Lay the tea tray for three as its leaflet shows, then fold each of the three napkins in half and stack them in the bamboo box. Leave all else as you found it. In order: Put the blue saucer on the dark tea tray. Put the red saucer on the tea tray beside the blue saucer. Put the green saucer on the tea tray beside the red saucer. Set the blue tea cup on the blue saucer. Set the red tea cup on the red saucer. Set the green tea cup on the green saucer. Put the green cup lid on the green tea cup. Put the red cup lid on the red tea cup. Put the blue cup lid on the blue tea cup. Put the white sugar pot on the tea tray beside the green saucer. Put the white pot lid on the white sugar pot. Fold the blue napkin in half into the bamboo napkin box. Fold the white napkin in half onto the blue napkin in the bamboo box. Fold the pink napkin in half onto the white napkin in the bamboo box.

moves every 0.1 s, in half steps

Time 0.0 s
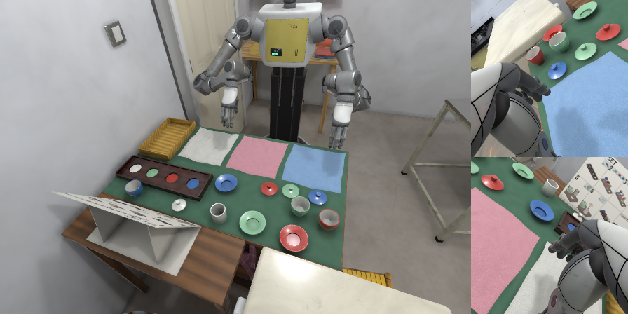C544 R477662490500600500468500405104t509490633i525612635m507613635r489613631e433653572 L586663442500600500532500595104t509510633i525388635m506387635r489387631e642668515

R500498502 L500498502
B502500504
B507500516
B514501531
B520501546
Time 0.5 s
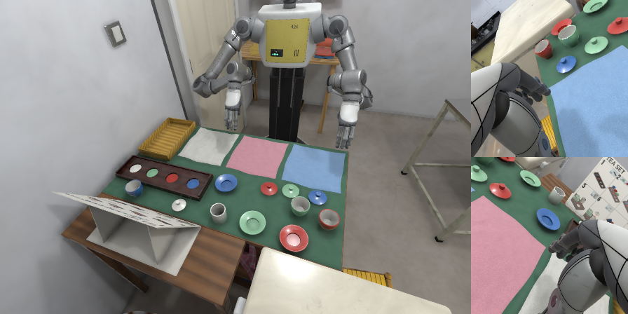C544 R483662482500600500474500404104t509490633i525612635m507613635r489613631e433653563 L595663441500600500526500596104t509510633i525388635m506387635r489387631e645668516

B525502557
B529502566
B531502571
B531502572
B530503569
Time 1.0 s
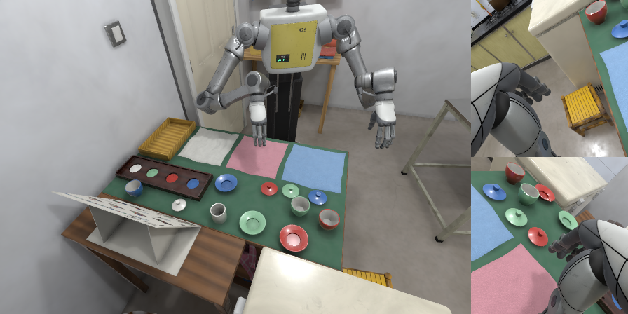C544 R513662450500600501499501400104t509490633i525612635m507613635r489613631e443653518 L631664438500600500501500600104t509510633i525388635m506387635r489387631e660668523

B527503562
L501498504 B523502553
B518501540
B511500526
R497498504
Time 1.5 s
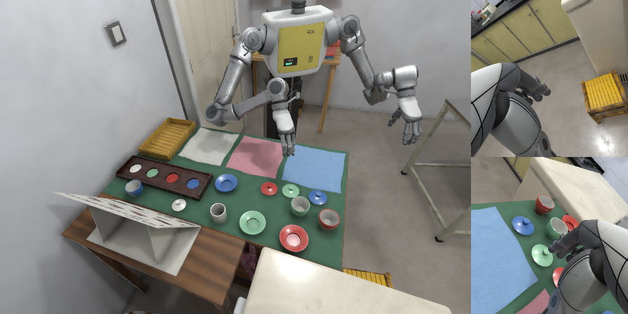C544 R534662435500600501514501401104t509490633i525612635m507613635r489613631e457653488 L653664441500600500486500599104t509510633i525388635m506387635r489387631e670668531

hold
hold
hold
hold
hold
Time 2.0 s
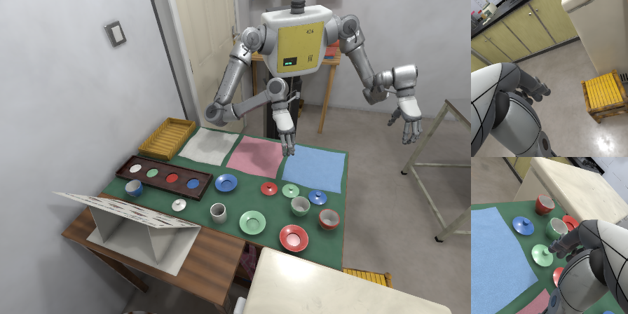C544 R534662435500600500514500401104t509490633i525612635m507613635r489613631e458653488 L653664441500600500486500599104t509510633i525388635m506387635r489387631e670668531

Rt499495498i500507497m500503498r500501500
Rt498486493i500515492m500512493r500507496
Rt498478487i500524483m500518488r500513492
Rt498477485i500523480m500524482r500522485
Rm500515487r500521484
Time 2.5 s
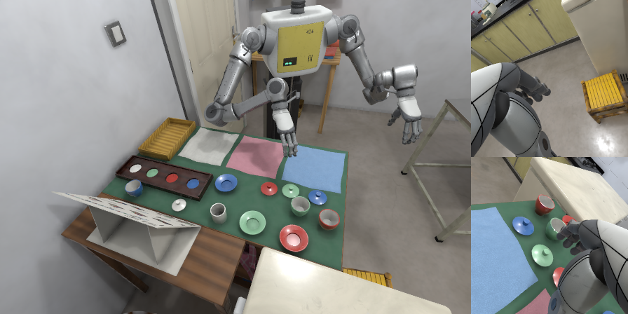C544 R534662435500600500514500401104t506468621i525638616m507635620r489631620e458653488 L653664441500600500486500599104t509510633i525388635m506387635r489387631e670668531

Ri500507492m500509491r500513488
Rt500496496m500505495r500506493
Rr500504495
R498498502t500502501i500498502m500498503r500497503
R492498501500504500500t501506504i500495506m500493507r500493507
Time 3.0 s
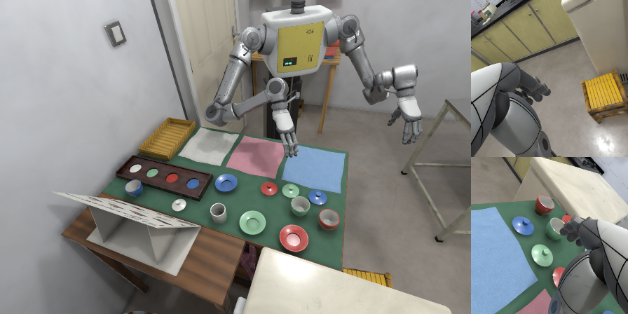C544 R534662435500600500513500401104t506462616i525641613m507640615r489640612e457653488 L653664441500600500486500599104t509510633i525388635m506387635r489387631e670668531

R484498501500510500500t501508508i500492508m500490509r500489510
R476496500500516500500t501511509i500490509m500489509r500489509
R468496497500520500500t501511507i500489509m500489509r500489509
R460496495500524500500t501511505i500489509m500489508r500495504
R454494496500528500500t501508503i500494504m500495503r500495503
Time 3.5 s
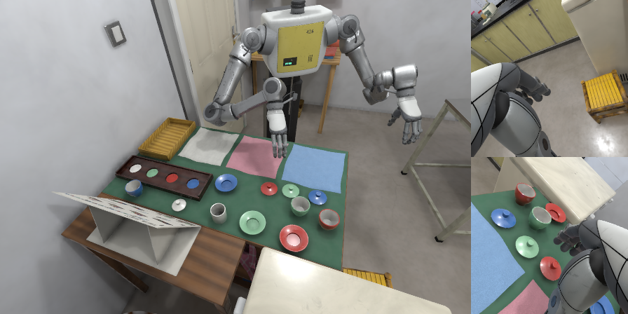C544 R526661434501600501496501400104t507478627i525626627m507623629r489625624e456654490 L653664441500600500486500599104t509510633i525388635m506387635r489387631e670668531

R448494495500530502500i500495503m500496502r500497502
R446494493500532502500t499499500r500497502
R446494493500534502500t498503501i500491504m500494502e487494504
R446494495498534502500t500498498i500498501m500500501e468472499
R446494495500532500500t500498498i500500501m500501500e447444489
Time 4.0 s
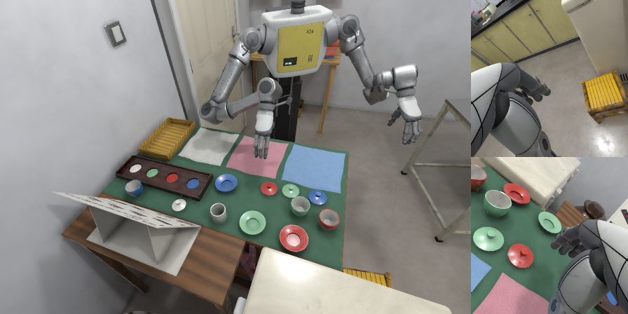C544 R512660432500600500466500406104t508481628i525619630m507620631r489622626e452652492 L653664441500600500486500599104t509510633i525388635m506387635r489387631e670668531

R446494493500532500500t500498498e440426486
R446494493500532500500t499502501i500499500m500499500e445424487
R446492493500532500500t500515504i500491503m500495501e451428490
R450494496500530500500t500501501i500501500m500501500e461436493
R456494497500528502500e470448495
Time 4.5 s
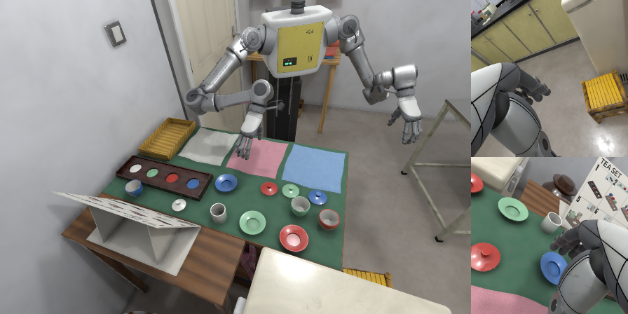C544 R499659429500600500442500418104t509488630i525616632m507618631r489622626e437634489 L653664441500600500486500599104t509510633i525388635m506387635r489387631e670668531

R464494498500522502500i500505498e478458496
R472494497500518500500t500498499e484468497
R482496499500512500500e490480496
R488498500500506500500e496488497
R496498501500502500500e498494498
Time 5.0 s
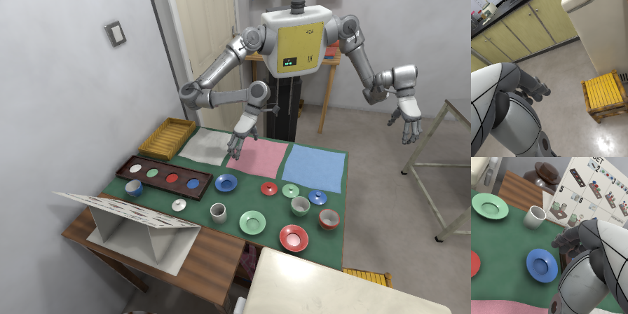C544 R492659428500600500431500428104t508482629i525621630m507622631r489622626e433626489 L653664441500600500486500599104t509510633i525388635m506387635r489387631e670668531

hold
hold
R500498502
hold
hold
R501496504
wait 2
R500500502
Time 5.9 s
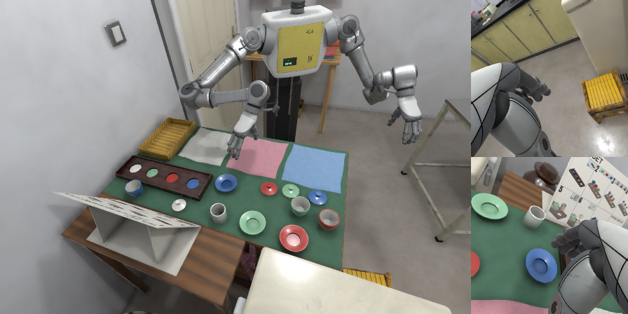C544 R492658429500600500431500428104t508482629i525621630m507622631r489622626e433625489 L653663441500600500486500599104t509510633i525388635m506387635r489387631e670668531

R490502496500502500500e496490499
R482506489500506500500e492480499
R471510481500508500500e488470500
R462516475500510500500e484462501
R451520467500514500500e483462503
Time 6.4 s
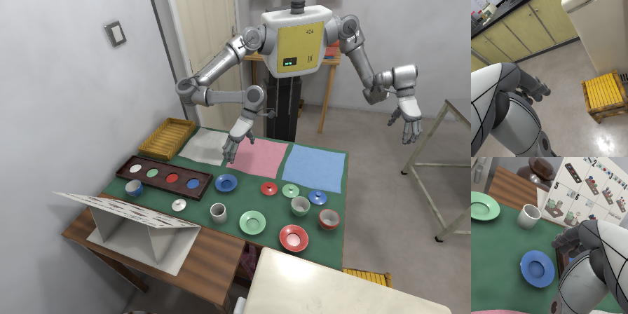C544 R487661425500600500428500431104t508482629i525621630m507622631r489622626e430619490 L653663441500600500486500599104t509510633i525388635m506387635r489387631e670668531

R444522462498516500500e489478504
R442524462498516500500e493490505
R445524464500514500500e497502504
R452520470500512500500e502506500
R464516476498510502500e502506500
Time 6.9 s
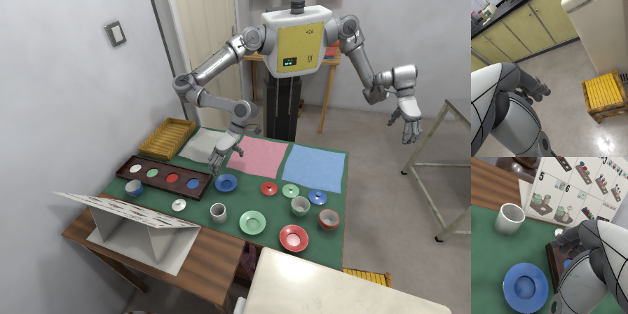C544 R471668414501600501418501442104t508482629i525621630m507622631r489622626e428616491 L653664441500600500486500599104t509510633i525388635m506387635r489387631e670668531

R474510484498508502500
R485504491
R494502497
hold
hold
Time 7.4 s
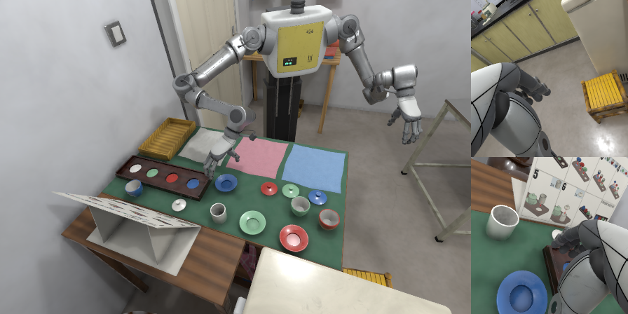C544 R467670411500600500416500445104t508482629i525621630m507622631r489622626e428617491 L653663441500600500486500599104t509510633i525388635m506387635r489387631e670668531

hold
hold
hold
R502496502
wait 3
R502506502
R500518502
R498530500
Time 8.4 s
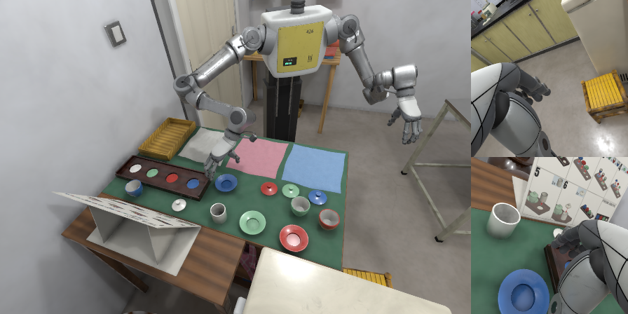C544 R467672411500600500416500445104t508482629i525621630m507622631r489622626e428618491 L653663441500600500486500599104t509510633i525388635m506387635r489387631e670668531

R498538500500502500500
R498544500
R500550500
R500552502
R500550502
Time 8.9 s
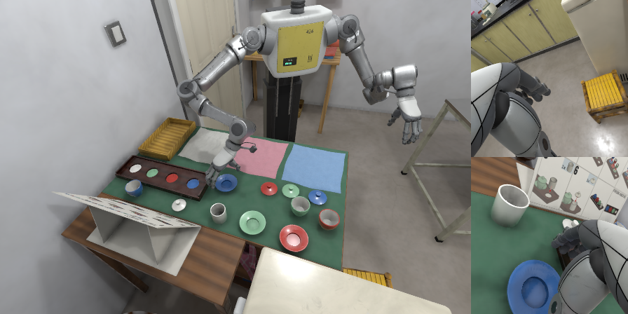C544 R467686410500600501416500446104t508482629i525621630m507622631r489622626e430624492 L653663441500600500486500599104t509510633i525388635m506387635r489387631e670668531

R500542502e508518499
R502532502
R502518502
R502510502
hold
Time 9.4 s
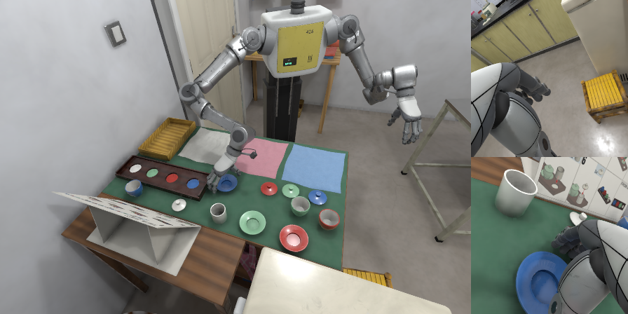C544 R467693410500600500416500446104t508482629i525621630m507622631r489622626e432628492 L653663441500600500486500599104t509510633i525388635m506387635r489387631e670668531

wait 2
Rt500503502i500496502m500496502r500497502
Rt501505503i500495503m500494503r500495503
Ri500495503r500495503
Rt501505503i500496503m500495503r500495503
Ri500495503m500496502r500495502
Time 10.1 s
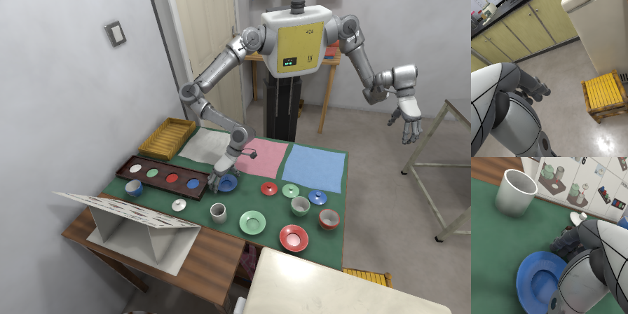C544 R467692410500600500416500446104t508487631i525616633m507616633r489617629e432628492 L653663441500600500486500599104t509510633i525388635m506387635r489387631e670668531

Rt500504501i500494502m500495501r500495501
Rt501505501i500494501m500495500r500495501
Ri500497500m500495500r500495500
Rt500501501i500505499m500494501r500494500
Rt499496499m500494501r500495500
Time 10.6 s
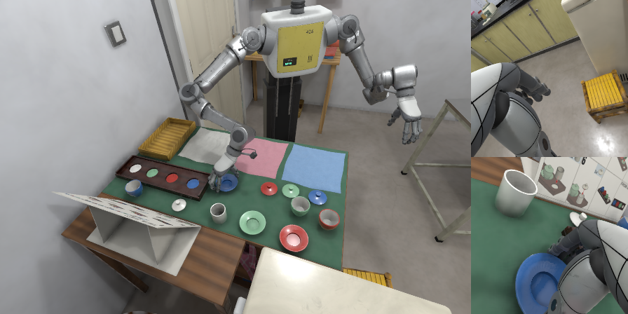C544 R467692410500600500416500446099t509492633i525607637m506607635r489607631e432628492 L653663441500600500486500599104t509510633i525388635m506387635r489387631e670668531

Rm500495500r500494500
Rm500496500r500494500
Rt500506502i500501500m500501500r500499500
Rt501512503i500498501m500499500
Rt501518503i500494502m500498500
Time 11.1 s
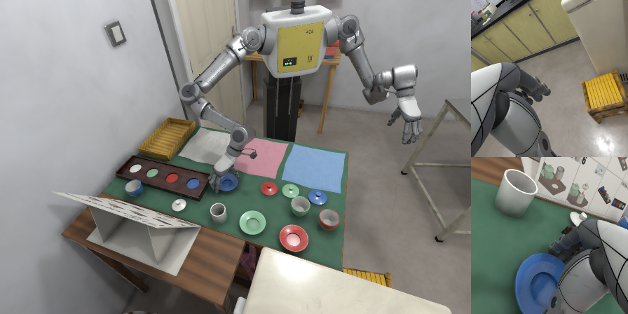C544 R467692410500600500416500446099t509492634i525610636m506604636r489602631e432628492 L653663441500600500486500599104t509510633i525388635m506387635r489387631e670668531

R500498502t500517502i500493502m500495500
Rt500514502i500495501m500492500r500499500
Rt499512501r500496501
Rt499512501
Rt499512501
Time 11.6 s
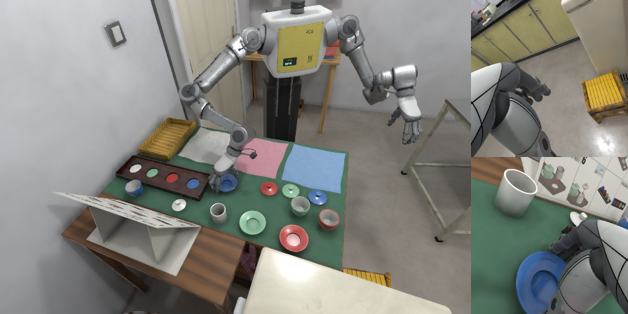C544 R467693410500600500416500446093t510496634i525606637m506605635r489602632e432628492 L653663441500600500486500599104t509510633i525388635m506387635r489387631e670668531

Rt499513502r500498500
Rt499513502r500499500
Rt499513502
Rt499513502r500498500
Rt498513502
R502492502t498513502
R502482502t498513501
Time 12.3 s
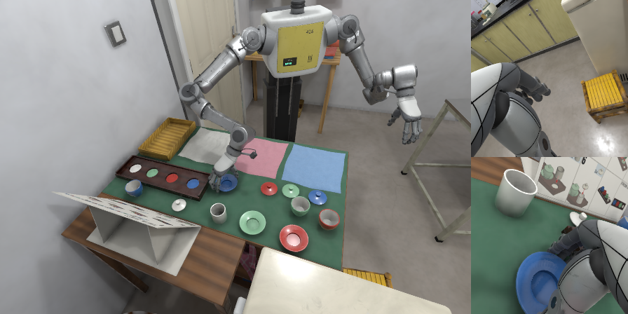C544 R467692410500600500416500446094t510496634i525606637m506605635r489602631e432628492 L653663441500600500486500599104t509510633i525388635m506387635r489387631e670668531

R500468502t498513501
R500456502t498513501
R493448503t498513502
R483446505500502500500t498513502r501498500
R467456505500506500500t498513502e483468507
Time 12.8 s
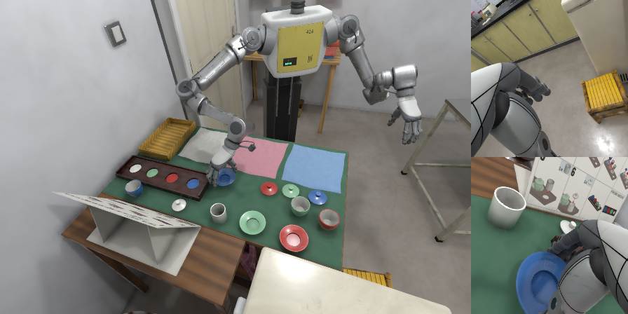C544 R466683411500600500416500446093t510496634i525606637m506604635r489602631e429623493 L653664441500600500486500599104t509510633i525388635m506387635r489387631e670668531

R450476506500510500500t498513501i499497501e482472513
R442488508500512500500t497513501e481478517
R440494508500512500500t497513501
R438494508500512502500t497513501
R440496508500512502500t497513502r500499500
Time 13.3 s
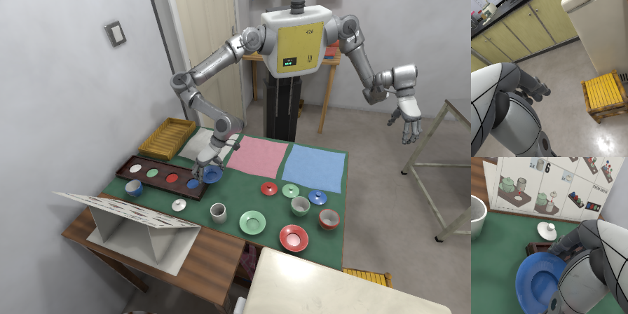C544 R450678412500600500411500455094t510496634i525607637m506604635r489602631e423616498 L653663441500600500486500599104t509510633i525388635m506387635r489387631e670668531

R440496508500512500500t497513502
R438494508500512500500t497513502
R438494510500512502500t497513501
R440496508498512502500t497513501e490482512
R448502507500510500500t497513501
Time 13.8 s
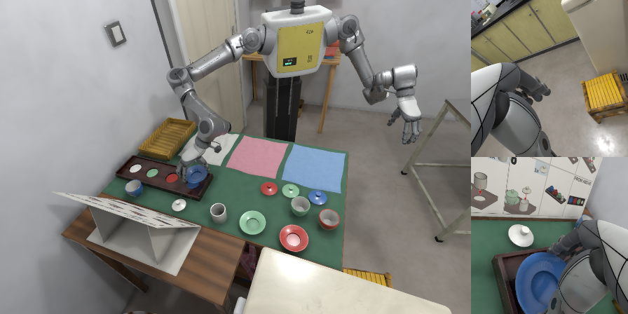C544 R435678413500600500407500464094t510495634i525607637m506604635r489602631e420612503 L653663441500600500486500599104t509510633i525388635m506387635r489387631e670668531

R463514506500508500500t496513501
R479520505t496513502
R493518503t496513502
R501510504t496513501
Rt496513501
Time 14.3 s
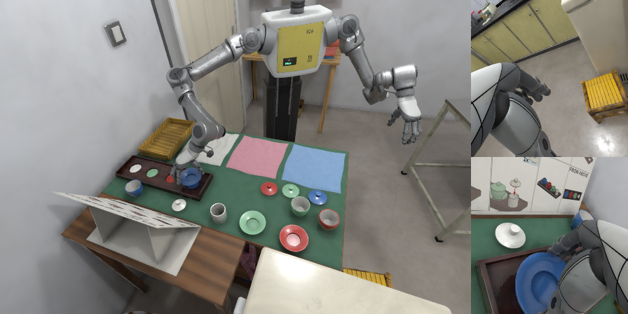C544 R427682414500600500405500469094t510495634i525607637m506604635r489602631e419613504 L653663441500600500486500599104t509510633i525388635m506387635r489387631e670668531

Rt496513501
Rt496513501
Rt496513501
R502502500t496513501
R502512502t495513501
R502520502t495513501
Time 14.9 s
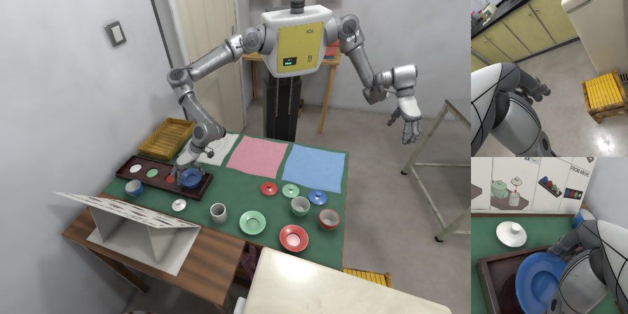C544 R428683414500600500405500469094t510496634i525607637m506604635r489602631e420614504 L653663441500600500486500599104t509510633i525388635m506387635r489387631e670668531

R502522502t495513501
R502518502t495513501
R502514502t495513501
R502510502t495513501
R502506502t495513501
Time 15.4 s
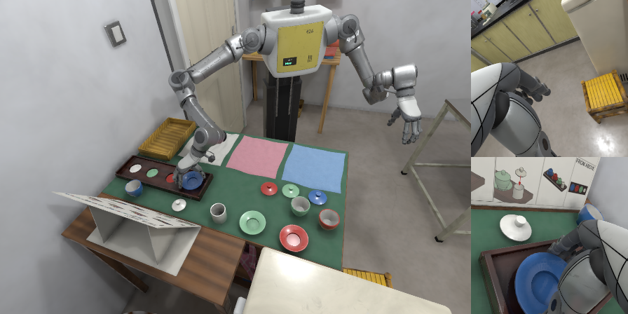C544 R428689413500600500405500469093t510496634i525607637m506604635r489602631e421617504 L653663441500600500486500599104t509510633i525388635m506387635r489387631e670668531

R501504504t495512501i500496501
Rt495513501m501494500
Rt494513501
Rt494513501
Rt494512501
Rt497506501i500498500m500497500
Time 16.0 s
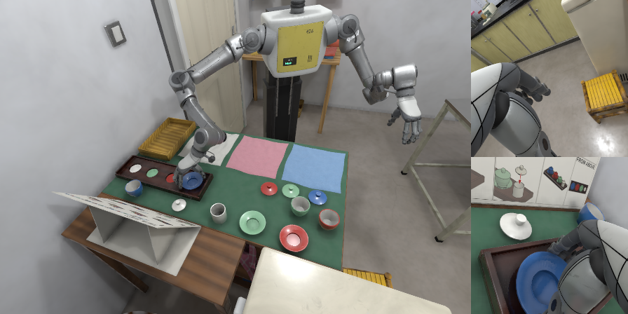C544 R428690414500600500405500469093t510496634i525607637m507604635r489602631e421617504 L653663441500600500486500599104t509510633i525388635m506387635r489387631e670668531

Rt500501500i499500500m499500500r500499500
Rt500499500i500501500m500501500r500501500
Ri500501500
Rt500499500i500501499m500501500r500502500
Ri500503499m500502500r500502500
Rt500497500i500508497m500503500r500504500
R502498502i500509496r500503500
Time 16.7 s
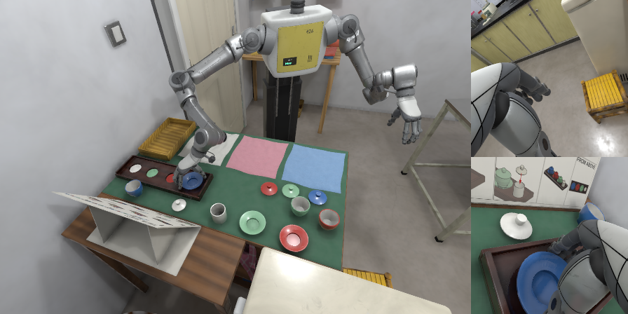C544 R428690414500600500405500469100t509492633i525610636m507607635r489605631e421618504 L653663441500600500486500599104t509510633i525388635m506387635r489387631e670668531

Rt500499500i500506497
Rt500499500m500504500r500504500
Ri500503499m500504500r500506500
Ri500502499
Rr500502500
Ri501500500
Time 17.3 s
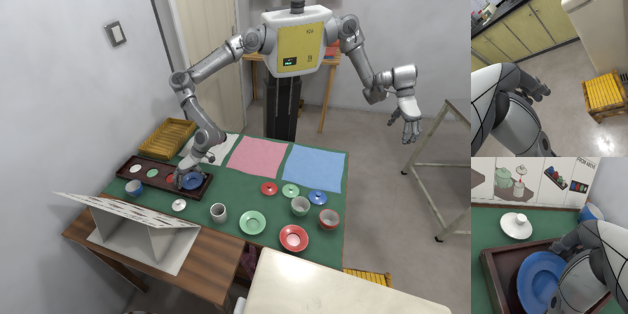C544 R428690414500600500405500469104t509490633i525610635m507612635r489613631e421618504 L653663441500600500486500599104t509510633i525388635m506387635r489387631e670668531

Ri500502500
R502494502
R502490502
R502480502
R502470502
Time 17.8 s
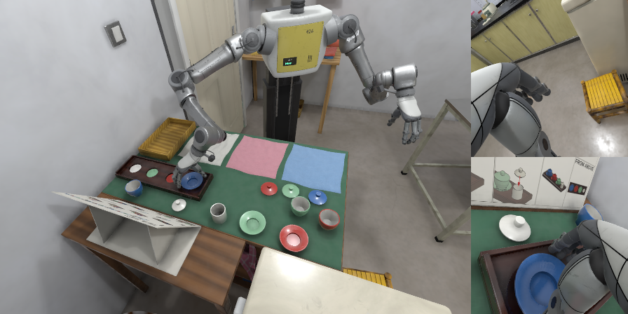C544 R428688414500600500405500469104t509490633i525612635m507612635r489613631e420617504 L653663441500600500486500599104t509510633i525388635m506387635r489387631e670668531

R502458500
R502446500
R502440502
R499436504e492464497
R502440502e495466493
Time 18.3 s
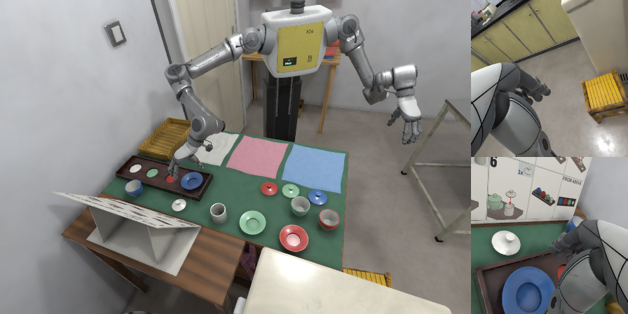C544 R428673414500600499405500469104t509490633i525612635m507612635r489613631e418609504 L653663441500600500486500599104t509510633i525388635m506387635r489387631e670668531

R502448502
R502464502
hold
hold
hold
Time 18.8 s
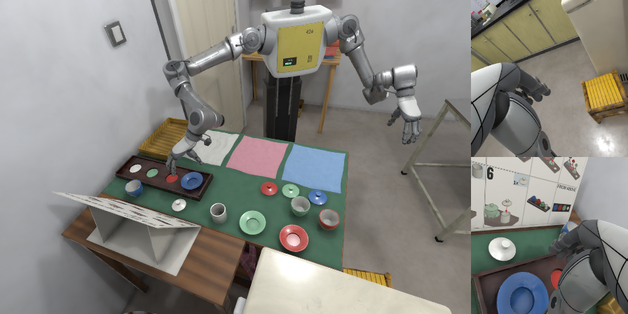C544 R428668414500600500405500469104t509490633i525612635m507612635r489613631e417605504 L653663441500600500486500599104t509510633i525388635m506387635r489387631e670668531

R511496496500498500500t500496498i500504498m500505498r500505498
R522494490500494500500t499493497i500506497m500507497r500507497
R535494484500488500500m500506497
R546496479500482500500t500497498
R560494472500478500500r500500499
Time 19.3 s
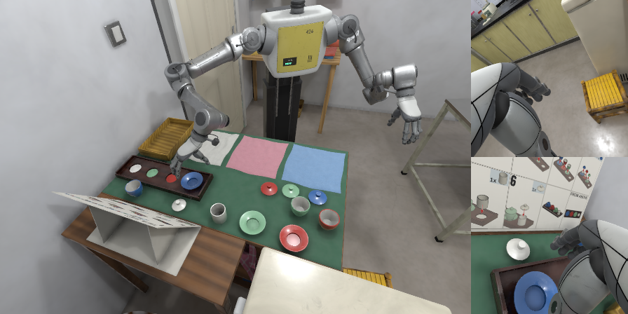C544 R436667409500600500409500459104t508484630i525618632m507619632r489620628e419607501 L653663441500600500486500599104t509510633i525388635m506387635r489387631e670668531

R571492463500476500500
R582492457500472500500
R591492453500466500500e535518449
R596492449498464500500e537516449
R596490449498466500500e541518448
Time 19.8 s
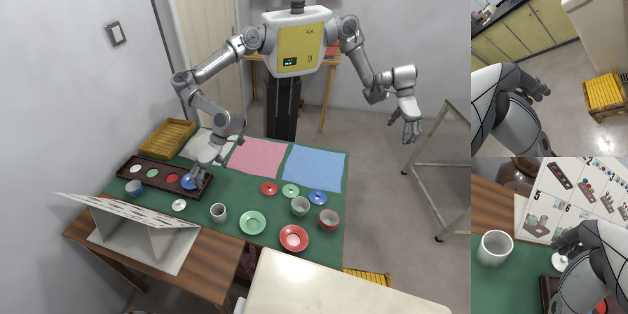C544 R459666397500600500424500435104t508484630i525618632m507619632r489619628e427612490 L653663441500600500486500599104t509510633i525388635m506387635r489387631e670668531

R594492449500466500500e545518447
R594494449500464498500e547514447
R593496445498464498500e549514449
R591498442498466500500e553514450
R589502442498466500500e560514447
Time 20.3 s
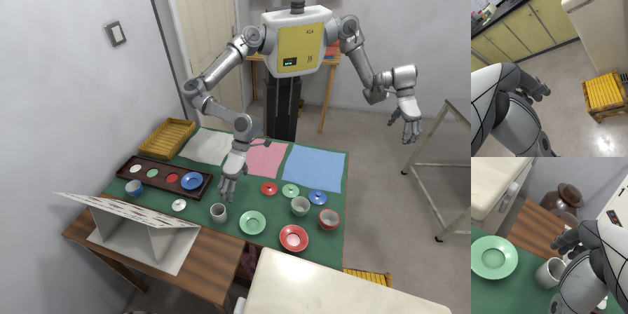C544 R481665383500600501446500416104t508484630i525618632m507619632r489619628e440616476 L653664441500600500486500599104t509510633i525388635m506387635r489387631e670668531

R587504440498466500500e561510450
R586506437498466498500e565508450
R584508433498468498500e571506451
R582512433498468500500
R580512432498468500500
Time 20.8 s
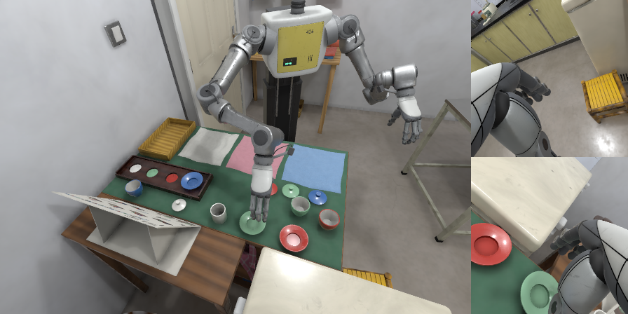C544 R507668364499600501478501402104t508484630i525618632m507619632r489619628e458617463 L653663441500600500486500599104t509510633i525388635m506387635r489387631e670668531

R576514434498468500500
R570512437498470500500
R562512444496474497500
R553510452496478497500
R543508461498482500500
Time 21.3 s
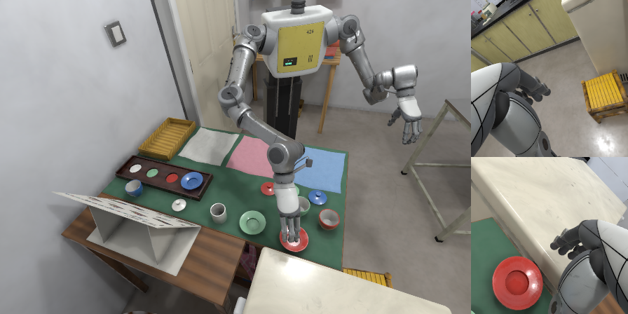C544 R524671348500600501503501400104t508484630i525618632m507619632r489619628e480616454 L653664441500600500486500599104t509510633i525388635m506387635r489387631e670668531

R534504469498486500500
R521504481498490500500
R512502490498494500500
R505500497
R500498500
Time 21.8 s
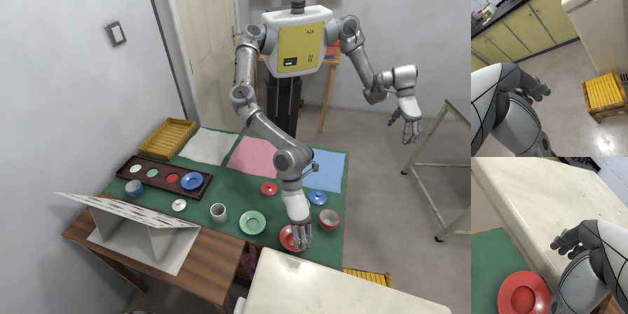C544 R529672344500600501510501401104t508484630i525618632m507619632r489619628e491615451 L653664441500600500486500599104t509510633i525388635m506387635r489387631e670668531

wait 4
R497498506
hold
hold
R497498504
hold
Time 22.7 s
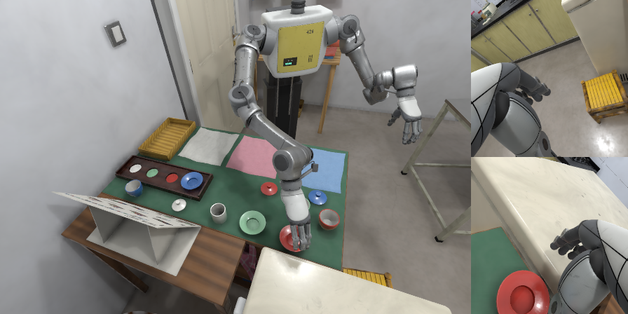C544 R529673344500600500510500400104t508484630i525618632m507619632r489619628e491615451 L653664441500600500486500599104t509510633i525388635m506387635r489387631e670668531

hold
R499504504500496500500t500503502i500496502m500496502r500498502
R499510506500492500500t500503501i500498501m500499500r500496502
R499516508500488500500t500508502i500495501m500498500
R499520508498486500500t500502501i500499501m500498501r500498501
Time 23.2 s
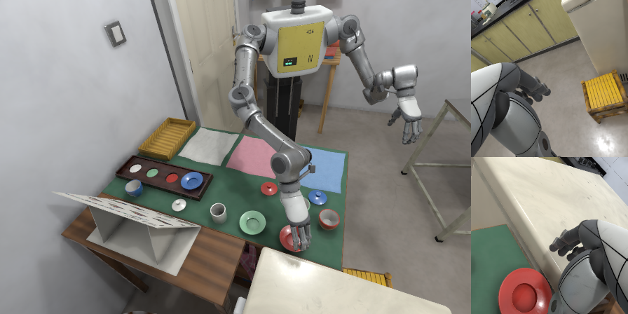C544 R529675344500600500517500401104t509489631i525614633m507617633r489615630e491616451 L653664441500600500486500599104t509510633i525388635m506387635r489387631e670668531

R501526506498484500500t500501500i500499500m500499500
R501532508500484498500t499505501i500497501m500498501
R501538506500488498500t500499500i501500500m500499501
R501542506500492500500t499501501i500499501m500500501
R501540506t499506501i500496501m500499500
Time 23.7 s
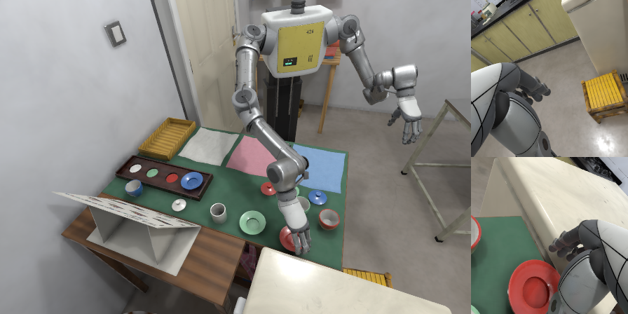C544 R529686345500600500527500404104t509490632i525613634m507615634r489615630e494619452 L653664441500600500486500599104t509510633i525388635m506387635r489387631e670668531

R499534506500498500500t500499500i500501500m499500500
R497528506m500500501
R497520504t499494499m500501500r499502500
R497516506
R497516506r498504499
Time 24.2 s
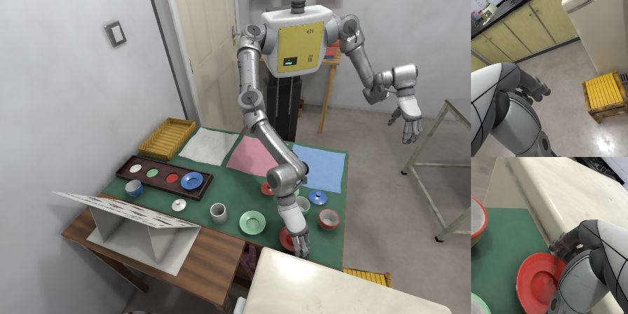C544 R530692345500600499528499404104t508487632i525615634m506615634r490613631e500622453 L653664442500600500486500599104t509510633i525388635m506387635r489387631e670668531

Rr497504499
hold
Rr497506498
Rr496506498
Rt500503501i500497501m500499501r497500499
Rt501506501i500494501m500495501r498495500
Rt501506501m500495501r499494500
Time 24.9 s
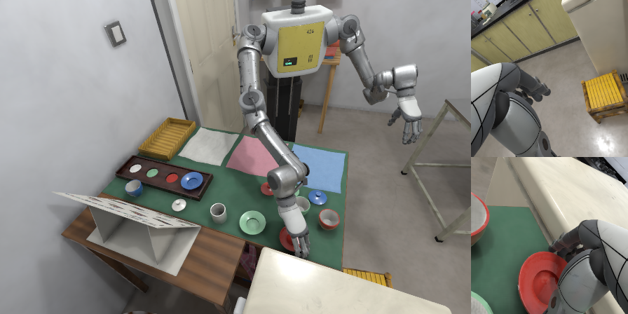C544 R530693345500600500528500404104t509489633i525613635m506615634r490612631e501622453 L653664442500600500486500599104t509510633i525388635m506387635r489387631e670668531

Ri500497501m500495501r499494500
Rt500502500i500495500m500495500r500494500
Rt501505500m500495500r500494500
Rt501506501m500495500r500494500
Rt500501500i500503500m500495500r500494500
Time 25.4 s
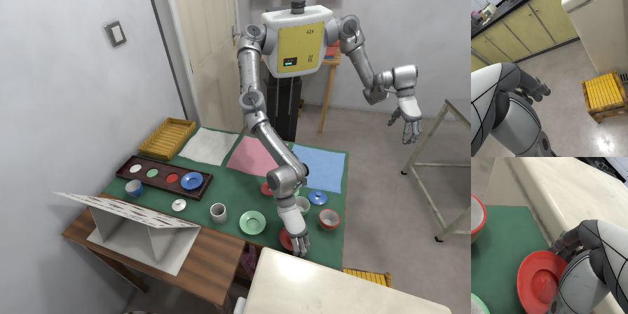C544 R529693345500600500528500404094t510495633i525605635m506606635r489602631e501622453 L653664441500600500486500599104t509510633i525388635m506387635r489387631e670668531

Rt500503500i500499500m500499500r500499500
Rt501510501i500494501m500499500r500498501
Rt501517502i499490501m500499500
Rt501519502i499490501m500496500
Rt501518502m500495500
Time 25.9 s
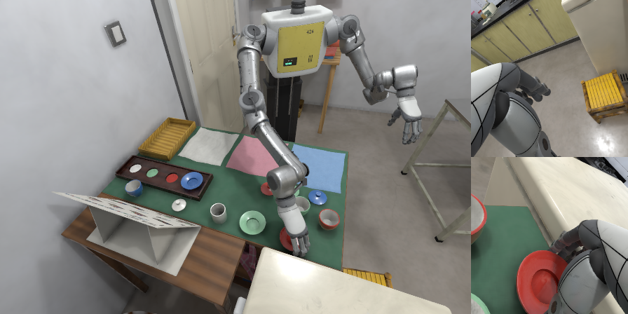C544 R529693345500600500528500404092t510497633i525604635m506605635r489602631e501622453 L653664441500600500486500599104t509510633i525388635m506387635r489387631e670668531

Rt500517501
Rt500517501
Rt500517501
Rt500517501
Rt500517501
Rt500517501
Rt500517501
Rt500517501
R499496508t500517501
R498494510t500517501
Rt500517501
Rt500517501
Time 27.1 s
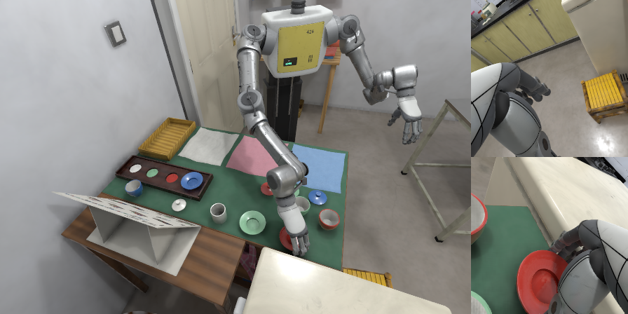C544 R529693345500600500528500404091t510497633i525604635m506605635r488602631e499622453 L653664441500600500486500599104t509510633i525388635m506387635r489387631e670668531

Rt499517501i500491501
Rt499517501
R501492506t499517501
R501484506t499517501r501498500
R499474508t499517501
R499462508t499517501e474482498
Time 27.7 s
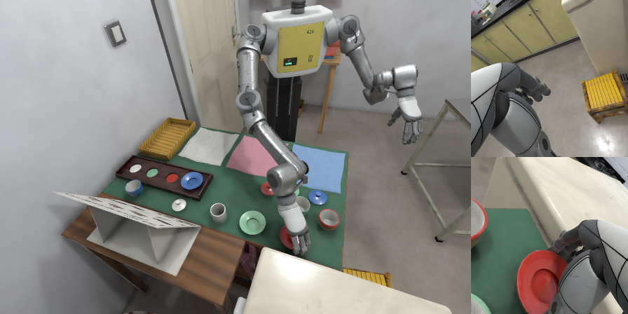C544 R529690345500600500528500404091t510497633i525604635m507605635r489602631e496622453 L653664441500600500486500599104t509510633i525388635m506387635r489387631e670668531

R499448508t499517501e470474495
R499432508t499517502
R493424515500504500500t499517502
R479422527500510500500t499517501
R457438541500518500500t499517501
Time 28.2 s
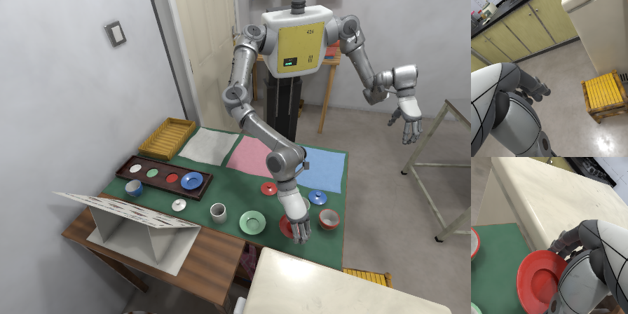C544 R528673348500600500524500403091t510497634i525604635m507605635r489602631e482615453 L653664441500600500486500599104t509510633i525388635m506387635r489387631e670668531

R436466556500526500500t499517501
R424488564500530498500t499517501
R420496566502532498500t499517501
R420498566502534500500t499517501
R422498566502534500500t499517501
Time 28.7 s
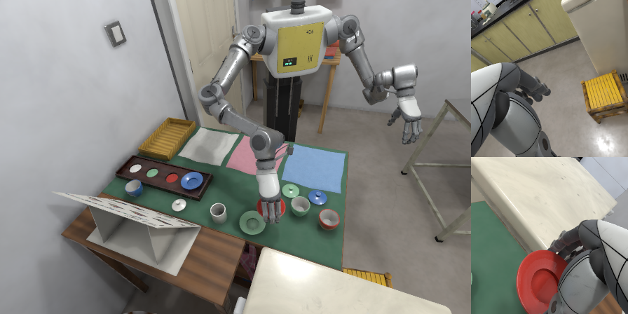C544 R509669363500600499497499400091t510497633i525604635m507605635r489602631e458617463 L653663441500600500486500599104t509510633i525388635m506387635r489387631e670668531

R422496566502532500500t499517501e436498544
R422496566502532500500t499517501e440494543
R420496566502534500500t499517501e444492543
R420498564502534500500t499517501
R420498564502532500500t499517501
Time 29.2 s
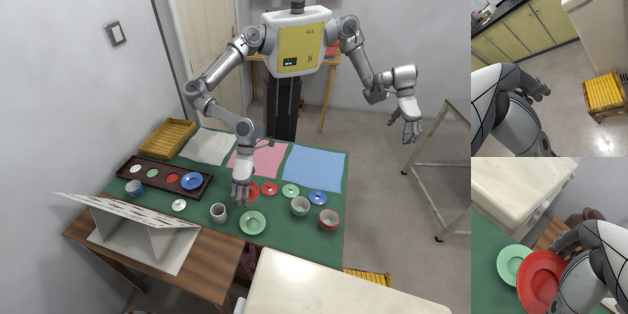C544 R487668380500600499467499406091t510497633i525604635m507605635r489602631e440616476 L653663441500600500486500599104t509510633i525388635m506387635r489387631e670668531

R418498563502532500500t499517501
R417500561502532500500t499517501
R415500557502532500500t499517501
R414502554502530500500t499517501
R414502552502530500500t499517501e464478543
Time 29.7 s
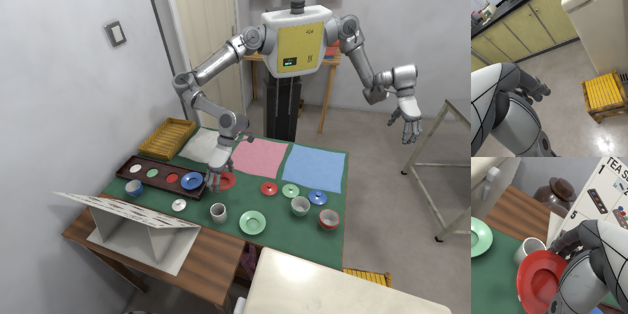C544 R468668394500600499444499417091t510497633i525604635m507605635r489602631e428613490 L653663441500600500486500599104t509510633i525388635m506387635r489387631e670668531

R412504552502530500500t499517501
R412504550500528500500t499517501
R411506548500528500500t499517501
R411504546502528500500t499517501i499490501
R411504544502528500500t499517502
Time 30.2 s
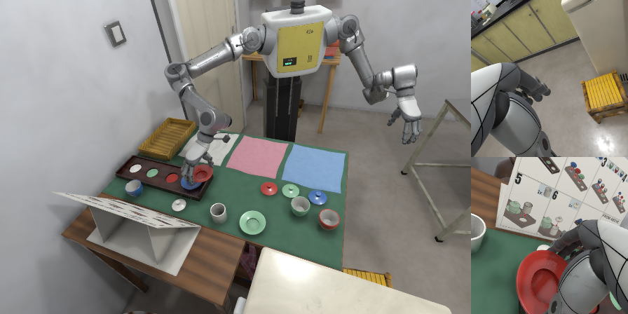C544 R441670407501600500422500437091t510497633i525604635m507605635r489602631e418607503 L653663441500600500486500599104t509510633i525388635m506387635r489387631e670668531

R411504544500528502500t500517502e480470535
R411506546500528502500t500517502
R411504544500528502500t500517501
R411506544500528500500t500517501
R413504544500526500500t500517501
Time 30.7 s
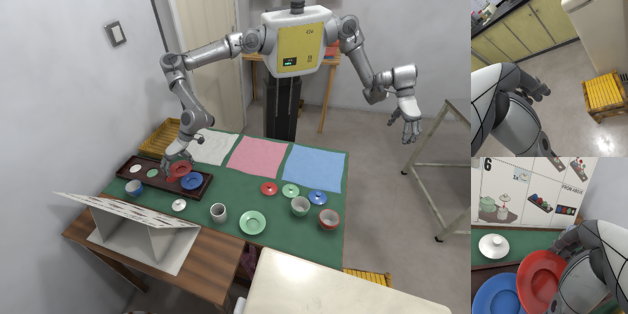C544 R417672418500600499409500459091t510497634i525604635m507605635r489602631e413599513 L653663441500600500486500599104t509510633i525388635m506387635r489387631e670668531

R420508541502524500500t500517501
R435516536502520502500t500517501
R455528525500514502500t500517502
R480536513500508502500t500517502
R495534505t500517502
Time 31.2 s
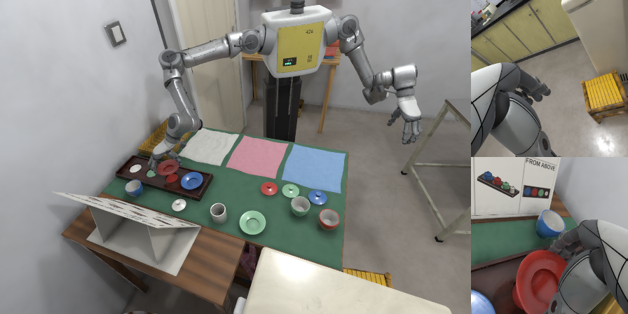C544 R401679425500600500403500474091t510497634i525604635m507605635r489602631e412599517 L653663441500600500486500599104t509510633i525388635m506387635r489387631e670668531

R500524502t500517501
R502512502t500517501
Rt500517501
Rt500517501
Rt500517502
Rt500517502
Rt500517502
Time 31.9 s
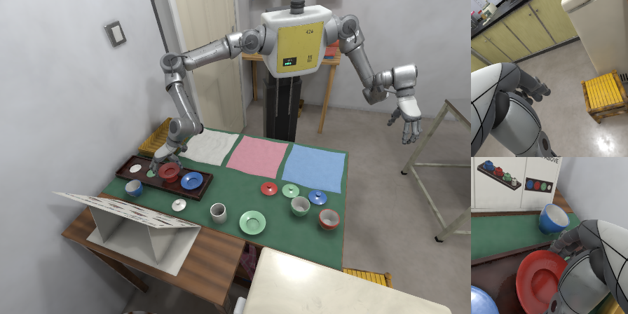C544 R401683426500600500403500474091t510497634i525604635m507605635r489602631e412602516 L653663441500600500486500599104t509510633i525388635m506387635r489387631e670668531

Rt500517501
R504498499t500517501
R505498497t500517501
Rt500517501
Rt500517502
Rt500517502
Rt500517502
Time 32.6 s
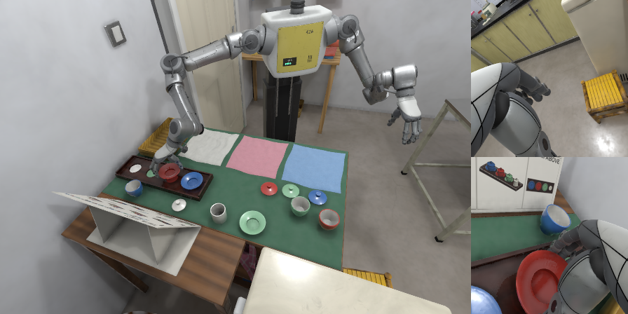C544 R402683425500600500403500474091t510497634i525604635m507605635r489602631e413602516 L653663441500600500486500599104t509510633i525388635m506387635r489387631e670668531

R502502502t500517501r500498500
R502512502t500517501m500496501
R502520502t500517501
R502520502t500517501
R500516502t500516501
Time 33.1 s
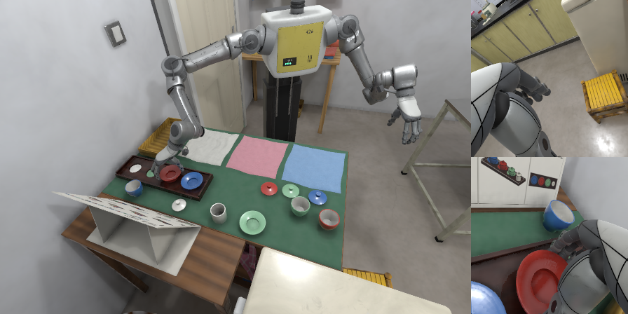C544 R402687425500600500403500474091t510497634i525604635m507604636r489602631e413605515 L653663441500600500486500599104t509510633i525388635m506387635r489387631e670668531

R499512504t500516502
R502508502t500516502r500497500
R502504502t500517502
R502502502t500516501
Rt500516501i498489502r500497500
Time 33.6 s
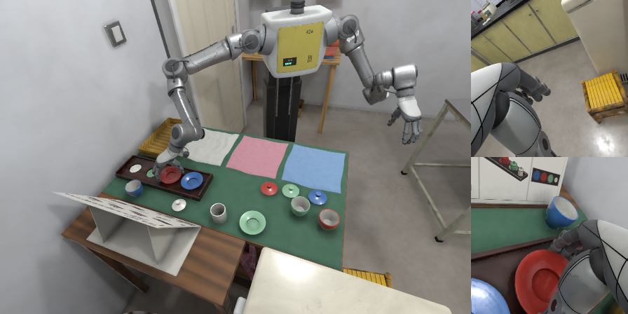C544 R401690425500600500403500474090t510498634i526605635m507603636r489600631e413607515 L653664441500600500486500599104t509510633i525388635m506387635r489387631e670668531

Rt500516501i498488502
R501498504t500515501
Rt500514501
R501498504500500498500t500507501i499494501m500499500r500499500
Rt500500501i500501500m500501500r500501500
Rt500499500
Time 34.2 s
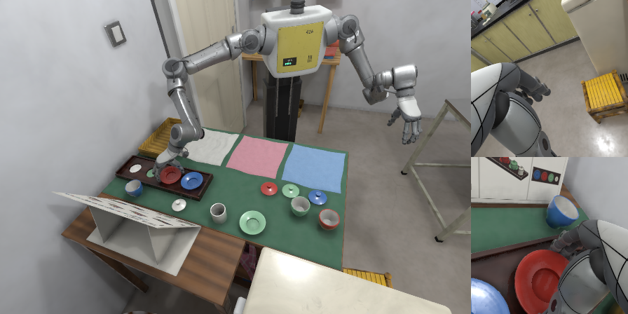C544 R401690425501600500403501474093t510496634i525606635m507604636r489601631e413607515 L653663441500600500486500599104t509510633i525388635m506387635r489387631e670668531

Rm500501500r500501500
Rt500499500i500500501m500501500r500501500
Ri500501500m500502500r500502500
Rt499495500i499501501m500505500r500506500
Rt499495499i499505499m500506499r500510500
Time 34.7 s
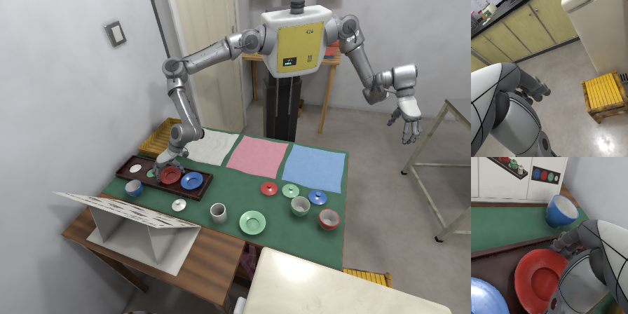C544 R401690425501600500403501474100t509493634i525610635m507608636r489605631e413607515 L653663441500600500486500599104t509510633i525388635m506387635r489387631e670668531

Rr500509500
Ri500501500
Rm500501500
Ri500502499
hold
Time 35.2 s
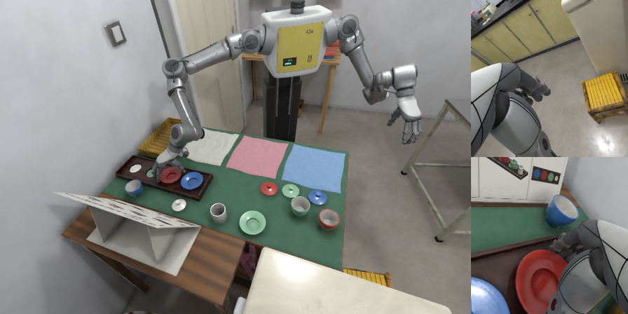C544 R401690425501600500403501474104t509490633i525612635m507612635r489612631e413607515 L653663441500600500486500599104t509510633i525388635m506387635r489387631e670668531

hold
Ri500500501
R502492502
R502486502e499486494
R502476502e499482496
R502464502
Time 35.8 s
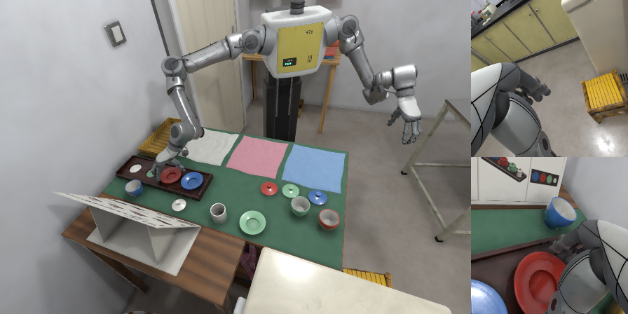C544 R402688425501600500403501474104t509490633i525611635m507612635r489612631e413604515 L653663441500600500486500599104t509510633i525388635m506387635r489387631e670668531

R500450502
R500442502
R502436502
R502436502
R502444502
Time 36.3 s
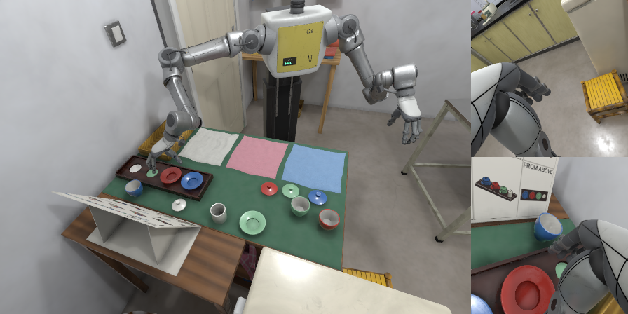C544 R401673425501600500403500474104t509490633i525611635m507612635r489612631e412595517 L653663441500600500486500599104t509510633i525388635m506387635r489387631e670668531

R502456502
R502474500
hold
hold
hold
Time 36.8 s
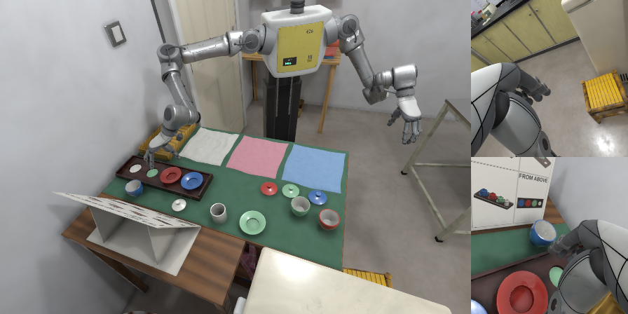C544 R401667425501600500403501474104t509490633i525611635m507612635r489612631e411591517 L653663441500600500486500599104t509510633i525388635m506387635r489387631e670668531

R511496498500496502500
R521494493500494502500t500496499i500505498m500504499r500504499
R535494486500492500500t499493497i500508496m500507497r500507497
R544496479500488500500
R555496473500484500500
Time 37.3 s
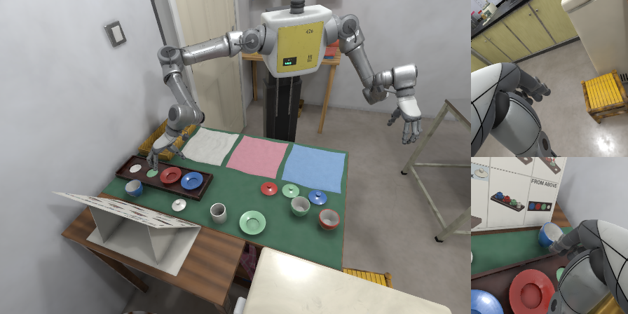C544 R408667421500600500405500468104t508485631i524614634m507618633r489618629e412594515 L653663441500600500486500599104t509510633i525388635m506387635r489387631e670668531

R566494469500482500500t500499499
R580492461500480500500
R589492456498478500500e520532455
R593492455498476500500e522530451
R591492455500474500500
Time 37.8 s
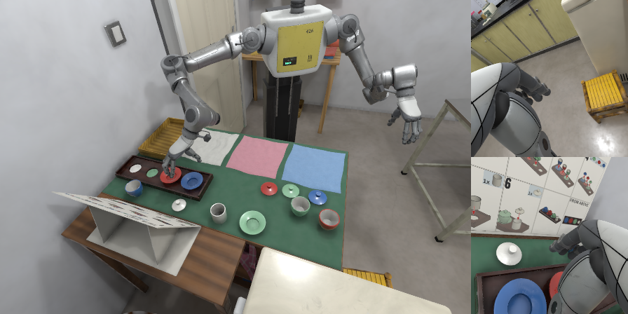C544 R426666412500600500412500453104t508484630i524614634m507619632r489619628e416601506 L653663441500600500486500599104t509510633i525388635m506387635r489387631e670668531

R591494455500474500500
R591492453500474500500
R590494450500476500500
R588496448498474500500
R588498446498474500500
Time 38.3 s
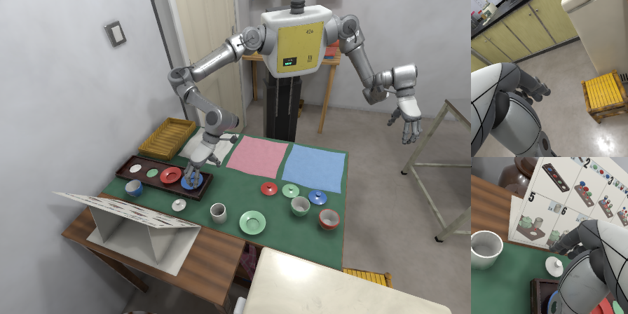C544 R453665397499600500427500431104t508484630i524614634m507619632r489619628e425610492 L653663441500600500486500599104t509510633i525388635m506387635r489387631e670668531

R585500443500474500500e546520443
R583500441500474500500e548514443
R581502441498472498500
R577504438498472498500
R576504436498472500500
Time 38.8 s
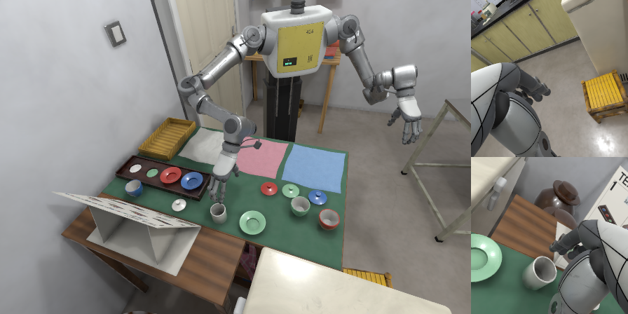C544 R475666381500600501447500415104t508484630i524614634m507619632r489619628e438615478 L653663441500600500486500599104t509510633i525388635m506387635r489387631e670668531

R574506435498472500500
R569506439498474500500
R558512447498478500500
R546518457498484500500
R528526468498492500500
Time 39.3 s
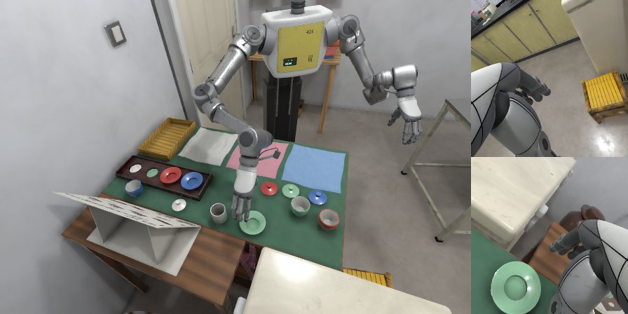C544 R492669365499600501466500406104t508484630i524614634m507619632r489619628e454618466 L653664441500600500486500599104t509510633i525388635m506387635r489387631e670668531

R515530480498496500500
R506528491
R503520496e513506494
R498508498
hold
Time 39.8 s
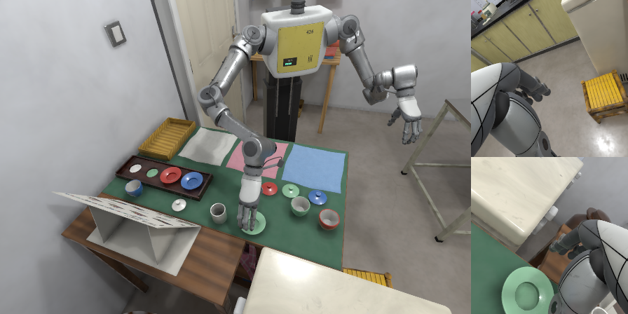C544 R494675362499600500468500405104t508484630i524614634m507619632r489619628e458620464 L653664441500600500486500599104t509510633i525388635m506387635r489387631e670668531

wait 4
R499498504
hold
hold
R500498502
hold
R500500502
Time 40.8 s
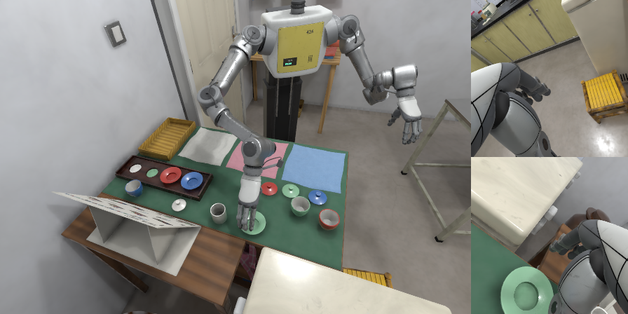C544 R494675362499600500468500405104t508484630i524614634m507619632r489619628e458620464 L653664441500600500486500599104t509510633i525388635m506387635r489387631e670668531

R500506502
R500516502
R500524502
R502530500
R502536500
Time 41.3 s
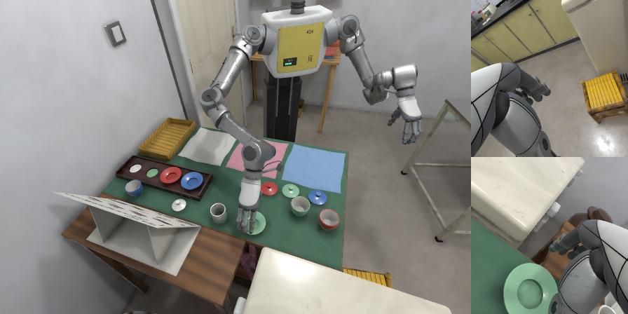C544 R494680361499600500468500405104t508484630i524614634m507619632r489619628e459623465 L653664441500600500486500599104t509510633i525388635m506387635r489387631e670668531

R500538500498502498500
R500536500
R500534502
R498528502
R500520502
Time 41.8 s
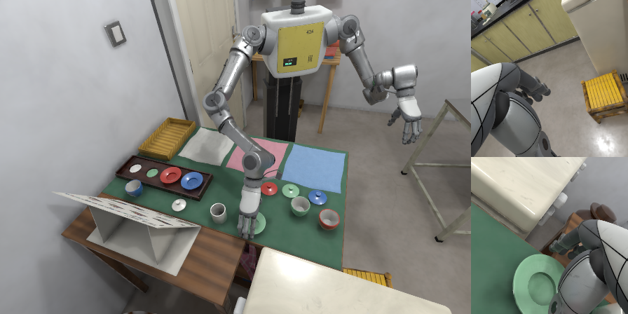C544 R494690361500600500467500406104t508484630i524614634m507619632r489619628e462628465 L653664441500600500486500599104t509510633i525388635m506387635r489387631e670668531

R502512500
R500506502
R500502502
hold
hold
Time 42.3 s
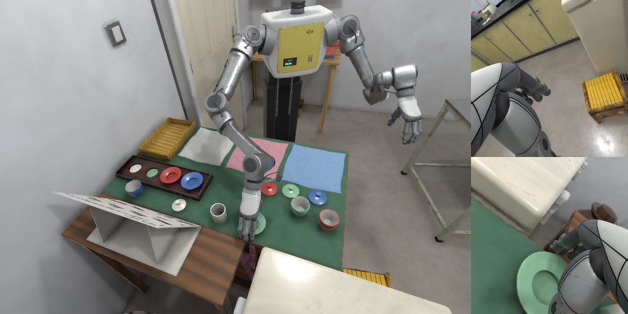C544 R494693361500600500467500406104t508484630i524614634m507619632r489619628e463629466 L653664441500600500486500599104t509510633i525388635m506387635r489387631e670668531

hold
Rt500504502i501495501m500496502r500496502
Rt501505503i501493501m500494503r500495503
Ri500495501r500495503
Rt501505502i500505498m500495501r500495501
Rt501506502m500495501r500494500
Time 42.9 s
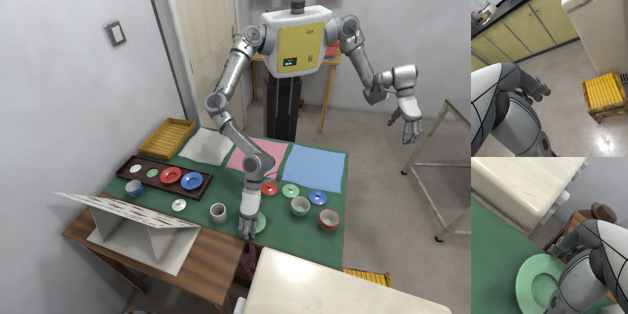C544 R494693361500600500467500406104t509489633i525605637m507613635r489613631e463629465 L653664441500600500486500599104t509510633i525388635m506387635r489387631e670668531

Rt500501500r500495500
Rm500495500r500494500
Rm500496500r500494500
Rm500496500r500494500
Rm500495500r500494500
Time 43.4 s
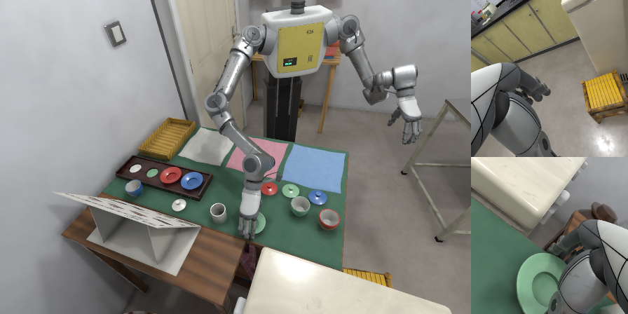C544 R494693361500600500467500406101t509490633i525608636m507606636r489603631e463629466 L653664441500600500486500599104t509510633i525388635m506387635r489387631e670668531

Rr500494500
Rm500495500r500494500
Rm500495500r500499500
Rm500495500
Rt501509502i500503499m500501500r500503500
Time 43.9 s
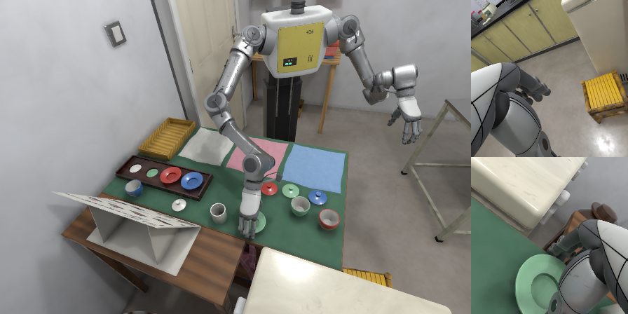C544 R494693361500600500467500406099t509489632i525608636m507600635r489599631e463629466 L653664441500600500486500599104t509510633i525388635m506387635r489387631e670668531

Rt501515503i500499500m500499500
Rt501520504i500496501m500497500
Rt500516503m500492500r500499501
Rt500515503r500497501
Rt499514502
Rt499515502
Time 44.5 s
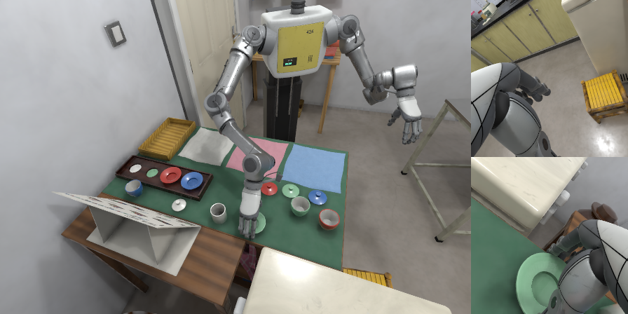C544 R494693361500600500467500406094t509493634i525606637m507602636r489601632e463629465 L653664441500600500486500599104t509510633i525388635m506387635r489387631e670668531

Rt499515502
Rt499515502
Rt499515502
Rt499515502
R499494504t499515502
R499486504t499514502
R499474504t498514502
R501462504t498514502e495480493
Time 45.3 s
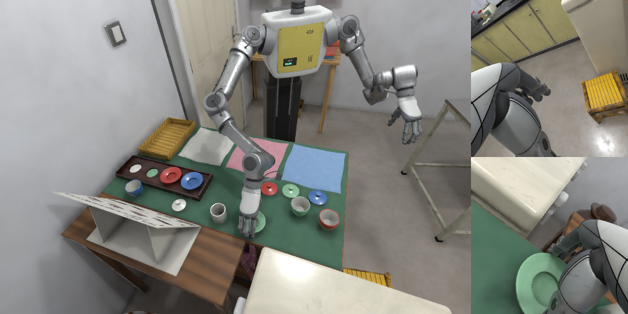C544 R494690361500600500467500406094t509494634i525606637m507602636r489601632e462628466 L653664441500600500486500599104t509510633i525388635m506387635r489387631e670668531

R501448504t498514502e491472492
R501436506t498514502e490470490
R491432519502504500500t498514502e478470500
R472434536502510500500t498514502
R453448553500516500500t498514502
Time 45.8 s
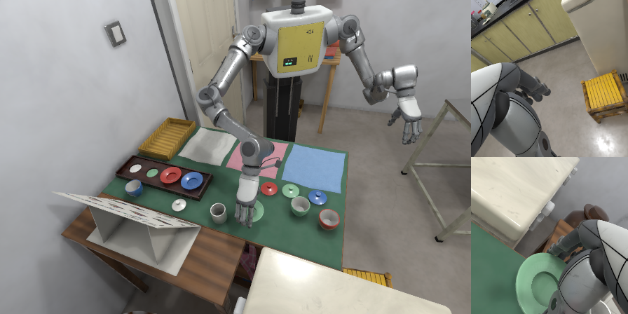C544 R492677363500600500465500406094t509494634i525605637m507602636r489601632e454620467 L653664441500600500486500599104t509510633i525388635m506387635r489387631e670668531

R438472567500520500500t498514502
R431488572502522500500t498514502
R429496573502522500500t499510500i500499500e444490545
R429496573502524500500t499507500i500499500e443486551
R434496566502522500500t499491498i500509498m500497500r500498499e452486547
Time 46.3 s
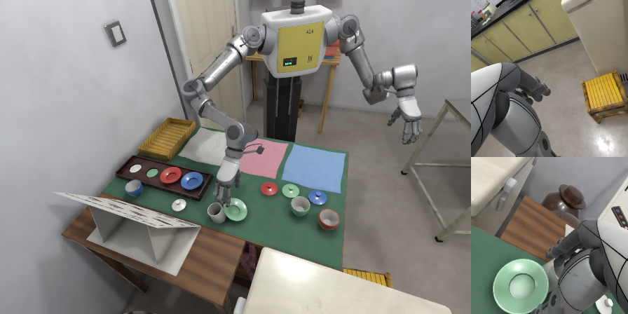C544 R473671382500600499446499416070t512510636i524599638m507595636r489599632e437617480 L653664441500600500486500599104t509510633i525388635m506387635r489387631e670668531

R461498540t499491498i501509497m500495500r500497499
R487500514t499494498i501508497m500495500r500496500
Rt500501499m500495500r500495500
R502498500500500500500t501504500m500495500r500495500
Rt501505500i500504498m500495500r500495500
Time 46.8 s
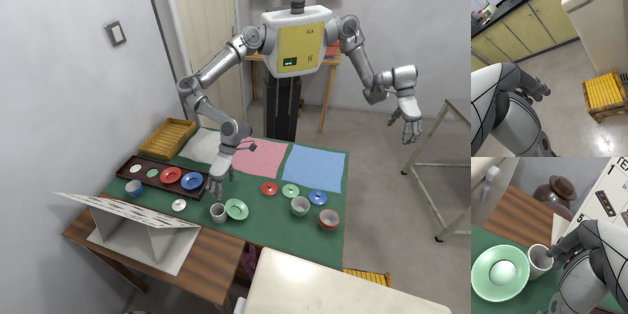C544 R468671387500600500442500418075t511504634i525603637m507587636r489592631e434616483 L653664441500600500486500599104t509510633i525388635m506387635r489387631e670668531

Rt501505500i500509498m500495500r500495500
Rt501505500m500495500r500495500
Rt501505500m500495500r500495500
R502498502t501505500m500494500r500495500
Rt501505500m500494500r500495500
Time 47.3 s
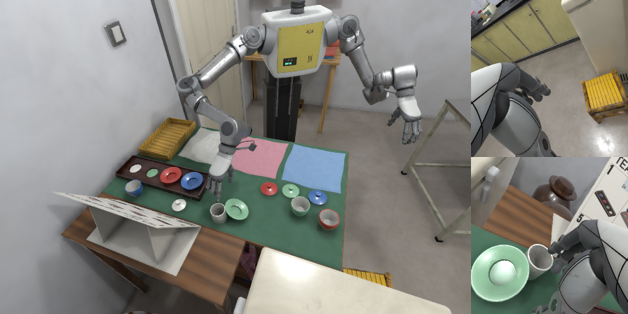C544 R468671387500600500442500418067t512512634i525610636m507579636r489584631e433616484 L653664441500600500486500599104t509510633i525388635m506387635r489387631e670668531

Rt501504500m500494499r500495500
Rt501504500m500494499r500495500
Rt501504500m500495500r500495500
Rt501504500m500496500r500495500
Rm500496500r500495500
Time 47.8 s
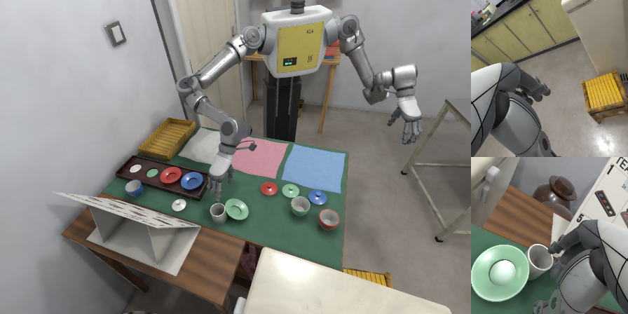C544 R468671387500600500442500418056t513518634i525610636m507570635r489576631e433616484 L653663441500600500486500599104t509510633i525388635m506387635r489387631e670668531

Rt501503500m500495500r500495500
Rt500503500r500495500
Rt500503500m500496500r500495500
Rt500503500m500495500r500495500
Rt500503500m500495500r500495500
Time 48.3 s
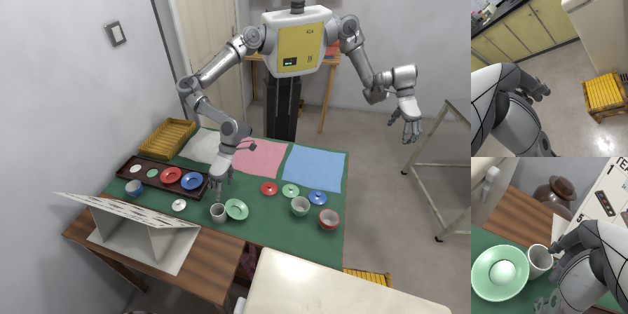C544 R468671387500600500442500418049t514522634i525610636m507564635r489568631e433616484 L653663441500600500486500599104t509510633i525388635m506387635r489387631e670668531

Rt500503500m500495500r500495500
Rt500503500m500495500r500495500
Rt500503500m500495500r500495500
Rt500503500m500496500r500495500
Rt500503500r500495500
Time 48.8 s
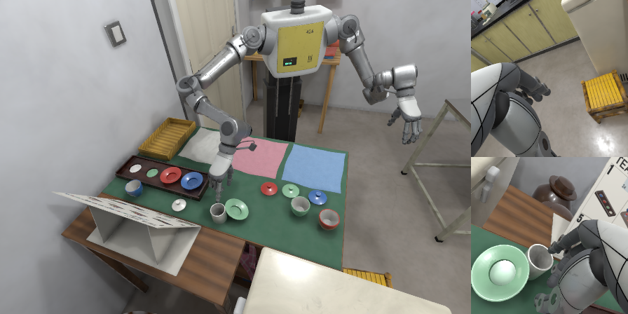C544 R468671387500600500442500418040t515526634i525610636m507556635r489561631e433616484 L653663441500600500486500599104t509510633i525388635m506387635r489387631e670668531

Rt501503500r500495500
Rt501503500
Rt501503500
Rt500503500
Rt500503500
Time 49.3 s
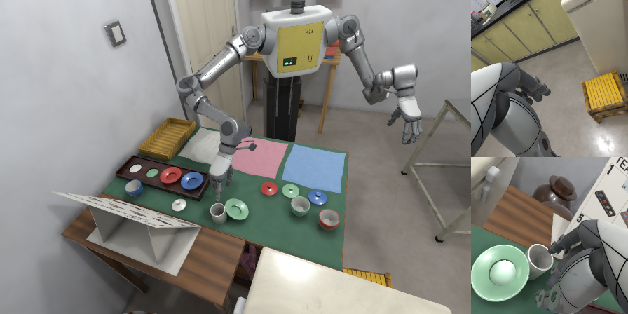C544 R468671387500600500442500418036t515531634i525610636m507555635r489556631e433616484 L653663441500600500486500599104t509510633i525388635m506387635r489387631e670668531

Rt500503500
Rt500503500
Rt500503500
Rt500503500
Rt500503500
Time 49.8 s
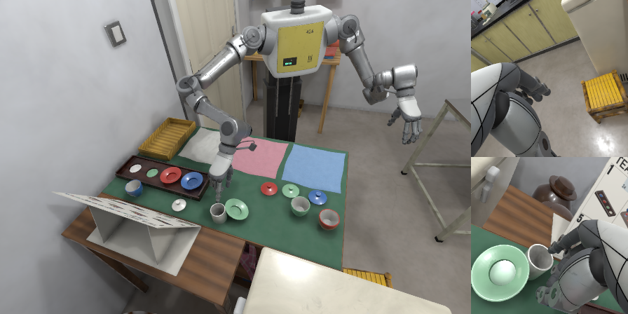C544 R468671387500600500442500418031t516535634i525610636m507555635r489556631e433616484 L653663441500600500486500599104t509510633i525388635m506387635r489387631e670668531

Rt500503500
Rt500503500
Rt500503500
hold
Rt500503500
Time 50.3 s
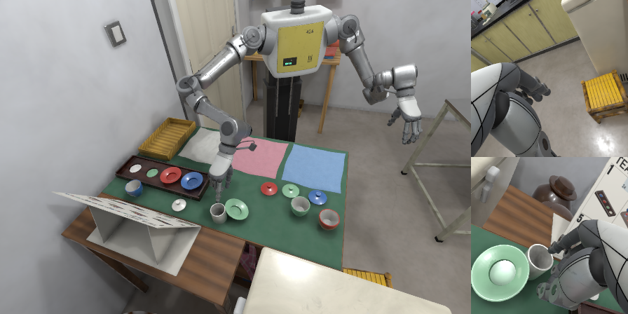C544 R468671387500600500442500418027t517539634i525610636m507555635r489556631e433616484 L653663441500600500486500599104t509510633i525388635m506387635r489387631e670668531

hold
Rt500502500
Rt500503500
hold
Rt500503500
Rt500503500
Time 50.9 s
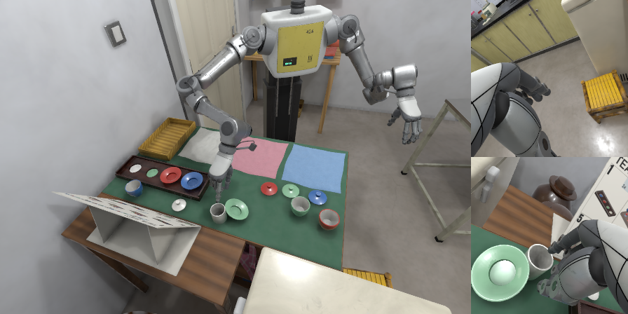C544 R468671387500600500442500418022t517544634i525610636m507555635r489556631e433616484 L653663441500600500486500599104t509510633i525388635m506387635r489387631e670668531

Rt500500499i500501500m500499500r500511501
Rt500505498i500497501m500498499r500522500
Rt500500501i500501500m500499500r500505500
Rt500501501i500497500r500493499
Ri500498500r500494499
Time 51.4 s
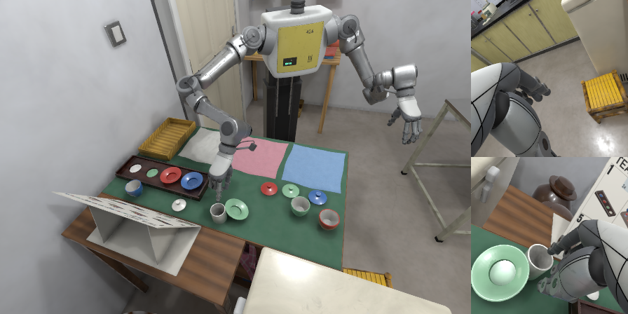C544 R468671387500600500442500418019t518545635i524606637m507555636r489563632e433616484 L653663441500600500486500599104t509510633i525388635m506387635r489387631e670668531

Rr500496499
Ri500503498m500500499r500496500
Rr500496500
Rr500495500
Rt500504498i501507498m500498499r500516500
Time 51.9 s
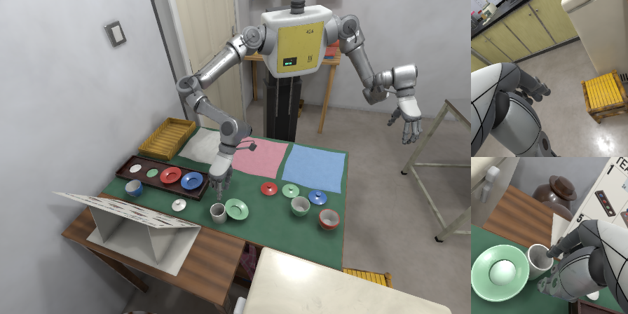C544 R468671387500600500442500418017t518545635i524603637m507555635r489558631e433616484 L653663441500600500486500599104t509510633i525388635m506387635r489387631e670668531

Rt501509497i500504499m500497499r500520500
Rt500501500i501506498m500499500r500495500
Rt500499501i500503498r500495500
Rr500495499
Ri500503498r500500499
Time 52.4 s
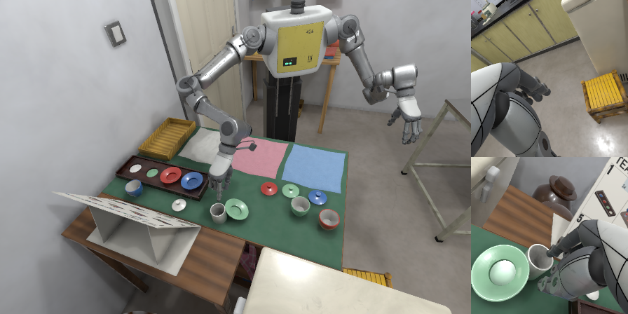C544 R468671387500600500442500418017t518546635i524603637m507555636r489566631e433616484 L653663441500600500486500599104t509510633i525388635m506387635r489387631e670668531

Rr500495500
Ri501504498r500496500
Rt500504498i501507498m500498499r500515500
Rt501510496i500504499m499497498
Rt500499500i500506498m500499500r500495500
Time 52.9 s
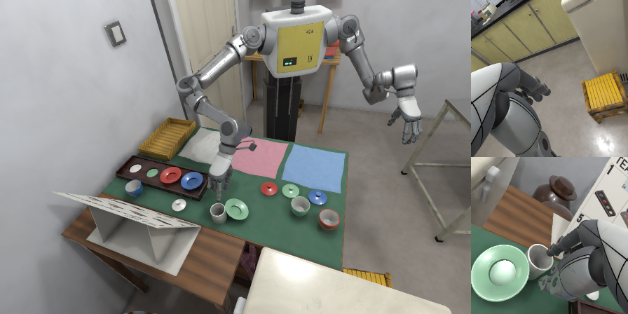C544 R468671387500600500442500418014t518550633i525605637m506555635r489576631e433616484 L653663441500600500486500599104t509510633i525388635m506387635r489387631e670668531

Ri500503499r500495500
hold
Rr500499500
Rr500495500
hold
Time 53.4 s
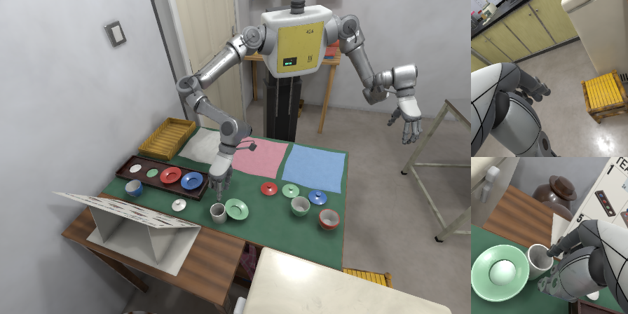C544 R468671387500600500442500418017t518546634i524604637m507555636r489566632e433616484 L653663441500600500486500599104t509510633i525388635m506387635r489387631e670668531

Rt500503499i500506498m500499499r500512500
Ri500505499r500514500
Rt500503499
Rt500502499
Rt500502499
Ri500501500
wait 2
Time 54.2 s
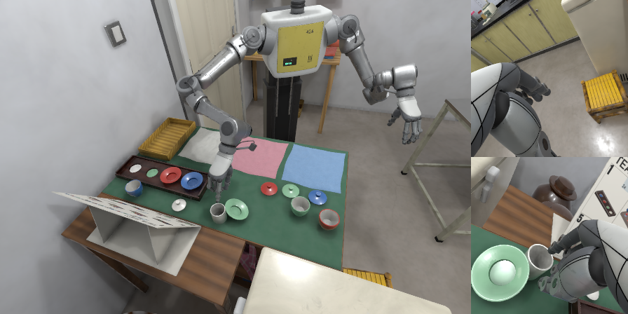C544 R468671387500600500442500418018t518548633i524609636m507555635r489578632e433616484 L653663441500600500486500599104t509510633i525388635m506387635r489387631e670668531

hold
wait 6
R504498501500496502500t499498500m500502500r500502500
R508498499501492506500t495477504i500505498m501523504r500516501
R513500496503488509500t492449500i501512495m502552500r500530499
R517500495503486509500t491443495i500511494m499559494r500535496
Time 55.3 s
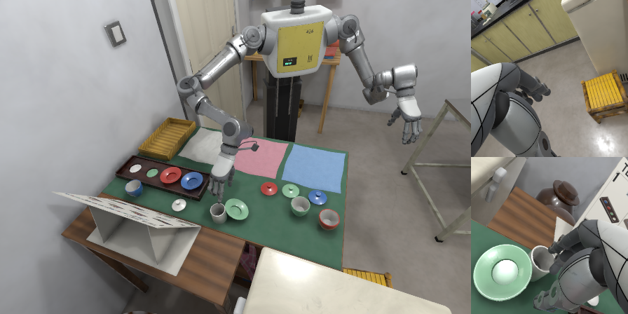C544 R470671386495600501448498415073t512514637i525613634m508592639r489601632e434616483 L653663441500600500486500599104t509510633i525388635m506387635r489387631e670668531

R517500495502484511500t494458492i500511495r500523496
R517500495502482511500t497478493i500507496r500515496
R517500495502482511500i500501499m500505498
R515500494500484510500i500499500
R515502494500484510500r500501499
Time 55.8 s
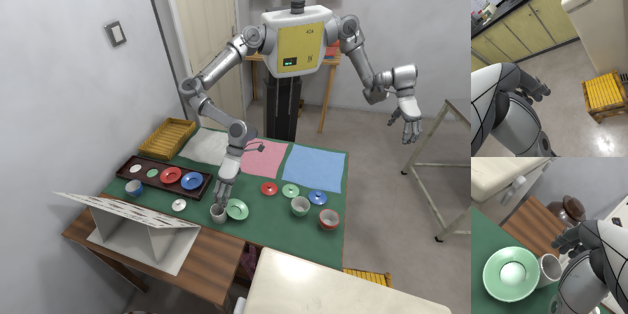C544 R474672384485599501462495408104t508482628i525620630m507620631r489621627e437616480 L653663441500600500486500599104t509510633i525388635m506387635r489387631e670668531

R517502495503484509500
R517500495503484509500
R517500495502484511500
R517500497502484511500
R517500497502484511500
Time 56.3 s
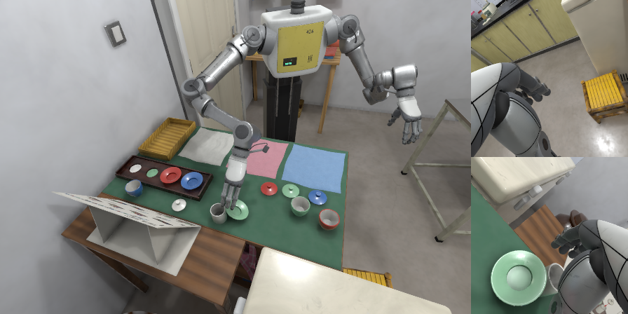C544 R478673382476597501477495403104t508482628i525620630m507620631r489622627e439616477 L653664441500600500486500599104t509510633i525388635m506387635r489387631e670668531

R517502495502484511500
R517500495502484511500
R515500494503482509500
R515502496503482509500
R515502496500484510500
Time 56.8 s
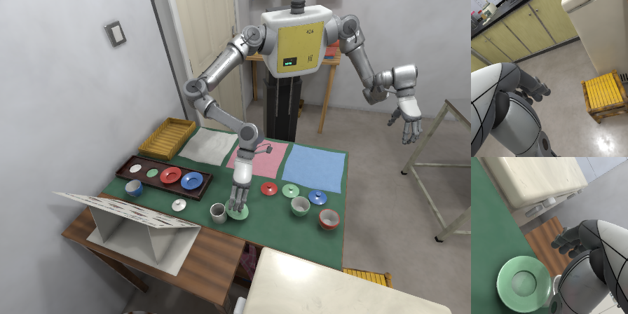C544 R482673380467594498493496400104t508482628i525620630m507620631r489622627e442616475 L653663441500600500486500599104t509510633i525388635m506387635r489387631e670668531

R517500495500484510500
R517500495502484511500
R517500495502484511500e513492486
R517502497503484509500
R515500496503484509500
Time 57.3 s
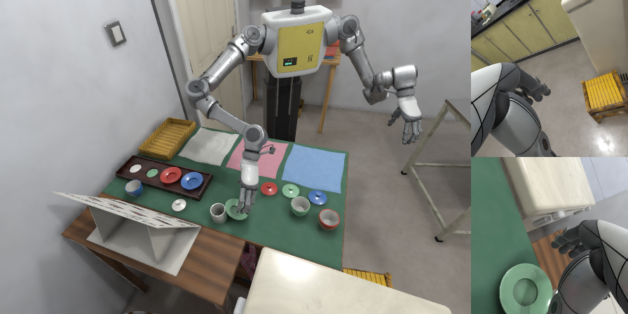C544 R486674378459591495508498400104t508482628i525620630m507620631r489622627e444615472 L653664441500600500486500599104t509510633i525388635m506387635r489387631e670668531

R515500496502484511500
R515500496503486509500
R511500498501488506500
R506500499499492504500
hold
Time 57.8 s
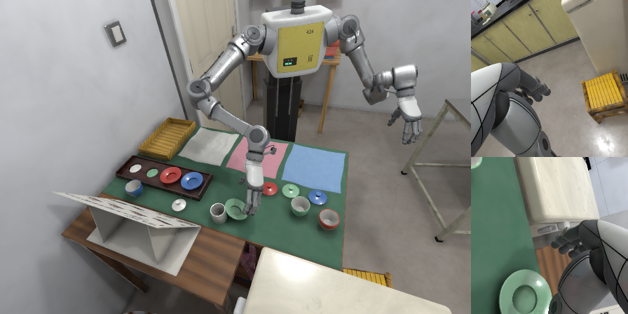C544 R488675377454588491519500402104t508482628i525620630m507620631r489622627e446614471 L653664441500600500486500599104t509510633i525388635m506387635r489387631e670668531

hold
R500498502500500500500
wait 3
R498506502
R492516501
R486524500
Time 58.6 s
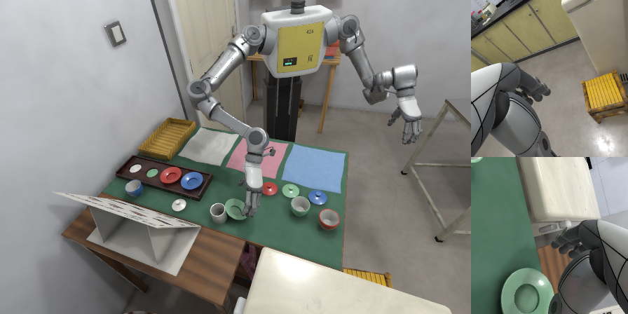C544 R487677377454588491519500402104t508482628i525620630m507620631r489622627e446615471 L653664441500600500486500599104t509510633i525388635m506387635r489387631e670668531

R484530499
R482534499
R482536499500498498500
R482534501
R482532501
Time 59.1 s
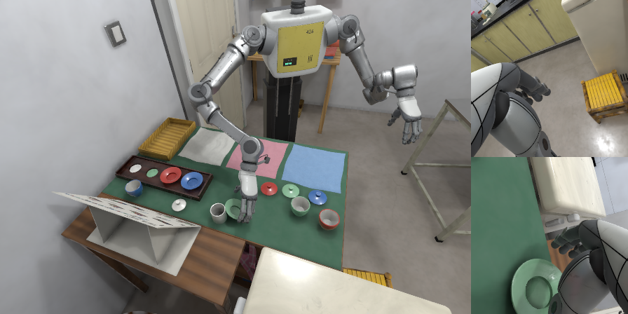C544 R482687376455589491520500402104t508482628i525620630m507620631r489622627e446620473 L653663441500600500486500599104t509510633i525388635m506387635r489387631e670668531

R486524500
R490518500
R492512501
R496508501
hold
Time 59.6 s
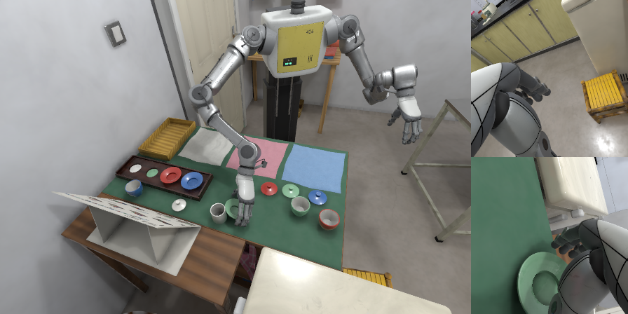C544 R480691376455589491520500402104t508482628i525620630m507620631r489622627e446622474 L653663441500600500486500599104t509510633i525388635m506387635r489387631e670668531

hold
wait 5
Rt500504502i500496502m500497502r500497502
Rt501505503i500494503m500496503r500495503
Ri500495503m500495503r500495503
Rt500504503i500496503m500495503r500495503
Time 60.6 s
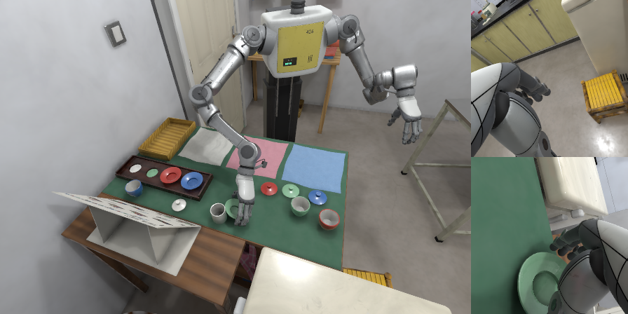C544 R480691376455589491520500402104t508486631i525616633m507617633r489617629e446622474 L653663441500600500486500599104t509510633i525388635m506387635r489387631e670668531

Rt500503502i500495502m500495502r500495502
Rt501504502i500494502m500495501r500495501
Rt501507501i500495500m500495500r500495500
Rt501506501i501501499m500495500r500495500
Ri501506498m500495500r500494500
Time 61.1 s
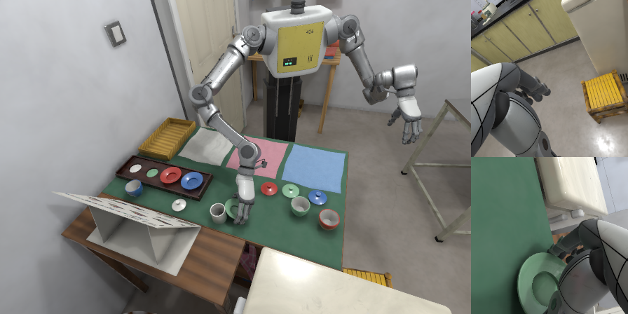C544 R480691375455589491520500402099t509492633i524606637m507609635r489609631e446622474 L653664441500600500486500599104t509510633i525388635m506387635r489387631e670668531

Rt500501500m500495500r500494500
Rm500495500r500494500
Rt500505501i500503499m500499500r500499500
Rt500513502i500499500m500498500
Rt501520503i500495502m500496501
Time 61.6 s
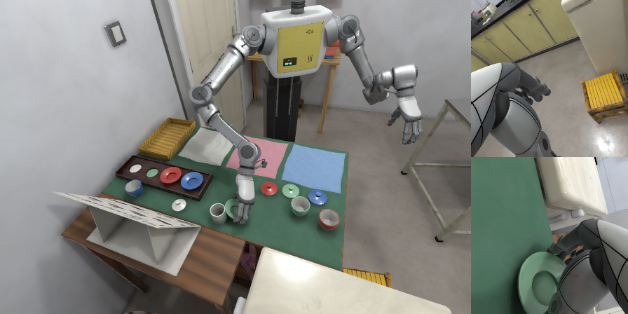C544 R480691376455589491520500402096t509494633i525607636m507606635r489603631e446622474 L653664441500600500486500599104t509510633i525388635m506387635r489387631e670668531

Rt500520502i500494501m500493500
Rt500518502
Rt499516501i499493501m499490500r500496501
Rt499516502i499494502
Rt499516502
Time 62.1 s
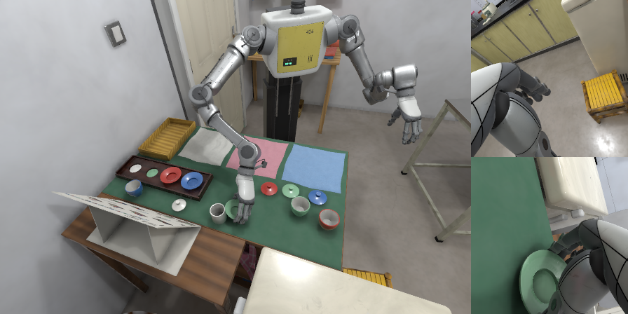C544 R480691376455589491520500402093t510497634i524607636m507607635r489603631e446622474 L653664441500600500486500599104t509510633i525388635m506387635r489387631e670668531

Rt499516501
Rt499517501m500492500r500498500
Rt499517501
Rt499517501
Rt501508500i502503499m500499500r500492501
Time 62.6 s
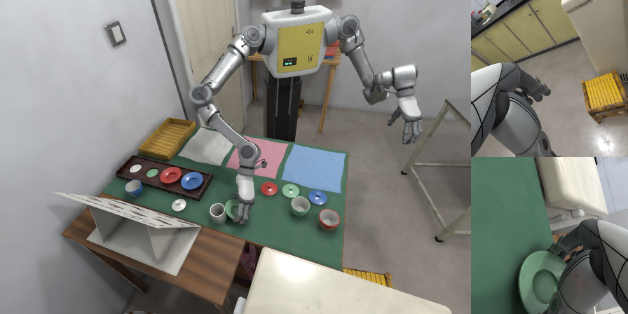C544 R480691376455589491520500402094t510497634i524607636m507607635r488603631e446622474 L653664441500600500486500599104t509510633i525388635m506387635r489387631e670668531

hold
hold
Rt501509501r501494500
hold
Rt501508500
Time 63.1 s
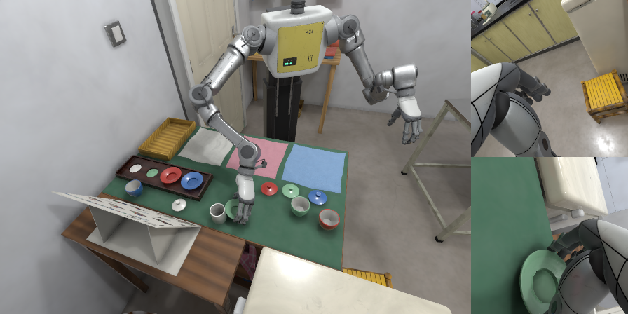C544 R480691376455589491520500402095t510497633i526610636m507608635r488603632e446622474 L653663441500600500486500599104t509510633i525388635m506387635r489387631e670668531

hold
hold
hold
hold
R504496501500502498500
R508496501501504494500
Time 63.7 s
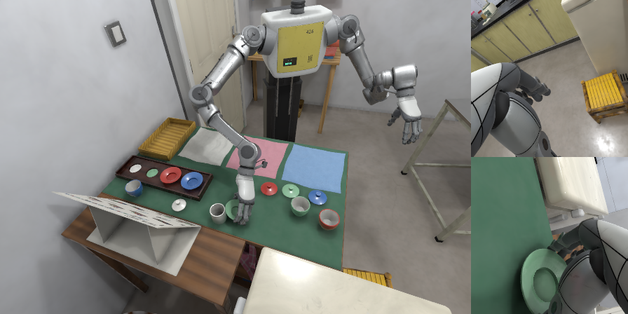C544 R480691375456589492519500402094t510500633i526611635m507609635r488604631e446622474 L653663441500600500486500599104t509510633i525388635m506387635r489387631e670668531

R508496503499504492500
R508498503500506490500e503498496
R510498504500508488500
R511496504500508488500
R511498504500508488500
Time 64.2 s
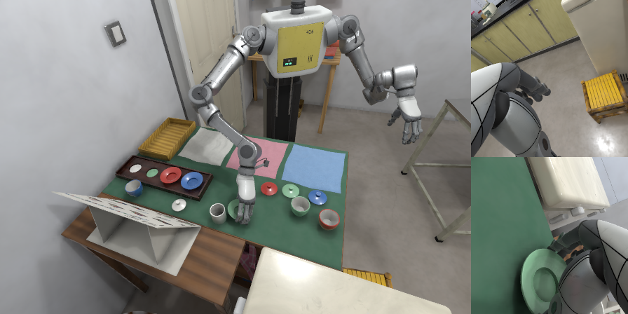C544 R483691376465593494512499401094t510500633i526611635m507609635r488604631e446622474 L653664441500600500486500599104t509510633i525388635m506387635r489387631e670668531

R510498504498508488500
R510498504498508488500
R510500504500508488500
R511502504500508488500
R510500504500508488500
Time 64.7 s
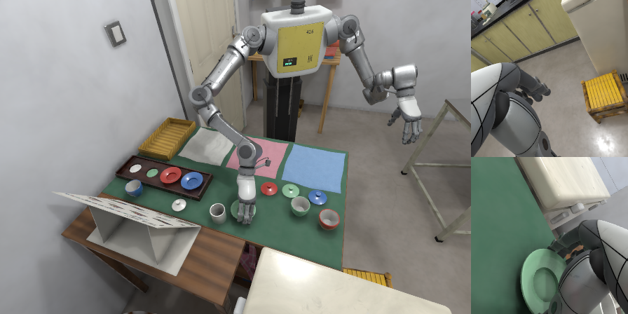C544 R486692376475597496505497400094t510500633i526611635m507609635r488604631e446624475 L653664441500600500486500599104t509510633i525388635m506387635r489387631e670668531

R506498503500508488500
R502498502500508490500
R500500502499506492500
R500500502499504492500
hold
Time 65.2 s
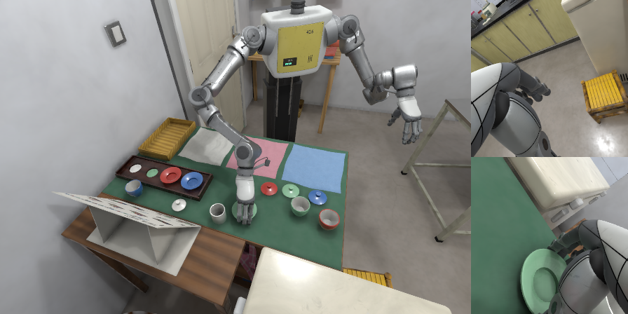C544 R487693376484599498499497400094t510500633i526611635m507609635r488604631e446625476 L653664441500600500486500599104t509510633i525388635m506387635r489387631e670668531

hold
hold
Rt500500502i501508498m500508499r499508499
Rt500502502
Rt500502502i500507498m499508499r499508499
Rt500501501i500502499m500504500r500506499
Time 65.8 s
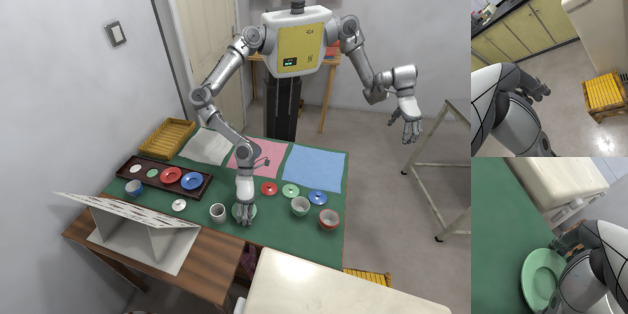C544 R487693376484599498499497400101t510500635i527618633m507617634r487612630e445625476 L653663441500600500486500599104t509510633i525388635m506387635r489387631e670668531

Rt499495499i500499500
Rt498488497m500500501
Rt498487496i499498501r500502500
Rt499492497i499497501
Rt500497499i499498501r501501500
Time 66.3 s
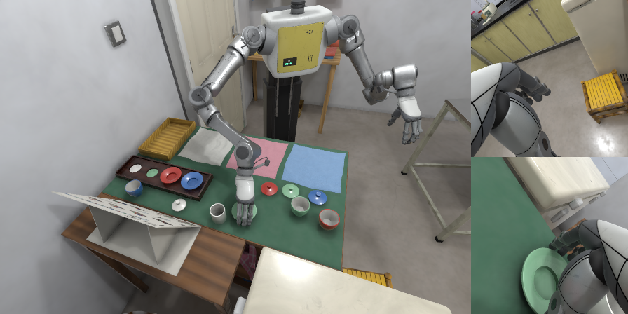C544 R487693376484599498499497400104t508487632i526616633m506619635r487617630e445625476 L653664441500600500486500599104t509510633i525388635m506387635r489387631e670668531

Rt500501500i499500500r501501500
Rt500502501i499501500
Ri499502499r500501500
hold
R500498502501502496500t500499500
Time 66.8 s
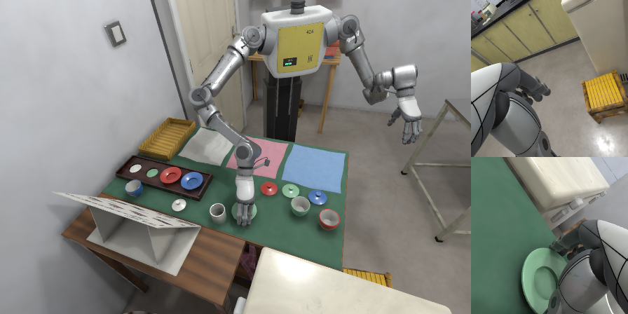C544 R487693376484599498499497400104t509489633i525615634m506619635r488618630e445625476 L653663441500600500486500599104t509510633i525388635m506387635r489387631e670668531

R500498500499502492500i501503499
R498498500500502488500
R496496497500504486500
R496496497500504486500
R496496497501504484500
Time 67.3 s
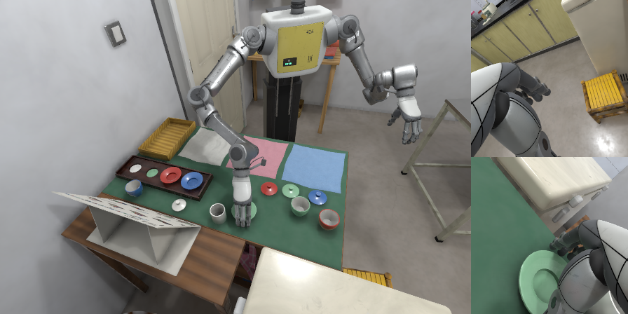C544 R487693376496600499496499400104t508488632i526618633m506619635r488618630e444626477 L653663441500600500486500599104t509510633i525388635m506387635r489387631e670668531

R496496497501504484500
R496498497500504486500
R498498500500502488500
R498498502499502492500
hold
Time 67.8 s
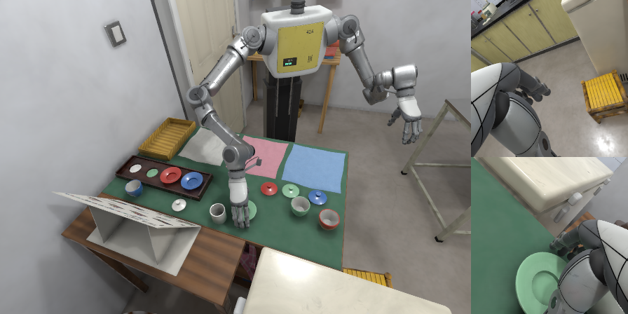C544 R486693375507600499493500400104t508488632i526618633m506619635r488618630e443626478 L653663441500600500486500599104t509510633i525388635m506387635r489387631e670668531

hold
hold
Rt501505501i499492502m500491500r500494502
Rt501506501i499490502m500489500r500492502
Ri499493502
Rt500500501r500495500
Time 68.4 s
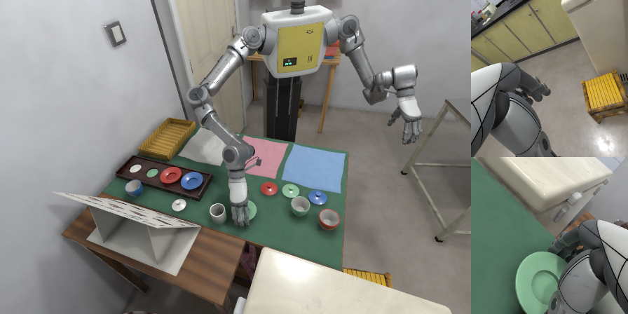C544 R486693375507600499493500400099t509493633i525609635m506608635r488611632e443626479 L653663441500600500486500599104t509510633i525388635m506387635r489387631e670668531

Rt500497500i500496500m500495500r500496500
Rt499494498i500495500m500494500r500496500
Ri500496500m500494501r500495500
Ri500495500m500501500
Rr500495500
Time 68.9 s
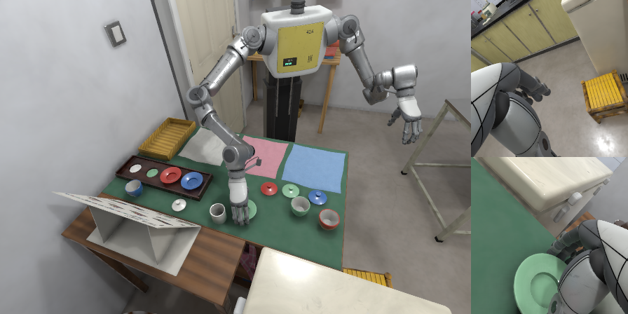C544 R486693375507600499493500400099t508487631i525601636m506604635r488603631e443626479 L653663441500600500486500599104t509510633i525388635m506387635r489387631e670668531

Ri500496500r500495500
Ri500495500m500501500r500495500
Rr500495500
Rt500502501i500499500m500499501r500498500
Rt500509502i500497500m500496500
Rt500516503i500494500m500494500
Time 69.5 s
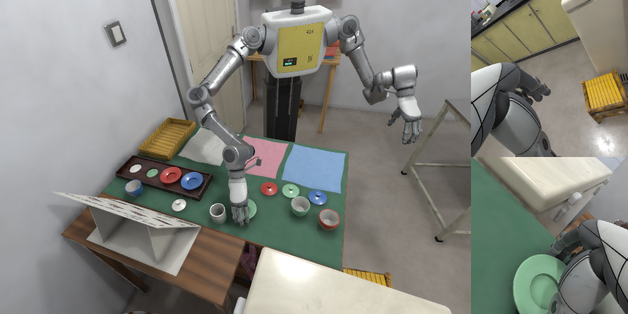C544 R486693375507600499493500400097t509488632i525598635m506604635r488597631e443626479 L653663441500600500486500599104t509510633i525388635m506387635r489387631e670668531

Rt500518503i500491501m500495500
Rt499516503i499484500m500492500r500499500
Rt500519504i499482500m500492500r500494500
Rt500519504r500493500
R502498502t500521504i499485500m500496500r500495500
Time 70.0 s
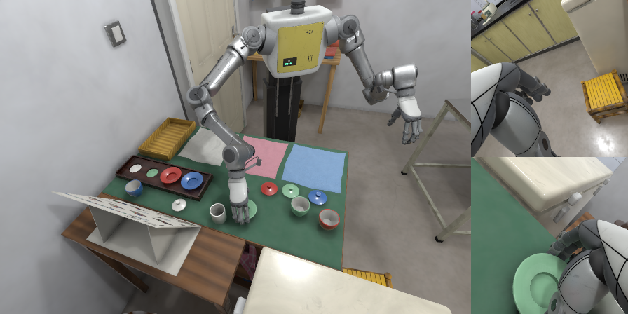C544 R486693375507600499493500400091t509490633i525596635m506598635r488594631e443626478 L653663441500600500486500599104t509510633i525388635m506387635r489387631e670668531

Rt500522504r500499500
Rt500522504
R500496502t500521504
R502492502t500521504
R501488504t500521504
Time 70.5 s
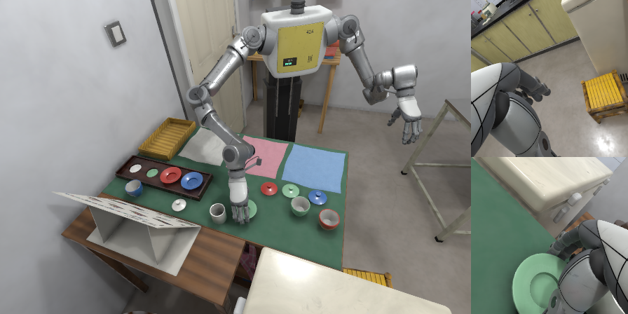C544 R486692375507600499493500400091t509490633i525596635m506597635r488594631e443626478 L653664441500600500486500599104t509510633i525388635m506387635r489387631e670668531

R501484504t500521504
R501482506t499520503i498485500r501498500
R503484505500498498500t500514500m500495500r500498500e499486494
R501484504t499508498i500497499m500495499r500498500
R501488504500500500500t499506498i500497499m500495499r500498500
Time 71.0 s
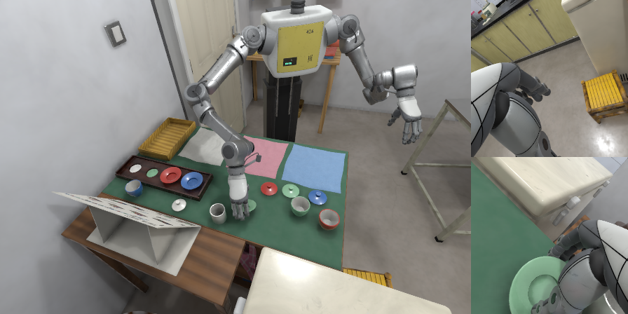C544 R486689376507600500494500400056t512514636i524581635m506591635r489592631e441622478 L653663441500600500486500599104t509510633i525388635m506387635r489387631e670668531

Rt499505498i500495499m500495499r500498500
R502496502t499509498i500491499m500491500r500497500
Rt500512497i500487499m500487500
Rt500511498i500488499m500488500r500498500
Rt500510498i500490499m500490499r500497500
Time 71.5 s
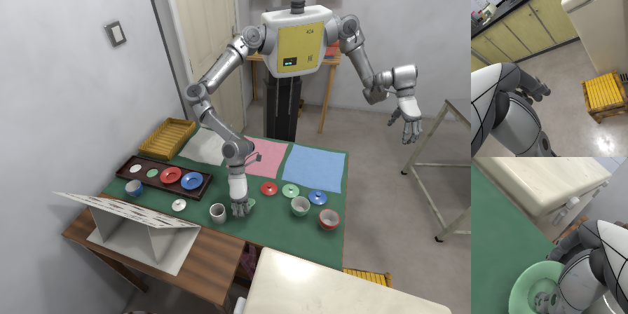C544 R487688376507600500493500400026t515529633i524566634m506575634r489588631e441622479 L653664441500600500486500599104t509510633i525388635m506387635r489387631e670668531

Rt500508498i500491499m500492499
Rt499507498i500492499m500493499r500497500
Rt499506499i499493499m500494500r500497500
Rt499504499i499494499m500495500
Rt499504499i499495499m500495500r500497500
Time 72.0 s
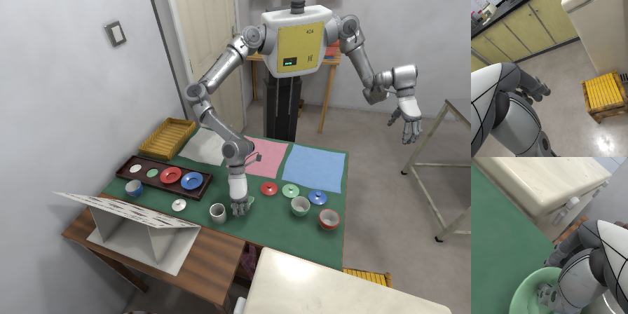C544 R487688376507600500493500400007t517538631i524557633m506565634r489584631e441622479 L653664441500600500486500599104t509510633i525388635m506387635r489387631e670668531

Rt499500500i500497500
Rt498495502i501500501m500499501
Rt498497502i500499501r500498500
Rt499499501i500499500m500499500
Rt499503499i500497499r500498500
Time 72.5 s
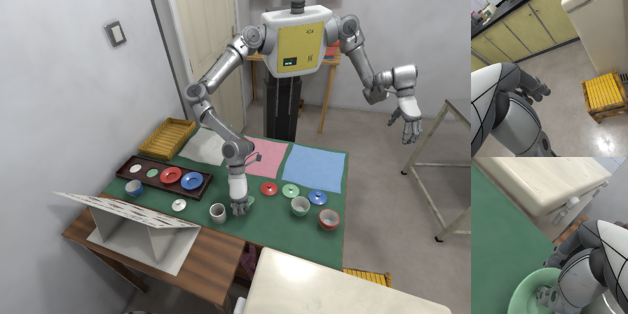C544 R487688376507600500493500400009t516535633i524556634m506563634r489581631e441622479 L653663441500600500486500599104t509510633i525388635m506387635r489387631e670668531

Rt500505498i500497498m500498499r500498500
Rt500506498i499496498m500498499r500497499
Rt499499500i499500500m500499500
Rt499500500i500499500
Rt499500500
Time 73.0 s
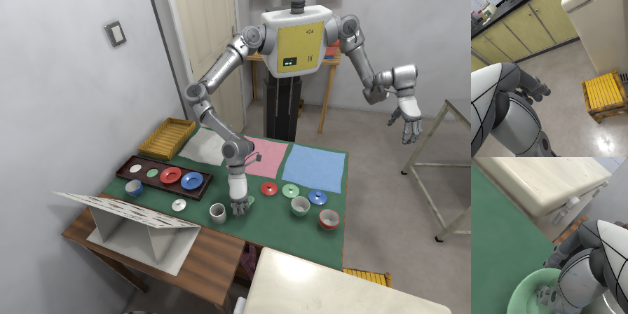C544 R487688376507600500493500400006t516536632i524555634m506562634r489578631e441622479 L653663441500600500486500599104t509510633i525388635m506387635r489387631e670668531

Rt499503500i500497500m500498500
Rt500501500i499499500m500499500
Rt500499500i499501500m500501500
Rr500501500
Rt500498500i500502500m500502500r500502500
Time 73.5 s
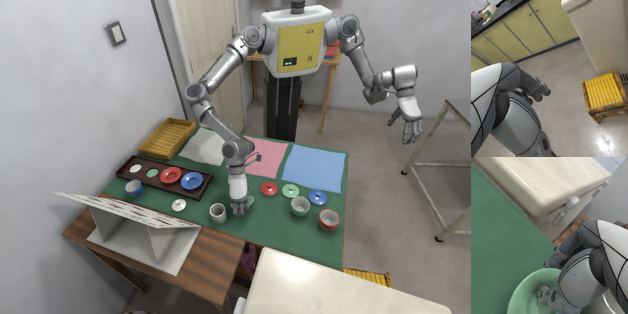C544 R487688376507600500493500400008t516536632i523556634m506563634r489578631e441622479 L653663441500600500486500599104t509510633i525388635m506387635r489387631e670668531

Ri500502500m500502500
Rt499497500i500504500m500503500r500504500
Rt499492501i501510500m500509500r500507500
Rt498487501i501518501m500513500r500510501
Rt497484501i501520501m500514500r500511501
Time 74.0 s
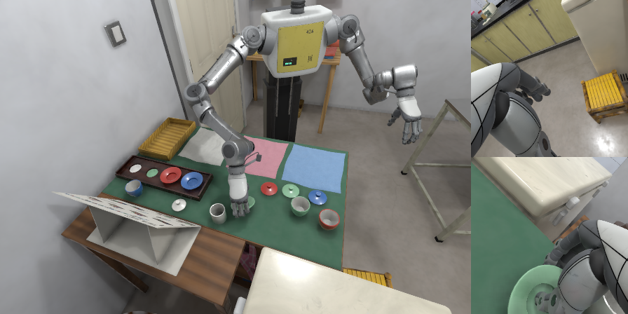C544 R487688376507600500493500400032t514525633i524571635m506575635r489588631e441622479 L653663441500600500486500599104t509510633i525388635m506387635r489387631e670668531

Rt497485501i500518501m500513501r500511500
Rt498486501i500514501m500512501r500511500
Rt498488500i500512500m500511500r500511500
Rt498488500i500511500m500511500r500511500
Rt498489500i500511500m500510500r500511500
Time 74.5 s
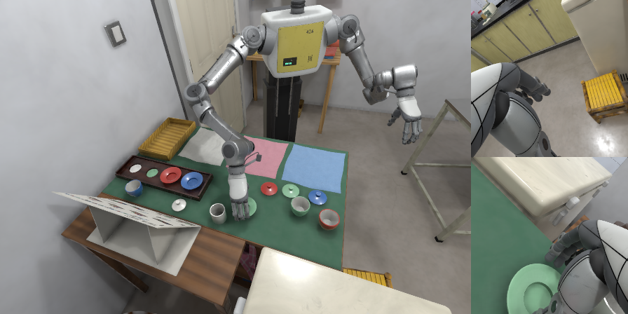C544 R487688376507600500493500400070t511506634i525592635m506593635r489604632e441622479 L653663441500600500486500599104t509510633i525388635m506387635r489387631e670668531

Rt498489500i500511500m500511500r500511499
Rt498489500i500511500m500511500r500511497
Rt498490498m500511500r500510495
Rt499490496i500508499m500511499r500511493
Rt499490494i500511496m500511497r500510493
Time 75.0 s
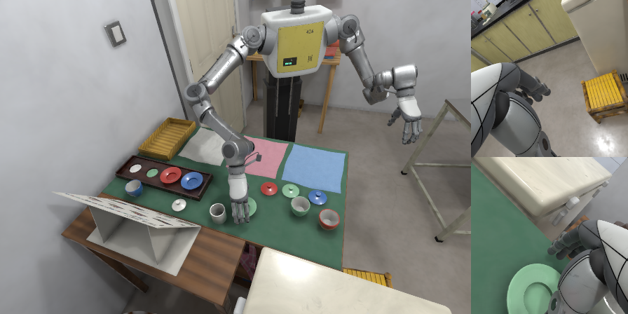C544 R487688376507600500493500400104t508487632i525610635m506612635r489623625e441622479 L653663441500600500486500599104t509510633i525388635m506387635r489387631e670668531

Rt499490494i500511495m500509496r500510493
Rt499494497m500506497r500505496
Rt500499500r500501499
Rr500498501
Rt500503501i500501500r500498502
Rr500498502
Rt500502501r500497502
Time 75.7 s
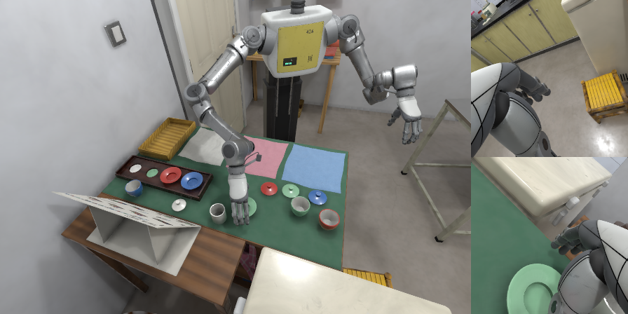C544 R487688376507600500493500400104t508482629i525620631m507620631r489627623e441622479 L653663441500600500486500599104t509510633i525388635m506387635r489387631e670668531

Rr500497502
Rr500497502
Rr500497502
Rr500497502
Rt500501501i500499501m500498501r500499501
R501498508500500502500t500504503i500495503m500496503r500497502
R502500514t500503501i500499500m500499500r500495504
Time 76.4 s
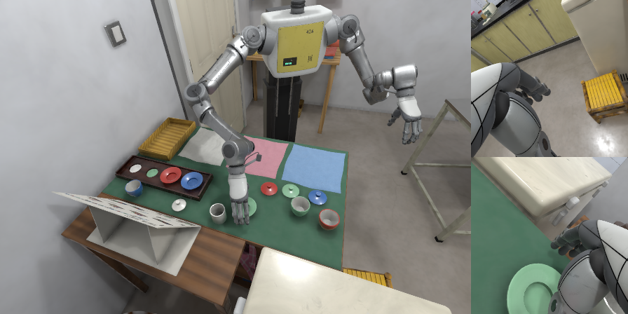C544 R487688376507600500493500400104t508483630i525619631m507619632r489623626e441622479 L653663441500600500486500599104t509510633i525388635m506387635r489387631e670668531

R501500516499500504500t500507502i500496502m500497501r500493504
R501502516501500504500t500501500i500498501
R502506514501500504500
R502510511t500499500
R503512507
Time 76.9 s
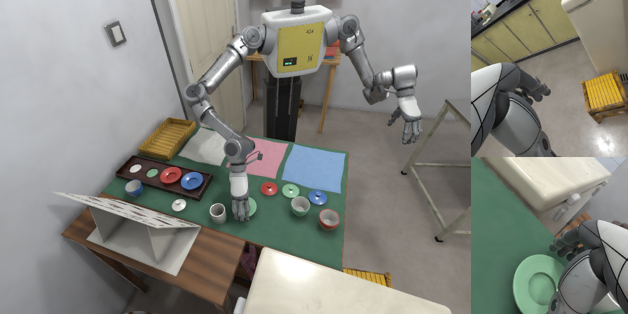C544 R486690379504600500493500400104t508487632i525615633m506615634r489616630e440623480 L653663441500600500486500599104t509510633i525388635m506387635r489387631e670668531

R501512504
R500510502
R500508502
hold
hold
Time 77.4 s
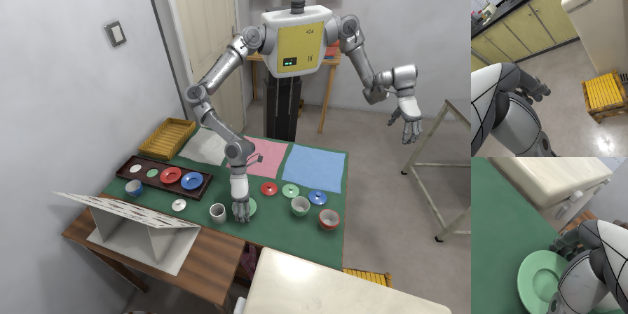C544 R487693380504600500493500400104t509488632i525615633m506615634r489616630e440625481 L653663441500600500486500599104t509510633i525388635m506387635r489387631e670668531

hold
Rt500503502i500497502m500498502r500497501
Rt501504502i500496502m500496502r500496501
Rt501505501i500496501m500496501r500496501
Rt501505501i500496501m500495500r500497501
Ri500495500m500495500r500494501
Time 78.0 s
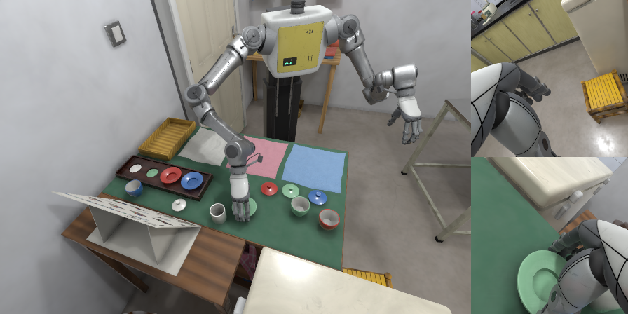C544 R487693380504600500493500400101t509492633i524610635m506610635r489611631e440625481 L653663441500600500486500599104t509510633i525388635m506387635r489387631e670668531

Ri500494500m500495500r500494500
Rt498482492m500495500
Rt497476490i500502500m500495500r500496500
Rm500495500r500495500
Rt499490494i500499500m500499500r500494500
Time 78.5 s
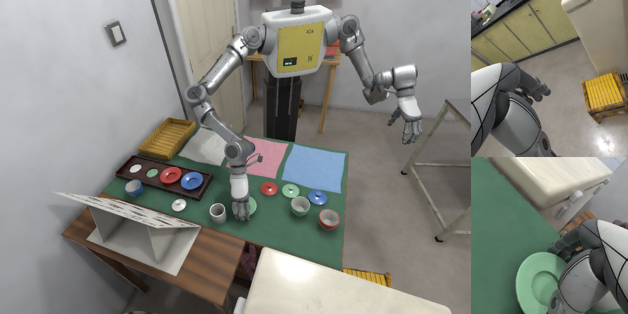C544 R487693380504600500493500400104t507473625i525608635m506603635r489603631e440625481 L653663441500600500486500599104t509510633i525388635m506387635r489387631e670668531

Rt499501500i500493501m500499500
Rt499508503i500491501m500499500
Rt499511506i500492501m500497500
Rt499508504
Rt498505503i500496500m500498500r500499500
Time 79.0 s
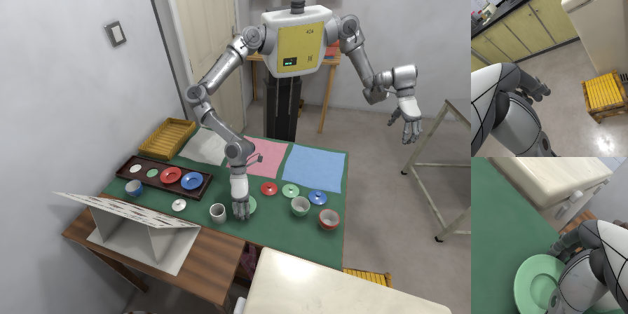C544 R487693380504600500493500400103t507480628i525597636m506600635r489599631e440625481 L653663441500600500486500599104t509510633i525388635m506387635r489387631e670668531

Rt498504501m500498500r500498500
Rt498503501i500498500
Rt500514502i500489499m500489500r500496500
Rt500513502r500493500
Rt499511501r500490500
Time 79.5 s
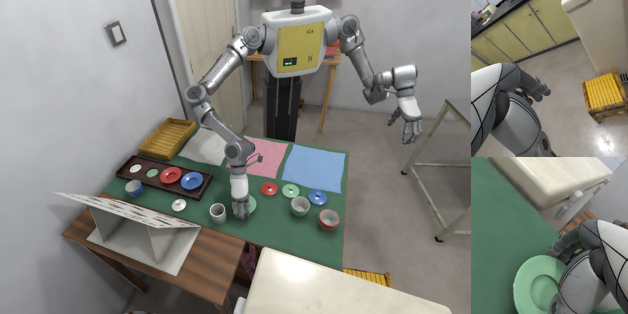C544 R487693380504600500493500400088t509489631i525593636m506593635r489594631e440625481 L653663441500600500486500599104t509510633i525388635m506387635r489387631e670668531

Rt499508501i499490499
Rt498507501i499488500r500499500
Rt498507502i499488500m500497500r500499500
Rt498507502i499489500
Rt498507501i499491500
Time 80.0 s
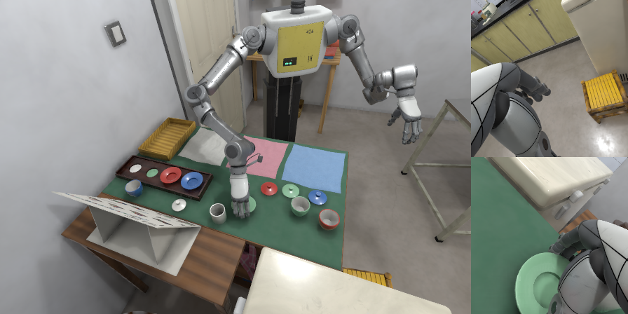C544 R487693380504600500493500400082t509489632i525588635m506587635r489589631e440625481 L653663441500600500486500599104t509510633i525388635m506387635r489387631e670668531

Rt499513503i499488499m500492499r500498500
Rt499516504
Rt499516504m500495499
Rt499518504m500498500r500498500
Rt499516503
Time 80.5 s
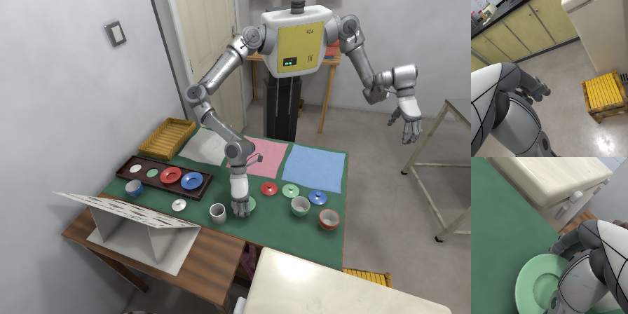C544 R487692380504600500493500400079t509489633i525585635m506583635r489587631e440625480 L653663441500600500486500599104t509510633i525388635m506387635r489387631e670668531

Rt499511503i499494500
Rt500503501i500498500m500499500r500501500
Rt500499500i500501500m500500499
Rm500501500r500502500
Rt500499499i500501500m500501500r500502500
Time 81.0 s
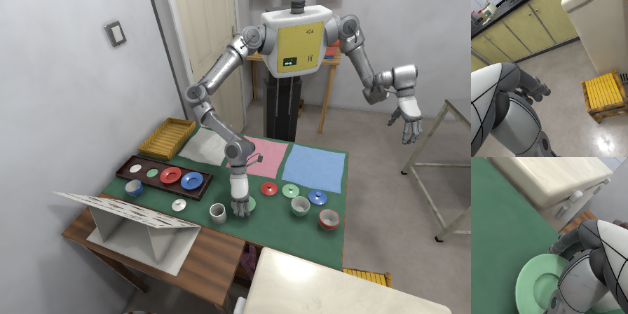C544 R487693380504600500493500400082t508487632i525587635m506583635r489587631e440625480 L653664441500600500486500599104t509510633i525388635m506387635r489387631e670668531

Ri500501500m500502500r500502500
Rt500496498i500503500m500504500r500504500
Rt499494496i500509500m500510500r500509500
Rt499491495i499516500m500515500r500515500
Rt499492496i499517500m500518500r500517500
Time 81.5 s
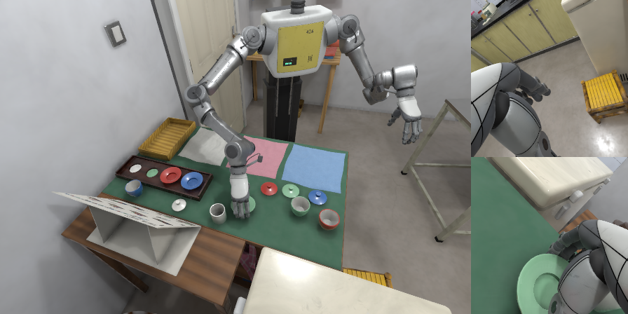C544 R487693380504600500493500400099t508481628i525597636m506594635r489598632e440625481 L653663441500600500486500599104t509510633i525388635m506387635r489387631e670668531

Rt499496498i500514499m500516500
Rt500499500i500507500m500512501r500509500
Rt500502500i500504499m500507500
Rt500503501i500501500
Rt500503501i500501500r500501500
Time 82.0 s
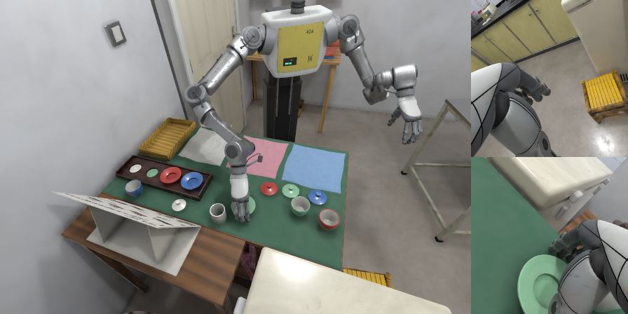C544 R487693380504600500493500400104t508479627i525612635m506613635r489613632e440625481 L653663441500600500486500599104t509510633i525388635m506387635r489387631e670668531

Rt500502501
Rt500503501
Rt500503501
Rt500503502
Rt500503502
Rt500503502
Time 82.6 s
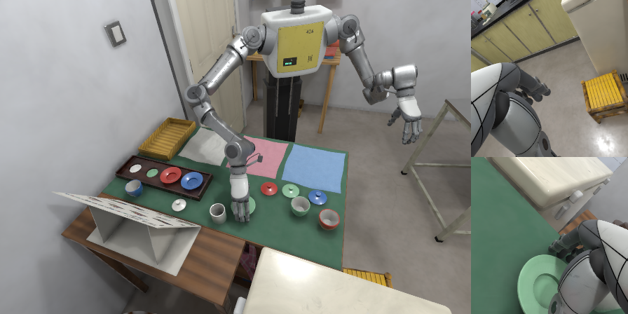C544 R487693380504600500493500400104t508483629i525613635m506613635r489613632e440625481 L653663441500600500486500599104t509510633i525388635m506387635r489387631e670668531

Rt500503502
Rt500503501
Rt500503501
Rt500503501
Rt500502502
hold
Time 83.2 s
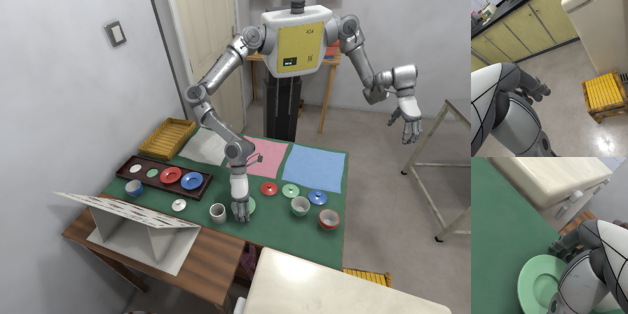C544 R487693380504600500493500400104t509488632i525613635m506613635r489613632e440625481 L653663441500600500486500599104t509510633i525388635m506387635r489387631e670668531

hold
hold
R499498506
R497496508500500498500
R496496510
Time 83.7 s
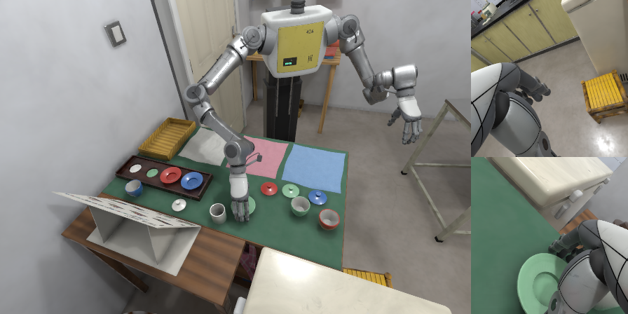C544 R486693380504600500493500400104t509489633i525613635m506613635r489613632e440625481 L653664441500600500486500599104t509510633i525388635m506387635r489387631e670668531

R496496510498500498500
hold
hold
hold
Rt501504500i501503499m500494500r500497500
Rt501503500r500496501
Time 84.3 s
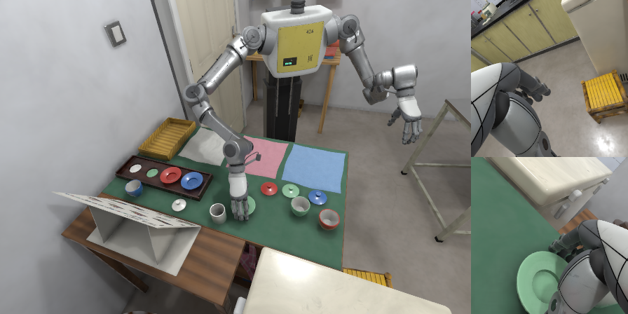C544 R486693381505600499493500400104t509492633i525614634m506610635r489611632e439625482 L653664441500600500486500599104t509510633i525388635m506387635r489387631e670668531

Rt501504500m500495500
Rt501506501i500503499m500497500r500497500
Rt501506501m500496501
Rt501507501i500502499m501495501
Rt501507501r500498500
Rt501508501i500502499m501495500
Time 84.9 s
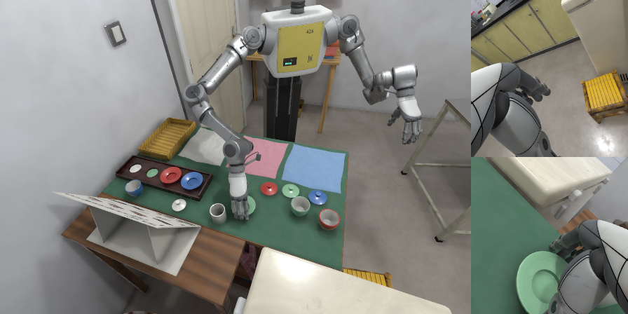C544 R486693381505600499493500400097t510497633i526615634m507607636r489607632e439625482 L653663441500600500486500599104t509510633i525388635m506387635r489387631e670668531

Rt502510501i500503499m500495500r500498500
Rt502511501i500503499r500498500
Rt502513501m499494500
Rt502515501m498494500r500497500
Rt501504500i500497501m499497500
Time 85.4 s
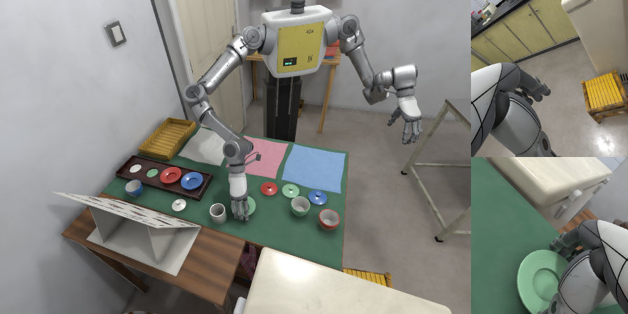C544 R486693381505600499493500400096t510501634i526618633m506609635r488608631e439625482 L653663441500600500486500599104t509510633i525388635m506387635r489387631e670668531

Rt501504500i500501499m500495500r500495501
Rt501504501i500501500m501494501r501494501
Rt501505501i500498500m501494500
Rt501505501i500495502m501494500r501494501
Rt501505501m501494500r501494501
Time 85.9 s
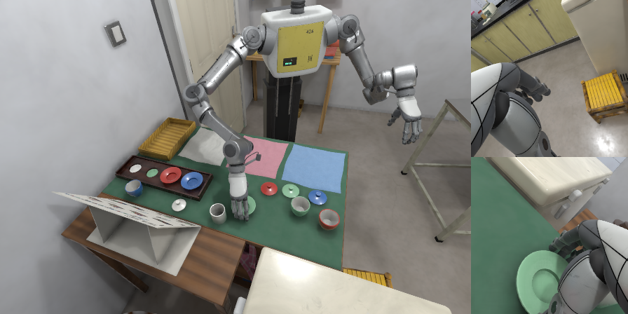C544 R486693381505600499493500400096t510498634i526614634m507607635r489605632e439625482 L653663441500600500486500599104t509510633i525388635m506387635r489387631e670668531

Rt501507501i500496501
hold
hold
hold
Ri500497500m498500500r499500499
Rt502510500m497501500r499501499
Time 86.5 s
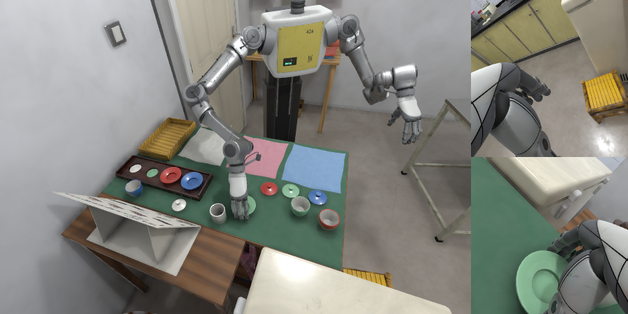C544 R486693381505600499493500400094t510497633i525609635m507606635r489604632e439625482 L653663441500600500486500599104t509510633i525388635m506387635r489387631e670668531

Rt502511501i500497501r498502499
Rt502511501i499495501m498498501r499498500
Rt502514501m500495501r500495501
Rm502494500r502494501
hold
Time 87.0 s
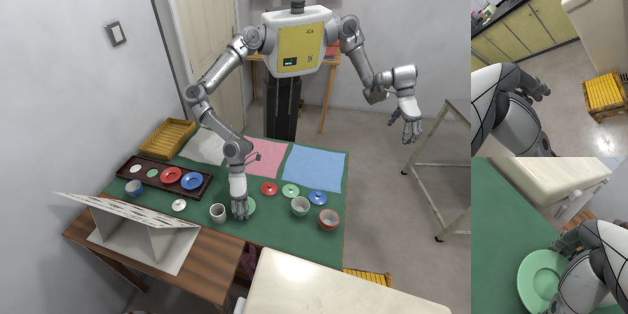C544 R486693381505600499493500400091t510501634i525608635m506607635r488606631e439625482 L653663441500600500486500599104t509510633i525388635m506387635r489387631e670668531

hold
hold
R502496502
R502494502
R500492502
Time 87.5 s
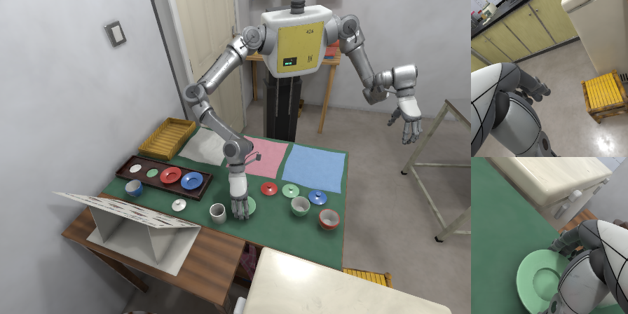C544 R486692381505600499493500400091t510501634i526608635m506607635r488605631e439625482 L653664441500600500486500599104t509510633i525388635m506387635r489387631e670668531

R500490502
R502490502
R502490502
R500494502500502500500
R500496502
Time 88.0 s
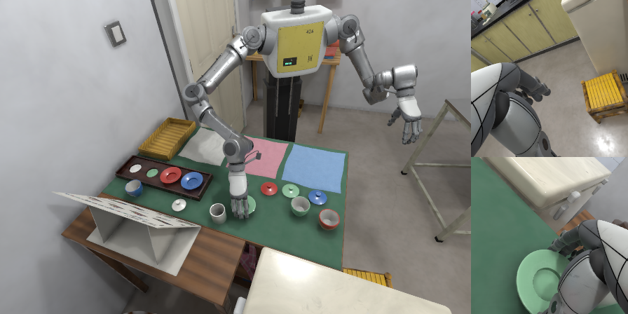C544 R486691381505600499493500400091t510501634i526608635m506607635r488605631e438624482 L653663441500600500486500599104t509510633i525388635m506387635r489387631e670668531

hold
hold
R501494506
R502490511500502500500
R504486515500504500500
R505484519500504500500
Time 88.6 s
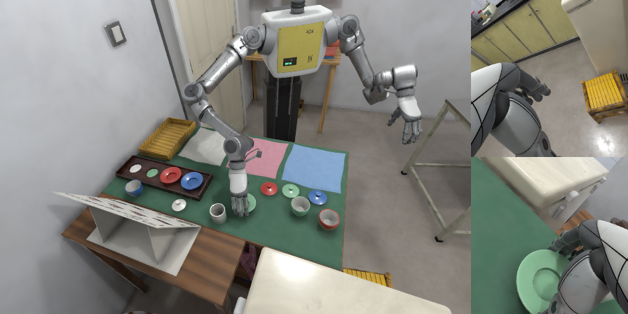C544 R486689383505600499491500400091t510501634i526608635m506607635r488605631e437624483 L653663441500600500486500599104t509510633i525388635m506387635r489387631e670668531

R504482525502506500500
R503478529502508500500
R497476532500512500500
R490476535500514500500
R478480533500518500500e481484515
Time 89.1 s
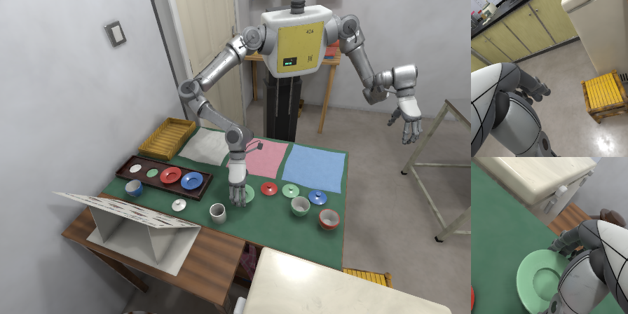C544 R485684391505600499480500402091t510501634i526608635m506607635r488605631e433622487 L653663441500600500486500599104t509510633i525388635m506387635r489387631e670668531

R468482531500522500500e484486513
R460484530500524500500
R456484531502526500500
R454484533502526500500
R454482531500526500500
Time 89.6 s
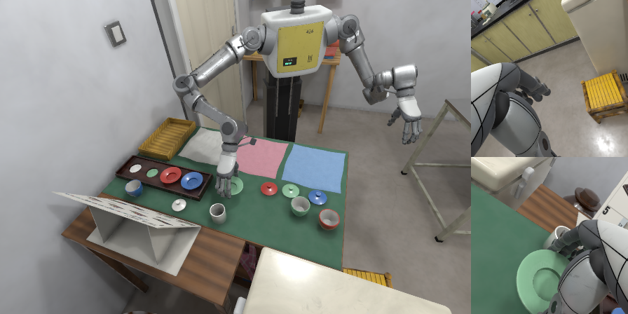C544 R475680398505600498460500408091t510501634i526608635m506607635r488605631e427618493 L653663441500600500486500599104t509510633i525388635m506387635r489387631e670668531

R450486532500526502500
R446486531502526502500
R442490533502524500500
R440490530500522500500
R438492530500522500500e480472525
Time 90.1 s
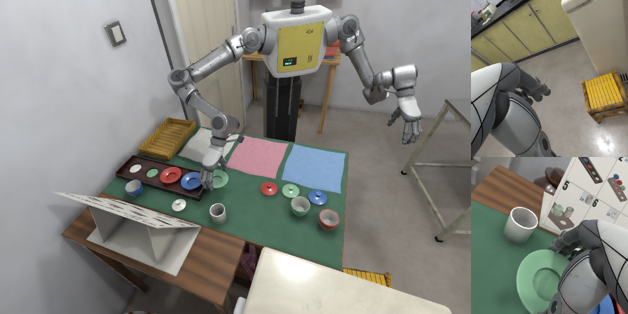C544 R458678406505600497439500421091t510501634i526608635m506607635r488605631e421614501 L653663441500600500486500599104t509510633i525388635m506387635r489387631e670668531

R438494530500520500500e482472523
R436494528500518502500
R437496526502516502500
R437496526502516500500
R437498526500516500500
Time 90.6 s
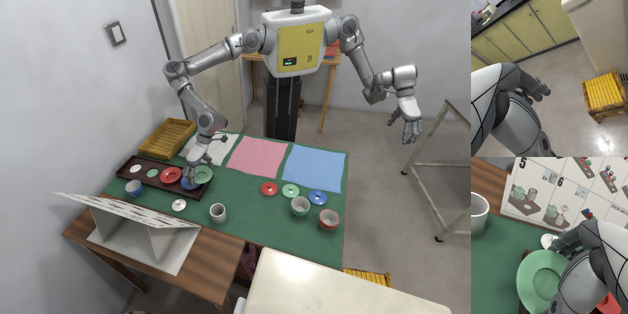C544 R440677413504600497427501432091t510501634i526608635m506607635r488605631e416607509 L653663441500600500486500599104t509510633i525388635m506387635r489387631e670668531

R435498525500514502500
R437498526500514502500
R437496524500516502500
R437496524500516500500
R437498526500516500500
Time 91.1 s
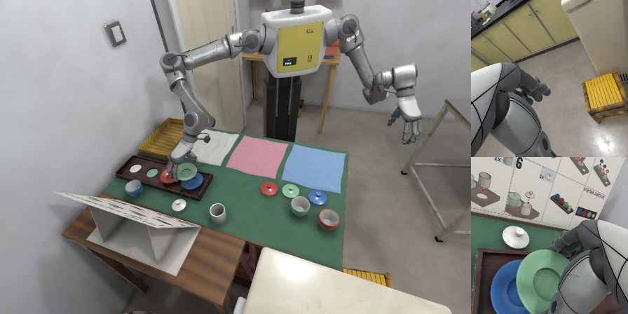C544 R423678419503600496418501443091t510501634i526608635m506607635r488605631e412601516 L653663441500600500486500599104t509510633i525388635m506387635r489387631e670668531

R437498526500516502500e493474515
R437498526500514502500
R437494526500514502500
R437496526500516500500
R437498526500516500500
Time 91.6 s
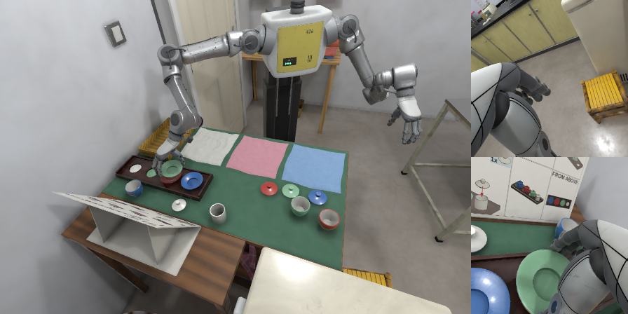C544 R405678425503600496411501455091t510501634i526608635m506607635r488605631e411594520 L653663441500600500486500599104t509510633i525388635m506387635r489387631e670668531

R437498526500516502500
R437496524500514502500
R437496524500514502500
R441496525500514500500
R445496523500514500500
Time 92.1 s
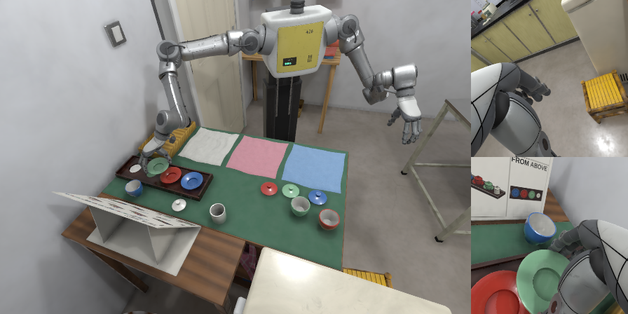C544 R388678430502600495405501468091t510501634i526608635m506607635r488605631e410590523 L653663441500600500486500599104t509510633i525388635m506387635r489387631e670668531

R452498522500512502500
R458504519500508502500
R465508516500506500500
R471512513500504500500
R478514510
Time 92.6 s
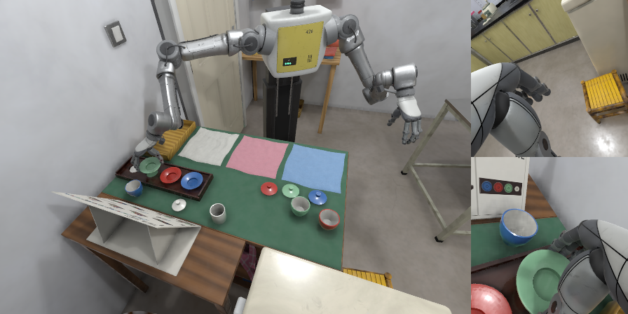C544 R378681434502600495404501474091t510501634i526608635m506607635r488605631e410590524 L653663441500600500486500599104t509510633i525388635m506387635r489387631e670668531

R485514508
R489510506
R495504505
hold
hold
R501500504498500498500
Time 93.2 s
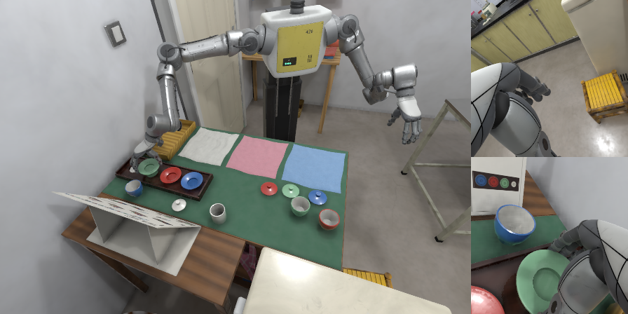C544 R375683435502600495404500474091t510501634i526608635m506607635r488605631e409593525 L653663441500600500486500599104t509510633i525388635m506387635r489387631e670668531

R501506504497500495500
R501508504495500495500
R501508504495500495500
R501510504
R501512504498500498500
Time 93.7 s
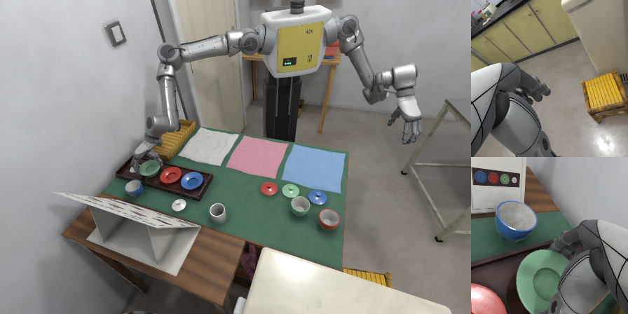C544 R375686435506600492404503474091t510501634i526608635m506607635r488605631e409594526 L653663441500600500486500599104t509510633i525388635m506387635r489387631e670668531

R504512503
R502510502498500500500
R502506502
R501504504
hold
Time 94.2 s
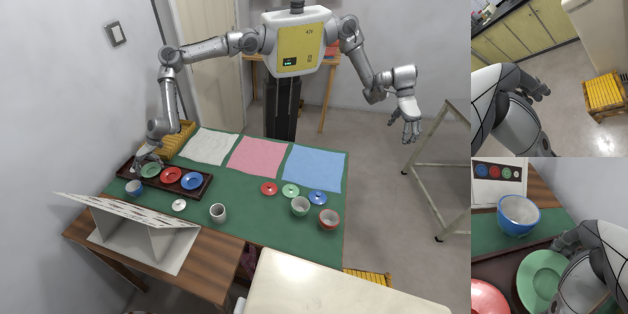C544 R375689435507599491404504473091t510501634i526608635m506607635r488605631e409596526 L653663441500600500486500599104t509510633i525388635m506387635r489387631e670668531

R502498502
Rt500503500m500499500r500497500
Rt501504501m500498501r501496500
Ri499496501
Rt500503500i500499500m500499500r500499500
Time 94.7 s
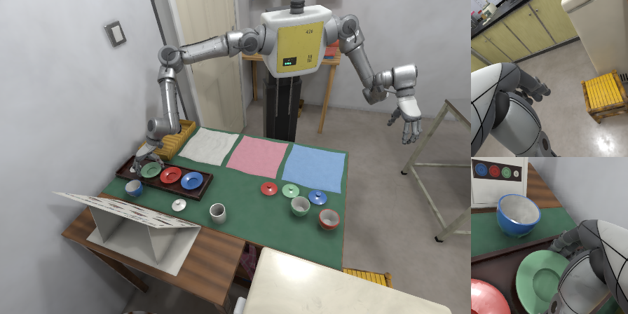C544 R375690435506599491404504474092t510498634i525607635m506607636r488604631e409596526 L653663441500600500486500599104t509510633i525388635m506387635r489387631e670668531

Rt500502500i500501500m500501500r500501500
Rt500501500i500502500r500502500
Ri500502500m500502500r500502500
Rt500500501i500502500m500502500r500502500
Rt500498500i500503500m500504500r500504500
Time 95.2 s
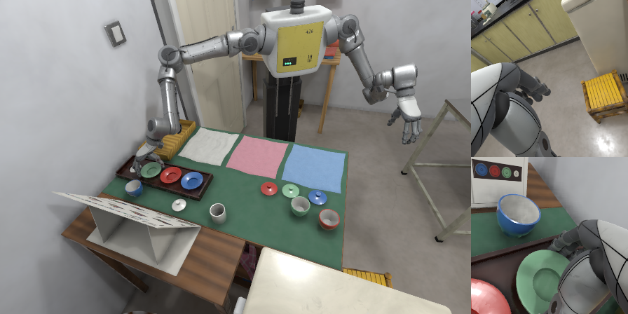C544 R376690435506599491404504474095t510498634i526610635m506608635r488607631e409596526 L653663441500600500486500599104t509510633i525388635m506387635r489387631e670668531

Rt499492499i499505499m500508498r500506500
Rt498490498i499506497m500512496r500509498
Rt499491498i499504498m500508497
Ri500501499m500502499r501503499
Rt500499500i500499501m500497501
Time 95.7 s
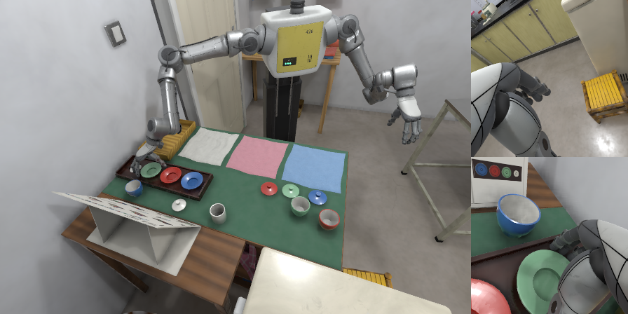C544 R375690435506599491404504474104t508487632i525617632m506620632r488616629e409596526 L653663441500600500486500599104t509510633i525388635m506387635r489387631e670668531

Rm500496502
hold
hold
hold
R502490502
R502482502502500500500
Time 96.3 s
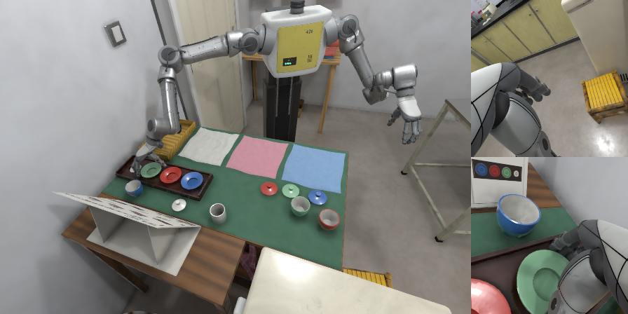C544 R376689435506599491404504473104t508488632i525615634m506616634r489616630e409596526 L653663441500600500486500599104t509510633i525388635m506387635r489387631e670668531

R502470502504500503500
R502460500505500505500
R502446498507498505500
R499438492509498506500e502468488
R490442474509496506500e506488477 Le498500498
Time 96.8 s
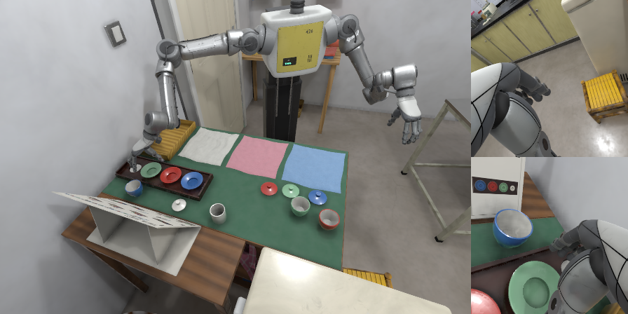C544 R375678435503600497404502473104t508488632i525615634m506616634r489616630e410589525 L653663441500600500486500599104t509510633i525388635m506387635r489387631e670668532

R479458456507492505500
R471482442504492503500
R468496436500492502500
R470506438500492502500
R472504440500492502500
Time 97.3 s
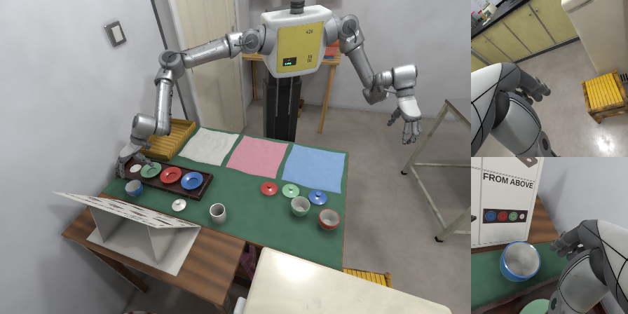C544 R369674421501600500406501467104t508488632i525615634m506616634r489616630e413599513 L652663441500600500486500599104t509510633i525388635m506387635r489387631e670668531

R476502449498492502500
R480502460498494502500
R486500475
R492500485500498502500
hold
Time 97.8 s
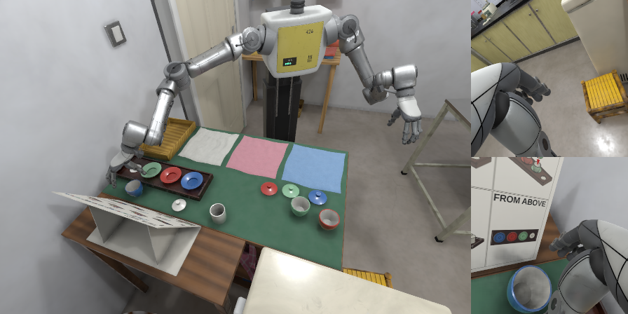C544 R363675410501600500408501462104t508488632i525615634m506616634r489616630e419607502 L653663441500600500486500599104t509510633i525388635m506387635r489387631e670668531

R500498500
R500496502498500502500
R502496502
hold
hold
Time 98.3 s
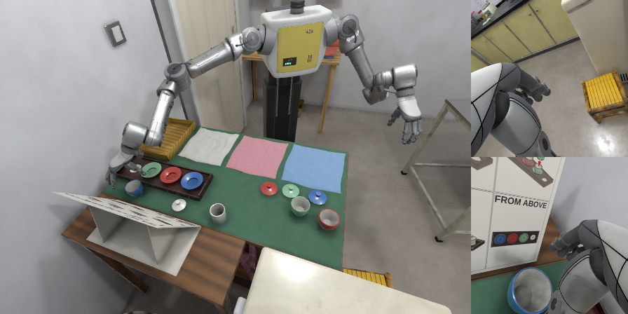C544 R363675409500600500408500461104t508488632i525615634m506616634r489616630e419607502 L653663441500600500486500599104t509510633i525388635m506387635r489387631e670668531

Ri500499500r500498501
Rt500501500m500499500r499476501
Rt500501501i501498501m501498501r499443486
Rt500502501i501498501m501497501r500436458
Rr501457444
Rr502485458
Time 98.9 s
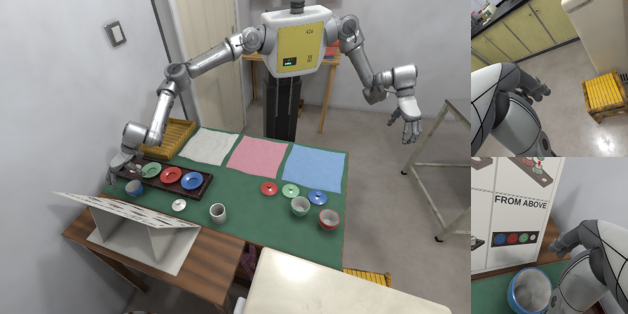C544 R363675409500600500408500461104t509489633i526613635m507613635r488550602e419607502 L653663441500600500486500599104t509510633i525388635m506387635r489387631e670668531

hold
hold
R502508502t500502501i500496501m500497501
R502518502t501505501i500493501m500494501
R502528502i500493500m500495500
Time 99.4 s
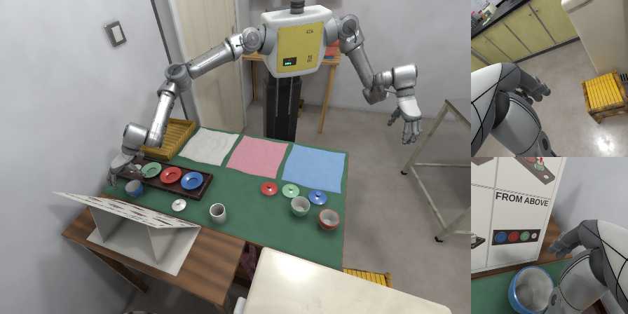C544 R363677409500600500408500461101t509492634i526608636m507610636r490544572e420608501 L653663441500600500486500599104t509510633i525388635m506387635r489387631e670668531

R502532502t500503500i500496500m500496500
R504532501i500497500m500496500
R504528501m500496500
R502522502t499496499i500499500m500501500
R502518502t499502500i500497500m500498499r500500499
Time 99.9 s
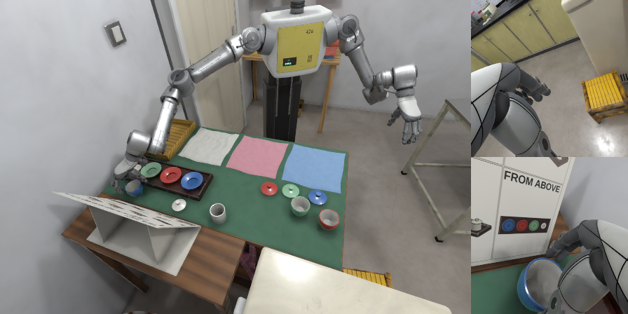C544 R363686409500600500408500461093t509494634i526603636m507604636r490544572e422614499 L653663441500600500486500599104t509510633i525388635m506387635r489387631e670668531

R504512503t500501500i500500499m500499500
R502506502t501504500i500501500m500498500
Rt500502499
Rt501503500
Rt500503501i500497501m500497500
Rt500501500i500499500m500499500
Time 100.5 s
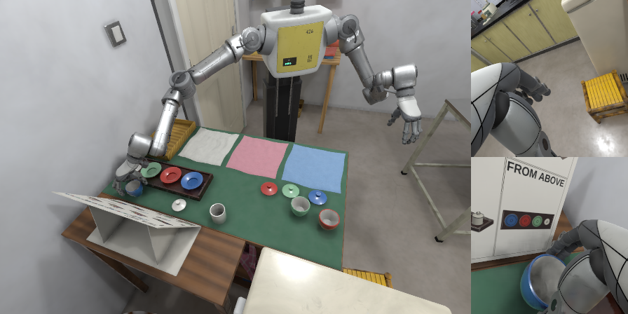C544 R363688409500600500408500461087t510499634i526602636m507602635r490544571e423615498 L653663441500600500486500599104t509510633i525388635m506387635r489387631e670668531

Rt500501500m500499500
Rt500502499i500498499m500496500
Rt501503500i500496500m500495500
Rt501504500i500495500m500495500
Rt501505500i500495500m500495500
Ri500495500m500495500
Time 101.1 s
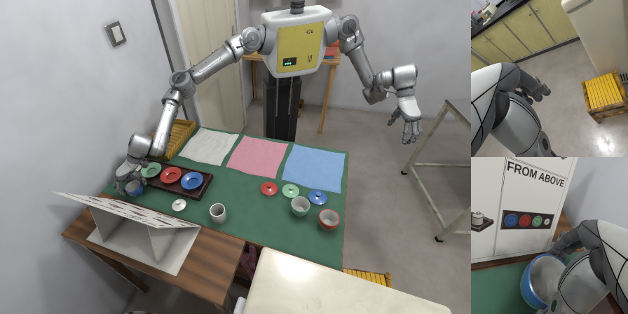C544 R363688409500600500408500461075t511504634i526596635m507595635r490544571e423615498 L653663441500600500486500599104t509510633i525388635m506387635r489387631e670668531

Rt501504500i500495500m500495500
Rt501504500i500495500m500495500
Rt501505500i500495500m500495500
Rt501505500i500495500m500495500
Rt500499500i500495500m500500499
Rt500507500i500497500m500497499
Rt501516500i499495500m500494499r500500497
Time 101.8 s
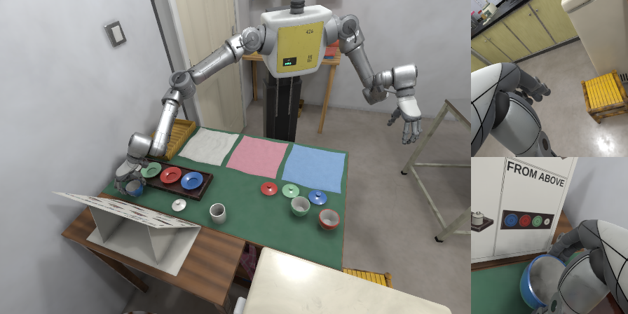C544 R363688409500600500408500461064t512508634i526588636m507588635r490544571e423615498 L653663441500600500486500599104t509510633i525388635m506387635r489387631e670668531

Rt502524498i499492499m500490499
Rt501522498i499491499r500500497
Rt501521498i499489499m500489498r500500497
Rt501521498r500500497
Rt501521498r500500497
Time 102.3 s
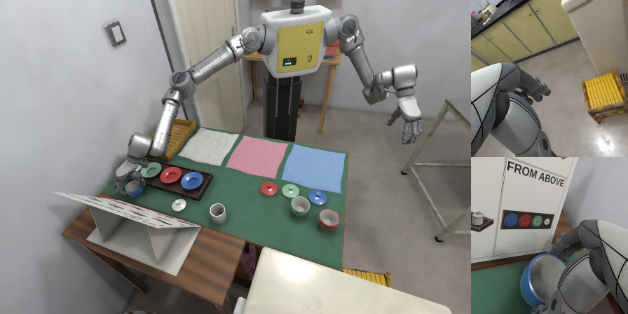C544 R363688409500600500408500461061t512511634i526588635m507588635r490544565e423615498 L653663441500600500486500599104t509510633i525388635m506387635r489387631e670668531

Rt501521498r500501497
Rt501521498r500501497
Rt501521497r500501497
Rt501521497
Rt501521498r499501498
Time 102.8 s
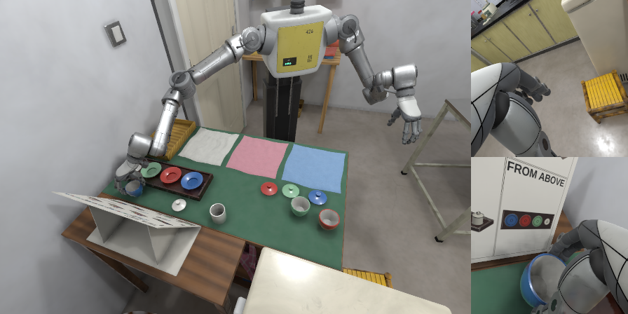C544 R363688409500600500408500461061t512511634i526588635m507588635r489545561e423615498 L653663441500600500486500599104t509510633i525388635m506387635r489387631e670668531

Rt501521498
Rt501521498r499502499
R504496503t501521498r500501500
Rt501521498
Rt501521498
Rt501521498
Rt501521498
Rt501521498
R503492505t501521498
R503488505t500521498
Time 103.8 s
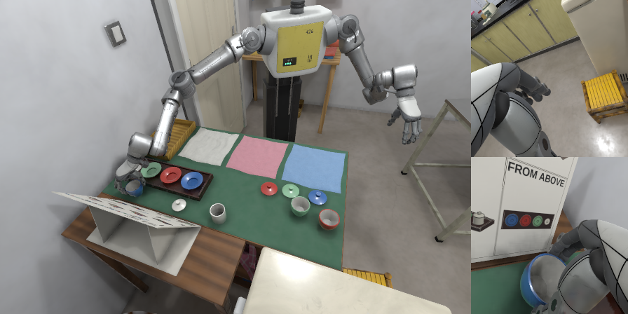C544 R363688409500600500408500461061t512511634i526588635m507588635r489547560e423615499 L653663441500600500486500599104t509510633i525388635m506387635r489387631e670668531

R501482504t500521498
R502474502t500521498
R502462502t500521498
R502454502t500521498
R508448503500498500500t500521498e488466508
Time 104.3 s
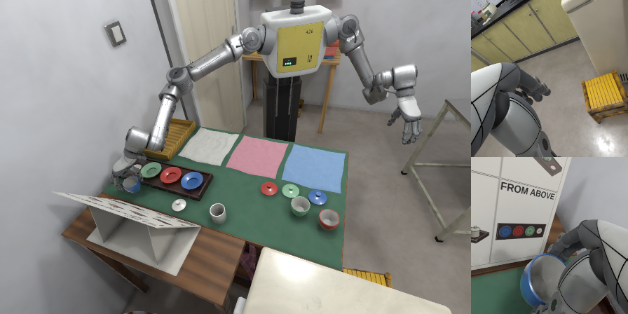C544 R363680409500600500408500461061t512511634i526588635m507588635r489547560e421611501 L653663441500600500486500599104t509510633i525388635m506387635r489387631e670668531

R517442505t500521498
R537448508500496500500t500521498
R561464508500494500500t500521498
R579482511500492500500t500521498
R587494511500490500500t500521498
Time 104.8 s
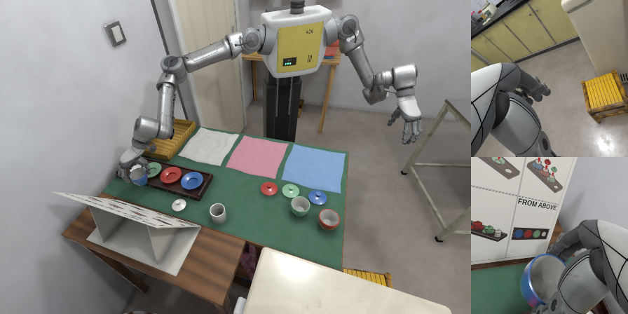C544 R377671410499600499410499456061t512511634i526588635m507588635r489547560e415601508 L653663441500600500486500599104t509510633i525388635m506387635r489387631e670668531

R591498511500490498500t500521498
R591500511500490498500t500521498
R591502511500492498500t500521498e496490510
R591502511500492498500t500521498e498492500
R593500512502490498500t500521498
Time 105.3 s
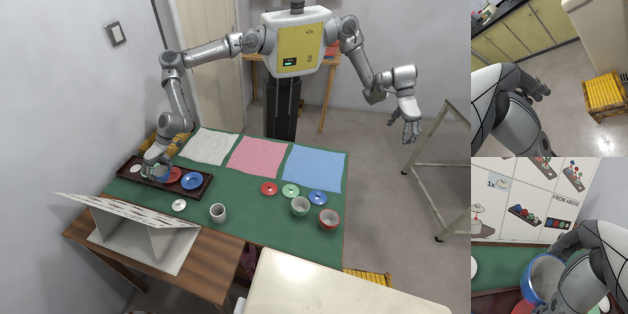C544 R398671413499600499413499450061t512511634i526588635m507588635r489547560e413597513 L653663441500600500486500599104t509510633i525388635m506387635r489387631e670668531

R593500512500490498500t500521498
R587500511500490498500t500521498
R580500509500492498500t500521498
R572502508500494498500t500521498
R562506506500494498500t500521498
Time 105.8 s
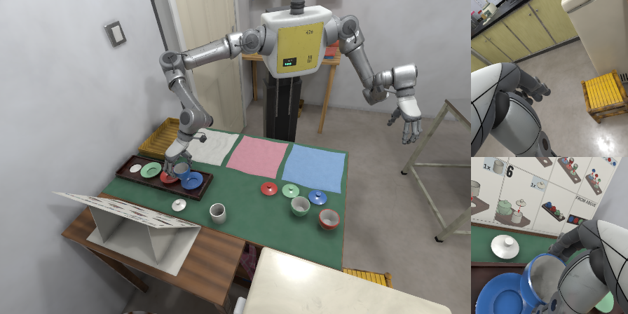C544 R422672416500600499418499443061t512511634i526588635m507588635r489547560e413598513 L653663441500600500486500599104t509510633i525388635m506387635r489387631e670669531

R548512506t500521497
R530520505500496500500t500521497
R515524505t500521498
R506522503t500521498
R502512502t500521498
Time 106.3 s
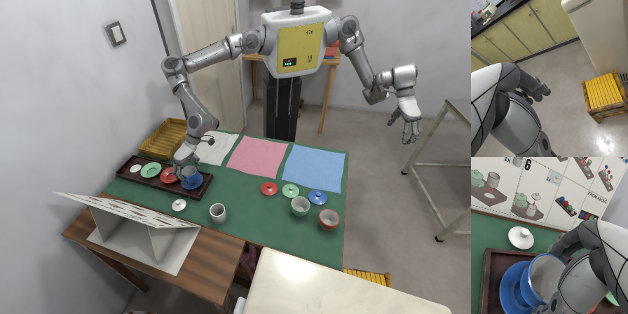C544 R427678416500600500419500441061t512511634i526588635m507588635r489547560e414604512 L653663441500600500486500599104t509510633i525388635m506387635r489387631e670669531

Rt500521498
R502498502t500521498
Rt500521498
Rt500521498
Rt500521498
Rt500521498
R500496502t500521498
Rt500521498
Rt500521498
R502498502t499521498
Rt499521498
Rt499521498
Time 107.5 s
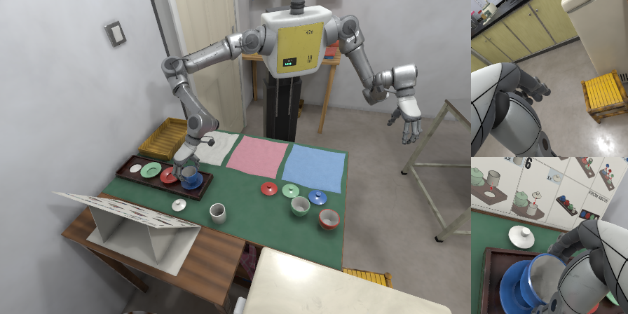C544 R427679416500600500419500441061t512511634i526588635m507588635r489547560e414604512 L653663441500600500486500599104t509510633i525388635m506387635r489387631e670669531

R502502502t499521498
R502508500t499521498
R502512500t499521498
R502512500t499521498
R502512502502502500500t499521498
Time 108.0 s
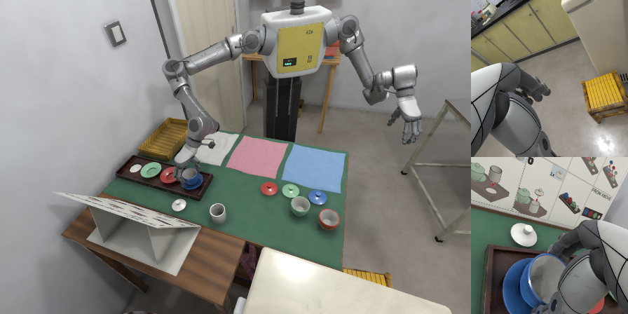C544 R427682416500600500419500441061t512510634i526588635m507588635r489547560e415606511 L653663441500600500486500599104t509510633i525388635m506387635r489387631e670669531

R502508502t499521498
R502504502500500500500t499521498
R502502502t499521498
R502500502t499521498
Rt499521498
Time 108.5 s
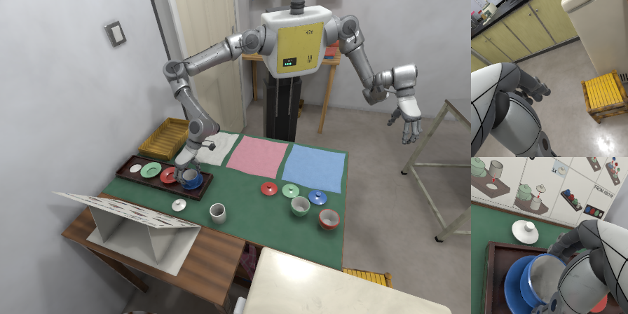C544 R427684416500600500419500441061t512510634i526588635m507588635r489547560e415608511 L653663441500600500486500599104t509510633i525388635m506387635r489387631e670669531

Rt499521498
Rt499521498
Rt499516499i499492500m500492499
Rt500505500i500497500m500497500
R502498502t500499500i500501500m500501500
hold
Ri500501500m500501500
Rt500499500i500501500m500501500
Rt500498500i500503500m500503500
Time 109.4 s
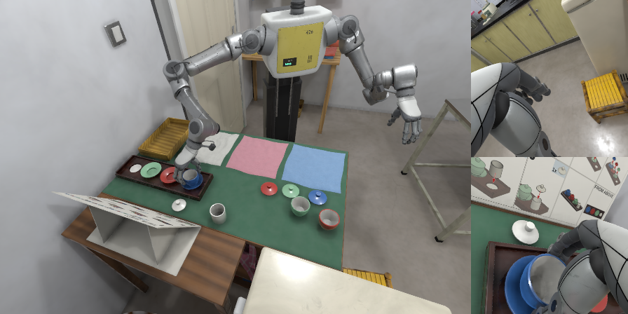C544 R427684416500600500419500441066t512508634i526590636m507590635r489547560e415608511 L653663441500600500486500599104t509510633i525388635m506387635r489387631e670669531

Rt499494500i500507500m500507500r500499503
Rt499493500i500510500m500510500r500499506
Rt499494500i500508500m500509500r500499506
Rr500499506
Rt500499500r500498505
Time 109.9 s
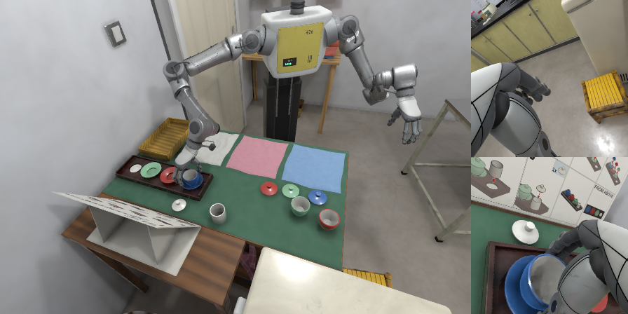C544 R427684416500600500419500441085t510500634i526601636m507602635r489545568e415608511 L653663441500600500486500599104t509510633i525388635m506387635r489387631e670669531

hold
Rr500499502
hold
hold
R502492502e501490496
R502484502e501490496
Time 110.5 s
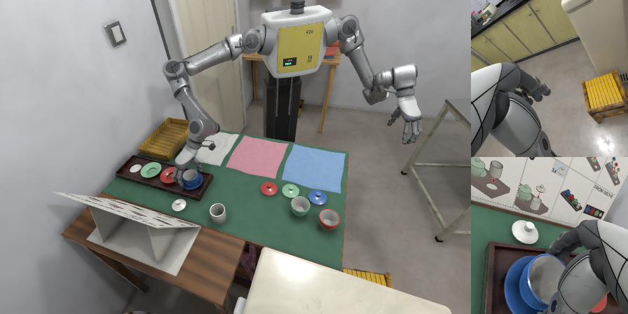C544 R427683416500600500419500441085t510500634i526601636m507602635r489543571e415607511 L653663441500600500486500599104t509510633i525388635m506387635r489387631e670668531

R502474502e498484500
R502466502
R502452500
R502446502
R502450502
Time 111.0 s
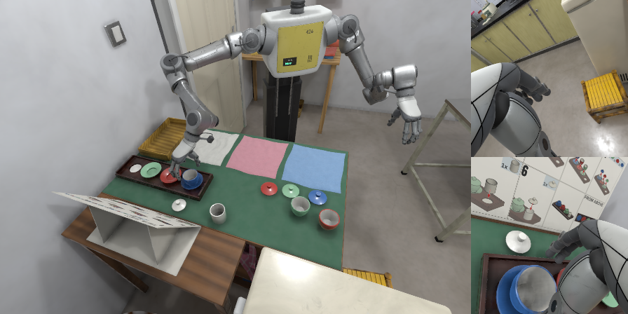C544 R427673416500600500419500441085t510500634i526601636m507602635r489543571e414601511 L653663441500600500486500599104t509510633i525388635m506387635r489387631e670668531

R502460502
R500476502
R502490502
hold
hold
R512496498500498500500t500499500i500502500m500501500
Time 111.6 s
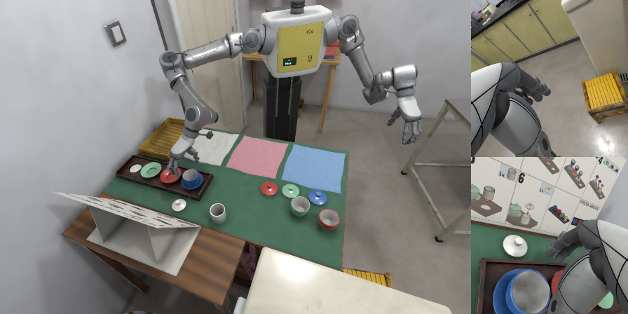C544 R427669416500600500419500441085t510500634i526601636m507602635r489543571e413598512 L653663441500600500486500599104t509510633i525388635m506387635r489387631e670668531

R523494494500496500500
R538494488500492500500
R549496484500490500500
R563494478500488500500
R573494474500486500500
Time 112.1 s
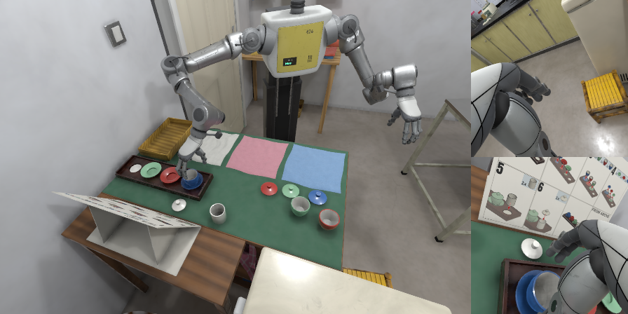C544 R438668412500600501424500435087t510499634i526603636m507603635r489543571e416602507 L653663441500600500486500599104t509510633i525388635m506387635r489387631e670668531

R587492468498482500500
R597492464498480500500e534536445
R604492463500480500500e539532440
R604490463500480500500
R602492462500480500500
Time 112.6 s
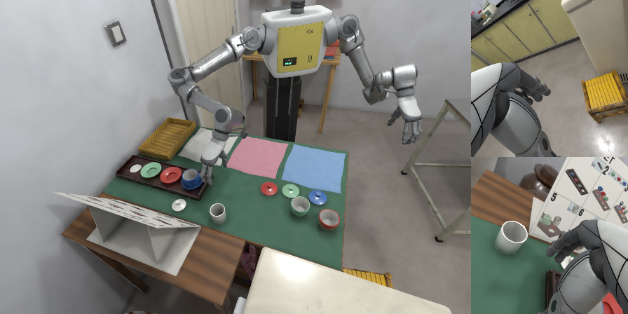C544 R463667402500600500436500423087t510499634i526603636m507603635r489543571e425611493 L653663441500600500486500599104t509510633i525388635m506387635r489387631e670668531

R602494462498480500500
R600494460498480500500
R600494460500480498500e557520441
R600496460500480498500e561514439
R600496458498480500500e565514442
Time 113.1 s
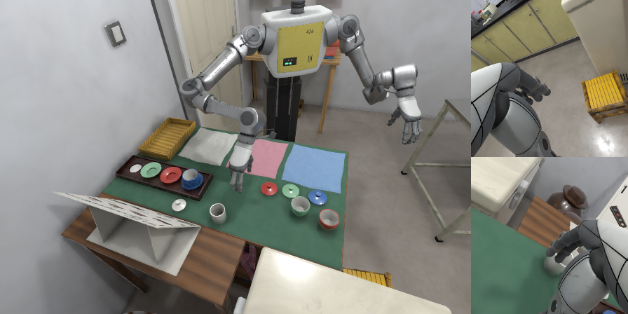C544 R487666392500600501450500414087t510499634i526603636m507603635r489543571e439617478 L653663441500600500486500599104t509510633i525388635m506387635r489387631e670668531

R600498458498480500500
R598498458498480500500
R599500456498480500500
R597502456498480500500
R597502456498480498500e579500453
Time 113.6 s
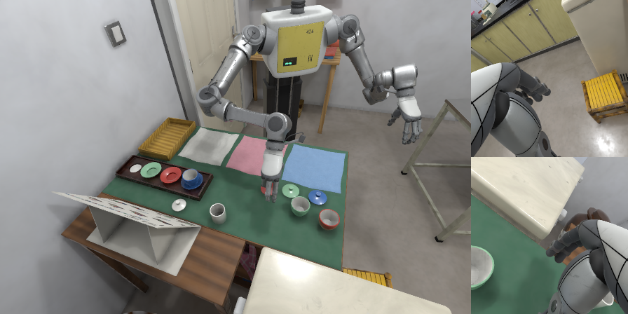C544 R517666379499600500469500405087t510499634i526603636m507603635r489543571e459621464 L653664441500600500486500599104t509510633i525388635m506387635r489387631e670668531

R597504456500482498500
R595504453498482500500
R595504453498480500500
R593502455498482500500
R588504458498484498500
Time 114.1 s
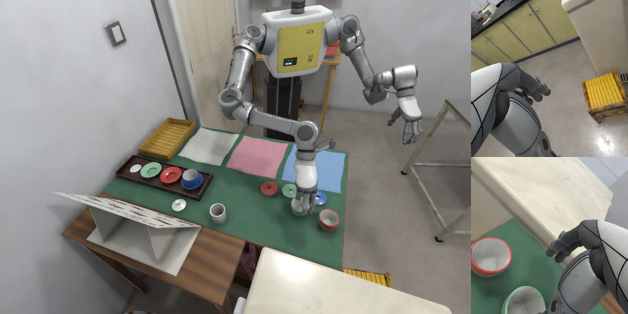C544 R543668366499600501486501401087t510499634i526603636m507603635r489543571e482619454 L653664441500600500486500599104t509510633i525388635m506387635r489387631e670668531

R575512464498484498500
R562518468498486500500e577494487
R545522475496490499500e562496490
R534522481496494497500
R520518489498496498500
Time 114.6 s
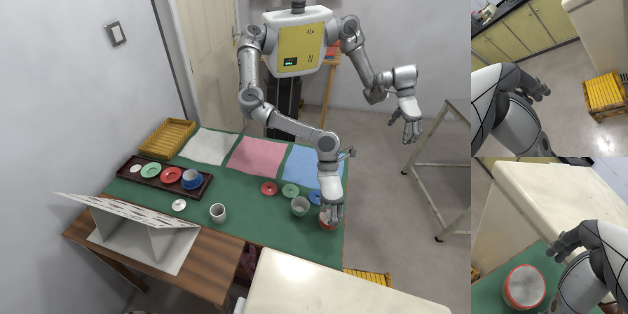C544 R560673358500600500497500400087t510499634i526603636m507603635r489543571e500618451 L653664441500600500486500599104t509510633i525388635m506387635r489387631e670668531

R511510494
R504504499
hold
hold
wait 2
R495498503
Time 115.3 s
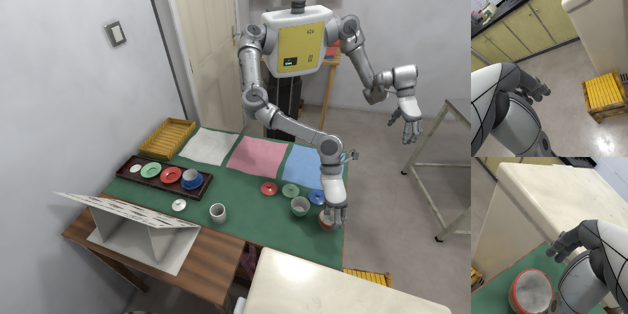C544 R562674357500600500498500400087t510499634i526603636m507603635r489543571e503619451 L653664441500600500486500599104t509510633i525388635m506387635r489387631e670668531

R493500503
hold
R498498502
hold
hold
R499506504
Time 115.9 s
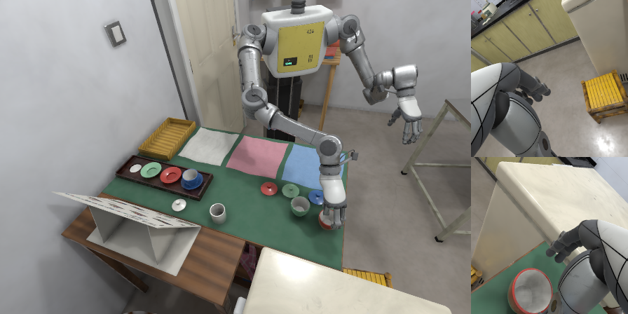C544 R561675357500600500498500400087t510499634i526603636m507603635r489543571e503619451 L653664441500600500486500599104t509510633i525388635m506387635r489387631e670668531

R499518504500498500500
R497528504
R497532504
R499534504
R499534504
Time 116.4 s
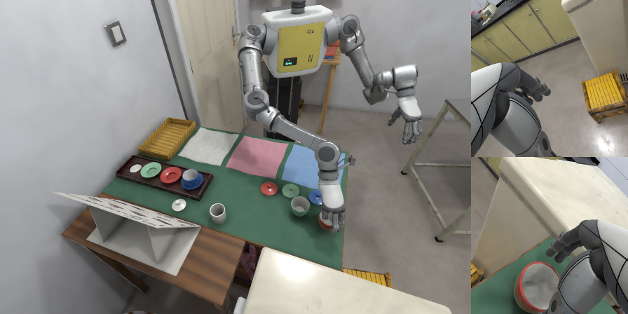C544 R561682357500600500499500400087t510499634i526603636m507603635r489543571e505623453 L653664441500600500486500599104t509510633i525388635m506387635r489387631e670668531

R500528502
R500520502
R499512504
R497508504
hold
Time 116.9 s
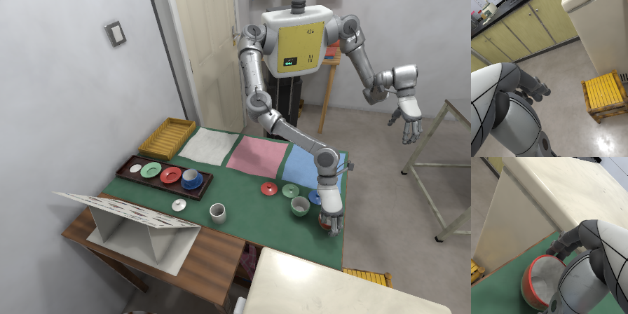C544 R561688357500600500499500400087t510499634i526603636m507603635r489543571e507625454 L653664441500600500486500599104t509510633i525388635m506387635r489387631e670668531

hold
hold
Rt501503500i500498500m500497500
Rt501505500i500496500m500495500
hold
Rt501504500i500496500m500495500
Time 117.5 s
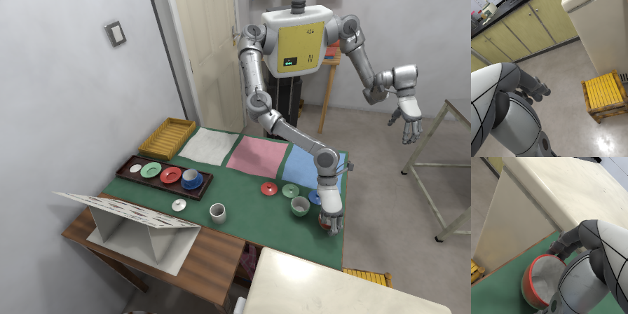C544 R561688357500600500499500400079t511504634i526599636m507598635r489543571e507625454 L653664441500600500486500599104t509510633i525388635m506387635r489387631e670668531

Rt501505500i500496500m500495500
Ri500496500m500495500
Rt501505500i500496500m500495500
Rt501505500i500496500m500495500
Ri500496500m500495500
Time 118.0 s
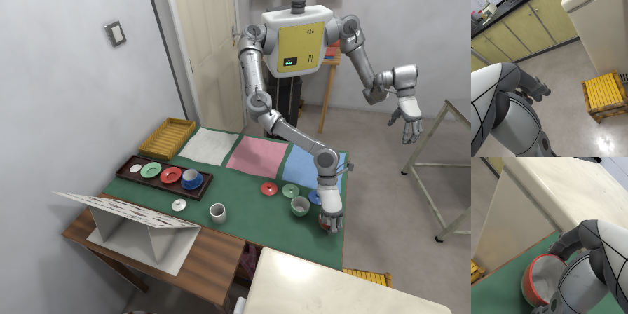C544 R561688357500600500499500400067t512509634i526593636m507591636r489543571e507625454 L653664441500600500486500599104t509510633i525388635m506387635r489387631e670668531

Rt500499500i500496500m500500499
Ri500496500
Ri500496500
Rt500504500i499500500m500499500
Rt501513500i499497500m500495500r500500498
Rt501521498i499493499m500491499r500500497
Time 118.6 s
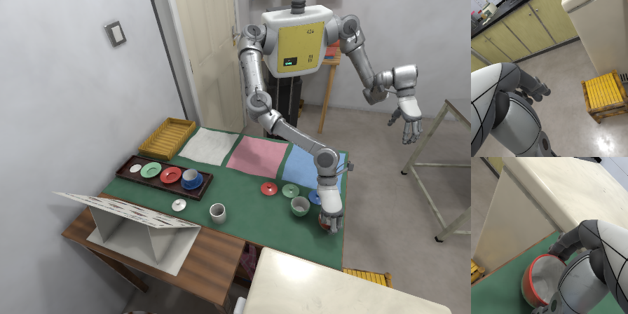C544 R561688357500600500499500400065t512510634i525590636m507591635r489543571e507625454 L653664441500600500486500599104t509510633i525388635m506387635r489387631e670668531

Rt501521498i499490499m500490499r500500497
Rt501521498i499488499m500488499r500500497
Rt501521498m500488498r500500497
Rt501521498r500500497
Rt501521497r500501497
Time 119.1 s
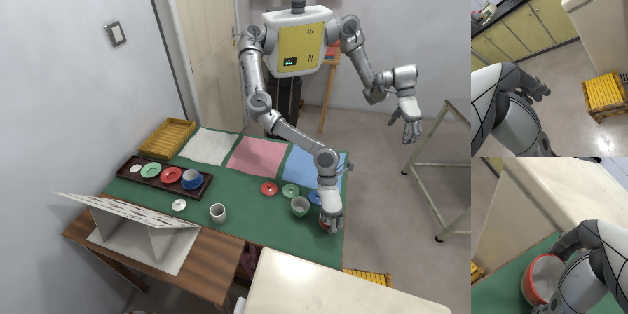C544 R561688357500600500499500400062t512511634i526589635m507590635r489543566e507625454 L653664441500600500486500599104t509510633i525388635m506387635r489387631e670668531

Rt501522497r500501497
Rt501522497r500501497
Rt501522497
Rt501522497r500501498
Rt501522497
R497496504t501522497r500502499
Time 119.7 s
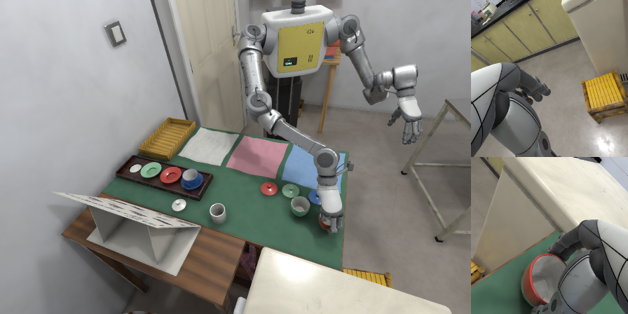C544 R561688357500600500499500400062t512511634i526589636m507590635r489545561e507625454 L653664441500600500486500599104t509510633i525388635m506387635r489387631e670668531

R497490504t500521497
R497482504t500522497
R500474502t500522498
R500466502t500522498
R499456504t500522498
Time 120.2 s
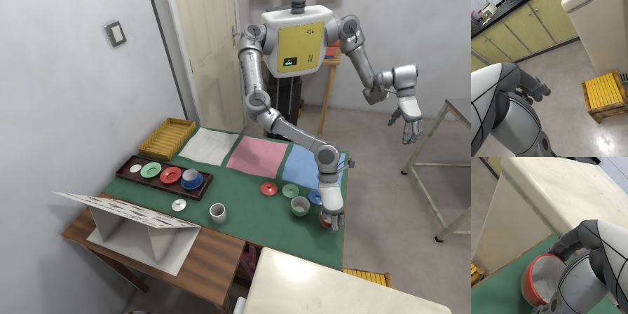C544 R561683357500600500499500400062t512511634i526589636m507590635r489547560e505624453 L653664441500600500486500599104t509510633i525388635m506387635r489387631e670668531

R497446504t500522497
R498436502500500502500t500522497i500490499e494466489
R491432507500502502500t500522497e486464487
R477432514500504500500t500522497e467470492
R454446523500508500500t500522497
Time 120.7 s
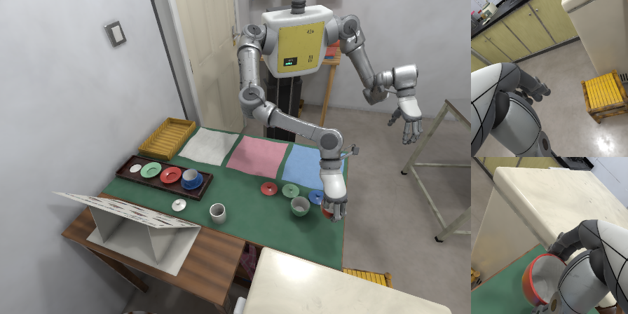C544 R560669358499600499498499400062t512511634i527589635m507590635r489547560e499616451 L653664441500600500486500599104t509510633i525388635m506387635r489387631e670668531

R432470533502512500500t500522497
R418490539502516498500t500522497
R416496541502516498500t500522497
R416498541500516500500t500522497
R416498541500516502500t500522497e429504524
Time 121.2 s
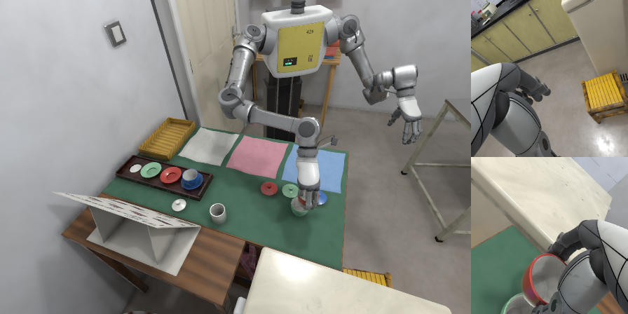C544 R540663367500600499484499401062t512511634i527589635m507590635r489547560e478618455 L653664441500600500486500599104t509510633i525388635m506387635r489387631e670668531

R416498543502516500500t500522497e431500525
R416498543502516500500t500522497e435500527
R416498541502516500500t500522497
R416498541502516500500t500522497
R416498543502516500500t500522497
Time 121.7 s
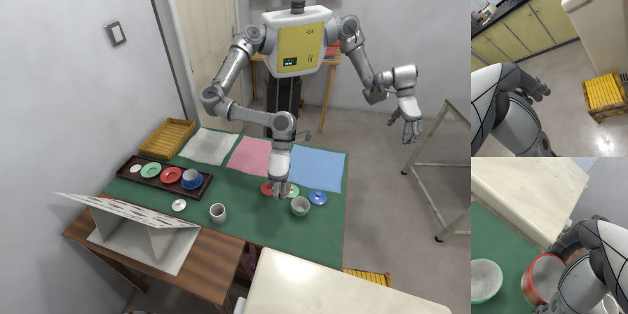C544 R518663378500600499470499405062t512511634i527589635m507590635r489547560e459618463 L653664441500600500486500599104t509510633i525388635m506387635r489387631e670668531

R418496543502516500500t500522498
R418496541502516500500t500522498
R418498539500516500500t500522497e445488539
R416498541500516500500t500522497
R418496541502516500500t500522497
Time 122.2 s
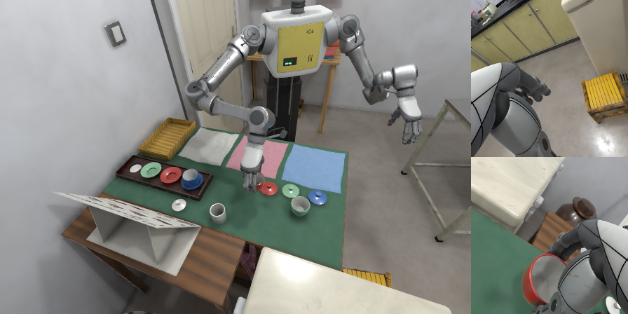C544 R495663388500600499456499410062t512511634i527589635m507590635r489547560e442616475 L653663441500600500486500599104t509510633i525388635m506387635r489387631e670668531

R437496534502512500500t500522497
R471498517t500522497
Rt501522497
Rt501522497
Rt501522498
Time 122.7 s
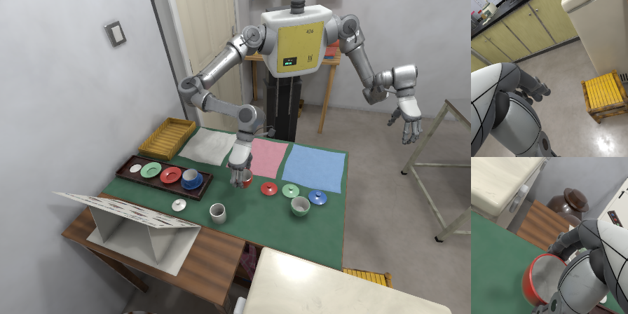C544 R487663392500600500452500413062t512511634i527589635m507590635r489547560e437615479 L653664441500600500486500599104t509510633i525388635m506387635r489387631e670668531

Rt501522498
Rt501522498i498490499m499489498
R504496503t501522497
Rt501522497
Rt501522497
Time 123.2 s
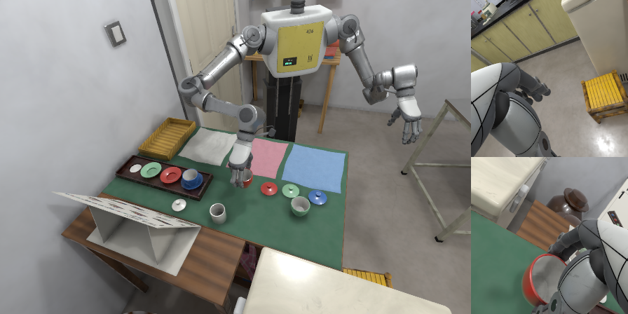C544 R487663392500600500452500413062t512511634i526589635m507590635r489547560e437615479 L653663441500600500486500599104t509510633i525388635m506387635r489387631e670668531

Rt501522497
Rt500522497
R495496505500502500500t500522497
R466496519500506500500t500522497
R436496532500512500500t500522497
R418496541500516500500t500522497
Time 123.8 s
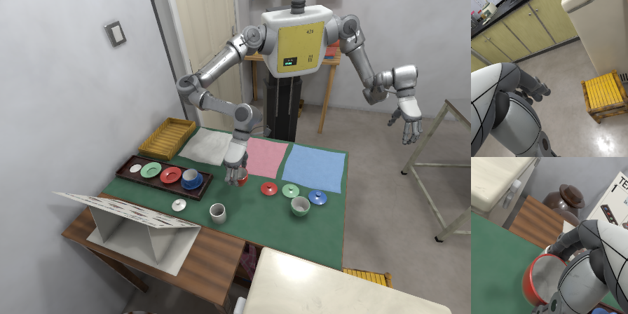C544 R483663394500600500449500414062t512511634i526589635m507590635r489547560e433614484 L653664441500600500486500599104t509510633i525388635m506387635r489387631e670668531

R416496541500516500500t500522497e455474549
R416496539500514502500t500522497e460470546
R419498537500514502500t500522497e464470545
R419498537500516500500t500522497
R419496537500516500500t500522497i500490499
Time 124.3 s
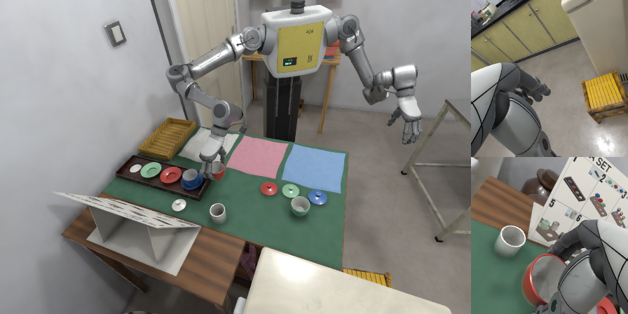C544 R460662403500600500437500422062t512511634i526589635m507590635r489547560e421606497 L653664441500600500486500599104t509510633i525388635m506387635r489387631e670668531

R419498537500514500500t500522497
R417498535500514502500t500522497
R417498535500514502500t500522497
R419496535500514500500t500522497
R419498535500514500500t499522498
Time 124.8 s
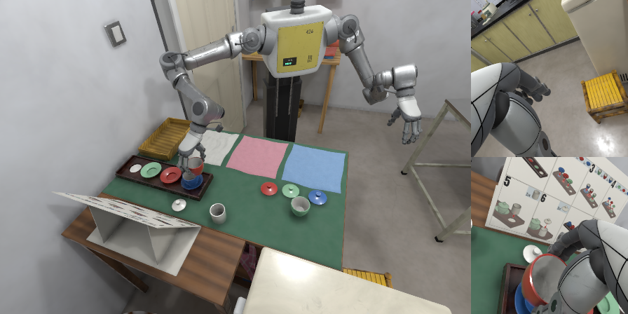C544 R435663413500600500427500432062t512511634i526589635m507590635r489547560e414596510 L653663441500600500486500599104t509510633i525388635m506387635r489387631e670668531

R417498535500514502500t499522498e484458532
R417498535500514502500t499522497
R419496535500514500500t499522497
R419498535500514500500t499522497
R421500535500514500500t499522497
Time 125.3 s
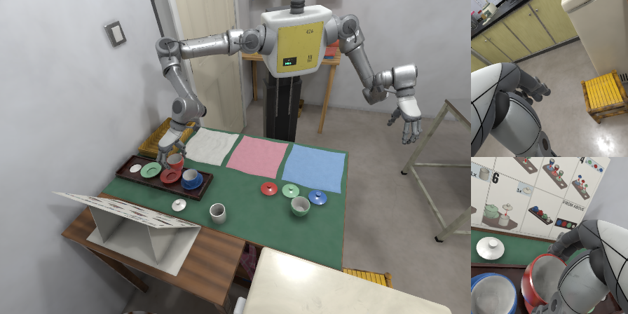C544 R413663422500600500418500442062t512511634i526589635m507590635r489547560e411585520 L653663441500600500486500599104t509510633i525388635m506387635r489387631e670668531

R430510531500512502500t499522497
R445524525500510502500t499522497
R471540515t499522497
R493546505500502500500t499522497
R502544500t499522497
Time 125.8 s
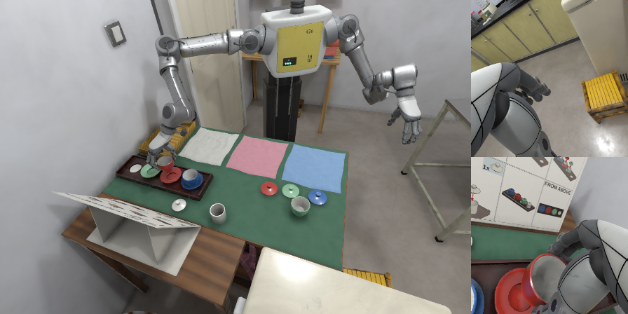C544 R401671426500600500415500448062t512511634i526589635m507590635r489547560e410586522 L653663441500600500486500599104t509510633i525388635m506387635r489387631e670668531

R502534500t499522498
R502524502t499522498
R503516505t499522497
R501506504t499522497
R502500502t499522497
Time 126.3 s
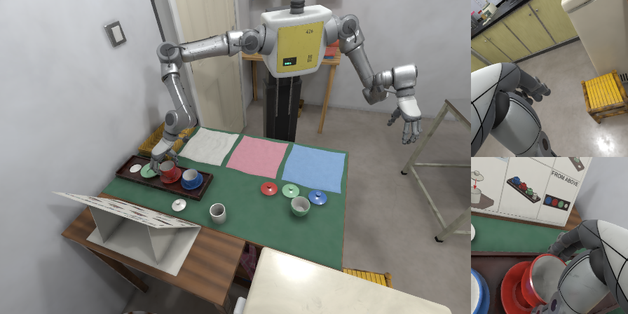C544 R401678426500600500414500448062t512511634i526589635m507590635r489547560e410591521 L653663441500600500486500599104t509510633i525388635m506387635r489387631e670668531

Rt499522497
Rt499522497
Rt499522497
Rt499522498
Rt499522498
Rt499522498
Rt499522497
Rt499522497
Rt499522497
Rt499522497
R504498503t499522497
R504506501t499522497m500489498
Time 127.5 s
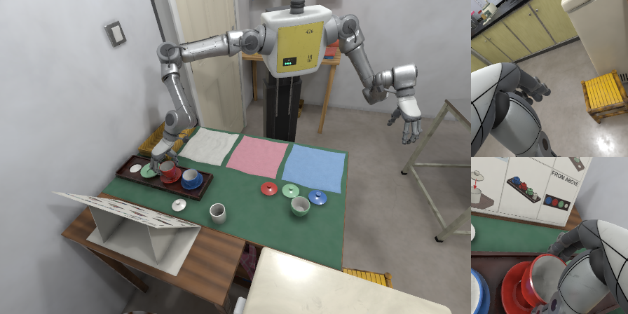C544 R401678426500600500414500448062t512511634i526589635m507590635r489547560e410592521 L653663441500600500486500599104t509510633i525388635m506387635r489387631e670668531

R502512502t499522498i498490500
R502514502t499522498
R502512502t499522497
R502510502t499522497i499490499
R502506502t499522497
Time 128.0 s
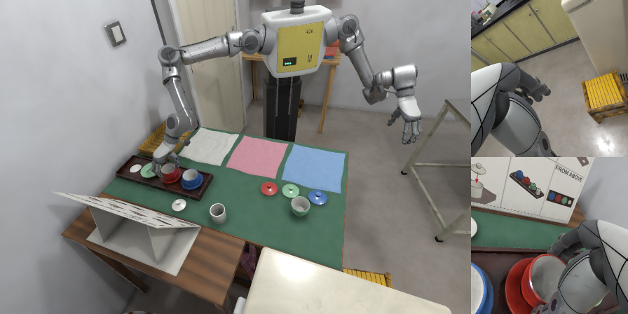C544 R401682426500600500414500448062t512511634i526589636m507590635r489547560e410595521 L653663441500600500486500599104t509510633i525388635m506387635r489387631e670668531

R502504502500502500500t499522497
R502502502t499522497
R502498502500500500500t499522497
R502496502t499522497
Rt499522497
Rt499522497
Rt499511499i500495500m500495499
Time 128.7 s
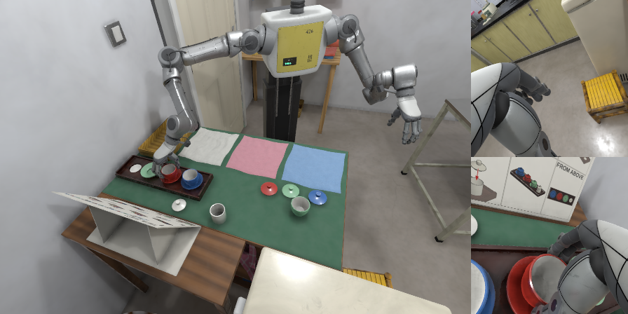C544 R401684426500600500414500449062t512511634i526589636m507590635r489547560e411596521 L653663441500600500486500599104t509510633i525388635m506387635r489387631e670668531

Rt500500501i500499500m500499500
Rt500499500i500501500m500501500
hold
Rt500501500i500502500m500501500
Rt500500499m500501500
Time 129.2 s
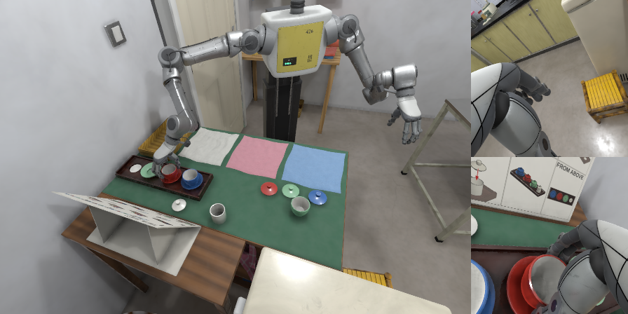C544 R401684426500600500414500449066t512508634i526590636m507591635r489547560e411596521 L653663441500600500486500599104t509510633i525388635m506387635r489387631e670668531

Rt499496500i500505500m500505500
Rt499492500i500508500m500510500r500498505
Rt499492500i500509500m500510500r500497507
Rt499496500m500506500r500497507
Rr500499506
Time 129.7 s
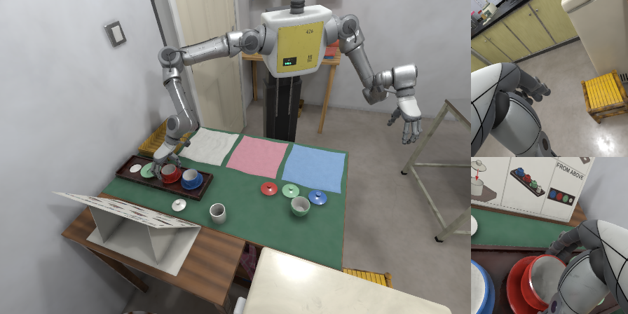C544 R401684426500600500414500449085t510500634i526600636m507602635r489544567e411596521 L653663441500600500486500599104t509510633i525388635m506387635r489387631e670668531

hold
hold
Rr500500501
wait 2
R502492502
R502486502
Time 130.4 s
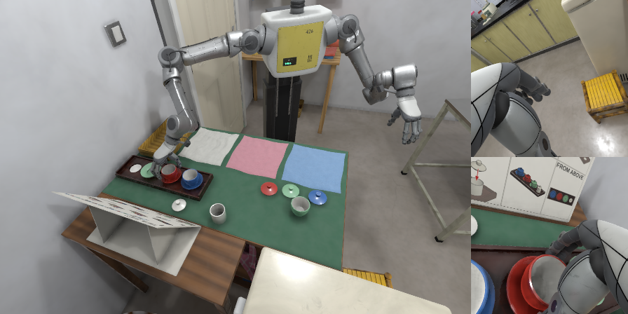C544 R401683426500600500414500449085t510500634i526601636m507602635r489543571e411596521 L653663441500600500486500599104t509510633i525388635m506387635r489387631e670668531

R502474502
R502464502
R502454502
R502448502
R502450502
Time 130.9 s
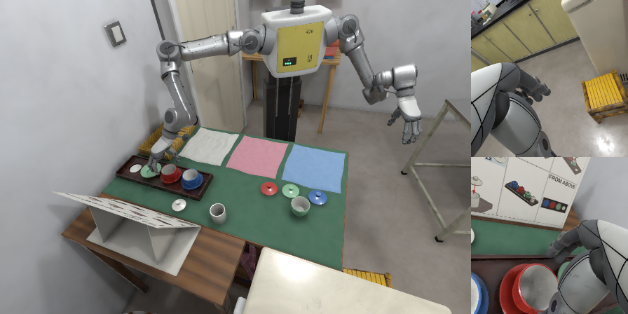C544 R401674426500600500414500449085t510500634i526601636m507602635r489543571e410589522 L653663441500600500486500599104t509510633i525388635m506387635r489387631e670668531

R502458500
R502474500
R502490502
hold
hold
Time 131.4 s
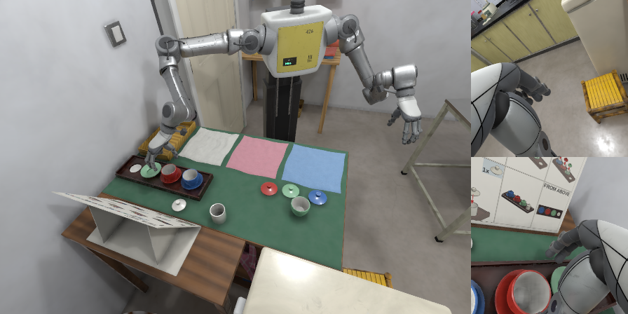C544 R401669426500600500414500449085t510500634i526601636m507602635r489543571e410585522 L653663441500600500486500599104t509510633i525388635m506387635r489387631e670668531

R512496498500498500500t500499500i499502500e501502494
R525494494500496500500e501504492
R538494488500494500500e502512488
R549494484500490500500
R564492480500488500500
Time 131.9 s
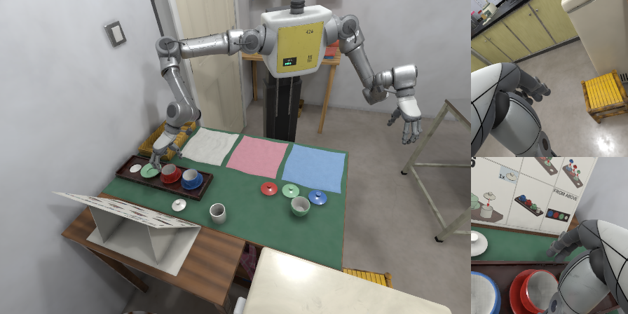C544 R408668423500600500417500445087t510499634i525603636m507602635r489543571e411586520 L653664441500600500486500599104t509510633i525388635m506387635r489387631e670668531

R577490477500486500500
R588488470500484500500
R599488466500480500500
R606488463500480500500
R606488463500480500500
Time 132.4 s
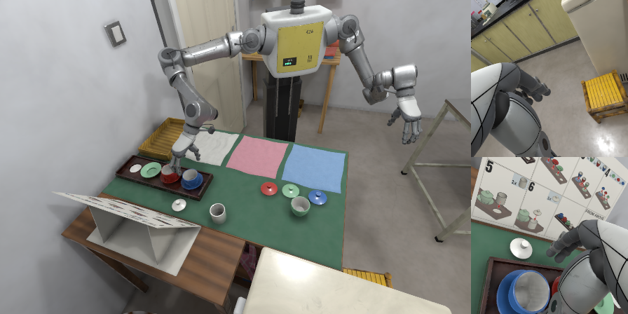C544 R432665415499600500426500432087t510499634i525603636m507602635r489543571e413596512 L653663441500600500486500599104t509510633i525388635m506387635r489387631e670668531

R604490463498480498500
R603492465498480498500e527540446
R605492465500480500500e535538437
R604494463500480500500
R604496461500480500500
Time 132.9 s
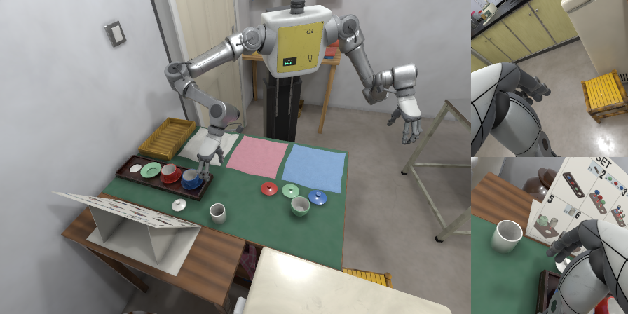C544 R460664405500600500440500420087t510499634i525603636m507602635r489543571e421607497 L653663441500600500486500599104t509510633i525388635m506387635r489387631e670668531

R604498463500480500500
R604498463498480500500
R604502463498480498500e555528438
R602502460500480498500
R602504460500480500500
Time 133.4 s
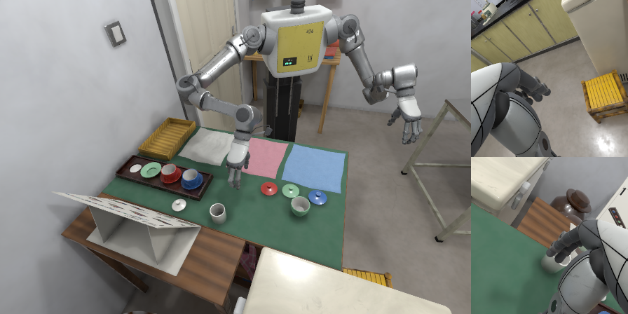C544 R488664394500600501456500410087t510499634i525603636m507602635r489543571e435615481 L653663441500600500486500599104t509510633i525388635m506387635r489387631e670668531

R602506462498480500500
R602506462498480500500
R602508462498482500500e572516447
R600508460498482500500e573510450
R598506462498480498500
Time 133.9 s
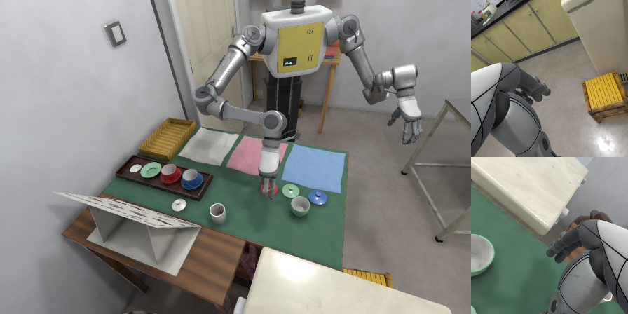C544 R512667384499600500471500404087t510499634i525603636m507602635r489543571e454620467 L653664441500600500486500599104t509510633i525388635m506387635r489387631e670668531

R593506465498482498500
R580512469498486500500
R567518475498488500500
R550522480498490500500
R535522486498494498500
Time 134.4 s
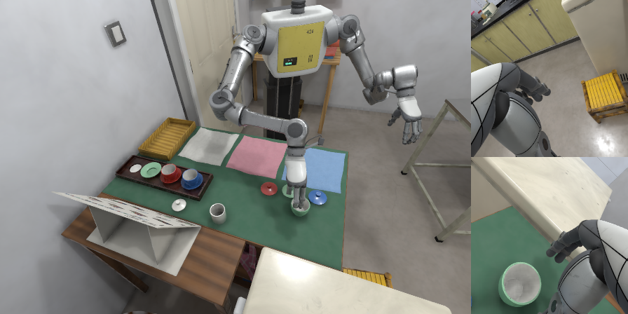C544 R536671375499600500486500401087t510499634i525603636m507602635r489543571e471623459 L653664441500600500486500599104t509510633i525388635m506387635r489387631e670668531

R522518492
R513514496500498500500
R506506499
R502500500
hold
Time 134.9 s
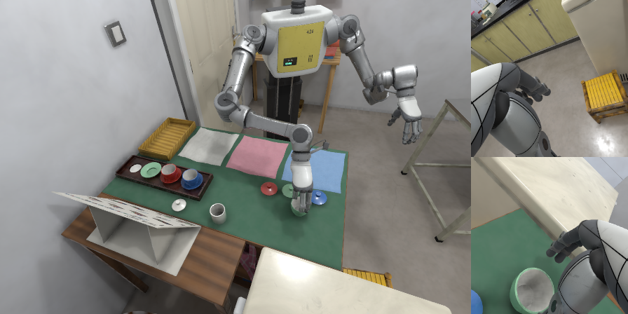C544 R540675373500600500488500401087t510499634i525603636m507602635r489543571e475625459 L653664441500600500486500599104t509510633i525388635m506387635r489387631e670668531

hold
hold
hold
R496500501
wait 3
R499506504
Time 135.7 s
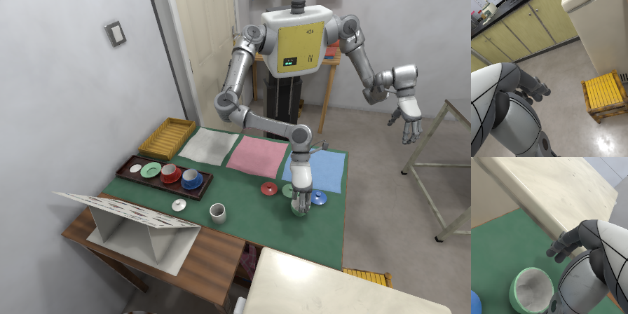C544 R539675373500600500488500401087t510499634i525603636m507602635r489543571e475625459 L653664441500600500486500599104t509510633i525388635m506387635r489387631e670668531

R499518504e504504501
R500528502
R500530502
R499534504
R500532502
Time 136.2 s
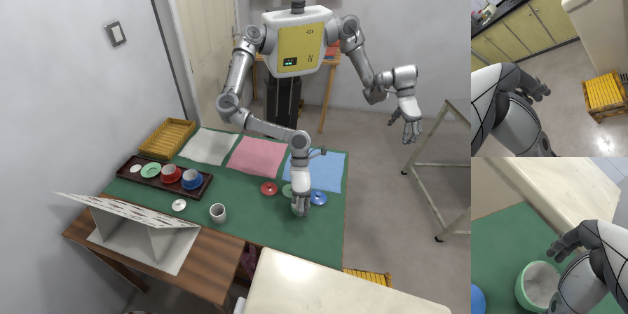C544 R539682374500600500488500401087t510499634i525603636m507602635r489543571e476628460 L653664441500600500486500599104t509510633i525388635m506387635r489387631e670668531

R502528502498500498500
R499522504
R499514504
R500506502
R500502502
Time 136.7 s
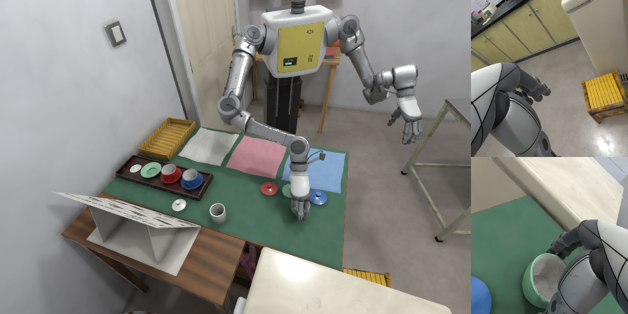C544 R539688374501600500488500401087t510499634i525603636m507602635r489543571e476631461 L653664441500600500486500599104t509510633i525388635m506387635r489387631e670668531

hold
hold
hold
Rt501503500i500498500m500496500
Rt501505500i500497500m500495500
Ri500497500m500495500
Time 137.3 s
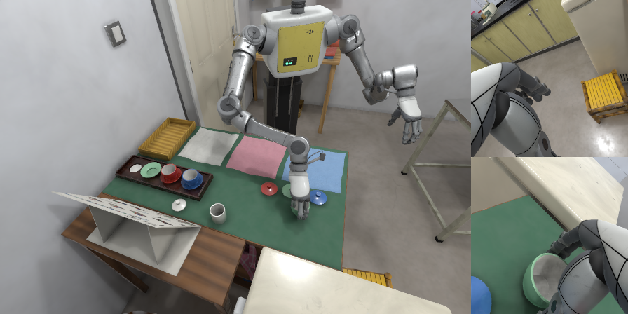C544 R539688374501600500488500401080t511503634i525601636m507598635r489543571e477631461 L653664441500600500486500599104t509510633i525388635m506387635r489387631e670668531

Rt501505500i500497500m500495500
Rt501505500i500497500m500495500
Rt501505500i500497500m500495500
Rt501505500i500497500m500495500
Rt501505500i500497500m500501500
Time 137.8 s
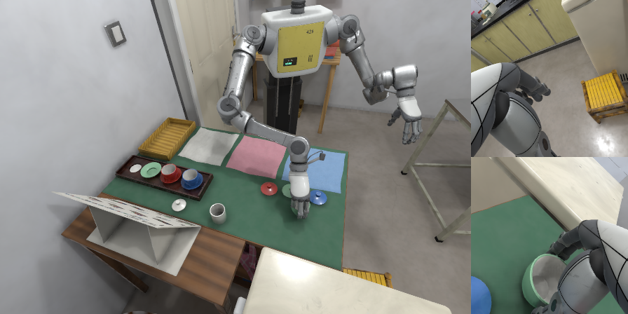C544 R539688374501600500488500401068t512509634i525596636m507592635r489543571e477631461 L653664441500600500486500599104t509510633i525388635m506387635r489387631e670668531

Rt501505500i501497500m500502500
Rt500499500i501497500
Ri500496500
hold
Ri500496500
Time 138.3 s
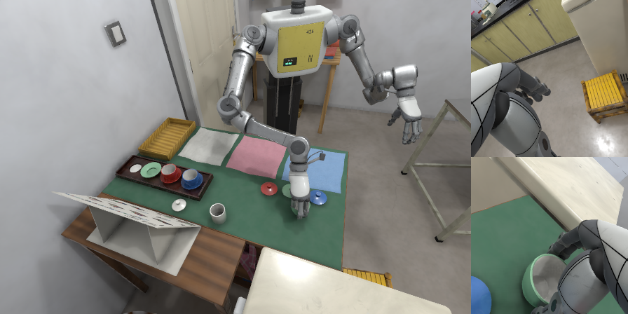C544 R539688374501600500488500401068t512509634i526591636m507594635r489543571e477631461 L653664441500600500486500599104t509510633i525388635m506387635r489387631e670668531

Ri500496500
Rt500501500i500501500
Rt501509500i500498500m500496500r500500499
Rt501517499i499494499m499492499r500500497
Rt501521498i499490499m499490499
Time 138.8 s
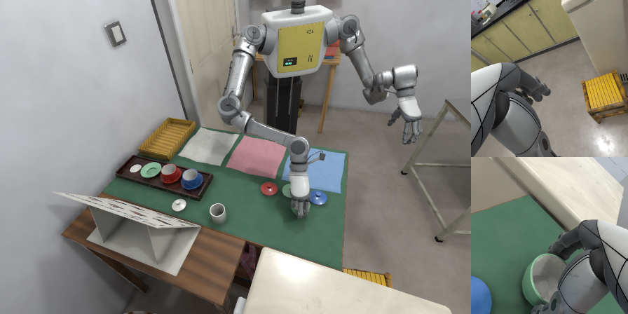C544 R539688374501600500488500401063t512512634i526591635m507592635r489543569e477631461 L653664441500600500486500599104t509510633i525388635m506387635r489387631e670668531

Rt501519498r500500497
Rt501521497i499488499m500490498r500500497
Rt501521497r500500497
Rt501521497r500501497
Rt501521497i499488499m500490499r500501497
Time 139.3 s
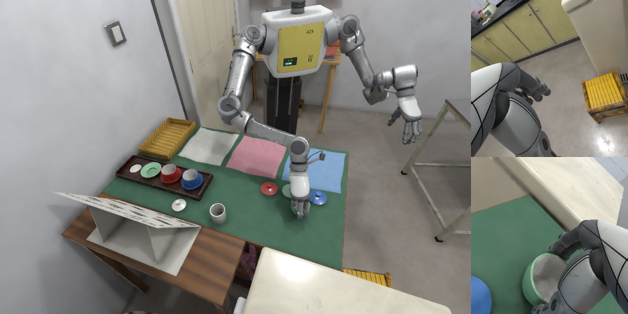C544 R539688374501600500488500401062t512513634i526590635m507591635r489544565e477631461 L653664441500600500486500599104t509510633i525388635m506387635r489387631e670668531

Rt500521497r500501497
Rt500521497r500501497
Rt500521497
Rt500521497r500501498
R498496502t500521497r500501499
R498490502t500521497
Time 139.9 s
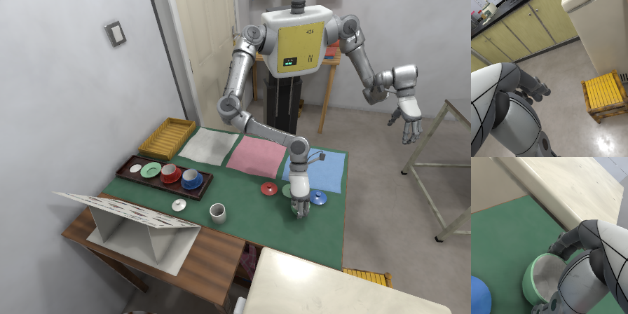C544 R539688374501600500488500401062t512513634i526590635m507591635r489546560e476631461 L653664441500600500486500599104t509510633i525388635m506387635r489387631e670668531

R495482503t500521497r500501500
R493476505t500521497
R491468505t500521497
R491458505t500521497e489476492
R487448508500500502500t500521497
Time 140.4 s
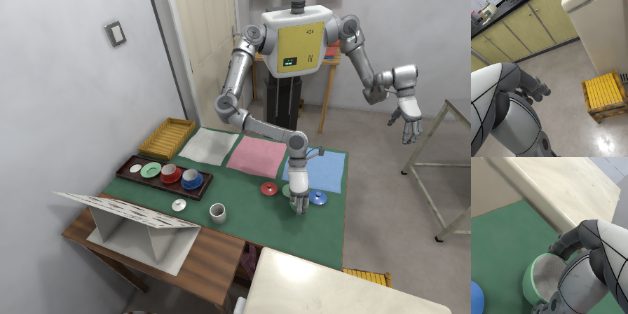C544 R538683374501600500488500401062t512513634i526590635m507591635r489547560e473628460 L653664441500600500486500599104t509510633i525388635m506387635r489387631e670668531

R478442510t500521497
R465446516502504500500t499521497
R448452522502508500500t499521497
R430466529502512500500t499521497
R417478535500516500500t499521497e438486528
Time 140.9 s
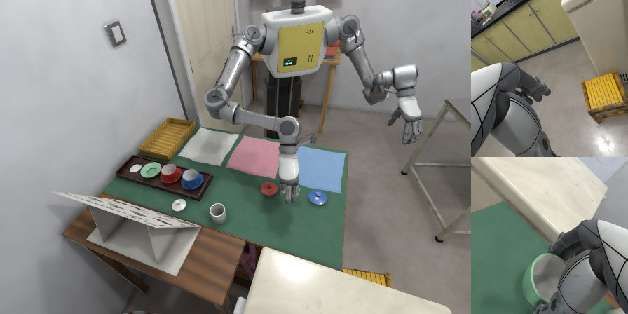C544 R527669379500600500482500402062t512513634i526590635m507591635r489547560e462622463 L653664441500600500486500599104t509510633i525388635m506387635r489387631e670668531

R410488538500518500500t499521497
R408490539500518500500t499521497
R408492539502518500500t499521497
R408492539502518500500t499521497
R408490539502518500500t499521497e442480543
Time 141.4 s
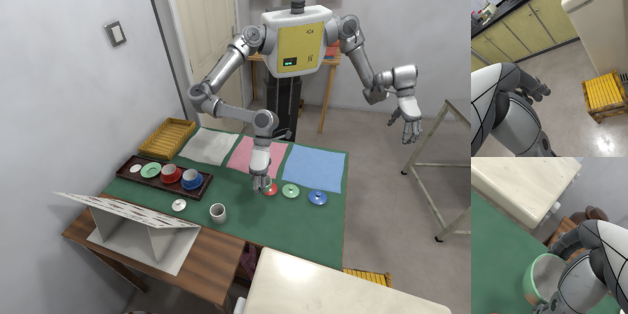C544 R505667387500600500468500405062t512513634i526590635m507591635r489547560e445619474 L653664441500600500486500599104t509510633i525388635m506387635r489387631e670668531

R408490539500518500500t499521497e444474543
R410490540500518502500t499521497
R410490538502518502500t499521497
R410490538502518500500t498521497
R410492540500516500500t498521497
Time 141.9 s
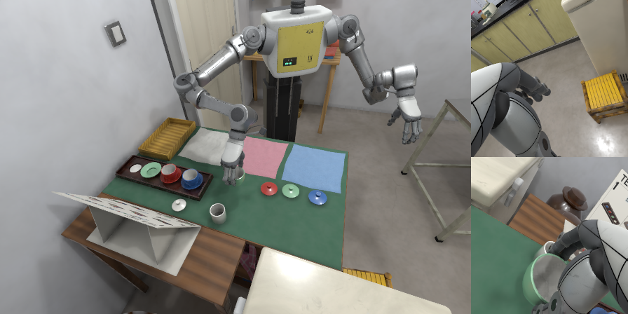C544 R477664398500600500451500413062t512513634i526590635m507591635r489547560e429613487 L653663441500600500486500599104t509510633i525388635m506387635r489387631e670668531

R410490540500516500500t498521497
R409490537500518500500t498521497m501490498
R410492538500516500500t498521497e466460547
R410494538502516502500t498521497e468454547
R410494538502516502500t498521497
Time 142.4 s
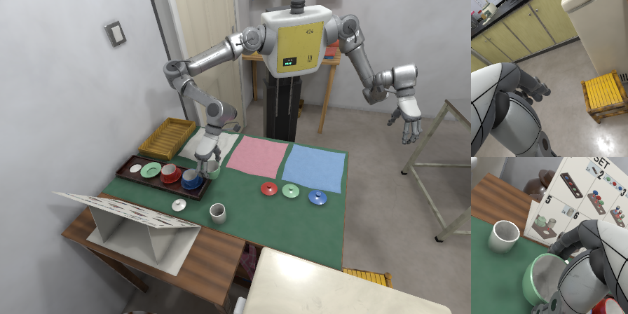C544 R453663407500600500439500421062t512512634i526590635m508591635r489547560e418603502 L653663441500600500486500599104t509510633i525388635m506387635r489387631e670668531

R410496540500514500500t498521497
R409496537500514502500t498521497
R409496537500514502500t498521497
R410496538500514500500t498521497
R412498538500514500500t498521497
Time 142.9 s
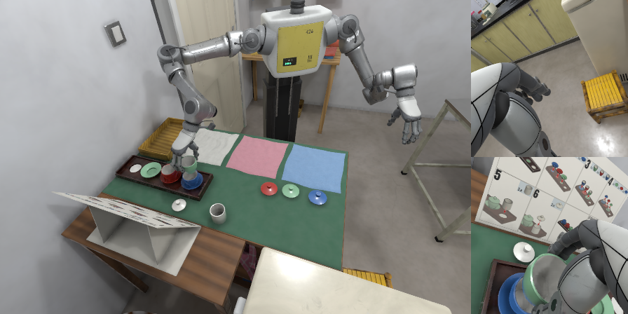C544 R428663416500600500429500430062t512512634i526590635m508591635r489547560e412590515 L653663441500600500486500599104t509510633i525388635m506387635r489387631e670668531

R410498538500514502500t498521497
R409496537500512502500t498521497
R408496539500512500500t498521497
R410498540500514500500t498521497
R410498538500514502500t498521497
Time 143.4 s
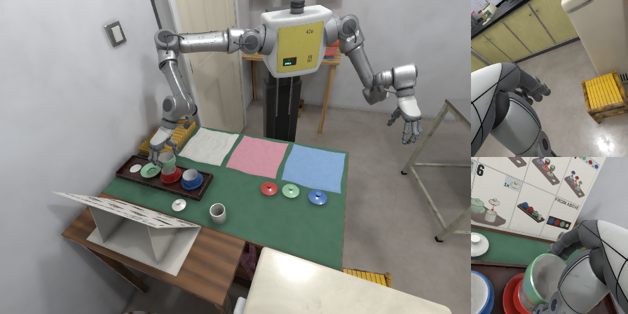C544 R406663425500600500422500438062t512512634i526590635m508591635r489547560e411578524 L653663441500600500486500599104t509510633i525388635m506387635r489387631e670668531

R410496538500514502500t498521497
R412496538500514502500t498521497
R417496537500512502500t498521497
R426504532500510500500t498521497
R439518526500510500500t498521497
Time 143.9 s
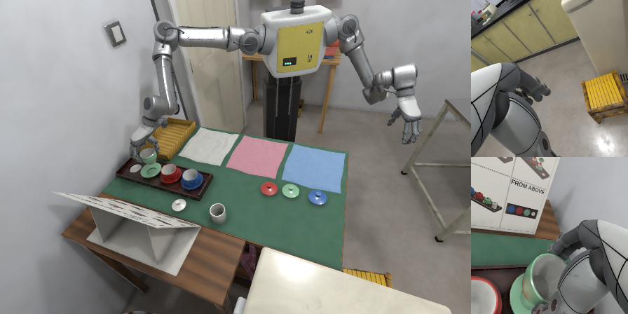C544 R382663434500600500415500448062t512512634i526590635m508591635r489547560e411571527 L653663441500600500486500599104t509510633i525388635m506387635r489387631e670668531

R458534519500508502500t498521497m499491499
R480544509t498521497
R495546503t498521497
R504540503t498521497
R504528503t498521497e497530491
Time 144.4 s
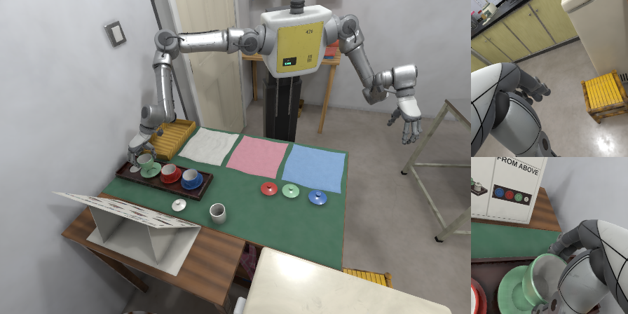C544 R374675436500600500413500451062t512512634i526590635m507591635r489547560e410581527 L653663441500600500486500599104t509510633i525388635m506387635r489387631e670668531

R504520503t498521497e499520492
R504512501500500500500t498521497
Rt498521497
R502496502t498521497
Rt498521497
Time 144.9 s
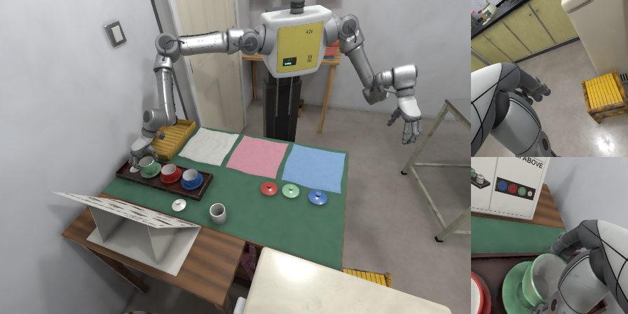C544 R374679436500600500413500451062t512512634i526590635m507591635r489547560e410583526 L653663441500600500486500599104t509510633i525388635m506387635r489387631e670668531

Rt498521497
Rt498521497
Rt498521497
R504494503t498521497
R506494503t498521497
Rt498521497
Rt498521497
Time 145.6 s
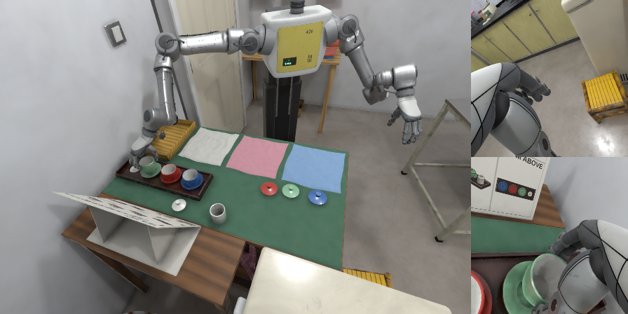C544 R375678436500600500413500451062t512512634i526590635m507591635r489547560e410583526 L653663441500600500486500599104t509510633i525388635m506387635r489387631e670668531

Rt497521497
R502498502t497521497
R502504502t497521497
R502510502t497521497
R500512502t497521497
R499514504t497521497
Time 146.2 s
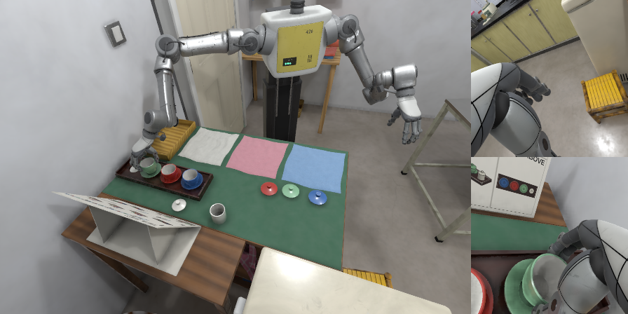C544 R374681436500600500413500451062t512512634i526590635m507591635r489547560e409585526 L653663441500600500486500599104t509510633i525388635m506387635r489387631e670668531

R501512504t497521497
R502510502t497521497
R502504502t497521497
R502502502t497521497
R502500502t497521497
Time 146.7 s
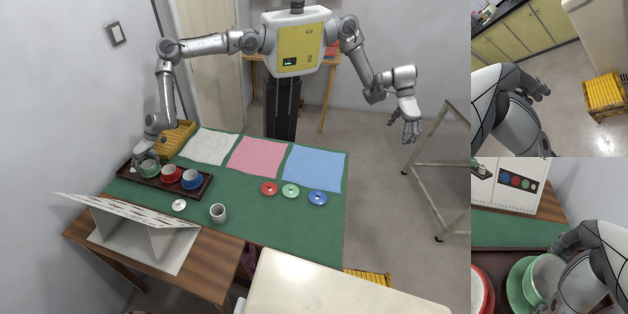C544 R374684436500600500413500451062t512512634i526590635m507591635r489547560e409587526 L653663441500600500486500599104t509510633i525388635m506387635r489387631e670668531

Rt497521497
Rt497521497
Rt497521497
Rt497516498i499491500m500493499
Rt499505500i500497500m500497500
Rt500499500i500501500m500501500
hold
Ri500501500m500501500
Rt500499500i500501500m500501500
Rt500498500i500503500m500503500
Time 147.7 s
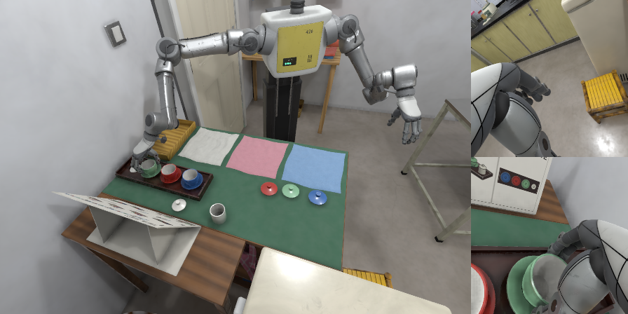C544 R374684436500600500413500451066t512510634i526592635m507593635r489547560e409588526 L653663441500600500486500599104t509510633i525388635m506387635r489387631e670668531

Rt499493500i500507500m500507500r500499503
Rt499491500i499509500m500509500r500497506
Rr500497507
Rm500502500r500498507
Ri500501500
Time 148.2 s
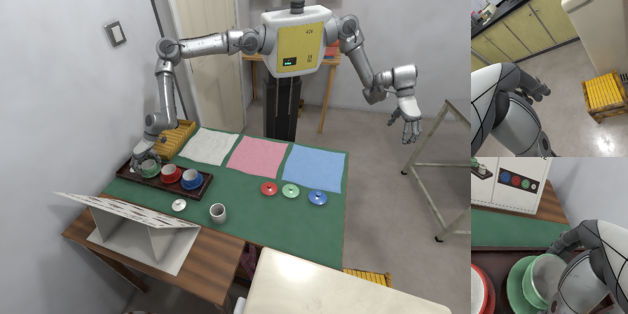C544 R374684436500600500413500451084t510501634i525601635m507602635r489543568e409588526 L653663441500600500486500599104t509510633i525388635m506387635r489387631e670668531

Rr500500503
hold
hold
R502492502
R502486502
R502476502
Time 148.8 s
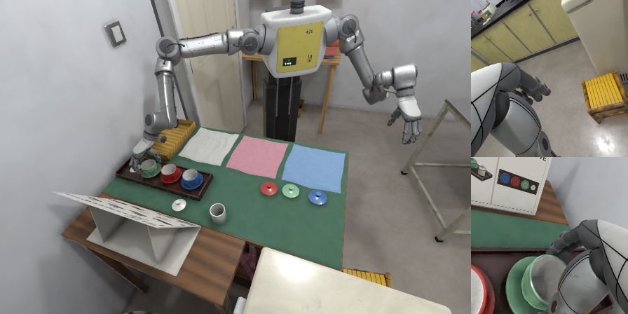C544 R374683436500600500413500451085t510500634i526602635m507602635r489543571e409587526 L653663441500600500486500599104t509510633i525388635m506387635r489387631e670668531

R502464502
R502452502
R501446504
R502450502500500498500
R502458502
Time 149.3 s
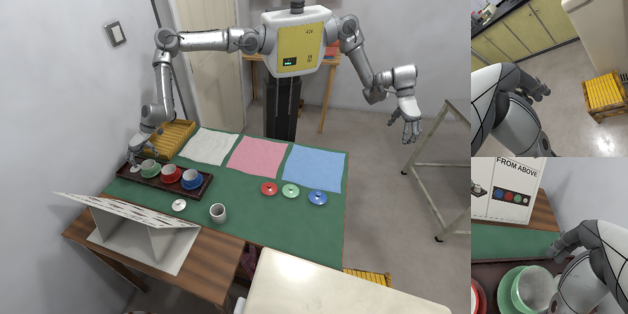C544 R374672436500600500413500451085t510500634i526602635m507602635r489543571e410577527 L653663441500600500486500599104t509510633i525388635m506387635r489387631e670668531

R502476502
R502490502
hold
hold
R512496500t501504500i500497500m500496500
R525494496500496502500t501507500i500493500m500493500
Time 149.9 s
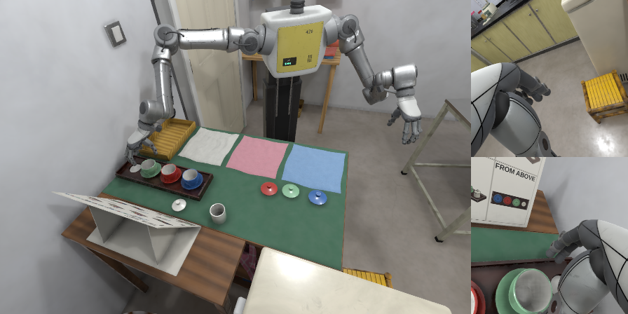C544 R375669436501600500413501451083t511501634i526601635m507601635r489543571e410575527 L652663441500600500486500599104t509510633i525388635m506387635r489387631e670668531

R538492492500492502500t502510500i500490500m500490500
R551492488500490500500t502511500i500489500m500490500
R563492484500490500500t502511500i500489500m500489500
R574490482500486500500t502511500i500489500m500489500
R589490479500484498500t502510500i500490500m500489500
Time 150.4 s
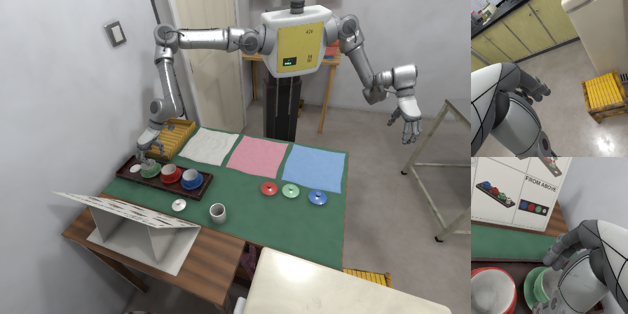C544 R389668432499600500418500443050t513517634i525584635m507584635r489543571e411574527 L653663441500600500486500599104t509510633i525388635m506387635r489387631e670668531

R597488476500482500500t501507500i500495500m500495500
R604488473498480500500t500502500i500496500m500496500
R604488473498480498500t500502500
R604490473500480498500t500501500
R604490473500480500500t500508499i500495499m500495499r500500498
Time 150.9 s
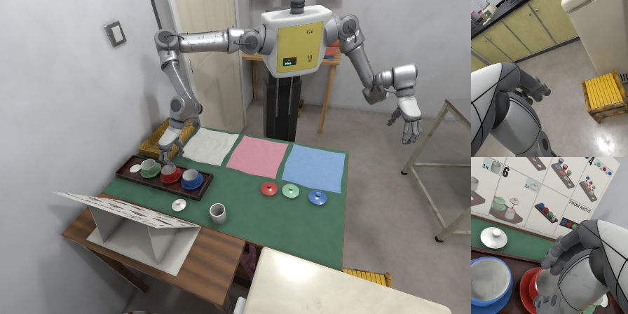C544 R416665425500600500429500430037t514524634i525577635m507577635r489543571e410580523 L653663441500600500486500599104t509510633i525388635m506387635r489387631e670668531

R604492475500480500500t500501500i500499500m499500500r500500501e503544470
R604494475500482500500i500501500m500501500e506546463
R604496475500482500500
R604498475500480498500
R604500475500480498500
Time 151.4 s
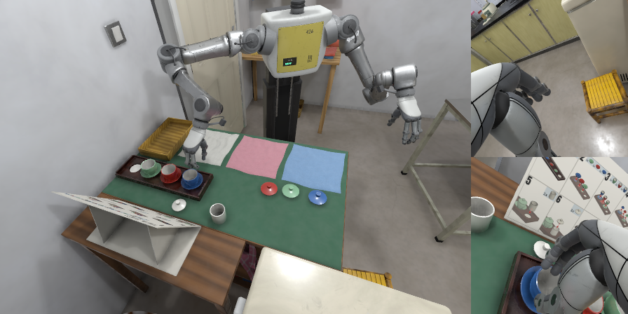C544 R444664418499600500442500418035t514525634i526577635m507577635r489543572e412593514 L653663441500600500486500599104t509510633i525388635m506387635r489387631e670668531

R606502475500482500500
R605504477500482500500
R605506479500482500500
R603508477498482500500e536550443
R603510477498482498500
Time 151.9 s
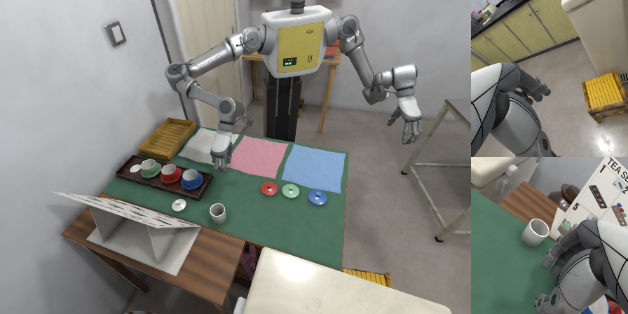C544 R472666412499600500457499410035t514525634i526577635m507577635r489543572e420608499 L653663441500600500486500599104t509510633i525388635m506387635r489387631e670668531

R603510479500482498500
R603512479500482500500
R603512479500482500500
R603512479500482500500e559534441
R603514479500482500500
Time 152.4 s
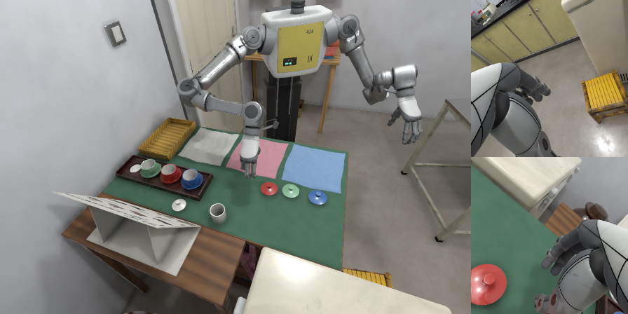C544 R499670405499600500472500404035t514525634i526577635m507577635r489543572e435620484 L653664441500600500486500599104t509510633i525388635m506387635r489387631e670668531

R603512479498482500500
R601512479498482498500
R595512480498484498500
R580516483500486500500
R567522487500488500500e552516470
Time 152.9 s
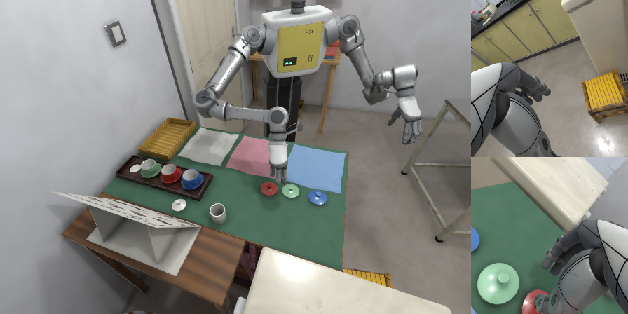C544 R525674400499600500488500401035t514525634i526577635m507577635r489543572e452628472 L653664441500600500486500599104t509510633i525388635m506387635r489387631e670668531

R551524488498492498500e540512478
R538524492498496498500
R525516494498498500500
R515510496500498500500
R508504499
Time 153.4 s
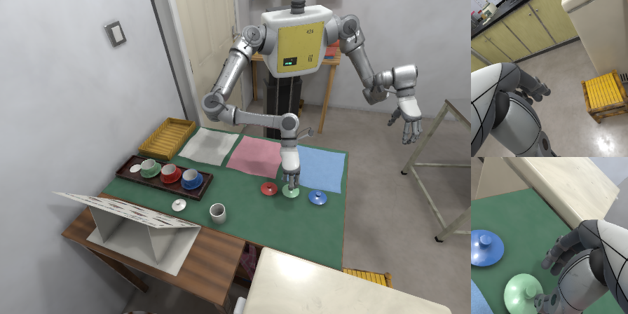C544 R534679397499600500492500400035t514525634i526577635m507577635r489543572e459630469 L653664441500600500486500599104t509510633i525388635m506387635r489387631e670668531

R502500502
hold
hold
hold
hold
R498500502
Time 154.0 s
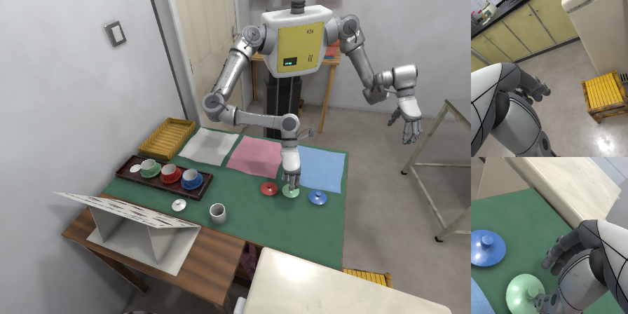C544 R535680397500600500492500400035t514525634i526577635m507577635r489543572e460631469 L653664441500600500486500599104t509510633i525388635m506387635r489387631e670668531

hold
hold
R498498502
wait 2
R500506502
R500514502
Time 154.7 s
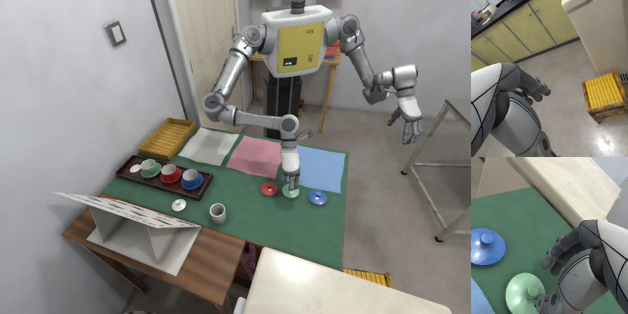C544 R535681397500600500492500400035t514525634i526577635m507577635r489543572e459631469 L653664441500600500486500599104t509510633i525388635m506387635r489387631e670668531

R499522504498498500500
R501526504
R501526504
R499524504
R499520504
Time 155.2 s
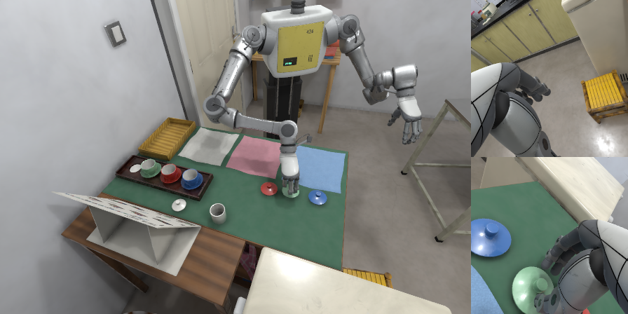C544 R535688398500600500493500400035t514525634i526577635m507577635r489543572e460635471 L653664441500600500486500599104t509510633i525388635m506387635r489387631e670668531

R500514502
R500508502
R500504502
hold
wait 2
Rt500502500i500497500m500497500
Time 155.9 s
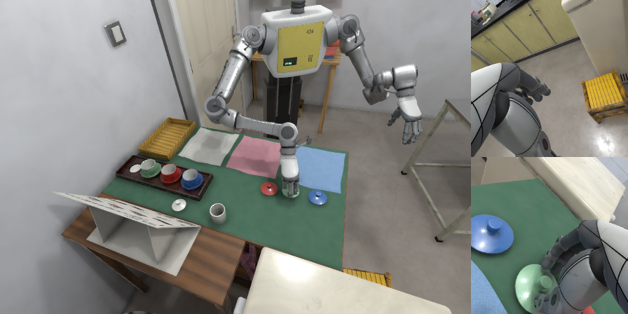C544 R535690398500600500493500400035t514525634i526577635m507577635r489543572e460636471 L653664441500600500486500599104t509510633i525388635m506387635r489387631e670668531

Rt501504500i500495500m500495500
hold
Rt500503500i500495500m500495500
Rt500503500i500495500m500495500
Ri500495500m500495500
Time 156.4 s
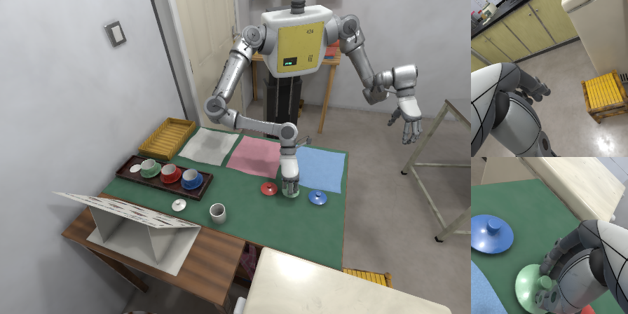C544 R535690398500600500493500400022t515530634i526569635m507569635r489543572e460636471 L653664441500600500486500599104t509510633i525388635m506387635r489387631e670668531

Rt500503500i500495500m500495500
Rt500503500i500495500m500495500
Rt500503500i500495500m500495500
Rt500503500i500495500m500495500
Rt500499500i500495500m500495500
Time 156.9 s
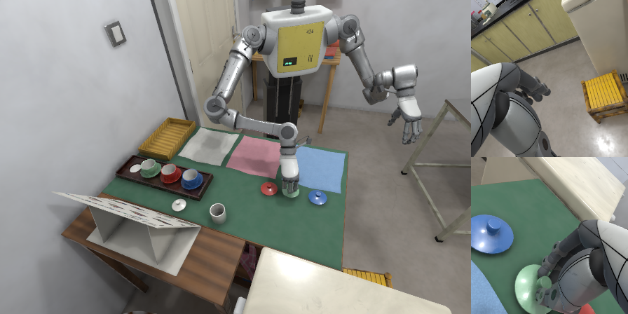C544 R535690398500600500493499400013t516533634i526563636m507562636r489543572e460636471 L653664441500600500486500599104t509510633i525388635m506387635r489387631e670668531

Rt500503499i500498499m500499499r500500499
Rt501511497i499497498m499497498r500500497
Rt502518495i498495498m499495497
Rt502517495i498493497m499493497r500500497
Rt501516496i498491497r500500497
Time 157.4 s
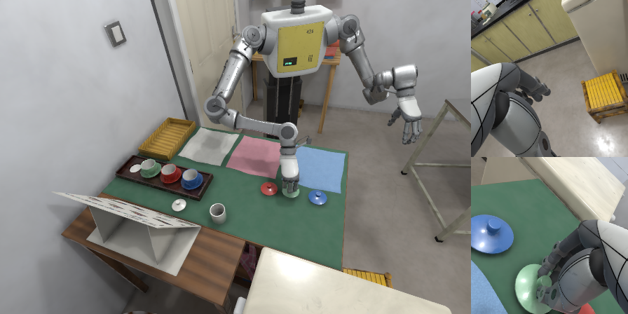C544 R535690398500600499493499400010t516535634i525562635m506561635r489543568e460636471 L653664441500600500486500599104t509510633i525388635m506387635r489387631e670668531

Rt501515496i498490497m500492497r500500497
Rt501515496m500493497r500500497
Rt501515495r500501497
Rt501516495r500501497
Rt501516495r500501497
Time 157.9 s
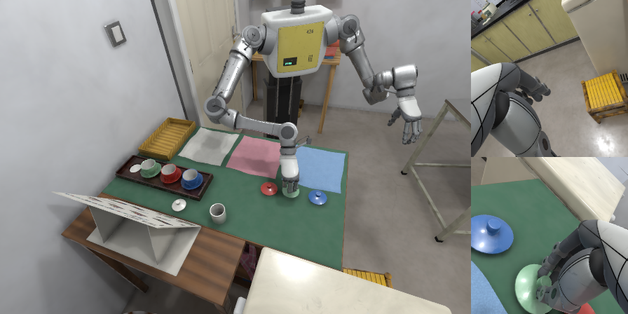C544 R535690398500600499493499400010t516535634i525562636m506561635r489544563e460636471 L653664441500600500486500599104t509510633i525388635m506387635r489387631e670668531

Rt501516495r500501497
Rt501515495
Rt500515495r500501499
R500496502t500515495r500501499
R500492502t500515495
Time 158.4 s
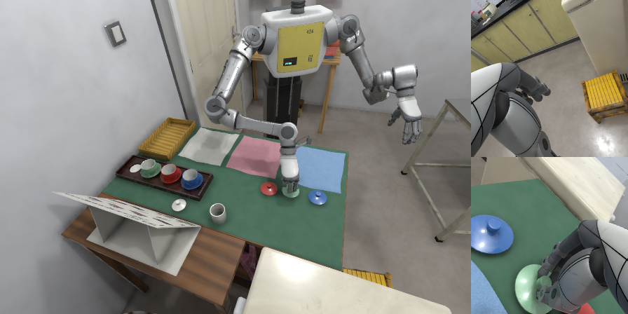C544 R535690398500600500493500400010t516535634i525562636m506561635r489546560e460636471 L653664441500600500486500599104t509510633i525388635m506387635r489387631e670668531

R500488502t500516495
R500486502t500515495
R500486502t500515495
R500490502502500498500t500515495
R500494502t500515495
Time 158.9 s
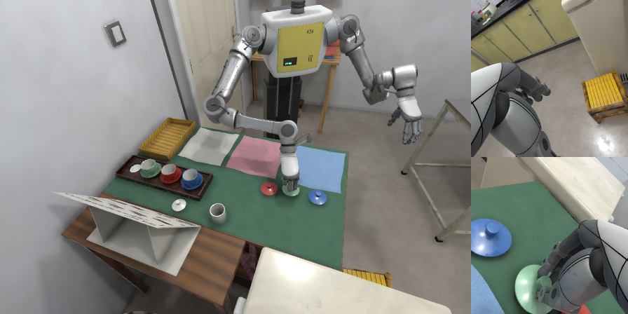C544 R535688398500600501493501400010t516535634i525562636m506561635r489546560e460635471 L653664441500600500486500599104t509510633i525388635m506387635r489387631e670668531

Rt500515495
Rt500515495
Rt499515495
R500494502t499515495
R497490504t499515495
R495484503t499515495
R491476505t499515495m500494497e493484495
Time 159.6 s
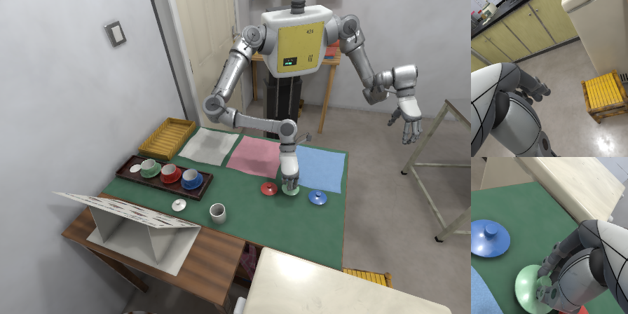C544 R534686398500600501493501400010t516535634i525562636m506561635r489546560e459634471 L653664441500600500486500599104t509510633i525388635m506387635r489387631e670668531

R489468506498500502500t499515495e487478496
R483460507t499515495
R474458512500502500500t499515495i498490496
R461458514500504500500t499515495
R444466517500510500500t499515495
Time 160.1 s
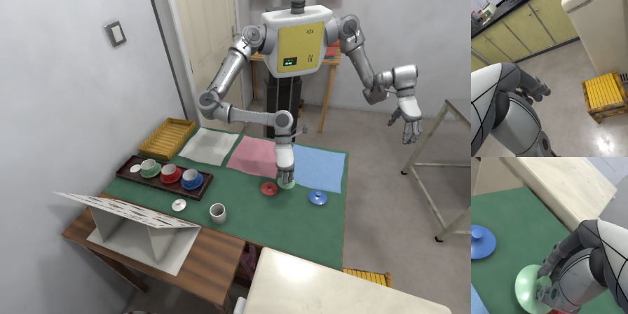C544 R528676400500600499492499400010t516535634i525562636m507561635r489546560e453628472 L653664441500600500486500599104t509510633i525388635m506387635r489387631e670668531

R430474519500514500500t499516495
R419482521500516500500t499516495
R411484521502518500500t499516495e447476536
R409484523502520500500t498516495e447472538
R409484523500522502500t498516495e449472540
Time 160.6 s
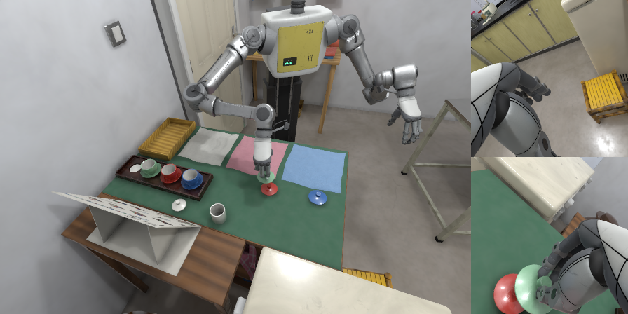C544 R507671405500600500476500403010t516535634i525562636m507560635r489546560e438623481 L653664441500600500486500599104t509510633i525388635m506387635r489387631e670668531

R409486523500520502500t498516495e450470542
R409484523500520500500t498516495
R409484525502520500500t498516495
R409484523500520500500t498516495
R411486523500520500500t498516495
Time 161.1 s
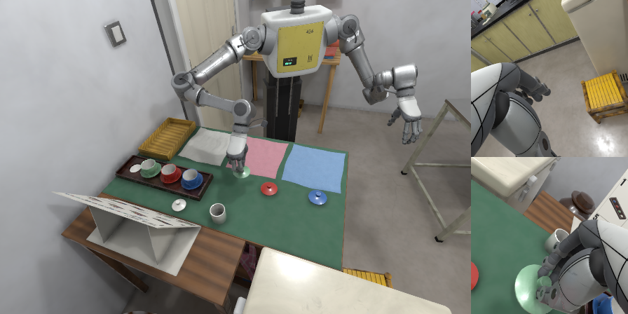C544 R482668410500600499459499409010t516535634i525562636m507560635r489546560e425614494 L653663441500600500486500599104t509510633i525388635m506387635r489387631e670668531

R411486523500520502500t498516495
R409486523500518502500t498516495e469454541
R409488523500518500500t498516495
R409490525502518500500t498516495
R409492525502516502500t498516495
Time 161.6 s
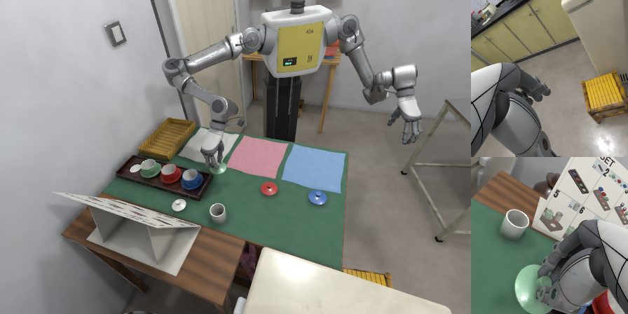C544 R457665416500600500444500417010t516535634i525562636m507560635r489546560e416602507 L653663441500600500486500599104t509510633i525388635m506387635r489387631e670668531

R409492525500516502500t498516495
R411494525500516502500t497516495
R410496527500516502500t497516495
R411494525500514500500t497516495
R411494525500514500500t497516495
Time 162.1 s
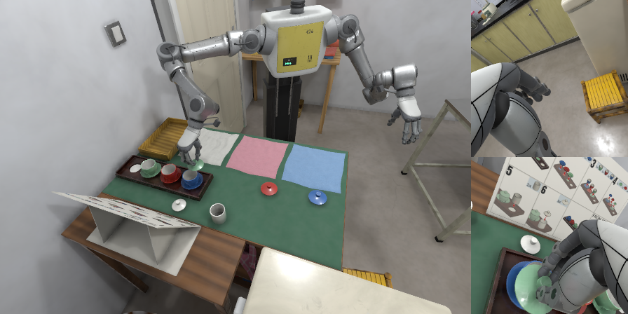C544 R432664422500600500432500426010t516535634i525562636m507560635r489546560e411589519 L653663441500600500486500599104t509510633i525388635m506387635r489387631e670668531

R409494525500514502500t497516495m500495498
R409496525500514502500t497516495
R411496525500514500500t497516495
R410496527500514500500t497516495
R410496527500516502500t497516495
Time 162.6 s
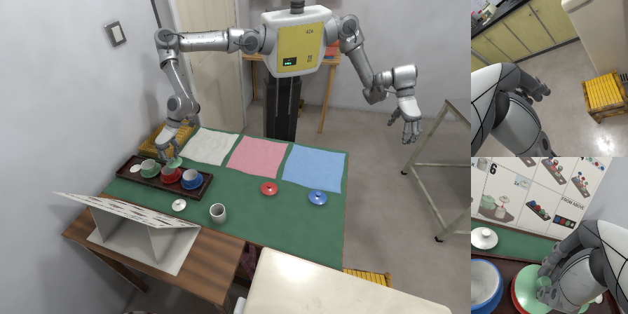C544 R410664427500600500424500435010t516535634i525562636m507561635r489546560e410577525 L653663441500600500486500599104t509510633i525388635m506387635r489387631e670668531

R411496525500516502500t497516495
R412494526500514502500t497516495
R419494525498512500500t497516495
R425494522498512500500t497516495
R434496519500510502500t497516495
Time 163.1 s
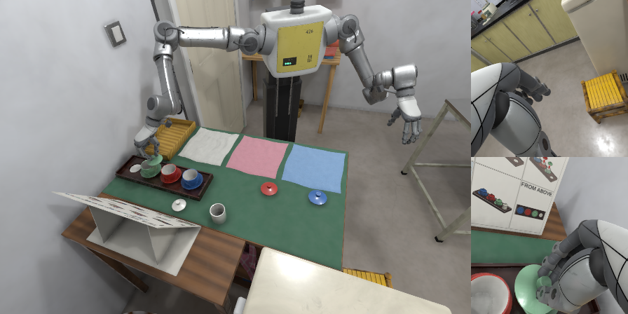C544 R386664433500600499417500445010t516535634i525562636m507561635r489546560e411572527 L653663441500600500486500599104t509510633i525388635m506387635r489387631e670668531

R442498517502510502500t496516495
R455504515500508502500t496516495
R470514511t496516495
R485520508500502502500t496516495
R495516503t496516495e497520491
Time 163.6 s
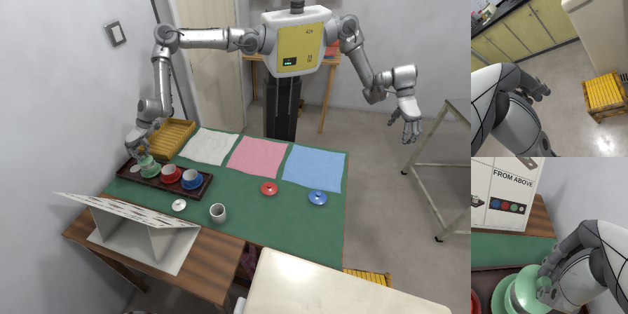C544 R373666436500600500413500450010t516535634i525562636m507561635r489546560e410575528 L653663441500600500486500599104t509510633i525388635m506387635r489387631e670668531

R502510502500502500500t496516495
Rt496516495
Rt496516495
Rt496516495
Rt496516495
Rt496516495
Rt496516495
R504496503t496516495
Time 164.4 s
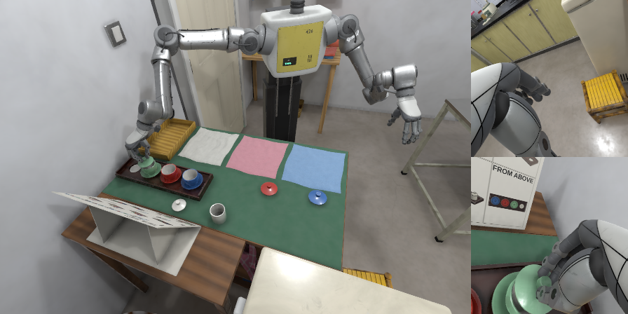C544 R373669436500600500413500451010t516535634i525562636m507561635r489546560e410576527 L653663441500600500486500599104t509510633i525388635m506387635r489387631e670668531

Rt496516495
R504496503t496516495
Rt496515495
Rt495515495
Rt495516495i499491497
R501500504t495516495
R501506506t495516495
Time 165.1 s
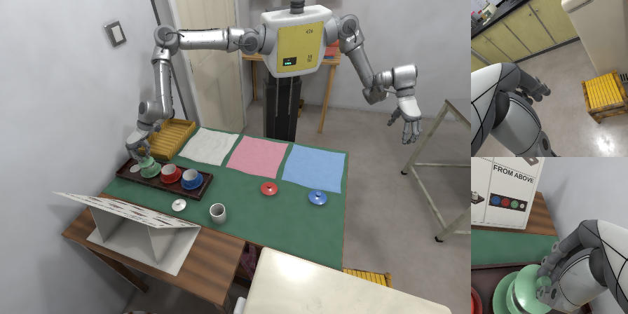C544 R373669436500600500413500451010t516535634i526562636m507561635r489546560e410576527 L653663441500600500486500599104t509510633i525388635m506387635r489387631e670668531

R503510509t495515495
R503510507t495515495
R501508504t495515495
R502508502t495515495
R502506502t495515495
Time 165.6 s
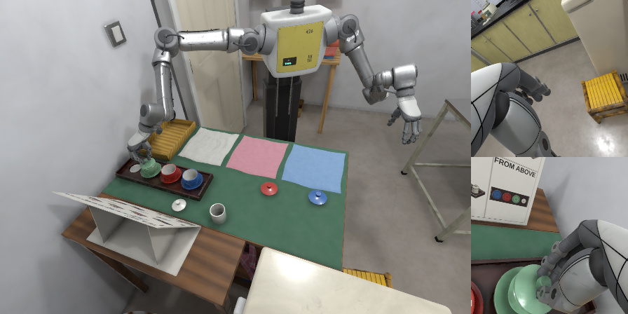C544 R373673437500600500413500451010t516535634i526561636m507561635r489546560e410578527 L653663441500600500486500599104t509510633i525388635m506387635r489387631e670668531

R502506502t495515495
R502504502t495515495
R502502502t495515495
Rt495515495
Rt495515495
Rt495515495
Rt495515495
Rt496512496i498493497m500496498
Rt499504499i499498499m500499499
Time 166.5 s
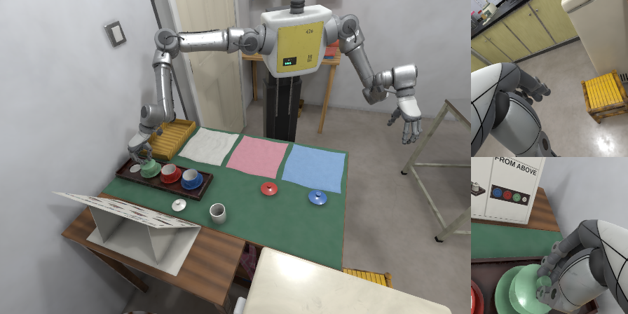C544 R373674437500600500413500451010t516535634i526561636m507561635r489546560e410579527 L653663441500600500486500599104t509510633i525388635m506387635r489387631e670668531

Rt500499500i500501500m500501500
hold
Rt500499500i500501500m500501500
Ri500501500m500501500
Rt500497500i500503500m500503500
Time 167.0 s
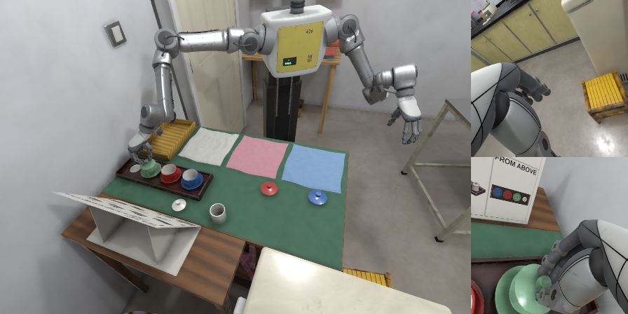C544 R373674437500600500413500451014t516533634i526563636m507562635r489546560e410579527 L653663441500600500486500599104t509510633i525388635m506387635r489387631e670668531

Rt499493500i500508500m500509500r500499503
Rt499491500i499511500m500512500r500498506
Rt499492500i499510500m500511500r500498508
Rt499496500r500498507
Rt500499500r500499505
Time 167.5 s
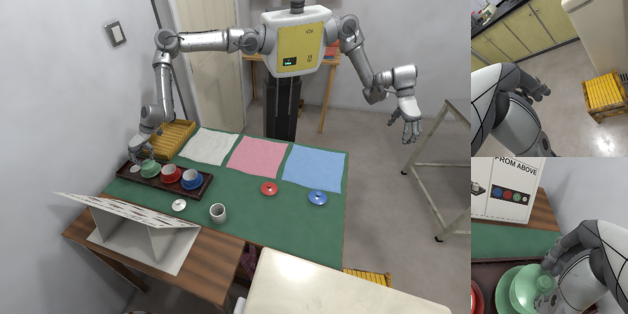C544 R373674437500600500413500451037t514523634i526576636m507576635r489544568e410579527 L653663441500600500486500599104t509510633i525388635m506387635r489387631e670668531

Rt500502500
hold
Rt500501500
Rr500500501
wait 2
R502490502
R502480502
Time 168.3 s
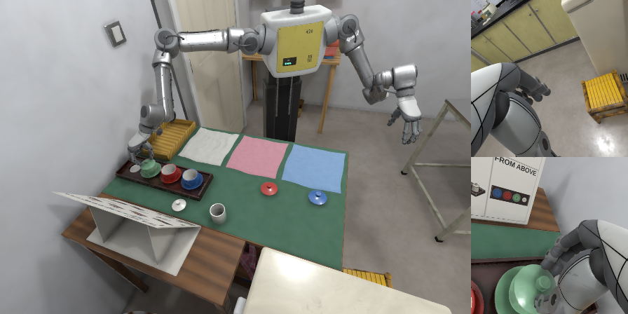C544 R373673437500600500413500451036t514525634i525577636m507577635r489543572e410579527 L653663441500600500486500599104t509510633i525388635m506387635r489387631e670668531

R504468503
R504458503
R502454502
R502456502
R502472502
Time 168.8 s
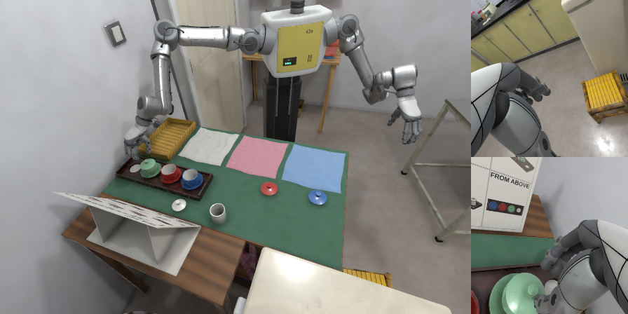C544 R373663437499600500413499451036t514525634i525577636m507577635r489543572e411571528 L653663441500600500486500599104t509510633i525388635m506387635r489387631e670668531

R502488502
hold
hold
R512496500500498500500
R525496498500496500500
R540496493500494500500
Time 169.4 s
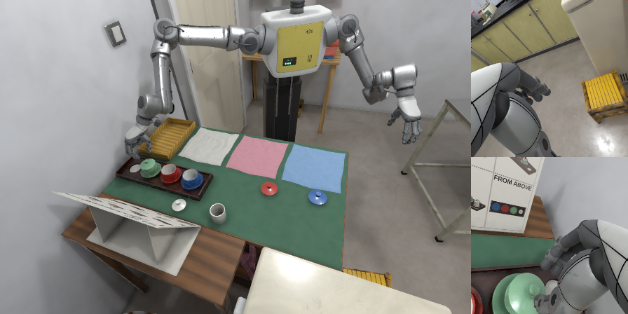C544 R375663436500600500413500451036t514525634i525577636m507577635r489543572e411569528 L652663441500600500486500599104t509510633i525388635m506387635r489387631e670668531

R551496488500492500500
R563496486500488498500
R576496482500486498500
R589494479500484500500
R601494477500482500500
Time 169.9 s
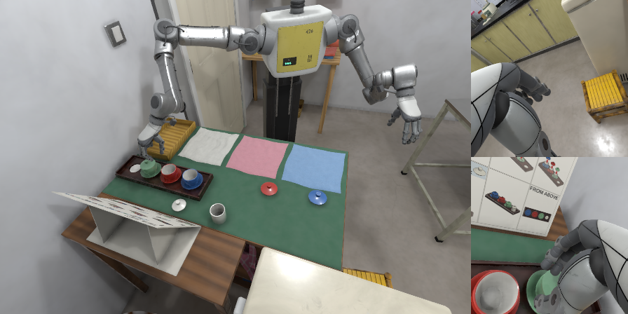C544 R394662431500600500419500441036t514525634i525577636m507577635r489543572e411570527 L653663441500600500486500599104t509510633i525388635m506387635r489387631e670668531

R606494475498482500500
R604496475500482498500
R604496473500482498500
R606496473500480498500
R606500475500480500500
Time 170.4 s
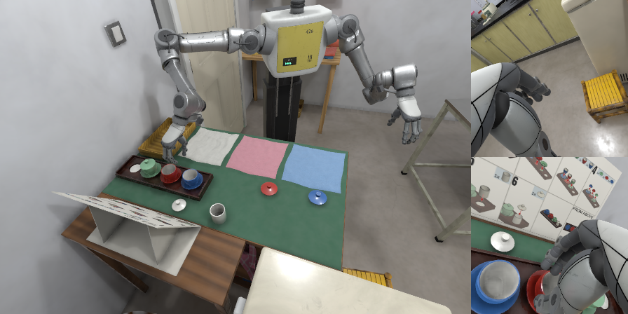C544 R421661424500600500431500428036t514525634i525577636m507577635r489543572e411580523 L653663441500600500486500599104t509510633i525388635m506387635r489387631e670668531

R606500475500482500500
R606504475500482498500e507560457
R606506475500480498500
R606508475498480500500
R604510475498482500500
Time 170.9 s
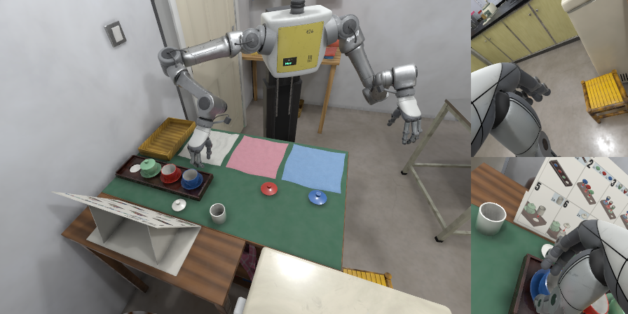C544 R449663417500600500444500417036t514525634i525577636m507577635r489543572e413596512 L653663441500600500486500599104t509510633i525388635m506387635r489387631e670668531

R605512477500482498500
R605514477500480498500
R603516477500480500500e539554440
R603516477500480500500
R603516477498480500500
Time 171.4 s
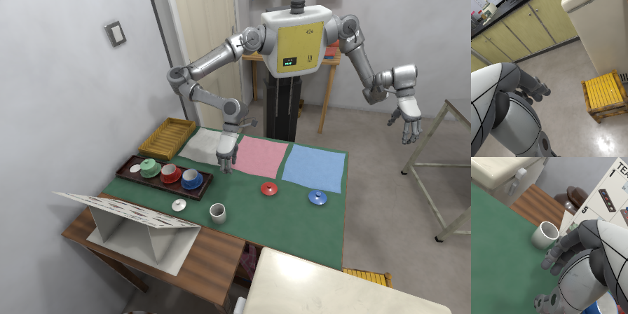C544 R477668411500600501460500408036t514525634i525577636m507577635r489543572e423612497 L653663441500600500486500599104t509510633i525388635m506387635r489387631e670668531

R603518477498482500500
R601516479500482500500
R595516480500482498500e553534448
R582518481498484498500e548528457
R569522485498488500500
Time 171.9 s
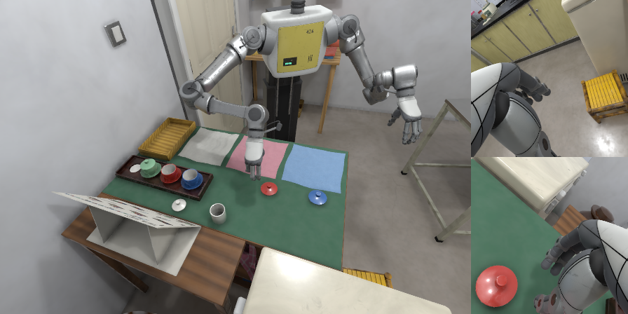C544 R503673405500600500476500403036t514525634i525577636m507577635r489543572e437623483 L653664441500600500486500599104t509510633i525388635m506387635r489387631e670668531

R550526490500492500500
R536524492500494500500
R525520496
R514512498498498500500
R508506501
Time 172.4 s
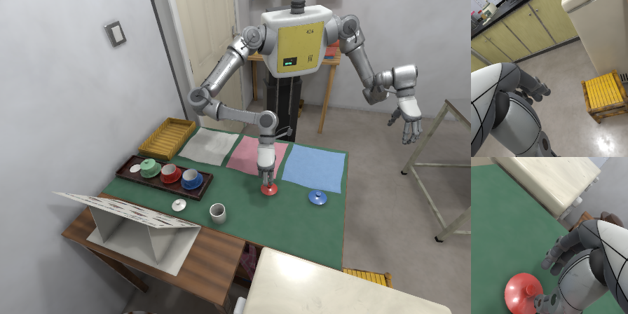C544 R512679403500600500480500402036t514525634i525577636m507577635r489543572e444628479 L653664441500600500486500599104t509510633i525388635m506387635r489387631e670668531

hold
hold
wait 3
R498498502
hold
hold
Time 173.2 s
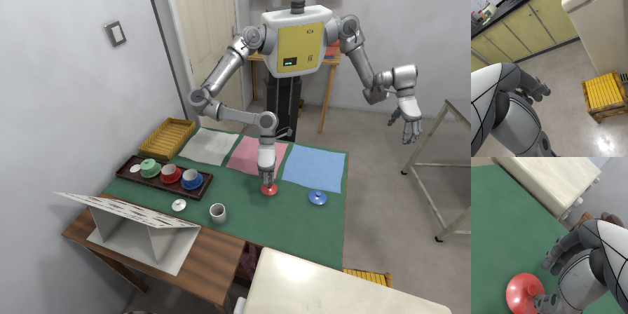C544 R512679403500600500481500402036t514525634i525577636m507577635r489543572e444629479 L653664441500600500486500599104t509510633i525388635m506387635r489387631e670668531

hold
R500508502
R500516502
R500524500
R500528500
R500530502
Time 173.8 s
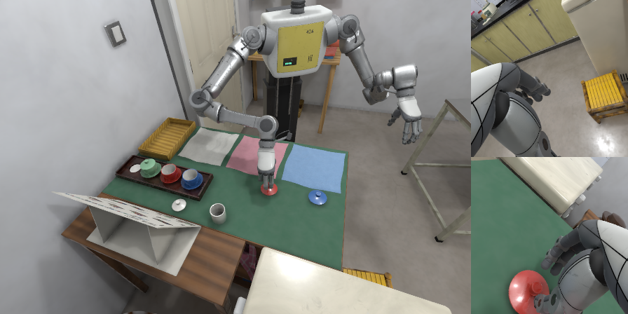C544 R512684402500600500481500402036t514525634i525577636m507577635r489543572e445631480 L653664441500600500486500599104t509510633i525388635m506387635r489387631e670668531

R500526502
R500520502
R502516502
R500510502
R500504502
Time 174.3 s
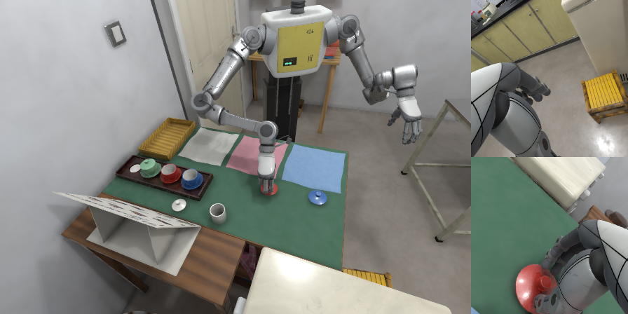C544 R512690402500600500481500402036t514525634i525577636m507577635r489543572e445634481 L653664441500600500486500599104t509510633i525388635m506387635r489387631e670668531

R500500502
hold
hold
Rt501503500i500495500m500496500
Rt501505500i500494500m500495500
Ri500494500m500495500
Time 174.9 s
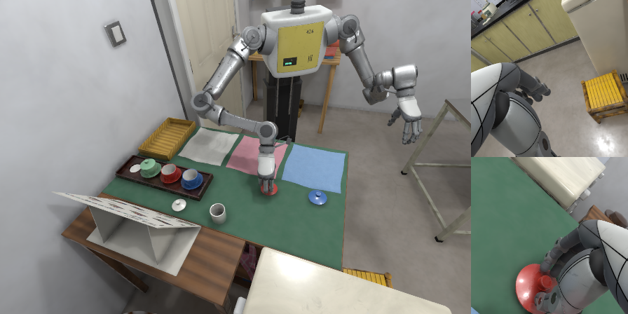C544 R512690402500600500481500402028t515528634i526572636m507573635r489543572e446635481 L653664441500600500486500599104t509510633i525388635m506387635r489387631e670668531

Rt501504500i500494500m500495500
Rt501503500i500494500m500495500
Rt501503500i500494500m500495500
Rt501503501i500494500m500495500
Rt501504501i500494500m500495500
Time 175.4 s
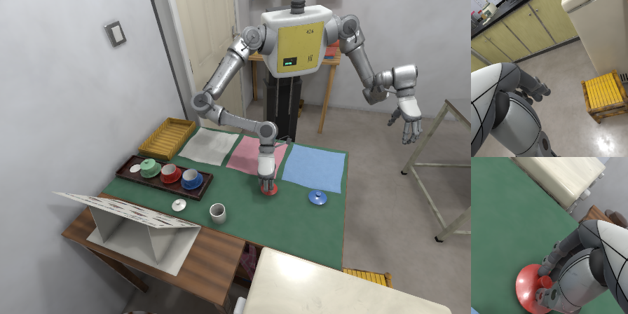C544 R512690402500600500481500402015t516533635i526563636m507565635r489543572e445635481 L653664441500600500486500599104t509510633i525388635m506387635r489387631e670668531

Rt501504500i500493499m500495500
Rt500501499i500498499m500494500
Rm500494500
Rt501508498i499496499m500499499r500500499
Rt502516496i499493498m499498497r500500497
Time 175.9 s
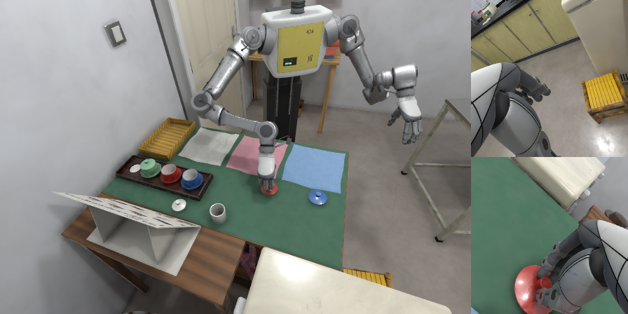C544 R512690402500600500481500402012t516533635i526560636m507561636r489543571e445634481 L653664441500600500486500599104t509510633i525388635m506387635r489387631e670668531

Rt502518496i498492498m499497497
Rt502515496m499495497r500500497
Rt501514496i498491497r500500497
Rt501514496r500500497
Rt501515496r500501497
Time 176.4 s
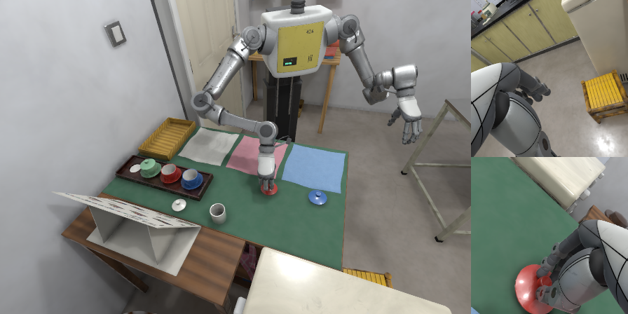C544 R512690402500600500481500402010t516535635i527560636m506561635r489543566e445634481 L653664441500600500486500599104t509510633i525388635m506387635r489387631e670668531

Rt501515495r500501497
Rt501516495m500495498r500501497
Rt501516495i497490496r500501497
Rt501516495
Rt501516495r500501498
R500496502t501517495r500501499
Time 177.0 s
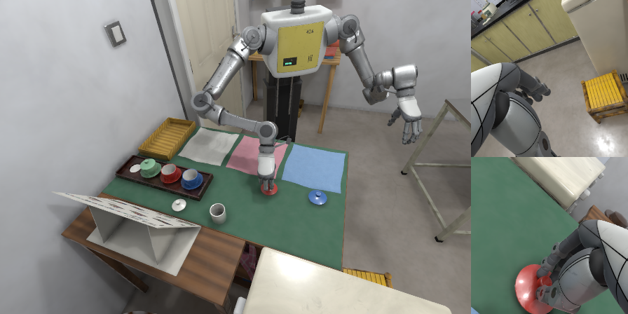C544 R512690402500600500481500402009t516535634i526561636m506561635r489545561e445634481 L653664441500600500486500599104t509510633i525388635m506387635r489387631e670668531

R500492502t501517495i497489496r500502499e497490495
R498484502t501517495m500494498
R495474503t501518495
R495464503t501518494
R493456505t501519494i497488495m500494497
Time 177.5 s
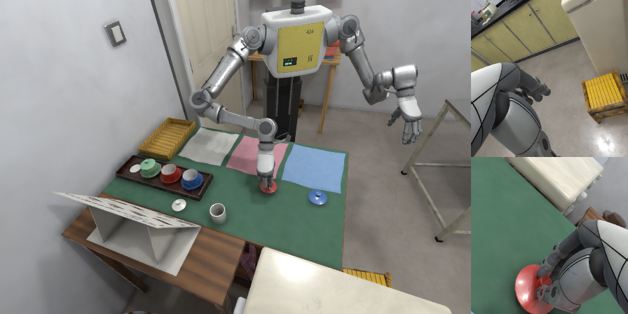C544 R512686403500600500481500402009t516535635i526561636m507561635r489547560e444631481 L653664441500600500486500599104t509510633i525388635m506387635r489387631e670668531

R483450505t501518494
R470448509500504500500t501518494
R453454514500510498500t501518494
R434464517500514500500t501518494e461466524
R419472521500518500500t501519494e456464533
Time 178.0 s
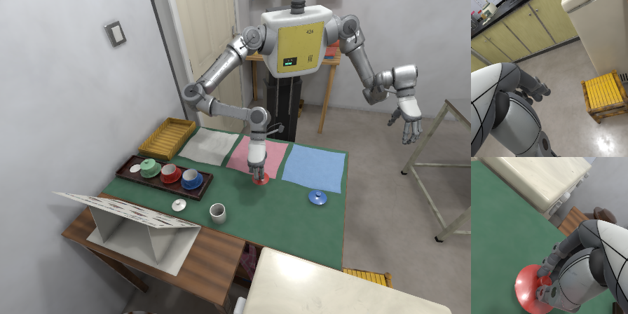C544 R501674405500600500475500403009t516535635i526561636m507561635r489547560e436623485 L653664441500600500486500599104t509510633i525388635m506387635r489387631e670668531

R413478522502520500500t501519494e457468537
R409480523502522500500t500519494e457466541
R407480523500522500500t500518494e458462542
R407478523500522500500t500518494
R407480523500522500500t500518494
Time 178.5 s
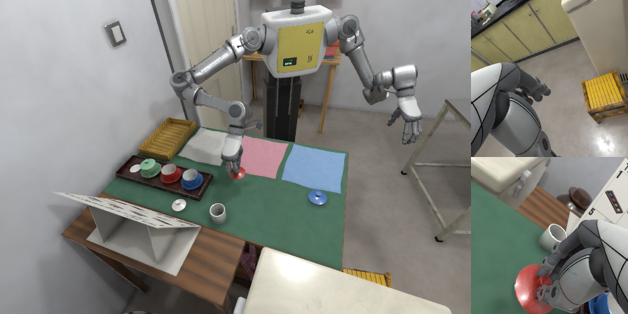C544 R477669410501600500456500410009t516535635i526561636m507561635r489547560e423613497 L653664441500600500486500599104t509510633i525388635m506387635r489387631e670668531

R407482523500520502500t500519494
R407486523502520502500t500519494
R407488523500520502500t500518494
R407490523500520500500t500518494e477452539
R405490522500520500500t500518494
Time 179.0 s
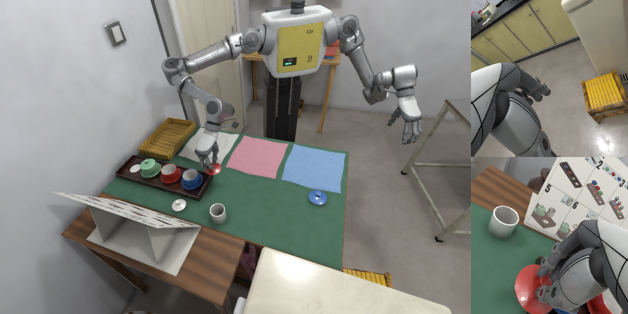C544 R451666415501600500440500420009t516535635i526561636m507561635r489547560e415601509 L653663441500600500486500599104t509510633i525388635m506387635r489387631e670668531

R405492522500520502500t500519494
R407494523500518502500t500519494
R407496523502518500500t500518494
R407496523500518500500t500518494
R409496521500518502500t500518494
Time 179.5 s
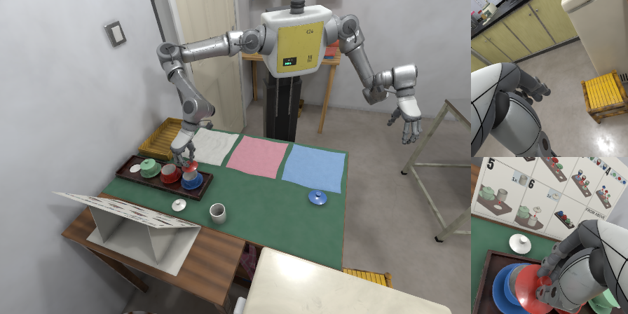C544 R426665420501600500427501432009t516535635i526561636m507561635r489547560e411589519 L653663441500600500486500599104t509510633i525388635m506387635r489387631e670668531

R415496520500518502500t499518494
R424496520500516502500t499518494
R432496519500514502500t499518494
R440498516500512500500t499519494
R453502512500510502500t499519494
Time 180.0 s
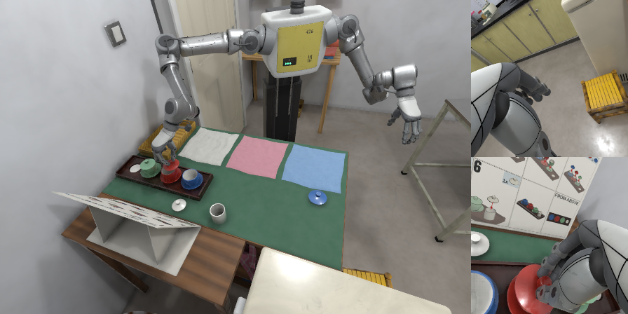C544 R407665424501600500419501442009t516535635i526561636m507561635r489547560e410583523 L653663441500600500486500599104t509510633i525388635m506387635r489387631e670668531

R468512509500506502500t499518494
R483518507500504500500t499518494
R495518505500502500500t499518494
R502512502t499519494e501508492
R502504502t499519494e501506494
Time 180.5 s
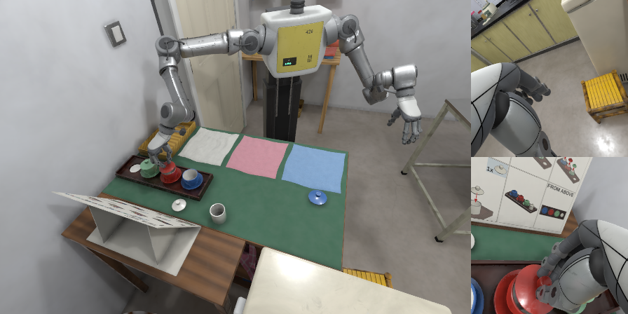C544 R400670426501600500416501445009t516535635i526561636m507561635r489547560e410585523 L653663441500600500486500599104t509510633i525388635m506387635r489387631e670668531

Rt499518494
Rt499518494
Rt499518494
Rt499518494m500495498
Rt499518494
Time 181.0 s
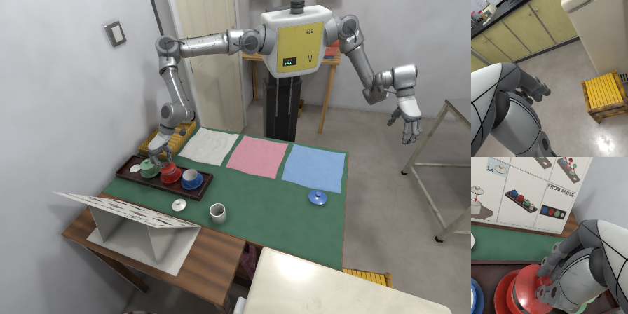C544 R400670426501600500416501445009t516535635i526561636m507561635r489547560e410585523 L653663441500600500486500599104t509510633i525388635m506387635r489387631e670668531

R504496503t498518494
Rt498518494
Rt498518494
R502496502t498518494
Rt498518494
Rt498518494
R501500504t498518494
R501504506t498518494
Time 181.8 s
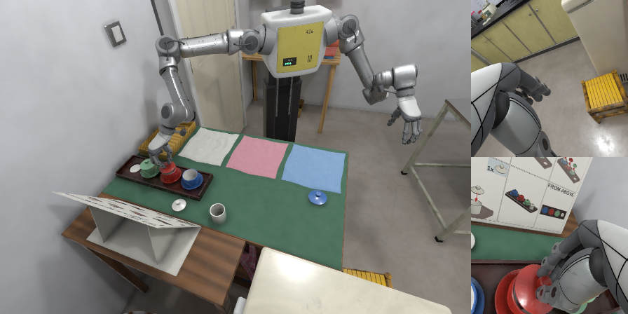C544 R400670426501600500416500445009t516535635i526561636m507561635r489547560e410585523 L653663441500600500486500599104t509510633i525388635m506387635r489387631e670668531

R501508506500500502500t498518494
R501510504t498518494
R502510502t498518494
R502506500t498518494
R504504503t498518494
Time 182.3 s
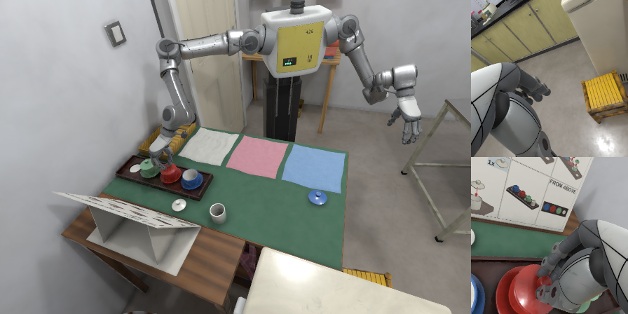C544 R400673426500600500416500445009t516535635i526561636m507561635r489547560e410588523 L653663441500600500486500599104t509510633i525388635m506387635r489387631e670668531

R504502503t498518494
Rt498518494
Rt498518494
Rt498518494
Rt497518494
Rt498514496i498491497m500496498
Rt499505499i499497499m500499500
Rt500499500i500501500m500501500
hold
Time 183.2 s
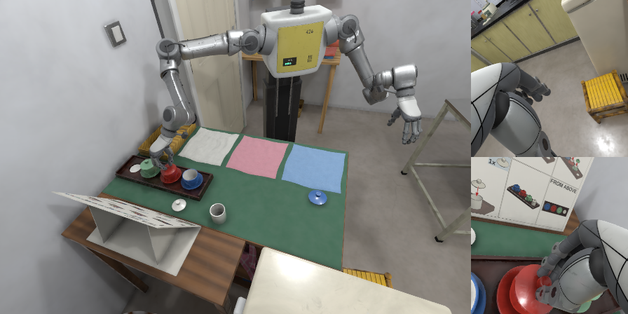C544 R400674426500600500416500445011t516534635i526561636m507562635r489547560e410588523 L653663441500600500486500599104t509510633i525388635m506387635r489387631e670668531

Ri500501500m500501500
Rt500500499m500501500
Rt500498500i500503500m500503500
Rt499494499i500509499m500508499r500498503
Rt499492500i499512499m500511500r500497507
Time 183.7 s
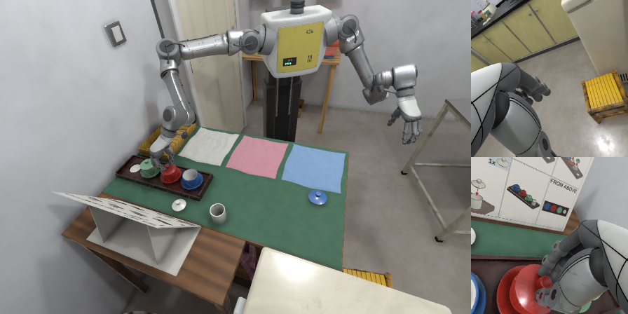C544 R400674426500600500416500445019t515531634i526566636m507566635r489547561e410588523 L653663441500600500486500599104t509510633i525388635m506387635r489387631e670668531

Rt499492499i499511499m500511500r500497507
Rt499496500i500506500r500499506
Rt500499500r500500504
Rr500500503
hold
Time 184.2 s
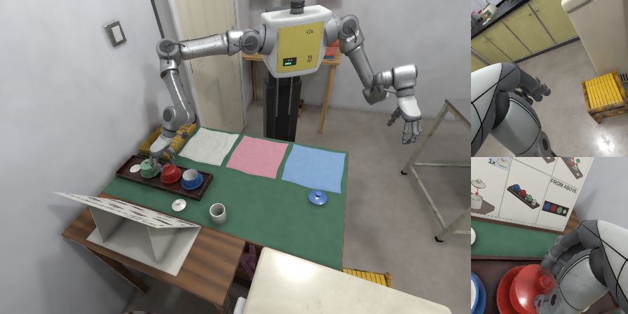C544 R401674426500600500416500445036t514524634i526577635m507577635r489544570e410588523 L653663441500600500486500599104t509510633i525388635m506387635r489387631e670668531

hold
R502490502
R502482502
R502468502
R502458502
R502452502
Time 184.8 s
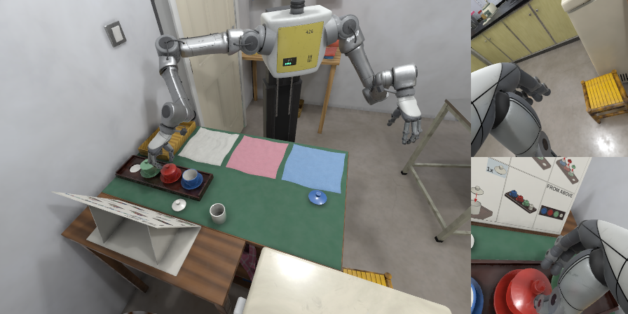C544 R400668426500600500416500445036t514524634i526577635m507577635r489544571e410584523 L653663441500600500486500599104t509510633i525388635m506387635r489387631e670668531

R502456502
R502472502
hold
hold
hold
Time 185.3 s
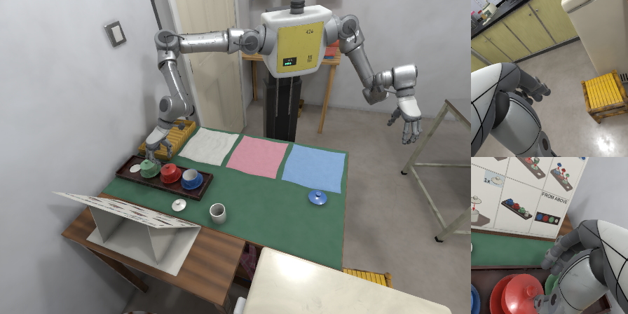C544 R400663426500600500416500445036t514524634i526577635m507577635r489544571e410580524 L653663441500600500486500599104t509510633i525388635m506387635r489387631e670668531

R512496500500498500500
R525496498500496500500
R537496494500492500500
R550496490500490500500
R563496486500486500500
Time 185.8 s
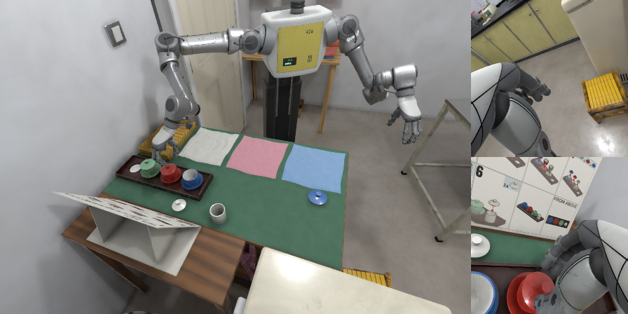C544 R409662424500600500420500440036t514524634i526577635m507577635r489544571e410581523 L653663441500600500486500599104t509510633i525388635m506387635r489387631e670668531

R576496484500484500500
R588496480500482500500
R599494478498478500500
R603496477500478498500e506540463
R605496477500478498500
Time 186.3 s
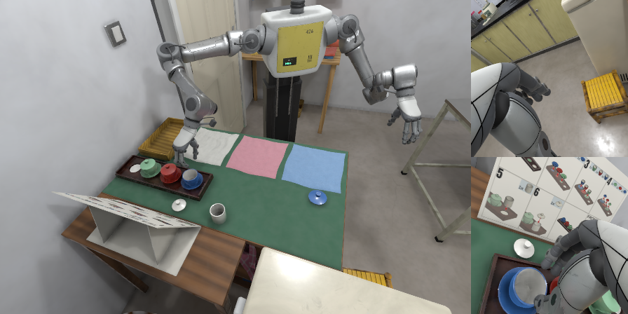C544 R431662419500600500431500428036t514524634i526577635m507577635r489544571e412590517 L653663441500600500486500599104t509510633i525388635m506387635r489387631e670668531

R606496475500478500500
R603498477500478500500
R603500477500478498500
R605502477500478498500
R603502477498480500500
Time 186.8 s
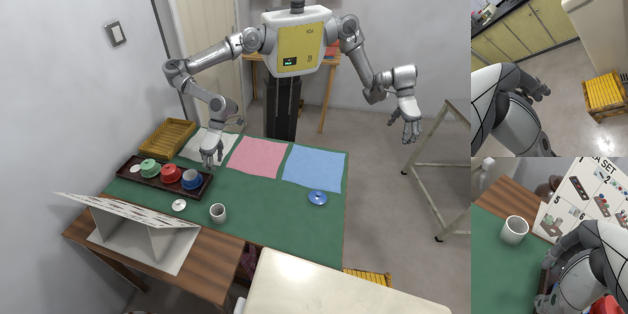C544 R462662412500600500449500414036t514524634i526577635m507577635r489544571e417604505 L653663441500600500486500599104t509510633i525388635m506387635r489387631e670668531

R604504475498480500500e539546440
R603506477500480500500e543542438
R603506477500480500500e547542439
R603508477500482498500e553542440
R603510477500482498500e557540441
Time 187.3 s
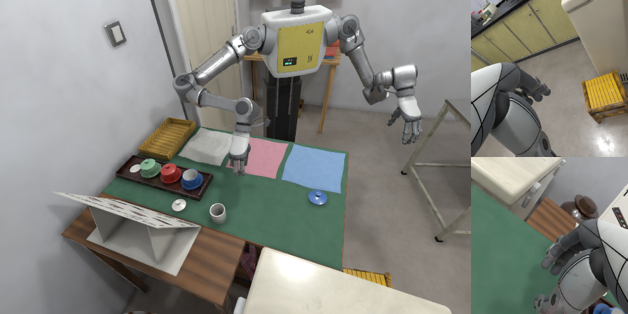C544 R490665405500600501465500406036t514524634i526577635m507577635r489544571e429615489 L653663441500600500486500599104t509510633i525388635m506387635r489387631e670668531

R601510477498482500500e558536443
R601512477498482500500e564536444
R602512475498482500500e566530446
R603512477500482498500e570526447
R603512477500482498500e571524451
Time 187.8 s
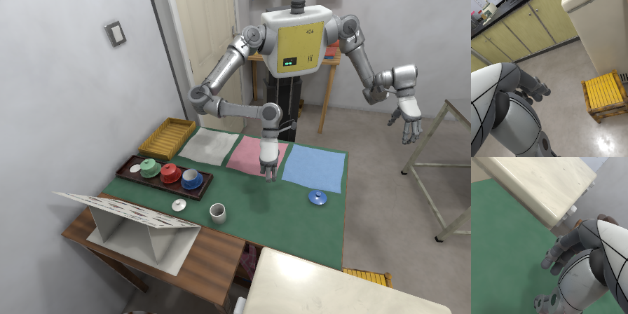C544 R517668398500600501481501402036t514524634i526577635m507577635r489544571e446623475 L653664441500600500486500599104t509510633i525388635m506387635r489387631e670668531

R601512477498484500500e573520453
R601512477498484500500
R601512477498482500500
R597510478498482498500
R591512479498484498500
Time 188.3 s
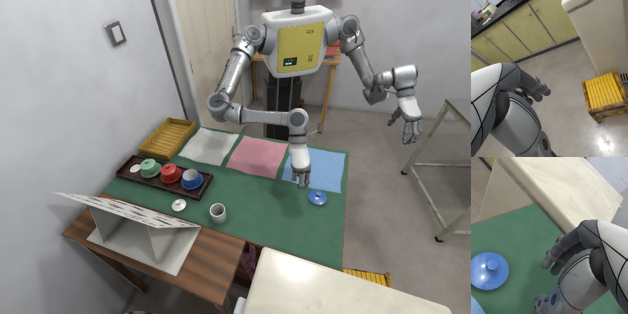C544 R544672392500600500496500400036t514524634i526577635m507577635r489544571e466628464 L653664441500600500486500599104t509510633i525388635m506387635r489387631e670668531

R578516481498488500500e565506475
R565520485498490500500e558504479
R549524488500492498500
R536524490500494498500
R523518494
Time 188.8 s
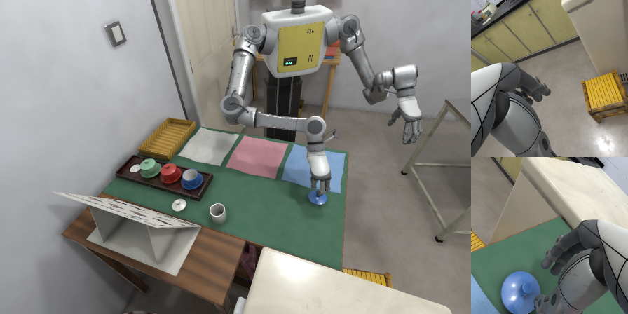C544 R559678388500600501504501400036t514524634i526577635m507577635r489544571e480630459 L653664441500600500486500599104t509510633i525388635m506387635r489387631e670668531

R514510498498498500500
R506504501
hold
hold
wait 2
R498500502
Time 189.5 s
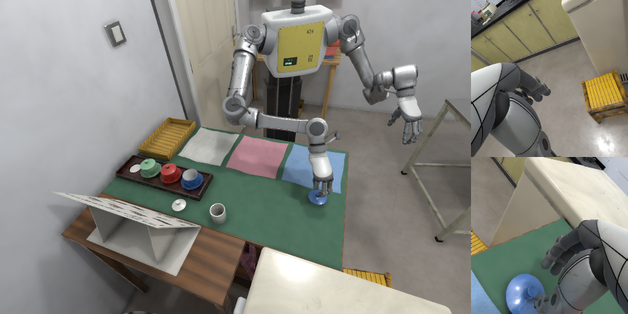C544 R561679387500600500505500400036t514524634i526577635m507577635r489544571e482631459 L653664441500600500486500599104t509510633i525388635m506387635r489387631e670668531

R496500501
hold
hold
hold
R500506502
R499516504
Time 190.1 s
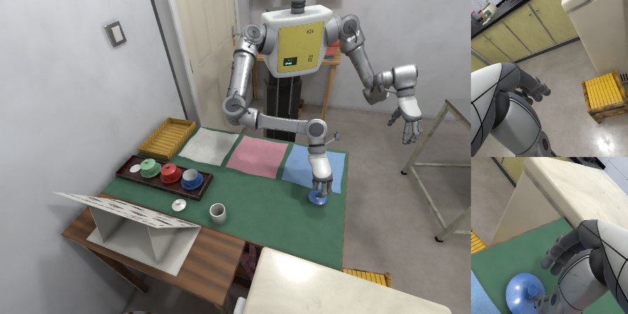C544 R560681387500600500505500400036t514524634i526577635m507577635r489544571e482631459 L653664441500600500486500599104t509510633i525388635m506387635r489387631e670668531

R499524504
R498528502
R500526502
R501524504
R499520504
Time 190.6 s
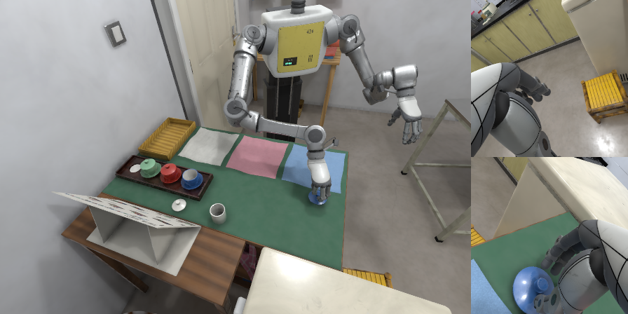C544 R561688388500600500505500400036t514524634i526577635m507577635r489544571e483635461 L653664441500600500486500599104t509510633i525388635m506387635r489387631e670668531

R498516502
R498510502
R500504502
R500500502
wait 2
Rt501504500i500497500m500497500
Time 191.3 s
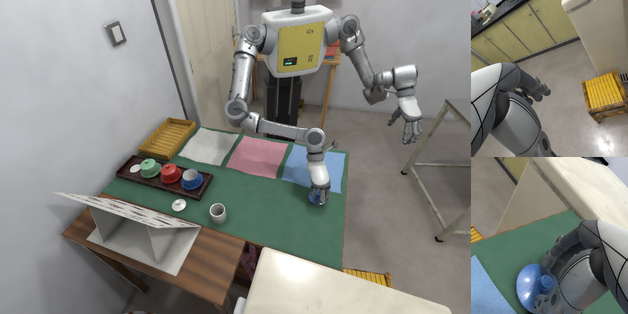C544 R561690388500600500505500400036t514524634i526577635m507577635r489544571e483636462 L653664441500600500486500599104t509510633i525388635m506387635r489387631e670668531

Rt501505500i500495500m500495500
Rt501505500i500495500
Rt501504500i500495500m500495500
Rt501504500i500495500m500495500
Ri500495500m500495500
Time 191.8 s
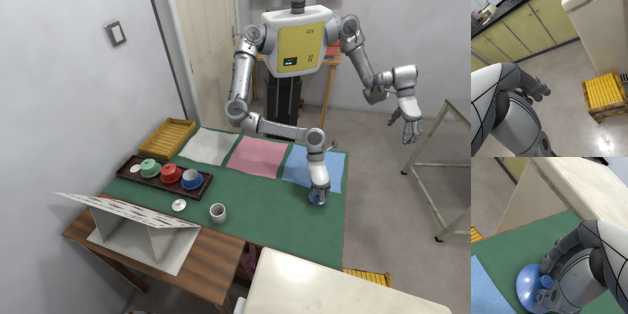C544 R560690388500600500505500400021t515532634i526569635m507569635r489544571e483636462 L653664441500600500486500599104t509510633i525388635m506387635r489387631e670668531

Rt501503500i500495500m500495500
Rt501504500i500495500m500495500
Ri500495500m500495500
Rt501504500i500495500m500495500
Rt500501500i499499500m500499500
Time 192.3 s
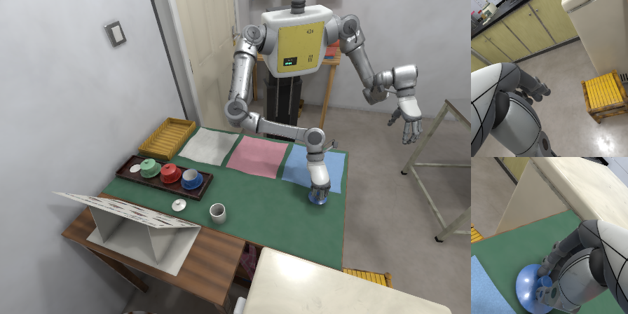C544 R560690388500600500505500400012t516534635i526562636m507563636r489544571e483636462 L653664441500600500486500599104t509510633i525388635m506387635r489387631e670668531

Rt501508498i499497499m499497499r500500499
Rt501514496i498495498m499495497r500500497
Rt502518494i499492497m499492496
Rt501517494r500500497
Rt501517494i498491496m500492496r500500497
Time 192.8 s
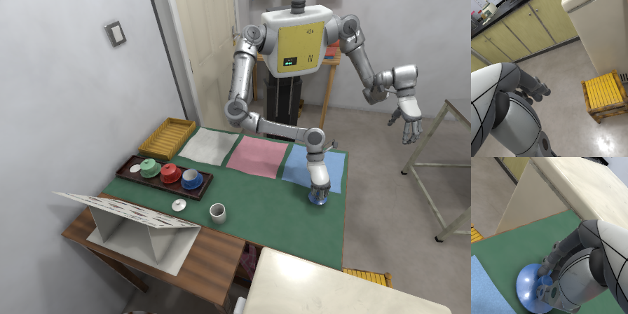C544 R560690388500600500505500400010t516537634i526562636m506563635r489544567e483636462 L653664441500600500486500599104t509510633i525388635m506387635r489387631e670668531

Rt501517495i498491497r500500497
Rt501517495r500501497
Rt501517495r500501497
Rt501517495r500501497
Rt501517495r500501497
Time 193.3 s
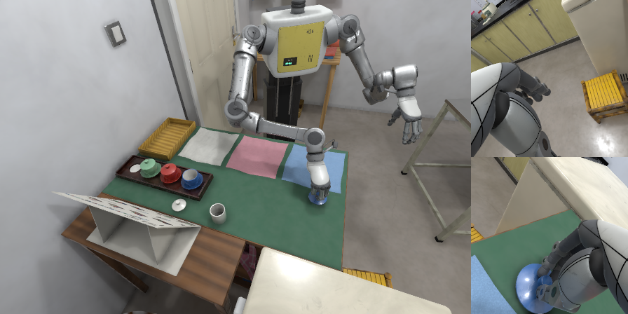C544 R560690388500600500505500400010t516536634i526562636m507563635r489545562e483636462 L653664441500600500486500599104t509510633i525388635m506387635r489387631e670668531

Rt501517494m499492497
Rt501517494r500501498
R498496502t501517494r500501499
R495492503t501517494
R493484503t501516494
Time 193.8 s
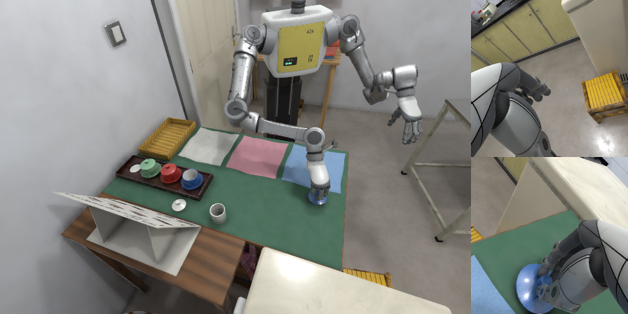C544 R560690388500600500505500400009t516537634i526562636m506563635r489546560e483636462 L653664441500600500486500599104t509510633i525388635m506387635r489387631e670668531

R493476505t500516494i498490496e491484494
R491466507t500516494
R485458506500498500500t500516495
R476452508500500500500t500517495i498491497
R466450510500502500500t500517494
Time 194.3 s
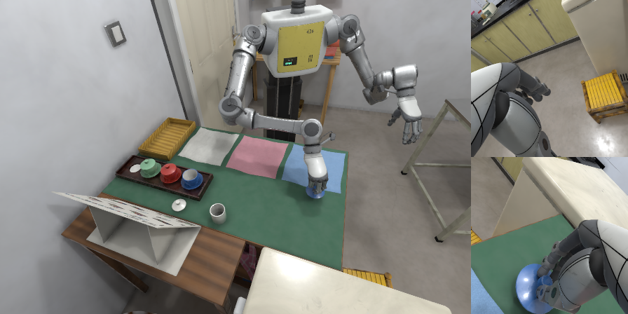C544 R557681389500600500505500400009t516536634i526562635m506562635r489546560e478632461 L653664441500600500486500599104t509510633i525388635m506387635r489387631e670668531

R449456514500508500500t500517494
R432468519502512500500t500517495
R419478521502514500500t500517495e438486520
R409484521500516500500t500517495e433486525
R405488522500518500500t500517494e434488531
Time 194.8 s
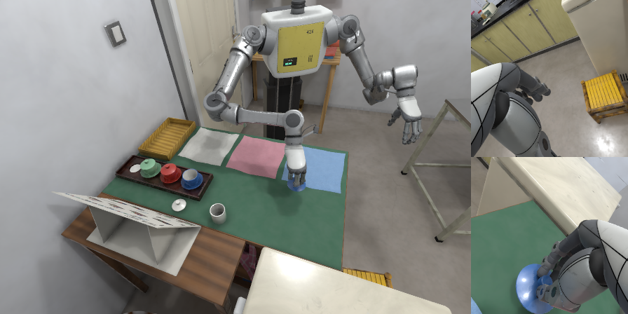C544 R536673393500600500493500400009t516537634i526562636m506562635r489546560e463628465 L653664441500600500486500599104t509510633i525388635m506387635r489387631e670668531

R405486522502518500500t500517494
R405486522502518500500t500517494
R405488522500518500500t500516494
R407488521500518500500t499516494
R407486521502518500500t499516494e445476537
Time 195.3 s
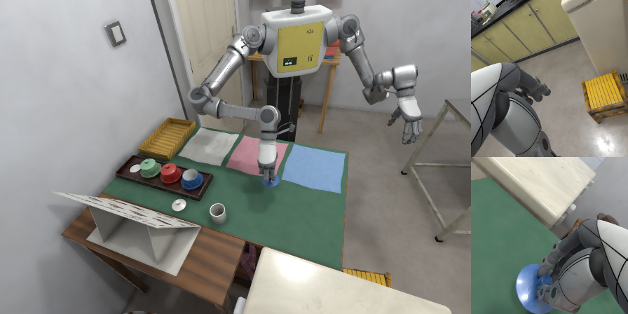C544 R511670399501600500476500403009t516537634i526562636m506562635r489546560e445625476 L653664441500600500486500599104t509510633i525388635m506387635r489387631e670668531

R405486522502518502500t499516494m500492496e445472539
R405486522500518502500t499516495e449472540
R407488523500518500500t499516495
R407490523502518500500t499517495
R405490522502518500500t499517495
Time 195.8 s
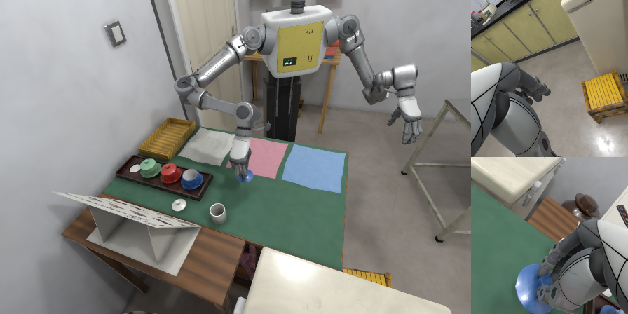C544 R487667403501600500462500408009t516536634i526562635m506562635r489546560e430617488 L653663441500600500486500599104t509510633i525388635m506387635r489387631e670668531

R407490521500518502500t499517495
R407490523500518502500t499517495e464468543
R407492523500520500500t499517495e467462541
R407494523500520500500t499517494
R407494521500520502500t499517494
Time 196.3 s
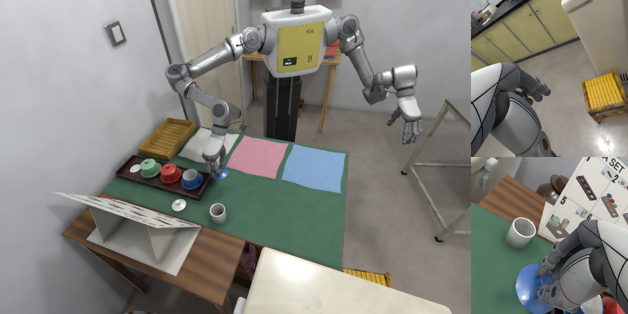C544 R459666409501600500445500417009t516536634i526562635m506562635r489546560e420608501 L653663441500600500486500599104t509510633i525388635m506387635r489387631e670668531

R407494521500518502500t499517494
R409494521500518502500t499517494
R413494520500518502500t499517494
R422492517500518500500t499517495
R432496517500516500500t498517495e491472519
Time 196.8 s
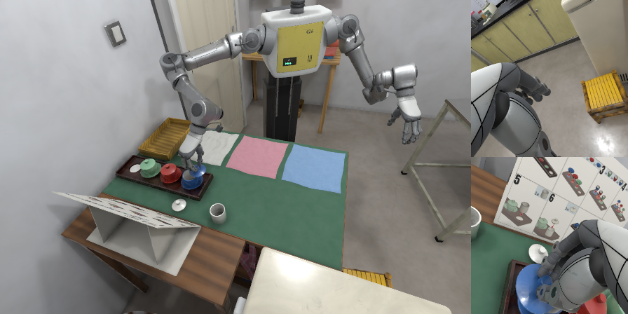C544 R436665413501600500432501427009t516536634i526562635m506562635r489546560e414599511 L653663441500600500486500599104t509510633i525388635m506387635r489387631e670668531

R443496515500512502500t498517495
R453502512500508502500t498517494
R468512511500506500500t498517494
R483518505500504500500t498517494
R493518503t498517494
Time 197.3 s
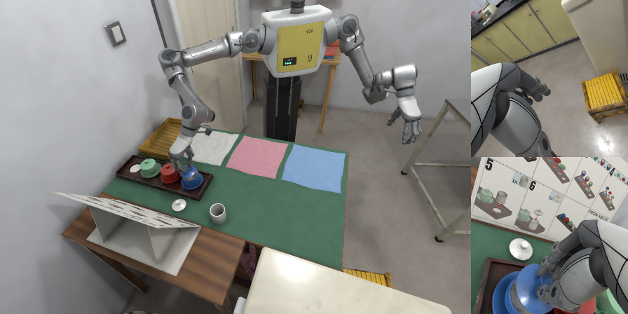C544 R427668415501600500427501431009t516536634i526562636m506562635r489546560e412596514 L653663441500600500486500599104t509510633i525388635m506387635r489387631e670668531

R502514502t498517494
Rt498517494
Rt498517494
Rt498517494
Rt498517495
Rt498517495
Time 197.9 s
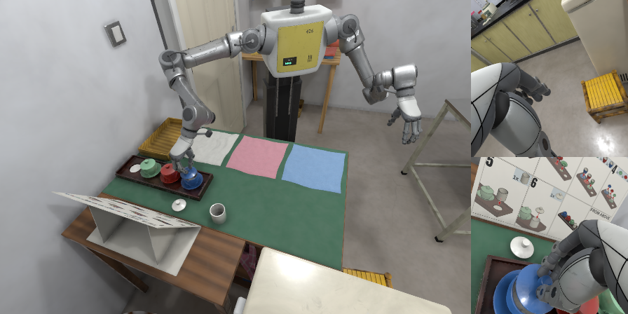C544 R427670415500600500427500431009t516536634i526562636m506562635r489546560e413597514 L653663441500600500486500599104t509510633i525388635m506387635r489387631e670668531

Rt498517494m500493497
R504496503t498517494
Rt498517494
R504496503t498517494
Rt497517494
R502496502t497517494
Rt497517494
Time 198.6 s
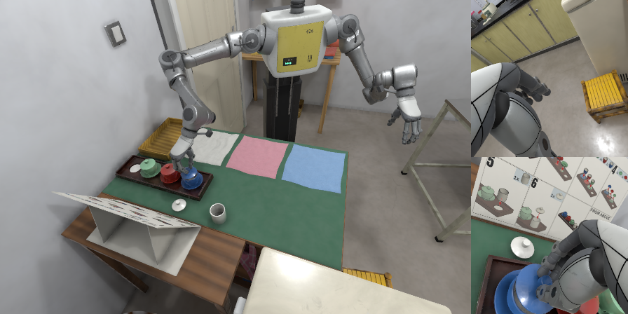C544 R427670415500600500427500431009t516536634i526562636m507562635r489546560e413597514 L653663441500600500486500599104t509510633i525388635m506387635r489387631e670668531

R501500504500502500500t497517494
R503506507t497517494
R503510507t497517494
R503510505t497517494
R501508504t497517494
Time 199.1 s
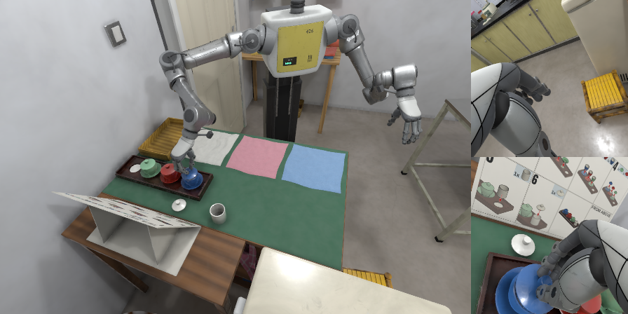C544 R427672416500600500427500432009t516536634i526562636m507562635r489546560e413599514 L653663441500600500486500599104t509510633i525388635m506387635r489387631e670668531

R502506502t497517494
R502504502t497517494
R502504502t497517494
Rt497517494
Rt497517494
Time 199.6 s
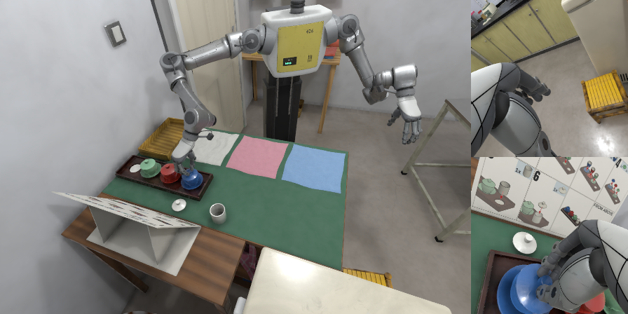C544 R427674416500600500427500432009t516536634i526562636m507562635r489546560e413600514 L653663441500600500486500599104t509510633i525388635m506387635r489387631e670668531

Rt497517494
Rt497517494
Rt497513496i498493498m500494498
Rt499504499i499498499m500498499
Rt500499500i500501500m500501500
hold
Ri500501500m500501500
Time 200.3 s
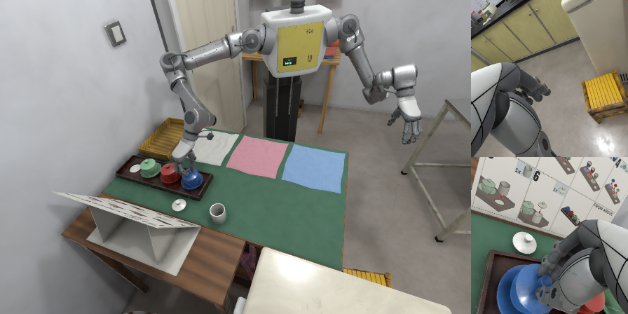C544 R427674416500600500427500432013t516534634i526563636m507564636r489546560e413600514 L653663441500600500486500599104t509510633i525388635m506387635r489387631e670668531

Rt500499500i500501500m500501500
Rt500498500i500503500m500503500
Rt499493499i500509499m500508499r500499503
Rt499491500i500511500m500510500r500499506
Rt499492500i499510500m500509500r500499506
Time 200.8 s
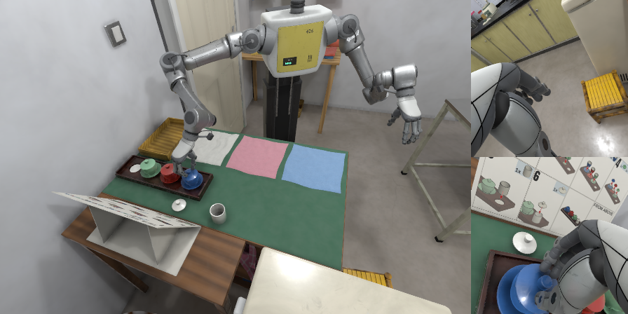C544 R427674416500600500427500432027t515528634i526571635m507571635r489545563e413600514 L653663441500600500486500599104t509510633i525388635m506387635r489387631e670668531

Rt499496500r500499506
Rt500499500r500499505
Rr500499504
hold
Rr500499501
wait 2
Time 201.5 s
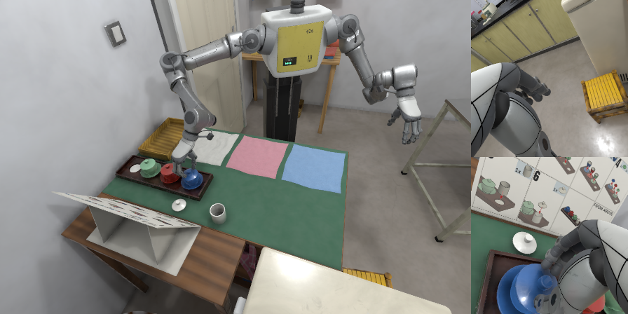C544 R427674416500600500427500432036t514525634i525577635m507576635r489543571e413600514 L653663441500600500486500599104t509510633i525388635m506387635r489387631e670668531

R502490502
R502480502
R502468502
R502458502
R502454502
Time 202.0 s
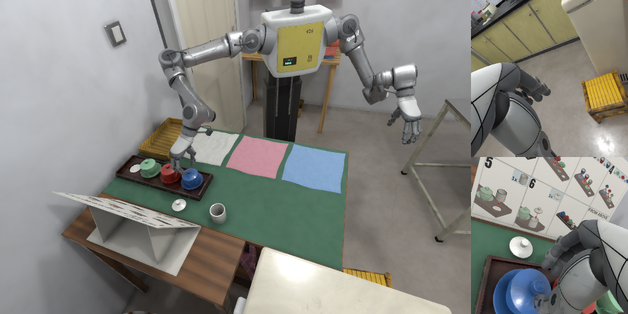C544 R427667416500600500427500432036t514525634i525577635m507576635r489543571e412596515 L653663441500600500486500599104t509510633i525388635m506387635r489387631e670668531

R502456502
R502472502
R502488502
hold
hold
R509498495500498502500t499497500i500503500m500504500
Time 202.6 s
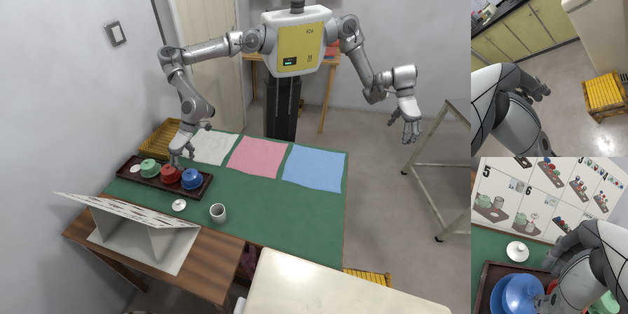C544 R427663416500600500427500432036t514525634i525577635m507576635r489543571e412593515 L653663441500600500486500599104t509510633i525388635m506387635r489387631e670668531

R514498486500494502500t499493500i500507500m500507500
R522498475500488500500t498490500i500510500m500510500
R528500466500484500500t498489500i500511500m500511500
R536502455500480500500t498489500i500510500m500511500
R545500447498476500500t498489500i500510500m500511500
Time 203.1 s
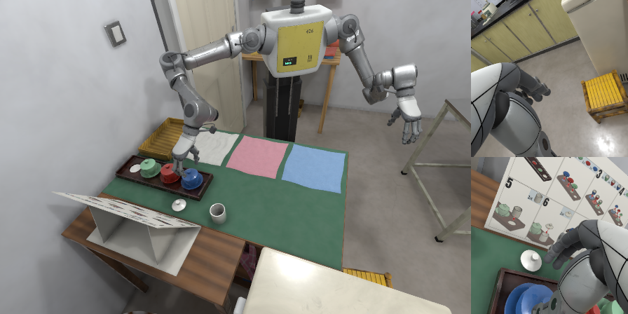C544 R433663408500600501435501424063t512512634i525590636m507591635r489543571e415599509 L653663441500600500486500599104t509510633i525388635m506387635r489387631e670668531

R553500438498472500500i500507500e525532449
R556502430498470502500
R559500427498468502500
R559502427500468500500
R559502429498468500500
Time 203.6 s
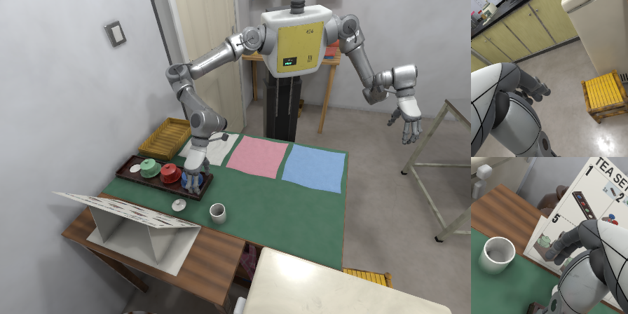C544 R448664389500600501459501409077t511504634i525597636m507598635r489543571e423607495 L653663441500600500486500599104t509510633i525388635m506387635r489387631e670668531

R554506434498470500500
R544514443498474500500
R534524453498478500500
R522528465498484500500
R512528476498490500500
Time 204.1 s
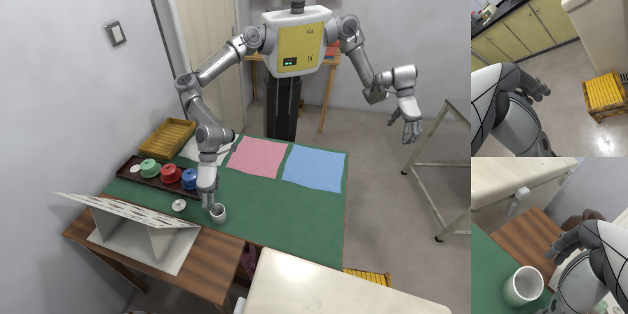C544 R459669375500600501480501402077t511504634i525597636m507598635r489543571e433614483 L653664441500600500486500599104t509510633i525388635m506387635r489387631e670668531

R507522485498494500500
R505514493498496500500
hold
R502500500
hold
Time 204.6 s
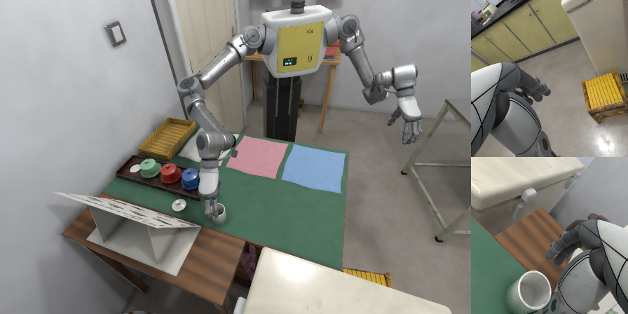C544 R460673371500600500484500401077t511504634i525597636m507598635r489543571e435616482 L653663441500600500486500599104t509510633i525388635m506387635r489387631e670668531

hold
R502506502
R502516502
R500524502
R500528500e512512490
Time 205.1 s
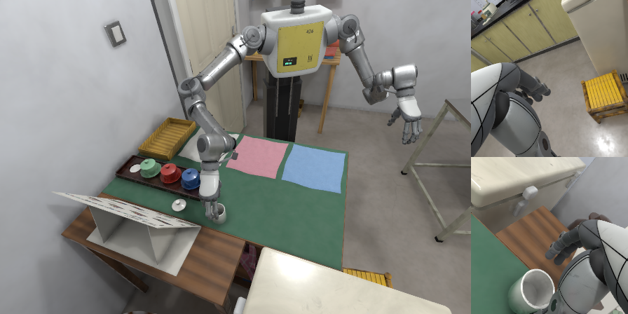C544 R460676371500600500484500401077t511504634i525597636m507598635r489543571e436618481 L653663441500600500486500599104t509510633i525388635m506387635r489387631e670668531

R502530500
R502528500
R502524502
R502518502
R502512502
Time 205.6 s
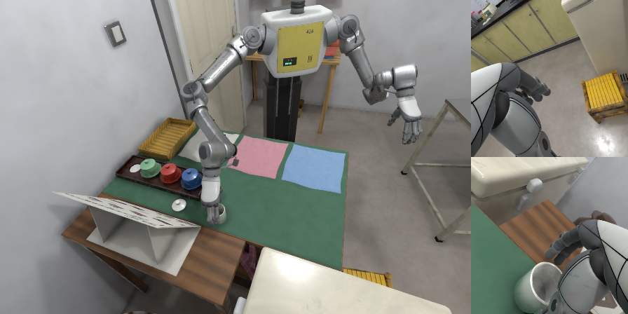C544 R460684371500600500484500401077t511504634i525597636m507598635r489543571e438621481 L653663441500600500486500599104t509510633i525388635m506387635r489387631e670668531

R502506502
hold
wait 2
Rt500502500i500497500m500497500
Rt501503500i500496500m500495500
Ri500496500m500495500
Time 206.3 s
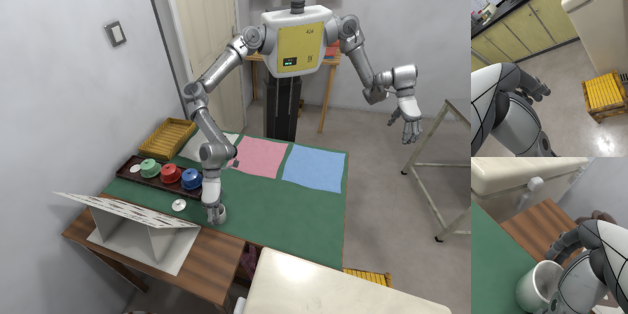C544 R460686371500600500484500401073t511505634i525595636m507595635r489543571e438622481 L653663441500600500486500599104t509510633i525388635m506387635r489387631e670668531

Rt501503500i500496500m500495500
Rt501503500i500496500m500495500
Rt501503500i500496500m500495500
Rt501504500i500495500m500495500
Rt501504500i500495500m500495500
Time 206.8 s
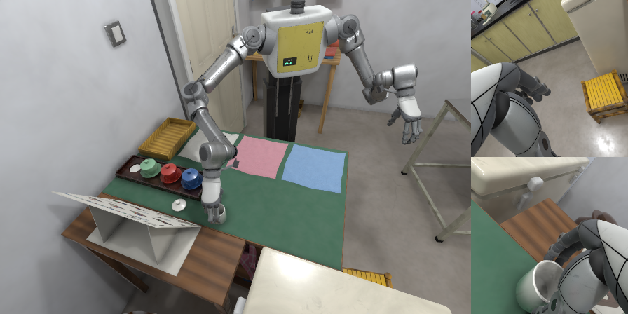C544 R460686371500600500484500401062t512510634i525589636m507587636r489543571e438622481 L653663441500600500486500599104t509510633i525388635m506387635r489387631e670668531

Rt501504500i500495500m500495500
Rt501504500i500495500m500499500
Rt501504500i500495500
Rt500499500i500495500
Rt500504499i500498499m500497499
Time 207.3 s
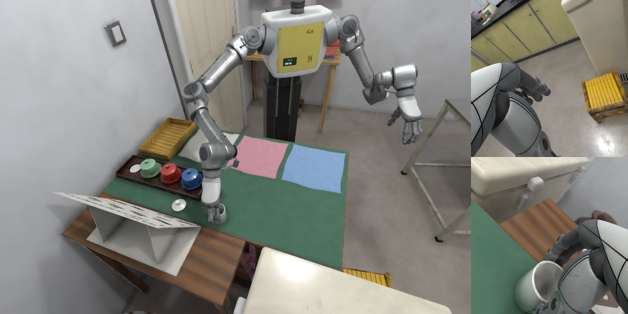C544 R460685371500600500484500401055t512513634i526583636m507585636r489543571e438622481 L653663441500600500486500599104t509510633i525388635m506387635r489387631e670668531

Rt501514499i499494499m500493499r500501498
Rt502523497i499491498m500490497r500500497
Rt501523497i499490499m500490498r500500497
Rt502523496i499488498m499488497r500500497
Rt501523496r500500497
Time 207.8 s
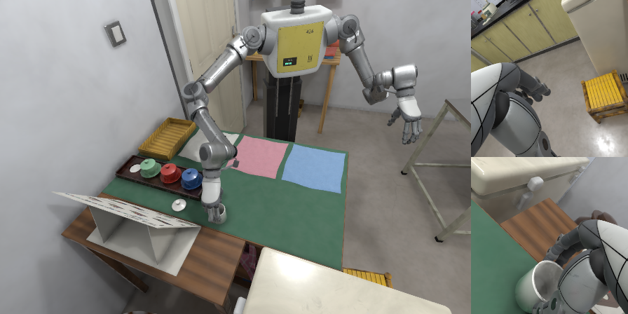C544 R460686371500600500484500401052t513515634i526582635m507583635r489543568e438622481 L653663441500600500486500599104t509510633i525388635m506387635r489387631e670668531

Rt501523496r500500497
Rt501523496m500488497r500501497
Rt501523496r500501497
Rt501523496r500501497
Rt501523496r500501497
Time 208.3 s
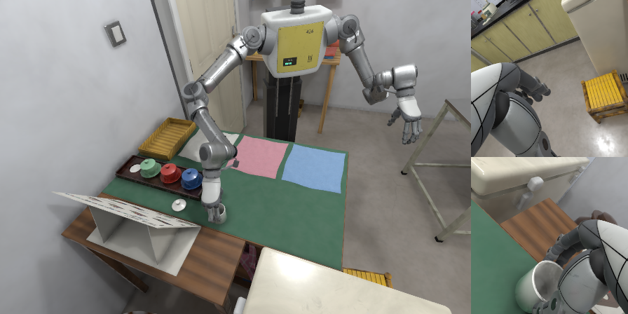C544 R460686371500600500484500401051t513515634i526582635m507583635r489545563e438622481 L653663441500600500486500599104t509510633i525388635m506387635r489387631e670668531

Rt501523496
Rt501523496r500501499
Rt501523496r500501499
R502492502t501523496
R501484504t501523496
R501476506t501523496
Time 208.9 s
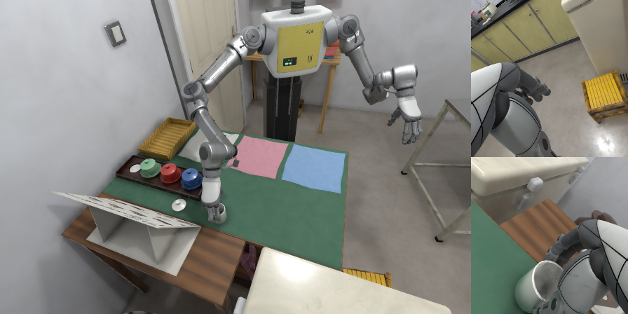C544 R460684371500600500484500401051t513515634i526582635m507583635r489546560e438621481 L653664441500600500486500599104t509510633i525388635m506387635r489387631e670668531

R503468507t501523496
R505462507502498500500t501523496
R505454509t501523496
R504446511t501523496
R497440516500502500500t501523496
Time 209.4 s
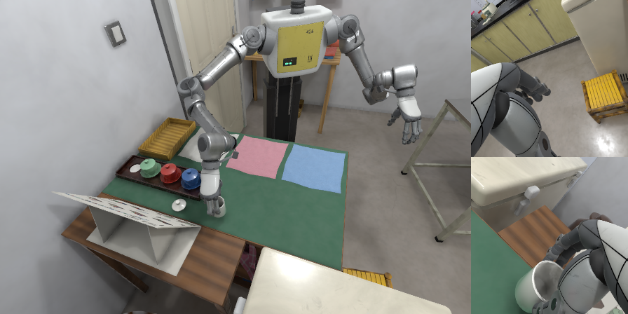C544 R461675373500600500485500401051t513515634i526582635m507583635r489546560e435616482 L653664441500600500486500599104t509510633i525388635m506387635r489387631e670668531

R486436522500506500500t501523496
R466446531500512500500t501523496e472462520
R443464537500520500500t501523496
R428480543500526500500t501523496
R424488544500528500500t501523496
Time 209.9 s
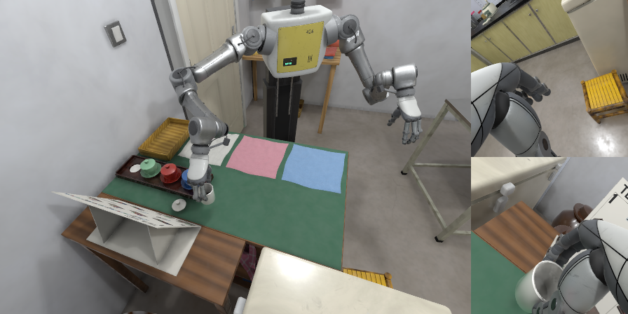C544 R449663380500600500471500404051t513515634i526582635m507583635r489546560e426608490 L653663441500600500486500599104t509510633i525388635m506387635r489387631e670668531

R420490543500528500500t501523496
R419490545502528500500t501523496
R421490546502526500500t501523496
R422492544500526500500t501523496
R420492543500526502500t500523496
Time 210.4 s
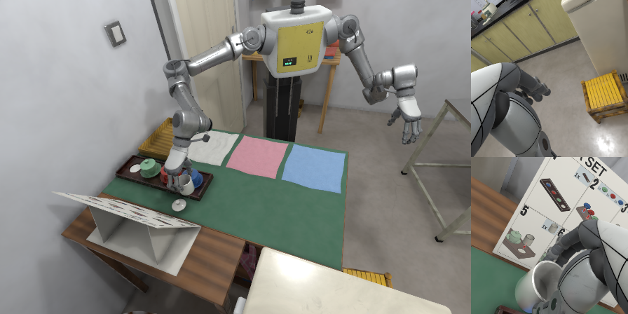C544 R427662391500600500448500415051t513515634i526582635m507583635r489546560e419602501 L653663441500600500486500599104t509510633i525388635m506387635r489387631e670668531

R420492543500524502500t500523496
R420492541500520500500t500523496
R420494541502518500500t500523496e487474526
R420496541502518502500t500523496e489474527
R420494541500516502500t500523496
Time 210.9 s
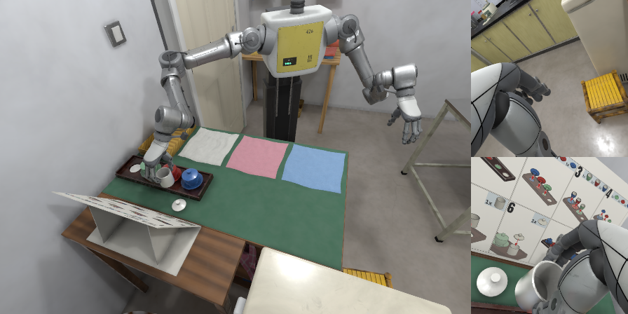C544 R405661402500600501432500426051t513515634i526582635m507583635r489546560e414595509 L653663441500600500486500599104t509510633i525388635m506387635r489387631e670668531

R418496541500514500500t500523496
R418494539500514500500t500523496
R420496539500514502500t500523496
R420496541500514502500t500523496
R420496541500514502500t500523496
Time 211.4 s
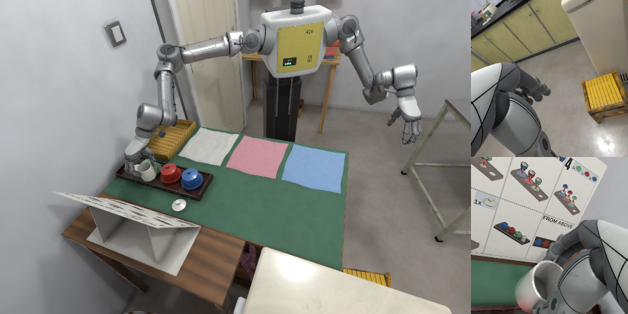C544 R383661412500600500423500436051t513515634i526582635m507583635r489546560e412590516 L653663441500600500486500599104t509510633i525388635m506387635r489387631e670668531

R420494541500514502500t500523496
R421496546500512500500t500523496
R426496552500510500500t500523496
R434498564500510502500t500523496
R443498572500508502500t500523496
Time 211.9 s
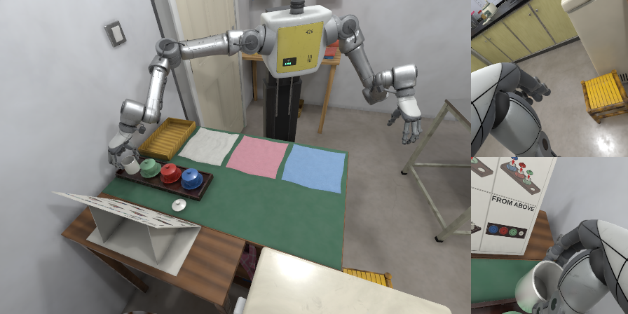C544 R364661422500600500417500444051t513515634i526582635m507583635r489546560e410586521 L653663441500600500486500599104t509510633i525388635m506387635r489387631e670668531

R451498575500506502500t500523496
R457500574t500523496
R464506569502504500500t500523496
R472516560t500523496
R481530543500502500500t500523496
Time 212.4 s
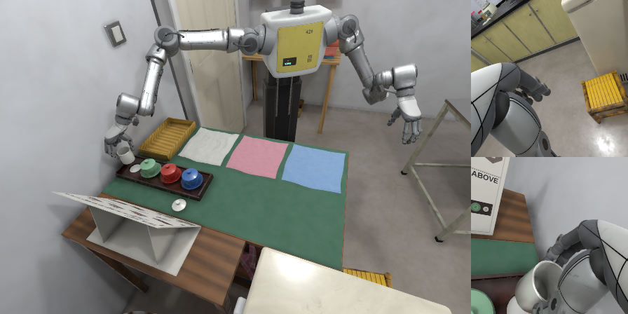C544 R350664442500600501415500448051t513515634i526582635m507583635r489546560e410576528 L653663442500600500486500599104t509510633i525388635m506387635r489387631e670668531

R490540523t500523496
R498542510t500523496
R501536504t500523496
R504528503t500523496e499524494
R504520503t500523496
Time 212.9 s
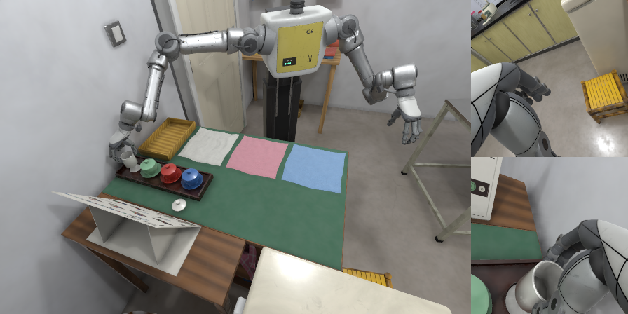C544 R349674445500600501415500448051t513515634i526582635m507583635r489546560e409583528 L652663441500600500486500599104t509510633i525388635m506387635r489387631e670668531

R504510503t500523496
Rt500523496
R502498502t500523496
R502496502t500523496
Rt500523496
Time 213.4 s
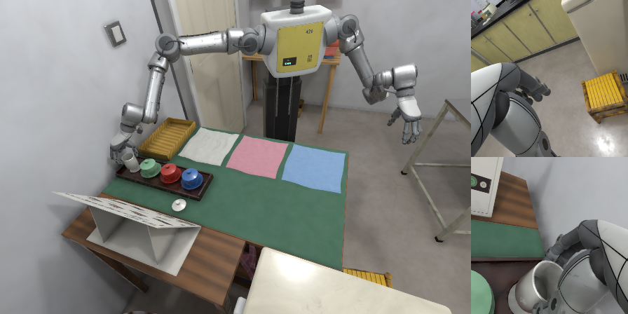C544 R349676445500600501415500448051t513515634i526582635m507583635r489546560e409584528 L653663441500600500486500599104t509510633i525388635m506387635r489387631e670668531

R502498502t500523496
R503502505t499523496
R503506505t499523496
R503508505498502500500t499523496
R503510505t499523496
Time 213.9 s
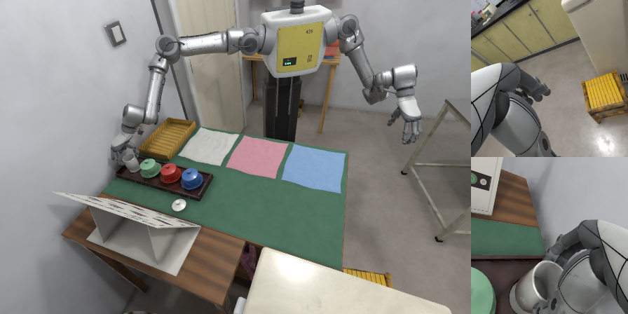C544 R349678445500600500414500449051t513515634i526582635m507583635r489546560e409585528 L653663441500600500486500599104t509510633i525388635m506387635r489387631e670668531

R503510505t499523496
R503508505t499523496
R504508503t499523496m500488497
R502508502t499523496
R502506502t499523496
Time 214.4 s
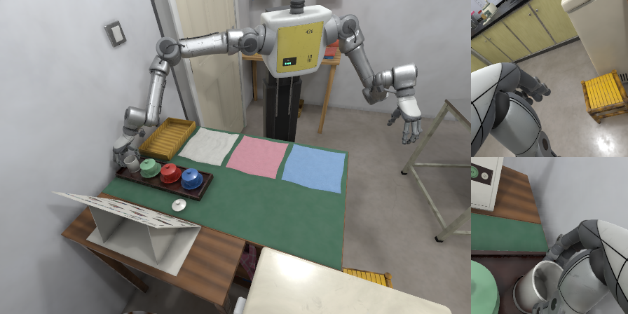C544 R349682445500600500414500449051t513515634i526582635m507583635r489546560e409588528 L653663441500600500486500599104t509510633i525388635m506387635r489387631e670668531

R502504502t499523496
R502502502t499523496
Rt499523496
Rt499523496
Rt499523496
Rt499523496
Rt499523496
R504498503t499512499i499494499m500494499
Rt500499500i500499500m500499500
Ri500501500m500501500
hold
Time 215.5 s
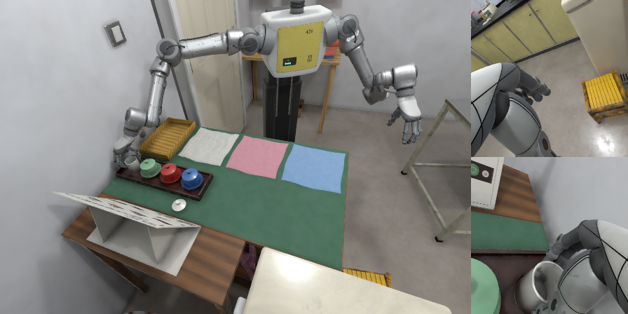C544 R349683445500600500414500449054t512513634i526583635m507584635r489546560e409589528 L653663441500600500486500599104t509510633i525388635m506387635r489387631e670668531

Rt500500499i500501500m500501500
Rt500499500i500501500m500501500
Rt499496500i500506500m500505500r500500501
Rt499493500i500510500m500509500r500498505
Rt499492500i500512500m500511500r500497507
Rt499493500i500510500m500509500r500497507
Rt500497500r500499506
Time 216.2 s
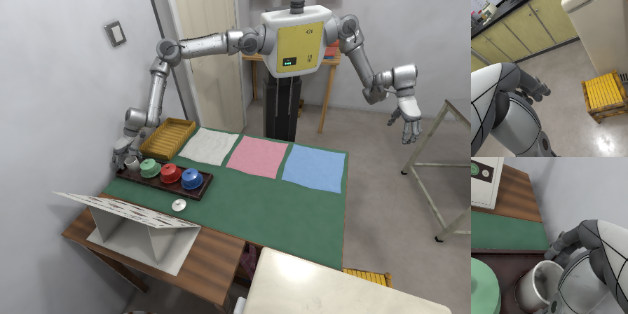C544 R349683445500600500414500449074t511505634i526595636m507595635r489544566e409589528 L653663441500600500486500599104t509510633i525388635m506387635r489387631e670668531

hold
Rr500501503
R502496502
hold
hold
R502490502
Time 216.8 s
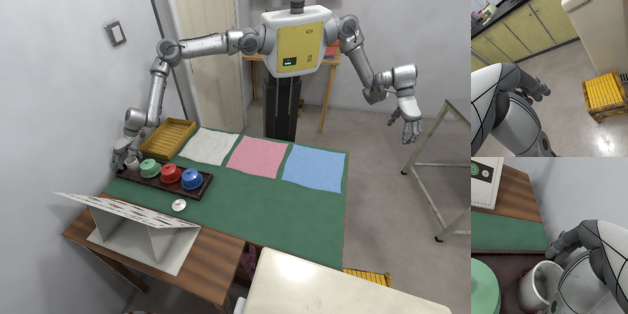C544 R349683445500600500414500449080t511503634i526599636m507598635r489544571e409589528 L653663441500600500486500599104t509510633i525388635m506387635r489387631e670668531

R502484502
R502472502
R501462504
R501448504
R504442503
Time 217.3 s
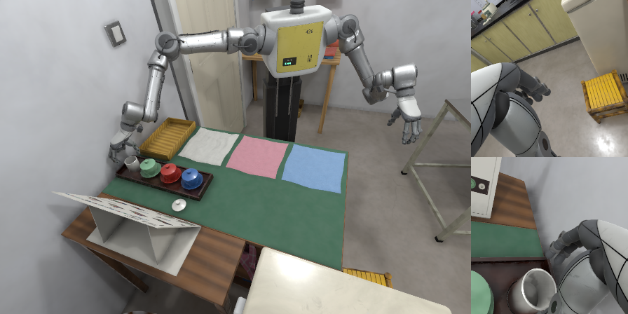C544 R349673445500600500414499449080t511503634i526599636m507599635r489544571e409582529 L653663441500600500486500599104t509510633i525388635m506387635r489387631e670668531

R502444502
R502454502
R502472502
hold
hold
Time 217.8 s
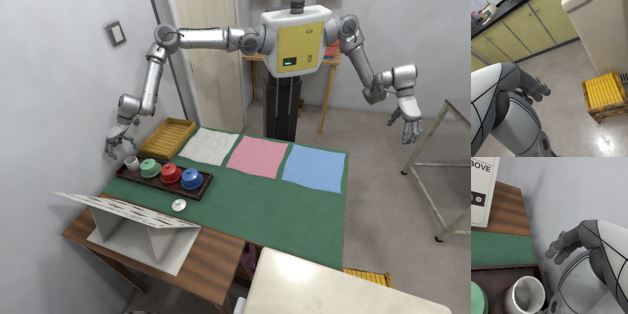C544 R349666445500600500414500449080t511503634i526599636m507599635r489544571e410575529 L653663441500600500486500599104t509510633i525388635m506387635r489387631e670668531

R506496491500498498500t500503500i500499500m500498500
R511494482t501506500i500495500m500495500
R516492468500496500500t501509500i500492500m500492500
R519490459t502511500i500490500m500490500
R523490447500494502500t502511501i500489500m500489500
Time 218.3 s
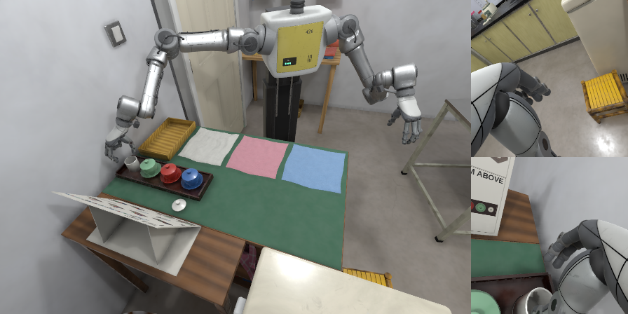C544 R352665437500600500416500446059t513514634i526589636m507589635r489544571e410579527 L653663441500600500486500599104t509510633i525388635m506387635r489387631e670668531

R529490436500492500500t502511501i500489500m500489500
R539490425500492500500t501509500i500489500m500493500
R552492420500490500500t500502500i500495500m500495500
R565498426500488502500t500503500i500496500m500496500
R576502434500488502500t500502500m500498500
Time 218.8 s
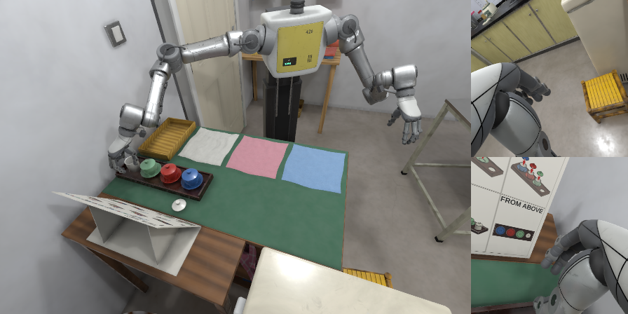C544 R366664417500600501421501439038t514523634i526577636m507578635r489544571e411591517 L653664441500600500486500599104t509510633i525388635m506387635r489387631e670668531

R583508443498488500500t501510498i499494499m500495499r500500498
R588512450498486500500t500501500i500499500m500499500r500499500
R589514454500486500500i500501500
R589514452500486500500r500500501e514526466
R589514452498486500500
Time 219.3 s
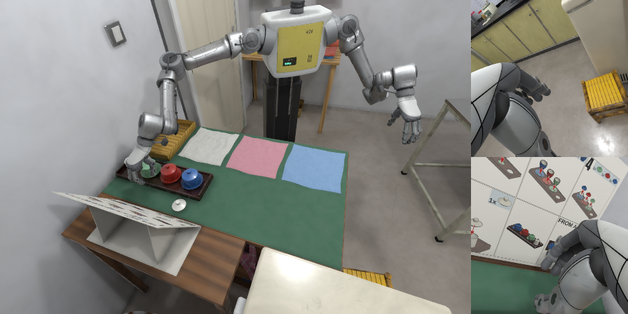C544 R389668403500600501429500429035t514525634i526576635m507576635r489543571e414598510 L653663441500600500486500599104t509510633i525388635m506387635r489387631e670668531

R589514454498488500500
R587516456500488498500
R580516459500488498500
R569518463500490500500
R558524471498490500500
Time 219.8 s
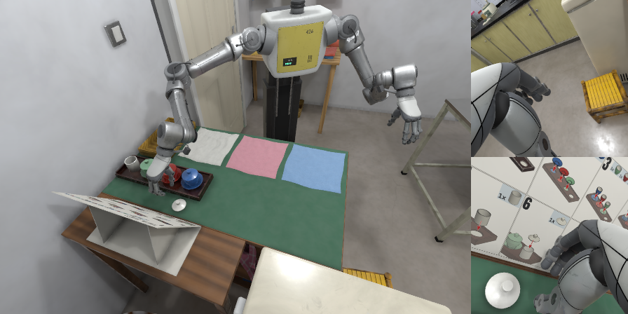C544 R408673393500600501436501423035t514525634i526576635m507576635r489544571e419607501 L653663441500600500486500599104t509510633i525388635m506387635r489387631e670668531

R542528479498492500500
R529528487
R518522491500496500500
R511514494
hold
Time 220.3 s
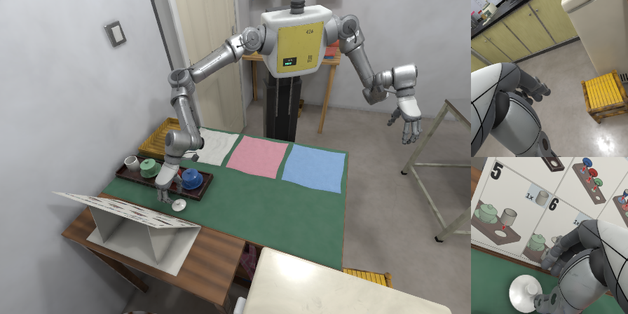C544 R415680388500600501440501420035t514525634i526576635m507576635r489544571e423613497 L653663441500600500486500599104t509510633i525388635m506387635r489387631e670668531

R504498503
hold
hold
R502506502
R502514500
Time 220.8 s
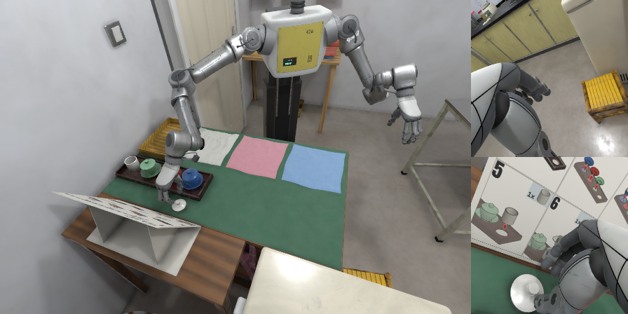C544 R416681388500600501440501420035t514525634i526576635m507576635r489544571e423613497 L653663441500600500486500599104t509510633i525388635m506387635r489387631e670668531

R502522500
R500526502
R500528502
R502524502
R502518502498500502500
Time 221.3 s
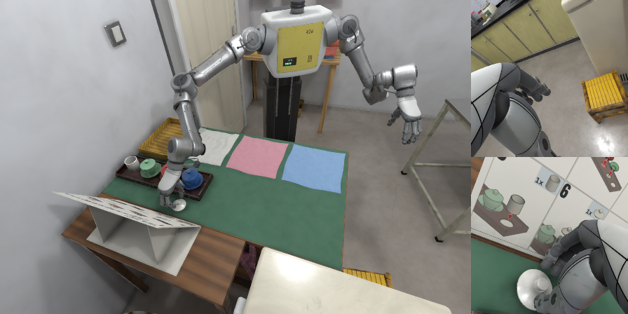C544 R415688388500600501440501420035t514525634i526576635m507576635r489544571e425617496 L653663441500600500486500599104t509510633i525388635m506387635r489387631e670668531

R502514502
R502508502
R502502502
R500500502
hold
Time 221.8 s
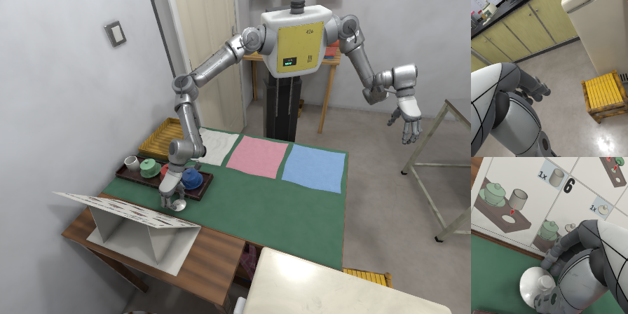C544 R415691388500600500440500420035t514525634i526576635m507576635r489544571e425619496 L653663441500600500486500599104t509510633i525388635m506387635r489387631e670668531

R502496502
Re501492494
hold
hold
Rt501503500i500498500m500498500
Rt501506500i500495500m500495500
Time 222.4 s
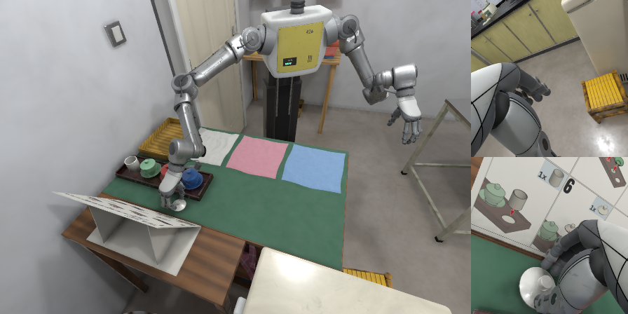C544 R415690388500600500440500420035t514525634i526576635m507576635r489544571e425618496 L653663441500600500486500599104t509510633i525388635m506387635r489387631e670668531

Rt501506500
Rt501505500i500495500m500495500
Rt501504500i500495500m500495500
Rt501504500i500495500m500495500
Rt501504500i500495500m500495500
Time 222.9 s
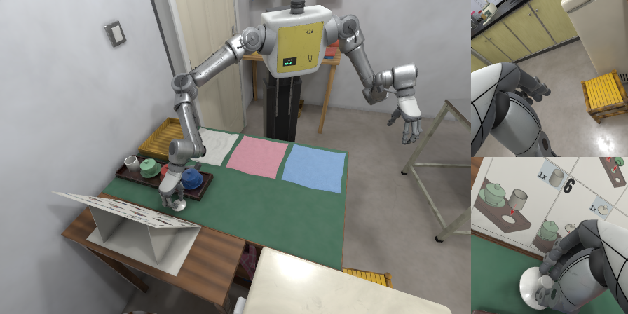C544 R415690388500600500440500420018t516533634i526568635m507568635r489544571e425618496 L653663441500600500486500599104t509510633i525388635m506387635r489387631e670668531

Rt501505500i500495500m500495500
Rt501505500i500495500m500495500
Rt500500499m500499500
Rt501507498i499497499m499497498r500500499
Rt501514496i498495498m499494497r500500497
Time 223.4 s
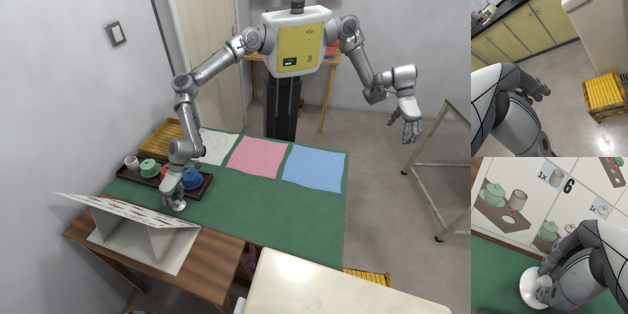C544 R415690388500600500440500420012t516535634i526563636m507564636r489544571e425618496 L653663441500600500486500599104t509510633i525388635m506387635r489387631e670668531

Rt502519494i498493497m499492496
Rt502517494r500500497
Rt501517495i499490497m500492497r500500497
Rt501516495r500500497
Rt501516495r500501497
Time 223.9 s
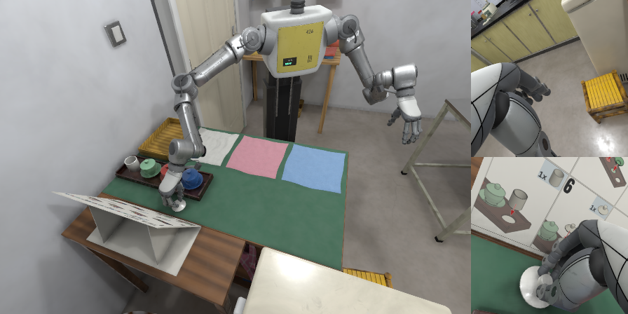C544 R415691388500600500440500420010t516537634i526563636m507563635r489544566e425618496 L653663441500600500486500599104t509510633i525388635m506387635r489387631e670668531

Rt501517494r500501497
Rt501517494r500501497
Rt501517494r500501497
Rt501517494
Rt501517494r500501498
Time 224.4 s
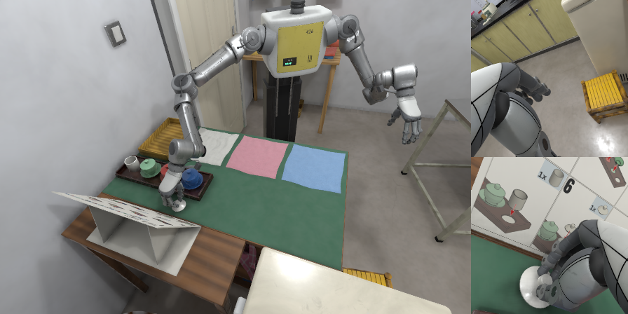C544 R415690388500600500440500420009t516537634i527563636m507563635r489545562e425618496 L653663441500600500486500599104t509510633i525388635m506387635r489387631e670668531

R501494504t501517494
R501488504t501517494r500501499
R499478506t501517494
R499470506t501516494
R496462510t501516494
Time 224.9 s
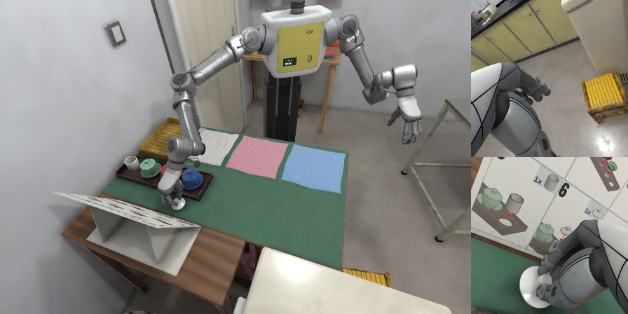C544 R415687389500600500440500420009t516538634i527563636m507563635r489547560e424616497 L653663441500600500486500599104t509510633i525388635m506387635r489387631e670668531

R496454511t501516494i497490496
R494446513500502500500t501516494
R489442516t501516495
R476440522502504500500t501517495
R462444530502506500500t501517495
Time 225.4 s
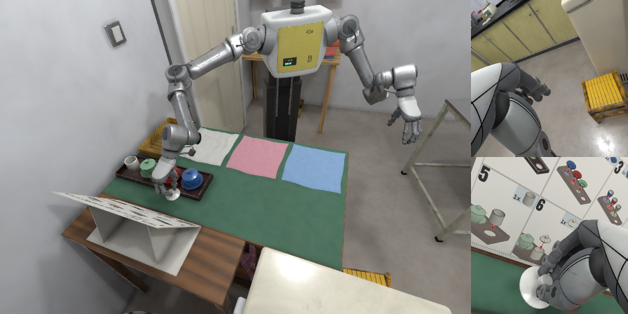C544 R411674392500600500439500421010t516537634i526563635m507562635r489547560e419607501 L653663441500600500486500599104t509510633i525388635m506387635r489387631e670668531

R447456540500510498500t501517495
R432470545500512498500t500517494
R425480546500514500500t500517494
R426484544500514502500t500517494
R425486546500514500500t500517495
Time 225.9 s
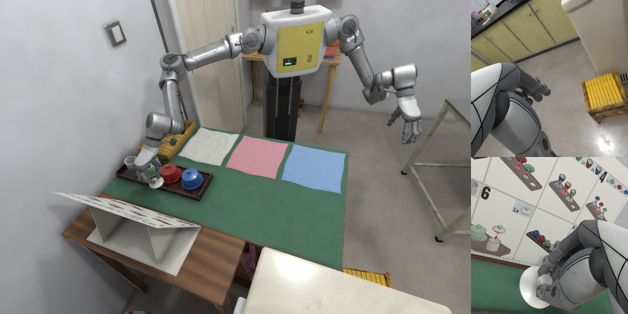C544 R393667403500600500430500428009t516537634i526563636m507563635r489547560e414598510 L652663441500600500486500599104t509510633i525388635m506387635r489387631e670668531

R425486546502514500500t500517494
R425486546502514502500t500517494
R425486546500514502500t500517494m500493497e493478515
R427486550500514500500t500517494e495472517
R428486555500512500500t500517494
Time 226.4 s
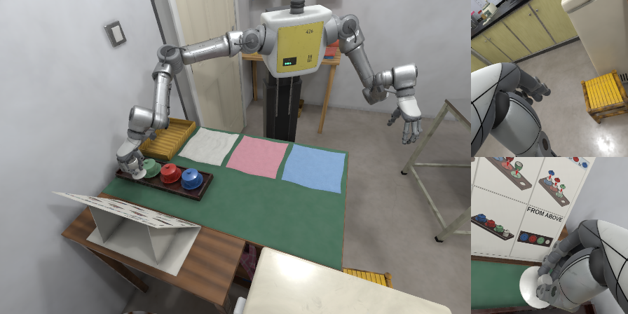C544 R373664414500600500422501438009t516537634i526563636m507563635r489547560e412591516 L653663441500600500486500599104t509510633i525388635m506387635r489387631e670668531

R435490560500512502500t500517494
R442492565500512502500t500517494
R450494571500510500500t500517494
R457496574500508500500t500517494
R466498571500506502500t499517494
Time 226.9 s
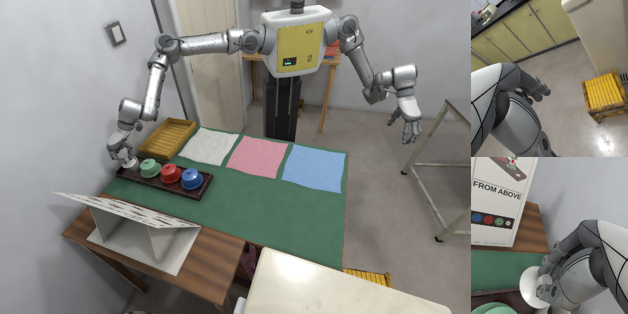C544 R357663432500600500416500446009t516537634i526563636m507563635r489547560e410582524 L653663441500600500486500599104t509510633i525388635m506387635r489387631e670668531

R473500566500504500500t499517494
R478502559502504500500t499517494
R481504550502504500500t499517494
R488512536t499517494
R492518523500502500500t499517494
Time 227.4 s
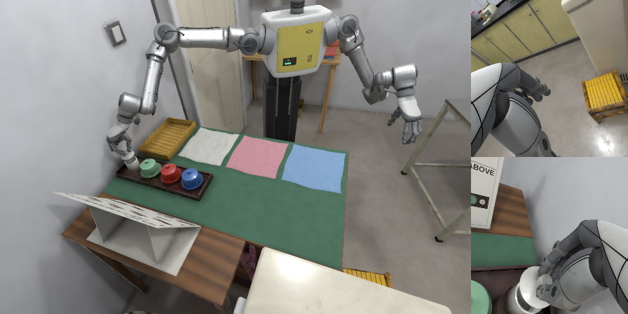C544 R350665445500600501414500448009t516537634i526563636m507563635r489547560e410573529 L653663441500600500486500599104t509510633i525388635m506387635r489387631e670668531

R498520512t499517494
R501516504t499517494
R502506502t499517494
Rt499517494
Rt499517494
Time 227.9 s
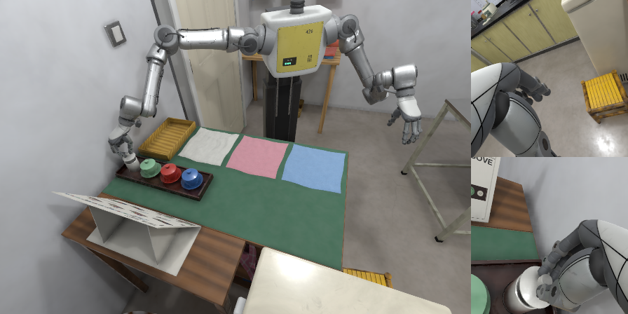C544 R350669446500600501414500449009t516537634i526563636m507563635r489547560e410576529 L653663441500600500486500599104t509510633i525388635m506387635r489387631e670668531

Rt499517494
Rt499517494
R502502502498500500500t499517494
R502506502t499517494
R502508502t499517494
R502508502t499517494
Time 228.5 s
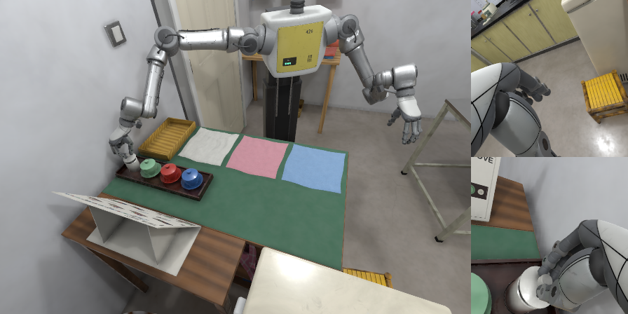C544 R350670446500600500414500449009t516537634i526563636m507563635r489547560e410577529 L653663441500600500486500599104t509510633i525388635m506387635r489387631e670668531

R502508502t498517494
R502508502t498517494
R502506502498500500500t498517494
R502504502t498517494
R502504502t498517494
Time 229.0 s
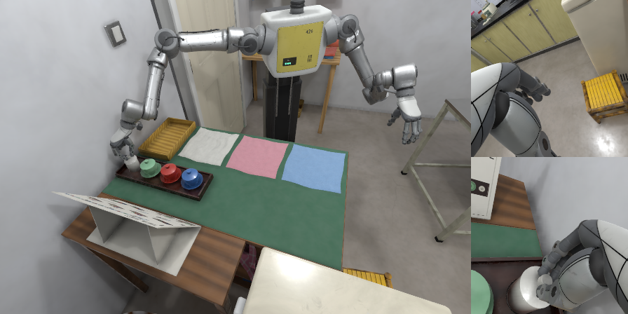C544 R350673446500600499414500449009t516537634i526563636m507563635r489547560e409580529 L653663441500600500486500599104t509510633i525388635m506387635r489387631e670668531

R502502502t498517494
Rt498516494
Rt498516494
Rt498517494
Rt498517494m500494497
Rt498513496i499493497m500495498
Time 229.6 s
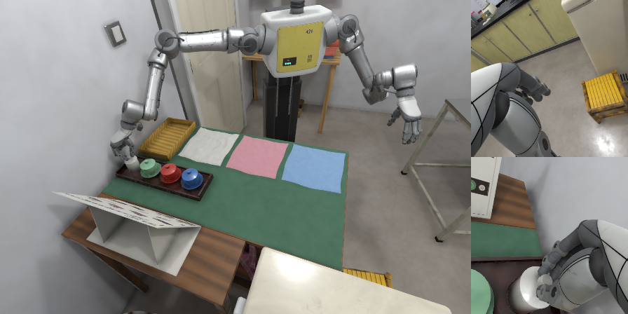C544 R350674446500600499414500449010t516537634i526563635m507563635r489547560e409580529 L653663441500600500486500599104t509510633i525388635m506387635r489387631e670668531

Rt499504499i500498499m500498499
Rt500499500i500501500m499500500
Rm500501500
Rt500499500i499501500
Rm500501500
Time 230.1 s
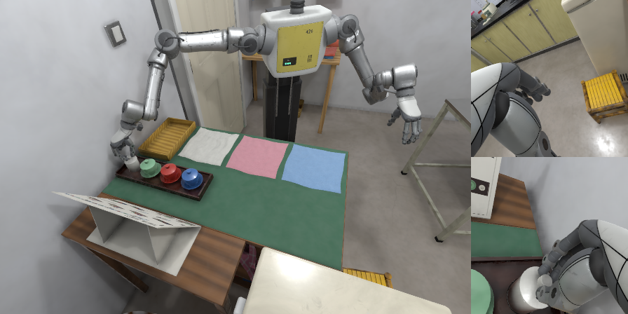C544 R350674446500600499414500449013t516535634i526565636m507564636r489547560e409580529 L653663441500600500486500599104t509510633i525388635m506387635r489387631e670668531

Rt500498500i500503500m500503500
Rt499494500i500508500m500508500r500499503
Rt499491500i500510500m500510500r500499506
Rt499492500i500508500m500509500r500499506
Rr500499506
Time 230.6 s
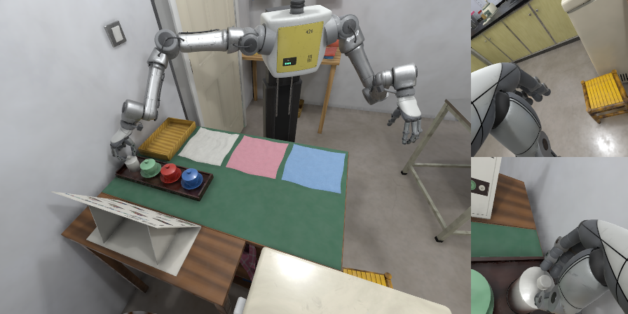C544 R350674446500600499414500449032t515527634i526575636m507574636r489545566e409580529 L653663441500600500486500599104t509510633i525388635m506387635r489387631e670668531

Rr500499505
Rr500498504
hold
hold
hold
R502490502
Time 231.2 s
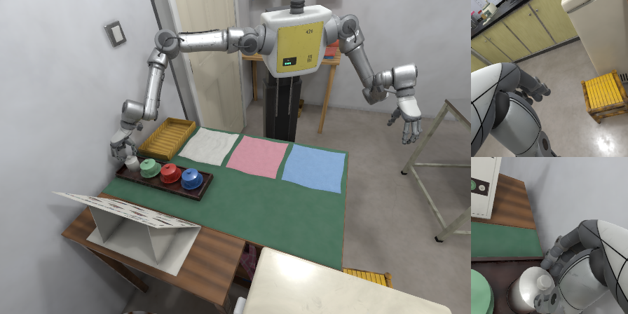C544 R350674446500600499414500449035t514525634i526576636m507577636r489543571e409580529 L653663441500600500486500599104t509510633i525388635m506387635r489387631e670668531

R502482502
R504468503
R503458505
R501452504
R502456502
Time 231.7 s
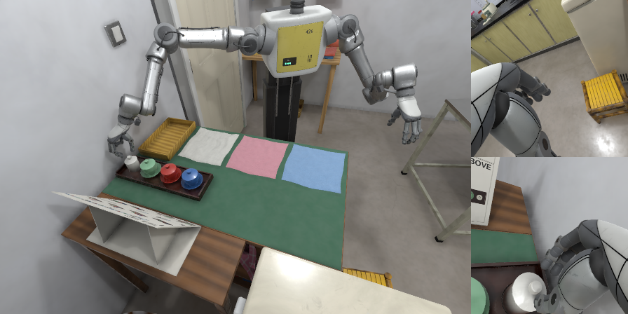C544 R350667446500600499414500449036t514525634i526576636m507577636r489543571e410573529 L653663441500600500486500599104t509510633i525388635m506387635r489387631e670668531

R502472502
R504488503
hold
hold
R514496502500498500500t500499500i500501500m500501500
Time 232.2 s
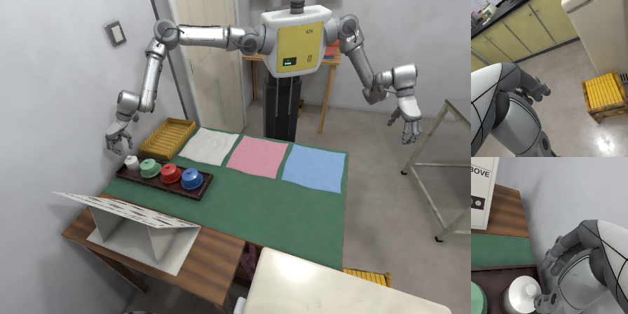C544 R350663446500600499414500449036t514525634i526576636m507577636r489543571e411570529 L653663441500600500486500599104t509510633i525388635m506387635r489387631e670668531

R526496500500496500500t499496500i500505500m500505500
R541494499500494502500t499492500i500508500m500508500
R553494499500494500500t499491500i500509500m500509500
R569494499500492500500
R581494500500490500500
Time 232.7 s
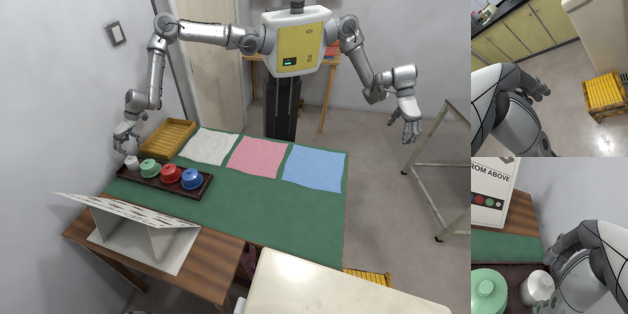C544 R361662445500600499417499444054t513516634i526586636m507586636r489543571e413563530 L653663441500600500486500599104t509510633i525388635m506387635r489387631e670668531

R596494498500488498500
R606492498500486498500
R612492497500484498500
R612492497500484498500
R612492497500486498500
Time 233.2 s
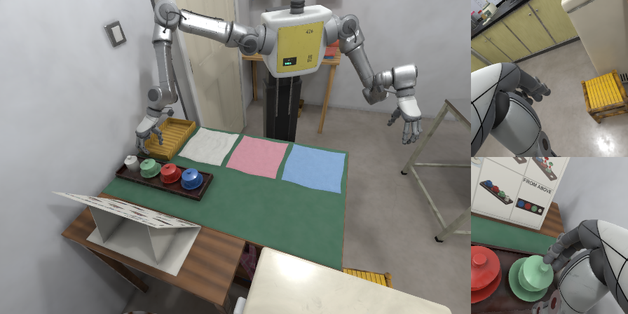C544 R389661444499600500425499434056t513515634i526587636m507587636r489543571e417553529 L653663441500600500486500599104t509510633i525388635m506387635r489387631e670668531

R612494497500486498500
R612496497500486498500
R612498497500486500500
R610498496500486500500
R610498496500484498500
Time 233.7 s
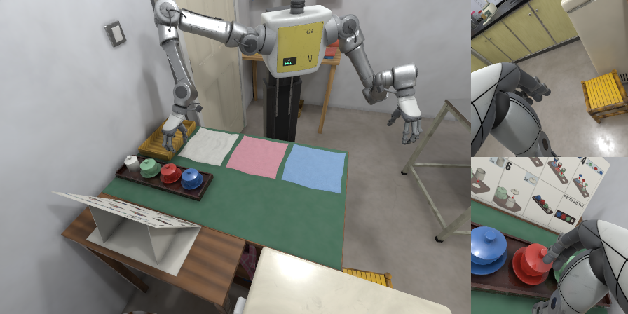C544 R418660443499600500433499425056t513515634i526587636m507587636r489543571e417553529 L653663441500600500486500599104t509510633i525388635m506387635r489387631e670668531

R612502499500484498500
R610504498500486498500
R610506498500486498500
R610506498500486500500
R612508499500486500500
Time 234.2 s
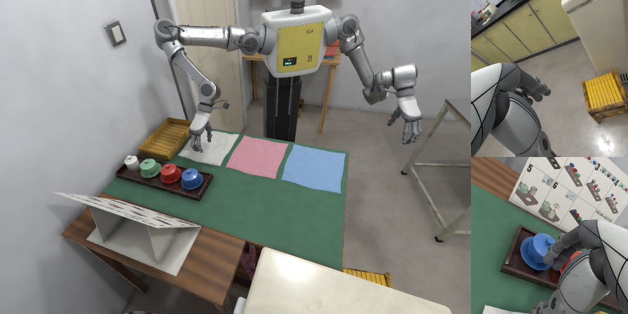C544 R448662442499600500444499417056t513515634i526587636m507587636r489543571e411573527 L653663441500600500486500599104t509510633i525388635m506387635r489387631e670668531

R612510499500486500500
R610512498500486498500
R610512498500486498500e520614441
R612512499500486500500e534608429
R612512499500486500500
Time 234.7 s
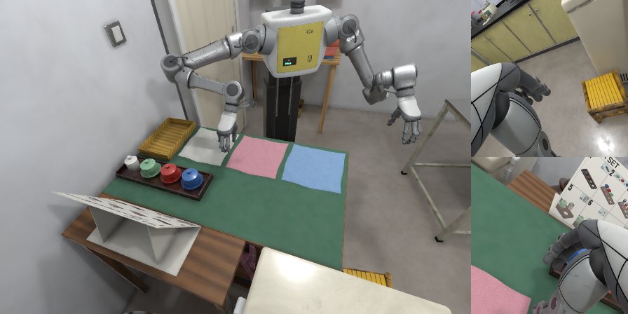C544 R477665442500600500455500411056t513515634i526587636m507587636r489543571e414606514 L653663441500600500486500599104t509510633i525388635m506387635r489387631e670668531

R610512498500486500500
R610514498500488500500
R610514498500486500500
R609512500500486498500e575564426
R609512500500486498500e579556428
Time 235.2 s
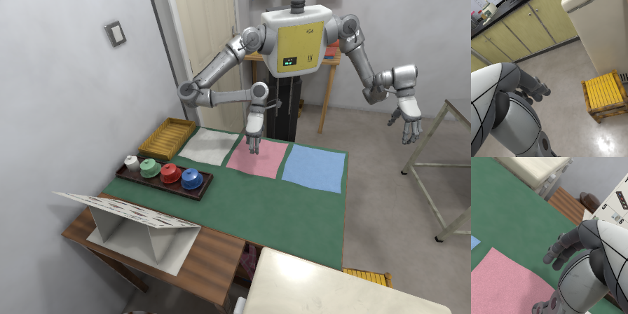C544 R506669441499600500467500406056t513515634i526587636m507587636r489543571e431629494 L653664441500600500486500599104t509510633i525388635m506387635r489387631e670668531

R609512500500486500500e585552431
R606512500500488500500e585544439
R600512499500488498500
R587510499500488498500
R575508500500490500500
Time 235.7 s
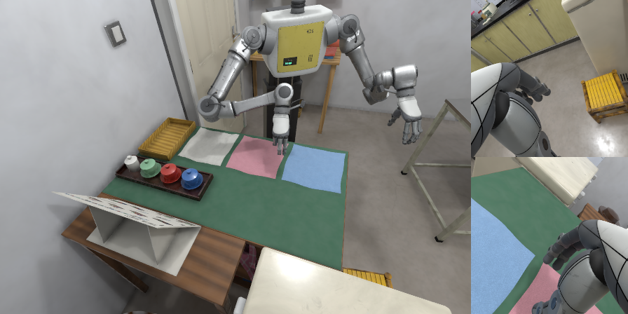C544 R532672441500600500477500403056t513515634i526587636m507587636r489543571e454641479 L653664441500600500486500599104t509510633i525388635m506387635r489387631e670668531

R561506500500492500500
R549504500500494498500e540508478
R532502501500496498500e525502484
R520502501
hold
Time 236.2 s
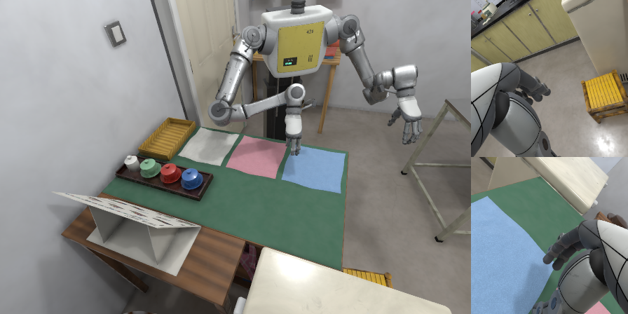C544 R545674441499600500482500402056t513515634i526587636m507587636r489543571e464643474 L653664441500600500486500599104t509510633i525388635m506387635r489387631e670668531

R502498502
hold
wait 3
R498500502
R496500501
hold
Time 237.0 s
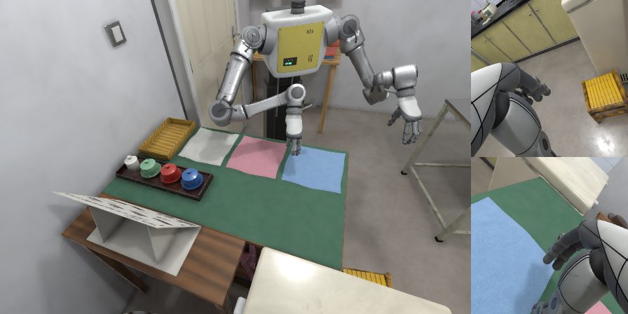C544 R546674441500600500482500402056t513515634i526587636m507587636r489543571e464643474 L653664441500600500486500599104t509510633i525388635m506387635r489387631e670668531

hold
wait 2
Lr500509501
Lr499540495
Li501500500r500566467
Lr500555446
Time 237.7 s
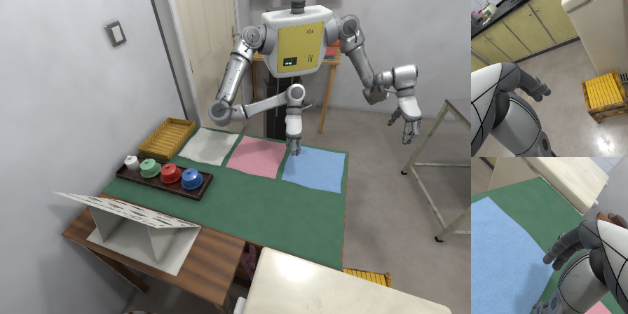C544 R545674441500600500482500402056t513515634i526587636m507587636r489543571e464643474 L653664441500600500486500599104t509510633i525388635m506387635r487445612e670668531

Lr502526452
Lr501503474
Lr501500491
Lr500500495
R502500502500498500500
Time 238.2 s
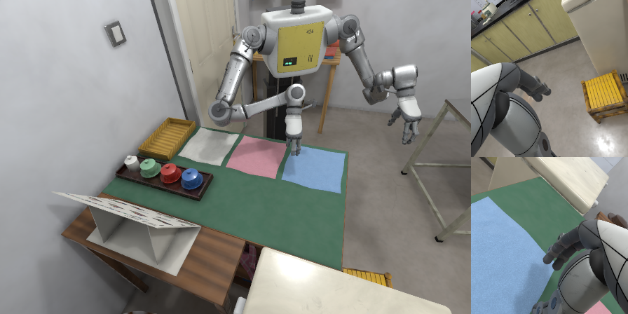C544 R546674441500600500483500402056t513515634i526587636m507587636r489543571e464643474 L653664441500600500486500599104t509510633i526388635m506387635r489457572e670668531

R504500503 B500500498
R506498501 B500500496
R508498499500498500500 B500500495
R512498500500496500500 B500500493
R516498501498496500500 B500500491
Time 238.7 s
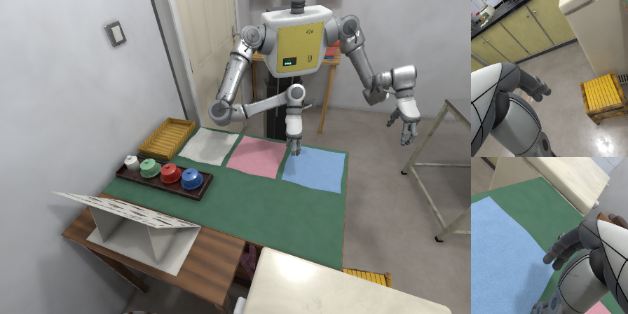C544 R546674441499600501483500401056t513515634i526587636m507587636r489543571e464643475 L650664440500600500488500599104t509510633i526388635m506387635r489457571e670668530

R520498499498496500500 B500500489
R522498500500496500500 B500500487
R524498500500494500500 B500500486
R529500499500494498500 B500500485
R531498499500494498500 B500500483
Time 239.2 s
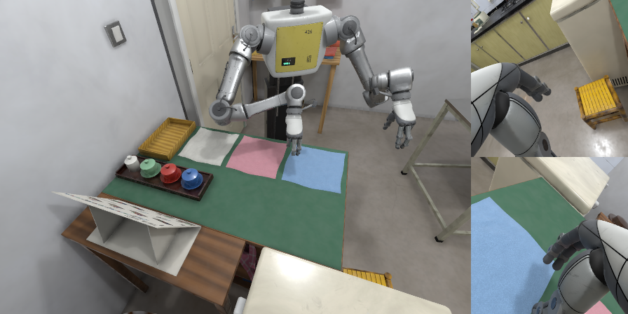C544 R546674441500600500483500401056t513515634i526587636m507587636r489543571e465644477 L644664435500600500493500600104t509510633i526388635m506387635r489457571e667668524

R531498497500492500500e523494484 B500500481
R535498498500492500500e523492482 B500500480
R537498498500492500500 B500500479
R539498498498492500500 B500500478
R539498498498490500500 B500500478
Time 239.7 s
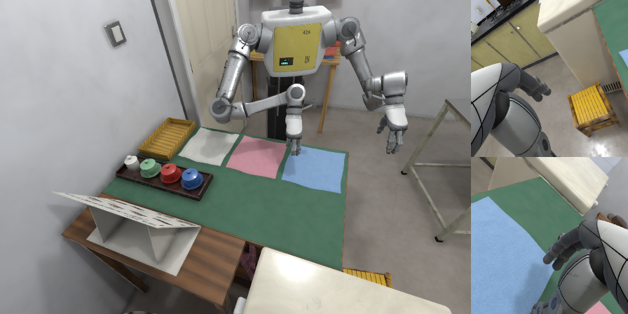C544 R546674441499600500483500402056t513515634i526587636m507587636r489543571e465643480 L633664429500600500501500600104t509510633i526388635m506387635r489457571e663668516

R541498499500490498500 B500500477
R541498497500490498500 B500500476
R543498497500490500500 B500500476
R543498497500490500500 B500500476
R545498499498490500500e530494481 B500500475
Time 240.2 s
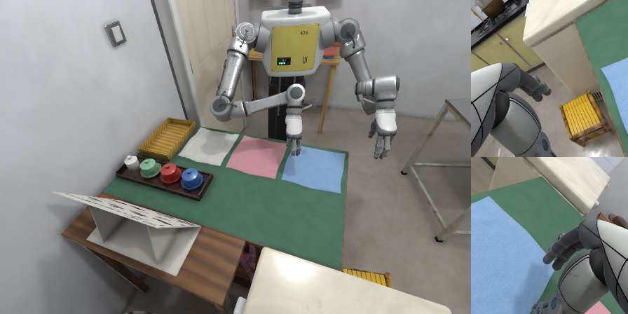C544 R546674441499600501483500401056t513515634i526587636m507587636r489543571e465644484 L620664423500600500510500600104t509510633i526388635m506387635r489457571e658668507

R543498497498492500500e528492480 B500500475
R543498497500492498500 B500500476
R541498499500490498500 B500500476
R541498499500490500500 B500500476
R541498499500490500500 B500500476
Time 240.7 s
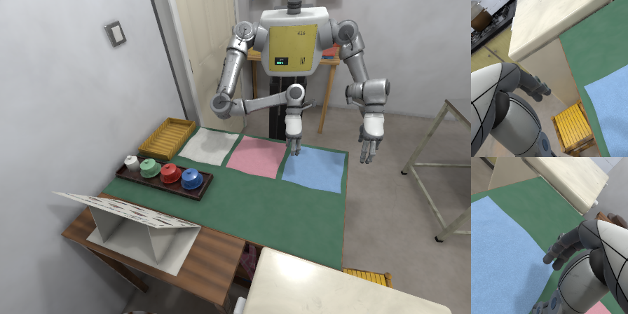C544 R545674441499600501483500402056t513515634i526587636m507587636r489543571e466642488 L606664418500600500519500598104t509510633i526388635m506387635r489457571e652668499

R539498498500490500500 B500500478
R537498498498492498500 B500500479
R535498498498492498500 B500500480
R535498500500492500500e521492485 B500500480
R531498499500494500500e521490485 B500500481
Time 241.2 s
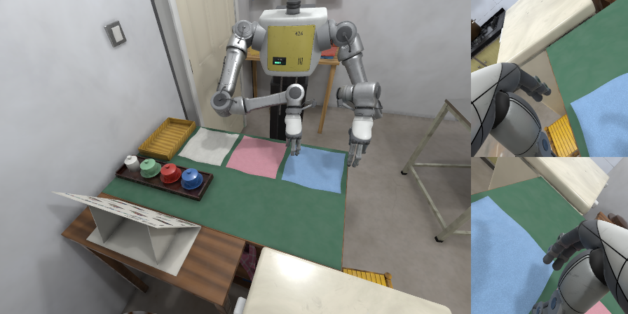C544 R545674441499600501483500402056t513515634i526587636m507587636r489543571e466642492 L594664415500600500526500596104t509510633i526388635m506387635r489457571e645668492

R529498499500494500500 B500500483
R526498500500494500500 B500500485
R524498500498494500500 B500500486
R520498499498496498500 B500500488
R516498499500496498500 B500500489
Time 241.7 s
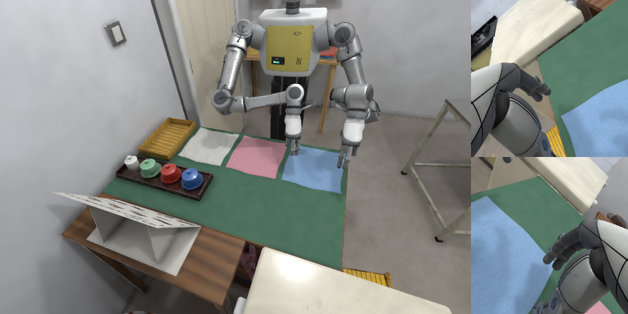C544 R545674441500600500482500402056t513515634i526587636m507587636r489543571e467641495 L585664414500600500531500595104t509510633i526388635m506387635r489457571e641668487

R514498500500496500500 B500500491
R512498502 B500500493
R508498501500498500500 B500500495
R504498501
R502498502 B500500499
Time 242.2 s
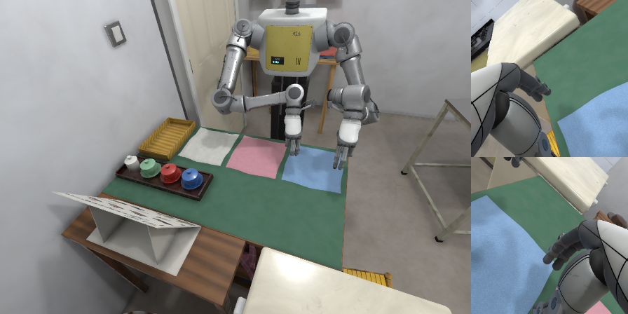C544 R545674441500600501482501402056t513515634i526587636m507587636r489543571e467641496 L582664413500600500533500594104t509510633i526388635m506387635r489457571e639668485

hold
hold
hold
R499504504 L503506507t501495501i500504501m500503500
R499510504 L508516512500502500500t501492501i500507501m500507500
R499514504 L512522514t502489500i500510500m500510500
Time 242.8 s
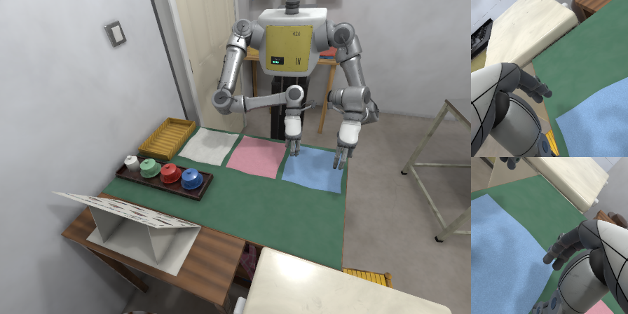C544 R545676441500600501482501402056t513515634i526587636m507587636r489543571e467641497 L583666414500600500534500594094t510504634i526394636m506392635r489457571e640669487

R497518504 L511524516500502500500t502490500i500510500m500510500
R497520504 L511528516500502500500t502491500i500510500m500510500
R497520506498502500500 L513530516498504500500t502491500i500510500m500511500
R499520504 L513530516t502490500i500510500m500511500
R499520504 L513530518500502500500t500498500i500499500m500501500
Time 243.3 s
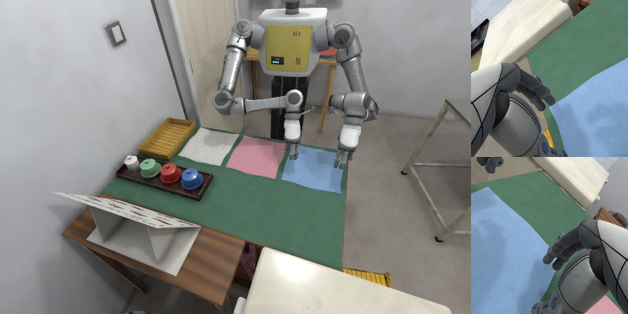C544 R545682441500600500481500402056t513515634i526587636m507587636r489543571e467644499 L587674418500600500536500593062t512488634i526410636m506409635r489457571e644672496

R499520504 L513530518500504500500t501487499i499505499m500506499r500500498
R497520504 L513530516t500499500i500502500m500503500r501500500
R498518502 L512532514500502500500t500498500i500504500m500505500r500500501
R498518502 L508532512t500497500i500503500r500500501
R500520502e497502504 L507532509500502500500t500501500i500502500
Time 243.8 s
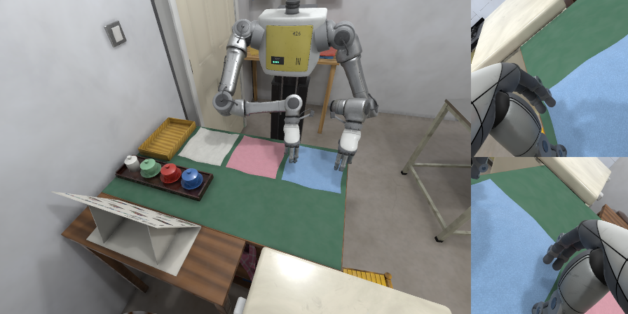C544 R544687442500600500481500402056t513515634i526587636m507587636r489543571e467647501 L590683422500600500538500592053t513483634i525413636m506413635r489457571e648674504

R500520502 L505534509t500501500
R500518502 L501532506
R499514504 L499528504
R497512504 L500522502
R498510502 L500518502
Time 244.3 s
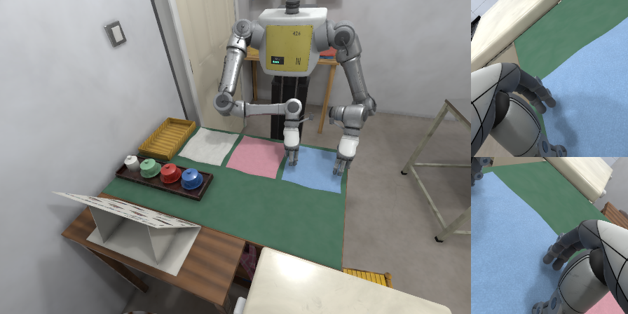C544 R544692442500600500481500402056t513515634i526587636m507587636r489543571e467648502 L591691422500600500539500592055t513485634i525414636m506413635r489457571e649675510

R500508502 L500512502
L500508502
R500500502
hold
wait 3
L497496504
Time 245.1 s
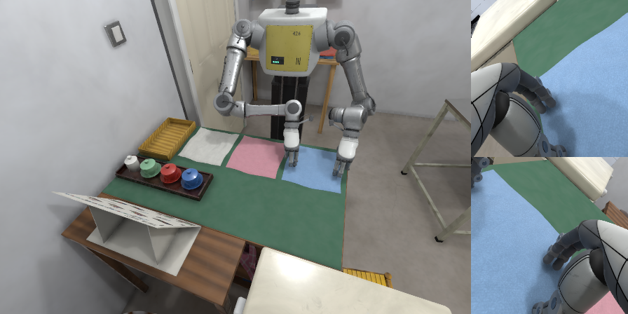C544 R545693441500600500481500402056t513515634i526587636m507587636r489543571e468649502 L591693422500600500539500592055t513485634i525414636m506413635r489457571e649676511

L497496506
hold
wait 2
R499500504
R497502504 L500502502
R497504504500500498500 L500504500
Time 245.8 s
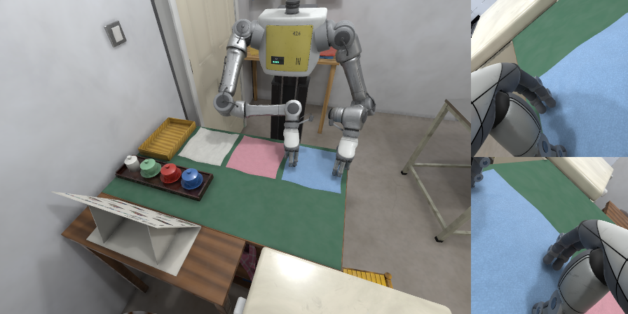C544 R544693442500600500481500402056t513515634i526587636m507587636r489543571e467649502 L591693423500600500539500592055t513485634i525414636m506413635r489457571e648676511

R500504502
R500502502 L498502502
R500502502 L500502502
L500502502
hold
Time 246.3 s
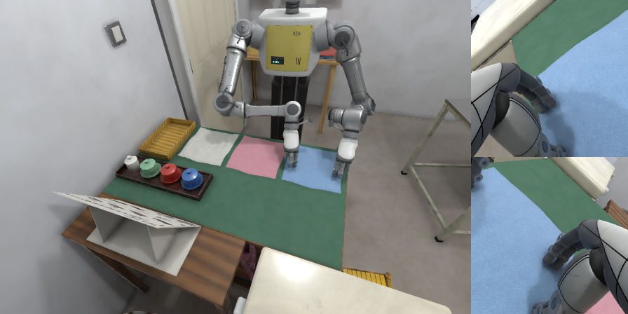C544 R545695442500600500481500402056t513515634i526587636m507587636r489543571e467649503 L591694422500600500539500592055t513485634i525414636m506413635r489457571e648676512

hold
hold
R498502502 L500500502
L500502502
R499502504 L500502502
R499502504 L498502502
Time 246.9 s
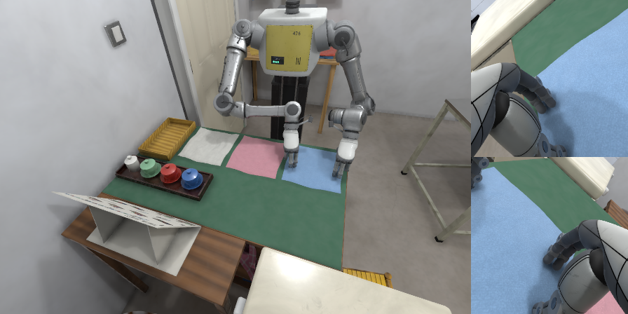C544 R544695442500600500481500402056t513515634i526587636m507587635r489543571e467649503 L591695422500600500539500592055t513485634i525414636m506413635r489457571e648676512

hold
Rm500499500
L500502502m501499501
Li501499500
Rt500503500i500498500m500498500 Lt500498500i500502500m501501500
Rt501505500i500495500m500495500 Lt501495500i500505500m500505500
Ri500495500
Rt501505500i500495500 Li500505500m500505500
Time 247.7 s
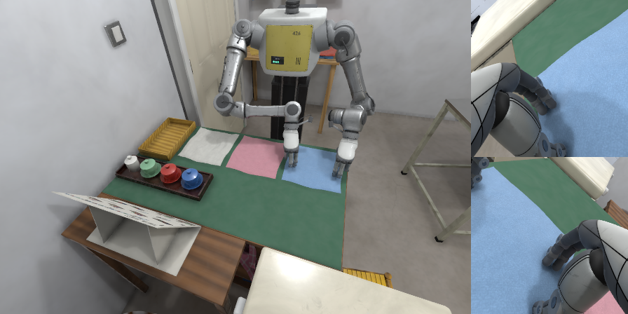C544 R544695442500600500481500402051t513517634i526582636m507585635r489543571e467649503 L591695422500600499539501592049t513482634i526416636m507417635r489457571e648676512

Rt501505500i500494500m500495500 Lt501496500i500506500m500505500
Ri500494500m500495500 Lm500505500
Rt501505500i500494500m500495500 Lt501496500i500506500m500505500
Rt501505500i500494500m500495500 Lt501496500i500502499m500505500
Rt501506500i500494500m500495500 Lm500505500
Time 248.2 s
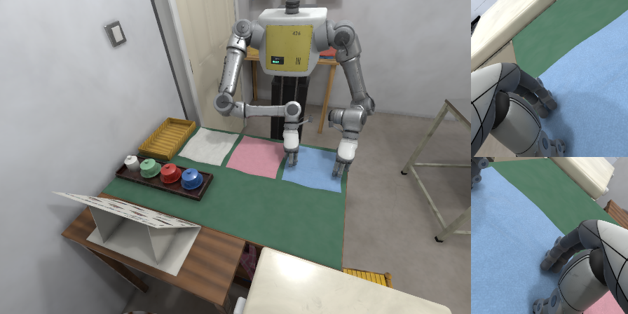C544 R544695442500600500481500402042t513519635i526573636m507581636r489543571e467649503 L591695422499600499539501592040t514477634i526419635m507422635r489457571e648676512

Ri500494500m500495500 Lt501497500m500505500
Rt501507500i500494500m500494500 Lt501496500m500501500
Rt501507500i500494500 Li500499500
R500504502t501507500i500494500m500494500 Lt501497500
Rt501508499i500494499m500494499 Lt501497500
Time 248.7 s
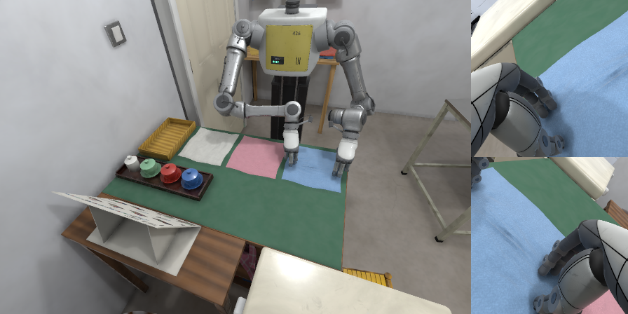C544 R544695442500600500481500402031t514523635i526564636m507576636r489543571e467649503 L591695422500600499539501592036t515472634i526419635m507422636r489457571e648676512

Rt501505499i500494499m500494499 Lt500497500m500501500
Ri500494500m499494500 Lt500497501m500501500
Rm500495500 Lt500497501
Ri499495500m500495500 Lt501496500i500499500
Ri499494500m500494500 Lt501495500
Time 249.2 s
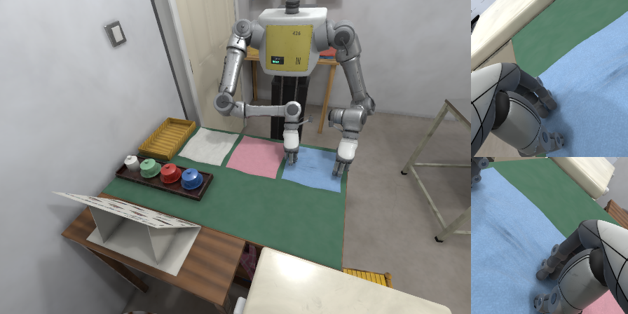C544 R545695442500600500481500402021t514525635i526557636m507568635r489543571e468649503 L591695422500600500539500592033t515469635i526418635m507422636r489457571e648676512

Ri500494499m500495500 Lt501494500
Rm500495500
Rt501505500i499500500m500498500 Lt501492499
Rt502515497i498496498m499493497r500501499 Lt502491499
R499504504t503525493i497491496m499488495r500500497
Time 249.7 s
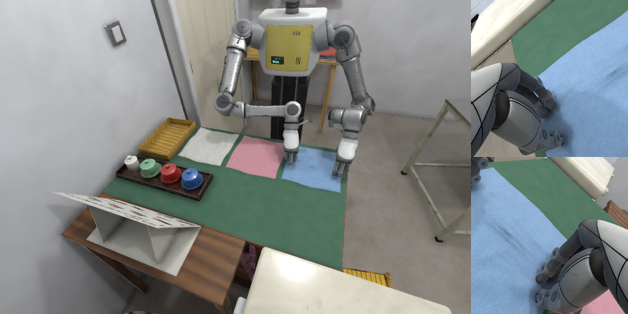C544 R544695442500600500481500402011t515531634i525551635m507565635r489543571e468649503 L591695422500600500539500592031t515468636i526418635m507423636r489457571e648676511

Rt503529490i496487495m499486494 Lt502491499
Rt502523491r500500497 Lt502490499
Rt502522491i497487494m499492496r500500497 Lt502489499
Rt502523491r500500497 Lt502488498
Rt502523491m500493498r500501497 L498506500498500500500t502486498
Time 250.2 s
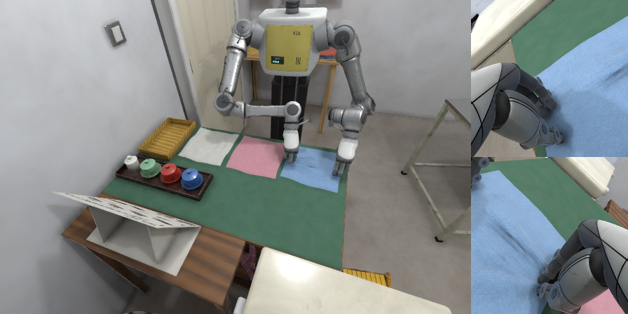C544 R545695442501600500481500402000t517539633i522551635m505555631r489543565e468650503 L591694423500600501539499592028t516465637i526418635m507423635r489457571e648676511

Rt502524491m500493498r500501497 Lt502486498
Rt502524490r500501497 Lt503485498
Rt502525490m500493496r500501497 Lt503481494i499505500m500506499r500500499
Rt502525490 Lt504470489i499511499m499512497r500500497
Rt502525490r500501498 Lt505465484i499515498m499515495r500500497
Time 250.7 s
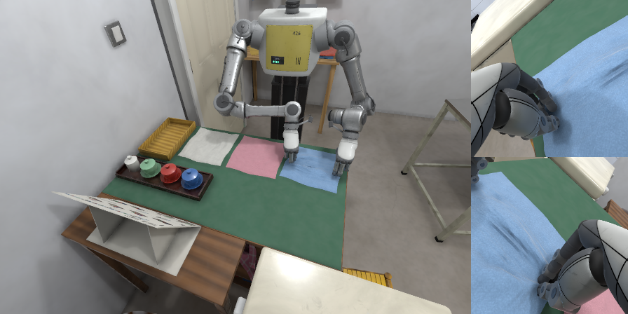C544 R544695442501600500481500402000t517539633i522552635m507554632r489545561e467650503 L591695422500600500539500592000t520440630i525423635m506431634r489457569e648676511

Rt502525490r500502499 Lt502478489r500500497
Rt502525490 Lt500490495i499510498m500506498r500500497
Rt502525490m499493497 Lt496520508i500499501m501493505r500500503
Rt502525490 Lt496517508i500503501m501496505
Rt502525490 Li501504500m501499503r500500504
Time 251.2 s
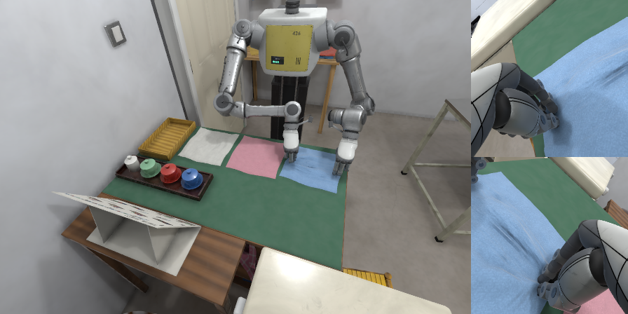C544 R544695442501600500481500402000t517539633i522552635m507553632r489547560e467649503 L591695422500600499539501592003t519448634i525425636m507434635r489457570e648676512

Rt503525489 Li501505500m500504500
Rt503525489 Li500507500m500505500
Rt503525489 L499502504i500503500m500505500
R500500502t503525489 L499500504i500501499m500505500
R500498502t503525490 L499498504m500505500
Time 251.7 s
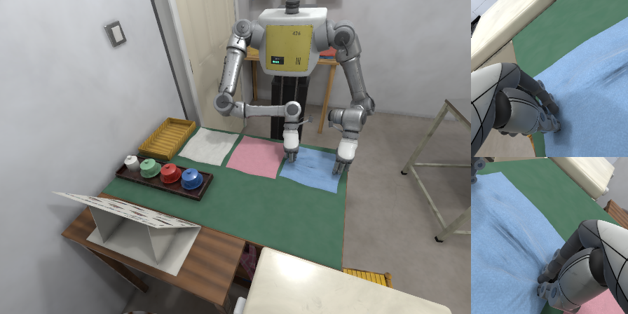C544 R544695442501600500481500402000t517539633i522552635m507553632r489547560e467649503 L591695422500600499539501592001t518450635i526426636m507441636r489457571e648676512

R500494502t503525489 L499494504m500506500
R499490504t503525489 L499490504m500506499
R499488504t503525490 L500486502m500507499
R500488502t502520492 L500484502t501489496i499504499m499506497r500500499
R500486502t502520492 L498484502t503477491i499510498m498510494r500500497
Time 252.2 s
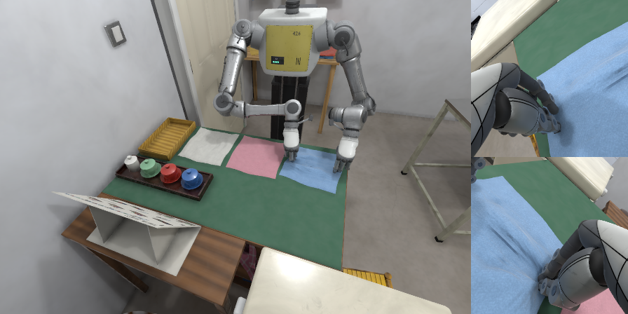C544 R545692442500600500481500402000t518545632i522554636m506549630r489547560e467649503 L591692422500600500539500592000t518450635i525429635m507445636r489457571e649676511

R500484502t502520492 L498486502t504470486i498514496m498514491
R498484502t502519491m499497498e495490491 L500486502t502480487i499510497r500500497
R498486502t502520491m499496498 L499486504t501485490m500506497r500500497
R499490504t502520491 L500488502t500487491m500501500r500500497
R499492504t502519491 L500490502t501495496i499506498m500496502r500500497
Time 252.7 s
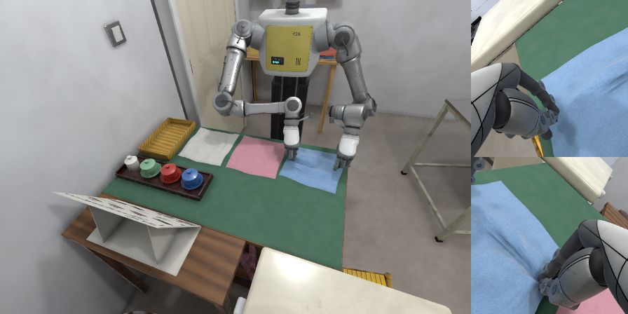C544 R544689442500600500481500402000t518545632i522554636m505549630r489547560e467647501 L591689422500600500539500592000t521440630i526431634m505458629r489457566e649675509

R500494502t502519491 Lt499503500i499502500m501493504r500499497
Rt502519491 L498496502t498511503i500497501m501490505r500499497
Rt502519491
Rt502519491 Lr500499499
Rt502519491 Lt498510503i500500501m501494503r500501509
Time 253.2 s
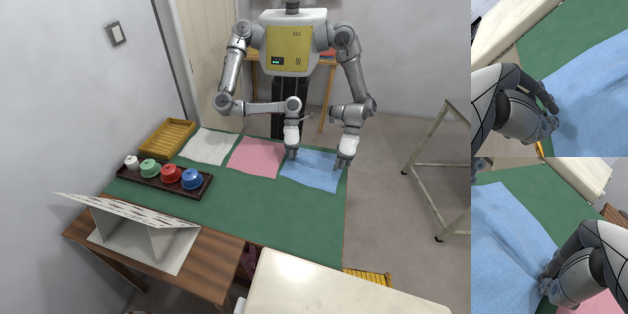C544 R544689442500600500481500402000t518545632i522554636m505548630r489547560e467647501 L591689422500600500539500592000t519447631i526428635m506451632r489455562e649675509

Rt502520491 Lt497517503i500508501m501487503
Rt502520491 L498500502500504500500t497520502i500505500m501484502r500501506
Rt502519491 L496502501500506500500t497520502i500499500m500481503r500500502
Rt502519491 L496504501500508500500t498514500i500492499m500486501
Rt502520491 L494504501500508500500t498512500i500490499m500487500
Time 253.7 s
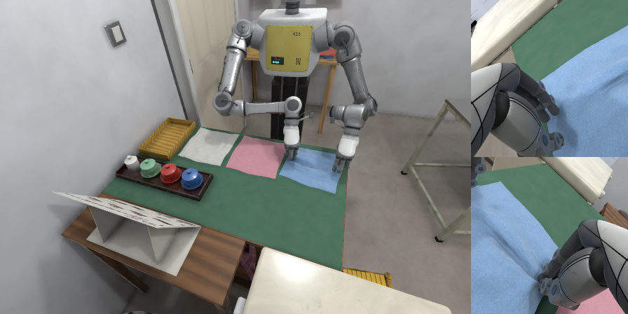C544 R544689442500600500481500402000t518545632i522554636m505548630r489547560e467647501 L590690422500600500543500590027t515471634i526428635m507428636r489457571e649675508

Rt502520491 L494506501500508500500t498511500i500490500m500489500
Rt502519491 L494508501500506500500t498511500i500489500m500489500
Rt502519491 L493512503500504500500t499509500i500491500m500491500
Rt502519491 L495512503i500494500m500494500
Rt502520491
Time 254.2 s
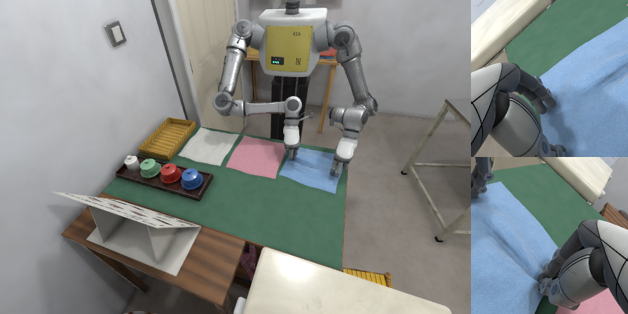C544 R544689442500600500481500402000t518545632i522554636m505548630r489547560e467647501 L589693422500600500547500588055t513485634i526414635m507414635r489457571e650675508

Rt502520491 L498500502
Rt502519491
Rt502519491
Rt502519491 L500498502498500500500
Rt502520491 L500502502496500501500
Rt502520491 L499506504493500503500
Rt502519491 L501506504493500503500
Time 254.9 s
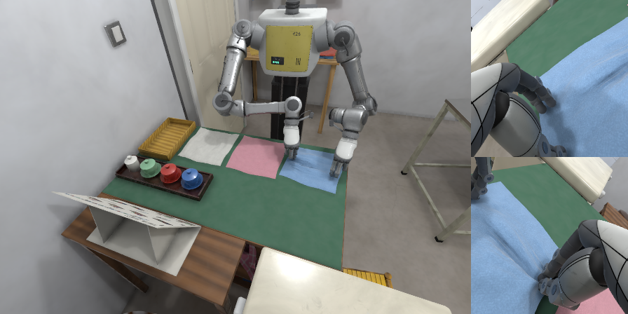C544 R544689442500600500481500402000t518545632i522554636m505548630r489547560e467647501 L589693422500600498547502588055t513485634i526414635m507413635r489457571e650675510

Rt502519491 L499504504495500503500
Rt502519491
Rt502520491
Rt502520491 L500498502
Rt502519491
Rt502519491
Rt502519491 L500500502
Rt502520491 L500502502
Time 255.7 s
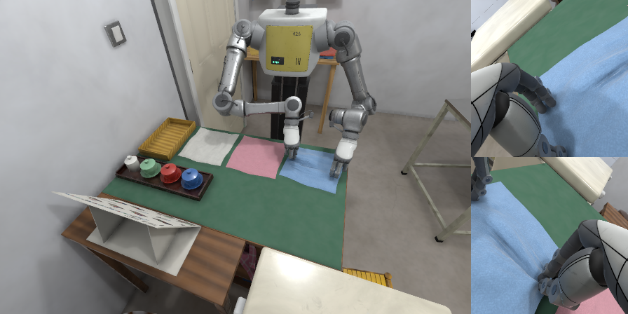C544 R544689442500600500481500402000t518545632i522554636m505548630r489547560e467647501 L589695422498600496547505588055t513485634i526414635m507413635r489457571e650676512

Rt502520491 L499502504
Rt502519491 L500504502t500500501
Rt502519491
Rt502519491
Rt502520491
Rt502520491
Rt502519491 L499504504
Rt502519491 L499502504
Rt502519491 L500500502
Rt502520491
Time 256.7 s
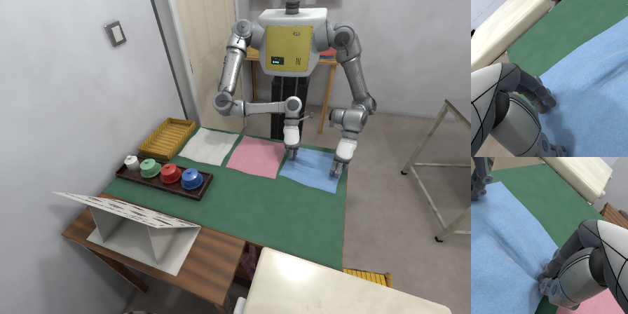C544 R544689442500600500481500402000t518545632i522554636m505548630r489547560e467647501 L589695422498600496547504588055t513485634i526414635m507413635r489457571e650676512

Rt502520491 Lt500501500
Rt502519491
Rt502519491
Rt502519491 Lt500497500i500503500m500503500
Rt502520491 Lt501495500i500505500m500505500
Rt502520491 Li500505500m500505500
Rt502519491 Li500505500m500505500
Rt502519491 Lt501495500i500505500m500505500
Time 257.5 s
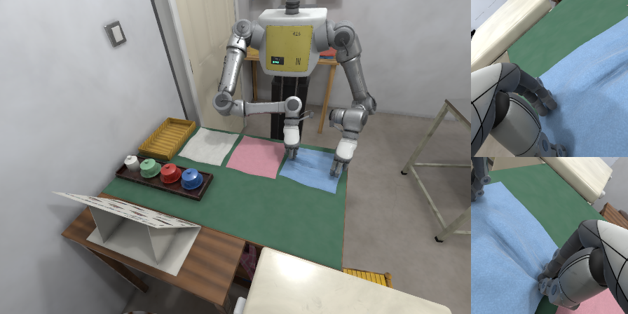C544 R545689442500600500481500402000t518545632i522554636m505548630r489547560e467647501 L589694422498600496547505588048t513484634i526419636m507419635r489457571e650676512

Rt502519491 Li500505500m500505500
Rt502520491 Lt501494500i500505500m500505500
Rt502520491 Li500505500m500505500
Rt502519491 Lt501493500i500505500m500505500
Rt502519491 Lt501493500i500506500m500505500
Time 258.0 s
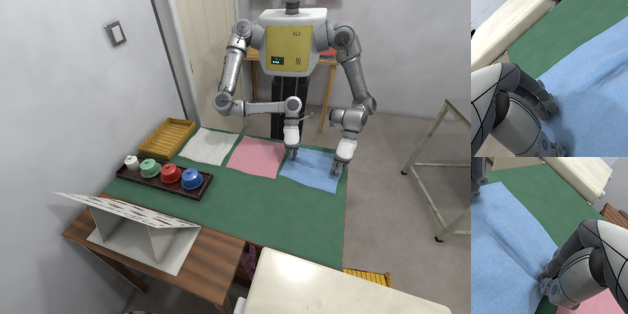C544 R544689442500600500481500402000t518545632i522554636m505548630r489547560e467647501 L589694422498600496547504588039t513482635i526427636m507427635r489457571e650676512

Rt502519491 Lt501492500i500506500m500505500
Rt502520491 Lt501491499i500506500m500505500
Rt502520491 Lt502490499i500506500m500505500
Rt502519491 Lt502491499i500506500m500505500
Rt502519491 Li500506500m500505500
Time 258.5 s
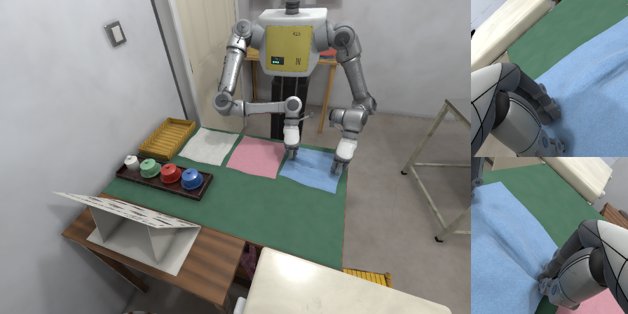C544 R544689442500600500481500402000t518545632i522554636m505548630r489547560e467647501 L589695422498600496547504588023t514475634i526437636m507435636r489457571e650676512

Rt502519491 Lt501493500i500506500m500505500
Rt502520491 L498500502i500506500m500506500
Rt502520491 Lt501493500i500506500m500506500
Rt502519491 Lt501491500i499507499m500506500
Rt502519491 Lt502490499m500506499
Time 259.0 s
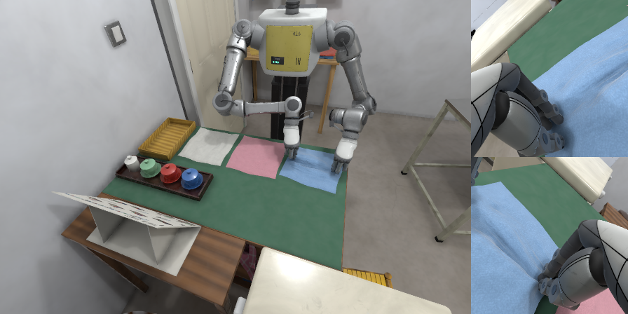C544 R544689442500600500481500402000t518545632i522554636m505548630r489547560e467647501 L589694422498600496547505588010t515471635i526446636m507444636r489457571e650676512

Rt502519491 Lt501491498m500502499
Rt502520491 Lt502480494i498507497m499508496r500500498
Rt502520491 Lt503471489i496511495m499512493r500500497
Rt502519491 Lt503470487i496513494m498513492r500500497
Rt502519491 Lt503472487m500509494r500500497
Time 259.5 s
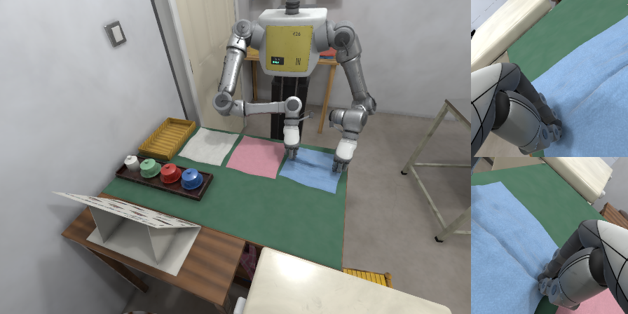C544 R544689442500600500481500402000t518545632i522554636m505548630r489547560e467647501 L589695422498600496547505588000t517459633i522450634m505455631r489457568e650676512

Rt502519491 Lt503473487i498515492m500506496r500500497
Rt502520491 Lt503473488i497515493r500500497
Rt502520491 Lt503474488m499507496r500500497
Rt502519491 Lt503474488r500499497
Rt502519491 Lt503474488m499508496r500499497
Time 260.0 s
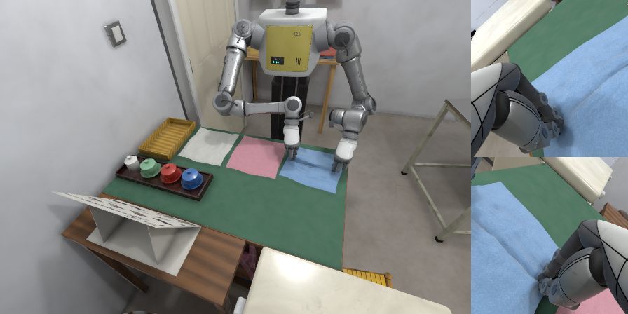C544 R544689442500600500481500402000t518545632i522554636m505548630r489547560e467647501 L589695422498600496547505588000t518456632i526450634m506455631r489456564e650676512

Rt502519491 Lt503474488
Rt502520491 Lt503474488r500499498
Rt502520491 Lt503474488
Rt502519491 Lt503474488r500498499
Rt502519491 Lt503474488
Rt502519491 Lt503474488m499507496
Rt502520491 Lt503474488
Rt502520491 Lt503473488
Rt502519491 Lt503473487
Rt502519491 Lt503473487
Rt502519491 Lt503473487
Rt502520491 Lt503473487
Rt502520491 Lt503473487
Rt502519491 Lt503473487
Rt502519491 Lt503473487
Rt502519491 Lt503473487
Rt502520491 Lt503473487
Rt502520491 Lt503473487
Rt502519491 Lt503473487
Rt502519491 Lt503473487
Rt502519491 Lt503473487
Rt502520491 Lt503473487
Rt502520491 Lt503473487
Rt502519491 Lt503473487
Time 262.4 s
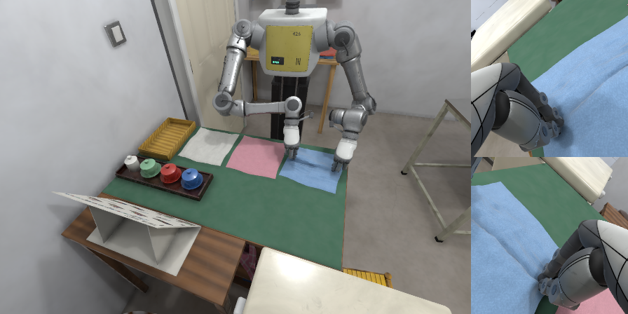C544 R544689442500600500481500402000t518545632i522554636m505548630r489547560e467647501 L589695422498600496547505588000t518456633i526449635m506457631r489454561e650676512

Rt502519491 L500494502t503473487
Rt502519491 L500492502t503473487
Rt502520491 L498488502t503473487
Rt502520491 L498484502502500498500t503473487
Rt502519491 L498480502t503473487
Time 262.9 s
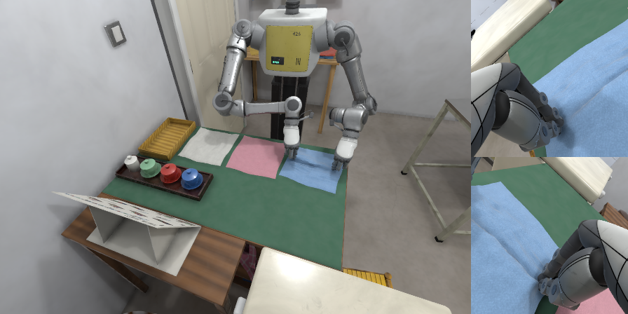C544 R544689442500600500481500402000t518545632i522554636m505548630r489547560e467647501 L589692422498600497547504588000t518456633i526449635m506457631r489454561e650675511

Rt502519491 L500478502503500496500t503473487
Rt502519491 L500482502505500497500t501485494i497506497m500497499r499499498
Rt502520491 L498484502505500497500t501493497i499501499m500494501
Rt502520491 L498488502t500500499i500499500m500492503r500499498
Rt502519491 Lt499503501i500499500m500493504r500500501
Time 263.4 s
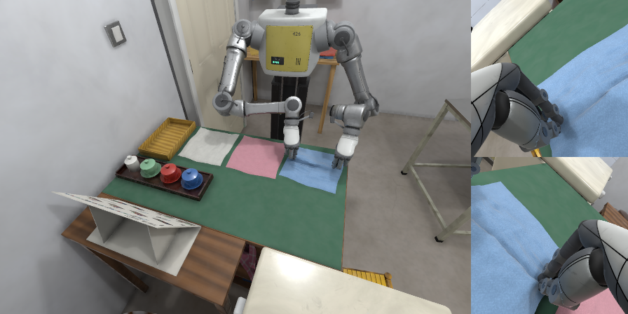C544 R544689442500600500481500402000t518545632i522554636m505548630r489547560e467647501 L589689422500600499547500588000t518455632i526446636m506452632r489453559e650674507

Rt502519491 Lt499503500m500494503r500501503
Rt502519491 Lr500502504
Rt502520491 Li500501499r500502504
Rt502520491 Lt499504501i501497500m501495501r500501503
Rt502519491 L498502502t497516502i502486502m501481503r500501505
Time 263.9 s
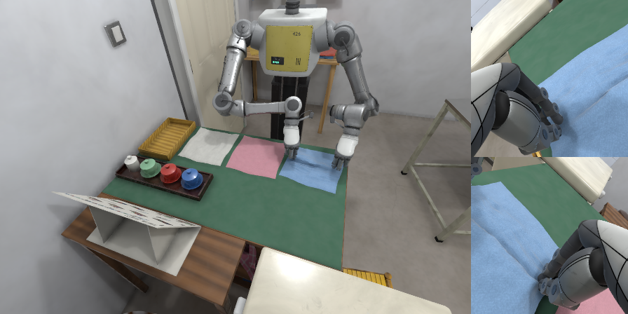C544 R544689442500600500481500402000t518545632i522554636m505548630r489547560e467647501 L589689422500600499547500588000t517460633i526444635m506444635r489455564e650674507

Rt502519491 L498504502t495528502i501471502m501473502r500501506
Rt502519491 L500504502t496527500i501470500m500473500r500501506
Rt502519491 L500504502i499481499m500481499
Rt502520491 L500506502t499507499i498490498m500489498
Rt502519491 L500508502i498496499m500495499
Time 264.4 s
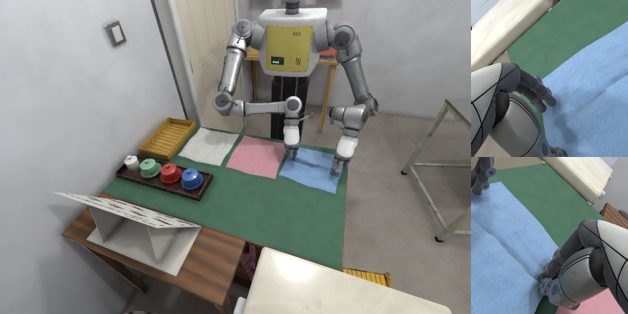C544 R544689442500600500481500402000t518545632i522554636m505548630r489547560e467647501 L589691422500600499547500588062t512489634i526411636m507410635r489456571e650674508

Rt502519491 L500508502
Rt502519491 L498506502
Rt502519491 L498506502
Rt502519491 L498506502
Rt502519491 L500506502
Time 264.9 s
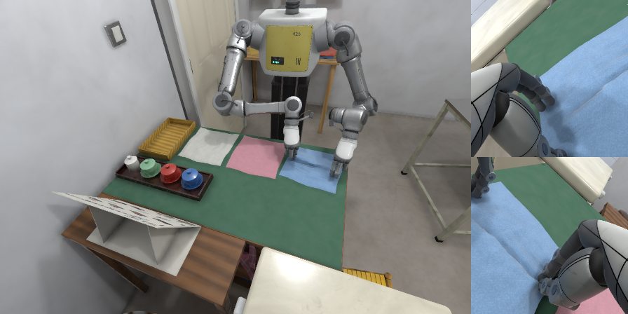C544 R544689442500600500481500402000t518545632i522554636m505548630r489547560e467647501 L589693421500600499547500588064t512489634i525410635m507410635r489456571e650675509

Rt502520491 L500504502
Rt502520491 L500502502
Rt502519491
Rt502519491
Rt502519491
Rt502520491
Rt502520491
Rt502519491 L499500504
Rt502519491 L499502504
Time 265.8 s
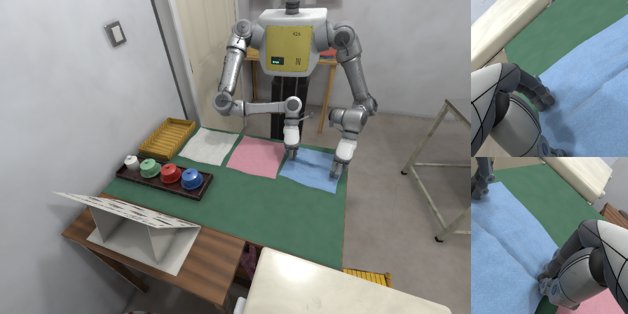C544 R544689442500600500481500402000t518545632i522554636m505548630r489547560e467647501 L589694421500600499547500588064t512489634i525410635m507410635r489456571e650675509

Rt502519491 L500502502
Rt502520491 L500502502
Rt502520491
Rt502519491
Rt502519491
Rt502519491 L498500502
Rt502520491 Lt500498500i500501500
Rt502520491 L500500502t501494500i500504500m500503500
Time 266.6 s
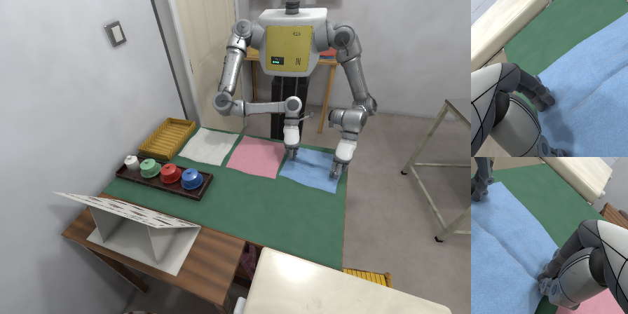C544 R544689442500600500481500402000t518545632i522554636m505548630r489547560e467647501 L589695421500600499547501588062t512489634i525410635m507410635r489456571e650675510

Rt502519491 Lt501494500i500505500m500504500
Rt502519491 L500502502t501494500i500505500m500505500
Rt502519491 L500502502500500500500i500505500
Rt502520491 Lt501496500i500505500m500504500
Rt502520491 Li500505500m500505500
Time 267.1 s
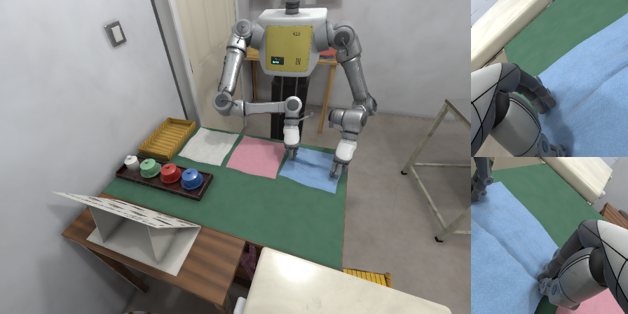C544 R544689442500600500481500402000t518545632i522554636m505548630r489547560e467647501 L589695421500600499547501588053t513483634i526414635m507415635r489456571e650675510

Rt502519491 Li500505500
Rt502519491 Lt500500501i500501500m500501500
Rt502519491 Lt501487499i499507499m500505499r500500499
Rt502520491 L499502504t502475495i499513498m500511497r500500497
Rt502520491 Lt503466491i499517497m500515496
Rt502519491 Lt502475493i499513498m500513497r500500497
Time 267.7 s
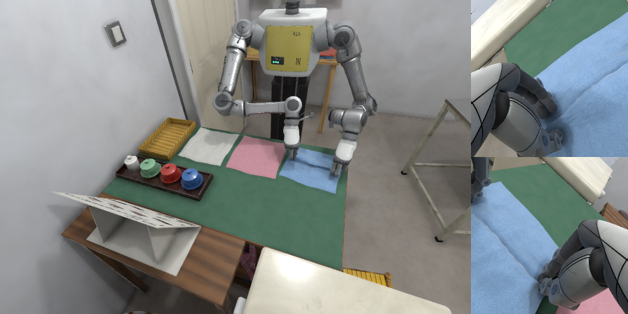C544 R545689442500600500481500402000t518545632i522554636m505548630r489547560e467647501 L589695422500600499547501588026t516467632i525423634m507425633r489456569e650675510

Rt502519491 Lt499494499i500508499m500506500r500500497
Rt502519491 Lt497506504i500503501m500501502r500500497
Rt502520491 Lt497510504i500501501r500499497
Rt502520491 Lt498508503i500500501m500499502r500499497
Rt502519491 Lt498505502m500500501r500499497
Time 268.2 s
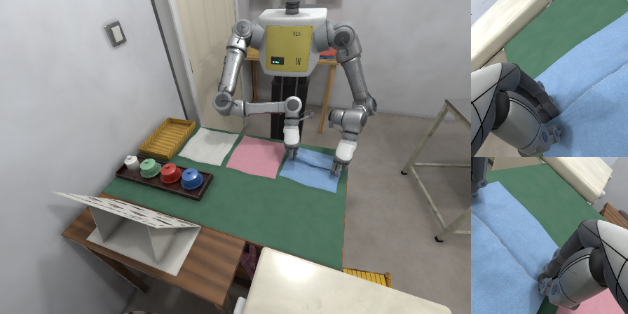C544 R544689442500600500481500402000t518545632i522554636m505548630r489547560e467647501 L589695421500600499547501588012t517460631i525432634m507432634r489455564e650675510

Rt502519491 Lt499504502i501500501m500500501
Rt502519491 Lt499504502r500500501
Rt502520491 Lr500500503
Rt502520491 Lr500501504
Rt502519491 Lr500501504
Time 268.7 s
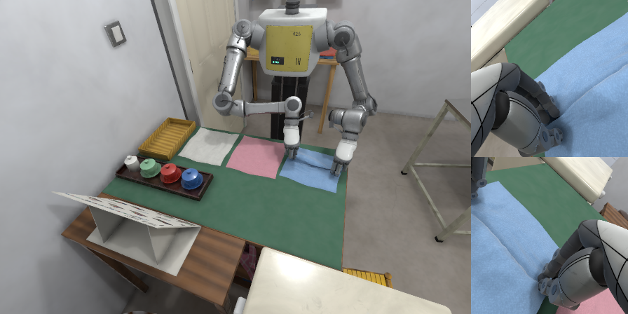C544 R544689442500600500481500402000t518545632i522554636m505548630r489547560e467647501 L589695421500600499547501589015t516464634i525432635m507432634r489456566e650675510

Rt502519491
Rt502519491 Lt500494498i500503499m500504499
Rt502520491 L498500500t501483494i499509497m500509497r500500499
Rt502520491 L496500499t503473489i498514496m499513495r500499497
Rt502519491 L496500499t502478490i498513496m499511495
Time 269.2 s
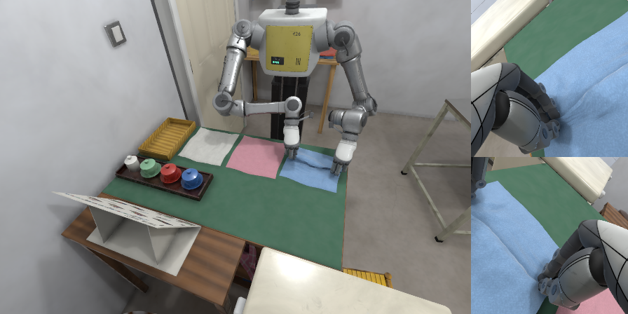C544 R544689442500600500481500402000t518545632i522554636m505548630r489547560e467647501 L588695421500600499547501588000t518453630i525438633m506440632r489455565e649675509

Rt502519491 L496498499t501482492r500499497
Rt502519491 Lt501481491i499511496m500508496r500499497
Rt502520491 Lt501481491m500509496
Rt502520491 Lt501481491i498512495r500499497
Rt502519491 Lt501480491i497512496m499510496
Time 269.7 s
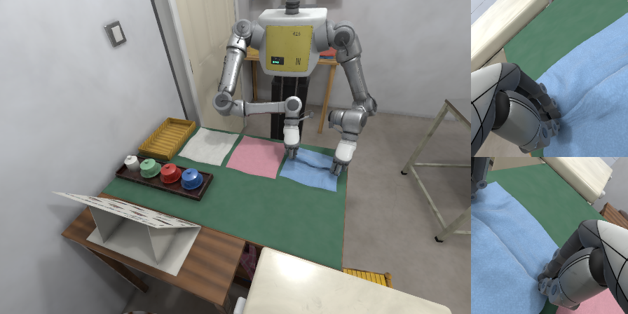C544 R544689442500600500481500402000t518545632i522554636m505548630r489547560e467647501 L588695421500600499547501588000t518452630i525439634m507441632r489454561e649675509

Rt502519491 Lt501480491
Rt502519491 Lt502480491i498513496
Rt502520491 Lt502479490i498514495m499510495
Rt502520491 L500500500t502478490
Rt502519491 Lt502478490m500511495
Rt502519491 L500496502t502478489
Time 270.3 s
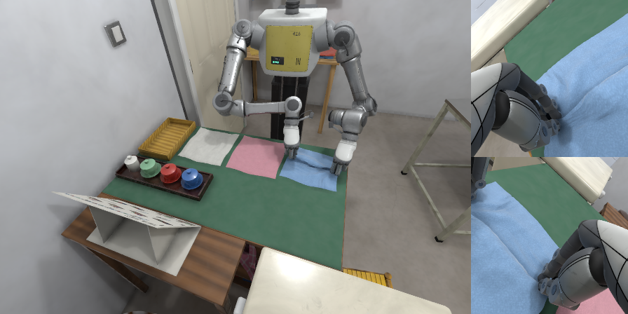C544 R544689442500600500481500402000t518545632i522554636m505548630r489547560e467647501 L588695421500600499547501588000t518452631i526439635m506442633r489454560e649675509

Rt502519491 L500492502t502478489i497514494
Rt502520491 L500488500t502477489i497515494m499511495
R500494502t502520491 L500484502t502477489
R499490504t502519491 L497480504t502477489
R499488504t502519491 L497476504t502477489i496515494m498512494
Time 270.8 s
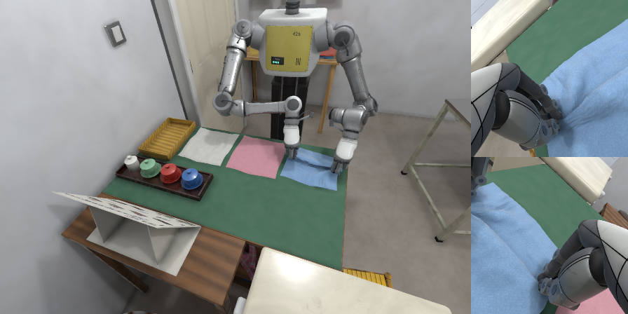C544 R545688442500600500481500402000t518545632i522554636m505548630r489547560e467647501 L588692421500600499547501588000t518452631i527440635m507443634r489454560e649675508

R498488502t502519491 L500476502t502476488
R498488502t502519491 L500476502t502476488
R498486502t502519491 L500476502t502476488
R500486502t502519491 L498476502t502476488
R500486502t502519491 L498476502t502476488
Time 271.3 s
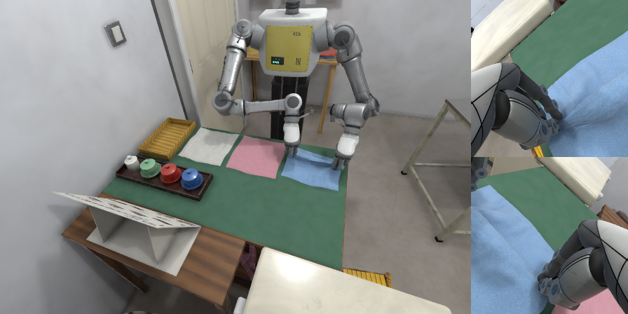C544 R544685442500600500481500402000t518545632i522554636m505548630r489547560e467646500 L588686421500600499547501588000t518451632i527440635m505444633r489454560e650673505

R499488504t502519491 L498478502t502476488
Rt502520491 Lt502476488
R500496502t502520491 Lt502476488
Rt502519491 Lt502476488
Rt502519491 Lt502476488
Rt502519491 L500496502t502476488
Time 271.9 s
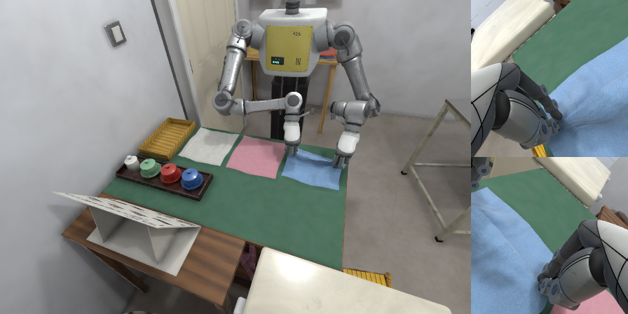C544 R545684442500600500481500402000t518545632i522554636m505548630r489547560e467646500 L588684421500600499547501588000t518451632i527440635m505444633r489454560e650673503

R497492504t502519491 L499490504t502476488i496516493
R497482504t502520491 L499482504t502476488
R498470502t502520491 L500470502t502476488
R500462502t502519491e498480488 L500460502t502476488i495515494m501511494
R500456502t502519491 L498454502t502476488
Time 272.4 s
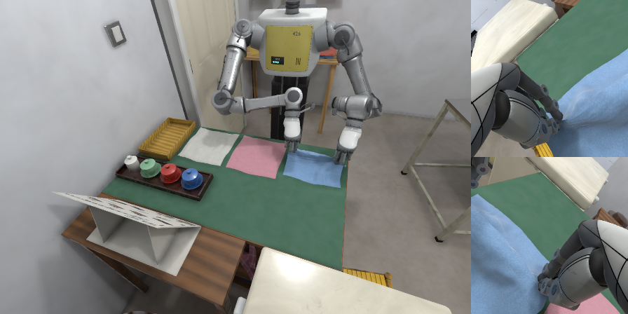C544 R544677442501600500481500402000t518545632i522554636m505548630r489547560e467643498 L588677421500600499547501588000t519451632i527440635m506444633r489454560e650671500

R498452502t502519491 L498454502t502476488
R499454504t502519491 L498454502t502476488i495516493m500512494
R499454504t502519491 L500454502t502476488
R500454502t502519491 L499452504t502476488i495517493
R500454502t502519491 L500452502t502476488
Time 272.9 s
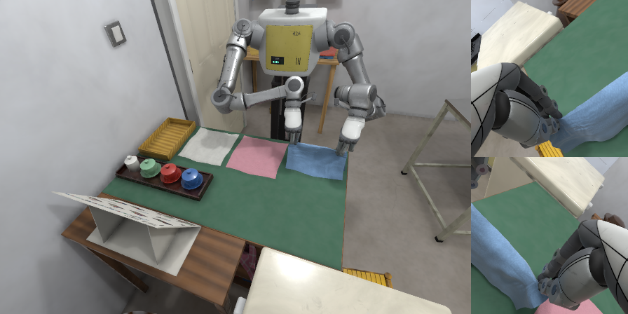C544 R544666442501600500481500402000t518545632i522554636m505548630r489547560e467639495 L588666421500600499547501588000t519450632i526440636m510444634r489454560e650668493

R498454502t502520491e501476484 L500454502t502476488m496513493
R498456502t502519491e501474484 L498456502t502475488
R497464504t502519491 L497464504t503475488
R499476504t502519491 L497474504t503475487i496518492
R500486502t502519491 L500486502t503475487i496519492m496514492
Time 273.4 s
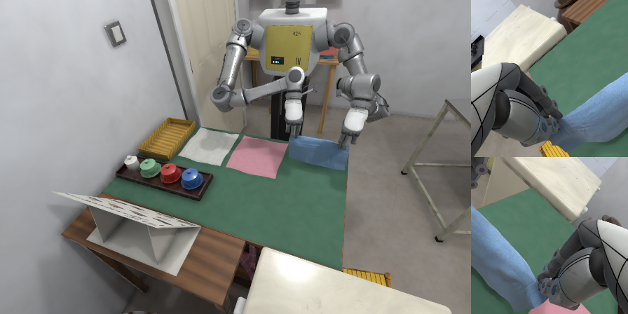C544 R544656442501600500481500402000t518545632i522554636m505548630r489547560e468634492 L588656421500600499547501588000t519450632i527440636m509443635r489454560e649664487

Rt502519491 L500494502t503475487
Rt502519491 Lt503475487
Rt502519491 Lt503475487
Rt502520491 Lt503475487i493516493
Rt502520491 Lt503475487
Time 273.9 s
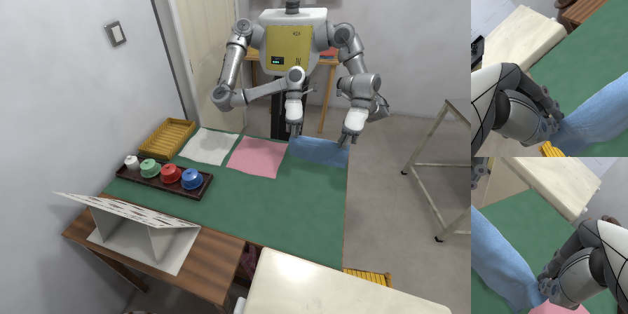C544 R544656442500600500481500402000t518545632i522554636m505548630r489547560e468634492 L588656421500600499547501588000t519450632i529442635m509443635r489454560e649664486

Rt502519491 Lt503475487
Rt502519491 Lt503475487
Rt502519491 Lt503475487
Rt502519491 Lt503475487
Rt502519491 Lt503475487
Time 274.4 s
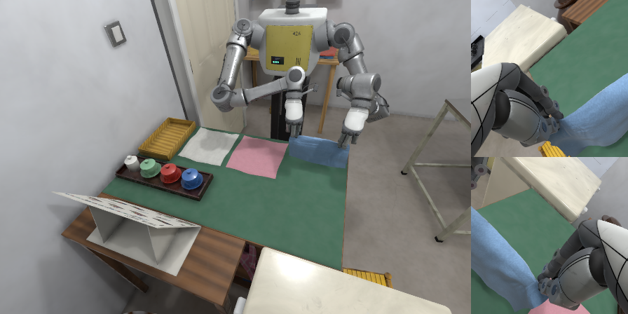C544 R544656442500600500481500402000t518545632i522554636m505548630r489547560e468634492 L588656421500600499547501588000t519450632i528441636m509443635r489454560e649664486

Rt502519491 Lt503475487
Rt502519491 Lt503475487
Rt502519491 Lt503475487
Rt502519491 Lt503475487
Rt502519491 Lt503475487
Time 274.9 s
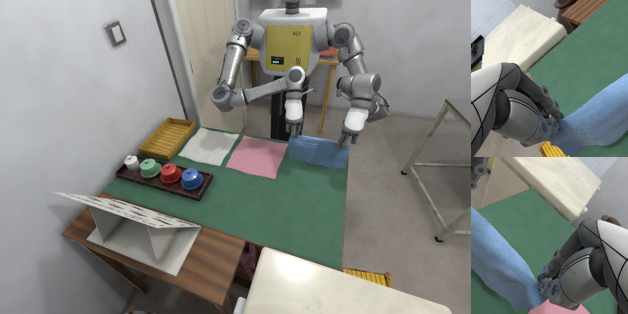C544 R544656442500600500481500402000t518545632i522554636m505548630r489547560e468634492 L588656421500600499547501588000t519450632i528441636m509443635r489454560e649664486

Rt502519491 Lt503475487
Rt502519491 Lt503475487
Rt502519491 Lt503475487
Rt502519491 Lt503475487
Rt502519491 Lt503475487
Rt502519491 Lt503475487
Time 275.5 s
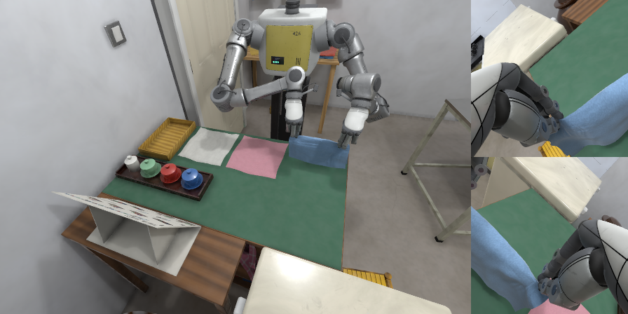C544 R544656442500600500481500402000t518545632i522554636m505548630r489547560e468634492 L588656421500600499547501588000t519450632i528441636m509443635r489454560e649664486

Rt502519491 Lt503475487 B500500499
Rt502519491 Lt503475487 B500500493
Rt502519491 Lt503475487 B500500485
Rt502519491 Lt503475487 B499501475
Rt502519491 Lt503475487 B499501466
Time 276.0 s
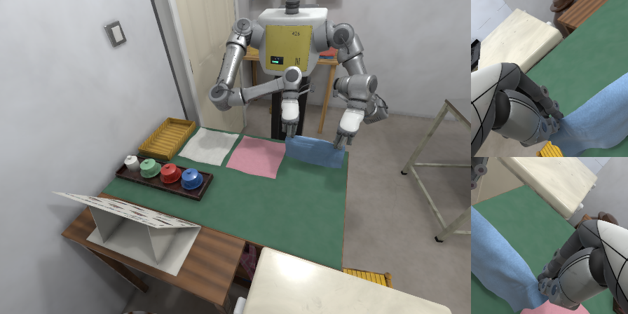C544 R539656442500600500477500403000t518545632i522554636m505548630r489547560e465634496 L582656420500600499550501586000t519450632i528442636m509443635r489454560e646664483

Rt502519491 Lt503475487 B499501458
Rt502519491 Lt503475487 B499501450
Rt502519491 Lt503475487 B499502443
Rt502519491 Lt503475487 B499502436
Rt502519491 Lt503475487 B499502431
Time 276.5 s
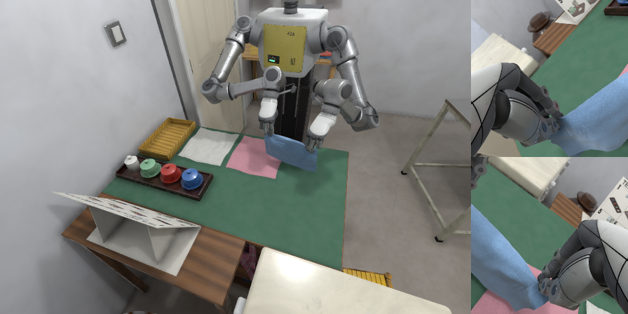C544 R518656448501600500461500408000t518545632i522554636m505548630r489547560e453634516 L557656418500600499564501577000t519450632i528442636m509443635r489454560e627664468

Rt502519491 Lt503475487 B498502426
Rt502519491 Lt503475487 B498502422
Rt502519491 Lt503474487 B498502419
Rt502519491 Lt503475487 B499503417
Rt501519491 Lt503474487 B499503417
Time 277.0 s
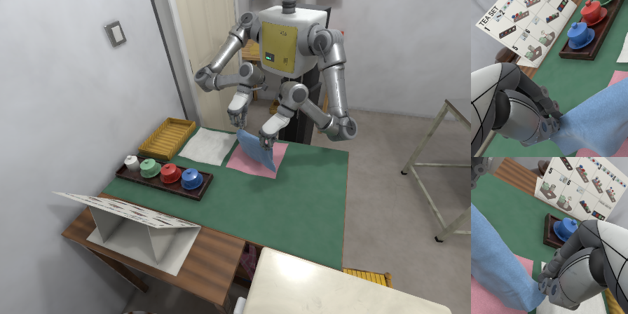C544 R483656468501600500434500425000t518545632i522554636m505548630r489547560e442634549 L510656427500600499585501553000t519450632i528442636m509443635r489454560e596664453

Rt501519492 Lt503474487 B498502418
Rt501519492 Lt503474487 B498502419
Rt501519492i499485493 Lt503474487i494517493 B498502421
Rt501519491i499486493 Lt503474487 B499502425
Rt501519491i499486493 Lt503474486m496516491 B499502430
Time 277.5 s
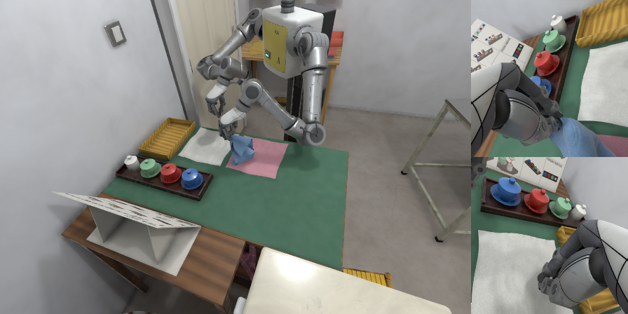C544 R457656495501600500415500447000t518546632i522555636m505549630r489547560e442634585 L471656449500600499597501526000t519450633i527441636m510442636r489454560e560664448

Rt501517493i499486494m500498499r500500499 Lt503474486m496517491 B499502434
R502498502t501507497i501491496m501501501r500501498 Lt503474486 B499502441
Rt500498500i501496498m501505503r500501498 Lt503475487i494518492 B499502448
Rt499492502i501499500m501507504r500500499 Lt503475487 B499501456
Rt499493501i500499500r500499502 Lt503475487i495520491 B499501464
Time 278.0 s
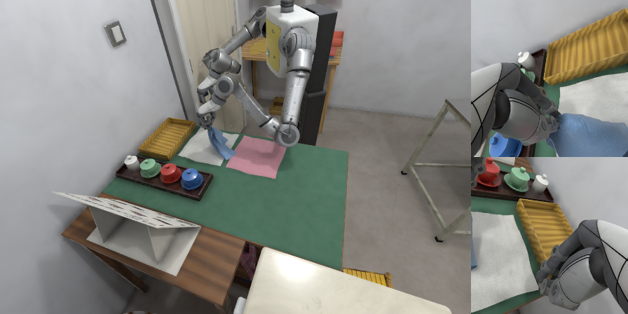C544 R444656519500600500406500466000t518545632i526555636m506552632r489547559e448634610 L448656470500600499600500505000t519449632i524437637m504447634r489454560e535664451

Rr500498504 Lt503475487 B499501473
Rt499494501i500501500r500497511 Lt502476487 B499501481
Rt500499502m500499501r500497511 Lt502476487 B500500491
Lt502476487
Lt502476487
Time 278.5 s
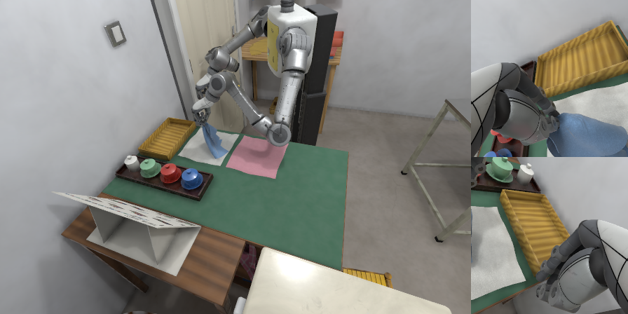C544 R441656526500600500404500472002t516537634i526556636m507556635r489543570e451634616 L442656477499600499600501499000t519448632i523437637m504448633r489454560e528664453

Rt501504500 Lt502476487
Rt501505500i500499500 L502496502t502476487
Rt501505500 Lt502476487
Rt501504501 Lt502476487
Rt501507498i499496498m500496498r500500499 Lt502476487
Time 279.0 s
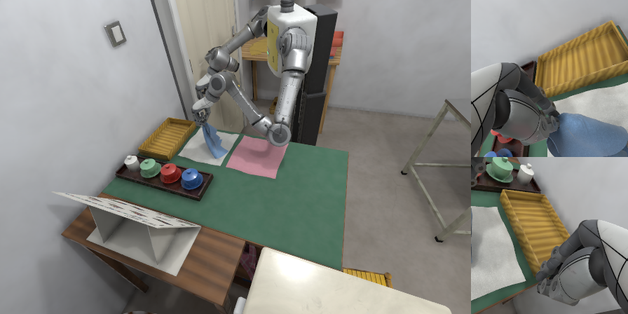C544 R441656526500600500404500472000t517543635i526556636m507555636r489543572e451634616 L442656477499600499600501499000t519448632i523437637m504448633r489454560e528664453

Rt502517493i498491496m499492495r500500497 Lt502476487
Rt502516494m499493496 Lt502476487
Rt503527487i496486494m499489493r500500497 Lt502476487
Rt503525488r500500497 Lt502476487
Rt505523488i495487494m500491495r500500497 Lt502476487
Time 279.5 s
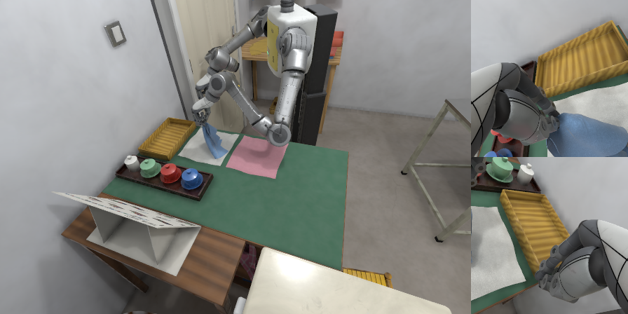C544 R441656526500600500404500472000t519550632i528556636m505546630r489543567e451634616 L442656477499600499600501499000t519448632i523437637m504448633r489454560e528664453

Rt504519489i495487494m500496498r500500497 Lt502476487
Rr500501497 Lt502476487
Rt504517490r500501497 Lt502476487
Ri495487495r500501497 Lt502476487
Ri495488495 Lt502476487
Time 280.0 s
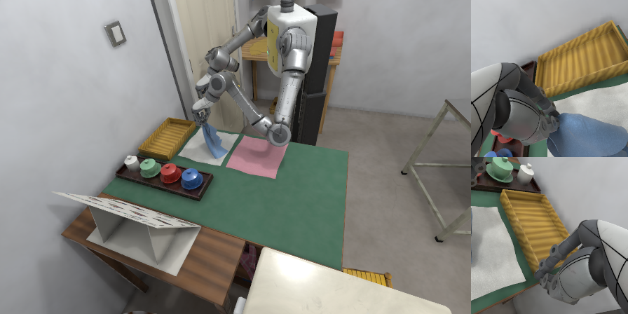C544 R441656526500600500404500472000t519552631i529556636m505543629r489544562e451634616 L442656477499600499600501499000t519448632i523437637m504448633r489454560e528664453

Rt503515491r500501498 Lt502476487
Ri495489495r500501499 Lt502476487
Rt503514491r500502499 Lt502476487
Rt503514491 Lt502476487
Rt503513491i496490496 Lt502476487
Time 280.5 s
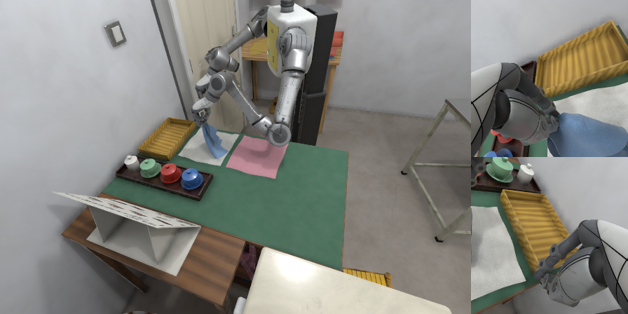C544 R441656526500600500404500472000t519552629i529556635m505543629r489547560e451634616 L442656477499600499600501499000t519448632i523437637m504449633r489454560e528664453

Rt501506495i497494498m501503502r500501498 Lt502476487
Rt500498499i498498500m501507504 Lt502476487
Rt498490503i499502501m501510505r500501498 Lt502476487
Rr500499502 Lt502476487
R502496502r500498504 L502496502t502476487
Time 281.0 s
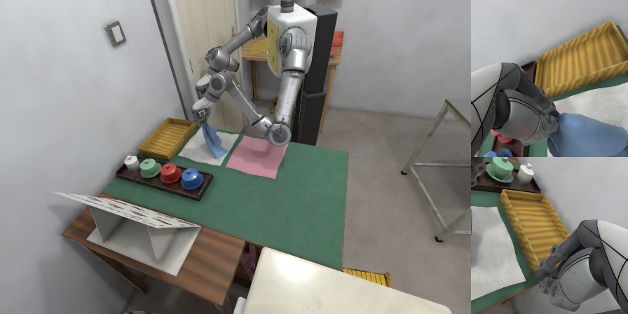C544 R441656526500600500404500472000t519548629i528558636m506549632r489547560e451634616 L442656477499600499600501499000t519448632i523437637m504449633r489454560e528664453

R502490502r500498505e500490500 L502488502t502476487e498490500
R502476502i499499500e500478500 L502476502t502476487e498476500
R502462502i499498500r500499502e500464500 L502462502t502476487e498464500
R504450503i499497500e498456498 L504450503t502476487e494456499
R504446503i499497499r500500501e498454498 L504446503t502476487e492454499
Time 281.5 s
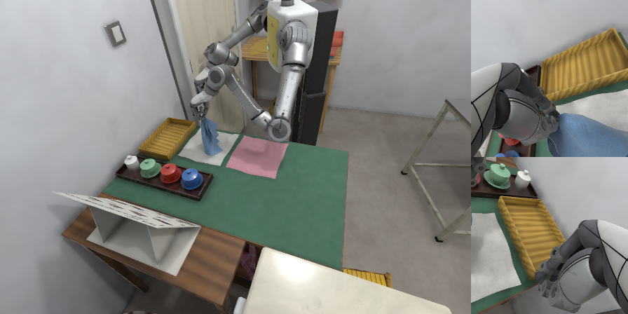C544 R441647526500600500404500472000t518544631i527555636m506553634r489545564e451627616 L442647477499600499600501499000t519448632i523437637m505449633r489454560e528657452

R502452502t501506497i498494497m500496498r500500501e498456500 L502452502t502476487e494456501
R502458502t503517493i496490496m499491496e500458500 L502458502t502476487e498458502
R502456502t504522490i496489495m499489495r500501498e500458500 L502456502t502476487e498458500
R502456502t503514494i497492497m500494497r500501497e500458500 L502456502t502476487e498458500
R502456502t501503498i498495498m501501500e500458500 L502456502t502476487e498458502
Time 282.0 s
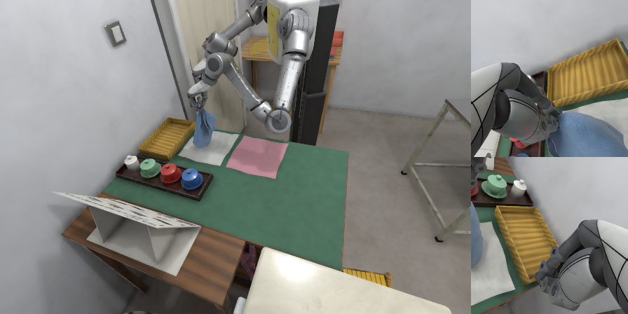C544 R441637526500600500404500472000t519549629i527554635m506547631r489546563e450615616 L442637477499600499600501499000t519448632i523437637m505449633r489454560e527645452

R502458502t499494501i499500500m500506503r500501497e500458502 L502458502t502476487e500458502
R502456502t499493501e500458500 L502456502t502476487e498456500
R502460502r500500501e500460502 L502458502t502476487e500458500
R502470502m500504502r500499503e501464504 L504468503t502476487e506464503
R502484502r500499503e501478504 L504484503t502476487e508480503
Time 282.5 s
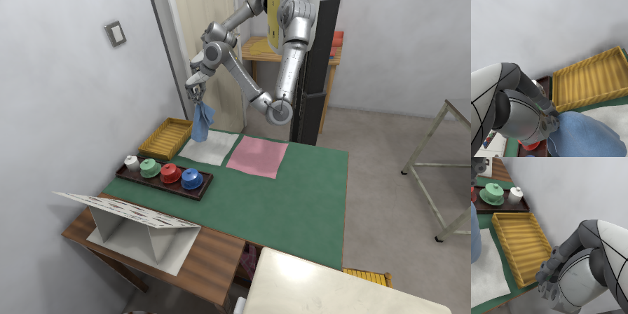C544 R441626526500600500404500472000t518542630i526554636m506552634r489546563e451605616 L442626477499600499600501499000t519448632i523437637m505449633r489454560e528635452

Rt501508498i499496498m500497498r500499503 Lt502476487
Rt504519494i497491496m500492495r500499501 Lt502476487
Rt505524491i496488495m499490494r500500499 Lt502476487
Rt503515494i497491496m499494496r500501497 Lt502476487
Rt501505498i498495498m500499500 Lt502476487
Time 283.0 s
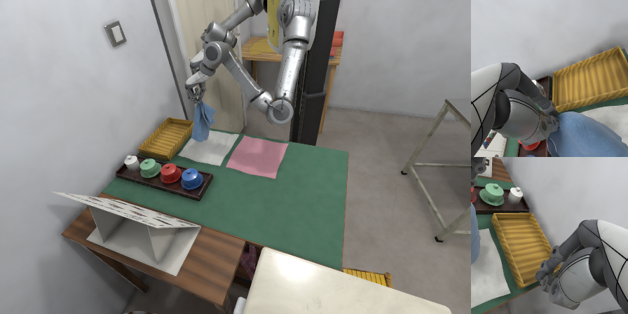C544 R441626526500600500404500472000t519550629i526556636m505546630r489546562e451604616 L442626477499600499600501499000t519448632i523437637m505449633r489454560e528634453

Rt499494502i500498500m502506504r500501497 Lt502476487
Rt499493502i500499500m501506504 L502496502t502476487
Rr500500501 Lt502476487
Rr500499503 Lt502476487
Rt499496501r500499504 Lt502476487
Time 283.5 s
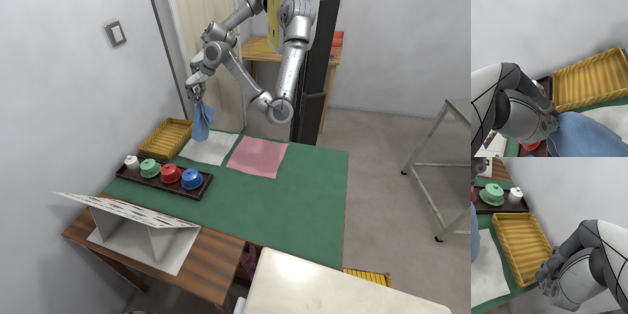C544 R441626526500600500404500472000t518546630i527556636m506548633r489545563e451604616 L442626477499600499600501499000t519448632i523437637m505449633r489454560e528634452

Lt502476487
Rm500505502 Lt502476487
Ri499498499 Lt502476487
Rr500499501 Lt502476487
Lt502476487
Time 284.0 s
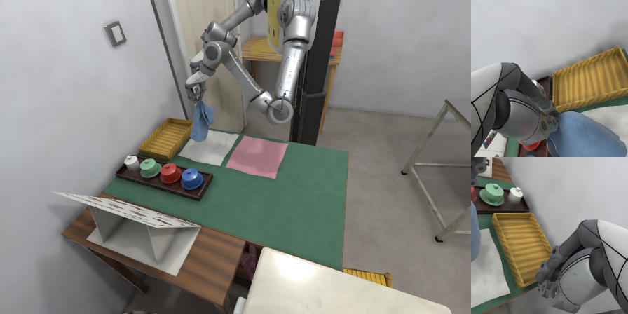C544 R441626526500600500404500472000t518543631i526554635m506553634r489545565e451604616 L442626477499600499600501499000t519448632i523437637m505449633r489454560e528634452

Rt500502499i499497499m500498499 Lt502476487
Rt503513495i498492497m500493496 Lt502476487
Rt504522490i496488495m499489494r500501498 Lt502476487
Rt503515493i497492496m500493496r500501497 Lt502476487
Rt501504498i498496498m501500500 Lt502476487
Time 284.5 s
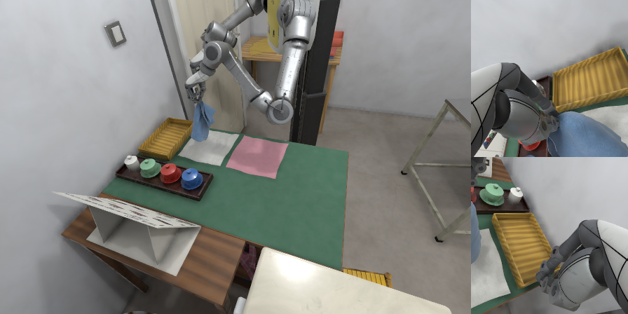C544 R441626526500600500404500472000t519549629i526555635m505546631r489545563e451604616 L442626477499600499600501499000t519448632i523437637m505449633r489454560e528634452

Rt499494502i500499500m502507504r500501497 Lt502476487
Rt499493501i500499500 Lt502476487
Rt499497500r500501500 Lt502476487
R502500502t499492501i501505501m501511503r500499503 L502498502500502500500t502476487
R500502502498498500500t496479503i502519503m501520504r500499506 L502498502500506500500t502476487
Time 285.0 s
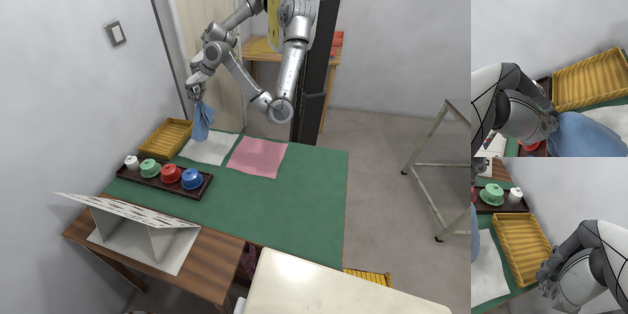C544 R441627525500600500404500472000t518542630i527558636m507555634r489545563e451604616 L442626477500600500600500497000t519448632i523437637m505449633r489454560e528634452

R498504500494498497500t495468502i500529501m501530503r500499506 L500498500500510500500t502476487
R496506499492498497500t495470501i499526499m500528500r500499506 L500496500500514500500t502476487
R494508497492496497500t497482500i498516498m499520499r500499505 L498496500500516500500t502476487
R492510497492496497500t499493501i499507498r500499503 L498498500500518502500t502476487
R494510497490496496500t500500501 L498498500500518502500t502476487
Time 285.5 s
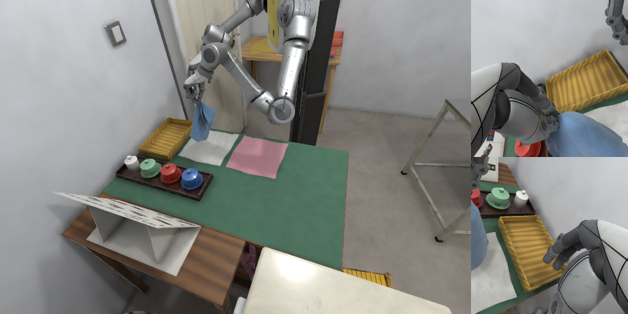C544 R439629524504600493405502469062t512510632i526588636m506588635r489544571e452606619 L441626476499600499599501483000t519448632i523437637m505449633r489454560e529632450

R494510497490496496500m500501500 L498498500500518500500t502476487
R494508497490496496500t500502501 L498496500500520500500t502476487
R492510497490496496500 L498496500500520500500t502476487
R492510497490496496500 L498496500500518500500t502476487
R492510497490496496500t500501500 L498498500500518500500t502476487
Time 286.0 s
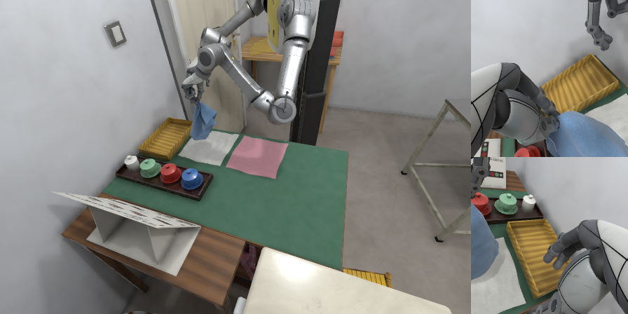C544 R437632522508599486406503465061t512512634i526589635m506589635r489544571e453609623 L440626476499600499594500466000t519448632i523437637m504449633r489454560e529629447

R494510497490496496500 L498498500500518500500t502476487
R494510497490496496500t500501500 L498498500502518500500t502476487
R494510497492496497500 L498498500502518500500t502476487
R492510497492496497500 L500496500500518500500t502476487
R492510497490496496500 L498496500500520500500t502476487
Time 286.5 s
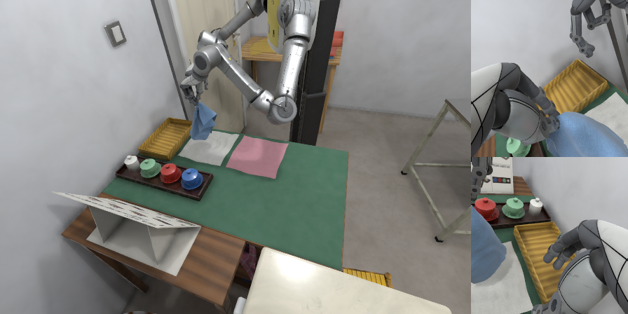C544 R435635520513597479408504461060t512513634i526589635m506589635r489544571e455612626 L439626475499600500587500451000t519448632i523437637m504449633r489454560e529627444

R494510497490496496500 L498498500500520500500t502476487
R494510497490496496500 L498498500500518500500t502476487
R494510497490496496500 L498496500500518500500t502476487
R492510497490496496500 L498496500500518500500t502476487
R492510497490496496500 L498498500500518500500t502476487
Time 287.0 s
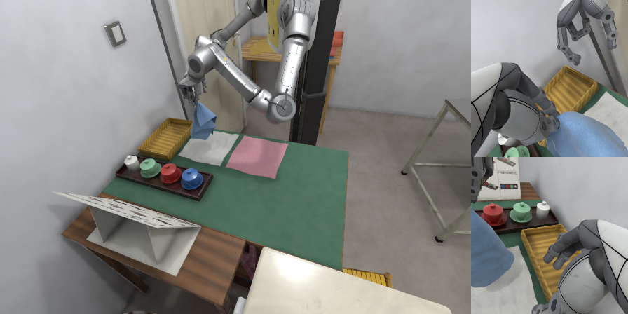C544 R433639518517594472410504457060t512513634i526589635m506589635r489544571e457615629 L438626474500600500577500436000t519448632i523437637m504449633r489454560e527624442

R492510497492496497500 L498498500500518500500t502476487
R494510497492496497500 L498496500500520500500t502476487
R494510497490496496500 L498496498500520500500t502476487
R494510497490496496500 L498498500500518500500t502476487
R492510497490496496500e503502509 L498498500500518500500t502476487e485494504
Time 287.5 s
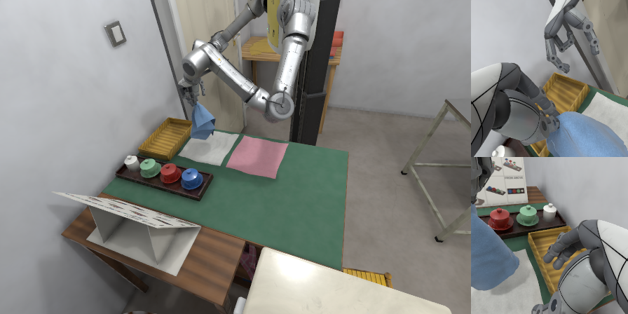C544 R431642516522591466412504453060t512513634i526589635m506589635r489544571e459617631 L437626473500600500565500424000t519448632i523437637m504449633r489454560e525621440

R492510497490496498500 L498498500500518500500t502476487
R492510497490496496500 L498498500500518500500t502476487
R494510497492496497500 L500498500500520500500t502476487
R495510495492496497500 L498496500500520500500t502476487
R493512495490496496500 L498496500500518500500t502476487
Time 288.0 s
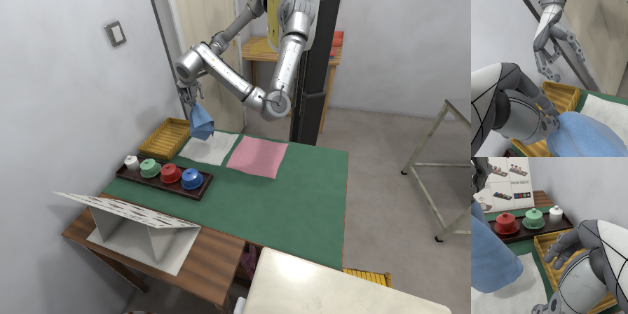C544 R429645514527588460414503449060t512513634i526589635m506589635r489544571e460618632 L436626473500600500550501414000t519448632i523437637m504449633r489454560e521618440

R492510497490496496500 L498498500500518500500t502476487
R494510497490496496500 L500498500500518500500t502476487
R494510497490496496500 L498496500500518500500t502476487
R495510495490496496500 L498496502498520500500t502476487e483478491
R492510497492496497500 L498498500498520500500t502476487e486472486
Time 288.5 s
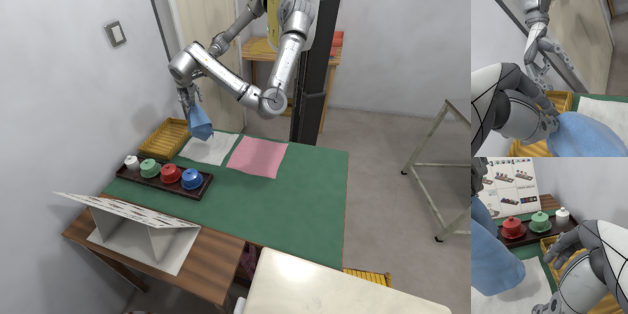C544 R427648512531583454416502446060t512513634i526589635m506589635r489544571e461620633 L435626472500600500536500407000t519448632i523437637m504449633r489454560e518614438

R492510497492496497500 L498498500500518500500t502476487e486472486
R492510497490496496500 L498498500500518500500t502476487
R495510495490496496500 L498496500500518500500t502476487
R495512495492496497500 L498496500500518500500t502476487
R494510497492496497500 L498498500500518500500t502476487e483478495
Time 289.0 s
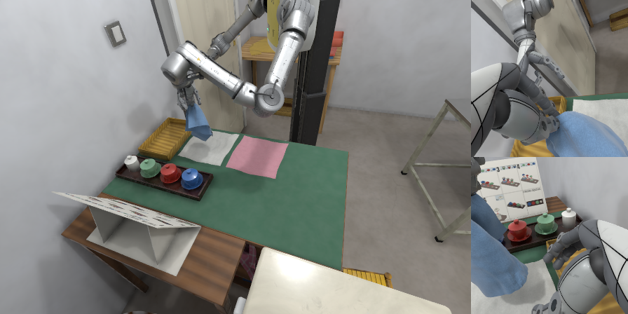C544 R425651510536579450418501443060t512513634i526589635m506589635r489544571e461620633 L434626471500600500520500402000t519448632i523437637m504449633r489454560e515609436

R494510497492496497500 L500498500500518500500t502476487e486472489
R494508497492498497500 L500496500500516500500t502476487e485474491
R496506499494498497500 L500496502500512500500t502476487e487478494
R498502500496498499500 L500496502500508500500t502476487
R500500502 L502498502t502476487e494488497
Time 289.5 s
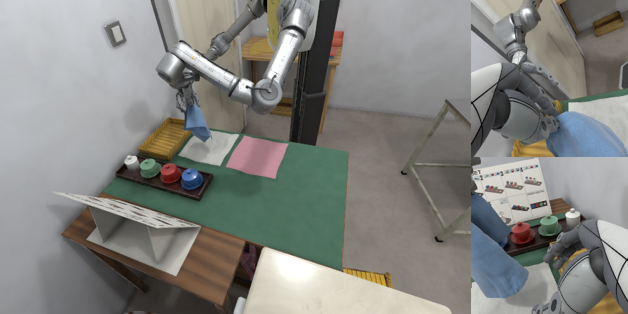C544 R423653509540575447420500440060t512513634i526589635m506589635r489544571e461620632 L433626471500600500506500400000t519448632i523437637m504449633r489454560e512603434

R502498502498500500500 Lt502476487
Lt502476487
Lt502476487
Lt502476487
Lt502476487
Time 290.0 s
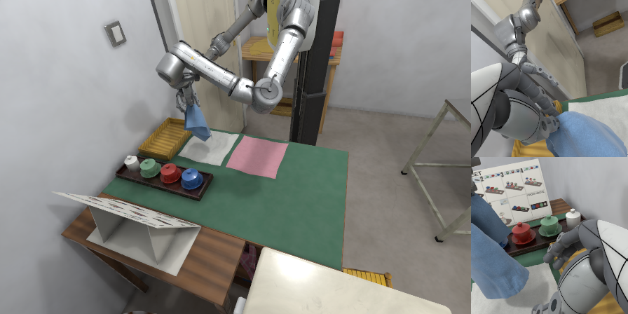C544 R423653509540574446420500440060t512513634i526589635m506589635r489544571e461620632 L433626471500600500506500400000t519448632i523437637m504449633r489454560e513602433

Lt502476487
Lt502476487
Rm500501500 Lt502476487
R504500499500502500500t499496500i500504500m500504500 Lt502476487
R505504495498504500500t499493500i500508500m500508500 Lt502476487
R506506491494506497500t498490500i500510500m500510500 Lt502476487
R504508487492508497500t499491500i500508500m500509500 Lt502476487
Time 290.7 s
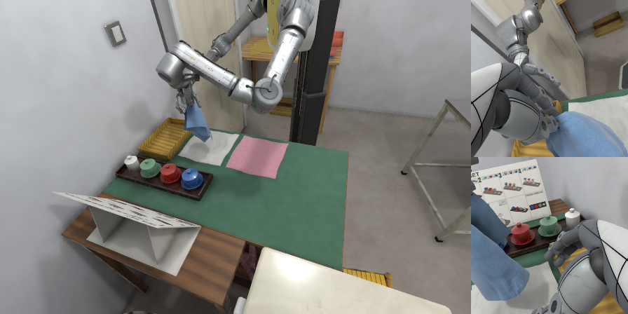C544 R423654508539574445419500442070t512508634i526595636m507595635r489544571e463622631 L433626471500600500507500400000t519448632i523437637m504449633r489454560e513602433

R505508485492510497500m500505500 Lt502476487
R505510485492512497500 Lt502476487
R507510483492510497500 Lt502476487
R507510483494510497500 Lt502476487
R507508483492510497500 Lt502476487
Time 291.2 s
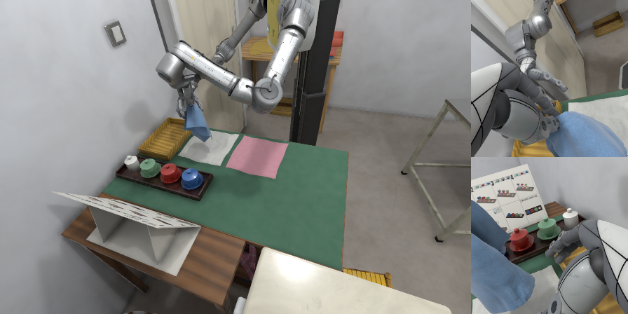C544 R424657502536568436413499450084t510501634i526601636m507601635r489544571e469629626 L433626471500600500507500400000t519448632i523437637m504449633r489454560e513602433

R507510485492512497500 Lt502476487
R507510485492512497500 Lt502476487
R505510485492510497500 Lt502476487
R504508487494508497500 Lt502476487
R506506491496506497500 Lt502476487
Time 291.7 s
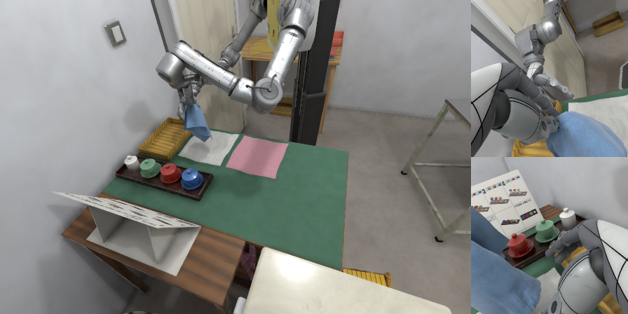C544 R425660498533563429409500458084t510501634i526601636m507601635r489544571e477635621 L433626471500600500507500400000t519448632i523437637m504449633r489454560e513602433

R503502496 Lt502476487
Lt502476487
Lt502476487
Lt502476487
Lt502476487
Lt502476487
R504498501 Lt502476487
R505502495 Lt502476487
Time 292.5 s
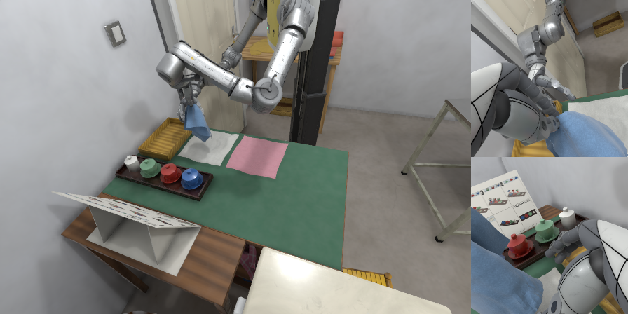C544 R425660496532562428409500459084t510501634i526601636m507601635r489544571e478636619 L433626471500600500507500400000t519448632i523437637m504449633r489454560e512602433

R506506489 Lt502476487
R507510485 Lt502476487
R507514481 Lt502476487
R508516479 Lt502476487
R510514479 Lt502476487
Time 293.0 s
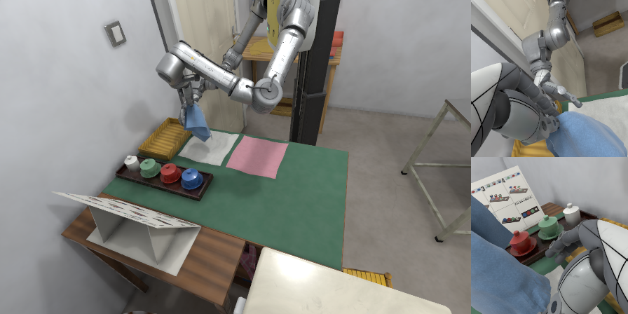C544 R427664491532562428409500459084t510501634i526601636m507601635r489544571e480637614 L433626471500600500507500400000t519448632i523437637m504449633r489454560e513602433

R510514479 Lt502476487
R510514479 Lt502476487
R508514479 Lt502476487
R508514479 Lt502476487
R508514479e500494476 Lt502476487
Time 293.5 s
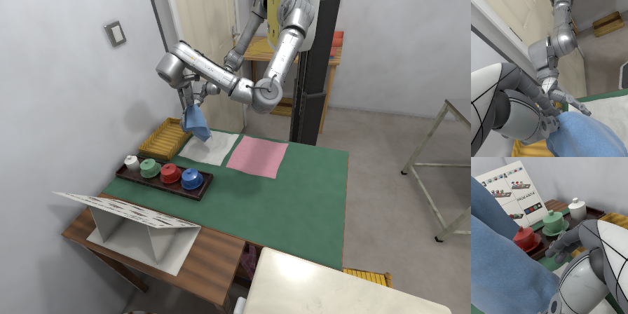C544 R429669485532562428409500459084t510501634i526601636m507601635r489544571e482637608 L433626471500600500507500400000t519448632i523437637m504449633r489454560e512602433

R510514479e493490479 Lt502476487
R510512479e487486482 Lt502476487
R507512481e487484482 Lt502476487
R506508487e489486484 Lt502476487
R505504493e491490490 Lt502476487
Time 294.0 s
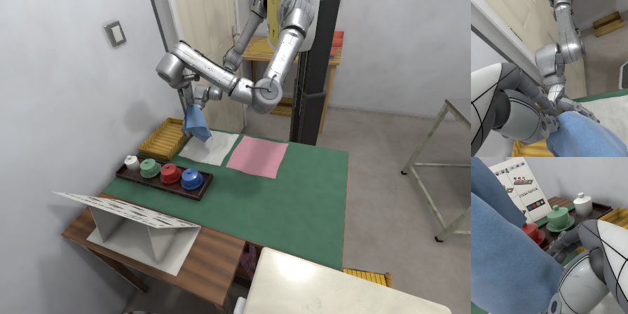C544 R430672479532562428409500459084t510501634i526601636m507601635r489544571e480634604 L433626471500600500507500400000t519448632i523437637m504449633r489454560e512602433

Re493494493 Lt502476487
Lt502476487
Lt502476487
R502498502 Lt502476487
Lt502476487
Rt500502500 Lt502476487
Rt501505500i499497500m500496500 Lt502476487
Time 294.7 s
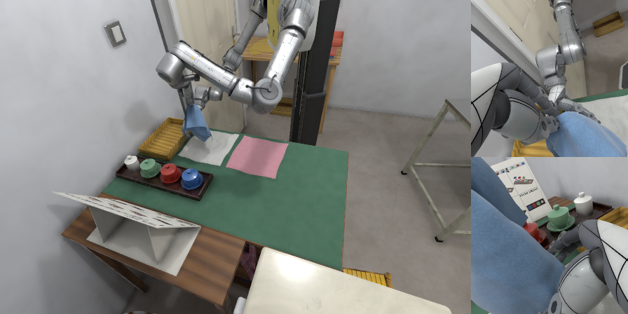C544 R430673479532562428409500459084t510501634i526601636m507601635r489544571e480634604 L433626471500600500507500400000t519448632i523437637m504449633r489454560e512603433

Rt501506500i499495500m500495500 Lt502476487
Rt501506500m500495500 Lt502476487
Rt501506500i500495500m500495500 Lt502476487
Rt501506500i500495500m500495500 Lt502476487
Rt501505500i500495500m500495500 Lt502476487
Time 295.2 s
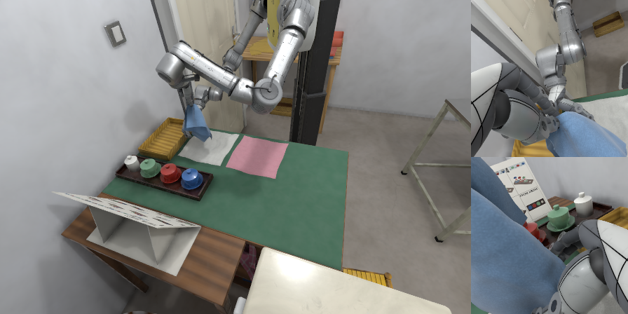C544 R430673479532562428409500459067t512510634i525593635m506593635r489544571e480634604 L433626471500600500507500400000t519448632i523437637m504449633r489454560e512603433

Rt501505500i500495500m500495500 Lt502476487
Rt501504501i500495500m500495500 Lt502476487
Rt501504501i500495500m500495500 Lt502476487
Rt501504500i500495500m500495500 Lt502476487
Ri500495500m500495500 Lt502476487
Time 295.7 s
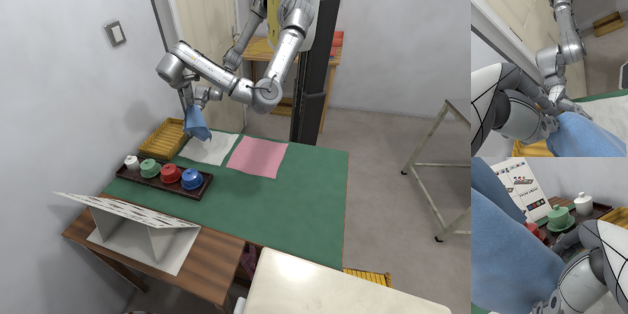C544 R430673479532562428409500459053t513517634i525585636m506586635r489544571e480634604 L433626471500600500507500400000t519448632i523437637m504449633r489454560e512603433

Rt501504500i500495500m500495500 Lt502476487
Rt501504500i500495500m500495500 Lt502476487
Ri500495500m500495500 Lt502476487
Rt501504500i500495500m500495500 Lt502476487
Rt501504500i500495500m500495500 Lt502476487
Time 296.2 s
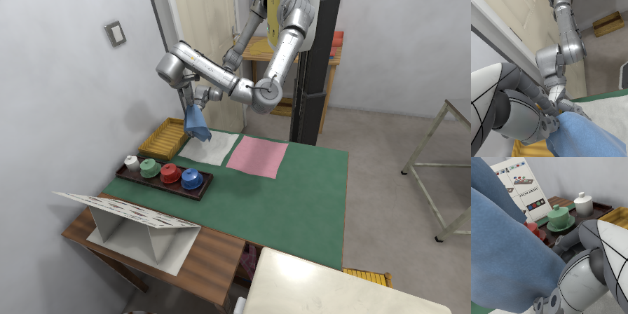C544 R430673479532562428409500459039t514522634i525577636m506578635r489544571e480634604 L433626471500600500507500400000t519448632i523437637m504449633r489454560e512603433

Ri500495500m500495500 Lt502476487
Rt501504500i500495500m500495500 Lt502476487
Rt501504500i500495500m500495500 Lt502476487
Ri500495500m500495500 Lt502476487
Rt501504500i500495500m500495500 Lt502476487
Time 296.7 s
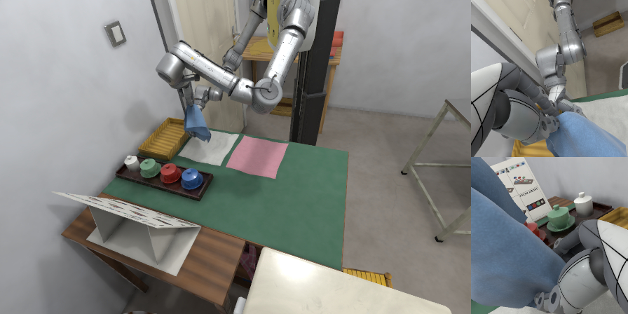C544 R430673479532562428409500459025t515528634i525569636m506570635r489544571e480634604 L433626471500600500507500400000t519448632i523437637m504449633r489454560e512603433

Rt501504500i500495500m500495500 Lt502476487
Rt501504500i500494500m500495500 Lt502476487
Rt501504500i500494500m500495500 Lt502476487
Rt501504501i500494500m500495500 Lt502476487
Ri500494500m500495500 Lt502476487
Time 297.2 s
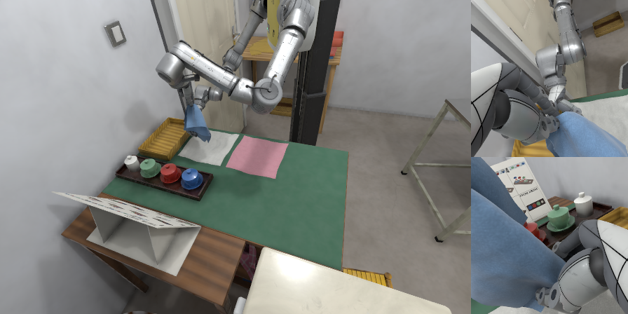C544 R430673479532562428409500459011t516534634i525561636m506562636r489544571e480634604 L433626471500600500507500400000t519448632i523437637m504449633r489454560e512603433

Rt501505500i500494500m500495500 Lt502476487
Rt501507500i500494500m500495500 Lt502476487
Rt501507500i500494499m500494500 Lt502476487
Rt501506500m500494500 Lt502476487
Rt501507499 Lt502476487
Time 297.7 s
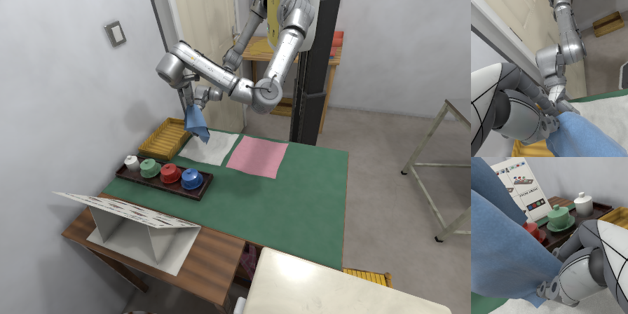C544 R430673479532562428409500459000t517539636i526554636m507555637r489544571e480634604 L433626471500600500507500400000t519448632i523437637m504449633r489454560e512603433

Rt501508498i499496499m500496498 Lt502476487
Rt502515495i498492497m500493495r500500498 Lt502476487
Rt503521493i497489496m499490494r500500497 Lt502476487
Rt503523492i496490496m499489494r500500497 Lt502476487
Rt503523492r500500497 Lt502476487
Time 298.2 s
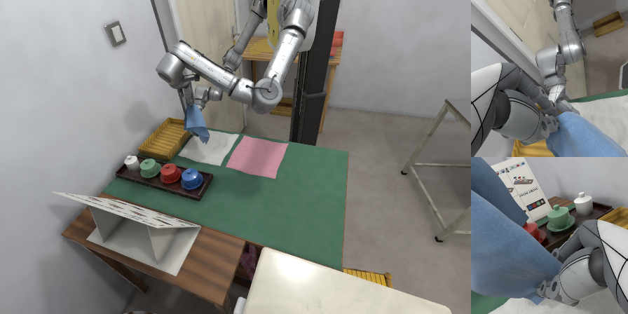C544 R430673479532562428409500459000t517540636i527553635m507555637r489544568e480634604 L433626471500600500507500400000t519448632i523437637m504449633r489454560e512603433

Rt503523492i496490496r500500497 Lt502476487
Rt503522492r500500497 Lt502476487
Rt503522492r500501497 Lt502476487
Rt503522492r500501497 Lt502476487
Rt503522492r500501497 Lt502476487
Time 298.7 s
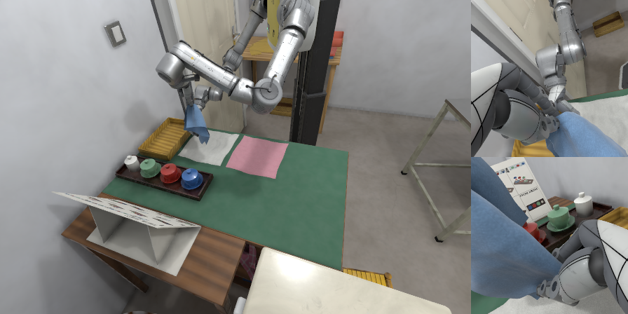C544 R430673479532562428409500459000t517540635i526553636m509555637r489545564e480634604 L433626471500600500507500400000t519448632i523437637m504449633r489454560e512603433

Rt503522492r500501497 Lt502476487
Rt503522492 Lt502476487
Rt503522492r500501499 Lt502476487
Rt503522492r500501499 Lt502476487
R504496503t503522492 Lt502476487
Rt503522492 Lt502476487
Rt503522492 Lt502476487
Rt503522492 Lt502476487
Rt503522492 Lt502476487
R501496504t503522492 L502498502t502476487
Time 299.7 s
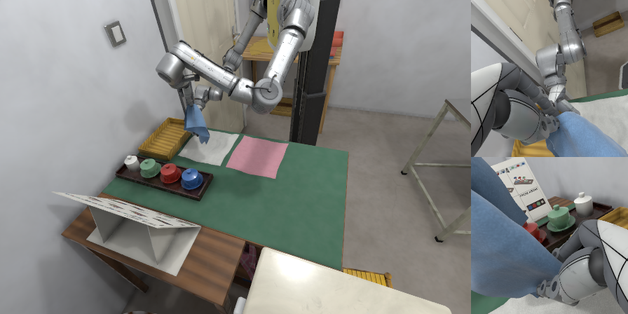C544 R430673479532562428409500459000t517540635i526553636m509555637r489546560e480634604 L433626471500600500507500400000t519448632i523437637m504449633r489454560e512603433

R501496508502502500500t503522492 L498498502500496500500t502476487
R500494512504504501500t503522492 L496498501500494500500t502476487
R502492514506504501500t503522492 L493498503500492500500t502476487
R501492516508504501500t503522492 L491496503500490502500t502476487
R501492518508504501500t503522492 L489496502500488502500t502476487
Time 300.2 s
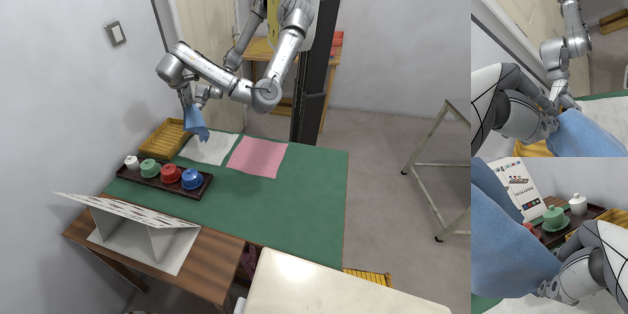C544 R430672481530565430408501462000t517540635i526553636m509555637r489546560e481635605 L432626471500600500511500401000t519448632i523437637m504449633r489454560e512603434

R499492518508504501500t503522492 L489498502500488500500t502476487
R499490518510504502500t503522492 L489498502500488500500t502476487
R501490520510504502500t503522492 L488498502500486500500t502476487
R501488520510504502500t503522492 L488498502500486502500t502476487
R499486520512504502500t503522492 L488498502500486502500t502476487
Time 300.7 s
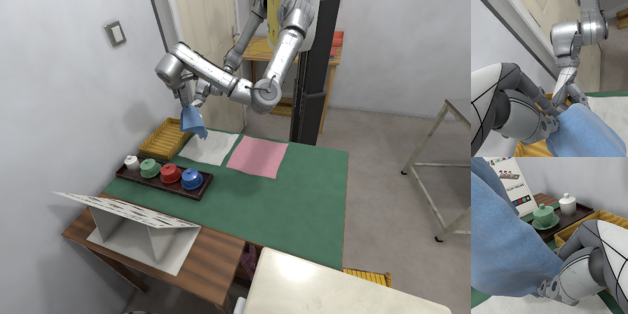C544 R429670487526571435406503466000t517540635i526553636m509555637r489546560e481636608 L428626470500600500524500403000t519448632i523437637m505449633r489454560e512603434

R499484520512506502500t503522492 L486496502500484500500t502476487
R499484520512506502500t503522492e489492506 L486498502500484500500t502476487
R498484522512506502500t503522492e487490506 L486498502498484500500t502476487
R498482522512506502500t503522492e487490504 L486498502498484502500t502476487
R499482520512506502500t503522492 L484496501500484502500t502476487
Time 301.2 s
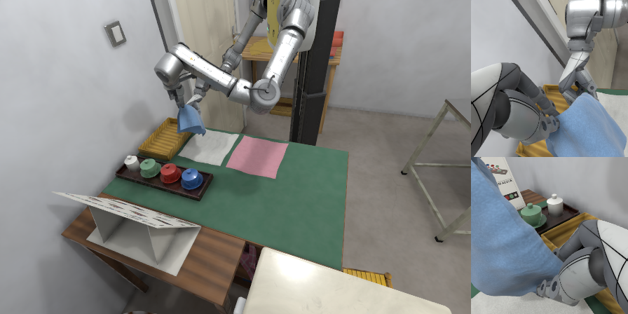C544 R428666492521579442404504472000t517540635i526553636m509555637r489546560e479635610 L423626470500600500538500408000t519448632i523436637m505449633r489454560e511604435

R499482520514504502500t503522492 L486496502500482500500t502476487
R499478520514506502500t503522492 L484496501500482500500t502476487
R499478520514506502500t503522492 L484498501500482502500t502476487
R497478520514506502500t503522492 L483498503500482502500t502476488
R497478520514506502500t503522492 L483498503500482500500t502476487
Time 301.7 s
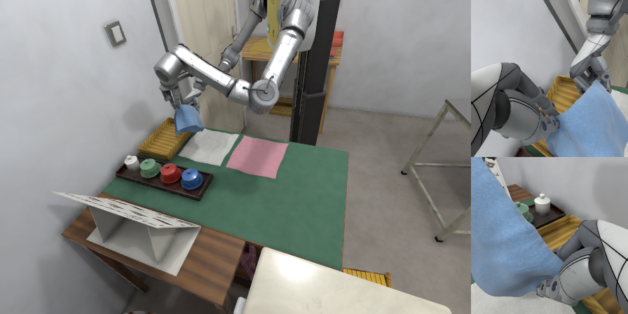C544 R427662497516586451403505478000t517540635i526553636m509555637r489546560e476633610 L418626470500600500553500415000t519448632i523436637m505449633r489454560e510605436

R497474520514506502500t503522492 L483498503500482500500t502476487
R497474520514506502500t503522492 L484498501500482502500t502476487
R497474518514506502500t503522492 L484498501500482502500t502476487
R497474516514506502500t503522492 L484496501500482500500t502476487
R495474515514506502500t503522492 L484496501500482500500t502476487
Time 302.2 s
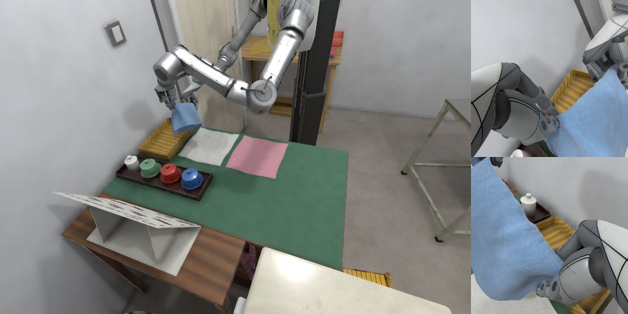C544 R425656502511591460401505484000t517540635i526553636m509555637r489546560e472629609 L413626470500600500565500424000t519448632i523436637m505449633r489454560e508606438

R495474515514508502500t503522492 L482498501498480502500t502476487
R496472513514508502500t503522492e480476486 L481498503498480502500t502476487
R496472513514506502500t503522492 L483496503500482502500t502476487m501509494
R494472513514506502500t503522492 L486496502500484500500t502476487
R494472511514506502500t503522492 L486498502500482500500t502476487
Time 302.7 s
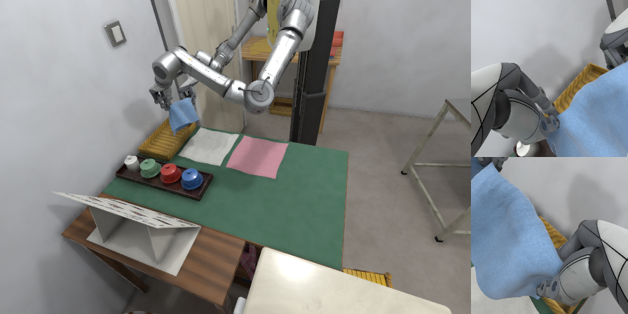C544 R423649506507596472400505492000t517540635i526553636m509555637r489546560e468624605 L408626469500600500578500438000t519448632i523436637m504450632r489454560e506607439

R494472511514506502500t503522492 L484498501500482502500t502476487
R494472511512506502500t503522492 L484498501500484502500t502476487
R494472509512506502500t503522492 L486496502500484500500t502476487
R496472510512506502500t503522492 L486498502500484500500t502476487
R497474508512504502500t503522492e480470485 L488498502500484502500t502476487
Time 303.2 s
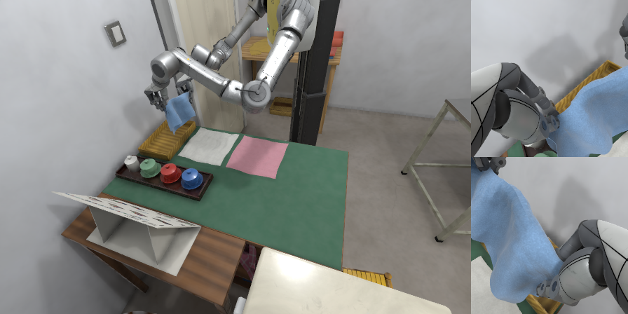C544 R421642509504599483400503498000t517540635i526553636m509555637r489546560e465619601 L403626469500600501587500451000t519448632i523436637m504451632r489454560e504607442

R495474507512504502500t503522492e474462487 L488498502498486502500t502476487
R493474507512506502500t503522492e476462488 L488496502498486500500t502476487
R493474505510506502500t503522492e478464486 L487496504500486500500t502476487
R495476505508504501500t503522492e480464488 L489496502500486500500t502477487
R495478505508504501500t503522492e482464489 L489498502500488502500t502477487
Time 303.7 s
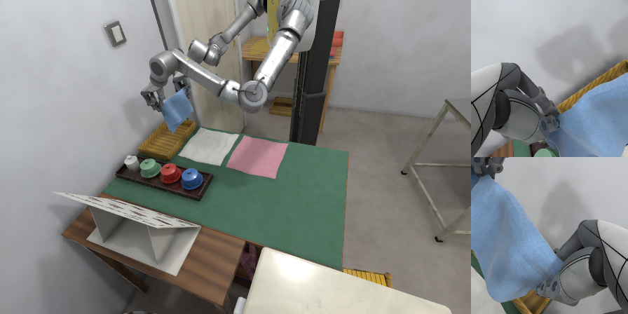C544 R419637510501600492400502502000t517540635i526553636m509555637r489546560e459610598 L399626469500600500592500461000t519448632i523436637m504451632r489454560e501608444

R495478503508504501500t503522492e482464487 L491498503500490502500t502477487
R497480504508504501500t503522492e484468487 L492498501500490500500t502477487
R495480503508502501500t503522492e486468489 L492496501500490500500t502477487
R495484503506502501500t503522492e488470490 L493498503498492500500t502477487
R499490504t503522492e493484493 Lt502477487
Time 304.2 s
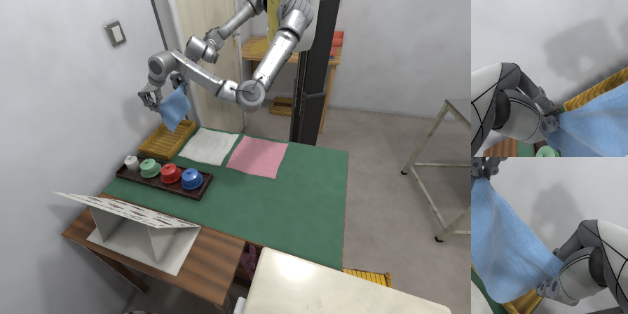C544 R417632510500600499400500505000t517540635i526553636m509555637r489546560e455602596 L396626468500600500596500471000t519448632i523436637m504451632r489454560e500608446

Rt503522492e497494495 Lt502477487
R504498503500500500500t503522492 Lt502477487
Rt503522492 Lt502477487
Rt503522492 Lt502477487
Rt503522492 Lt502477487
Rt503522492 Lt502477487
R502504502t503522492 L502502502t502477488
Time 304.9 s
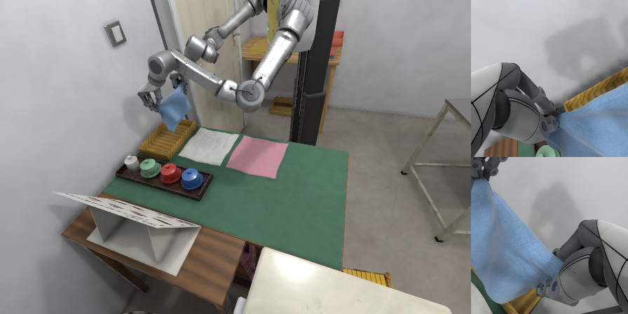C544 R417631511500600500400500506000t517540635i526553636m509555637r489546560e455601596 L396626468500600500596500471000t519448631i523436637m504451632r489454560e499609446

R502514502t503522492e501514496 L502514502t502476488e495518503
R504530503t503522492e499530496 L502530502t502476487e495534503
R502542502t503522492e500542498 L502544502t502477487e497544504
R502548502t503522492e502544498 L502548502t502477487e499546504
R502548502t503522492e502544498 L504548503t502477487e499546504
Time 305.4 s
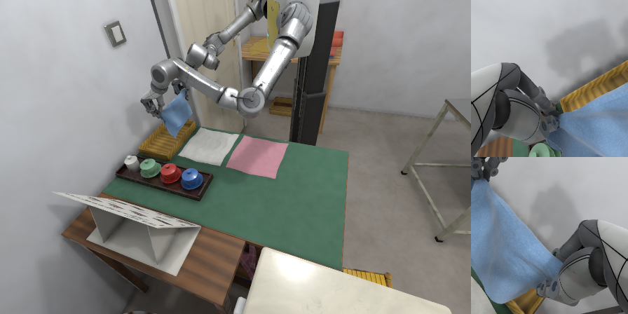C544 R416641510500600500400500506000t517540635i526553636m509555637r489546560e455610596 L396635468500600500596500471000t519448632i523436637m504451632r489454560e500617446

R504542503t503522492e500542498 L504540503t502477487e498542502
R504538503t503522492e500540498 L502536502t502477487e496540501
R502540502t503522492e500540498 L502538502t502477487e495542503
R502538502t503522492e500540498 L502540502t502477487e497542504
R502538502t503522492e500540498 L502540502t502477487e498542502
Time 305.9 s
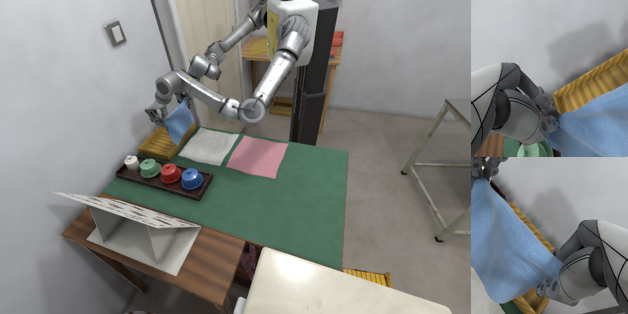C544 R417653510500600500400500506000t517540635i526553636m509555637r489546560e455621596 L396647468500600500596500471000t519448631i523436637m504451632r489454560e500629446

R502538502t503522492e500540498 L502538502t502477487e498542502
R502538502t503522492e500540498 L504538503t502477487e496542501
R504534503t503522492e498538498 L504534503t502477488e496540501
R504524503t503522492e496532497 L502524502t502477488e494532501
R502510502t503522492 Lt502477487
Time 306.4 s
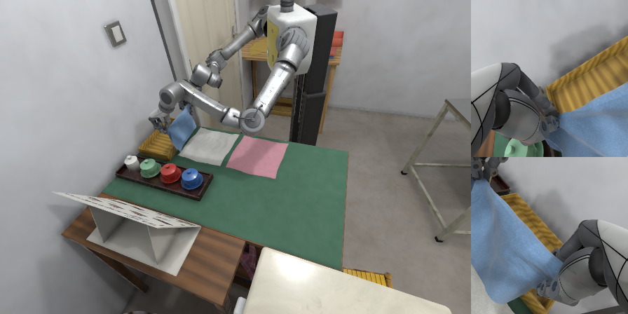C544 R417662510500600500400500506000t517540635i526553636m509555637r489546560e455632596 L396657468500600500596500471000t519448631i523436637m504451632r489454560e499639446

Rt503522492 Lt502477487
Rt503522492 Lt502477487
Rt503522492 Lt502477487
Rt503522492 Lt502477488
Rt503522492 L502500502t502477488
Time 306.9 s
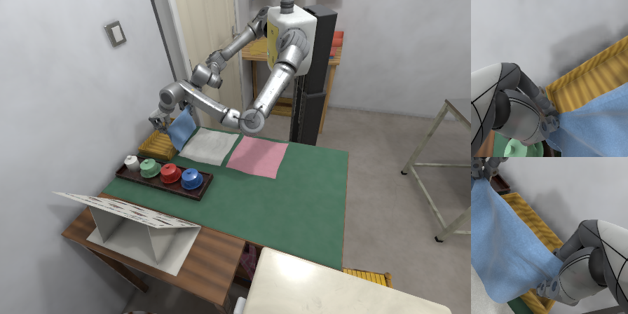C544 R417662510500600500400500506000t517540635i526553636m509555637r489546560e455632596 L396657468500600500596500471000t519448631i523436637m504451632r489454560e499640446

Rt503522492 Lt502477488
Rt503522492 Lt502477487
Rt503522492 Lt502477487
R504500503502500500500t503522492 Lt502477487
R504502501506500499500t503522492e493482491 L504502503t502477487
R504504501508502499500t503522492e490474488 L504504503500502500500t502477487
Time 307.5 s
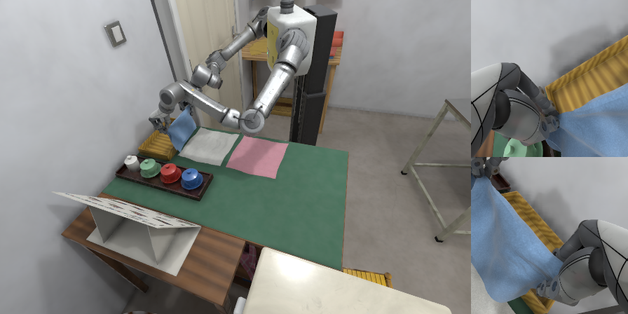C544 R417663510500600502400500506000t517540635i526553636m509555637r489546560e454631595 L396657468500600500596500471000t519448631i523436637m504451632r489454560e499640446

R504504501510502500500t503522492 L504504503t502477488
R504506501510502500500t503522492e497478483 L504504503500502502500t502477488
R504504499511502498500t503522492e495470483 L504504503500502502500t502477487
R504504501511502498500t503522492 L504504503500502500500t502477487
R504504501510502500500t503522492e497476481 L504504503500502500500t502477487
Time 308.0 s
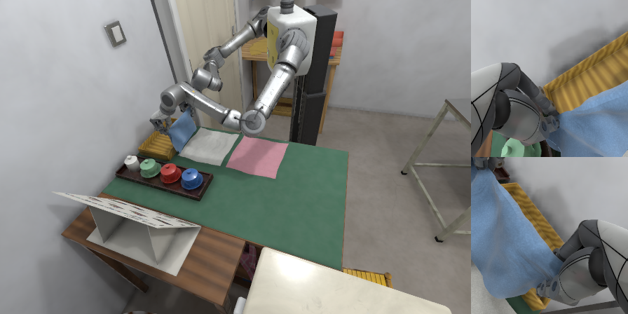C544 R417665510501599512400500508000t517540635i526553636m509555637r489546560e453625591 L396659469500600500595500469000t519448631i523436637m504451632r489454560e500641446

R504506499510500500500t503522492 L504504503500504500500t502477487
R504504499510500500500t503522492e499476480 L504504503t502477488
R506504499508502499500t503522492 L504504503502502500500t502477488
R504502501508502499500t503522492e500476476 L504504503502502500500t502477487
R504506501511502498500t503522492 L504504503500502500500t502476487
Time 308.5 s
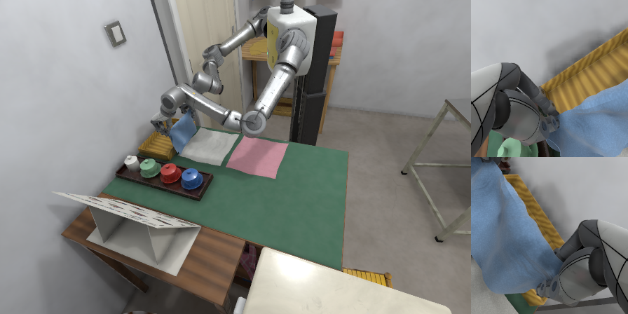C544 R418667510502598521400500509000t517540635i526553636m509555637r489546560e453619587 L397661469500600501594501467000t519448632i523436637m504451632r489454560e501641446

R504504501511502498500t503522492e504476476 L504504503500502500500t502476487
R504504501508500499500t503522492 L502502502500502500500t502477487
R502500500504500501500t503522492e500480486 L502500502t502477487
R504500501502500500500t503522492 Lt502477487
R502498502t503522492 Lt502476487
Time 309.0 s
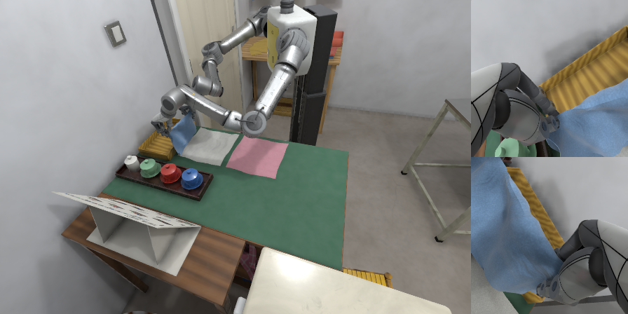C544 R418668510503596527400500510000t517540635i526553636m509555637r489546560e453615583 L397662469500600501594500466000t519448631i523436637m504451632r489454560e501641446

Rt503522492 Lt502477488
Rt503522492 Lt502477487
Rt503522492 Lt502477487
Rt503522492 Lt502476487
Rt503522492 L501498504t502476488
R497502506t503522492e498492498 L495502505t502477487
R488508508t503522492e496488499 L488508508t502477487
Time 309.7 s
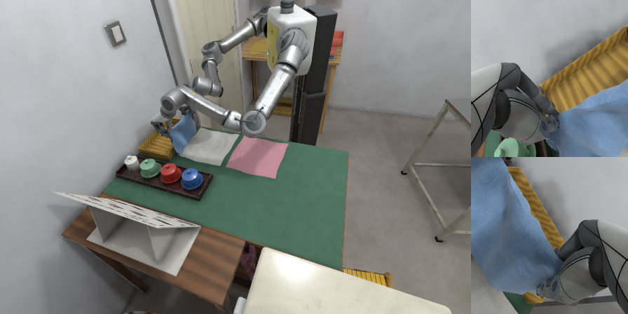C544 R418668510503596527400500510000t517540635i526553636m509555637r489546560e453614583 L396662469500600501594500466000t519448632i523436637m504451632r489454560e501642446

R482512511t503522492e494484501 L482514511t502477487
R478516512t503522492e496490499 L478518512t502477487
R476516512500498500500t503522492 L476520512t502477487
R477516514t503522492 L475520514t502477487
R477516514t503522492 L475520514t502477487
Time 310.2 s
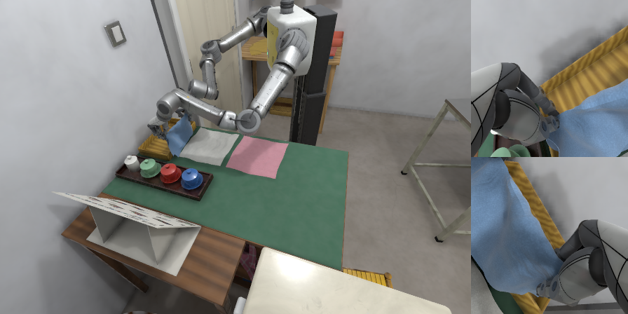C544 R411673513503596528400500509000t517540635i526553636m509555637r489546560e452612584 L389668472500600501594500466000t519448631i523436637m504451632r489454560e496642450

R477516514498498500500t503522492 L476520512t502477488
R478516512t503522492 L476520512t502477488
R476516512t503522492 L475518514t502477487
R476516512500498502500t503522492 L475518514t502476487
R478516512500496502500t503522492 L476518512t502476487
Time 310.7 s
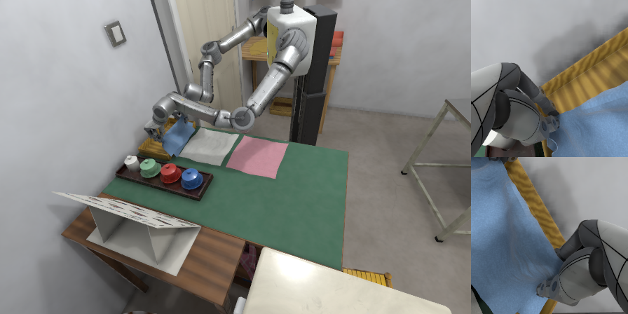C544 R405678515502596528400500507000t517540635i526553636m509555637r489546560e451614586 L383674474500600501594500466000t519448631i523436637m504451632r489454560e491642456

R477516514500496500500t503522492 L475520514t502477487
R475516514500496500500t503522492 L475520514t502477487
R475516514t503522492 L476518512498498502500t502477487
R477514514500496502500t503522492 L473516514t502477488
R477514514t503522492 L475518514500498502500t502477488
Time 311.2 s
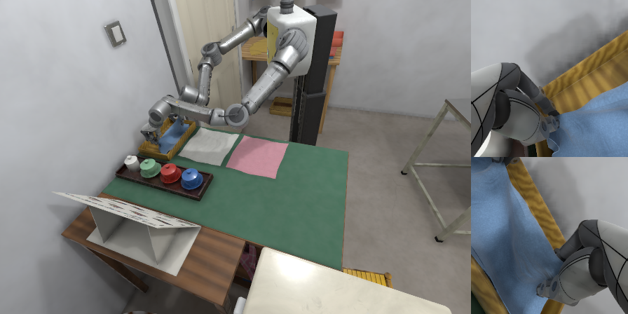C544 R397683518501596528400500504000t517540635i526553636m509555637r489546560e451616587 L374680477500600500594500466000t519448631i523436637m504451632r489454560e485641462

R475514514498496500500t503522492 L475518516t502477487
R473512514498496500500t503522492 L475516514500498500500t502477487
R473512514t503522492 L473516514t502476487
R475512514500496502500t503522492 L473514514500498502500t502477488
R478510512500496502500t503522492 L475514514t502477487
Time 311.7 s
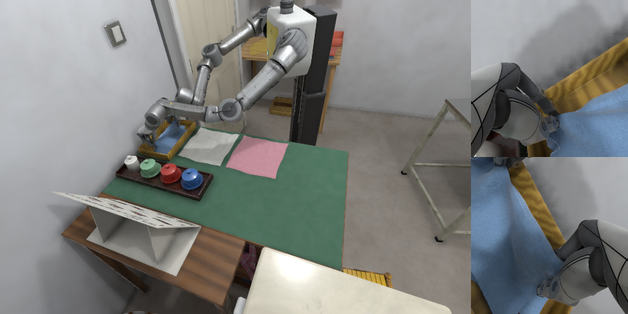C544 R389687521500596528400500500000t517540635i526553636m509555637r489546560e452618588 L366686481500600501595500468000t519448632i523436637m504451632r489454560e478638470

R484506511t503522492 L482508511t502477487
R491502507500498500500t503522492 L491504507498498500500t502477487
R497500506t503522492 Lt502477488
Rt503522492 Lt502477488
Rt503522492 L504498501500500502500t502477488
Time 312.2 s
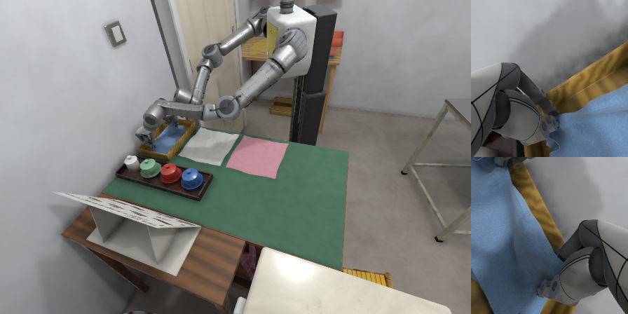C544 R387688522500596528400500499000t517540635i526553636m509555637r489546560e452619588 L364687481500600500595500469000t519448632i523436637m504451632r489454560e475637473

Rt503522492 Lt502477487
Rt503522492 Lt502477487
Rt503522492 L504496503t502477487
Rt503522492 Lt502477487
R504494501498500500500t503522492 Lt502477487
R506488501496500501500t503522492e495492503 Lt502477488
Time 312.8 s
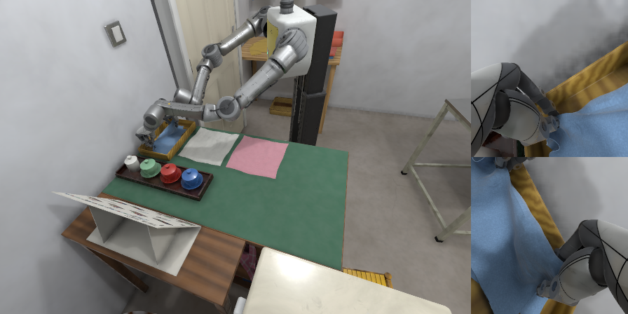C544 R387688522500596527400500499000t517540635i526553636m509555637r489546560e452619588 L364687481500600500595500468000t519448631i523436637m504451632r489454560e476637473

R508482499494502501500t503522492 Lt502477488
R508478499492504501500t503522492 Lt502477488
R511478498490504498500t503522492 Lt502477487
R511478498490502500500t503522492 Lt502477487
R513480496490502500500t503522492 Lt502477487
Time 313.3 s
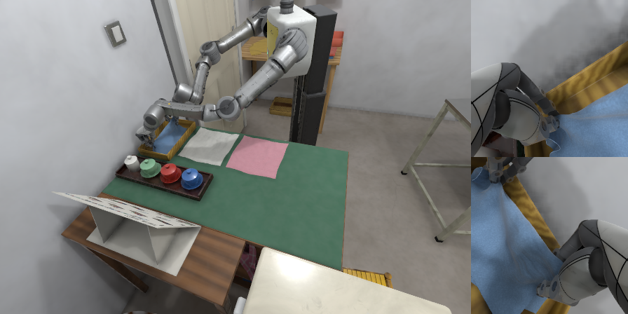C544 R389683520500598519400500502000t517540635i526553636m509555637r489546560e449616592 L364687481500600500595500468000t519448631i523436637m504451632r489454560e476637473

R515482492490502500500t503522492 Lt502477487
R518484491492504499500t503522492 Lt502477487
R520486489492504499500t503522492 Lt502477488
R520488487492502501500t503522492 Lt502477488
R520492489494502501500t503522492 Lt502477488
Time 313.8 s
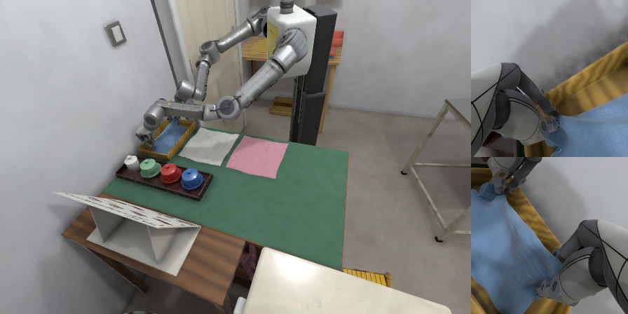C544 R394680517501599512400500504000t517540635i526553636m509555637r489546560e448616595 L364687481500600500595500468000t519448632i523436637m504451632r489454560e476637473

R520494489494502501500t503522492 Lt502477487
R522494488494502501500t503522492 Lt502477487
R520494489494502499500t503522492 Lt502477487
R515496492496502499500t503522492 Lt502477487
R511498496t503522492 Lt502477488
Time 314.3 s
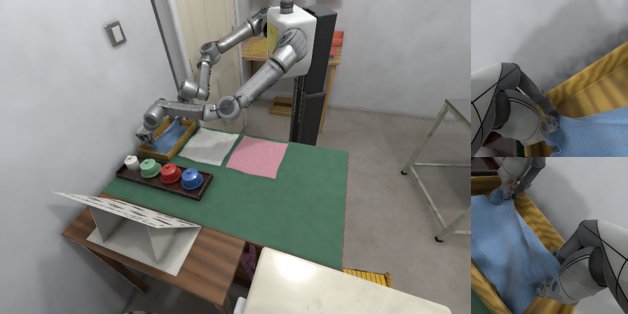C544 R398679513501600507400500506000t517540635i526554636m509555637r489546560e449617594 L364687481500600500595500468000t519448631i523436637m504451632r489454560e476637473

Rt503522492 Lt502477488
Rt503522492 Lt502477488
Rt503522492 Lt502477487
Rt503522492 Lt502477487
R499500504t503522492 L502498502t502477487
R497504508t503522492 L501500504t502477487
R492510511500498500500t503522492 L499500504t502477488
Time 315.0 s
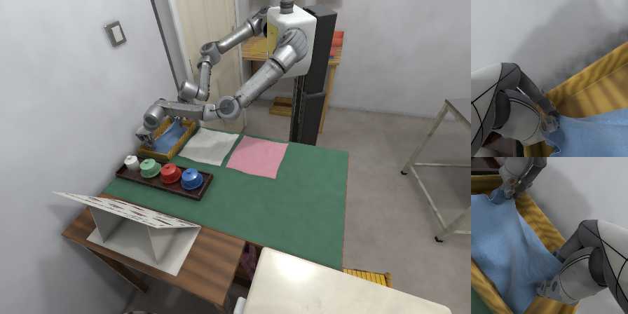C544 R398680513501600507400500506000t517540635i526553636m509555637r489546560e449618594 L364687482500600500595500468000t519448631i523436637m504451632r489454560e475637473

R487512514t503522492e500500502 L499502504t502477488
R487514516502498500500t503522492 L499502506t502477488
R487514514t503522492 L499502506t502477487
R489518514t503522492 L499502504t502477487
R492518513500498500500t503522492 L499502504t502477487
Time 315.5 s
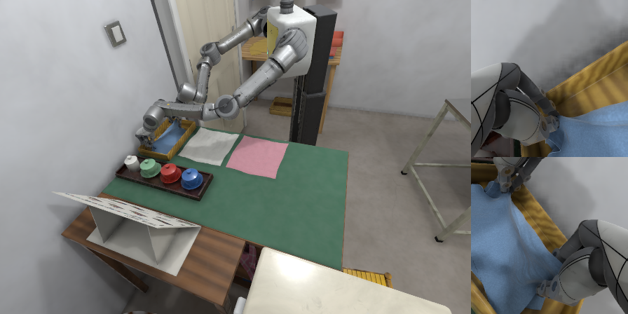C544 R394685517501600509400501505000t517540635i526553636m509555637r489546560e449619595 L363689482500600500595500469000t519448631i523436637m504451632r489454560e474636475

R492520513t503522492 L501502504t502477487
R492520511500498502500t503522492 L501502504t502477488
R494518509t503522492 L501504504t502477488
R497514508t503522492 Lt502477488
R499508506500498500500t503522492 L502500502t502477487
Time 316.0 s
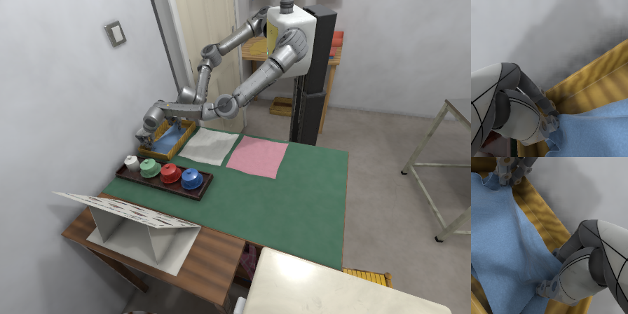C544 R391690519500600509400500503000t517540635i526553636m509555637r489546560e450622596 L362690483500600500595500468000t519448632i523436637m504451632r489454560e474636476

Rt503522492 Lt502477487
Rt503522492 Lt502477487
Rt503522492 Lt502477487
Rt503522492 Lt502477487
Rt503522492 Lt502477488
Rt503522492 Lt502477488
Rt503522492 L506496503t502477488
Rt503522492 Lt502477487
Rt503522492 L506496503t502477487
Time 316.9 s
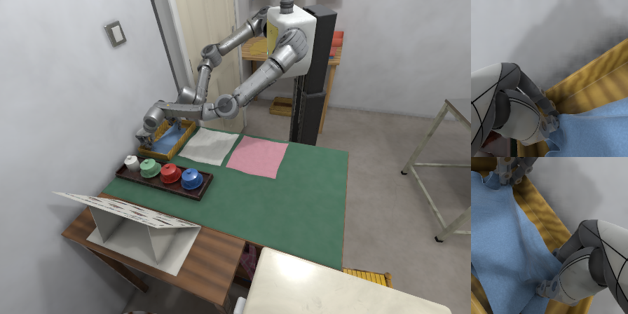C544 R391690519500600509400500503000t517540635i526553636m509555637r489546560e450622596 L362690482500600500595500469000t519448631i523436637m504451632r489454560e474636476

Rt503522492 Lt502477487
R502498502t503522492 Lt502477487
Rt503522492m497489494 Lt502477488
Rt501513495i498497499m498497496r500499503 Lt500488494i500516494m502501498r500501502
Rt499497498i500511501m499511499r500499506 L506496501t497509501i503499499m502488502r500501506
Rt498486499i501521501m499518500r500497510 Lt496524503i502490499m501480503r501504508
Rt497482500i501521499m499518500 L506496501t495528504i500489498m502480503r500502508
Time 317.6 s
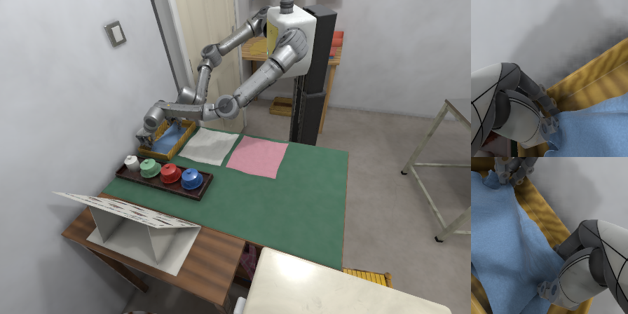C544 R391691519500600509400500503010t516537634i526563636m507565635r489545566e450622596 L363690482500600500595500469000t518452631i526433637m505441633r489456566e474637475

R502496502t498487500i499514499m500512500r500499505 L506494501t495527503i500491499m502479502r500501506
L508492501t498509500i500497499m501491500
R500494502 L508490501t500501500m500496501r500500501
R497492504 L506490501
R493492507 L504488503t500498500m500501500
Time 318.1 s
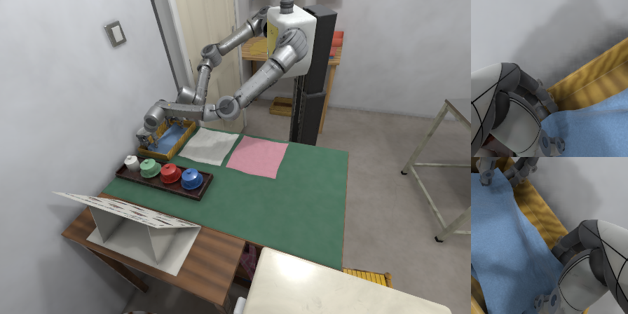C544 R391690519500600509400500503036t514524634i525577635m507577635r489544571e450621596 L364689482499600500595501468034t514475634i525425635m507424636r489457571e475637474

R487492508 L504484503
R480490509 L502480502m500501500
R478488510 L504478501
R476486512 L504476501
R475486514 L504474503
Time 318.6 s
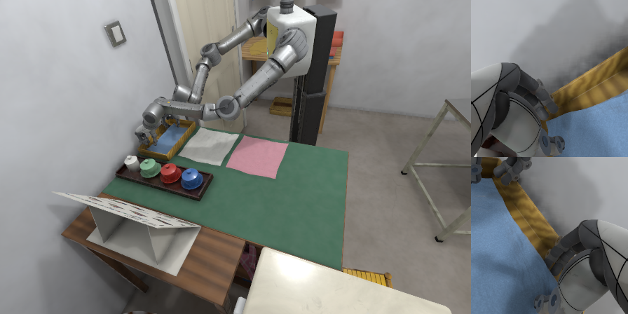C544 R385688521500600509400500503036t514524634i525577635m507577635r489544571e449620596 L364684482499600500595501469032t515474634i525425635m507425636r489457571e475636473

R477484514 L504472503
R479480515e495484495 L506472503
R486470512 L506470501
R494464511 L508470499
R505460509 L512470498
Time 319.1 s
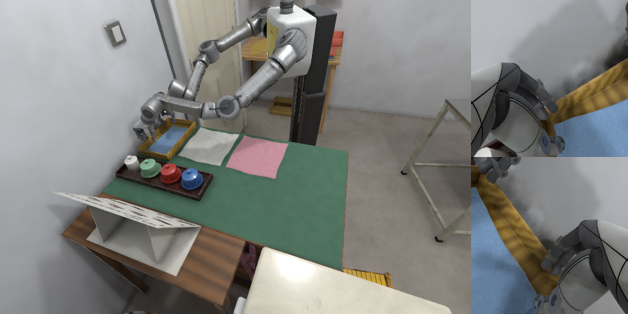C544 R380682523500600509400500503036t514524634i525577635m507577635r489544571e447616598 L364677482499600500595501468032t515474634i525425635m507425636r489457571e476635470

R511460506 L517470497
R520460501 L519470495
R527464496 L523470494
R536470494 L526470492
R540476491e498488502 L530474491
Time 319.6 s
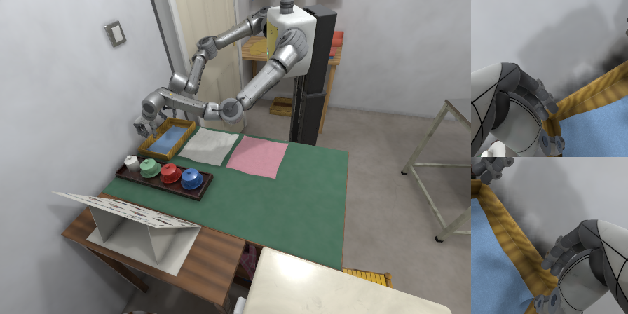C544 R384673523500600509400500503036t514524634i525577635m507577635r489544571e445612602 L369671480499600500595501469032t515474634i525425635m507425636r489457571e479636465

R543484487 L532480491
R543488485 L534482490
R543494485 L534486490
R541496487 L534492490
R535498488 L530496493
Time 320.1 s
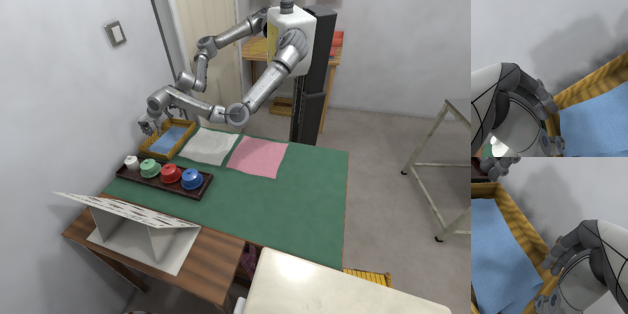C544 R396670519500600509400500503036t514524634i525577635m507577635r489544571e445611601 L378666477499600500595501469032t515474634i525425635m507425636r489457571e486639458

R528498493 L523496494
R516498499 L515498496
hold
hold
hold
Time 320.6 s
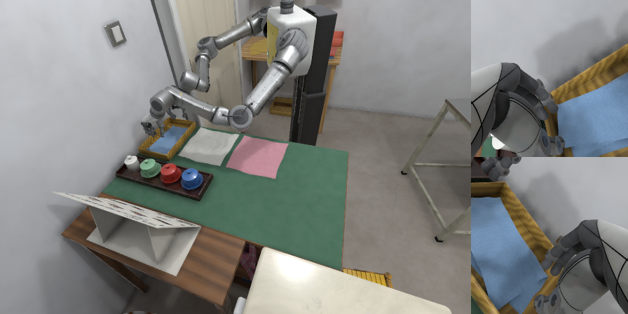C544 R399670518500600509400500503036t514524634i525577635m507577635r489544571e445612600 L381666475499600500595501469032t515474634i525425635m507425636r489457571e488640456

L502496502
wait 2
L500496502
hold
L502498502
hold
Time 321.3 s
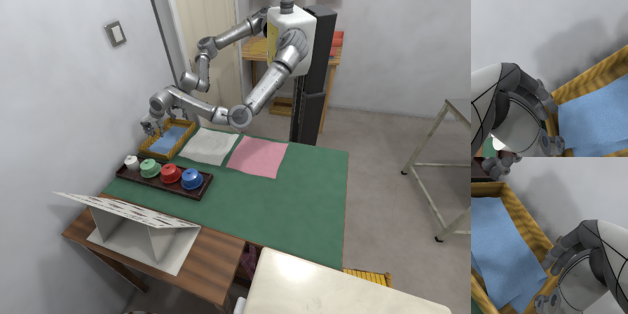C544 R399670518500600509400500503036t514524634i525577635m507577635r489544571e445612600 L381666475500600500595500468032t515474634i525425635m507425636r489457571e488640457

hold
Rt500503500i501505500m500501500
Rt503519500i502524500m500513503r500499507
Rt508546492i503548492m500546501r499509536
Rt513566476i503566474m499567490r495553557
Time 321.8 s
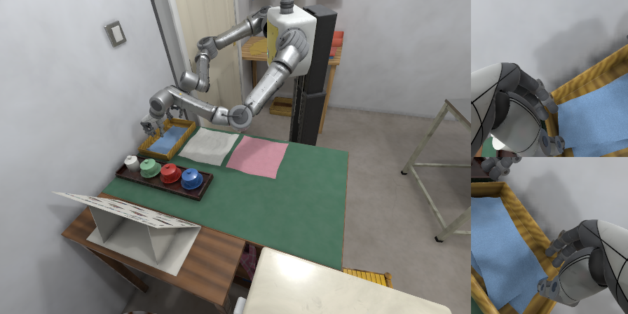C544 R399670518500600509400500503040t519555632i528614632m507608639r488545596e445612600 L381666475500600500595500468032t515474634i525425635m507425636r489457571e488640457

Rt513561467i501547475m498563479r493601533
Rt508535476i500524481m498542475r493601495
Rt503511490i500507493r496560475
Rt500500501i499499501m499506494r499516488
Rt498492503i493476519m499479514r500495504
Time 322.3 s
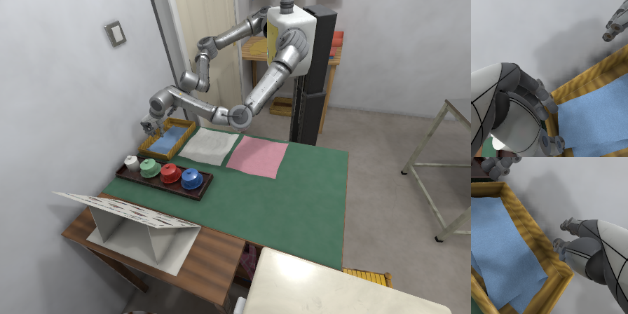C544 R399670518500600509400500503040t529599607i528649611m505662614r481653609e445612600 L381666475500600500595500469032t515474634i525425635m507425636r489457571e488640457

Rt497478497i489440529m499426521r502452522
Rt495460484i493415521m501394486r506406503
Rt495457478i498428506m502414455r507406462
Rt496460475i501451498m503461453r506443446
Rt497465471i503460496
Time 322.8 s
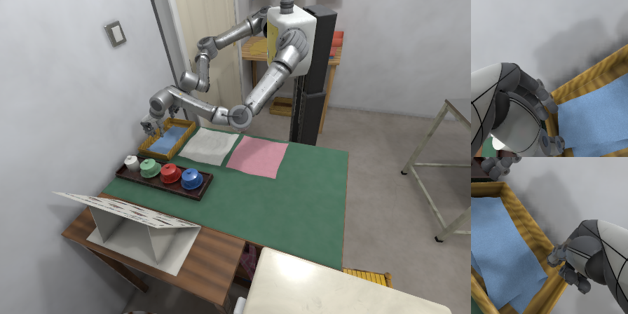C544 R399670518500600509400500503000t525579619i513590638m506548591r488545587e445612600 L381666475500600500595500469032t515474634i525425635m507425636r489457571e488640457

Rt498467470i505465496
Ri505466495m500499497r500500494
Rt499474462i503478495m500499497 Lt500497500i501496501m500499500
Rt501491473i501491496 Lt503484500i502480501m500487503r500501507
Rt500496495i500499498m500500498r500500499 Lt508456492i503451492m500455502r499491536
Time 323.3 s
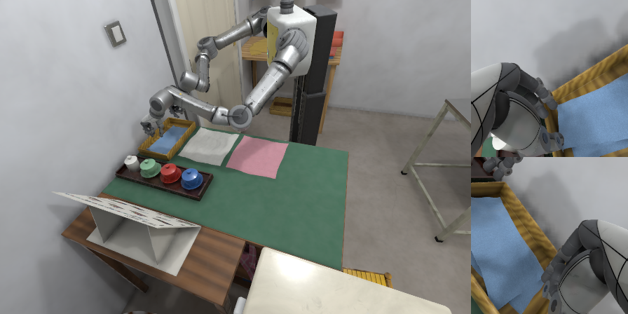C544 R399670518500600509400500503000t522547590i518557634m507547583r489544572e445612600 L381666475500600500595500469033t515469634i527418636m507422636r489457573e488640457

Rt500498497i500499499m500500498 Lt513435475i502431473m499426486r495446557
Rt500499497 Lt513440468i501447472m498431475r493399533
Rt500500498m500500499 Lt508465476i500475482m498458475r493399495
Lt503488490i500491491m499484486r496440475
Lt500499499i499500501m500496496
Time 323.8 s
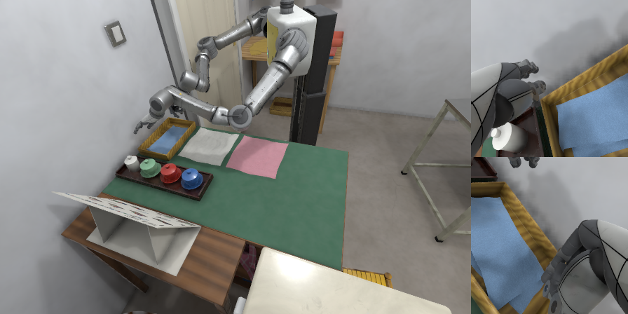C544 R399670518500600509400500503000t522546587i518556633m507547581r489544572e445612600 L381666475500600500595501468040t529399605i529348608m505337613r481346608e488640457

Lt499506502i493523519m499523516r500505504
Rt500501500 Lt497520498i489560531m499574521r503553523
Lt495539489i492585523m501606486r506598502
Lt494545483i497572507m503585454r507595459
Rt500500499 Li501545497m503539453r506554447
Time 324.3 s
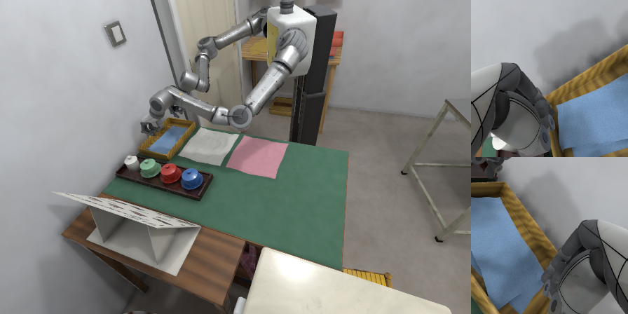C544 R399670518500600509400500503000t522547587i518556633m507547581r489544572e445612600 L381666475500600500595500469000t523443596i517434638m506450597r488453595e488640457

Lt499512488i501521496
Lt500504495i500506498m500502492
Lt500503497i500503499m500500495r500500494
R502500500500500498500 L502500502500500498500i500502499
R504504499501498496500 L504504503499500496500
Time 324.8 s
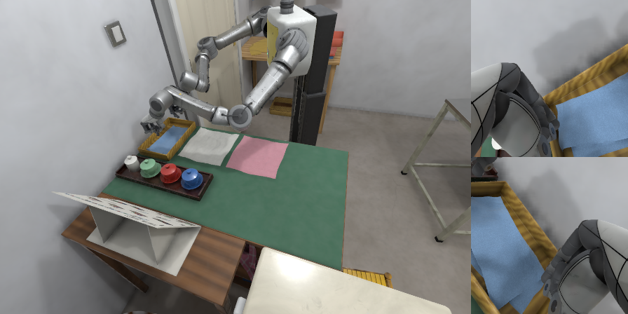C544 R400670517501600509400501503000t522547587i518556633m507547581r489544572e445612600 L381667475501600500595500469000t522453588i519450634m507453581r489457572e488640457

R506506499501494494500 L506510501497500495500t500499498m500500499
R507510497502492490500 L506514499497500493500i500498501r500500499
R507512497502492488500t500501500 L508518499497500491500i500498501
R507512495502492488500 L508518499498500489500t500499499
R507512497502492488500 L508520499496500489500
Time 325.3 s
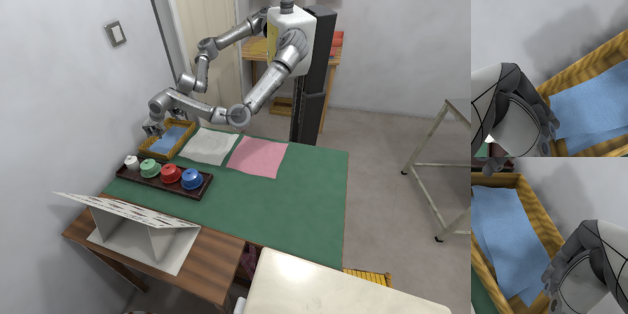C544 R401674516510599512401511495000t523548587i518556633m507547581r489544572e446613599 L382672474508600498595491469000t523452587i519449634m507453580r489457571e487639458

R507510497502492488500 L506518499495500491500
R507512497502490488500 L506518499495500491500
R507512495502490488500 L506516499495500491500
R507512497502492488500e505496481 L506518499495500491500
R507512497502492488500 L508520499497500491500
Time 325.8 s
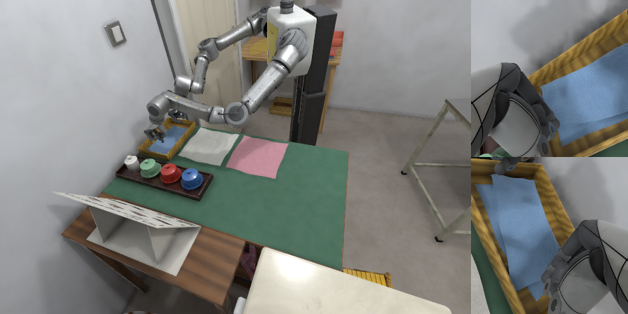C544 R403678515520597516403522488000t523548587i518556633m507547581r489544572e447613596 L384677473517598494593482469000t523452587i519449634m507453580r489457571e485638459

R507512497502492488500 L508522499497500491500
R507512497502492488500 L506522499497500491500
R507512495502490488500 L506522501497500493500
R507516495502490488500 L506522501497500493500
R507522497502492490500 L504524501
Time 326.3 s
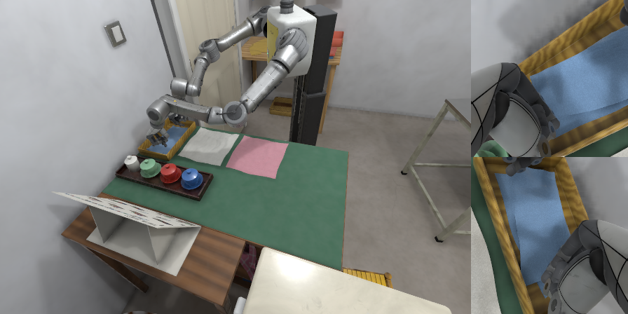C544 R404682513530593520408534481000t523548587i518556633m507547581r489544572e449613591 L385684473524597493592475469000t523452587i519449634m507453580r489457571e483638462

R507530497502494490500 L502522502
R506534501501496492500 L504524503498500500500
R504534501 L504522503
R504528503 L502518502
R504518503 L502510502
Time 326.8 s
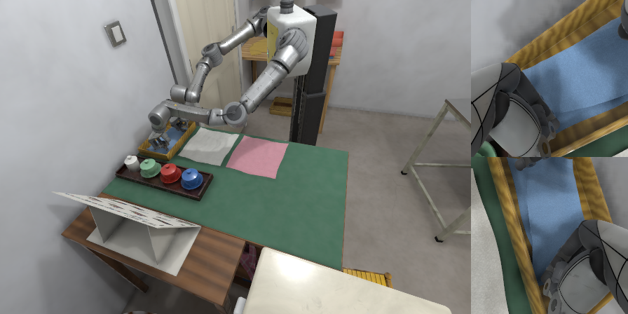C544 R405691512534592522410538479000t523548587i518556633m507547581r489544572e452617586 L385691473524597492592474470000t523452587i519449634m507453580r489457571e483640464

R501508504 L504504503
hold
R504498503
hold
hold
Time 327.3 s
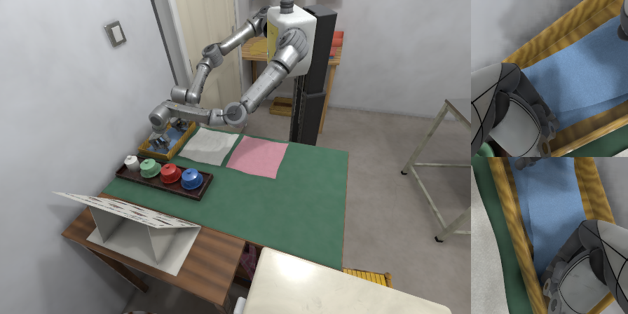C544 R405692512533592522410538479000t523548587i518556633m507547581r489544572e453618586 L385691473524597492592474470000t523452587i519449634m507453580r489457571e483640464

R502500502 L498504502
R502502502 L496510501
R504504503e504498490 L497508504
R503504505e500492490 L500504502
hold
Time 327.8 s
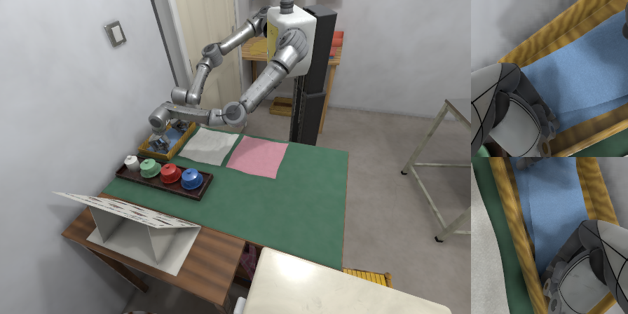C544 R405693513533592522410538479000t523548587i518556633m507547581r489544572e453617586 L384693473524597492592474470000t523452587i519449634m507453580r489457571e482640465

Ri500499500 L504498503
R504498503
Ri500498501
hold
R502500502 L502500502
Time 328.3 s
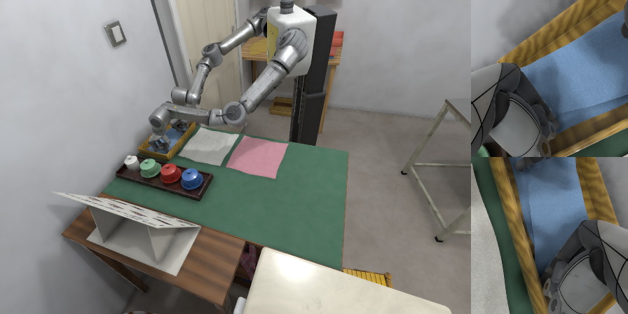C544 R405693512533592522410538479000t523548587i518554634m507547581r489544572e452617586 L385693473524597492592475470000t523452587i519449634m507453580r489457571e483640465

R499502504i500498500e505498485
R501502504e502494486 L504500503
Ri500499500 Li499499500
R504500503i500499500
Li499498501
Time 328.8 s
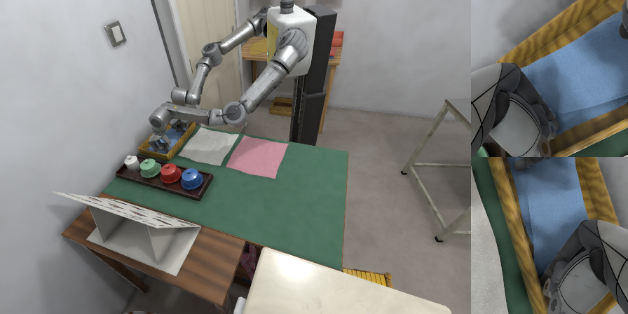C544 R405694512533592522410538479000t523548587i519550633m507547581r489544572e452616585 L384694473524597492592475470000t523452587i519450634m507453580r489457571e482640465

hold
R503498505
R503498509 Li499497501
R502498512i500500501
R502498514i500499500 Li499496501
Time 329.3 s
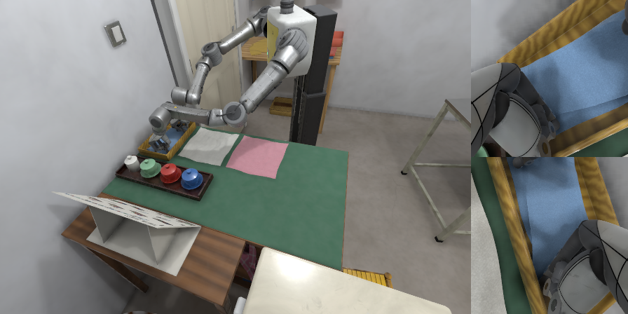C544 R405694514533592522410538479000t523548587i519549633m507547581r489544572e452616586 L385694473524597492592475470000t523452587i519450634m507453580r489457571e482640465

R502498514i500498499
R502498514i500497499 Li499496501
R502498512i500502501
R502498512i499504502 Li499495502
R502498512
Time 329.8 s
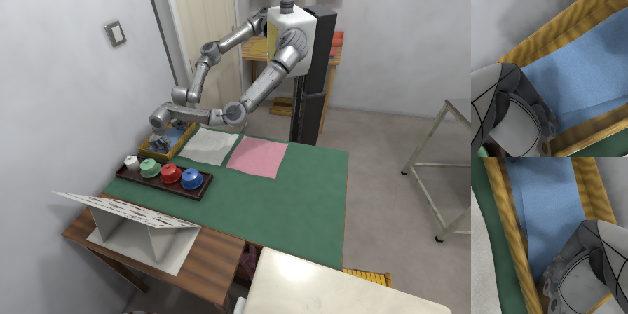C544 R404694516533592522410538479000t523548587i519549634m507547581r489544572e450616590 L385694473524597492592475470000t522452587i519450634m507453580r489457571e483640465

R502498514i499504501 Li499494502
R502500512 Li499496501
R501500508
hold
hold
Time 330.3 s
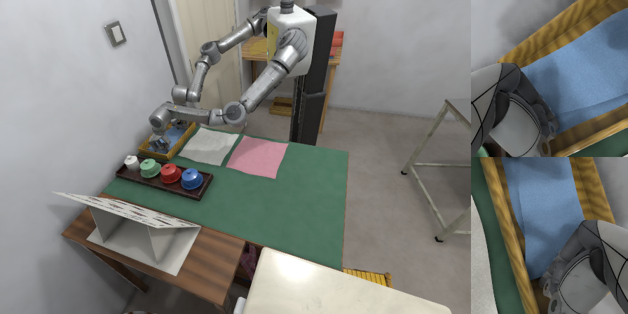C544 R404694518533592522410538479000t522547587i519549633m507547581r489544572e449616592 L385694473524597492592475470000t523452587i519449634m507453580r489457571e482640465

R504492503 L502492502i499496502
R502482502i499505502 L500480502i499495502
R499470504500500502500i499503501 L498466502501500504500i499497501
R497462504 L498456502503500509500i500502499
R497462504499504506500 L498460502504500511500i501504499
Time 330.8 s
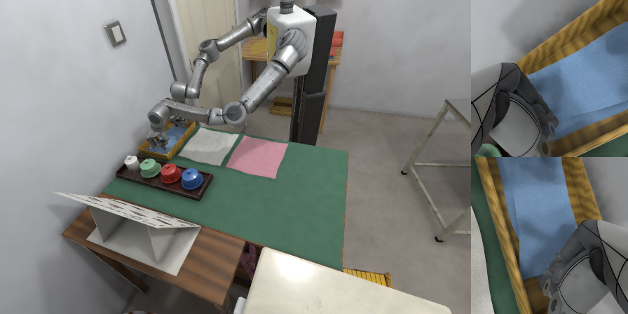C544 R403688518532592521409536479000t523548587i519551634m507547581r489544572e448614594 L383687473520598493593479469000t523452587i518446635m507453580r489457571e483640463

R497466504498508510500 L498470502506502515500
R497472504498508512500i500501500 L498480502507502517500
R497478504496508511500 L498486500507500517500
R498482502496508511500i500501500 L498486500507500517500
R497482504498508512500 L498486502507502517500
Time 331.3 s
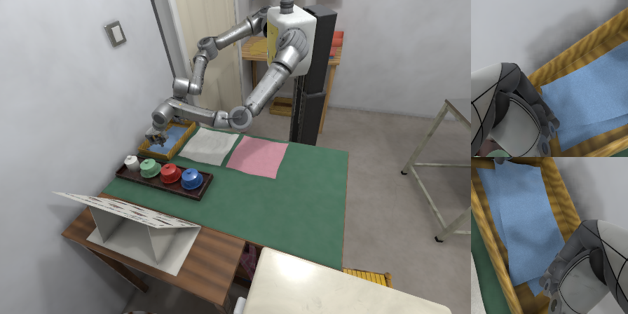C544 R402682518524596517405527485000t522548587i519550634m507547581r489544572e446611598 L382683473506600498594493468000t523452587i519448635m507453580r489457571e489643459

R497482504498508512500e497490504 L498484502507502517500
R497482504498510512500i500502501 L498486502507500519500
R498484502498510512500 L498486502505500519500
R498484502496508511500 L498486500505502517500
R498482502496508511500 L498486500507502517500
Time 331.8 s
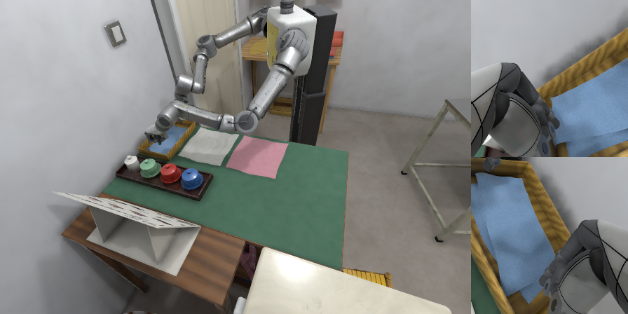C544 R400678518514598512401515493000t523548587i519551634m507547581r489544572e445609599 L380679473488599505593513466000t523452587i519448635m507453580r489457571e494647457

R497482504498508512500 L498486502507500517500
R495482503498508514500 L498486502507500517500
R495484503498508514500 L498488502505502517500
R498484502498508512500 L496488499505502517500
R498484502498508510500 L498488500505500517500
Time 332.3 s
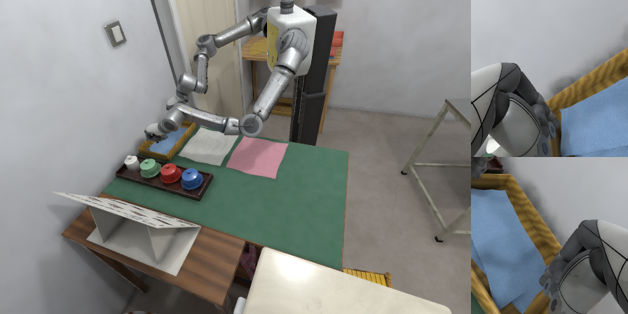C544 R398674518504599510400504500000t523548587i519551634m507547581r489544572e444609600 L378676472474596510590527467000t523452587i519448635m507453580r489457571e499651456

R500488502497506508500 L500490502504500513500
R500492502499504506500 L500492502503500509500
R501496504
hold
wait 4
Lt499500508i499491502m500500504
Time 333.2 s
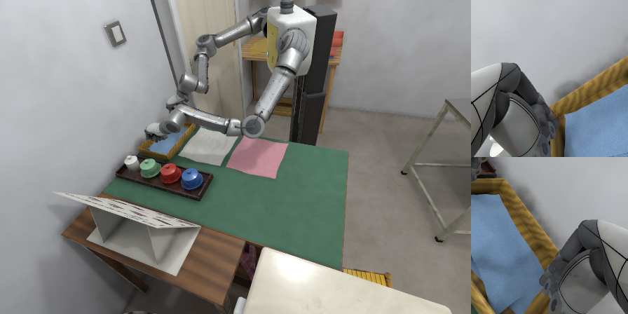C544 R398673518500600509400500503000t523548587i519551634m507547581r489544572e444609600 L377675472468594512588534468000t523452587i519448635m507453580r489457571e501653456

Lt496507530i500478505m499498522
Lt491531545i501457504m499476545
Lt488555536i504453500m500443548
Lt491549516i506460496m501440530
Lt496526501i503479496
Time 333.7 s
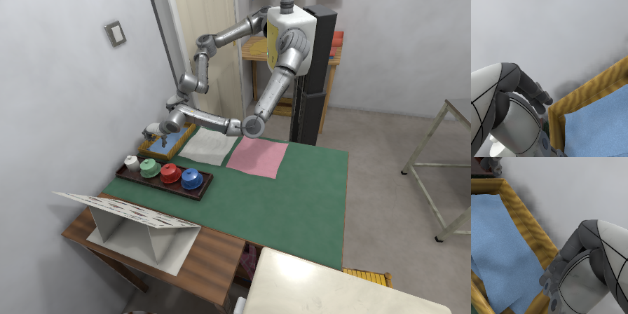C544 R398673518500600509400500503000t523548587i519551634m507547581r489544572e444609600 L377675472468594512588534467083t510501635i522399638m506404636r489457571e501653456

Lt499509498i504489497m501484500
hold
Lt500498500i502499500m500501500
L502498502498502500500t501494500i500502499m500506499
L502500502496504501500t501491500i500505499m500509499
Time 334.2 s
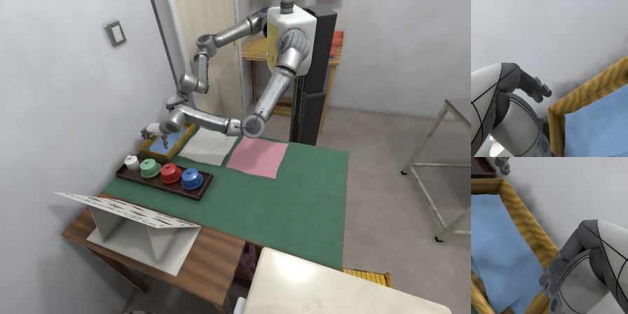C544 R398673518500600509400500503000t523548587i519551634m507547581r489544572e444609600 L377675472468594512588534467098t509505634i526391636m507391636r489457571e501652456

L502500502496504501500t502490500i500508500m500510500
L502500500496504499500t502490500i500509500m500511500
L502498500494504499500t502490500i500510500m500511500
L502498502494504501500t502489500i500511500m500511500
L502500502494504501500t502489500i500511500m500511500
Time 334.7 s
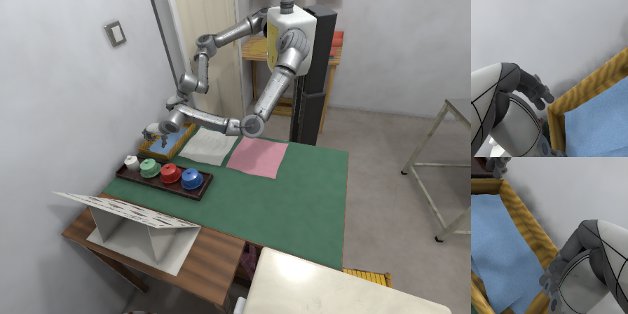C544 R398673518500600509400500503000t523548587i519551634m507547581r489544572e444609600 L377676472468594508587533462066t512490634i525406635m507408635r489457571e500651455

L502500502494504501500t502489500i500511500m500511500
L502500502494504499500t502490500i500511500m500511500
L502498502494504499500t501491500i500510500m500510500
L502498502494504501500t500497500i500505500m500505500
L502498502494504501500t500499500i500505500m500503500
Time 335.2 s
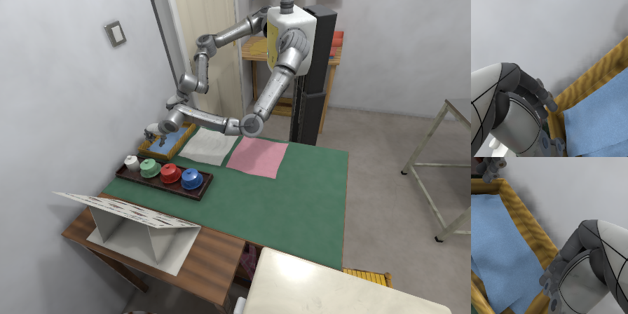C544 R398673518500600509400500503000t523548587i519551634m507547581r489544572e444609600 L377677472468595504585530457036t514475634i525422636m507424635r489457571e500650455

L502500502496504501500t500498500
L502500502496504499500t500499500i500502500
L502500500494504499500t500493499i500504499m500504499r500500498
L502500502494504501500t500499500i501500500m500501500r500499500
L502500502494504501500t500497500i500502500m500502500r500499500
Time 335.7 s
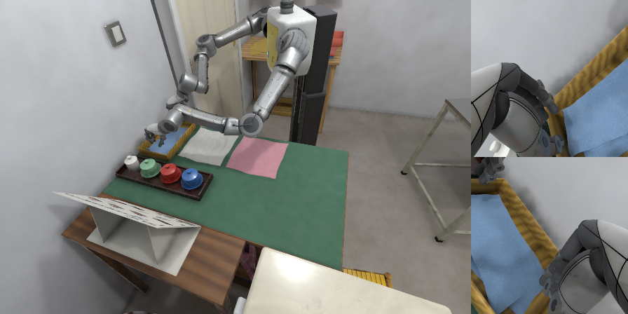C544 R398673518500600509400500503000t523548587i519551634m507547581r489544572e444609600 L377677472469595501584528453029t515472633i525427635m507427635r489457570e499649454

L502500502494504499500t500502501i500498501m500498501r500500501
L502500500494504499500i500499500
L502500500494504501500
L502500502494504501500
L502500502
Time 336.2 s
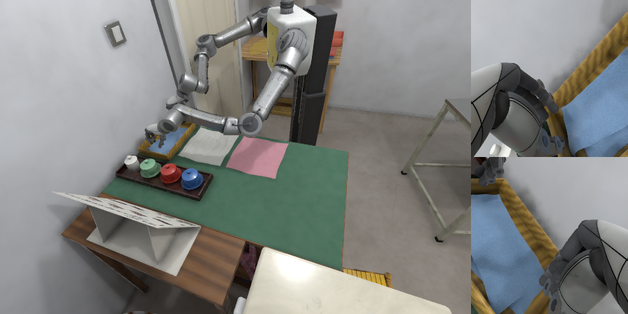C544 R398673518500600509400500503000t523548587i519551634m507547581r489544572e444609600 L376678471468595497581525448032t515473634i526426635m507425636r489456571e498648454

L504506501498502500500
L504514501
L502520500
L502522502
L502524502
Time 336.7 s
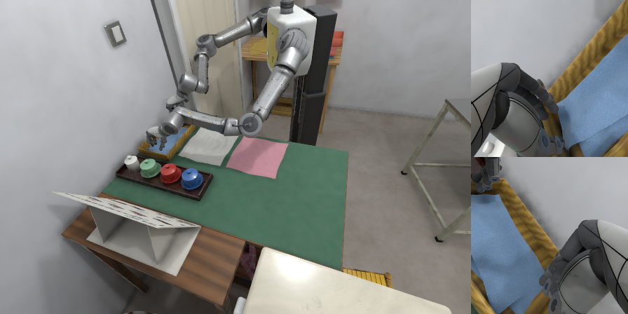C544 R398673518500600509400500503000t523548587i519551634m507547581r489544572e444609600 L377682471469595496581525447032t515473634i526425635m507425636r489456571e499649455

L502526502
L502524502
L502520500
L502516500
L502512502
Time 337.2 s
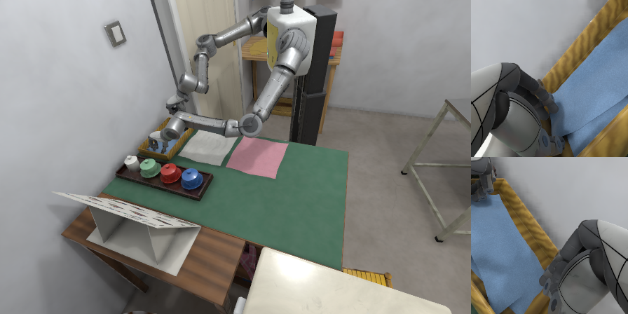C544 R398673518500600509400500503000t523548587i519551634m507547581r489544572e444609600 L376689471469595497581525447032t515473634i526425635m507425636r489456571e499651456

L502506502
hold
hold
L504500503
L502504502
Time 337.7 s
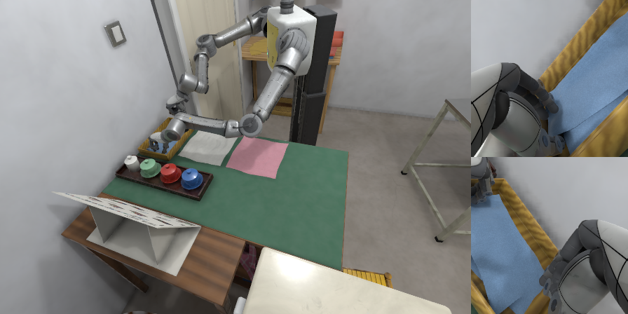C544 R398673518500600509400500503000t523548587i519551634m507547581r489544572e444609600 L377691471469595496581525447032t515473634i526425635m507425636r489456571e499651457

L502504502
L502502502
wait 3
L502500502
hold
L501502504
hold
hold
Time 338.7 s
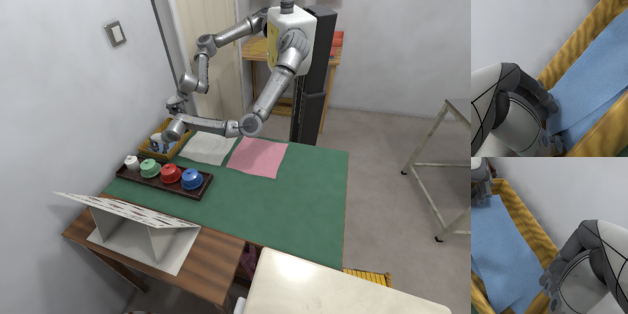C544 R398673518500600509400500503000t523548587i519551634m507547581r489544572e444609600 L376692471469595496581525447032t515473634i526425635m507425636r489456571e499652457

L499500504
L497498504
L495498505
L493498507
R502496502 L491498507
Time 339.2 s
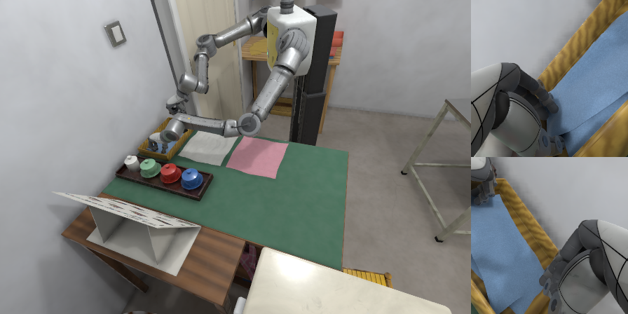C544 R398673518500600509400500503000t523548587i519551634m507547581r489544572e444609600 L375692471469595496581525447032t515474634i526425635m507425636r489456571e498651458

L489498506
L488498508
L488498508
L489498506t500499500
L491498507
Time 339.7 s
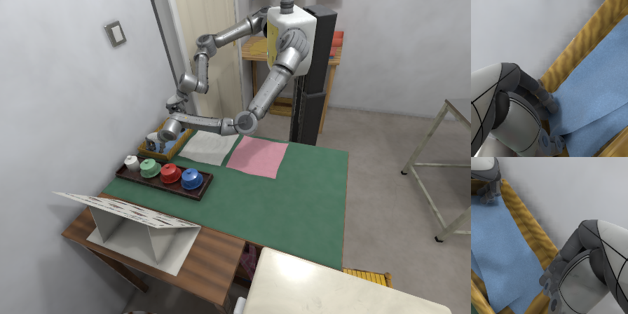C544 R398673518500600509400500503000t523548587i519551634m507547581r489544572e444609600 L371692473469595496581525447032t515473634i526425635m507425636r489456571e494650460

hold
hold
hold
L499498504495500493500
L497500506491500484500
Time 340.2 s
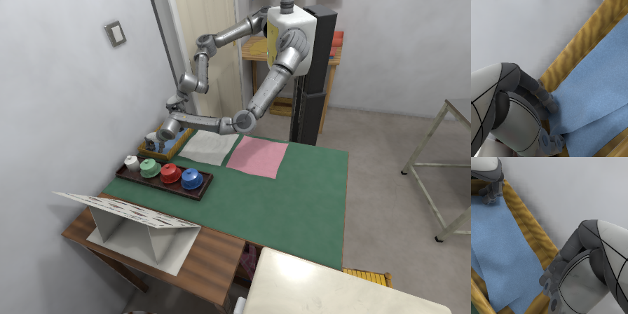C544 R398673518500600509400500503000t523548587i519551634m507547581r489544572e444609600 L370692473472596494582521446031t515472634i526425635m507425636r489456571e492649461

L495500505489500480500t500501500
L497500506489500480500
L499500504491500482500
L500498502494500485500
L500498502496500489500
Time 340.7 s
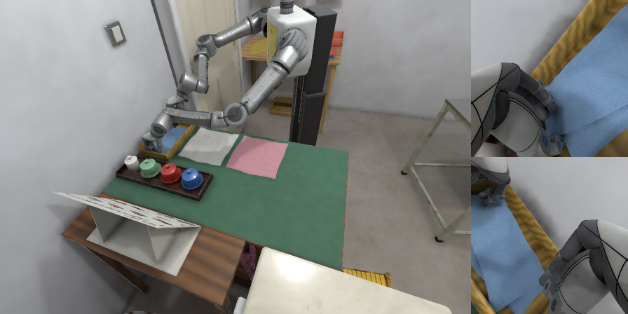C544 R398673518500600509400500503000t523548587i519551634m507547581r489544572e444609600 L370693473487598488584504445031t515473634i526425635m507425636r489456571e484642464

L502498502495500493500
hold
hold
L499500506t500498500i500502500m500502500
L495500507t501495500i500505500m500506500
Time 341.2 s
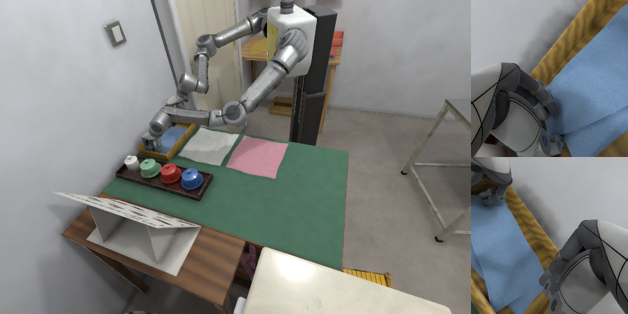C544 R398673518500600509400500503000t523548587i519551634m507547581r489544572e444609600 L370693473490599486584501445031t515473634i526426635m507426636r489456571e482640466

L492498509
L492498509t501496500i500504500m500506499
L492498509t501496500i500504500m500506499
L495498507i500504500m500505500
L497498508t501496500i500503500m500504500
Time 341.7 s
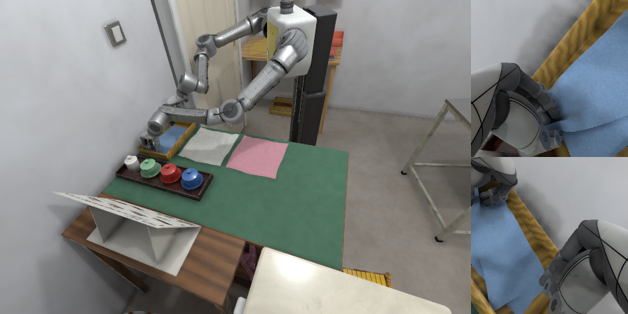C544 R398673518500600509400500503000t523548587i519551634m507547581r489544572e444609600 L367693475490599486584500445014t516466634i526436635m507436635r489456571e479639468

L499498506t501496500i500503500m500504500
L499498504t501496500i500503501m500505500
Lt501496500
Lt501496500i500503500m500505500
Lt501496500i500505500m500505500
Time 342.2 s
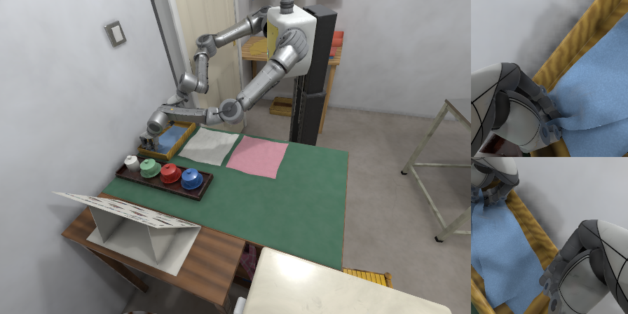C544 R398673518500600509400500503000t523548587i519551634m507547581r489544572e444609600 L366693476490599486584501445002t517460634i525440635m507442636r489456571e479639469

Lt501496500m500505500
Lt501495500i500505500m500506500
Lt501494500i500506499m500506499
Lt500497499i500507498
Lt501489497i499505499m499507497
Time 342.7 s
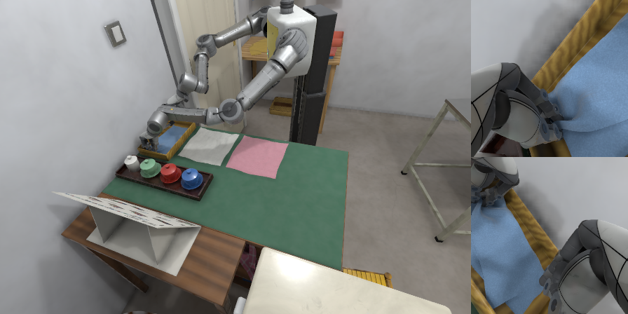C544 R398673518500600509400500503000t523548587i519551634m507547581r489544572e444609600 L366693475490599486584501445000t516462636i527445636m507445637r489456571e479639469

Lt502480493i497508497m499510494r500500497
Lt503473490i496511496m498513493
Lt503473490m498513493r500500497
Lt503474490r500500497
Lt503476491m502508495r500500497
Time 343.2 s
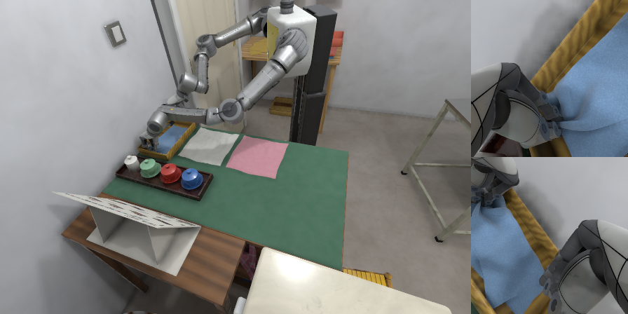C544 R398673518500600509400500503000t523548587i519551634m507547581r489544572e444609600 L366693475490599486584501445000t517458635i526446636m503451634r489456567e479639469

Lt503476491r500500497
L504498503t503476491r500499497
L506492503500498500500t503477491r500499497
L510488502502496498500t503477491r500499497
L514482500502494498500t503477491
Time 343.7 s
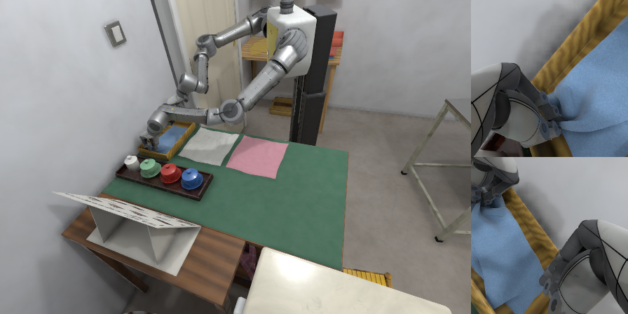C544 R398673518500600509400500503000t523548587i519551634m507547581r489544572e444609600 L368692475491599487585500447000t517457635i526445636m503451634r489455562e480639468

L518480499504492499500t503477491r500499498
L520484499504492499500t503477491
L522490500505492497500t503477491r500498499
L522492500505492497500t503477491
L522494500505490497500t503477491
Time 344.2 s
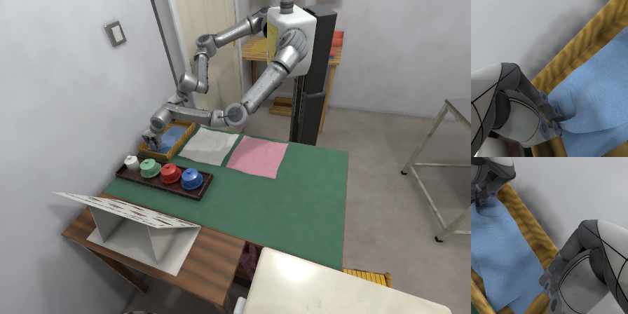C544 R398673518500600509400500503000t523548587i519551634m507547581r489544572e444608600 L373689475494599490589501454000t517457635i526445636m503451634r489453560e484642464

L520494499504490499500t503477491
L520496499504492499500t503477491
L520498499505492497500t503477491
L518498499505492497500t503477491
L518500499502490498500t503477491
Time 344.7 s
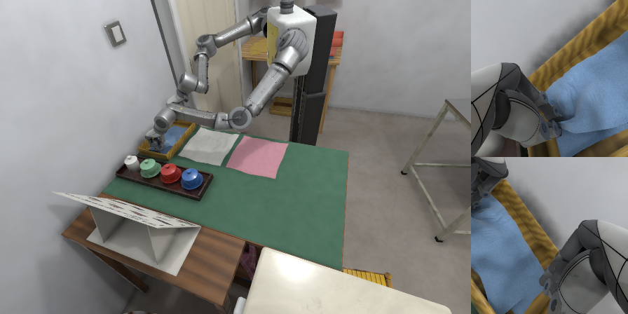C544 R398673518500600509400500503000t523548587i519551634m507547581r489544572e444609600 L378689474497600494592501461000t517457635i526445636m503451634r489453560e489645462

L518502499502490498500t503477491
L518500499505492497500t503477491
L516502499505492497500t503477491
L512500500502494498500t503477491
L508500501502496500500t503477491
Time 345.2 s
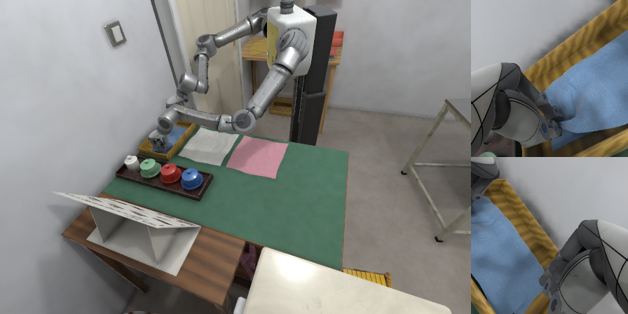C544 R398673518500600509400500503000t523548587i519551634m507547581r489544572e444609600 L381690474499600497595500468000t517457635i526445636m503451634r489453560e492648460

Lt503477491
Lt503477491
Lt503477491
Lt503477491
Lt503477491
L501498504t503477491
L501502506500498500500t503477491
L501504506502496500500t503477491
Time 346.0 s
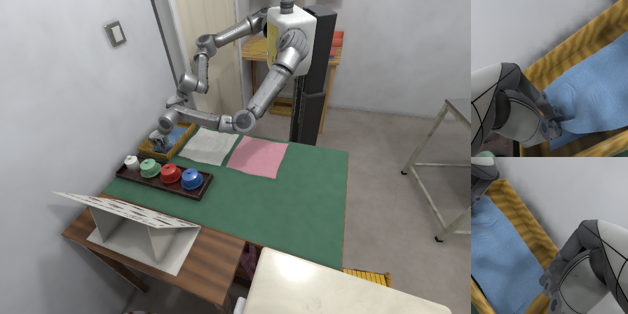C544 R398673518500600509400500503000t523548587i519551634m507547581r489544572e444609600 L381690474499600498595500470000t517457635i526445636m503451634r489453560e492648461

L503504507502496500500t503477491
L503504509502496498500t503477491
L503502509500496498500t503477491
L501500508500496500500t503477491
L503500509502496500500t503477491
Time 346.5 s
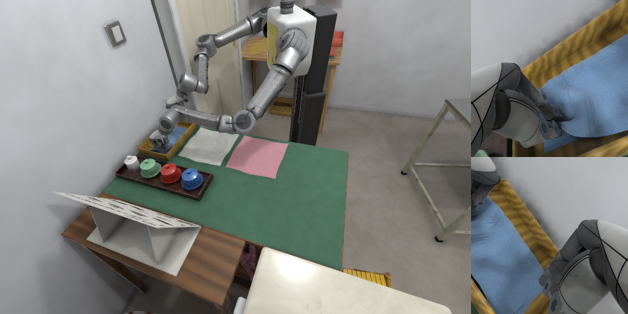C544 R398673518500600509400500503000t523548587i519551634m507547581r489544572e444609600 L381692476499600499596500473000t517457635i526445636m503451634r489453560e492650462

L503500509502496500500t503477491
L503498507500496500500t503477491
L503498509500496500500t503477491
L503498509502496500500t503477491
Lt503477491
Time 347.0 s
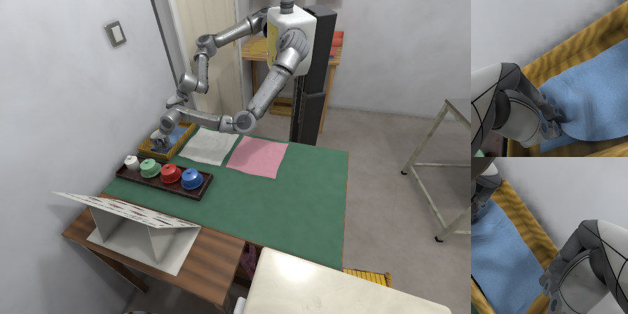C544 R398673518500600509400500503000t523548587i519551634m507547581r489544572e444609600 L381692477500600500597501476000t517457635i526445636m503451634r489453560e493651463

Lt503477491
Lt503477491
Lt503477491
Lt503477491
L502498500t503477491
L503496494500502500500t503477491
L502496488500506500500t503477491
L503494484500508500500t503477491
L502494486500508500500t503477491
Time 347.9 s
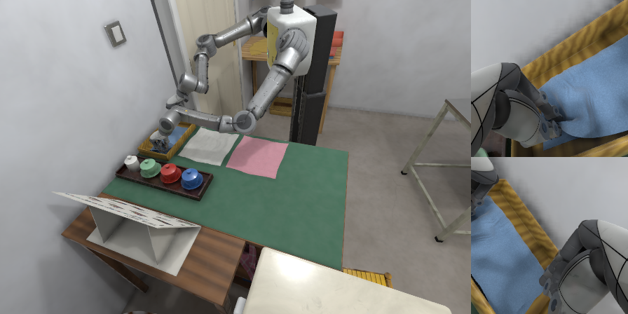C544 R398673518500600509400500503000t523548587i519551634m507547581r489544572e444609600 L381692475500600501596501473000t517457635i526445636m503451634r489453560e493650462

L502496490500506500500t503477491
L501498494t503477491
Lt503477491
Lt503477491
Lt503477491
Lt503477491
Lt503477491
Lt503477491
Lt503477491
Lt503477491
Lt503477491
Lt503477491
Lt503477491
Lt502478491
L502498502t501487494i499501499m503500498r500502503
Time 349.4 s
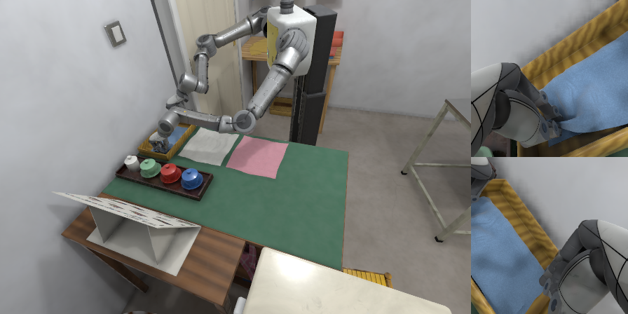C544 R398673518500600509400500503000t523548587i519551634m507547581r489544572e444609600 L381692473500600501596500471000t517457635i526445636m503451634r489453560e492649461

L501498504t499502498i500492500m504486501r500501505
L499496504t498511500i499490499m502481502r500503508
Lt498514501i500485500m502481502r500501506
L500494502t498512501i499488499m501487501r500501505
L500492502t499505500i500494500m500496500r500501503
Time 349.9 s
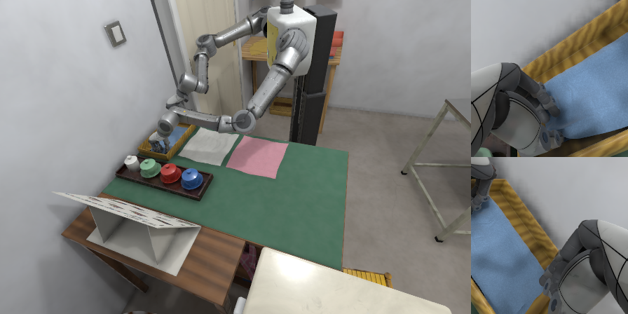C544 R398673518500600509400500503000t523548587i519551634m507547581r489544572e444609600 L381692473500600501596500471023t515469635i526430636m507429636r489456569e492648461

L502490502t500501500
L504488503
L504484503t500499500
L506480501
L508476499
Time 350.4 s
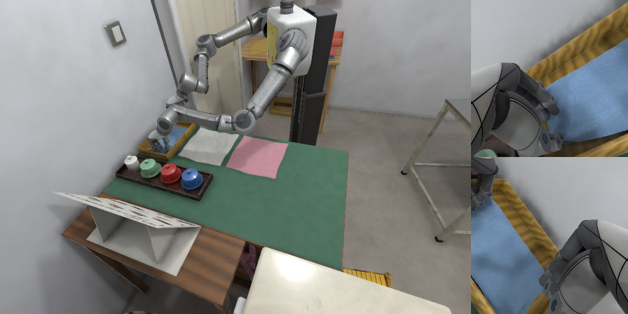C544 R398673518500600509400500503000t523548587i519551634m507547581r489544572e444609600 L381689474500600501596501471024t515470634i526429636m506429635r489457571e492648460

L508472499
L506468501
L506464503
L503460505
L503458505e490478490
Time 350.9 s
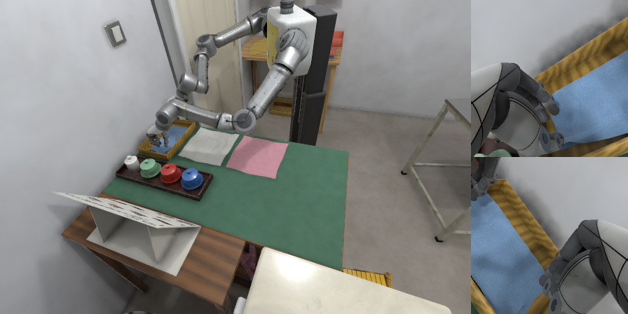C544 R398673518500600509400500503000t523548587i519551634m507547581r489544572e444609600 L382681473500600501596501471024t515469634i526429636m506429635r489457571e492646458

L503460505
L503464505
L503470505
L504476503
hold
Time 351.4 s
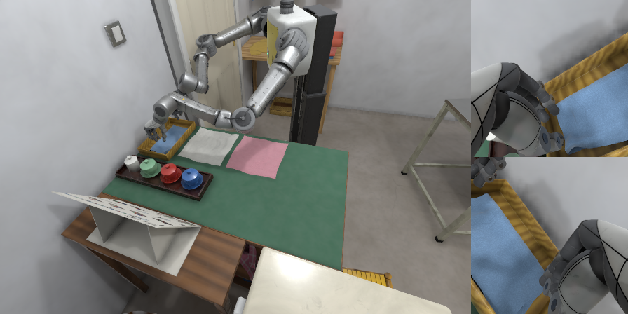C544 R398673518500600509400500503000t523548587i519551634m507547581r489544572e444608600 L383672474500600501596501471024t515469634i526429636m506429635r489457571e491642455

L502494502
hold
hold
R504500501498498498500
R506504501501496494500
R508508501502494490500
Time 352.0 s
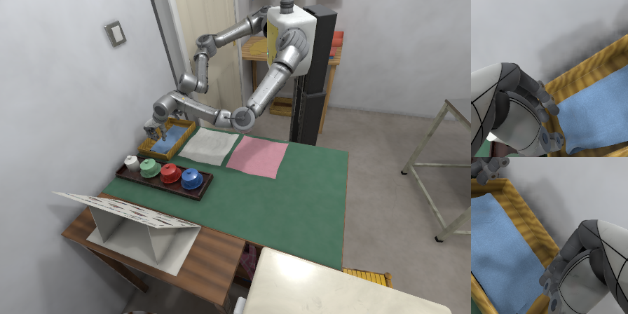C544 R398673518502600509400502501000t523548587i519551634m507547581r489544572e444609600 L383672474500600501596500471024t515469634i526429636m506429635r489457571e491642455

R510508500502494488500
R510510500502492488500
R511510498502492488500
R511510498502492486500
R508510499502492486500
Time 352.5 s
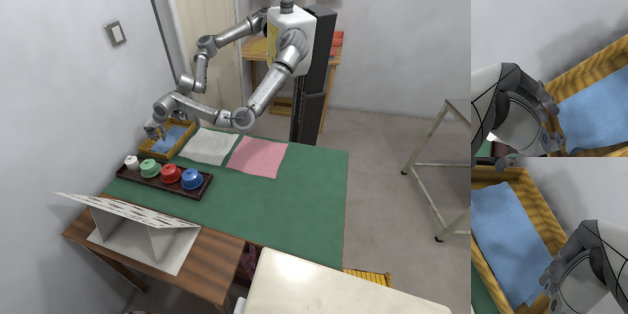C544 R401676517513598512401514495000t523548587i519551634m507547581r489544572e445609599 L383672474500600501596500471024t515469634i526429636m506429635r489457571e491642455

R510510500502492488500e502496486
R511510498502492488500
R510508500502492488500
R510510500502492488500
R508512499502492488500
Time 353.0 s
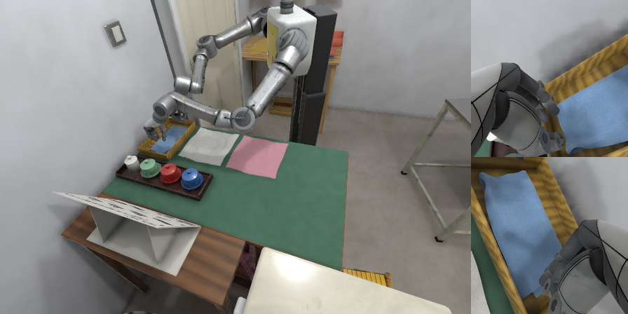C544 R403680517523596516404525488000t523548587i519551634m507547581r489544572e446609596 L383672474500600501596500471024t515469634i526429636m506429635r489457571e491642455

R511512498502492486500
R511516498502492486500
R510522500502494488500
R508528501501494492500
R506534501501496494500
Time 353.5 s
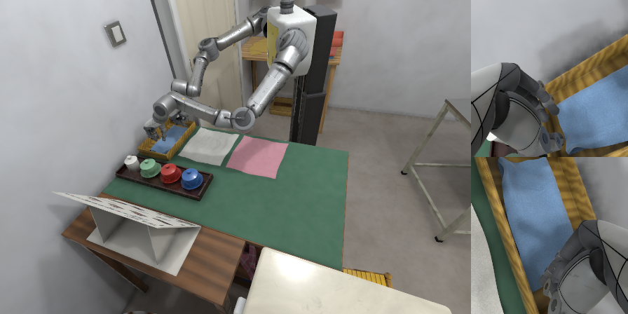C544 R406685516533592520409536482000t523548587i519551634m507547581r489544572e448612592 L383672474500600501596500471024t515469634i526429636m506429635r489457571e491642455

R504536503
R504532503
R504520503
R504510503
R502504502
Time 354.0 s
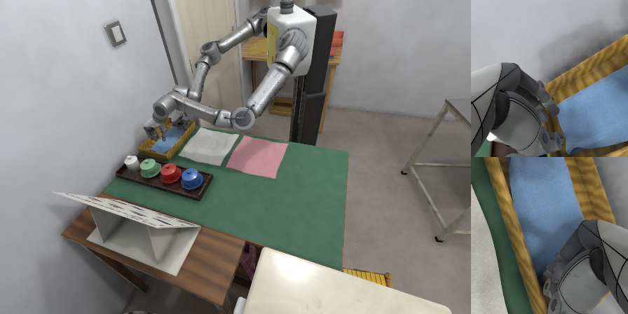C544 R406693516534592521409538482000t523548587i519551635m507547581r489544572e450616590 L383672474500600501596500471024t515469634i526429636m506429635r489457571e491642455

R502500502
hold
hold
R504502503
R504504503
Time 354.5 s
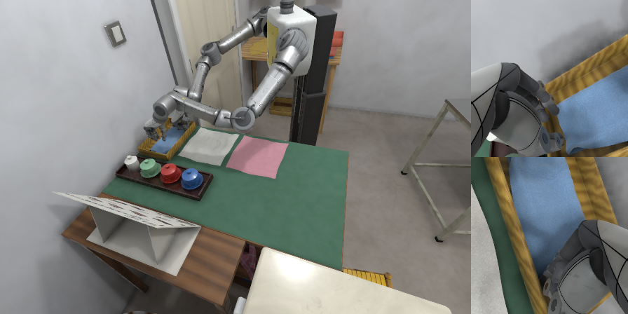C544 R406694516534592521409537482000t523548587i519551634m507547581r489544572e450617590 L383672474500600501596500471024t515469634i526429636m506429635r489457571e491642455

R504504503
Ri499502500
hold
Ri499503501
Ri499503501
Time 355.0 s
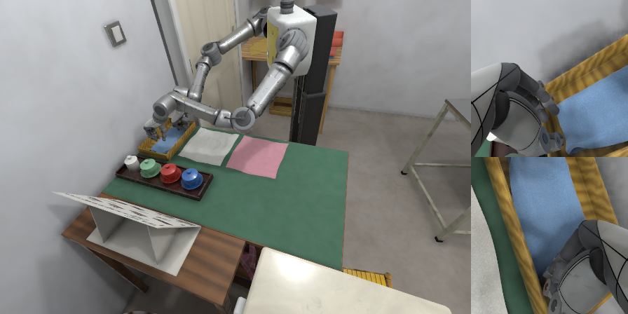C544 R406694516534592521409537482000t522548587i519549634m507547581r489544572e450617590 L383672474500600501596500471024t515469634i526429636m506429635r489457571e491642455

R501500504
R501502506i499504501
R499502508
R499500508i499506502
R499500508
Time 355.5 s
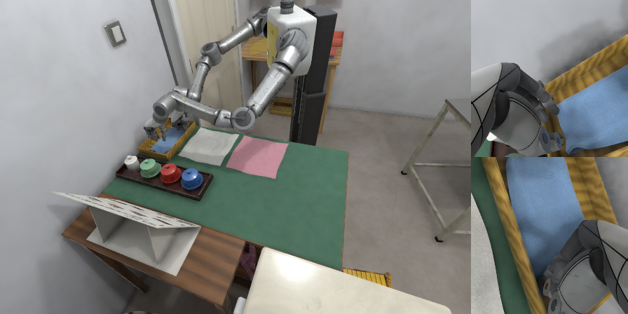C544 R405694516534592521409538482000t523548587i519549633m507547581r489544572e450617590 L383672474500600501596501471024t515469634i526429636m506429635r489457571e491642455

R497500508
R497500508i498507502
R497500506
R497500508
R497500508i498509503
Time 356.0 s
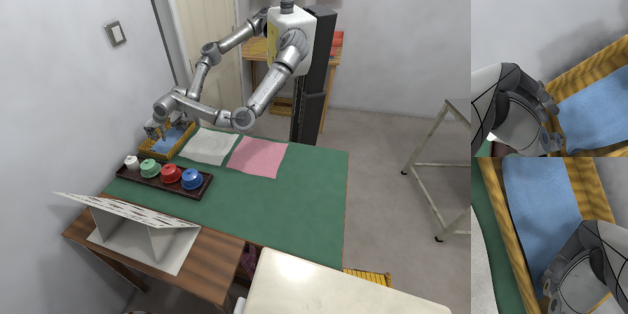C544 R403694517534592521409538482000t523548587i519549633m507547581r489544572e450617590 L383672474500600501596501471024t515469634i526429636m506429635r489457571e491642455

R497500508i498510503
R497500506
R497500508i498508503
R497500508i497512504
R497500508i498507502
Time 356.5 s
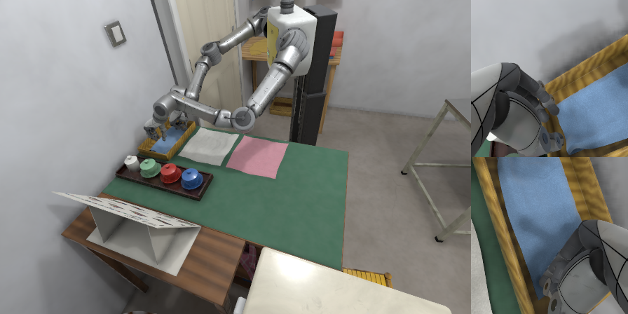C544 R402694518534592521409538482000t523548587i519550634m507547581r489544572e450617590 L383672474500600501596501471024t515469634i526429636m506429635r489457571e491642455

R497502508
R497502508
Ri498510503
R499500506i499504502
Ri498508503
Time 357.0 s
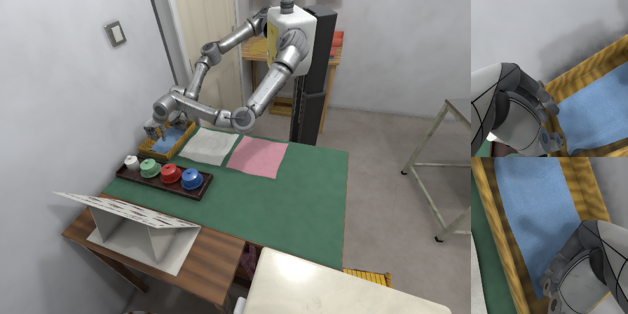C544 R401694518534592521409538482000t523548587i519550633m507547581r489544572e450617590 L383672474500600501596501471024t515469634i526429636m506429635r489457571e491642455

Ri499502501
Ri499503501
R501498504
R503490505i499502501
R504478503
R504464503499502504500i500499500e491478505
R506456503497504506500i500499500
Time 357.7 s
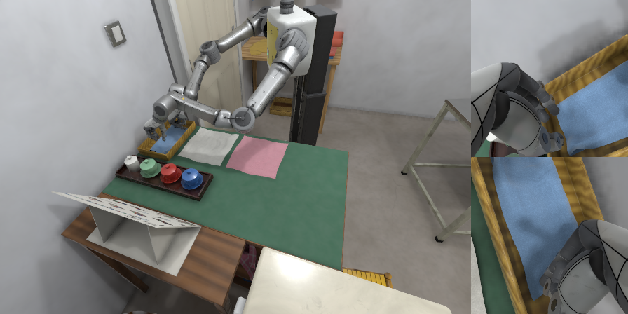C544 R401690519533592520409536482000t523548587i519551634m507547581r489544572e449614592 L382672474500600501596500471024t515469634i526429636m506429635r489457571e491642455

R508460503496508510500i500501500
R508468503494512513500i500501500
R508478501493512515500
R508482501494512513500
R508482503494510513500
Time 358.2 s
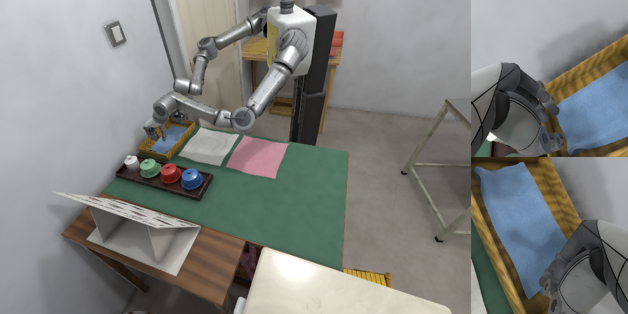C544 R402683518524596513404525490000t522548587i519550634m507547581r489544572e445612599 L383672474500600501596500471024t515469634i526429636m506429635r489457571e491642455

R510482504494510513500
R510482502495512515500i500502501
R508482501495512515500
R508484501494512513500
R508484503494512513500
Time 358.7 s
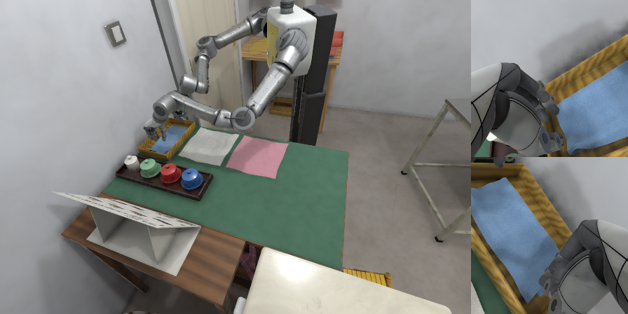C544 R403679518511599505401511499000t523548587i519551634m507547581r489544572e444612603 L383672474500600501596501471024t515469634i526429636m506429635r489457571e491642455

R508484503494512513500
R508484501496510513500e500498500
R508488501496508511500e500496500
R506490501497506508500
R504494503497504504500
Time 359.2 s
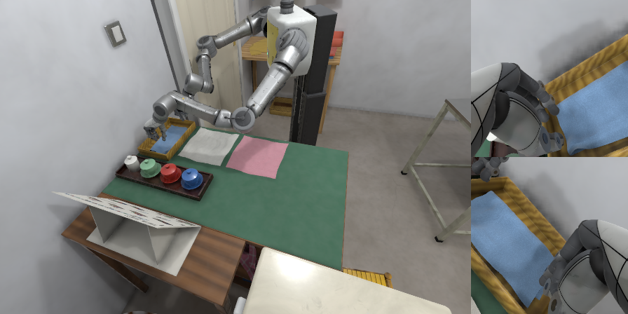C544 R404676518501600500400501507000t523548587i519551634m507547581r489544572e444611604 L383672474500600501596501471024t515469634i526429636m506429635r489457571e491642455

hold
hold
hold
Rt500500502i499503501
Rt498499516i499518504m499501512
Rt493483539i501540504m499511533
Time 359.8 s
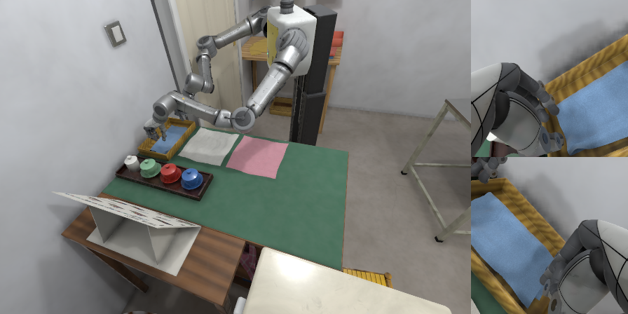C544 R404675518500600500400500508000t522548591i518556636m506546583r489544572e444612604 L383672474500600501596500471024t515469634i526429636m506429635r489457571e491642455

Rt488454544i506551501m499541550
Rt489448528i504541497m501556540
Rt493461507i503520497m501546518
Rt497482498i503512497m501526502
Rm501514500
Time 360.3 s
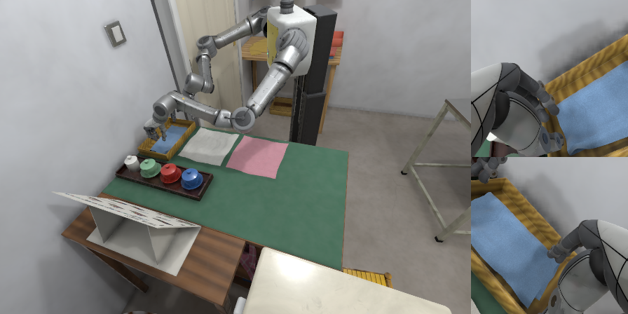C544 R404675518500600500400500508091t509495634i523603637m506602635r489544572e444612604 L383672474500600501596500471024t515469634i526429636m506429635r489457571e491642455

hold
Rt500503500i501502499m500500501 Lt500501500i500499500m500499500
R506498501t500502501i500499500m500499500 L510498500498502500500t499505500i500496500m500496500
R508498499501502496500t500508502i500498501m500496500r500500499 L521498497t499508500i500492500m500492500
R513498496499506494500t500501500i500503499m500500499r500500499 L534498492500502500500t498510500i500490500m500490500
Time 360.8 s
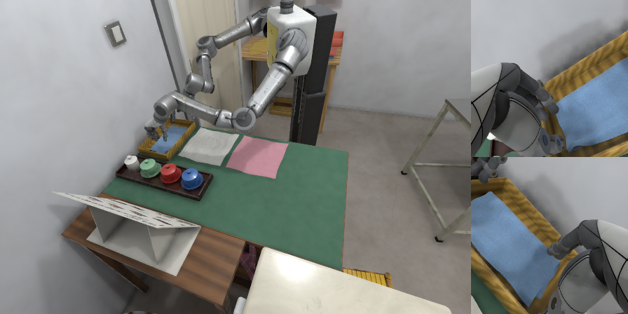C544 R405675517502600500400502509098t509494634i525607637m507610635r489544571e444612604 L384672473500600500595500470032t515474634i526425636m506425635r489457571e493642454

R517496495497508491500i501502499m499500500r500499500 L545500487500502500500t498510500i500489500m500489500
R519496493498510489500t500506500i500499500m500496500r500500499 L553500485500504500500t498511500i500490500m500489500
R521498493498510488500t500498500i500499500m500499501r500500501 L558500483500506500500t498511500i500489500m500489500
R521498493498510488500 L562502482t499509500i500492500m500492500
R521498493496510487500m500502500r500500501 L562504480500504498500
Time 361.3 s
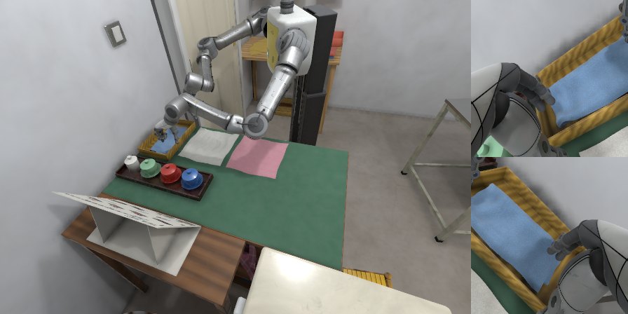C544 R410675515511599497402512517097t509495634i525608636m507608636r489543571e445613601 L398673469499600500594501467066t512490635i526408636m507408636r489457571e505646447

R521498493496510487500 L562506482500506498500
R523498494498510488500 L560506484
R524500492498510488500 L560508482500504500500
R522504492498510488500 L562510482502506500500
R519514493498510489500 L560510482500506498500
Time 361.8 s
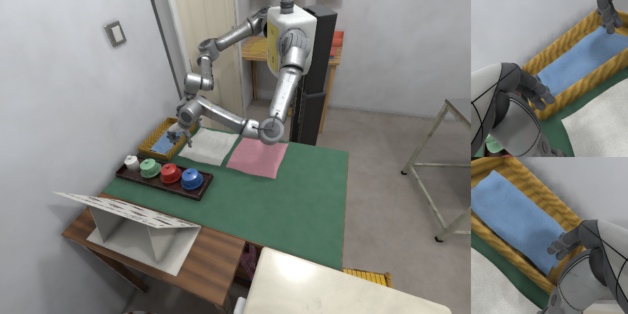C544 R416676513523597494406524526099t509493634i525608636m507609635r489543572e447615598 L414675464499600500593501462069t512492635i526407636m507406636r489457571e521648439

R519524495497508491500 L560512484500506498500
R514534498 L558518483
R510538500e508514491 L553524485500504500500
R506534501e508512491 L540526489500504500500
R504526503 L527528494500504498500
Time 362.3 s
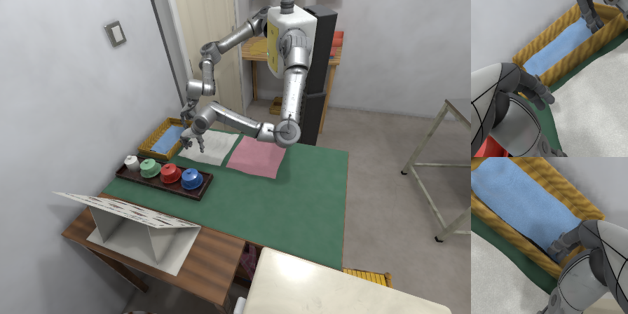C544 R419684511526596492408528529099t509493634i525608636m507609635r489543572e449619596 L427680459499600500591501459069t512492635i526407636m507406636r489457571e535650435

R502518502 L514520498
R502508502 L508510499
R502502502 L504502501
hold
hold
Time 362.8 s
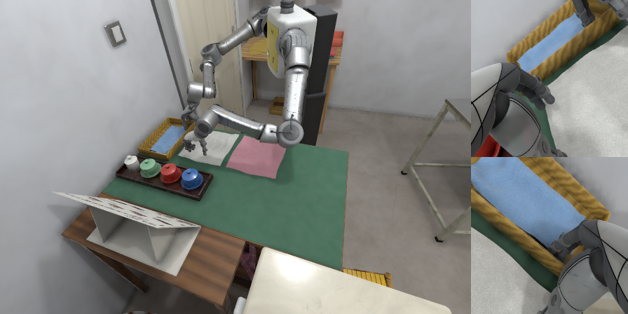C544 R419687511526596492408527529099t509493634i525608636m507609635r489543572e449621596 L430684459500600500591500458069t512492635i526407636m507406636r489457571e537650435

hold
R502500502
R504502503
R504504501
R504504501
R502504502
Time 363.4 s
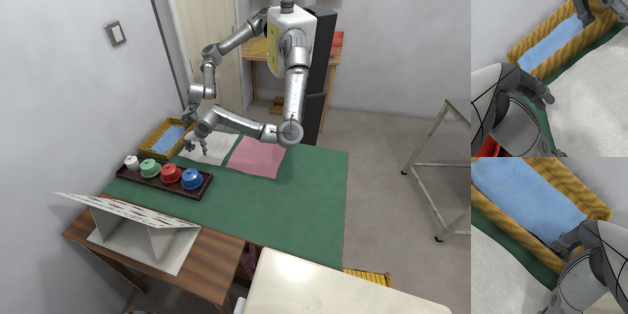C544 R420689511526596492408528529099t509493634i525609636m507609635r489543572e450621595 L430684459500600500591500458069t512492635i526407636m507406636r489457571e537650435

R502502502
hold
R504500503
hold
R502498502
hold
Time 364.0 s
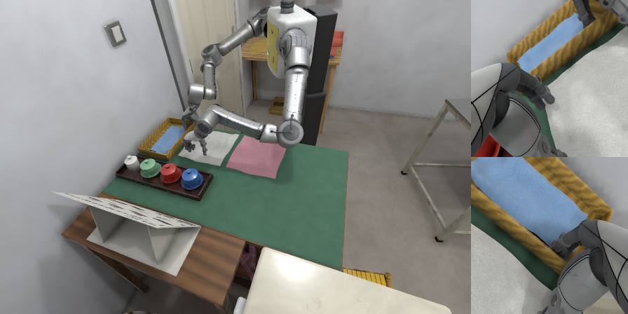C544 R420689511526596492408527529099t509493634i525609636m507609635r489543572e450622595 L430684459500600500591500458069t512492635i526407636m507406636r489457571e537650435

R499498504
R497498506
R497498506
R497496506
hold
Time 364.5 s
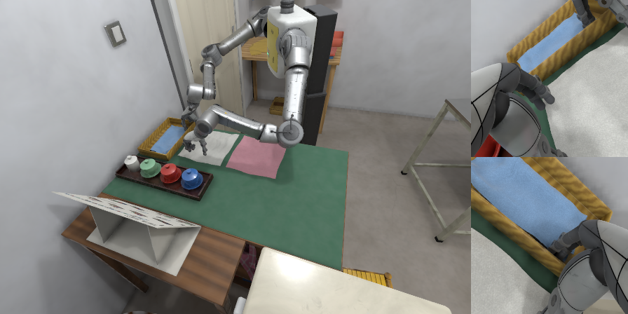C544 R419689512526596492408527529099t509493634i525608636m507609635r489543572e450622596 L430684459500600500591500458069t512492635i526407636m507406636r489457571e537650435

R497498504
R497498506
R497498506
R497498506
R497498506
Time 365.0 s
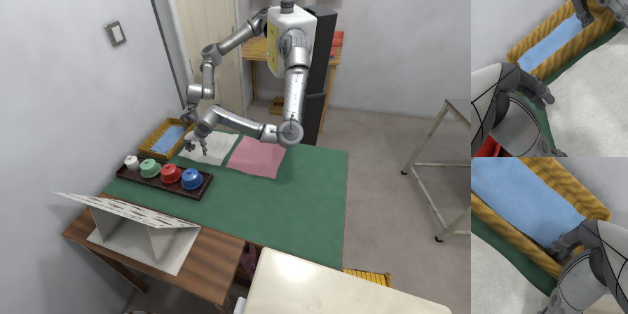C544 R417689512526596492408527529099t509493634i525608636m507609635r489543572e450622596 L430684459500600500591500458069t512492635i526407636m507406636r489457571e537650435

R497498506
R497498504
R497498504
R497498506
R497498506
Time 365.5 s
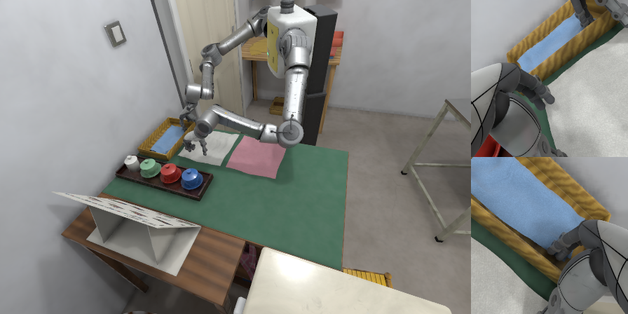C544 R416689513526596492408527529099t509493634i525608636m507609635r489543572e449622597 L430684459500600500591500458069t512492635i526407636m507406636r489457571e537650435

R499498506
R499498504
hold
hold
hold
R502488502
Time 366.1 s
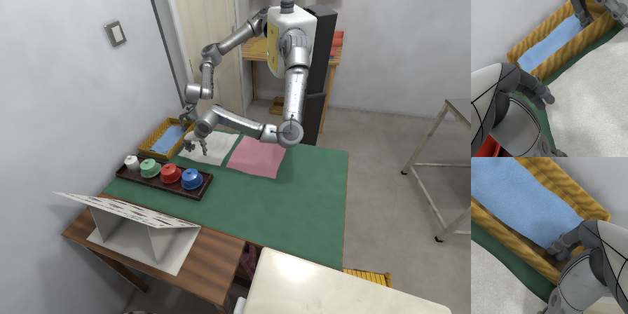C544 R415689513526596492408527529099t509494634i525608636m507609635r489543572e449621597 L430684459500600500591500458069t512492635i526407636m507406636r489457571e537650435

R504478503
R504468503
R504462503500500502500
R506458503503498507500e492476499
R510460504504498511500e492476499
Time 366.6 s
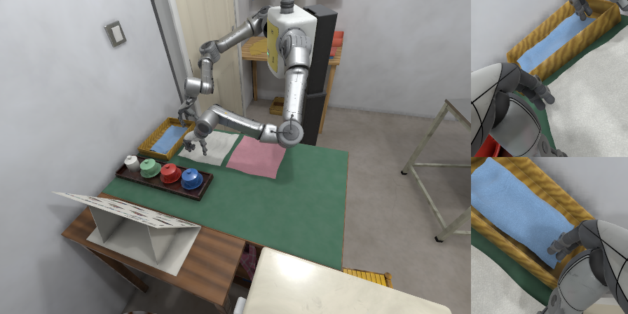C544 R416680514523597493407524529099t509493634i525608636m507609635r489543572e447618598 L430684459500600500591500458069t512492635i526407636m507406636r489457571e537650435

R511466504504498513500e494482497
R511476504502498511500e496488497
R508486503
R504494503502500502500
hold
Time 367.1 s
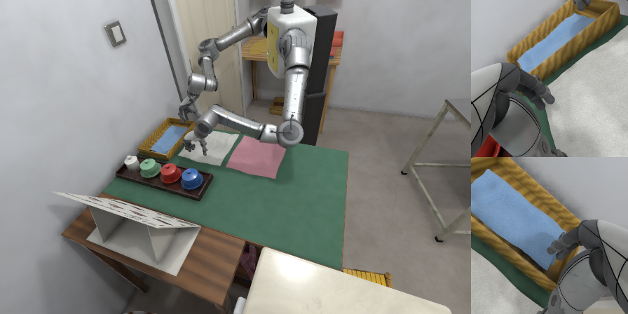C544 R417676514516599495406517528099t509493634i525608636m507609635r489543572e446615599 L430684459500600500591500458069t512492635i526407636m507406636r489457571e537650435

hold
R514498498500498502500t500502500i500497500m500497500 L504500503
R530498493501498504500t501505500i500494500m500493500 L503504505
R544500489503498507500t501508500i500491500m500490500 L503508505
R553502487503498509500t502509500i500490500m500489500 L502508502
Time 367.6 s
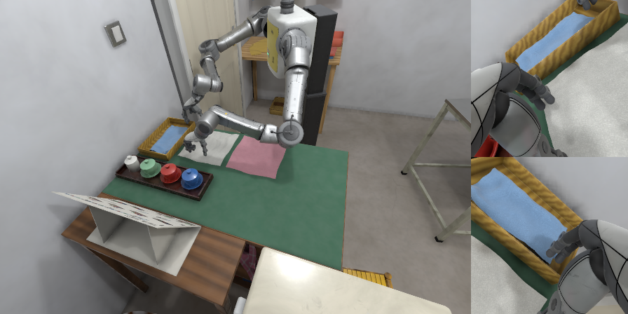C544 R424677512513599496405513527084t510500634i525600636m507600635r489543572e447615597 L430686459500600500591500458069t512492635i526407636m507406636r489457571e538651436

R555502485503498509500t501508500i500497500m500495500 L502510502
R555504487503498507500t500502500i500497500m500496500e510504477 L501510504
R555506487503498507500t500502500i500498500e507490473 L502510502
R553510487501498506500t500502500i500499500m500498500r500500499e505482470 L502510502
R551514486501498506500t500514500i500495500m500493499r500500497e509492471 L504510503
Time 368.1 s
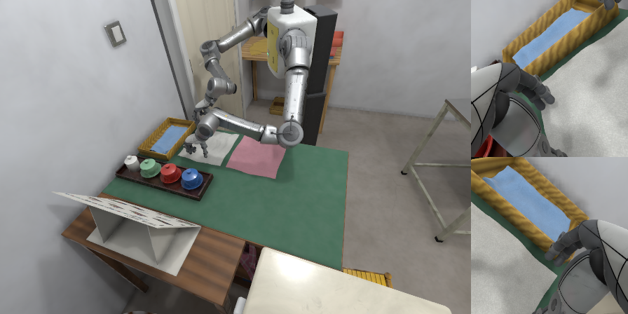C544 R438679508506600498404506526072t511507634i525596636m507594635r489543571e449615591 L430689459500600501591500458069t512492635i526407636m507406636r489457571e538652437

R551518486503498507500t500500499i500499500m501500500r499500500 L504510503
R549522488503500507500t500501500i500499500m500499500r500500501 L502510502
R547528488501500504500t499494499m500504500 L500510502
R540534491501500504500i500501500e517508472 L502508502
R532538493e513494472 L502508502
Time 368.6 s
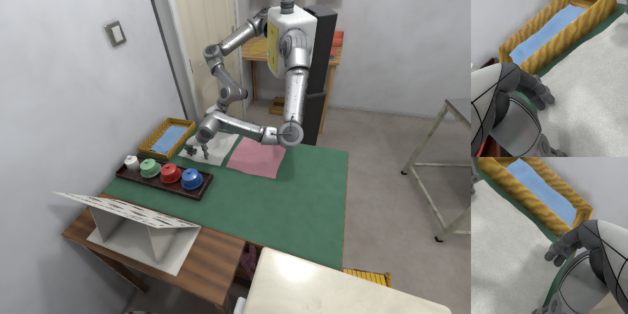C544 R448686505501600500403501525070t512508634i525594636m507594635r489543571e454618584 L430692459500600500591500458069t512492635i526407636m507406636r489457571e538654437

R519538497e512502480 L502508502
R508532501e510512491 L502506502
R504522503e507512495 L502504502
R502512502
hold
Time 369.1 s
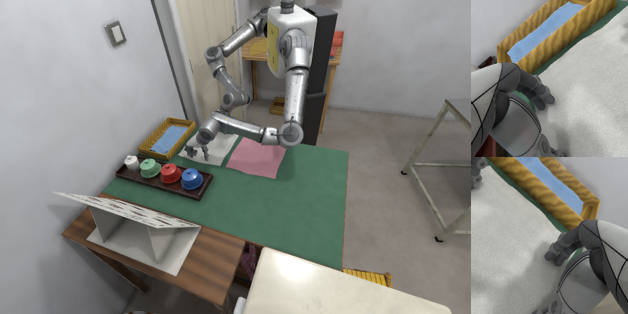C544 R450694504500600500403500525072t511507633i525595636m507595635r489543571e456620582 L430694459500600500591500458069t512492635i526407636m507406636r489457571e539654438

hold
hold
R502502502498500502500 L502500502498502500500
R502506502495500503500 L500504502498502498500
R502506502495500503500 L500506502498500498500
R502506502 L502506502
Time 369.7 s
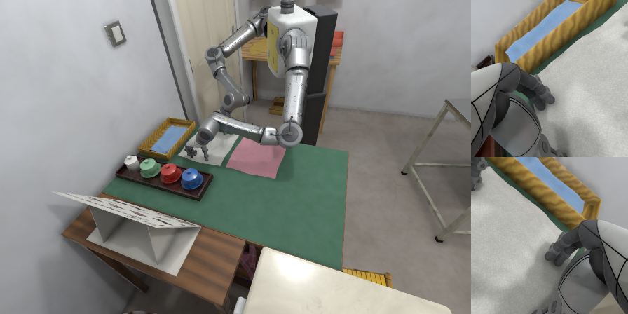C544 R450695504499600498403499525072t511507633i525595636m507595635r489543571e456621582 L430695459501600499590499457069t512492635i526407636m507407635r489457571e538654438

Lt500500499
Rm500500501
hold
R502502502 Lm501499500
Rt501504501m500498501 Lt500497500i500501500m500501500
Rt501507501i500496500m500495501 Lt501494501i500505500m500505501
Rt501506500i500493499
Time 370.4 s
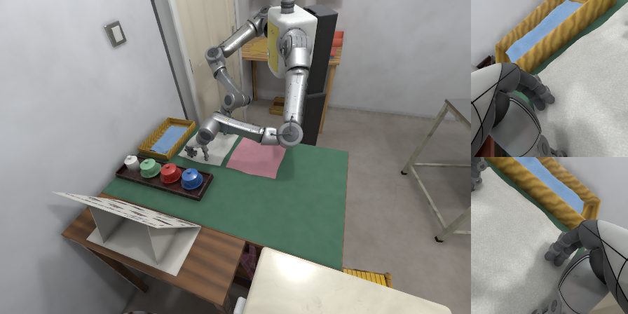C544 R451695504498600498403499525070t512508634i525594636m507595635r489543571e456621582 L430695459500600500590500457066t512490634i526407636m507407635r489457571e538654438

Rt501504500i500497500 Lt501495500m500505500
Rt501504500i500497500 L504506501i500504500m500505500
Rt501504500i500496500m499495500 Lm500505500
Lt500494500i499504500
Rm499500500 Lt500500501i500501500m501500500
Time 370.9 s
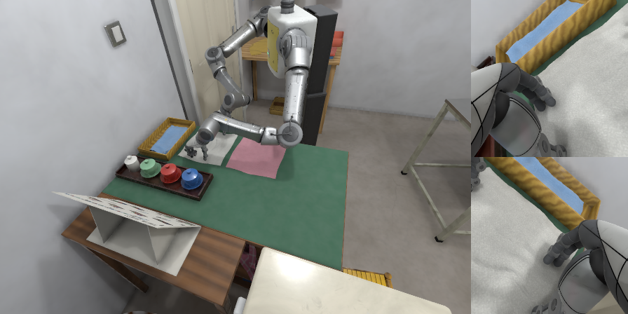C544 R450695504498600498403499525062t512512634i525586635m507594635r489543571e456621582 L430695459500600500590500457057t513484634i526412636m507409635r489457571e538654438

Rt500506500i500498500m500496500 Lt500496500i500503500m500503500
Rt501519498i500492499m500490499r500500497 Lt501486498i499509499m500509499r500499498
R502504502t502531494i499486498m499483497 Lt500501500i500502500m500503500r500500501
Rt503533492i499484497m499481496r500500497 Lm500505500r500500501
Rt501519495i499488498m499486498r500500497 Li500501500
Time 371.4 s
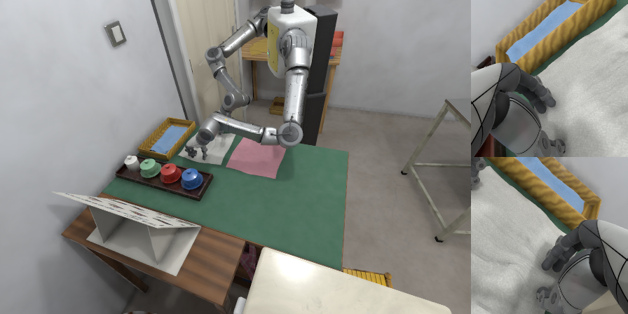C544 R450695505499600498403499525021t517539630i525573634m506580633r489543568e456621582 L430695459500600500590500457050t514480634i526413635m507413635r489457571e538654438

Rt498501501i500494500m500494501r500500497 Lt499505500i500502500
Rt497493504r500500497
Rt497491504i501499501r500501497 Lt499505500
Rt498494502m500500501r500501497
Rt499496501i501499501 Lt500501500i500503500m500501501
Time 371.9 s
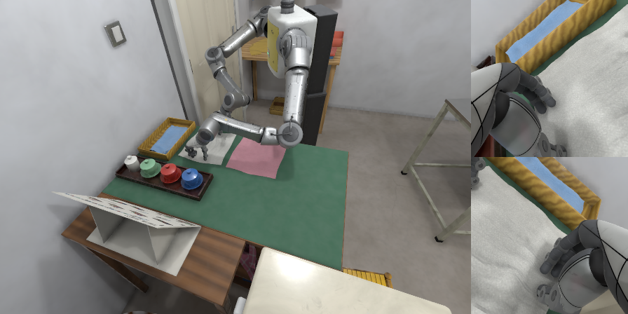C544 R450695505499600498403499525018t516536632i525568634m506574633r489544563e456621582 L430695459500600500590500457055t513485634i526413635m507414635r489457571e538654438

Rt499496501i500500501r500501499 Lt500499500
Rt499496501m500501501r500501501
Rr500500503
Rt499497501r500499504 Li500502500
Rt499497501r500499504
Ri501501500
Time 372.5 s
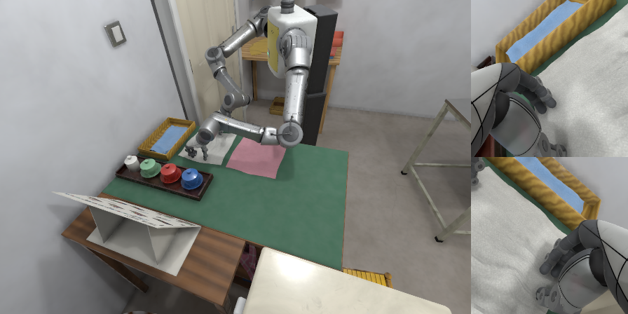C544 R450695505498600498403499525021t516534633i525567635m506574634r489544567e456621582 L430695459500600500590500457053t513484634i526415635m507414635r489457571e538654438

Rt499496501r500500502 Lm500502500
Rr500500502 Lt500498500i500503500m500503500
Ri500501501 Lt501495500i500506500m500506500
L502504502500500498500t501492500i500509500m500509500
Lt502490500i500511500m500508500
L502506502500500500500t501492499i499504499m500505499r500500499
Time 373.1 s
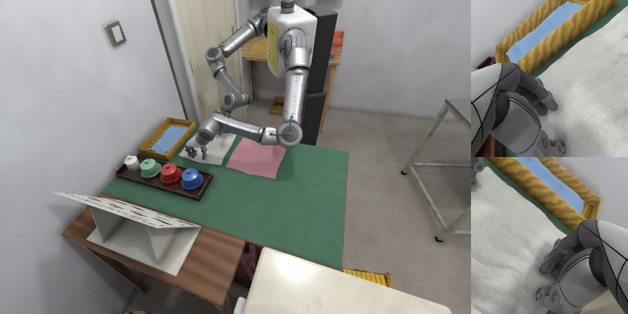C544 R450695505499600498403499525021t516533633i525567635m506574634r489544569e456621582 L429695460500600500590500457040t514477634i526423636m507418636r489457571e538655439

Rr500499501 Lt500501500i500501500m500501500r499500500
Ri500501500 L502504500t500499500i500502500
L500504502t500496500m500503500
L500504502t501483496i499509498m500509498r501499497
L499504504t503470490i498515496m499515495r501500497
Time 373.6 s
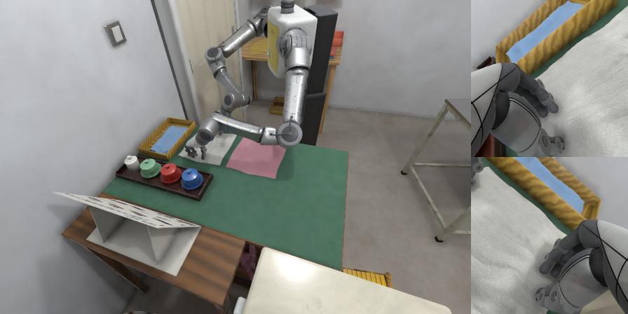C544 R450695504499600498403499525022t516533633i525568635m506574634r489543570e456621582 L429695460500600500590500457029t515470634i526425635m507423635r489456571e537655439

L499504504500500500500t503472490i498516495m499514495r500500497
L500502502t500489496i499510498m500507498r500500497
Lt498503503i500502501m500500502r500500497
Lt497507504i500500501m501497503r500500497
Lt497508504r500499497
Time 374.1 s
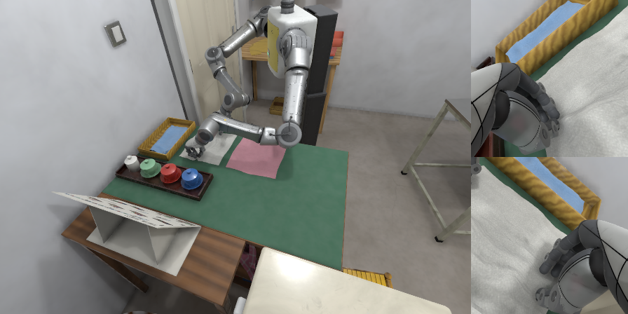C544 R450695504499600498403499525022t516533633i525568635m506574634r489543570e456621582 L429695460500600500590501457000t519452629i524437633m506434632r489456566e537655439

Lt498506503i501500501r500499497
Lt498505502i501499501m500499501
Lt499504501r500499500
Lr500500502
Lt499504501i500498501r500500503
L502500502m500499501r500501503
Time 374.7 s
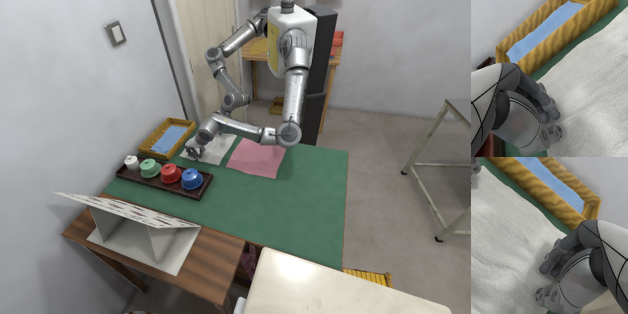C544 R450695504499600498403499525022t516533633i525568635m506574634r489543570e456621582 L428695460499600500590501457009t517460633i525437634m507432634r489455564e537655439

L502494502t499504501r500501503
L502492502r500501503
hold
Lt499504501i501496501r500500504
Lt499507501i501493501m500497501
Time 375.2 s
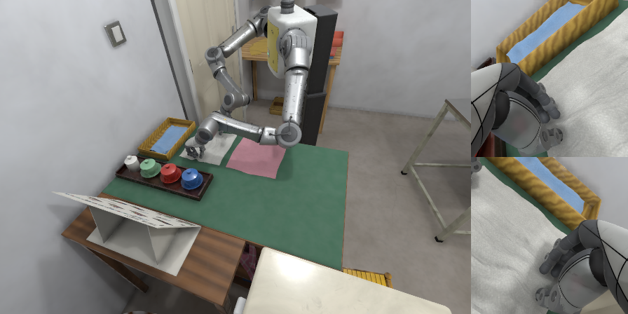C544 R450695504499600498403499525022t516533633i525568635m506574634r489543570e456621582 L429694460500600500590500457015t516464634i525435635m507431635r489456569e537655439

Lt499508500i500492500m500495500
hold
L502494502t500501500i500499500m500499500
L502490500t500502500i500498500m500498500
L504488499t499505500i500494500m500495500
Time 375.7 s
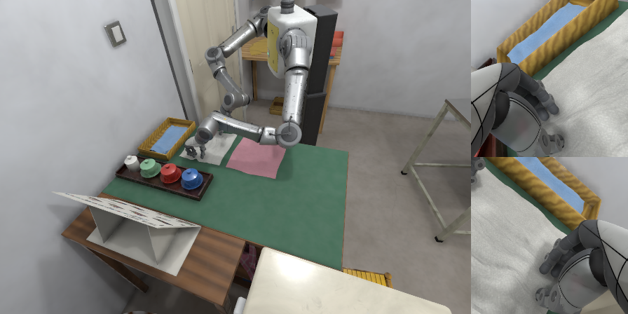C544 R450695504499600498403499525022t516533633i525568635m506574634r489543570e456621582 L429694460500600500590500457028t515472634i525427635m507427635r489456571e537654439

L507490497t499509500i500491500m500491500
L509494495t499509500i500491500m500491500e500502500
L509496495
L509500495
L509504495
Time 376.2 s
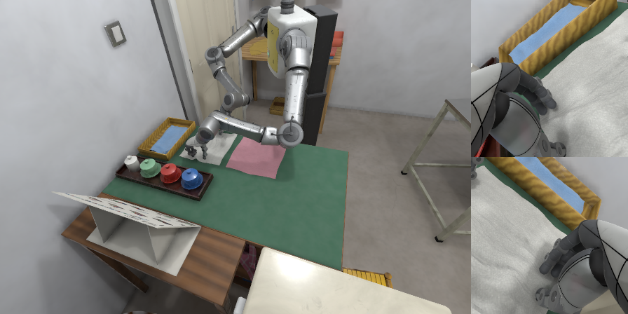C544 R450695504499600498403499525022t516533633i525568635m506574634r489543570e456621583 L430692459500600500590500457049t513482634i525417635m507416635r489456571e538654438

L507508497
L504508501
L502506502
hold
hold
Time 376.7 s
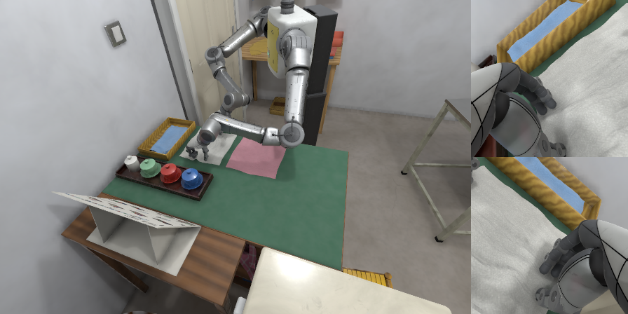C544 R450695504499600498403499525022t516533633i525568635m506574634r489543570e456621583 L431695458500600500590500457050t513482634i525416635m507416635r489456571e539655438

hold
L502502502
L502504502
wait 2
L500502500500500498500t501496500i500503500m500503500
L500502502t501495500i500507500m500507500
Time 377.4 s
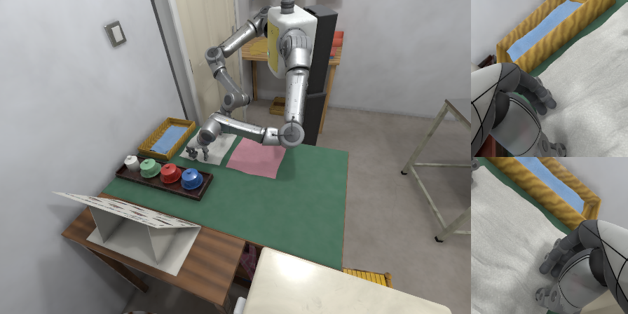C544 R450695504499600498403499525022t516533633i525568635m506574634r489543570e456621582 L431695458500600500590500457049t513482634i525416635m507416635r489456571e539655438

Lm500510500
L502502502498500498500t501496500m500505500
Lt501496500i500505500m500499500
L502502500
L500502502t501497500
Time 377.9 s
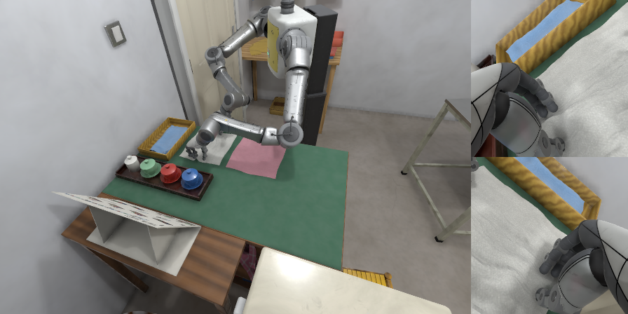C544 R450695504499600498403499525022t516533633i525568635m506574634r489543570e456621582 L430695458500600500590500457037t514475634i526423636m507420635r489456571e538655438

Lt500495499m500504499
Lt501483496i499509498m499511498r500500497
L502504502t502473491i498515496m499516495
Lt502474491i498517496m499514496r500500497
Lt497513504i501496501m501496502r500500502
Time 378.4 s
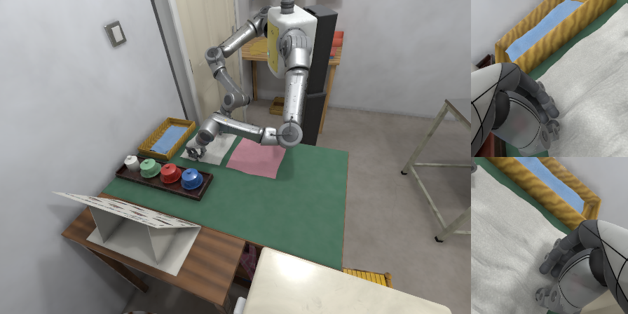C544 R450695504499600498403499525022t516533633i525568635m506574634r489543570e456621582 L430695459501600500590499457004t518454628i524434633m506433632r489456569e538655439

L500498500t496523507i502489502m501491504
Lt495524506i502487503m501491504
Lt498509502i501488503
Lt499504501i501491502
L501502504t500499500m500497501
Rt499500500i500499500m501499500
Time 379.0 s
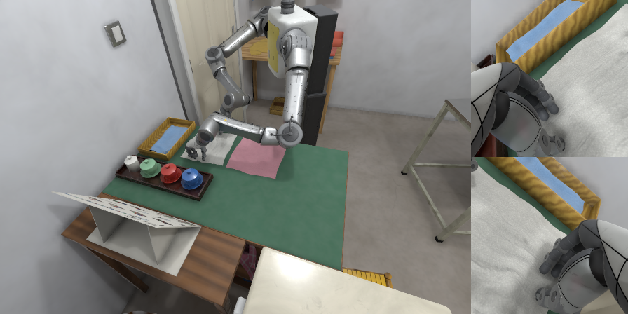C544 R450695504499600498403499525022t516533633i525568635m506574634r489543570e456621582 L430695458501600500590499457031t514474635i526427635m507427635r489456571e538654438

R500502502t500507499i500496499m500496500r500501498 Lm500497501
R498502502t501514496i499492498m500493498r500500497 Lt500499500
Rt501518494i499491497m500491497r500500497
R497502504t501514495i499492498m500492498r500500497
R497500504t500508497r500500497
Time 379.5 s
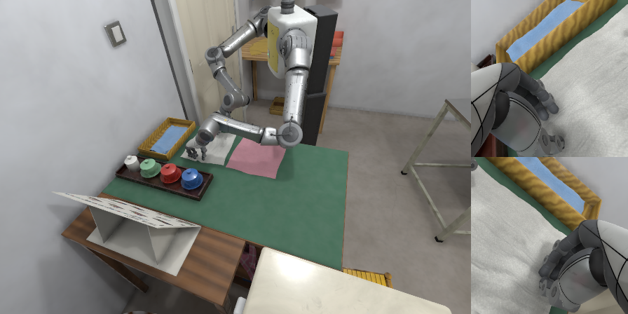C544 R450695505499600498403499525001t518547629i525561633m507566632r489543567e455621583 L430695458501600500590499457030t515473635i526426635m507427635r489456571e538655438

R497500504500500502500t499506499i499494499m500497500r500500497 Li500493501
R495500503t499507498i499494498m500497499r500501497
R495500503t500509497i499494498m500496499r500501497 Li500494501m500497501
R495500503t500509497i499493498m500495499
R495500505t500509497r500501498
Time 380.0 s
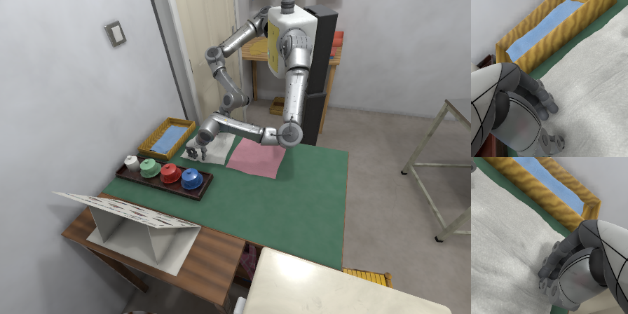C544 R449695505498600498403499525000t518546631i525558633m507563633r489545562e455621583 L430695458501600500590499457031t515473635i525425636m507426635r489456571e538655438

R495500505t500510497 Li501495501
R495502503t500511496i499494498m499495498r500501499
Rt500511496i499494498r500501499 Li501496501
Rt500512496i499494498m500494498
Rt500512495i499494498
Rt500512495i499494498m500494498
Rt501513495i499494498
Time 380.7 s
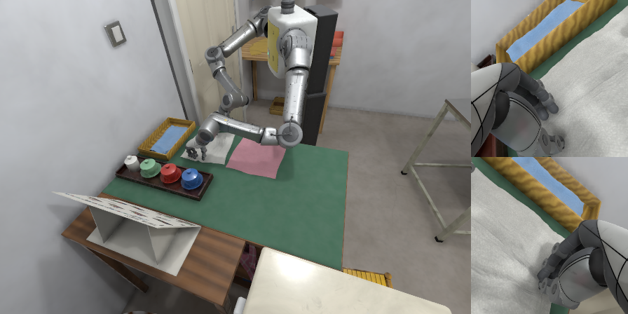C544 R448695505498600497403499525000t518546631i525556634m507562633r489546560e455621583 L430695458501600500590499457031t515473635i526426636m507426635r489456571e538655438

R499500504t501513495 Li501496501
R499496504t500512496i498493498
R499490504t500512495i498492497m500496499
R500484502t500512495
R500480502t500512495i498491496
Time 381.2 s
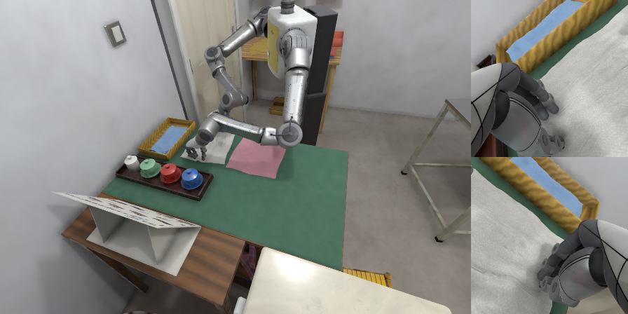C544 R448694505498600497403499525000t518549631i525557635m507559633r489546560e455620584 L430695458501600500590499457030t515473635i526426636m507426635r489456571e538655438

R502478502t500512495m500496498
R502478502t500512495e496484497
R502478502t501512495i498490497e497484493
R502480502t501512495
R502482502t501512495 Li500496500
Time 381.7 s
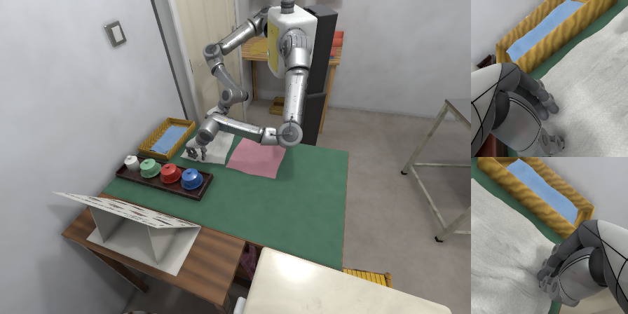C544 R448689505498600498403499525000t518549631i525557635m507559633r489546560e453617584 L430695458501600500590499457030t515473635i526426636m507426635r489456571e538654438

R500486502t501513495i498490496m499495498 Lm500498501
Rt501513495
Rt501513494 Lm500498501
Rt501514494 Li501498501
Rt501514494
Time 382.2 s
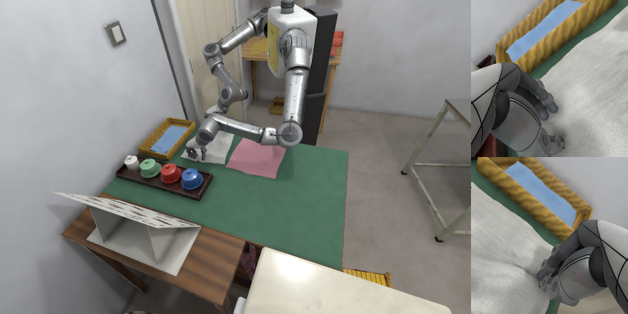C544 R448687505498600498403499525000t518549632i525557635m506558633r489546560e453616584 L430695458501600500590499457031t515473635i526425635m507426635r489456571e538654438

Rt501513494
Rt501514494i498489495 Li500499500
R502500500t501514494
Rt501514494
R502500502t501513494i497490496
Rt501513494
Rt501513494 Lt500499499
Rt501513494 Li501500500
R502500502t501513495 L502502502m501498501
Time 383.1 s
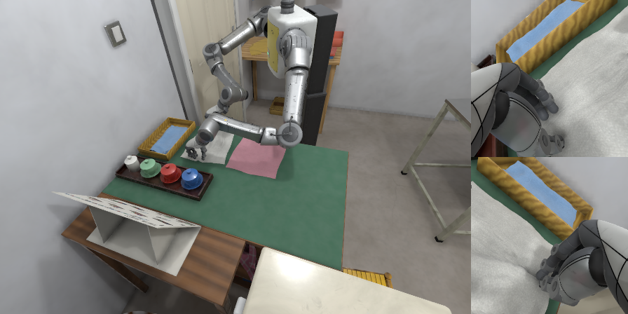C544 R448687505498600498403499525000t519549632i526557635m506558633r489546560e453616584 L430695458501600500590499457030t515472634i526425635m507426635r489456571e538654438

R502506502t501513495 L502498502
R502512502t501513494 L504492503
R502516502t501513494m500495498 L506486503500504500500i499500500
R502518502t501513494 L508482503500510500500i499501500m500500499
R502520500t501513494 L510484504500514500500m499501499
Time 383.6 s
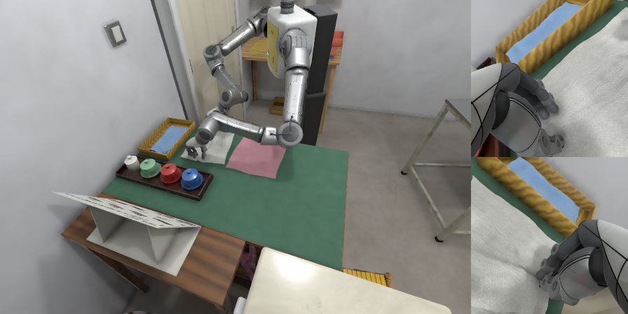C544 R448691505498600498403499525000t519549632i526557635m506558633r489546560e454619584 L431693459501600500589499454030t515472634i526426635m508425636r489456571e538653437

R502518502t501513494 L510488504500518500500
R502514502t501513494 L511492504500518500500m500501500
R501512504t501513494 L510496504500516500500m500501500
Rt501513494
Rt501513494
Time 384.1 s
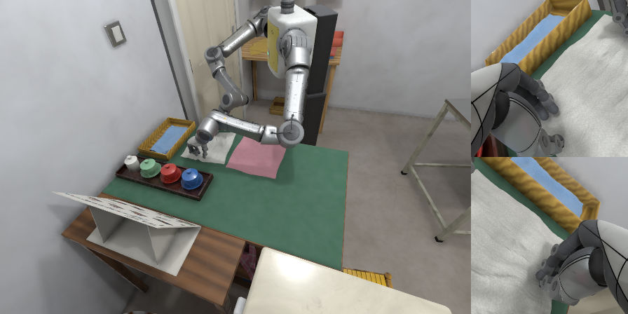C544 R448695505498600498403499525000t519549632i526557635m506557633r489546560e455621584 L432692459501600500582499442029t515472634i526426635m507426635r489456571e538650435

Rt501513495
Rt501513495
Rt501513494
Rt501513494i497489496 Lt500502500i500498500m500498500
Rt500506497i498495498m500500499r500500502 L504498503500506500500t499506500i500495500m500495500
Rt497489501i499509500m500511501r500499506 L508500503500510500500t499509500i500491500m500492500
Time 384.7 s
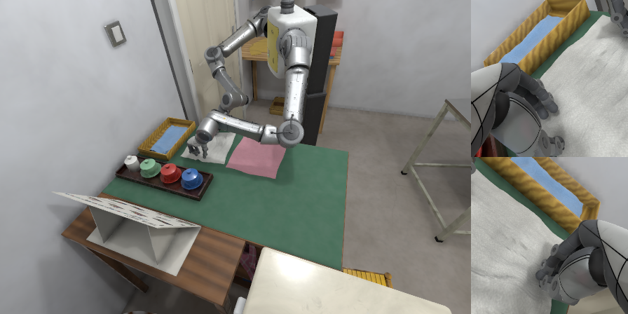C544 R448694505498600498403499525000t519549632i526557636m506558633r489546561e455621584 L433692459501600500580499440036t514475634i526423635m507423635r489456571e538650434

R502496500t496477502i500521500m501519502r500498509 L508502503500510500500t498510500i500490500m500490500
R504496499t495474503i501518501m501520503r500499506 Lt498511500i500489500m500489500
R508494499t497480501i500515500m500513501r500499505 L502502502t498510500i500491500m500490500
R508496499r500499503 L502502502i500494500
R508496499t499496500 L502502502
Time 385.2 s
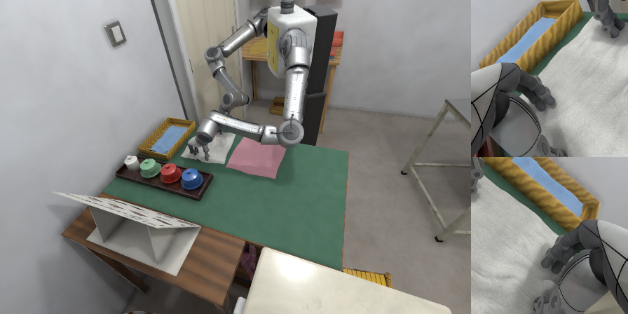C544 R449694504498600498403499525043t514521634i526580636m507580635r489544571e455621583 L433693459501600500578499438064t512490634i526409635m507409635r489456571e538649434

R506498499t500499500e501494492 L502502502
L502502502
R504500501 L502502502
L502502502
R502500502 L502502502
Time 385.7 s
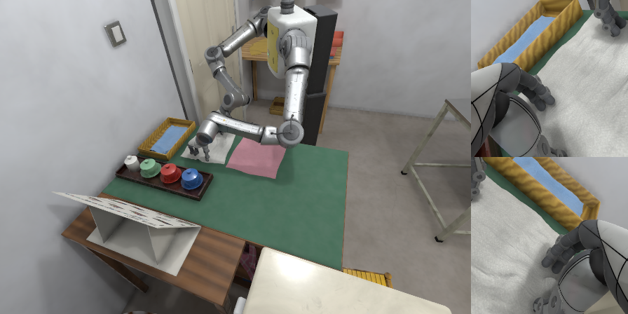C544 R450694504498600498403499525043t514521634i526580635m506581635r489543571e455620582 L433694459501600500578499438065t512490634i526409635m507408635r489456571e538650434

R502500502
hold
hold
R502500502505500497500 L505500509
R500502500507500493500 L506502513500500502500
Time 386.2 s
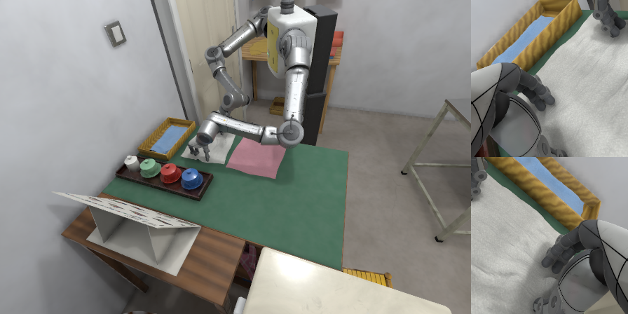C544 R450695504499600499403499525043t514521634i526580635m506581635r489543571e456620582 L433694460501600500578499438065t512490634i526409635m507408635r489456571e538650435

R500504500 L505504509
R502504502502500498500 L503504505
Ri500501500
hold
hold
R499504504t501503500i500497500m500497500 Lt501495500i500503500m500503500
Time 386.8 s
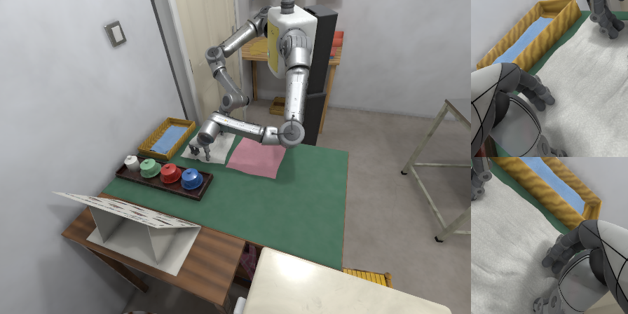C544 R450695504501600501403500525043t514521634i526580635m506581635r489543571e456620581 L434695461500600500578500438065t512490634i525409635m506409635r489456571e539651435

Rt501505500i500496500m500496500 Lt501491500i500507500m500507500
R497504504i500496500m500496500 Lt502489500i500510500m500510500
R497504504t501504500i500496500m500496500 Lt502489500i500512500m500512500
R499504504500500500500t501504500i500496500m500496500 Lt501491500i500512500m500511500
R499504504m500496500 Lt500497500i500503500m500502500
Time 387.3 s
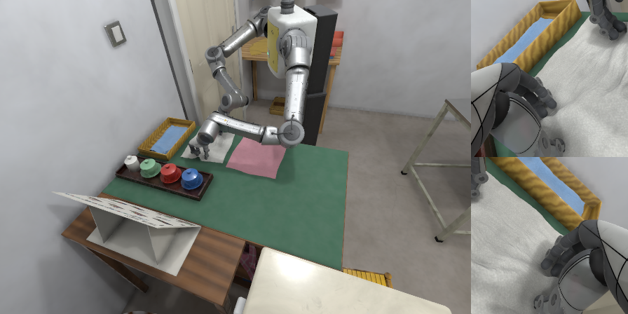C544 R449695504500600501403500525035t514524634i526576635m506575635r489543571e456620581 L434695461499600500578501438039t514476634i526417636m506423635r489456571e538651435

R497504504t501505500i500496500m500496500 L502504498t501485497i499510498m500507498r500500498
Ri500496500 Lt502473492i498517497m500512496r500500497
R497506506t501513497i499495499m500496498r500500499 Lt503471490i498519496m500514495r500500497
R495506505t503526493i498489497m500490496r500500497 Lt501480493i499517497m500511497r500500497
Rt503532489i498485496m500487495 Lt499495500i500508499m500506500r500500497
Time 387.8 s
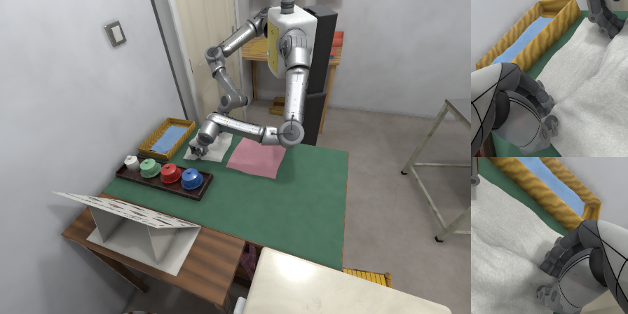C544 R447695504500600501403500525010t517541630i525570634m506565632r489543569e456620581 L433695461500600500578500438000t519448626i525432633m507435631r489456567e538651435

R499504504t501520493r500500497 Lt497506504i500503500m500501501r500500497
Rt499505499i500493499m500496500r500500497 Lt497508504i500502500m500501501r500499497
Rt498496503i500498501m500500502r500500497 Lt497508504m500501501r500499497
Rt497494504i500499501m500501502r500500497 Lt498507503i500500501m500500502r500499497
Rt498493504r500501497 Lt498513503i501497501m500494502r500502507
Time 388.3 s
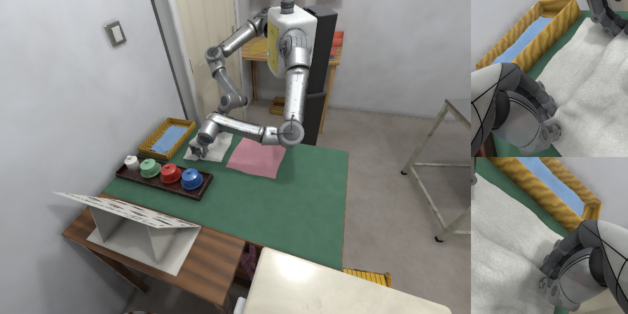C544 R447695505500600502403500526000t518545631i525563634m507561633r489544565e456620582 L433695461500600500578500438009t517459632i525433634m507436634r489455562e538651435

Rt498494503m500501502r500501497 Lt497514503i501493502m500490502
Rt499496502i501500501r500501498 Lt498513502i501490502m500491501
Rt499497501r500501500 Lt498510501i501490502m500492501r500499503
Rt499497501r500500502 Lt499509500i501490501
Rr500500503 Lt499507500i501491501m500496500
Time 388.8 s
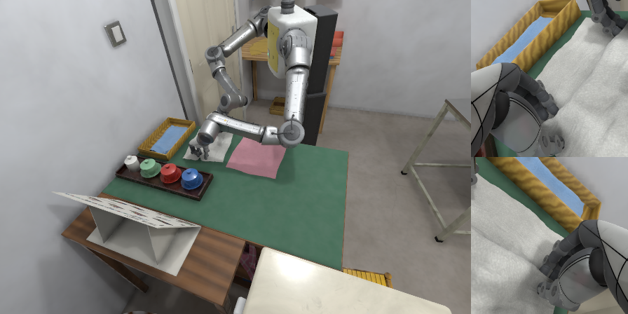C544 R447695505500600502403500526005t517541633i525563635m507562635r489545564e456620582 L434695461500600500578500438031t515474634i525427635m507425635r489456571e538651435

Rr500499503 Lt499505500i501491501
Rt499497501r500499503 Li501492501
Lt500502500i501492501
Rr500500502 Lt500501501
Rt499498500r500500502 Lt500500501i501492502m501500501
Rt500503499i500498500m500497499
Rt501510497i499495499m500494498r500500498 Lt500499500m500502500
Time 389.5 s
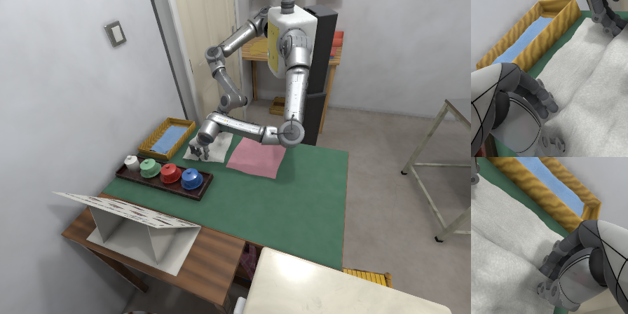C544 R447695505500600502403500526005t517541633i525563635m507561634r489544569e456620582 L434695461500600500578500438036t514476635i526424636m507423636r489456571e538651435

Rt501516494i499492497m500492496r500500497 Lt500498500i500494501
Rt501513495i499492497
Rt500511496m499494498r500500497 Lt500498499i500495501
Rt500511496i499493498 Lt501497499
Rt500511496r500501497
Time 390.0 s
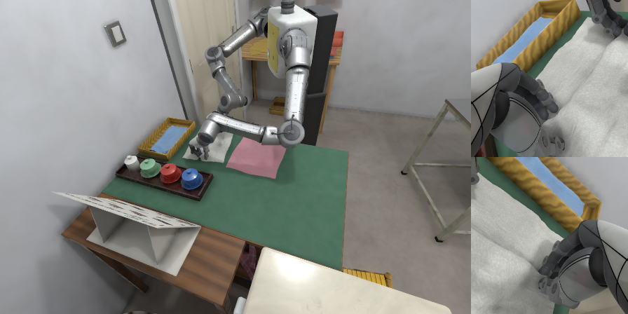C544 R447695505500600502403500526000t518547632i525561634m506557634r489544564e456620582 L434695461500600500578500438033t515474634i526424636m507425635r489456571e538651435

Rt500511495i499492497m500494497r500501497 L502504502t500499500
R502504502t500512495 Li500495501
Rt500512495r500501498
Rt500512495 Li500496501
Rt500512495r500502499
Rt500512495
Rt500512495
Rt500512495 Li501496500
Rt500512495
Rt500512495 Li501497500
Rt500512495 Lt500501500
Rt500512495
Rt500512495
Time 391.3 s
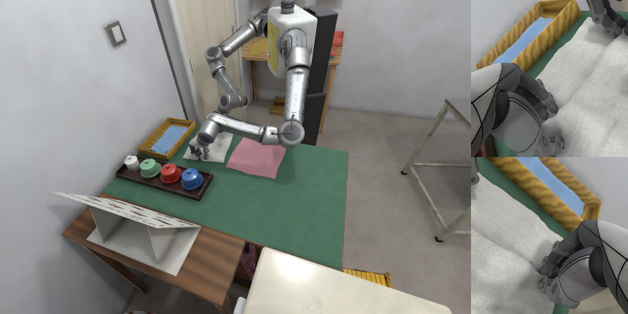C544 R447695505500600502403500526000t518547632i526560634m507557634r489547560e456620582 L434695461500600500578500438032t515473634i526425636m507425635r489456571e538651435

Rt500512495 Li500498501
Rt500512495
Rt500512495
Rt500512495
Rt500512495
Rt500512495 Li500498501
Rt500512495
Rt500512495
Rt500512495
Rt500512495
Rt500512495
Rt500512495 Li501498500
Rt500512495
Rt500512495
Rt500512495 Li500499500
Rt500512495
Rt500512495
Rt500512495
Rt500512495
Rt500512495
Rt500512495
Rt500512495
Rt500512495
Rt500512495
Rt500512495 Li500500501
Rt500512495
Rt500512495
Rt500512495
Rt500512495
Rt500512495
Rt500512495
Rt500512495 Li500500499
Rt500512495
R500502502t500512495
Rt500512495
Rt500512495i498492498
R500502502t500512495
Rt500512495
R500504502t501513495m499494497
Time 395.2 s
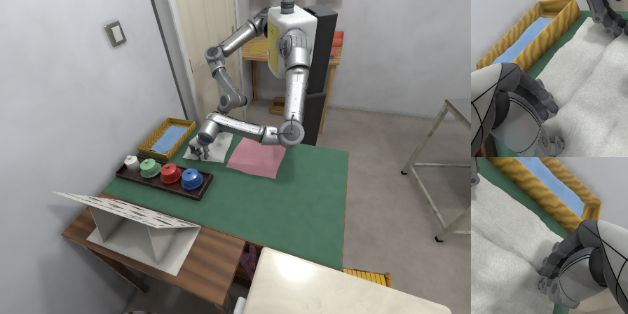C544 R447695505500600502403500525000t518546632i525559635m507557634r489547560e455620582 L434695461500600500578500438032t515473634i526425635m507425635r489456571e538651435

R497504504t501513495 Li500501501
Rt501513495
Rt501513495
Rt501513495
Rt501513495
Rt501513495
Rt501513495
Rt501513495
Rt501513495
Rt501513495 Li500501499
Rt501513495
Rt501513495
Rt501513495
Rt501513495
Rt501513495
Rt501513495
Rt501513495
Rt501513495 Lt500499500
Rt501513495 Li499501501
Rt501513495
Rt501513495
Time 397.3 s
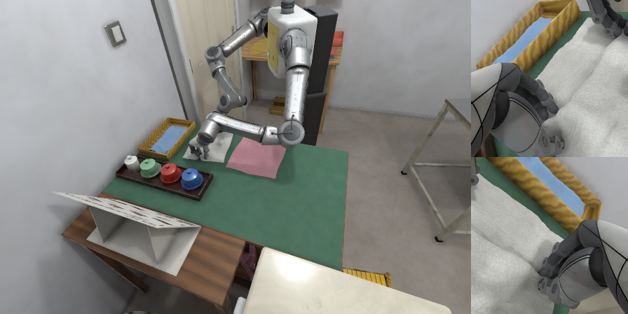C544 R446695505501600501403500525000t518545632i525559635m506556633r489547560e455620582 L434695461500600500578500438031t515473634i525425636m507425635r489456571e538651435

Rt501513495 Li500501500
Rt501513495
Rt501513495 Lt500501500
Rt501513495
Rt501513495
Rt501513495
Rt501513495
Rt501513495 Li500501499
Rt501513495
Rt501513495
Rt501513495
Rt501513495
Rt501513495 Li501501500
Rt501513495
Rt501513495
Rt501513495
Rt501513495
Rt501513495 Lt500500501
Rt501513495 Li500501501
Rt501513495 Lm500501501
Rt501513495 Li499501500m500501500
Rt501513495
Rt501513495
Rt501513495
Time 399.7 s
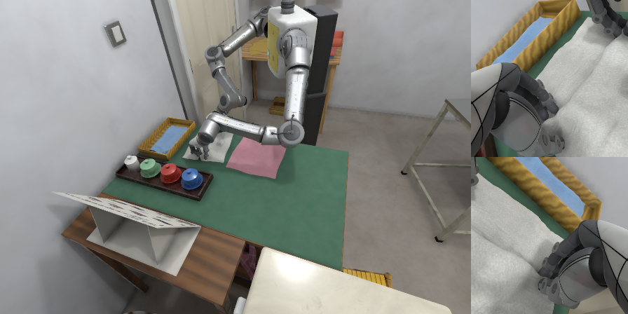C544 R446695505501600501403500525000t518545632i525559635m506556633r489547560e455620582 L434695461500600500578500438031t515473634i526426635m507426635r489456571e538651435

Rt501513495 Lt500500499m500499500
Rt501513495
Rt501513495
Rt501513495
Rt501513495
Rt501513495
Rt501513495
Rt501513495
Rt501513495
Rt501513495
Rt501513495
Rt501513495
Rt501513495 Li500500501
Rt501513495
Rt501513495
Rt501513495 Li500499500
Rt501513495
Rt501513495
Rt501513495
Rt501513495
Rt501513495
Rt501513495
Rt501513495
Rt501513495
Rt501513495 Li500499499
Rt501513495
Rt501513495
Rt501513495
Rt501513495 Li500500501
Rt501513495 Lt500501501
Rt501513495
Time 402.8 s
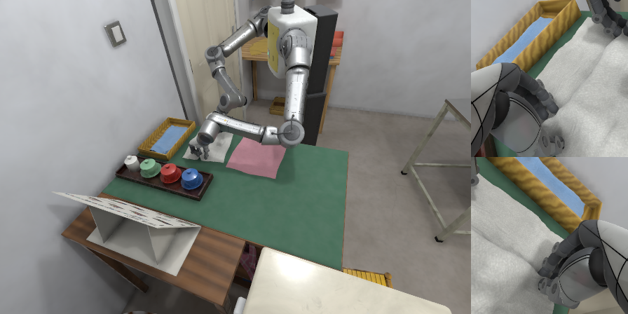C544 R446695505501600501403500525000t518545632i525559635m506556633r489547560e455620582 L434695461500600500578500438032t515473634i526426635m507425635r489456571e538651435

Rt501513495 L502502500498500498500
Rt501513495
Rt501513495 L502502502
Rt501513495
Rt501514495
Rt501513495
Rt501514494
Rt501514494i499493497m500494497
Rt501514495
Rt501514495
R500504502t501514494
Rt501514494
Rt501514494
Rt501514494 Lt500501499i500498500m500499500
Rt501514494 Lt500502499i500497500m500498500
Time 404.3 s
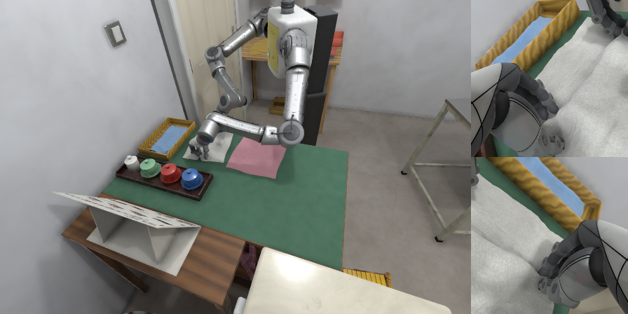C544 R446695505500600501403500525000t518546632i525559634m506556634r489547560e455620582 L434695461501600500578499438032t515474634i525426635m507425635r489456571e538651435

Rt501514494 Li500496500
Rt501514495
Rt501514495 Li500496501
Rt501514494 Lm500498500
Rt501514494 Li501496501
Rt501514494 Li501495501
Rt501514494 Lm500500501
Rt501514494 Lt500500501i500499501
Rt501514494 Lt501496500i500504500m500504500
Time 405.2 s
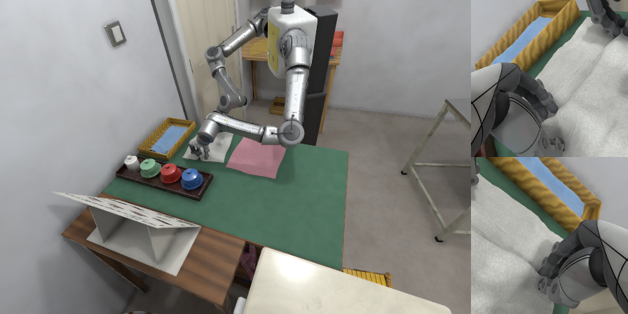C544 R446695505500600502403500525000t518546632i525559634m506556634r489547560e455620582 L434695461501600499578499438035t514475634i525425635m507423635r489456571e538651435

Rt501514495 Lt501493500i500508500m500508500
Rt501514495 Lt502490500i500505500m500510500
Rt501514495 Lt501497500i500501500m500505500
Rt501514494 Lt500497501m500505500
Rt501514494 Lt500501500i500503499m500501500
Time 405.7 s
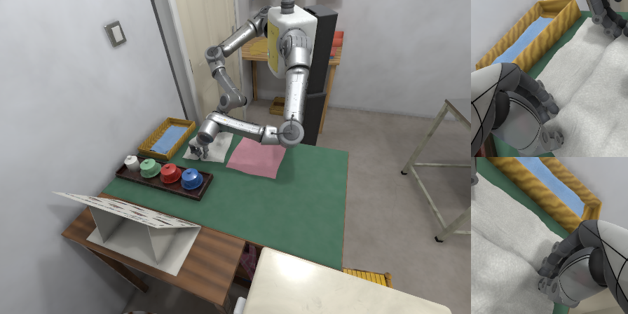C544 R446695505501600501403500525000t518546632i525559634m506556634r489547560e455620582 L434695461500600500578499438022t516468634i526426636m507432635r489456571e538651435

Rt501514494 Lt501489497i499509498m500506498r500500498
Rt501514494 Lt502476491i498516496m499511495r500500497
Rt501514494 Lt503470487i498519494m499514493r500500497
Rt501514495 Lt501480491i499513496r500500497
Rt501514495 Lt500486494i499508498m500508497r500500497
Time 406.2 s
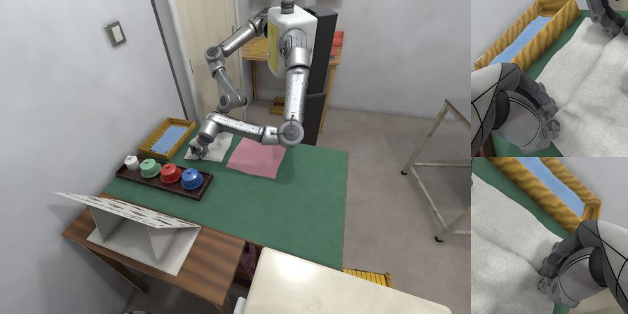C544 R446695505500600502403500525000t518546632i525559634m506556634r489547560e455620582 L434695461501600499578499438000t518453630i525438633m506440633r489456568e538651435

Rt501514494 Lt500488495i499507498m500507497r500500497
Rt501514494 L500500500t500491497i499506499m500507498r500500497
Rt501514494i498492497 Lt499496499i500504499m500505499r500499497
Rt501514494 Lt499500501i500502500m500503500r500499497
Rt501514494 Lt499501501i500501500r500499497
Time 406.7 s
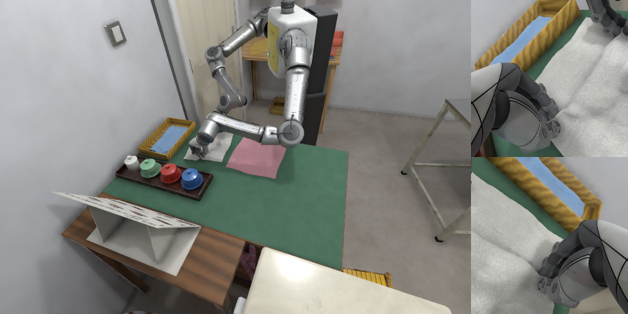C544 R446695505500600501403500525000t518546632i525559634m506556634r489547560e455620582 L434695461501600499578499438000t518454631i525438634m507440634r489455563e538651435

Rt501514494 Lt499503502i500500501m500501500r500499498
Rt501514494 Lt499503501r500499500
Rt501514494 Lt499503501i500499500r500500502
Rt501514494 Lr500501504
Rt501514494 Lt499502501i500499501r500501504
Rt501514494 Li500499501m500500501r500501504
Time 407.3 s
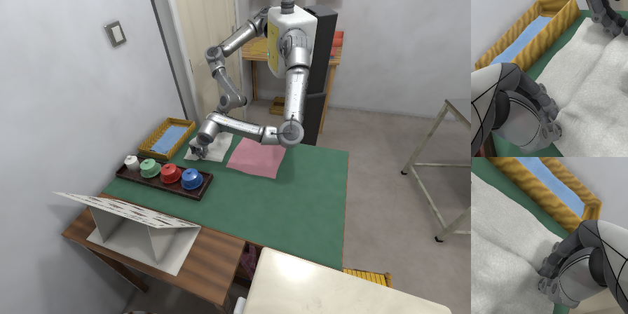C544 R446695505500600501403500525000t518546632i525559634m506556634r489547560e455620582 L434695461501600499578499438003t517459633i525438634m507440634r489455564e538651435

Rt501514494
Rt501514494m500494497 Lr500501502
Rt501514494 Lr500500502
Rt501514494 Lt500498499i500501500m500501499
Rt501514494 Lt501491497i500503499m500504498r500499500
Rt501514494 Lt501484495i499507498m499507497r500500497
Rt501514494 Lt501484494i498508497m499508497r500500497
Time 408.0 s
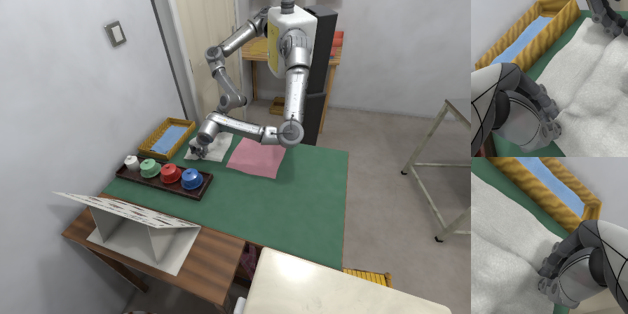C544 R446695505500600501403500525000t518545632i525559634m506556634r489547560e455620582 L434695461501600500578499438000t518456633i525439635m507442634r489456568e538651435

Rt501514494 Lt501485494r500500497
Rt501514495 Lt501485494m500508496r500499497
Rt501514495 L502502500t501485494i499508497
Rt501514494 Lt501486494r500499497
Rt501514494 Lt501485494r500499497
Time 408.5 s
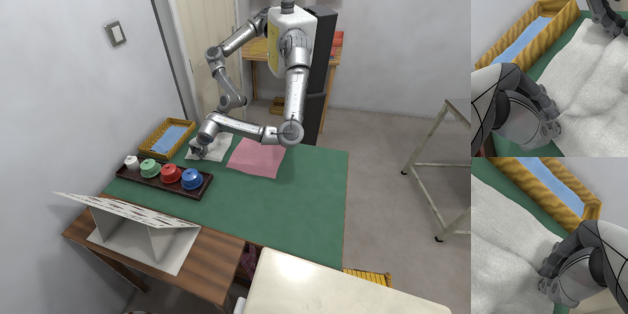C544 R446695505500600501403500525000t518546632i525559634m506556634r489547560e455620582 L434695461501600500578499438000t518455633i525440635m507442634r489455563e538651435

Rt501514494 Lt501485494
Rt501514494 Lt501485494r500499498
Rt501514494 Lt501485494m499508496
Rt501514494 Lt501485494
R502502502t501514494 L502500500500498500500t501485494
R502498502t501514494 L502498500500496500500t501485494
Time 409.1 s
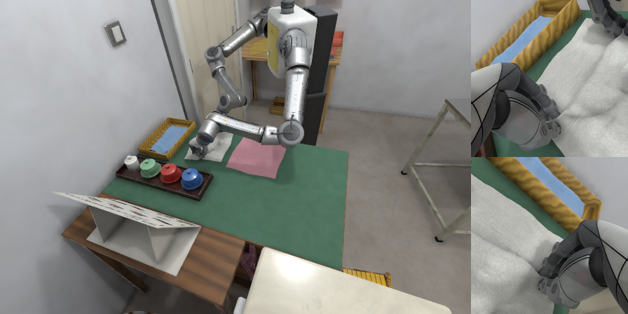C544 R446695505500600501403500525000t518545632i525559634m506556634r489547560e455620582 L434695461501600500579499439000t518455633i525440635m506442635r489453560e538651435

R500494502t501514494 L502494500500494500500t501485494
R499490504t501514495 L502490502498492500500t501485494
R501486504t501514495 L504486503498492500500t501486494
R504484503t501514495 L504484503500492500500t501486494
R504482503t501514494 L502482502500492500500t501486494
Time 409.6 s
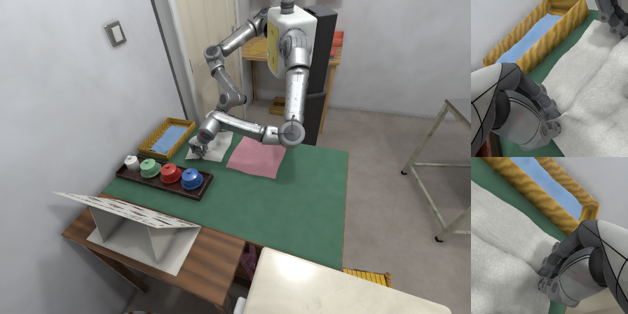C544 R446692505501600501403500525000t518546633i525559635m506556634r489547560e455619582 L434692461501600500583499444000t518454632i525440635m506443634r489453560e539651435

R502480502t501514494 L502480502500492500500t501486494
R500480502t501514494m500493497 L500478502500492500500t501486494
R500480502t501514494e496484497 L502480502500492500500t501486494
R502480502t501514494e497482495 L502480502500492500500t501486494
R502484502t501514494e497480495 L502482500500492500500t501486494
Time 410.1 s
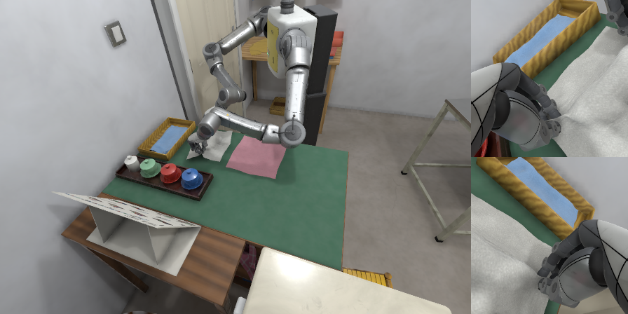C544 R446687505501600501403500525000t518546632i525559635m507556634r489547560e453615583 L434688461501600500587499451000t518454632i525440635m506443634r489453560e539650435

R502488502t501514494e497482493 L502486502500494500500t501486494
Rt501514494e499488494 Lt501486494
Rt501514494 Lt501486494
Rt501514494 Lt501486494
Rt501514494 Lt501486494
Rt501514494 Lt501486494
R502492502t501514494 L500492502t501486494
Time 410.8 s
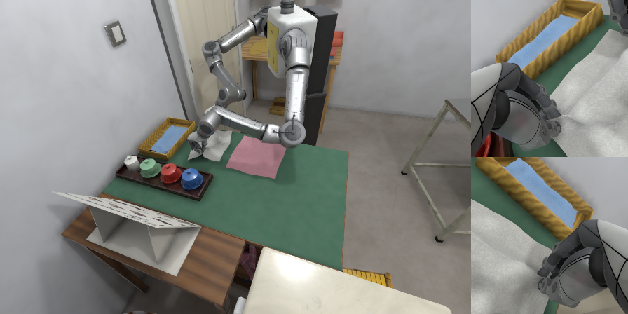C544 R446687505501600502403500525000t518546632i525559635m507556634r489547560e453613582 L434687461502600500588499452000t518454632i525440635m506443634r489453560e539650435

R498482502t501514494 L496480501500498502500t501486494
R496476501502498502500t501514494 L493472503500496502500t501486494
R496474501t501514494 L493472503500496500500t501486494
R496474501499500504500t501514494 L493472503500496500500t501486494
R495474503499500504500t501514494 L493472503t501486494
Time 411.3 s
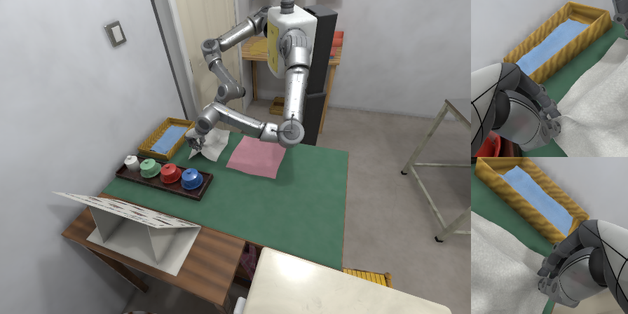C544 R445681505499600502403498525000t518546632i525559635m507556634r489547560e452610582 L432681461501600500589499455000t518454632i525440635m506443634r489453560e537649434

R495474503t501514494 L491472503500496502500t501486494
R493474503502498502500t501514494 L491472503t501486494
R493474503t501514494 L489474504500496502500t501486494
R494476501500500502500t501514494 L487474504t501486494
R492476501500500502500t501514494 L487474504500496502500t501486494
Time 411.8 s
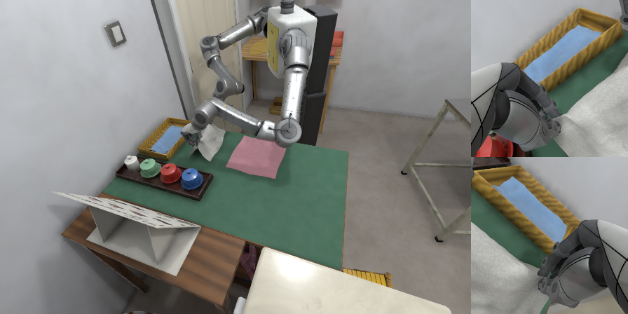C544 R443675505497600502403496524000t518546632i525559635m507556634r489547560e451606583 L429674461500600500591500458000t518454632i525440635m506443634r489453560e534647433

R489476502501500504500t501514494 L486476502t501486494e479500507
R489478502t501514494 L485478504502498502500t501486494
R488478502500498502500t501514494e496480499 L483478503502496502500t501486494
R488478502500498502500t501514494 L483478503t501486494
R487480504499498504500t501514494 L481480503500498502500t501486494
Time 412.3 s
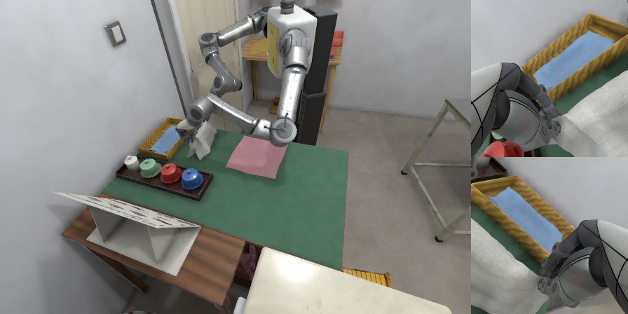C544 R439669505495600503403494523000t518546633i525559635m507556634r489547560e450602583 L424669461498600501592502461000t518454632i525440635m506443634r489453560e529646434

R485480504t501514494 L481482503500498502500t501486494
R483480503500500502500t501514494 L481482503502496502500t501486494
R484482501500500502500t501514494 L479480503502496502500t501486494
R486482502499500504500t501514494 L479482503500496502500t501486494
R486482502t501514494 L479482503500498502500t501486494
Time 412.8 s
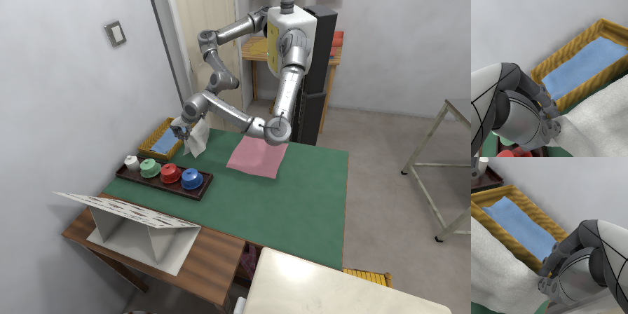C544 R434665505492600503403492523000t518546633i525559635m507556634r489547560e449599584 L418664461497600502593504463000t518454632i525440635m506443634r489453560e523645435

R483482503500498502500t501514494 L481482503501498504500t501486494
R483484503500498502500t501514494 L481484503t501486494
R488484502t501514494 L485486504500498502500t501486494
R493488503500500502500t501514494 L491490503t501486495
Rt501514494 L498494502500498502500t501486495
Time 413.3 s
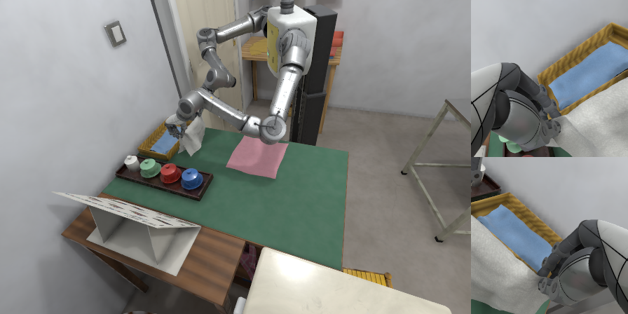C544 R430661504491600502403490522000t518546633i525559635m507556634r489547560e448597585 L413661462495600502593505465000t518454632i525440635m506443634r489453560e519643436

R502498502t501514494 Lt501486494
Rt501514494 Lt501486494i498509497
Rt501514494 Lt501486494
Rt501514494 Lt501486494
Rt501514494 Lt501486495
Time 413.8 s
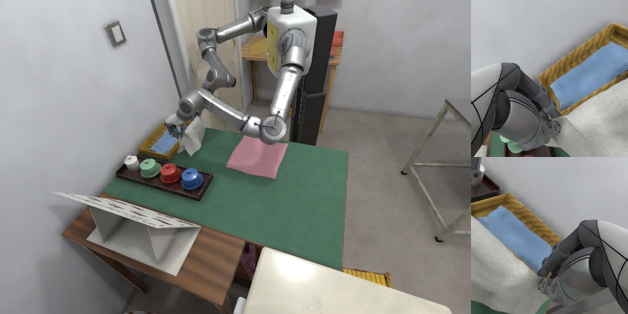C544 R430661504490599502403490522000t518546633i525559635m507556634r489547560e448597585 L413661462494600502594506465000t518454632i525439635m506443634r489453560e519644436

Rt501514494 Lt501486495
Rt501514494 Lt501486495
R497498504t501514494 L497498504t501486494m500508496
R491500507t501514494 L491498507t501486494
R484500511t501514494 L482498509t501486494
R478500512t501514494 L476500512t501486494
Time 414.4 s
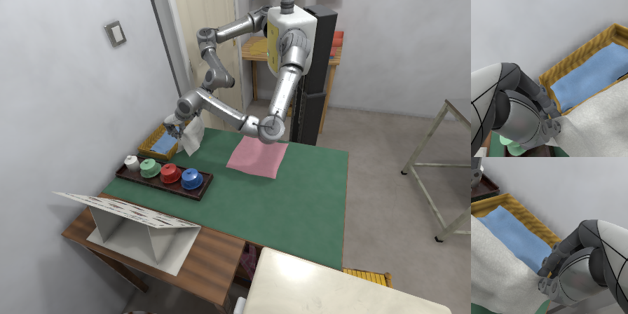C544 R428661505490599502403490522000t518546633i525559635m507556634r489547560e448597586 L411661462494600502594506465000t518453633i525439635m507443634r489453560e517644437

R473500514t501514494e496496510 L474500512t501486494
R473500514500502500500t501514494e497494508 L474498512500500500500t501486494
R473500514t501514494 L476500512t501486494
R474502512498502498500t501514494 L474502512t501486494
R474502512t501514494 L474500512t501486494
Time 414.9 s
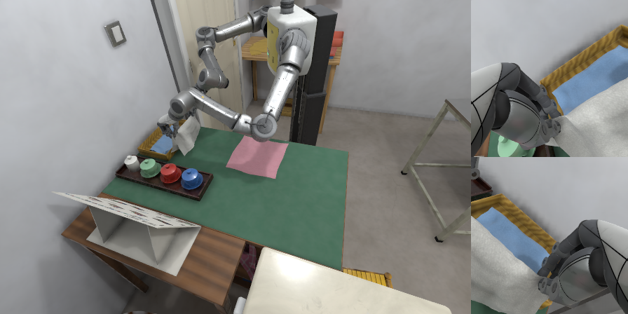C544 R420662508491600502403491523000t518546633i525559635m507556634r489547560e446596589 L403662465495600502594506465000t518454633i525439635m507443634r489453560e510643440

R475502514t501514494 L473502514t501486494
R475504514t501514494 L476504512t501486494
R475506514t501514494 L476506512t501486494
R475508514t501514494 L476508512t501486494
R478510512t501514494 L476510512t501486494
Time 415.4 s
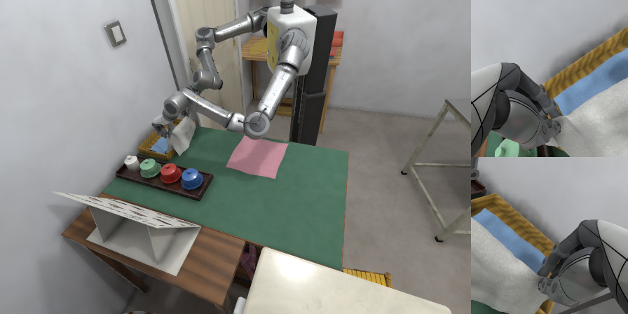C544 R413664511492600502403491523000t518546633i525559635m507556634r489547560e445597592 L396664468495600502594506465000t518454633i525439635m507443634r489453560e504642444

R478512512t501514494 L476508512t501486494
R477512514t501514494 L478510512t501486494
R477512514t501514494 L478512512t501486494
R480512513t501514494e500502502 L478512510t501486494
R478514512t501514494 L480512511t501486494
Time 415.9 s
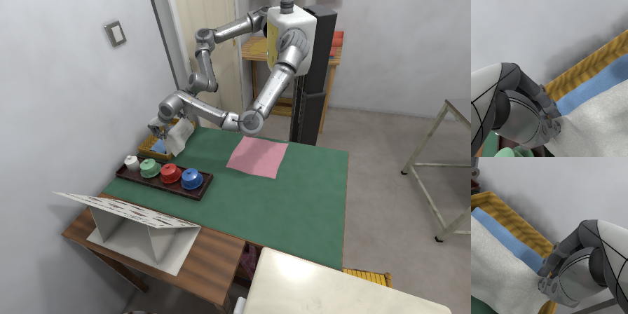C544 R406668513492600502403491523000t518546633i525559635m507556634r489547560e445599594 L389668470495600502594506465000t518454633i525439635m507443634r489453560e498642449

R478514512t501514494 L480514511t501486494
R480514513t501514494 L478514512t501486494
R480514513t501514494 L478514512t501486494
R480514513t501514494 L478514512t501486494
R480514513t501514494 L480512511t501486494
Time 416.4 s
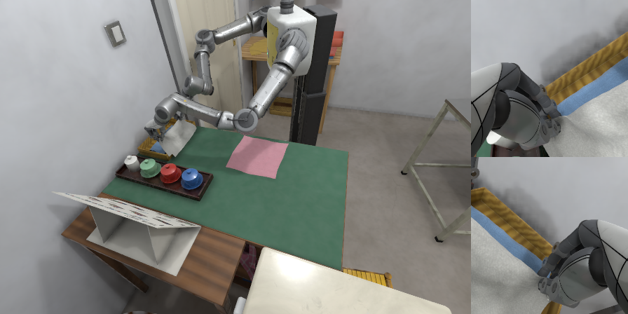C544 R400672516492600502403491523000t518546633i525559635m507556634r489547560e445601595 L383672473495600502594506465000t518454633i525439635m507443634r489453560e493642453

R480514513t501514494 L480514511t501486494
R480516511t501514494 L480514511t501486494
R480516511t501514494 L480514511t501486494
R480516513t501514494 L480514513t501486494
R480516513t501514494 L480514511t501486494
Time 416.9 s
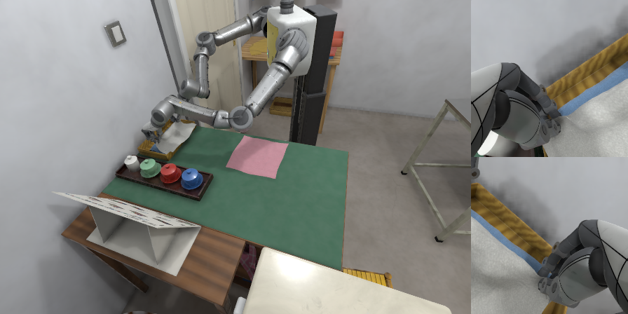C544 R394677518492600502403491523000t518546633i525559635m507556634r489547560e445604596 L376677475495600503594506465000t518454633i525439635m507443634r489453560e489642458

R480514513t501514494 L480514511t501486494
R484512509t501514494 L482512511t501486494
R488508508t501514494 L488508508t501486494
R495504507t501514494 L495502503t501486494
Rt501514494 L500498502t501486494
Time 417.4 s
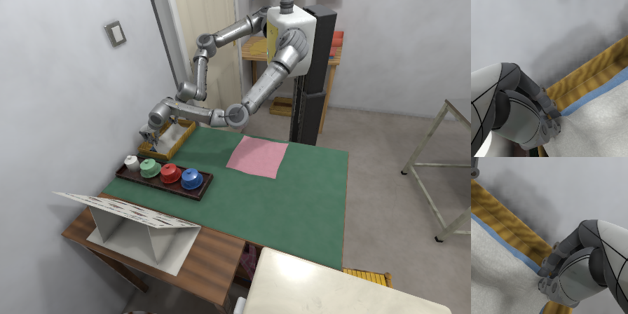C544 R389681520492600502403491523000t518546633i525559635m507556634r489547560e445607596 L372681477495600502594506465000t518454633i525439635m507443634r489453560e485641462

Rt501514494 Lt501486494
Rt501514494 Lt501486494
Rt501514494 Lt501486494
R499500504t501514494 L499500504t501486494
R495504507500500498500t501514494 L495504507t501486494
R492506509t501514494 L490506509498500500500t501486494
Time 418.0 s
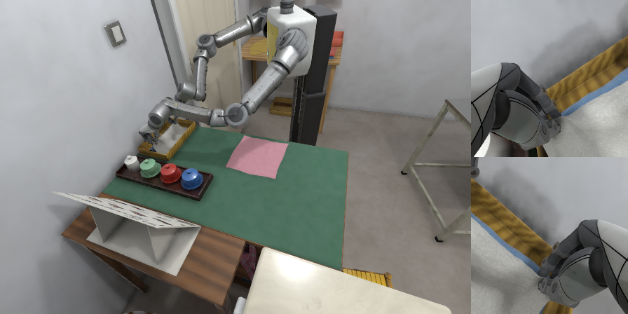C544 R388682521492600502403492523000t518546633i525559635m507556634r489547560e445607596 L371681478495600502594506465000t518454633i525439635m507443634r489453560e484641463

R488508510498500498500t501514494e503502496 L488508510t501486494
R488510512t501514494 L488508510498500498500t501486494
R487510514500500498500t501514494 L488510510t501486494
R488510512500500498500t501514494 L488508510t501486494
R488508512498500498500t501514494 L488510510t501486494
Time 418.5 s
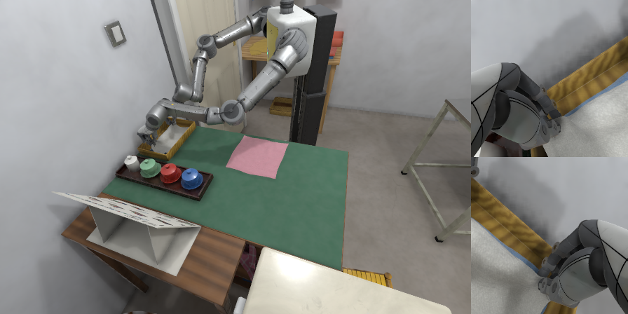C544 R384685523494600502403494523000t518546633i525559635m507556634r489547560e445608596 L367685480496600502594504465000t518454633i525439635m507443634r489453560e480639467

R488508512498500498500t501514494 L486508510498500498500t501486494
R486510512499500496500t501514494 L486508510t501486494
R486510512499500496500t501514494 L486508510498500498500t501486494
R486510510499500496500t501514494 L487508508t501486494
R488508508499500496500t501514494 L488504508498500498500t501486494
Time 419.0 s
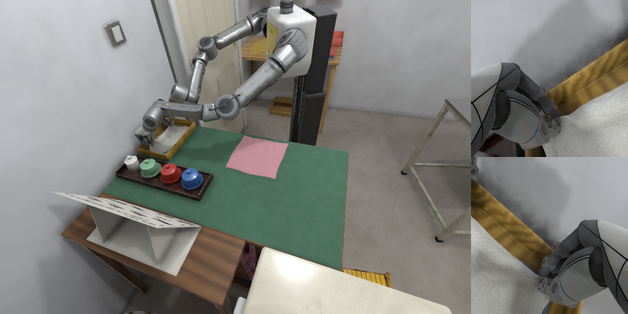C544 R380688525499600501403499523000t518546632i525559635m507556634r489547560e446610596 L363688482499600501594502465000t518454633i525439635m507443634r489453560e475635473

R491504507499500496500t501514494 L493502507t501486494
R495502505t501514494 L497500504t501486494
R501500504t501514494 Lt501486494
Rt501514494 Lt501486494
Rt501514494 Lt501486494
Rt501514494 Lt501486494
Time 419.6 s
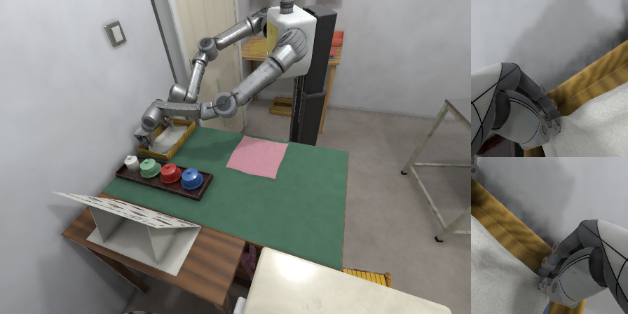C544 R379689525500600500403500523000t518546632i525559635m507556634r489547560e447611595 L361688482499600501594501465000t518454633i525439635m507443634r489453560e473634475

R503498507t501514494 L502498502t501486494
R503498509t501514494 Lt501486494
R502498511t501514494 Lt501486494
R504498511t501514494 L502496502t501486494
R504498511t501514494 L500498502t501486494
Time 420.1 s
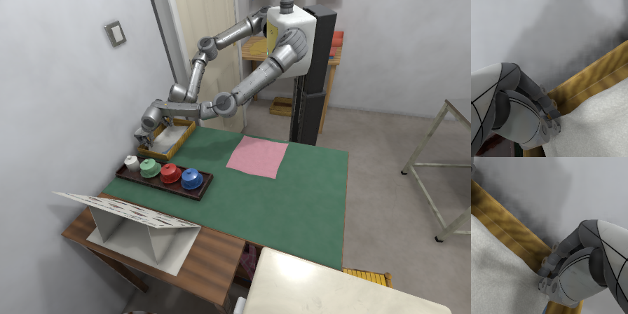C544 R379689527500600500403500524000t518546632i525559635m507556634r489547560e446611597 L361689482499600501594501465000t518454633i525439635m507443634r489453560e472633476

R504500511t501514494 Lt501486494
R504500511t501514494 Lt501486494
R504500511t501514494 L502498498t501486494
R504498511t501514495 Lt501486494
Rt501514495 Lt501486494
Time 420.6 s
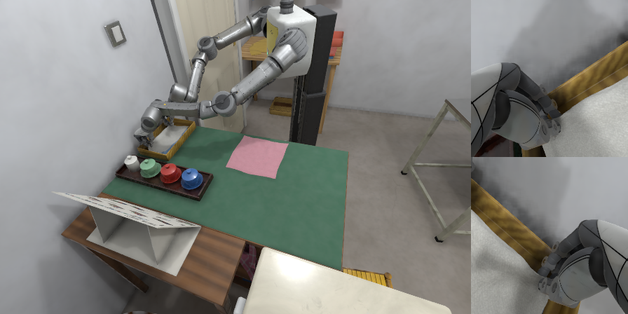C544 R379689528500600500403500524000t518546632i526560635m507556634r489547560e445611598 L361689483499600501594501465000t518454633i526439635m507443634r489453560e471633477

Rt501514494 Lt501486494
Rt501514494i498490497 Lt501486494
Rt501514494 Lt501486494
R503498505t501511495i498492497m499495497r500499501 L504496499t500489495i498508497m499506497r500500501
R502498502t499500499i499499499m500503499r500498505 Lt499500499i499501499m499498499r500502505
Rt498489501i499507499m500511500r500498507 L504496499t498511501i500493500m500490500r500503508
Rt497486502i500509500m500512501r500497508 Lt497514502i500491501m500488501r500500507
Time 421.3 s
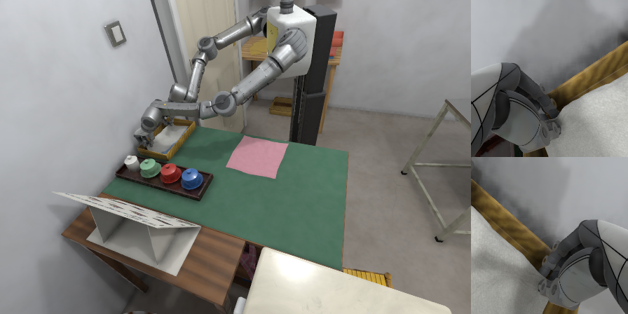C544 R379689528500600500403500524006t517541633i525563634m507562634r489545566e446611598 L361689482499600501594501465006t517459633i525436635m507437634r489456566e472633477

Rt498486502i500509501m500510502r500498507 Lt498514502i501491501m500490502r500501506
Rt499493501i500504501m500508502r500499504 Lt499507501i500496500r500501504
R502496502t500498500m500506501 L503494505i500499500m500498500
R502494502m500505501 L503492505
R502494502
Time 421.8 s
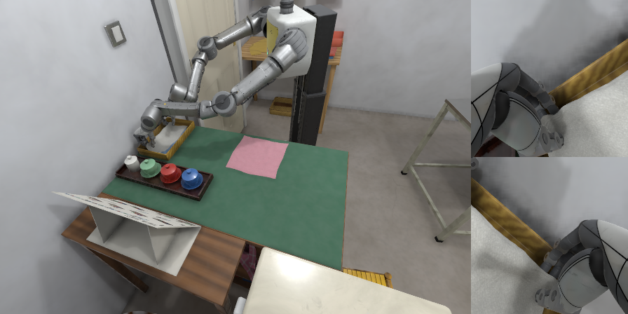C544 R379689528500600500403500524023t515532634i525570636m507571636r489543571e445611598 L360688482499600501594501465023t515469634i526430636m507430635r489457571e471633477

Lt500499500
Rm500501500
Rm500499500
Rm500498499
hold
R504496503m500498500
Rm500499500 L506496501
R504496503
L506496503
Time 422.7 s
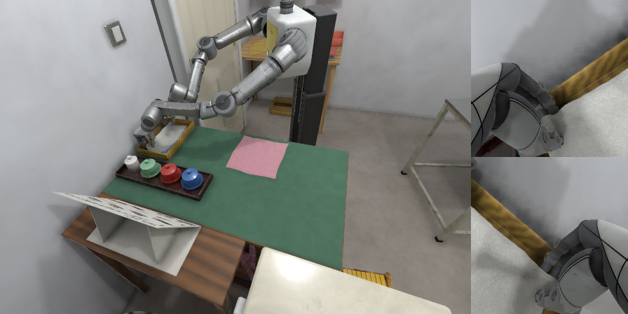C544 R379688528500600500403500524022t515531634i525570636m507570635r489543571e445611599 L361688482499600501594501465022t515468634i526430636m507430635r489457571e472633476

hold
hold
R504490503 L504488503
R504482503 L506480503
R506470501 L508468501
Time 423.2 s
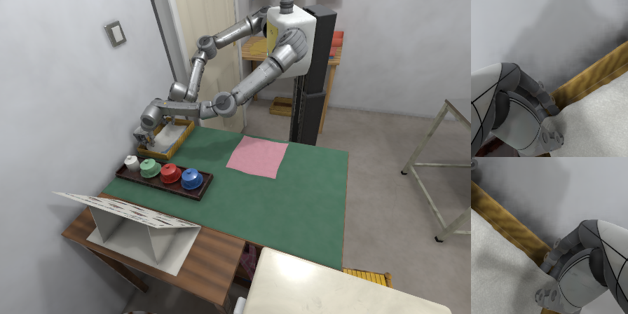C544 R379687528500600500403500523022t515531634i525570636m507570635r489543571e445610599 L361687482499600501594501465022t515468634i526430636m507430635r489457571e472633475

R510460500e495474503 L512460500
R521452495500500502500e491468503 L521452495
R532450491502500502500 L532450489
R541452487502500502500 L541452485502500502500
R543454485501500504500 L545452485
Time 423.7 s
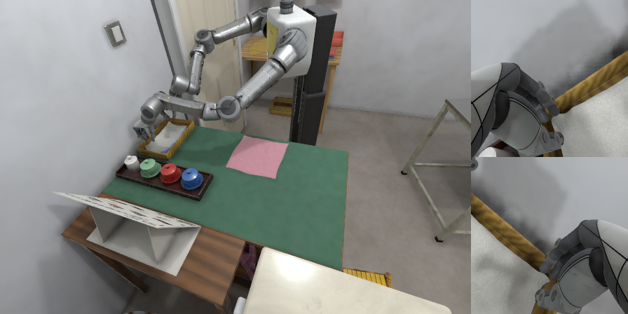C544 R384676526498600500403498523022t515531634i525570636m507570635r489543571e443602601 L366676480499600500594501465022t515468634i526430636m507430635r489457571e478635466

R547456484501500504500 L549456484502500502500
R547458486501500504500 L547456484
R545456485501500504500e500474490 L545458483502500500500
R545458485501500504500e500474486 L545458485502500502500
R541462487 L541464487
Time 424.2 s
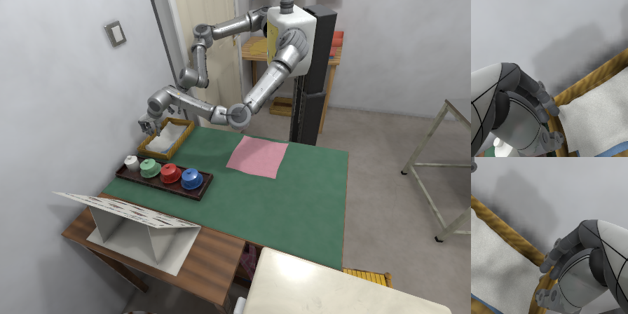C544 R396665522493600501403493523022t515531634i525570636m507570635r489543571e442595601 L378665476496600501594504465022t515468634i526430636m507430635r489457571e488638455

R534470490502500502500 L534468490
R523478494 L523476494502500500500
R515484496 L515484496
R508492499 L508492499
R504496501
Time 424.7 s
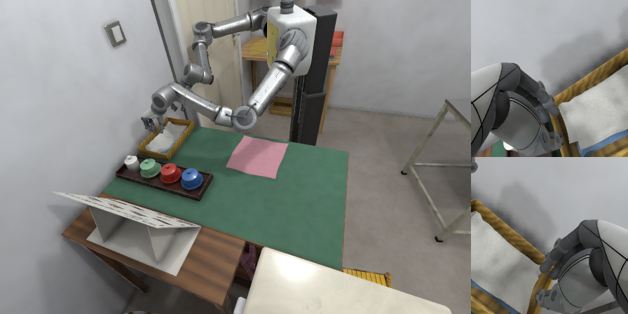C544 R402659519492600502403491523022t515531634i525570636m507570635r489543571e442592600 L384659473494600502594506466022t515468634i526430636m507430635r489457571e492638451

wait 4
L502498502
hold
hold
R508498501 L501506508
R516500499 L502518512500500502500
R523502496 L505530519501500504500
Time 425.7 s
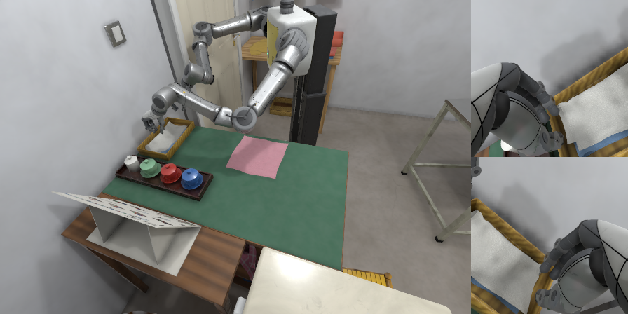C544 R403659519492600502403492523022t515531634i525570636m507570635r489543571e442592599 L384661474494600502594506466022t515468634i526430636m507430635r489457571e492639452

R529502495500500502500 L506538523501500506500
R536502494 L506546525501500506500
R538502492e504498487 L505552529503500507500
R538502490e505500483 L505556529503500507500
R538502492 L504556525501500506500
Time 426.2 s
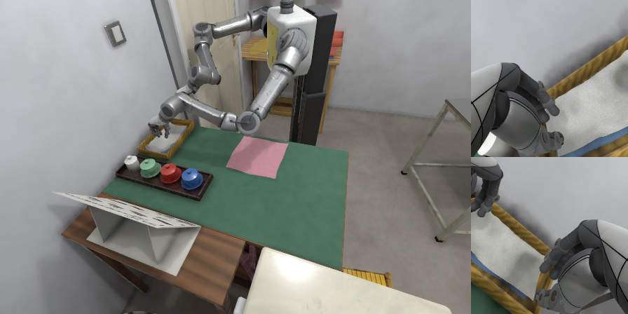C544 R411660516491600502403491523022t515531634i525570636m507570635r489543571e443593597 L384672480490599504593511466022t515468634i526430636m507430635r489457571e497648456

R540504493502500500500 L505558521501500504500
R538502492 L503556517
R532502493 L503548509
R523500496 L502536502
R516500499500500502500 L504522503
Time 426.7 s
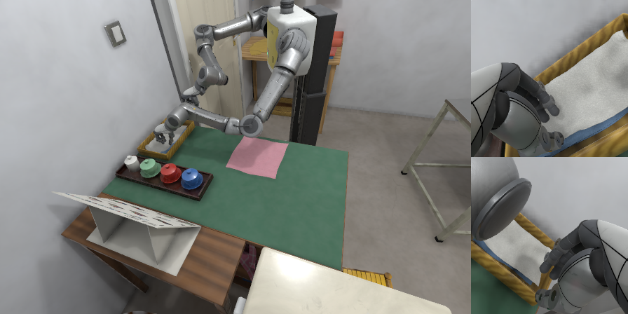C544 R420661514490600503403490523022t515531634i525570636m507570635r489543571e444594594 L385688484487599505593514466022t515468634i526430636m507430635r489457571e500654460

R510500500 L504512503
R506498501
R504498503
hold
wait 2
L502500502
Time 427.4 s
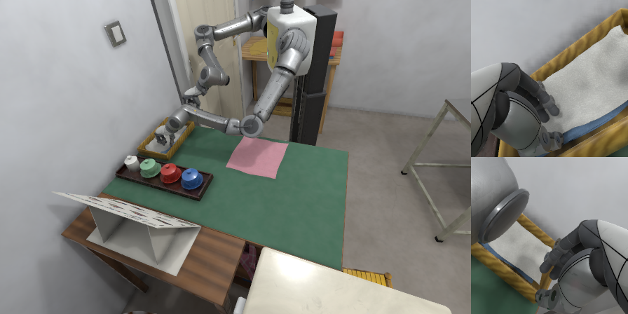C544 R422661514490599503403489523022t515531634i525570636m507570635r489543571e444595594 L385690484487599505593514466022t515468634i526430636m507430635r489457571e500655460

L502504502
L502506502
L502506502
hold
hold
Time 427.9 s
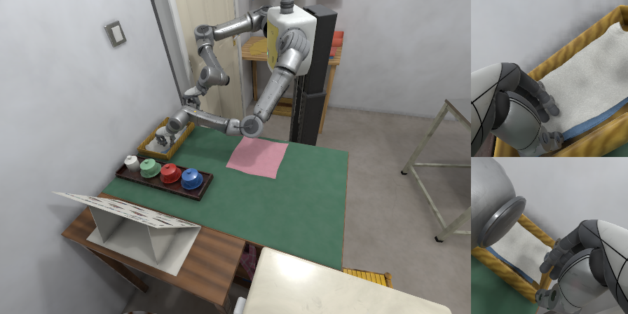C544 R422661514490599503403489523022t515531634i525570636m507570635r489543571e444595594 L385692484487599505593514466022t515468634i526430636m507430635r489457571e500656461

hold
L500496502
L495496503
L493498503
L495498503
L495498503
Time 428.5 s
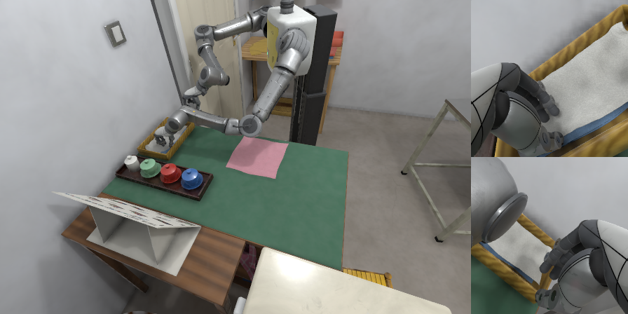C544 R422661514490599503403489523022t515531634i525570636m507570635r489543571e444595594 L383692484487599505593514466022t515468634i526430636m507430635r489457571e499655461

L495498503
L495498503
L495496503
hold
hold
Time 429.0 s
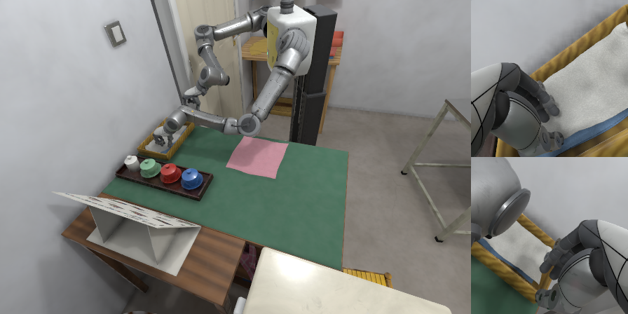C544 R422661514490599503403489523022t515531634i525570636m507570635r489543571e444595594 L382691484487599505593514466022t515468634i526430636m507430635r489457571e498654462

hold
L502500502
hold
hold
L502498502
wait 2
L500496502
L498496502
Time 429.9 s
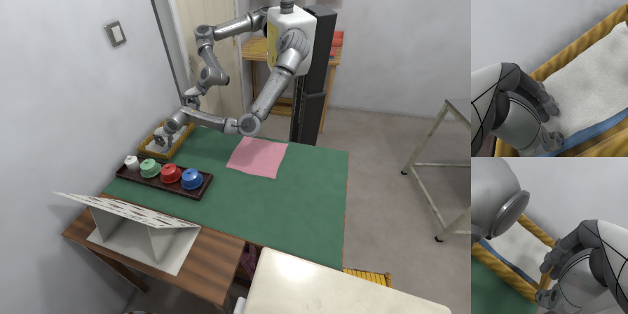C544 R422661514490599503403489523022t515531634i525570636m507570635r489543571e444595594 L381692484487599505593514466022t515468634i526430636m507430635r489457571e497654462

L495498503
L495498503
L497498504
L497498504
hold
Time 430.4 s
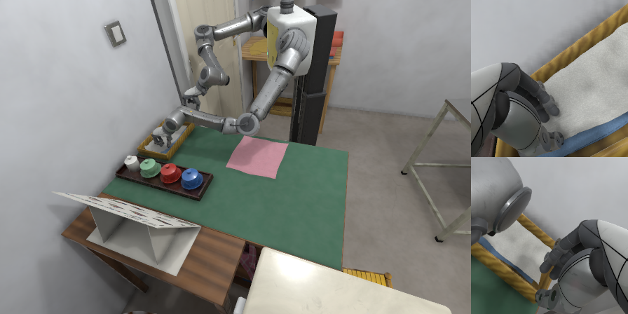C544 R422661514490599503403489523022t515531634i525570636m507570635r489543571e444595594 L380692485487599505593514466022t515468634i526430636m507430635r489457571e496654463

hold
hold
L500496502
L496496501
L493498503
L493498503
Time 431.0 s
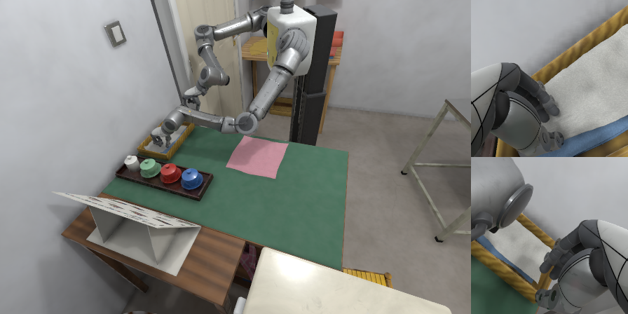C544 R422661514490599503403489523022t515531634i525570636m507570635r489543571e444595594 L378692485487599505593514466022t515468634i526430636m507430635r489457571e495653463

L496496501
L496496501
L496498501
L495498503
hold
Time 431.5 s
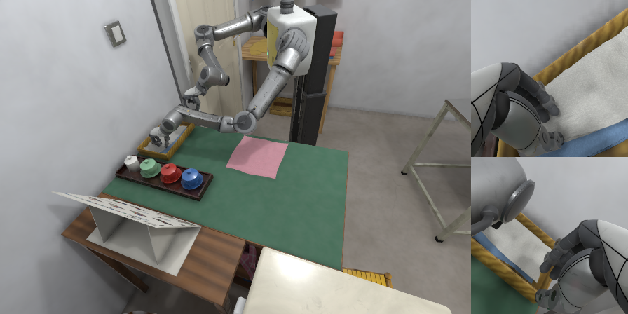C544 R422661514490599503403489523022t515531634i525570636m507570635r489543571e444595594 L377692485487599505593514466022t515468634i526430636m507430635r489457571e493652464

hold
hold
L502492500
L502486500
L502474502
L504464501
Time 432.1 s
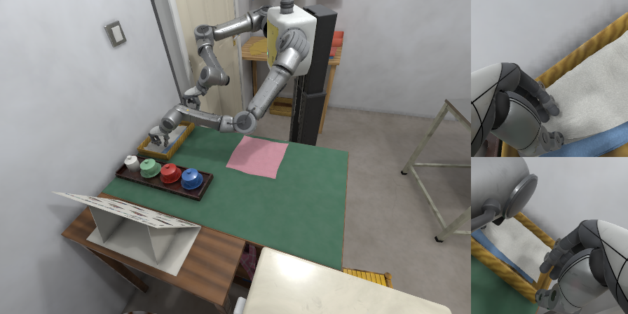C544 R422661514490599503403489523022t515531634i525570636m507570635r489543571e444595594 L377690485487599505593514466022t515468634i526430636m507430635r489457571e493652464

L509452495
L516446489
L523444482498500498500
L528446478
L528448476499500496500
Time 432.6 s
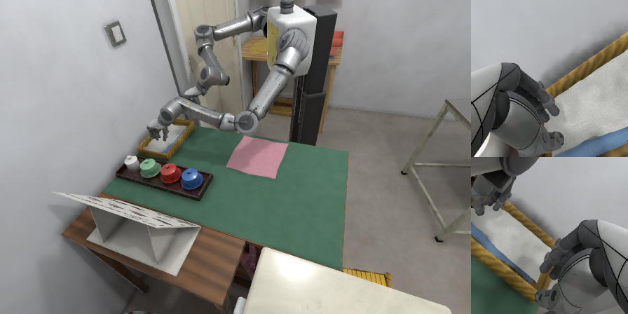C544 R422661514490599503403489523022t515531634i525570636m507570635r489543571e444595594 L381676481488599504593513466022t515468634i526430636m507430635r489457571e495648457

L528450476
L528448476
L528452478499502496500
L525456482
L521462483
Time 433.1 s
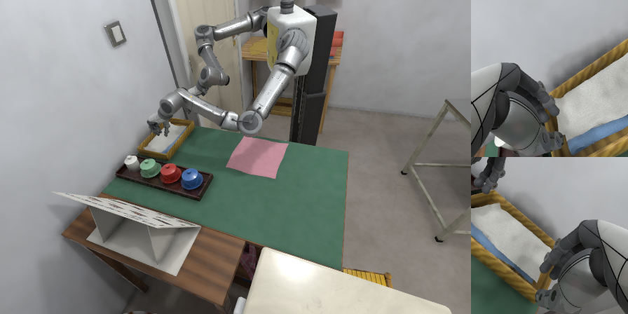C544 R422661514490599503403489523022t515531634i525570636m507570635r489543571e444595594 L388664474490599503593510465022t515468634i526430636m507430635r489457571e498643450

L514474490500500498500
L509482493
hold
hold
hold
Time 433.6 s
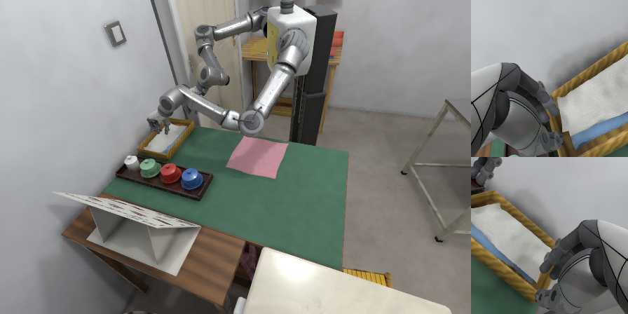C544 R422661514490599503403489523022t515531634i525570636m507570635r489543571e444595594 L390660472491600503593509465022t515468634i526430636m507430635r489457571e499642448

L497506506
L492516509500500502500
L488524512502500502500
L484532513501500504500
L479540515501500506500
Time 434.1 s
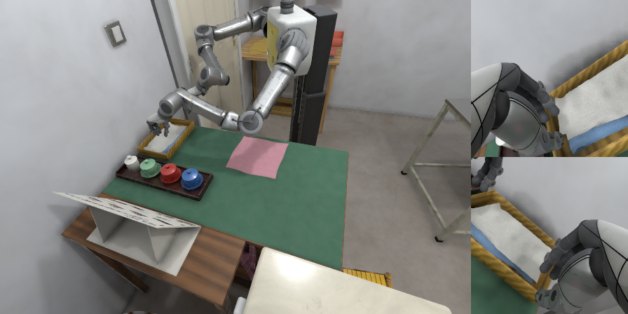C544 R422661514490599503403489523022t515531634i525570636m507570635r489543571e444595594 L387666474490599504593511465022t515468634i526430636m507430635r489457571e498644450

L477546518501500506500
L475548518501500506500
L474550520501500506500
L479552517501498506500
L483552515
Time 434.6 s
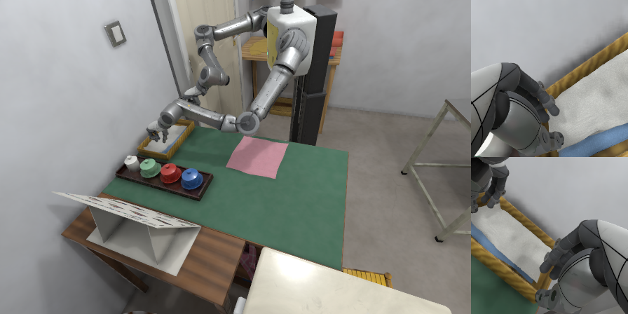C544 R422661514490599503403489523022t515531634i525570636m507570635r489543571e444595594 L380679478485599506593516466022t515468634i526430636m507430635r489457571e496649457

L490546510501500504500
L495540507
L500534502
L502524502
L502514502
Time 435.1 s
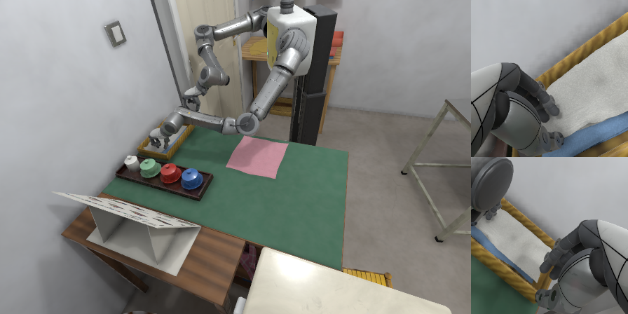C544 R422661514490599503403489523022t515531634i525570636m507570635r489543571e444595594 L378690479483598507592518466022t515468634i526430636m507430635r489457571e496652461

L502508502
hold
hold
hold
L500498500
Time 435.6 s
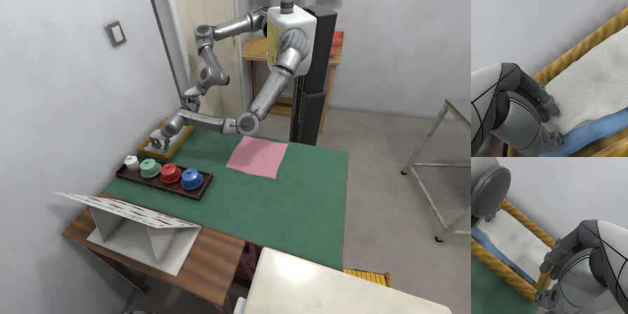C544 R422661514490599503403489523022t515531634i525570636m507570635r489543571e444595594 L378692479483598506592518466022t515468634i526430636m507430635r489457571e496653461

L498498498
L497496495
L497496495
L496496497
L496496497
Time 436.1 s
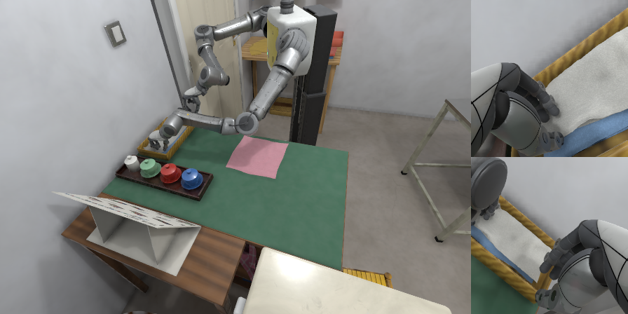C544 R422661514490599503403489523022t515531634i525570636m507570635r489543571e444595594 L376692478483598507592518466022t515468634i526430636m507430635r489457571e495652461

hold
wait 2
L500498502
L496498501
L496498501
L496498501
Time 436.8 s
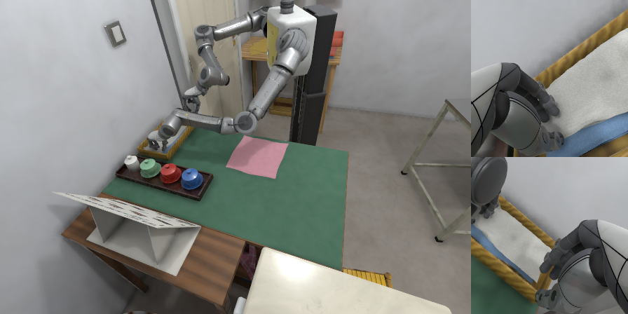C544 R422661514490599503403489523022t515531634i525570636m507570635r489543571e444595594 L375692477483598506592518466022t515468634i526430636m507430635r489457571e494651462

L495496503
L495496503
L495496503
hold
L500498502
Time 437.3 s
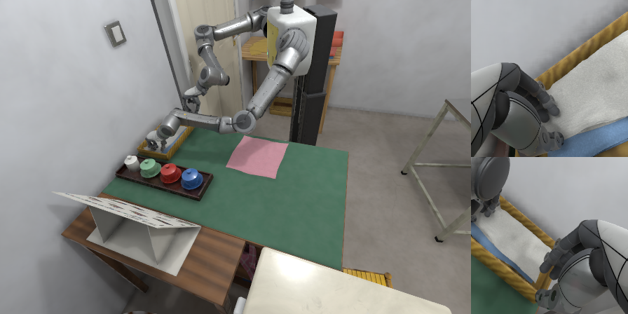C544 R422661514490599503403489523022t515531634i525570636m507570635r489543571e444595594 L373692477483598506592518466022t515468634i526430636m507430635r489457571e492650463

hold
hold
hold
L502490502
L502484502
L504472503
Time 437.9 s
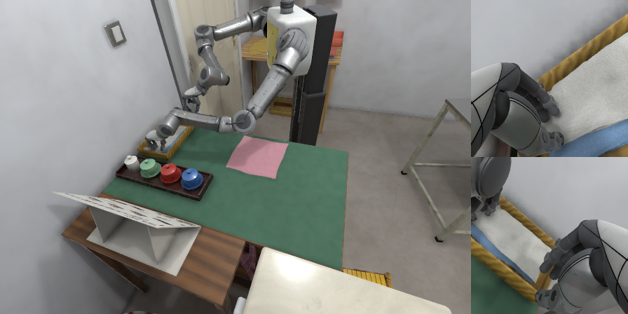C544 R422661514490599503403489523022t515531634i525570636m507570635r489543571e444595594 L373691477483598506592518466022t515468634i526430636m507430635r489457571e492650463

L508462501
L517450497498500498500
L530446491499500496500
L538446490499500496500
L545448487499500496500
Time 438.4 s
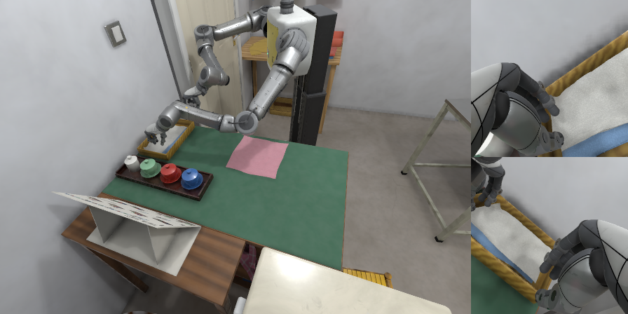C544 R422661514490599503403489523022t515531634i525570636m507570635r489543571e444595594 L379679476485599505593516466022t515468634i526430636m507430635r489457571e495648457

L547450488499500496500
L547450488499500494500
L545450487499500494500
L543450487499502494500
L540458489
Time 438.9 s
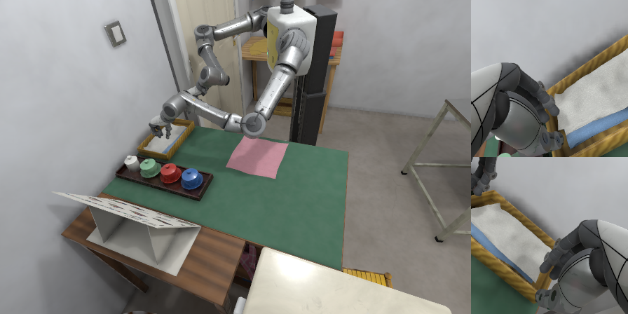C544 R422661514490599503403489523022t515531634i525570636m507570635r489543571e444595594 L389667472489599504593512466022t515468634i526430636m507430635r489457571e502645448

L534464492499500496500
L523474494
L515480496
hold
L504494503
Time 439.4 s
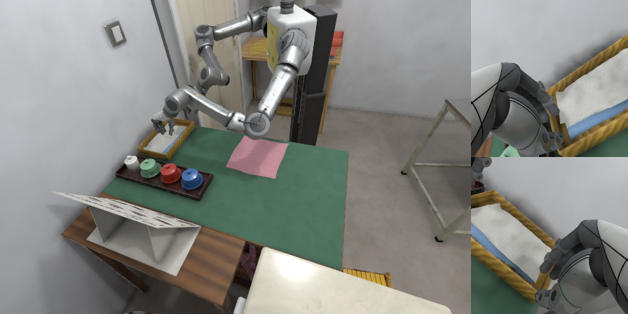C544 R422661514490599503403489523022t515531634i525570636m507570635r489543571e444595594 L396660470491600504593510466022t515468634i526430636m507430635r489457571e505643444

hold
hold
hold
B494503500
B484508500
L508496499500500500500 B472514500
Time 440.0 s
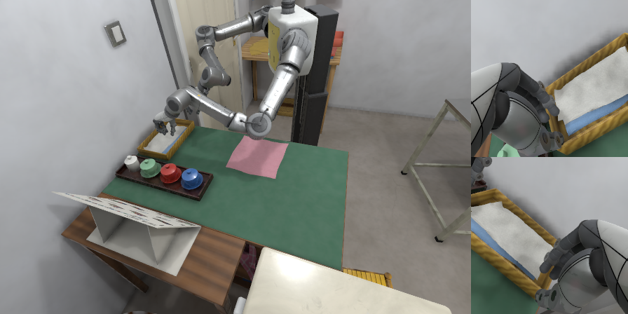C544 R423662513490599502403490523022t515531634i525570636m507570635r489543571e447595593 L398661469492600503593509466022t515468634i526430636m507430635r489457571e508643443

B462519500
B453524499
B447527499
B444528499
B443529500
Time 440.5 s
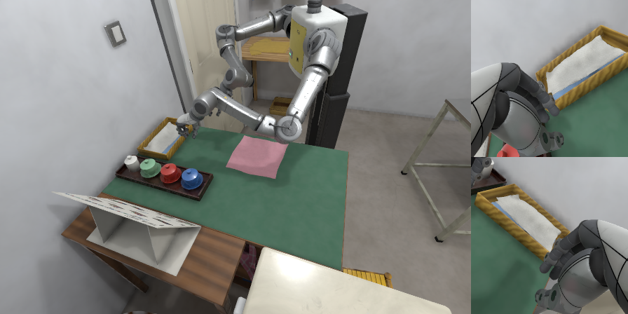C544 R455661502490599503403489523022t515531634i525570636m507570635r489543571e474595584 L429660459491600504593509465022t515468634i526430636m507430635r489457571e534643434

B444529500
B447527500
B453524500
B461520500
B471515500
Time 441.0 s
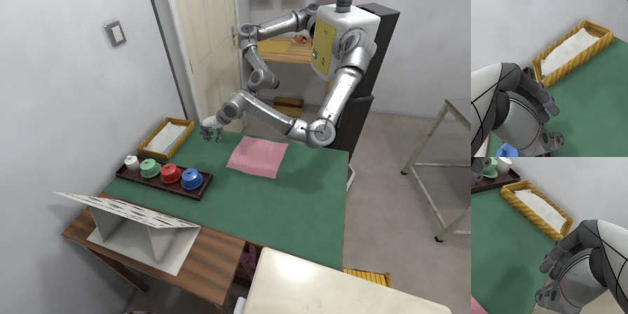C544 R481661493489599503403489523022t515531634i525570636m507570635r489543571e502595574 L456660449491600504593510465022t515468634i526430636m507430635r489457571e562643424

B482509500
hold
hold
hold
hold
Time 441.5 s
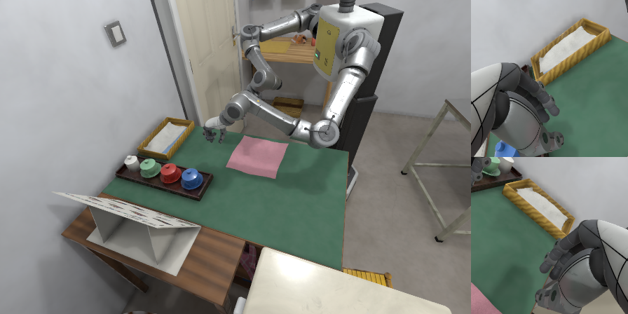C544 R483662492490599503403490524022t515531634i525570636m507570635r489543571e507595572 L458661449492600504593509465022t515468634i526430636m507430635r489457571e566643423

R508494499500500500500
L506494501
hold
hold
hold
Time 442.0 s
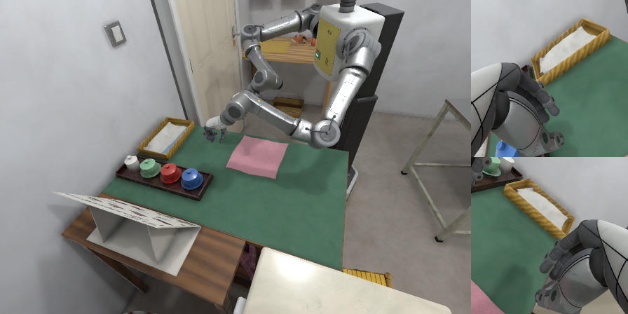C544 R484661492490599503403490524022t515531634i525570636m507570635r489543571e507595572 L458660448491600504593509465022t515468634i526430636m507430635r489457571e566643422

hold
R510502500500502500500t500498500i500502500m500502500 L512502498t500502500i500498500m500498500
R519508495498504498500t499494500i500506500m500506500 L523508494t499506500i500495500m500495500
R530514491498504498500t499491500i500509500m500509500 L534514490498502498500t499509500i500492500m500492500
R536518490499506496500t498490500i500511500m500511500 L541518487499502496500t498510500i500490500m500490500
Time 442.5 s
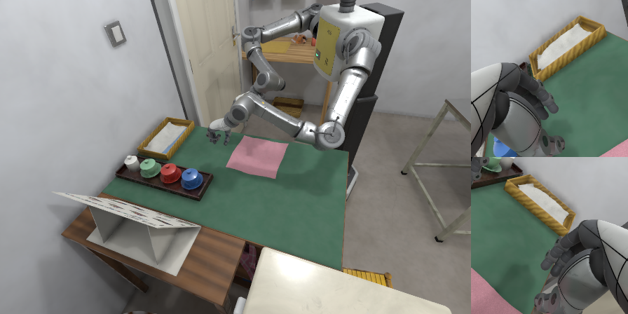C544 R488664490492600502404491526036t514525634i525577636m507577635r489543571e508597570 L463663446492600503593508465035t514475634i526424636m507423635r489457571e570644421

R540522489499506496500t498489500i500511500m500511500 L545522485499502496500t498511500i500489500m500489500
R540522489499508496500t498489500i500511500m500511500 L545522483499504496500t498511500i500489500m500489500
R541522487497508495500t498489500i500510500m500511500e513514474 L545522483497504495500t498511500i500489500m500489500
R539522486497506495500t498489500i500511500m500511500e513504472 L547522484497502495500t498511499i500489500m500489500
R538522488499506496500t499491500i500509500m500509500e513494470 L547522484499502496500t498510499i500490500m500490500
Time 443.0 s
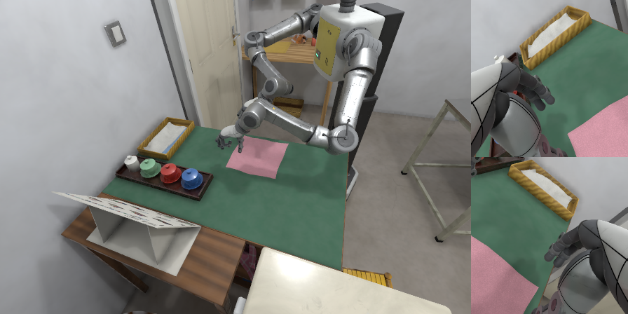C544 R499671486496600501405496532071t512508634i525595636m507595635r489543571e511601564 L476669442496600501593504462070t512492634i526406636m507406635r489457571e581646416

R540522489499508496500e515502470 L545522483499502496500
R540524489499506496500e515516474 L545526485499502496500
R538526488499504496500e514518478 L545526485499502496500t500501500
R534530490499504496500e514510476 L543530487499502496500
R532532491498504498500e516514474 L539532486498502498500
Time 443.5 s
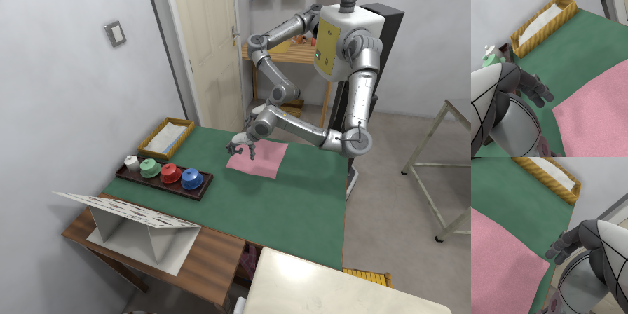C544 R508678483499600500407499537078t511504634i525598636m507598635r489543571e514603558 L487677437499600500592501461079t511497634i526401636m507401635r489457571e593648413

R530536493e518524477 L537538488
R528536493e517526481 L532540491
R523534494 L525538494
R519528497 L521534495
R514520498 L517522497
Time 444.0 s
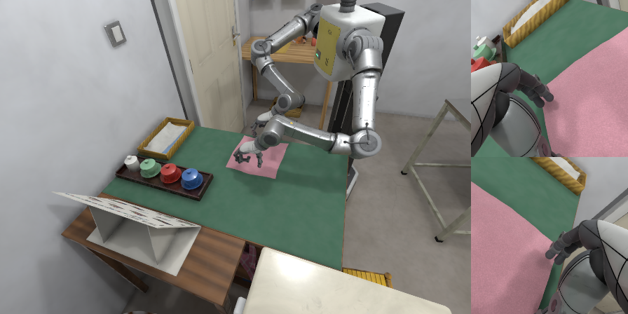C544 R514687481500600500407500538078t511504634i525598636m507598635r489543571e518609554 L494687435500600500592500460079t511497634i526401636m507401635r489457571e602651413

R510512500 L510512500
L506504501
hold
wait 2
R502498502
R500504500 L498502498
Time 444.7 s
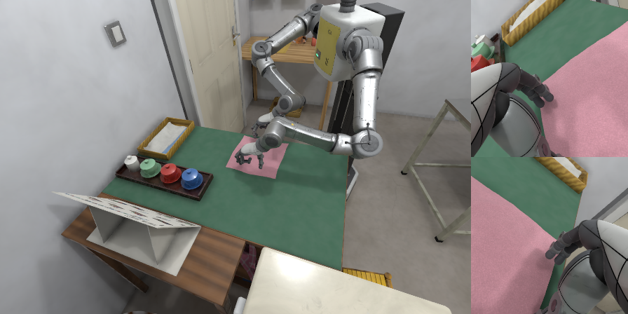C544 R515689481500600500407500538078t511504634i525598636m507598635r489543571e519610553 L495689434500600500592500460079t511497634i526401636m507401635r489457571e604651413

R499512496500502500500 L495512491498500498500
R499518494 L494518489
R501518496 L497518495
R502512502 L502512500
R503508505 L504506503
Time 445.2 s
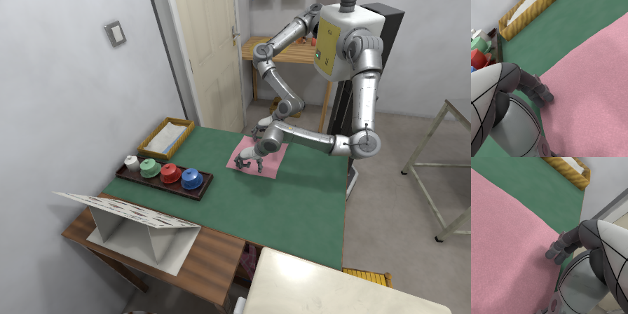C544 R515693480500600500408500539078t511504634i525598636m507598635r489543571e521613552 L494693432501600500592499460079t511497634i526401636m507401635r489457571e602652414

L502502502
R502500502
hold
hold
R502502502 L502500502
R502504502 L502504502
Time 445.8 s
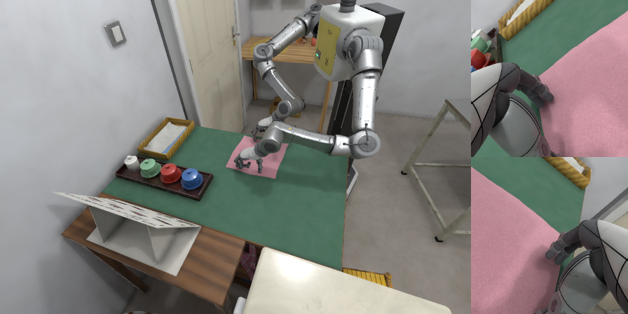C544 R515694480500600500408500539078t511504634i525598636m507598635r489543571e521614552 L494694432501600500592499460079t511497634i526401636m507401635r489457571e602652414

R502504502 L502504502
R502502502 L502502500
R502502500
L502500502
R502500502 L502500502
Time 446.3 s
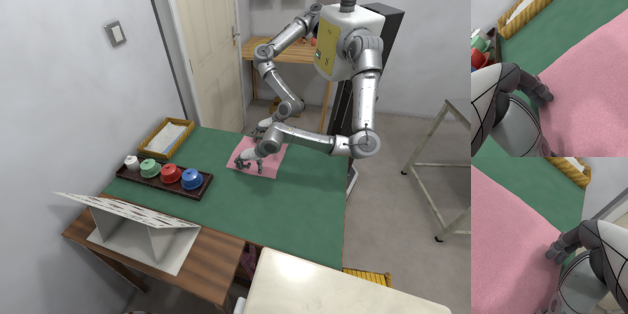C544 R515695480499600500408499539078t511504634i525598636m506599635r489543571e521614551 L494695432500600500592499460079t511497634i526401636m507401635r489457571e603653415

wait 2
Rt500502500i500498500m500497501 Lt501496500i500502499m500504500
Rt501505500i500494500m500493501 Lt501492500i500506499m500507500
Rt501508500i500491500m500490500 Lt501494500i500509500m500511500
Rt500504500i500499500m500497500 Lt501495500i500506500m500505500
R504502501t501517499i500493500m500490499r500501498 L504500501t501495500i500505500m500505500
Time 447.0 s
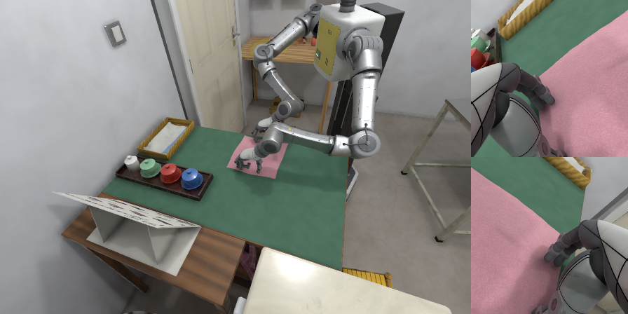C544 R514695480499600500408499539067t512510634i525591636m507594635r489543571e521614552 L494695433500600500592500460065t512490634i526410635m507407635r489457571e603653415

Rt502529496i499487499m500484498r500500497 Li500503500m500505500
Rt502533494i499483498m500481497r500500497 Lm500505500
Rt502526494i499483498m500483497r500500497 Lm500505500
Rt499508498m500490499r500500497 Lt500496500i500502500m500502500
Rt498497502m500495501r500500497 Lt500500501i500500501m500501500
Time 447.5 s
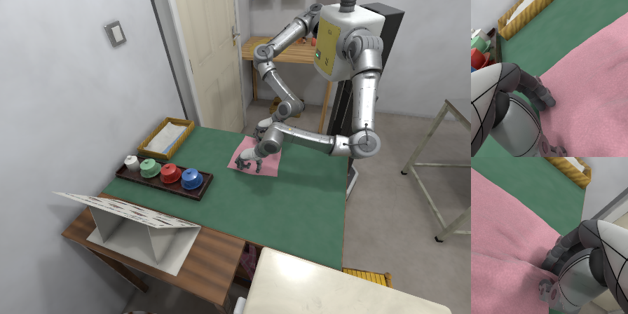C544 R514695480499600500408499539013t518543629i524573634m507571632r489544566e521614552 L494695432500600500592500460058t513485634i526413635m507408635r489457571e603653415

Rt497493503i500496500r500500497 Li500501500
Rt498493503i501498501r500501497 Lt500502500i500499500m500505500
Rt498495502m500500501
Rt499496501r500502499 Lt500499499i500501500m500501500
Rm500499501r500501501 Lt500500499i500501500m500503500
Rt499498501r500500502 Lt500501500i501500500
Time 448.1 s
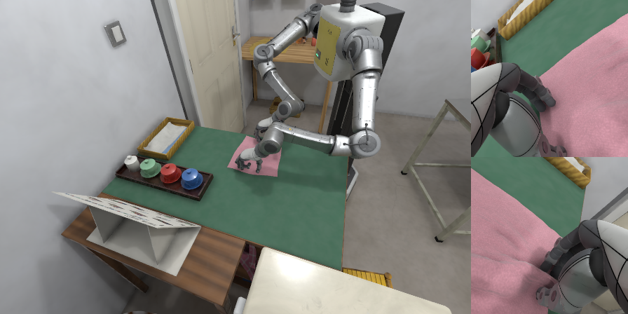C544 R515695480499600500408499539021t516534633i525571635m507570634r489545563e521614552 L494695432500600500592500460058t513485634i526412635m507410635r489457571e603653415

Rt499498501r500499503 Lt500501500i501500500
Rr500499504 Li500499500m500504500
Li499500500
R502502500498500498500t500503499i500497499m500498499r500500503
R498500502499500496500t501514496i499492498m500493498r499500500
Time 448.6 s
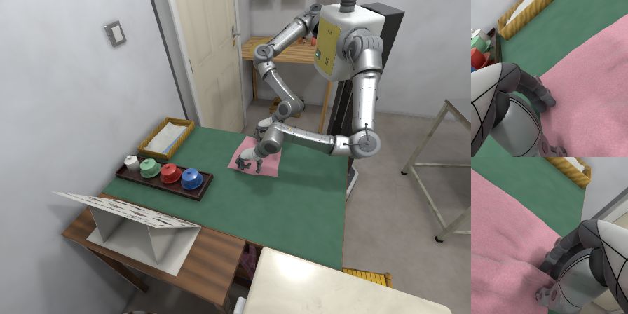C544 R515695480500600500408500539021t516533634i525571635m507569635r489544567e521614552 L494695432500600500592500460058t513486634i526412635m507412635r489457571e603653415

R495500503497500493500t502524491i499486496m499488495r500501497
R495500505t502525490i498485496m499488495r500500497
R495498505499500496500t501517493i499490497m500491497r500501497
R495498505t500513494m500494498r500501497
Rt500511496i499492498m500495499
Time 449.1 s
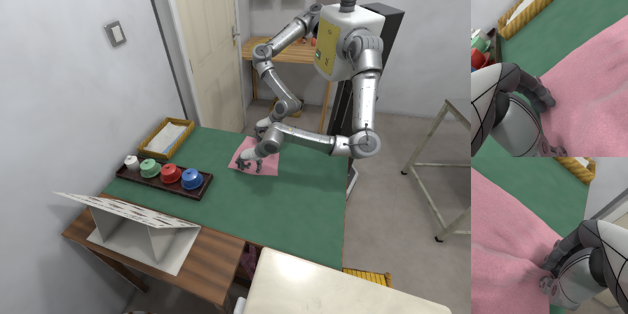C544 R513695480504600498408504539000t519548630i525562633m507560632r489545564e520614554 L494695432500600500592500460058t513486634i525412635m507412635r489457571e603653415

R499498504t499507498i499493499m500496499r500501497
Rt499502500i500496499m500498500r500501497 Li501500500
Rt499499502i500497500m500500501 Lm500503500
Rt499497502i500498500
Rt499496502i500499501m500501501r500500501 Lm499503501
Rt499497501m500500501r500499502
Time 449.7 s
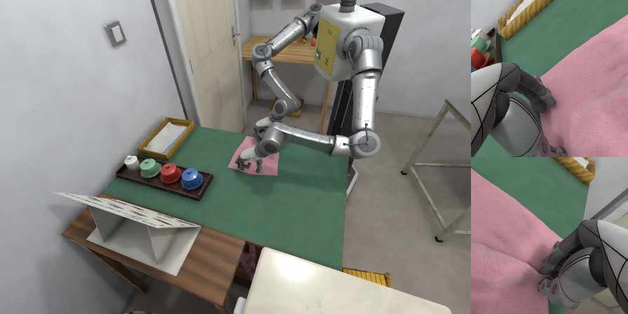C544 R513695481504600498408504539000t518544633i525560635m506560634r489547561e520614554 L494695433500600500592500460057t513486634i526413635m507413636r489457571e603653415

Rt499497501r500498503
Rr500498504 L502502500i499500500m500503500
Rr500499504
Ri500501500r500499504
Rt500499500 Lm500502500
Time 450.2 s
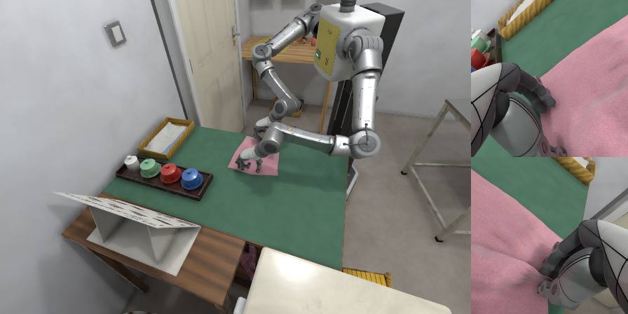C544 R513695481504600498408504539002t517541633i525560635m506560635r489544566e520614554 L494695433500600500592500460057t513486634i525412635m507413636r489457571e603653415

Rr500500502
Rm500501500r500500502 Li500509500m500509500
Rt500499501 Li503506501m501506502
Rr500500502 Li503506501
Li501506501m500507502
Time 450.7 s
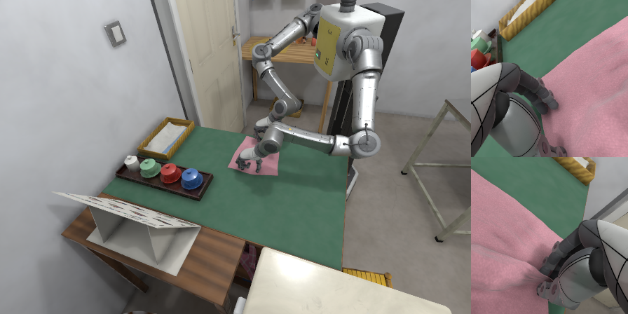C544 R513695481504600498408504539004t517540634i525560635m506561635r489544569e520614554 L493694432500600500592500460053t513486634i528420636m508415638r489457571e603653415

Lm500508501
Li499506500m500509500
Li499506500m500510499
Li499507500m499511499
Li499507500
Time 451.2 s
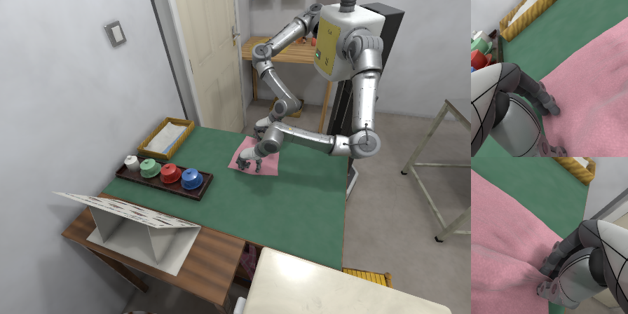C544 R513695481504600498408504539004t517540634i525560635m506561635r489544570e520614554 L493694433499600500592501460047t513486634i526429637m508417639r489457571e603653415

Li499508499
Li499507499m500511499
Li499505499
hold
L506504501m500511498
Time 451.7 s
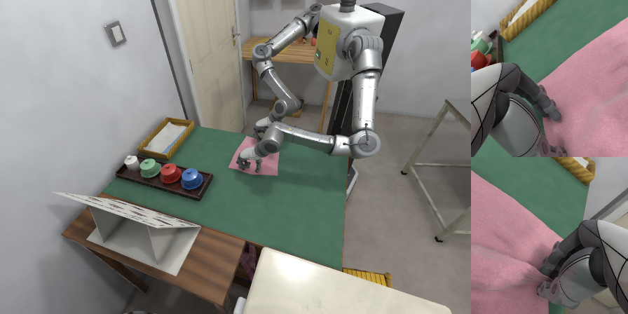C544 R513695481504600498408504539004t517540634i525560635m506561635r489544570e520614554 L493694433499600500592501460041t513486634i525438636m507419639r489457571e603653415

L506498501m499511498
L506494501m499511498
L502492500m499510498
Lm500509498
hold
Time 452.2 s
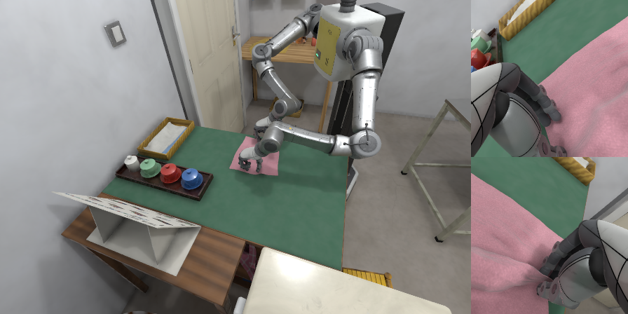C544 R513695480504600498408504539004t517540634i525561635m506561635r489544570e520614554 L494693432501600500592499460032t513486634i525439636m507438636r489457571e603652414

hold
L504494503500502500500t502489501i501485500m500485500
L506492501500504500500t501492501i500486500m500482500
L508492499500506500500t500498500i500484500m500482500
L510494500500508500500t499506500i500486500m500487500
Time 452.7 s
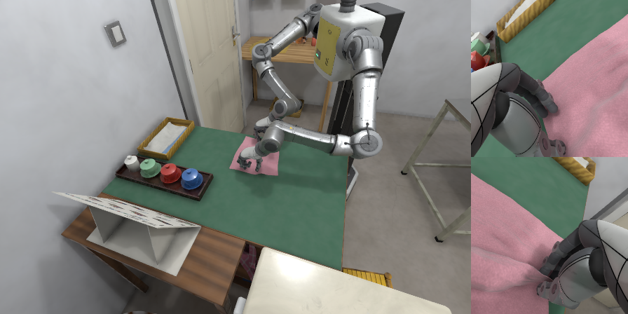C544 R513695480504600498408504539004t517540634i525560635m506561635r489544570e520614554 L495692432501600500590499457043t514480634i525422636m507420635r489457571e603651413

L510498502500508500500t498509500i501486500m500488500
L510500502500508500500t498510500i500487500m500488500
L508500499500506500500t498511500i500488500m500489500
L506502499500506500500t499509500i500491500m500491500
L504502501
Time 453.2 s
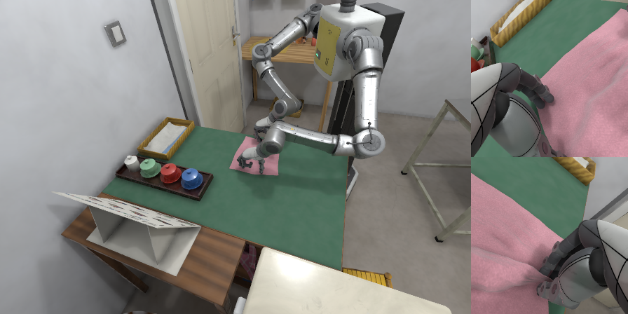C544 R513695480504600498408504539004t517540634i525560635m506561635r489544570e520614554 L497693432501600500588499452074t511494634i526403636m507404635r489457571e604650412

L504502503
hold
hold
hold
L510498504502500502500
L515498505
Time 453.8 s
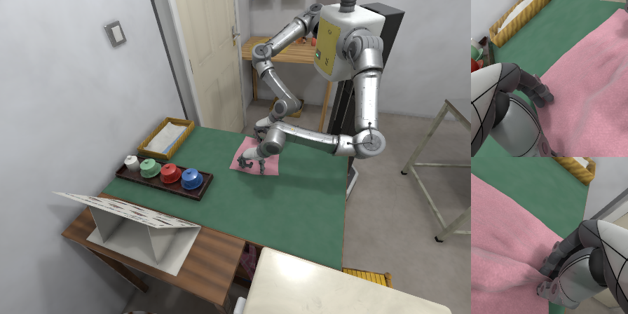C544 R513695480504600498408504539004t517540634i525560635m506561635r489544570e520614554 L497694432500600500587500451079t511497634i526402636m507401635r489457571e605650412

L513502504
L506504503
L502506502
L500504502
Lt500501500m500501500
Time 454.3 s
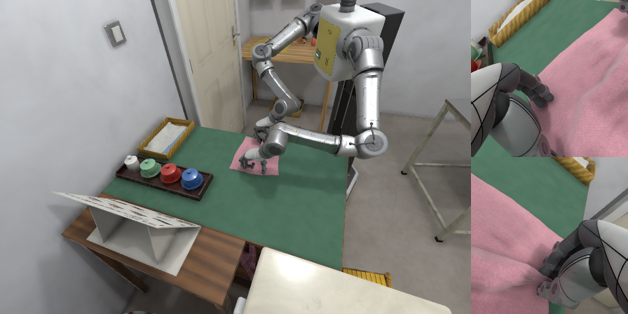C544 R513695480504600498408504539004t517540634i525560635m506561635r489544570e520614554 L499695432500600500587500451079t511497634i526402636m507401635r489457571e607650412

L502500502t500494500i500503500m500504500r500500499
Lt500488500i499506500m500506500r500500497
Lt500485500i499507500m500508500
Lt500491500i500505500m500508500r500500497
Lt500495500i500504500m500507500r500500497
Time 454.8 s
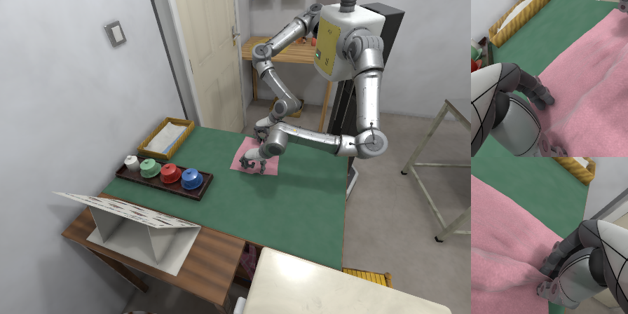C544 R513695480504600498408504539004t517540634i525560635m506561635r489544570e520614554 L499695432500600500587500451062t512487635i525409636m507408635r489457568e607650412

Lt500497499r500500497
Lt500499500i500502500r500500497
Li500502500m500504500r500499498
Lm500504500r500499500
Lt500498500i500503500m500505500r500499502
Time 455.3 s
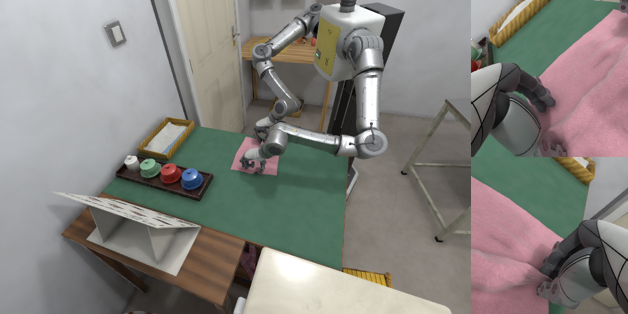C544 R513695481504600498408504539004t517540634i525560635m506561635r489544570e520614554 L499695432500600500587501451057t513485635i525412636m507412635r489456564e607650412

Lt500494499i500505499m500506499r500499501
Lt500495499i500504499r500499499
hold
Li500501500m500502500r500501500
Lt500499500r500501502
hold
Lr500500502
Lr500500502
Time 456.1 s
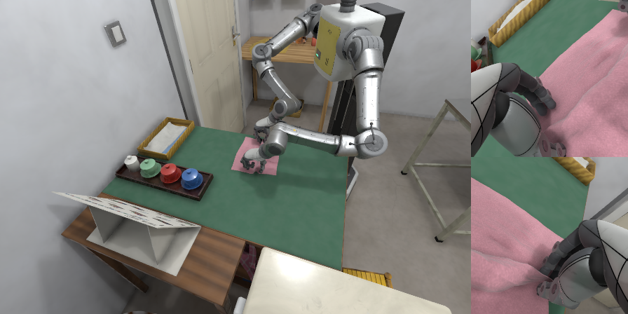C544 R513695480504600498408504539004t517540634i525560635m506561635r489544570e520614554 L499695432500600500587500451048t513482634i525417635m507418635r489456566e607650412

Lr500501502
Lr500501502
hold
Lr500500501
Lt500497500i500502500m500501500r500500501
Lt501486498i500507500m500506499r500499499
Lt502475494i499513498m499512497r500499497
Lt503468491i499517497m499516496r500500497
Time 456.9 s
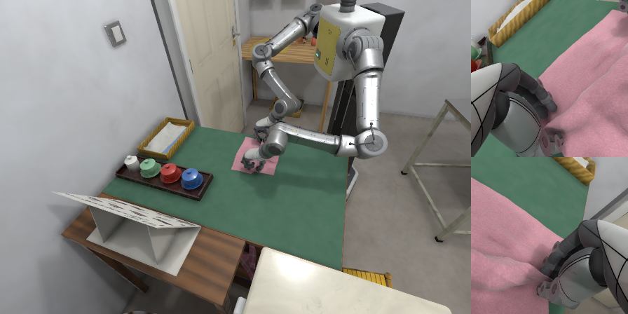C544 R513695481504600498408504539004t517540634i525560635m506561635r489544570e520614554 L499695432500600500587500451021t516464631i524426634m506427633r489456567e607650412

Lt502476493i499515497m500514497r500500497
Lt499490498m500508499r500500497
Lt498503503i500503501m500503501r500499497
Lt497507504i501502501m500501502r500499497
Lt497508504i501501501m500500502r500499497
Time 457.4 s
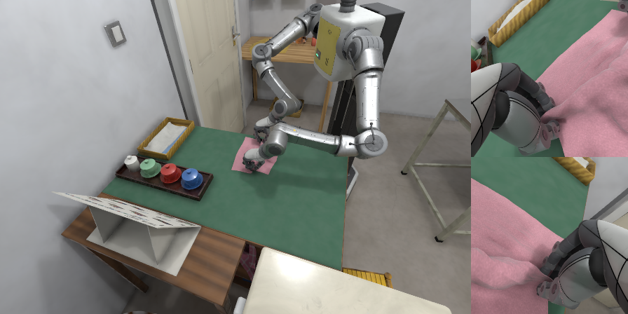C544 R513695480504600498408504539004t517540634i525560635m506561635r489544570e520614554 L499695432500600500587500451001t518454630i524436633m506437632r489455563e607651412

Lt498506503
Lt498504502i500500501m500500501r500499499
Lt499504501i500499501r500500501
Lt499503501r500500503
Lt499503501m500499501r500501503
Lt498509502i501491502m501492502r500501504
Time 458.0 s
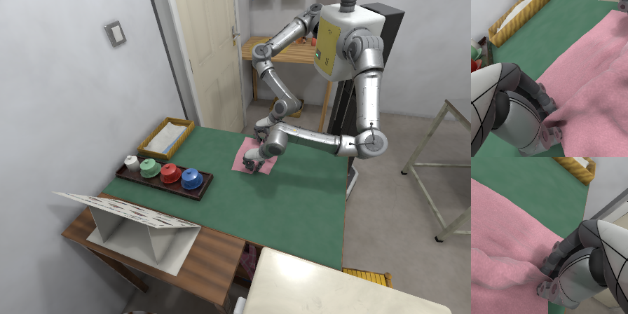C544 R513695480504600498408504539004t517540634i525560635m506561635r489544570e520614554 L499695432500600500587500451009t517462633i525436634m506436634r489455564e607650412

Lt496520502i501480502m501480502r500501505
Lt496526501i500479501m500474501r500501506
Lt496523499i500477499m500478499r500501505
Lt497518498i500482498m499484498
L500500502t498512498i500487498m500489499
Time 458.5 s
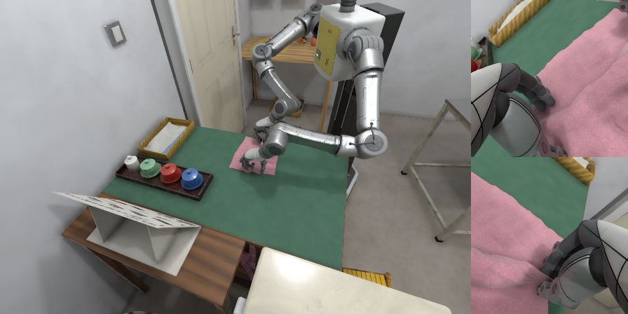C544 R513695480504600498408504539004t517540634i525560635m506561635r489544570e520614554 L499695432500600500587500451065t512490634i525408635m507408635r489457571e607650412

Li500493499m500493500
Lt500499500i500502501m500498501
Lt501484500i500510501m500507500r500500498
Lt502472499i499516501m500513500r500500497
Lt500500501i500502501m500503501r500500501
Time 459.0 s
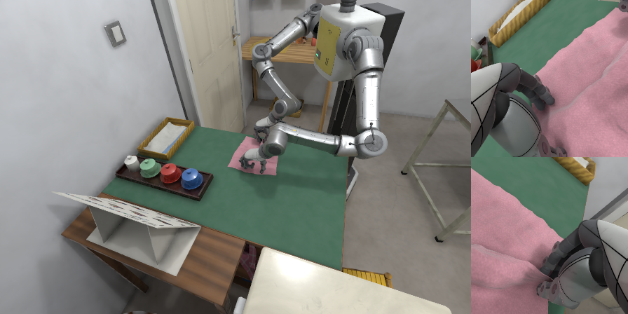C544 R513695480504600498408504539004t517540634i525560635m506561635r489544570e520614554 L499695432500600500587501451063t513487633i525409635m507407635r489457570e607651412

L500498502t500499500i500504500m500502500r500500502
Lt500492499i500509499m500506499r500499499
L500498502t501484498i500510499m500508499r500500497
L502496502t500491499i500506500m500505500r500500497
L502494502t499498500i500504500m500503500r500500497
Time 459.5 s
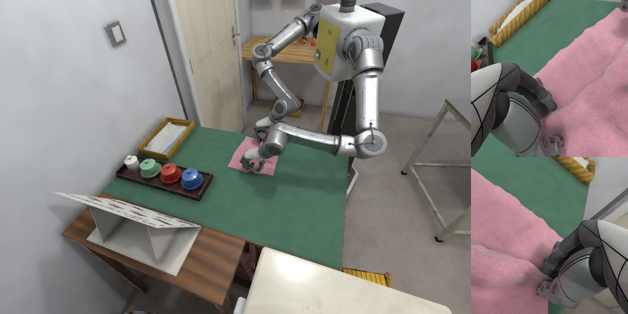C544 R513695480504600498408504539004t517540634i525560635m506561635r489544570e520614554 L498695432500600500587500451034t515470633i525421635m507418634r489456568e606650412

L502492500t498513501i500494500m500496501r500500503
L502492500t497516501i500490500m500493501
L502494502t497516501i500488501m500490501
Li500492500
L500496502
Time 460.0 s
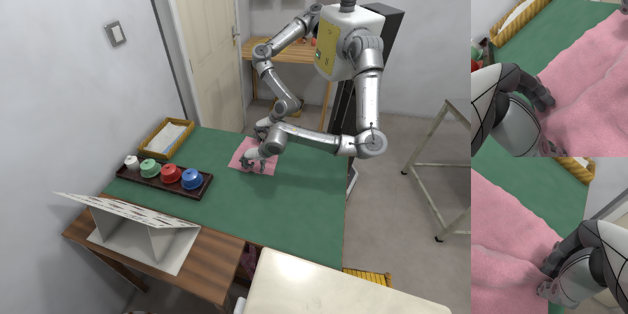C544 R513695480504600498408504539004t517540634i525560635m506561635r489544570e520614554 L498694432500600500587500451060t512487634i525410636m507410635r489456571e606650412

hold
Lt500501500
hold
L504496503
L504488503
L502478502
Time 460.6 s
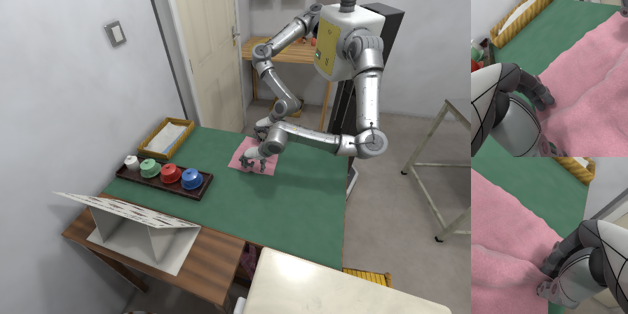C544 R513695480504600498408504539004t517540634i525560635m506561635r489544570e520614554 L498692432500600500587500451065t512490634i525408635m507409635r489456571e606650412

L500472500
L502474500
L502484502
hold
hold
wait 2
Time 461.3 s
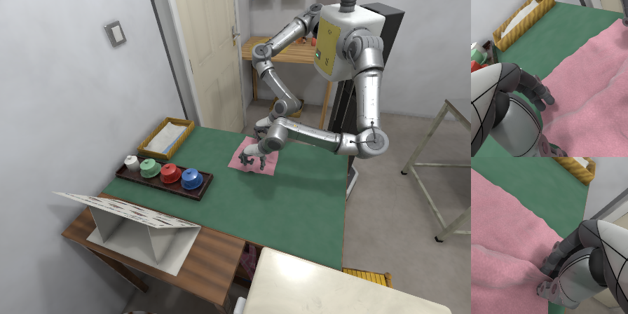C544 R513695480504600498408504539004t517540634i525560635m506561635r489544570e520614554 L498689432500600500587500451065t512490634i525408635m507409635r489456571e606648410

L497492504500498500500t500498500i500503500m500502500
L493490507500494500500t501495500i500506500m500506500
L488490510498494500500t501492500i500509500m500509500
L488494512498494500500t502490500i500510500m500510500
L490496510500494500500t501496500i500505500m500505500
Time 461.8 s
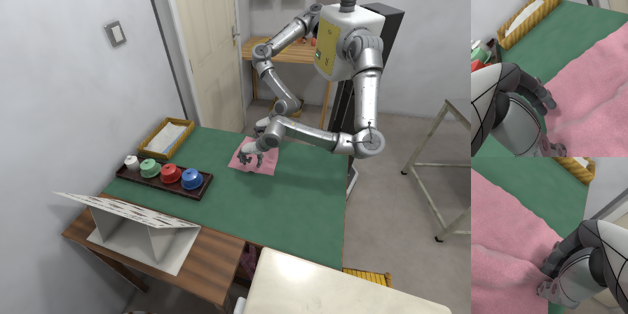C544 R513695481504600498408504539004t517540634i525560635m506561635r489544570e520614554 L496687434500600500590500456046t513481634i525419635m507419636r489456571e603648411

L494500509500494500500t501497500i500504500m500504500
L495502507t501497500
L497506506t500493499i500503500m500504499r500500499
L499508504t500499500i501500500m500501500r500500501
L502510502t500498500i500501500m500501500r500500501
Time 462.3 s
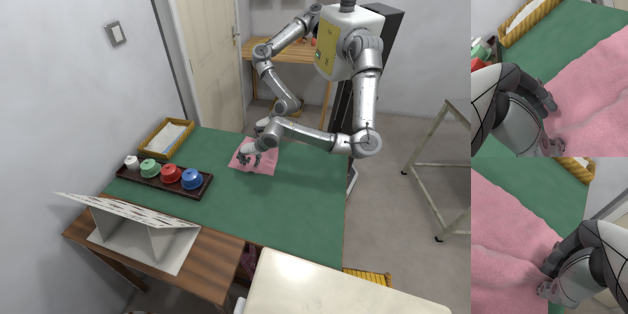C544 R513695480504600498408504539004t517540634i525560635m506561635r489544570e520614554 L494689435500600500591500458038t514477634i526422635m507422635r489456571e602650413

L502512500t500501500i500499500m500499500e500514510
L502514500e500514510
L502512502t500501500
L502512502r500500499
L502510502
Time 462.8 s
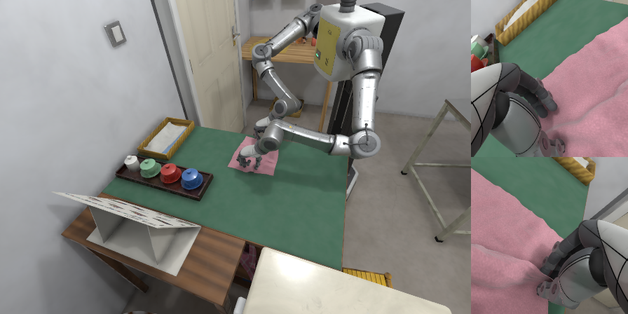C544 R513695480504600498408504539004t517540634i525560635m506561635r489544570e520614554 L494693435500600500591500457039t514477634i525421635m507422635r489456571e602652414

L502508502
L502504502
hold
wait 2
L502500502
L502502502
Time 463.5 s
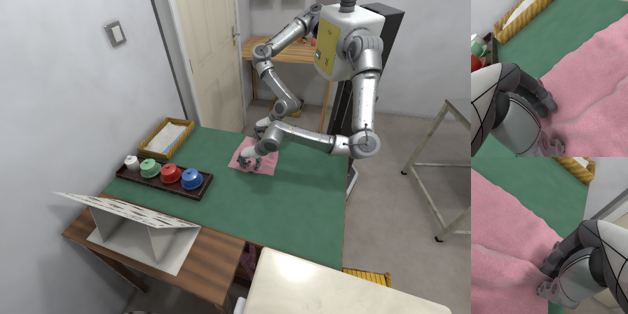C544 R513695480504600498408504539004t517540634i525560635m506561635r489544570e520614554 L494694435500600500591500457040t514477634i525421635m507422635r489456571e603653415

L502504500
hold
L502500502
Li500501500
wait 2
L500500502t500497500i500502500m500503500
Lt501494500i500506500m500506500
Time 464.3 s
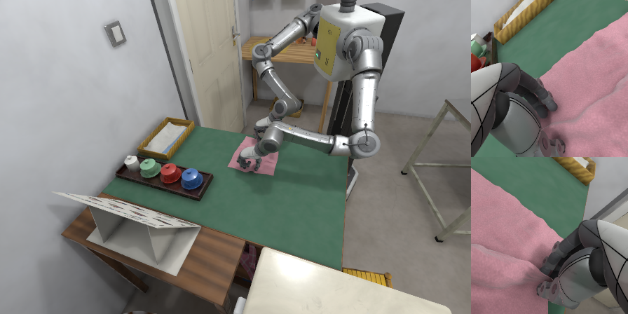C544 R513695481504600498408504539004t517540634i525560635m506561635r489544570e520614554 L494695435500600500591500458038t514477634i526422635m507423635r489456571e603653415

L499500504t502490500i500509500m500509500
L499502504t502490500i500511500m500504500
L500502502t501497500i500506500m500504500
L500502502t500498500i500501499m500504500
Lt500496499i499505499m500503500
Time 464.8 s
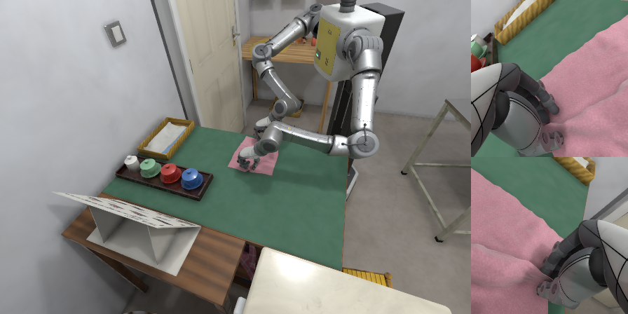C544 R513695481504600498408504539004t517540634i525560635m506561635r489544570e520614554 L493695435500600500591500458022t516468634i526428635m507432635r489456571e602653415

L500502502t501483495i498511497m500507497r500500498
L499502504t503472489i498517495m500511494r500500497
L499502504t502474489i498517494m499512494r500500497
Lt500486494i499509497m499507497r500500497
Lt500490496i499507498m500505499r500500497
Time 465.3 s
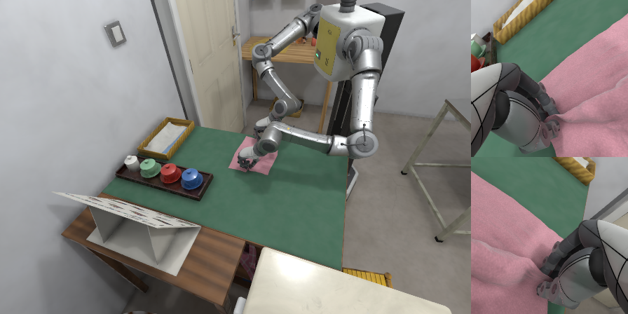C544 R513695480504600498408504539004t517540634i525561635m506561635r489544570e520614554 L493695436500600500591500457000t518453630i525438633m506439632r489456567e601654416

Lt499493498i499506499m500503500r500500497
Lt499497499i499504499m500502500r500499497
Rt500501499m500499500 Lt499497499i500504499m500502500r500499497
Rt501507497i500497499m500496499r500500499 Lt500492498i499506499m500504499r500499497
Rt501514495i499494498m500493497r500500497 Lt500492497i499507498
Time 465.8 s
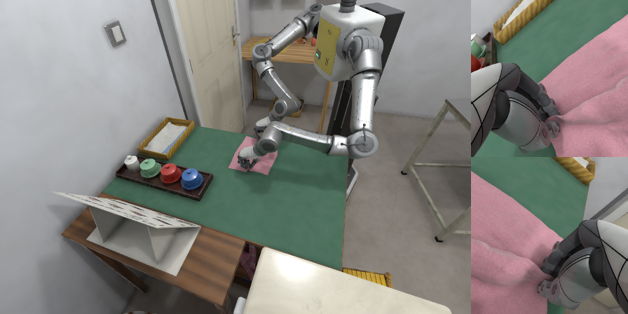C544 R513695481504600498408504539000t518544633i525560635m506559634r489544569e520614554 L493695436500600500591500457000t518454631i525439634m506440633r489455562e601654416

Rt501517493i499491497m500492496 L502498502t500491497m500504499r500499498
Rt501514494r500500497 Lt500490496i499507497m500505498
Rt501514495r500500497 Lt500490497i499507498r500499499
Rt501513495 Lt500490496
Rt501514495r500501497 Lt500490496i499508498
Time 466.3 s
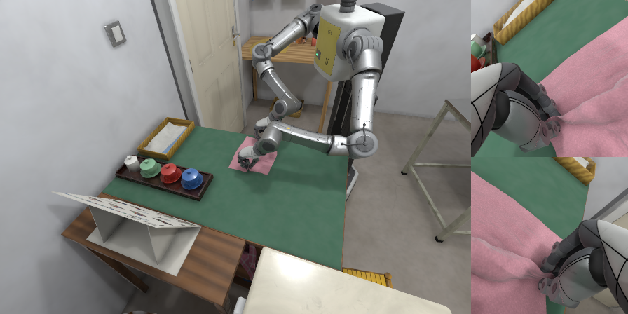C544 R513695481504600498408504539000t518546632i526559635m507557633r489544565e520614554 L493695436500600500591500457000t518454631i525439635m507440633r489454560e601654416

Rt501514495r500501497 Lt500489496m500506498
Rt501514494i498492497r500501497 Lt500489496i499508497
Rt501514494r500501498 Lt500489496i499508497
Rt501514494r500501498 Lt500488496i499509497
Rt501514494r500501499 Lt500488495m499506497
Rt501514494 L502498502t501488495
R502498500500498502500t501514494 L502496502500498500500t501488495m499507497
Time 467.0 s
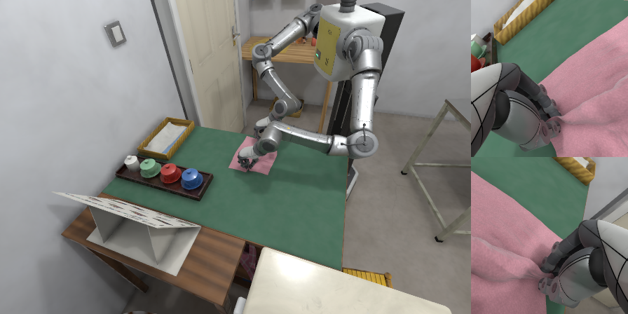C544 R513695481504600498408504539000t518546632i526559635m507557633r489546560e520614554 L493695436500600500591500458000t518454632i525439635m507441634r489454560e601654415

R502494500t501514494 L502494500t501488495
R502490502500498502500t501514495m499494498e499488494 L502490500500498500500t501488495
R502486502502498502500t501514495 L502486502t501487495
R502484502502498502500t501514494 L502482502500498502500t501487495
R502482502500498502500t501514494i498491497m500494497 L502480502t501487495
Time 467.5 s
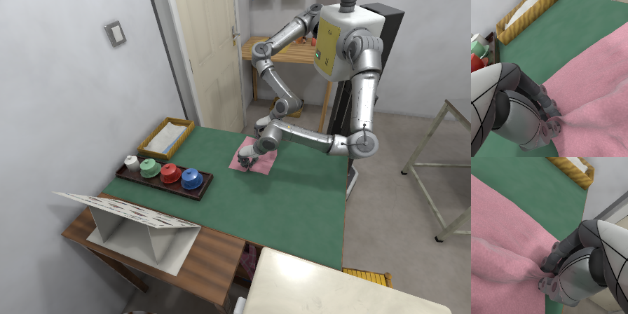C544 R513693480502600499407502537000t518546633i526560635m506557634r489546560e519612554 L493693436500600500591500459000t518454632i526439635m506441634r489454560e601653415

R502480502500498502500t501514494 L502478502500498500500t501487495
R502478502502498502500t501514494 L500478502t501487495
R502476502502498502500t501514494m499494497 L500476500500498500500t501487495
R502476502t501514494 L502476500500498500500t501487495
R502484502500500502500t501514494 L504484503t501487495i498510497
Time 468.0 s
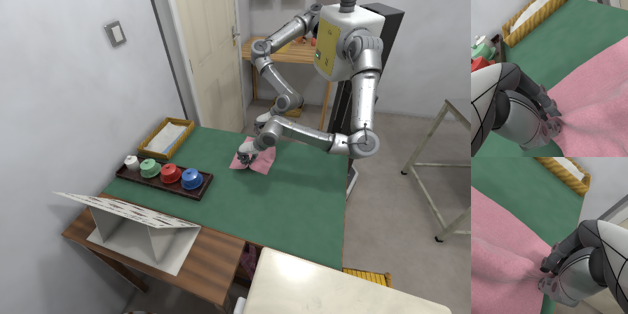C544 R513688480500600500407501536000t518546633i526559635m507556634r489546560e518609554 L493688435500600500592500461000t518454632i526439635m506441634r489454560e601651414

Rt501514494 Lt501487495
Rt501514494 L502498502t501487495m500507497
Rt501514494 Lt501486495i498510496
Rt501514494 Lt501486495
Rt501514494 Lt501486494
Rt501514494 L502496502t501486494m499508496
R500488502t501514494 L499488504t501486494
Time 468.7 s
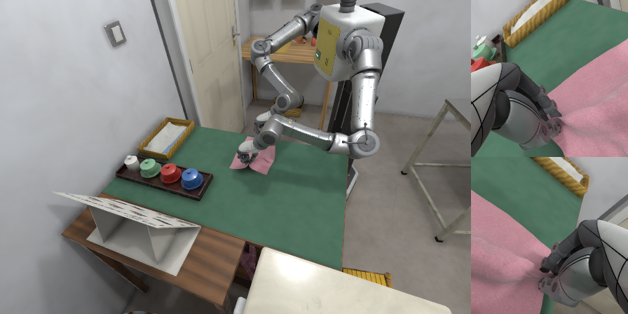C544 R513687480500600500407500536000t518546633i526559635m507556634r489546560e518608554 L493686436500600500592500461000t518454633i525440635m506441634r489454560e601651413

R497478504502500502500t501514494 L497480504t501486494
R495474505t501514494 L495474505500498502500t501486494
R493472505502498502500t501514494 L493472505t501486494
R493472505t501514494 L493470505t501486494
R493472507499500504500t501514494 L493470505t501486494
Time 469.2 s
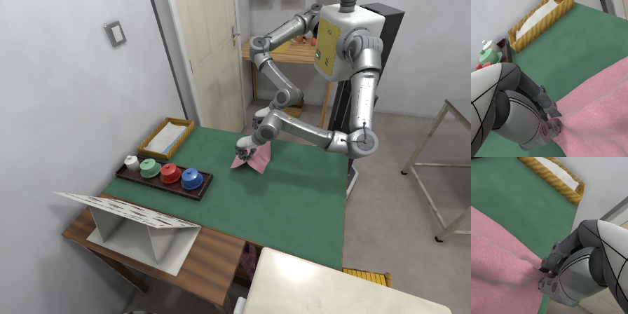C544 R511680481498600501406498535000t518546633i526559635m507556634r489546560e517605555 L491680436499600500592501462000t518454632i525440635m506442634r489454560e598649413

R493472507t501514494 L495472505t501486494
R491472507502500502500t501514494e496478499 L493474505500500502500t501486494
R489474506502500502500t501514494 L491474505t501486494
R487476506502500502500t501514494 L489474504t501486494
R487476508502500502500t501514494 L487474506502500500500t501486494
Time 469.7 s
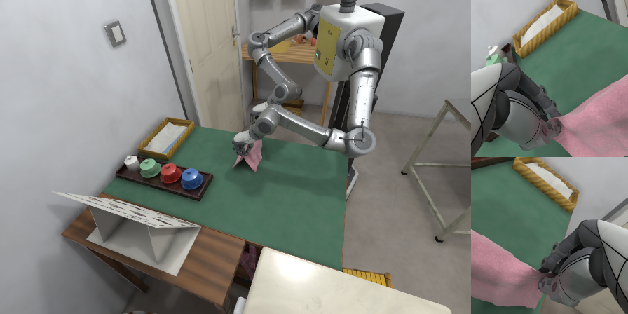C544 R508674482496600502406495535000t518546633i526559635m507556634r489546560e515600556 L488674437498600500592502462000t518454632i525440635m506442634r489454560e595647412

R484478509t501514494 L487476508502498502500t501485494
R484478509500500502500t501514494 L485476508t501485494
R484480509499500504500t501514494 L484478509t501485494
R482480509t501514494 L484480509500500502500t501486494
R480482509502500502500t501514494 L482482509502500502500t501485494
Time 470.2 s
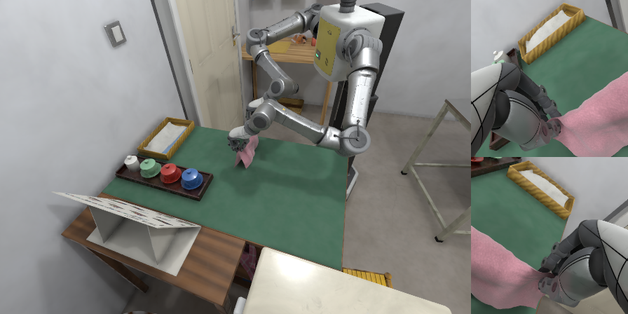C544 R502668484493600502407493535000t518546633i526559635m507556634r489546560e513597558 L483668439497600501593503462000t518454632i525440635m506442634r489454560e590645412

R480482511t501514494 L482482509t501485494
R480482511t501514494 L482482509500500502500t501485494
R480484511500498502500t501514494 L482482509500500502500t501485494
R482484511t501514494 L482482509t501485494
R484486509t501514494 L485484508500500502500t501485494
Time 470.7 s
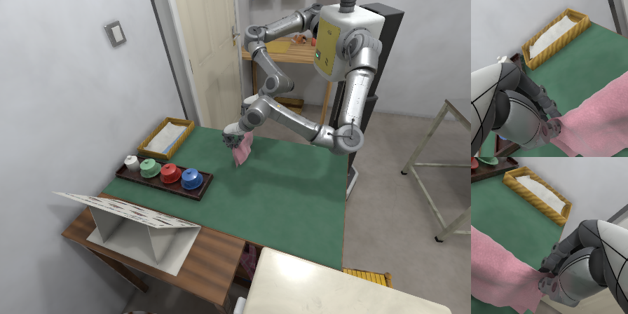C544 R496664486492600503406492534000t518546633i526559635m506556634r489546560e511594561 L478664440496600502593504462000t518454632i525440635m506442634r489454560e584644413

R487488506500500502500t501514494e498490502 L487486506t501485494
R493492505t501514494e500488500 Lt501485494
Rt501514494e501498496 L500496502t501485494
R502496502t501514494 Lt501485494
Rt501514494 Lt501485494
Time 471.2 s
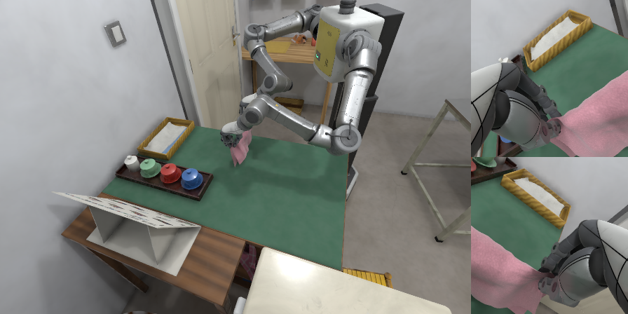C544 R495663487491600503406491534000t518546633i526559635m506556634r489546560e511592562 L476663441495600502593505462000t518454632i525440635m506442634r489454560e582644413

Rt501514494 Lt501485494
Rt501514494 Lt501485494
Rt501514494 Lt501485494
R502500502t501514494 Lt501485494
Rt501514494 Lt501485494
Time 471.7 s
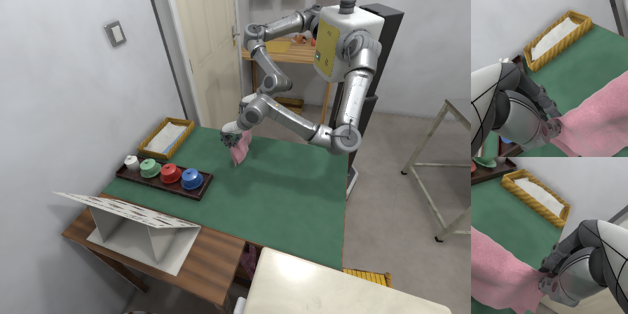C544 R495663487492600503406491534000t518546633i526559635m506556634r489546560e511592562 L476663441495600502593505462000t518454632i525440635m506442634r489454560e582644413

Rt501514494 Lt501485494
Rt501514494 Lt501485494
Rt501514494 Lt501485494
Rt501514494 Lt501485494
Rt501514494 Lt501485494
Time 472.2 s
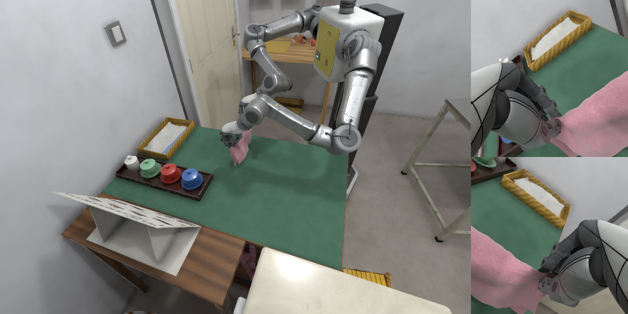C544 R495663487492600503406491534000t518546633i526559635m506556634r489546560e511592562 L476663441495600502593505462000t518454632i525440635m506442634r489454560e582644413

Rt501514494 Lt501485494
Rt501514494 Lt501485494
Rt501514494 Lt501485494
Rt501514494 Lt501485494 B503499500
Rt501514494 Lt501485494 B509495500
Rt501514494 Lt501485494 B519490500
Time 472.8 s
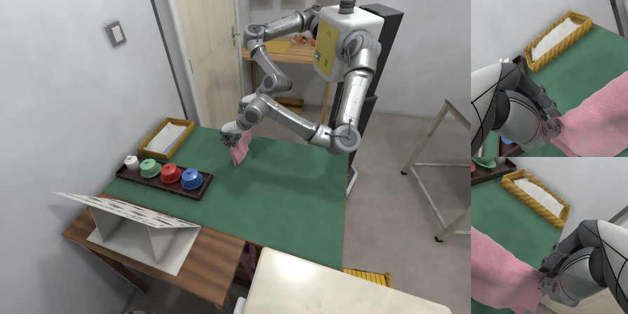C544 R494663487491600503406491534000t518546633i526559635m506556634r489546560e509592563 L475663441495600502593505462000t518454632i525440635m506442634r489454560e580644414

Rt501514494 Lt501485494 B528485500
Rt501514494 Lt501485494 B536481500
Rt501514494 Lt501485494 B542478501
R504498503t501514494 Lt501485494 B548476501
Rt501514494 Lt501485494 B551474500
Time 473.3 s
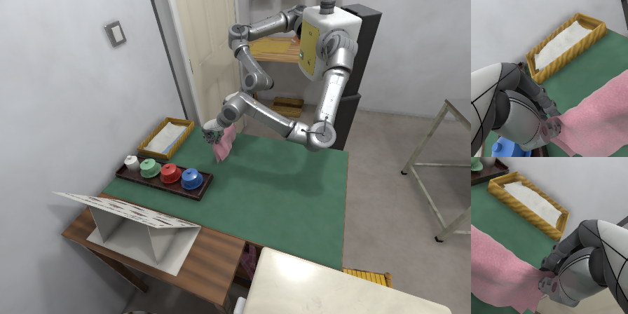C544 R475663494492600502406491534000t518546633i526559635m506556634r489546560e488592570 L456663448495600502593505463000t518454632i525440635m506442634r489454560e559644422

Rt501514494 Lt501485494 B551473500
Rt501514494 Lt501485494 B551473500
Rt501514494 Lt501485494 B548475500
Rt501514494 Lt501485494 B544477500
Rt501514494 Lt501485494 B538481501
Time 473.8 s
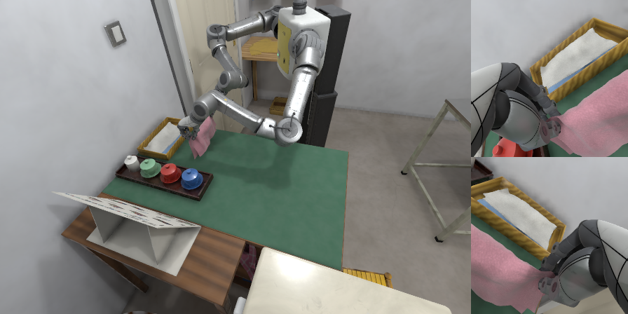C544 R444664505492600502406491534000t518546633i526559635m506556634r489546560e460592580 L426663459495600501593505463000t518454632i525440635m506442634r489454560e532644431

Rt501514494 Lt501485494 B530485500
Rt501514494 Lt501486494 B521489500
Rt501514494 Lt501486494 B512493500
Rt501514494 L506494503t501485494
Rt501514494 Lt501485494
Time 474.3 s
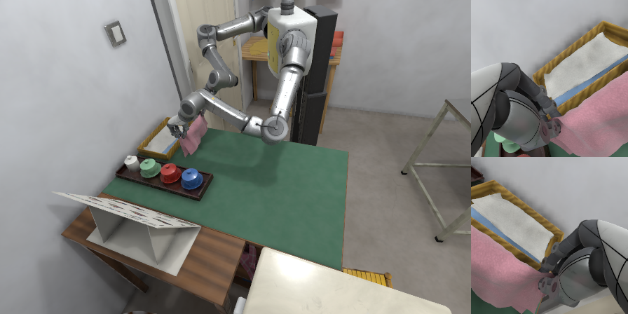C544 R434663509492600502406491534000t518546633i526559635m506556634r489546560e450592584 L415663463495600502593505463000t518454632i525440635m506442634r489454560e522644435

Rt501514494 Lt501485494
Rt501514494 Lt501486494
Rt501514494 Lt501486494
Rt501514494 Lt501485494
Rt501514494 Lt501485494
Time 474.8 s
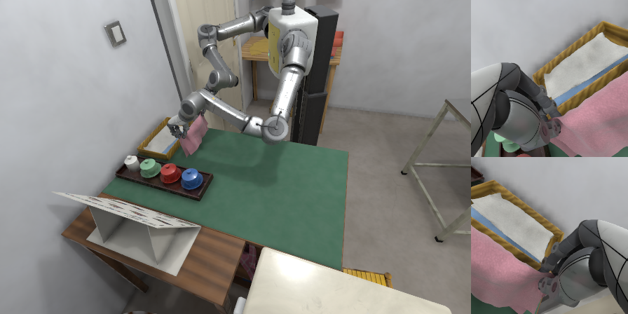C544 R434664509492600503406491534000t518546633i526559635m506556634r489546560e450592584 L415663463495600502593505463000t518454632i525440635m506442634r489454560e521644435

Rt501514494 Lt501485494
Rt501514494 Lt501486494
Rt501514494 Lt501486494
Rt501514494 Lt501485494
Rt501514494 Lt501485494
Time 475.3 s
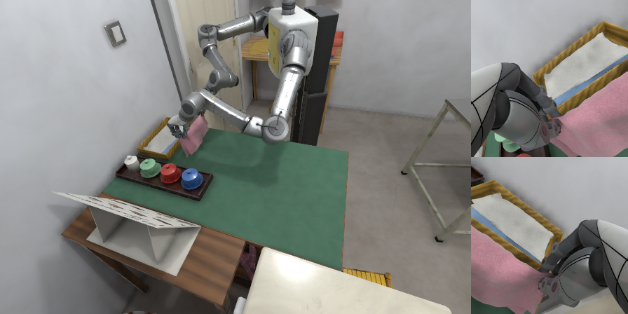C544 R434663509492600503406491534000t518546633i526559635m506556634r489546560e450592584 L416663463495600502593505463000t518454632i525440635m506442634r489454560e521644435

Rt501514494 Lt501485494
Rt501514494 Lt501486494
Rt501514494 Lt501486494
Rt501514494 Lt501485494
Rt501514494 Lt501485494
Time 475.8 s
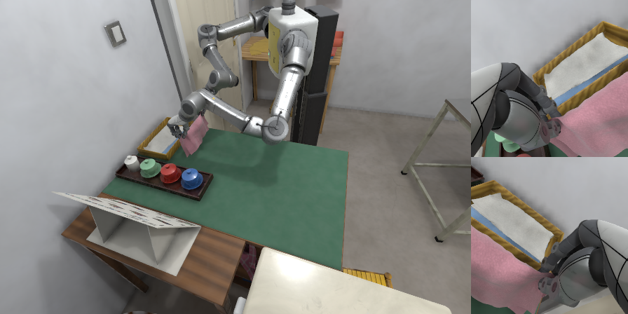C544 R434663509492600503406491534000t518546633i526559635m506556634r489546560e450592584 L416663463495600502593505463000t518454632i525440635m506442634r489454560e521644435

Rt501514494 Lt501485494
Rt501514494 Lt501486494
Rt501514494 Lt501486494
Rt501514494 Lt501485494
R497498504t501514494 L497498504t501485494
R491500507t501514494 L491500507t501485494
R482502509t501514494 L483502507t501486494
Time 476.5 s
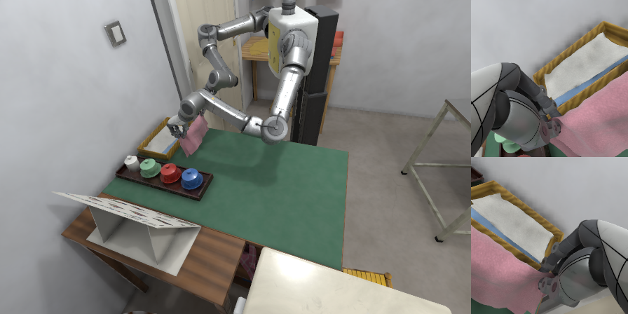C544 R433663509492600503406491534000t518546633i526559635m506556634r489546560e450592585 L415663463495600502593505463000t518454632i525440635m506442634r489454560e520644436

R476502510t501514494 L476502510t501486494
R472502511500498500500t501514494 L474504512500498500500t501485494
R471502513t501514494 L474502512t501485494
R471504513t501514494 L474502510t501485494
R472504511t501514494 L472502511500498502500t501486494
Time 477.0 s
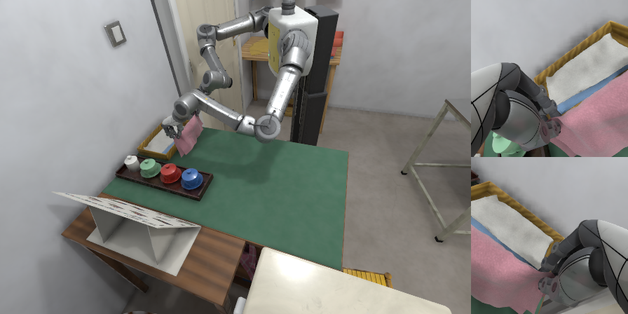C544 R425665511492600503406491533000t518546633i526559635m506556634r489546560e448593588 L407665465496600502593505463000t518454632i525440635m506442634r489454560e514644439

R472504511t501514494 L472504511t501486494
R472504511t501514494 L472506511t501485494
R474504512500498502500t501514494 L474506512t501485494
R473506514t501514494e497502506 L474506512t501485494
R473508514t501514494e499500508 L474506512t501486494
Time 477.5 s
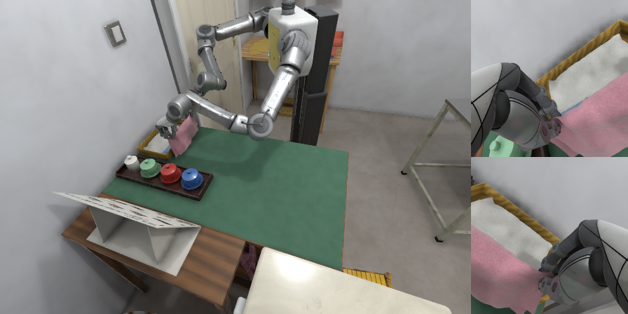C544 R417667514491600503406491532000t518546633i526559635m506556634r489546560e447594590 L399667467495600502593505464000t518454632i525440635m506442634r489454560e507644443

R474508512t501514494 L474508512500498500500t501486494
R474508512t501514494 L476508512t501485494
R474510512t501514494 L476510512t501485494
R473510514t501514494 L476510512t501485494
R475512514t501514494 L476510512t501486494
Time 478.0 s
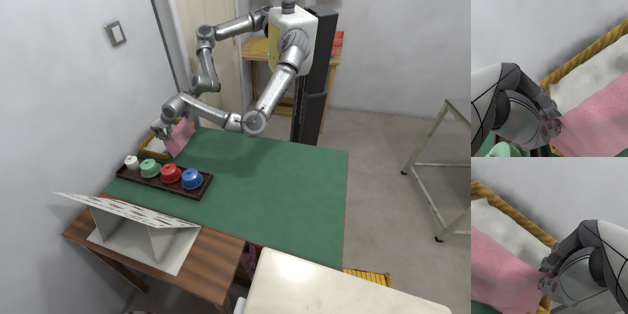C544 R410670516491600503406491532000t518546633i526559635m506556634r489546560e446595592 L392670470496600502594505465000t518454632i525440635m506442634r489454560e501643448

R475512514t501514494 L476512512t501486494
R475512514500500500500t501514494 L476512512t501485494
R476512512t501514494 L476510512t501485494
R476512512t501514494 L478512512t501485494
R476512512t501514494 L478512512t501486494
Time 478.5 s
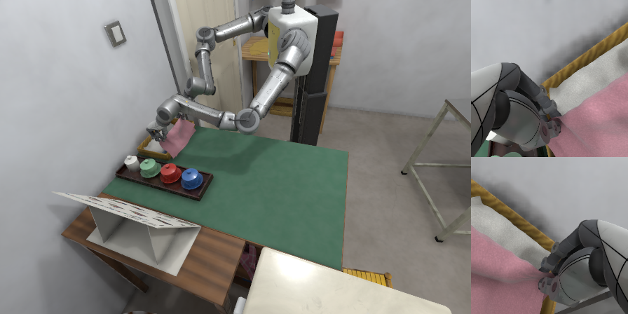C544 R402674519492600503406491532000t518546633i526559635m506556634r489546560e446598594 L385674472496600502594505465000t518454632i525440635m506442634r489454560e495642453

R476514512498500500500t501514494 L476512512t501486494
R476514512t501514494 L475512514t501485494
R475512514t501514494e500508498 L476510512t501485494
R475512514500500500500t501514494 L476510512498500500500t501485494
R476512512t501514494 L478512512t501486494
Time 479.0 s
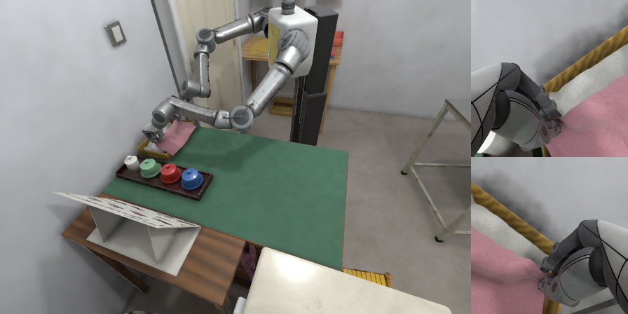C544 R395678522492600503406492532000t518546633i526559635m506556634r489546560e446600595 L377678475496600502594504465000t518454632i525440635m506442634r489454560e489642458

R480510511498500498500t501514494 L480508511t501486494
R486506510t501514494 L487506508t501485494
R493502507t501514494 L493502507t501485494
R499500504t501514494 L499500504t501485494
Rt501514494 Lt501486494
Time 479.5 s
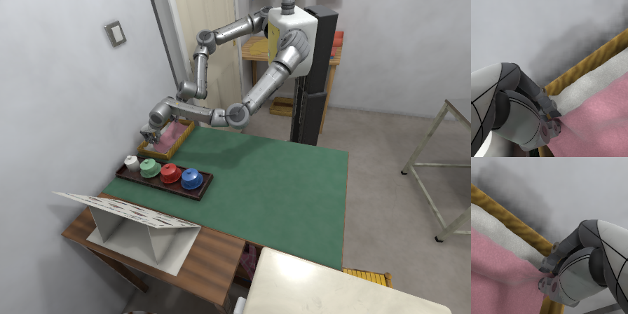C544 R391680523494600502406493532000t518546633i526559635m506556634r489546560e446602595 L373680477496600501594504465000t518454632i525440635m506442634r489454560e486640462

Rt501514494 Lt501486494
Rt501514494 Lt501485494
R502498502t501514494 L502498502t501485494
R497500504t501514494 L497500504t501485494
R493504507t501514494 L493504505t501486494
R490508509500500498500t501514494 L491506507500500498500t501486494
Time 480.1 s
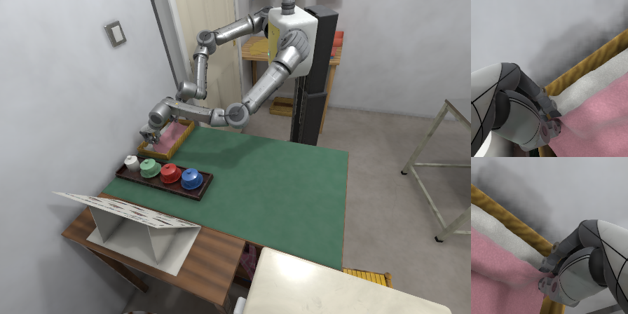C544 R390681524494600502406493532000t518546633i526559635m506556634r489546560e446603595 L373681477496600501594504465000t518454632i525440635m506442634r489454560e485640462

R488508510498500498500t501514494 L488506508t501485494
R488508510498500498500t501514494 L487506508498500500500t501485494
R488506512498500498500t501514494 L487508506498500500500t501485494
R490508510t501514494 L487506506t501486494
R488508510498500498500t501514494 L488506508498500498500t501486494
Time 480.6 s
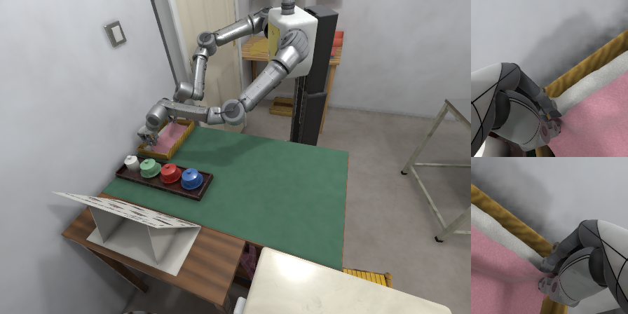C544 R386684526496600501405496532000t518546633i526559635m506556634r489546560e446605596 L368684478497600501594503465000t518454632i525440635m506442634r489454560e481638467

R488508508t501514494 L488508508t501485494
R488508508498500498500t501514494 L488508508t501485494
R488508510498500498500t501514494 L488506508t501485494
R488508508498500498500t501514494 L489506506498500498500t501486494
R488506508498500498500t501514494 L491504507t501486494
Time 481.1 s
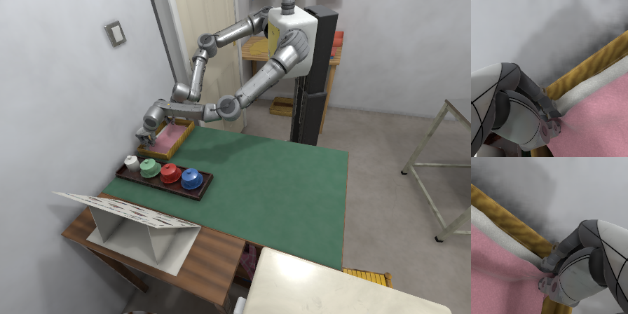C544 R383687527499600500405499532000t518546633i526559635m506556634r489546560e447607596 L365687479499600500593501465000t518454632i525440635m506442634r489454560e476635472

R493504507t501514494 L495504505t501485494
Rt501514494 L499500504t501485494
R502498502t501514494 L501496504t501485494
Rt501514494 Lt501486494
Rt501514494 Lt501486494
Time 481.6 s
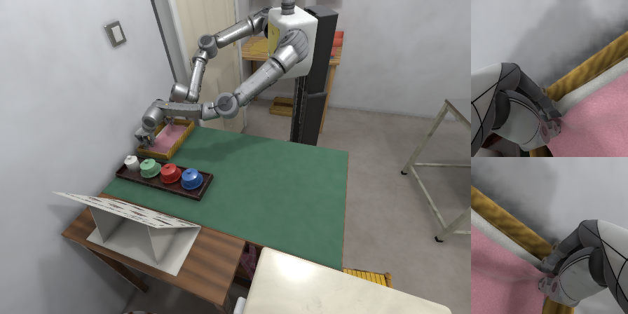C544 R381687528499600500405500532000t518546633i526559635m506556634r489546560e447608595 L363687480500600500594500465000t518454632i525440635m506442634r489454560e474634474

Rt501514494 Lt501485494
R501498504t501514494 L502498502t501485494
R497498506t501514494 L497498504t501485494
R495500507t501514494 L495498505t501486494
R497500508t501514494 L497498506t501486494
R497498506t501514494 L497496504t501485494
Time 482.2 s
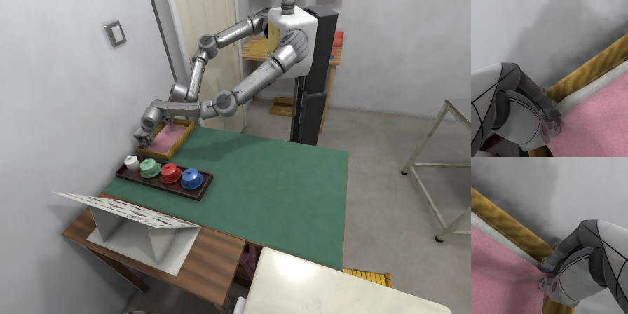C544 R380688528500600500405500532000t518546633i526559635m506556634r489546560e447608596 L362688480500600500594500465000t518454632i525440635m506442634r489454560e472632476

R497498506t501514494 L497496504t501485494
Rt501514494 Lt501485494
Rt501514494 Lt501485494
Rt501514494 Lt501485494
Rt501514494 Lt501485494
Rt501514494 Lt501485494
Rt501514494 Lt501485494
Rt501514494 L506496501t501485494
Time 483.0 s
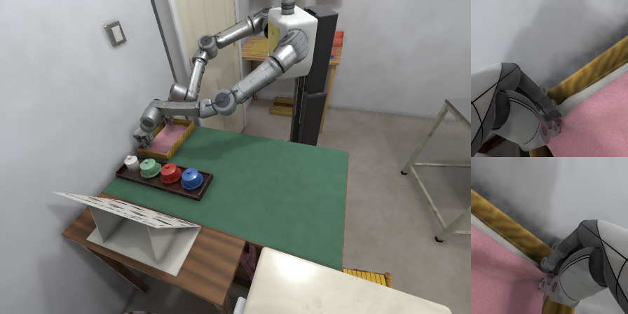C544 R379688529499600500405500532000t518546633i526559635m506556634r489546560e447608595 L361688480500600500594500465000t518454632i525440635m506442634r489454560e471631477

R503496505t501514494 Lt501485494
Rt501514494 L506496503t501485494
Rt501514494 Lt501485494
R502496502500500498500t501514494 L506496503t501485494
Rt501514494 Lt501485494
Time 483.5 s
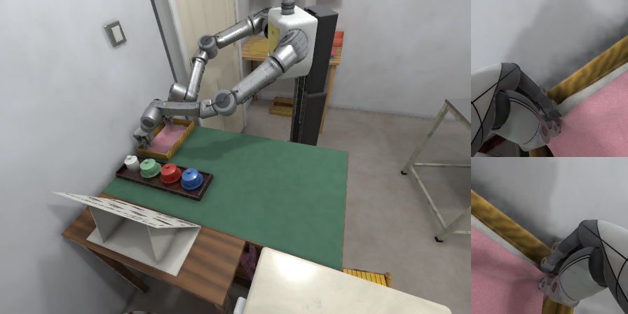C544 R379688529500600500405500532000t518546633i526559635m506556634r489546560e447608595 L361688480500600500594500465000t518454632i525440635m506442634r489454560e472631477

R504498503t501512495i498492497m500495498 Lt501488495i498509497m500506497
Rt499502499i499500499m500503500r500499504 Lt499498498i499502498m500499499r500501504
Rt498489501i499509500m500512501r500499506 Lt498511501i500493500m500490501r500503507
Rt497483502i499512501m500515502r500497508 Lt497516502i501489500m500487501r500503508
Rt497483502i500511501m500513502r500498507 Lt497515502i501489501m501489501r500501507
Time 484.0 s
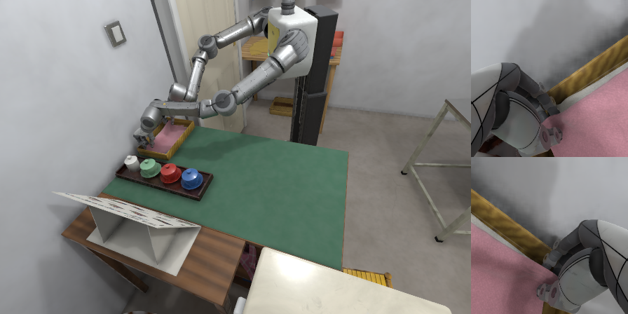C544 R379688529500600500405500532018t516534634i525569636m507569635r489544568e447608595 L361688480500600500594500465018t516466634i526432635m506431635r489457568e472631476

Rt499491501m500505501r500499505 Lt499508501i500494500
Rt500498500i500501500m500501500
hold
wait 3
R502496502
R502494502 L506494503
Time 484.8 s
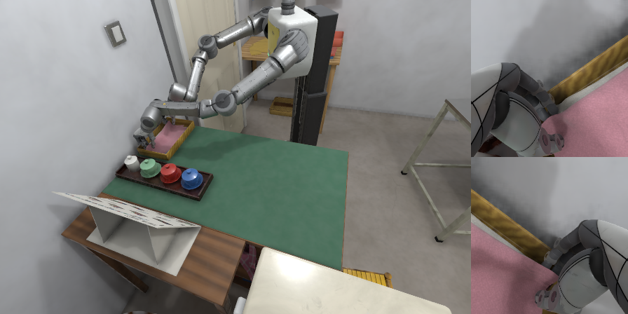C544 R379688529500600500405500532026t515530634i525571636m507572636r489544571e447608595 L361688480500600500594500465027t515471634i525428635m507428635r489456571e472631476

R504492503e501496492 L506492503
R504492503 L506492503
L504494503
hold
hold
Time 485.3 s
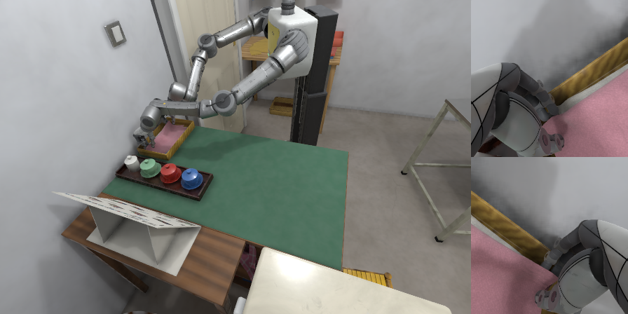C544 R379687529500600500405500532026t515530634i525571636m507572636r489544571e447607595 L361687480500600500594500465027t515471634i525428635m507428635r489456571e472631476

hold
L506494503
R504490503 L506488503
R502482502 L506482503
R501470504 L503470505
R503460505 L505458505
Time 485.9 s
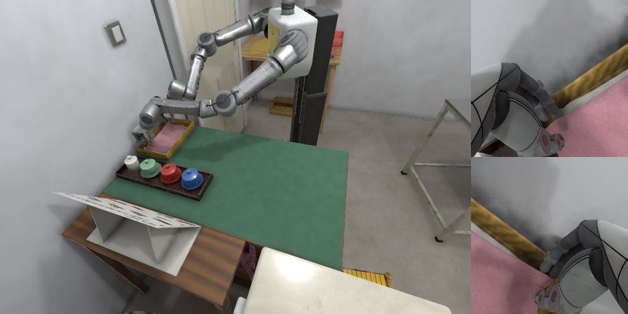C544 R379682529500600500405500532026t515530634i525571636m507572636r489544571e446605596 L361683481500600500594500465027t515471634i525428635m507428635r489456571e472631475

R510452500500500502500 L514448502
R521448493 L525448498
R534452490502500502500e496468499 L536454490
R545462485502500502500e499470496 L545462485502500502500
R549466484501500504500 L549466484
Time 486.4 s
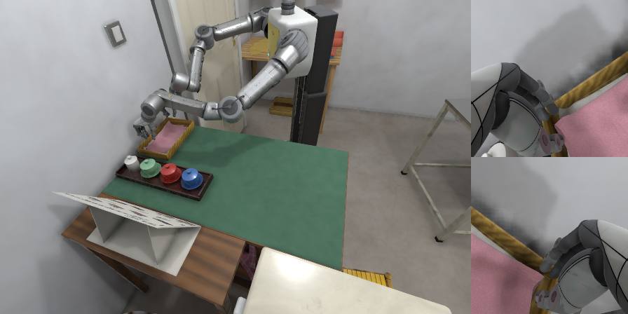C544 R385672526498600500405498532026t515530634i525571636m507572636r489544571e444596599 L368672479498600500594501465027t515471634i525428635m507428635r489456571e479634465

R551468484501500504500 L551468484502500502500
R551468484502500502500 L551470484
R549470484502500502500 L552468482502500500500
R549470484502500502500 L550468482502500500500
R550468482502500502500e503478480 L547470484502500502500
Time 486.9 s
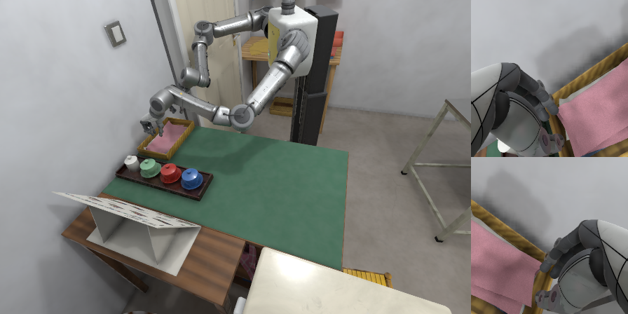C544 R400663521494600501405494532026t515530634i525571636m507572636r489544571e444591598 L382663473496600501594504465027t515471634i525428635m507428635r489456571e490638454

R545472485502500502500 L545472487
R538476488502500502500 L538476488
R528482493502500502500 L528482493
R519488497 L517488497502500500500
L508492499
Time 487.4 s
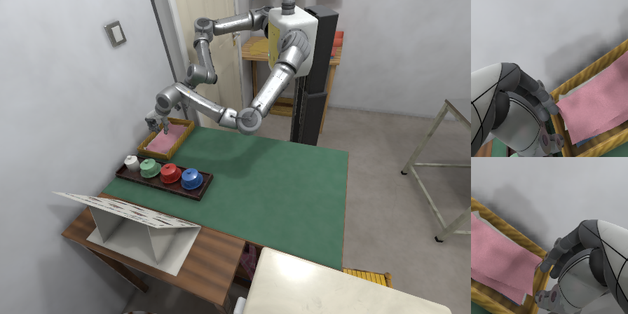C544 R407659518491600503406491532026t515530634i525571636m507572636r489544571e445587595 L390659471495600502594506465027t515471634i525428635m507428635r489456571e497639448

hold
R502498502
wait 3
L502498502
hold
hold
R493502505t500497500i500503500m500503500
R482508509500500498500t499494500i500507500m500506500
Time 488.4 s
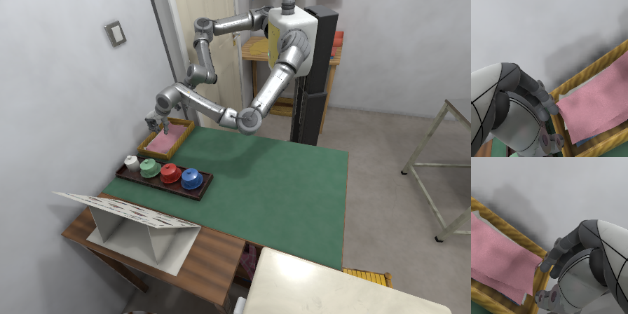C544 R407659518492600503406491532027t515529634i525572636m507572636r489544571e445587595 L390659471495600502594505465027t515471634i525428635m507428635r489456571e497639448

R474514512498500498500t499491500i500509500m500509500
R467518515498500498500 L500498502
R462520518498500498500
R459522517498500498500
R457522517498500498500
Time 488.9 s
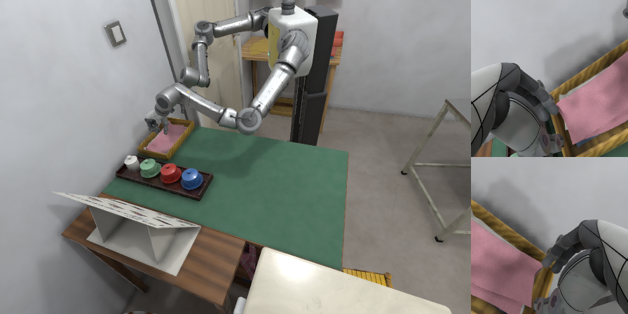C544 R397664521495600502405494532044t514521634i525581636m507581636r489544571e444591597 L389659471495600502594505465027t515471634i525428635m507428635r489456571e497639448

R459522517498500498500e502516498
R458522519496500497500
R457520517496500497500
R456522519498500498500
R459524517498500498500
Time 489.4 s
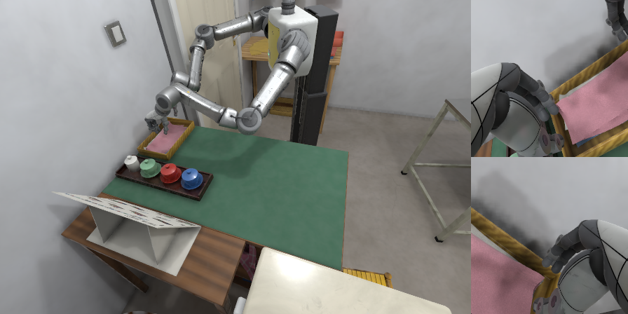C544 R385671525498600501405498532044t514521634i525581636m507581636r489544571e445596597 L389659471495600502594505465027t515471634i525428635m507428635r489456571e497639448

R465530514498500498500
R474536512
R487540508500500500500
R497540504
R502534502
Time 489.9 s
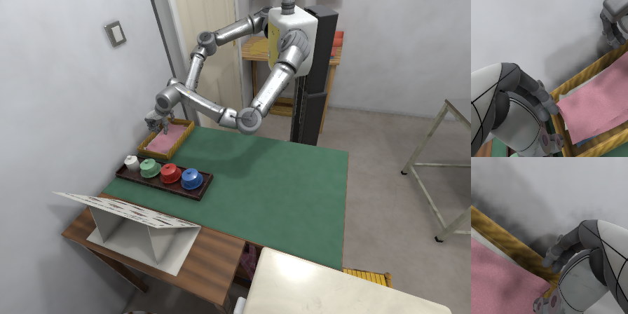C544 R378681527500600501405500532044t514521634i525581636m507581636r489544571e447604594 L389659471495600502594505465027t515471634i525428635m507428635r489456571e497639448

R504524503
R504516503
R503508505
R501502504e504502490
hold
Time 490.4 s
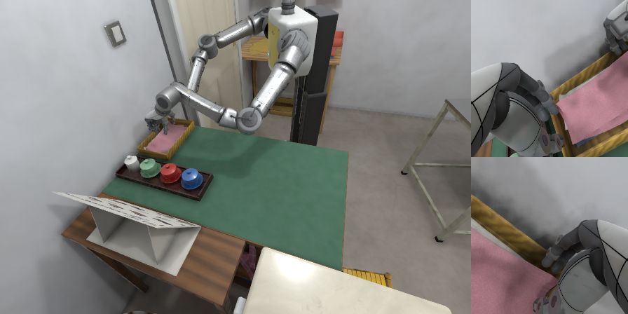C544 R378686527500600500405500532044t514521634i525581636m507581636r489544571e448607593 L389659471495600502594505465027t515471634i525428635m507428635r489456571e497639448

hold
hold
R510498500
R514498498
R516498499
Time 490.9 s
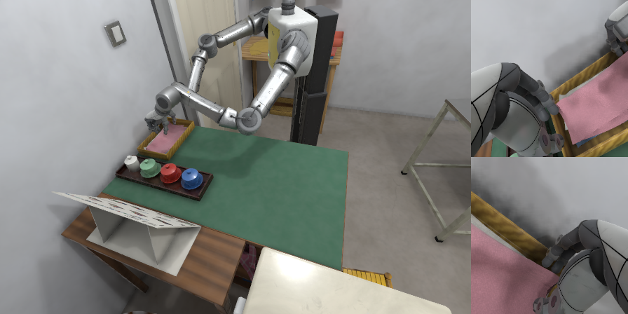C544 R380686527500600500405500532044t514521634i525581636m507581636r489544571e447606594 L389659471495600502594505465027t515471634i525428635m507428635r489456571e497639448

R514498498
R515498496
R517498497
R517496497
R514496498
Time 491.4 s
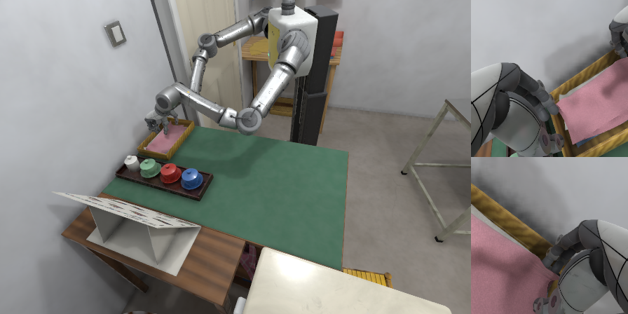C544 R383685525500600500405500532044t514521634i525581636m507581636r489544571e447606594 L389659471495600502594505465027t515471634i525428635m507428635r489456571e497639448

R510498500
hold
hold
hold
R508498501
R512500500
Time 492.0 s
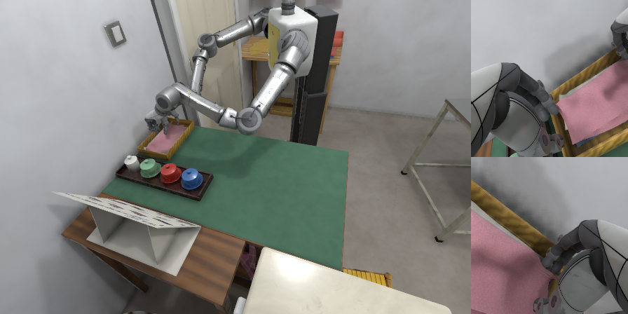C544 R384686525500600500405500532044t514521634i525581636m507581636r489544571e447606594 L389659471495600502594505465027t515471634i525428635m507428635r489456571e497639448

R512500498
R512502498
R514502498
R512500498
R508498499
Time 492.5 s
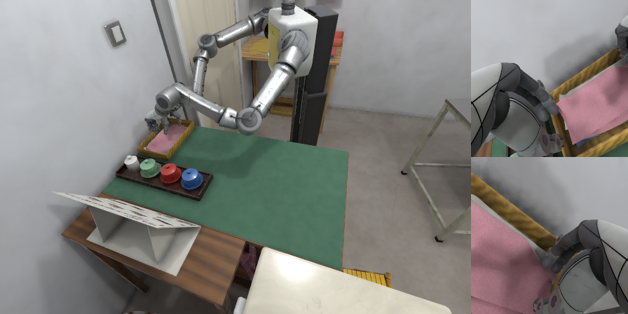C544 R387686524500600500405500532044t514521634i525581636m507581636r489544571e447607594 L389659471495600502594505465027t515471634i525428635m507428635r489456571e497639448

hold
hold
hold
R497494506t501505500i500496500m500496500
R490490509t501506500i500494500m500495500
R484484509m500495500
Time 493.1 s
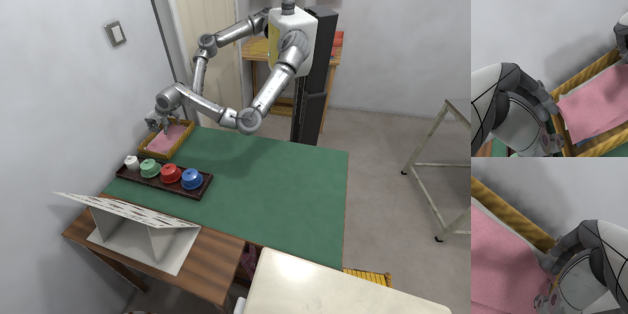C544 R386685524500600500405500532035t514525634i526576636m507577636r489544571e447606594 L389659471495600502594505465027t515471634i525428635m507428635r489456571e497639448

R480480511t500505499i500497499m500497499
R484474509t501512497i499494498m500494498r500500497
R493468507t500501500i500498500m500499500r500499500e498478498
R505466505t500504500i500497500m500497500r500500499
R514468502t499494502i501503501m500502501r500500502
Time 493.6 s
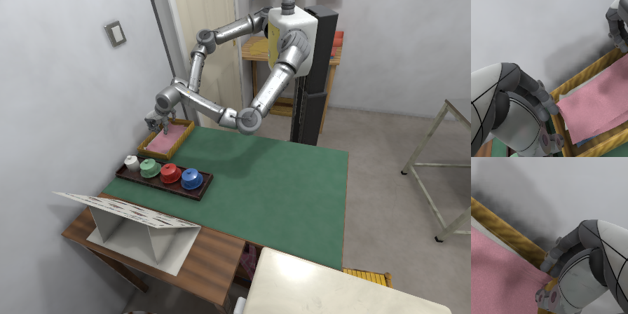C544 R383679526500600500405500532025t515531633i525572635m507573635r489543570e446601596 L389659471495600502594505465027t515471634i525428635m507428635r489456571e497639448

R524482500
R531490499
R535496498i500501500
R535500498
R533506497
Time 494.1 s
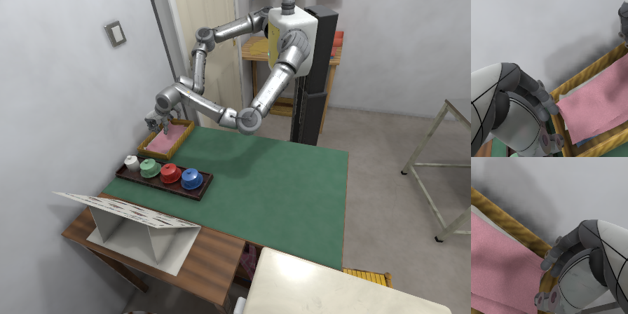C544 R391677525500600500405500532031t515527635i526575635m507575635r489543572e445599598 L389659471495600502594505465027t515471634i525428635m507428635r489456571e497639448

R531512499
R520522499
R510528502
R506532503
R504530503e508520491
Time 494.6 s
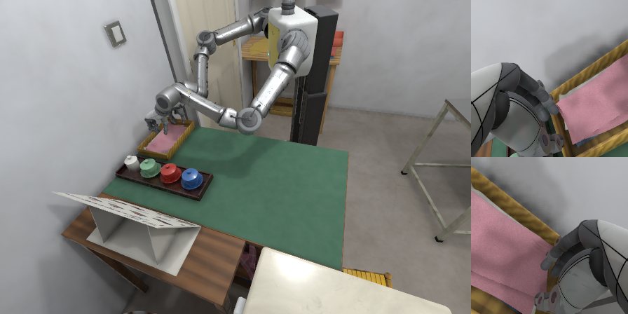C544 R395684524500600500405500532031t515527635i526575635m507575635r489543572e445604598 L389659471495600502594505465027t515471634i525428635m507428635r489456571e497639448

R502522502e506514487
R502514502
hold
R504500503
hold
hold
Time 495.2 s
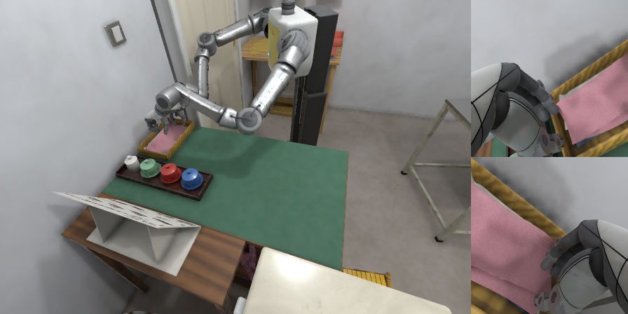C544 R395687524500600500405500532031t515527635i526575635m507575635r489543572e446605597 L389659471495600502594505465027t515471634i525428635m507428635r489456571e497639448

R502502502
R499508504500500502500
R499510504
R500510502
R502510502500500502500
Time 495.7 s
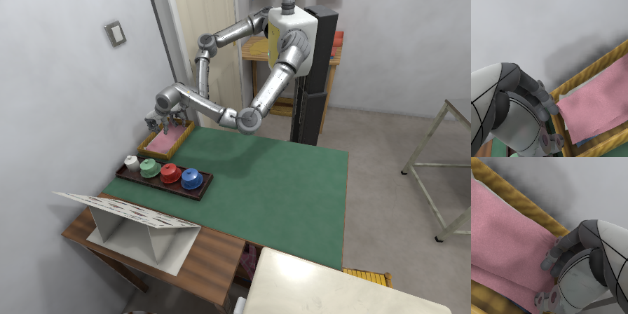C544 R394690524499600500405499532031t515527635i526575635m507575635r489543572e446607596 L389659471495600502594505465027t515471634i525428635m507428635r489456571e497639448

R501510504
R499510504502500502500
R499510504
R502506502500500502500
hold
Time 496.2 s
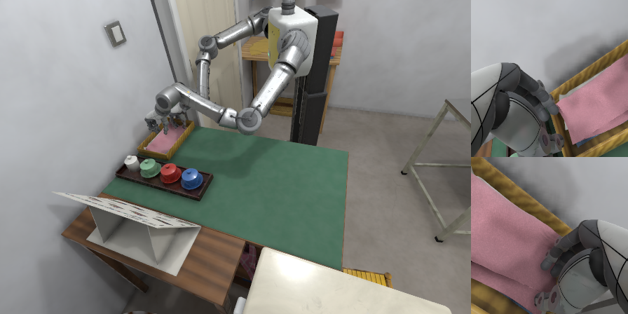C544 R394692525497600501405497532031t515527635i526575635m507575635r489543572e447609596 L389659471495600502594505465027t515471634i525428635m507428635r489456571e497639448

hold
R499498504t501503500i500499500m500498500
Rt501506500i500495500m500495500
R497500504
R497500504t501506500i500495500m500495500
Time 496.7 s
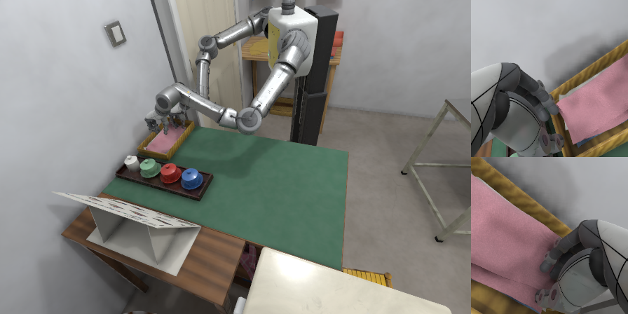C544 R393692525497600501405497532023t515531635i526570635m507570635r489543572e447609596 L389659471495600502594505465027t515471634i525428635m507428635r489456571e497639448

R497498504i500495500m500495500
R497500506t501507498i499497499m500497499r500500499
R495500505t502519494i498491498m500492497r500500497
Rt503527490i498488496m499489495
Rt502520493i499490497r500500497
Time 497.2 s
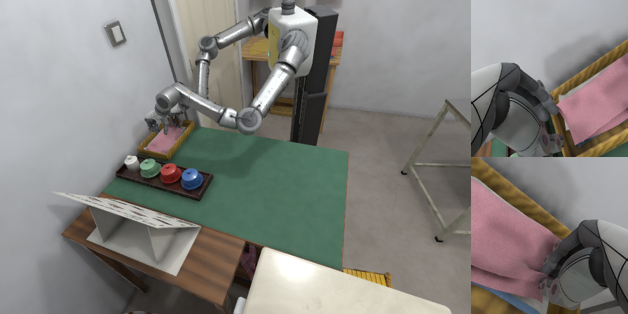C544 R392693525497600501405497532000t518547631i524562634m506562633r489543569e447610596 L389659471495600502594505465027t515471634i525428635m507428635r489456571e497639448

R502498502t500509496i500495498m500495498r500500497
Rt499504498i500497499m500497499r500500497
Rt499501500i500499500m500499500r500500497
Rt499498501i500500501m500500501r500501497
Rt499496502i500501501m501501501r500501497
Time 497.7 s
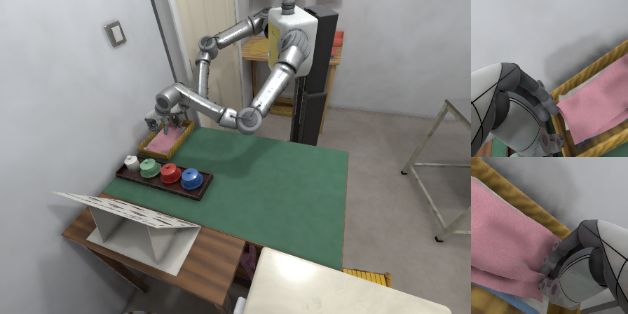C544 R392693525497600501405497532001t518545632i525562635m506562634r489544564e447610596 L389659471495600502594505465027t515471634i525428635m507428635r489456571e497639448

Rt499496502r500501499
R502500502t499496502r500501501
Rm500501501r500500503
hold
Rr500499503
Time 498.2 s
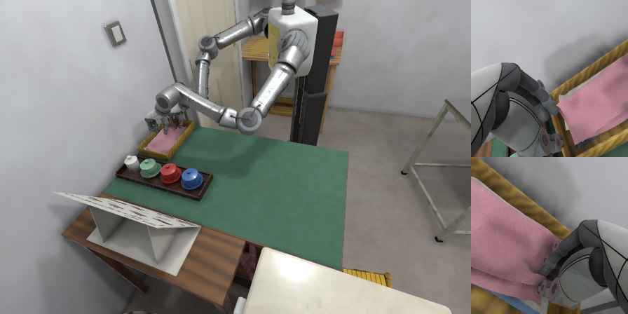C544 R392693525497600501405497532004t517542634i525562635m507563635r489544566e447610596 L389659471495600502594505465027t515471634i525428635m507428635r489456571e497639448

Rr500499503
R504500503t499497500i501502500
R506500501t499492501i501506501m500505501r500500502
R508500499t498487501i501510501m500510501r500500503
R510500500t498486501i500511501m500511500
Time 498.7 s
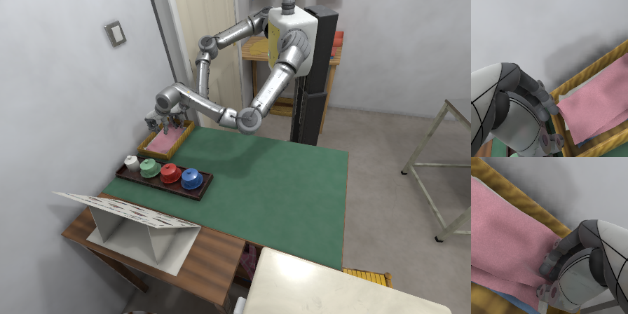C544 R393693525497600501405497532018t516535634i526569635m507570636r489544570e447610596 L389659471495600502594505465027t515471634i525428635m507428635r489456571e497639448

R510500500t498488500i500509500m500509499
R508500499t498490500i500507500m500505500
R508500499t499492500m500501500
R510498500
R508498499t500499500i500502500
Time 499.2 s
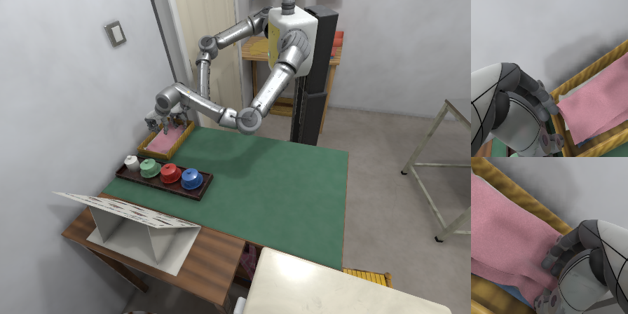C544 R394693524497600501405497532037t514523634i526578635m507576635r489544571e447610596 L389659471495600502594505465027t515471634i525428635m507428635r489456571e497639448

Rt501509499i500497499m500497499r500500499
Rt502520497i499491499m500493498r500500497
Rt503528492i499486497m499489496
Rt502522493m499490497r500500497
Rt499507498i500495499m500496499r500500497
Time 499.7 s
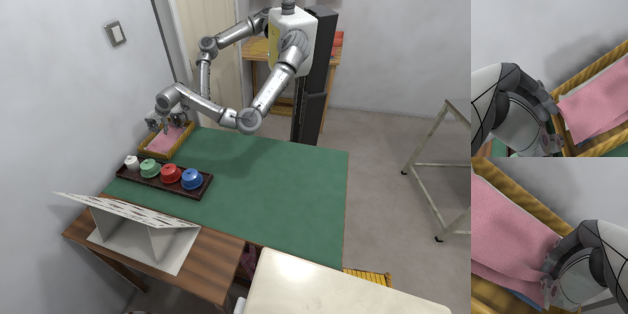C544 R395693524497600501405497532000t519550628i525565633m506564631r489544567e447610596 L389659471495600502594505465027t515471634i525428635m507428635r489456571e497639448

Rt498495503i500501501m500501501r500500497
Rt497492504m500502502r500500497
Rt498492503i500502501m500502502r500501497
Rt498494502r500501497
Ri501501501
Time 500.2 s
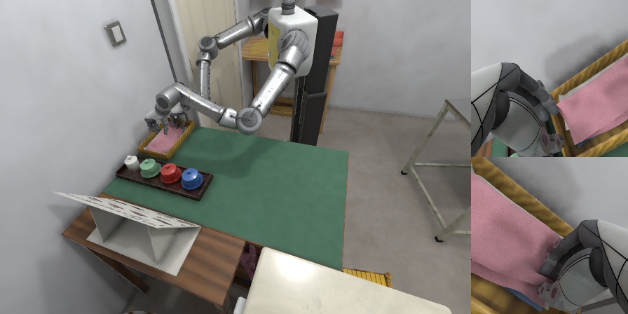C544 R395693524497600501405497532010t517540632i525567634m506567634r489545563e447610596 L389659471495600502594505465027t515471634i525428635m507428635r489456571e497639448

Rt499496501m500501501r500501501
Ri500501501r500500503
Rt499496501i500502501r500500503
Rr500499503
Rm500501500r500499503
Rr500499503
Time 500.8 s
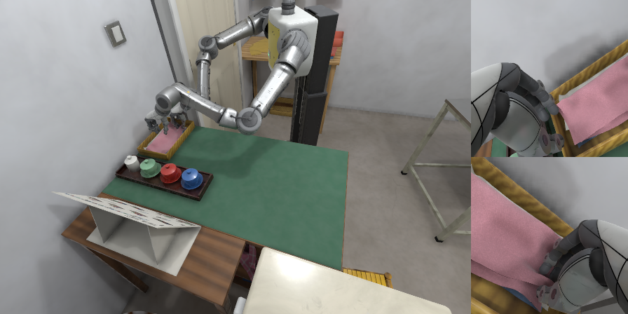C544 R395693524497600501405497532015t516536633i525568635m506568635r489544567e447610596 L389659471495600502594505465027t515471634i525428635m507428635r489456571e497639448

hold
Rr500500502
Rt500498500
Rt500498501
hold
R501498504497500491500
R499496504493500483500e498494502
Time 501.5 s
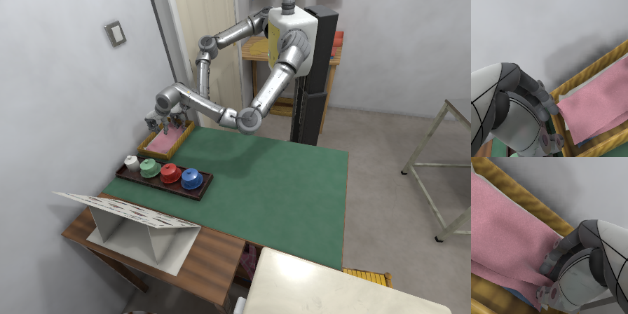C544 R395692524502600500405502532017t516535634i525568635m506568635r489544570e447610596 L389659471495600502594505465027t515471634i525428635m507428635r489456571e497639448

R497496504492500478500
R499496504492500478500r500500501
R504498501494500485500t499496500i500503500m500502500r500500502
R508498499t499493500i500507500m500506501
R511498498500500498500t499493500i500508500
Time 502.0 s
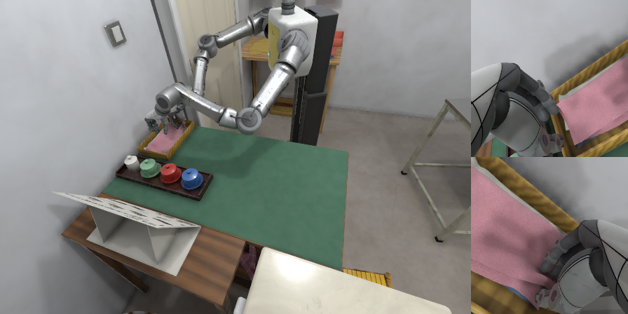C544 R395692524514599495406515532026t515530634i525572635m506572635r489544571e446608598 L389659471495600502594505465027t515471634i525428635m507428635r489456571e497639448

R511500498
R511500496i500505501
R511500498i501503501
R511500498m501501500
Ri501500500
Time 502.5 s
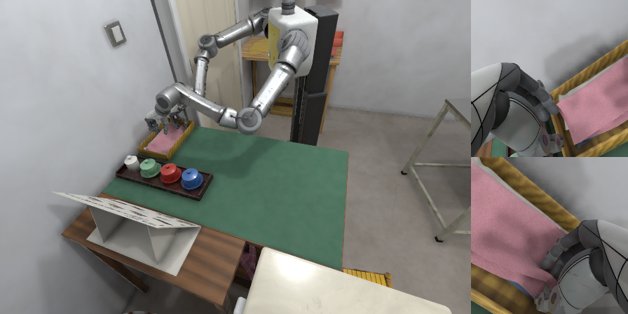C544 R397691523514599495406515532033t515527634i526578636m507575636r489544572e447608597 L389659471495600502594505465027t515471634i525428635m507428635r489456571e497639448

R504502501i500499500
Ri500498500
Rt500501500i500499500m500498500
R502502502t501505500i500496500m499495500
R499500504i500495500m499494500
R499500504t501505500i500495500m500494500
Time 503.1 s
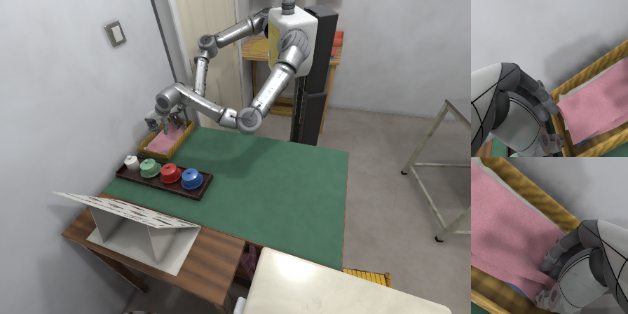C544 R397692523515599495406515532024t515531634i526573635m506570636r489544572e447608597 L389659471495600502594505465027t515471634i525428635m507428635r489456571e497639448

R497498504t501504500i500495500m500494500
R497498504i500495500m500494500
R497496506t501504500i500495500m500494500
R497496506t501504500i500495500m500494500
R497496506t501504500i500495500m500494499
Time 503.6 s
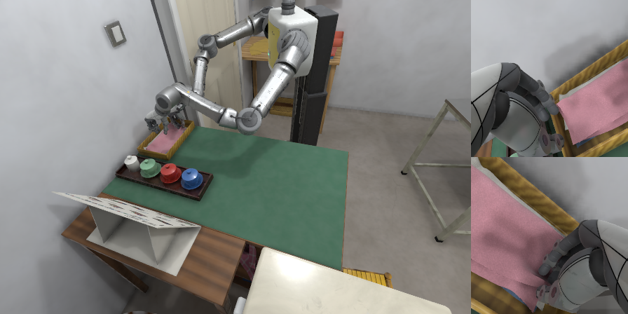C544 R396691523515599495406516532010t516537634i526565636m507560636r489544572e446608597 L389659471495600502594505465027t515471634i525428635m507428635r489456571e497639448

R497496504t501504500i500495500m500494499
R497494504t501504500i500495500m500494500
R497496504t501504500i500494500
Rt501504500i500494500m500495500
Rt501504501i500494500
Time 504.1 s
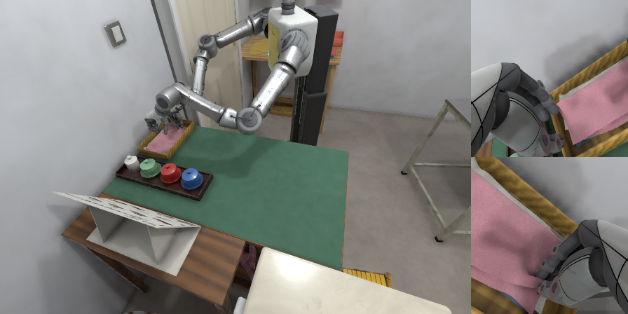C544 R394691524515599495406516532000t517541635i526557636m507554636r489544572e447608597 L389659471495600502594505465027t515471634i525428635m507428635r489456571e497639448

Rt501505500i500494499
Rt501507499i499494498
Rt501508498m499495498
Rt502515495i498494498m499491496r500500497
Rt502521493i497491497m499489494
Rt503522492i497490496m499489494r500500497
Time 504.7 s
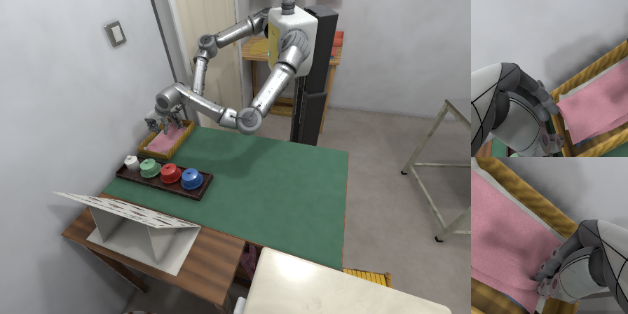C544 R394691524515599495406516532000t517542636i526554636m507553637r489544569e447608597 L389659471495600502594505465027t515471634i525428635m507428635r489456571e497639448

Rt503522492i497490496r500500497
R504496503t503522492r500500497
R504494501t503522492r500500497
R504492499t503522492r500501497
R506490499t503522492r500501497
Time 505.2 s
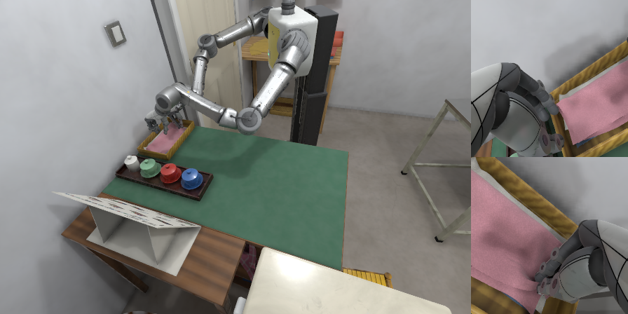C544 R395690523515599495406515532000t517542636i527553635m508554637r489544565e446608597 L389659471495600502594505465027t515471634i525428635m507428635r489456571e497639448

R506490499t503522492r500501497
R504492501t503522492r500501497
Rt503522492
Rt503522492r500501498
Rt503522492
Rt503522492
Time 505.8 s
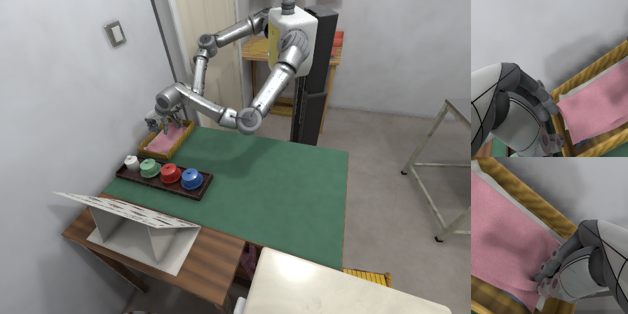C544 R395689523515599495406516532000t517542636i527553635m508554637r489546560e446607597 L389659471495600502594505465027t515471634i525428635m507428635r489456571e497639448

R506498501t503522492
R509498497t503522492
R509498495t503522492
R509498495t503522492
R509496497t503522492
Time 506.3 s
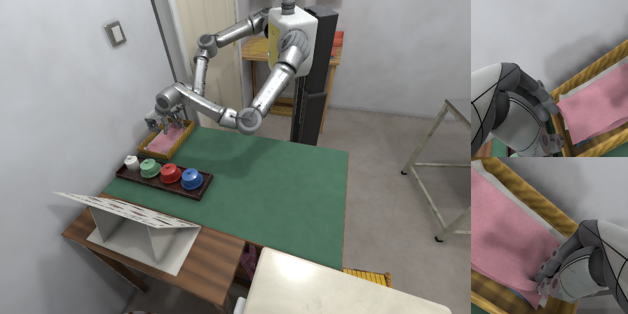C544 R397689522515599495406516532000t517542636i527553635m508554637r489546560e447607596 L389659471495600502594505465027t515471634i525428635m507428635r489456571e497639448

R509496497t503522492
R506498499t503522492
Rt503522492
Rt503522492
Rt503522492
Rt503522492
Rt502515494i497496498m499494495r500500502
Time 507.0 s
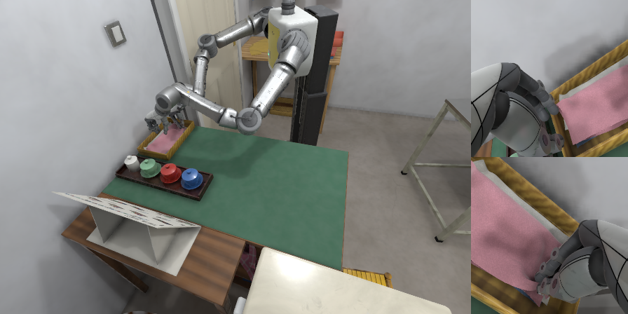C544 R398689521515599495406516532000t517542636i527553635m508554637r489546560e447607596 L389659471495600502594505465027t515471634i525428635m507428635r489456571e497639448

Rt500502497i499506500m499505497r500498506
Rt499492499i500513500m499515500r500498508
Rt498489500i500514501m499514500r500500507
Ri500511500r500499506
Ri499504499m500503499
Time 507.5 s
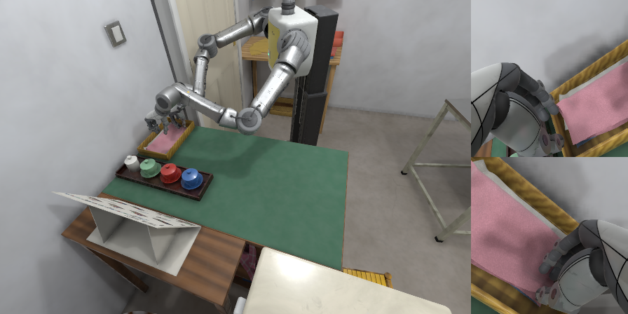C544 R398689521515599495406516532019t516533635i526568636m507569636r489545569e447607596 L389659471495600502594505465027t515471634i525428635m507428635r489456571e497639448

Rt500499500i500500499
hold
R504500503
hold
hold
R502498502
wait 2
R502494502500500502500
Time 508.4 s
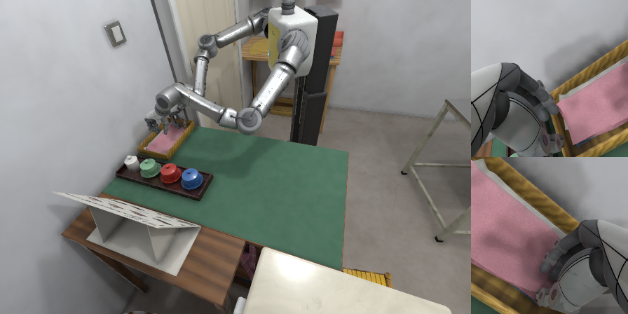C544 R398690521515599495406515532020t516532635i526569635m507569635r489543571e447608596 L389659471495600502594505465027t515471634i525428635m507428635r489456571e497639448

R504488503
R504476503501500506500e497484493
R504464503503500509500
R508454499504500511500
R514450498504500511500
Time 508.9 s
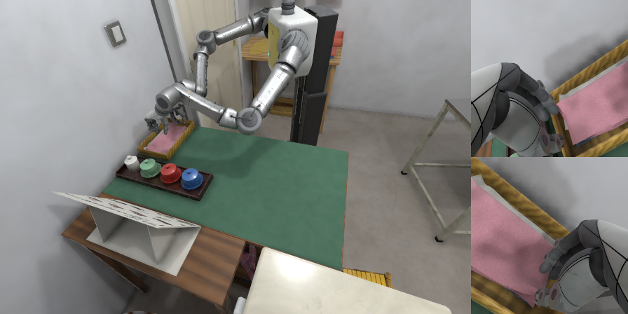C544 R398682521507600497406508532020t516532635i526569635m507569635r489543571e446603597 L389659471495600502594505465027t515471634i525428635m507428635r489456571e497639448

R521446495504500511500
R525448494504500511500
R527450494505500509500e500468488
R527452494503500509500
R528450493503500509500
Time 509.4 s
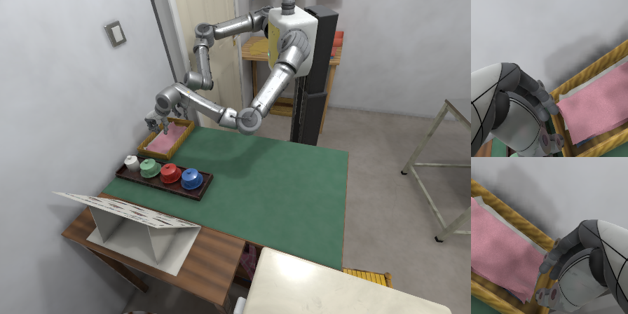C544 R404669519498600500405498532020t516532635i526569635m507569635r489543571e445594596 L389659471495600502594505465027t515471634i525428635m507428635r489456571e497639448

R528452493503500509500
R525456494503500507500
R521464495503500505500
R517472497503500505500
R512482498
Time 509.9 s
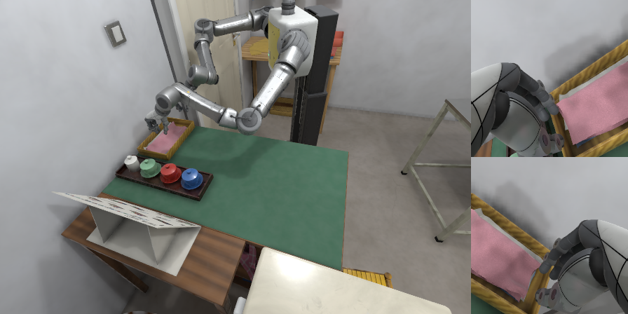C544 R409659517492600503406491532020t516532635i526569635m507569635r489543571e445588595 L389659471495600502594505465027t515471634i525428635m507428635r489456571e497639448

R506490501
hold
hold
hold
R504498503
Rt500498499i500502500m500501500 L506496503t500502500i500498500m500498500
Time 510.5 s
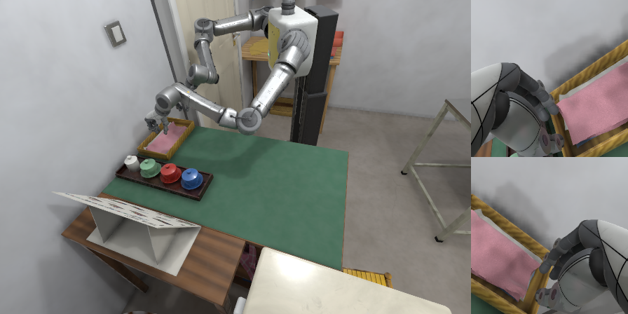C544 R410659517492600503406492532020t516532635i526569635m507569635r489543571e445587595 L389659471495600502594505465027t515471634i525428635m507428635r489456571e497639448

R512494502500500502500t499495499i500505500m500505500e501494496 L514492500500500502500t499505500i500495500m500495500
R522488500501498504500t499492500i500509500m500508500 L525488498499500504500t499508500i500491500m500491500
R537482498503498507500t498490500i500510500m500510500 L539482496501498506500t498510500i500490500m500490500
R545480497503498509500t498489500i500511500m500511500 L552480495503498507500t498511500i500489500m499489500
R549478498503496509500t498489500i500511500m500511500 L556478493503498507500t498511500i500489500m499489500
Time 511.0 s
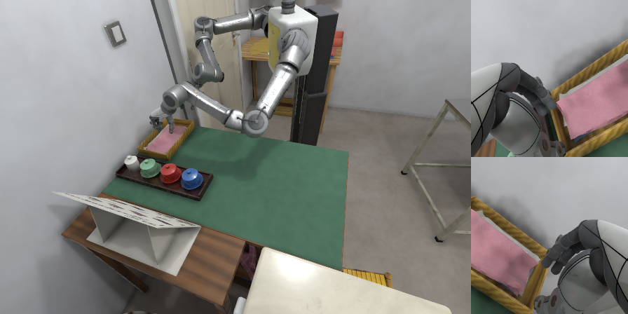C544 R416655517487599504406487530043t514521634i526581635m507581635r489543571e446584594 L397656470491600503594510466050t513482634i525416635m507416635r489456571e504641444

R549478498503496509500t498489500i500511500m500511500e507482485 L556478493503498507500t498511500i500489500m500489500
R549478498503496509500t498489500i500511500m500511500e507484485 L556476495503498507500t498511499i500489500m500489500
R549478498503496509500t498489500i500511500m500511500e510484479 L556476495503498507500t498511499i500489500m500489500
R551476496503496509500t498489500i500511500m500511500e512470476 L556476495503498507500t498511500i500489500m500489500
R551478498503498507500t498489500i500510500m500511500e517458468 L556478493503500507500t498511500i500491500m500489500
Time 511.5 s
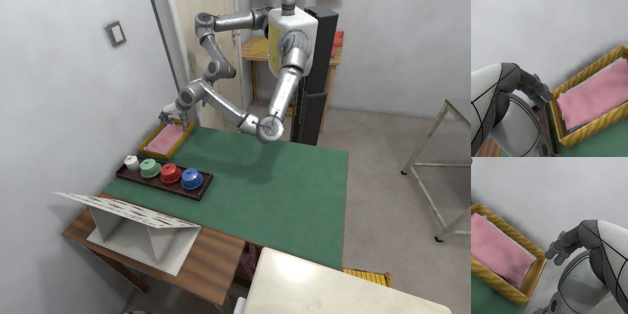C544 R429650516479598505406478526078t511504634i526599635m507599635r489543571e448579590 L411650468484599505593517469086t510500634i525397635m507398635r489456571e518645437

R549476498503498507500t498489499i500510500m500511500e517462468 L556476493505500509500t498510499i500491500m500490500
R549478498505496509500t498490499i499509500m500510500e519464469 L556480493505498507500m500493500
R545478497503496509500i499504500m500507500e524458466 L552480495503498507500i500497500
R541482499503498507500i500503499e521466471 L545482497501498506500i500499500
R531486499e515476480 L533484497t500501500
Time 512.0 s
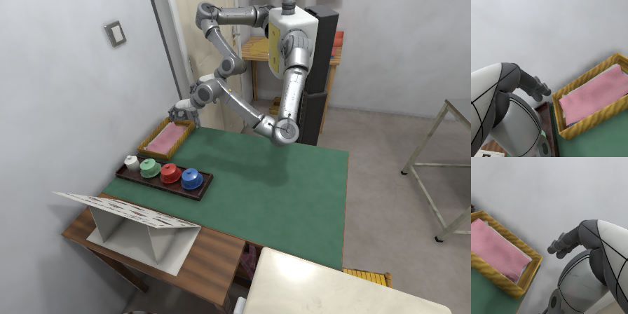C544 R440645515471595507407470523104t509490633i525610635m507612635r489543571e453567582 L425645466476597507592525471104t509510633i526388635m507387635r489456571e532647434

R520490501502498502500e513482484 L520490499502500502500
R510494502i500501500e508490491 L510496502
Re503498496
L502496502
hold
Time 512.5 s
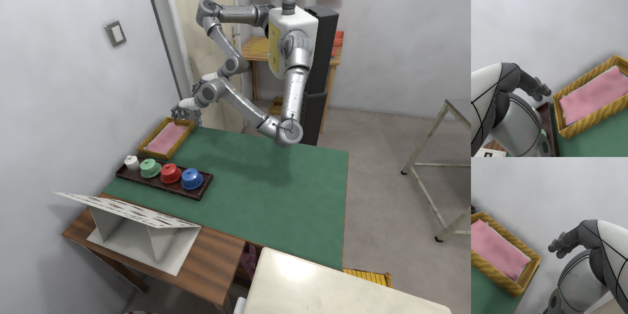C544 R443644515470595507407469522104t509490633i526613635m507613635r489543571e455565580 L427644466475597508592526471104t509510633i525389635m507387635r489456571e534647433

hold
hold
hold
hold
hold
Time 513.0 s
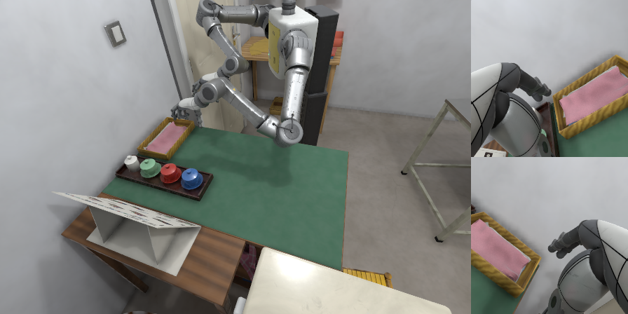C544 R443643514470595507407469522104t509490633i526613635m507613635r489543571e455565580 L427644466475597508592526471104t509510633i525389635m507387635r489456571e534647433

hold
hold
hold
hold
hold
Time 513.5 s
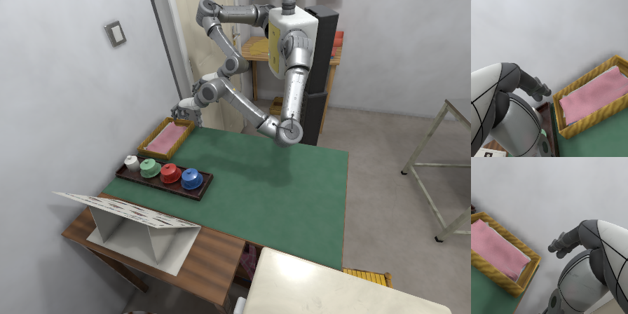C544 R443643514470595507407469522104t509490633i526613635m507613635r489543571e455565580 L427644466475597508592526471104t509510633i525389635m507387635r489456571e534647433

done
